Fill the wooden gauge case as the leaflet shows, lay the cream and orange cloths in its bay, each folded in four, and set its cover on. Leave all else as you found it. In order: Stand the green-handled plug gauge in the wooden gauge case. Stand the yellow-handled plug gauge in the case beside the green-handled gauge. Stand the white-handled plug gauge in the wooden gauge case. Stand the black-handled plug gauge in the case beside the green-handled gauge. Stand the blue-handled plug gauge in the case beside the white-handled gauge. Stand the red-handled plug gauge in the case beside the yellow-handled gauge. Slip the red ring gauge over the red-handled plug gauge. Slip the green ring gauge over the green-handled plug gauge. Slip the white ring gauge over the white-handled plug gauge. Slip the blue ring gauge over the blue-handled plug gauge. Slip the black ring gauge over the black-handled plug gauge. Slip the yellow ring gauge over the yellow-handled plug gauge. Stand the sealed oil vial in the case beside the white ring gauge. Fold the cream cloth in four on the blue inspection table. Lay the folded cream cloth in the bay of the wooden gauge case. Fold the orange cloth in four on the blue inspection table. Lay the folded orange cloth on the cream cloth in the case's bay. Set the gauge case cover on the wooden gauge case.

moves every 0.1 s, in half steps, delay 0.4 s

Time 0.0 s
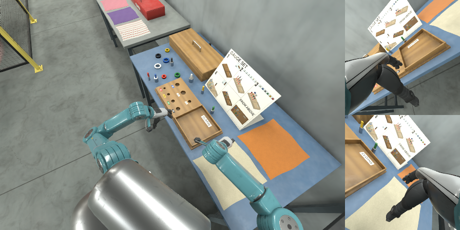C559 R551693310500600500579500561096t515488623i521606624m504606625e575650236 L478699354500600500421500439096t515512623i521394624m504394625e396685323

hold
B500502500
B501507499
B501513498
B502520497
B503527496
B503533496
B503538495
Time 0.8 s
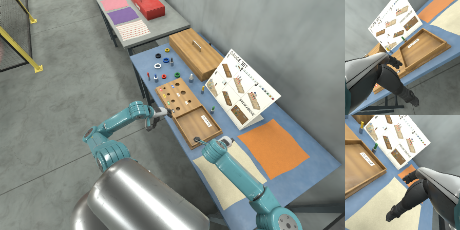C559 R550693312500600500580500561096t515488623i521606624m504606625e573650238 L477699356500600500420500439096t515512623i521394624m504394625e395685325

B504544494
B505549493
B506553492
B506557492
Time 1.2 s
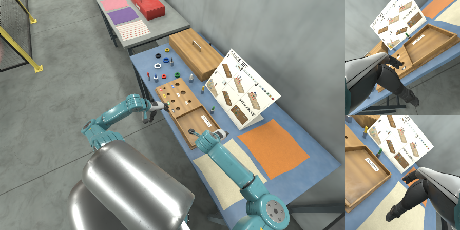C559 R542693325500600500580500559096t515488623i521606624m504606625e566650249 L470699370500600500420500441096t515512623i521394624m504394625e389685339

B506561492
B506564491
B506566491
B507568491
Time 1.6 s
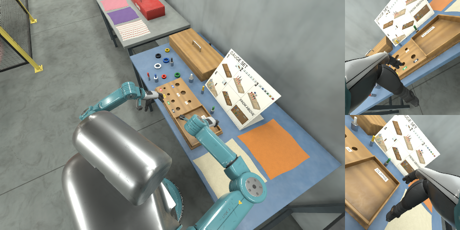C559 R532693345500600500582500557096t515488623i521606624m504606625e554650267 L460699391500600500418500443096t515512623i521394624m504394625e379685361

B507569490
B507570490
B507570490
B507569490
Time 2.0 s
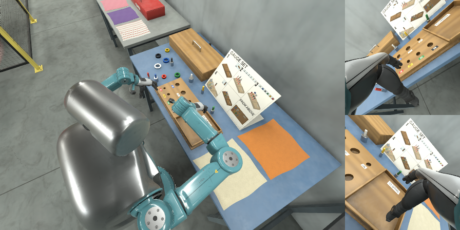C559 R519693369500600500583500555096t515488623i521606624m504606625e539650290 L449699417500600500416500445096t515512623i521394624m504394625e367685389

B507567491
B507566491
B506563491
B506560492
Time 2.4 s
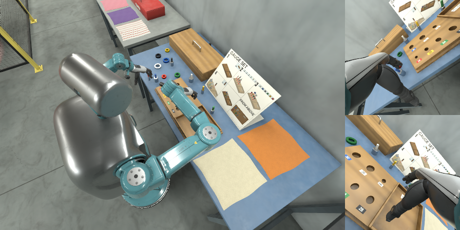C559 R508693391500600500585500553096t515488623i521606624m504606625e524650315 L440699441500600500415500447096t515512623i521394624m504394625e356685419

B505556492
B505552493
B505548493
B504543494
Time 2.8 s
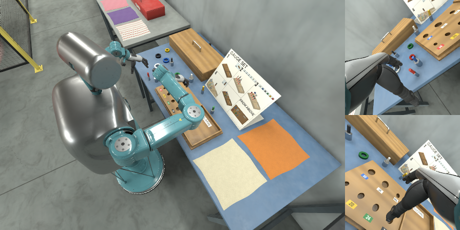C559 R498693415500600500586500550096t515488623i521606624m504606625e512650338 L431699467500600500414500450096t515512623i521394624m504394625e346685446

B503537495
B503531496
B503525497
B502519497
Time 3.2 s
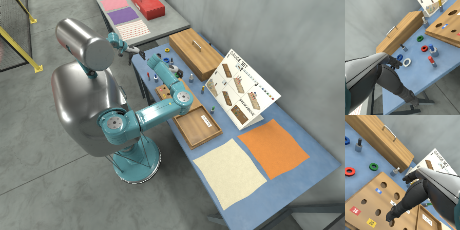C559 R490693433500600500587500548096t515488623i521606624m504606625e503650355 L424699486500600500413500452096t515512623i521394624m504394625e339685468

B501512498
B500505499
hold
hold
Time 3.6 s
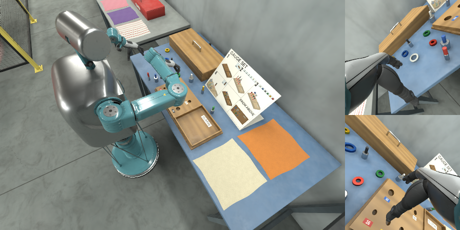C559 R486693443500600500588500547096t515488623i521606624m504606625e498650365 L421699497500600500412500453096t515512623i521394624m504394625e336685479

hold
hold
R505500496t500504501i500497501m500496500
R514500490t500509501i500491501m500491500
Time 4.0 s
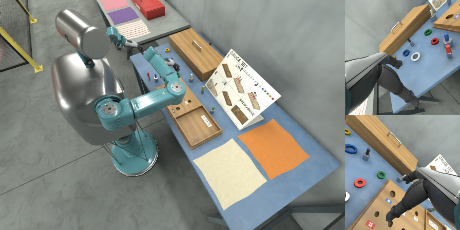C559 R486693443500600500588500547096t515488623i521606624m504606625e497650366 L421699497500600500412500453096t515512623i521394624m504394625e335685480

R524500480500498500500t500511501i500489501m500488500
R537502471500496500500t500513500i500488500m500488500
R550502458500496500500t500512500i500489500m500488500
R560502448500496500500t500512500i500489500m500488500
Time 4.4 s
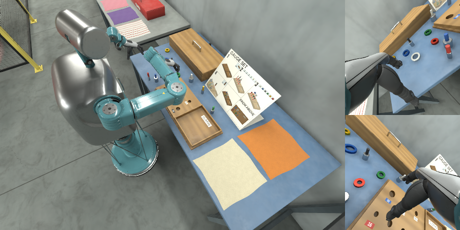C559 R487693442500600500588500547094t515492624i521601626m504602625e498650365 L421699498500600500412500453096t515512623i521394624m504394625e335685480

R567502445500494500500t500512500i500489500m500488500
R571504443500494500500t500505500i500496500m500495500
R572504441500494500500t500503500i500495500m500495500
R572504441500494500500t500499500i500499500m500499500
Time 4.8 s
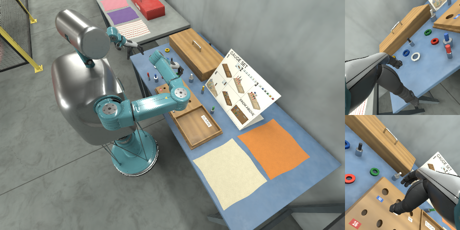C559 R497693434500600500587500550063t515508624i521586626m504586625e503650353 L421699498500600500412500453096t515512623i521394624m504394625e335685480

R572502441500494500500t500508499i500493499m500496499
R572502441500494500500t500501500i500498500m500499500
R572504441500494500500t500506500i500496500m500497500
R572504441500494500500t500499500i500502500m500500501
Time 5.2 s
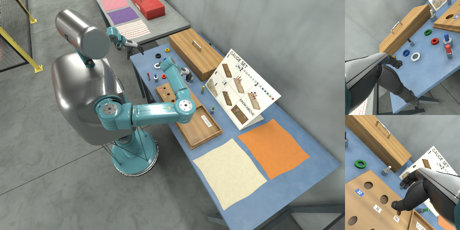C559 R512694421500600500584500554050t515514624i521579626m504579625e507649336 L421699498500600500412500453096t515512623i521394624m504394625e335685480

R572504441500494500500
R572504441500496500500i500502500m500501500
R573508442500496500500
R571514445500494500500
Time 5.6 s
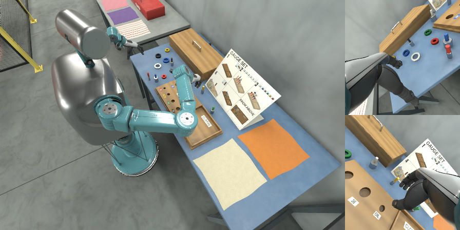C559 R528695408500600500581500558042t515519624i521575625m504576625e507649320 L421699498500600500412500453096t515512623i521394624m504394625e335685480

R567528452
R560538460
R548540468
R535536477
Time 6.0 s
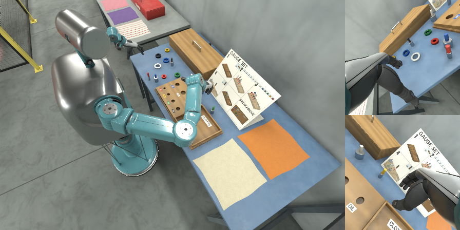C559 R545697395500600500579500562045t515517624i521577625m504577625e505649310 L421699498500600500412500453096t515512623i521394624m504394625e335685480

R523526486
R514516492
hold
hold
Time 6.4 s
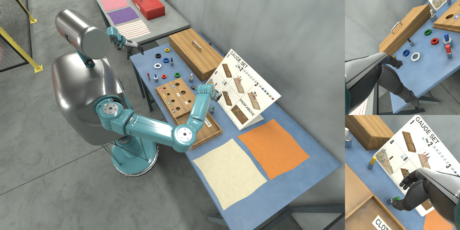C559 R554705388500600500579500562045t515517624i521577625m504577625e504651307 L421699498500600500412500453096t515512623i521394624m504394625e335685480

hold
R502504501t500505500i500495500m500495500
R502512501
R500522500i500495500m500495500
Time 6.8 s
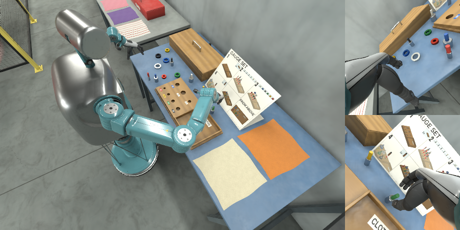C559 R556706388500600500579500562045t515517624i521577625m504577625e504652307 L421699498500600500412500453096t515512623i521394624m504394625e335685480

R501530498t500504500i500496500m500496500
R503532499t500499500i500499500m500499500
R503532499t500509499i500494499m500497499
R501524498t500501500i500499500m500499500
R501514498t500506499i500496499m500497499
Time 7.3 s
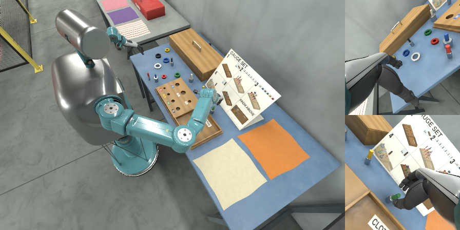C559 R556710388500600500579500562035t515521624i521572625m504572625e504654308 L421699498500600500412500453096t515512623i521394624m504394625e335685480

R500508500498500499500t500498500i500501500m500500501
hold
R500500500t500498501i500502501
hold
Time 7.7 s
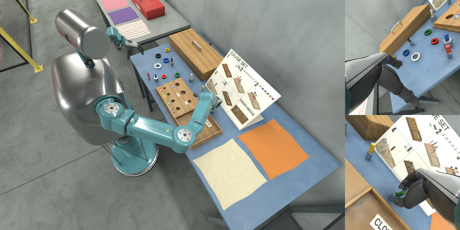C559 R556716387500600500579500562028t515526624i521568625m504569625e504656308 L421699498500600500412500453096t515512623i521394624m504394625e335685480

Rm500500499
hold
Rt500505500i500494500m500494500
Rm500496500
Rt500505500i500494500m500495500
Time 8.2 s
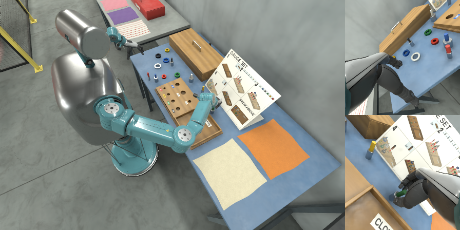C559 R556716387500600499579500562030t515525625i521569626m504569625e504656309 L421699498500600500412500453096t515512623i521394624m504394625e335685480

Rt500505500i500494500m500495500
Ri500494500m500495500
Rt500505500i500494500m500495500
Rt500505500i500493500m500495500
Rt500505500i500493500m500495500
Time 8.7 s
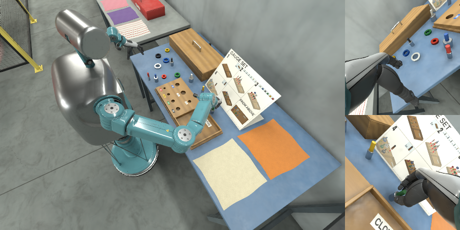C559 R556716387500600499579500562015t515531625i521561626m504562625e504656309 L421699498500600500412500453096t515512623i521394624m504394625e335685480

Rt499500500m500495500
Rt500506498i500495498m500498499
Rt501517494i499490495m500496497
Rt503526489i498486493m500494496
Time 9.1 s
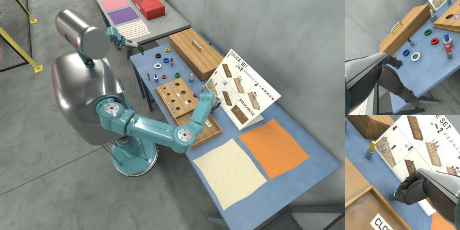C559 R556716387500600499579500562006t516535625i521555627m504557626e504656309 L421699498500600500412500453096t515512623i521394624m504394625e335685480

Rt503526489i498486493m501491495
Ri499489495m501487494
Ri501488494m501489495
Rt504517493i503488495m500496498
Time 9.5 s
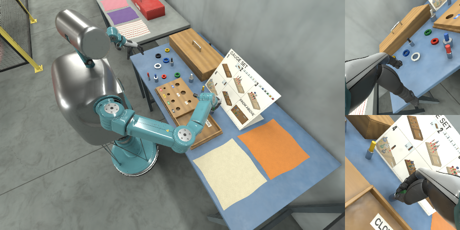C559 R556716387500600499579500562000t516539623i520549624m504558626e504656309 L421699498500600500412500453096t515512623i521394624m504394625e335685480

Rt504519492i502486494m500498499
Rt504519491i499485493m500497499
Rt504518492m500496499
Rt505518492
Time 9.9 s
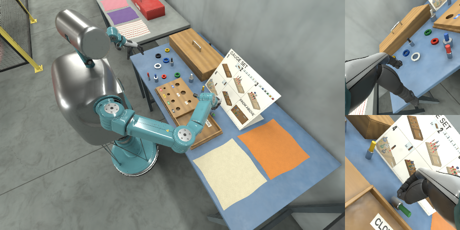C559 R556716387500600499579500562000t514543622i521550624m504551622e504656309 L421699498500600500412500453096t515512623i521394624m504394625e335685480

Ri500484493
Rt506517492i501486494
Rt504509496i501491496m500498499
Rt503501499i501497499m500501501
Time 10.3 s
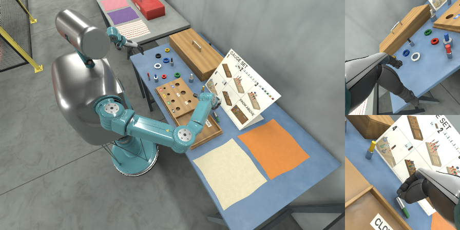C559 R556716387500600499579500562000t512544622i519549624m504551623e504656309 L421699498500600500412500453096t515512623i521394624m504394625e335685480

Rt502497501i502500501m500503502
Rt502497500
Rt501498500
Rt502501499i499498499m500499499
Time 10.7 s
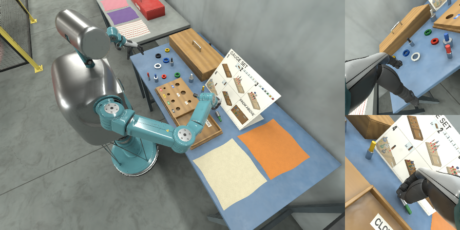C559 R556716387500600499579500562000t513543622i522549625m504552624e504656309 L421699498500600500412500453096t515512623i521394624m504394625e335685480

Rt502512496i499492497m500496498
Rt503517493i498489495m501494497
Rt502508497i499494497m501498499
Rt502502499i499498499m500501500
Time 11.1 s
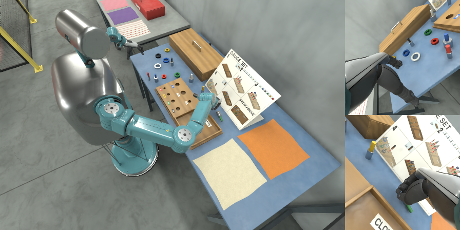C559 R556716387500600499579500562000t513541622i522549625m504553625e504656309 L421699498500600500412500453096t515512623i521394624m504394625e335685480

R503500499502500501500t501492501i501507501m500508501
R504500498506502501500t501478502i501523503m500516501
R505500496508506502500t501471502i502528502m500519501
R508500495511508505500i500519500m500516500
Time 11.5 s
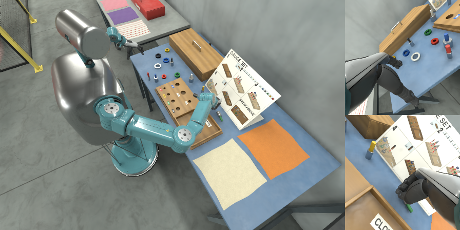C559 R556716387500600499579500562000t513544621i522548625m504552624e504656309 L421699498500600500412500453096t515512623i521394624m504394625e335685480

R511500493514510508500i498512498m500512500
R514500490515512509500t500497501
R516500489518514509500i499503500
R517500487523514509500
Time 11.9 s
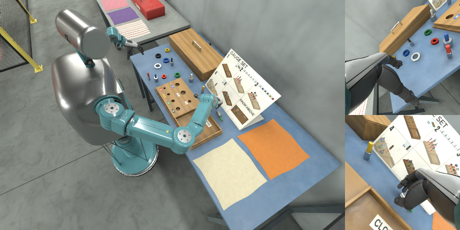C559 R558716387498600505581498559040t514518623i524574627m504572625e503657307 L421699498500600500412500453096t515512623i521394624m504394625e335685480

R517500487523514509500t501501500i499500500
R517500487521516511500i499499499
R517500487521516511500
R516500489521516511500
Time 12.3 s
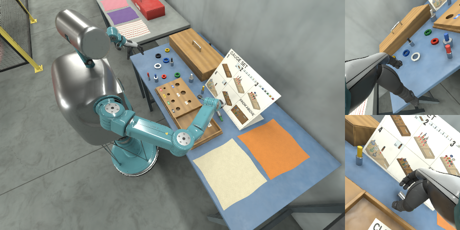C559 R561716385492597521587496549049t514514624i522579626m504579625e502658304 L421699498500600500412500453096t515512623i521394624m504394625e335685480

R516500489521516511500
R515502488521516511500
R515502488520514510500
R514502490516512508500
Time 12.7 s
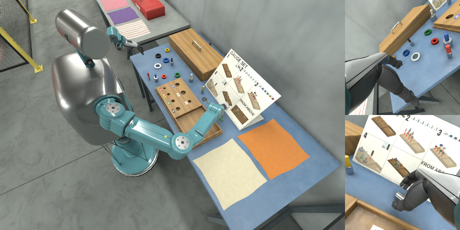C559 R564716383488593536592497539048t515515624i521578625m504579625e501660302 L421699498500600500412500453096t515512623i521394624m504394625e335685480

R511500493513510506500
R508500495511508505500
R505502496508504502500
R502502497503502502500
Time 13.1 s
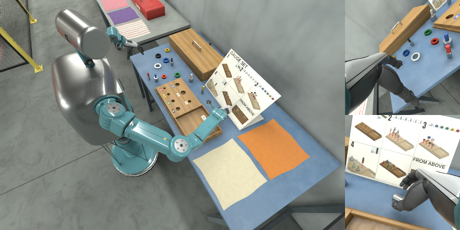C559 R567716381486585551596499528048t515515624i521578625m504579625e499662300 L421699498500600500412500453096t515512623i521394624m504394625e335685480

hold
hold
Rt500503500i500497500m500497500
R502502501t501505500m500498500
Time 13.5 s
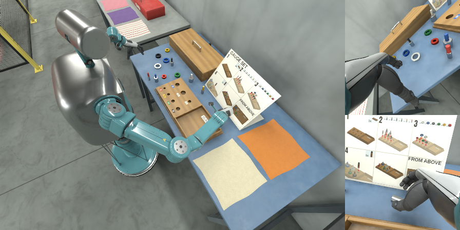C559 R568716381486582556597500525048t515515624i521578625m504579625e499663300 L421699498500600500412500453096t515512623i521394624m504394625e335685480

R502506501t500500501i500500501m500499500
R499510502t500504500i500498500m500499500
R498512499t501513498i500491499m500495499
R498512499t500501500i500499500m500499500
R500512500t500496500
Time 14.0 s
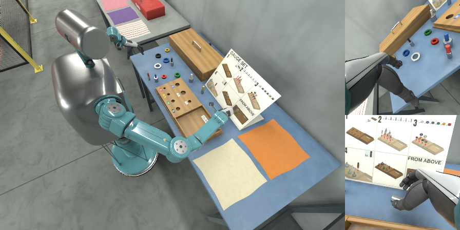C559 R568717381486582556597500525044t515517625i521577626m504577625e499663300 L421699498500600500412500453096t515512623i521394624m504394625e335685480

R500512500
R500512500
R500512500
R500512500
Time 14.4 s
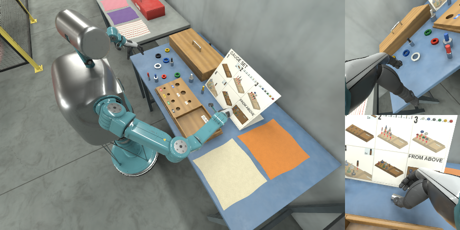C559 R568719381486582556597500525038t515521624i521574625m504575625e499664301 L421699498500600500412500453096t515512623i521394624m504394625e335685480

R500512500
R500512500
R500512500
R500512500
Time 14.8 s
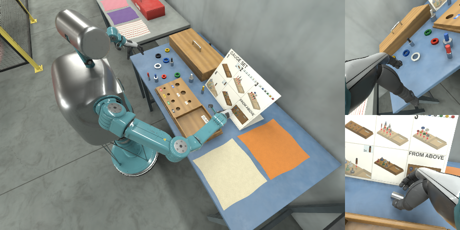C559 R568722381486582556597500525042t515518624i521575626m504575625e498665301 L421699498500600500412500453096t515512623i521394624m504394625e335685480

R500510500
R500510500
R500510500
R500508500
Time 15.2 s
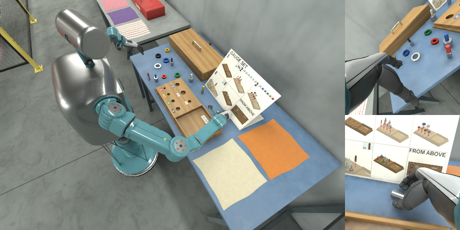C559 R568724381486582556597500525042t515518624i521575626m504575625e498666302 L421699498500600500412500453096t515512623i521394624m504394625e335685480

hold
hold
R500502500
Rt500501501i500498500m500500501
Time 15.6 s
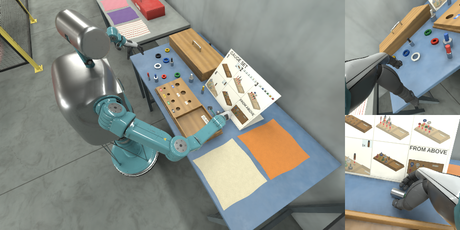C559 R568726381486582556597500525042t515518624i521575626m504575625e498667303 L421699498500600500412500453096t515512623i521394624m504394625e335685480

Rt500505501i500494500m500496501
Rt500505500m500496500
Rt500506500i500494500m500495500
Rt500506500i500494500m500495500
Rt500505500i500494500m499495500
Rt500506500i500494500m499495500
Rt500506500i500494500m500495500
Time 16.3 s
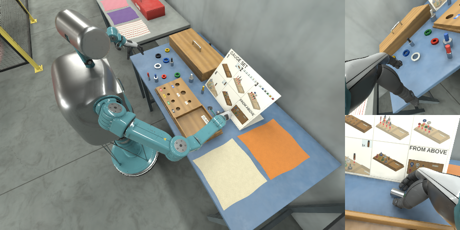C559 R568726381486582556597499525033t515522625i521570626m505572625e498667303 L421699498500600500412500453096t515512623i521394624m504394625e335685480

Rt500501500i500499500m500495500
Rm500495500
Rt500506499i500495499m500500499
Rt500511497i500492498m500500499
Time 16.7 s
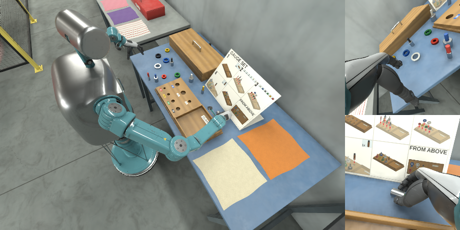C559 R568726381486582556597499525021t515528625i521563626m504566625e498667303 L421699498500600500412500453096t515512623i521394624m504394625e335685480

Rt501514496i500491497m500499499
Rm500497499
Rt501511497
hold
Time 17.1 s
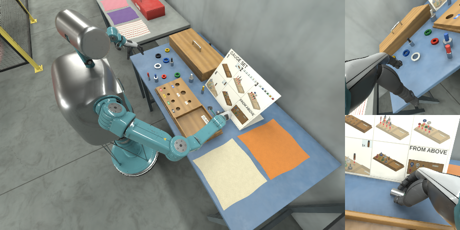C559 R568726381486582556597499525019t516529625i521562626m504564625e498667303 L421699498500600500412500453096t515512623i521394624m504394625e335685480

hold
Rt501513496i499490497
Rt501516496i499489497m500495499
Rt502516495i498488496
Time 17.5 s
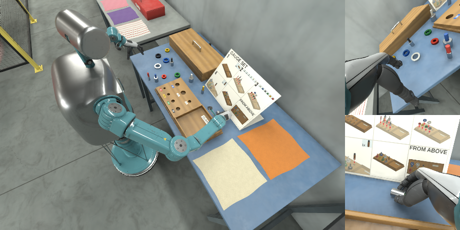C559 R568726381486582556597500525018t515530625i522562626m504565625e498667303 L421699498500600500412500453096t515512623i521394624m504394625e335685480

hold
Rt502516495i499488496
hold
hold
R500498500
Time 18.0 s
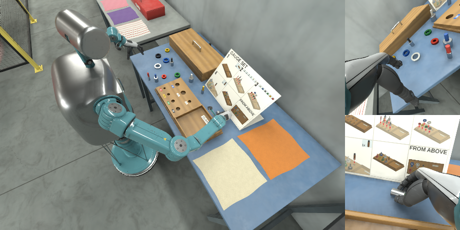C559 R568726381486582556597500525018t515530625i521562626m504564625e498667303 L421699498500600500412500453096t515512623i521394624m504394625e335685480

R500494500
R500482500
R500470500
R497460501t502512497i499491497m500497498
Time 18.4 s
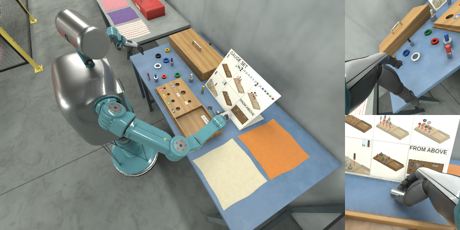C559 R568726381486582556597500525018t515530625i522562626m504564625e498667303 L421699498500600500412500453096t515512623i521394624m504394625e335685480

R494454501
R488452504t502514496i499490497m500496498
R482454506t502516496i499489497
R481464505t502517495i499488496
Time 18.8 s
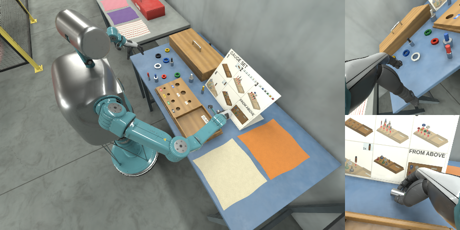C559 R568719381486582555597500525018t515530625i521562626m504564625e498665301 L421699498500600500412500453096t515512623i521394624m504394625e335685480

R486472503
R491482504
R493488503
hold
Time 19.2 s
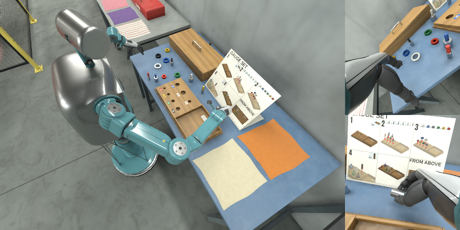C559 R565712381486582555597500525018t515530625i521562626m504564625e498661297 L421699498500600500412500453096t515512623i521394624m504394625e335685480

hold
R500498500
hold
hold
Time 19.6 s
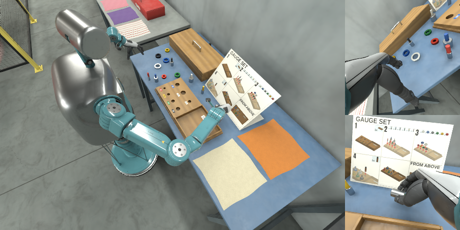C559 R563709382486582556597500525018t515530625i521562626m504564625e498660296 L421699498500600500412500453096t515512623i521394624m504394625e335685480

R494498501498498499500
R491496504494498499500
R481494507490496496500
R472490511485496493500
R461488514479494492500
R455486517475492491500
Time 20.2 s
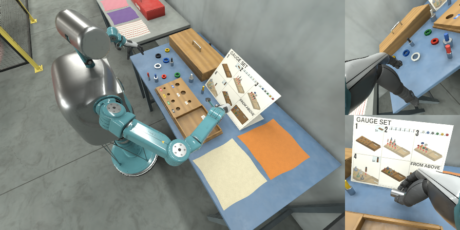C559 R562709382486583555597500526018t515530625i521562626m504564625e498659296 L421699498500600500412500453096t515512623i521394624m504394625e335685480

R451486519473490490500
R448484520471490489500
R447484521470492488500
R445484520470492488500
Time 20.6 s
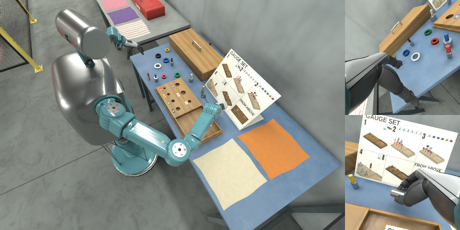C559 R556707384488589543596498529018t515530625i521562626m504564625e498657295 L421699498500600500412500453096t515512623i521394624m504394625e335685480

R448484520471490489500
R448484520471490489500t504516495
R445488520471492489500
R447488521471492489500
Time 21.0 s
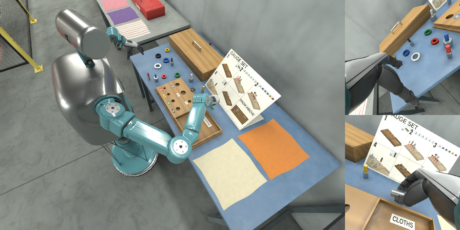C559 R545704388494597522593498536018t515530625i521562626m504564625e501655299 L421699498500600500412500453096t515512623i521394624m504394625e335685480

R447490521470490491500
R447492521470490488500
R447496521471490487500
R449500522474490484500
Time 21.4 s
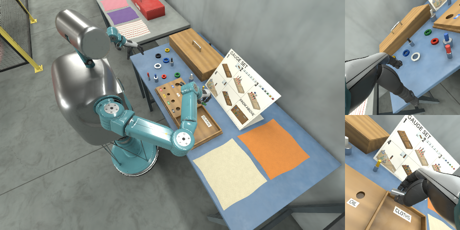C559 R532701392503600498590498543018t516530625i521562626m504564625e504653308 L421699498500600500412500453096t515512623i521394624m504394625e335685480

R448502524476490483500e506490570
R448504524476490483500e505482576
R449506525476490483500t501516495e501474583
R450508523474492481500e496474587
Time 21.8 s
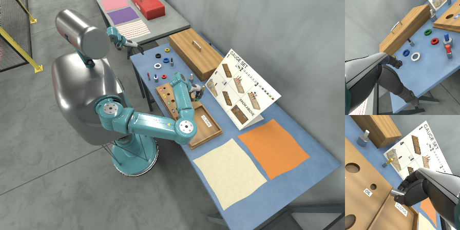C559 R523700395512597480587499549018t516530625i521562626m504564625e507652321 L421699498500600500412500453096t515512623i521394624m504394625e335685480

R450508523474492481500e489474590
R449508522474490484500e482474590
R448508524474490484500e475476590
R450510523476490483500e467478592
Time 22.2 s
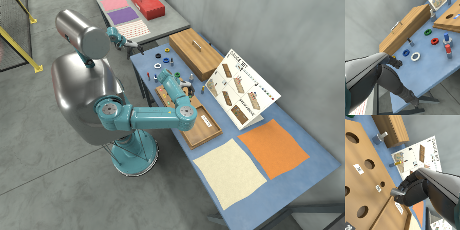C559 R511701400529588462583497556018t516530625i521562626m504564625e507647338 L421699498500600500412500453096t515512623i521394624m504394625e335685480

R451510522476490483500e461480589
R455512519476490483500e458484582
R459514517477492484500e452488578
R464518516481492486500e451492568
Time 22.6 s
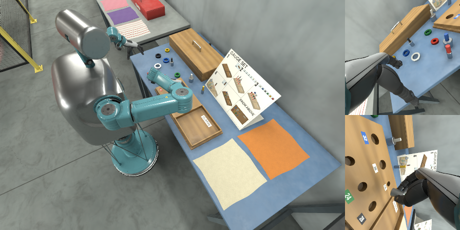C559 R502702404541577450579498562018t516530625i521562626m504564625e502642358 L421699498500600500412500453096t515512623i521394624m504394625e335684480

R474530512486496492500e465512545
R484542507e482532522
R493538503e493532507
R497524501502498501500e497522501
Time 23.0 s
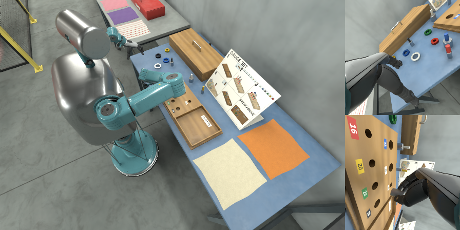C559 R493705408555559441574499568018t516530625i521562626m504564625e492640375 L421699498500600500412500453096t515512623i521394624m504394625e335684480

hold
R500502500
R500500500
R500500500
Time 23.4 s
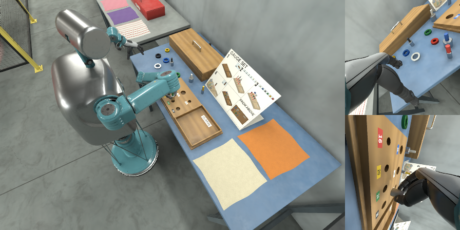C559 R491712409556557440573500568018t516530625i521562626m504564625e489646378 L421699498500600500412500453096t515512623i521394624m504394625e335685480

hold
R500500500
R500502500
R500504500502500501500
R499506502503500502500e505512491
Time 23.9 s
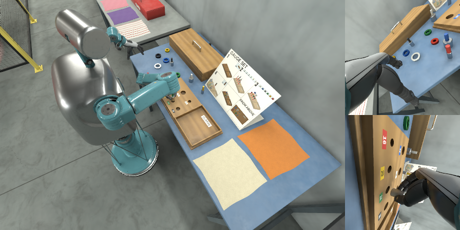C559 R490713409556558440573500569018t516530625i521562626m504564625e490646377 L421699498500600500412500453096t515512623i521394624m504394625e335684480

R498508499505500503500e506516490
R498508499e505514491
R500504500502500501500t500516495
R500502500
R498502499502500501500
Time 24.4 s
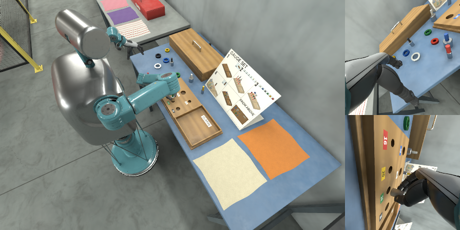C559 R490714409555559441573500568018t516530625i521562626m504564625e490648376 L421699498500600500412500453096t515512623i521394624m504394625e335684480

hold
hold
hold
R502500501
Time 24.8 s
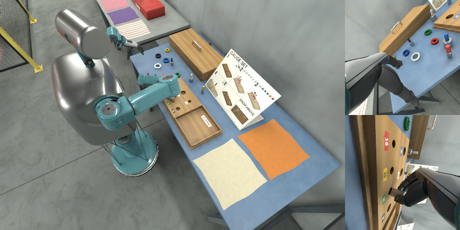C559 R490715409555561442573500568018t515530625i521562626m504564625e491649375 L421699498500600500412500453096t515512623i521394624m504394625e335684480

R501502503
R501504503
R499504502
R500504500
R500504500e502512497
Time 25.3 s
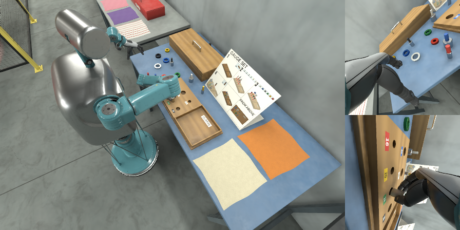C559 R490716409554561442573499568018t515530625i521562626m504564625e491649375 L421699498500600500412500453096t515512623i521394624m504394625e335684480

R500504500
R500504500
R500504500
R500504500
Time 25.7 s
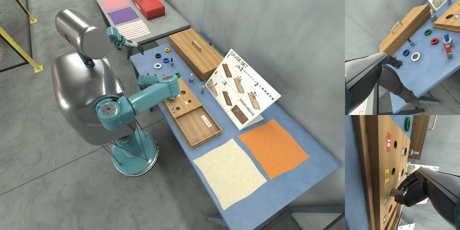C559 R490717409555561442573499568018t515530625i521562626m504564625e491650375 L421699498500600500412500453096t515512623i521394624m504394625e335685480

R500504500
R500504500
R500504500
R500504500
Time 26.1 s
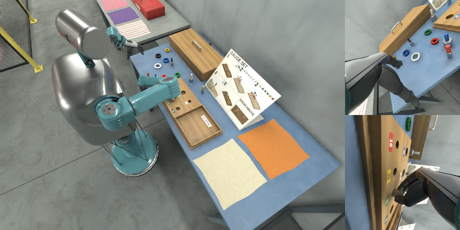C559 R490718409554561442573499568018t514530625i521562626m504564625e491652375 L421699498500600500412500453096t515512623i521394624m504394625e335685480

Rt502516495e499510497
hold
R500500500
hold
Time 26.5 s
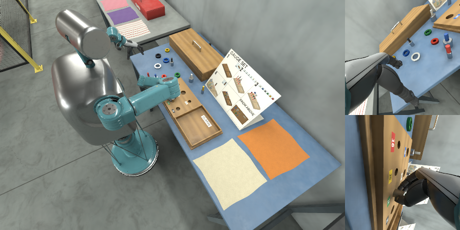C559 R490719409554561442573499568018t514530625i521562626m504564625e491652375 L421699498500600500412500453096t515512623i521394624m504394625e335685480

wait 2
R498502499
hold
R500502500
R500502500
hold
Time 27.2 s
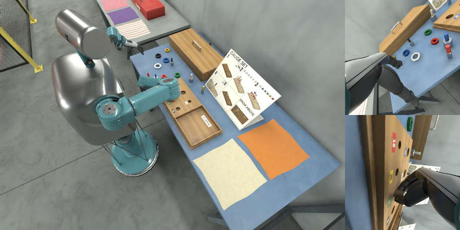C559 R490719409554561442573499568018t515530625i521562626m504564625e491653375 L421699498500600500412500453096t515512623i521394624m504394625e335685480

R500502500
hold
R500500500
hold
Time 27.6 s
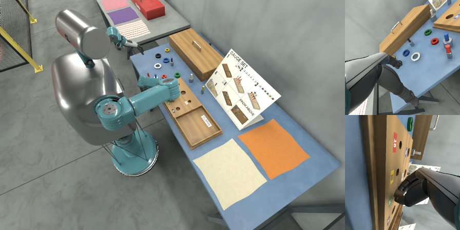C559 R490719409555561442573499568018t515530625i521561626m504564625e490653375 L421699498500600500412500453096t515512623i521394624m504394625e335685480

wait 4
Rt503515496i500489497m500497499
Rt501507499i500495499m500498500
Rt499500500i500501500m500501500
Rt499499500
Rt500499500i500502500m500502500
Rt500498500i500503500m500503500
Rt500496499i500505500m500504500
Rt500491499i500513499m500509500
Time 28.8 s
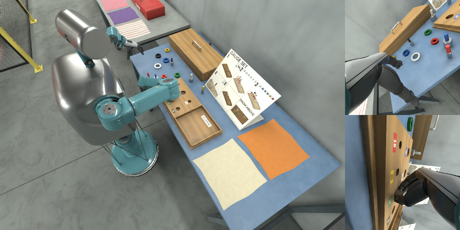C559 R490719409555561442573499568020t515528625i521562626m504565625e491653375 L421699498500600500412500453096t515512623i521394624m504394625e335685480

Rt500489499i500517499m500512500
Rt500492500i500513499m500508500
Ri500503500m500502500
hold
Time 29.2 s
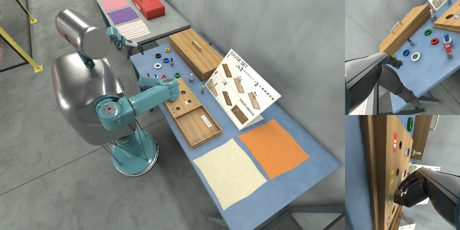C559 R490719409555561442573499568027t515525625i521566626m504569625e491653375 L421699498500600500412500453096t515512623i521394624m504394625e335685480

hold
hold
R500492500t501501500i501499500
R500484500
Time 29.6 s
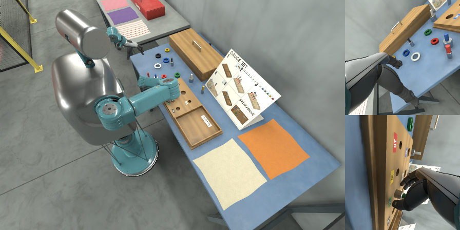C559 R490719409555561442573499568047t514516624i521579625m504578625e491653375 L421699498500600500412500453096t515512623i521394624m504394625e335685480

R500468500e502466504
R500452500e503448507
R505436503e506438501
R514428504501502503500e511438490
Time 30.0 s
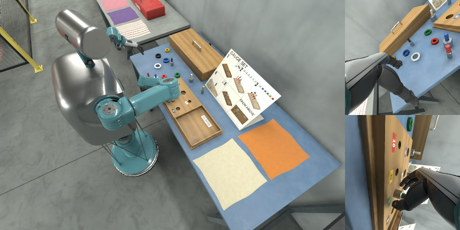C559 R490717409554561442573500568046t515516624i521577625m504577625e491652375 L421699498500600500412500453096t515512623i521394624m504394625e335685480

R528438508508502510500e523446470
R539454510518502516500e531446453
R551470513522502521500e531448446
R557476514524502522500e532462437
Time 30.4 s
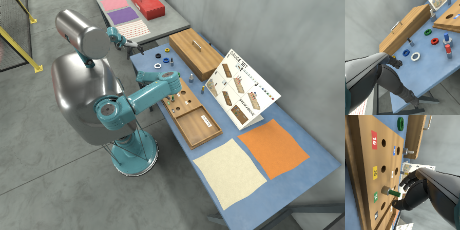C559 R492705410554562443573500568045t515517624i522577625m504577625e492640374 L421699498500600500412500453096t515512623i521394624m504394625e335685480

R561482516526504523500e531482435
R562484514526504523500
R563484516526502523500
R563484516527502521500
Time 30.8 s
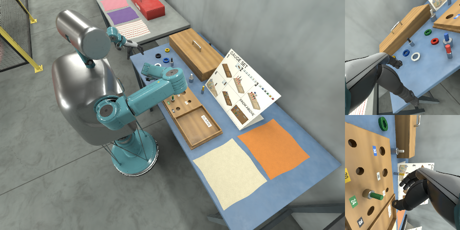C559 R501698413543576452574500567045t515517624i522577625m504577625e499630363 L421699498500600500412500453096t515512623i521394624m504394625e335685480

R562486514525502520500
R562490517524502522500e515524448
R569498521524502522500
R578508527525504520500
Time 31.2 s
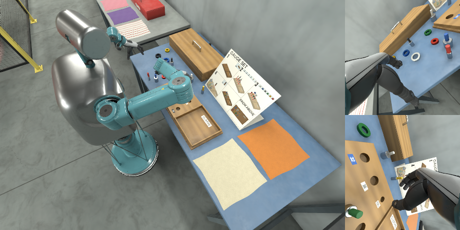C559 R514695416528590468576500565045t515517624i522577625m504577625e504629349 L421699498500600500412500453096t515512623i521394624m504394625e335685480

R580514530524504517500
R575518530521504515500
R564518525518502513500
R550516522514502511500
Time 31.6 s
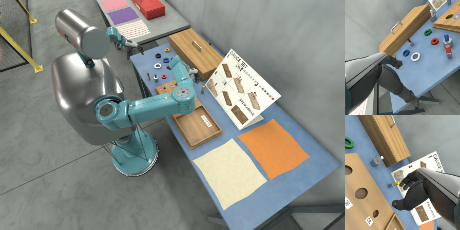C559 R528694422512598484577501564045t515517624i522577625m504577625e507634341 L421699498500600500412500453096t515512623i521394624m504394625e335684480

R535512515510502506500
R520506510
R509502505502500501500
hold
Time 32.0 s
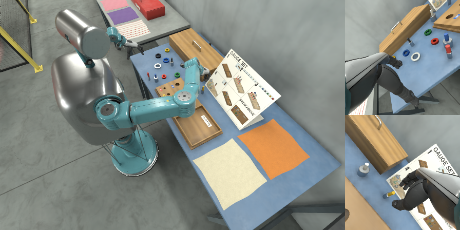C559 R543698428501600498579501562045t515517624i522577625m504577625e507640343 L421699498500600500412500453096t515512623i521394624m504394625e335684480

R500500500
hold
hold
Rt500497501i500504502m500502501
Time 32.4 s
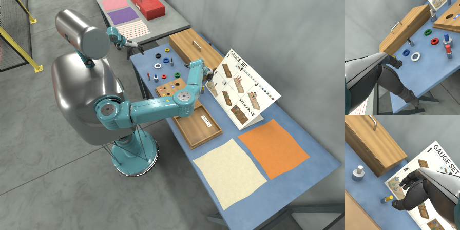C559 R545699429499600499579501562045t515517624i522577625m504577625e506641344 L421699498500600500412500453096t515512623i521394624m504394625e335684480

Rt500488502i500511502m501509502
Rt500479500i501520500m502519501
Rt500477498i502520499m502524500
Rt500483497m502520498
Ri501509498
hold
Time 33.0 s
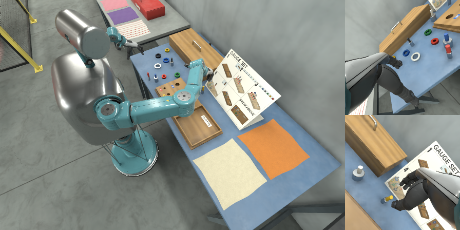C559 R545699429500600499579501562061t515509626i522586627m504583627e506641344 L421699498500600500412500453096t515512623i521394624m504394625e335684480

Rm500501500
Rt500502500i500495501m500496500
R500502500t500508501i500489501m500491500
Rt500513501i500488501m500488500
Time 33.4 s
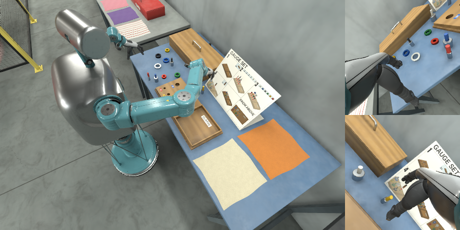C559 R545699429500600499579501562096t515489623i524605625m506606625e506641344 L421699498500600500412500453096t515512623i521394624m504394625e335684480

Rt500515501i500489500m500487500
Rt500513500i500489500m500487500
Rt500512500i500489500m500488500
Rt500513500i500489500m500488500
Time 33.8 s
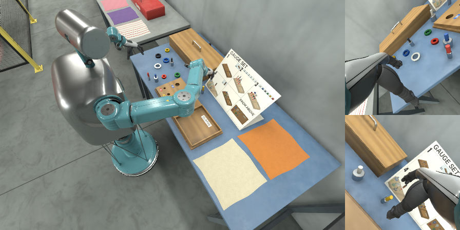C559 R545699429500600499579501562085t515496624i523595626m506598625e506641344 L421699498500600500412500453096t515512623i521394624m504394625e335684480

Rt500512500i500489500m500488500
Rt500510500i500488500m500488500
Rt500508500i500495500m500495500
Rt500502500i500495500m500495500
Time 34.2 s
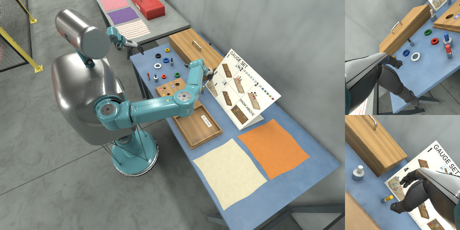C559 R545699429500600499579501562054t515512625i523581626m506582625e506641344 L421699498500600500412500453096t515512623i521394624m504394625e335684480

Rt500503500
Rt500502499i500496499
Rt500502500i500499500
hold
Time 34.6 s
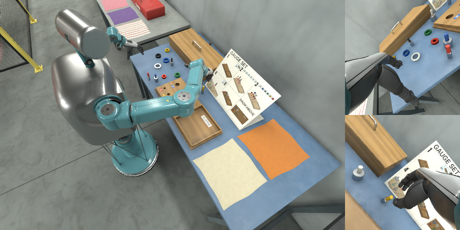C559 R545699429500600499579501562034t515523625i523571626m506571625e506641344 L421699498500600500412500453096t515512623i521394624m504394625e335684480

R500502500
R500506500
R500508500
R500510500
R500512500
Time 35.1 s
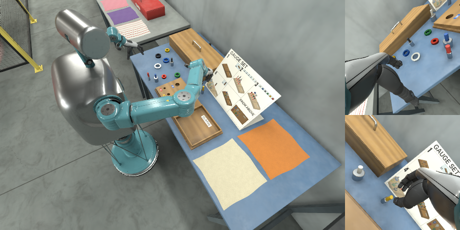C559 R545699429500600499579501562029t515524624i524569626m506569625e506641344 L421699498500600500412500453096t515512623i521394624m504394625e335684480

R500512500
R498514499
R497516501
R500518500
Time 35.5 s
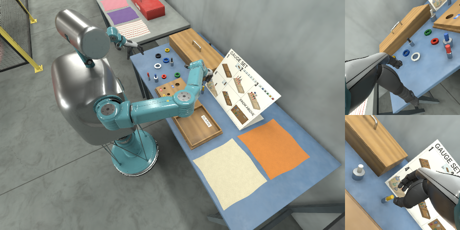C559 R545701429500600499579501562029t515525625i524569626m506569625e506642344 L421699498500600500412500453096t515512623i521394624m504394625e335684480

R500520500503500499500
R500522500
R500524500500500500500
R499522502
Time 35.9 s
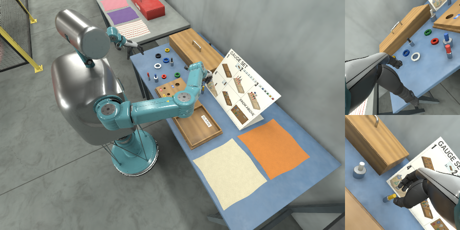C559 R545705429500600499579501562029t515525625i524569626m506569625e506644344 L421699498500600500412500453096t515512623i521394624m504394625e335684480

R500520500
R500518500
R500518500
R500516500
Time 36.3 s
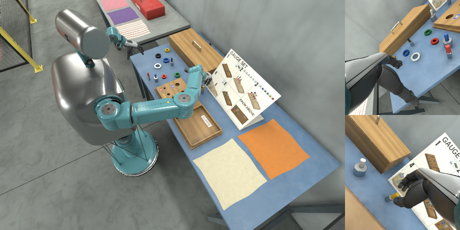C559 R545709429500600500579500562029t515525625i524569626m506569625e506647345 L421699498500600500412500453096t515512623i521394624m504394625e335684480

R500514500
R500512500
R500510500
R500508500
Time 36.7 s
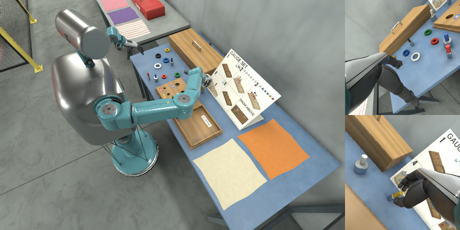C559 R545713429500600500579500562029t515525625i524569626m506569625e506649345 L421699498500600500412500453096t515512623i521394624m504394625e335684480

R500506500
hold
R500502500
hold
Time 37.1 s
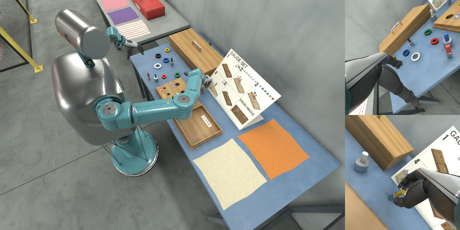C559 R545716429500600500579500562029t515525625i524569626m506569625e505650346 L421699498500600500412500453096t515512623i521394624m504394625e335684480

hold
hold
Rt500505500i500494500m500495500
hold
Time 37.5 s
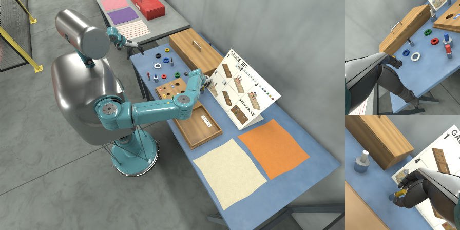C559 R545716429500600500579500562029t515525625i524569626m506569625e505650346 L421699498500600500412500453096t515512623i521394624m504394625e335684480

Rt500505500i500494500m500495500
Rt500505500i500494500m500495500
Rt500504500i500494500m500495500
Rt500505500i500494500m500495500
Rt500505500i500493500m500495500
Rt500505500i500493500m500495500
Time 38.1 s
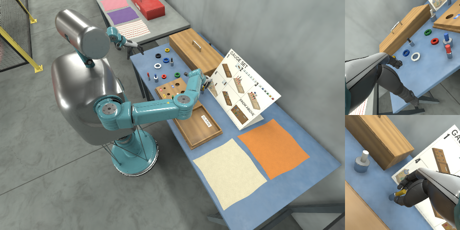C559 R545716429500600500579500562018t515530625i524562626m506564625e505650346 L421699498500600500412500453096t515512623i521394624m504394625e335684480

Rt500501500m500499500
Rt500505498i499497498m500498499
Rt500509497i499497498m500497498
Rt501508497i499499498
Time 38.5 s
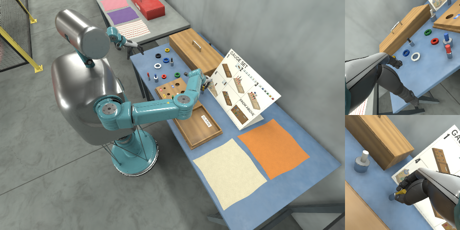C559 R545716429500600500579500562007t516535625i524555626m506558626e505650346 L421699498500600500412500453096t515512623i521394624m504394625e335684480

Rt501507498i500501499m500498499
hold
Ri500499499
Rt501505498
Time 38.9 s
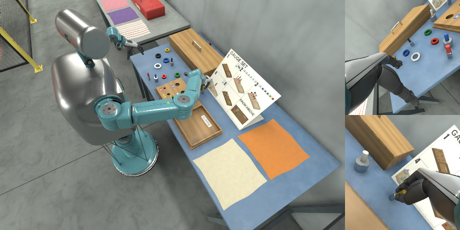C559 R545716429500600500579500562004t515535625i523551626m506557625e505650346 L421699498500600500412500453096t515512623i521394624m504394625e335684480

hold
hold
R500494500
R500486500
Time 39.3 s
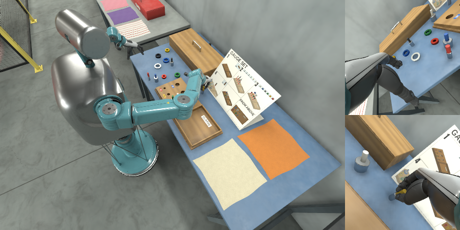C559 R545716429500600500579500562004t515536624i524554625m507558626e505650346 L421699498500600500412500453096t515512623i521394624m504394625e335684480

R500472500
R500460500
R496444500t500505499i499498499m500496498
R487436499i499497499
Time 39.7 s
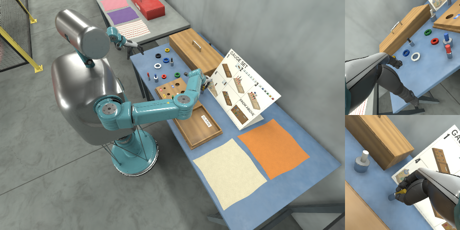C559 R544715429500600500579500562004t516536624i524554625m507558626e505650345 L421699498500600500412500453096t515512623i521394624m504394625e335684480

R458446495t501506498m499495497
R430462492t501507498
R413480489
R406492489500500500500
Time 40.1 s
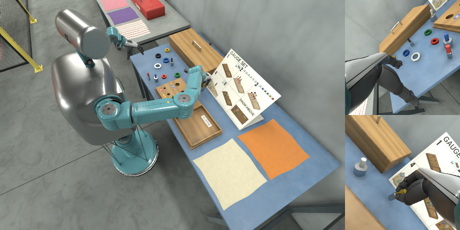C559 R544706429500600500579500562005t516536624i524554625m507558625e506644343 L421699498500600500412500453096t515512623i521394624m504394625e335684480

R401500488t500507498
R400500490
R403500490
R403500490
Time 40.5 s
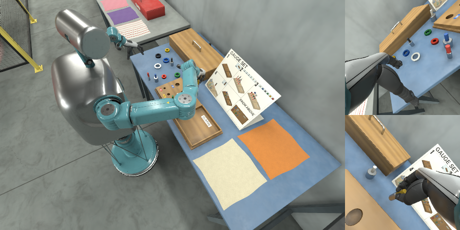C559 R529699427500600500579500562004t516536624i524553625m506557625e507640339 L421699498500600500412500453096t515512623i521394624m504394625e335684480

R403502490
R406502489
R416504491
R430510492
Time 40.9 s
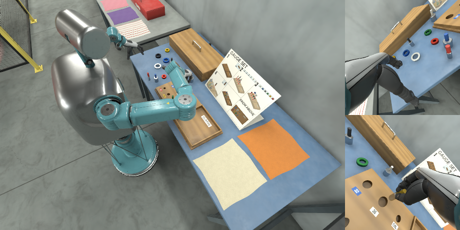C559 R505699425501600501579499562004t516536624i524553625m506557625e507640340 L421699498500600500412500453096t515512623i521394624m504394625e335684480

R454522495
R478532498
R491528499
R497518501
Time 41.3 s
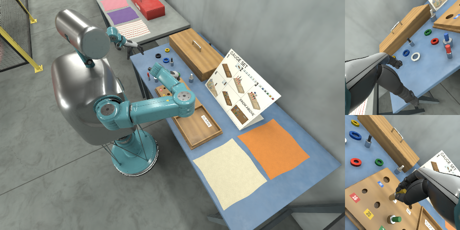C559 R488699423501600501579499562004t516536624i524553625m506557625e506641346 L421699498500600500412500453096t515512623i521394624m504394625e335684480

R500508500
Rt499506498
hold
hold
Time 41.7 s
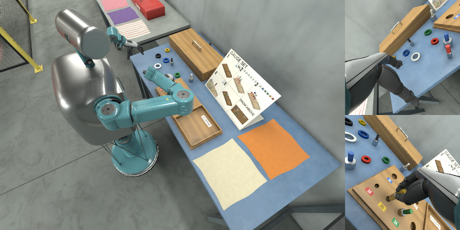C559 R483705422500600500579500562004t516536624i524553625m506557625e505644347 L421699498500600500412500453096t515512623i521394624m504394625e335684480

R500500500
R500504500504500498500
R498508499
R498510499
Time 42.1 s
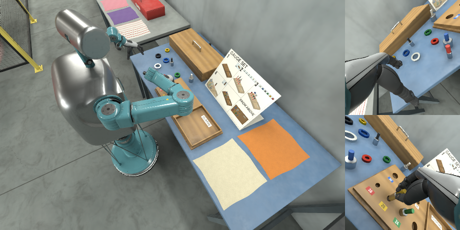C559 R484706422500600500579500562004t516536624i524553625m506557625e505645347 L421699498500600500412500453096t515512623i521394624m504394625e335684480

R500508500
R500508500
R500508500
R500508500
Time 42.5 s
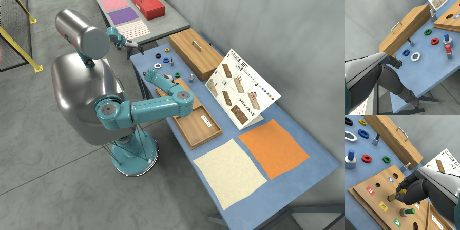C559 R483707422501600502579498562004t516536624i524553625m506557625e505646347 L421699498500600500412500453096t515512623i521394624m504394625e335684480

R500506500
R500506500
R500506500
R500508500
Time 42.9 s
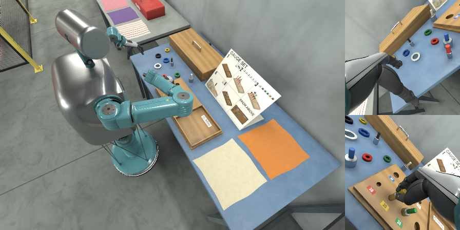C559 R483709422501600502579498562004t516536624i524553625m506557625e505647347 L421699498500600500412500453096t515512623i521394624m504394625e335684480

R499508502
R499508502
R500506500
R500506500
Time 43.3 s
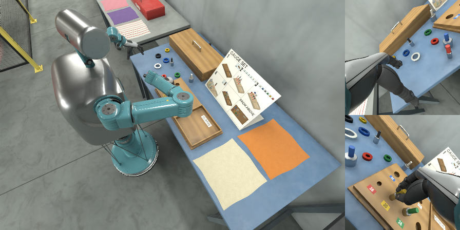C559 R483710422501600502579498562004t516536624i524553625m506557625e505648347 L421699498500600500412500453096t515512623i521394624m504394625e335684480

R500508500
R500508500
hold
R501502498
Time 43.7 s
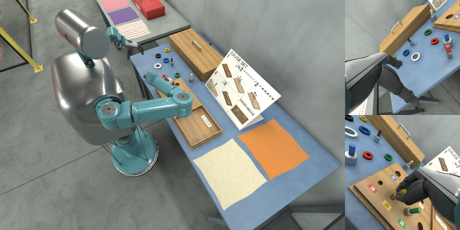C559 R483712423501600502579498562004t516536624i524553625m506557625e505649348 L421699498500600500412500453096t515512623i521394624m504394625e335684480

hold
R500502500
Rt498507498
Rt499503499i500499499m500498499
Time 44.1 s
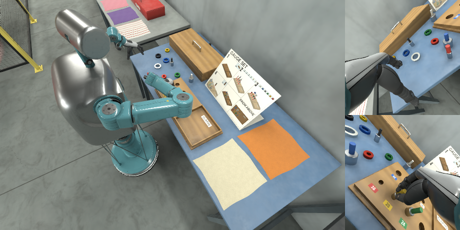C559 R483713423501600502579498562004t516536624i524553625m506557624e505649348 L421699498500600500412500453096t515512623i521394624m504394625e335684480

Rt501500500i500501500m500499500
Rt500499500m500501500
Rt500498500i500502500m500502500
Rt500498500i500503500m500503500
Rt500497500i500503500m500503500
Rt500492500i500512500m500508500
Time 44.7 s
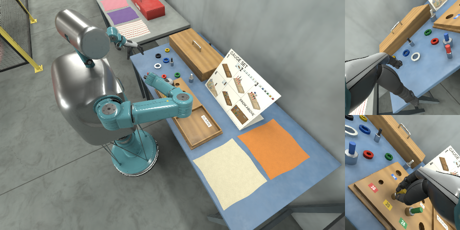C559 R483713423501600502579498562005t516535624i524554625m506557625e505650348 L421699498500600500412500453096t515512623i521394624m504394625e335684480

Ri500512500
hold
Rm501503500
hold
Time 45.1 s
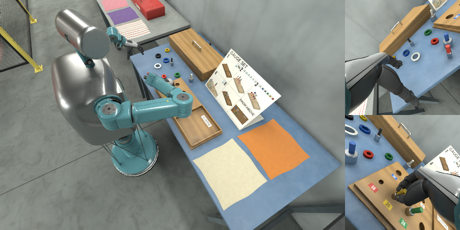C559 R483714423501600502579498562012t516532624i524557625m506561625e505650348 L421699498500600500412500453096t515512623i521394624m504394625e335684480

hold
Rm500500501
hold
hold
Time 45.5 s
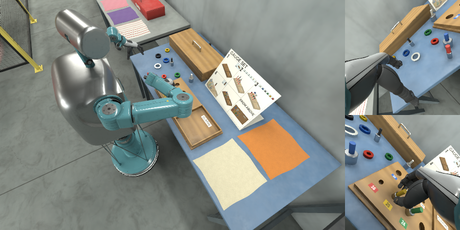C559 R483714423501600502579498562027t516526624i524568625m507568625e505650348 L421699498500600500412500453096t515512623i521394624m504394625e335684480

R500494500t500493500i500506500m500506500
R500484500t500488501i500512501m500512500
R500468500t500486500i500514500m500514499
R502456501i500509500m500509500
R513444510
R529442522500498500500
R546460540500494500500
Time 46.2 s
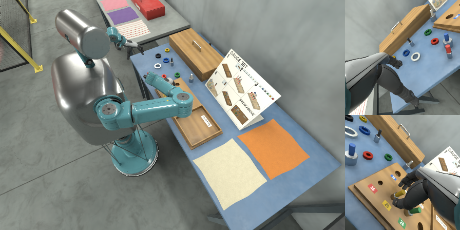C559 R483710423501600502579498562049t515515625i524579626m507579625e505647347 L421699498500600500412500453096t515512623i521394624m504394625e335684480

R561484554500492500500
R569496559500492500500
R571500560500492500500
R570500562500490500500
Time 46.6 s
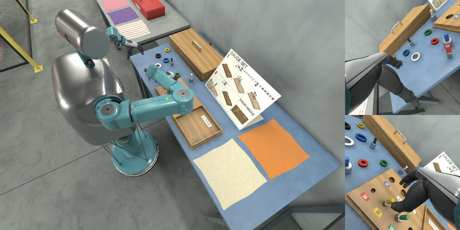C559 R489699427501600502577498563057t515511624i524583625m507583625e506641347 L421699498500600500412500453096t515512623i521394624m504394625e335684480

R570500562500492500500
R570500562500492500500
R568502561500492500500
R566504557500492500500
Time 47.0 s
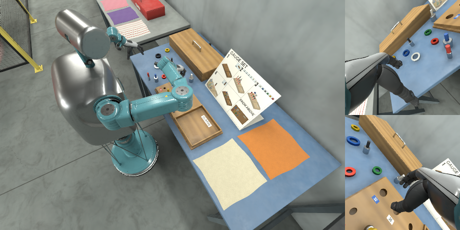C559 R506699442500600501573499569057t515511624i524583625m507583625e504640352 L421699498500600500412500453096t515512623i521394624m504394625e335684480

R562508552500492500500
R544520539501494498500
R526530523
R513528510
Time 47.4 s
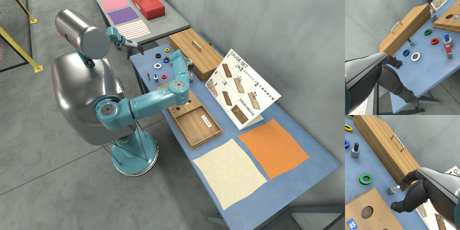C559 R519699453500600500569500572057t515511624i524583625m507583625e500642362 L421699498500600500412500453096t515512623i521394624m504394625e335684480

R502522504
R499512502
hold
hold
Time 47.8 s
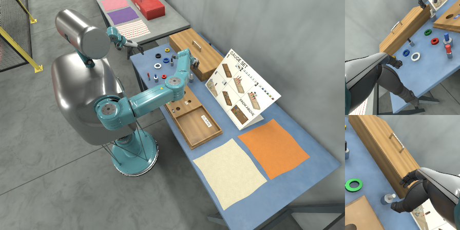C559 R526704459500600500567500574057t515511624i524583625m507583625e496646369 L421699498500600500412500453096t515512623i521394624m504394625e335684480

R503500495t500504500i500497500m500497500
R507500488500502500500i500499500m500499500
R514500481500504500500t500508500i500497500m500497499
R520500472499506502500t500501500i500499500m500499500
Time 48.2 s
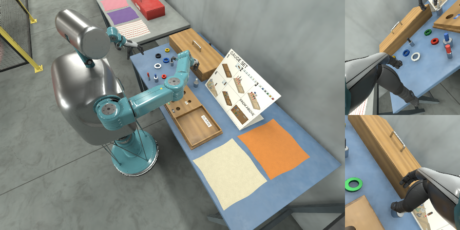C559 R526705459500600500567499574057t515511624i524583625m507583625e496647369 L421699498500600500412500453096t515512623i521394624m504394625e335684480

R526502462499510502500t500503500i500497500m500497500
R527508460500510500500t499498500i500498500m500498500
R521520470498506499500m500499500
R508530486
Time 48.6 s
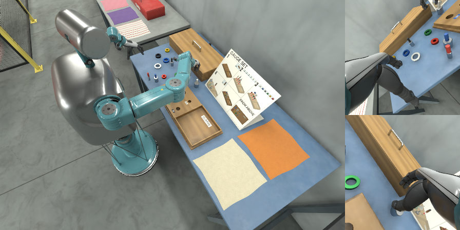C559 R529705455500600500569500572049t516516624i524581625m507580625e498646366 L421699498500600500412500453096t515512623i521394624m504394625e335684480

R502528497
R500518500
hold
R500502500
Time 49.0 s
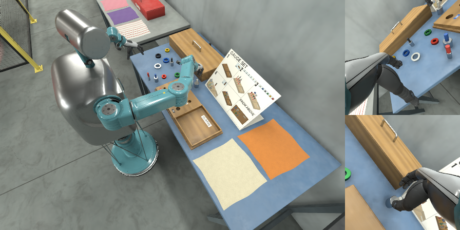C559 R533709449500600500573500569049t515515624i524579625m507579625e500648361 L421699498500600500412500453096t515512623i521394624m504394625e335684480

hold
hold
hold
hold
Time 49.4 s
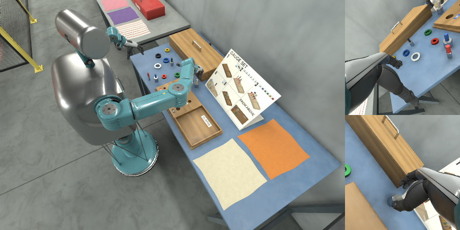C559 R533711449500600500573500569049t515515624i524579625m507579625e500649362 L421699498500600500412500453096t515512623i521394624m504394625e335684480

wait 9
R501502498500502500500
R502504497500504500500
R503506495502508501500
R506508494502508501500
R506508494500508500500
R504508493500510500500
R504508493500510500500
R504510493500506500500
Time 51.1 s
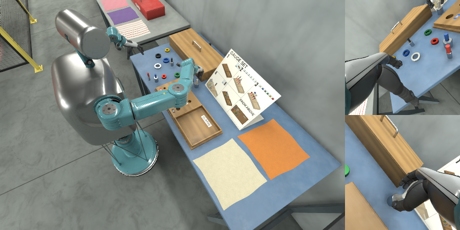C559 R533712448500600500575500566049t515515624i524579625m507579625e500650361 L421699498500600500412500453096t515512623i521394624m504394625e335684480

R502512497500504500500
R501512498
R501510498500502500500
R502510497500502500500
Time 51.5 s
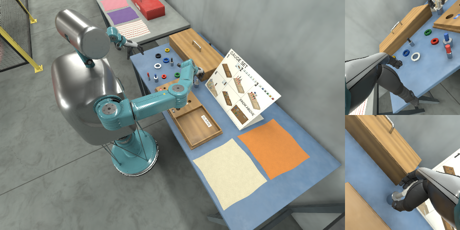C559 R534714446500600500579500561049t515515624i524579625m507579625e500650361 L421699498500600500412500453096t515512623i521394624m504394625e335684480

R501512498
R500512500
R499512502
R500512500
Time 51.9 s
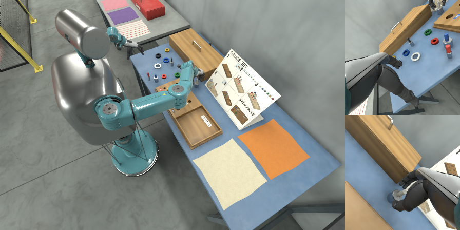C559 R535717446500600500581500559049t515515624i524579625m507579625e499652361 L421699498500600500412500453096t515512623i521394624m504394625e335684480

R500510500
R500508500
R500508500
hold
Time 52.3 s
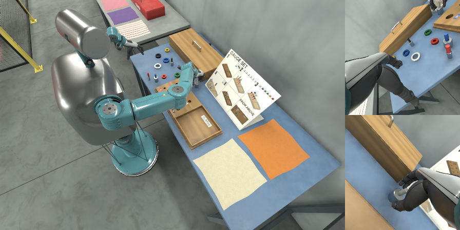C559 R535719446500600500581500559049t515515624i524579625m507579625e499653362 L421699498500600500412500453096t515512623i521394624m504394625e335684480

hold
hold
Rt500504500i500495500m500496500
Rt500505500m500495500
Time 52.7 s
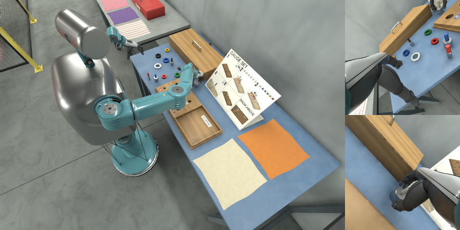C559 R535721446500600500581500559049t515515624i524579625m507579625e499654362 L421699498500600500412500453096t515512623i521394624m504394625e335684480

Ri500495500m500495500
Rt500504500i500495500m500495500
Rt500503500i500495500m500495500
Rt500503500i500494500m500495500
Rt500504500i500494500m500499500
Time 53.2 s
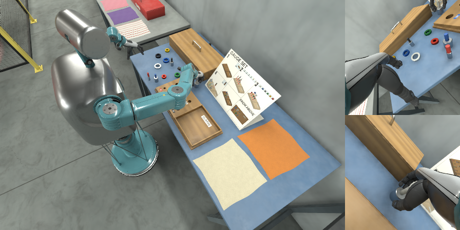C559 R535721446500600500581500559041t515518624i524575626m507575625e499654362 L421699498500600500412500453096t515512623i521394624m504394625e335684480

R500500500i500494500m500501500
Rt500501500i500499500m500498500
Rt501505499i499498499m500496499
Rt501506499
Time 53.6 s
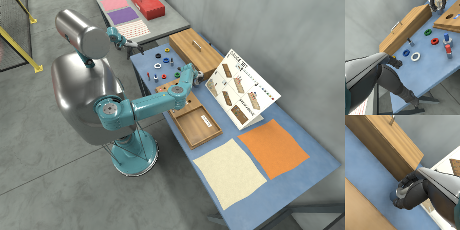C559 R535721446500600500581500559032t515522624i524568626m507570625e499654362 L421699498500600500412500453096t515512623i521394624m504394625e335684480

Rt501507499i499496499m500496499
hold
Rt500507499i500495499
hold
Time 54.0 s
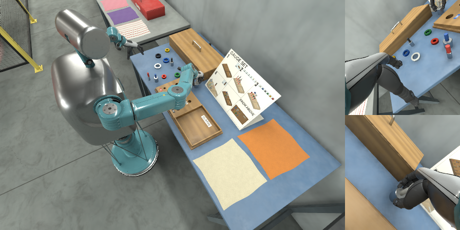C559 R535721446500600500581500559031t515522624i524567626m507569625e499654362 L421699498500600500412500453096t515512623i521394624m504394625e335684480

Rm500496499
Rt501508499
hold
hold
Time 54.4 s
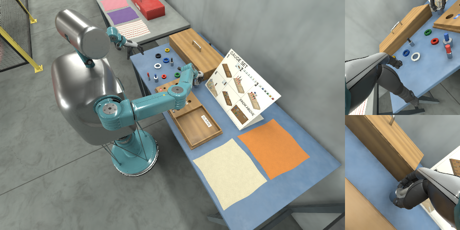C559 R535721446500600500581500559030t515523624i524566626m507569625e499654362 L421699498500600500412500453096t515512623i521394624m504394625e335684480

Rt501510498i499495499m499495499
Rt501514497i498493498m499493498
Ri498492498
Rt501515497i499491498m500492498
hold
Rt501516496
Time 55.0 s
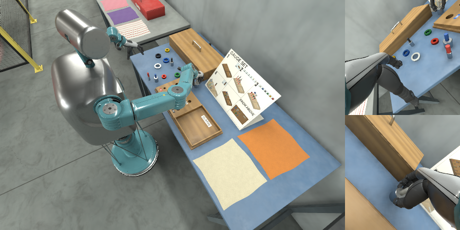C559 R535721446500600500581500559029t515523624i524567626m506569626e499654362 L421699498500600500412500453096t515512623i521394624m504394625e335684480

Rm500492497
R500496500
R500490500
R502476501
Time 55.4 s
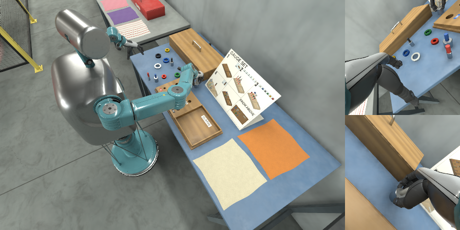C559 R535721446500600500581500559028t515523624i524566626m506568626e499654362 L421699498500600500412500453096t515512623i521394624m504394625e335684480

R502464501
R500452500
R495444497
R482444484498502499500
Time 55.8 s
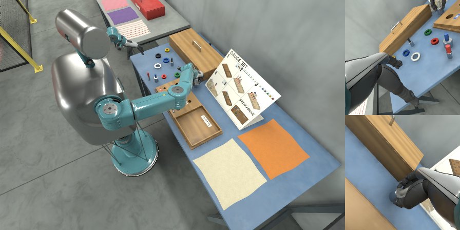C559 R535718446500600500581500559028t515523624i524566626m506568626e499653362 L421699498500600500412500453096t515512623i521394624m504394625e335685480

R462454470
R443472455500500500500
R433488445
R431498444
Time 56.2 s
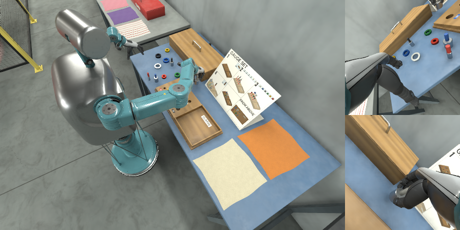C559 R533709444500600500581500559028t515523624i524566626m506568626e501647358 L421699498500600500412500453096t515512623i521394624m504394625e335684480

R435500448
R445504456
R454508464
R471518478
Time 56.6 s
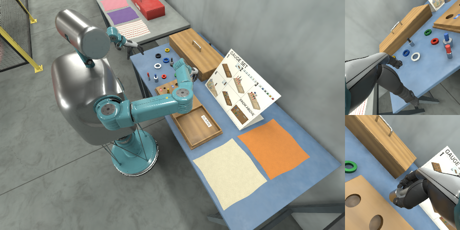C559 R520705434500600500581499559028t515523624i524566626m506568626e506643347 L421699498500600500412500453096t515512623i521394624m504394625e335684480

R486524489
R495520497
R498514499
hold
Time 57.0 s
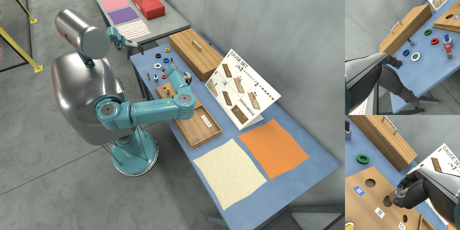C559 R510708426500600500581500559028t515523624i524566626m506568626e507644341 L421699498500600500412500453096t515512623i521394624m504394625e335684480

hold
hold
R501500503
R501504503499500502500
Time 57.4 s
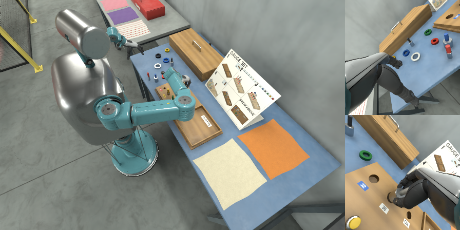C559 R510711426500600500581500559028t515523624i524566626m506568626e507646341 L421699498500600500412500453096t515512623i521394624m504394625e335684480

R502506501
R502506501499500502500
R500506500
R500506500
R500506500
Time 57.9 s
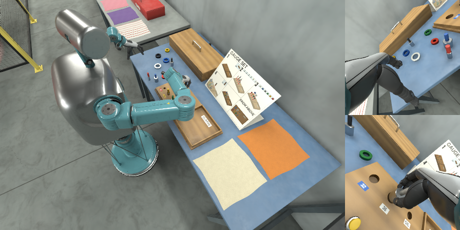C559 R510712426499600500581501559028t515523624i524566626m506568626e507646342 L421699498500600500412500453096t515512623i521394624m504394625e335684480

R500506500
R500506500
R500506500
R498504499
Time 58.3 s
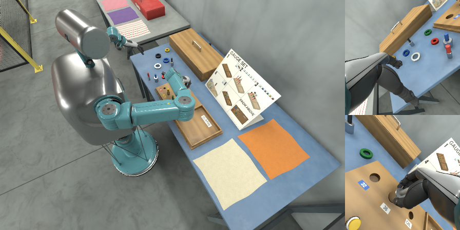C559 R510713426499600499581501559028t515523624i524566626m506568626e506647342 L421699498500600500412500453096t515512623i521394624m504394625e335684480

R500504500
R500506500
R500506500
R500504500
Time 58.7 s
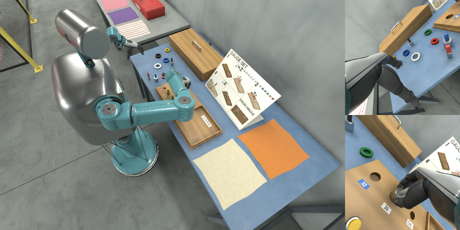C559 R510715426499600499581501559028t515523624i524566626m506568626e506648342 L421699498500600500412500453096t515512623i521394624m504394625e335684480

R500504500
R500506500
R500506500
R500504500
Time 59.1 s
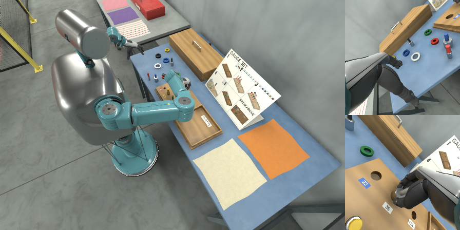C559 R510717426499600499581501559028t515523624i524566626m506568626e506649342 L421699498500600500412500453096t515512623i521394624m504394625e335684480

hold
hold
R500504500t501509498i499496499m500496499
Rt500501500i500501500m500500501
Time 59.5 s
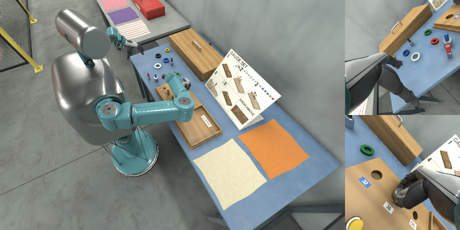C559 R510718426499600499581501559028t515523624i524565626m506568625e506650342 L421699498500600500412500453096t515512623i521394624m504394625e335684480

Rt500499500m500501500
Rt500499500i500502500m500502500
Rt500499500i500502500m500502500
Rt500498500i500503500m500503500
Rt500492500i500511500m500508500
Ri500511500m500509500
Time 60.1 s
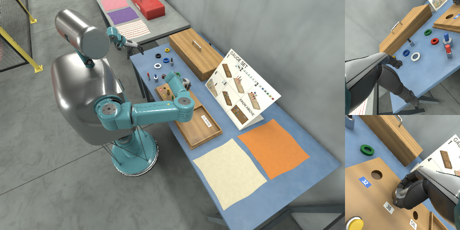C559 R510718426499600499581501559032t515521625i524567626m506569626e506650342 L421699498500600500412500453096t515512623i521394624m504394625e335684480

Rt500496500
hold
Ri499501500
hold
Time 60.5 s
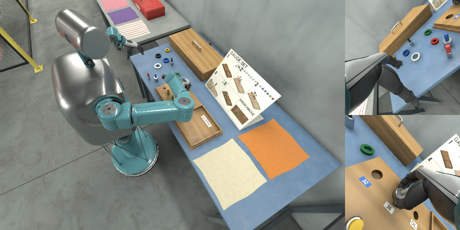C559 R510719426499600499581501559047t515515625i524576626m506577626e506650342 L421699498500600500412500453096t515512623i521394624m504394625e335684480

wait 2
R500492500
R500482500
R500466500
R500450500
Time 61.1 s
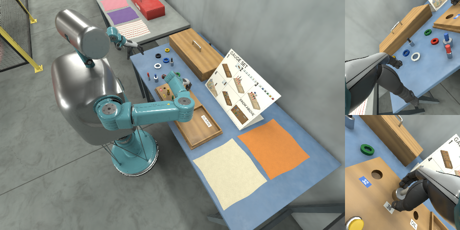C559 R510718426499600499581501559050t515514625i523579626m506579626e506650342 L421699498500600500412500453096t515512623i521394624m504394625e335684480

R502430497
R503422488
R512430465
R523446439
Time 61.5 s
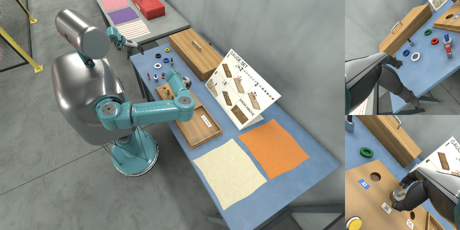C559 R510710426499600499581501559050t515514625i523579626m506579626e507646342 L421699498500600500412500453096t515512623i521394624m504394625e335684480

R530468420500498500500
R533486412
R532494410
R532494410
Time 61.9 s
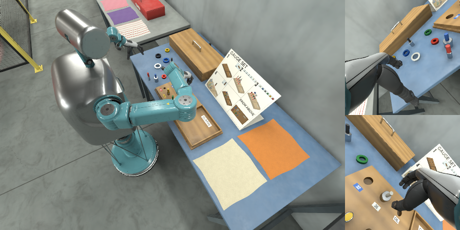C559 R513697419499600500581501559050t515514625i523579626m506579626e508638333 L421699498500600500412500453096t515512623i521394624m504394625e335684480

R532494410
R532496410500498500500
R534496411
R534494411
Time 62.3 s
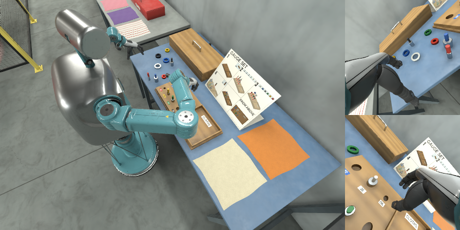C559 R520694400499600500581501559050t515514625i523579626m506579626e506637312 L421699498500600500412500453096t515512623i521394624m504394625e335685480

R534494411
R534494411498498499500
R534494411
R532494410
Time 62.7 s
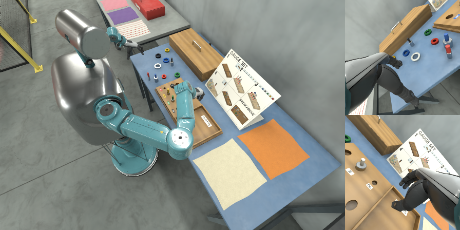C559 R528693378499600500580501560050t515514625i523579626m506579626e499637292 L421699498500600500412500453096t515512623i521394624m504394625e335685480

R533494408500500500500
R534492411
R532494414
R532496418500498500500
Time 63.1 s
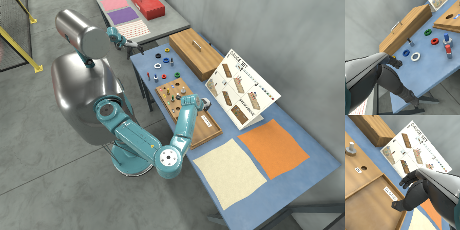C559 R534692361500600500579501561050t515514625i523579626m506579626e489639277 L421699498500600500412500453096t515512623i521394624m504394625e335685480

R527496430
R520496444
R513498463
R508498479
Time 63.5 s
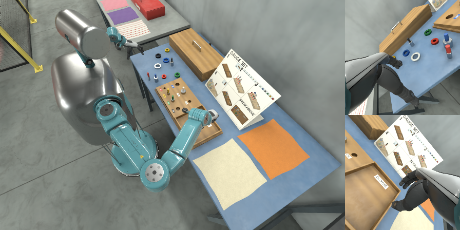C559 R541691342500600500579500561050t515514625i523579626m506579626e479640268 L421699498500600500412500453096t515512623i521394624m504394625e335685480

R505500489
hold
hold
hold
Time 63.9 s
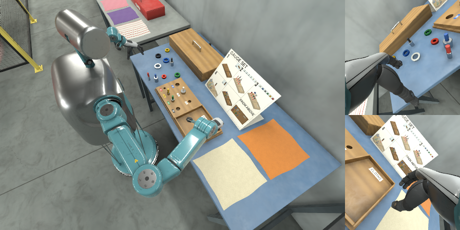C559 R544690333500600500579500562050t515514625i523579626m506579626e475640266 L421699498500600500412500453096t515512623i521394624m504394625e335684480

hold
Li501500500
Li502500500m501500500
Lm502500500
Li502500500
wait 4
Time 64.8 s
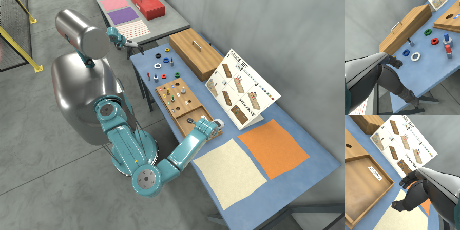C559 R544690332500600500579500562050t515514625i523579626m506579626e475640266 L421699498500600500412500453096t515512623i524395624m506394625e335684480

L506500501t500495501i500508501m500506500
L513500501t500490501i500514501m500511500
L525500501500502500500t500488501i500513500m500512500
L537500504500504500500t500487500i500511500m500512500
L553498505500504500500t500488500i500512500m500512500
L565498505500504500500t500488500i500512500m500512500
L573498507500504500500t500489500i500505500m500511500
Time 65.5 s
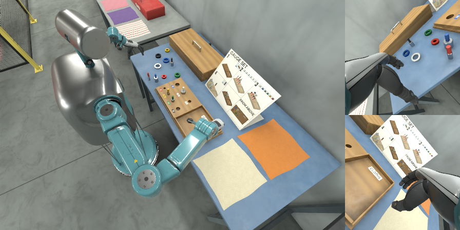C559 R544690332500600500579500562050t515514625i523579626m506579626e475640266 L423699498500600500412500453085t515504624i524406626m506402625e337683483

L579498509501506498500t500496500i500504500m500505500
L584498509499506497500t500497500i500502500m500504500
L585498508499506497500
L585498508500506500500t500487498i499507499m500507498
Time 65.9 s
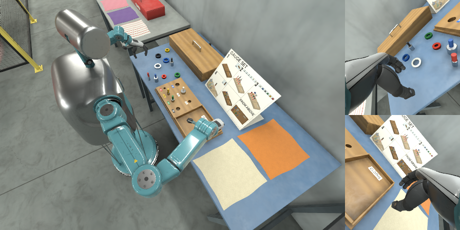C559 R544690332500600500579500562050t515514625i523579626m506579626e475640266 L435699499499600500410499456056t515489624i524421625m506417625e348678493

L586498506500506500500t500499500i500501500m500501500
L584496505501506498500t500501500i500498500
L583496507499506497500
L582500508501506498500
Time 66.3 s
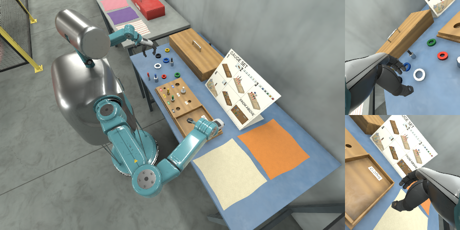C559 R544690332500600500579500562050t515514625i523579626m506579626e475640266 L452699501500600500409500459047t515485624i524423625m506423625e366679498

L582506508501506498500
L573516507
L560528506
L545532504
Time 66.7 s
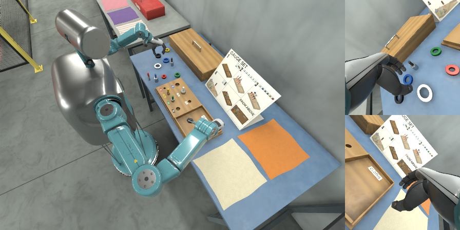C559 R544690332500600500579500562050t515514625i523579626m506579626e475640266 L473698503499600500407499464045t515483624i524423625m506423625e385681497

L533530504
L520522503
L511514502
L504506500
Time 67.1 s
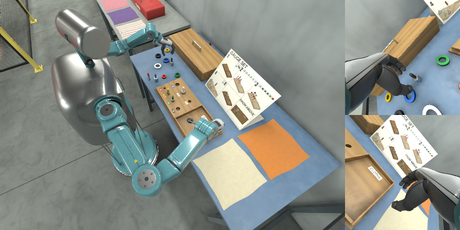C559 R544690332500600500579500562050t515514625i523579626m506579626e475640266 L485702504499600500406499465045t515483624i524422625m506423625e396682493

hold
hold
L500504500t500498500i500502500m500502500
L500510500t500496500
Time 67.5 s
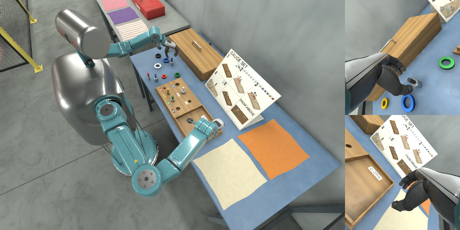C559 R544690332500600500579500562050t515514625i523579626m506579626e475640266 L489706504500600500406500465045t515483624i524422625m506423625e398683492

L500520500500502500500t501488499i500505500m500506499
L500530500t500498500i500501500m500501500
L500540500t500503500
L500544500i500499500
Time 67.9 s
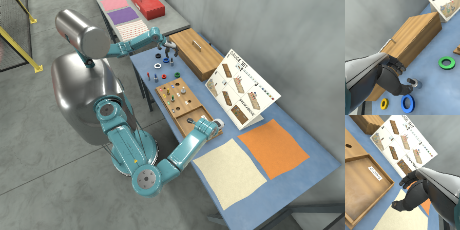C559 R544690332500600500579500562050t515514625i523579626m506579626e475640266 L489707504500600500406500465043t515482624i524424625m506425625e398683492

L500542500m500499500
L501534498
L500524500
L500512500
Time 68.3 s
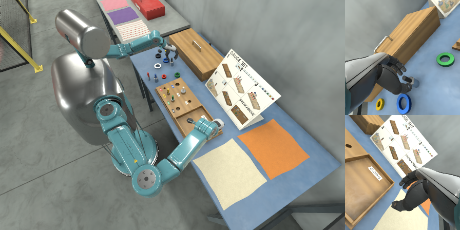C559 R544690332500600500579500562050t515514625i523579626m506579626e475640266 L489715504500600500406500466040t515480624i524425625m506426625e396686490

L500506500
L500502500
hold
hold
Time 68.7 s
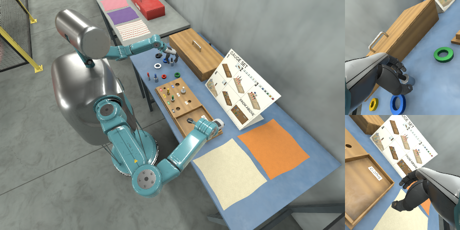C559 R544690332500600500579500562050t515514625i523579626m506579626e475640266 L489721504500600500406500466041t515481624i524425625m506426625e396687489

Lt500495500i500505500m500505500
hold
Li500505500m500505500
Lt500496500i500505500m500505500
Li500505500m500505500
Lt500497500i500505500m500505500
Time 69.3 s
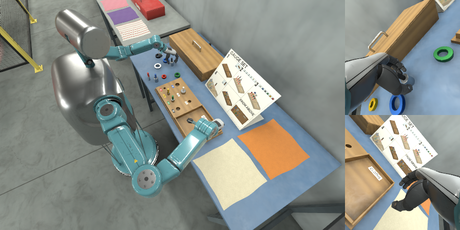C559 R544690332500600500579500562050t515514625i523579626m506579626e475640266 L489721504500600500406500466036t515479624i524428625m506428625e396688489

Lt500496500i500505500m500505500
Lt500501500i500505500m501502500
Lt499500500i500501500
Lt500495499i500501499m500502499
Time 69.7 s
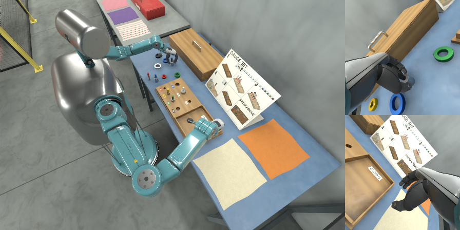C559 R544690332500600500579500562050t515514625i523579626m506579626e475640266 L489721504500600500406500466026t516475624i524434625m506434625e396688489

Lt501490498i499502499m499504498
Lt501489498i499503499
Li499504499m500505498
hold
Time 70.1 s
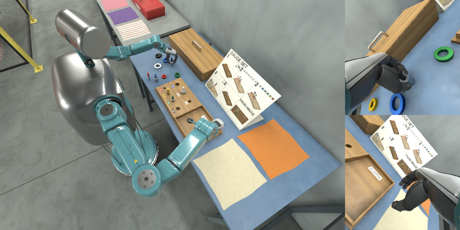C559 R544690332500600500579500562050t515514625i523579626m506579626e475640266 L489721504500600500406500466024t515476624i524437626m507436626e396688489

hold
hold
Lt501488497i499506499m500506498
hold
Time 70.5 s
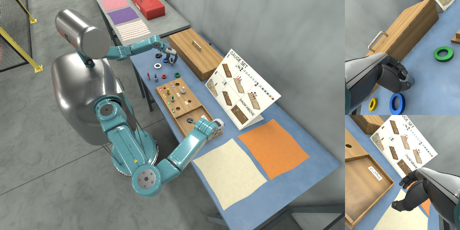C559 R544690332500600500579500562050t515514625i523579626m506579626e475640266 L489721504500600500406500466022t515473624i524437625m506436625e396688489

Lt501487497m500507498
hold
Lt501489497i500505498m499506498
hold
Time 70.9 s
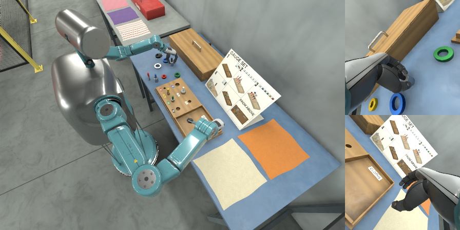C559 R544690332500600500579500562050t515514625i523579626m506579626e475640266 L489721504500600500406500466021t515473624i523437626m506437625e396688489

hold
L500494500t501491498i499503499m500504498
L500486500
L502472501
L502460501i499504499m500505498
L500444500t501489498i499505499m500506498
L498432499t501488497i499506499
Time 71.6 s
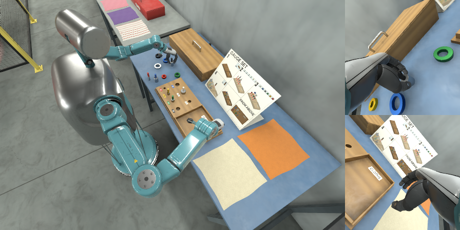C559 R544690332500600500579500562050t515514625i523579626m506579626e475640266 L489720504500600500406500466021t516473624i524437625m506437625e396687489

L502420497t501487497
L502416489i499506498
L504430460500502500500
L507454431500504500500m500507497
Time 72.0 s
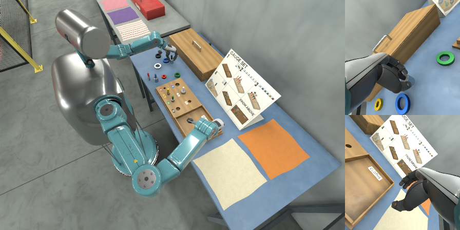C559 R544690332500600500579500562050t515514625i523579626m506579626e475640266 L489711504500600500406500466021t516473624i524437625m506437625e398684492

L510480412499506502500
L511494406499506502500
L510498403500506500500
L509500402500506500500
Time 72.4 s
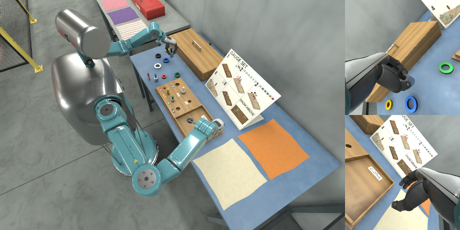C559 R544690333500600500579500562050t515514625i523579626m506579626e475640266 L490696498500600500406500467021t516473624i524437625m506436625e403680492

L510500403500506500500
L510498403498506499500
L509498405497506501500
L509498405499506502500
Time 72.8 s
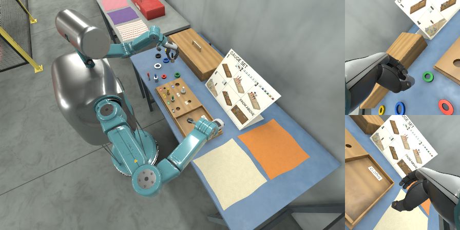C559 R544690332500600500579500562050t515514625i523579626m506579626e475640266 L492694478500600500404500471021t516473624i524437625m506437625e409683487

L510498403500506500500
L510498403500508500500e539502460
L510500403500508500500e539484475
L509500405500506500500e542466489
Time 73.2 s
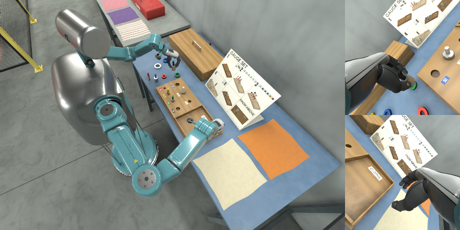C559 R544690332500600500579500562050t515514625i523579626m506579626e475640266 L494694457500600500403500475021t516473624i524437625m506437625e417685478

L509498405498506499500e544454490
L509498405497506501500e547448484
L510498403497506501500e551444478
L509500405500506500500e549446469
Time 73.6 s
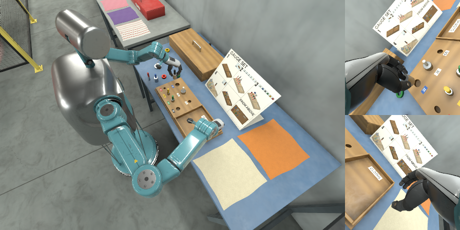C559 R544690332500600500579500562050t515514625i523579626m506579626e475640266 L496694436500600500402500480021t516473624i524437625m506437625e426682472

L509498405500506500500e544464452
L509500405498506499500e540470443
L509512409498506499500e538460450
L509526421500506500500e531456461
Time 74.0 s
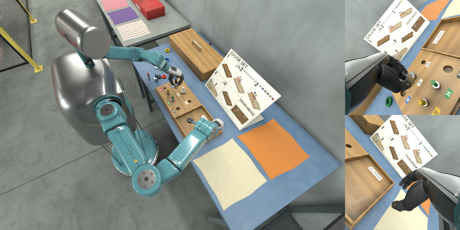C559 R544690332500600500579500562050t515514625i523579626m506579626e475640266 L498694416500600500401500484021t516473624i524437625m506437625e436671467

L504544451e518468478
L501556479e507482497
L499554497e498500503
L499544502e496514502
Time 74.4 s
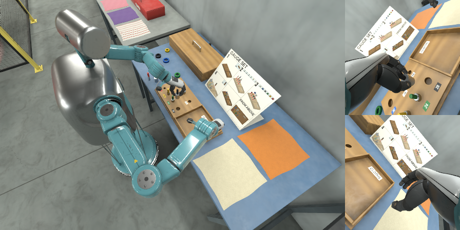C559 R544690332500600500579500562050t515514625i523579626m506579626e475640266 L500696396500600500401500489021t516473624i524437625m506437625e444663456

L500530500e494514501
L500518500
hold
hold
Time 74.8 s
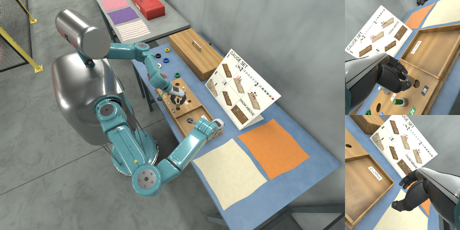C559 R544690333500600500579500562050t515514625i523579626m506579626e475640266 L501707391500600500401500490021t516473624i524437625m506437625e445662456

hold
hold
L502502501497500501500
L502506501496500502500
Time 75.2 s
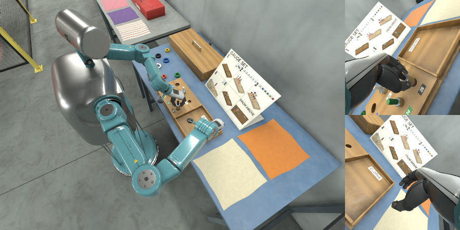C559 R544690332500600500579500562050t515514625i523579626m506579626e475640266 L500711391500600500401500490021t516473624i524437625m506437625e444663456

L502508501
L500508500
L500508500
L500506500
L500506500
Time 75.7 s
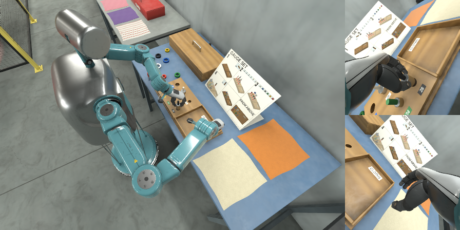C559 R544690332500600500579500562050t515514625i523579626m506579626e475640266 L501712391499600498401498490021t516473624i524437625m506437625e444664456

L500506500
L500506500
L500506500
L500506500
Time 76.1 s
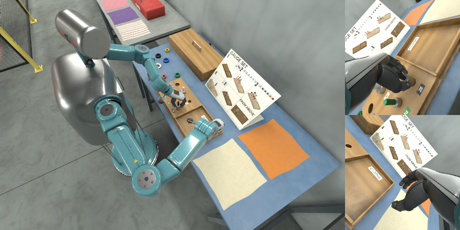C559 R544690332500600500579500562050t515514625i523579626m506579626e475640266 L501714391499600498401498490021t516473624i524437625m506437625e443665456

L500506500t500487497m500506498
L500506500
L500506500
L500506500
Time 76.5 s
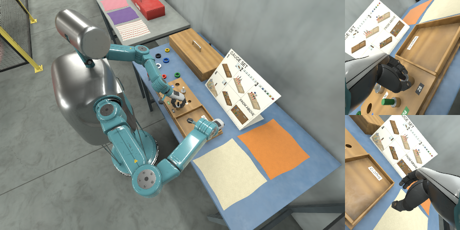C559 R544690332500600500579500562050t515514625i523579626m506579626e475640266 L501715391498600498401498490021t516473624i524437625m506437625e443666456

L500508500
L500508500
L502506501
hold
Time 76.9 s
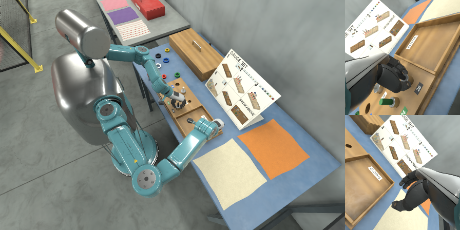C559 R544690332500600500579500562050t515514625i523579626m506579626e475640266 L501717391499600498401498490021t515473624i524437625m506436626e443667455

L500500500
hold
hold
hold
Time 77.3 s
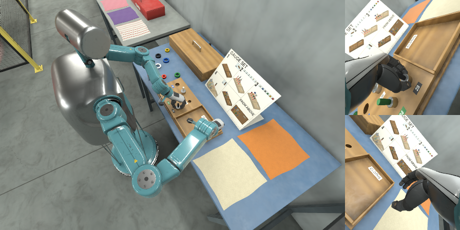C559 R544690332500600500579500562050t515514625i523579626m506579626e475640266 L501718391499600498401498490021t515473624i524437625m506437625e443667455

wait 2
Lt501488497i500505499
L502500501t500494498i500502499m500503499
Lt500501500i499500500m500499500
Li499499500
Lt500501500i500498500m500498500
Lt500501500i500497500m500498500
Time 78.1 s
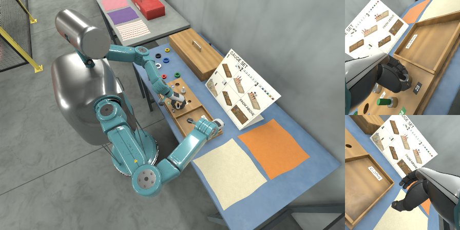C559 R544690332500600500579500562050t515514625i523579626m506579626e475640266 L501718391499600498401498490021t515473624i524437625m506437625e443667455

Lt500503500i500496500m500496500
Lt500508500i500491500m500490500
Li500491500
Lt500503500
hold
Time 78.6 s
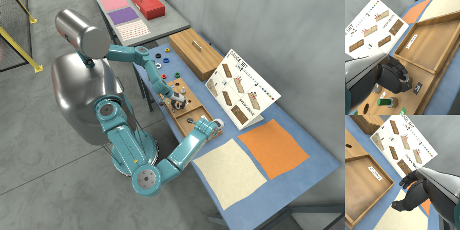C559 R544690332500600500579500562050t515514625i523579626m506579626e475640266 L501718391499600498401498490028t515477625i524434625m506434625e443667455

hold
hold
hold
L500492500t500502500i500498500m500498500
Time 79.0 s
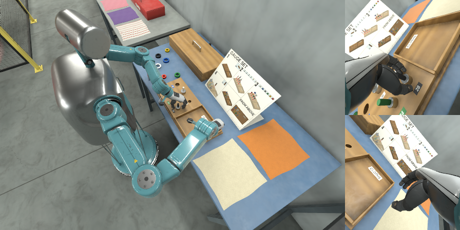C559 R544690332500600500579500562050t515514625i523579626m506579626e475640266 L501718391499600498401498490042t515482625i524425625m506425625e443667455

L500482500t500503500i500497500m500497500
L500468500
L497452501
L496432502
L495422509e512446515
L481434531500496500500e503438537
L465454556502490501500e489458556
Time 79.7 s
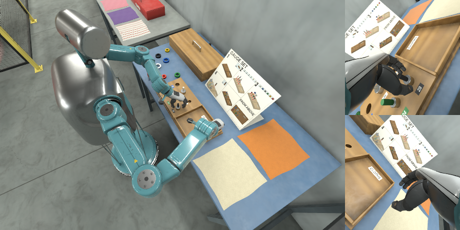C559 R544690332500600500579500562050t515514625i523579626m506579626e475640266 L501713391499600498401498490047t515484625i524422625m507422625e444664456

L455476573502488501500e473488566
L452492581500490500500e462500573
L451500583500490500500e455500576
L450502582502488501500
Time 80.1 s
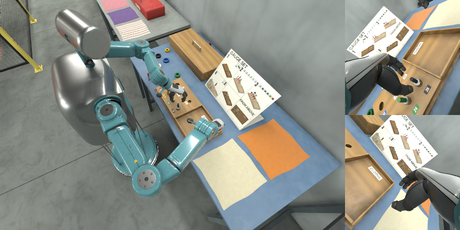C559 R544690332500600500579500562050t515514625i523579626m506579626e475640266 L498698396499600498401499487048t515485625i524422625m507422625e444654463

L451502583502488501500
L451500583502488501500
L451500583502488501500
L452500581502488501500e432494561
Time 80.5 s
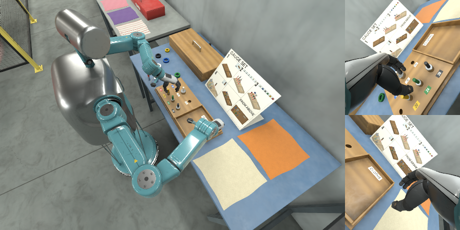C559 R544690332500600500579500562050t515514625i523579626m506579626e475640266 L486696415500600499402499478048t515485625i524422625m507422625e435654479

L451502583500488500500e424490559
L450500582500488500500
L450500582502490501500
L452502581502490501500
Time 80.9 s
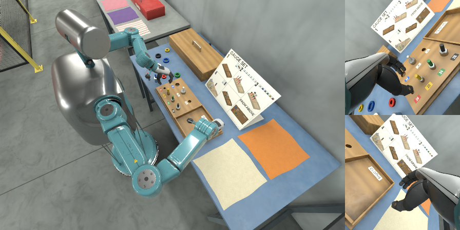C559 R544690332500600500579500562050t515514625i523579626m506579626e475640266 L477696431500600499404500471048t515485625i524422625m507422625e421654493

L455510576502488501500
L459520566502490501500
L474534543500494500500
L487544520
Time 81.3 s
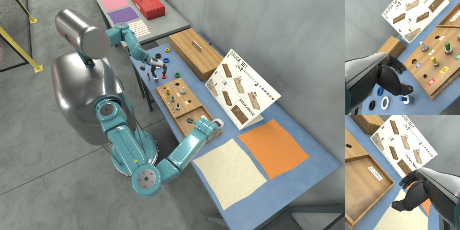C559 R544690332500600500579500562050t515514625i523579626m506579626e475640266 L466696449500600500407500463048t515485625i524422625m507422625e402653504

L499538506
L502524501
L501512498
hold
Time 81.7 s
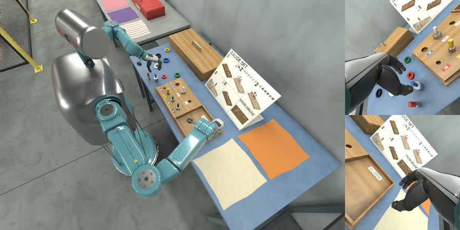C559 R544690332500600500579500562050t515514625i523579626m506579626e475640266 L459702461500600500410500457048t515485625i524422625m507422625e389655507

L500500500
hold
L500500500t500498500m500501500
L500504500t500499500i500501500
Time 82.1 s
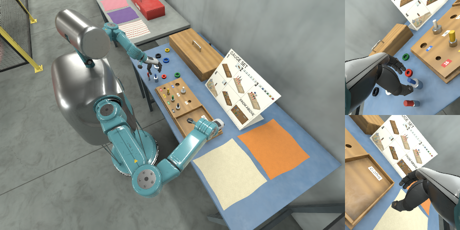C559 R544690332500600500579500562050t515514625i523579626m506579626e475640266 L459707461500600500410500457048t515485625i524422625m507422625e388657507

L500510500
L500520500
L500528500
L500538500
L502544501502500501500
L503542499
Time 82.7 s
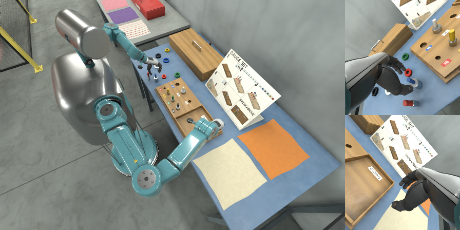C559 R544690332500600500579500562050t515514625i523579626m506579626e475640266 L459708461500600500410500457046t515484625i524423625m507423625e388658506

L501534498
L500522500
L500514500
hold
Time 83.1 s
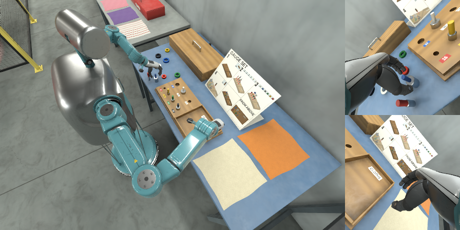C559 R544690332500600500579500562050t515514625i523579626m506579626e475640266 L459716461500600500410500457046t515484625i524423625m507423625e388662505

hold
hold
Lt500495500i500505500m500505500
hold
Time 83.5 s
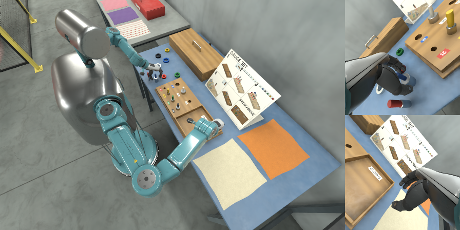C559 R544690332500600500579500562050t515514625i523579626m506579626e475640266 L459721461500600500410500457046t515484625i524423625m507423625e388664505

Lt500495500i500505500m500505500
Lt500495500i500505500m500505500
Lt500495500i500504500m500505500
Lt500495500i500505500m500505500
Lt500499500i500505500m500505500
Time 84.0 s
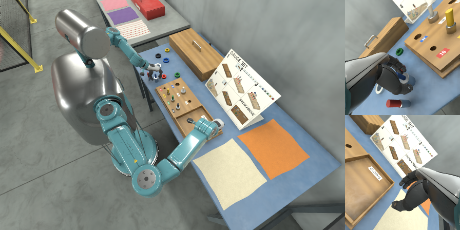C559 R544690332500600500579500562050t515514625i523579626m506579626e475640266 L459721461500600500410500457038t515480625i524427625m506427625e388664505

Li500505500m500503500
Lt500496499i500500499m500501499
Lt500490498i500501499m500502498
Lt501487497i500502499m500504498
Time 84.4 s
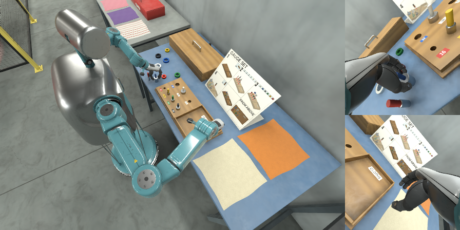C559 R544690332500600500579500562050t515514625i523579626m506579626e475640266 L459721461500600501410500457028t515476625i524433625m506433626e388664505

Lt501489498
Li499504500
Li499504499
hold
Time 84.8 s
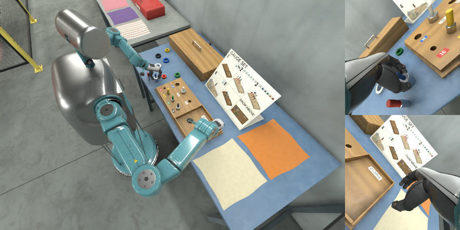C559 R544690332500600500579500562050t515514625i523579626m506579626e475640266 L459721461500600501410500457026t515474624i524433625m507433625e388664505

hold
Lt501487497i499506499m499507498
Lt501486496
Lt501485496i499507498m500508497
hold
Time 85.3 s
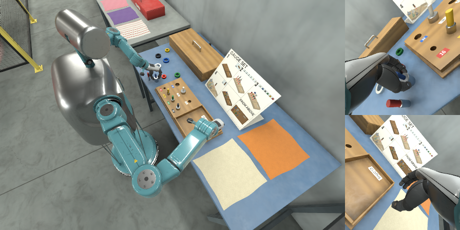C559 R544690332500600500579500562050t515514625i523579626m506579626e475640266 L459721461500600501410500457026t516474625i524433625m507433625e388664505

hold
L500494500
L500488500
L500476500
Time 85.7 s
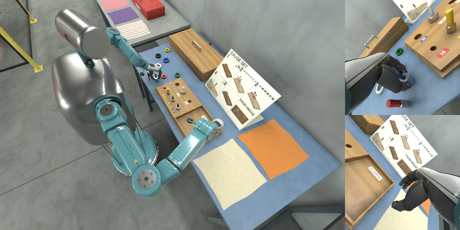C559 R544690332500600500579500562050t515514625i523579626m506579626e475640266 L459721461500600501410500457025t516473624i524434625m507433625e388664505

L500466500
L502450501
L506442499e510470506
L525446490e536474499
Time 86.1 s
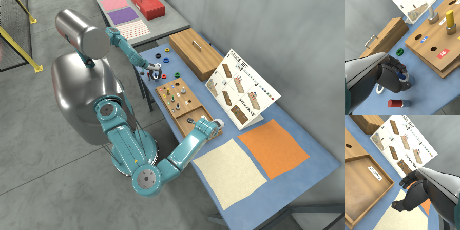C559 R544690332500600500579500562050t515514625i523579626m506579626e475640266 L459719461500600501410500457025t516473624i524434625m507433625e388663505

L548456480e557484491
L571474473e576498479
L584490467e584504470
L588498465e583506464
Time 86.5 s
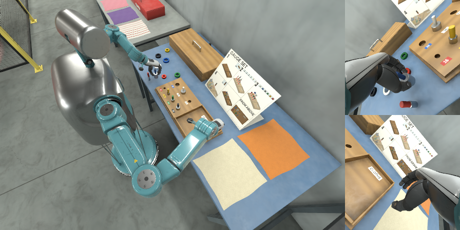C559 R544690333500600500579500562050t515514625i523579626m506579626e475640266 L461708460500600501410500457025t516473624i524434625m507433625e391658506

L588498465e576504460
L584498467498502499500e568502458
L578498468e560502460
L568502474e552502462
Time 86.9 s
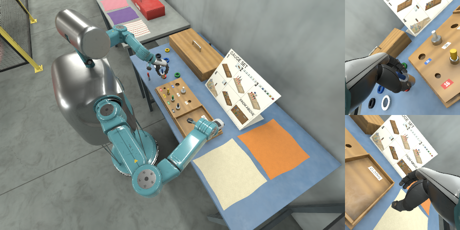C559 R544690332500600500579500562050t515514625i523579626m506579626e475640266 L478705454499600500410499457025t516473624i524434625m507433625e409658500

L556508478e540504466
L534518486e522508476
L516526493e507514488
L506522499e500512496
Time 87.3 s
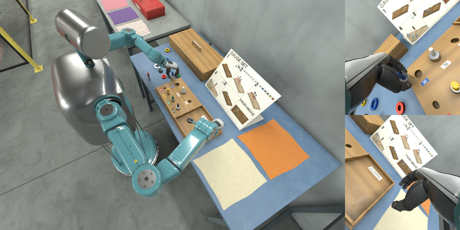C559 R544690332500600500579500562050t515514625i523579626m506579626e475640266 L496705446499600500409499458025t516473624i524434625m507433625e422659491

L500514500e498508499
L500506500e497502501
hold
hold
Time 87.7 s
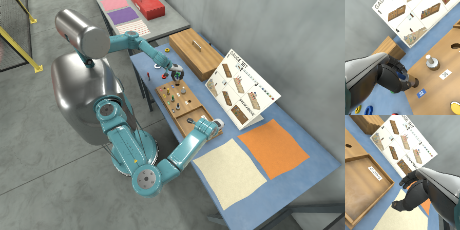C559 R544690332500600500579500562050t515514625i523579626m506579626e475640266 L500710445499600500409499458025t516473624i524434625m507433625e425661487

hold
L498500499
L498502499
L498506499
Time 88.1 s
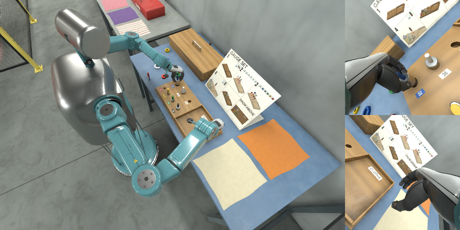C559 R544690332500600500579500562050t515514625i523579626m506579626e475640266 L500711445500600500409500458025t516473624i524434625m507433625e425661487

L500508500
L500508500
L500506500
L500506500
L500506500
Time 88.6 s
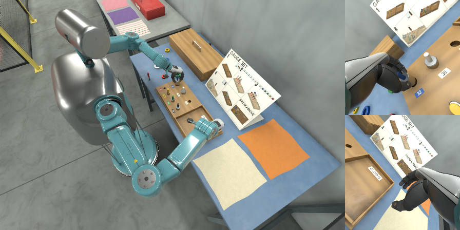C559 R544690332500600500579500562050t515514625i523579626m506579626e475640266 L500712445500600500409500458025t516473624i524434625m507433625e425662487

L498506499
L500506500
L500508500
L500506500
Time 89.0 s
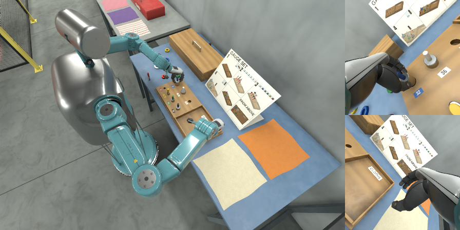C559 R544690332500600500579500562050t515514625i523579626m506579626e475640266 L500714445500600500409500458025t516474624i524434625m507434625e425663486

L500504500
L500504500
L500506500
L500506500
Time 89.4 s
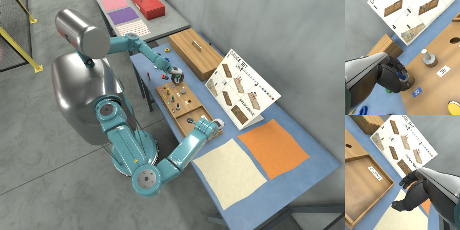C559 R544690332500600500579500562050t515514625i523579626m506579626e475640266 L500716445500600500409499458025t516473624i524434625m507434625e424664486

L500506500
L500506500
L500504500
L500502500
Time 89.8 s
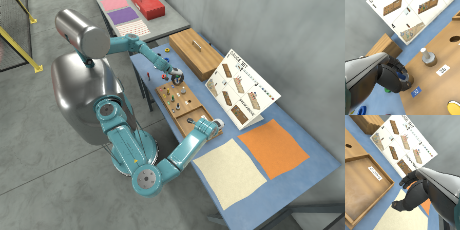C559 R544690332500600500579500562050t515514625i523579626m506579626e475640266 L500717445500600500409500458025t516474624i524434625m507434625e424665486

hold
hold
L500502500t500492498i499503499m500504499
Lt499500500i500501500m500501500
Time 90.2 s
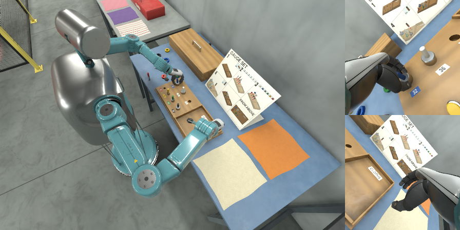C559 R544690332500600500579500562050t515514625i523579626m506579626e475640266 L500718445500600500409500458025t516474624i524434625m507434625e424665486

Lt500501500i500499500m500499500
Lt500501500i500498500m500498500
Lt500501500i500497500m500497500
Lt500502500i500497500m500497500
Lt500508500i500492500m500492500
hold
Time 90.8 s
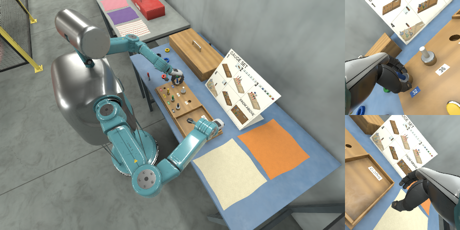C559 R544690332500600500579500562050t515514625i523579626m506579626e475640266 L500718445500600500409500458029t515476625i524432625m507432625e424665486

Lt500505500
hold
hold
hold
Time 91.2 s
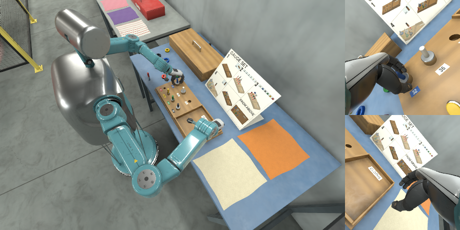C559 R544690332500600500579500562050t515514625i523579626m506579626e475640266 L500718445500600500409500458042t515482625i524425625m507425625e424665486

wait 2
L500492500t500497500
L500482500t500493499i500502500m500502499
L500468500t500497500m500502500
L499454502t500497499i500501500
L496434502t500493499i500503500m500504500e505464510
L491426504t500499500i500500501m500501500e502458515
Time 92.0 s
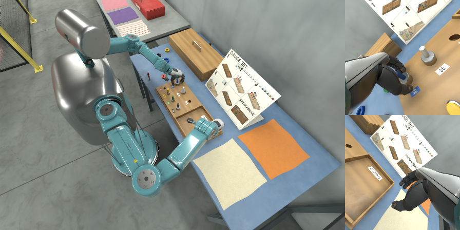C559 R544690332500600500579500562050t515514625i523579626m506579626e475640266 L500717445500600500409500458043t515482625i524424625m507423625e424664486

L470438510499510502500t500496499i500503500m500503499
L446460519499522502500t500505501i500501500m500499500
L427482528500530500500
L416496530500534500500i500499500m500499501
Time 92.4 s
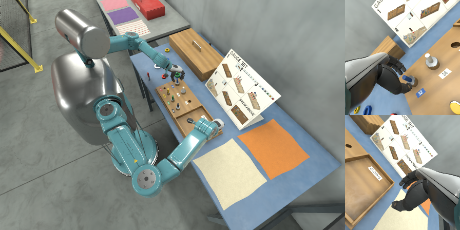C559 R544690332500600500579500562050t515514625i523579626m506579626e475640266 L499706445500600500409500458034t515475624i524426625m507427625e425658488

L411502530500534500500
L412502533499534502500
L412502533499534502500e389478539
L412502533500534500500
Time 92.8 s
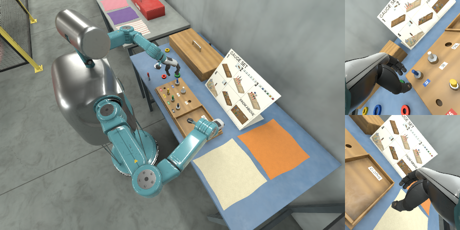C559 R544690332500600500579500562050t515514625i523579626m506579626e475640266 L484698451500600500403500477037t515479625i524427625m507426625e411655499

L413502531500534500500
L413502531499532502500
L422504527499532502500
L434510523499530502500
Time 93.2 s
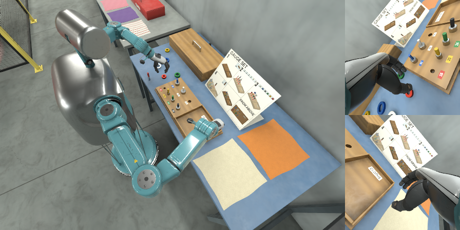C559 R544690332500600500579500562050t515514625i523579626m506579626e475640266 L468699457500600500400500499038t515480625i524427625m507427626e386651508

L456524518499518502500
L475536510
L490534505502502501500
L497522501
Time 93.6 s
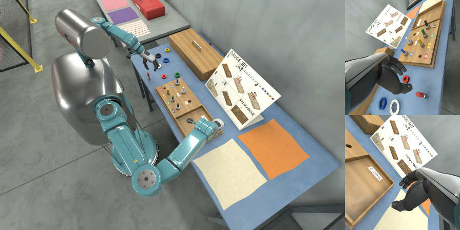C559 R544690332500600500579500562050t515514625i523579626m506579626e475640266 L450699463500600500403500523038t515480625i524426625m507427626e364647509

L500510500
hold
hold
L500504500t500496500i500503500m500503500
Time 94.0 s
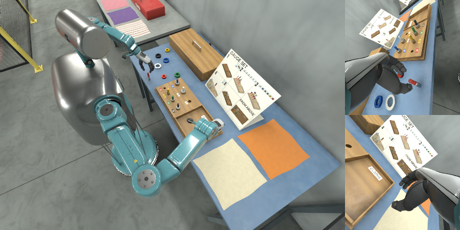C559 R544690332500600500579500562050t515514625i523579626m506579626e475640266 L445706465500600500404500529038t515480625i524426625m507427626e360647508

L500510500t500496499i500501500m500502499
L500522500t500492499i500503500m500504499
L500530500t500499500i500501500m500501500
L500540500t500496500i500503500m500502500
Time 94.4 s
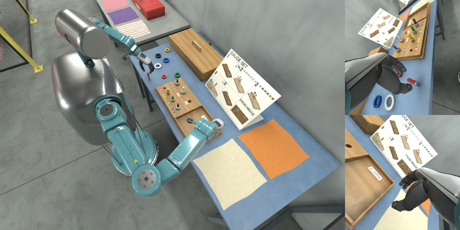C559 R544690332500600500579500562050t515514625i523579626m506579626e475640266 L445707465500600500404500529035t515478625i524428625m507428626e360648508

L500544500t500502500i500502500m500501500
L500542500i500501500
L500534500500498500500
L500524500
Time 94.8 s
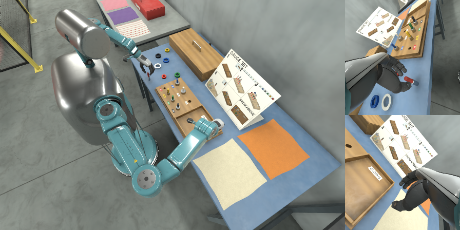C559 R544690332500600500579500562050t515514625i523579626m506579626e475640266 L445714465499600500404499529028t516473624i524430625m507430625e361650508

L502514501
L500506500
hold
hold
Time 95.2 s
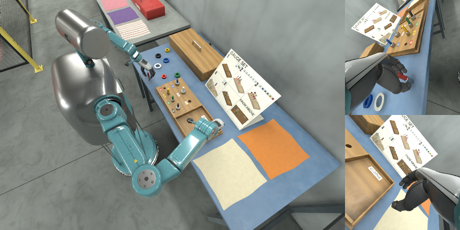C559 R544690332500600500579500562050t515514625i523579626m506579626e475640266 L445720465499600500404500528030t515476624i524431625m507431625e362653507

hold
Lt500496500i500505500m500504500
hold
Li500505500m500504500
Lt500497500i500505500m500504500
Lt500497500i500505500m500504500
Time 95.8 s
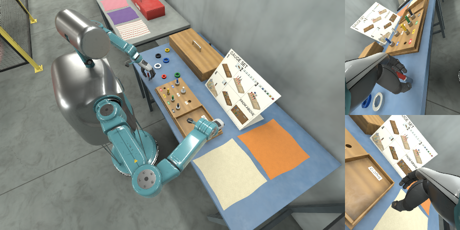C559 R544690332500600500579500562050t515514625i523579626m506579626e475640266 L445721465499600500404499528026t515474624i524433625m507433625e362653507

Lt500497500i500505500m500504500
Lt500497500i500505500m500504500
Lt500497500i500505500m500504500
Lt499496500i500506500m500505500
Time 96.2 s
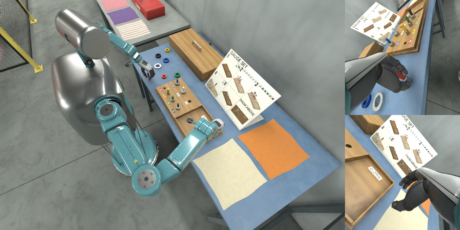C559 R544690332500600500579500562050t515514625i523579626m506579626e475640266 L445721465499600500404499528018t516471624i524439625m507437625e362653507

Lt500501500i500501499m500505500
Lt500499500i499502499m499500500
Lt501494499i499503499m500501499
Lt501491498
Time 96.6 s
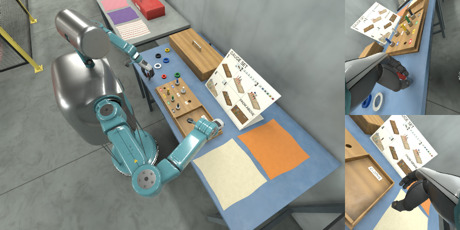C559 R544690332500600500579500562050t515514625i523579626m506579626e475640266 L445721465499600500404500528010t515468624i524444626m507442625e362653507

Li499504499m500503499
Li499505499
Lt500493498
hold
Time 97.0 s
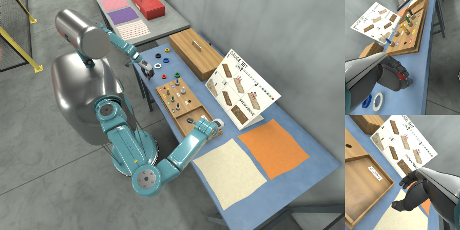C559 R544690332500600500579500562050t515514625i523579626m506579626e475640266 L445721465499600500404500528009t515467624i524444626m507442625e362653507

hold
L500496500
L500490500
L500478500
L500466500
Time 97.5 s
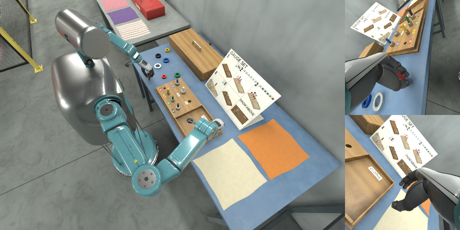C559 R544690332500600500579500562050t515514625i523579626m506579626e475640266 L445721465499600500404500528008t515467624i524445626m506443625e362653507

L502452501
L505446496
L519450484500492500500
L534460467500482500500e554504508
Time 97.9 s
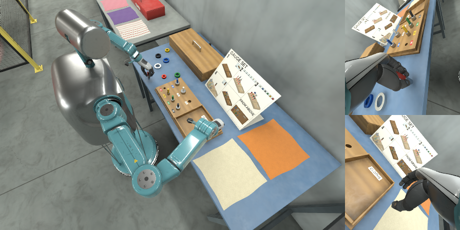C559 R544690332500600500579500562050t515514625i523579626m506579626e475640266 L445715465499600500404500528008t515467624i524445626m506443625e361651508

L553476453501474498500e587518507
L566492442501470498500
L572500436500468500500
L572500436500466500500
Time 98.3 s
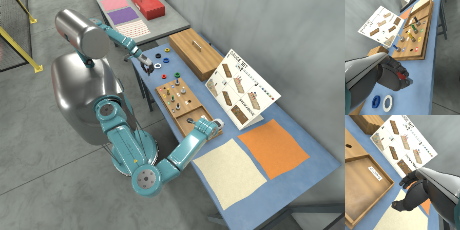C559 R544690332500600500579500562050t515514625i523579626m506579626e475640266 L449706461499600500402500522008t515467624i524445626m506443625e366650508

L567498440499466497500
L561498443499470497500
L550502453500474500500e588518456
L538508465500480500500e566512461
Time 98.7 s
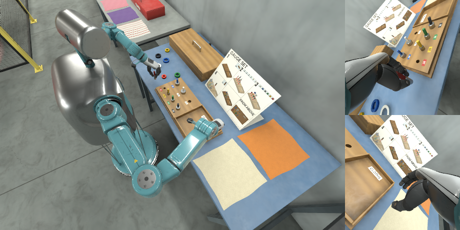C559 R544690332500600500579500562050t515514625i523579626m506579626e475640266 L464706448499600500400499499008t515467624i524445626m506443625e393658505

L525518478501488498500
L512526488
L505522496
L501516498
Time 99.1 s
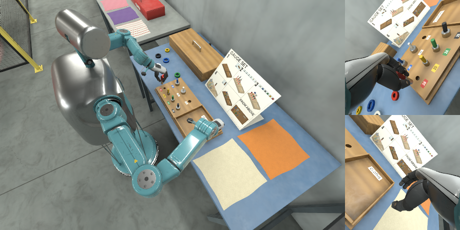C559 R544690332500600500579500562050t515514625i523579626m506579626e475640266 L475706438500600500402500479008t515467624i524445626m506443626e412663496

hold
hold
hold
L500502500498500499500
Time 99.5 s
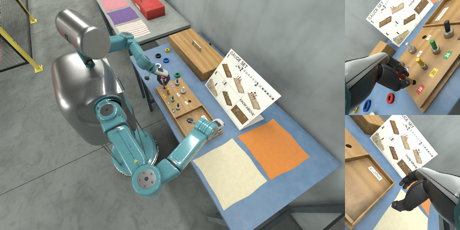C559 R544690332500600500579500562050t515514625i523579626m506579626e475640266 L476711437501600500403501477008t515467624i524445626m506443626e414666494

L498504499496500495500
L498506499494500494500
L499508502
L500508500
L500508500
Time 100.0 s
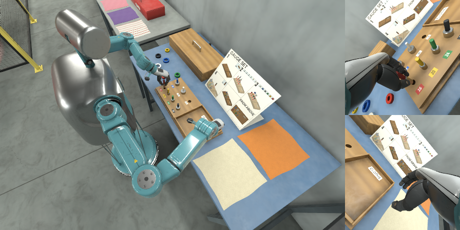C559 R544690332500600500579500562050t515514625i523579626m506579626e475640266 L477711437501600500403501477008t515467624i524445626m506443626e413667494

L500506500
L500506500
L500506500
L500506500
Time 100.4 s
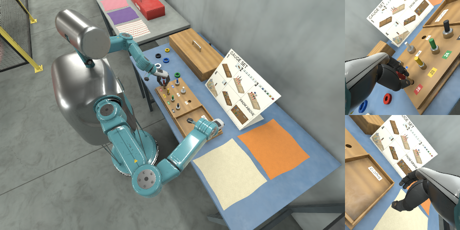C559 R544690332500600500579500562050t515514625i523579626m506579626e475640266 L476713436503600497403503477008t515467624i524445626m506443626e411668495

L500506500
L500506500
L500506500
L500506500
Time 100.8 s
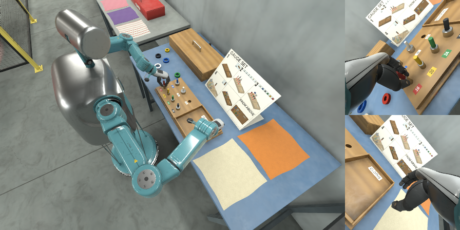C559 R544690332500600500579500562050t515514625i523579626m506579626e475640266 L476714437504600498403503477008t515467624i524445626m506443626e411669494

L500506500t502493499i499505498m500504498
L500506500
L500506500
L500506500
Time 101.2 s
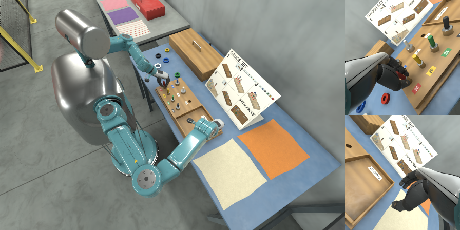C559 R544690332500600500579500562050t515514625i523579626m506579626e475640266 L476716437503600498403503477008t515467624i524445626m506443626e410669494

L500506500
L500506500
L500506500
hold
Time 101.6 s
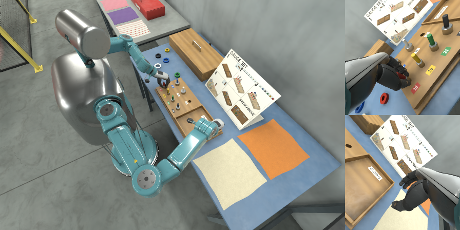C559 R544690332500600500579500562050t515514625i523579626m506579626e475640266 L476717437503600498403503477008t516468625i524445626m507443625e410670494

hold
L500500500
hold
hold
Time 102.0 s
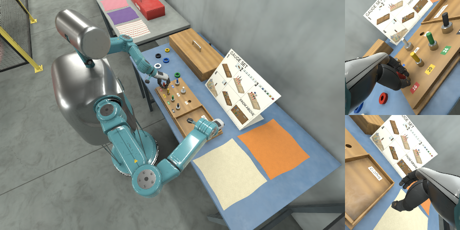C559 R544690332500600500579500562050t515514625i523579626m506579626e475640266 L476718436504600498403503477008t516467625i524445626m507443625e410671494

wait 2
Lt500493498m500503499
Lt500496499i499502499m500501499
Lt501500500i500501500m500501500
Lt500501500i500499500m500499500
Lt500502500i500499500m500498500
Lt500502500i500498500m500497500
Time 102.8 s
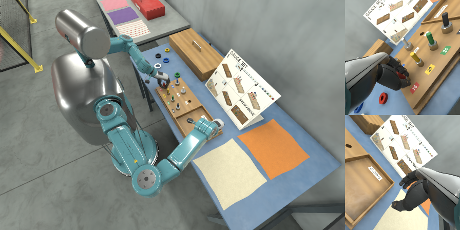C559 R544690332500600500579500562050t515514625i523579626m506579626e475640266 L476718436503600498403503477008t516468625i524445626m507443625e410671494

Lt500503500i500497500m500497500
Lt500507500i500489500m500492500
Lt500508499i499487499m500490500
Lt499505499
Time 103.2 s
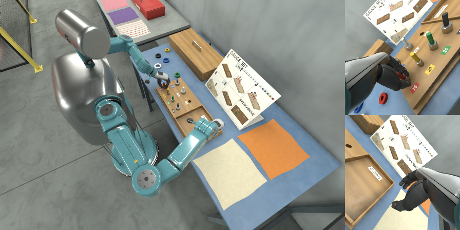C559 R544690332500600500579500562050t515514625i523579626m506579626e475640266 L476718436503600498403503477012t516470625i525444626m507441625e410671494

hold
hold
Lt500499500
hold
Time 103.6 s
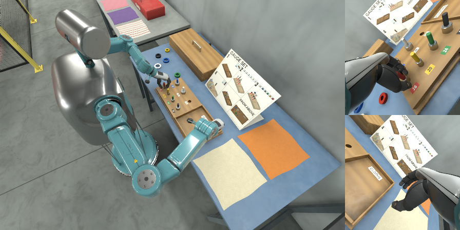C559 R544690332500600500579500562050t515514625i523579626m506579626e475640266 L476718436503600498403503477029t516477625i524433625m507432625e410671494

hold
L500492500t500506500i500494500m500493500
L500484500t500512500i500488500m500488500
L500468500
L499452502
L500436507
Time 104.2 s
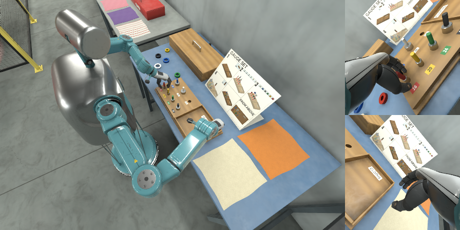C559 R544690332500600500579500562050t515514625i523579626m506579626e475640266 L476717436504600498403503477039t515480624i524426625m507426625e410670494

L498430518
L496446545502498501500
L494470574502494504500e457464535
L492490589502492504500e442470537
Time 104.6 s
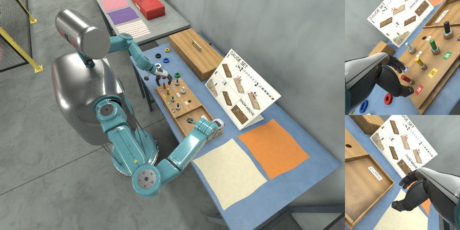C559 R544690332500600500579500562050t515514625i523579626m506579626e475640266 L476708437504600498403503477055t515488624i524418625m507418625e411666495

L493502592501492503500
L493510592501492503500
L493520587503494502500
L494542567503496502500
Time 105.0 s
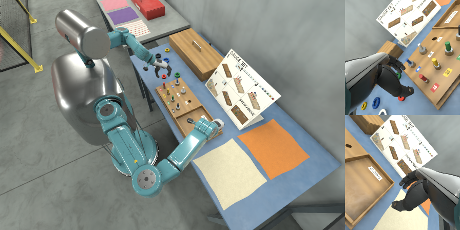C559 R544690332500600500579500562050t515514625i523579626m506579626e475640266 L475700451502600499403502474056t515489624i524418625m507418625e403659502

L497562543
L499564521500498500500
L499554506
L500538500
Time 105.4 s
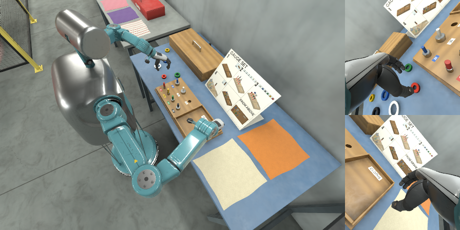C559 R544690332500600500579500562050t515514625i523579626m506579626e475640266 L474707470500600500405500469056t515489624i524418625m507418625e391658506

L501522498
L501510498e503498499
hold
L500500500
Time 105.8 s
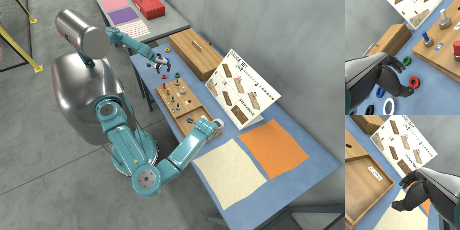C559 R544690332500600500579500562050t515514625i523579626m506579626e475640266 L474716471500600500405500469056t515489624i524418625m507418625e389663505

hold
Lt500497500i500503500m500503500
L500502500t500496500i500502500m500502500
L500506500t500492499i500503500m500503499
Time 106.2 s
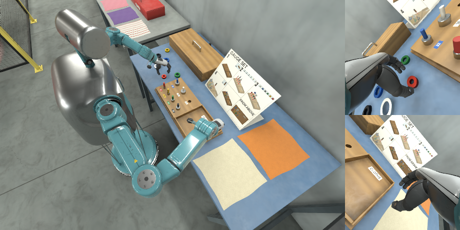C559 R544690332500600500579500562050t515514625i523579626m506579626e475640266 L474718471500600500405500469056t515489624i524418625m507418625e389663505

L500514500t500499500i500501500m500501500
L500520500t500496500i500503500m500503500
L500524500t500502500i500501500m500500501
L500528500t500502500
L500528500m500499500
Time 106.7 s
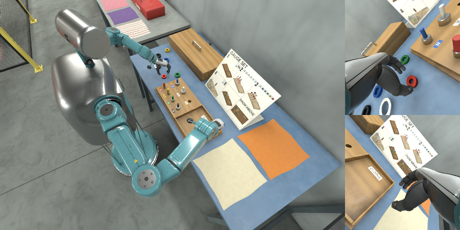C559 R544690332500600500579500562050t515514625i523579626m506579626e475640266 L474719471500600500405500469047t515483624i524421625m507421625e389663505

L500522500
L500514500
L500510500
hold
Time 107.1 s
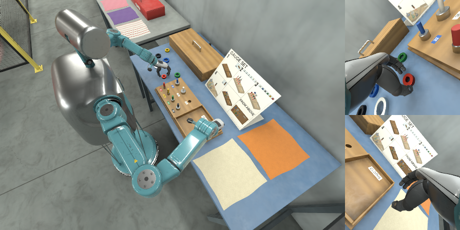C559 R544690332500600500579500562050t515514625i523579626m506579626e475640266 L474725471500600500405500469048t515485624i524422625m507421626e389666504

hold
L500500500499500502500
hold
hold
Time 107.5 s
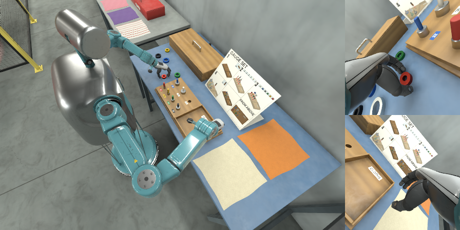C559 R544690332500600500579500562050t515514625i523579626m506579626e475640266 L474727471500600500405500469048t515485624i524422625m507421625e389667503

Lt500497500i500502500m500503500
Lt500495500i500505500m500505500
Lm500505500
Lt500496500i500504500m500505500
Lt500497500i500504500m500505500
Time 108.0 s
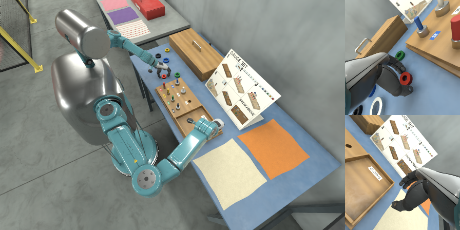C559 R544690332500600500579500562050t515514625i523579626m506579626e475640266 L474727471500600500405500469048t515484624i524422625m507422625e389667503

Lt500497500i500504500m500505500
Lt500497500i500504500m500505500
Lt500501500i500504500m499500500
Li500504500m500499500
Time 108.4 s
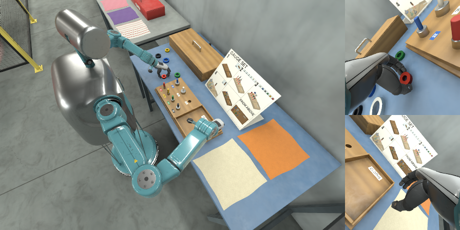C559 R544690332500600500579500562050t515514625i523579626m506579626e475640266 L474727471500600500405499469036t515479624i524428625m507428625e389667503

Lt500497500i500499500m500502500
Lt500492499i500501500m500504499
hold
Li500503499m500504499
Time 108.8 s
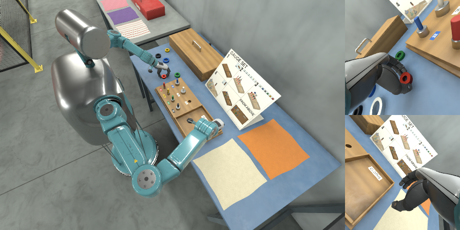C559 R544690332500600500579500562050t515514625i523579626m506579626e475640266 L474727471500600500405500469034t515480624i524432625m506430625e389667503

Lt501493499
hold
Lm500504499
Li499503500
hold
Lt500492499
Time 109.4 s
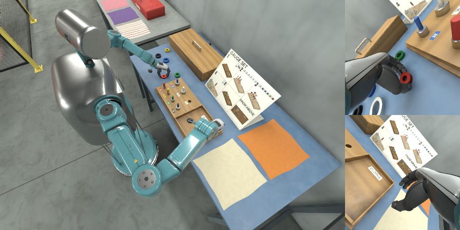C559 R544690332500600500579500562050t515514625i523579626m506579626e475640266 L474727471500600500405500469032t515478624i524431625m506431625e389667503

L500500500m500505499
L500494500
L500486500i500504499
L500470500
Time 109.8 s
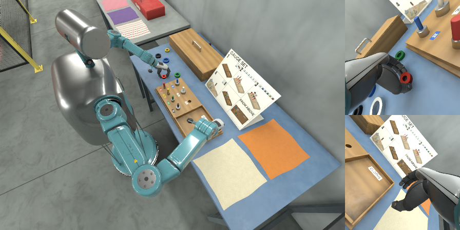C559 R544690332500600500579500562050t515514625i523579626m506579626e475640266 L474727471500600500405500469032t515478624i524431626m506431625e389667503

L500454500t501491498
L500436500
L501424498e504462512
L501412494i499504499
L502410482
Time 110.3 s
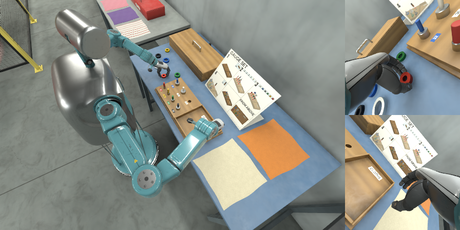C559 R544690332500600500579500562050t515514625i523579626m506579626e475640266 L473721471500600500405500469031t515478624i524432625m507431626e389665504

L503436453
L506466422
L509486405
L510496400501500498500e583512464
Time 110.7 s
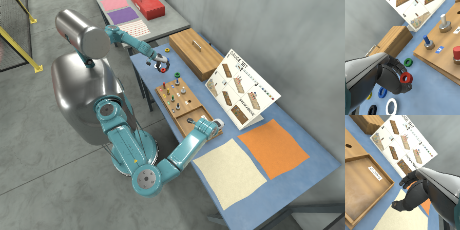C559 R544690332500600500579500562050t515514625i523579626m506579626e475640266 L474706470500600500405500469031t516478624i524432625m507431626e391657506

L508500406e578512461
L507504420e567514459
L503514441e545518465
L503524462e526518476
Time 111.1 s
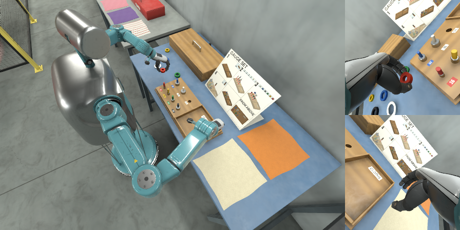C559 R544690332500600500579500562050t515514625i523579626m506579626e475640266 L475699451500600500405500469031t516478624i524432625m507431626e406659501

L502524482
L500518496
L500508500
hold
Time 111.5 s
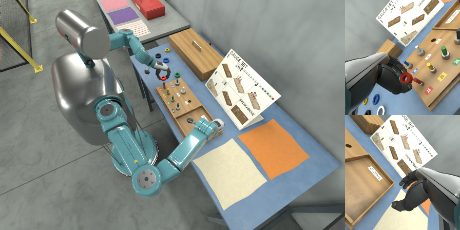C559 R544690332500600500579500562050t515514625i523579626m506579626e475640266 L476701438500600500405500469031t516478624i524432625m507431626e417662493

hold
L500500500
L501504498502500501500
L501508498503500502500
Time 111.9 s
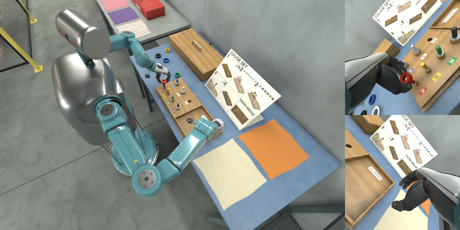C559 R544690332500600500579500562050t515514625i523579626m506579626e475640266 L476704437500600500405500469031t516478624i524432625m507431626e417663493

L501508498
L502508501
L501510503
L499510502
L500508500
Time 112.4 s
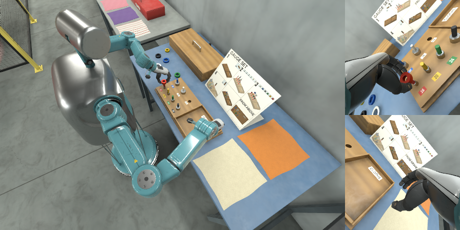C559 R544690332500600500579500562050t515514625i523579626m506579626e475640266 L477706436499600502405500469031t516478624i524432625m507431626e417664492

L500508500
L500508500
L500508500
L500510500
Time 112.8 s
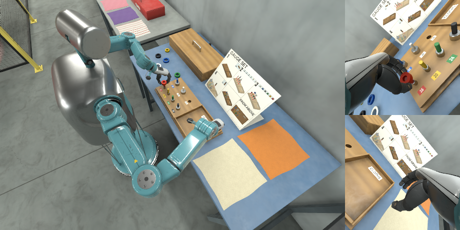C559 R544690332500600500579500562050t515514625i523579626m506579626e475640266 L477708437499600502405500469031t516478624i524432625m507431626e417665492

L500510500
L500510500
L500508500
L500508500
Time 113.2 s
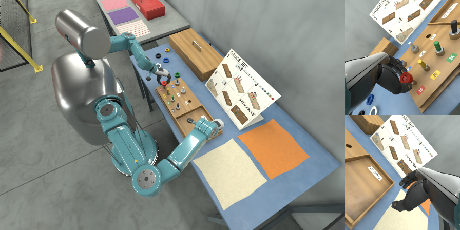C559 R544690332500600500579500562050t515514625i523579626m506579626e475640266 L477710437499600502405500469031t516478624i524432625m507431626e416666492

L500508500
L500508500
L500508500
L500508500
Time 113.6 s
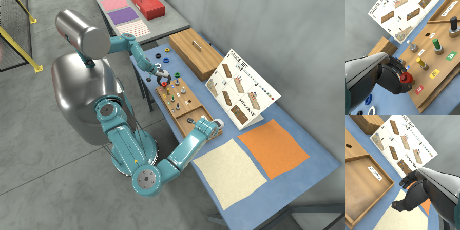C559 R544690332500600500579500562050t515514625i523579626m506579626e475640266 L477712437499600502405500469031t516478624i524432625m507431626e416667492

L500508500
L500508500t500491498m500506498
L500508500
L500506500
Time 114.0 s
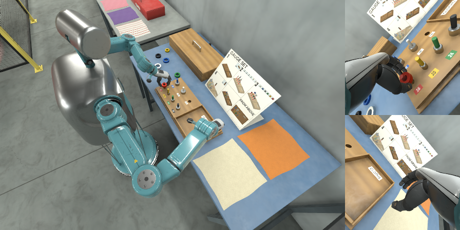C559 R544690332500600500579500562050t515514625i523579626m506579626e475640266 L477713437499600502405500469031t516478624i524432625m507431626e416668492

L500506500
L500508500
L500508500
L500506500
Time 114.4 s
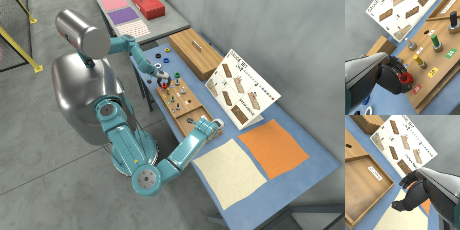C559 R544690332500600500579500562050t515514625i523579626m506579626e475640266 L477715437499600502405500469031t516478624i524432625m507431626e415669492

L500506500
L500508500
L500508500
L500506500
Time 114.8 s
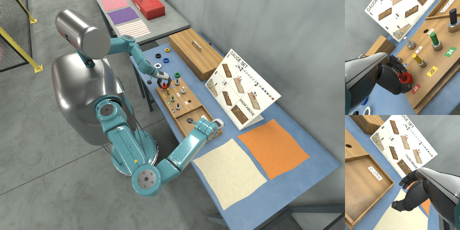C559 R544690332500600500579500562050t515514625i523579626m506579626e475640266 L477717437499600502405500469031t516478624i524432625m507431626e415670491

L500506500
L500508500e503496499
L500506500
L500502500
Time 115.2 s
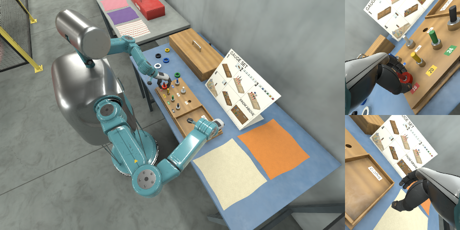C559 R544690332500600500579500562050t515514625i523579626m506579626e475640266 L477719437499600502405500469031t516478624i524432625m507431626e414671491

hold
hold
Lt500495499i500502499m500503499
Lt500501500i500501500m500501500
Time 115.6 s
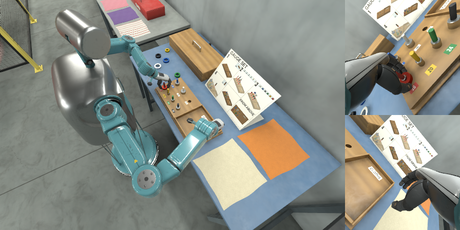C559 R544690332500600500579500562050t515514625i523579626m506579626e475640266 L477720437499600502405500469033t515480624i524432625m507431626e415670491

Li500499500m500499500
L500502500t500501500i500498500m500498500
Lt500501500i500497500m500497500
Lt500503500i500496500m500496500
Lt500508500i500490500m500490500
Lt500508500i500489500m500489500
Lt500507500i500491500m500491500
L500502500t500501500i500494500
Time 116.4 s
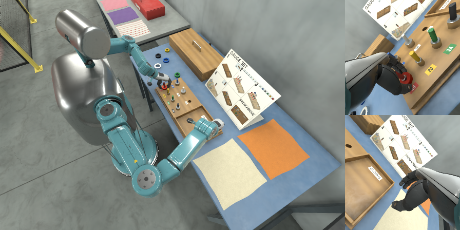C559 R544690332500600500579500562050t515514625i523579626m506579626e475640266 L477720437499600502405500469036t515480624i524429625m507429625e415670491

Lt500497500
Lt500494500i500501500m500501500
Lt500490499i500505500m500504499
Lt500489499i499507500m500505499
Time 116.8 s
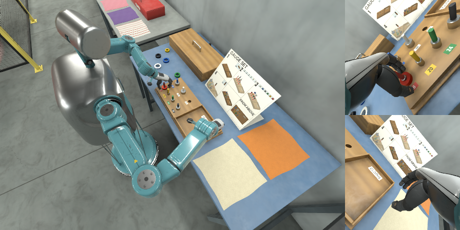C559 R544690332500600500579500562050t515514625i523579626m506579626e475640266 L477720437500600502405500469055t515488624i524418625m507419625e415670491

Lm500504500
L500498500t500497500i500503500
L500490500t500504500i500498500m500497500
L500476500t500511501i500494501m500493501
L500458500t500512501i500492501m500492501
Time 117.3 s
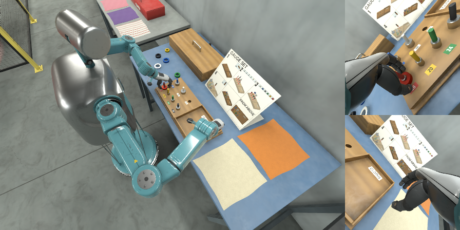C559 R544690332500600500579500562050t515514625i523579626m506579626e475640266 L477720437500600502405500469042t515479624i524422625m507423624e415670491

L502442501i500495500
L503424502t500504500
L513428520
L529450548500496500500e493460519
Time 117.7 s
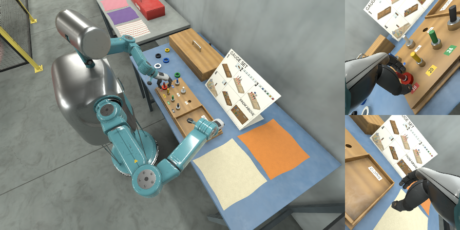C559 R544690332500600500579500562050t515514625i523579626m506579626e475640266 L476716437499600501405500469051t515485624i523419626m507419625e415669492

L541474570500494500500
L548492579500494500500
L550502583498494499500
L550506583498494499500
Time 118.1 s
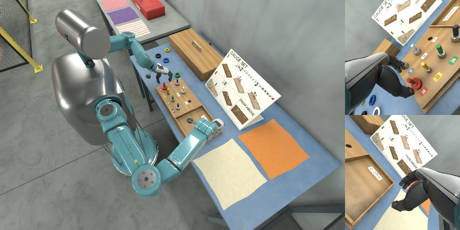C559 R544690332500600500579500562050t515514625i523579626m506579626e475640266 L479702440500600502405500469061t515491625i523415625m507415626e416661494

L550508583
L549510580501496498500e494492506
L541526570499494497500e497500501
L530550551e498516496
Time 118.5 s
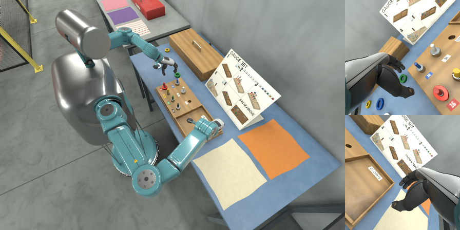C559 R544690332500600500579500562050t515514625i523579626m506579626e475640266 L489700457499600501407499464061t515491625i523415625m507415626e412658498

L515566528
L506562509
L500548500
L498532499
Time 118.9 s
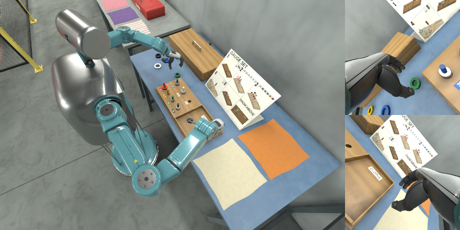C559 R544690332500600500579500562050t515514625i523579626m506579626e475640266 L499707473500600500408500461061t515491625i523415625m507415626e411659498

L500518500
hold
hold
hold
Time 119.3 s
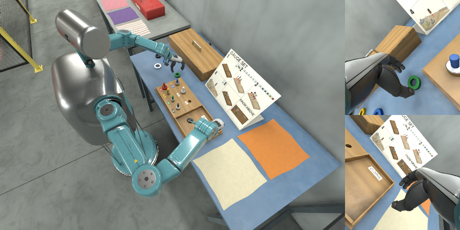C559 R544690332500600500579500562050t515514625i523579626m506579626e475640266 L500716475500600500408500461061t515491625i523415625m507415626e410664497

L500502500t500497500i500501500m500501500
L500506500t500493500i500503500m500503499
L500512500t500498500i500501500m500501500
L500518500t500501500i500501500m500501500
L500524500
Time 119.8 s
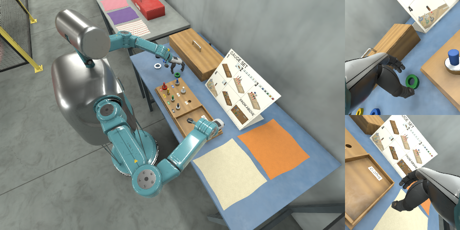C559 R544690332500600500579500562050t515514625i523579626m506579626e475640266 L500718475500600500408500461061t515491625i523415625m507415626e410665496

L500528500
L500526500500498500500
L502520501
L501514498
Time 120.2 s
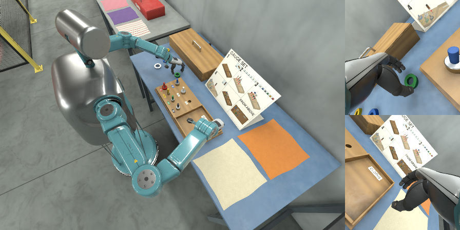C559 R544690332500600500579500562050t515514625i523579626m506579626e475640266 L500721475500600500408500461056t515488625i523417625m507417625e410666496

L501508498
L500504500
hold
hold
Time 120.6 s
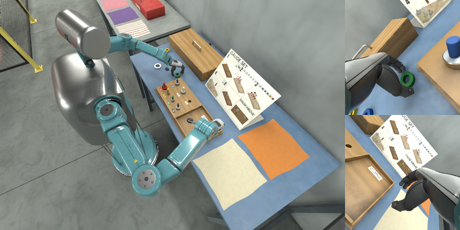C559 R544690332500600500579500562050t515514625i523579626m506579626e475640266 L500726475500600500408500460057t515489625i523417625m507417625e411669495

hold
Lt500496500i500505500m500505500
hold
Lt500496500i500505500m500505500
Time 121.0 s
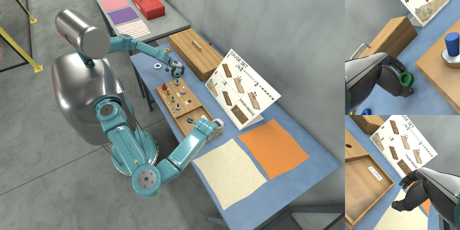C559 R544690332500600500579500562050t515514625i523579626m506579626e475640266 L500727475500600500408500460056t515489625i523417625m507417625e411669494

Lt500496500i500505500m500505500
Lt500496500i500505500m500505500
Lt500496500i500505500m500505500
Lt500501500i500505500m500505500
Lt500499500i500501500m500501500
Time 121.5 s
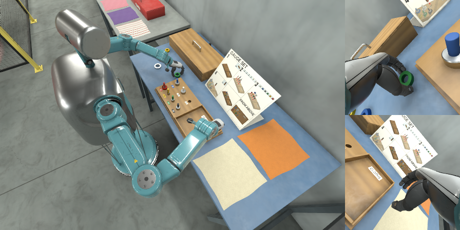C559 R544690332500600500579500562050t515514625i523579626m506579626e475640266 L500727475500600500408500460044t515484625i523424626m507424625e411669494

Lt500494499i500502499m500502499
Lt501488498i500503499m500502499
hold
Li500505500m500505499
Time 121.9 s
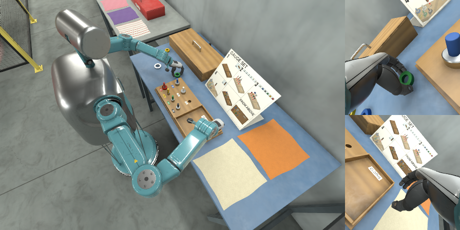C559 R544690332500600500579500562050t515514625i523579626m506579626e475640266 L500727475500600500408500460042t515484625i524427626m507427626e411669494

hold
Li499506499
hold
hold
L500494500
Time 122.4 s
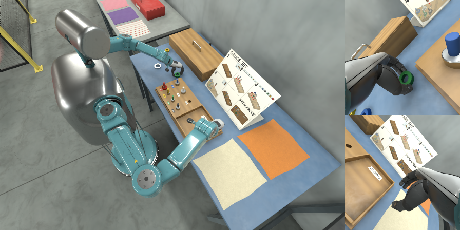C559 R544690332500600500579500562050t515514625i523579626m506579626e475640266 L500727475500600500408500460039t515482624i524427626m507427625e411669494

L500486500
L500474500e503482507
L500462500
L500446500
L500434500
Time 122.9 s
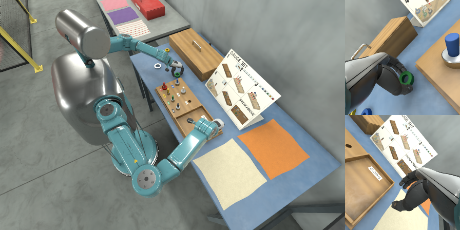C559 R544690332500600500579500562050t515514625i523579626m506579626e475640266 L500725475500600500408500460039t515482624i524428625m507428625e411668495

L500420500
L500416493
L497428467499504502500
L493448439499506502500e523476493
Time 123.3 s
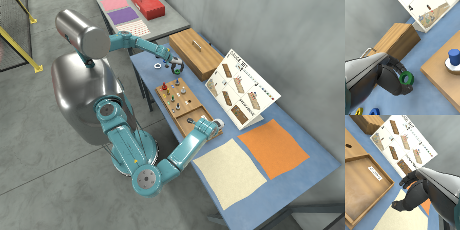C559 R544690332500600500579500562050t515514625i523579626m506579626e475640266 L500715475500600500408501460039t515482624i524428625m507428625e411663497

L492472422500506500500e526486488
L491492412502506501500
L490500407500506500500
L490500407500508500500
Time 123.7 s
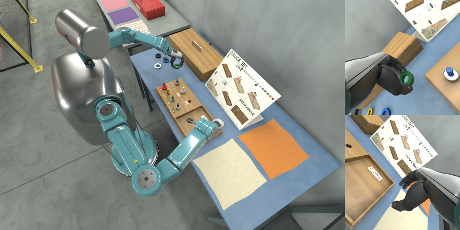C559 R544690332500600500579500562050t515514625i523579626m506579626e475640266 L499700468500600500407500462039t515482624i524428625m507428625e414657497

L488500408499508502500
L488498408499508502500
L490500407500506500500e542504458
L490500407500506500500e544502455
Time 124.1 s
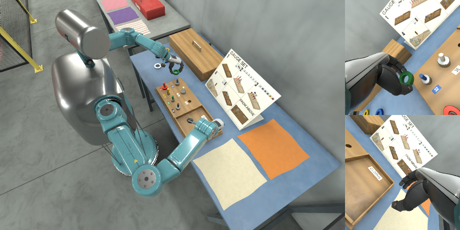C559 R544690332500600500579500562050t515514625i523579626m506579626e475640266 L497699446500600500405500468039t515482624i524428625m507428625e421658492

L488498408500508500500e542502451
L489500411500508500500e539504449
L491500419500506500500
L493504432499506502500
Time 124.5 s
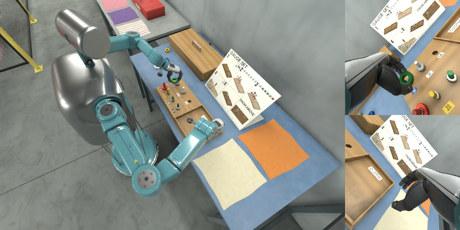C559 R544690332500600500579500562050t515514625i523579626m506579626e475640266 L495699429500600500404500472039t515482624i524428625m507428625e430659483

L494514452
L495522471
L497520486
L500514496
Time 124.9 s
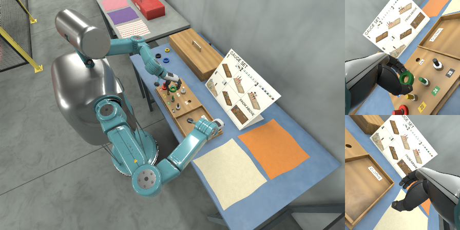C559 R544690332500600500579500562050t515514625i523579626m506579626e475640266 L492699411499600500403499477039t515482624i524428625m507428625e438660472

L500508500
hold
hold
hold
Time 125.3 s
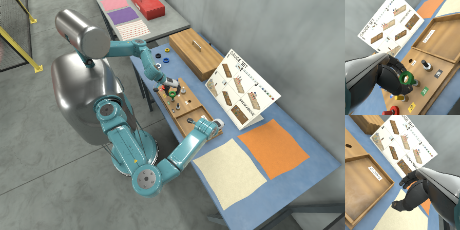C559 R544690332500600500579500562050t515514625i523579626m506579626e475640266 L492704407499600500403499477039t515482624i524428625m507428625e438663469

L500502500501502498500
L503504499
L503508499499500497500
L501508498
L500508500
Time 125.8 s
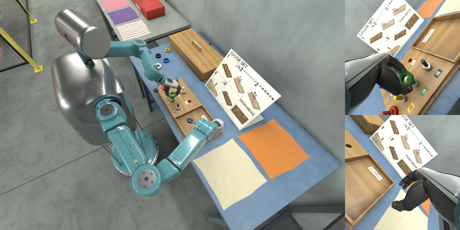C559 R544690332500600500579500562050t515514625i523579626m506579626e475640266 L492704407500600501402500478039t515482624i524428625m507428625e438663469

L500508500
L499510502
L500510500
L500508500
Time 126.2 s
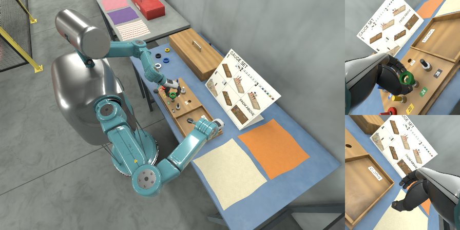C559 R544690332500600500579500562050t515514625i523579626m506579626e475640266 L492706407501600500403501478039t515482624i524428625m507428625e438664469

L500508500
L500508500
L500508500
L500508500
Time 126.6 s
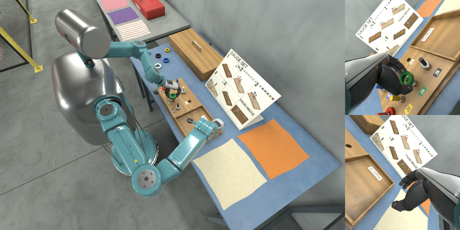C559 R544690332500600500579500562050t515514625i523579626m506579626e475640266 L492708407501600500403501478039t515482624i524428625m507428625e437666469

L500510500
L500510500
L500508500
L500508500
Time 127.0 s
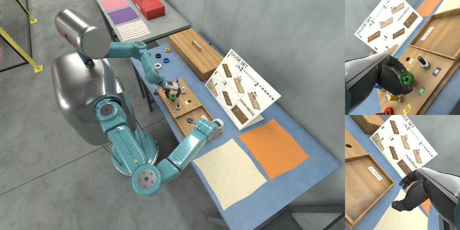C559 R544690332500600500579500562050t515514625i523579626m506579626e475640266 L492710407501600500403501478039t515482624i524428625m507428625e437667469

L500508500e502498501
L500508500
L500506500
L500506500
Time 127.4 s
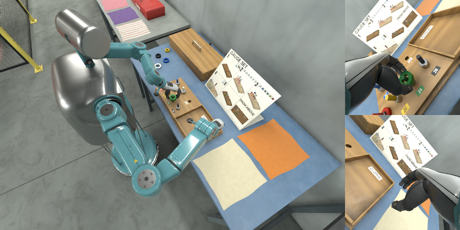C559 R544690332500600500579500562050t515514625i523579626m506579626e475640266 L492712407501600500403501478039t515482624i524428625m507428625e437668469

L500506500
L500508500
L500508500
L500508500
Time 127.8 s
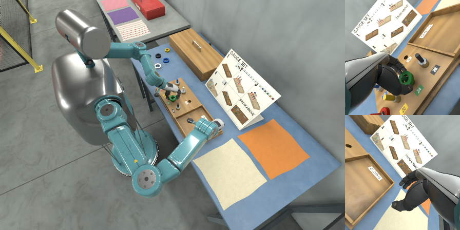C559 R544690332500600500579500562050t515514625i523579626m506579626e475640266 L492714407501600500403501478039t515482624i524428625m507428625e437668469

L500506500
L500506500
L500508500
L500508500
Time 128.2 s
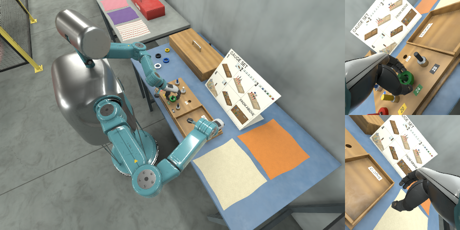C559 R544690332500600500579500562050t515514625i523579626m506579626e475640266 L492716407501600500403501478039t515482624i524428625m507428625e436669469

L500506500
L500506500
L500506500
L500506500
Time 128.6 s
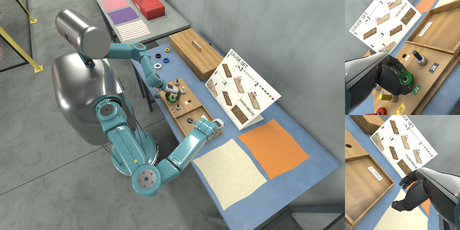C559 R544690332500600500579500562050t515514625i523579626m506579626e475640266 L492717407501600500403501478039t515482624i524428625m507428625e436670468

L500506500
L500506500
hold
hold
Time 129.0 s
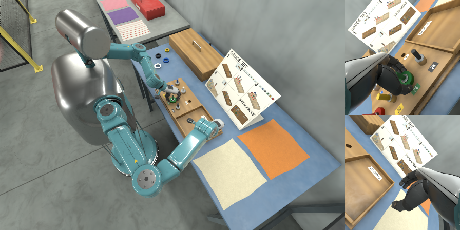C559 R544690332500600500579500562050t515514625i523579626m506579626e475640266 L492719407501600500403501478039t515482624i524428625m507428625e436670468

Lt501493499i499504499m500504498
Lt500498500i500501500m500501500
Lt500501500i500499500m500499500
Lt500501500i500499500m500498500
Lt500502500i500498500m500498500
Lt500502500i500497500m500497500
Lt500505500i500493500m500493500
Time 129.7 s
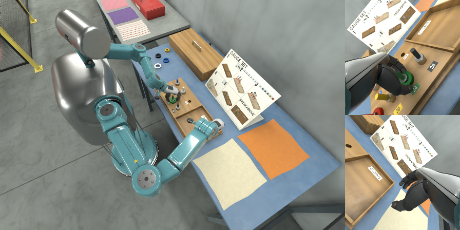C559 R544690332500600500579500562050t515514625i523579626m506579626e475640266 L492720407501600500403501478041t515483624i524427625m507427625e435671468

Lt500505500i500493500m500492500
Lt500503500
hold
hold
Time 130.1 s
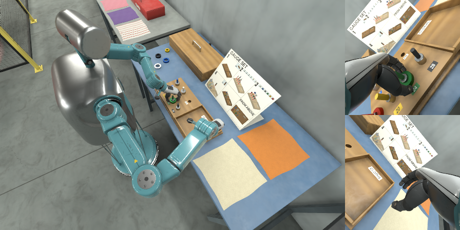C559 R544690332500600500579500562050t515514625i523579626m506579626e475640266 L492720407501600500403501478048t515486624i524423625m507423625e435671468

hold
L500492500t500504500i500495500m500495500
L500482500t500508500i500491500m500492500
L500466500
L500450500e511470505
L498432503
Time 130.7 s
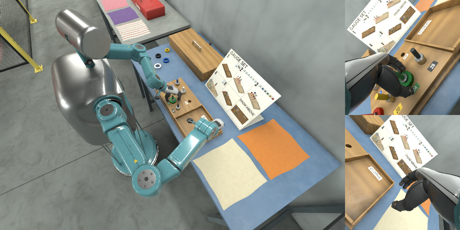C559 R544690332500600500579500562050t515514625i523579626m506579626e475640266 L492719407501600500403501478057t515489624i524418625m507417625e435671468

L495422511
L486438541502496501500
L476464570502494501500
L470486587500492500500
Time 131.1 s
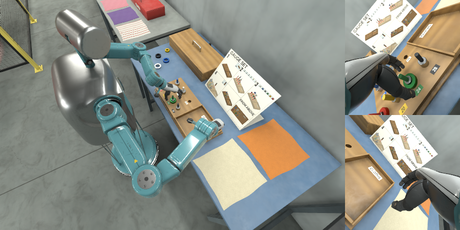C559 R544690332500600500579500562050t515514625i523579626m506579626e475640266 L492711407501600500403501478072t515497624i524410625m507410625e437665469

L468498590499492502500e443490573
L468502590499492502500
L469502592500492500500
L469504592500492500500
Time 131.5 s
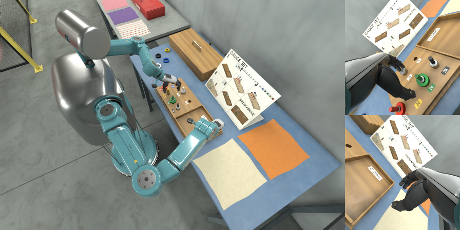C559 R544690332500600500579500562050t515514625i523579626m506579626e475640266 L488699418501600501403501475072t515497624i524410625m507410625e432662480

L468502593502492501500
L468502590501494503500
L468504590499494502500e418482546
L468504590500492500500
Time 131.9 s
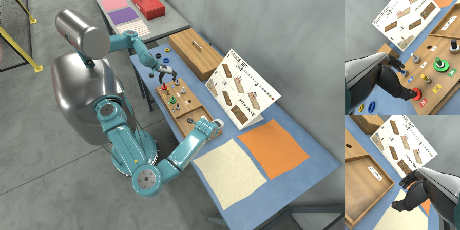C559 R544690332500600500579500562050t515514625i523579626m506579626e475640266 L482700438501600500405501469072t515497624i524410625m507410625e417660494

L467502592500492500500
L468502590500492500500
L469502592502492501500
L468502593502492501500
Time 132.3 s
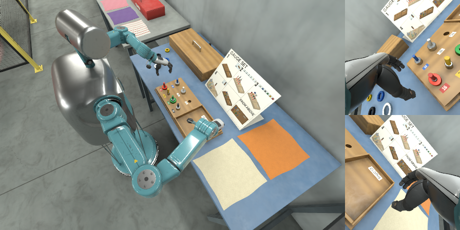C559 R544690332500600500579500562050t515514625i523579626m506579626e475640266 L475700457500600500407500464072t515497624i524409625m507410625e399657504

L468502593500492500500
L468506590500492500500e431478505
L470512587500492500500e441480501
L476534570500494500500e456492499
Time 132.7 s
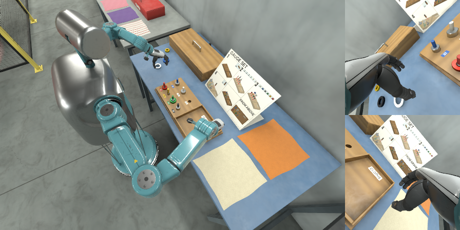C559 R544690332500600500579500562050t515514625i523579626m506579626e475640266 L468701477500600500409500459072t515497624i524409625m507410625e382654508

L483558546
L494564522
L499558506
L500540500
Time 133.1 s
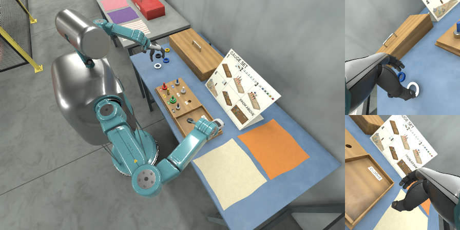C559 R544690332500600500579500562050t515514625i523579626m506579626e475640266 L461703496500600500411500454072t515497624i524409625m507410625e369650509

L500524500
L501512498
hold
hold
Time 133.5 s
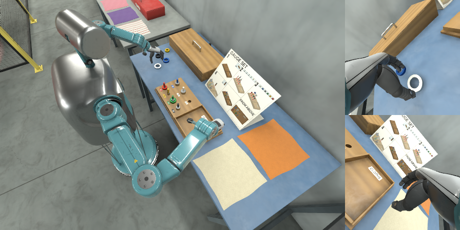C559 R544690332500600500579500562050t515514625i523579626m506579626e475640266 L460716501500600500412500453072t515497624i524409625m507410625e368654508

hold
L498502499t500497500i500501500m500501500
L500506500t500493500i500503500m500503500
L500512500t500498500i500501500m500501500
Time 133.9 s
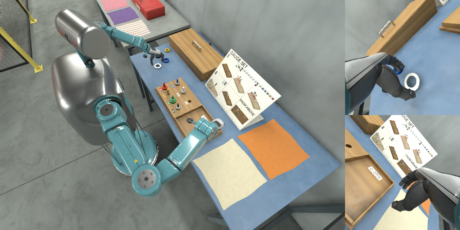C559 R544690332500600500579500562050t515514625i523579626m506579626e475640266 L460718500500600500412500453072t515497624i524409625m507410625e369655508

L500518500500498500500t500501500i500501500
L499526502
L499530502
L500526500
L501520498
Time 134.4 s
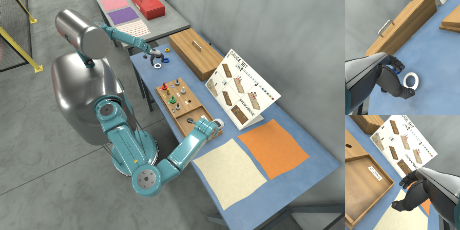C559 R544690332500600500579500562050t515514625i523579626m506579626e475640266 L460721500500600500412500453068t515494624i524411625m507411625e369656508

L502514501
L500510500
hold
hold
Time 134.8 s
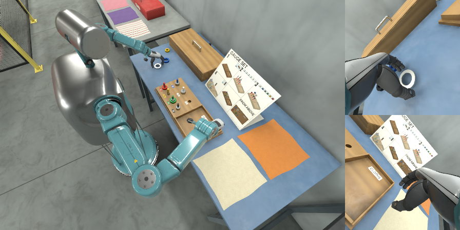C559 R544690332500600500579500562050t515514625i523579626m506579626e475640266 L460726500500600500412500453069t515495624i524411625m507411625e370658507

hold
Lt500495500i500505500m500505500
hold
Lt500495500i500505500m500505500
Lt500495500i500505500m500505500
Lt500496500i500505500m500505500
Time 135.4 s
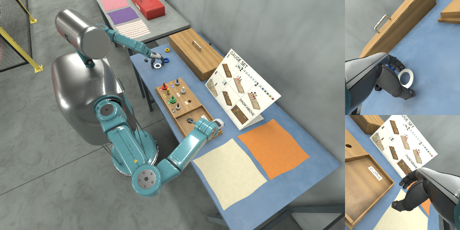C559 R544690332500600500579500562050t515514625i523579626m506579626e475640266 L460727500500600500412500452068t515495624i524412625m507411625e370658507

Lt500496500i500505500m500505500
Lt500501500i500501500m500505500
Lt500497500i500501500m500501500
Lt500492499i500503499m500502499
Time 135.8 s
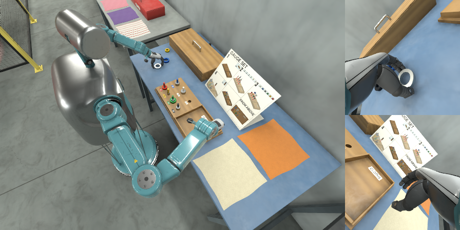C559 R544690332500600500579500562050t515514625i523579626m506579626e475640266 L460727500500600500412500452055t515489624i524419625m507418625e370658507

Lt501489499i500504500m500503499
hold
Lt501490499i499505500m500505499
hold
hold
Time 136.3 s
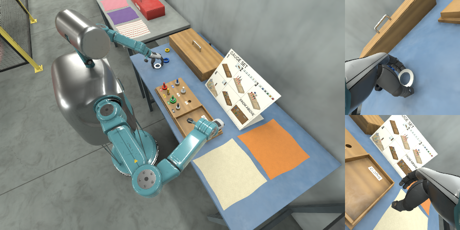C559 R544690332500600500579500562050t515514625i523579626m506579626e475640266 L460727500500600500412500452052t515487624i524420625m507420625e370658507

L500494500
L500486500
L502472501
L502460501
L500444500
L501430498
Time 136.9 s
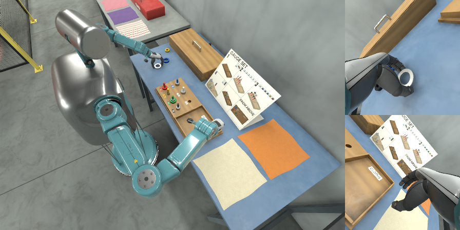C559 R544690332500600500579500562050t515514625i523579626m506579626e475640266 L460726501500600500412500452051t515487624i524420626m507420625e370658507

L501418498
L504416493e501468506
L520430472500502500500
L534450448502504501500
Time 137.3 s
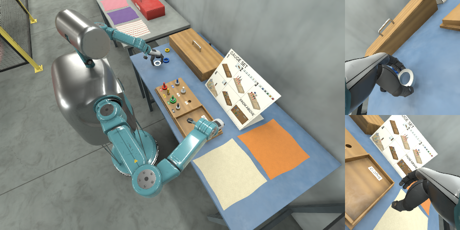C559 R544690332500600500579500562050t515514625i523579626m506579626e475640266 L460715501500600500412500452051t515487624i524420626m507420625e368654508

L548474431500506500500
L552492424500506500500
L553500422
L554500420500504500500e587514485
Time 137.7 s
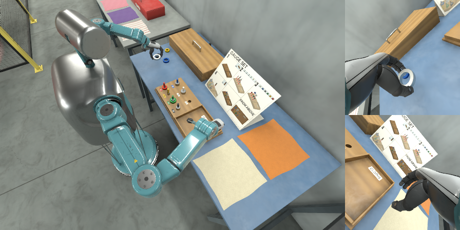C559 R544690332500600500579500562050t515514625i523579626m506579626e475640266 L464700495500600500411500454051t515487624i524420626m507420625e373650509

L554498420500506500500e585510480
L553498422500506500500e584510474
L551500421500506500500e581512468
L551500421498506499500e580510462
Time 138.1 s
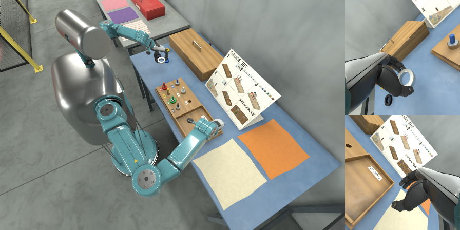C559 R544690332500600500579500562050t515514625i523579626m506579626e475640266 L475699478500600500410500457051t515487624i524420626m507420625e390654507

L553498422498506499500e577508458
L553498422500506500500e576506453
L553500422500506500500e574504449
L551500421501506498500e570502444
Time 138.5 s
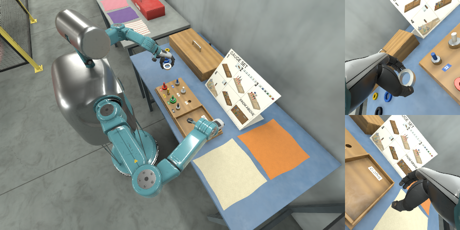C559 R544690333500600500579500562050t515514625i523579626m506579626e475640266 L485699463499600500408500460051t515487624i524420626m507420625e408656500

L551498421501504498500e565502441
L552498424498504499500e559500438
L548500431498506499500e550500442
L538504441501506498500e540500450
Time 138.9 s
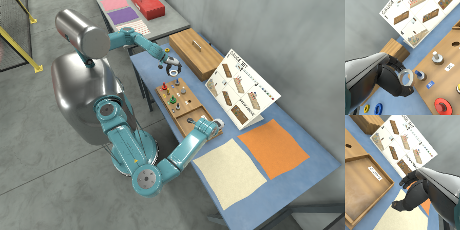C559 R544690332500600500579500562050t515514625i523579626m506579626e475640266 L496699446499600500407499464051t515487624i524420626m507420625e424657489

L526512457
L517520473
L509520489
L502516497
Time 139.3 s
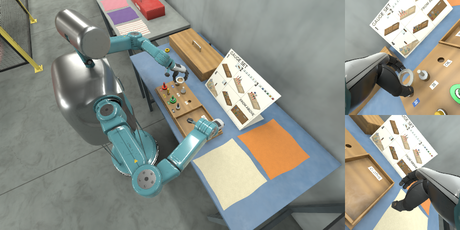C559 R544690332500600500579500562050t515514625i523579626m506579626e475640266 L507699430500600500405500468051t515487624i524420626m507420625e436657476

hold
L500502500
hold
L499500502t499491499
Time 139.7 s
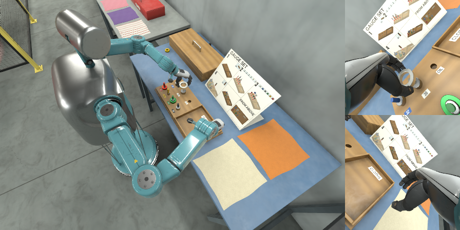C559 R544690332500600500579500562050t515514625i523579626m506579626e475640266 L510703426500600501405500468051t515487624i524420626m507420625e437659473

hold
L500502500497500501500
L500506500
L499508502
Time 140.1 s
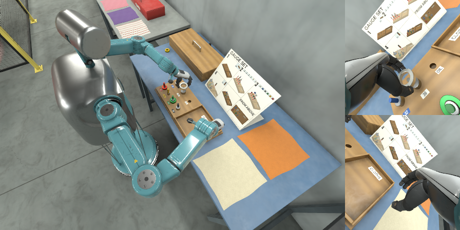C559 R544690332500600500579500562050t515514625i523579626m506579626e475640266 L510704426500600501405500469051t515487624i524420626m507420625e437660473

L500508500
L500508500t501491499
L498510499
L498510499
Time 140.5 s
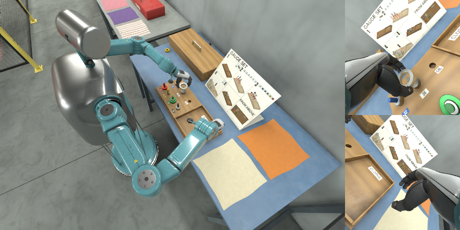C559 R544690332500600500579500562050t515514625i523579626m506579626e475640266 L510706426500600499405500469051t514487624i524421626m507420625e437661473

L500508500
L500508500
L500508500
L500508500
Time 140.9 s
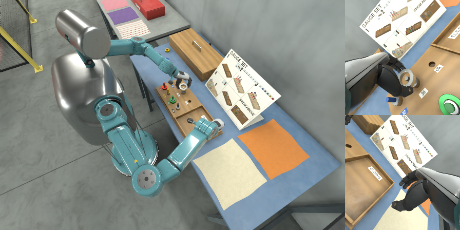C559 R544690332500600500579500562050t515514625i523579626m506579626e475640266 L510708426500600499405500469051t514487624i524421626m507420625e437662473

L500508500
L500508500
L500508500t502490499m499505499
L501508498
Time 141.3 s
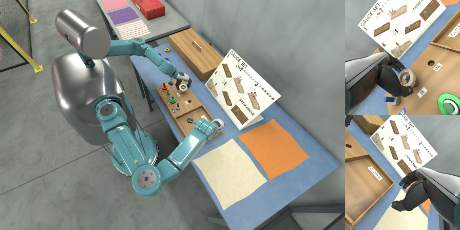C559 R544690332500600500579500562050t515514625i523579626m506579626e475640266 L510710426500600499405500469051t514487624i524421626m507420625e436663473

L501508498
L500508500
L499508502
L499508502
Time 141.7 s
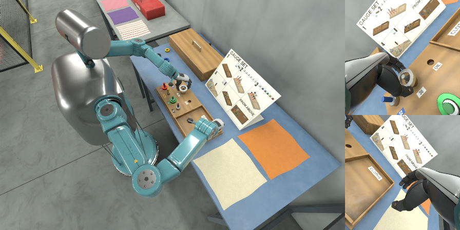C559 R544690332500600500579500562050t515514625i523579626m506579626e475640266 L510712426500600499405500469051t515487624i524421626m506420625e436664472

L500508500
L500506500
L500506500
L500506500t500491499i500506499
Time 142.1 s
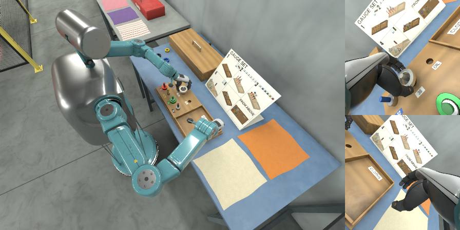C559 R544690332500600500579500562050t515514625i523579626m506579626e475640266 L510714426500600499405500469051t515487624i524421626m506420625e436665472

L498508499
L498508499
L500506500
L500506500
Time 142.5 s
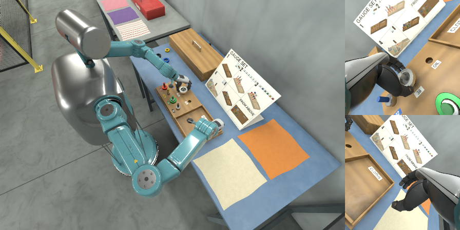C559 R544690332500600500579500562050t515514625i523579626m506579626e475640266 L510715426500600499405500469051t516487624i524421625m506420625e436666472

L500506500
L500506500
L500506500
L500506500e500496500
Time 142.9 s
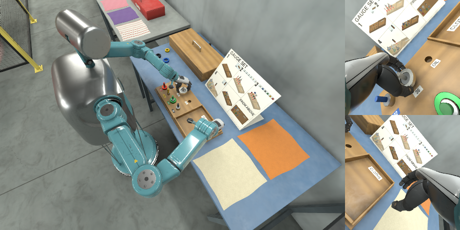C559 R544690332500600500579500562050t515514625i523579626m506579626e475640266 L510717426500600499405500469051t515487624i524421625m506421625e435667472

L500506500t499490500
L500506500
L500508500
hold
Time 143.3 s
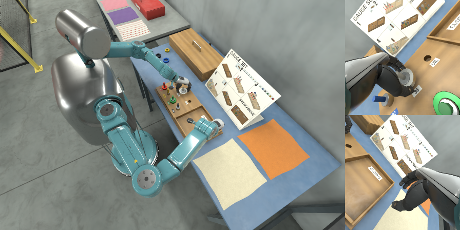C559 R544690332500600500579500562050t515514625i523579626m506579626e475640266 L510718426500600499405500469051t515487624i524421625m506421625e435667472

L500498500
hold
L500500500
hold
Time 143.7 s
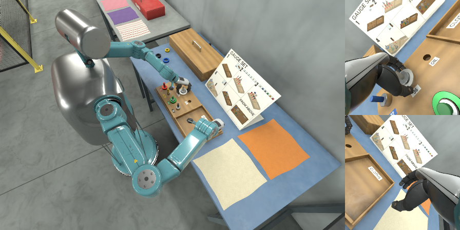C559 R544690332500600500579500562050t515514625i523579626m506579626e475640266 L510719426500600499405500469051t514487625i524421625m506421625e435667471

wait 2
Lt501491499i499504500m501504500
Lt501496500i500502500m500502500
Lt500501500i501500500m499500500
Li500499500m499499500
Lt500502500i500498500m500498500
Lt500502500i500498500m500498500
Lt500504500i500496500m500496500
Lt500506500i500493500m500493500
Lm501494500
Lt501502500
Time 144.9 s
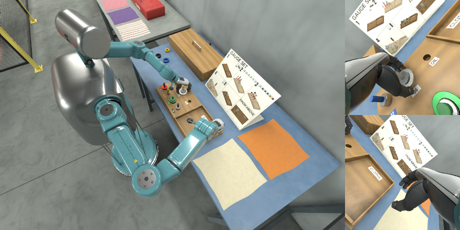C559 R544690332500600500579500562050t515514625i523579626m506579626e475640266 L510719426500600499405500469057t514490625i524418625m506418625e435667471

Li499499500
hold
hold
L500492500t500501500i500499500
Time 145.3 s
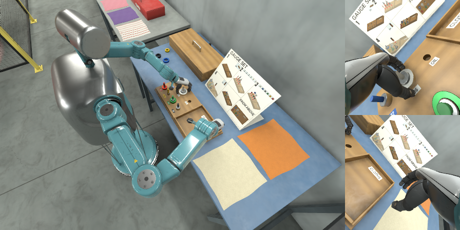C559 R544690332500600500579500562050t515514625i523579626m506579626e475640266 L510719426500600499405500469068t515495625i524412625m507412625e435667471

L500482500
L500466500
L499450502
L498432503
L495424511
L485440540e487466537
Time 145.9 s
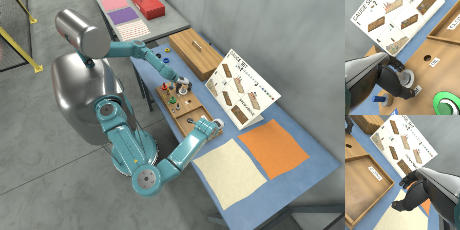C559 R544690332500600500579500562050t515514625i523579626m506579626e475640266 L510717426500600499405500469069t515495625i524411625m507412625e436666472

L476464570500496500500e468476556
L470484587500494500500e453488560
L468498590e444496560
L466502589500496500500
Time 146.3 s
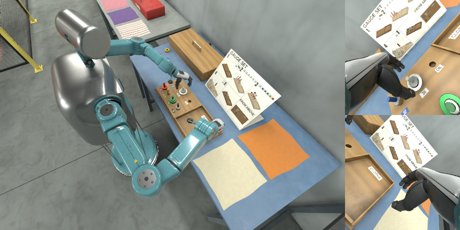C559 R544690332500600500579500562050t515514625i523579626m506579626e475640266 L509703427500600499405500469069t515495625i524411625m507412625e435659476

L466504589500494500500
L467504592502494501500
L467502592502496501500
L468502590499496502500
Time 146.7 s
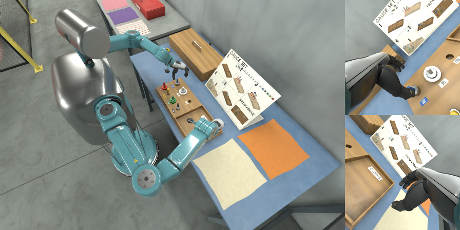C559 R544690332500600500579500562050t515514625i523579626m506579626e475640266 L502700446500600499406500466069t515495625i524411625m507412625e423657490

L468504590499494502500e437488537
L468502590500494500500e438486532
L468502590501496498500e438488528
L468504590500496500500
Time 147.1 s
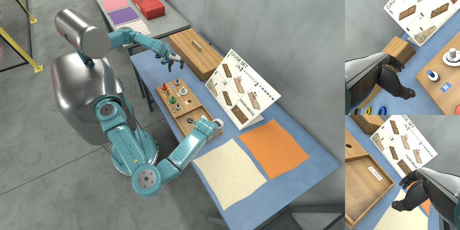C559 R544690332500600500579500562050t515514625i523579626m506579626e475640266 L494700468500600500408500462069t515495625i524411625m507412625e410657499

L467504592502494501500
L467502592502494501500
L466502589500494500500
L468504590
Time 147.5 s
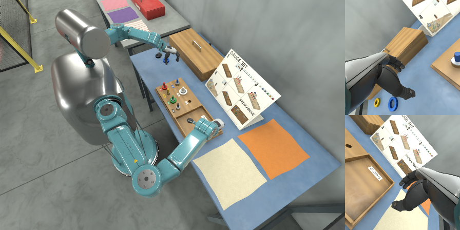C559 R544690332500600500579500562050t515514625i523579626m506579626e475640266 L488701485500600500409500459069t515495625i524411625m507412625e396655505

L470510587500496500500
L474534569500496500500
L482558545e484510499
L492566521e497514498
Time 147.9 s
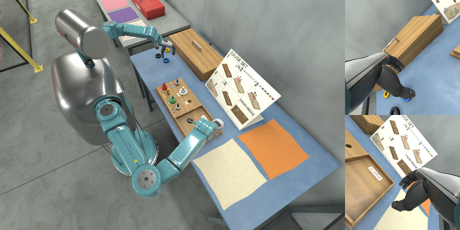C559 R544690332500600500579500562050t515514625i523579626m506579626e475640266 L481701505500600500411500455069t515495625i524411625m507412625e386653508

L499556506
L501542498
L500524500
L500512500
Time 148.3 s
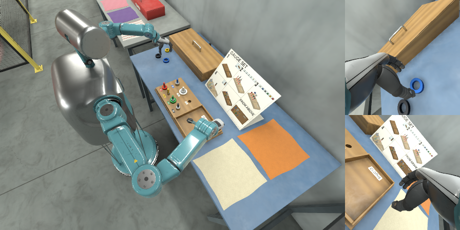C559 R544690332500600500579500562050t515514625i523579626m506579626e475640266 L476711518500600500411500454069t515495625i524411625m507412625e382655508

hold
hold
hold
L500502500t500501500
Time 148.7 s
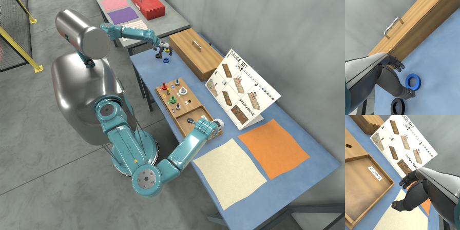C559 R544690332500600500579500562050t515514625i523579626m506579626e475640266 L476718518500600500411500454069t515495625i524411625m507412625e382657507

L500506500t500497500i500502500m500502500
L501512498500498500500t500499500
L501518498i500501500m500501500
L500526500t500495500i500503500m500503500
L501530503t500501500i500501500m500501500
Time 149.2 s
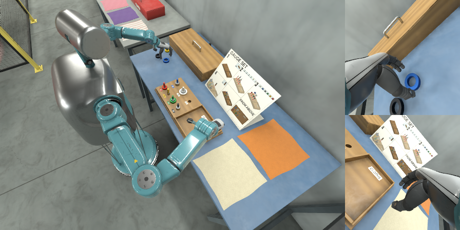C559 R544690332500600500579500562050t515514625i523579626m506579626e475640266 L476718518500600500411500454069t515495625i524412625m507412625e382658507

L502526501502500501500t500497500i500503500m500502500
L501520498t500501500i500499500m500499500
L500514500
L500510500
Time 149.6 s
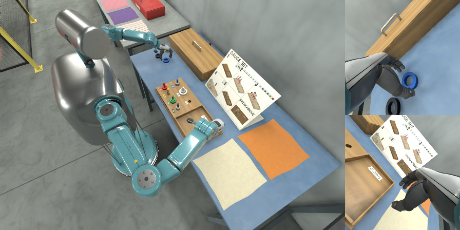C559 R544690332500600500579500562050t515514625i523579626m506579626e475640266 L477724518500600500412500453063t515493625i524414625m506414625e383660507

L500504500m500499500
hold
hold
Lt500497500i500505500m500505500
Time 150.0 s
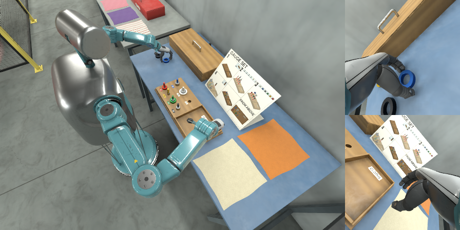C559 R544690332500600500579500562050t515514625i523579626m506579626e475640266 L477727518500600500412500453064t515493625i524414625m506414625e384661506

hold
Lt500497500i500505500m500505500
Lt500497500i500505500m500505500
Lt500497500i500505500m500505500
Lt500497500i500505500m500505500
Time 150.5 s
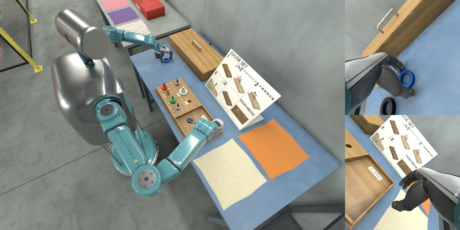C559 R544690332500600500579500562050t515514625i523579626m506579626e475640266 L477727518500600500412500453058t515491625i524418625m506418625e384661506

Lt500496500i500505500m500505500
Lt500501500i500502500m500501500
Lt500497499m500501499
Lt501492499i500502500m500503499
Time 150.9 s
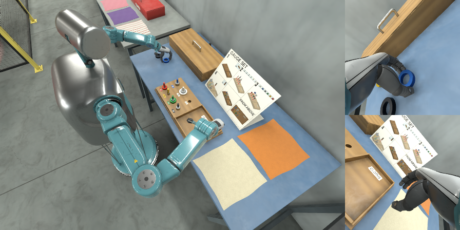C559 R544690332500600500579500562050t515514625i523579626m506579626e475640266 L477727518500600501412500453051t515488625i524423625m506422626e384661506

Lt501490499i500503499m500504499
Lt501489499i500505499m500506499
Lt500490499i499506499
hold
L500500500
hold
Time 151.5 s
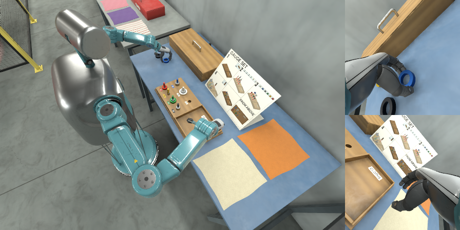C559 R544690332500600500579500562050t515514625i523579626m506579626e475640266 L477727518500600501412500453047t515487624i524424625m506424625e384661506

hold
L500494500
L500484500
L500468500
L500454500
L500438500
L501424498
L503414495e496464507
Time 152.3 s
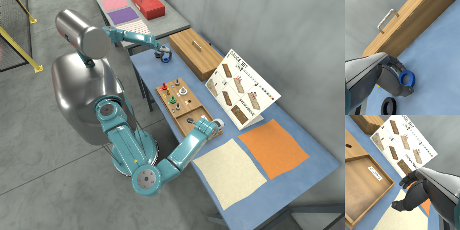C559 R544690332500600500579500562050t515514625i523579626m506579626e475640266 L477725518500600500412500453047t515487624i524424625m506424625e384660507

L505412484e503464507
L514434455
L525464426500502500500
L531484411500504500500
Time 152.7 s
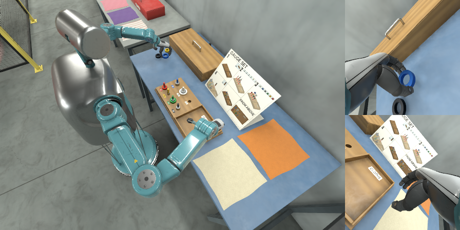C559 R544690332500600500579500562050t515514625i523579626m506579626e475640266 L477709518500600501412500453047t515487624i524425625m506424625e382654508

L532494407
L531500404498502499500
L531500404498504499500e553506486
L530500406e558504482
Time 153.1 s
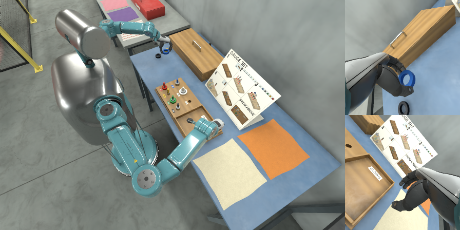C559 R544690332500600500579500562050t515514625i523579626m506579626e475640266 L480699507500600501411500454047t515487624i524425625m506424625e387652508

L530498406500504500500e561508477
L530500406500504500500e564510472
L531500404499504502500e568508467
L531498404500504500500e568508462
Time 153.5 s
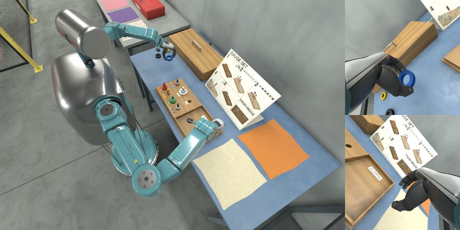C559 R544690332500600500579500562050t515514625i523579626m506579626e475640266 L487699486501600500410501456047t515487624i524425625m506424625e399654505

L530498406498504499500e566508458
L527500414e560506457
L525504426500502500500
L517512445500502500500
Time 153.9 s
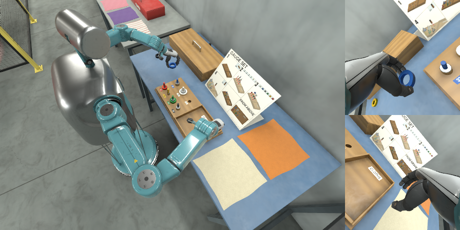C559 R544690332500600500579500562050t515514625i523579626m506579626e475640266 L494699466500600500409500458047t515487624i524425625m506424625e413656497

L510522464500502500500
L505522484
L502516497
L500508500
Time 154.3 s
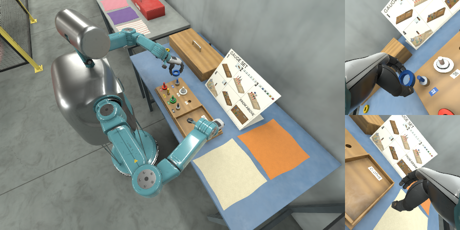C559 R544690332500600500579500562050t515514625i523579626m506579626e475640266 L499700448500600500408500460047t515487624i524425625m506424625e424658489

hold
L500500500
hold
hold
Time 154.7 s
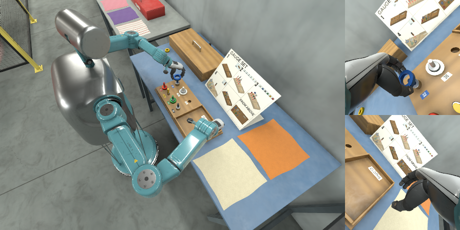C559 R544690332500600500579500562050t515514625i523579626m506579626e475640266 L500704445500600500408500460047t515487624i524425625m506424625e425660487

L500502500
L500506500
L500508500
L500508500
L501508498
L501510498
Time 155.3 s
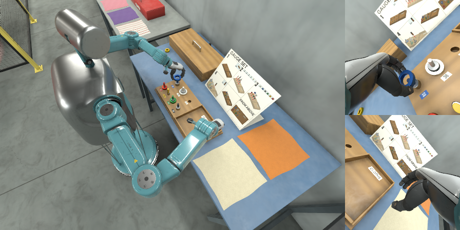C559 R544690332500600500579500562050t515514625i523579626m506579626e475640266 L500705445500600500408500460047t515487624i524425625m506424625e425661487

L498510499
L497508501
L500508500
L500508500
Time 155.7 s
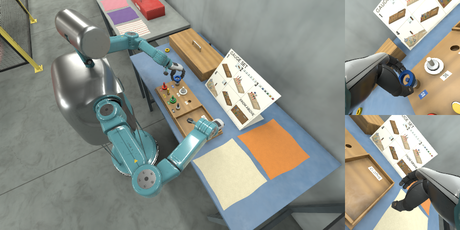C559 R544690332500600500579500562050t515514625i523579626m506579626e475640266 L500707445500600500408500460047t515487624i524425625m506424625e425662487

L500508500
L500508500
L500508500
L500508500
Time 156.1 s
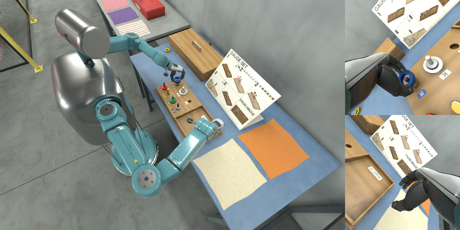C559 R544690332500600500579500562050t515514625i523579626m506579626e475640266 L500709445500600500408500460047t515487624i524425625m506424625e424663487

L500508500
L500510500
L500510500
L500508500
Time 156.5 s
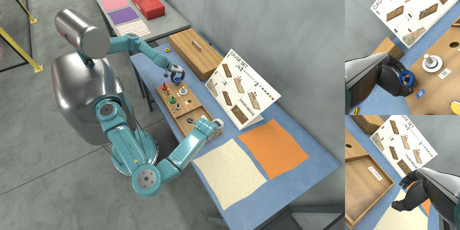C559 R544690332500600500579500562050t515514625i523579626m506579626e475640266 L500711445500600500408500460047t515487624i524425625m506424625e424664486

L500506500
L500506500
L500508500
L500508500
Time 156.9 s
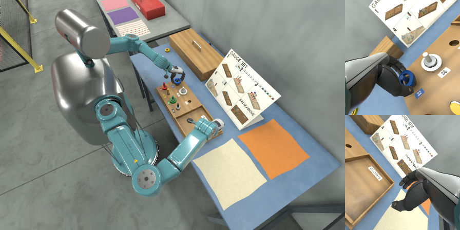C559 R544690332500600500579500562050t515514625i523579626m506579626e475640266 L500713445500600500408500460047t515487624i524425625m506424625e424665486

L500506500
L500506500
L500506500
L498506499e502496501
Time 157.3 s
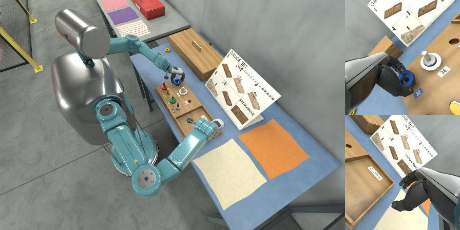C559 R544690332500600500579500562050t515514625i523579626m506579626e475640266 L500715445500600500408500460047t515487624i524425625m506424625e424666486

L498506499
L500506500t502490500
L500506500
L500506500
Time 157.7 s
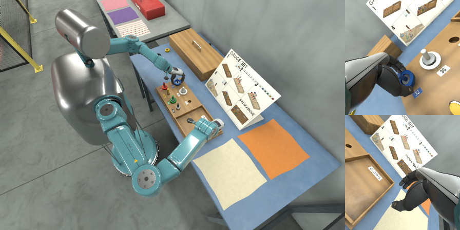C559 R544690332500600500579500562050t515514625i523579626m506579626e475640266 L500716445500600500408500460047t515487624i524425625m506424625e424666486

L500508500
L500508500
L500506500
L500506500t500489499
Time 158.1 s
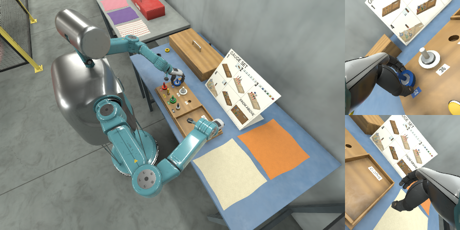C559 R544690332500600500579500562050t515514625i523579626m506579626e475640266 L500718445500600500408500460047t516487625i524425625m506425625e424666486

hold
hold
L500500500
hold
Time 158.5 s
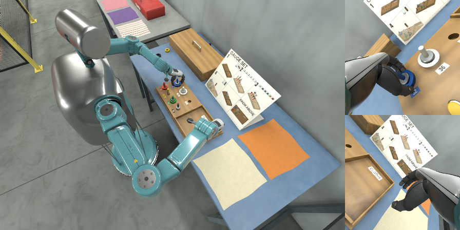C559 R544690332500600500579500562050t515514625i523579626m506579626e475640266 L500719445500600500408500460047t516487625i524425625m506425625e423667486

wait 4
Lt500493499i500503499m500503499
Lt500498500i500501500m500501500
Lt500501500i500499500m500499500
Lt500501500i500499500m500499500
Lt500502500i500498500m500498500
Lt500503500i500497500m500497500
Lt500506500i500492500m500491500
Lt500504500i500492500
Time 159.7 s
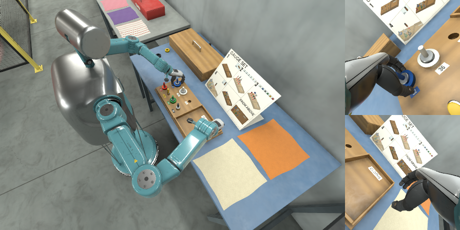C559 R544690332500600500579500562050t515514625i523579626m506579626e475640266 L500719445500600500408500460051t515489625i524423625m506423625e423667485

Lt500502500
hold
Lt500499500
hold
hold
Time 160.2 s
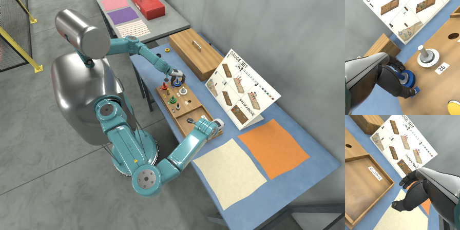C559 R544690332500600500579500562050t515514625i523579626m506579626e475640266 L500720445500600500408500460065t515494625i524414625m507414625e423667485

L500492500t500500499i500499500m500499500
L500482500
L500466500t500501500
L500452500
L498432503
L495422511
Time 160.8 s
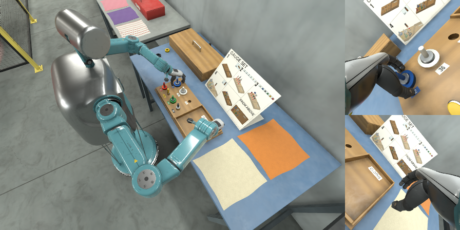C559 R544690332500600500579500562050t515514625i523579626m506579626e475640266 L500718445500600500408500460064t515493624i524413625m507413625e424667486

L482438536500498500500
L470464564500494500500e459474543
L461484582502492501500e445480548
L459496585502492501500e437486546
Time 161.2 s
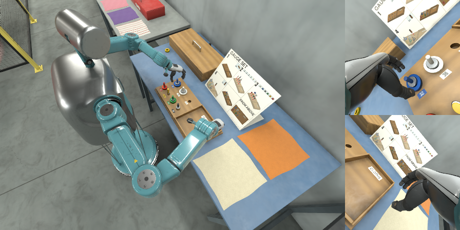C559 R544690332500600500579500562050t515514625i523579626m506579626e475640266 L500704446500600500408500460065t515494625i524413625m507413625e424661488

L459502585500492500500
L458504587500492500500
L460504588500494500500
L460504588499494502500
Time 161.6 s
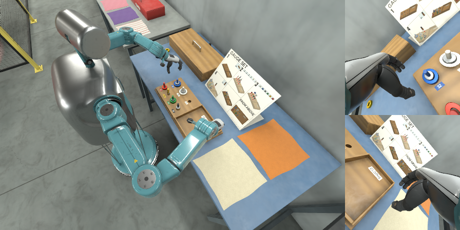C559 R544690332500600500579500562050t515514625i523579626m506579626e475640266 L491699464500600501411501455065t515494625i524413625m507413625e413657497

L458502587499492502500
L458502587500492500500
L458504587500492500500e437484515
L460502588500492500500e440480513
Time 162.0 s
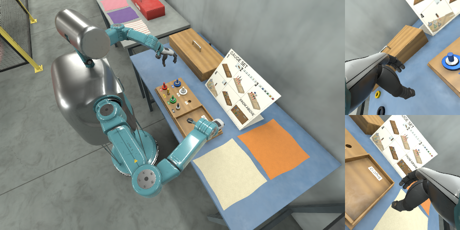C559 R544690332500600500579500562050t515514625i523579626m506579626e475640266 L483700481500600500413500451065t515494625i524413625m507413625e397656505

L461502586502492501500
L459504585502492501500
L458502587500494500500
L458502587500494500500
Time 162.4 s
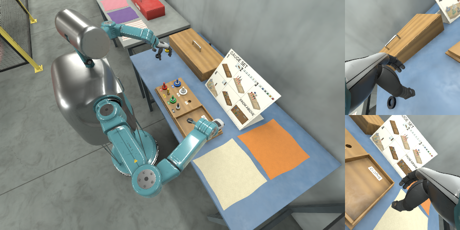C559 R544690332500600500579500562050t515514625i523579626m506579626e475640266 L475700499500600500416500446065t515494625i524413625m507413625e383652508

L458504587500492500500
L460512584500492500500
L470534564500494500500
L481558542
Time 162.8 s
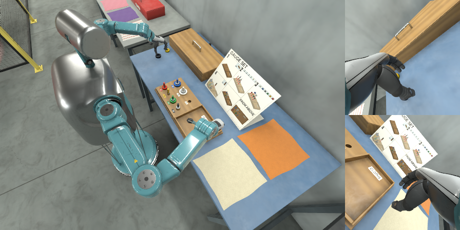C559 R544690332500600500579500562050t515514625i523579626m506579626e475640266 L466701518500600500419500442065t515494625i524413625m507413625e372650509

L492566521502498501500
L497558505
L498540499
L501524498
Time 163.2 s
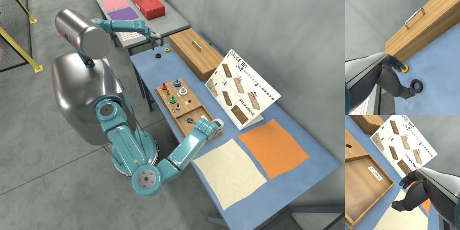C559 R544690332500600500579500562050t515514625i523579626m506579626e475640266 L459710533500600500421500439065t515494625i524413625m507413625e368651509

Le504498500
hold
L500500500
hold
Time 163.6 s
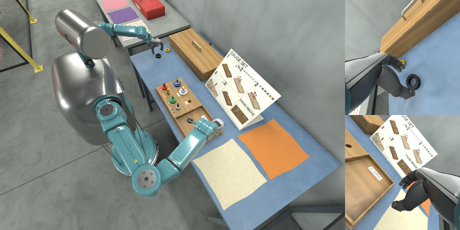C559 R544690332500600500579500562050t515514625i523579626m506579626e475640266 L459718533499600500421500438065t515494625i524413625m507413625e369654508

Lt500498500i500502500m500502500
L500502500t500497500
L500506500t500499500
L499514502t500497500i500502500m500502500
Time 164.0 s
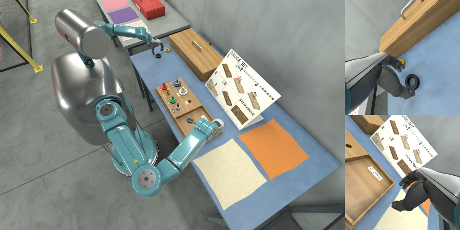C559 R544690332500600500579500562050t515514625i523579626m506579626e475640266 L459718533500600500421500438065t515494625i524413625m507413625e369653508

L499520502t500499500i500501500m500501500
L502524501
L502528501499500497500t500501500i500499500m500499500
L499528502
L499524502
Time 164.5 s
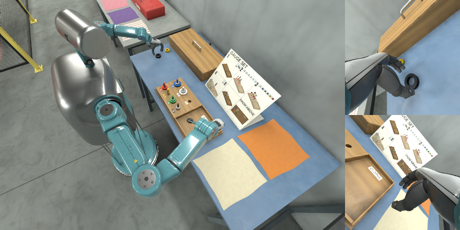C559 R544690332500600500579500562050t515514625i523579626m506579626e475640266 L459720533499600500421500438060t515491625i524416625m507416625e369654508

L500514500
L500508500
L500504500
hold
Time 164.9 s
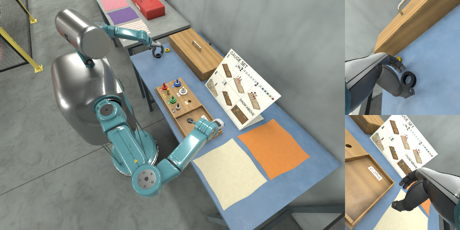C559 R544690332500600500579500562050t515514625i523579626m506579626e475640266 L459726533501600500421500438061t515491625i524415625m507415625e370656508

hold
Lt500498500i500503500m500503500
Lt500496500i500505500m500505500
Lt500496500i500505500m500505500
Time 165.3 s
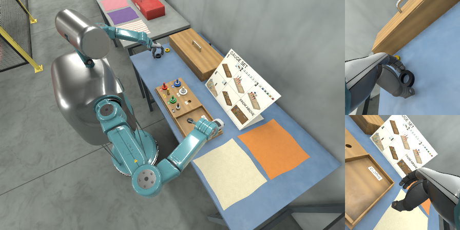C559 R544690332500600500579500562050t515514625i523579626m506579626e475640266 L459727533501600500421501438061t515491625i524415625m507415625e370657508

Lt500496500i500505500m500505500
Lt500496500i500505500m500505500
Lt500496500i500505500m500505500
Lt500496500i500505500m500505500
Lt500496500i500505500m500505500
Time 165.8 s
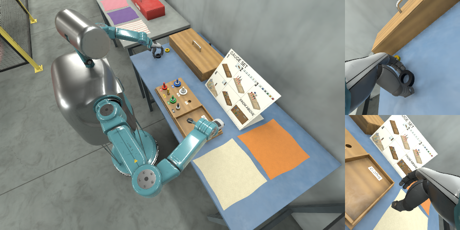C559 R544690332500600500579500562050t515514625i523579626m506579626e475640266 L459727533501600500421501438052t515488625i524421625m506420625e370657508

Lt500498500i500501500m500501500
Lt500493499i500501500m500502499
Lt500489498i499503499m500503498
Lt500490499
Lt500490499i499506499m500506499
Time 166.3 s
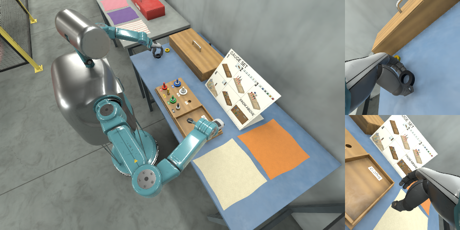C559 R544690332500600500579500562050t515514625i523579626m506579626e475640266 L459727533501600500421500438044t515484624i524425625m506425625e370657508

hold
hold
Lt501490499
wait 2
L500494500
L500486500
L500470500
L500456500
L500440500
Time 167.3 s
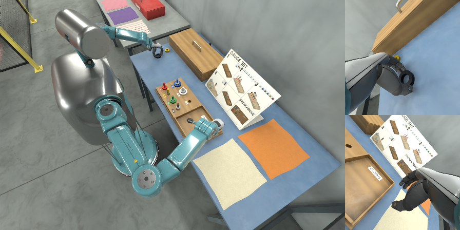C559 R544690332500600500579500562050t515514625i523579626m506579626e475640266 L459727533500600500421500438043t515484625i524426625m506426625e370657508

L502426501
L502414497
L504412486
L511432460499504502500e501480503
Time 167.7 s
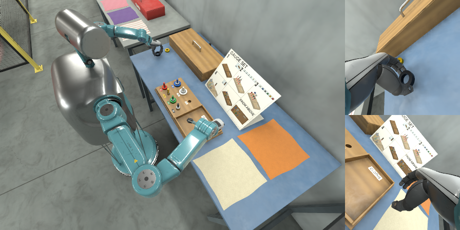C559 R544690332500600500579500562050t515514625i523579626m506579626e475640266 L459718533501600500421501438043t515484625i524426625m506426625e369654508

L521458431499508502500e512486503
L527482414500508500500
L529494407500508500500
L527500406500508500500
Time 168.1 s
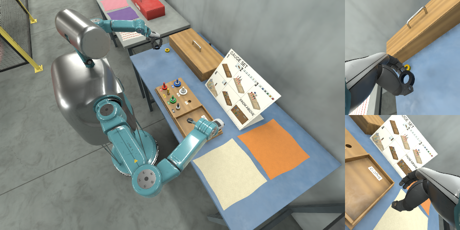C559 R544690332500600500579500562050t515514625i523579626m506579626e475640266 L460700528500600500420500440043t515484625i524426625m506426625e367649509

L527500406500508500500
L527500406499508502500
L528500405497508501500
L528500405498510499500e555510494
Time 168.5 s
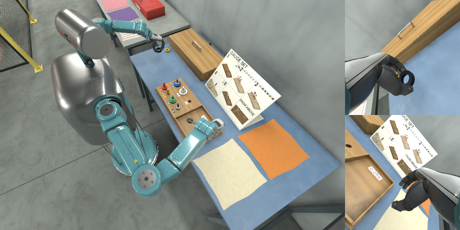C559 R544690332500600500579500562050t515514625i523579626m506579626e475640266 L466699510500600500417501444043t515484625i524426625m506426625e373650509

L527500406500510500500e559508492
L529498407500508500500e567512487
L529500407499508502500e570514482
L527500406500508500500e573514477
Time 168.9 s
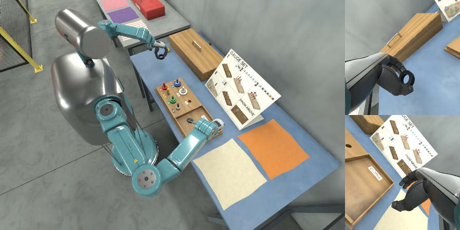C559 R544690332500600500579500562050t515514625i523579626m506579626e475640266 L472699490500600500414500449043t515484625i524426625m506426625e383653508

L527498406500508500500
L527498406500508500500
L529498407500510500500
L529500407500510500500
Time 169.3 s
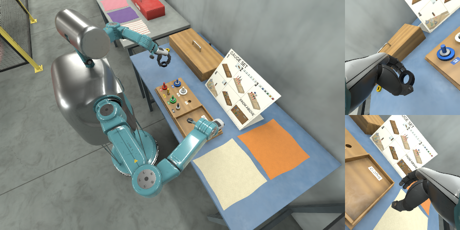C559 R544690332500600500579500562050t515514625i523579626m506579626e475640266 L478699470500600500411500455043t515484625i524426625m506426625e398656505

L527500406498508499500e572506453
L527500406498508499500e570502447
L527498406500508500500e569504442
L527498406500508500500e565504437
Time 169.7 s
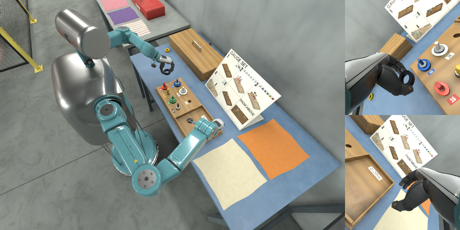C559 R544690332500600500579500562050t515514625i523579626m506579626e475640266 L484699450500600500408500461043t515484625i524426625m506426625e414659496

L527500406500508500500e560502434
L527498406500510500500e555500430
L527498406498510499500e550502427
L527500406498508499500e546500425
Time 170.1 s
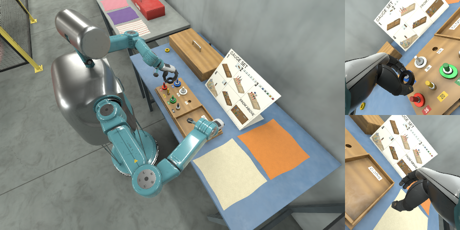C559 R544690332500600500579500562050t515514625i523579626m506579626e475640266 L489699429500600500406500466043t515484625i524426625m506426625e429660484

L526500408500508500500e542494425
L525500417500508500500e538476432
L522502427498508499500e529474442
L515512448e517490457
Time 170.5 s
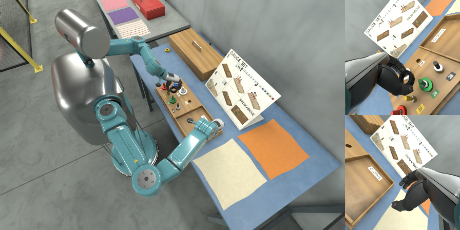C559 R544690332500600500579500562050t515514625i523579626m506579626e475640266 L496699407499600500404499473043t515484625i524426625m506426625e440660468

L508522468
L505522484
L500516496500502500500
L500508500
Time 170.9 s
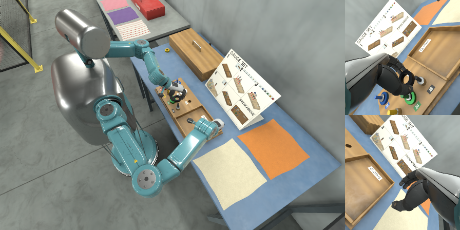C559 R544690332500600500579500562050t515514625i523579626m506579626e475640266 L500700393499600500403499477043t515484625i524426625m506426625e446656455

hold
hold
hold
L500502500
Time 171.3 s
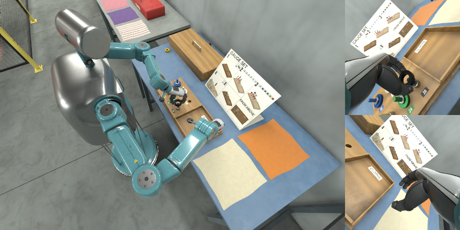C559 R544690332500600500579500562050t515514625i523579626m506579626e475640266 L501704391499600500403499478043t515484625i524426625m506426625e446658453

L500506500501500498500
L500508500
L500508500
L500508500
L500508500
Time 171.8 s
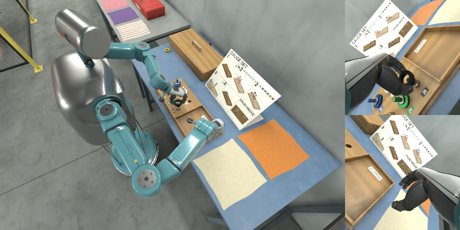C559 R544690332500600500579500562050t515514625i523579626m506579626e475640266 L501705392500600500403500478043t515484625i524426625m506426625e446658453

L500510500
L498510499
L500508500
L500508500
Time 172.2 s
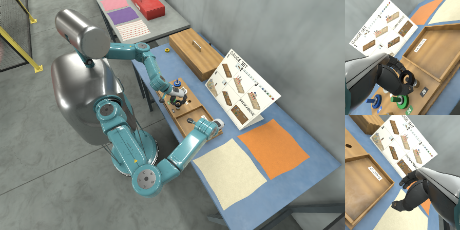C559 R544690332500600500579500562050t515514625i523579626m506579626e475640266 L501707392500600500403500478043t515484625i524426625m506426625e446659453

L500508500
L500508500
L500508500
L500508500
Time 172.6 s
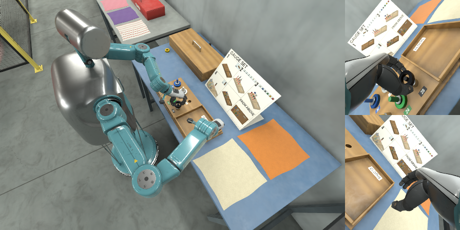C559 R544690332500600500579500562050t515514625i523579626m506579626e475640266 L501709392500600500402500478043t515484625i524426625m506426625e445661453

L500508500
L500508500
L500510500
L500510500
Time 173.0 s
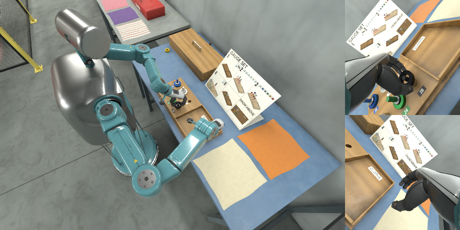C559 R544690332500600500579500562050t515514625i523579626m506579626e475640266 L501711392500600500403500478043t515484625i524426625m506426625e445662453

L500508500
L500506500
L500506500
L500506500
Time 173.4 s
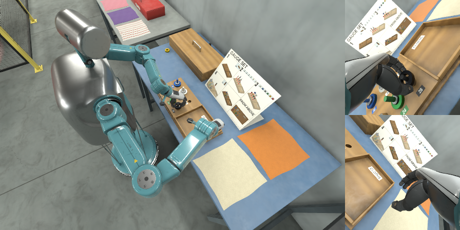C559 R544690332500600500579500562050t515514625i523579626m506579626e475640266 L501713392500600500403500478043t515484625i524426625m506426625e445663453

L500506500
L498506499
L498508499e495514497
L500508500e493520496
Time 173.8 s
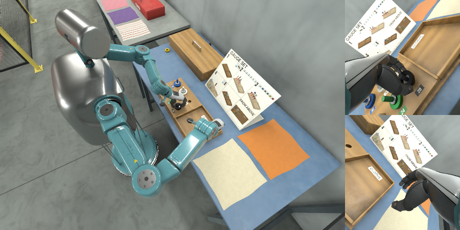C559 R544690332500600500579500562050t515514625i523579626m506579626e475640266 L501715392500600500402500478043t515484625i524426625m506426625e445664453

L500506500e495516497
L500506500
L500506500
L500506500
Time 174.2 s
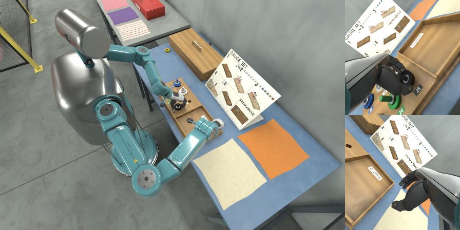C559 R544690332500600500579500562050t515514625i523579626m506579626e475640266 L501716391500600500403500478043t515484625i524426625m506426625e444666452

L500506500
L500508500
L500508500
L500506500
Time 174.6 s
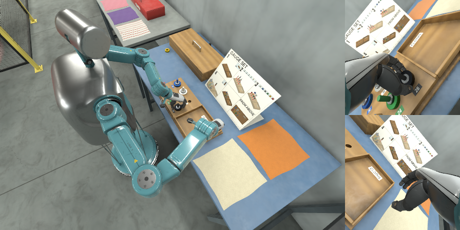C559 R544690332500600500579500562050t515514625i523579626m506579626e475640266 L501718391500600500402500478043t515484625i524426625m506426625e443668452

L500504500
hold
hold
L500502500t500495500i500502500m500502500
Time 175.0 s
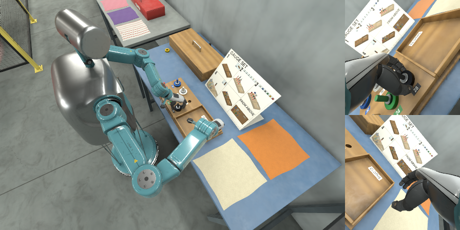C559 R544690332500600500579500562050t515514625i523579626m506579626e475640266 L501720391500600500402500478043t515484625i524426625m506426625e443669452

Lt500501500i500501500m500501500
Li500499500m500499500
Lt500501500i500498500m500498500
Lt500502500i500497500m500497500
Lt500503500i500497500m500496500
Lt500508500i500493500m500490500
Lm500489500
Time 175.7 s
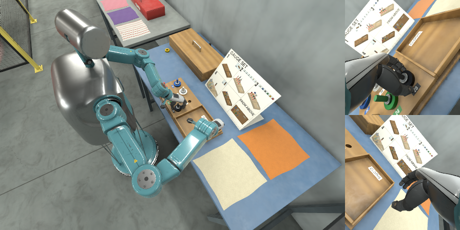C559 R544690332500600500579500562050t515514625i523579626m506579626e475640266 L501720391500600500403500478046t515486625i524424625m506425625e443669452

Lt500507500i500495500m500490500
Lt500501500
Lt500498500m500498500
Lt500496500i500502500m500502500
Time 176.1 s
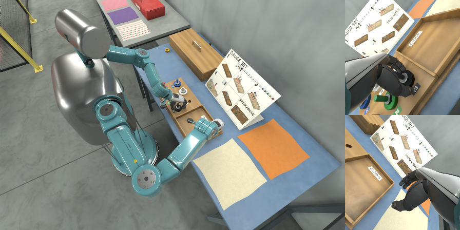C559 R544690332500600500579500562050t515514625i523579626m506579626e475640266 L501720391500600500403500478060t515492625i524418625m506417625e443669452

Lt500492500i500504500m500505500
Lt500490500i500505500m500506500
Lm500505500
L500498500t500492500i500503500m500505500
L500490500t500503500i500497500m500499500
L500478500
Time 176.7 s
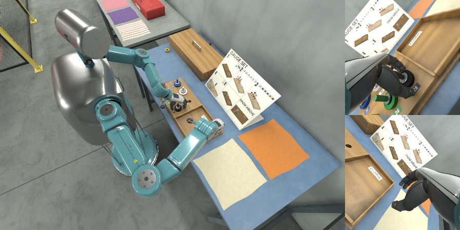C559 R544690332500600500579500562050t515514625i523579626m506579626e475640266 L501720391500600500402500478056t515489625i524419625m506417625e443669452

L500480500t500506499
Lt500502499
L500498500
hold
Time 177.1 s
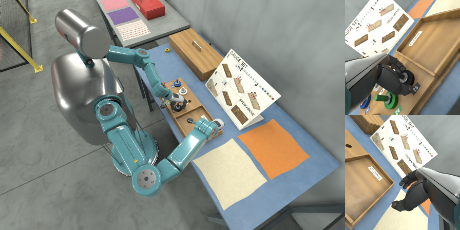C559 R544690332500600500579500562050t515514625i523579626m506579626e475640266 L501718391500600500403500478052t515486625i524420625m506419625e443668452

L500498500
L500492500
L500480500
L500462500
L500446504
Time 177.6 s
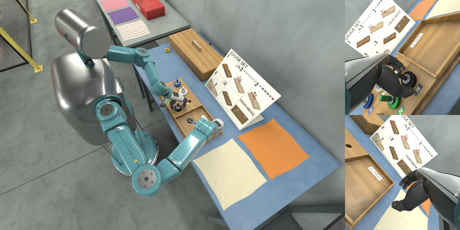C559 R544690332500600500579500562050t515514625i523579626m506579626e475640266 L501716391500600500402500478057t515489624i524418625m506417625e443667452

L498432515500498500500e510456518
L495434535500494500500e508442533
L491458565500486500500e495460551
L489484587500480500500e480486563
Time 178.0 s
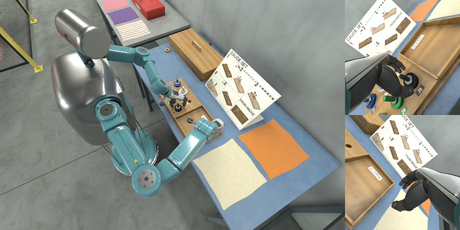C559 R544690332500600500579500562050t515514625i523579626m506579626e475640266 L500709392500600500403500478057t515489624i524418625m506417625e444664453

L487498598499480502500e471500567
L487502598501480503500e466502566
L485504597502480501500e464502562
L485502597500480500500e460500560
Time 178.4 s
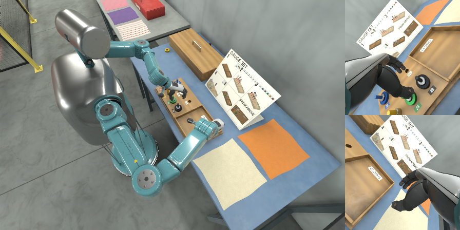C559 R544690332500600500579500562050t515514625i523579626m506579626e475640266 L499699404501600500405501469057t515489624i524418625m506417625e443656463

L487502598500480500500
L487502598502480501500
L487502598502480501500
L487502598500480500500
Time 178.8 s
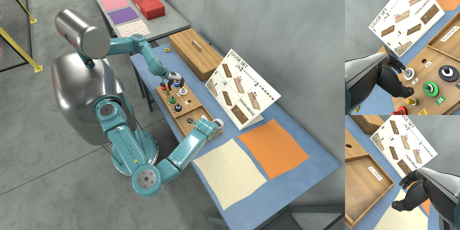C559 R544690332500600500579500562050t515514625i523579626m506579626e475640266 L496699425500600500411500455057t515489624i524418625m506417625e435657477

L485502597500480500500e451492545
L486502595500480500500e454488540
L488500596500480500500
L487502598500480500500
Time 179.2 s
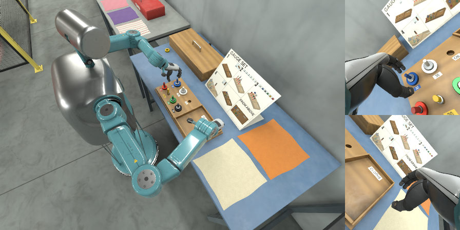C559 R544690332500600500579500562050t515514625i523579626m506579626e475640266 L493700444500600500417500444057t515489624i524418625m506417625e425657488

L487502598500480500500
L485502597502480501500
L486502595502480501500
L487502598500480500500
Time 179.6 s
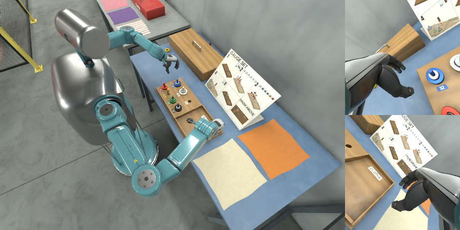C559 R544690332500600500579500562050t515514625i523579626m506579626e475640266 L490700465500600500426500432057t515489624i524418625m506417625e415655497

L487502598500480500500
L485500597500480500500
L485500597500480500500
L487502598501480498500
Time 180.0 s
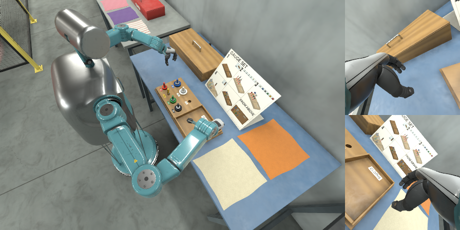C559 R544690332500600500579500562050t515514625i523579626m506579626e475640266 L487700485500600500437500422057t515489624i524418625m506417625e406655502

L488502596503480499500
L486502595502480501500e490490505
L486502595500480500500e495488504
L487500598501480498500
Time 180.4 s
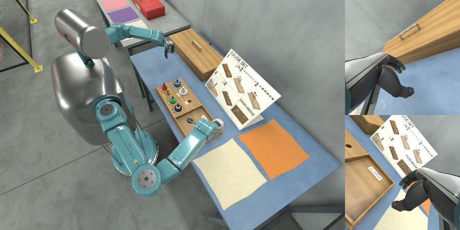C559 R544690332500600500579500562050t515514625i523579626m506579626e475640266 L484701509500600499451499413057t515489624i524418625m506417625e400654504

L487500598501480498500
L486506595502480501500
L486516588502482501500
L491528572501484498500
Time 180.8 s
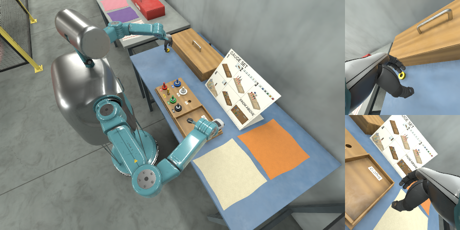C559 R544690332500600500579500562050t515514625i523579626m506579626e475640266 L481701530500600499465499406057t515489624i524418625m506417625e399652505

L495544542
L499550513
L500538500502500501500
L501522498
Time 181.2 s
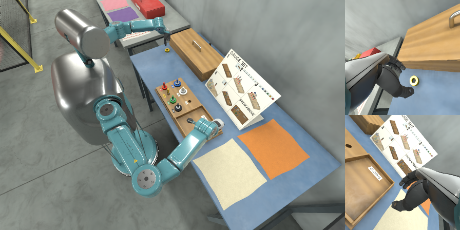C559 R544690332500600500579500562050t515514625i523579626m506579626e475640266 L479703547500600499477499403057t515489624i524418625m506417625e402653503

hold
L500502500
hold
hold
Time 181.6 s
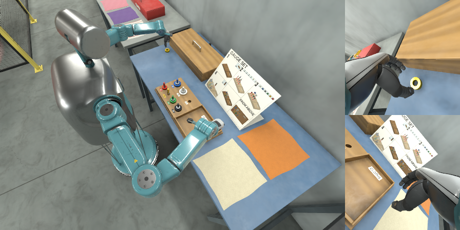C559 R544690332500600500579500562050t515514625i523579626m506579626e475640266 L478712551500600500479500402057t515489624i524418625m506417625e404657502

L500502500t500499500
L500504500t500494500i500502500m500502500
L500508500t500497500
L500510500t500496500i500502500m500502500
L500512500t500501500
L500512500
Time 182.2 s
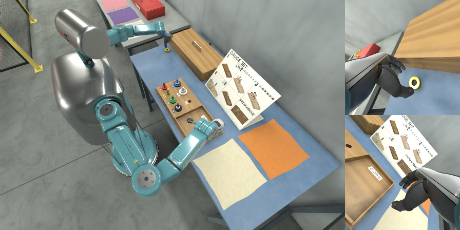C559 R544690332500600500579500562050t515514625i523579626m506579626e475640266 L478713551500600500479500402056t515489624i524418625m506417625e404657502

L500510500
L500510500
L500512500
L500512500
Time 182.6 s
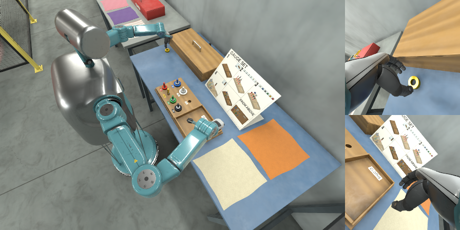C559 R544690332500600500579500562050t515514625i523579626m506579626e475640266 L478715551500600500479500402051t515486624i524420625m506419625e404658501

L500512500
L500512500
L500512500
L500512500
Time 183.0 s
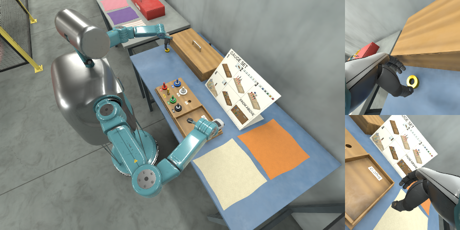C559 R544690332500600500579500562050t515514625i523579626m506579626e475640266 L478718551500600500479500402052t515487624i524420625m506419625e405659501

L500510500
L501510503
L501512503e501498498
L500512500
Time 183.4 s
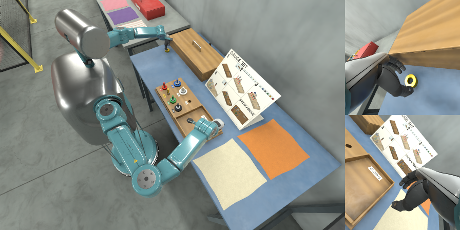C559 R544690332500600500579500562050t515514625i523579626m506579626e475640266 L478720551500600500479500402052t515487624i524420625m506419625e405660500

L500510500
L500512500
L500512500
L500510500501500498500
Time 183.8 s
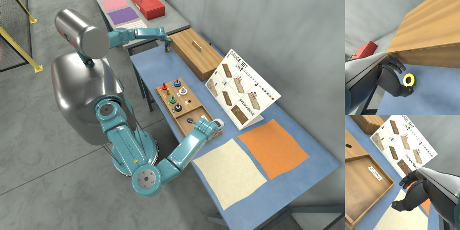C559 R544690332500600500579500562050t515514625i523579626m506579626e475640266 L478723551500600500479500402052t515487624i524420625m506419625e406660500

L500510500
L500510500
L500510500
hold
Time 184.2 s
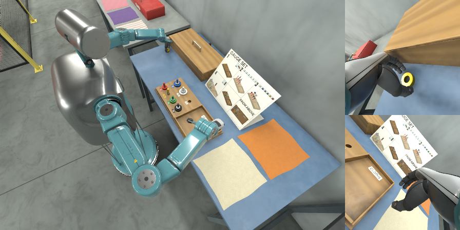C559 R544690332500600500579500562050t515514625i523579626m506579626e475640266 L478725551500600500479500402052t515487624i524420625m506419625e406662500

L500502500
hold
hold
Lt500496500i500505500m500504500
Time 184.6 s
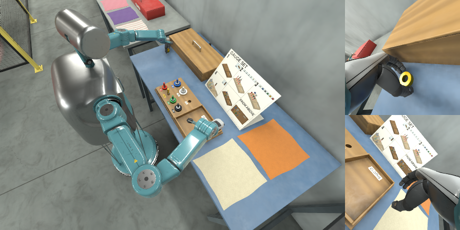C559 R544690332500600500579500562050t515514625i523579626m506579626e475640266 L478727551500600500479500402052t515487624i524420625m506419625e406662499

Lt500495500m500505500
Li500505500m500505500
Lt500496500i500505500m500505500
Li500505500m500505500
Lt500497500i500505500m500505500
Lt500502500i500505500m500505500
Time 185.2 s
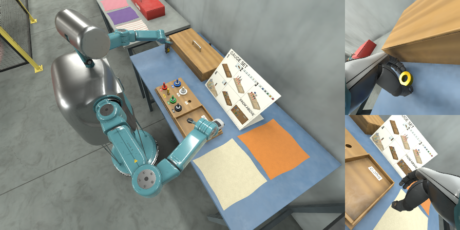C559 R544690332500600500579500562050t515514625i523579626m506579626e475640266 L478727551500600500479500402044t515483624i524424625m506423625e406662499

Lt500499500i500501500m500501500
Lt500494499i500501499m500501499
Lt501489499i499502499m500502499
hold
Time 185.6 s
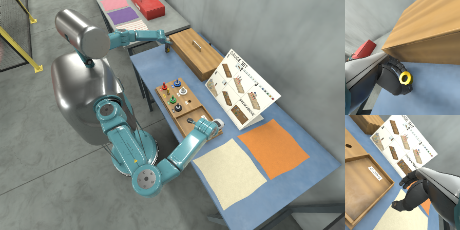C559 R544690332500600500579500562050t515514625i523579626m506579626e475640266 L478727551500600500479500402037t515482624i524430626m506429625e406662499

Li499505499m500504499
Lm500505499
hold
hold
L500494500
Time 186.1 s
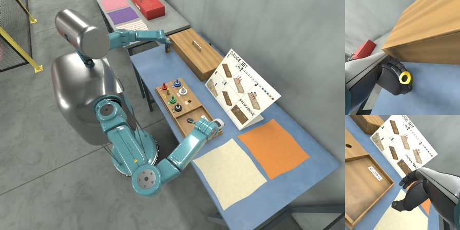C559 R544690332500600500579500562050t515514625i523579626m506579626e475640266 L478727551500600500479500402036t515480624i524430625m506429625e406662499

L500486500
L500470500
L500456500
L500438500
L500426500
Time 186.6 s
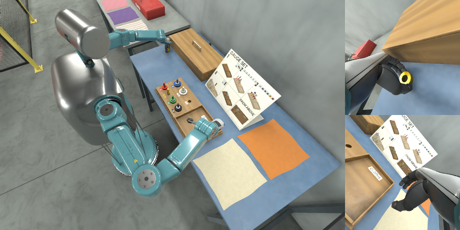C559 R544690332500600500579500562050t515514625i523579626m506579626e475640266 L478726551500600500479500402036t515480624i524430625m506429625e406662499

L500414496
L501412487e487456513
L502432454500510500500e479470515
L504460425499520502500e467488512
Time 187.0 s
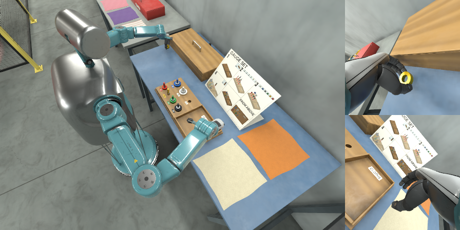C559 R544690332500600500579500562050t515514625i523579626m506579626e475640266 L478714551501600501479501402035t516480624i524430625m506429625e404657502

L503484408499524502500t500491499e470498510
L503496403499522502500
L504502402497522501500
L505502400498524499500
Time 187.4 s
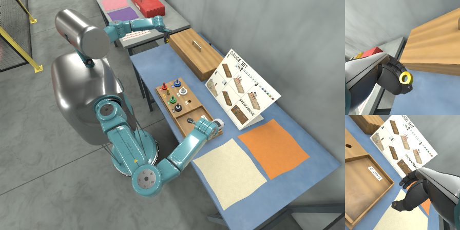C559 R544690332500600500579500562050t515514625i523579626m506579626e475640266 L479699542500600501472501404035t516480624i524430625m506429625e399651505

L505502400500524500500
L505500400499524502500
L507500401497524501500e511500497
L506500403497522501500e514500497
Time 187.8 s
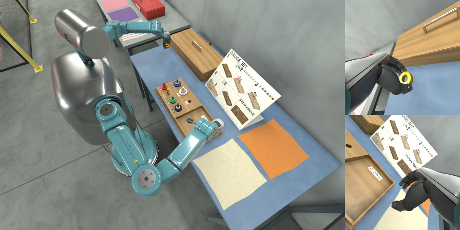C559 R544690332500600500579500562050t515514625i523579626m506579626e475639266 L480699521500600500456501410035t515480625i524430625m506429625e395652506

L504500402499522502500e520504494
L504498402500524500500e525506490
L504498402500524500500e529506487
L504500402499522502500e534508486
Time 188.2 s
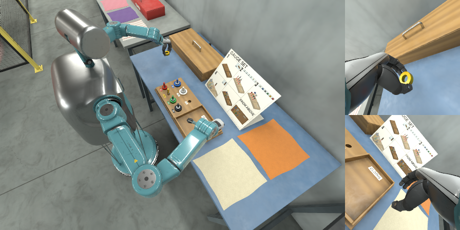C559 R544690332500600500579500562050t515514625i523579626m506579626e475640266 L481699500500600500441500419035t515480625i524430625m506429625e397653505

L504502402499522502500e538508484
L506500403500524500500
L506498403498524499500
L504500402497522501500
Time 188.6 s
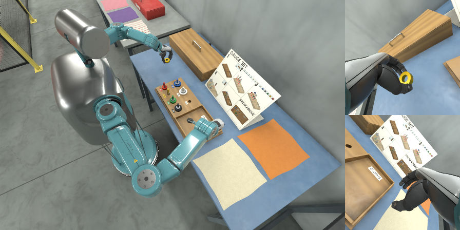C559 R544690332500600500579500562050t515514625i523579626m506579626e475640266 L481699478500600500428500430035t515480625i524430625m506429625e403655503

L504500402499522502500t499491498i500504500
L504500402500524500500e553504464
L505498400500524500500e552502462
L506498403500522500500e552504457
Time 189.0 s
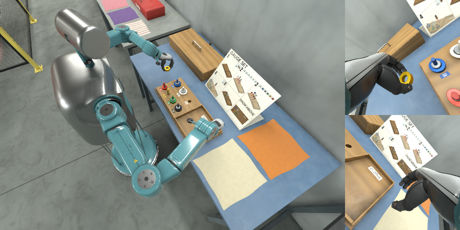C559 R544690332500600500579500562050t515514625i523579626m506579626e475640266 L482699457500600500417500443035t515480625i524430625m506429625e412657498

L505500412500522500500e547504458
L503504422497520501500e538506462
L501514444497514501500
L500522465500508500500
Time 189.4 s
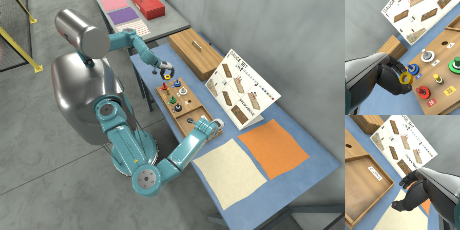C559 R544690332500600500579500562050t515514625i523579626m506579626e475639266 L483699436500600500409500458035t514480624i524430626m506429625e424658489

L501522484
L500516496t501491499
L500508500
hold
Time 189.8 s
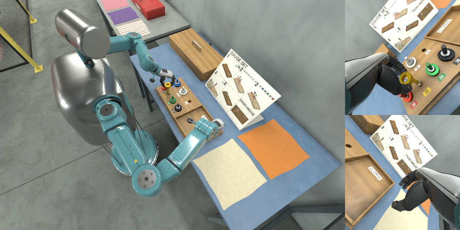C559 R544690332500600500579500562050t515514625i523579626m506579626e475640266 L484702423499600500405499469035t514480624i524430626m506429625e430660482

L500500500
hold
hold
L502504501
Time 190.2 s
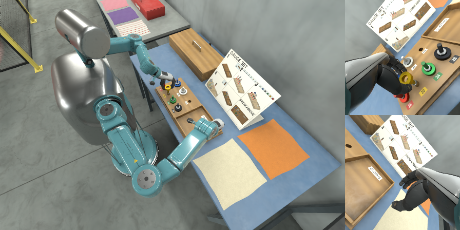C559 R544690332500600500579500562050t515514625i523579626m506579626e475640266 L484704422499600500405499469035t515480624i524430626m506429625e430662481

L502506501
L500508500
L500510500t502491498
L500510500
L500510500
L500510500
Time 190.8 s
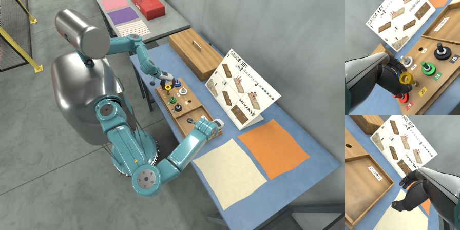C559 R544690332500600500579500562050t515514625i523579626m506579626e475640266 L484705422500600500405500469035t515480624i524430626m506429625e430662481

L500508500
L500508500
L500508500
L500508500
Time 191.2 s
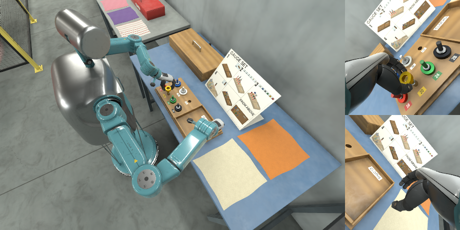C559 R544690332500600500579500562050t515514625i523579626m506579626e475640266 L484707422499600500405499469035t516480624i524430626m506429625e429664481

L500508500
L500510500
L500510500
L500508500
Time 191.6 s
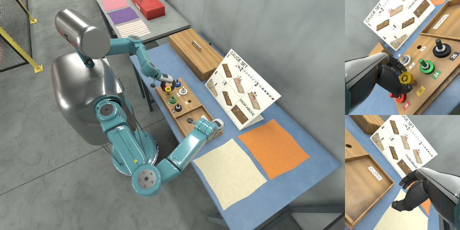C559 R544690332500600500579500562050t515514625i523579626m506579626e475640266 L484709422500600500405500469035t516480624i524430626m506429625e429665481

L500508500
L500510500
L500510500
L500508500
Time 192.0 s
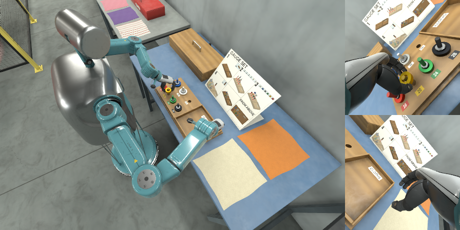C559 R544690332500600500579500562050t515514625i523579626m506579626e475640266 L484711422499600500405500469035t516480624i524430626m506429625e428666481

L500506500
L500506500
L500506500
L500506500
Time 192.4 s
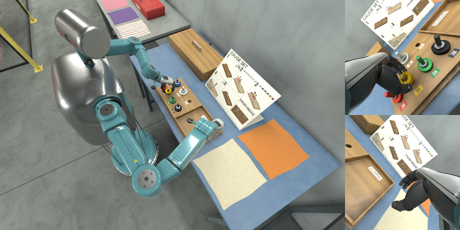C559 R544690332500600500579500562050t515514625i523579626m506579626e475640266 L484714423499600500405499469035t516480624i524430626m506429625e428667481

L500508500e503496499
L500508500
L500506500
L500506500
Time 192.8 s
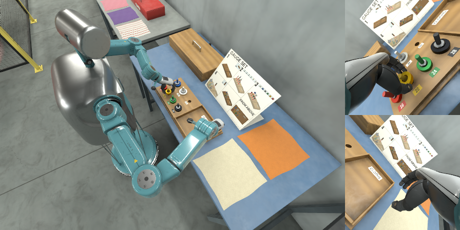C559 R544690332500600500579500562050t515514625i523579626m506579626e475640266 L484715422500600500405500469035t516480624i524430626m506429625e428668481

L500506500
L500506500t499491499
L500506500
L500508500
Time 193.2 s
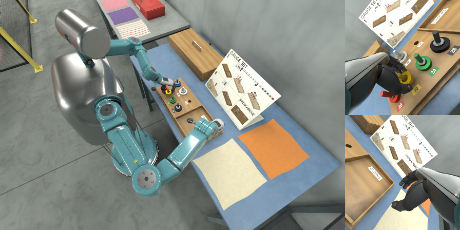C559 R544690332500600500579500562050t515514625i523579626m506579626e475640266 L484717423500600500405500469035t516480624i524430626m506429625e428668481

L500508500
L500508500
L500506500
hold
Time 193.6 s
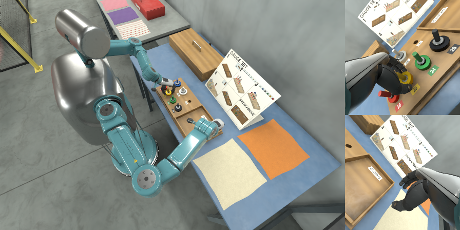C559 R544690332500600500579500562050t515514625i523579626m506579626e475640266 L484718422500600500405500469035t515480624i524430626m506429625e427668481

hold
L500502500t501495499i500502499m500502499
Lt501500500i500501500m500501500
Lt500501500i500499500m500499500
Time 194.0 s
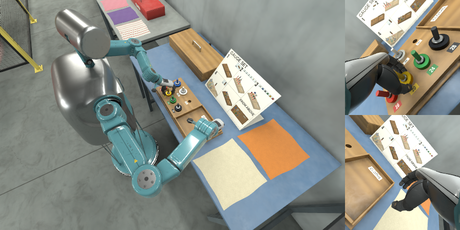C559 R544690332500600500579500562050t515514625i523579626m506579626e475640266 L484720422500600500405500469035t515480624i524430626m506429625e427669481

Lt500501500i500498500m500498500
Lt500502500i500497500m500497500
Lt500503500i500496500m500497500
Lt500507500i500488500m500492500
Lt500504500i499488500m500491500
Li499490500m500492500
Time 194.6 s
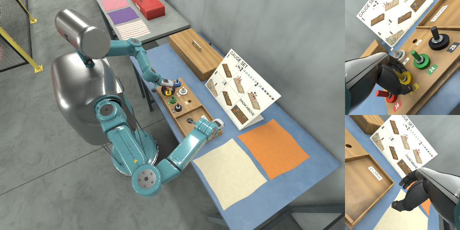C559 R544690332500600500579500562050t515514625i523579626m506579626e475640266 L484720422500600500405500469039t515482624i524429625m506427625e427669481

Li499494499
Li500497499
Li500502500
Li501505501m500499500
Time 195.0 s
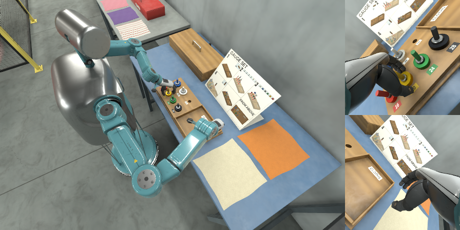C559 R544690332500600500579500562050t515514625i523579626m506579626e475640266 L484720422500600500405500469054t515487624i523417626m506419625e427669481

hold
Lm499500500
L500498500t500495500i500505500m500505500
L498490499m500511500
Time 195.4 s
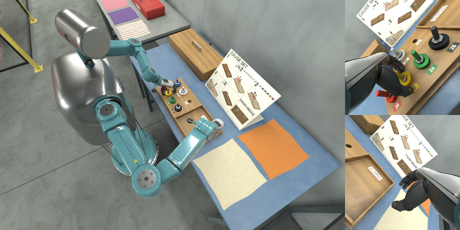C559 R544690332500600500579500562050t515514625i523579626m506579626e475640266 L484720422500600500405500469055t515487624i524418626m506417625e427669480

L500476500i500505500m500505500
L500460500t500496500i500506500m500505500
L499444502t500496500m500503500
L498428503t500501500i500501500m500501500e512460507
L491422515t500496499i500503499m500502499
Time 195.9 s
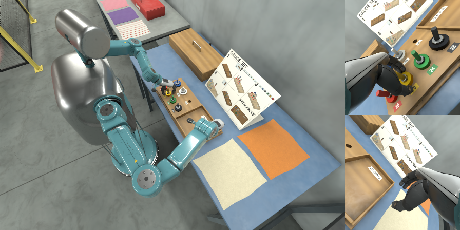C559 R544690332500600500579500562050t515514625i523579626m506579626e475640266 L484717422500600500405500469044t515483624i524423626m506425625e428668481

L476426535t500498500i500501500m500501500
L464442555500502500500t500497500i500502500
L454460568500504500500t501494500i500503500m500503500
L450474573t500501500i500499500m500500501
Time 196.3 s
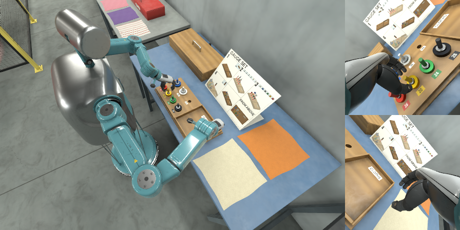C559 R544690332500600500579500562050t515514625i523579626m506579626e475640266 L484705423500600500405500469039t515481624i524427626m506427625e429661483

L448480576501504503500t500502500m500499500e416476561
L448484576e409474556
L448484576500504500500t500501500
L448484576
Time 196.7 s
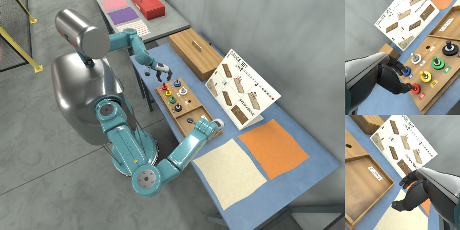C559 R544690332500600500579500562050t515514625i523579626m506579626e475640266 L474693437500600500404500471031t516476624i524430625m506429625e417656495

L448482576500502500500
L448482576500504500500
L448484576
L446486577502504501500
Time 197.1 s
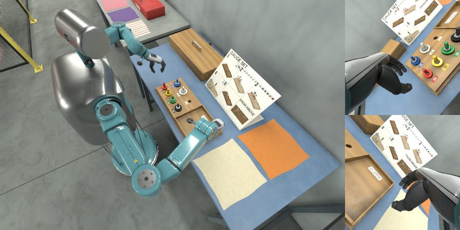C559 R544690332500600500579500562050t515514625i523579626m506579626e475640266 L464690452500600500404500473036t515479624i524428625m506428625e395651506

L442488575
L440490571500502500500
L436492569
L433494567
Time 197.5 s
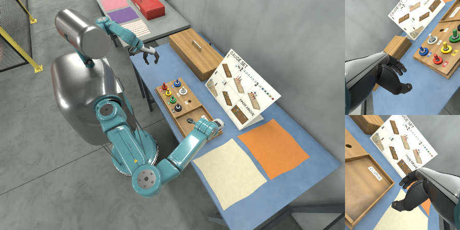C559 R544690332500600500579500562050t515514625i523579626m506579626e475640266 L453686468500600500403500476036t515479624i524428625m506428625e369646509

L431498563
L429500562e408474448
L427500561
L430498560
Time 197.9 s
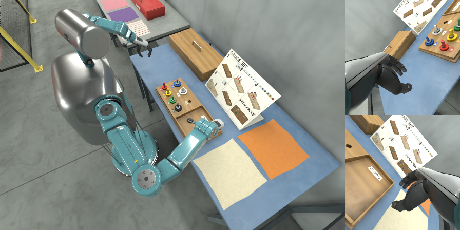C559 R544690332500600500579500562050t515514625i523579626m506579626e475640266 L440684484500600500403500477036t515479624i524428625m506428625e344639503

L432500557
L441502550
L450502542
L465500530
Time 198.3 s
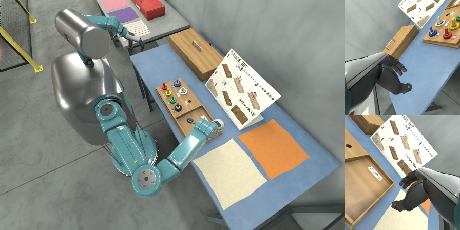C559 R544690332500600500579500562050t515514625i523579626m506579626e475640266 L424684497501600500403501477036t515479624i524428625m506428625e326633491

L477500519
L486500510
hold
hold
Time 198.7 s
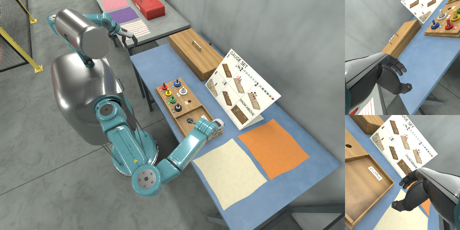C559 R544690332500600500579500562050t515514625i523579626m506579626e475640266 L412684507501600500403501477036t515479624i524428625m506428625e319630484

hold
B500501498
B499504492
B498509483
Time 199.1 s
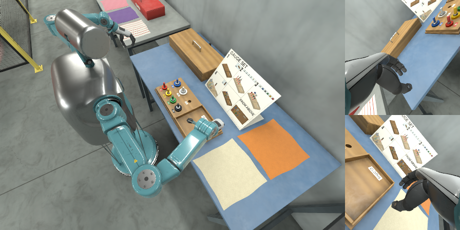C559 R544690332500600500579500562050t515514625i523579626m506579626e475640266 L410684509500600500403500477036t515479624i524428625m506428625e318630483

B497514475
B496518467
B495522458
B495527451
B495530445
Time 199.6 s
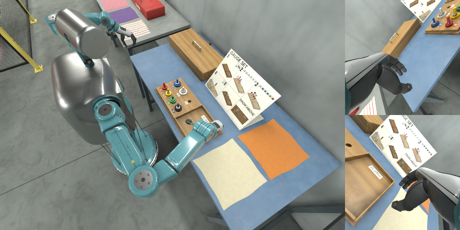C559 R540690328500600500582500558050t515514625i523579626m506579626e467640264 L414684510500600500402500482036t515479624i524428625m506428625e321630489

B494533439
B494536433
B494538429
B493540426
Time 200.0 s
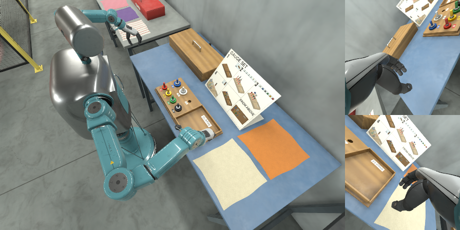C559 R526690317500600500588500547050t515514625i523579626m506579626e443640264 L425684514500600500400500494036t515479624i524428625m506428625e332630507

B493542423
B493543422
B493543421
B493542421
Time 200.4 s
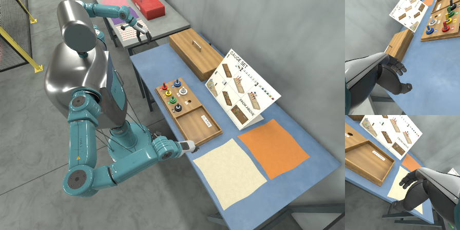C559 R498690302500600500597500524050t515514625i523579626m506579626e408640269 L447684517500600500402500518036t515479624i524428625m506428625e352630531

B494542422
B494541425
B493539428
B493537432
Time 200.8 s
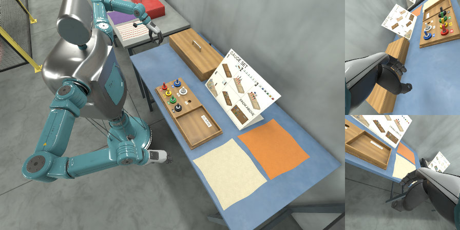C559 R470690294500600500600500503050t515514625i523579626m506579626e370640284 L467684516500600500408500539036t515479624i524428625m506428625e381630552

B494534437
B495531442
B495527448
B495524456
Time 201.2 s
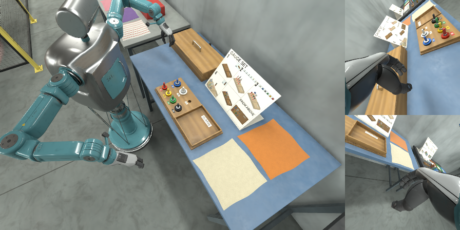C559 R439690293500600500598500480050t515514625i523579626m506579626e340640305 L487684509500600500420500559036t515479624i524428625m506428625e411630564

B496520464
B497515471
B498511479
B499506488
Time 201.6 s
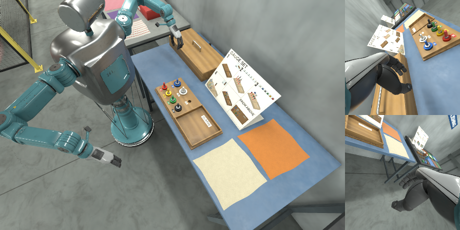C559 R414690297500600500592500461050t515514625i523579626m506579626e322640325 L502684500500600500432500574036t515479624i524428625m506428625e435630568

hold
hold
L505500503 B500500500
L512500512501500498500
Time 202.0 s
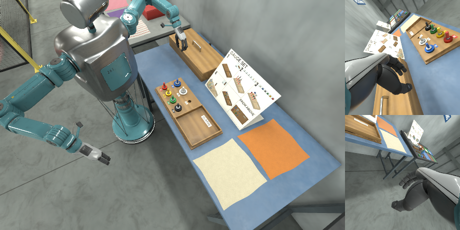C559 R405690300500600500590500455050t515514625i523579626m506579626e315640334 L507684497500600500437500578036t515479624i524428625m506428625e444630568

L524500522502500497500
L537502532502500497500
L551502543505500496500
L560502551506500494500
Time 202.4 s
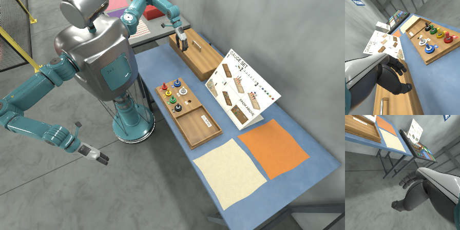C559 R405690300500600500589500455050t515514625i523579626m506579626e315640334 L508684497500600500438500578036t515479624i524428625m506428625e445630568

L566502557507500493500
L570502562507500493500
L570502562505500491500
L570502562506500490500
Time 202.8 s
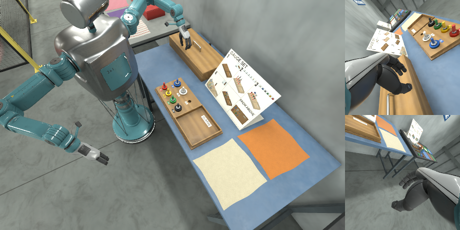C559 R405690300500600500589500455050t515514625i523579626m506579626e315640334 L517684505503600503438500578036t515479624i524428625m506428625e447631568

L570502562508500491500
L570500562507500493500
L570502562507500493500
L570506562507500493500
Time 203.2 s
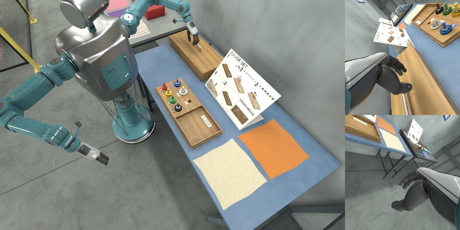C559 R405690300500600500589500455050t515514625i523579626m506579626e315640334 L532685518509599506438500578036t515479624i524428625m506428625e452632566

L569514559507500493500
L570526555505500491500
L564538549504500493500
L557546545505500496500
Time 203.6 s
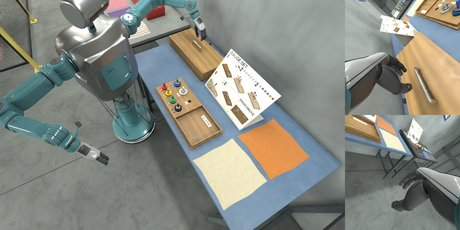C559 R405690300500600500589500455050t515514625i523579626m506579626e315640334 L548685531514598511438500579036t515479624i524428625m506428625e460635563

L546544536505498496500
L535536527
L524524517502500497500
L515516509
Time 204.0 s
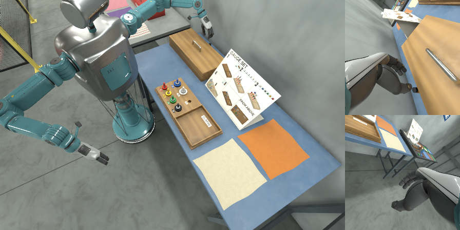C559 R405690300500600500589500455050t515514625i523579626m506579626e315640334 L562692543518597514439500579036t515479624i524428625m506428625e472639555

L507508504
hold
hold
Lt500498500i500502500m500502500
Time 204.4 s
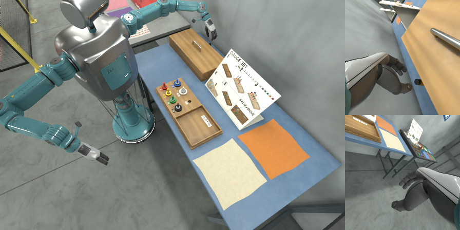C559 R405690300500600500589500455050t515514625i523579626m506579626e315640334 L569699548521597516439500579036t515479624i524428625m506428625e478642550

L502502501t500496500m500501500
L502506501t500499500m500501500
L500510500
L499512502
L501510503
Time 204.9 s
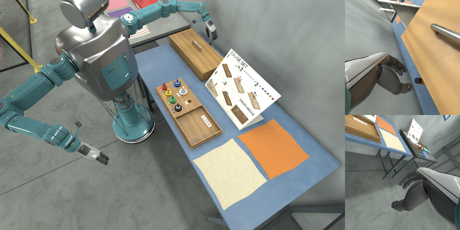C559 R405690300500600500589500455050t515514625i523579626m506579626e315640334 L569699548521597516438500579034t515478624i524429625m506429625e478642549

L502510501
L500512500
L500512500
L499512502
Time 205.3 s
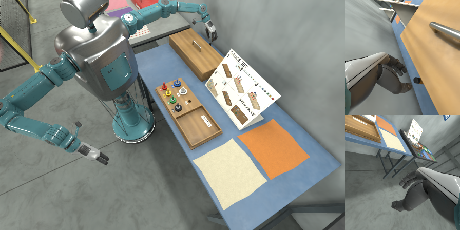C559 R405690300500600500589500455050t515514625i523579626m506579626e315640334 L570701548521597516438500579033t515477624i524429625m506429625e479643549

L500512500
L500512500
L502512501
L502510501
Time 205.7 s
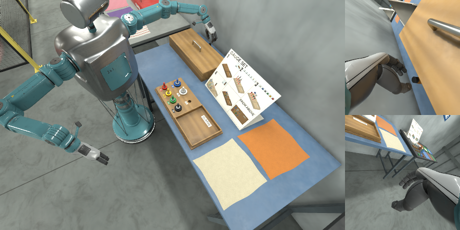C559 R405690300500600500589500455050t515514625i523579626m506579626e315640334 L570704548521597516438500579033t515477624i524429625m506429625e479643548

L500510500
L499512502
L500512500
L500512500
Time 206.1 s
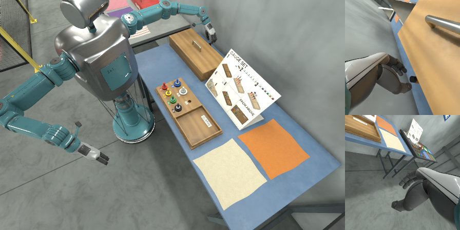C559 R405690300500600500589500455050t515514625i523579626m506579626e315640334 L570706549521597516438500579033t515477624i524429625m506429625e480644547

L500512500
L500512500
L500512500
L500512500
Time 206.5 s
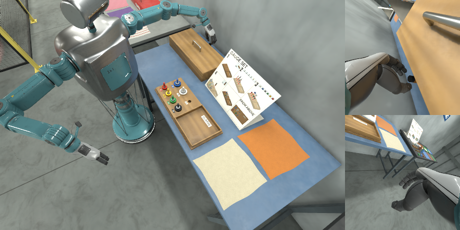C559 R405690300500600500589500455050t515514625i523579626m506579626e315640334 L570708549521597516438500579033t515477624i524429625m506429625e480645547

L500510500
L500510500
L500510500
L500510500
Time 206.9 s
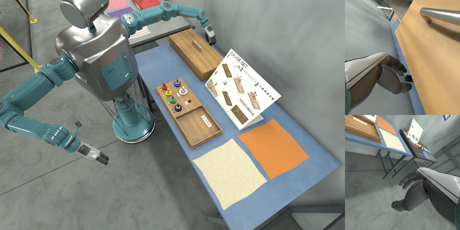C559 R405690300500600500589500455050t515514625i523579626m506579626e315640334 L570711549521597516438500579033t515477624i524429625m506429625e481646546

hold
hold
hold
Lt500497500i500504500m500503500
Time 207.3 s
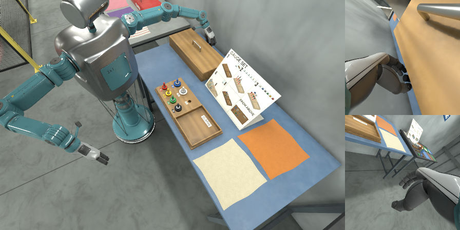C559 R405690300500600500589500455050t515514625i523579626m506579626e315640334 L570713549521597516438500579033t515477624i524429625m506429625e481647545

Lt500496500i500505500m500504500
Lt500496500i500505500m500504500
Lt500496500i500506500m500504500
Lt500496500i500505500m500504500
Lt500496500i500506500m500504500
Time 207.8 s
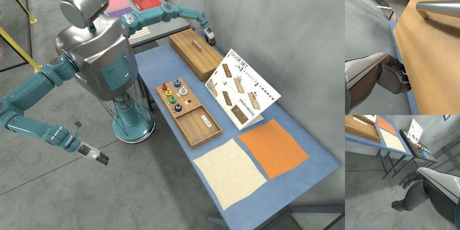C559 R405690300500600500589500455050t515514625i523579626m506579626e315640334 L570714549521597516438500579030t515476624i524432626m506431625e482648545

Lt500496500i500506500m500504500
Lt500499500i500504500m500504500
Lt500501500i500500499m500504500
Lm500504500
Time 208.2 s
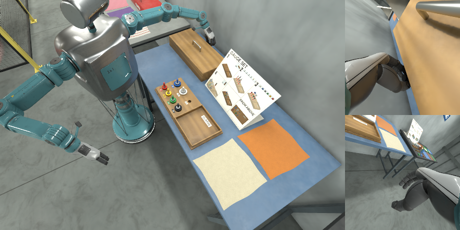C559 R405690300500600500589500455050t515514625i523579626m506579626e315640334 L570714549521597516438500579019t515471624i524438626m506436625e482648545

Lm500504500
Lm500505500
Lt500496499i499501500m500500499
Lt500493499i499502500m500500499
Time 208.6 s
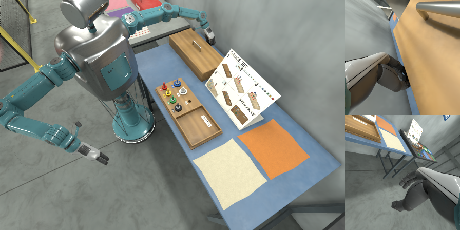C559 R405690300500600500589500455050t515514625i523579626m506579626e315640334 L570714549521597516438500579016t515472625i524440625m506441625e482648545

hold
Lt500495499m500502499
Li500503499
Lm500503499
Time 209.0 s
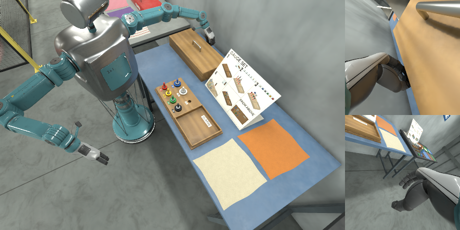C559 R405690300500600500589500455050t515514625i523579626m506579626e315640334 L570714549521597516438500579015t515471624i524440625m506442625e482648545

hold
hold
L500496500
L500490500
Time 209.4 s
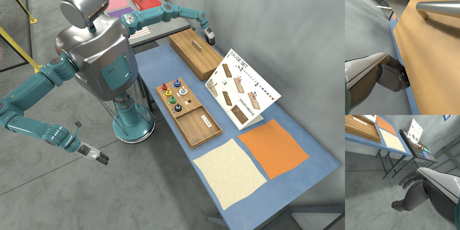C559 R405690300500600500589500455050t515514625i523579626m506579626e315640334 L570714549521597516438500579014t515470624i524440625m506442625e482648545

L500482500
L500472500
L500460500
L500452500
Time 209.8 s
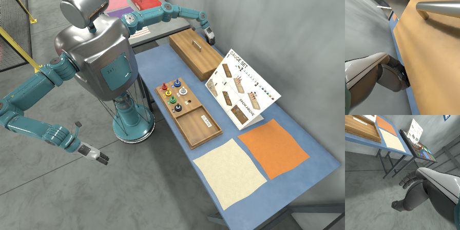C559 R405690300500600500589500455050t515514625i523579626m506579626e315640334 L570713549521597516438500579014t515470624i524441625m506442625e481647546

L500442500
L500432500
L500424500
L499420497
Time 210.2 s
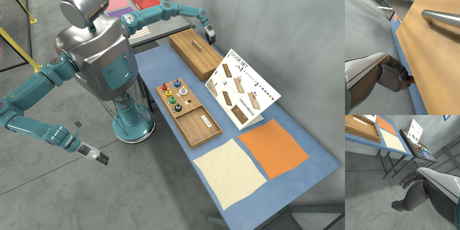C559 R405690300500600500589500455050t515514625i523579626m506579626e315640334 L570706549521597516438500579014t515470624i524441625m506442625e480644548

L495422490499498502500
L486430477
L475450456500498500500
L466472441500496500500
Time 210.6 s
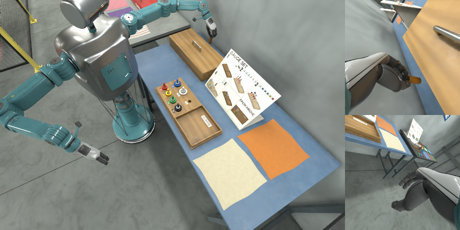C559 R405690300500600500589500455050t515514625i523579626m506579626e315640334 L570691549521597516438500579014t515470624i524441625m506442625e478640550

Re502500501 L459490433500494500500t501495499e459500531
L457498429t501494499
L458500427497496501500i499503499
L457502429499496502500t501493498i499504499m500504499
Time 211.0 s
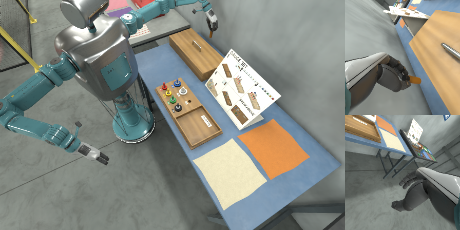C559 R405690300500600500589500455050t515514625i523579626m506579626e315640334 L566678542520597516437500578014t515470624i524441625m506442625e472638555

L458500427500496500500
L460500428500496500500
L459500430499496502500
L459500430499496502500
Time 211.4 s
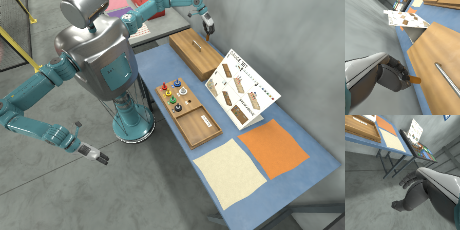C559 R405690300500600500589500455050t515514625i523579626m506579626e315640334 L555678525519597517434500575013t515470625i524441625m506442625e465638560

L457500429499496502500
L457500429499496502500
L459500430497496501500
L459500430498494499500
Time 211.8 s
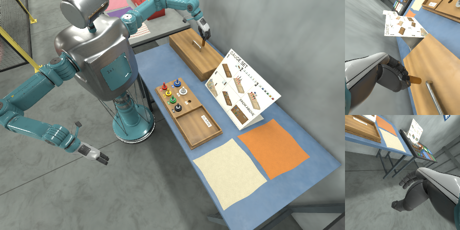C559 R405690300500600500589500455050t515514625i523579626m506579626e315640334 L548678512519597518432500573013t516470624i524441625m507442625e464637561

L459500430
L459500430499496502500
L460500428499496502500
L460500428500496500500
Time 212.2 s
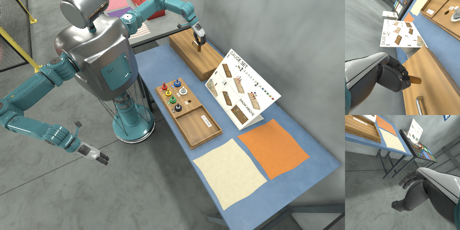C559 R405690300500600500589500455050t515514625i523579626m506579626e315640334 L538678497518597518429500571013t516470624i524441625m507442625e466637559

L464502426500494500500
L469502424
L478506421499494502500e556504443
L486508421500494500500t499493499
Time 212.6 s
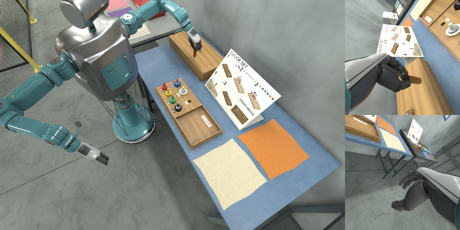C559 R405690300500600500589500455050t515514625i523579626m506579626e315640334 L529678481517597519427500568013t516470624i524441625m507442625e474638554

L493506420500494500500t499494499i500503499
L494510419500494500500m500503499
L497510418500494500500t500495499m500502499
L497510418500494500500
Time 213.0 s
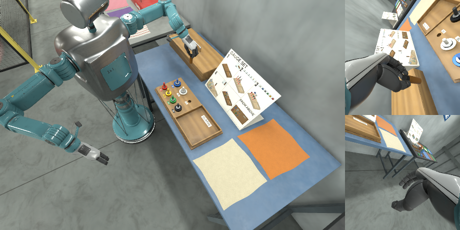C559 R405690300500600500589500455050t515514625i523579626m506579626e315640334 L524679465516597519424500565013t516470624i524441625m507442625e485639541

L497508418500494500500i499502500
L496510420500494500500
L496510420500494500500e520500414
L496510420500494500500e515498415
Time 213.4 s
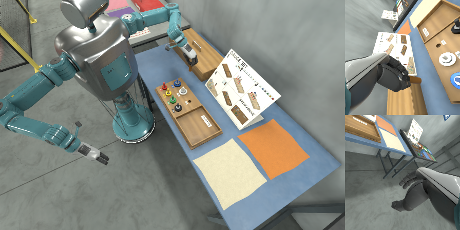C559 R405690300500600500589500455050t515514625i523579626m506579626e315640334 L522681447515597520421500562014t515470625i524441625m507442626e495641523

L497508418498494499500
L497510418498494499500
L496516420498494499500
L496524427500494500500
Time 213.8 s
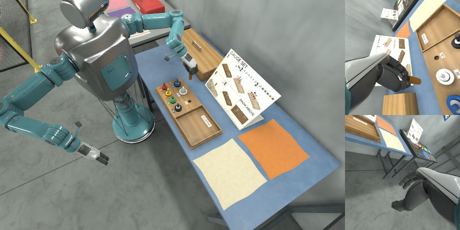C559 R405690300500600500589500455050t515514625i523579626m506579626e315639334 L521683428514597521418499557014t515470625i524441626m507442626e500642504

L496540446
L498554466t501494498i500503498m499503498
L501558484t501495499i500503499
L500552496i500502499e498518496
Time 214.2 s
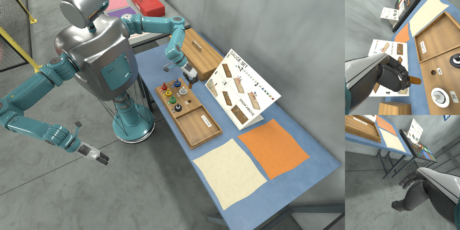C559 R405690300500600500589500455050t515514625i523579626m506579626e315639334 L520686412513597522416499554014t515470625i524441626m507442626e500644486

L500542500498500499500m500502499
L500530500
L500522500
L500514500
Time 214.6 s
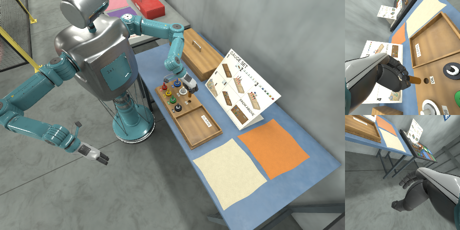C559 R405690300500600500589500455050t515514625i523579626m506579626e315640334 L520697406512597522415499553014t515470625i524441625m506442625e498649482

hold
hold
hold
L502502501499500502500
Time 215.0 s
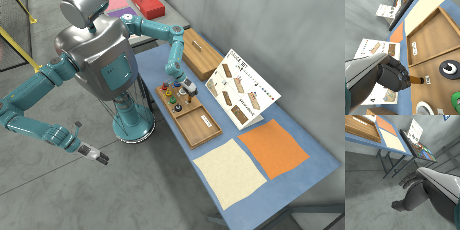C559 R405690300500600500589500455050t515514625i523579626m506579626e315640334 L520703406513597522415500553014t515470625i524441625m506442625e498652482

L503504502495500504500
L503508502495500504500
L502510501496500502500
L500510500
L500508500
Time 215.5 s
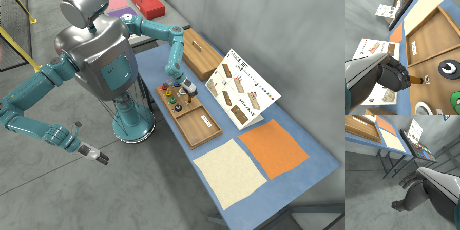C559 R405690300500600500589500455050t515514625i523579626m506579626e315640334 L520704406512597521415499553014t515470625i524441625m506442625e498652483

L500506500
L500506500
L500506500
L500506500
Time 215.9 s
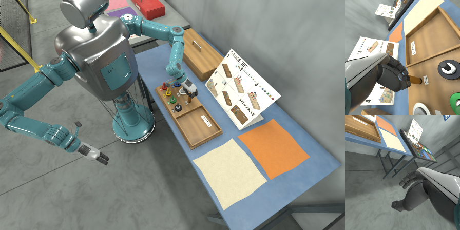C559 R405690300500600500589500455050t515514625i523579626m506579626e315640334 L521706406510598518415499553014t515470625i524441625m506442625e498653484

L500504500
L500504500
L500506500
L500506500
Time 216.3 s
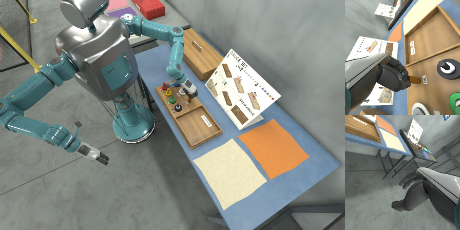C559 R405690300500600500589500455050t515514625i523579626m506579626e315640334 L521707406510598519415499553014t515470625i524441625m506442625e498654484

L500506500
L500506500
L500506500
L500506500
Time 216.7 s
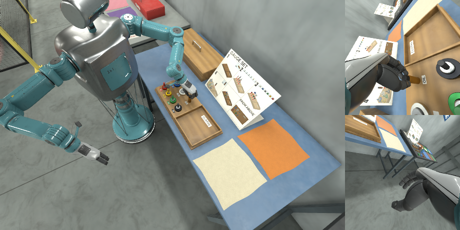C559 R405690300500600500589500455050t515514625i523579626m506579626e315640334 L520708406510598519415499553014t515470625i524441625m506442625e498654484

L500506500
L500506500
L500506500
L500506500
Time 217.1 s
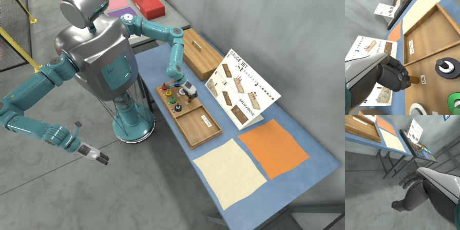C559 R405690300500600500589500455050t515514625i523579626m506579626e315640334 L521709406511598518415499553014t515470625i524441625m506442625e498655483

hold
hold
Lt500496499m500501500
Lt500499500i500501500
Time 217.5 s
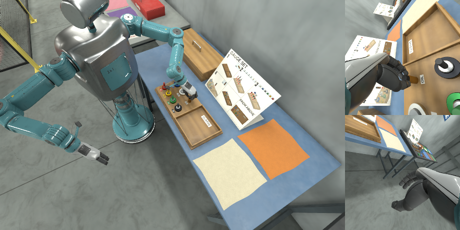C559 R405690300500600500589500455050t515514625i523579626m506579626e315640334 L520711406510598519415499553014t515470625i524441625m506442625e498656483

Lt500501500i500499500m500499500
Lt500501500i500498500m500499500
Lt500502500i500498500m500498500
Lt500503500i500497500m500497500
Lt500505500i500493500m500492500
Lt500508500i500490500m500488500
Lt500505500
hold
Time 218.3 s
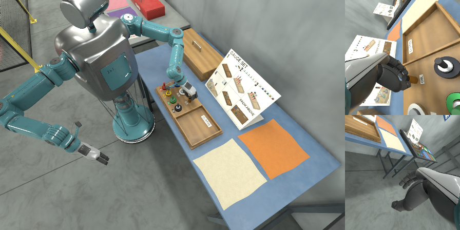C559 R405690300500600500589500455050t515514625i523579626m506579626e315640334 L520711406510598519415499553019t515473625i524438625m506440625e498656483

hold
hold
hold
hold
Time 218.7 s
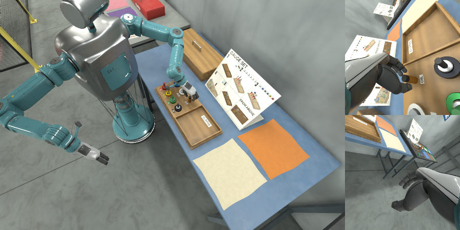C559 R405690300500600500589500455050t515514625i523579626m506579626e315640334 L520711406510598519415499553036t515479625i524428625m506428625e498656483

L500492500
L500482500
L500464500
L499450502
L488434504500502500500e507464507
L472428511499506502500
L449446522496516507500
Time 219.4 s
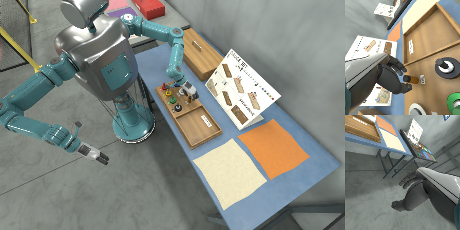C559 R405690300500600500589500455050t515514625i523579626m506579626e315640334 L520707406510598518415499553036t515479625i524428625m506428625e498654484

L429470531491524511500
L416486537489528510500
L410492539489530510500e500500561
L411494537489528510500e498498557
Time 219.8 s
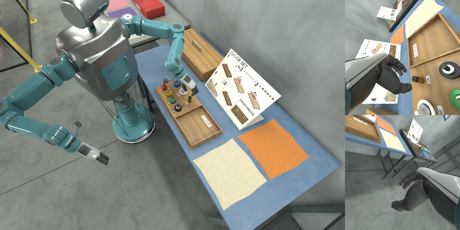C559 R405690300500600500589500455050t515514625i523579626m506579626e315640334 L516694407510598517417499556036t515479625i524428625m506428625e500648488

L417496536491526511500
L427498530492524509500
L442498525495520509500
L462498516496512507500
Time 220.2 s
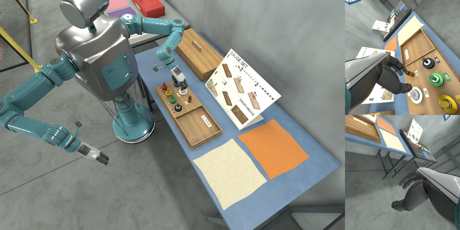C559 R405690300500600500589500455050t515514625i523579626m506579626e315640334 L498691415506600507430499572036t515479625i524428625m506428625e500648501

L476500509497508505500
L488500504
hold
hold
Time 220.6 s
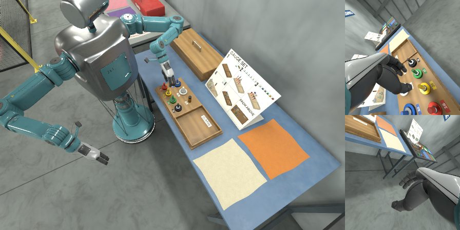C559 R405690300500600500589500455050t515514625i523579626m506579626e315639334 L484690421501600501443500582036t515479625i524428625m506428625e499649508

hold
R502500501
R507500504504502498500
R518500513510504492500
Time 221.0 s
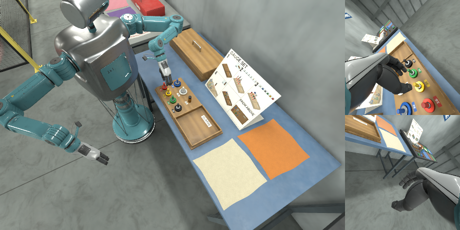C559 R405690300500600500589500455050t515514625i523579626m506579626e315639334 L482690422500600500445500583036t515479625i524428625m506428625e499649509

R530498523517506484500
R541496532524508480500
R552494541532512475500
R564490549539516470500
R571482553550520465500
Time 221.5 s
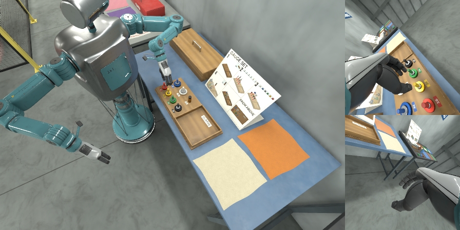C559 R410690304508599509588498452050t515514625i523579626m506579626e316640333 L482690422500600500445500583036t515479625i524428625m506428625e499649509

R576474556560524464500
R580468554570528463500
R580460549578534461500
R578454537588540460500
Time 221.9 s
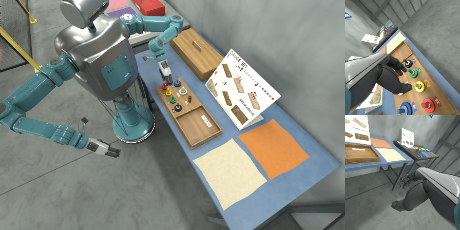C559 R423687314529590533581495442050t515514625i523579626m506579626e319640331 L482690422500600500445500583036t515479625i524428625m506428625e499649509

R575454523598544464500
R569458503605548466500
R561466481614554467500
R552478466620558469500
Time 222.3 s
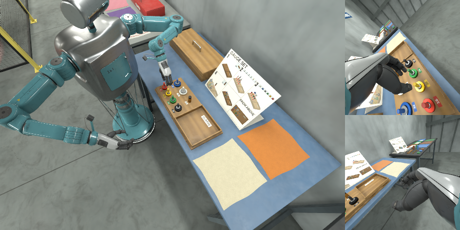C559 R441677325562548562565513425050t515514625i523579626m506579626e325642329 L482690422500600500445500583036t515479625i524428625m506428625e499649509

R540490459623556472500
R529502457623554475500
R517514461623552475500
R511520471623550475500e534510495
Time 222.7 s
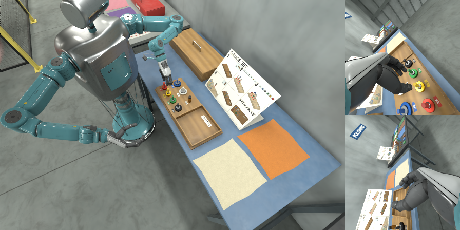C559 R456667322588480543546561436050t515514625i523579626m506579626e334645326 L482690422500600500445500583036t515479625i524428625m506428625e499649509

R507520488619544475500e534502495
R507512507613536473500e531498496
R506512520610534474500e524498496
R504514531609534476500e525498497
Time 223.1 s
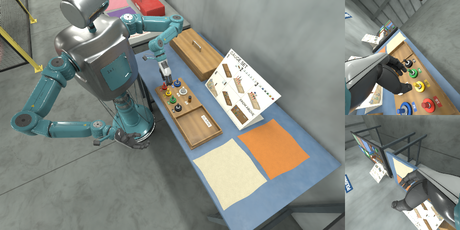C559 R460668311585454474546589492050t515514625i523579626m506579626e341648325 L482690422500600500445500583036t515479625i524428625m506428625e499649509

R502520543608532477500e527494498
R496526552604534480500e524496499
R495526558599534484500e524498499
R491526565594536488500e524496499
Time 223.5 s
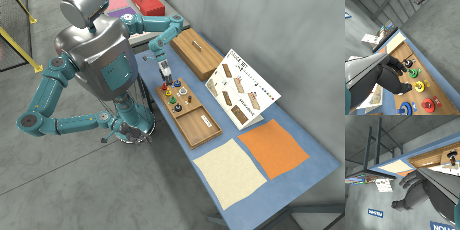C559 R461673314561490422569556547050t515514625i523579626m506579626e347648324 L482690422500600500445500583036t515479625i524428625m506428625e499649509

R487526570590536492500e526492500
R485524573583536495500e522496499
R481522573578536499500e519498500
R479518572573536500500e521496501
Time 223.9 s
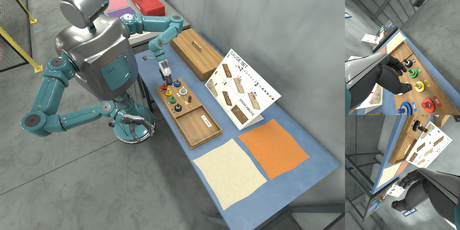C559 R459680325544538418585514552050t515514625i523579626m506579626e352647324 L482690422500600500445500583036t515479625i524428625m506428625e499649509

R477514568564536502500e521494501
R476512565558536505500e519494500
R477510561552534506500e518496502
R476506554544530508500e516496501
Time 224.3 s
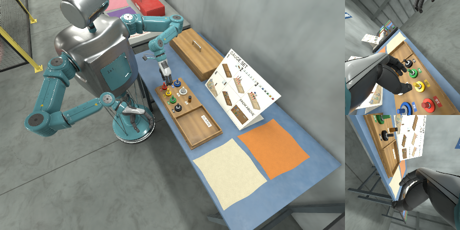C559 R454686341526579444596488527050t515514625i523579626m506579626e357646324 L482690422500600500445500583036t515479625i524428625m506428625e499649509

R475506548539528510500e513498501
R478504540532526508500e512496500
R481502535528522508500e509496501
R482502529522518506500e509496501
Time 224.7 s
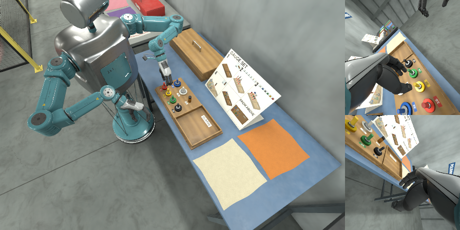C559 R448689356511596474599487497050t515514625i523579626m506579626e361646324 L482690422500600500445500583036t515479625i524428625m506428625e499649509

R485500524517516506500
R487502518513512506500
R493500512508508502500
R497500505503504502500
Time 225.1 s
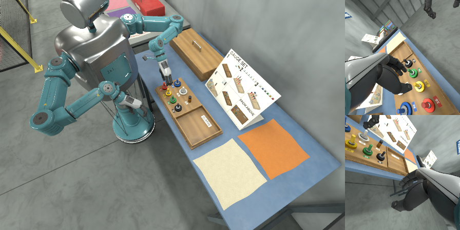C559 R444690364503600494598495478050t515514625i523579626m506579626e363645324 L482690422500600500445500583036t515479625i524428625m506428625e499649509

hold
hold
hold
hold
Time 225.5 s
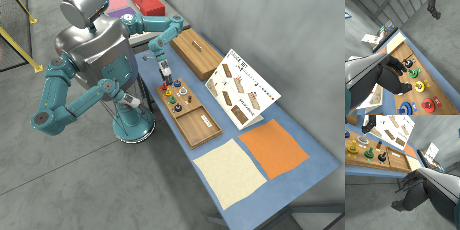C559 R442690368500600500596500472050t515514625i523579626m506579626e364645324 L482690422500600500445500583036t515479625i524428625m506428625e499649509

B501498502
B503494505
B505489509
B508484513
B511480517
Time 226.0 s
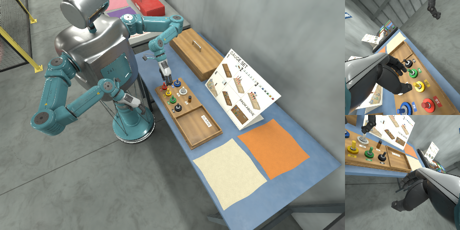C559 R442690367500600500596500472050t515514625i523579626m506579626e364645324 L482690422500600500445500583036t515479625i524428625m506428625e499649509

B513476521
B515471525
B517466528
L499500497 B520463531
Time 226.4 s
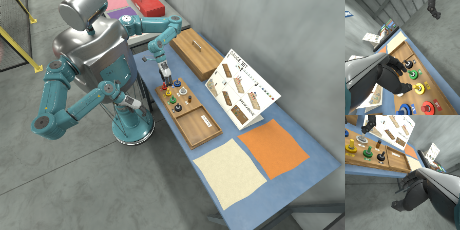C559 R444690363500600500597500476050t515514625i523579626m506579626e368645316 L482690419500600500441500581036t515479625i524428625m506428625e495649506

B522459535
B524456538
B526453541
B528450543
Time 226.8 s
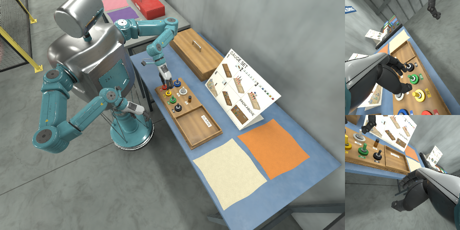C559 R450690352500600500599500484050t515514625i523579626m506579626e378645299 L482690411500600500435500576036t515479625i524428625m506428625e488649500

B529447546
B530444548
B532442549
B533441551
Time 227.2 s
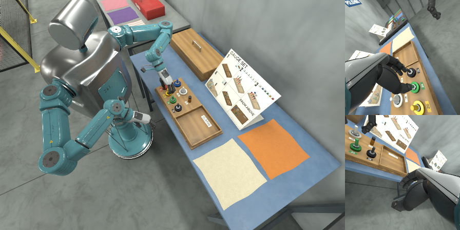C559 R461690337500600500600500499050t515514625i523579626m506579626e396645277 L485690400500600500424500565036t515479625i524428625m506428625e479649490

B534440552
B534439553
B535438554
B535437554
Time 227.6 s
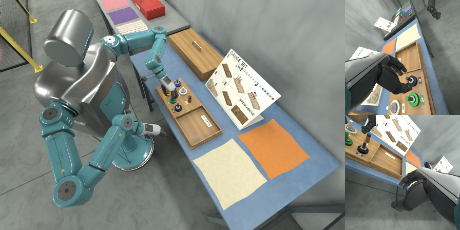C559 R474690323500600500599500512050t515514625i523579626m506579626e420645253 L489690389500600500416500554036t515479625i524428625m506428625e470649476

B535437554
B535438554
B535439553
B534440552
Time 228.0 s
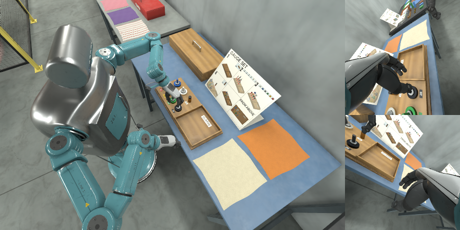C559 R495690308500600500595500531050t515514625i523579626m506579626e451645231 L497690376500600500407500538036t515479625i524428625m506428625e462649460

B533441551
B531443550
B530445548
B529447545
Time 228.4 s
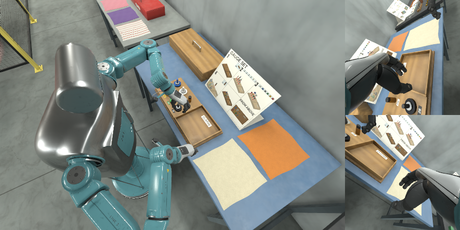C559 R515690298500600500589500546050t515514625i523579626m506579626e485645215 L506690365500600500402500522036t515479625i524428625m506428625e458649442

B528449543
B526453541
B524456538
B522459535
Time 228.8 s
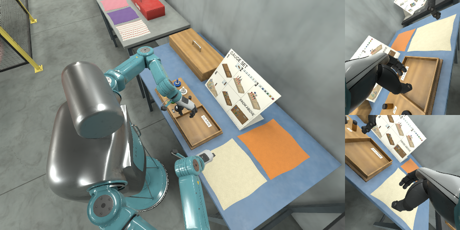C559 R534690293500600500581500559050t515514625i523579626m506579626e517645205 L515690357500600500400500507036t515479625i524428625m506428625e456649426

B520463532
B517467528
B515471524
B513476521
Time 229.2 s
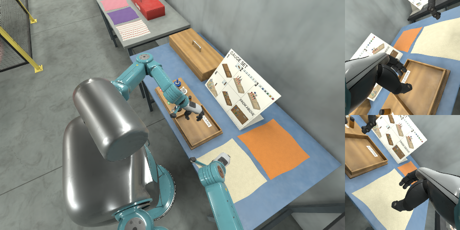C559 R548690290500600500574500567050t515514625i523579626m506579626e544645201 L522690353500600500400500497036t515479625i524428625m506428625e457649413

B510480517
B508484513
R498500499 B505489509
B503494505
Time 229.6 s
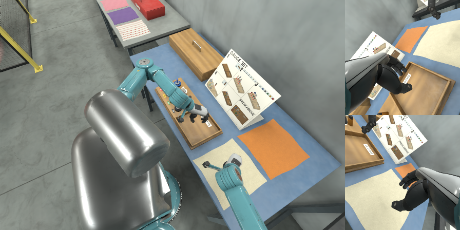C559 R559690289500600500568500573050t515514625i523579626m506579626e562645201 L529690350500600500401500488036t515479625i524428625m506428625e458649405

hold
hold
hold
hold
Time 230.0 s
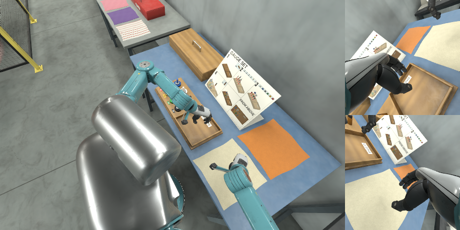C559 R563690289500600500566500575050t515514625i523579626m506579626e568645200 L531690348500600500401500486036t515479625i524428625m506428625e459649401

R500500500
hold
hold
Li499498500
Lt500505501i499492502m500496501
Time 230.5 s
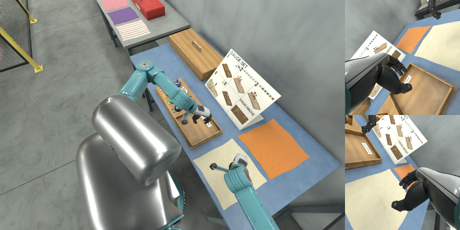C559 R562690289500600500567500575050t515514625i523579626m506579626e568645200 L530690349500600500401500486036t515479625i524428625m506428625e459649401

Lt500517501i499481502m500486502
Lt500526499i498473499m499476501
Lt501526497i498476497m498475500
Lt501518497m498480498
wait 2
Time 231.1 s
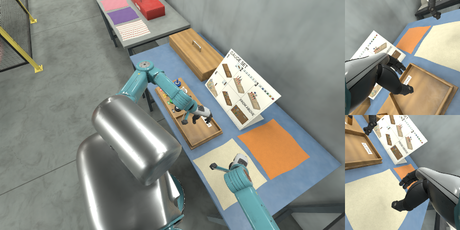C559 R562690289500600500566500575050t515514625i523579626m506579626e568645200 L530690349500600500401500486069t514495626i523409627m506414627e459649401

hold
hold
Rt500496501i500506501m500503500
Rt500487501i499515501m499511501
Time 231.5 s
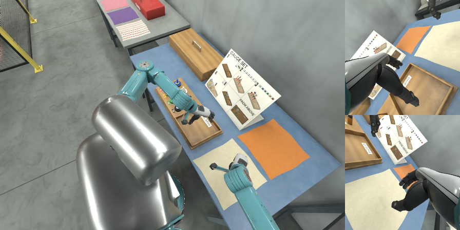C559 R562690289500600500566500575050t515514625i523579626m506579626e568645200 L530690349500600500401500486096t515513623i522394624m504394625e459649401

Rt500479499i498519500m498520500
Rt501479497i498516498m498522499
Ri499511497m499516498
hold
Rt500498500
hold
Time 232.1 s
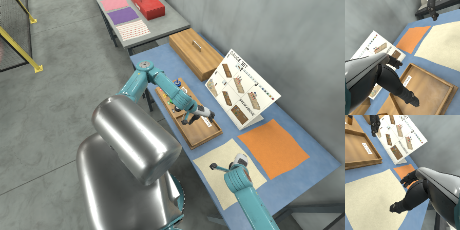C559 R562690289500600500566500575084t515498625i522598627m505595627e568645200 L530690349500600500401500486096t515513623i522394624m504394625e459649401

hold
hold
R501502498t500502501i500501500m500497501 L499502497t500493502i500502501m500503500
R500504496t500507501i500495499m500491500 L500502496t500487501i500507501m500508500
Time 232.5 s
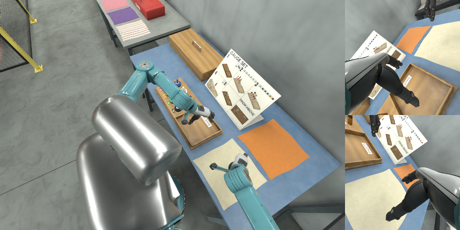C559 R562690289500600500567500575096t515487623i521601626m504606625e568645200 L530690349500600500401500486096t515513623i522394624m504394625e459649401

R501506491500498500500t500511501i500491499m500487500 L502506489t500485501i500511501m500512500
R503510488t500512500i500490499m500488500 L502508485t500488500i500513500m500512500
R503514483500498500500t500512500i500490500m500488500 L502512478500498500500t500489500i500511500m500512500
R504516479500498500500t500512500i500487500m500488500 L502514473t499488500i500511500m500512500
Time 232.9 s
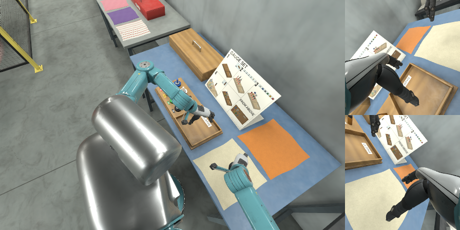C559 R562691289500600500566500575091t515493624i521597626m504600625e568645200 L531691348500600500401500486088t516503625i521400626m504400625e459650401

R506518475500496500500t500513500i500487500m500488500 L502518466t500488500i500512500m500512500
R506522471500496500500t500512500i500488500m500488500 L503522462500498500500t500490500i500511500m500512500
R508526465500496500500t500511500i500495500m500488500 L505524458t500491500i500512500m500512500
R507530462500494500500t500509500i500495500m500495500 L505526454500498500500t500499500i500502500m500501500
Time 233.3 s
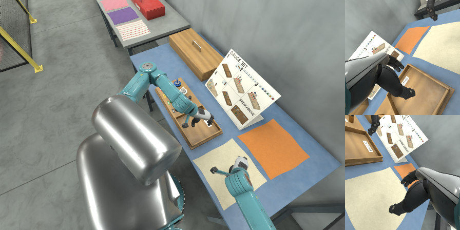C559 R563693285500600500565500576064t515506624i521585625m505586625e567646195 L531693344500600500401500485062t515490625i521414626m504413625e463652400

R506532459500494500500t500502500i500496500m500496500 L504526451500498500500t500495499i500504499m500501500
R509532459500494500500t500503500 L504526451500498500500t500498500i500503500m500503500
R509532459500494500500t500501500i500499500 L504528451500496500500t500499500i500503500m500502500
R507532458500494500500t500507499i500496499m500497499 L504528451t500496499i500505499m500503499e543520465
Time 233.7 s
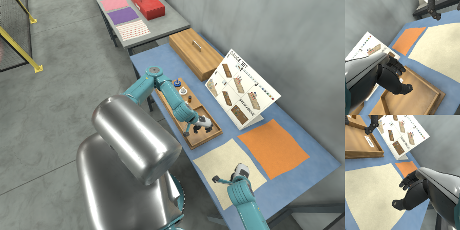C559 R565699278500600500563500578038t515520624i521574625m505573625e562648186 L532698335500600500401500483038t515480625i521427626m504426625e472656395

R506532459500494500500t500501500i500499500m499500500 L504528451t500499500i500501500m500501500
R504534460500494500500t500506499i500496500m500498500 L504528451500498500500t500496500i500502500m500502500
R498538461500496500500t500498501i500502501m500501501 L503530450t500501501i500499501
R490538466500496500500t500498500i500502500 L501532453500498500500t500501500i500499500
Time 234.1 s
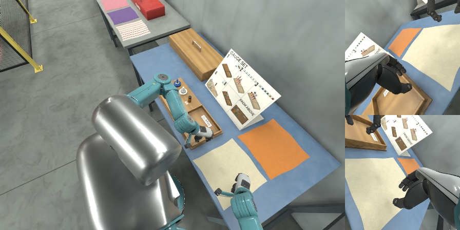C559 R566706269500600500559500581032t515523624i521570625m505570625e555648176 L533704324500600500402500481034t515477624i521430625m504428625e481662388

R483538471m500501500 L497536458
R477536476 L494540468501498498500
R476534483 L490540475e505524480
R478530486 L487540483e498520487
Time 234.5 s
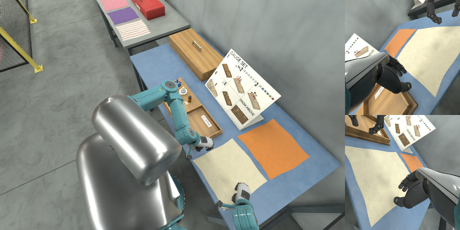C559 R565715260500600500556500583031t515524624i521570625m504570626e549648169 L533711313500600500402500480032t515476624i521430625m504430625e488667379

R482526487 L488536488e495518492
R484522488 L489530491
R485518491 L491524492
R490512494 L493518496
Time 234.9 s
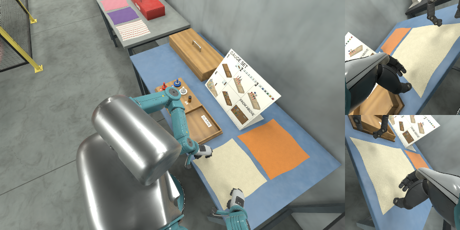C559 R561721257500600500555500583032t515523624i521570625m504571625e546649167 L531719308500600501402500479032t515477624i521430625m504430625e490673374

R493508496 L495512497
R497506498 L498508499
hold
hold
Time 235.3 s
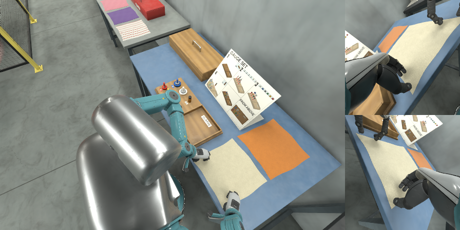C559 R558725255500600500556500583032t515523624i521570625m504571625e545650166 L529724306500600500402500479032t515477624i521430625m504430625e489676373

hold
R500502500 L500502500
R500506500 L500506500
R500510500 L500508500
R500510500 L500508500
R500510500
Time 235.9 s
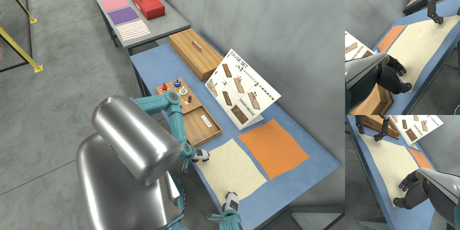C559 R558726254500600500556500583032t515523624i521570625m504571625e545650166 L529726306500600500402500479032t515477624i521430625m504430625e489677373

R500508500 L500504500
hold
L500504500
R501506498t501505500i500498500m500499500
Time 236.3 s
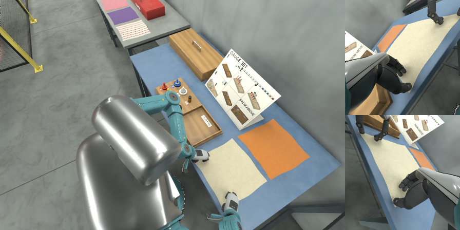C559 R558727254500600500555500583032t515523624i521570625m504570625e545651166 L529727306500600500402500479032t515477624i521430625m504430625e488677373

Rt501510498i500495499m500497499
R501504498t501512498i500493499m500496499 L500506500
Rt500507499i500496500
Rt500501500i500499500m500499500 Lt500500501
Rt500497501m500499501 Lm500500501
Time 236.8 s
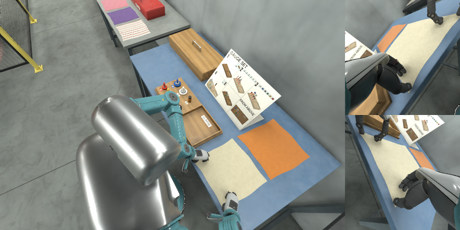C559 R558727255500600500555500583027t515527624i521568625m504569625e545651166 L529727306500600500402500479032t515477624i521430625m504430625e488678373

hold
Rt500497501i500501501 Lt501500500
Lt501500500
Rt500501500i500498500m500499500 L499506502t501496500i500501500m500501500
R501506498t500504500i500497500m500498500 Lt501491498i500504499m500503499
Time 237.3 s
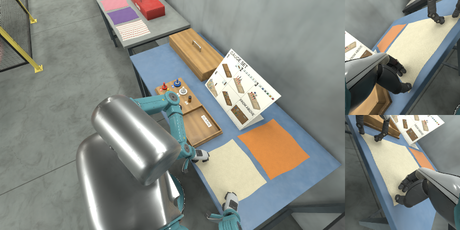C559 R558727255500600500555500583019t516531623i521565625m504566625e545651166 L529727306500600500402500479032t515477625i521430625m504430626e488678373

Rt500502500i500498500 L499504502t501486497i499507499m500505499
Lt501488497i499507499
Rt500502500i500497500m500498500 L500504500t501486496i499509498m500506498
Rt500501500i500498500m500499500 L500504500t499508502i500497501m500499501
Rt500505499i500495499m500497499 L500504500t499509503i501496501m500498501
R500504496t500509498i499493498m500496499 Lt499510503i501495502m500499502
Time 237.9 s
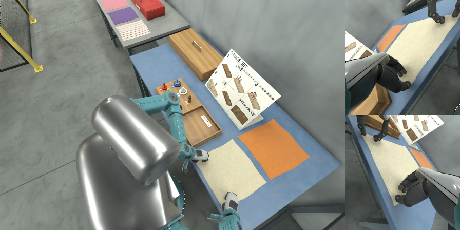C559 R558727255500600501555499583016t516533623i521564625m504564625e545651166 L529727306500600500402500479017t516466623i521435624m504433625e488678373

Rt501514495i499490496m500494498 Lt500504501m500498501
R501506498t501512496i499491497 L499506502t501494499i500503500m500502500
Rt500505498i500496499 L499506502499500502500t502484495i500509497m500505498
Rt500502500i500498500m500500501 Lt502481493i499512496m500506498
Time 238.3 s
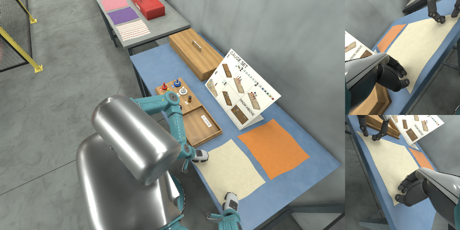C559 R557727255500600501555499583010t516536623i521561625m504562624e545651166 L529727306501600500402501479015t515466623i521437624m505435624e488678373

Rt500500501i500499500 Lt501489496i499508498
R501506498t500498501i500500501 Lt498515505i500492503m499496503
L500504500t499513505i501493503
Rt499497501 Lt499511503i501494502m500498502
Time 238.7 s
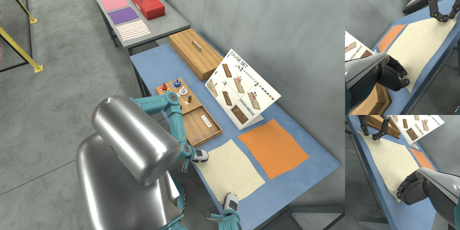C559 R558728254500600500555500583000t516542621i521556623m504558623e545651166 L529728306500600500402500479000t517454620i521444623m505440623e488678373

R501506498t500502500i500498500m500499501 Lt500503501m500498501
Rt500505498i500496499m500498500 Lt500496499i500501500m500501500
R499506497 Lt501488496i500506498m500503499
Rt500503499i500497499 L500504500t502483494i499509497m500505498
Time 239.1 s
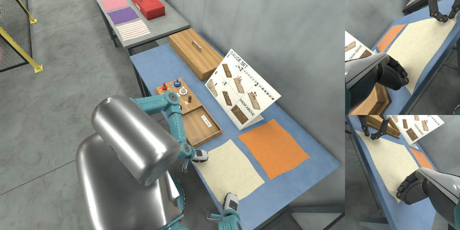C559 R558728255501600500555499583001t516541622i521556624m504557624e545651166 L529727306500600500402500479007t516463623i521442624m504440624e488678373

Rt500508497i500494498m500497499 Lt502484493i499510496m500505498
R499504497t501514495i500491497m500495499 L498504499t502486494
R500500500500500500500 L500500500t499511504i501496502m500497503
Ri499490496m500496498 Lt500506503i501497501m500496502
Rt501514495m500495498 Lt501495499i500504499m500501501
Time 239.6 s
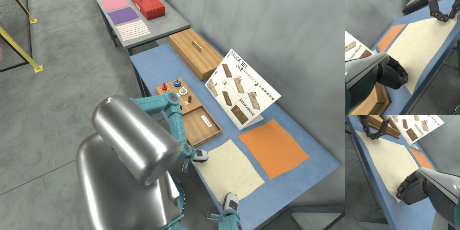C559 R558728255501600500555499583000t516541622i521555624m504556624e545651166 L529728306500600500402500479000t516454620i521445623m504444623e488678373

Ri499489496 Lt503481492i499511496m500506498
Lt503481491i499512495
Lt500511503i500497502m500497502
Rt500509497i499491497m500497499
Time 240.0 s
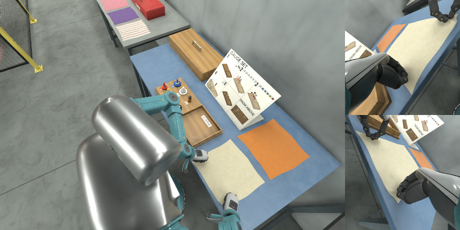C559 R558727255501600501555499583000t516543622i521556624m504555624e545651166 L529728306500600500402500479000t515457622i521444624m504443624e488678373

Rt500504498i499494498m500498499 Lt500512503i500494502m500495502
Rt500502500i499496499m500499500 L502498501501500498500i501494502m500495501
Rt499500500i499497499 L500496500t500507501i501492502m500494501
Rt499499500i500499499m500500501 L498494499500500496500t500511500i501488500m500490500
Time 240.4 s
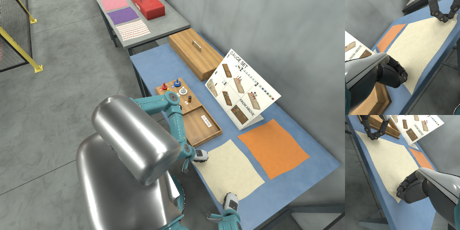C559 R558727255501600501555499583000t516543623i522555625m504554624e545651166 L529727306500600500402500479000t515460623i521445624m504444624e488678373

Rt499499500i500499500 L498494496500500496500t500513500i500484499m500488500
Rt500498500i500500501 L498498496500500496500i499491499
Rt500498501i500501501 L498500496500500496500i499497500
Rm500501500 Li500502500
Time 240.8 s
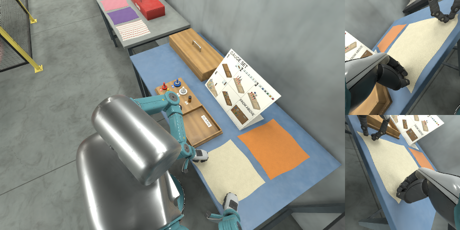C559 R558727255501600501555499583000t516542623i521554625m504554625e545651166 L529727306501600500402501479014t515467624i522437626m504439626e488678373

L498500499501500498500
hold
hold
hold
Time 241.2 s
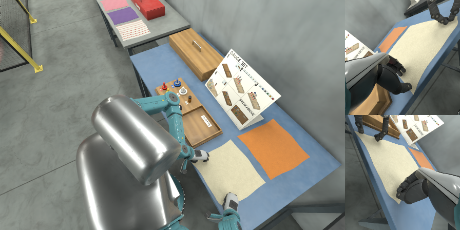C559 R558727255501600501555499583000t515540623i521554625m504554625e545651166 L529726305504600501402504479036t515478624i521427626m504428625e488678372

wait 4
Rt500502500i500499500m500499500 L500502500
R500504500t501510497i500494498m500496499 L500506500
R500506500t502519492i499488494m501493497 L500508500
Rt503522490i499485493m501492496 L502506501
R501506498t503521490 L502506501
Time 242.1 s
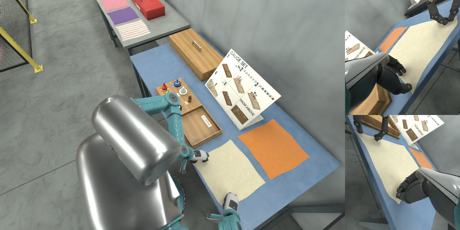C559 R558727255501600500555499583000t515540624i521554625m504555625e545651166 L528726305505600501402505479036t515479624i521428625m504428625e488678372

hold
Ri497488494
Lt501500500
R501508498
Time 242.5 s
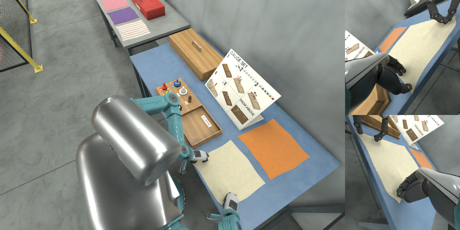C559 R557727255501600501555499583000t515545623i522551624m504553624e545651166 L528727305505600501402505479036t515479624i521428625m504428625e488679372

hold
R501506498 Lm500501500
L500508500t501494499i500505499m500503499
Lt502485497i499510498m500505498
L501506503t503477495i499514497m500507498
Lt502484497i500509498
L502502501t499509503i501494502m500498502
L501502498t498512504i500493503m500497502
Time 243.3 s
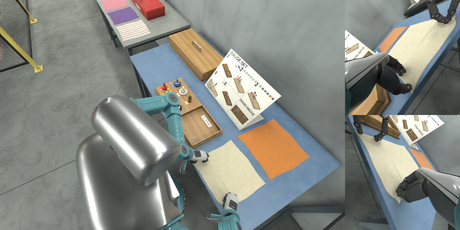C559 R557727255501600501555499583000t515545622i523550624m504553624e545651166 L528727305505600501402505479032t514477624i521431625m504430625e488679372

L500504500t499506502i500498501m500499501
L500508500t500499500i500505499m500502499
Lt500500501i500504499
Lt500499501i500503500m500502500
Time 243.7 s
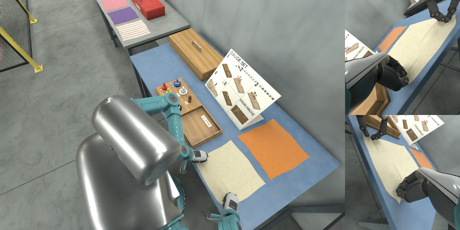C559 R557727255501600501555499583000t515545622i523550624m504553624e545651166 L529728305505600501402505479014t516464622i521436624m504433625e487679372

Lt500499500
R503508499 L501506503t501495499i500504499m500503500
Lt501490497i500507498m500505499
R501506498 Lt501487496i499509497m500506498
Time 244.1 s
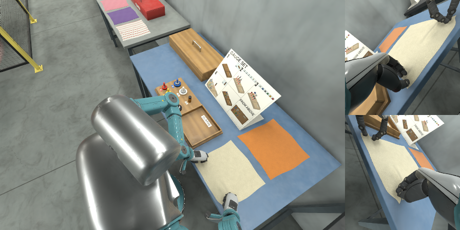C559 R557727255501600501555499583000t515545622i523550624m504553624e545651166 L528727305505600501402505479013t515465623i521439624m504434624e487679372

Lt501487495i499509497m500506498
L500504500t501491496
L500506500t501494498i500506498m500501500
Lt500497499i500504499m500499501
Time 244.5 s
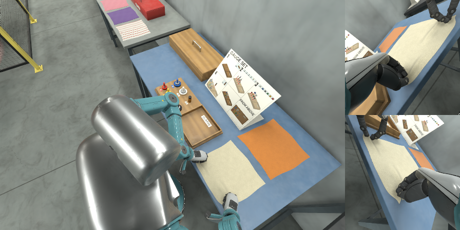C559 R558727255501600501555499583000t515545622i523550624m504553624e545651166 L529728305505600501402505479001t516458621i521444623m504440624e487679372

Lt500500501i500502500m500498502
L500508500t500498500i500503500m500499501
R501508498 Lt500496499i500505499m500501500
L500506500t501491497i500508497m500503499
Lt501486495i500511496m500505499
R501506498 Lt502484493i499513495m500505498
Lt502482492i499514494
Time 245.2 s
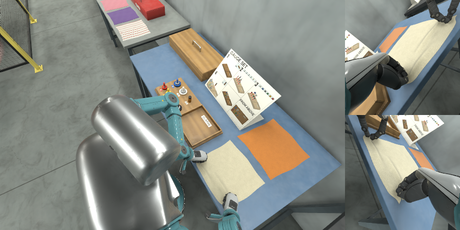C559 R557727255501600501555499583000t515545622i523550624m504552624e545651166 L529728305506600501402506479000t516458622i521444624m504443624e487679372

Lm500504498
hold
Li499515494
Lt502482492m501504499
R501508498
L499506502t502481492
Li499516494
Lm500504498
hold
Lt502480491
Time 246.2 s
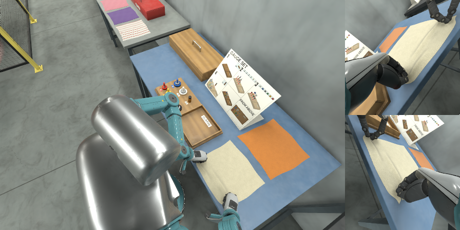C559 R557727255501600501555499583000t515546622i523550624m504552624e545651166 L529727305506600501402506479000t516458622i520444625m505446623e487679372

Lm500504498
R503506499 L501506503
R504502500 L503502502
R506498501 L505498503i500517493
R508492502 L507492504
R507488504 L506488506
R507486504 L507486504t502479491m501504499
R507486504 L507486504
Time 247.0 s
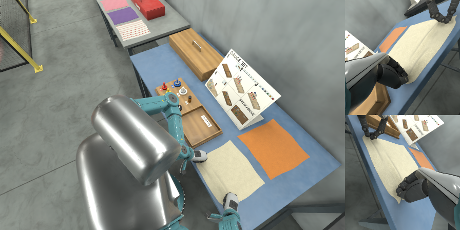C559 R558727255500600500555499583000t515546622i523550624m504553624e545651166 L529727305505600501402505479000t516458623i520444625m504446623e487679372

R507488504 L507488504
R505492503 L505492503t502479490i499518492m500504498
R503496502 Lm500505498
hold
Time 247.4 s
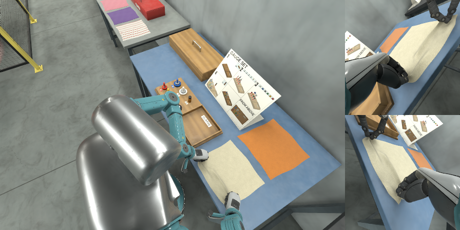C559 R560725256501600500555499583000t514546622i523550624m504552624e546650167 L531724306505600501402505479000t516457623i520444625m505447623e488677373

R500500500
hold
hold
hold
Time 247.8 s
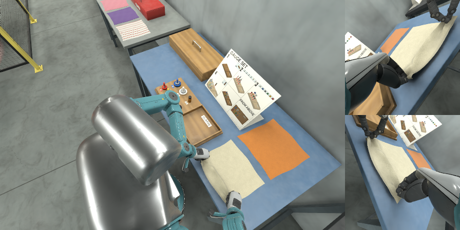C559 R560723256501600500555499583000t514546622i523550624m504552624e546650167 L531723307505600501402505479000t514458623i516445625m504449623e488677373

R503496502 L503496502
R507492504 L507492504t504478490
R513486506 L514484508
R520480510 L521478511
R525472513 L527470514
R530468516 L532466517e510470511
R533468518 L535468519
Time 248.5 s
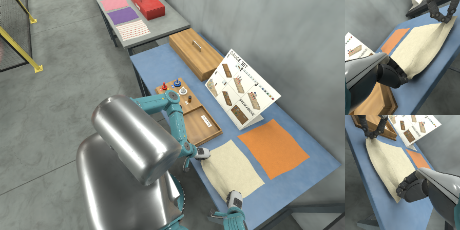C559 R562722257501600500555499583000t514546622i523550624m504552624e546650167 L533721308505600501402505479000t514458623i517445625m504448623e488676374

R535472519 L537472520
R540476520 L540476522
R541480521 L544480525
R543484522 L544484525
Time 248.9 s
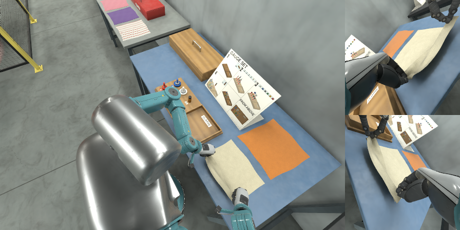C559 R568715260501600500555499583000t514546622i523550624m504552624e549649169 L539715311505600501402505479000t514458623i517445625m504449623e490670376

R541488521 L542488524
R538490519 L538490521e504482505
R530492516 L533492518
R521494511 L523494512
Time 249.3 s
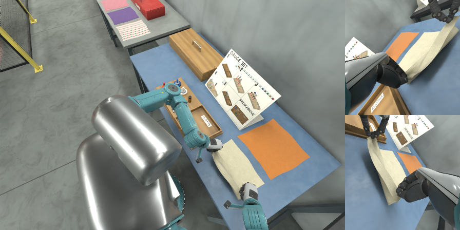C559 R577711264500600500555500583000t514546622i523550624m504552624e553649173 L548710316505600501402505479000t514458623i517445625m504449623e491666378

R513496506 L513496506
R505498503 L505498503
R502500501 L502500501
hold
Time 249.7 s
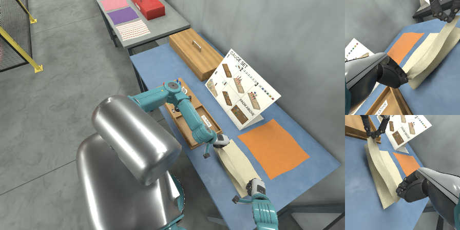C559 R583709268500600500555499583000t514546622i523550624m504552624e556649177 L555708320505600501402505479000t514458623i517445625m504448623e491664378

hold
hold
hold
R502502501499500502500 L502502501499500502500
R505504503498500503500 L507504504497500505500
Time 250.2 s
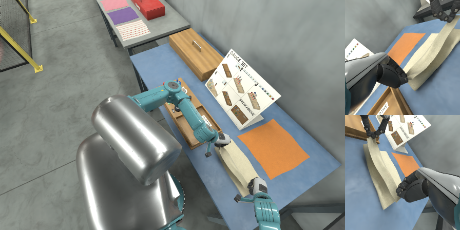C559 R584709268501600500555499583000t514546622i523550624m504552624e556649177 L556708320505600501402505479000t514458623i517445625m504448623e492663378

R512508507495500509500 L514508508496500510500
R518512509493500512500 L519514512494500513500
R523518512492500516500e522498533 L525518513491500518500
R528520515490500520500 L530522516489500521500
R534522517487500520500 L533522518488500523500
R534524517486500522500 L534524521487500525500
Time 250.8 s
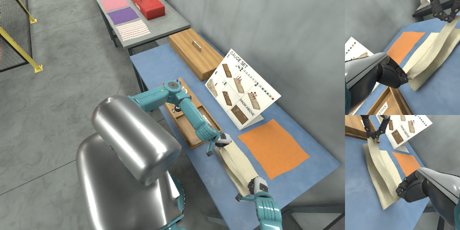C559 R586710269496600498555504583000t514546622i523550624m504552624e558650181 L558710321500600499402500479000t514458623i517445625m504449623e492663378

R533524518488502523500 L536524522487500525500
R533524518488502523500 L535526519487500525500
R532524517488500523500 L533524518488500523500
R530524516487500520500 L532524517489500521500
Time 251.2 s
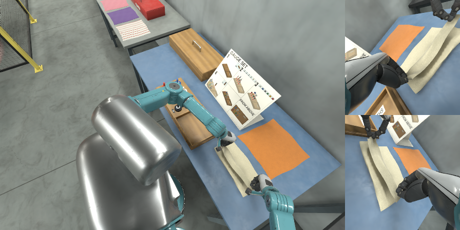C559 R591715272481598490554519582000t514546622i523550624m504553624e564650191 L564714325483598491404482480000t514458623i517445625m504449623e495663374

R525520513489500517500 L527520517491500518500
R520514510493500512500 L520516513492500514500
R513510506496500507500 L514510508494498510500
R507506504497500505500 L509506505i503517493
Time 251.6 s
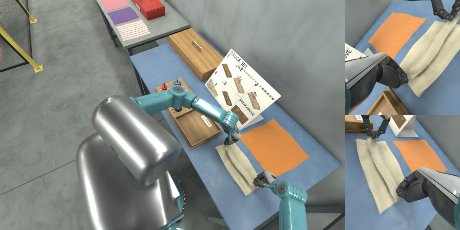C559 R598720276463591480548537579000t514546622i523550624m504553624e569653206 L571720329463591481410460483000t514458623i517445625m504449623e501663366

R503502502 L503504502501500503500
hold
L500500500i498517492
hold
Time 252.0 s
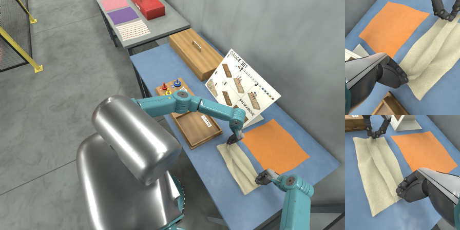C559 R601722277456587477545544578000t514546622i523550624m504553624e570655213 L574722330456587476413452485000t515458623i518445625m504449623e505662360

hold
hold
hold
hold
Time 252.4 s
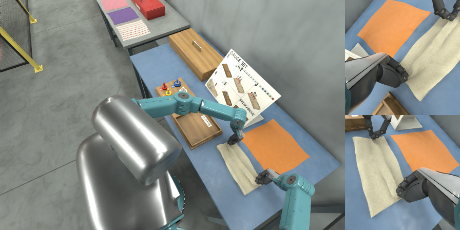C559 R601722277456587476545544578000t514546622i523550624m504553624e570655214 L574722331456586477414452485000t512453622i518446625m504449623e505662359

L498500499
Rt503512494i497493496m500496498 L497500498t506488495i503513495m500501499
Rt501497500i498503500m500505500 L497500498t504503500i503500499m500493501
Rt501484502i499513501m500512501 L497500498t503516502i501490500m500489501
Rt501481502i500514501m500513501 Lt503519503i501486501m500489502
Rt501485502i500511501 Lt501515502m500491501
Rt500493501 L499500502t500507501i501495501
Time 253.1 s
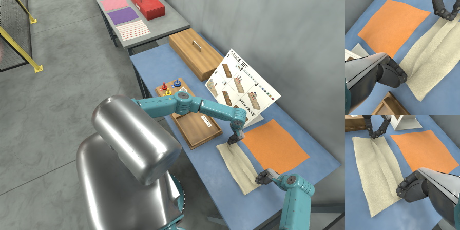C559 R601722277456587476545544578000t514546622i522551624m504553624e570655214 L574722330456587477414452485000t513454622i520447625m504447623e505662360

hold
hold
hold
hold
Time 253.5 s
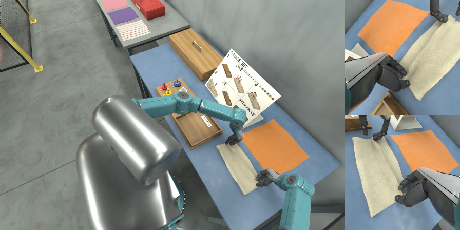C559 R601722277456587476545544578022t515528624i522565625m504566625e570655214 L574722330456587477414452485022t515472624i521434625m504435625e504663360

R498498499501500498500t500506500i500496500m500495500 L499498497501500498500t500494500i500506500m500504501
R496496500503500495500 L498494496501500494500
R494492499506500490500t500505500m500495500 L497488493505500489500m500505500
R490488501507500485500t500503499m500499500 L496486491508500484500t500496499i500504499m500502499e488492528
R486488503510502480500t501511497i499494499m500497499 L494484487511500479500t501490497i500507497m500503498e486492531
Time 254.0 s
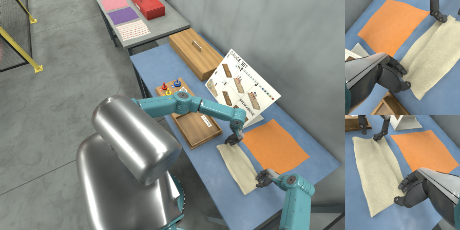C559 R601722277457587477546543578019t515530625i522564625m504564625e570655213 L573722330457587477413453485019t515470625i521436626m504435626e504663360

R481490505513502475500t500501500i499500500m500499500 L492486483513500475500t500499500i501500500m500501500
R477498502516500474500t500506498i499497499m500497499 L490494478514500473500t500503501i500497501m500501501
R476502504516500474500t499495502i500501501m500500501 L489502477515500472500
R475506503516500474500t500496501e486498458 L489508477515500472500
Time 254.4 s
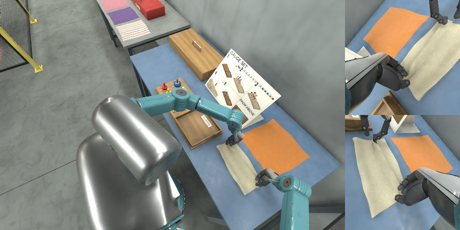C559 R600720278466592482550534580010t515536624i521560625m504561625e569653206 L573720328467592482409464482009t515464623i521442624m504439625e501662366

R474510505517500473500 L489510477514500473500
R476510504517500473500t500498500 L488512478514500473500
R479512504515500476500 L489514479513500475500
R485516502509500485500 L493520484507500485500
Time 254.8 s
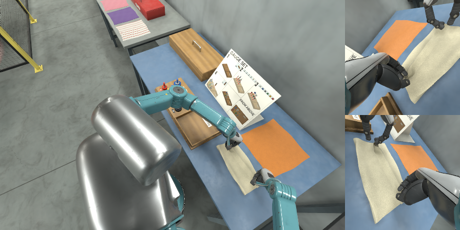C559 R595721279485599492555515582009t515535624i521560625m504560626e566653196 L571720324487599493403486479012t515467624i521440625m504440625e498664370

R486520503 L496524488
R492518502 L498522492
R497512501 L500514496
R500506500 L500506500
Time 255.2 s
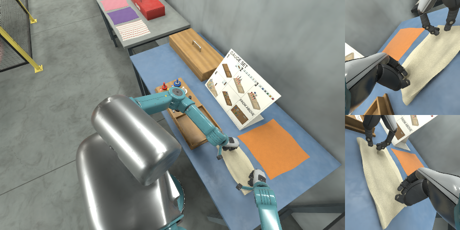C559 R591723280502600503556497583011t515533624i521560626m504560626e562656190 L570723320503600501402504479012t515467624i521440625m504440625e496668370

hold
hold
hold
R503502499 L502500501
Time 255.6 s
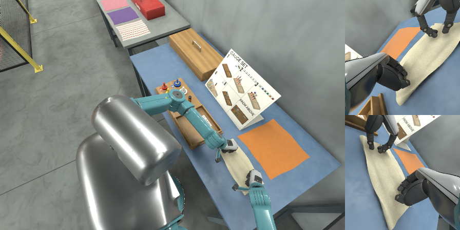C559 R590726281502600503556496583011t515533624i521560626m504560626e562658190 L570726319503600501402503479012t515467624i521440625m504440625e496670369

R506502501 L504502505
R510504504 L509504508
R514504504 L512504512
R517502503 L513502513e502492504
R520500503 L516500517
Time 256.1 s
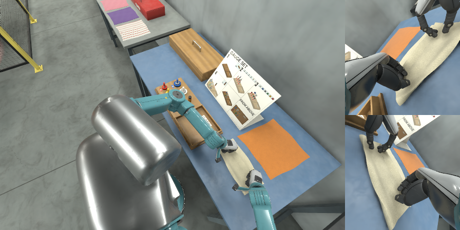C559 R591726281502600503556496583011t515533624i521560626m504560626e562658191 L570726319503600501402503479012t515467624i521440625m504440625e496670369

R521500504 L516500517
R521500504 L516500517m500499499
R520500505 L516500517
R520500505 L516500517
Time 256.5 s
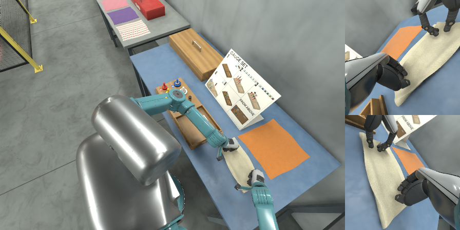C559 R594727281502600503556497583011t515533624i521560626m504560626e563658192 L573727322503600501402503479012t515467624i521440625m504440625e496669369

R521500504 L517500515
R521500504 L517500515m500499501
R521500504 L515500514
R521500504 L514500516m500500501
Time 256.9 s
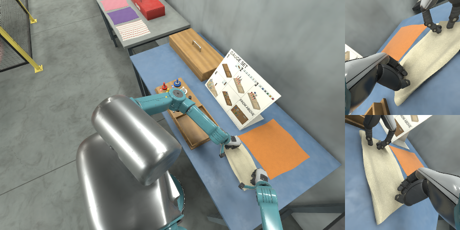C559 R599727283502600503556497583011t515533624i521560626m504560626e564658194 L577727326503600501402503479012t515467624i521440625m504439624e496668369

R521500504e507492511 L516500517
R520500505 L516500517
R520500505 L517500515
R518500504 L517500515
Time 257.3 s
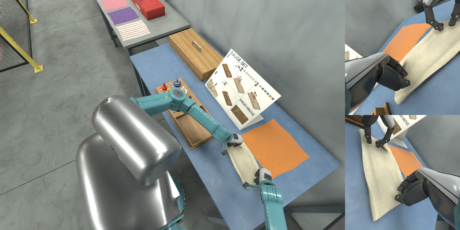C559 R604727283502600503556497583011t515533624i521560626m504560626e565658197 L580727330503600501402503479013t515467624i521440625m504439625e497668369

R520500503m500501499 L516500517
R521502504 L514500516e504490498
R520502505 L515500514
R517500503 L513500513
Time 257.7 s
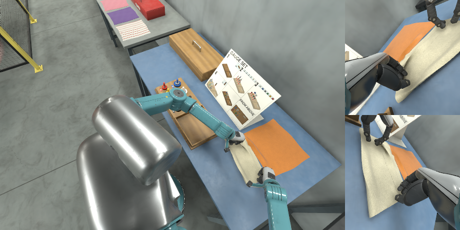C559 R608727284502600503556497583011t515533624i521560626m504560626e566657199 L583727333503600501402503479013t515467624i521440625m504439625e498667369

R512500500 L508502510
R509500501 L506502506
R503500502
L502500501
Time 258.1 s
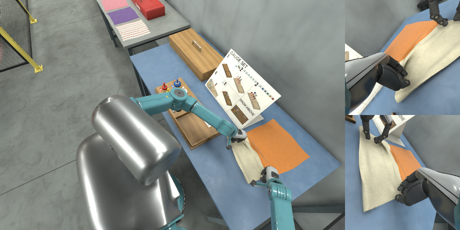C559 R612727285502600503556497583012t515533624i521560626m504561625e567657202 L586727336503600501402503479013t515467624i521440625m504439625e499666368

Lm500501500
hold
hold
R500496500 L499498502
R500490500t500498500i500502500m500501500 L499494502t500501500i500499500m500498500
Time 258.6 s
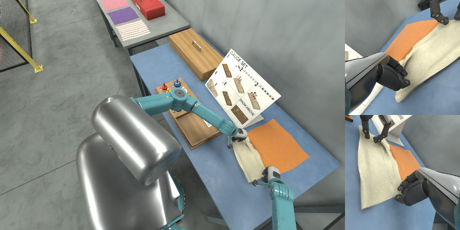C559 R613727285502600503556496583012t515533624i521560626m504561625e567657203 L587727336503600501402503479012t515467624i521440625m504440625e499666367

R498480499 L500486500
R494472499t500497500i500503500m500503500 L500480500t500502500i500498500m500497500
R479474499500506500500t500497500i500504500m500503500 L496472502500502500500t500503500i500497500m500496500
R466480498500512500500t500497500i500503500 L491470504500506500500m500498500
R455488496500516500500t500495500i500504500m500504500 L481476507499514497500t500504500i500496500m500496500
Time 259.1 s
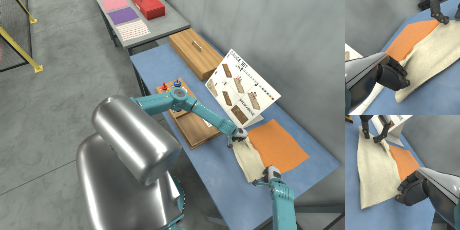C559 R612724285502600503556496583015t515532624i521562626m504562625e567656202 L587725336503600501402503479014t515468624i521439625m504439625e499665368

R451494496501518498500t500497500 L474484512499522497500t500502500i500498500m500498500
R450496497503518499500t500495500i500505500m500505500 L473490514501526498500t500505500i500495500m500495500
R453498497503516499500 L474496512501524498500
R463506499500512500500 L480506509500514500500
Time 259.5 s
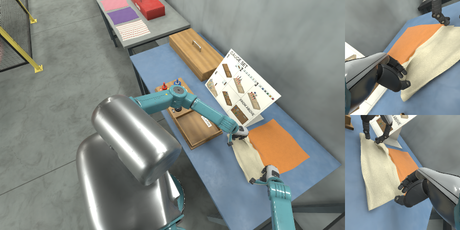C559 R606720285502600503562496578022t515528624i521565625m504565625e566655198 L585720337504600501401504484020t515471624i521435625m504435625e497663372

R474516500500506500500 L487512506
R486516501500502500500 L493512503
R493514500 L497510501500500500500
hold
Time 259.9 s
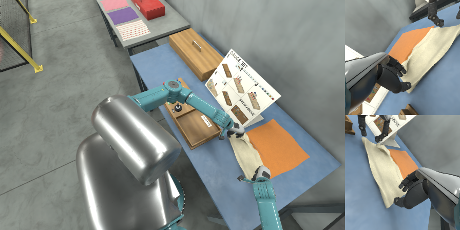C559 R596720284504600504571495570031t515524624i521570626m504570625e564657195 L579719340506600500400506499029t515475624i521431625m504431625e491662379

hold
hold
R498502499e502494501 L500502500
R497504498 L500506500
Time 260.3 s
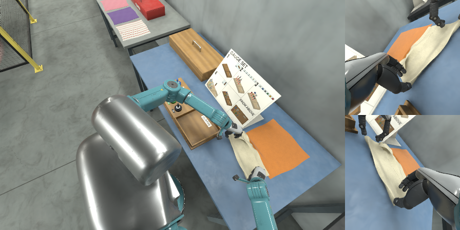C559 R594723284504600504571495570031t515524624i521570626m504570625e564659195 L579721340505600500400505500030t515476624i521431625m504431625e490663379

R494508499 L497514501e500500500
R492512498 L498518499
R492514498 L500518500
R495514497 L498518499
R498512499 L499514502
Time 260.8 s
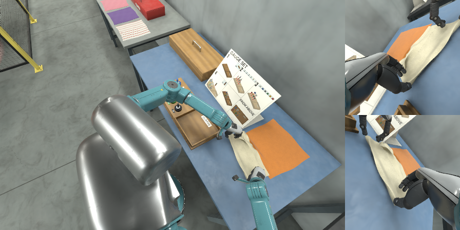C559 R594723284504600504571495570031t515524624i521570626m504570625e564658195 L578722340505600500400505500030t515476624i521431625m504431625e490663379

R500508500 L500508500
L500504500
hold
Rt500502500i500498500m500498500 Lt500498500i500502500m500502500
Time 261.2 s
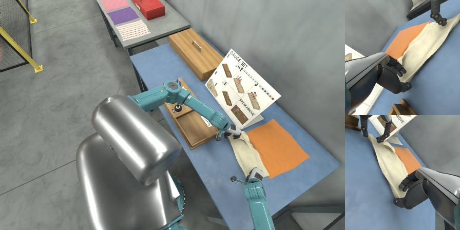C559 R592726283504600504571495570031t515524624i521570626m504570625e564660195 L578726340505600500400505500030t515476624i521431625m504431625e490665379

Rt501505499i500496499m500499500 Lt500495499i500503499
Rt501512498i500492498m500497499 Lt500497500i500502500m500502500
Rt502518496i500488497m500495499 Lt500496500i500502500
Rt502522493i500486496m500492498 Lt501489497i500507498m500504498
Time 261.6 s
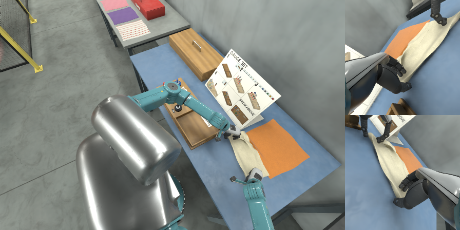C559 R592727283504600504571495570031t515524624i521570626m504570625e563660195 L578726340505600500400505500029t515475624i521431625m504431625e490665378

Rt499493502i500505502m500501501 Lt500498500i500501500m500501500
Rt499494503i500504502m500501501 Lt501494498i500504499m500503499
Rt500503500i500497500m500498500 Lt499504501i500498501m500500501
Rt500494502i500502501m500499501 Lt500499500i500501500
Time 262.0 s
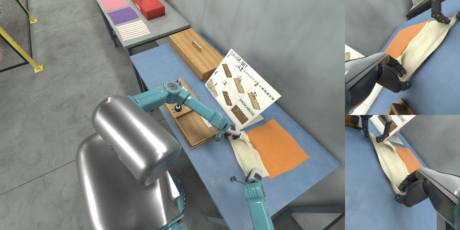C559 R592727283504600504571495570004t517542620i521557622m504564624e563660195 L578726340505600500400505500019t515469624i521435625m504434625e490665378

Lt501491498i500506499m500503500
Rt499493502i500503501m500499501 Lt500501501i500502501m500503500
Lt500496499i500503499m500503499
Rt500502500i500497500m500497500 Lt500491497i500506498m500505498
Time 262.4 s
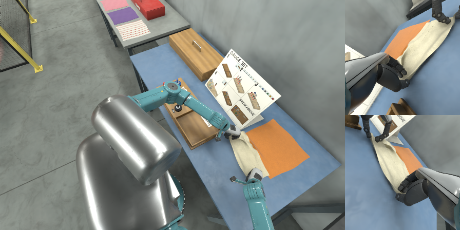C559 R592727283504600504571495570008t516538622i521559624m504563624e563660195 L578726340505600500400505500017t515467623i521436625m504435625e490665378

Rt500504499m500499499 Lt499503501i500499500m500499500
Rt501511497i500494498m500497498 Lt500498500i500502500m500501500
Rt499500500i500499500m500499500 Lt501490497i499508498m500504499
Rt499497501 Lt502481492i499513495m500507498
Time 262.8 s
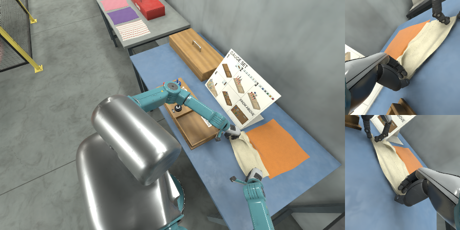C559 R592727283504600504571495570015t515532624i521562625m504562625e563660195 L578726340505600500400505500005t516461622i521442624m504439624e490665378

Rt500496501m500502501 Lt499508503i500495502m500499502
Rm500500501 Lt500501501i500499501m500498501
Rt500499500 Lt501494498i500504499m500501500
Rt500501500i500498500m500497500 Lt500503501i500500501m500501501
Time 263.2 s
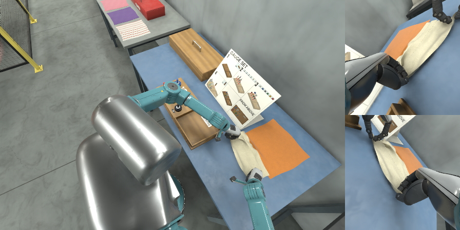C559 R592727283504600504571495570010t515535624i521559625m504560625e563660195 L578726340505600500400505500000t516458622i521444624m504442623e490665378

Rt500508498i500495498m500497498 Lm500501501
Rt501517494i499489496m500495497 Lt499507502i500497501
Rt502520492i499487495m500494497 Lt500503501i500499500
Rt502514495i499491497
Rt502512496
Ri500491497
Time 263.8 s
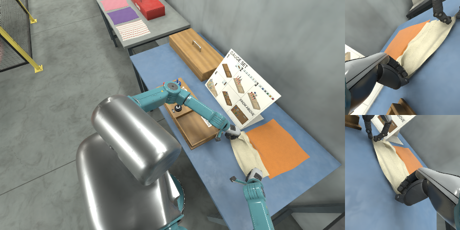C559 R592727283504600504571495570004t515538623i521556624m504558624e563660195 L578726340505600500400505500006t515463624i521443625m504442625e490665378

Rt502514494i500488495m500497499 Lt500495500i500504500m500504500
Rt503518492i500486494m501495499 Lt500494500i500505500m500505500
Ri499486494 Lt500494500i500505500m500506500
Rt502519491 Lt500494500i500506500m500506500
Ri498485494m500496498 Lt500493499i500506499m500506499
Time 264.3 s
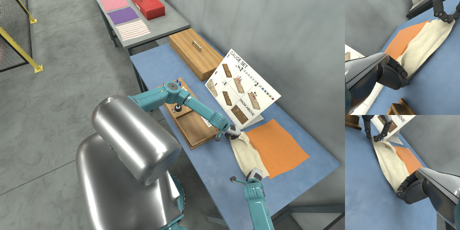C559 R592727283504600504571495570000t515542622i521555624m504555623e563660195 L578726340505600500400505500008t515465625i521442625m504442625e490665378

Lt500495499i500507498m500507499
Lt501488496i500508497m501505497
Rt502520491m500495498 Lt502478491i499514494m501508495
Lt503469486i498520491m501511493
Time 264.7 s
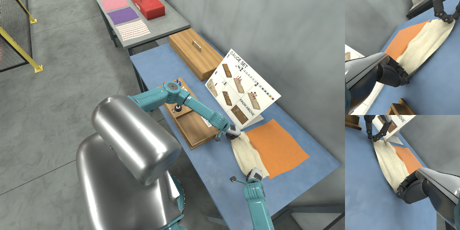C559 R592727283504600504571495570000t516543622i521555624m505553623e563660195 L578726340505600500400505500000t515461626i521446626m504447627e490665378

Lt502469486i497520491
Ri499484493
Lm502507496
hold
hold
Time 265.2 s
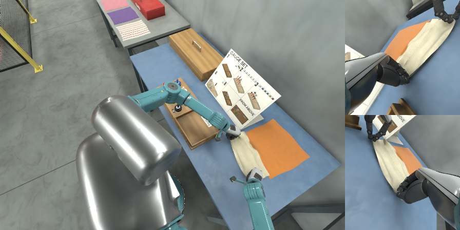C559 R592727283504600504571495570000t516543623i521554625m504553623e563660195 L578726340505600500400505500000t515461625i521448626m503452624e490665379

Ri496486494
Rt501520491
hold
Ri496485493
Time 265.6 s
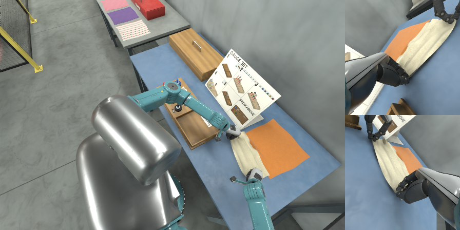C559 R592727283504600504571495570000t517543622i524553625m504552623e563660195 L578726340505600500400505500000t515461626i521448626m504453624e490665378

Rm500495498
hold
Rt504520491
hold
hold
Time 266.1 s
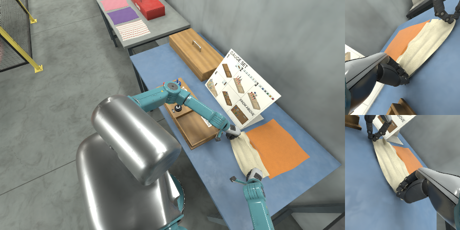C559 R592727283504600504571495570000t515544622i520554625m504552623e563660195 L578726340505600500400505500000t515461626i521448626m504453624e490665378

R500498500i502483493 L500496500
R499492497 L498490499
R499484497 L495482497
R498478496m501495498 L493476493
R494474491 L487474490
R494472487 L485474486
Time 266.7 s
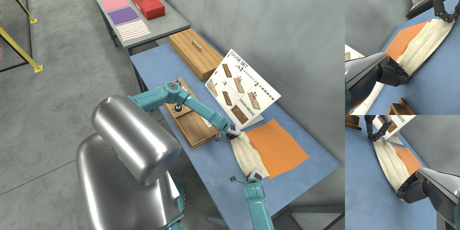C559 R592727283504600504571495570000t515543623i519555625m503552623e563660194 L578726340505600500400505500000t515461626i521448626m504453624e490665379

R494474487t503521490 L484476483
R494478487 L486480484
R494484491 L490486489
R496490495 L493490496
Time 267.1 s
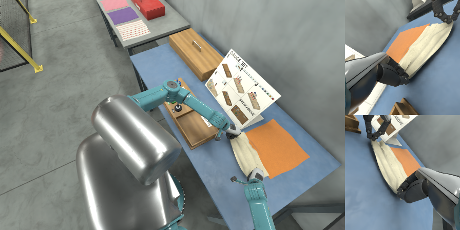C559 R592722282504600504571495570000t515543623i520554625m504552623e563657192 L576721339505600500400505500000t515461626i521448626m504453624e489663380

R499496497 L497494498
hold
hold
hold
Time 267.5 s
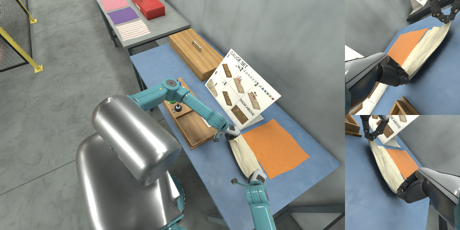C559 R590717280504600504571495570000t515543623i520554625m504552623e562655189 L573717336505600500400505500000t515461626i521448626m504453624e489662381

hold
R500496500 L500496500
R503490499 L499492497
R504482498 L498482496
R507474497 L497474493
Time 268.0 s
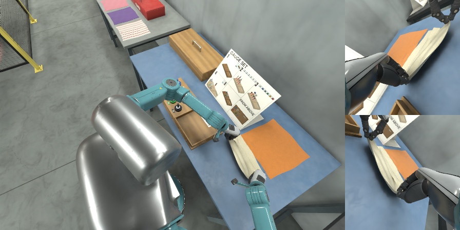C559 R590717279504600504571495570000t515543623i520554625m504552623e562655189 L573716336505600500400505500000t515461626i521448626m504453624e489662381

R508464495 L496464491
R509456494 L496458488
R510450495 L494452487e508470502
R512450496500498500500 L494450487500496500500
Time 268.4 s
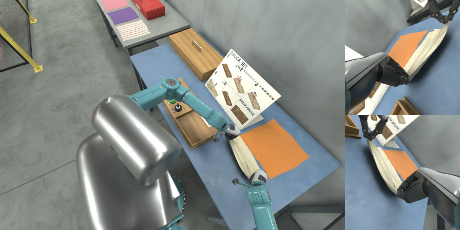C559 R591712279504600504571495570000t515543623i520554625m504552623e562654188 L573712335505600500400505500000t515461626i521448626m504453624e489660382

R515450495500490500500 L496450488500488500500
R515450495500484500500 L496450488500482500500
R515450495500482500500 L496450488500480500500
R514454497500482500500e501474498 L497454489499480502500
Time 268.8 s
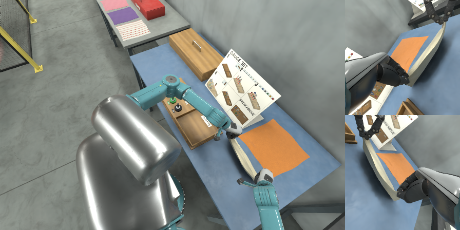C559 R593703278504600504571495570000t515543623i520554625m504552623e562649187 L572703332506600500400506499000t515461626i521448626m504453624e491655382

R514460497500484500500 L499462490499484502500
R511470497500488500500 L500470493500488500500
R508480498500492500500 L499478494502492501500
R506488499 L499486497502494501500
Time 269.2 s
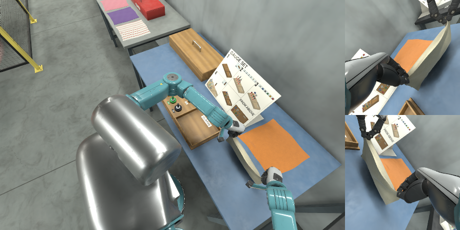C559 R596693277503600504561495579000t515543623i520554625m504552623e562644185 L571692330505600501401505485000t515461626i521448626m504453624e494650380

R503494499500498500500
hold
L500500500
hold
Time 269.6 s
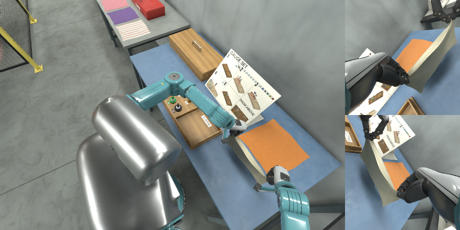C559 R598688277503600504556494582000t515543623i520554625m504552623e562642185 L570687328505600501403505478000t515461626i521448626m504453624e496648378

hold
hold
hold
hold
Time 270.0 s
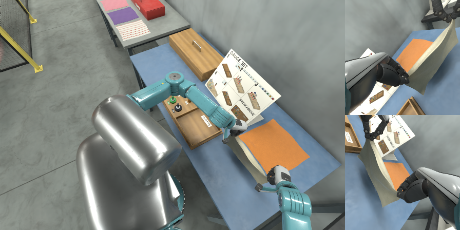C559 R598688277503600505556494583000t515543623i520554625m504552623e562642185 L571687328505600502403505477000t515461626i521448626m504453624e496648378

hold
hold
hold
hold
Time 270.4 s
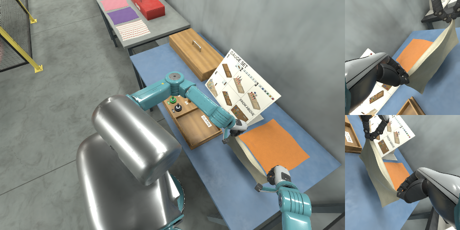C559 R598688277503600505556494583000t515543623i520554625m504552623e562642185 L571687328505600502403505478000t515461626i521448626m504453624e496648378

hold
hold
hold
hold
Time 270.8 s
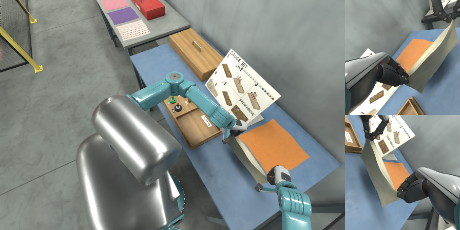C559 R598688277503600505556494583000t515543623i520554625m504552623e562642185 L571687328505600502403505478000t515461626i521448626m504453624e496648378

hold
hold
hold
hold
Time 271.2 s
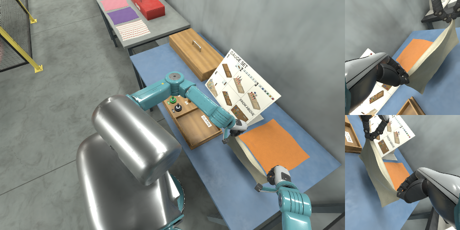C559 R598688277503600505556494583000t515543623i520554625m504552623e562642185 L571687328505600502403505478000t515461626i521448626m504453624e496648378

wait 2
R500504500 L500504500
R502508501 L500508500
R502516501 L501516503e496502502
R503524499 L502524504e496506502
R498530496 L497530501e496512502
R493534493 L490536496
R485532491 L484534492
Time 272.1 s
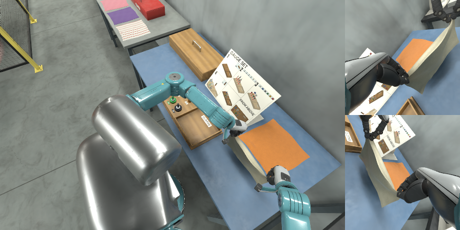C559 R598689277503600505556494583000t515543623i520554625m504552623e562643185 L571689329505600502403505477000t515461626i521448626m504453624e496648378

R478530486 L479530489
R473528486 L475528487
R473528486 L472528488
R475528487 L472528488
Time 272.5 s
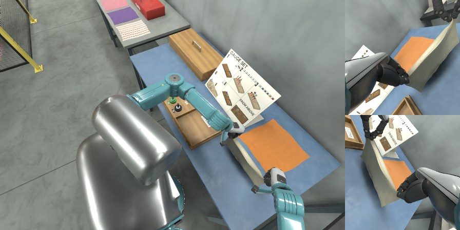C559 R597696276503600505556494583000t515543623i520554625m504552623e561645184 L569696328505600502403505477000t515461626i521448626m504453624e495652378

R475528487 L473528486
R474528484 L473528486
R474526484 L473528486
R473526486 L475526487
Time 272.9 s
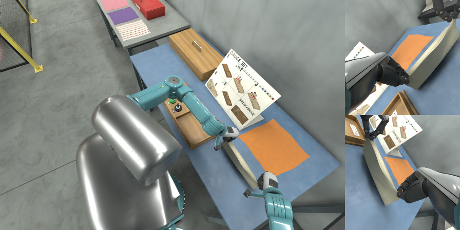C559 R591702273503600505556494583000t515543623i520554625m504552623e558647180 L563702325505600502403505478000t515461626i521448626m504453624e494656379

R473528486 L475528487
R475528487 L473528486e496514500
R476528485 L473528486e496512500
R473528486 L473526486
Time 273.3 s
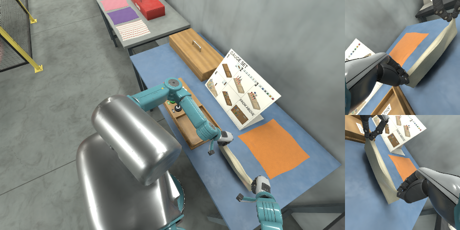C559 R586708270503600505556494583000t515543623i520554625m504552623e556649177 L558708322505600502403505477000t515461626i521448626m504453624e492660379

R473528486 L473528486
R474528484 L474528484
R474526484 L474528484
R473526486 L473526486
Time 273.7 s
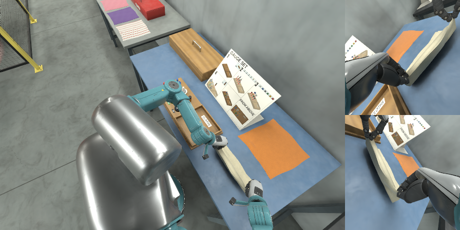C559 R580714267503600505556494583000t515543623i520554625m504552623e553650174 L552714319505600502403505477000t515461626i521448626m504453624e491663378

R473526486 L472524488
R472522485 L471522487
R472518485 L470520484
R473516486 L473516486e499510494
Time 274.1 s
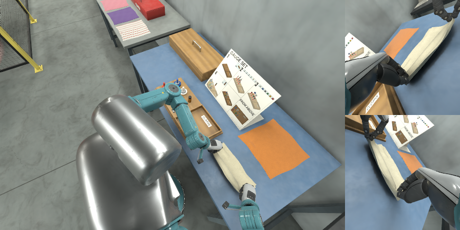C559 R574720263503600505556494583000t515543623i520554625m504552623e551652172 L546720316505600502403505477000t515461626i521448626m504453624e490668377

R480514487 L479514489
R486508492 L486508492
R491506495 L491506495
R495504497499500502500
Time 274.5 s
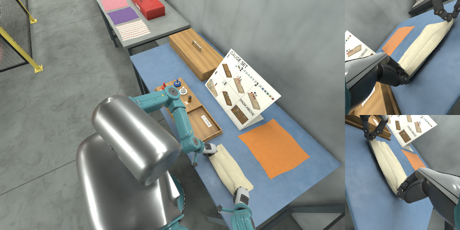C559 R568724260503600505556494583000t515543623i520554625m504552623e548652169 L540724313505600502403505477000t515461626i521448626m504453624e489672376

hold
hold
hold
R498500499t503518492i500485494m501496498 L498502499t503472488i498517492m501504497
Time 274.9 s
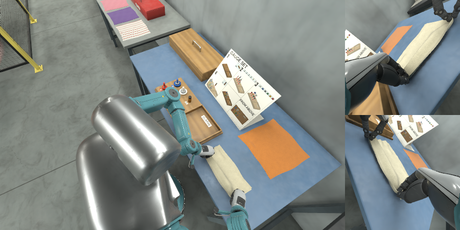C559 R566726259503600504556495583000t515543623i520554625m504552623e547652169 L538725312505600502403505478000t515461626i521448626m504453624e489673375

R497502498t502507497i501494497m500502500 L495502497t501486494i499507496m500496499
R495502497t500493501i500505500m500508502 L493502496498500499500t500503498i499491500m500488501
R495502497t499488502i500508500m500510502 L495502497t499511500i497489500m500486502
Rt500487502i499508500m500509501 Lt500513500i498490499m500487502
Rt500493501i500505500m500504500 Lt500509501i499495500m500494501
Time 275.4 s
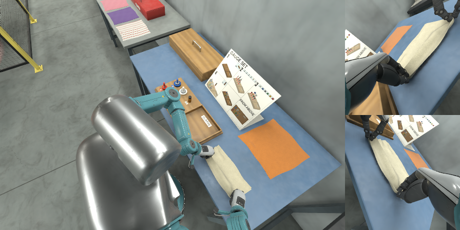C559 R566726259503600504556495583000t516543623i522554625m504553624e547652168 L538726311505600502403505477000t516457625i525448626m504452623e489673375

Rm500501500 Lt500503500i499499500
Lm500501500
Li500501500
hold
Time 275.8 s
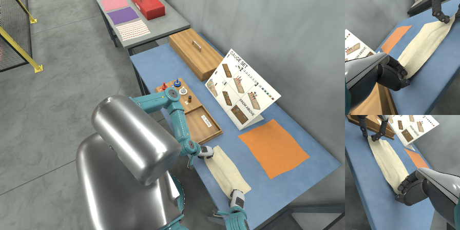C559 R565726258503600504556495583017t515531625i521563625m504563625e547652168 L537726311505600501403505477018t515469624i521437625m504437625e488674375

hold
R502496501 L500494500
R503490502 L500488500
R505482503 L500476500
R507476504t500499500i500501500m500501500 L501468498t500501500i500499500m500499500
R512470512500498500500 L504468493502508501500
R515468518500494500500t500498500i500502500m500502500 L510472487500518500500t500502500i500498500m500498500e510472506
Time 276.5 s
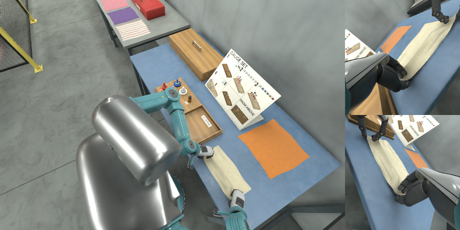C559 R565726259503600504556495583017t515531625i521563625m504563625e547652168 L537725311505600501403505477017t515469624i521438625m504438625e489673375

R513474525500484500500 L511482486500526500500m500498500
R511484528500474500500t500498500i500502500m500502500 L511490486500532500500t500502500i500497500m500497500
R512492531500470500500 L514494485500534500500i500498500
R512494533500470500500t500498500i500502501m500502500e525496525 L515494483500534500500t500502500i500497500m500498500
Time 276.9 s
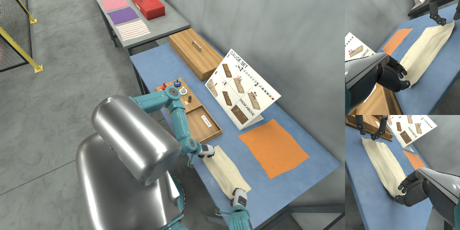C559 R567720260502600504555495583018t515530625i521564625m504564625e548650169 L538719310505600501402505482018t515470624i521437625m504437625e490669376

R511496535501470498500t500498500i500502500m500502500e527494528 L514496481500534500500
R511496535501470498500t500498500i500502500m500502500 L516496482500534500500t501503500i500498500m500498500
R512496533500470500500t500498500i500502500m500502500 L516496482500534500500m500498500
R512494533500470500500t500498500i500502500m500502500 L516494482498534499500t500503500i500498500m500497500
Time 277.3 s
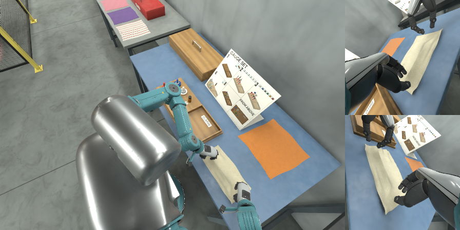C559 R570717266502600504539495592022t515528625i521566625m504566625e552650173 L541717307505600500400505505023t515472624i521434625m504434625e491665378

R511494535500470500500t500497500i500502500m500502500 L514494481498534499500e508474502
R511496535500470500500 L513496482500532500500t500503500i500497500m500497500
R511496535500472500500t500497500i500502500m500502500 L513498482499534502500
R510496534500472500500i500502500m500502500 L513498482499534502500t500502500i500498500m500498500
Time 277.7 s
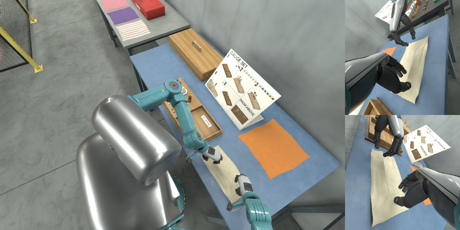C559 R572716274501600505517495598027t515526625i521568625m504568625e558649180 L544716302505600499405505530028t515475624i521432625m504432625e492661379

R510496534500470500500i500502500m500502500 L513498482500534500500
R510500534500470500500 L514502481500534500500i500499500
R506506536502470501500 L516506477500534500500
R500512538503470499500 L516510474500532500500
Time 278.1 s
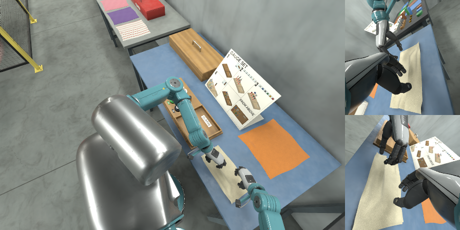C559 R575715281500600505496495600032t515523625i521570625m504571625e563650189 L547715298504600497415505553034t515478624i521429625m504429625e494656378

R497514538501472498500 L514514473500532500500
R494516536500474500500 L513516475500530500500e522488471
R496516530500478500500 L512514481498526499500e517492476
R498514522500484500500 L509512485498522499500
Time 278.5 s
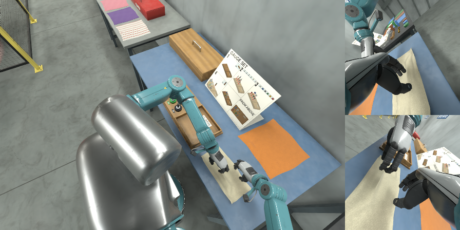C559 R576715289498600505473494596035t515522624i521572625m504572625e567653199 L550716294504600497431505572035t515478624i521428625m504428625e499651374

R498508515500490500500 L506508490500516500500
R499506509501494498500 L504504493500508500500
R500502504 L502502497500504500500
hold
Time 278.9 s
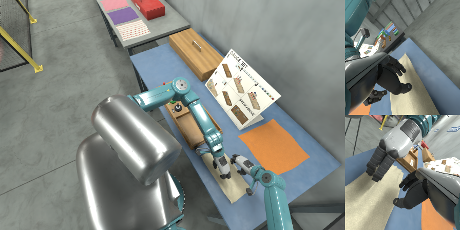C559 R575719296497600505456494590035t515522624i521572625m504572625e569657209 L553719289503600495448505585036t515478624i521428625m504428625e502650369

hold
hold
R498504499 L498504499
R498508499 L499508497
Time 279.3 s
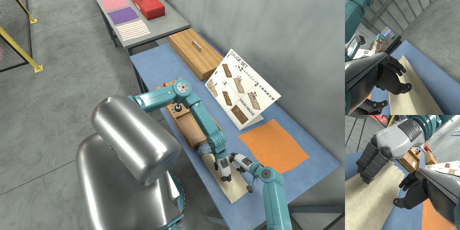C559 R575720298498600505453494588035t515522624i521572625m504572625e569657210 L553720288503600495453505588036t515478624i521428625m504428625e503651368

R498516499 L499514494
R497520501 L499520494
R496522500 L500522493
R496522500 L500522493
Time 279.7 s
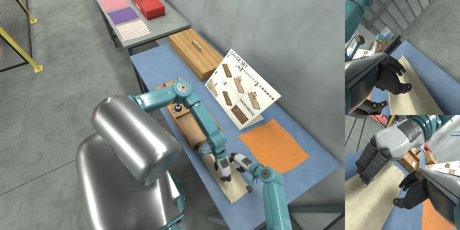C559 R575720298498600505453494588035t515522624i521572625m504572625e569658210 L553721287502600495453505588036t515478624i521428625m504428625e503652368

R496518500 L499516494
R497510501e502498504 L499510497
hold
L500502500
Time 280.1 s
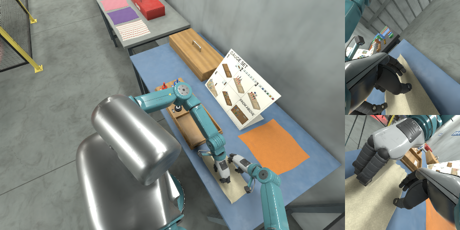C559 R574725298498600505453494588035t515522624i521572625m504572625e568660210 L553725286502600495453505588036t515478624i521428625m504428625e503655366

hold
hold
R500504500 L500504500
R500508500 L500506500
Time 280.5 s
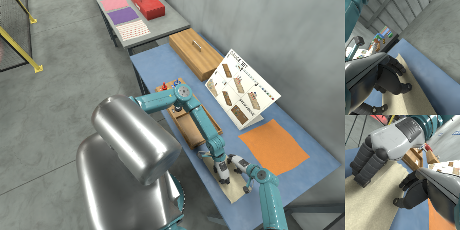C559 R574726298498600505453494588035t515522624i521572625m504572625e568660211 L553726286503600495453505588036t515478624i521428625m504428625e504655365

R500512500 L500506500
R500512500t500499500 L500506500
L500508500
hold
R498508499t500499500 Lt501500501
L500506500500500500500
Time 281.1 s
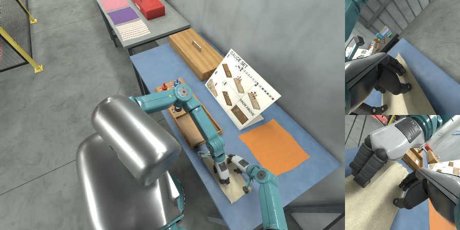C559 R574727298498600505453494588035t515522624i521572625m504572625e568660211 L553727285503600495453505588036t515478624i521428625m504428625e504656365

R501508498
hold
R501508498499500502500t500501500i500499500m500499500 Lt501496500i500502500m500501500
Rt501508499i500494499m500497499 Lt501490498i500506499m500504499
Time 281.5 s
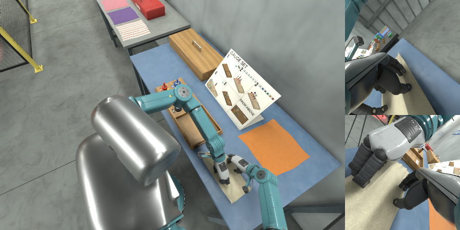C559 R574727298498600505453495588036t515521624i521572625m504572625e568660211 L553727285503600496453505588036t515479624i521428625m504428625e504656365

Rt500501500i500499500m500499500 Lt501484497i500510498m500506499
R498506499t501509499i500494499m500496499 Lt501488497
Rt500499501i500500501m500499501 Lt501490498i500507499m500504499
Rt500502500i500498500m500499500 Lt500498500i500502500
R500508500t501510498i500493498m500496499 L500504500t500502501i500500501m500502500
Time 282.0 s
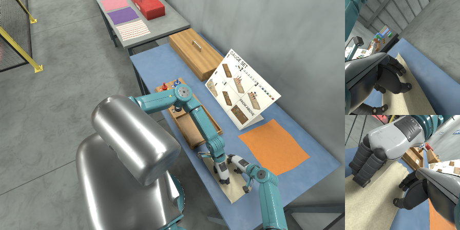C559 R574727298498600504453495588029t515525624i521569625m504570625e568660211 L553727285503600496453505588022t515470623i521434624m504431625e504656365

R500508500t500497501i500501500m501500500 Lt499504502i500498501
Rm500501501 L500506500t499505502
Rt499491502
R498508499t500498501i500499500m500499500 L501508503m500500501
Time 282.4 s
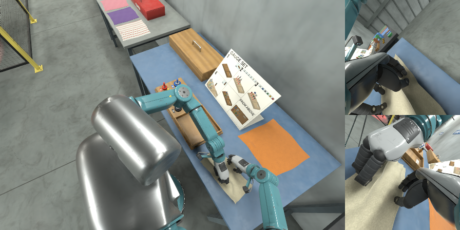C559 R574727298498600504453495588022t516529623i521565625m504568625e568660211 L553728285503600496453505588011t516463622i521439624m504435624e504656365

Rt500497501i500499500 Lt500507502i500497501m500499501
Rt500497501 Lt499509502i500496501m500498501
Rt500496501 Lt499510502i500496501
Rt500495501 Lt499511502i500496500m500498500
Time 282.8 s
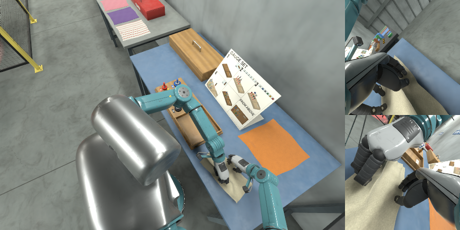C559 R574727298498600505453495588023t515529624i521567625m504568626e568660212 L553727285503600495453505588012t516463622i521438624m504436625e504656365

L499506502t499511502i500497500m500498500
Rt500499501i500499500m500499500 Li500500501m500501500
Rt501507499i500494499m500497499 L501508503t500505501i500500501m500501500
Rt500501500i500498500m500499500 Lt501495500i500504499m500502500
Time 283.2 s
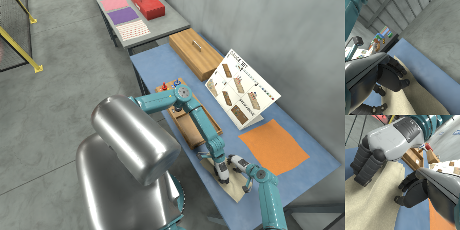C559 R574727298498600505453495588023t515529624i521567625m504567625e568660212 L553727285503600495453506588017t515466623i521434625m504434625e504656365

Rt501509498i500494499m500496499 Lt501488497i500508497m500504498
Rt502516495i499490497m500493498 Lt502481495i499512496m500506498
Rt502520492i499486495m500492497 L500506500t502481493i499512496m500507498
Rt502516494i499489496m500493498 Lt502486494i500509497m500506498
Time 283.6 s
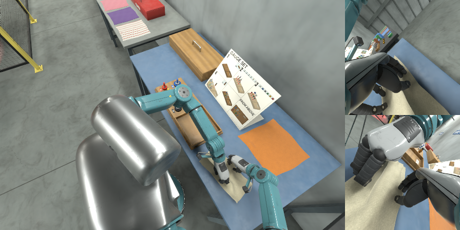C559 R574727298498600505453495588017t515533623i521563625m504565625e568660211 L553727285503600496453505588020t515469623i521434626m504434625e504656365

R500504500 Li500507498m500505499
R500506500t501509497 L499504502t501494498i500507498
Rt501506498i500493498 L500506500t500497500i500505499
R500508500t501502500i500495499m500501501 Lt500500501i500503500m500500501
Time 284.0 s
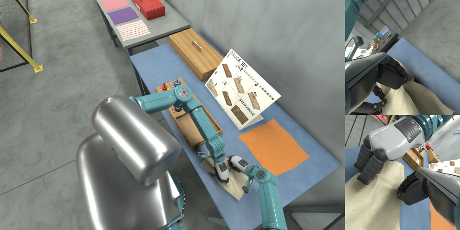C559 R574728298498600505453495588000t516545620i520556623m504556622e568661211 L553728285503600496453505588000t516452619i521444623m504442623e504657365

Rt500498501i500498500m500502502 L500508500t500502501i500501500
Rt500500501i500497500 L499508502t500502501m500499501
Rt501500501m500500501 Lt500504502i500498501
R501508498t501507498i500494498m500498499 Lt500498500i500502500m500500501
Rt502512495i500490496m500495498 Lt501490496i499507498m500503499
Rt502515493i500488495m500495498 Lt502485493i499510496m500505498
Rt502515493i499487495m500496499 Lt502485493i499511496
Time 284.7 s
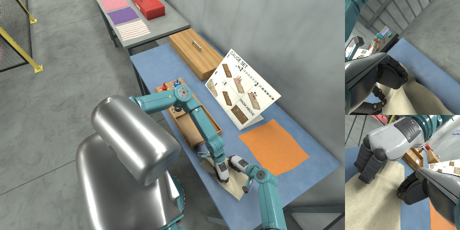C559 R574728298497600505453494588000t515543621i520556624m504557624e568661212 L553728285503600495453506588000t516456621i521444623m504443623e503657365

Lm501505498
Rt503515493 L501506503
Ri499487495m500498499 L501508503t502485493i500511495m501505498
hold
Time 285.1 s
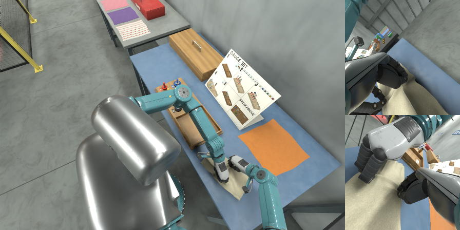C559 R574728298497600505453494588000t515545621i520555624m504551622e568661212 L553728285503600495453506588000t516454621i520446624m504445623e503657365

Lm500506498
Rt503516493 Lt502485493
hold
Ri500486495 Li499512495
Rm500498500
Rt503516493i500486494
Ri499486494
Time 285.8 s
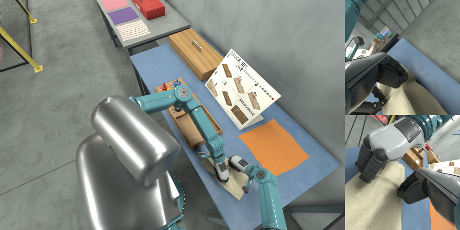C559 R574728298497600505453494588000t514545621i520555624m504550622e568661211 L553728285503600495453506588000t516453621i521445624m504447623e503657365

Rt503517492
Rm500498499
R502500501500500500500 L502500501500500500500
hold
R502502501
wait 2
Rt503516493 Lt503489495i499511495
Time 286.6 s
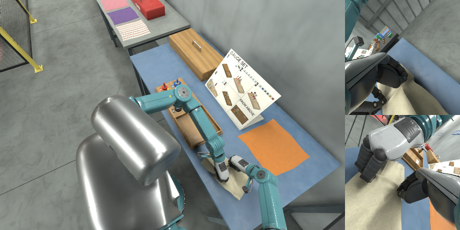C559 R574727298497600505453494588000t514546621i521554624m504549622e568661211 L553728285503600495453506588000t515451620i521445624m504448623e503657365

Rt503510496i499490496m500501500 Lt502493498i499508497m500501500
Rt501497501i500499499m500506502 Lt502495499i499507498m500499501
Rt501489503i500504501m500509503 Lt501500500i500504499m500497501
Rt501488503i501505501m500508503 L500502500t501507502i500500501m500495501
Rt502489503m500506502 Lt500512503i500497501m500494502
Rt501490502m500502500 Lt500511503i500496501m500495502
Rt501491502 Lt500509502
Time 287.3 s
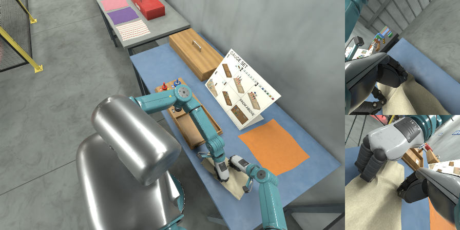C559 R574727298497600505453494588000t514545622i521555624m504553623e568661212 L553727285503600495453506588000t515453621i521445624m504448623e503657365

Rt500490501i500502500m500502500 Lt500510501i500495500m500497500
Rt500491501m500502500 Lt500511501i500496500m500496500
Rt500492501 Lt501510501i500498500m500497500
Lt501508502m500499500
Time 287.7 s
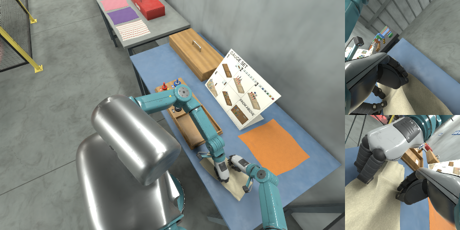C559 R574727299498600505453494588009t516535624i522559625m504559625e568661212 L553727285503600495453506588005t515461624i521442625m504442625e503657365

Rt500492501i500502500m500502500 Lt501509502i500498500m500498500
hold
Rt500491501i500504500m500504500 Lt500510501i500497500m500497500
Rt500492501 Lt500510501
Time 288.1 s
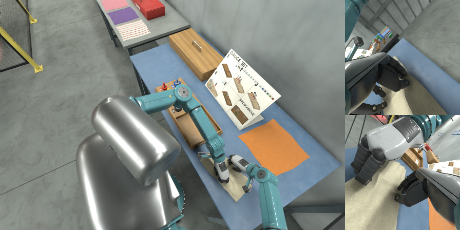C559 R574727299498600505453494588015t515531624i522561625m504561625e568661212 L553727285503600495453506588015t515468624i521438625m504438625e503656365

Li500498500m500498500
hold
Rt500492500i500503500m500502500 Lt501508500i500497500m500497500
Lt501508500
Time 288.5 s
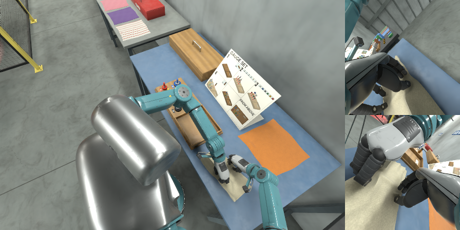C559 R574727299498600505453494588022t515527624i522564625m504564625e568660212 L553727285503600495453506588021t515472624i521436625m504436625e504656365

Rt500491500i500504500m500504500 Lt501509500i500497500m500496500
Li500497500
Rt500491501i499504500m500504500 Lt501509500i500496500m500496500
Lt502508501
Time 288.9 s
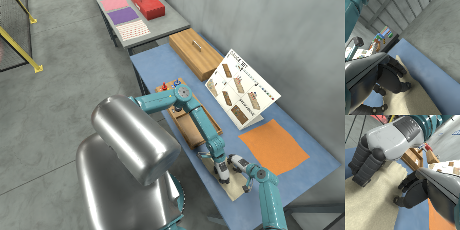C559 R574727299498600505453494588029t515523624i522568625m504567625e568660212 L553727285503600495453506588030t515477624i521432625m504432625e504656365

Ri500502500
Rt499495500 Lt502505501
Lt501501501i500501500m500501500
Rt499497500 Lt501493499i500505499m500503499
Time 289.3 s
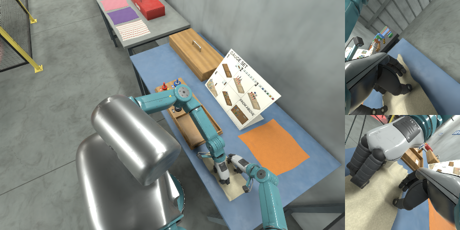C559 R574727299498600505453494588037t516519624i521572625m504571625e568660212 L553727285503600495453506588038t515481624i521429625m504428625e504656365

Rt499497501 Lt501487498i500508498m500504499
Rt500504500i500496499m500498500 Lt501485498i500508499m500505499
Rt500512498i499492498m501496499 Lt501492499i500504500
Rt500502500i500501500m500501500 Lt501499500
Lt500502501m500502500
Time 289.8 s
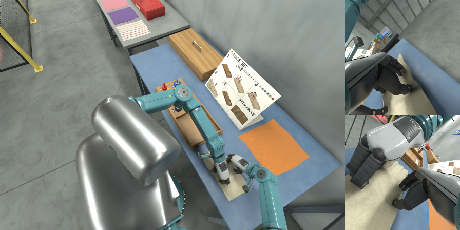C559 R574727299498600505453495588038t515518624i521572625m504572625e568660212 L553727285503600496453505588033t515479624i521431625m504430625e504656365

Lt500504502i500499501m500501501
Rt500496501
Rt500495501 Lt500504501
R499506497 L499502502t500503501i500501500m500502500
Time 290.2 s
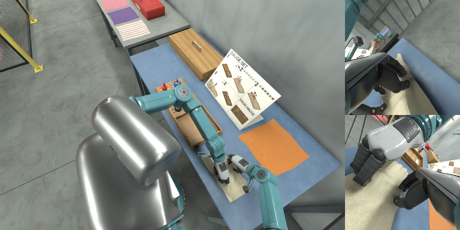C559 R574727299498600505453495588030t515525623i521569625m504571625e568660212 L553727285503600495453506588019t515469622i521437624m504434624e504657365

R499504494497500501500t500490501i500504500m500504500 L499500502502500501500t500503501m500501500
R497502493494500499500t500483501i500510500m500510500 L500496500507500504500t500508501i500495500m500495500
R495498492494500499500t500482500 L499492497509500505500t500514501i500486501m500487501
Rt500486499 Lt500516500i500483500m500484500
R498500499498500499500t500495499 Lm500488500
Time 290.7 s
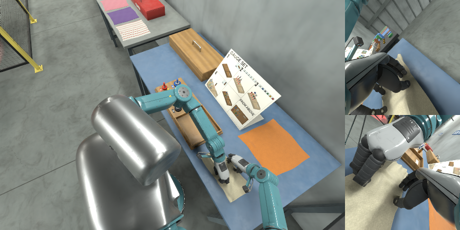C559 R574727299498600505453495588034t515523624i521572625m504572625e568660212 L553727285503600495453506588019t515470624i521436625m504435625e504656365

Rt500504500
Rt500507500 Li500498500
hold
hold
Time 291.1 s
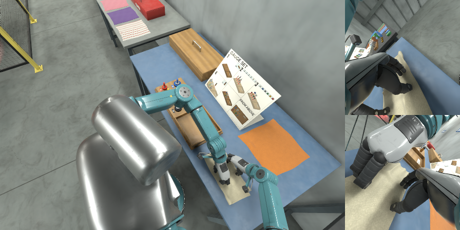C559 R573727297499600501453499588063t515504624i521582625m504582625e569659211 L553726285501600499453501588051t515486624i521420625m504420625e505654364

hold
hold
hold
R500492500 L500498500
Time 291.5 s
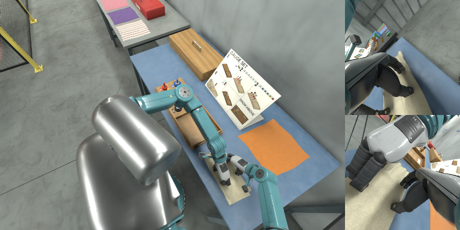C559 R573727297499600501453499588056t515510624i521582625m504582625e569659212 L553726285501600499453501588055t515488624i521418625m504418625e505654364

R501486498 L500496500
R504488493 L501494498
R507494485
R509500482 L502500497
R508506484 L502502497
R504510490 L502506497
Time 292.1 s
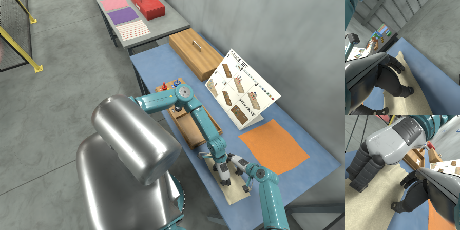C559 R573725297499600501453499588056t515511624i521582625m504582625e569658211 L553725285501600499453501588055t515488624i521418625m504418625e505654364

R502510497 L501510498
R500508500
hold
hold
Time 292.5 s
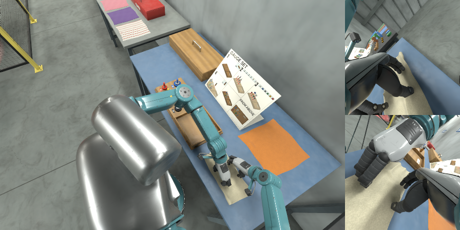C559 R575725294499600501453499588056t515511624i521582625m504582625e568658208 L553726284501600499453501588055t515488624i521418625m504418625e505654363

R500500500
hold
R500506500 L500506500
R500512500 L500510500
R500514500 L500510500
R500514500 L499512502
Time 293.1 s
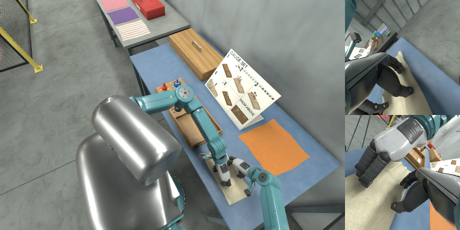C559 R575726294499600501453499588056t515511624i521582625m504582625e568659209 L553726284501600499453501588055t515488624i521418625m504418625e505655363

Rt500502500
R501512498t500502501 L501510503
R499510497m501501501 L501510503499500502500m500499500
Rt499503501 L499508502
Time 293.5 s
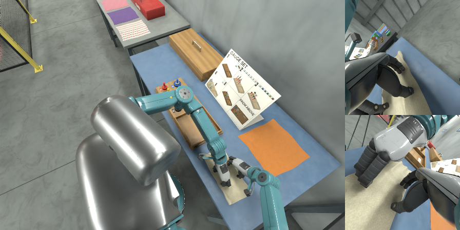C559 R575727294500600501453499588057t515510624i521582625m504582625e568659209 L553727284501600499453501588056t515489624i521418625m504418625e505656363

Lt500500501
Rt499504500i500498500m500498500 Lt500498501i500502500m500502500
R501510498t500506500i500496500 Lt501492500i500505500
Rt500516498i499490499m500495499 Lt501484498i500510499m500505499
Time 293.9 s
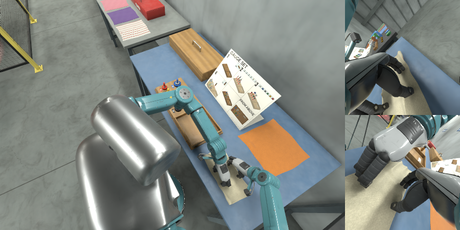C559 R575727294500600501453499588057t516510625i521582625m504582625e568659209 L553727284500600499453501588056t515489624i521418625m504418625e505656363

Rt501526496i499484498m500491499 Lt502477496i499513498m500507499
Rt502526494i500484497m500490498 Li500511498m500507499
Rt501514497i500490499m500491499 Lt501492499i500506499m500506500
R498506499t500501500i500497500 L501506503t500501501i500502500
R498506499t499495502i500501501m500497501 L501508503t499504502i500500501m500502501
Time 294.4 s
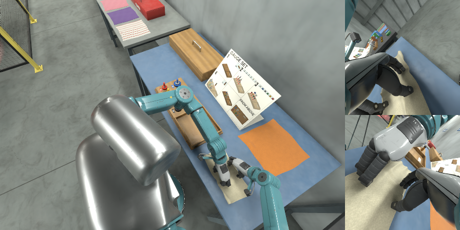C559 R575727294500600500453500588043t515518624i521575625m505578625e568659209 L553727284500600499453501588041t515480624i521425625m504422624e505656363

R499508497t499494502i500502501 Lt499505502i500499501
R499510497t499494502m500499501 Lm500501501
Rt499494502i500503501 L499510502i500499501m500501501
Rt499494502m500500501 Lt499504501
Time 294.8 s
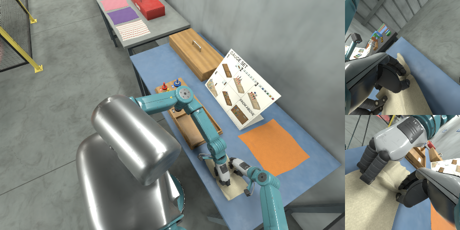C559 R575728294499600501453499588014t517536621i521562623m505568623e568660209 L553728284501600498453502588022t516468622i521433624m504429624e505656363

Rt499494502i500503501 Lt500504501
Rt499492502i501505501m500503501 Lt500506501i500497500m500499500
Rt499488502i501509501m500507501 L500510504t500510501i500493500m500496500
Rt499486502i500511501m500509501 Lt499512502i500492501m500494501
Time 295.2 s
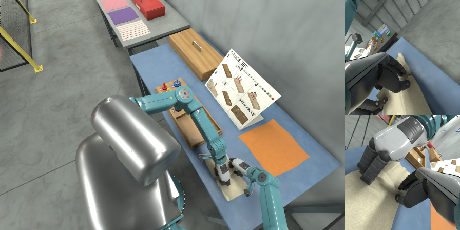C559 R575727294499600502453498588018t516532622i521564624m505566624e568660209 L554727284501600498453502588023t516470623i521433625m504430625e505656363

Rt500487502i500509501m499508501 Lt500512502i500493501
Rt500487502i500507501m499506501 Lt500511501i500495501m500496501
R499512497t500488502 Lt500511500m500497500
R500512496t500488501i500503500 Li501498500m500497500
R500512496t500495500i500498500m500498500 Lt500503501i501500500m500499500
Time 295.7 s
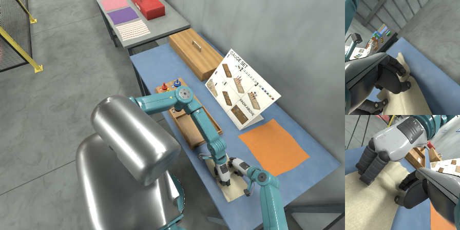C559 R575727294500600502453498588032t515526623i521573625m505573625e568660209 L554727284501600499453502588034t515475624i521427625m504426625e505656363

Rt501501500i500499500m501500500 L499510502t501491500i500505500m500503500
Rt501511499i500494499m500497499 Lt501481497i499511498m500507499
Rt502521496i500489498m500494499 L499510502t502472493i499517496m500509498
R499510497t503527493i500484497m500492498 L501508503t502477494i499515496m500509498
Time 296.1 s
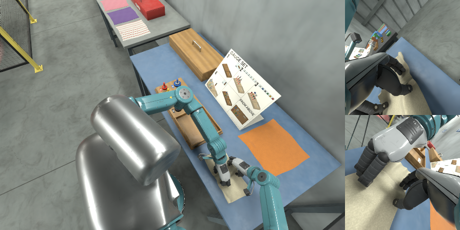C559 R575727294500600501453499588044t515518624i521577625m504577625e568660209 L554727284501600499453502588045t515483624i521424625m504423625e505656363

Rt502522493i500487497m500492498 Lt501490498i500507499
Rt500509498i500493499m500495500 L499506502t500502502i500500501m500502501
R501508498t499497503i500500501 L499508502t500505502
Rt499493504i500502502 Lt500506502i500498501
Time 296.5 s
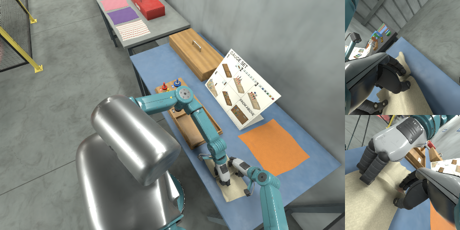C559 R575727294500600501453499588023t516532622i521569624m504572624e568660209 L553728284500600499453501588012t516462620i521438623m504431623e505656363

R501510498t499494503m500500501 L499510502t500506502m500500501
Rt499495502i500503501 Li501497502
Rt499493502i500505501m500501501 Lt499506502i501495502m500499502
Rt499488503i500507502m500503502 Lt499509502i500493502m500496502
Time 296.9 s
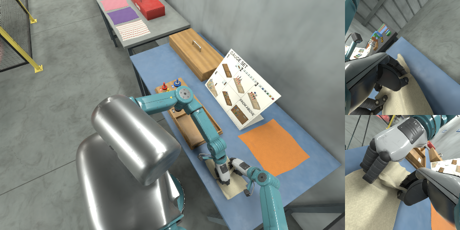C559 R575728294499600502453498588007t516541621i521560623m504566623e568660209 L554728284501600498453502588009t516462621i520440623m504435623e505656363

Rt499485503i500508502m500504502 Lt499511502i500491501m500495501
Rt499485503i500507502 Lt500511502i500492501m500495501
Rt499486502i500506501m500503501 L499510502t500511502i500493501m500496501
R500512496t500487502i500505501m500503501 Lt500511502i500495501m500497501
Rt500487502 Lt500510502i500496501m500497501
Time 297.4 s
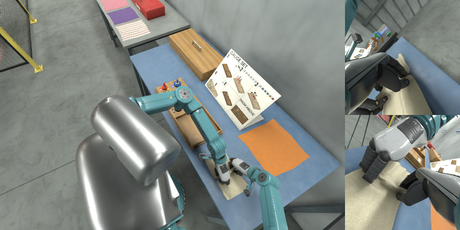C559 R575727294499600502453498588014t516536622i521564624m504566624e568660209 L554727284501600498453502588016t515467623i521437624m504435624e505656363

R500512496t500495501i501500500m500499500 Lt500504501i500500501m500501501
Rt500504499i500496499 L500510504t501497500i500502500m500501500
R499512497t501511498i500492498m500496499 Lt502487497i500508498m500505499
Rt501517496i499489497m500495498 Lt502478493i500514496m500508497
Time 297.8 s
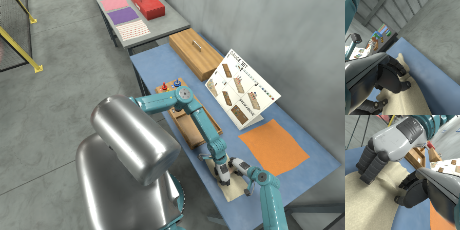C559 R575727294500600502453498588028t515527624i521570626m504570625e568660209 L554727284501600499453502588028t515473624i521430625m504430625e505656362

Rt502520494i499488497m500494498 Lt502479493i500513496m500508498
Rt502517494i500489497m500494499 Lt501485494i500510497m500506498
Rt501510496i500493498 L499506502t501491497
R499508497t501505498i500496499 L499508502t501494498i499506499m500502500
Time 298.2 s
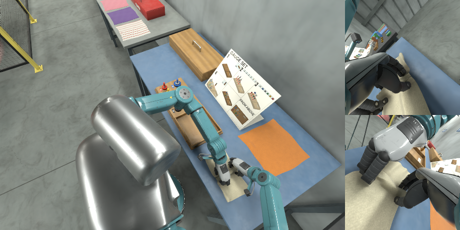C559 R575727294500600501453499588019t515532623i521564624m504567625e568660209 L554727284501600499453501588018t516467623i521435624m504433624e505656363

Rt500501500i500498500m500499501 L499510502t500497500i499503500m500501501
R499510497t500498501i500500501m500500501 Lt500500501i500501500m500500501
Rt499498502i500501501 Lt500500501i500500501m500500501
Rt499497502i500502501m500501501 Lt500501501
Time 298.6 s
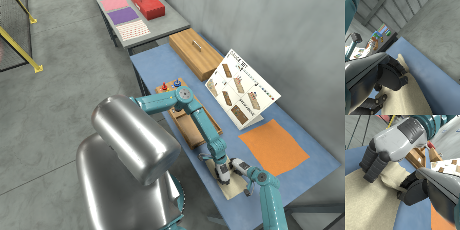C559 R575728294499600502453498588002t516543620i521558623m504561623e568660209 L554728284501600498453502588003t516458620i521441623m504439623e505656363

Rt500499501i500501501m500500501 Lt500500501
Rt500505498i500496499m500498500 Lt501492498i500505499m500503500
Rt501511496i500492498m500496499 Lt502487495i500508497m500505499
Rt502516493i500489496m500494498 L500510504t502483493i500511496m500506498
Rt502516493 Lt502483492i499512496m501506498
Rt502517493i499489496m501495499 Lt502483492
L499510502t502483492i499513495
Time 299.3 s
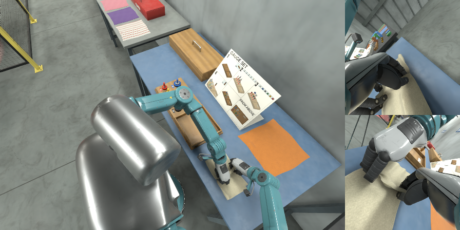C559 R575728294499600502453498588001t516542622i521556624m504559623e568660209 L554728284501600498453502588002t516458622i521442624m504441624e505656363

Ri499488495m500495498 Lt502482492m500506498
Rt502518492i499487495m500494498
R501510498
hold
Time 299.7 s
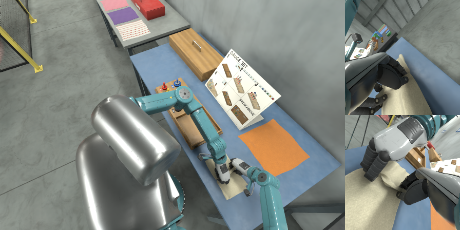C559 R575728294499600502453498588000t516542622i521557624m505558624e568660209 L553727284501600498453502588001t516458622i521442624m505442624e505656363

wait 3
R502508497 L501506503
R501504498 L501502503
R501496498 L501494503
R501486498 L499484502
R500472500 L500472500i499514495
R500464500i500486495 L500466500
R500460500 L499460502t502481492
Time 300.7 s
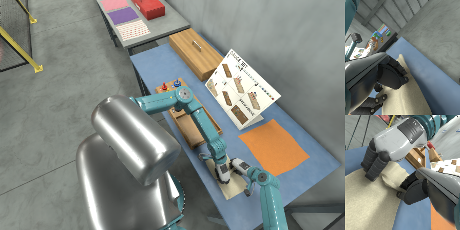C559 R575727294499600501453498588000t516542622i520557624m504557624e568660209 L553727284500600499453501588001t516458622i521442624m504443624e505656363

R499456502t502519492 L499454502m500506498
R498452503i499486494m500494498 L499452502
R500450504 L499452502t502480491i500515494
R500452504501500503500 L500454504502500501500m500507497e501466506
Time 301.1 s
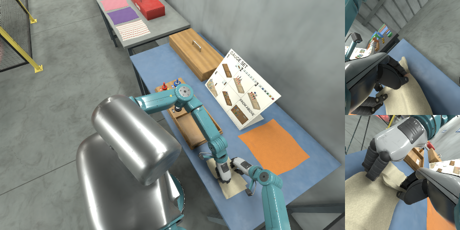C559 R575721294499600501453499588000t516542622i521557624m504557624e568657207 L553721285500600499453501588001t516458622i520442624m504443624e505652364

R499454506t502520491i499485494e504476500 L500454504e501464503
R498454508503500502500e503478499 L499454506503500502500
R498452511e503480499 L498452508505500503500
R498454511503500502500m500493497e503484502 L498454508
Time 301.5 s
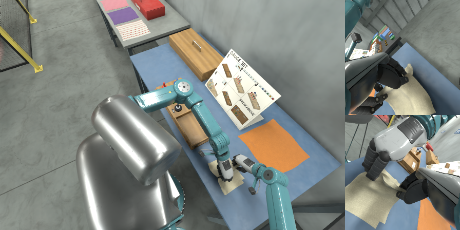C559 R575711294499600501453499588000t516542622i521557625m504557624e569653207 L553711285500600499453501588000t516458623i520442624m504443624e505646366

R497456512505500503500e502484504 L499454509503500502500
R498460511 L499458509503500502500
R498464508503498502500 L498464508503500502500
R499470509 L499472506503500502500
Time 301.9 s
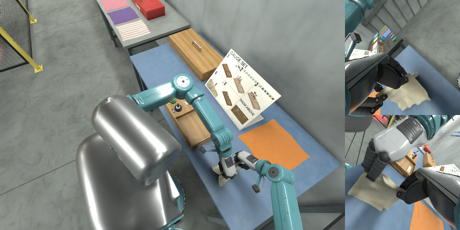C559 R574701296498600503453496588000t516542622i520557625m504557624e570648207 L553700287499600502453498588000t516458623i520442624m504443624e505639367

R500478507502500501500 L500478504
R500486504 L499484502502500501500
R499490502502500501500 L499490502
hold
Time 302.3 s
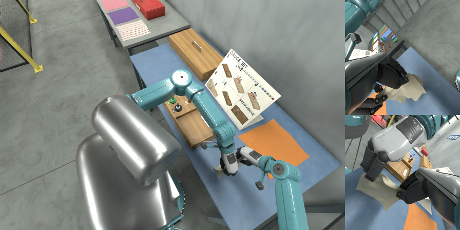C559 R574692299496600506452493588000t516542622i520557625m503556624e570645208 L552692288498600504453495588000t516458623i520442624m504443624e504634368

hold
hold
L500500500
hold
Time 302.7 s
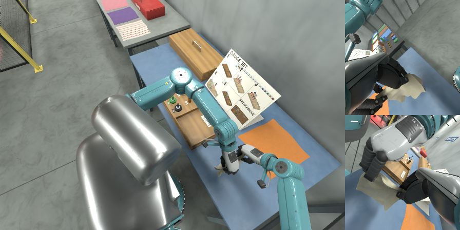C559 R574689299495600507452492588000t516542622i520557625m503556624e570645208 L552689289497600505453494588000t516458623i520442624m504443624e504632368

hold
hold
hold
hold
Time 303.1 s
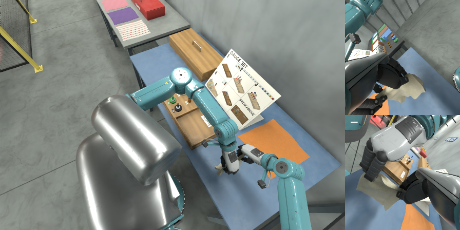C559 R574689299495600507453492588000t516542622i520557625m503556624e570645208 L552689289497600505453494588000t516458623i520442624m504443624e504632368

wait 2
R499500502
R498500503 L499500502
R497498505 L499498506
R496496510 L495496511502500501500
R493494515502500501500 L493494515
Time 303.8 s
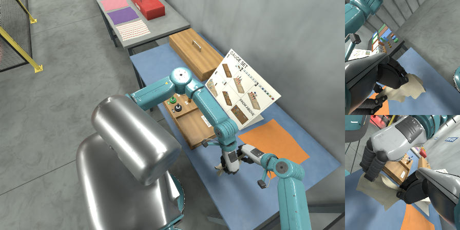C559 R574689299495600507453492588000t516542622i520557625m503556624e570645208 L552689289497600505453494588000t516458623i520442624m504443624e504632368

R489492521504502500500 L490492520502500501500
R486490527 L486490527502500501500
R483488532503500502500 L483488532503500502500
R481486538505500503500 L481486538503500502500
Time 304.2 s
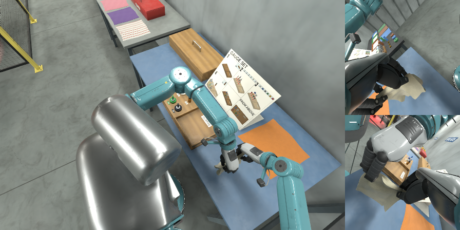C559 R573688302495600508453491588000t516542622i520557625m503556624e571645210 L551688291497600506453493588000t516458623i520442624m504443624e503632369

R480486544505500503500 L480486544503500502500e474486531
R478486547504500500500e504490535 L478486547503500502500e470482533
R473488551504500500500e503490537 L473488551505500503500
R472490553506500501500e501496540 L472490553505500503500
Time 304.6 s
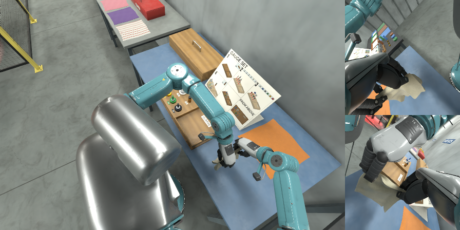C559 R569686308494599511453488588000t516542622i520557625m503556624e571645214 L548686298496600508453491588000t516458623i520442624m504443624e499630374

R474494554505500503500e499500544 L471494555505500503500
R473496556505500503500 L473496556
R471498555 L471498555503500502500
R471498555504502500500 L472498553505500503500
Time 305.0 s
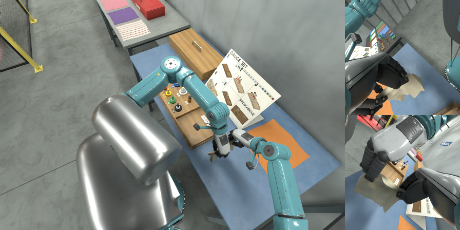C559 R564683319493599514453484587000t516542622i520557625m503556624e572643223 L542683309494599511453488587000t516458623i520442624m504443624e492627382

R471500555504502500500 L472498553505500503500
R471500555505500503500 L471500555
R471500555e490498550 L473500556503500502500
R471500555503500502500e488496549 L473500556505500503500
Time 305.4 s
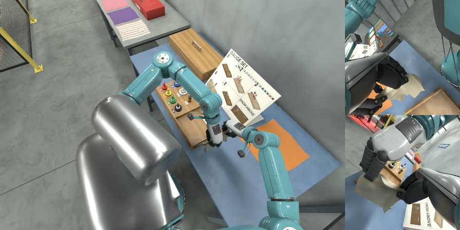C559 R558682332492598517454481587000t516542622i520557625m503556624e571644233 L536682321493599514453484587000t516458623i520442624m504443624e483628390

R472500553504500500500e487500548 L472500553505500503500
R473500556506500501500e484504549 L471500555
R471500555 L473500556503500502500
R471500555503500502500 L473500556505500503500
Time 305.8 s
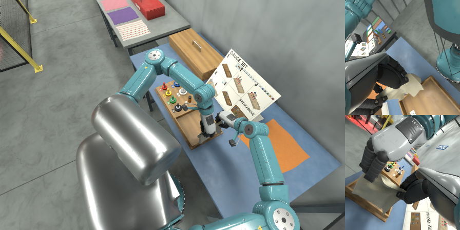C559 R551682344490598519454478586000t516542622i520557625m503556624e569644244 L530682333491598516453481587000t516458623i520442624m504444624e473629396

R471502555503500502500 L472502553505500503500e453498516
R471504555505500503500 L472504553503500502500
R471506555 L471504555503500502500
R471508555 L471506555
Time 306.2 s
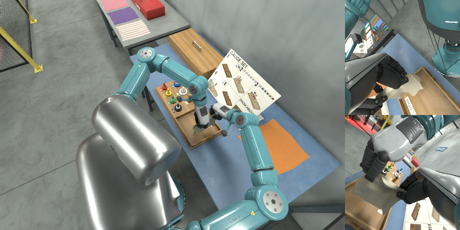C559 R544682357488597522454475585000t516542622i520557625m503556624e565645254 L523682347490598519454478586000t516458623i520442624m504444624e463630400

R472508553503502499500 L472508553
R474508550 L473510551
R477510545 L476512546
R478510540500500500500 L478512540502500501500
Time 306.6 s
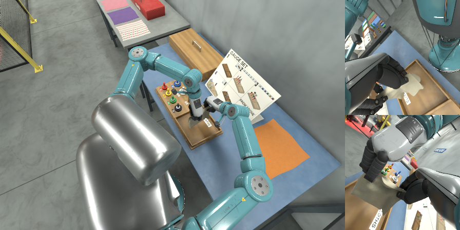C559 R538684369487596524455473585000t516542622i520557625m503556624e558646266 L517683358489597521454476586000t516458623i520442624m504444624e452631403

R481510535 L482510533
R484508530 L485508528
R488506523 L488506523
R491504518 L491504518
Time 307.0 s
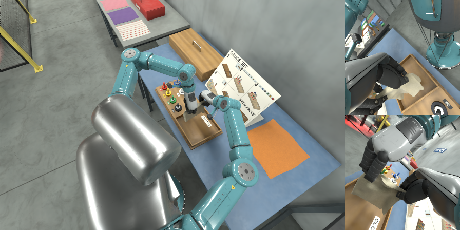C559 R533686378487596525455472585000t516542622i520557625m503556624e550648275 L512686367489597521454476586000t516458623i520442624m504444624e443634404

R494504513 L494502510
R496502507 L496502507
hold
hold
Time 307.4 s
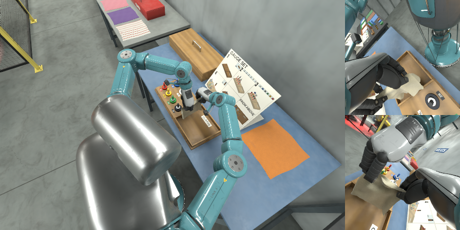C559 R530687383487596525455472585000t516542622i520557625m503556624e544648281 L509687373489597522454476586000t516458623i520442624m504444624e439635404

hold
hold
hold
hold
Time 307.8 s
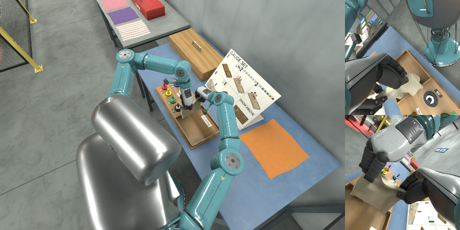C559 R530687384487596525455472585000t516542622i520557625m503556624e543648282 L509687373489597522454476586000t516458623i520442624m504444624e438635404

hold
hold
R500504500 L501502498
R501506498 L501506498
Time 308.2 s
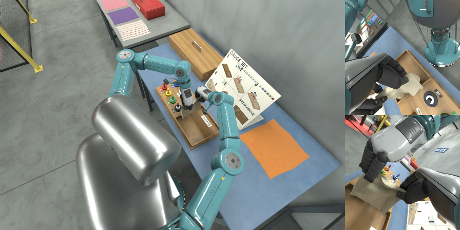C559 R530687384487596525455472585000t516542622i520557625m503556624e543648282 L509687373489597522454476585000t516458623i520442624m504444624e438635404

R502512497e504500500 L502512497
R503518495 L503518495e504500500
R505522491 L504522490e507498500
R506524490 L505524489
R508524486 L507526485
R511526483 L511526483
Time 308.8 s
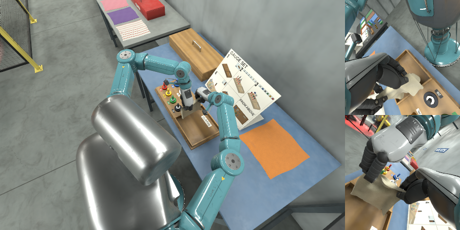C559 R530689383487596525455472585000t516542622i520557625m503556624e544649281 L509689373489597522454476585000t516458623i520442624m504444624e439636404

R512524481 L512522481
R510522480 L510522480
R510520480 L510520480
R510522480 L510520480
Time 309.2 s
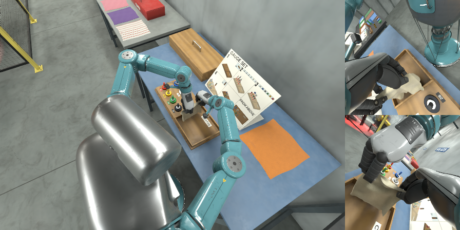C559 R532694381487596525455472585000t516542622i520557625m503556624e546652278 L511694370488597522454475585000t516458623i520442624m504444624e442636404

R510522480 L511522479
R513522480 L511522479
R510522480 L512522481
R512522481 L510522480
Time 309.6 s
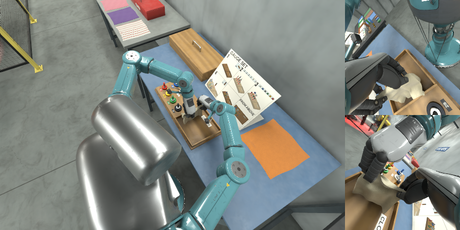C559 R534699377487596525455472585000t516542622i520557625m503556624e550655274 L513699366488597522454475585000t516458623i520442624m504444624e446638404

R510520480 L510522480
R511522479 L510522480
R511522479 L512522481
R512522481e511506483 L510522480
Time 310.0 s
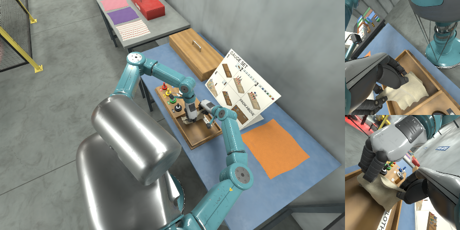C559 R536704372487596525455472585000t516542622i520557625m503556624e552659270 L515704361488597522454475585000t516458623i520442624m504444624e450640404

R512522481 L510522480
R512522481 L510522480e522502495
R510522480 L512520481
R510522480 L513520480
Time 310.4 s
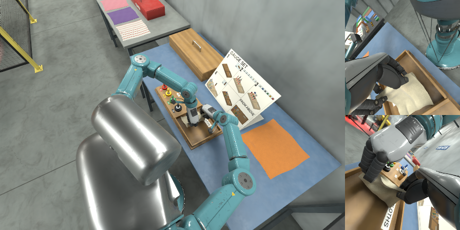C559 R539709368487596525455472585000t516542622i520557625m503556624e555661266 L518709357488597522454475585000t516458623i520442624m504444624e455642403

R510522480 L510522480
R513522480 L510522480
R510520480 L510522480
R509520482 L509522482
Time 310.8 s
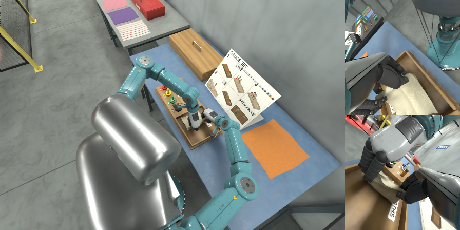C559 R541714363487596525455472585000t516542622i520557625m503556624e556664262 L520714352488597522454475585000t516458623i520442624m504444624e460643402

R509518485 L508518484
R508514486 L508514486
R505510491 L506510490
R503506495 L503506495
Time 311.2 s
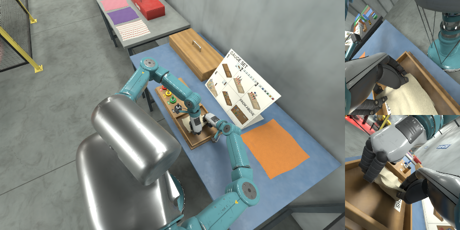C559 R543718359487596525455472585000t516542622i520557625m503556624e557667258 L522718349488597522454475585000t516458623i520442624m504444624e464646400

hold
hold
hold
R499504497 L501502498
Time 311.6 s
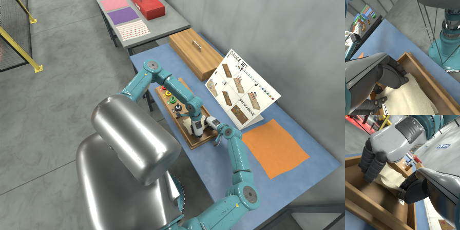C559 R545721357487596525455472585000t516542622i520557625m503556624e558668256 L524721346488597522454475585000t516458623i520442624m504444624e467647399

R500506496 L500506496
R503508495 L501506494
Rm501494497 L502504497
R501502498t501512495i500491496m501498499 L501504498t501488495i500509497m501502499
Rt500497500i501502499m501506500 Lt500503500i501499500m501495501
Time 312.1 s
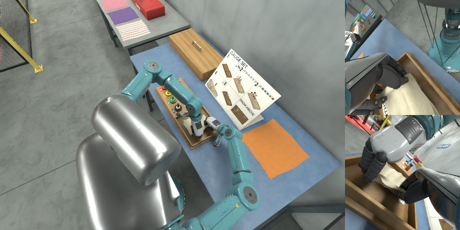C559 R545722356487596525455472585000t516542622i520557625m503556624e558669256 L524722346489597522454475585000t516458623i520442624m504444624e467647399

Rt499486502i501510501m500510501 Lt500514502i501492501m500490501
Rt499483502i501511501m500510501 Lt500516502i501490501m500490501
hold
Rt500495500i500503500m500502500 Lt500505500i500497500m500498500
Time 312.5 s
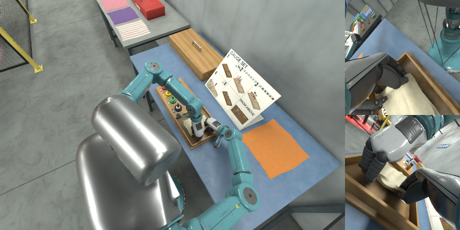C559 R545722356487596525455472585001t516542622i520557624m504558624e558669255 L524722345489597522454475585002t516459623i520442625m504442625e468648399

Rt500499500
hold
hold
hold
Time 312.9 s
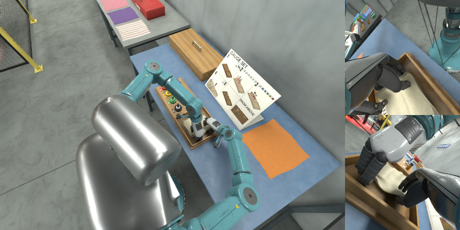C559 R545722356487596525455472585026t515526624i521568625m504568625e558669255 L524722345488597522454475585026t515474625i521433625m504432626e467648399

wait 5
R501498498 L501496498
R501494498 L501494498
R502490497 L502490497
R504486493 L504484493
R506480490 L506480490
R507476488 L506478487
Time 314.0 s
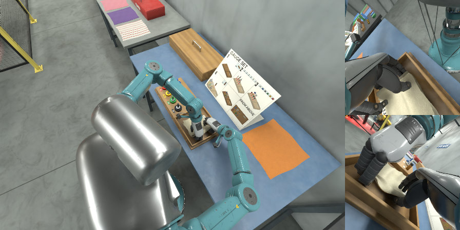C559 R545722356487596525455472585027t515526624i521568625m504567625e558669255 L524722345489597522454476585026t516474624i521433625m504433625e468648399

R508476486 L507476485
R508476484 L509474485
R508476484e516480482 L509476485
R511476483 L508476484e515482495
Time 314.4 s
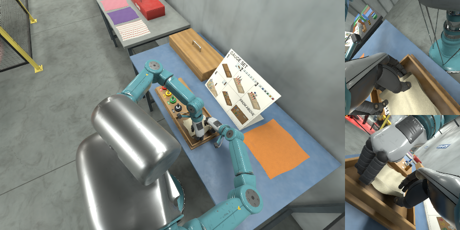C559 R546718354487596525455472585027t515526624i521568625m504567625e560667253 L525718343488597522454475585026t516474624i521433625m504433625e469646398

R511476483 L509476482
R508476484 L511476483
R508476484 L509476485
R508478484 L508478484
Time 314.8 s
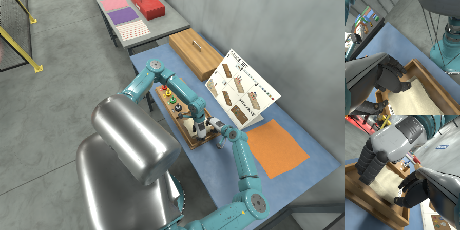C559 R548713351487596525455472585026t515526624i521568625m504567625e563663249 L527713340489597522454475585026t516474624i521433625m504433625e472643397

R508480486 L507482485
R506484490 L506484490
R504490493 L504490493
R502494497 L502494497
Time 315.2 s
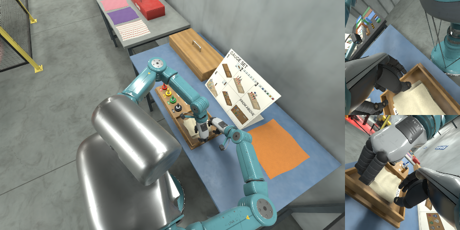C559 R550707347487596525455472585026t515526624i521568625m504567625e566660245 L529707336488597522454475585026t516474624i521433625m504433625e475641396

R501498498 L501498498
hold
L500500500
hold
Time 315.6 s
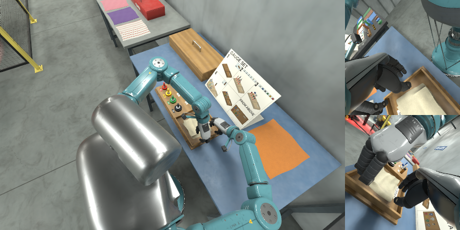C559 R551705345487596525455472585026t515526624i521568625m504567625e567659243 L530705334489597522454475585026t516474624i521433625m504433625e476640395

R501500498
R503500495498502499500
R506500490498504499500
R512500484497508501500
R519500474496510500500
R528500463494516499500e514476462 L504500500498498499500
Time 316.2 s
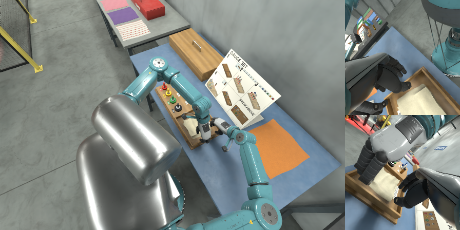C559 R551705345487596525455472585026t515526624i521568625m504567625e567659243 L530705334489597522454475585026t516474624i521433625m504433625e477639395

R533498454494520499500 L509500501498496499500
R539500444492522498500 L516500501497490498500
R544500440489526498500 L525500501495484497500
R545500438489528498500 L533500504493478493500
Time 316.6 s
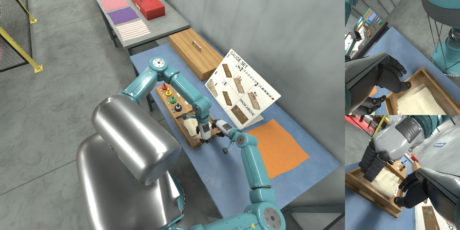C559 R554705340489597523461475588026t515526624i521568625m504567625e569656237 L530705334489597522454476585026t516474624i521433625m504433625e476640395

R545500438489526498500t500498500i500502500m500502500e505470447 L542500505491474492500
R547500440489526498500e503470450 L546500505491470492500
R548500441490526496500t500497500i500503500m500503500e501474453 L552502504491468492500t499502500i500498500m500498500
R549504448491528499500m500503500 L555506503493468493500
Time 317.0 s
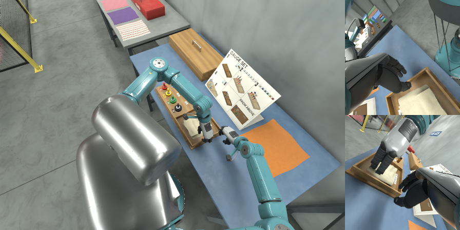C559 R563705328495598518477481596026t515526624i521568625m504567625e571650225 L534705334489598517446479582026t516474624i521433625m504433625e477641395

R551508456493530500500t500497500i500502500m500503500 L555506503494466494500t500503500i500497500m500497500
R552510462493532500500t500497500i500503500m500503500 L555508503499464494500t500503500e524500484
R552510466494532501500 L556510501500464496500t500503500i500498500m500497500e529498480
R552512469494532501500t500497500i500503500m500503500 L558512501500466496500t500503500i500497500m500497500e535504474
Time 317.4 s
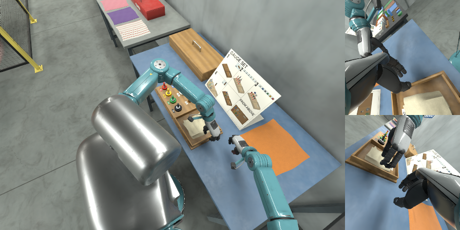C559 R574705315499599512496488599031t515524624i521570625m504570625e571645214 L545705335491599508428488568028t515475624i521432625m504432625e479643393

R554516470494532501500 L558514501498466496500e532510475
R556514471494532501500t501496500i500503500m500503500 L557514502499464497500t500504500i500496500m500497500
R554514470494532501500 L556512501499464497500t500503500
R553512472494532501500t500496500i500504500m500503500 L557512500500464496500t500504500i500496500m500496500
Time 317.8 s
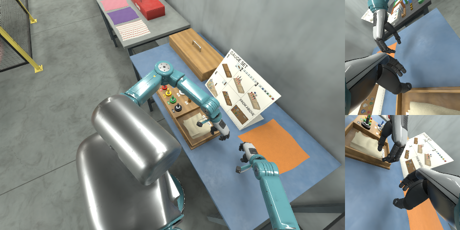C559 R585707306500600507520493598037t515521624i521573625m504573625e571644209 L557707335493600505412491547034t515478624i521429625m504428625e485643389

R553514472494532501500i500502500 L557512502500464496500i500498500
R553514472494532501500t500496500i500504500m500504500 L556514501500466496500t500504500i500496500m500496500
R552516473496532502500t500498500i500502500m500502500 L554516500500466496500i500498500m500498500
R551522478496530502500t500497500i500503500m500503500 L554518500500466496500t500505500i500496500m500496500
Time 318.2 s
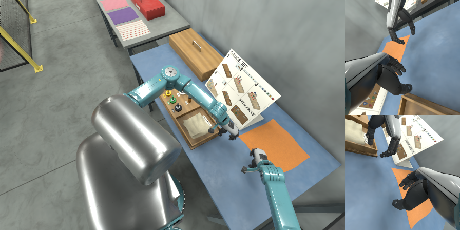C559 R596710300500600503543497590044t515517624i521577625m504577625e570645208 L569710335493600502403493523042t515481624i521425625m504425625e493646382

R549528481496528500500i500502500e503506518 L551524501499468497500t500502500i500498500m500498500
R546536486497522501500t500498500m500502500 L551534501499476497500t500503500i500497500m500497500
R541540490500514500500 L550542503499482497500
R534538495500510500500 L544542501501488498500
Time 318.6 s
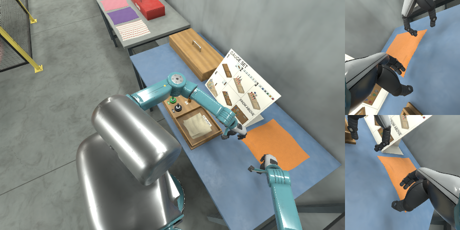C559 R608714294499600500563501577051t515514624i521580625m504580625e570647209 L581713335496600500400496497049t515485624i521421625m504421625e500650373

R525530497498508499500 L532534501501492498500
R515520498498506499500 L521522501501494498500
R510512499 L511514502501496498500
L506506499
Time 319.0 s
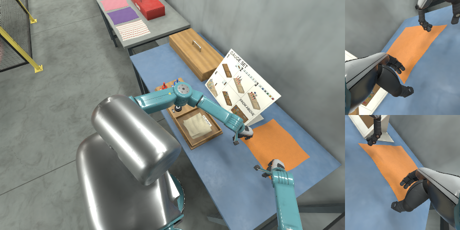C559 R618722291498600499574503567055t515512624i521582625m504582625e571650213 L593722336497600499402496479056t515489624i521418625m504418625e506655361

R502502501
hold
hold
L500502500
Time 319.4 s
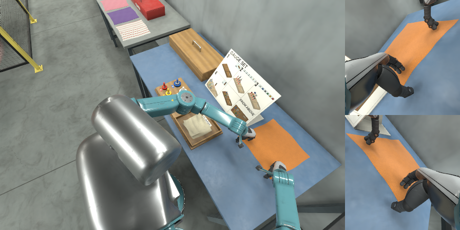C559 R620725290498600498576503565055t515512624i521582625m504582625e571652215 L596725336497600500403497476056t514489624i521418625m504418625e508658356

R500504500 L500504500
R500508500 L500506500
R500510500 L500506500
R500508500 L500506500
R500506500 L500502500
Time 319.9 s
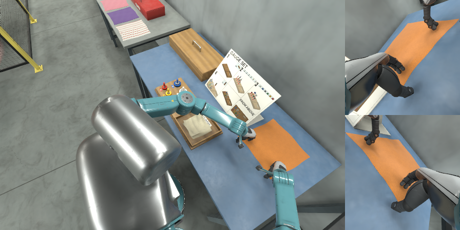C559 R621726290498600498576503565055t515512624i521582625m504582625e570652215 L596726336498600500403498476056t514489624i521418625m504418625e508658356

hold
hold
R498504499i500501500
R497504498 L498502499
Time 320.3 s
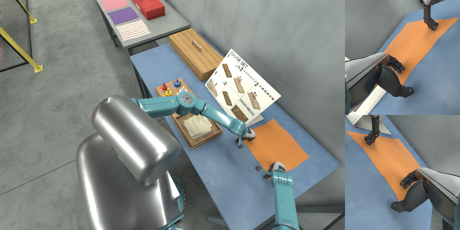C559 R621727291498600498576502565055t515512624i521582625m504582625e570653216 L596727336498600500403498476056t514489624i521418625m504418625e508659355

R493504496 L494502499
R488504493 L489502495
R482502491 L484500492
R477502488m500500501 L479502489
R472504485 L472502488
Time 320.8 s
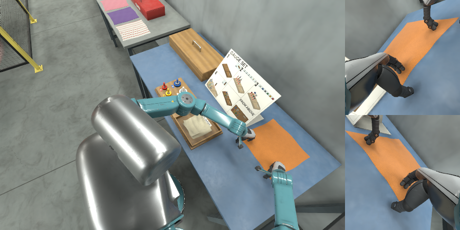C559 R620727290499600498576502565056t515511624i521582625m504582625e570653215 L596727335498600500403498476056t514489624i521418625m504417625e507659356

R466504483 L467502484
R462504481 L462502481
R459504479 L460502480
R457504478 L458502481
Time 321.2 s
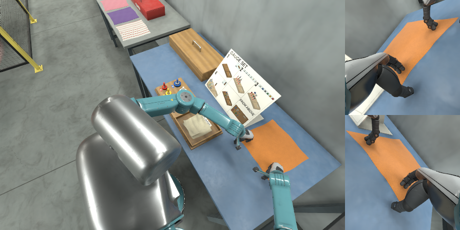C559 R617727288499600498576502565056t515511624i521583625m504583625e570653211 L592727334498600500403498476056t514489624i521418625m504417625e505659360

R454504479 L454502479
R453504478m500499500 L453502478
R451504477 L454502476m501501500
R452502475 L454502476
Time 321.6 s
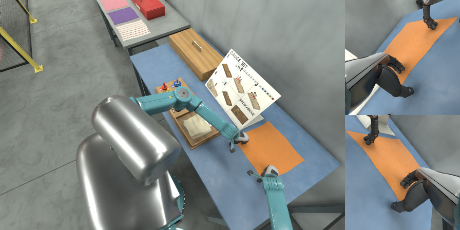C559 R609727285499600498576502565056t515511624i521583625m504583626e568653204 L584727330498600500403498476056t515489624i521418625m504417625e502659366

R454502476 L454500479
R455502477m500499500 L457500478m500501500
R458502481 L460502480
R462502481 L462502481m499500500
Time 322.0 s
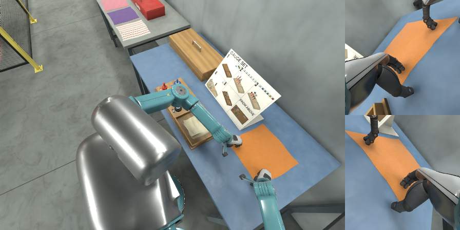C559 R597727280499600498576502565056t515511624i521583625m504583625e566654197 L573727324498600500403498476056t515489624i521418625m505418625e499660370

R467502484 L466502483
R471502487 L469502486
R474502489 L476502490
R480502490m501499500 L480502490
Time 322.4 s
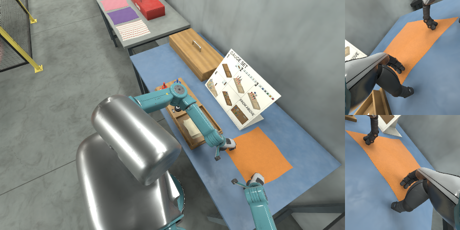C559 R589727276499600498576502565056t515511624i521583625m504582625e563654191 L565727321498600500403498476056t515489624i521418625m505418625e497662372

R488504493 L485502493m500499500
R493502496 L493502496
R497502498 L497502498
hold
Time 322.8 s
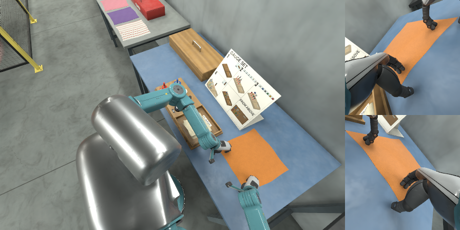C559 R583727273498600498576502565056t515511624i521583625m504582625e562655188 L559727318498600500403498476056t515489624i521418625m504418625e496663373

Rm499500500 Lm500501500
Li500501500
hold
R500498500m500501500 L500498500
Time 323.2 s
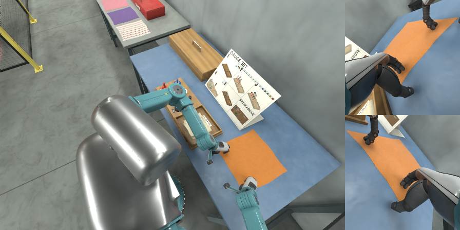C559 R582727272498600498576502565056t515511624i521583625m505582625e561655187 L557727317498600500403498476057t515489624i521417625m504417625e496663373

R500492500 L502490501
R502480501 L505478503
R508474502500502500500t500501500i500499500 L510472506t501499500
R524478507500506500500m500499500 L524478515500496500500m500501500
R539486512501510498500t500502500i500498500m500498500 L541488525501492498500m501500500
R551494517501510498500t500505500i500497500 L550496529499492497500t500495500i500504500m500502500
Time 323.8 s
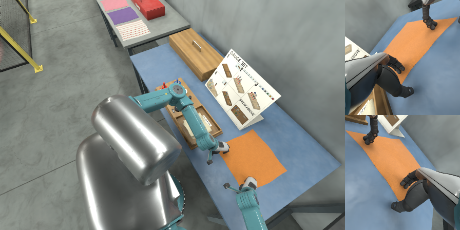C559 R582726272498600498576503565056t515511624i521583625m504582625e561654187 L557726317498600500403498476056t515489624i521418625m504418625e496662373

R555498517503512499500t500502500i500498500m500498500 L552498530499492497500t500498500i500502500e510492492
R555498517503512499500t500506500i500496500m500498500 L551500532501492498500t500493500i500504500m500502500e512490488
R555500517501512498500t500499500i501500500m500500501 L553500533501492498500t500500501i500501500e511494486
R556500516502512497500t500499500i500501500m500499500 L553500533499492497500t500501500i500499500e512498484
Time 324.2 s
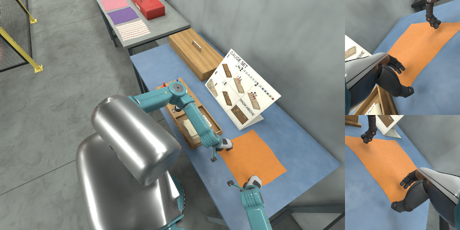C559 R588722274498600498579502561053t515513624i521581625m504581625e563653190 L563722321498600500404498472055t515488624i521418625m504418625e497660373

R553502516502512497500i500501500 L550502533499492497500i500499500e512498484
R552502515501512498500 L551500532502492497500
R550502514501512498500 L548502529502492497500
R538510511501508498500 L537510520
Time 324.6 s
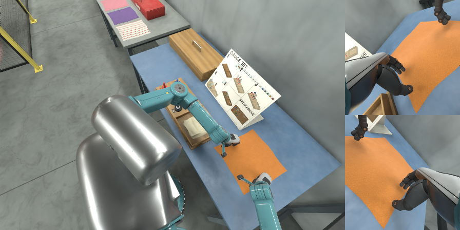C559 R600722278499600500584501554048t515516624i521579625m504580626e566654196 L575722328499600500406499467048t515484625i521422625m504420625e500659370

R522520506 L524518515
R511520502e503502511 L514518508501498498500
R504512500 L505514503
R502504501 L500508500
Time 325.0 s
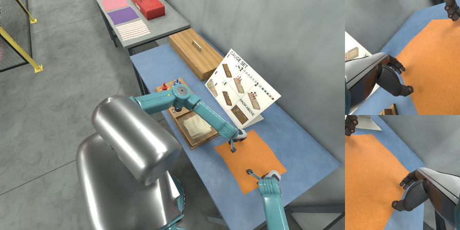C559 R611722281500600501589500546049t515515624i521579625m504579625e567655202 L585722334501600500408501461050t515486624i521421625m504420625e503659365

hold
hold
R500500500
R500502500 L500502500
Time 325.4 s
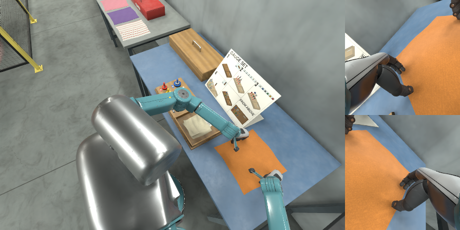C559 R613726282500600501589499546049t515515624i521579625m504579625e568655204 L588726336501600500408501461050t515486624i521421625m504420625e503661363

R500508500 L500506500
R500514500 L500512500
R500514500 L500512500
R500514500m500501500
L502508501
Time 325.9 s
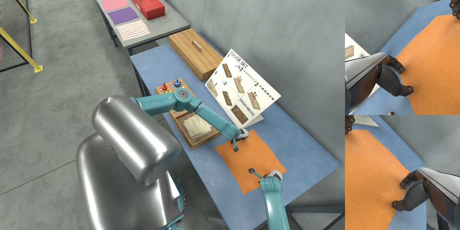C559 R613727282500600501589499546049t515515624i521579625m504579625e568656204 L588727336501600501408501461050t515486624i521421625m504420625e503661363

hold
Rm500501501 L500510500
hold
Rt501501501
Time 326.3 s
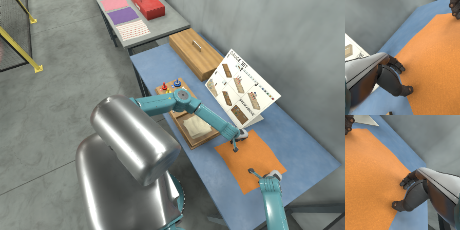C559 R613727282500600501589499546050t514514624i521579625m504579625e568656204 L588727336501600500408502461051t515486624i521421625m504420625e503662363

R500512500t501503500i500498500m500499500 Lt500498500i500502500m500502500
Rt501509500i500494500m500498500 Lt501491500i500506500m500503500
R501510498t502519497i500488498m500494499 L502510501500500500500t502481497i500512498m500506499
Rt502524495i499486497m500492498 Lt502474495i499515497m500508498
R501510498t502518496m500492499 Lt502482496m500507499
R498508499t500505499i500496500 L497508501t500495500i500505500m500505500
R498508499t499497502i500500501 L497508501t499504502i500500501m500502501
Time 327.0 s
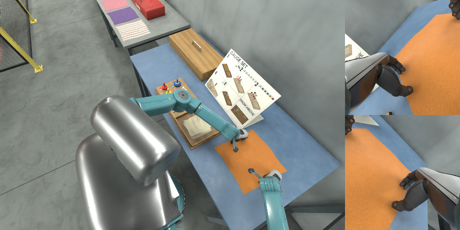C559 R613727282500600501589500546039t515520624i521573625m504576625e568656205 L588727335501600500408501461039t515479624i521427625m504424625e503662362

Rt499494503i500502502m500499502 Lt499506502m500501501
R498510499t499494502 L497510501t499505502i500498501m500501501
R498512499m500499501 L497512501t500505502
R499514497 Lt500505502i501497501m500500501
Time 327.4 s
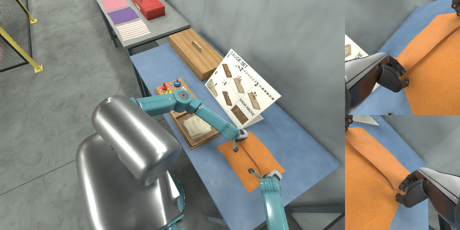C559 R613728282501600501589499546016t516535621i521564623m504568623e568657204 L588728336502600500408502461015t516464621i521437623m504432623e503662363

Rt500494502i501503501m500501501 Lt500507502i500496501m500498501
Rt500491502i501506501m500504501 Lt499511502i500494501m500496501
Rt500489502i501508501m500506501 Lt499513502i500492501m500495501
Rt499488502i500508501m500506501 Lt499513502i500493501m500495501
R498514496t499488502m500505501 L497512501t500513502i500494501m499495501
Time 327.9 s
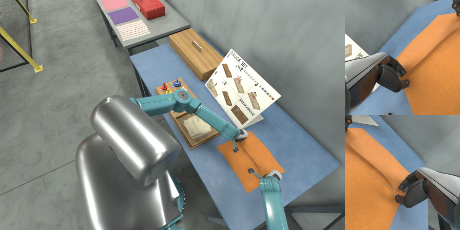C559 R614727282501600502589498546018t516532622i520565624m504566624e568657205 L588728336502600500408502461017t516466622i521435624m504433624e503662362

Rt499488501i500504500m500504500 Lt500513502
R498514496t500488501i500503500m500503501 Lt500512502i501497501
Rt500491501i500498500m500500501 Lt500506501i500502500m500501500
Rt501503500i500495499m500499500 L497512501t500497500
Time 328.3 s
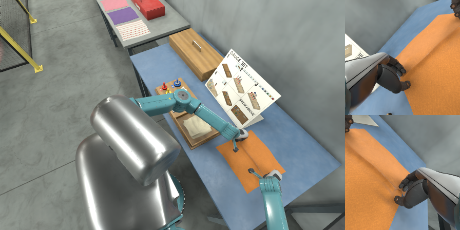C559 R614727282501600502589498546029t515527623i521572625m504572625e568657205 L588727336502600500408502461029t515472623i521428625m504428625e503662362

Rt501516498i500490498m500496499 Lt501490498i500507498m501503499
R499512497t502525494i500486497m500493498 Lt501485497i500509498m501505499
R501512498t502525493i500487497m500492498 Lt502484496i500509498m500505499
Rt502516495i499490498m500493499 Lt502481494i499512497m500507498
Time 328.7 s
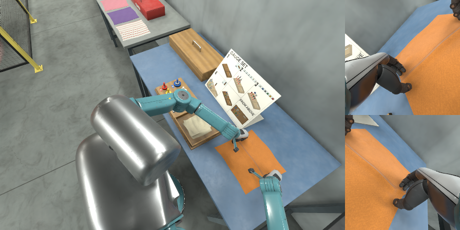C559 R613727282501600501589499546038t515520624i521573626m504574625e568656205 L588727336501600500408501461036t515477624i521426626m504426625e503662362

R498508499t500503500i500497500 Lt501489496i500508498m500505499
R498510499t500497502i500500501m500500501 L497508501t500498500i500502500m500502500
Rt499495503i500501501 Lt499505503i500498501m500500501
R498512499t499494503i500502501m500501502 L499510502t499507504i500497502m500500502
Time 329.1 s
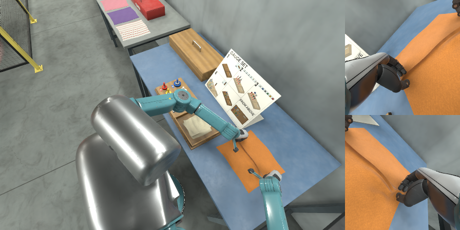C559 R614728282501600501589499546002t517544619i521559623m504564623e568657204 L588728336502600500408502461008t517459620i521438623m504433623e503662363

R498514499t499494502i500503501 Lt499507503i500496502
L497512501
Rt500495502i500503501
Rt500493502i500503501 Lt499506502i500497501
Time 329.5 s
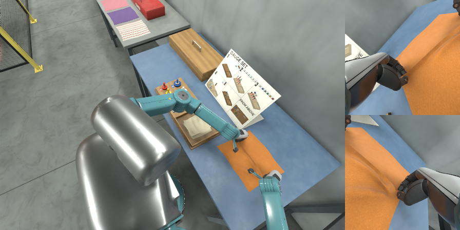C559 R614728282501600502589498546005t516541621i521559623m504563623e568657204 L588728336502600500408502461006t516459621i521440623m504436623e503662362

R498514496t500490503i500505502m500503502 Lt499509502i500495501m500498501
Rt499488502i500506501m500504501 Lt499511502i500494501m500497501
Rt499488502i500506501m500504501 L499512502t499512502i500495501
Rt499488502i501505501m500504501 Lt499512502i501496501
R499514497t500494502 Lt500507502i501499501m500500501
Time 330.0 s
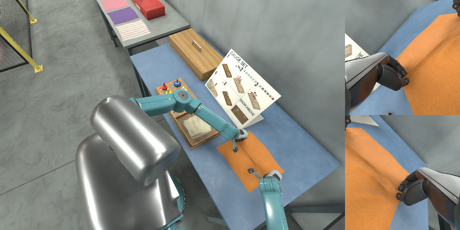C559 R614728282501600502589498546009t516538622i521561624m504563624e568657205 L588728336502600500408502461010t516462622i521438624m504436624e503662363

Rt500501501i500498500m500500501 Lt500500501
Rt501508498i500494498m500497499 Lt501492498i500504499m500502499
R498514496t501513496i499491497m500495498 L497512501t501485495i499509497m500505498
Rt501513496i500492498m500495499 Lt502484495i499510497m500505498
Rt502515494i500491497m500495499 Lt502484494i499510497m500505499
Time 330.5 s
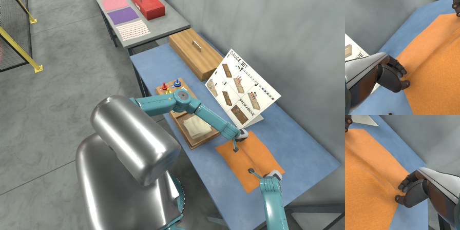C559 R614727282501600502589498546020t515532623i521566625m505567625e568657205 L588727336502600500408502461019t515468623i521434625m504434625e503662363

R498510499t502512495i500492497m500496499 L497510501m500504499
Rt501510497i499493498m500497500 Lt501490496
R498512499t501507498i499495499m500498500 Lt500493498i500506499m500503500
Rt501504499i500496499 L497512501t499497499i500504499m500501500
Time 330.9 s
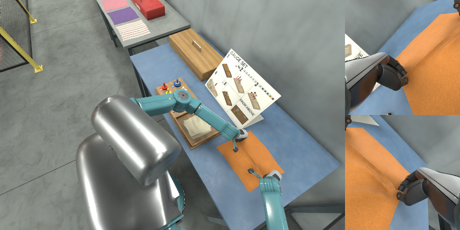C559 R613728282501600501589499546001t516543620i521558623m505561623e568657204 L588728336502600500408502461001t517456620i521441623m504439623e503662363

R499514497t501504499i500496499m500498500 Lt499496499i500505499m500501500
Lt500495499i500506499m500502500
Rt501508498i500494499m500497500 Lt500492497i500507498
Rt502514494i500490497m500495499 Lt501486494i500511496m500505498
Rt502516493i499489496m500494498 Lt501485493i500512496m500505498
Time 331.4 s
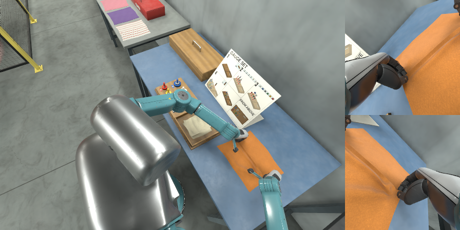C559 R613728282501600502589498546001t516543621i521558623m504560623e568657204 L588728336502600500408502461000t517455621i520441623m504441623e503662363

Rt502517493i499488496m500494498 Lm500505498
Ri499488495 Lt501485493
R499514497m500494498 L498512499t501484493i499513495
Ri500487495m500493498 Lm500504499
hold
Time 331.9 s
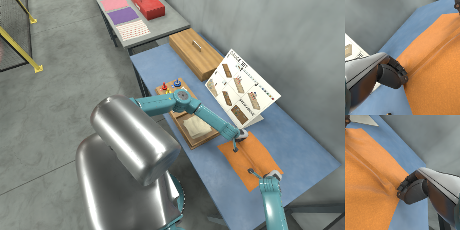C559 R613728282501600502589498546000t516543622i521557624m504559624e568657204 L588728336502600500408502461000t517455621i521442624m504443623e503662363

Rt502517492
Rt502518492 Lt501484493i499514495m501504498
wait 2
R498512496 L497510501t501483492
R498508496 L497506501
R498502496i498486495 L497500501
R498494496m501493497 L497492501
R499484497 L497482501i500515494
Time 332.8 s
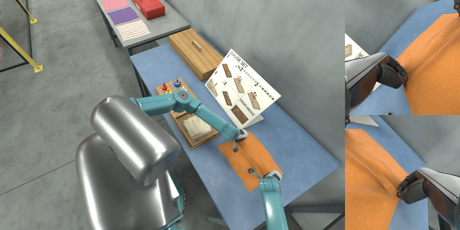C559 R614727282501600502589498546000t516543622i522557624m504558624e568657204 L588727336502600500408502461000t517455622i520441624m504444623e503662363

R498474499t503519491i499486494m500493497 L497474501
R498472499 L497472498
R498472499 L498472499
R498476499 L498476499
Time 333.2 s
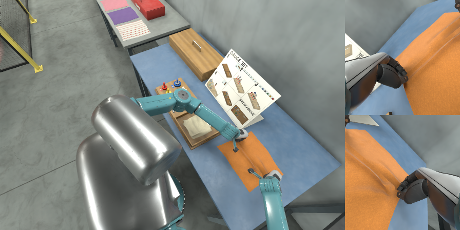C559 R613727282500600501589499546000t515543622i521557625m504557624e568656204 L588726336501600500408501461000t517455622i520441624m505445623e503661364

R500482500 L497482501
R500488500 L497488501
R500494500 L500494500
hold
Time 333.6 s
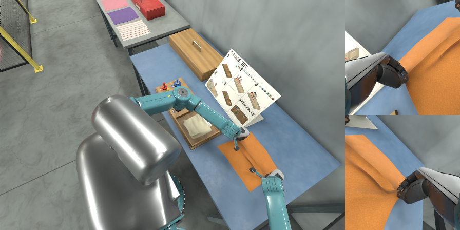C559 R613721281501600501589499546000t515543622i521557625m503557624e568654202 L587720335501600500408501460000t517455622i521441625m505445623e503659365

hold
R500500500 L500500500
hold
hold
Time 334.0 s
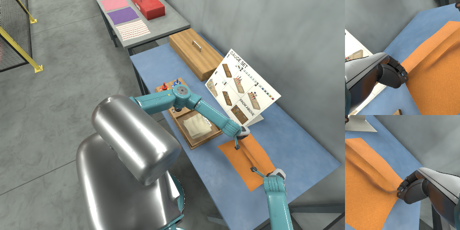C559 R613718281500600501589499546000t515543622i521557625m503557624e568653202 L587718335501600500408501460000t517455622i521441625m505445623e503658366

R500498500 L498498499
R498494499 L498492499
R498486499 L498484499
R497478498 L496478500
R497468498 L494470499
R494462499 L492462498e500474512
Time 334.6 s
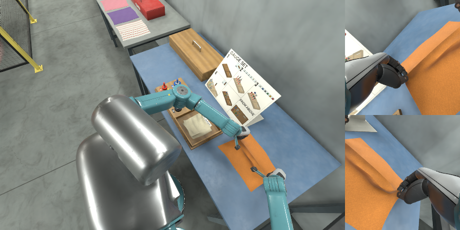C559 R612717281500600501589499546000t515543622i521557625m503557624e568653202 L586717335501600500408501460000t517455622i521441625m505445623e503657366

R492458498 L490458496
R492456498e501474494 L488456497
R490456496 L485456493
R487458494500498500500 L483456494
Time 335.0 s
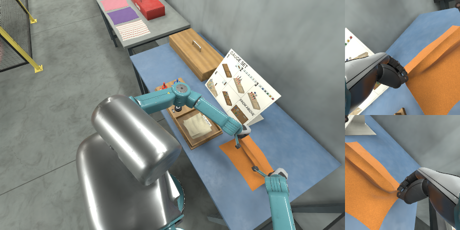C559 R612711281501600501589499546000t515543622i521557625m503557624e568650200 L585711335501600500408501461000t517455622i521441625m505445623e502654368

R485458493498494499500 L481460493500502500500
R481458493498490499500 L479460492
R481462493500488500500 L476464490
R482466491500490500500 L476466490502502501500
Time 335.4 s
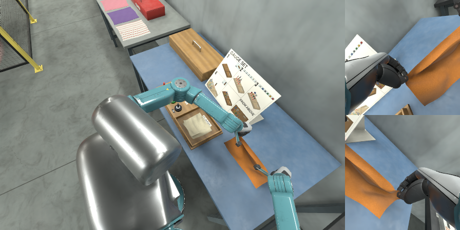C559 R609701280501600501588499547000t515543622i521557625m503557624e567645198 L582700334502600500408502461000t517455622i521441625m505445623e502649371

R484472492500492500500 L479474492
R487478494500494500500 L484480495
R492486498500496500500 L490486496
R494492499500496500500 L495492497
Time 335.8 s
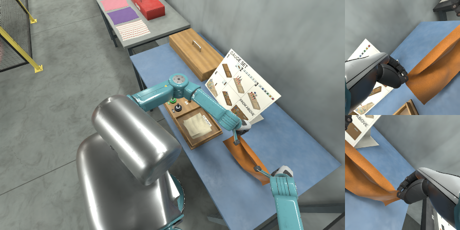C559 R605693278501600501585498553000t515543622i521557625m503557624e566642194 L577693332502600501408502462000t517455622i521441625m505445623e500645373

R498496499 L498496499
R500498500
hold
hold
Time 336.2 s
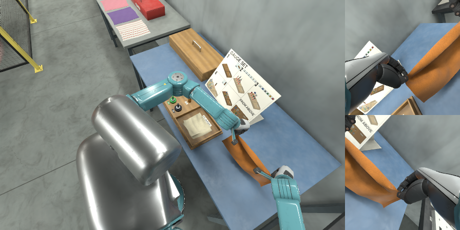C559 R603690278502600501583498556000t515543622i521557625m503557624e565641192 L575690331501600501407502462000t517455622i521441625m505445623e500644374

hold
hold
hold
hold
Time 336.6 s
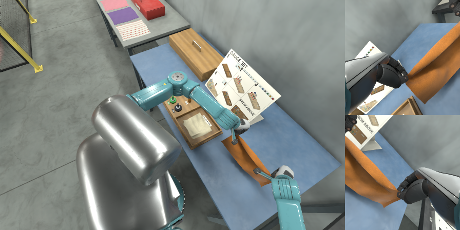C559 R603690278502600501583498556000t515543622i521557625m503557624e565641192 L575690331501600501407502462000t517455622i521441625m505445623e500644374

hold
hold
hold
hold
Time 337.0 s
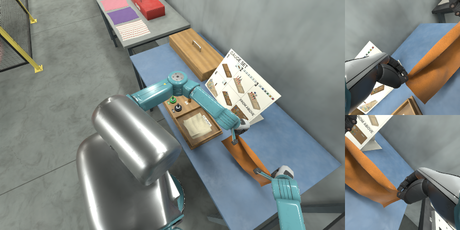C559 R603690278502600501583498556000t515543622i521557625m503557624e565641192 L575690331501600501407502462000t517455622i521441625m505445623e500644374

hold
hold
hold
hold
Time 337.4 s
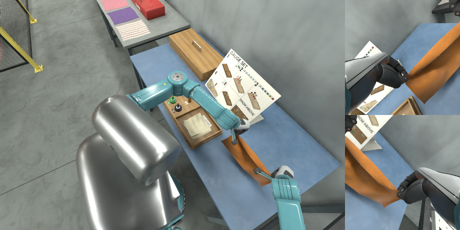C559 R603690278501600501583498556000t515543622i521557625m503557624e565641192 L575690331501600501407502462000t517455622i521441625m505445623e500644374

hold
hold
R500504500 L500504500
R500510500 L498510499
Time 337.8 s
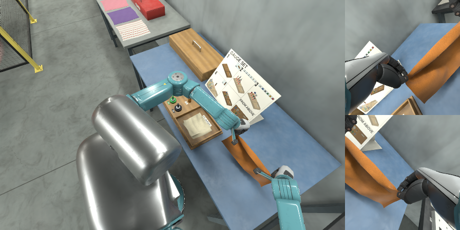C559 R603690278501600501583498556000t515543622i521557625m503557624e565641192 L575690331501600501407502462000t517455622i521441625m505445623e500644374

R498518499 L498518499e500502500
R498524499 L498526499
R495532497 L495532497
R489536495 L490536494
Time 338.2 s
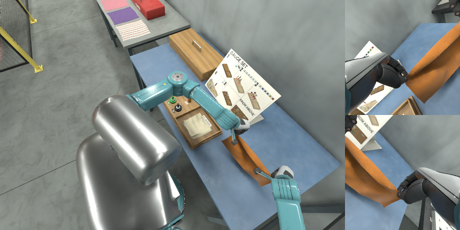C559 R603691278501600501583498556000t515543622i521557625m503557624e565641192 L575691331501600501407502462000t517455622i521441625m505445623e500644374

R480530490 L480530490
R470520484 L472520485
R465512481e489496479 L465512481
R463508480 L463508480
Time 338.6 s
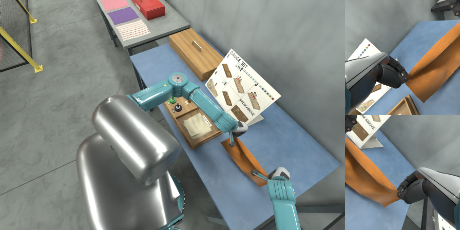C559 R602697277501600501583498556000t515543622i521557625m503557624e565644191 L573697330501600501407502462000t517455622i521441625m505445623e500647374

R465508481 L462508481
R465512481500500500500 L465512481
R467518482502500497500 L467518482500502496500
R468524483503498495500 L468524483501502494500e495510504
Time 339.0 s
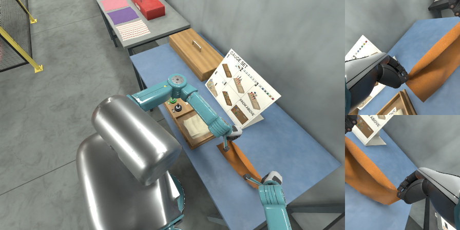C559 R595700273502600501583498556000t515543622i521557625m503557624e563644187 L567700326502600501407502462000t517455622i521441625m505445623e498649375

R470528484504496493500 L472526485502502492500
R472530485507496493500 L473528486502502492500
R473530486507498493500 L472530485502502492500
R473530486506498494500 L472530485504500490500
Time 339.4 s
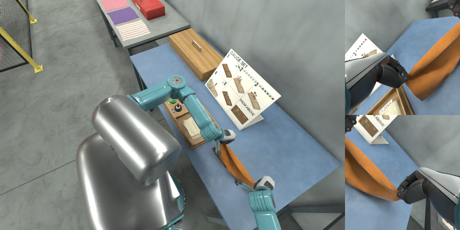C559 R588704269504600502582495556000t515543622i521557625m503557624e559646182 L559704322504600501407505463000t517455622i521441625m505445623e497652376

R472530485504496493500 L472530485504500490500
R472530485505496491500 L472530485504502493500
R473530483507498493500 L472530485505502491500
R472530485507498493500 L473530486504502490500
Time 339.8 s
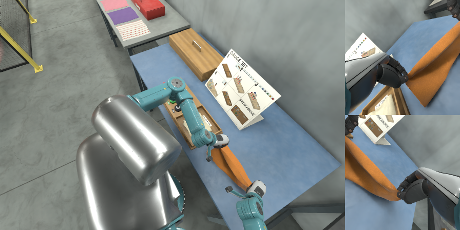C559 R582710266509599507581488558000t515543622i521557625m503557624e556649177 L554710319511599504407512464000t517455622i521441625m505445623e496656376

R473530486505498491500 L472530485502502492500e499522490
R473530486504496493500 L473530486502500492500e500520488
R473528483503498495500 L472530485501500494500
R470526484502498497500 L472526485502502497500
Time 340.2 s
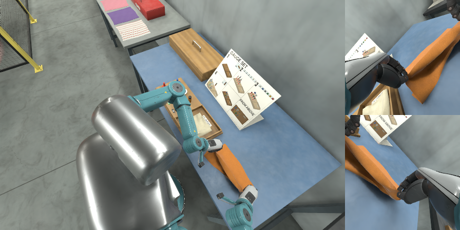C559 R576717263515598512579481559000t515543622i521557625m503557624e552652173 L548717316518598506408519466000t517455622i521441625m505445623e495662374

R473522486 L473522486
R479518489 L479516489
R486512492 L485512491
R491508495 L491508495
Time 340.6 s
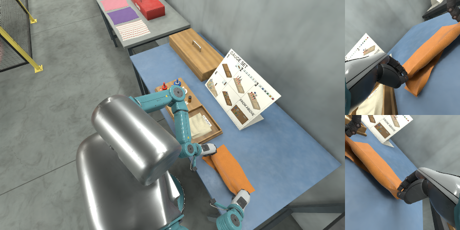C559 R570723260519597515576476560000t515543622i521557625m503557624e549654170 L541723313522597508409524467000t517455622i521441625m505445623e495667372

L497504498
hold
R500500500
hold
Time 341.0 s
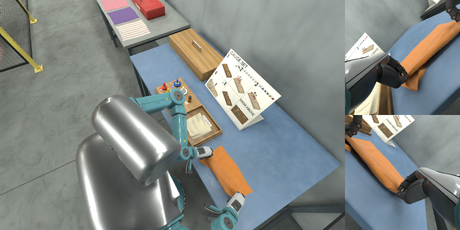C559 R567725258519597515576476560000t515543622i521557625m503557624e547655169 L538725311522597508409524467000t517455621i521441625m505445623e495670370

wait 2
R502496501 L502498501
R503492502 L503494502
R505486503 L505486503
R507480504499500502500 L509480505
R513474506 L512472507499498502500e506476509
R516468508498500503500 L515466509498498503500
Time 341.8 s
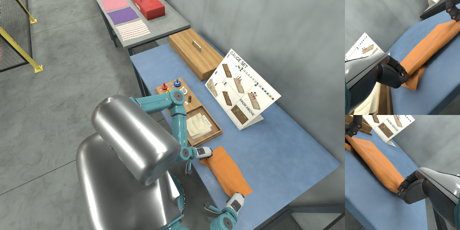C559 R567725258519597515576476560000t515543622i521557625m503557624e548655169 L539725311522597508409524467000t517455622i521441625m505445623e495670370

R520458510498500503500 L520458510498500503500
R521452511498500503500 L521454511498500503500
R525450513498500503500 L523450512500500504500
R527450514498500503500 L527452514500500504500e504462512
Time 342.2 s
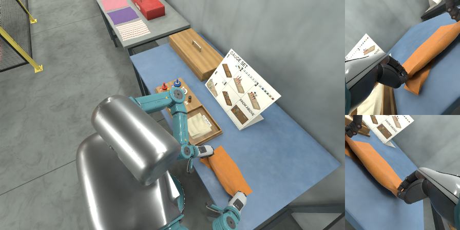C559 R569720259518597514577477560000t515543622i521557625m503557624e548653169 L540720312521597508409523467000t517455622i521441625m505445623e496666372

R530452516 L532452517e504462512
R533456518500502500500e515482514 L535454519501498498500e503468511
R537460520502504497500 L537460520500498496500e500474507
R540462520504502493500 L538464521501498494500e500474507
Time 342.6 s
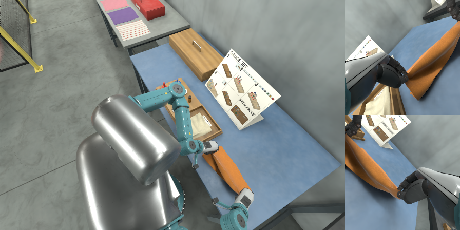C559 R575709262515598512577481560000t515543622i521557625m503557624e549649170 L546709315518598507408519466000t517455622i521441625m505445623e496659375

R541466521504502493500 L540466522502496492500
R543468522506502494500 L543466522502496492500
R546470524506502494500 L545470523502498492500
R547476522504504493500 L545476526504498493500
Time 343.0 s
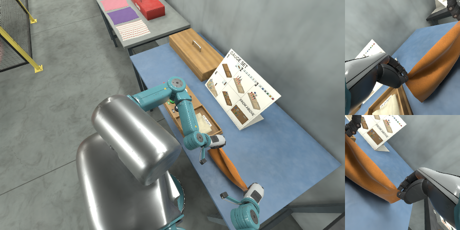C559 R581701266516598513578479559000t515543622i521557625m503557624e553646173 L553701319520598507409521465000t517455622i521441625m505445623e497652377

R549482523505502491500 L547482527504498490500
R550488526506500490500 L550488526505500489500e500492500
R551494524506500490500 L550494526505500489500e500492500
R551498524508500491500 L550498526505500489500e501498498
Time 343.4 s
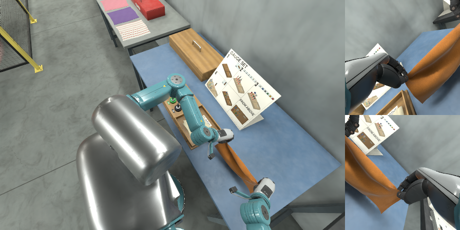C559 R592694271521596516578473557000t515543622i521557625m503557624e556646177 L564694325525596510411527464000t517455621i521441625m505445623e497649377

R550502526508500491500 L550502526504500490500e501506498
R551502527506500490500 L551504527504500490500e502508497
R551502524506500490500 L550504526505500489500e507504493
R547502522507500493500 L546502524505500489500
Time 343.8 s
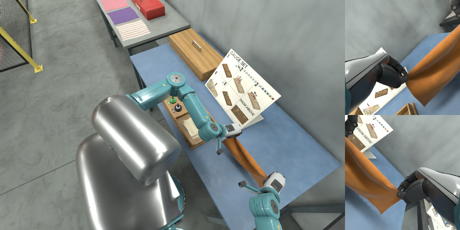C559 R602692276527594520576466555000t515543622i521557625m503557624e559647181 L573692330532594513413534464000t517455621i521441625m505445623e497648377

R541504521507500493500 L541500521504500490500
R535502519504500493500 L535502519502500492500
R527502514503500495500 L528502515501500494500
R523500509503502495500e506500513 L521502511501500494500
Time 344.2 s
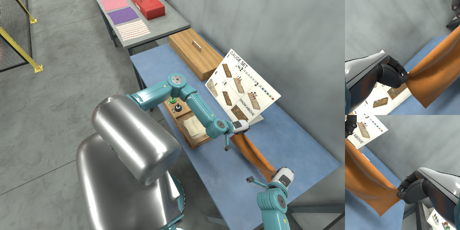C559 R613692282533591524574459554000t515543622i521557625m503557624e562649187 L584693336538591516416541465000t517455621i521441625m505445623e498649375

R515500507 L514500508
R510500504501500498500 L509500505
R503502502
hold
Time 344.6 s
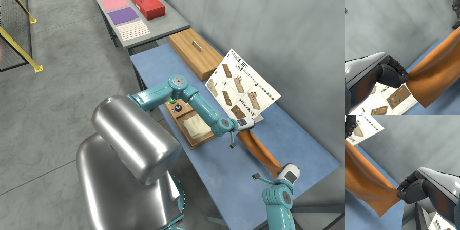C559 R620693285537589527572454552000t515543622i521557625m503557624e564651190 L592693339543589517418546466000t517455621i521441625m505445623e499651374

hold
hold
hold
hold
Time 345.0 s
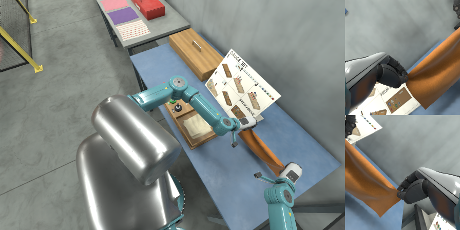C559 R622693286538588528571453552000t515543622i521557625m503557624e564651191 L594693340544588517419547466000t517455621i521441625m505445623e499651374

hold
hold
hold
L500502500
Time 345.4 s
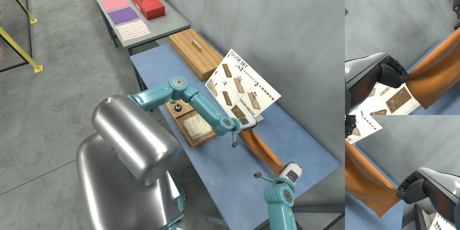C559 R622693286538588528571453552000t515543622i521557625m503557624e564651191 L594693340544588518419547466000t517455621i521441625m505445623e499651374

R498502499 L498504499
R498506499 L497508498
R495514497 L494514499
R491522495 L490522496
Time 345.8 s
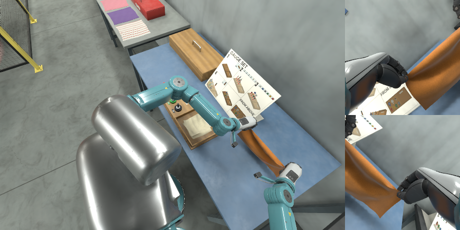C559 R622693286538588528571453552000t515543622i521557625m503557624e564651191 L593693340544588518419547466000t517455621i521441625m505445623e499651374

R485530493 L485530493
R479534489 L479534489e497514501
R472532485 L472532485
R467528482 L467528482
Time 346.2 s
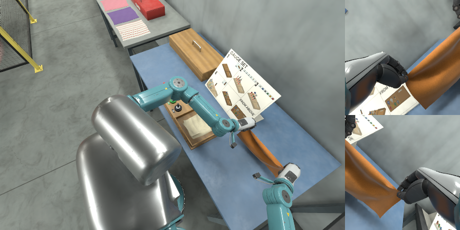C559 R621696286538588528571453552000t515543622i521557625m503557624e564652191 L592696340544588517419547466000t517455621i521441625m505445623e499653374

R464526482 L464528482
R462528481 L462528481
R462528481 L462526481
R463526480 L463526480e494514499
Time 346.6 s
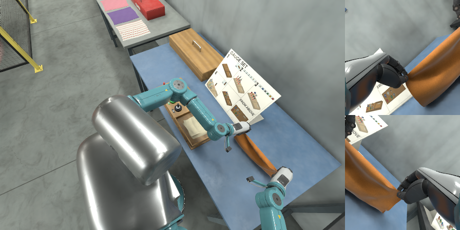C559 R615702283538588528571453552000t515543622i521557625m503557624e561656187 L586703337544588517419547466000t517455621i521441625m505445623e498656374

R463524480 L463524480e496510500
R462526479499500502500 L462524479501502503500
R460526480497498505500 L460526480499502506500
R462522481497498505500 L462522481499500506500
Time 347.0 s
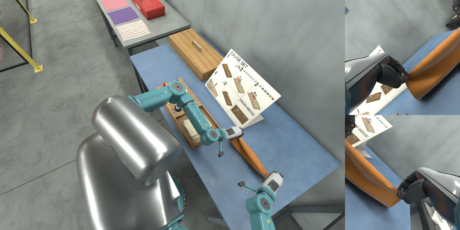C559 R607708279538588528571453552000t515543622i521557625m503557624e558658183 L578708333544588518419547466000t517455621i521441625m505445623e496661375

R462522479497500505500e491494485 L462522481499500506500
R462522479497500505500 L462522479499502506500
R462522481497498505500 L462522479
R460522480495498504500 L460522480497500505500e498514496
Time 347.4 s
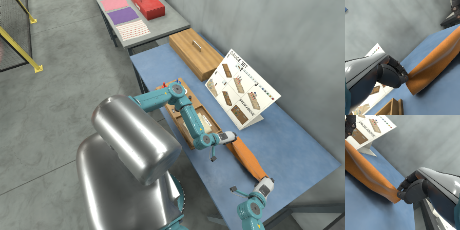C559 R598714274536590527572456553000t515543622i521557625m503557624e555659179 L569714328541590517417544466000t517455621i521441625m505445623e495664374

R462522479495498504500 L462522479497500505500e499510494
R462522479497500505500 L463522480499502506500
R460520480497500505500 L462520479499502506500
R459518479497498505500 L459518479499502506500
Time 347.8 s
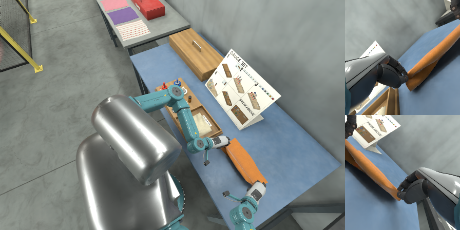C559 R589719269532591524573459555000t515543622i521557625m503557624e552659176 L560719323538591515415541466000t517455621i521441625m505445623e493668374

R460514478494498506500 L459514479498500508500
R460512478493498507500 L460510478496500510500e500510496
R462508479495498509500 L462508479496502510500e501506494
R463506480496498507500 L463508480498502508500e499508494
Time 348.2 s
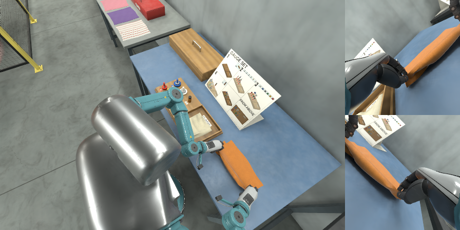C559 R582722265529593523574463556000t515543622i521557625m503557624e550659173 L553723319535593513413537467000t517455621i521441625m505445623e492671373

R468506483494500506500 L468506483498502508500e499510494
R475506487495500504500 L475506487e500508496
R485504493498500503500 L484504492498500503500
R491502495 L491502495
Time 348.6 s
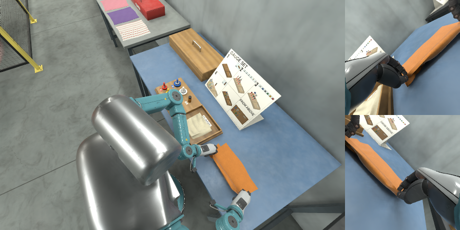C559 R573724261524595519575469558000t515543622i521557625m503557624e547657170 L544725315529595511411531467000t517455621i521441625m505445623e492673372

hold
L498500499
hold
hold
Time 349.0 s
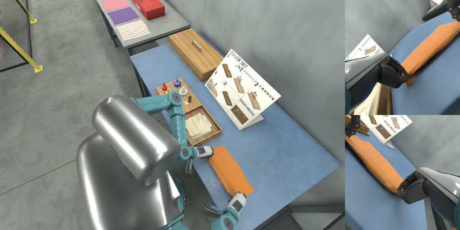C559 R569725259522596517576472559000t515543622i521557625m503557624e546657169 L540726312526596510410528467000t517455621i521441625m505445623e492674371

hold
R502496501 L502498501
R503492502 L503494502
R505486503 L507486504
R509480505 L509480505501500498500
R513472506501500498500 L513472506502500497500
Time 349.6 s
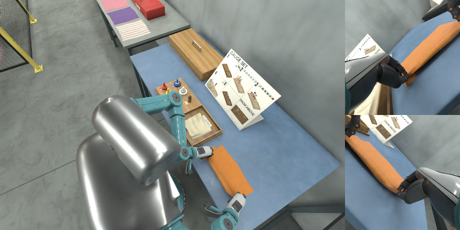C559 R569725259522596517576472559000t515543622i521557625m503557624e546657168 L540725312526596510410528467000t517455621i521441625m505445623e492674371

R516466508 L516464508502498497500
R520458510501500498500 L520458510502498497500
R522452514 L523454512502498497500e511468509
R527450514501502498500 L527450514500498496500
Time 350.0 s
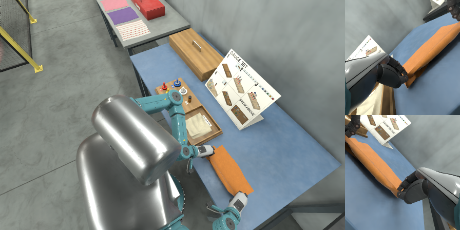C559 R571720260523596518576471559000t515543622i521557625m503557624e546655168 L542720314528596510410530467000t517455621i521441625m505445623e492672372

R530450516502502497500 L528450515501500494500
R533452518504502493500 L532454517504500493500
R536456518505502491500 L535456519505498489500
R538462519507502493500 L538460521506496487500e507474504
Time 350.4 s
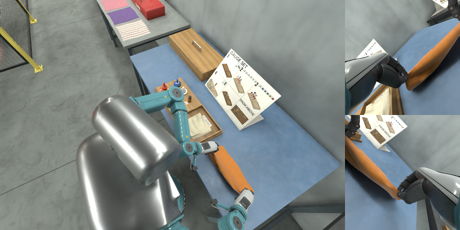C559 R576710263524595518576470558000t515543622i521557625m503557624e547652168 L548710316530595512412532466000t517455621i521441625m505445623e494667373

R541464521508502491500 L541464521507496485500e507474504
R543466522507502488500 L543466522507498485500e505478503
R545468523507502488500 L545470523505498484500e501482506
R546474524509502489500 L545474526505498484500
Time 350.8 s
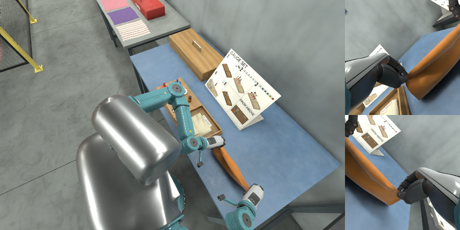C559 R583702266528594521575465556000t515543622i521557625m503557624e549651170 L555702320536592515414539466000t517455621i521441625m505445623e495661375

R548480525509502489500 L548480525507498485500
R550486526507502488500e520504524 L550486526508498484500
R553490525507502488500 L550490526508498484500
R551496527509502489500 L551496527506500483500e504496498
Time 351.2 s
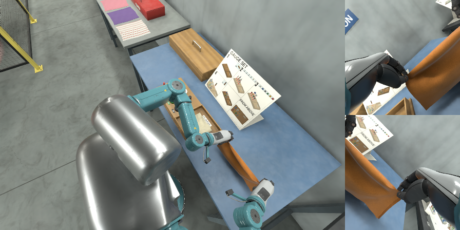C559 R593695271536590526573456553000t515543622i521557625m503557624e552651173 L565695325546587520420550467000t517455621i521441625m505445623e496657376

R551500527509502489500 L551500527506500483500
R550502526506502490500 L549504528507500485500
R548504525506500490500 L545506526507498485500
R545502523506500490500 L542504524506498487500
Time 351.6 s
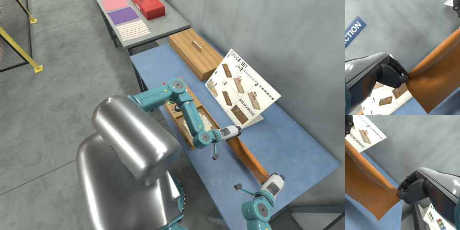C559 R605692277543585531569447549000t515543622i521557625m503557624e556653178 L576692331556579525427561469000t517455621i521441625m505445623e497656375

R538502519505502491500 L538502519505500489500e506502490
R528502515504502493500m501493497 L530502516504500490500e505498491
R521502511503500495500 L520500513502500492500
R516500508502500497500 L515500507501500494500
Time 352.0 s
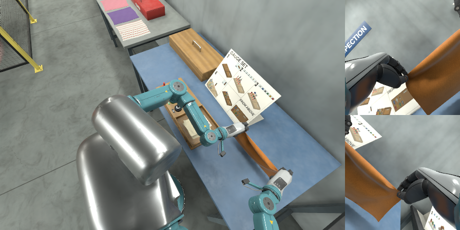C559 R615693283550580534565440546000t515543622i521557625m503557624e559657184 L586693337563572529434569471000t517455621i521441625m505445623e498658373

R511500505 L510502504
hold
hold
hold
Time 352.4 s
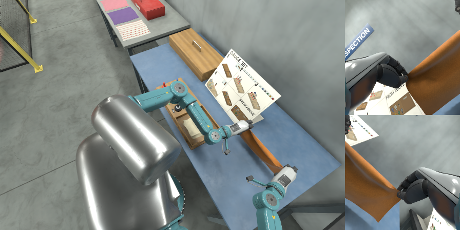C559 R621693285553577536563436544000t515543622i521557625m504557624e560659188 L592693339567567530438574473000t517455621i521441625m505445623e498658372

hold
hold
hold
hold
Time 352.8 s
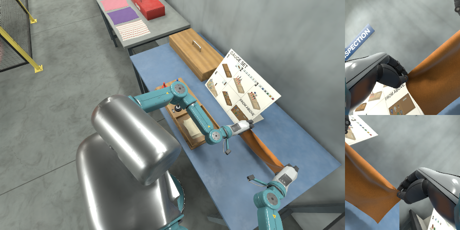C559 R621693286553577536563436544000t515543622i521557625m504557624e561659188 L592693339568567530439574473000t517455621i521441625m505445623e499659372

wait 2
R498502499 L500502500
R497508498 L498506499
R495514497 L493514496
R491522495 L489522495
R484526492 L484528492
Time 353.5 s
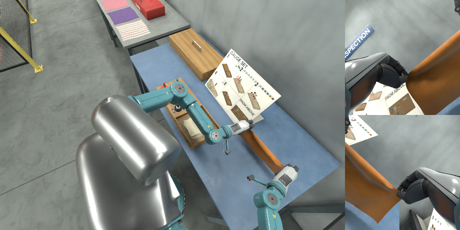C559 R621693286553577536563436544000t515543622i521557625m504557624e560659188 L592693340568567530439574473000t517455621i521441625m505445623e499659372

R479530489 L479530489
R473528486 L473528486
R468526483 L470524484e497512498
R467524482 L466524483e497512498
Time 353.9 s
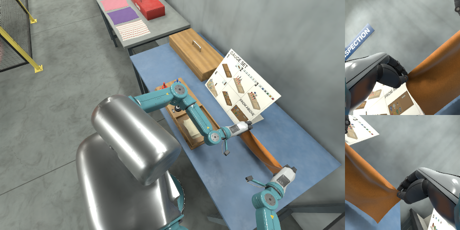C559 R619697285553577536563436544000t515543622i521557625m504557624e559661187 L591697339568567530439574473000t517455621i521441625m505445623e498662371

R465522481 L464522482e496514500
R464522482e490500482 L464522482
R465522481 L465520481501500503500
R467520482499500502500 L467520482500500504500
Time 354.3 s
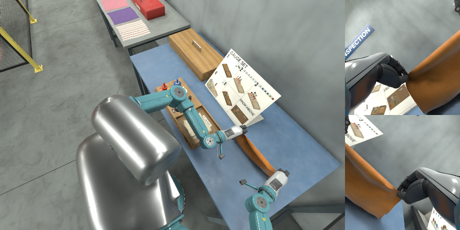C559 R613702282553577536563436544000t515543622i521557625m504557624e556664184 L585703336568567530439574473000t517455621i521441625m505445623e497665371

R465522481500500504500 L466520483497500505500
R466520483498500503500 L466522483496500507500
R466522483498498503500 L466522483498500508500e495510497
R467522482498498503500 L467522482499502506500e496508495
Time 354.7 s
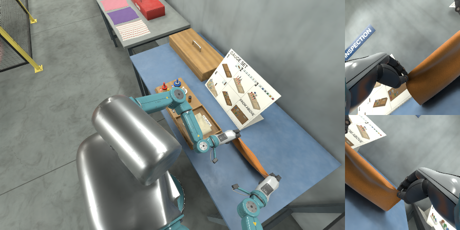C559 R606707278553577536563436544000t515543622i521557625m504557624e554664180 L577707332567568530438573473000t517455621i521441625m505445623e495669371

R467522482498500503500 L465520481497502505500e495512497
R465522481497500505500 L467520482496500507500
R467520482 L466520483498500508500
R467520482498500503500 L467520482498500508500
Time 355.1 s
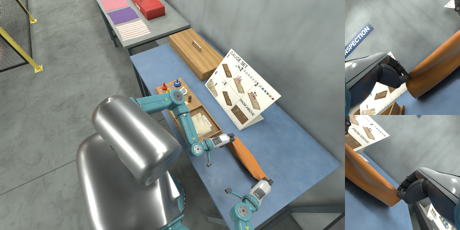C559 R597712273550579535565438545000t515543622i521557625m504557624e551664177 L568712327564572528434570472000t517455621i521441625m505445623e494671370

R465522481498500503500 L467522482497500505500
R465522481498498503500 L467522482497500505500e495514492
R465520481498498503500 L465520481498502508500e497510493
R465518481497500505500 L465516481496502510500e496510495
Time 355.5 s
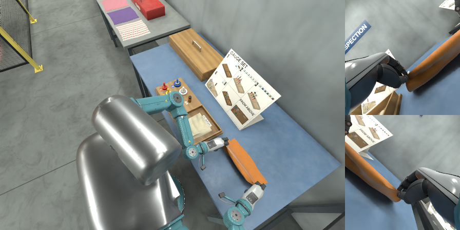C559 R591716270549581534566441546000t515543622i521557625m504557624e548665174 L562716324560575527431566470000t517455621i521441625m505445623e492675370

R464518482496500507500 L464516482496502510500e493514496
R466514483496498507500 L465514481496502510500e493512496
R467512482495498504500 L467512482496500510500e496512495
R470510484497498505500 L472510485498500508500e496510495
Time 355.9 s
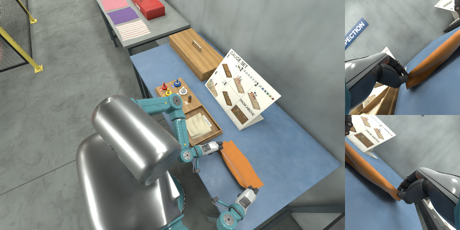C559 R582721265546583533568444547000t515543622i521557625m504557624e546664171 L553721319556579524427561469000t517455621i521441625m505445623e491678368

R478508486497498505500 L477508488496502507500e497508498
R486504492 L485504493
R490504496 L490504496
R495502497 L497502498501500503500
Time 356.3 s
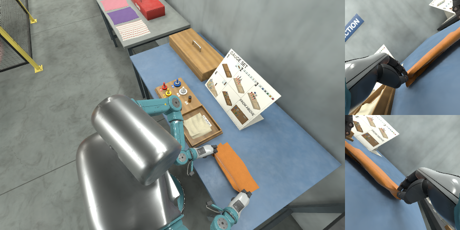C559 R575724262542585531569448550000t515543622i521557625m504557624e544663169 L546724316551583522423556468000t517455621i521441625m505445623e490681367

R498502499
L500500500500500500500
hold
L500500500
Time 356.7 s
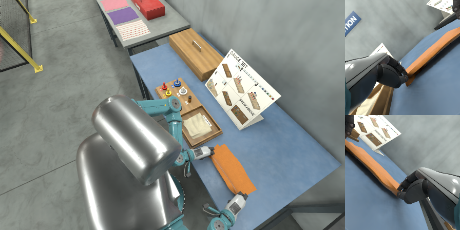C559 R572725260541586530570449551000t515543622i521557625m504557624e543663168 L543725314550585520422553468000t517455621i521441625m505445623e490681367

Rt503519492
Rt502511495i499491496m500497498
R500498500t500496500i500501499m500504500
Rt500485502i500508500m500509500
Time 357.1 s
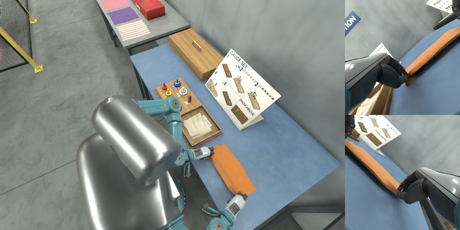C559 R572725260541586530570449551000t515543622i521557625m504557624e543663168 L543725314549585520421553468000t517455621i521441625m505445623e490681367

Rt500483503i500510501m500509501
Rm500506501
Rt500495501i500503501m500502501
hold
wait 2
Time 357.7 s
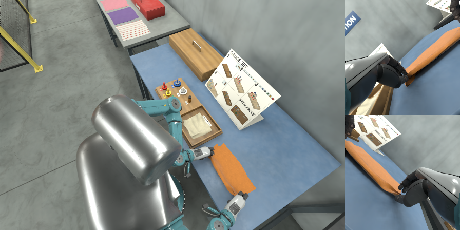C559 R572725260541586530570449551024t515527625i521567626m504567625e543663168 L543725314549585520421553468000t517455621i521441625m505445623e490681367

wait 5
R500498500499500502500
R500496500497500505500
R502490501493498507500
R502484501491498511500
R503478502488498516500
R504472505484496518500
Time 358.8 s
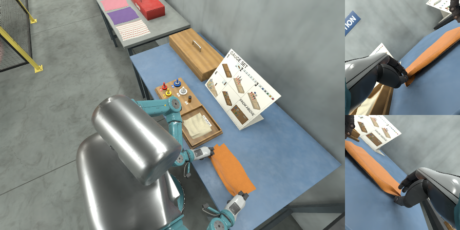C559 R572724260539587529571451551024t515527625i521567626m504567626e543662168 L543725314549585520421553468000t517455621i521441625m505445623e490681367

R505472510483492520500
R506476518483486520500
R508480526484478514500
R510484534486472510500
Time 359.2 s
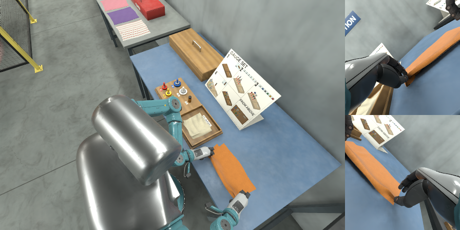C559 R572720260529593522574464557024t515527625i521567626m504567626e545658167 L543725314549585520421553468000t517455621i521441625m505445623e490681367

R512488538488468509500
R513490541488468509500e532490532
R511490542488468509500
R511490542488468509500
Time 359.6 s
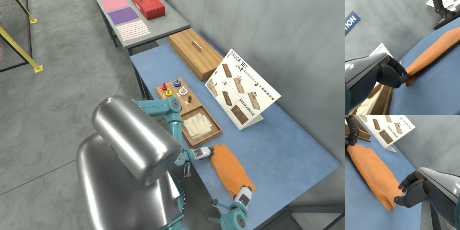C559 R574716266515598513566480573024t515527625i521567626m504567626e549655170 L543725314549585520421553468000t517455621i521441625m505445623e490681367

R510490541489470510500
R510490541489470510500
R506492544489468507500
R499496547488468504500
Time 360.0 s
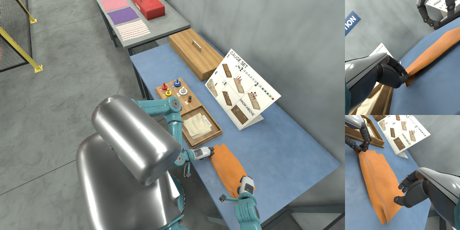C559 R576714275506600506547492588024t515527625i521567626m504567626e556653178 L543725314549585520421553468000t517455621i521441625m505445623e490681367

R490500555489468503500
R482504564490466501500
R475506567490466501500e529498579
R473508566489468498500
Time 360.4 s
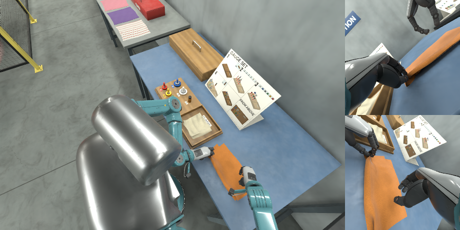C559 R577712285501600499526501597024t515527625i521567626m504567626e563652189 L543725314549585520421553468000t517455621i521441625m505445623e490681367

R473508566489468498500
R473510566491468499500
R473510566491468499500
R475508567491466499500
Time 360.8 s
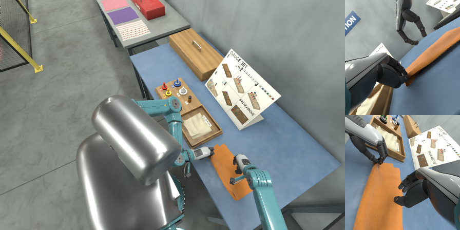C559 R572713297502600492504508600024t515527625i521567626m504567626e569652206 L543725314549585520421553468000t517455621i521441625m505445623e490681367

R475508564490466501500
R474510561491470499500
R476518554492474498500e487502579
R483524543492480498500
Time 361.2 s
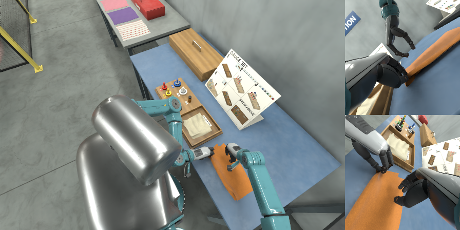C559 R567715311505599485480515597024t515527625i521567626m504567626e571653225 L543725314549585520421553468000t517455621i521441625m505445623e490681367

R487528529494486499500
R491528518497492498500
R494522510498496499500
R496514507498498499500
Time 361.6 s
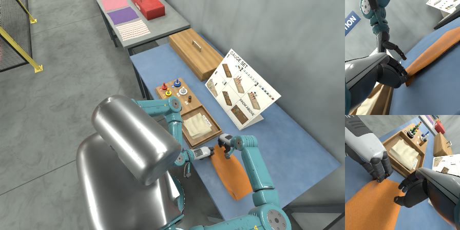C559 R562719323509598480461522590024t515527625i521567626m504567626e568654241 L543725314549585520421553468000t517455621i521441625m505445623e490681367

hold
hold
hold
R501502498
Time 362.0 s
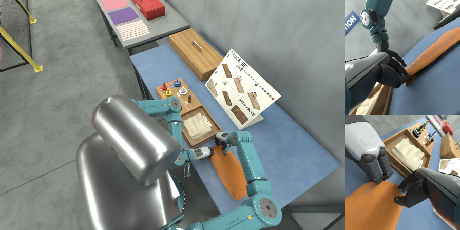C559 R561723325510597478458524587024t515527625i521567626m504567626e566657246 L543725314549585520421553468000t517455621i521441625m505445623e490681367

R499506497
R499508497
R500508500
R500510500
R500510500
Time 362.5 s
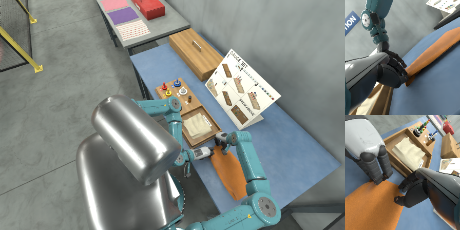C559 R561724325511597478458525587024t515527625i521567626m504567626e566657246 L543725314549585520421553468000t517455621i521441625m505445623e490681367

R500508500
hold
hold
R501502498
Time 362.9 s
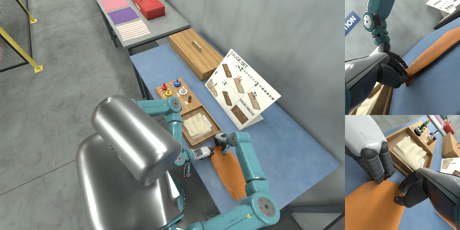C559 R561726325511597478458524587024t515527625i521566626m504567626e566658246 L543725314549585520421553468000t517455621i521441625m505445623e490681367

Ri501502500
R504502500
R508502502
R511502505
R515502507
R517502506
R519502507
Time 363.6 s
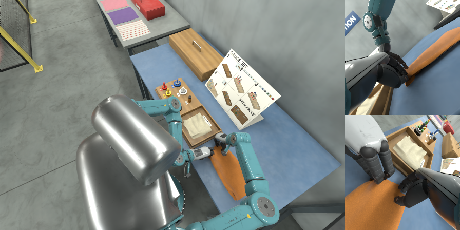C559 R561726326511597478458524587024t515527625i522566625m504567626e566658247 L543725314549585520421553468000t517455621i521441625m505445623e490681367

R520502510i499502501
R520502510i499503501
R516502508 Lm500504499
R514502504
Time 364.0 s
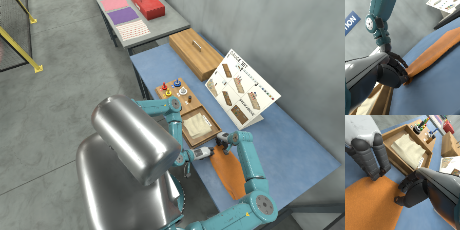C559 R564726327511597478457525587024t515527625i522565625m504567626e565659249 L543725314549585520421553468000t517455621i521441625m505445623e490681367

R510502504
R508502502 Lt501483492
Ri500503501
hold
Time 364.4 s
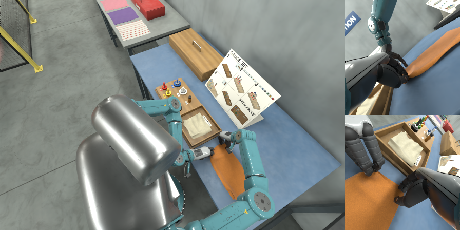C559 R568726328510597478457524587024t515527625i521566625m504567626e564659251 L543725314549585520421553468000t517455621i521441625m504444624e490681367

hold
Lt500486494i499513495m500504498
Lt499498499i499505498m500498500
Lt498513502i500496500m500492501
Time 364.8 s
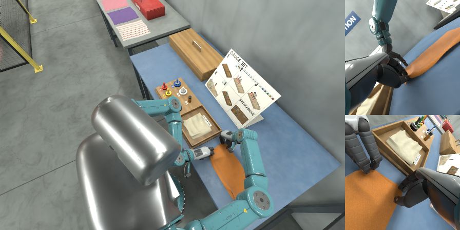C559 R569726329511597478457524587024t515527625i521566626m504567626e564659251 L543725314549585520421553468000t517455622i521441625m504444624e490681367

Lt498518503i500493501m500490501
Lt499518503i500492502m500492501
Lt500509501i500495501
Ri500504500 Lt500503500i500499500m500499500
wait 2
Ri501503501
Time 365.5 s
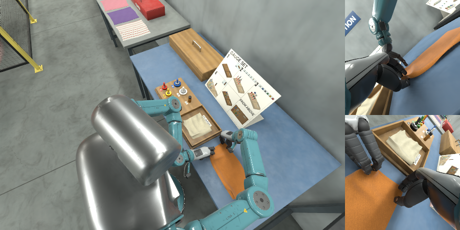C559 R569726329511597478457524587024t515527625i521566626m504567626e564659251 L543725314549585520421553468022t515471624i521434626m504434625e490681367

Lt500502501
hold
hold
Lt500503500
Ri500502501
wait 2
L500498500499500502500
R500500500i500503500 L500494500498502503500t499503501
R500498500 L502488501498504508500
R500494500 L502482501496506514500t500499500
R499488502 L503474499494510517500
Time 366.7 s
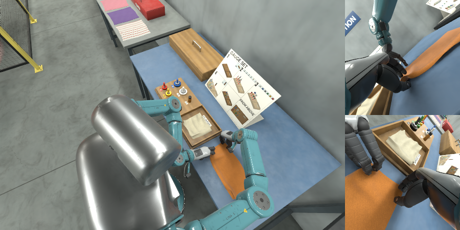C559 R569726329511597478458524587024t515527625i521566626m504567626e564659251 L543725314549585520421553468024t515472624i521434626m504434625e490681367

R499484502i500498500 L504472498492512521500
R500482500 L504474493495518520500
R501480498t500498500i500500499m500502500 L505480491496524518500t500501500i500498500m500498500e505460526
R501478494i500501500 L506486490498528515500
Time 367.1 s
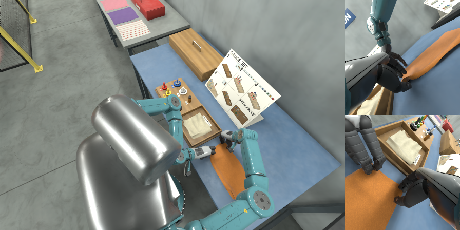C559 R569725329511597478458525587026t515527625i521569626m504567626e564658251 L543722314543589516416546470026t515474625i521434626m504434625e490677371

R505480489502500501500 L508490491500530512500t500502500i500498500m500498500
R510482480505498503500t500498500i500502500m500502500 L508492486501532510500t500503500i500497500m500497500
R512488472507498504500 L509494485501532510500t500502500i500498500m500498500
R514492469510498504500t500496500i500504500m500503500 L509496485501532510500t500503500i500496500m500497500
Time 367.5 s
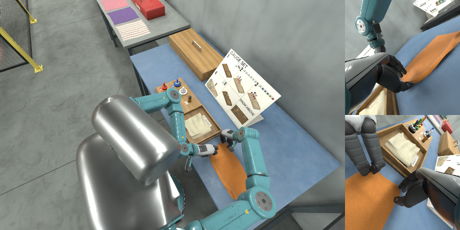C559 R569721328511597478458525587027t515526625i521568625m504568626e565656250 L544717312530595506406531484027t515474625i521432626m504432625e490670376

R516496467510498504500t500498500i500502500m500502500 L511496486503532511500i500498500e504460512
R516498467509498505500t500496500i500504500m500504500 L511496486503532511500t500504500i500496500m500496500e508456510
R516498467509498505500t500498500i500501500m500502500 L511496483501532510500t500502500i500499500m500498500
R514498466507498504500t500495500i500504500m500504500 L509496485501532510500t500504500i500496500m500496500
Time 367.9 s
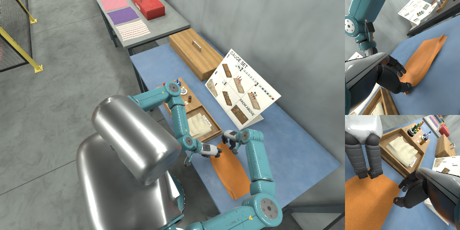C559 R571718323509598483456519588032t515523625i521570625m504570626e568656242 L546716308524597501403524508032t515477625i521429626m504429625e490663380

R516496467507498504500t500498500i500502500m500501500 L511496486501532510500t501502500i500498500m500499500
R514498466509498505500t500495500i500505500m500504500 L511498483500532512500t501505500i500496500m500496500
R514500466509498505500t500499500i500501500m500502500e504502460 L511500483500532512500t500502500i500499500m500499500
R514502466507498504500t500495500i500504500m500505500 L514502481502532508500t500505500i500496500m500495500
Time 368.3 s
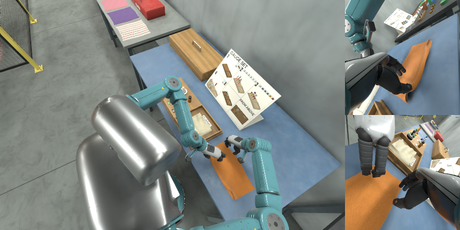C559 R574717317506599489454513588038t515520625i521573625m504574626e569658233 L547715305517599498406517528038t515480625i521427626m504426625e492655381

R510506469505500503500t500498500i500501500m500502500 L515504479503534507500t500502500i500498500m500498500e527458475
R506508471505500503500t500495500i500505500m500505500 L516506474504534505500t500505500i500495500m500495500e530458467
R504510474505500503500 L519508474502534504500e530462462
R505510477503500502500 L519512474502532504500e530474460
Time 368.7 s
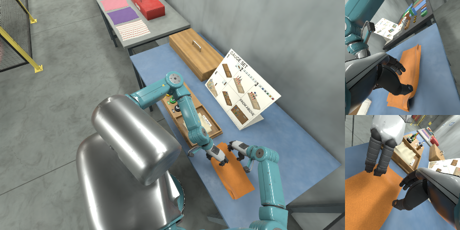C559 R577717309503600495453505588046t515516625i521577625m504578626e570659225 L550715301508600496416509553046t515484625i521423626m504422625e495647379

R504510479503500502500 L520514475503532502500t500501500e527488460
R503508483503500502500 L517512476503530502500e523506467
R502508485 L515510476503528502500e515524476
R502506489502500501500 L512508481502524504500
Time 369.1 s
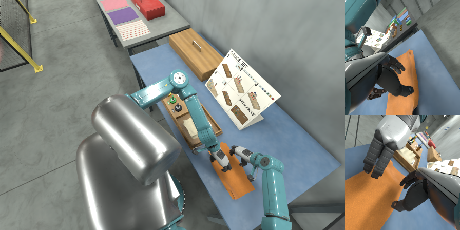C559 R578718304501600499453502588055t515512625i522582625m504582626e569660219 L553716296504600497429505570055t515488625i521418626m504418625e502639371

R501502494 L508506486502518501500
R501504494 L505506491500512500500
L503504495500508500500
hold
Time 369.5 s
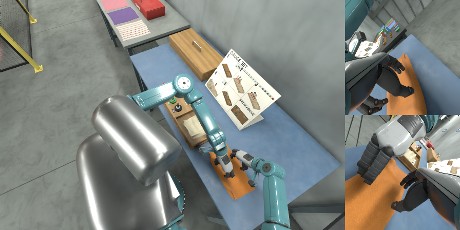C559 R579720301500600501453499588056t515512625i522582625m504583626e568661215 L557719291501600499447502585056t515489625i521418626m504418625e505643365

L501500498
hold
L500500500
hold
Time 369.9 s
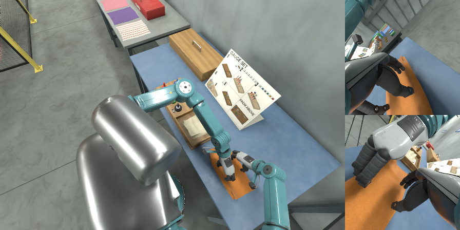C559 R579721300500600501453499588056t515512625i522582625m504583626e568662214 L558720289501600499453501588056t515489625i521418626m504418625e506646364

R500502500 L499504502
R500506500 L500508500
R500512500 L500514500
R500516500 L500520500
R500520500 L499522502
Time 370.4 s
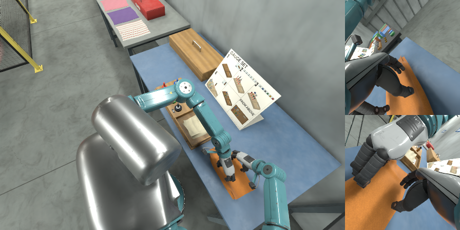C559 R579721300500600501453499588056t515512625i522582625m504583626e568662214 L558720289501600499453501588056t515489625i521418626m504418625e506646364

R499520502 L499520502
R499514502 L500516500
R500508500 L500510500
L500504500
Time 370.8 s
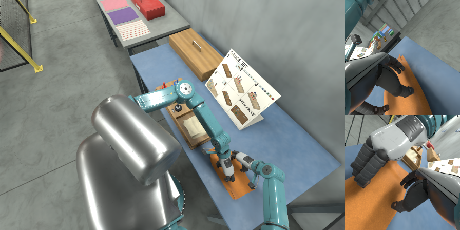C559 R579723300500600501453499588056t515512625i522582625m504583626e568663215 L558723289501600499453501588056t515489625i521418626m504418625e506648364

hold
hold
hold
R500506500 L500506500
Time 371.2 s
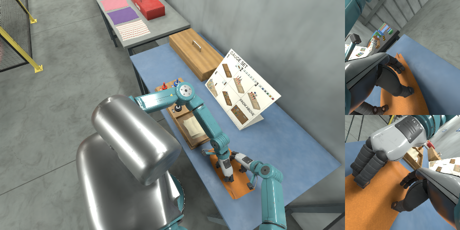C559 R579726300500600501453499588056t515512625i522582625m504583626e567664215 L557726290501600499453501588056t515489625i521418626m504418625e506650363

R502510501 L500510500
R500512500 L500510500
R500514500 L500510500
L500510500
Rt500501500
Lt501499500
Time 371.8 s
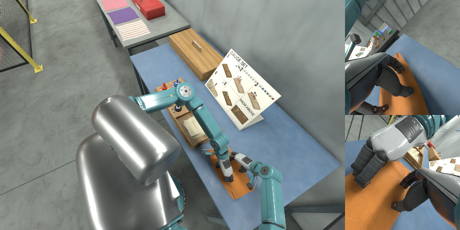C559 R579727300500600501453499588056t515511625i522582625m504583626e567665216 L558727290501600499453501588056t515489625i521418626m504418625e506651363

Rt500502500m501500500
R502510497i499500500 Lt501498500
Rt500503500i499498500m500498500 Lt501497500i500502500m500502500
Rt500505500i500497500 Lt501491500i500505500m500503500
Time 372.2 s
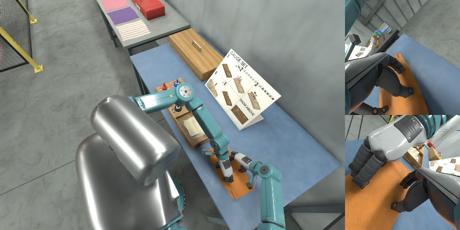C559 R579727300500600501453499588056t515510624i521582625m504582625e567665216 L558727289501600499453501588057t515490624i521418626m504418625e506651363

Rt501515498i500491499m500495499 Lt501481498i500512499m500506499
Rt501525496i500485498m500492498 L499508502t502474495i499516497m500508498
Rt502526495i500484497m500491498 Lt502481497m500508499
R498510499t501515497i500490498m500492499 Lt501494499i500506499m500506500
R499508497502500501500t500502500i500496500m500495500 L500506500t499503502i500501501m500504501
R501508498t499495502i500500501m500497501 L500508500t499505502
R502510497t499493503i500502502 Lt499505502i500499501m500502501
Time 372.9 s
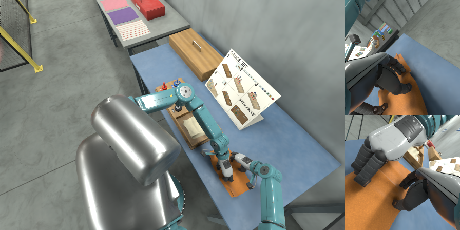C559 R579727300500600501453499588030t516528622i521570624m504575624e567665216 L558727289501600499453501588026t516469622i521432624m504426624e506651363

Rt499494502m500499501
R502512497t499494502 L498510503i501498501
Rt499493502i500505501m500501501 Lt499506501i501497501m500499501
Rt499489502i500509501m500505501 Lt499510502i500493501m500495501
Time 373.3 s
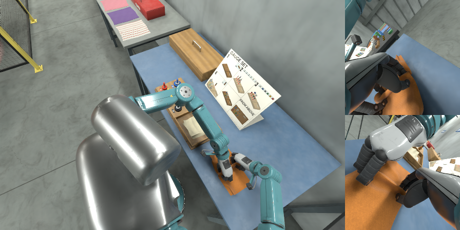C559 R579728301500600502453498588016t516535621i521563623m504568624e567666216 L558727289501600498453502588020t516468622i520435624m504431624e506651363

Rt499486502i500511501m500508501 Lt499513502i500490501m500493501
Rt499485502i500510501 Lt500512502i500491501m500493501
Rt500486502i500508501m500506500 Lt500513501i500493500m500494500
R500514496t500486502m500504500 L499510502t500512501i500495500m500496500
R500512496t500487501m500501500 Lt501512500
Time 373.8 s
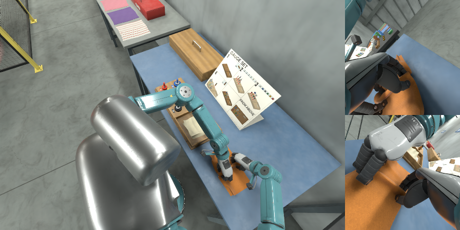C559 R579727301500600502453498588027t515529623i521570625m504572625e567666216 L558727289501600498453502588029t515472623i521429625m504428625e506651363

Rt500494501i500499500m500498500 Lt501505500i500500501m500501500
Rt500504500i500498500m500499500 L500510504t501496500i500502500m500501500
Rt501514498i500492499m500497499 Lt501485498i500507499m500504499
Rt502523495i500486497m500494498 Lt502476496i500513498m500506499
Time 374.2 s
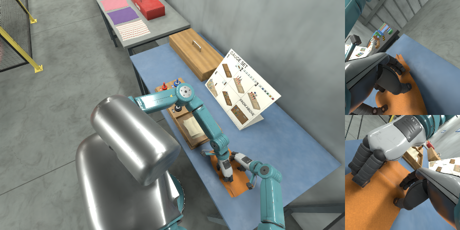C559 R579727301500600502453498588042t515520624i521577625m504577625e567665216 L558727289501600499453502588042t514480624i521423625m504423625e506651363

Rt503526493i500484496m500492498 Lt503475493i500515497m500508498
Rt502518495i500488497m500493499 Lt502482495i500513498m500507499
Rt500506499i500495500 Lt500494499i500507499m500505500
R502508497t499496503i500501501m500499501 L499508502t499504503i500500501m500502501
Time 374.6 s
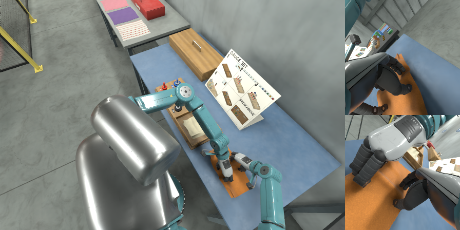C559 R579727301500600502453499588033t515525623i521573625m504575625e567665216 L558727289501600499453502588033t515474623i521427625m504425624e506651363

R502510497t499493504i500503502m500500502 Lt499506503i500499501
R502512497t499493504 Lt499507503i500498501m500500501
Rt499495502 L499510502t499506502i500497501
Rt499493502i500504502 Lt499507502i500496501m500499501
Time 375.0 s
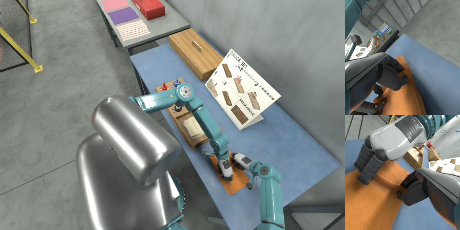C559 R579728301500600502452498588005t517544619i521560622m504567623e567666216 L558728289501600498453502588005t517456619i521439623m504434623e506651363

Rt499489502i500506502m500502501 Lt499510503i500494502m500498502
Rt499486502i500508502m500503501 Lt499514503i500493502m500496502
Rt499486502m500503501 Lt500514502i500493501m500496501
R502514497t500487502i500508501m500503501 Lt500513502i500494501
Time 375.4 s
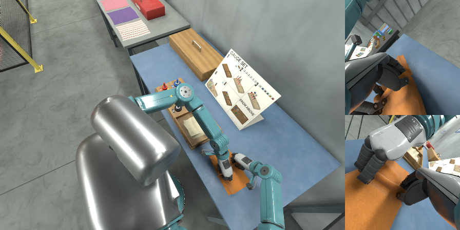C559 R579728301500600503452497588009t516539622i521561624m504566624e567666216 L558728289501600498453502588011t516462622i521438623m504434624e506651363

R500512496t500488502i501507501 L500510504t500512502m500497501
Rt500489502i501506501 Lt500512502i501497501
Rt500495502i500501501m500499501 Lt500505501i501500500m500501500
Rt501506499i500496499m500498499 Lt501495499i500504499m500502499
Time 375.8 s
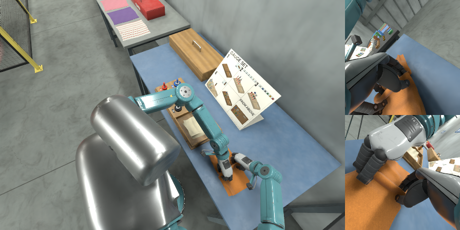C559 R579727301500600503453498588024t515529623i521567625m504569625e567666216 L558727289501600498453502588024t515470623i521431625m504431625e506651363

Rt502516496i499489497m500494498 L499510502t501486497i499509498m500505498
Rt502523493i499485496m500492497 Lt502478494i499513497m500507498
Rt502519494 Lt502478493i499513496m500507498
Rt501513496i500492498m500495499 Lt502485495i500510497m500506499
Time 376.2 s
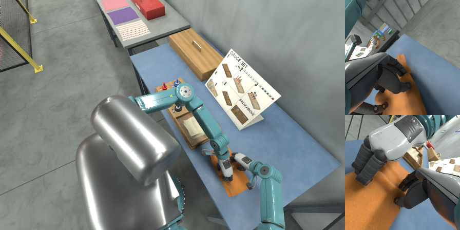C559 R579727301500600502453498588030t515525624i521571626m504570626e567665216 L558727289501600499453502588030t515475624i522430625m504430625e506651363

Rt501507498 L499508502t501492497i500507498
R501510498t500503500i500496500m500499501 Lt501496499i500504499m500502500
R501512498t500499501i500498501 Lt500500501i500502500m500501501
Rt499497502i500500501 L499510502t500503502i500500501m500500501
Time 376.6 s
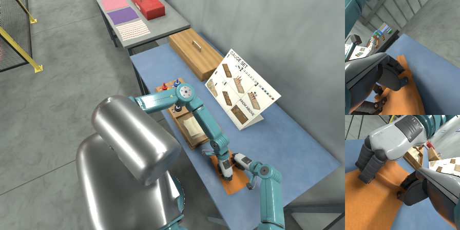C559 R579728301500600502453498588001t517544620i520558622m504561623e567666216 L558728289501600499453502588002t516457620i520441623m504438623e506651363

Rm500500501 Lt500504502
Rt500497501i500502501m500501501 Lt500504502i500499501
Rt499491503i500504502m500501502 Lt500502501
Rt499490503 Lt500497499i500502500m500501500
Rt499493502 Lt501491497i500506499m500503500
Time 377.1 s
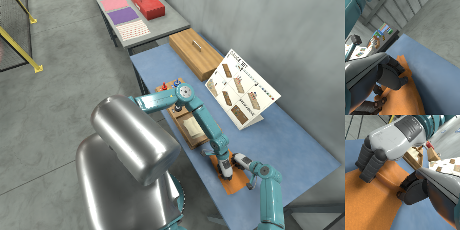C559 R579728301499600503453497588002t516541622i521557623m504560624e567666216 L558728289501600498453502588004t516460622i521442623m504440624e506651363

Rt500499501i500502501 Lt502484493i500511496m500506498
R500514496t501509497i500495498m500497499 L499510502t502483493i500511496m500506498
Rt502517493i500490496m500494497 Lt502482492i499512495
R502512497t502519492i500488495m500494497 Li499511496
Rt502517492m500496498 Lm501505499
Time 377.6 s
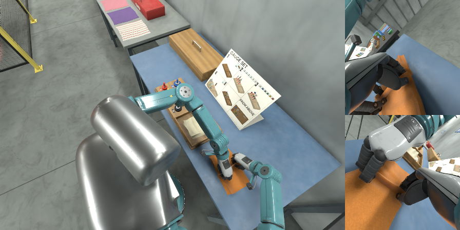C559 R579727301500600503453497588006t515538623i521558624m504559625e567666216 L558728289501600498453502588001t516459622i521443624m504442624e506652363

R500512496t502517492i499489496 Li499512496
Ri499488496m500497499
Lt503482492i499512495m500505498
Rt502517492 Lt503481492i500512495
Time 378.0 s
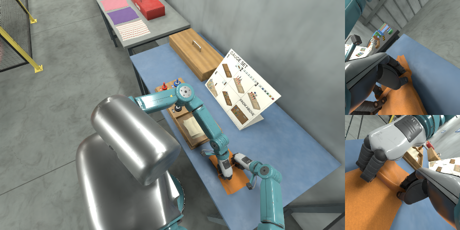C559 R579728301500600503453498588000t516543622i522556623m504555622e567666216 L558728289501600498453502588000t515458622i521443624m504443623e506651363

R500514496t502518492m500497499
Ri498487495
L499508502i499513495m500506498
Rm501496499
hold
Li498513495
Rt503519492
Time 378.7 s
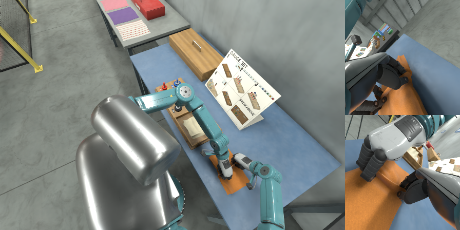C559 R579728301499600503453497588000t515544622i521556624m504554623e567666216 L558727289501600498453502588000t515458622i522444624m504443624e506651363

hold
Lt503480491
R502512497 L501508503
R501510498i500486494 L501504503
R501502498 L501498503
R501494498m500495498 L499490502
R501482498 L500478500i499514494
R500468500 L500468500m500507497
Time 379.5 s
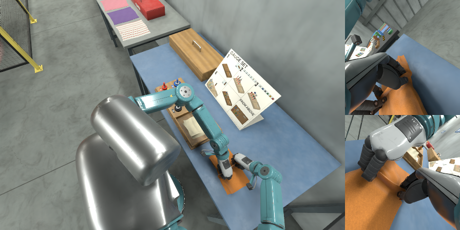C559 R579727301499600502453498588000t515544622i521557624m505554623e567666216 L557727289501600499453502588000t515458622i521444624m504443624e506651363

R500460500 L500462500
R500456500 L500456500
R500454500 L499452502
R499452502 L496452502e498464508
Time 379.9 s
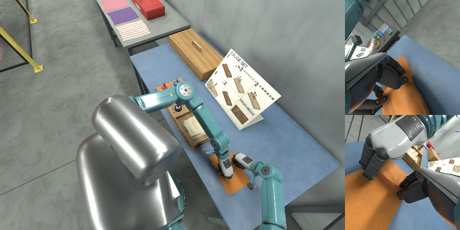C559 R579724300499600502453498588000t515544622i522556624m504554624e568664215 L557723289501600499453501588000t515458622i520444624m504443624e506649364

R497452505501500503500 L495452504503500502500
R496452507505500503500 L496452507505500503500
R493452507507500504500 L496452507509500505500
R493454507510500506500e504484493 L495454509510500506500
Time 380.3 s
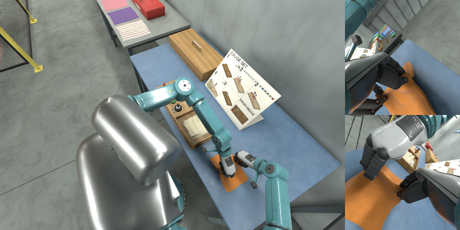C559 R579714300500600502453498588000t516544622i522556624m504554624e569660214 L557713290501600499453502588000t514458622i519444624m503444624e505642366

R494454510512500507500 L492454509512500507500
R493456512512500507500 L491456511512500507500
R492454514512500507500 L493456512512500507500
R491456511510500506500 L493456512512500507500e500462488
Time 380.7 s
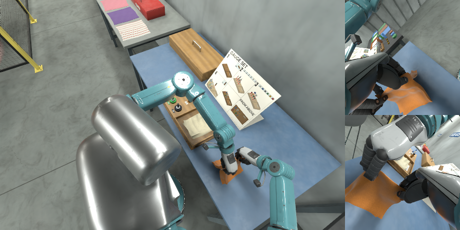C559 R578703302496600507453492588000t516544622i522556624m504554624e569656213 L556703291498600505453495588000t514458622i519444624m503444624e505634366

R491458511510500506500 L493458512512500507500e498458487
R493462512510500506500 L492462509510500506500e499470490
R494468510509500505500 L493468507509500505500e496476495
R496476507507500504500 L495474509507500504500
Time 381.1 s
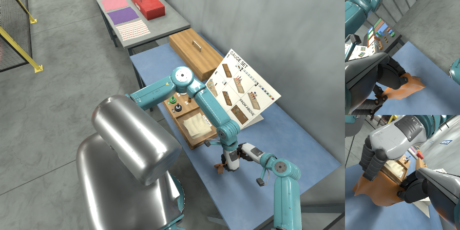C559 R576693305492598515453482587000t515544622i522556624m504554624e570655212 L554693294493599514453485587000t514458622i519444624m503444624e505626365

R497480505505500503500 L497480505505500503500
R498490503503500502500 L498490503503500502500
L501494503
R499500502
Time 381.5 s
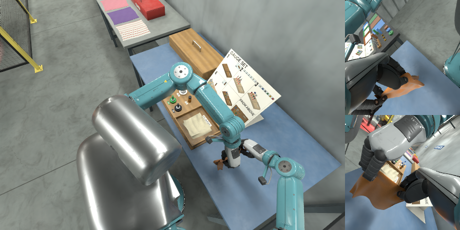C559 R574686307488597522454475585000t515544622i522556624m504554624e570654212 L552685297489597520454477586000t514458622i519444624m503444624e504620363

hold
hold
hold
R500500500
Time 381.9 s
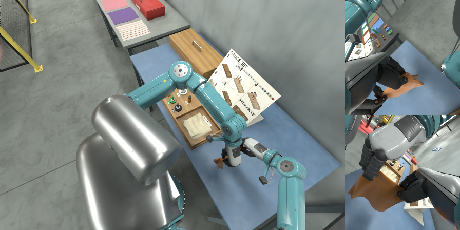C559 R574684308487596523454473585000t515544622i522556624m504554624e570654212 L552684297488597521454475585000t514458622i519444624m503444624e504620363

hold
hold
hold
hold
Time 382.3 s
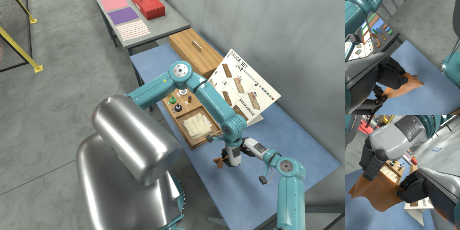C559 R574685308487596523454473585000t515544622i522556624m504554624e570654212 L552684297488597521454475585000t514458622i519444624m503444624e504620363

R499500502 L499500502
R497500505 L497500505502500501500
R494500510502500501500 L494500510
R491500515 L491500515
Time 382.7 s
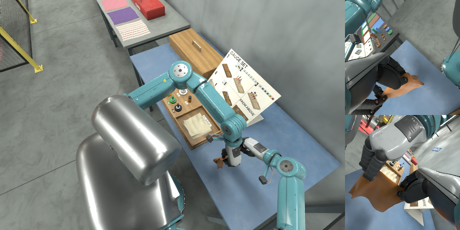C559 R574684308487596523454474585000t515544622i522556624m504554624e570654212 L552684297488597521454475585000t514458622i519444624m503444624e504620363

R489500521502500501500 L489500521502500501500
R486498527503500502500 L486498527503500502500
R482498533 L482498533
R479500538503500502500 L479500538503502502500
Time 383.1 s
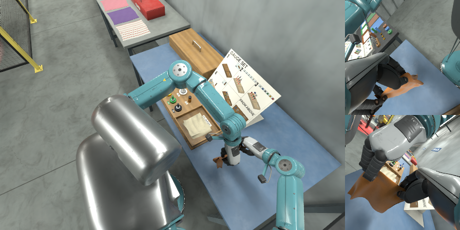C559 R573684310487596524455473585000t515544622i522556624m504554624e570654213 L551684299488597522454475585000t514458622i519444624m503444624e503619365

R476498546506500501500 L476500546505502503500
R475498548506502501500e502498534 L474500550505500503500e471488532
R473498551505502503500 L471498550505500503500
R469498554505500503500 L470498552505500503500
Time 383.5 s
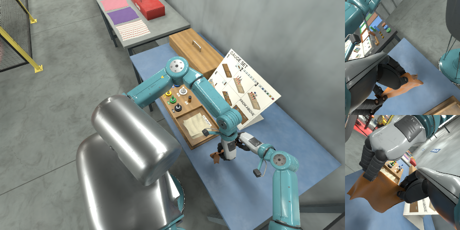C559 R569684317485595526455470584000t515544622i522556624m504554624e570655218 L547684306487596524455472585000t514458622i519444624m503444624e499619370

R469500554505500503500 L471500555505500503500
R471498555506500501500 L471500555505500503500
R471498555506500501500 L471498555505500503500
R469498554505500503500 L471498555505500503500e461490530
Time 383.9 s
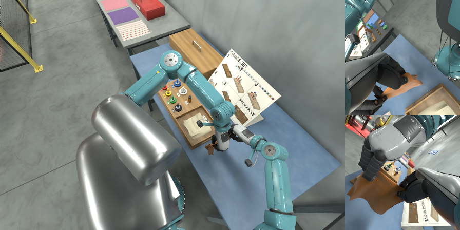C559 R563684328483594529456466583000t515544622i522556624m504554624e570656226 L541683317485595528456468584000t514458622i519444624m503444624e493617378

R469498554505500503500 L471498555505500503500e463492526
R471498555506500501500 L470498552505500503500
R471498555506500501500e487498544 L469500554506500501500
R469500554505502503500e487498544 L471500555506500501500
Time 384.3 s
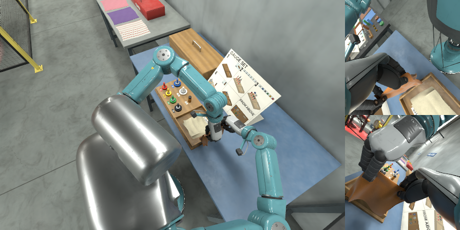C559 R556683340482593533456462582000t515544622i522556624m504554624e569657236 L535683330483594531456465583000t514458622i519444624m503444624e485617385

R470498552505502503500e484502544 L472498553505500503500
R472500553507500504500e482506545 L471500555507500504500
R471500555508500502500 L471500555507500504500
R469502554506500501500 L469502554505500503500
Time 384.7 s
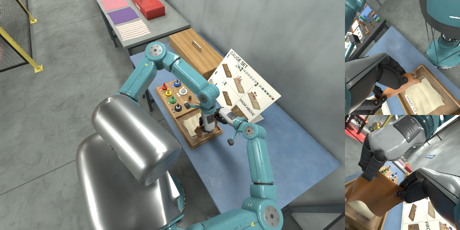C559 R550683352480591537457458580000t515544622i522556624m504554624e566657246 L528683341482592535457461581000t514458622i519444624m503444624e476617391

R469502554 L471502555503500502500
R471504555502500501500 L471504555
R472506553e468492551 L470506552
R471508550e472482546 L472508549
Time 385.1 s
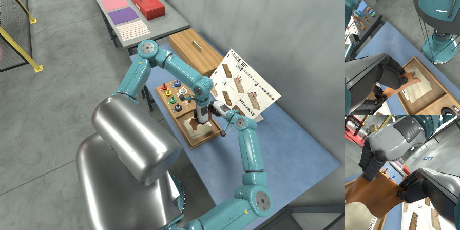C559 R543683364478589541458454578000t515544622i522556624m504554624e562658256 L522683353480590538458457580000t514458622i519444624m503444624e467618396

R474508545e474480543 L474508545
R478508540e473484540 L478508540
R481506535e473486533 L482508536
R484506530e475486529 L485506528
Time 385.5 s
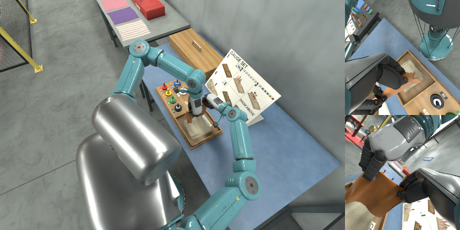C559 R537684376477588541459453578000t515544622i522556624m504554624e555657268 L515684365479590539458456580000t514458622i519444624m503444624e456621400

R488504523 L488504523
R491504518 L491504518
R494502513 L493502512
R496502507 L496502507
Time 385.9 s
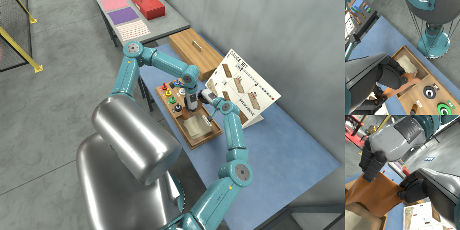C559 R532686384478588541458453578000t515544622i522556624m504554624e549653275 L511686373479590539458456579000t514458622i519444624m503444624e449624402

L498500503
hold
hold
hold
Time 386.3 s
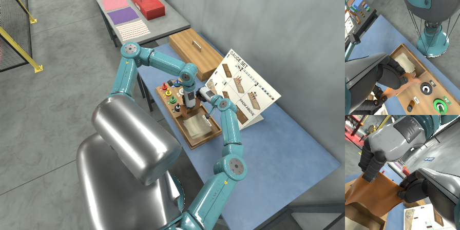C559 R531686386478588541459453578000t515544622i522556624m504554624e546653279 L510686375479590539458456579000t514458622i519444624m503444624e447625403

hold
hold
R500502500 L501504498e504492498
R500506500 L501506498
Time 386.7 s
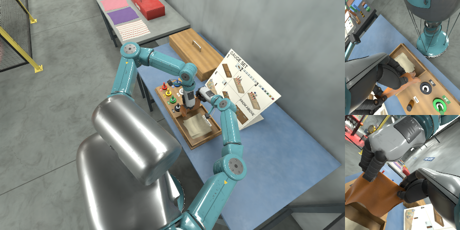C559 R531686386478588541459453578000t515544622i522556624m504554624e546653278 L509686376479590539458456579000t514458622i519444624m503444624e446625403

R501512498 L502512497
R502518497 L502518497
R504522493 L504524493
R506526490 L505526489
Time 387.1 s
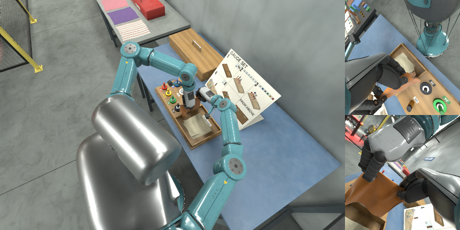C559 R531687386478588541459453578000t515544622i522556624m504554624e546654279 L510687375479590539458456579000t514458622i519444624m503444624e447624403

R508526486 L507526485
R511524483 L509524482
R510522480 L512522481
R511522479 L511522479
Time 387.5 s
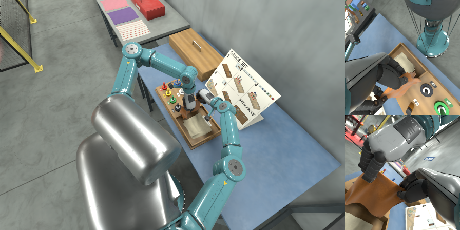C559 R532692385478588541459453578000t515544622i522556624m504554624e546657277 L511692373479590539458456579000t514458622i519444624m503444624e449625403

R511520479 L511520479
R513522480 L511520479
R511520479498500499500 L511520479498500499500
R511520479 L513520480497500498500
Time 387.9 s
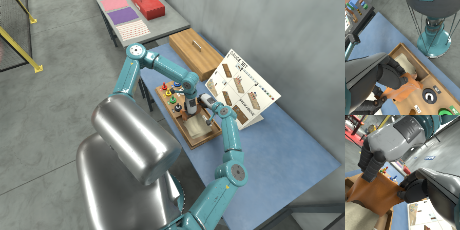C559 R534696381478588541459453578000t515544622i522556624m504554624e549660273 L513697370479590539458456579000t514458622i519444624m503444624e453627402

R511520479498500499500e514502481 L513520480497500498500
R511518479498500499500 L511518479
R514518478497500498500 L511518479498500499500
R511520479 L511520479497500498500
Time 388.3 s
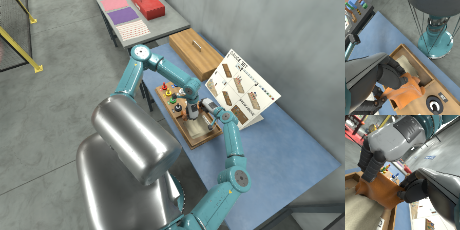C559 R537701376478589541458454578000t515544622i522556624m504554624e552663269 L515701365480590538458457580000t514458622i519444624m503444624e458628401

R511520479 L513520480e520500494
R511520479498500499500 L511520479498500499500e523504493
R514518478497500498500 L512518477499500497500e520506494
R511520479 L512518477497500498500
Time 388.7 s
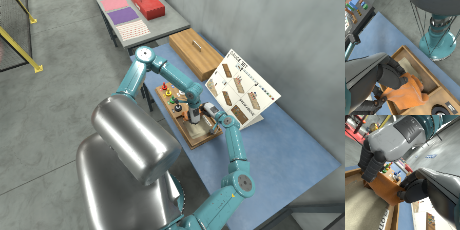C559 R539706371479590539458456579000t515544622i522556624m504554624e554664265 L518706360480591536457459581000t514458622i519444624m503444624e462630400

R511518479498500499500 L513518480497500498500
R512520477496500500500 L511522479
R514518478 L513520480498500499500
R513520480498500499500 L511518479497500498500
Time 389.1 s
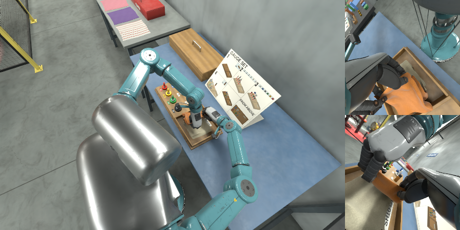C559 R542709367480590538457457580000t515544622i522556624m504554624e556666261 L520709356482592535457460581000t514458622i519444624m503444624e467631399

R511520479498500499500 L511518479
R511518479 L511518479498500499500
R509516482498500499500 L509516482498500499500
R508512486 L508512486
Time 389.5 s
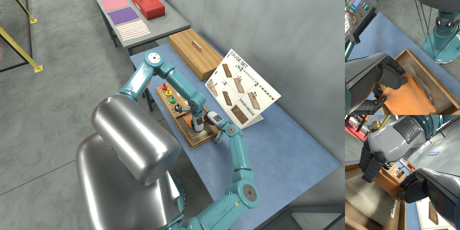C559 R544714362481591536457459581000t515544622i522556624m504554624e558668257 L523714351482593533456462582000t514458622i519444624m503444624e471634397

R505508491498500499500 L505510491498500499500
R503506495 L503506495
hold
L501500498
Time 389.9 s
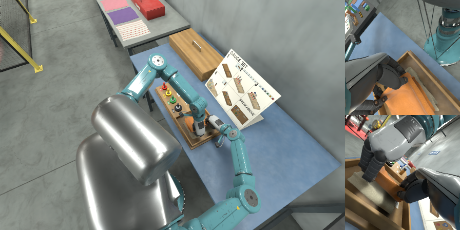C559 R546717358481592535457460581000t515544622i522556624m504554624e558670254 L525717347483593532456463582000t514458622i519444624m503444624e475636395

hold
hold
hold
R501504498 L499504497
R502508497 L500508496
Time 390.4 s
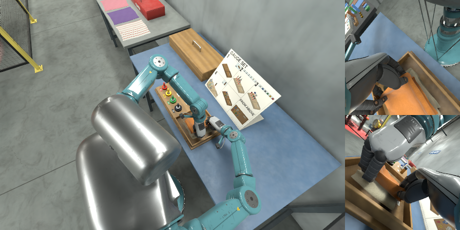C559 R547718357482592535457461581000t515544622i522556624m504554624e559670253 L525718346483593532456464582000t514458622i519444624m503444624e476636395

R503508495 L502508497
R502506497i498486495 L502506497t503480492
R499504497t502510495i498492497m500500499 L501504498t503488496i501508497m501502499
Rt500494500i499502500m500508501 Lt501504500i501497500m501495500
Rt500483502i499510501m500513502 Lt501515502i501490501m500490501
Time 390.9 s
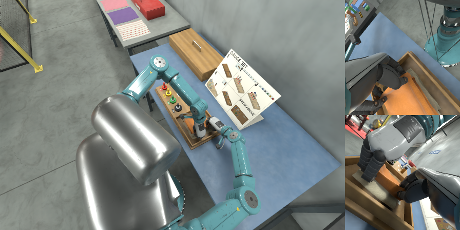C559 R547719357482592535457461581000t515544622i522556624m504554624e558671253 L526719346483593532456464582000t514458622i519444624m503444624e476637395

Rt500482503i500511501m500513502 Lt500517502i501489501m500490501
Ri500509501m500507501
Rt500495500i500503500 Lt500505500i500497500m500498500
Rt500499500 Lt500501500
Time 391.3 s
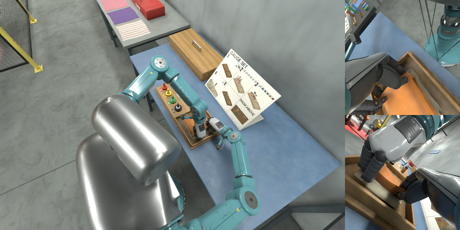C559 R547720356482592535457461581007t515538622i521559625m504561624e558671253 L526720345483593532456464582008t515462623i521440624m504439625e477637395

hold
hold
hold
hold
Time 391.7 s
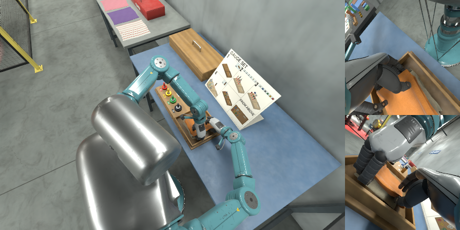C559 R547720356482592535457461581026t515526625i521567625m504568625e558671253 L526720345483593532456464582027t515474624i521432625m504432625e477637395

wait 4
R501498498 L501498498
R502494497 L502496497
R503490495 L503490495
R504486493 L502484492e504486498
R505482491 L505480489e508482495
R506478487 L507478488
R508476484e517480484 L508478486
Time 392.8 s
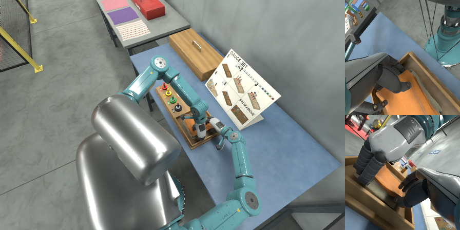C559 R548718356482592535457461581026t515526625i521567625m504568625e559670252 L526718345483593532456464582027t515474624i521432625m504432625e477637394

R509476485 L508476484
R509476485 L508476484
R508476484 L509476485
R509474485 L509474485
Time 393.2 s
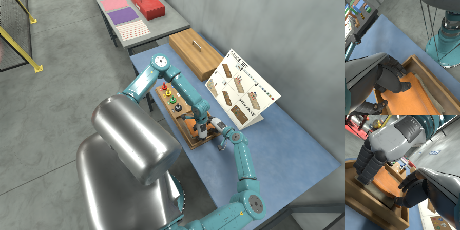C559 R549714353482592535457461581026t515526625i521567625m504568625e562667249 L527714342483593532456464582027t515474624i521432625m504432625e479634393

R508474486 L509474485
R507476485 L508476484
R507478485 L507478485
R507480488 L506480490
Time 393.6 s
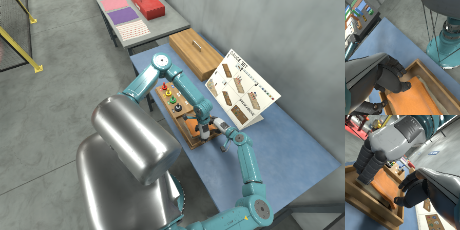C559 R551708349482592535457461581026t515526625i521567625m504568625e564664245 L529708338483593532456464582027t515474624i521432625m504432625e481631392

R506484490 L505484491
R501488494 L504490493
R502492497 L503494495
hold
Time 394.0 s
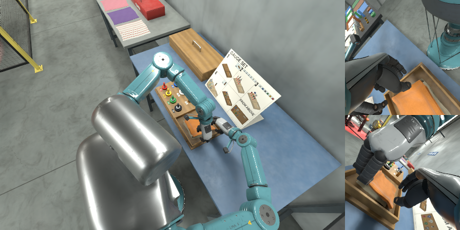C559 R553703347482592535457461581026t515526625i521567625m504568625e566661242 L531703336483593532456464582027t515474624i521432625m504432625e483629390

hold
hold
R501500494 L497496505t500506500i500495500m500494500
R504498486 L494490513
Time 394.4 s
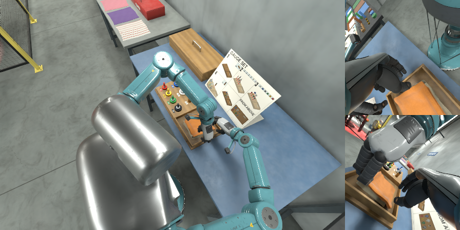C559 R553702346482592535457461581026t515526625i521567625m504568625e567661241 L531702335483593532456464582027t515474624i521432625m504432625e483628389

R509494475 L490480524i500496500
R513492463e509490466 L487472537
R520490449e512488451 L481464550
R523486436e511490441 L479458560500498500500e445480525
R525484429e507492431 L484460561499494497500
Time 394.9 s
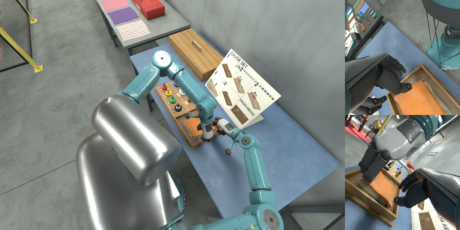C559 R554701342482592535457461581026t515526625i521567625m504568625e568660238 L530699338483593532456464582038t515480624i521427625m504427625e481627391

R528482424e504492429 L489466556499488497500
R528484421e500492427 L494476543499480494500
R528482421e496492430 L499484532497472489500
R526484420e493492432 L499488528496468488500
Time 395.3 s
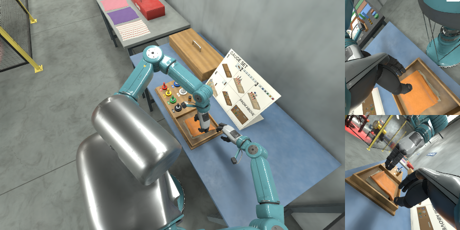C559 R558698330482592535457461581026t515526625i521567625m504568625e570658225 L527692349484594531454465582038t515480624i521427625m504426625e469624397

R524486419e488490432 L501490529497468489500
R522490419497504501500 L501492529497468489500
R520492418496510500500 L502492527497470489500
R514496417496514500500 L502492527496470488500
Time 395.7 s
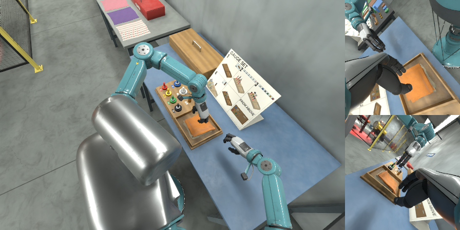C559 R564695313482592535457461581026t515526625i521567625m504568625e569656209 L526688357485595526437470572038t515480624i521427625m504426625e459624400

R512498416496516500500 L503490530496468488500
R510500415494516499500 L503492530497468489500
R510500415494516499500 L504492528497470489500
R510500415494516501500 L504492528497470489500
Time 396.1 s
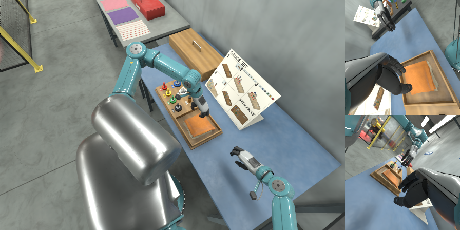C559 R568693295484593534462462585026t515526625i521567625m504568625e564654193 L526686363488597520420478556038t515480624i521427625m504426625e452624402

R509500416494518501500 L502492527498468487500
R509500416494518499500 L502492527497468486500
R510500415494516499500 L503492530496470488500
R510500415496516500500 L503492530497470489500
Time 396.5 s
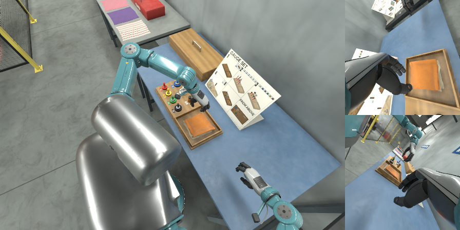C559 R571693276489594532473466590026t515526625i521567625m504568625e555650176 L527684369492598515408487536038t515480624i521427625m504426625e445626403

R509500416496516500500 L504492528497468489500
R509500416494516499500 L502492527497468489500
R510500415493516500500 L501492529496470488500e482502498
R510500415494518501500e444478468 L502492527496470488500e484500499
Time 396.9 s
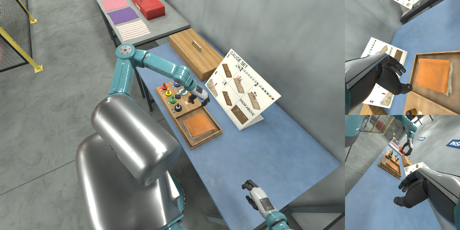C559 R573693256495595530486470594026t515526625i521567625m504568625e543643163 L528682376498599511401497511038t515480624i521427625m504426625e439628404

R510500415496518500500 L504492528497468489500
R509500416496516500500 L504492528497468489500
R511500417494516499500 L502492527498470487500
R511500422494516499500 L502492527497470489500
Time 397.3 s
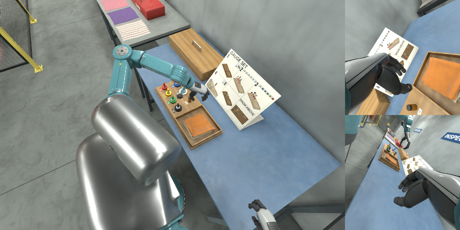C559 R575693239498596527497473596026t515526625i521567625m504568625e531637155 L529681381504600508401505490038t515480624i521427625m504426625e435628404

R509502428494514501500 L501494524497472489500
R509502440496512500500 L502494520498476492500
R505500454496510500500 L502496515497482493500
R503500469 L503496511499488494500
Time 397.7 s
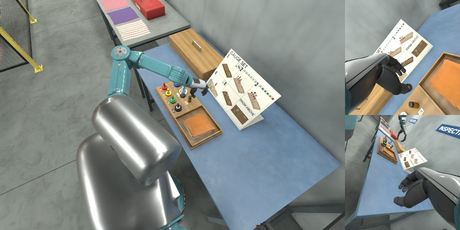C559 R577693222502597523509477597026t515526625i521567625m504568625e519633151 L530679387511599508406513468038t515480624i521427625m504426625e434630404

R502500482 L500498507499492497500
R502500492500502500500 L501500503
hold
hold
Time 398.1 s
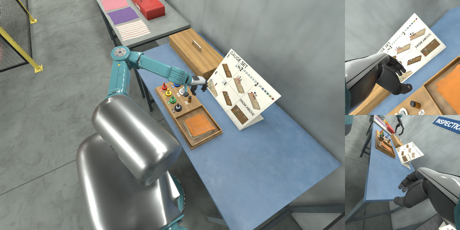C559 R579693210503598521516479597026t515526625i521567625m504568625e514631150 L530678391515599508413517454038t515480624i521427625m504426625e433630404

hold
R500500500 B500502500
B501509500
L499500502 B503518500
B504528500
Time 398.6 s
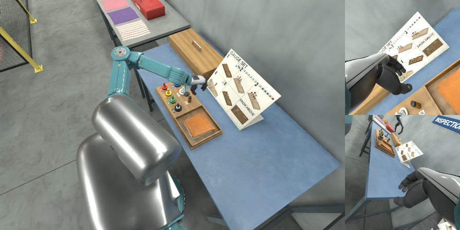C559 R579693210504598521517479596026t515526625i521567625m504568625e514631150 L530678391515599508413517453038t515480624i521427625m504426625e434630404

B505537500
B506544500
B507550500
B507556499
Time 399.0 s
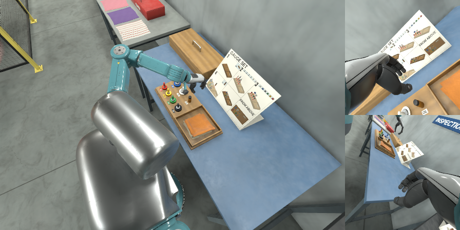C559 R577693217504598521517479596026t515526625i521567625m504568625e511631157 L528678398515599508413517453038t515480624i521427625m504426625e431630411

B508561499
B508564500
B509565500
B509565500
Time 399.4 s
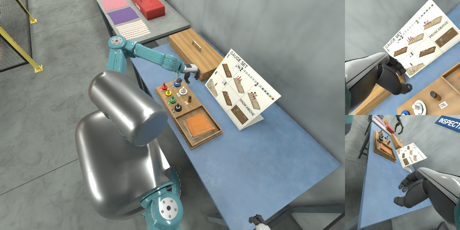C559 R569693237504598521517479596026t515526625i521567625m504568625e503631178 L520678419515599508413517453038t515480624i521427625m504426625e423630432

B509564500
B508562499
B508558499
B507553500
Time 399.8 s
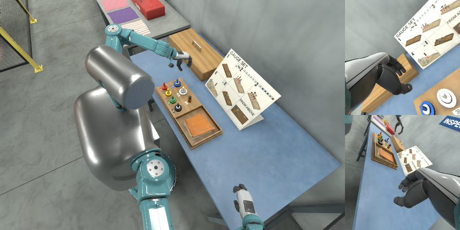C559 R557693269504598521517479596026t515526625i521567625m504568625e493631205 L508678450515599508413517453038t515480624i521427625m504426625e413630459

B506547500
B505540500
B504532500
B503523500
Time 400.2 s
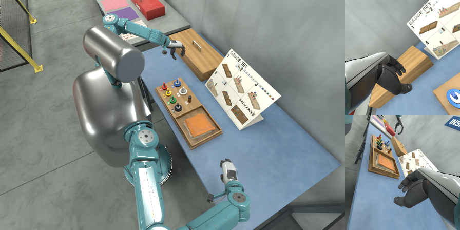C559 R548693293504598520517479596026t515526625i521567625m504568625e483631230 L499678474515599508413517453038t515480624i521427625m504426625e404630484

B502513500
B501505500
hold
hold
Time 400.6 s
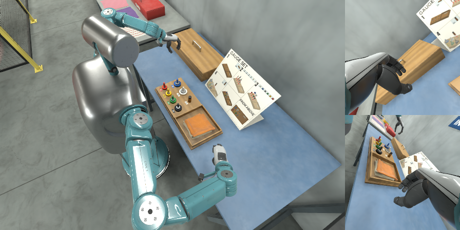C559 R543693305504598520517479596026t515526625i521567625m504568625e478631244 L495678486515599508413517453038t515480624i521427625m504426625e398630499

hold
hold
L504500505
L509500508
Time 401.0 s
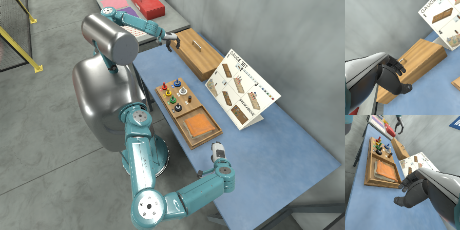C559 R543693305504598521517479596026t515526625i521567625m504568625e478631246 L495678486515599508413517453038t515480624i521427625m504426625e398630500

L517502515
L525504525
L535504535
L545504542
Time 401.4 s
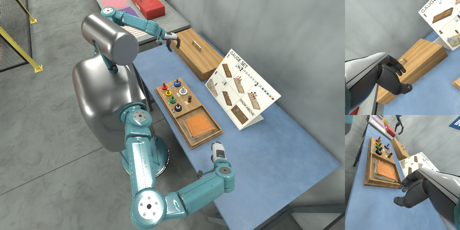C559 R543693305504598521517479596026t515526625i521567625m504568625e478631246 L495678488515599508413517453038t515480624i521427625m504426625e398630500

L554504550
L560506558
L564506563e557492495
L566506564e559494492
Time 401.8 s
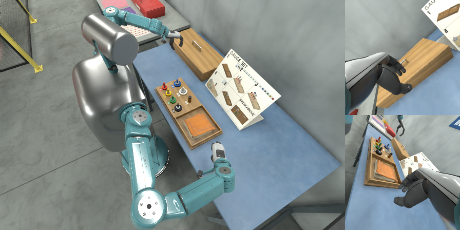C559 R543693305504598521517479596026t515526625i521567625m504568625e478631246 L503678495515599508413517453038t515480624i521427625m504426625e404630500

L566504564e563498489
L566506564e568500485
L566508564
L567514563
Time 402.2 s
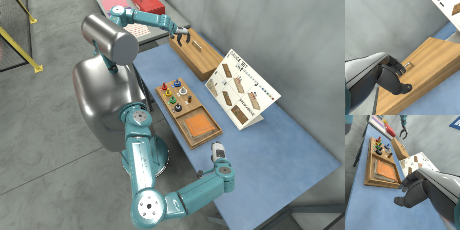C559 R543693305504598521517479596026t515526625i521567625m504568625e478631246 L516680508515599508413517453038t515480624i521427625m504426625e415629499

L560532556
L550548545
L533558530
L517560515
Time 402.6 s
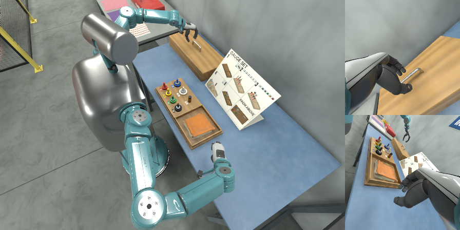C559 R543693305504598520517479596026t515526625i521567625m504568625e478631246 L531682521515599507413517453038t515480624i521427625m504426625e431631495

L507554507
L505542503
L504528500
L502518501
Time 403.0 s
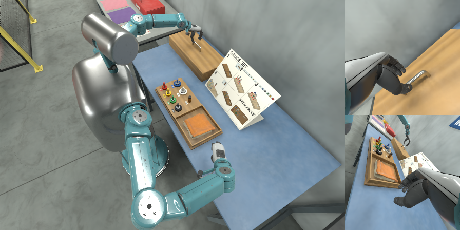C559 R543693305504598521517479596026t515526625i521567625m504568625e478631246 L538693528515599507413517453038t515480624i521427625m504426625e442639490

hold
L500502500
hold
hold
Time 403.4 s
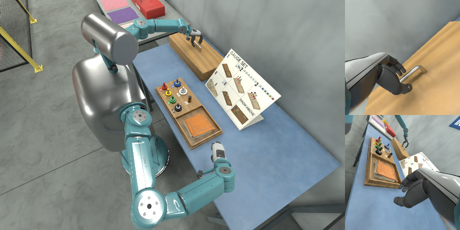C559 R543693305504598521517479596026t515526625i521567625m504568625e478631246 L539700528515599508413517453038t515480624i521427625m504426625e444643489

hold
Lt500497500i500502500m500503500
Lt500495500i500504500m500505500
Lt500495500i500504500m500505500
Lt500496500i500504500m500505500
Lt500496500i500504500m500505500
Lt500496500i500504500m500505500
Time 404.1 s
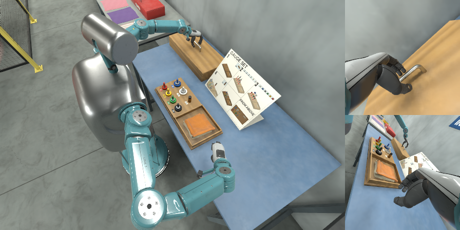C559 R543693305504598521517479596026t515526625i521567625m504568625e478631246 L539700528515599508413517453035t515478624i521428625m504428625e444644489

Lt500496500i500504500m500505500
Lt500496500i500504500m500505500
Lt500496500i500504500m500505500
Lt500496500i500505500m500505500
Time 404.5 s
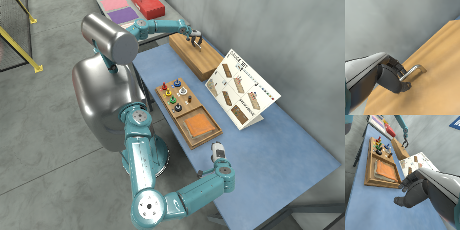C559 R543693305504598521517479596026t515526625i521567625m504568625e478631246 L539700528515599508413517453024t515473624i521433625m504435625e444644489

Lt500496500i500505500m500505500
Lt500496500i500505500m500506500
Lt500496500i500505500m500506500
Lt500496500i500505500m500500499
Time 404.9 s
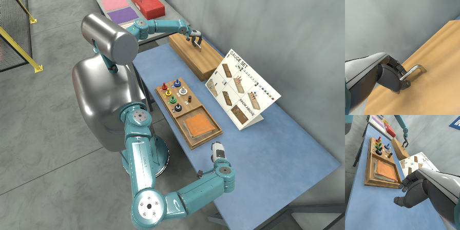C559 R543693305504598521517479596026t515526625i521567625m504568625e478631246 L539700528515599508413517453014t515468624i521438625m504441626e444644489

L500500500i500503500m500499499
Lt501488496i500508497m500507497
Lt502476489i499516492m501512495
Lt504467482i498522488m501515493
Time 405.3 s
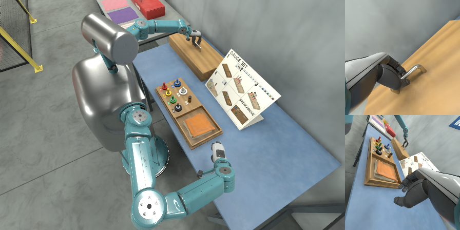C559 R543693305504598521517479596026t515526625i521567625m504568625e478631246 L539700528515599508413517453004t516464625i521444626m504446627e444644488

hold
Lt503471485i498521490m501510495
Lt504475487i498520490m502506497
Li498521489m502507497
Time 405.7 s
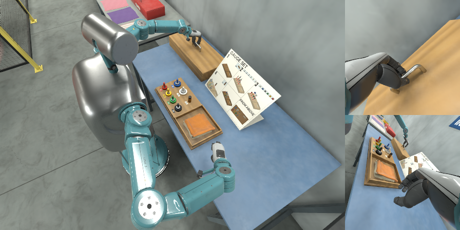C559 R543693305504598521517479596026t515526625i521567625m504568625e478631246 L539701528515599508413517453000t516460623i522447625m504449625e444644488

hold
hold
Lt505473486i498522489
hold
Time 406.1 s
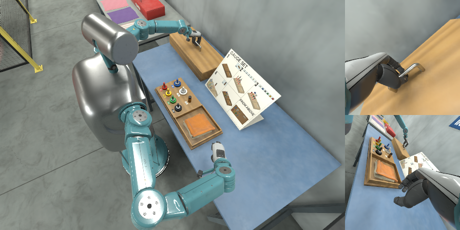C559 R543693305504598521517479596026t515526625i521567625m504568625e478631246 L539701528515599508413517453000t515456622i520448624m503453623e444644488

L499490497
L499488497
hold
hold
Li498523487m502507496
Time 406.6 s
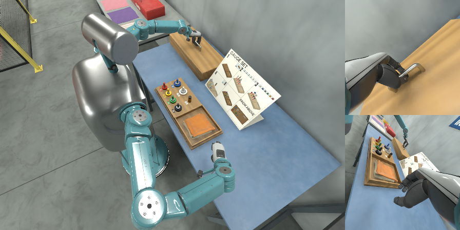C559 R543693305504598520517479596026t515526625i521567625m504568625e478631246 L539701528515599508413517453000t515456622i521449624m503454624e444644488

hold
hold
L500492500
L500490500
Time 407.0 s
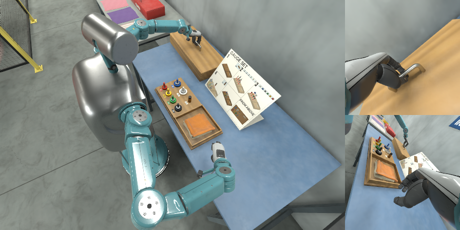C559 R543693306504598520517479596026t515526625i521567625m504568625e478631246 L539700528515599508413517453000t515456622i521449624m503454624e444643489

L499484497
L499480497
L498476499
L498468499
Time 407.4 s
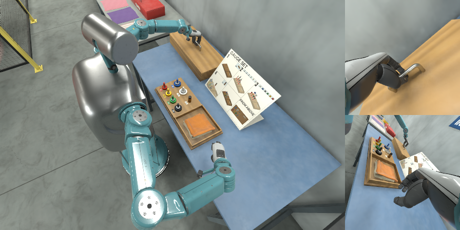C559 R543693306504598520517479596026t515526625i521567625m504568625e478631246 L539700528515599508413517453000t515456622i521449624m503454623e444643489

L498464499
L498462499e498476503
L498460499
L497456498
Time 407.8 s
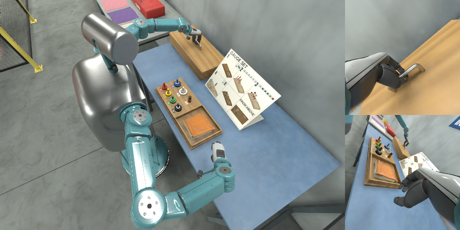C559 R543693306504598521517479596026t515526625i521567625m504568625e478631246 L539696528515599508413517453000t515456622i521449624m503454623e443641489

L495454497
L495454497
L495456497t505472485m502506497
L495456497
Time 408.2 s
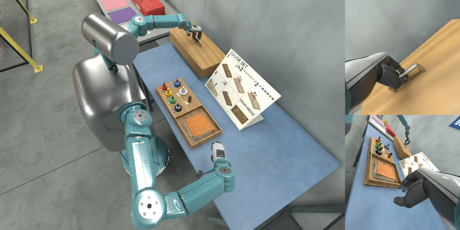C559 R543693306504598520517479596026t515526625i521567625m504568625e478631246 L539689528515599508413517453000t515456622i521449624m503454623e442637490

L493460496
L496464495
L496470495
L498474496
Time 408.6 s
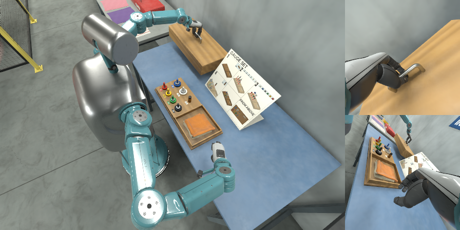C559 R543693306504598521517479596026t515526625i521567625m504568625e478631246 L538680528515599508413517453000t515456622i521449624m503454624e440633491

L497478498
L497482498
L498486499
hold
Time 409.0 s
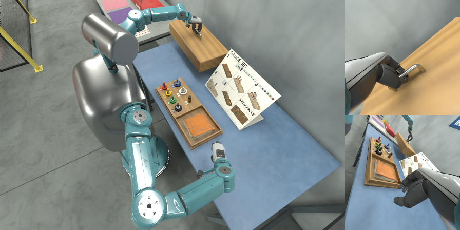C559 R543693305504598521517479596026t515526625i521567625m504568625e478631246 L537674527515599508413517453000t514456622i521449624m503453624e439631491

hold
L498492499
hold
hold
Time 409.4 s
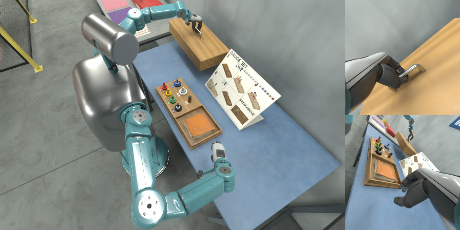C559 R543693306504598521517479596026t515526625i521567625m504568625e478631246 L537672527515599508413517453000t515456622i521449624m503454624e439630491

L497496498
L493496496
L488494493e482488506
L483492489
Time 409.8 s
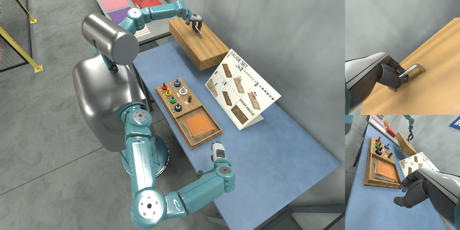C559 R543693306504598521517479596026t515526625i521567625m504568625e478631246 L537672527515599508413517453000t514456622i521449624m503453624e439630491

L478494486500498500500t506472486i498524487m501506497
L472496485
L469494481
L464494478
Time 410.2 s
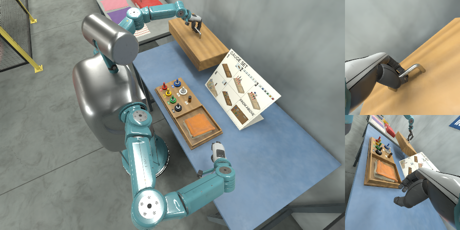C559 R543693306504598521517479596026t515526625i521567625m504568625e478631246 L535672526515598508413517453000t514456622i521449624m503454624e436628492

L458494476t506471485i498525486
L453494473
L448496470e444494515
L444494468e440496510
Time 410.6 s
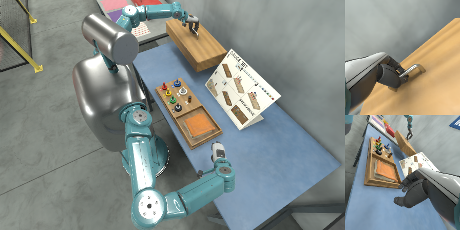C559 R543693306504598521517479596026t515526625i521567625m504568625e478631246 L528672522515598508414517452000t515457623i521449624m503453624e428627495

L441494466497498501500e438498509
L439496465e439502507
L440494463e443504505
L441496459e447506502
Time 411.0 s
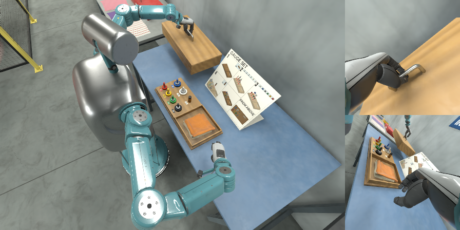C559 R543693306504598521517479596026t515526625i521567625m504568625e478631246 L519672517515598508414517452000t514457623i520449624m503453624e416626498

L446494455e451504500
L453496450
L459496444499498502500
L468496438
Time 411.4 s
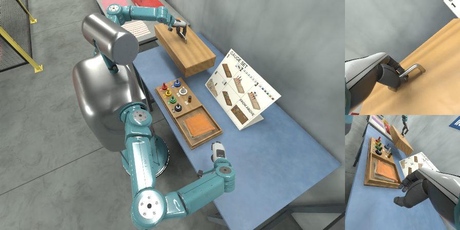C559 R543693306504598521517479596026t515526625i521567625m504568625e478631246 L506672510515599507414517451000t515457623i520449624m503454624e403628500

L477494434
L485496432498500499500
L495496431
L505496430
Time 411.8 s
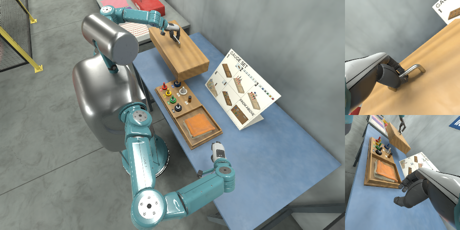C559 R543693306504598521517479596026t515526625i521567625m504568625e478631246 L497672498515599507415517451000t514457623i520449624m503453624e396629500

L513496430499498502500
L516496432t507471484i498526485e554474496
L518496433e559472492
L518496433e564476488
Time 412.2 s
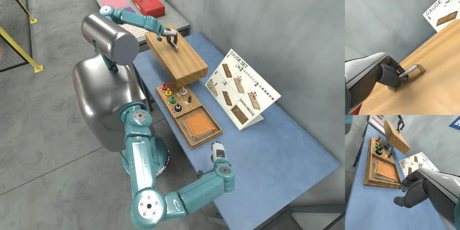C559 R543693306504598520517479596026t515526625i521567625m504568625e478631246 L495672482516599507415517450000t514457623i520449624m503454624e400628500

L519496432e565478486
L520496433498500499500e565478482
L519496432e566476477
L516496432
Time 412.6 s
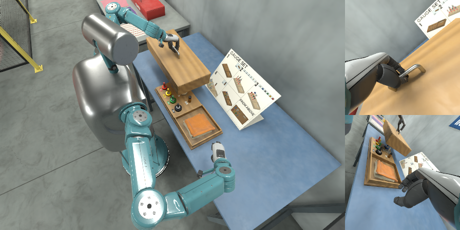C559 R543693305504598520517479596026t515526625i521567625m504568625e478631246 L498672468515599507415516450000t515456623i521449624m503454624e413623498

L516496432
L516498432500498500500
L516498432
L514496431
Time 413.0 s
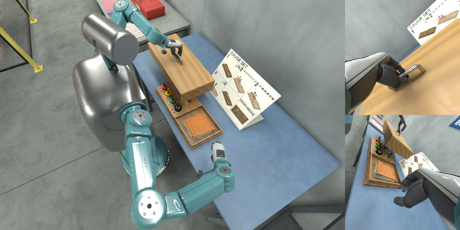C559 R543693305504598520517479596026t515526625i521567625m504568625e478631246 L502672453515599506415516449000t515456623i521449624m503454624e427618494

L514496431e562484453
L511498432e559486450
L511498432e555486449
L511498432e553494448
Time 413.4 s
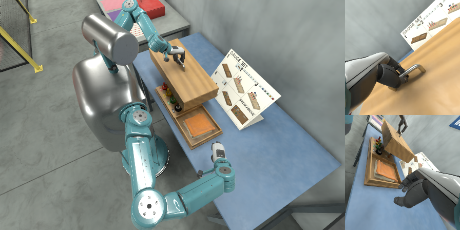C559 R543693305504598520517479596026t515526625i521567625m504568625e478631246 L506672438515599506416516449000t515456623i521449624m503454624e442616486

L511498432e551496444
L510498434e546492441
L509496433
L508496437
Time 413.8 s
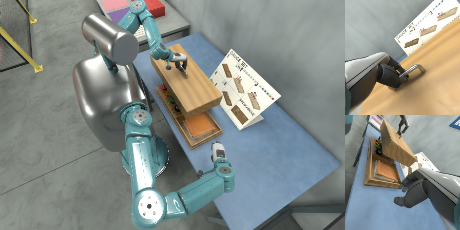C559 R543693305504598520517479596026t515526625i521567625m504568625e478631246 L508673424515599506416516449000t515456623i521449624m503454624e454614475

L507498443
L507498450
L507498455
L505498461
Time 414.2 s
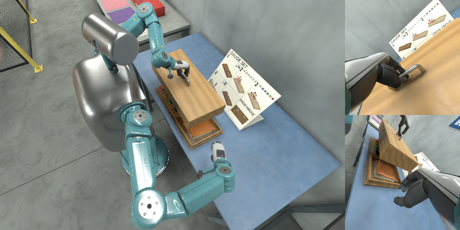C559 R543693305504598520517479596026t515526625i521567625m504568625e478631246 L511673409515599506416516449000t515456623i521449624m503454624e464613462

L504496467
L503496472t508471484i498527484m502505497
L503496476
L502496482e509512485
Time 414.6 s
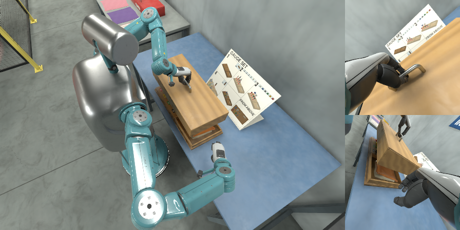C559 R543693305504598520517479596026t515526625i521567625m504568625e478631246 L512674400515599506416516449000t515456623i521449624m503454624e469614453

L500496488e508516495
Lm500505498e506516499
hold
hold
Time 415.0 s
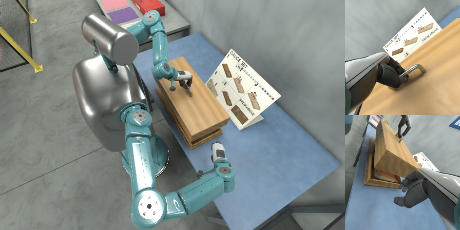C559 R543693305504598521517479596026t515526625i521567625m504568625e478631246 L513674395515599506416516449000t515456623i521449624m505453624e471615449

hold
hold
L500496500
L500500500i498527484
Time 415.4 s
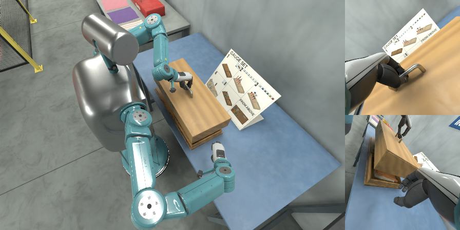C559 R543693305504598521517479596026t515526625i521567625m504568625e478631246 L513674394515599506416516449000t515457623i521449624m505453625e472618449

hold
L498498499
hold
hold
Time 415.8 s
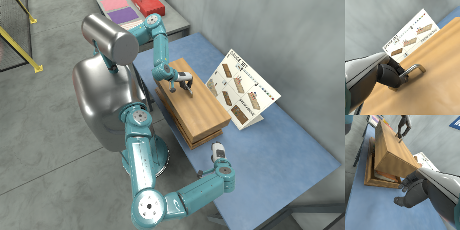C559 R543693305504598521517479596026t515526625i521567625m504568625e478631246 L513674394515599506416516449000t515457623i521449624m505453625e472618449

hold
L500498500
L500500500500498500500
L500500500
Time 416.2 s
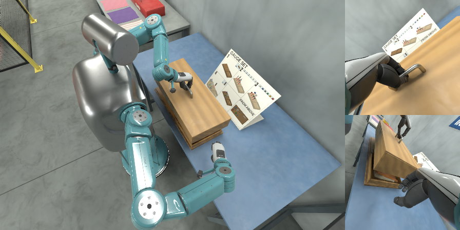C559 R543693305504598521517479596026t515526625i521567625m504568625e478631246 L513675394515599506416516449000t515457623i521449624m505453625e472618449

L498502499
L498504499499498502500
L498506499
L500506500499498502500
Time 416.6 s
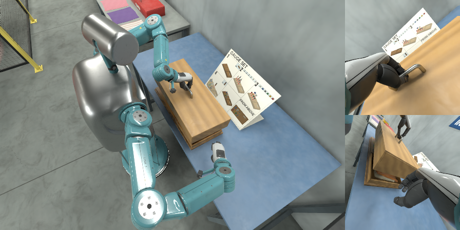C559 R543693305504598521517479596026t515526625i521567625m504568625e478631246 L513676394515599506416516448000t515457623i521449624m505453625e472619448

L498508499499498502500
L498508499499498502500
L498512499
L500516500e506524499
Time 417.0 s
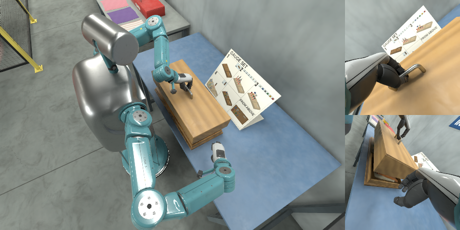C559 R543693305504598521517479596026t515526625i521567625m504568625e478631246 L513678394514599506417515447000t515457623i521449624m505453625e473620448

L500520500e506530501
L498520499t508471485e505528503
L498518499e504526500
L500516500e503526502
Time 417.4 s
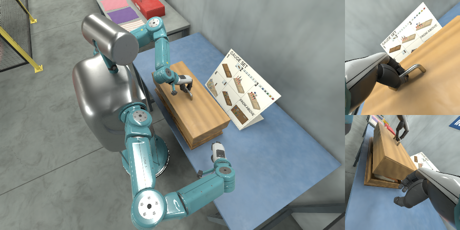C559 R543693305504598521517479596026t515526625i521567625m504568625e478631246 L513681394513599505417514446000t515457623i521449624m505453625e474623448

L500514500e503530502
L499510502
L500506500
L498504499
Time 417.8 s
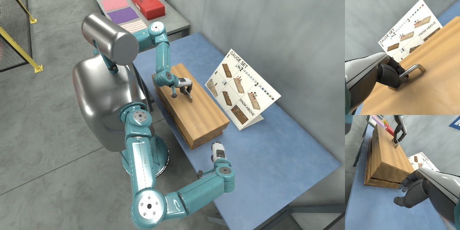C559 R543693305504598521517479596026t515526625i521567625m504568625e478631246 L513686394513599505417514446000t516457623i521449624m505453625e475630448

L498502499
L498500499
hold
hold
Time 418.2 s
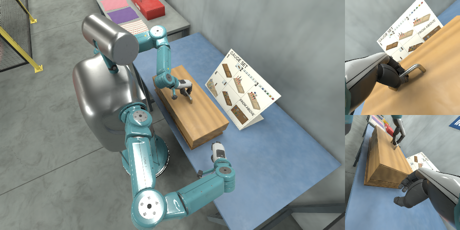C559 R543693305504598521517479596026t515526625i521567625m504568625e478631246 L513689394513599505417514446000t516457623i521449624m505453625e475633449

hold
L500496500
hold
L499498502
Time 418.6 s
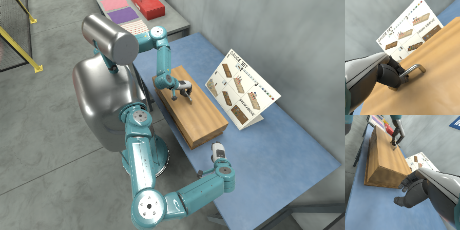C559 R543693305504598521517479596026t515526625i521567625m504568625e478631246 L513690394513599505417514446000t516457623i521449624m505453625e475633448

L499500502501500503500e500516504
L500500500e501524503
L500500500e500522504
L498500499
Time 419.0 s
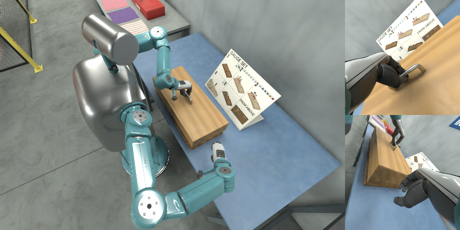C559 R543693305504598521517479596026t515526625i521567625m504568625e478631246 L513690394513599505417514446000t516457623i521449624m505453625e475634449

L498502499t509471484
L498504499
L500502500
L500502500
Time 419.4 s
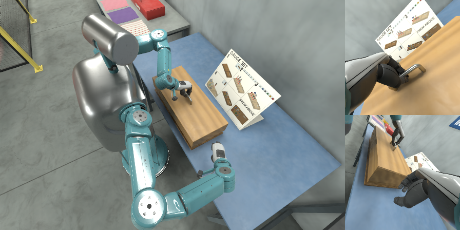C559 R543693305504598521517479596026t515526625i521567625m504568625e478631246 L513691394511599506417513446000t516457623i521449624m505453625e475638449

L500502500
L498502499
L498502499
L498502499
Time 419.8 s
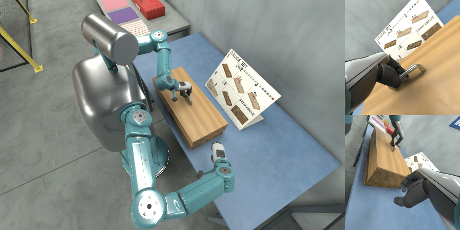C559 R543693305504598521517479596026t515526625i521567625m504568625e478631246 L513692394512599506417513446000t516457623i521449624m505453625e475639449

L500502500e499514502
L500502500e499522502
L500504500e499522502
L500504500
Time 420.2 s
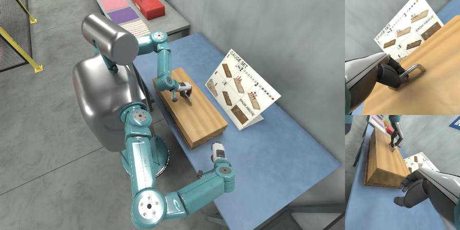C559 R543693305504598521517479596026t515526625i521567625m504568625e478631246 L513694394512599506417513446000t516457623i521449624m505453625e475640449

L500502500
L498502499
L498504499
L498504499
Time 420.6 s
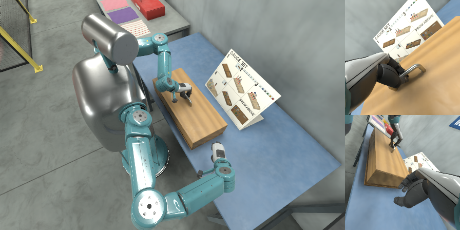C559 R543693305504598521517479596026t515526625i521567625m504568625e478631246 L513696394511599506417513446000t516457623i521449624m505453625e475644449

L500502500
L500502500
L500502500e498514503
L498500499e497524501
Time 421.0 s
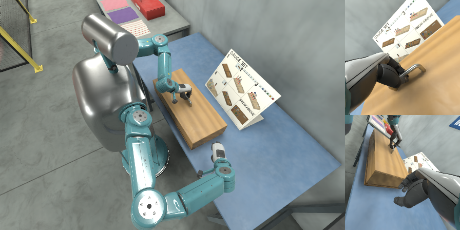C559 R543693305504598521517479596026t515526625i521567625m504568625e478631246 L513697394512599506417513446000t516457623i521449624m505453625e475645449

L497500501e496520502
L498500499e498512503
L500500500e499506502
L500500500e500502500
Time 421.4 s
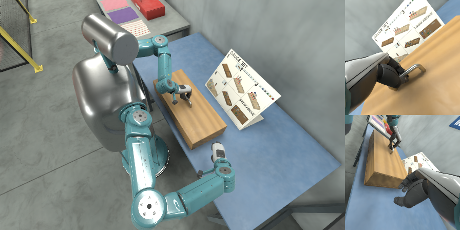C559 R543693305504598521517479596026t515526625i521567625m504568625e478631246 L513699394512599505417513446000t516457623i521449624m505453625e475648449

R500500500 L500496500
hold
hold
hold
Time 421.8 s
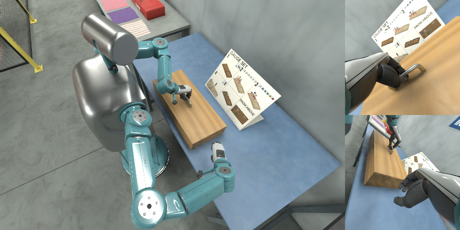C559 R543693305504598521517479596026t515526625i521567625m504568625e478631246 L513699394512599506417513446000t516457623i521449624m505453625e474650449

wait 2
L499496497
hold
L498498499
L500500500
hold
L500500500
L500502500
Lt509471485
Lt504470484m500504498
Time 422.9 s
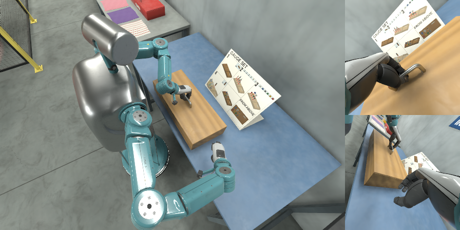C559 R543693305504598521517479596026t515526625i521567625m504568625e478631246 L513699393512599506417513446000t516456623i521449624m505454625e474650449

hold
hold
L500496500
hold
L500496500
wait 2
Lt506470484
Lt506471483
Lt505471483i498526484m500503498
L500500500t503480489i499518490m499502499
Lt500496497i500504498m499500500
Lt499503499i502497501m500499500
Lt500504499i502496501m500498500
Lt499504500i501496501m500497501
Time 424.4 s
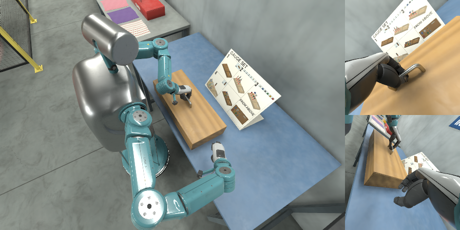C559 R543693305504598521517479596026t515526625i521567625m504568625e478631246 L513699393512599506417513446000t514456622i520450624m504453625e474651449

Lt499504500i500497500m500496500
Lt499509501i500493500m501488500
Lt500514502i500488500m500487499
Lt501518502i500484501m500485500
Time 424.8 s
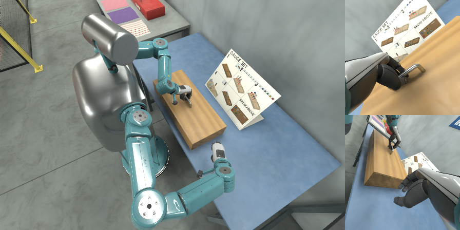C559 R543693305504598521517479596026t515526625i521567625m504568625e478631246 L513699393512599506417513446000t515460621i522445625m504452625e474651449

Lt501516502i499485501m500484501
Lt501509501i499491500m500487501
hold
hold
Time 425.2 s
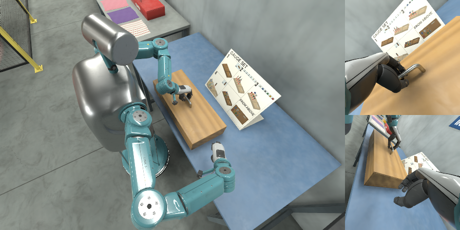C559 R543693305504598521517479596026t515526625i521567625m504568625e478631246 L513699394512599506417513446018t514471623i522436625m504440625e474651449

Lt500499500
hold
hold
Rt500497500i500503500m500503500 L500496500
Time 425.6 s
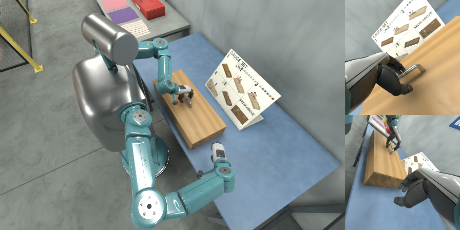C559 R543693305504598521517479596026t515526625i521567625m504568625e478631246 L513699394512599506417513446043t515483624i521424626m504425626e474651449

Rt500491500i500509500m500508500 L500492500
R499500497t500486500i500514500m500513500 L500478500
R500498496t500483500i500516500m500516500 L499464502
R500498493500502500500t500483500i500517500m500517500 L499450502e502464504
R500498493t500482500i500517500m500518500 L500440504t500503500i500498500m500497500e502436508
R500498493t501483499i500517499m500518499 L497430520500502500500t500508500i500492500m500492500e494410522
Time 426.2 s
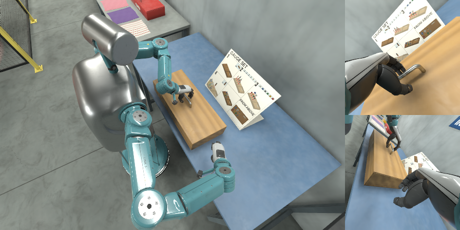C559 R543693305504598521517479596037t515521625i521573625m504573626e478631246 L513698393512599506417513446042t515482624i521424626m504425626e474650449

R501498491500502500500t501486498i500513499m500514500 L493432538500504500500t500513500i500487500m500487500e479392538
R501496491t500492498m500508500 L491448565500506500500t500517500i500484500m500484500e460404560
R500496488500502500500m500503500 L486468583500508500500t500518500i500483500m500483500e447440578
R501496487500502500500 L485480592502508501500t500517498i500486499m500483499e440474590
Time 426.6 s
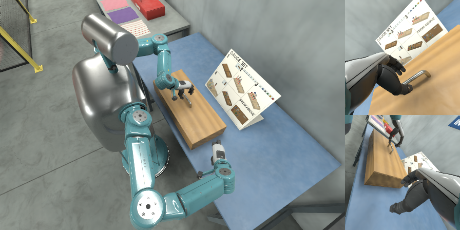C559 R543693304504598521518479596088t515496625i521599625m504598626e477631245 L513685395512599505416513447048t515485624i521421626m504421626e474637451

R499496486500504500500 L486486595502508501500t500512498i500491499m500488499e434492588
R501496484 L485488592502508501500i500494499e428500587
R499494483500504500500 L485488592500508500500e418498579
R500494481 L485490592500508500500e413512576
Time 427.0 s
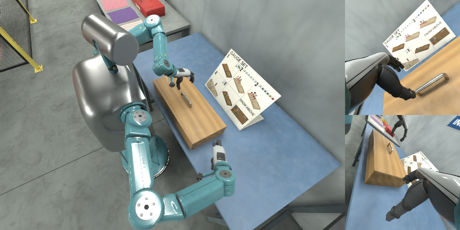C559 R543692302504598521519479596096t515488623i521606624m504606626e475630245 L510677409512599505414513451086t515504624i521402626m504403626e464623467

R501494479500504500500 L483488593503508499500e410520569
R501498479 L478494592502508501500e407524560
R503494480500504500500 L477492591502508501500e399516553
R500492481500504500500 L469494589500506500500e393512544
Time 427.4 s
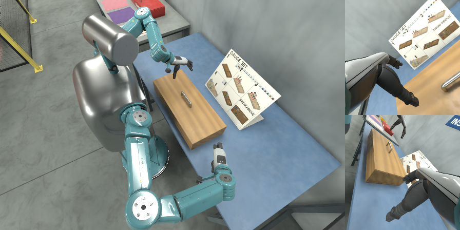C559 R543691298505598521522479595096t515488623i521606624m504606625e473629245 L508674429513599505411513456096t515513623i521396625m504394625e447623485

R498494480500504500500 L461498586500504500500
R499496483 L456500586500504500500
R499498486497502501500 L456500586500504500500
R501496487497504501500 L457500584500504500500
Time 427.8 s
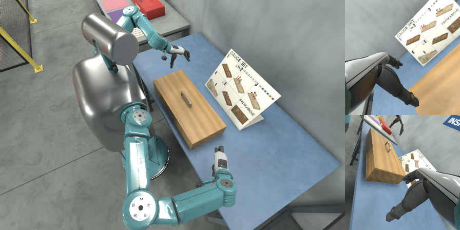C559 R543690294505598521524479595096t515488623i521606624m504606625e471629245 L503672449513599505409514462096t515513623i521396625m504394625e425627496

R501496487 L457500584502504501500
R500498488500502500500 L458500582
R501498491 L460500581500502500500
R501498491500502500500 L465500572500504500500
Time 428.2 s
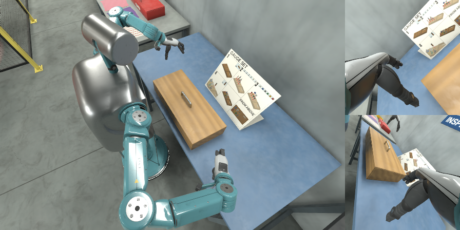C559 R543689290506598520527480594096t515488623i521606624m504606625e470629245 L492672470513599504407514465096t515513623i521396625m504394625e402632500

R500498493 L468500563
R500498493 L474500550500502500500
L481500538500502500500
R501500498 L487500525
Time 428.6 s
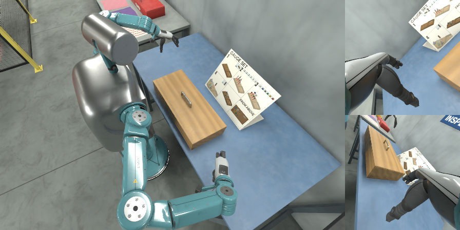C559 R543688288506598520527480594096t515488623i521606624m504606625e469629244 L485672485513599504407514467096t515513623i521396625m504394625e385636498

R501500498 L492500516
hold
hold
L500500500
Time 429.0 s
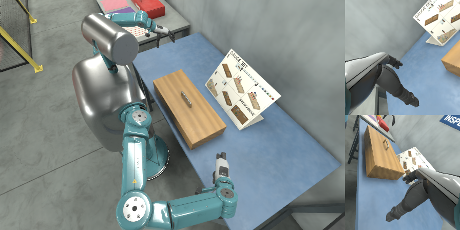C559 R543688287506598520528480594096t515488623i521606624m504606625e469629244 L479672495513599504406514469096t515513623i521396625m504394625e378638496

hold
hold
hold
hold
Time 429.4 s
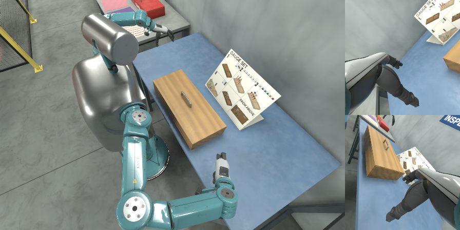C559 R543688286506598520528480594096t515488623i521606624m504606625e469629244 L479672496513599504406514469096t515513623i521396625m504394625e378638496

hold
hold
hold
hold
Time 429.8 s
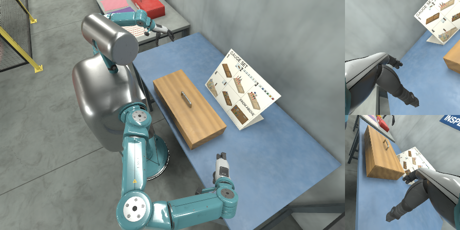C559 R543688286506598520528480594096t515488623i521606624m504606625e469629244 L479672496513599504406514469096t515513623i521396625m504394625e378638496

hold
hold
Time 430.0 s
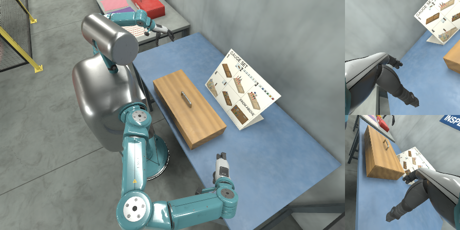C559 R543688286506598520528480594096t515488623i521606624m504606625e469629244 L479672496513599504406514469096t515513623i521396625m504394625e378638496

hold
hold
hold
hold
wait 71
done
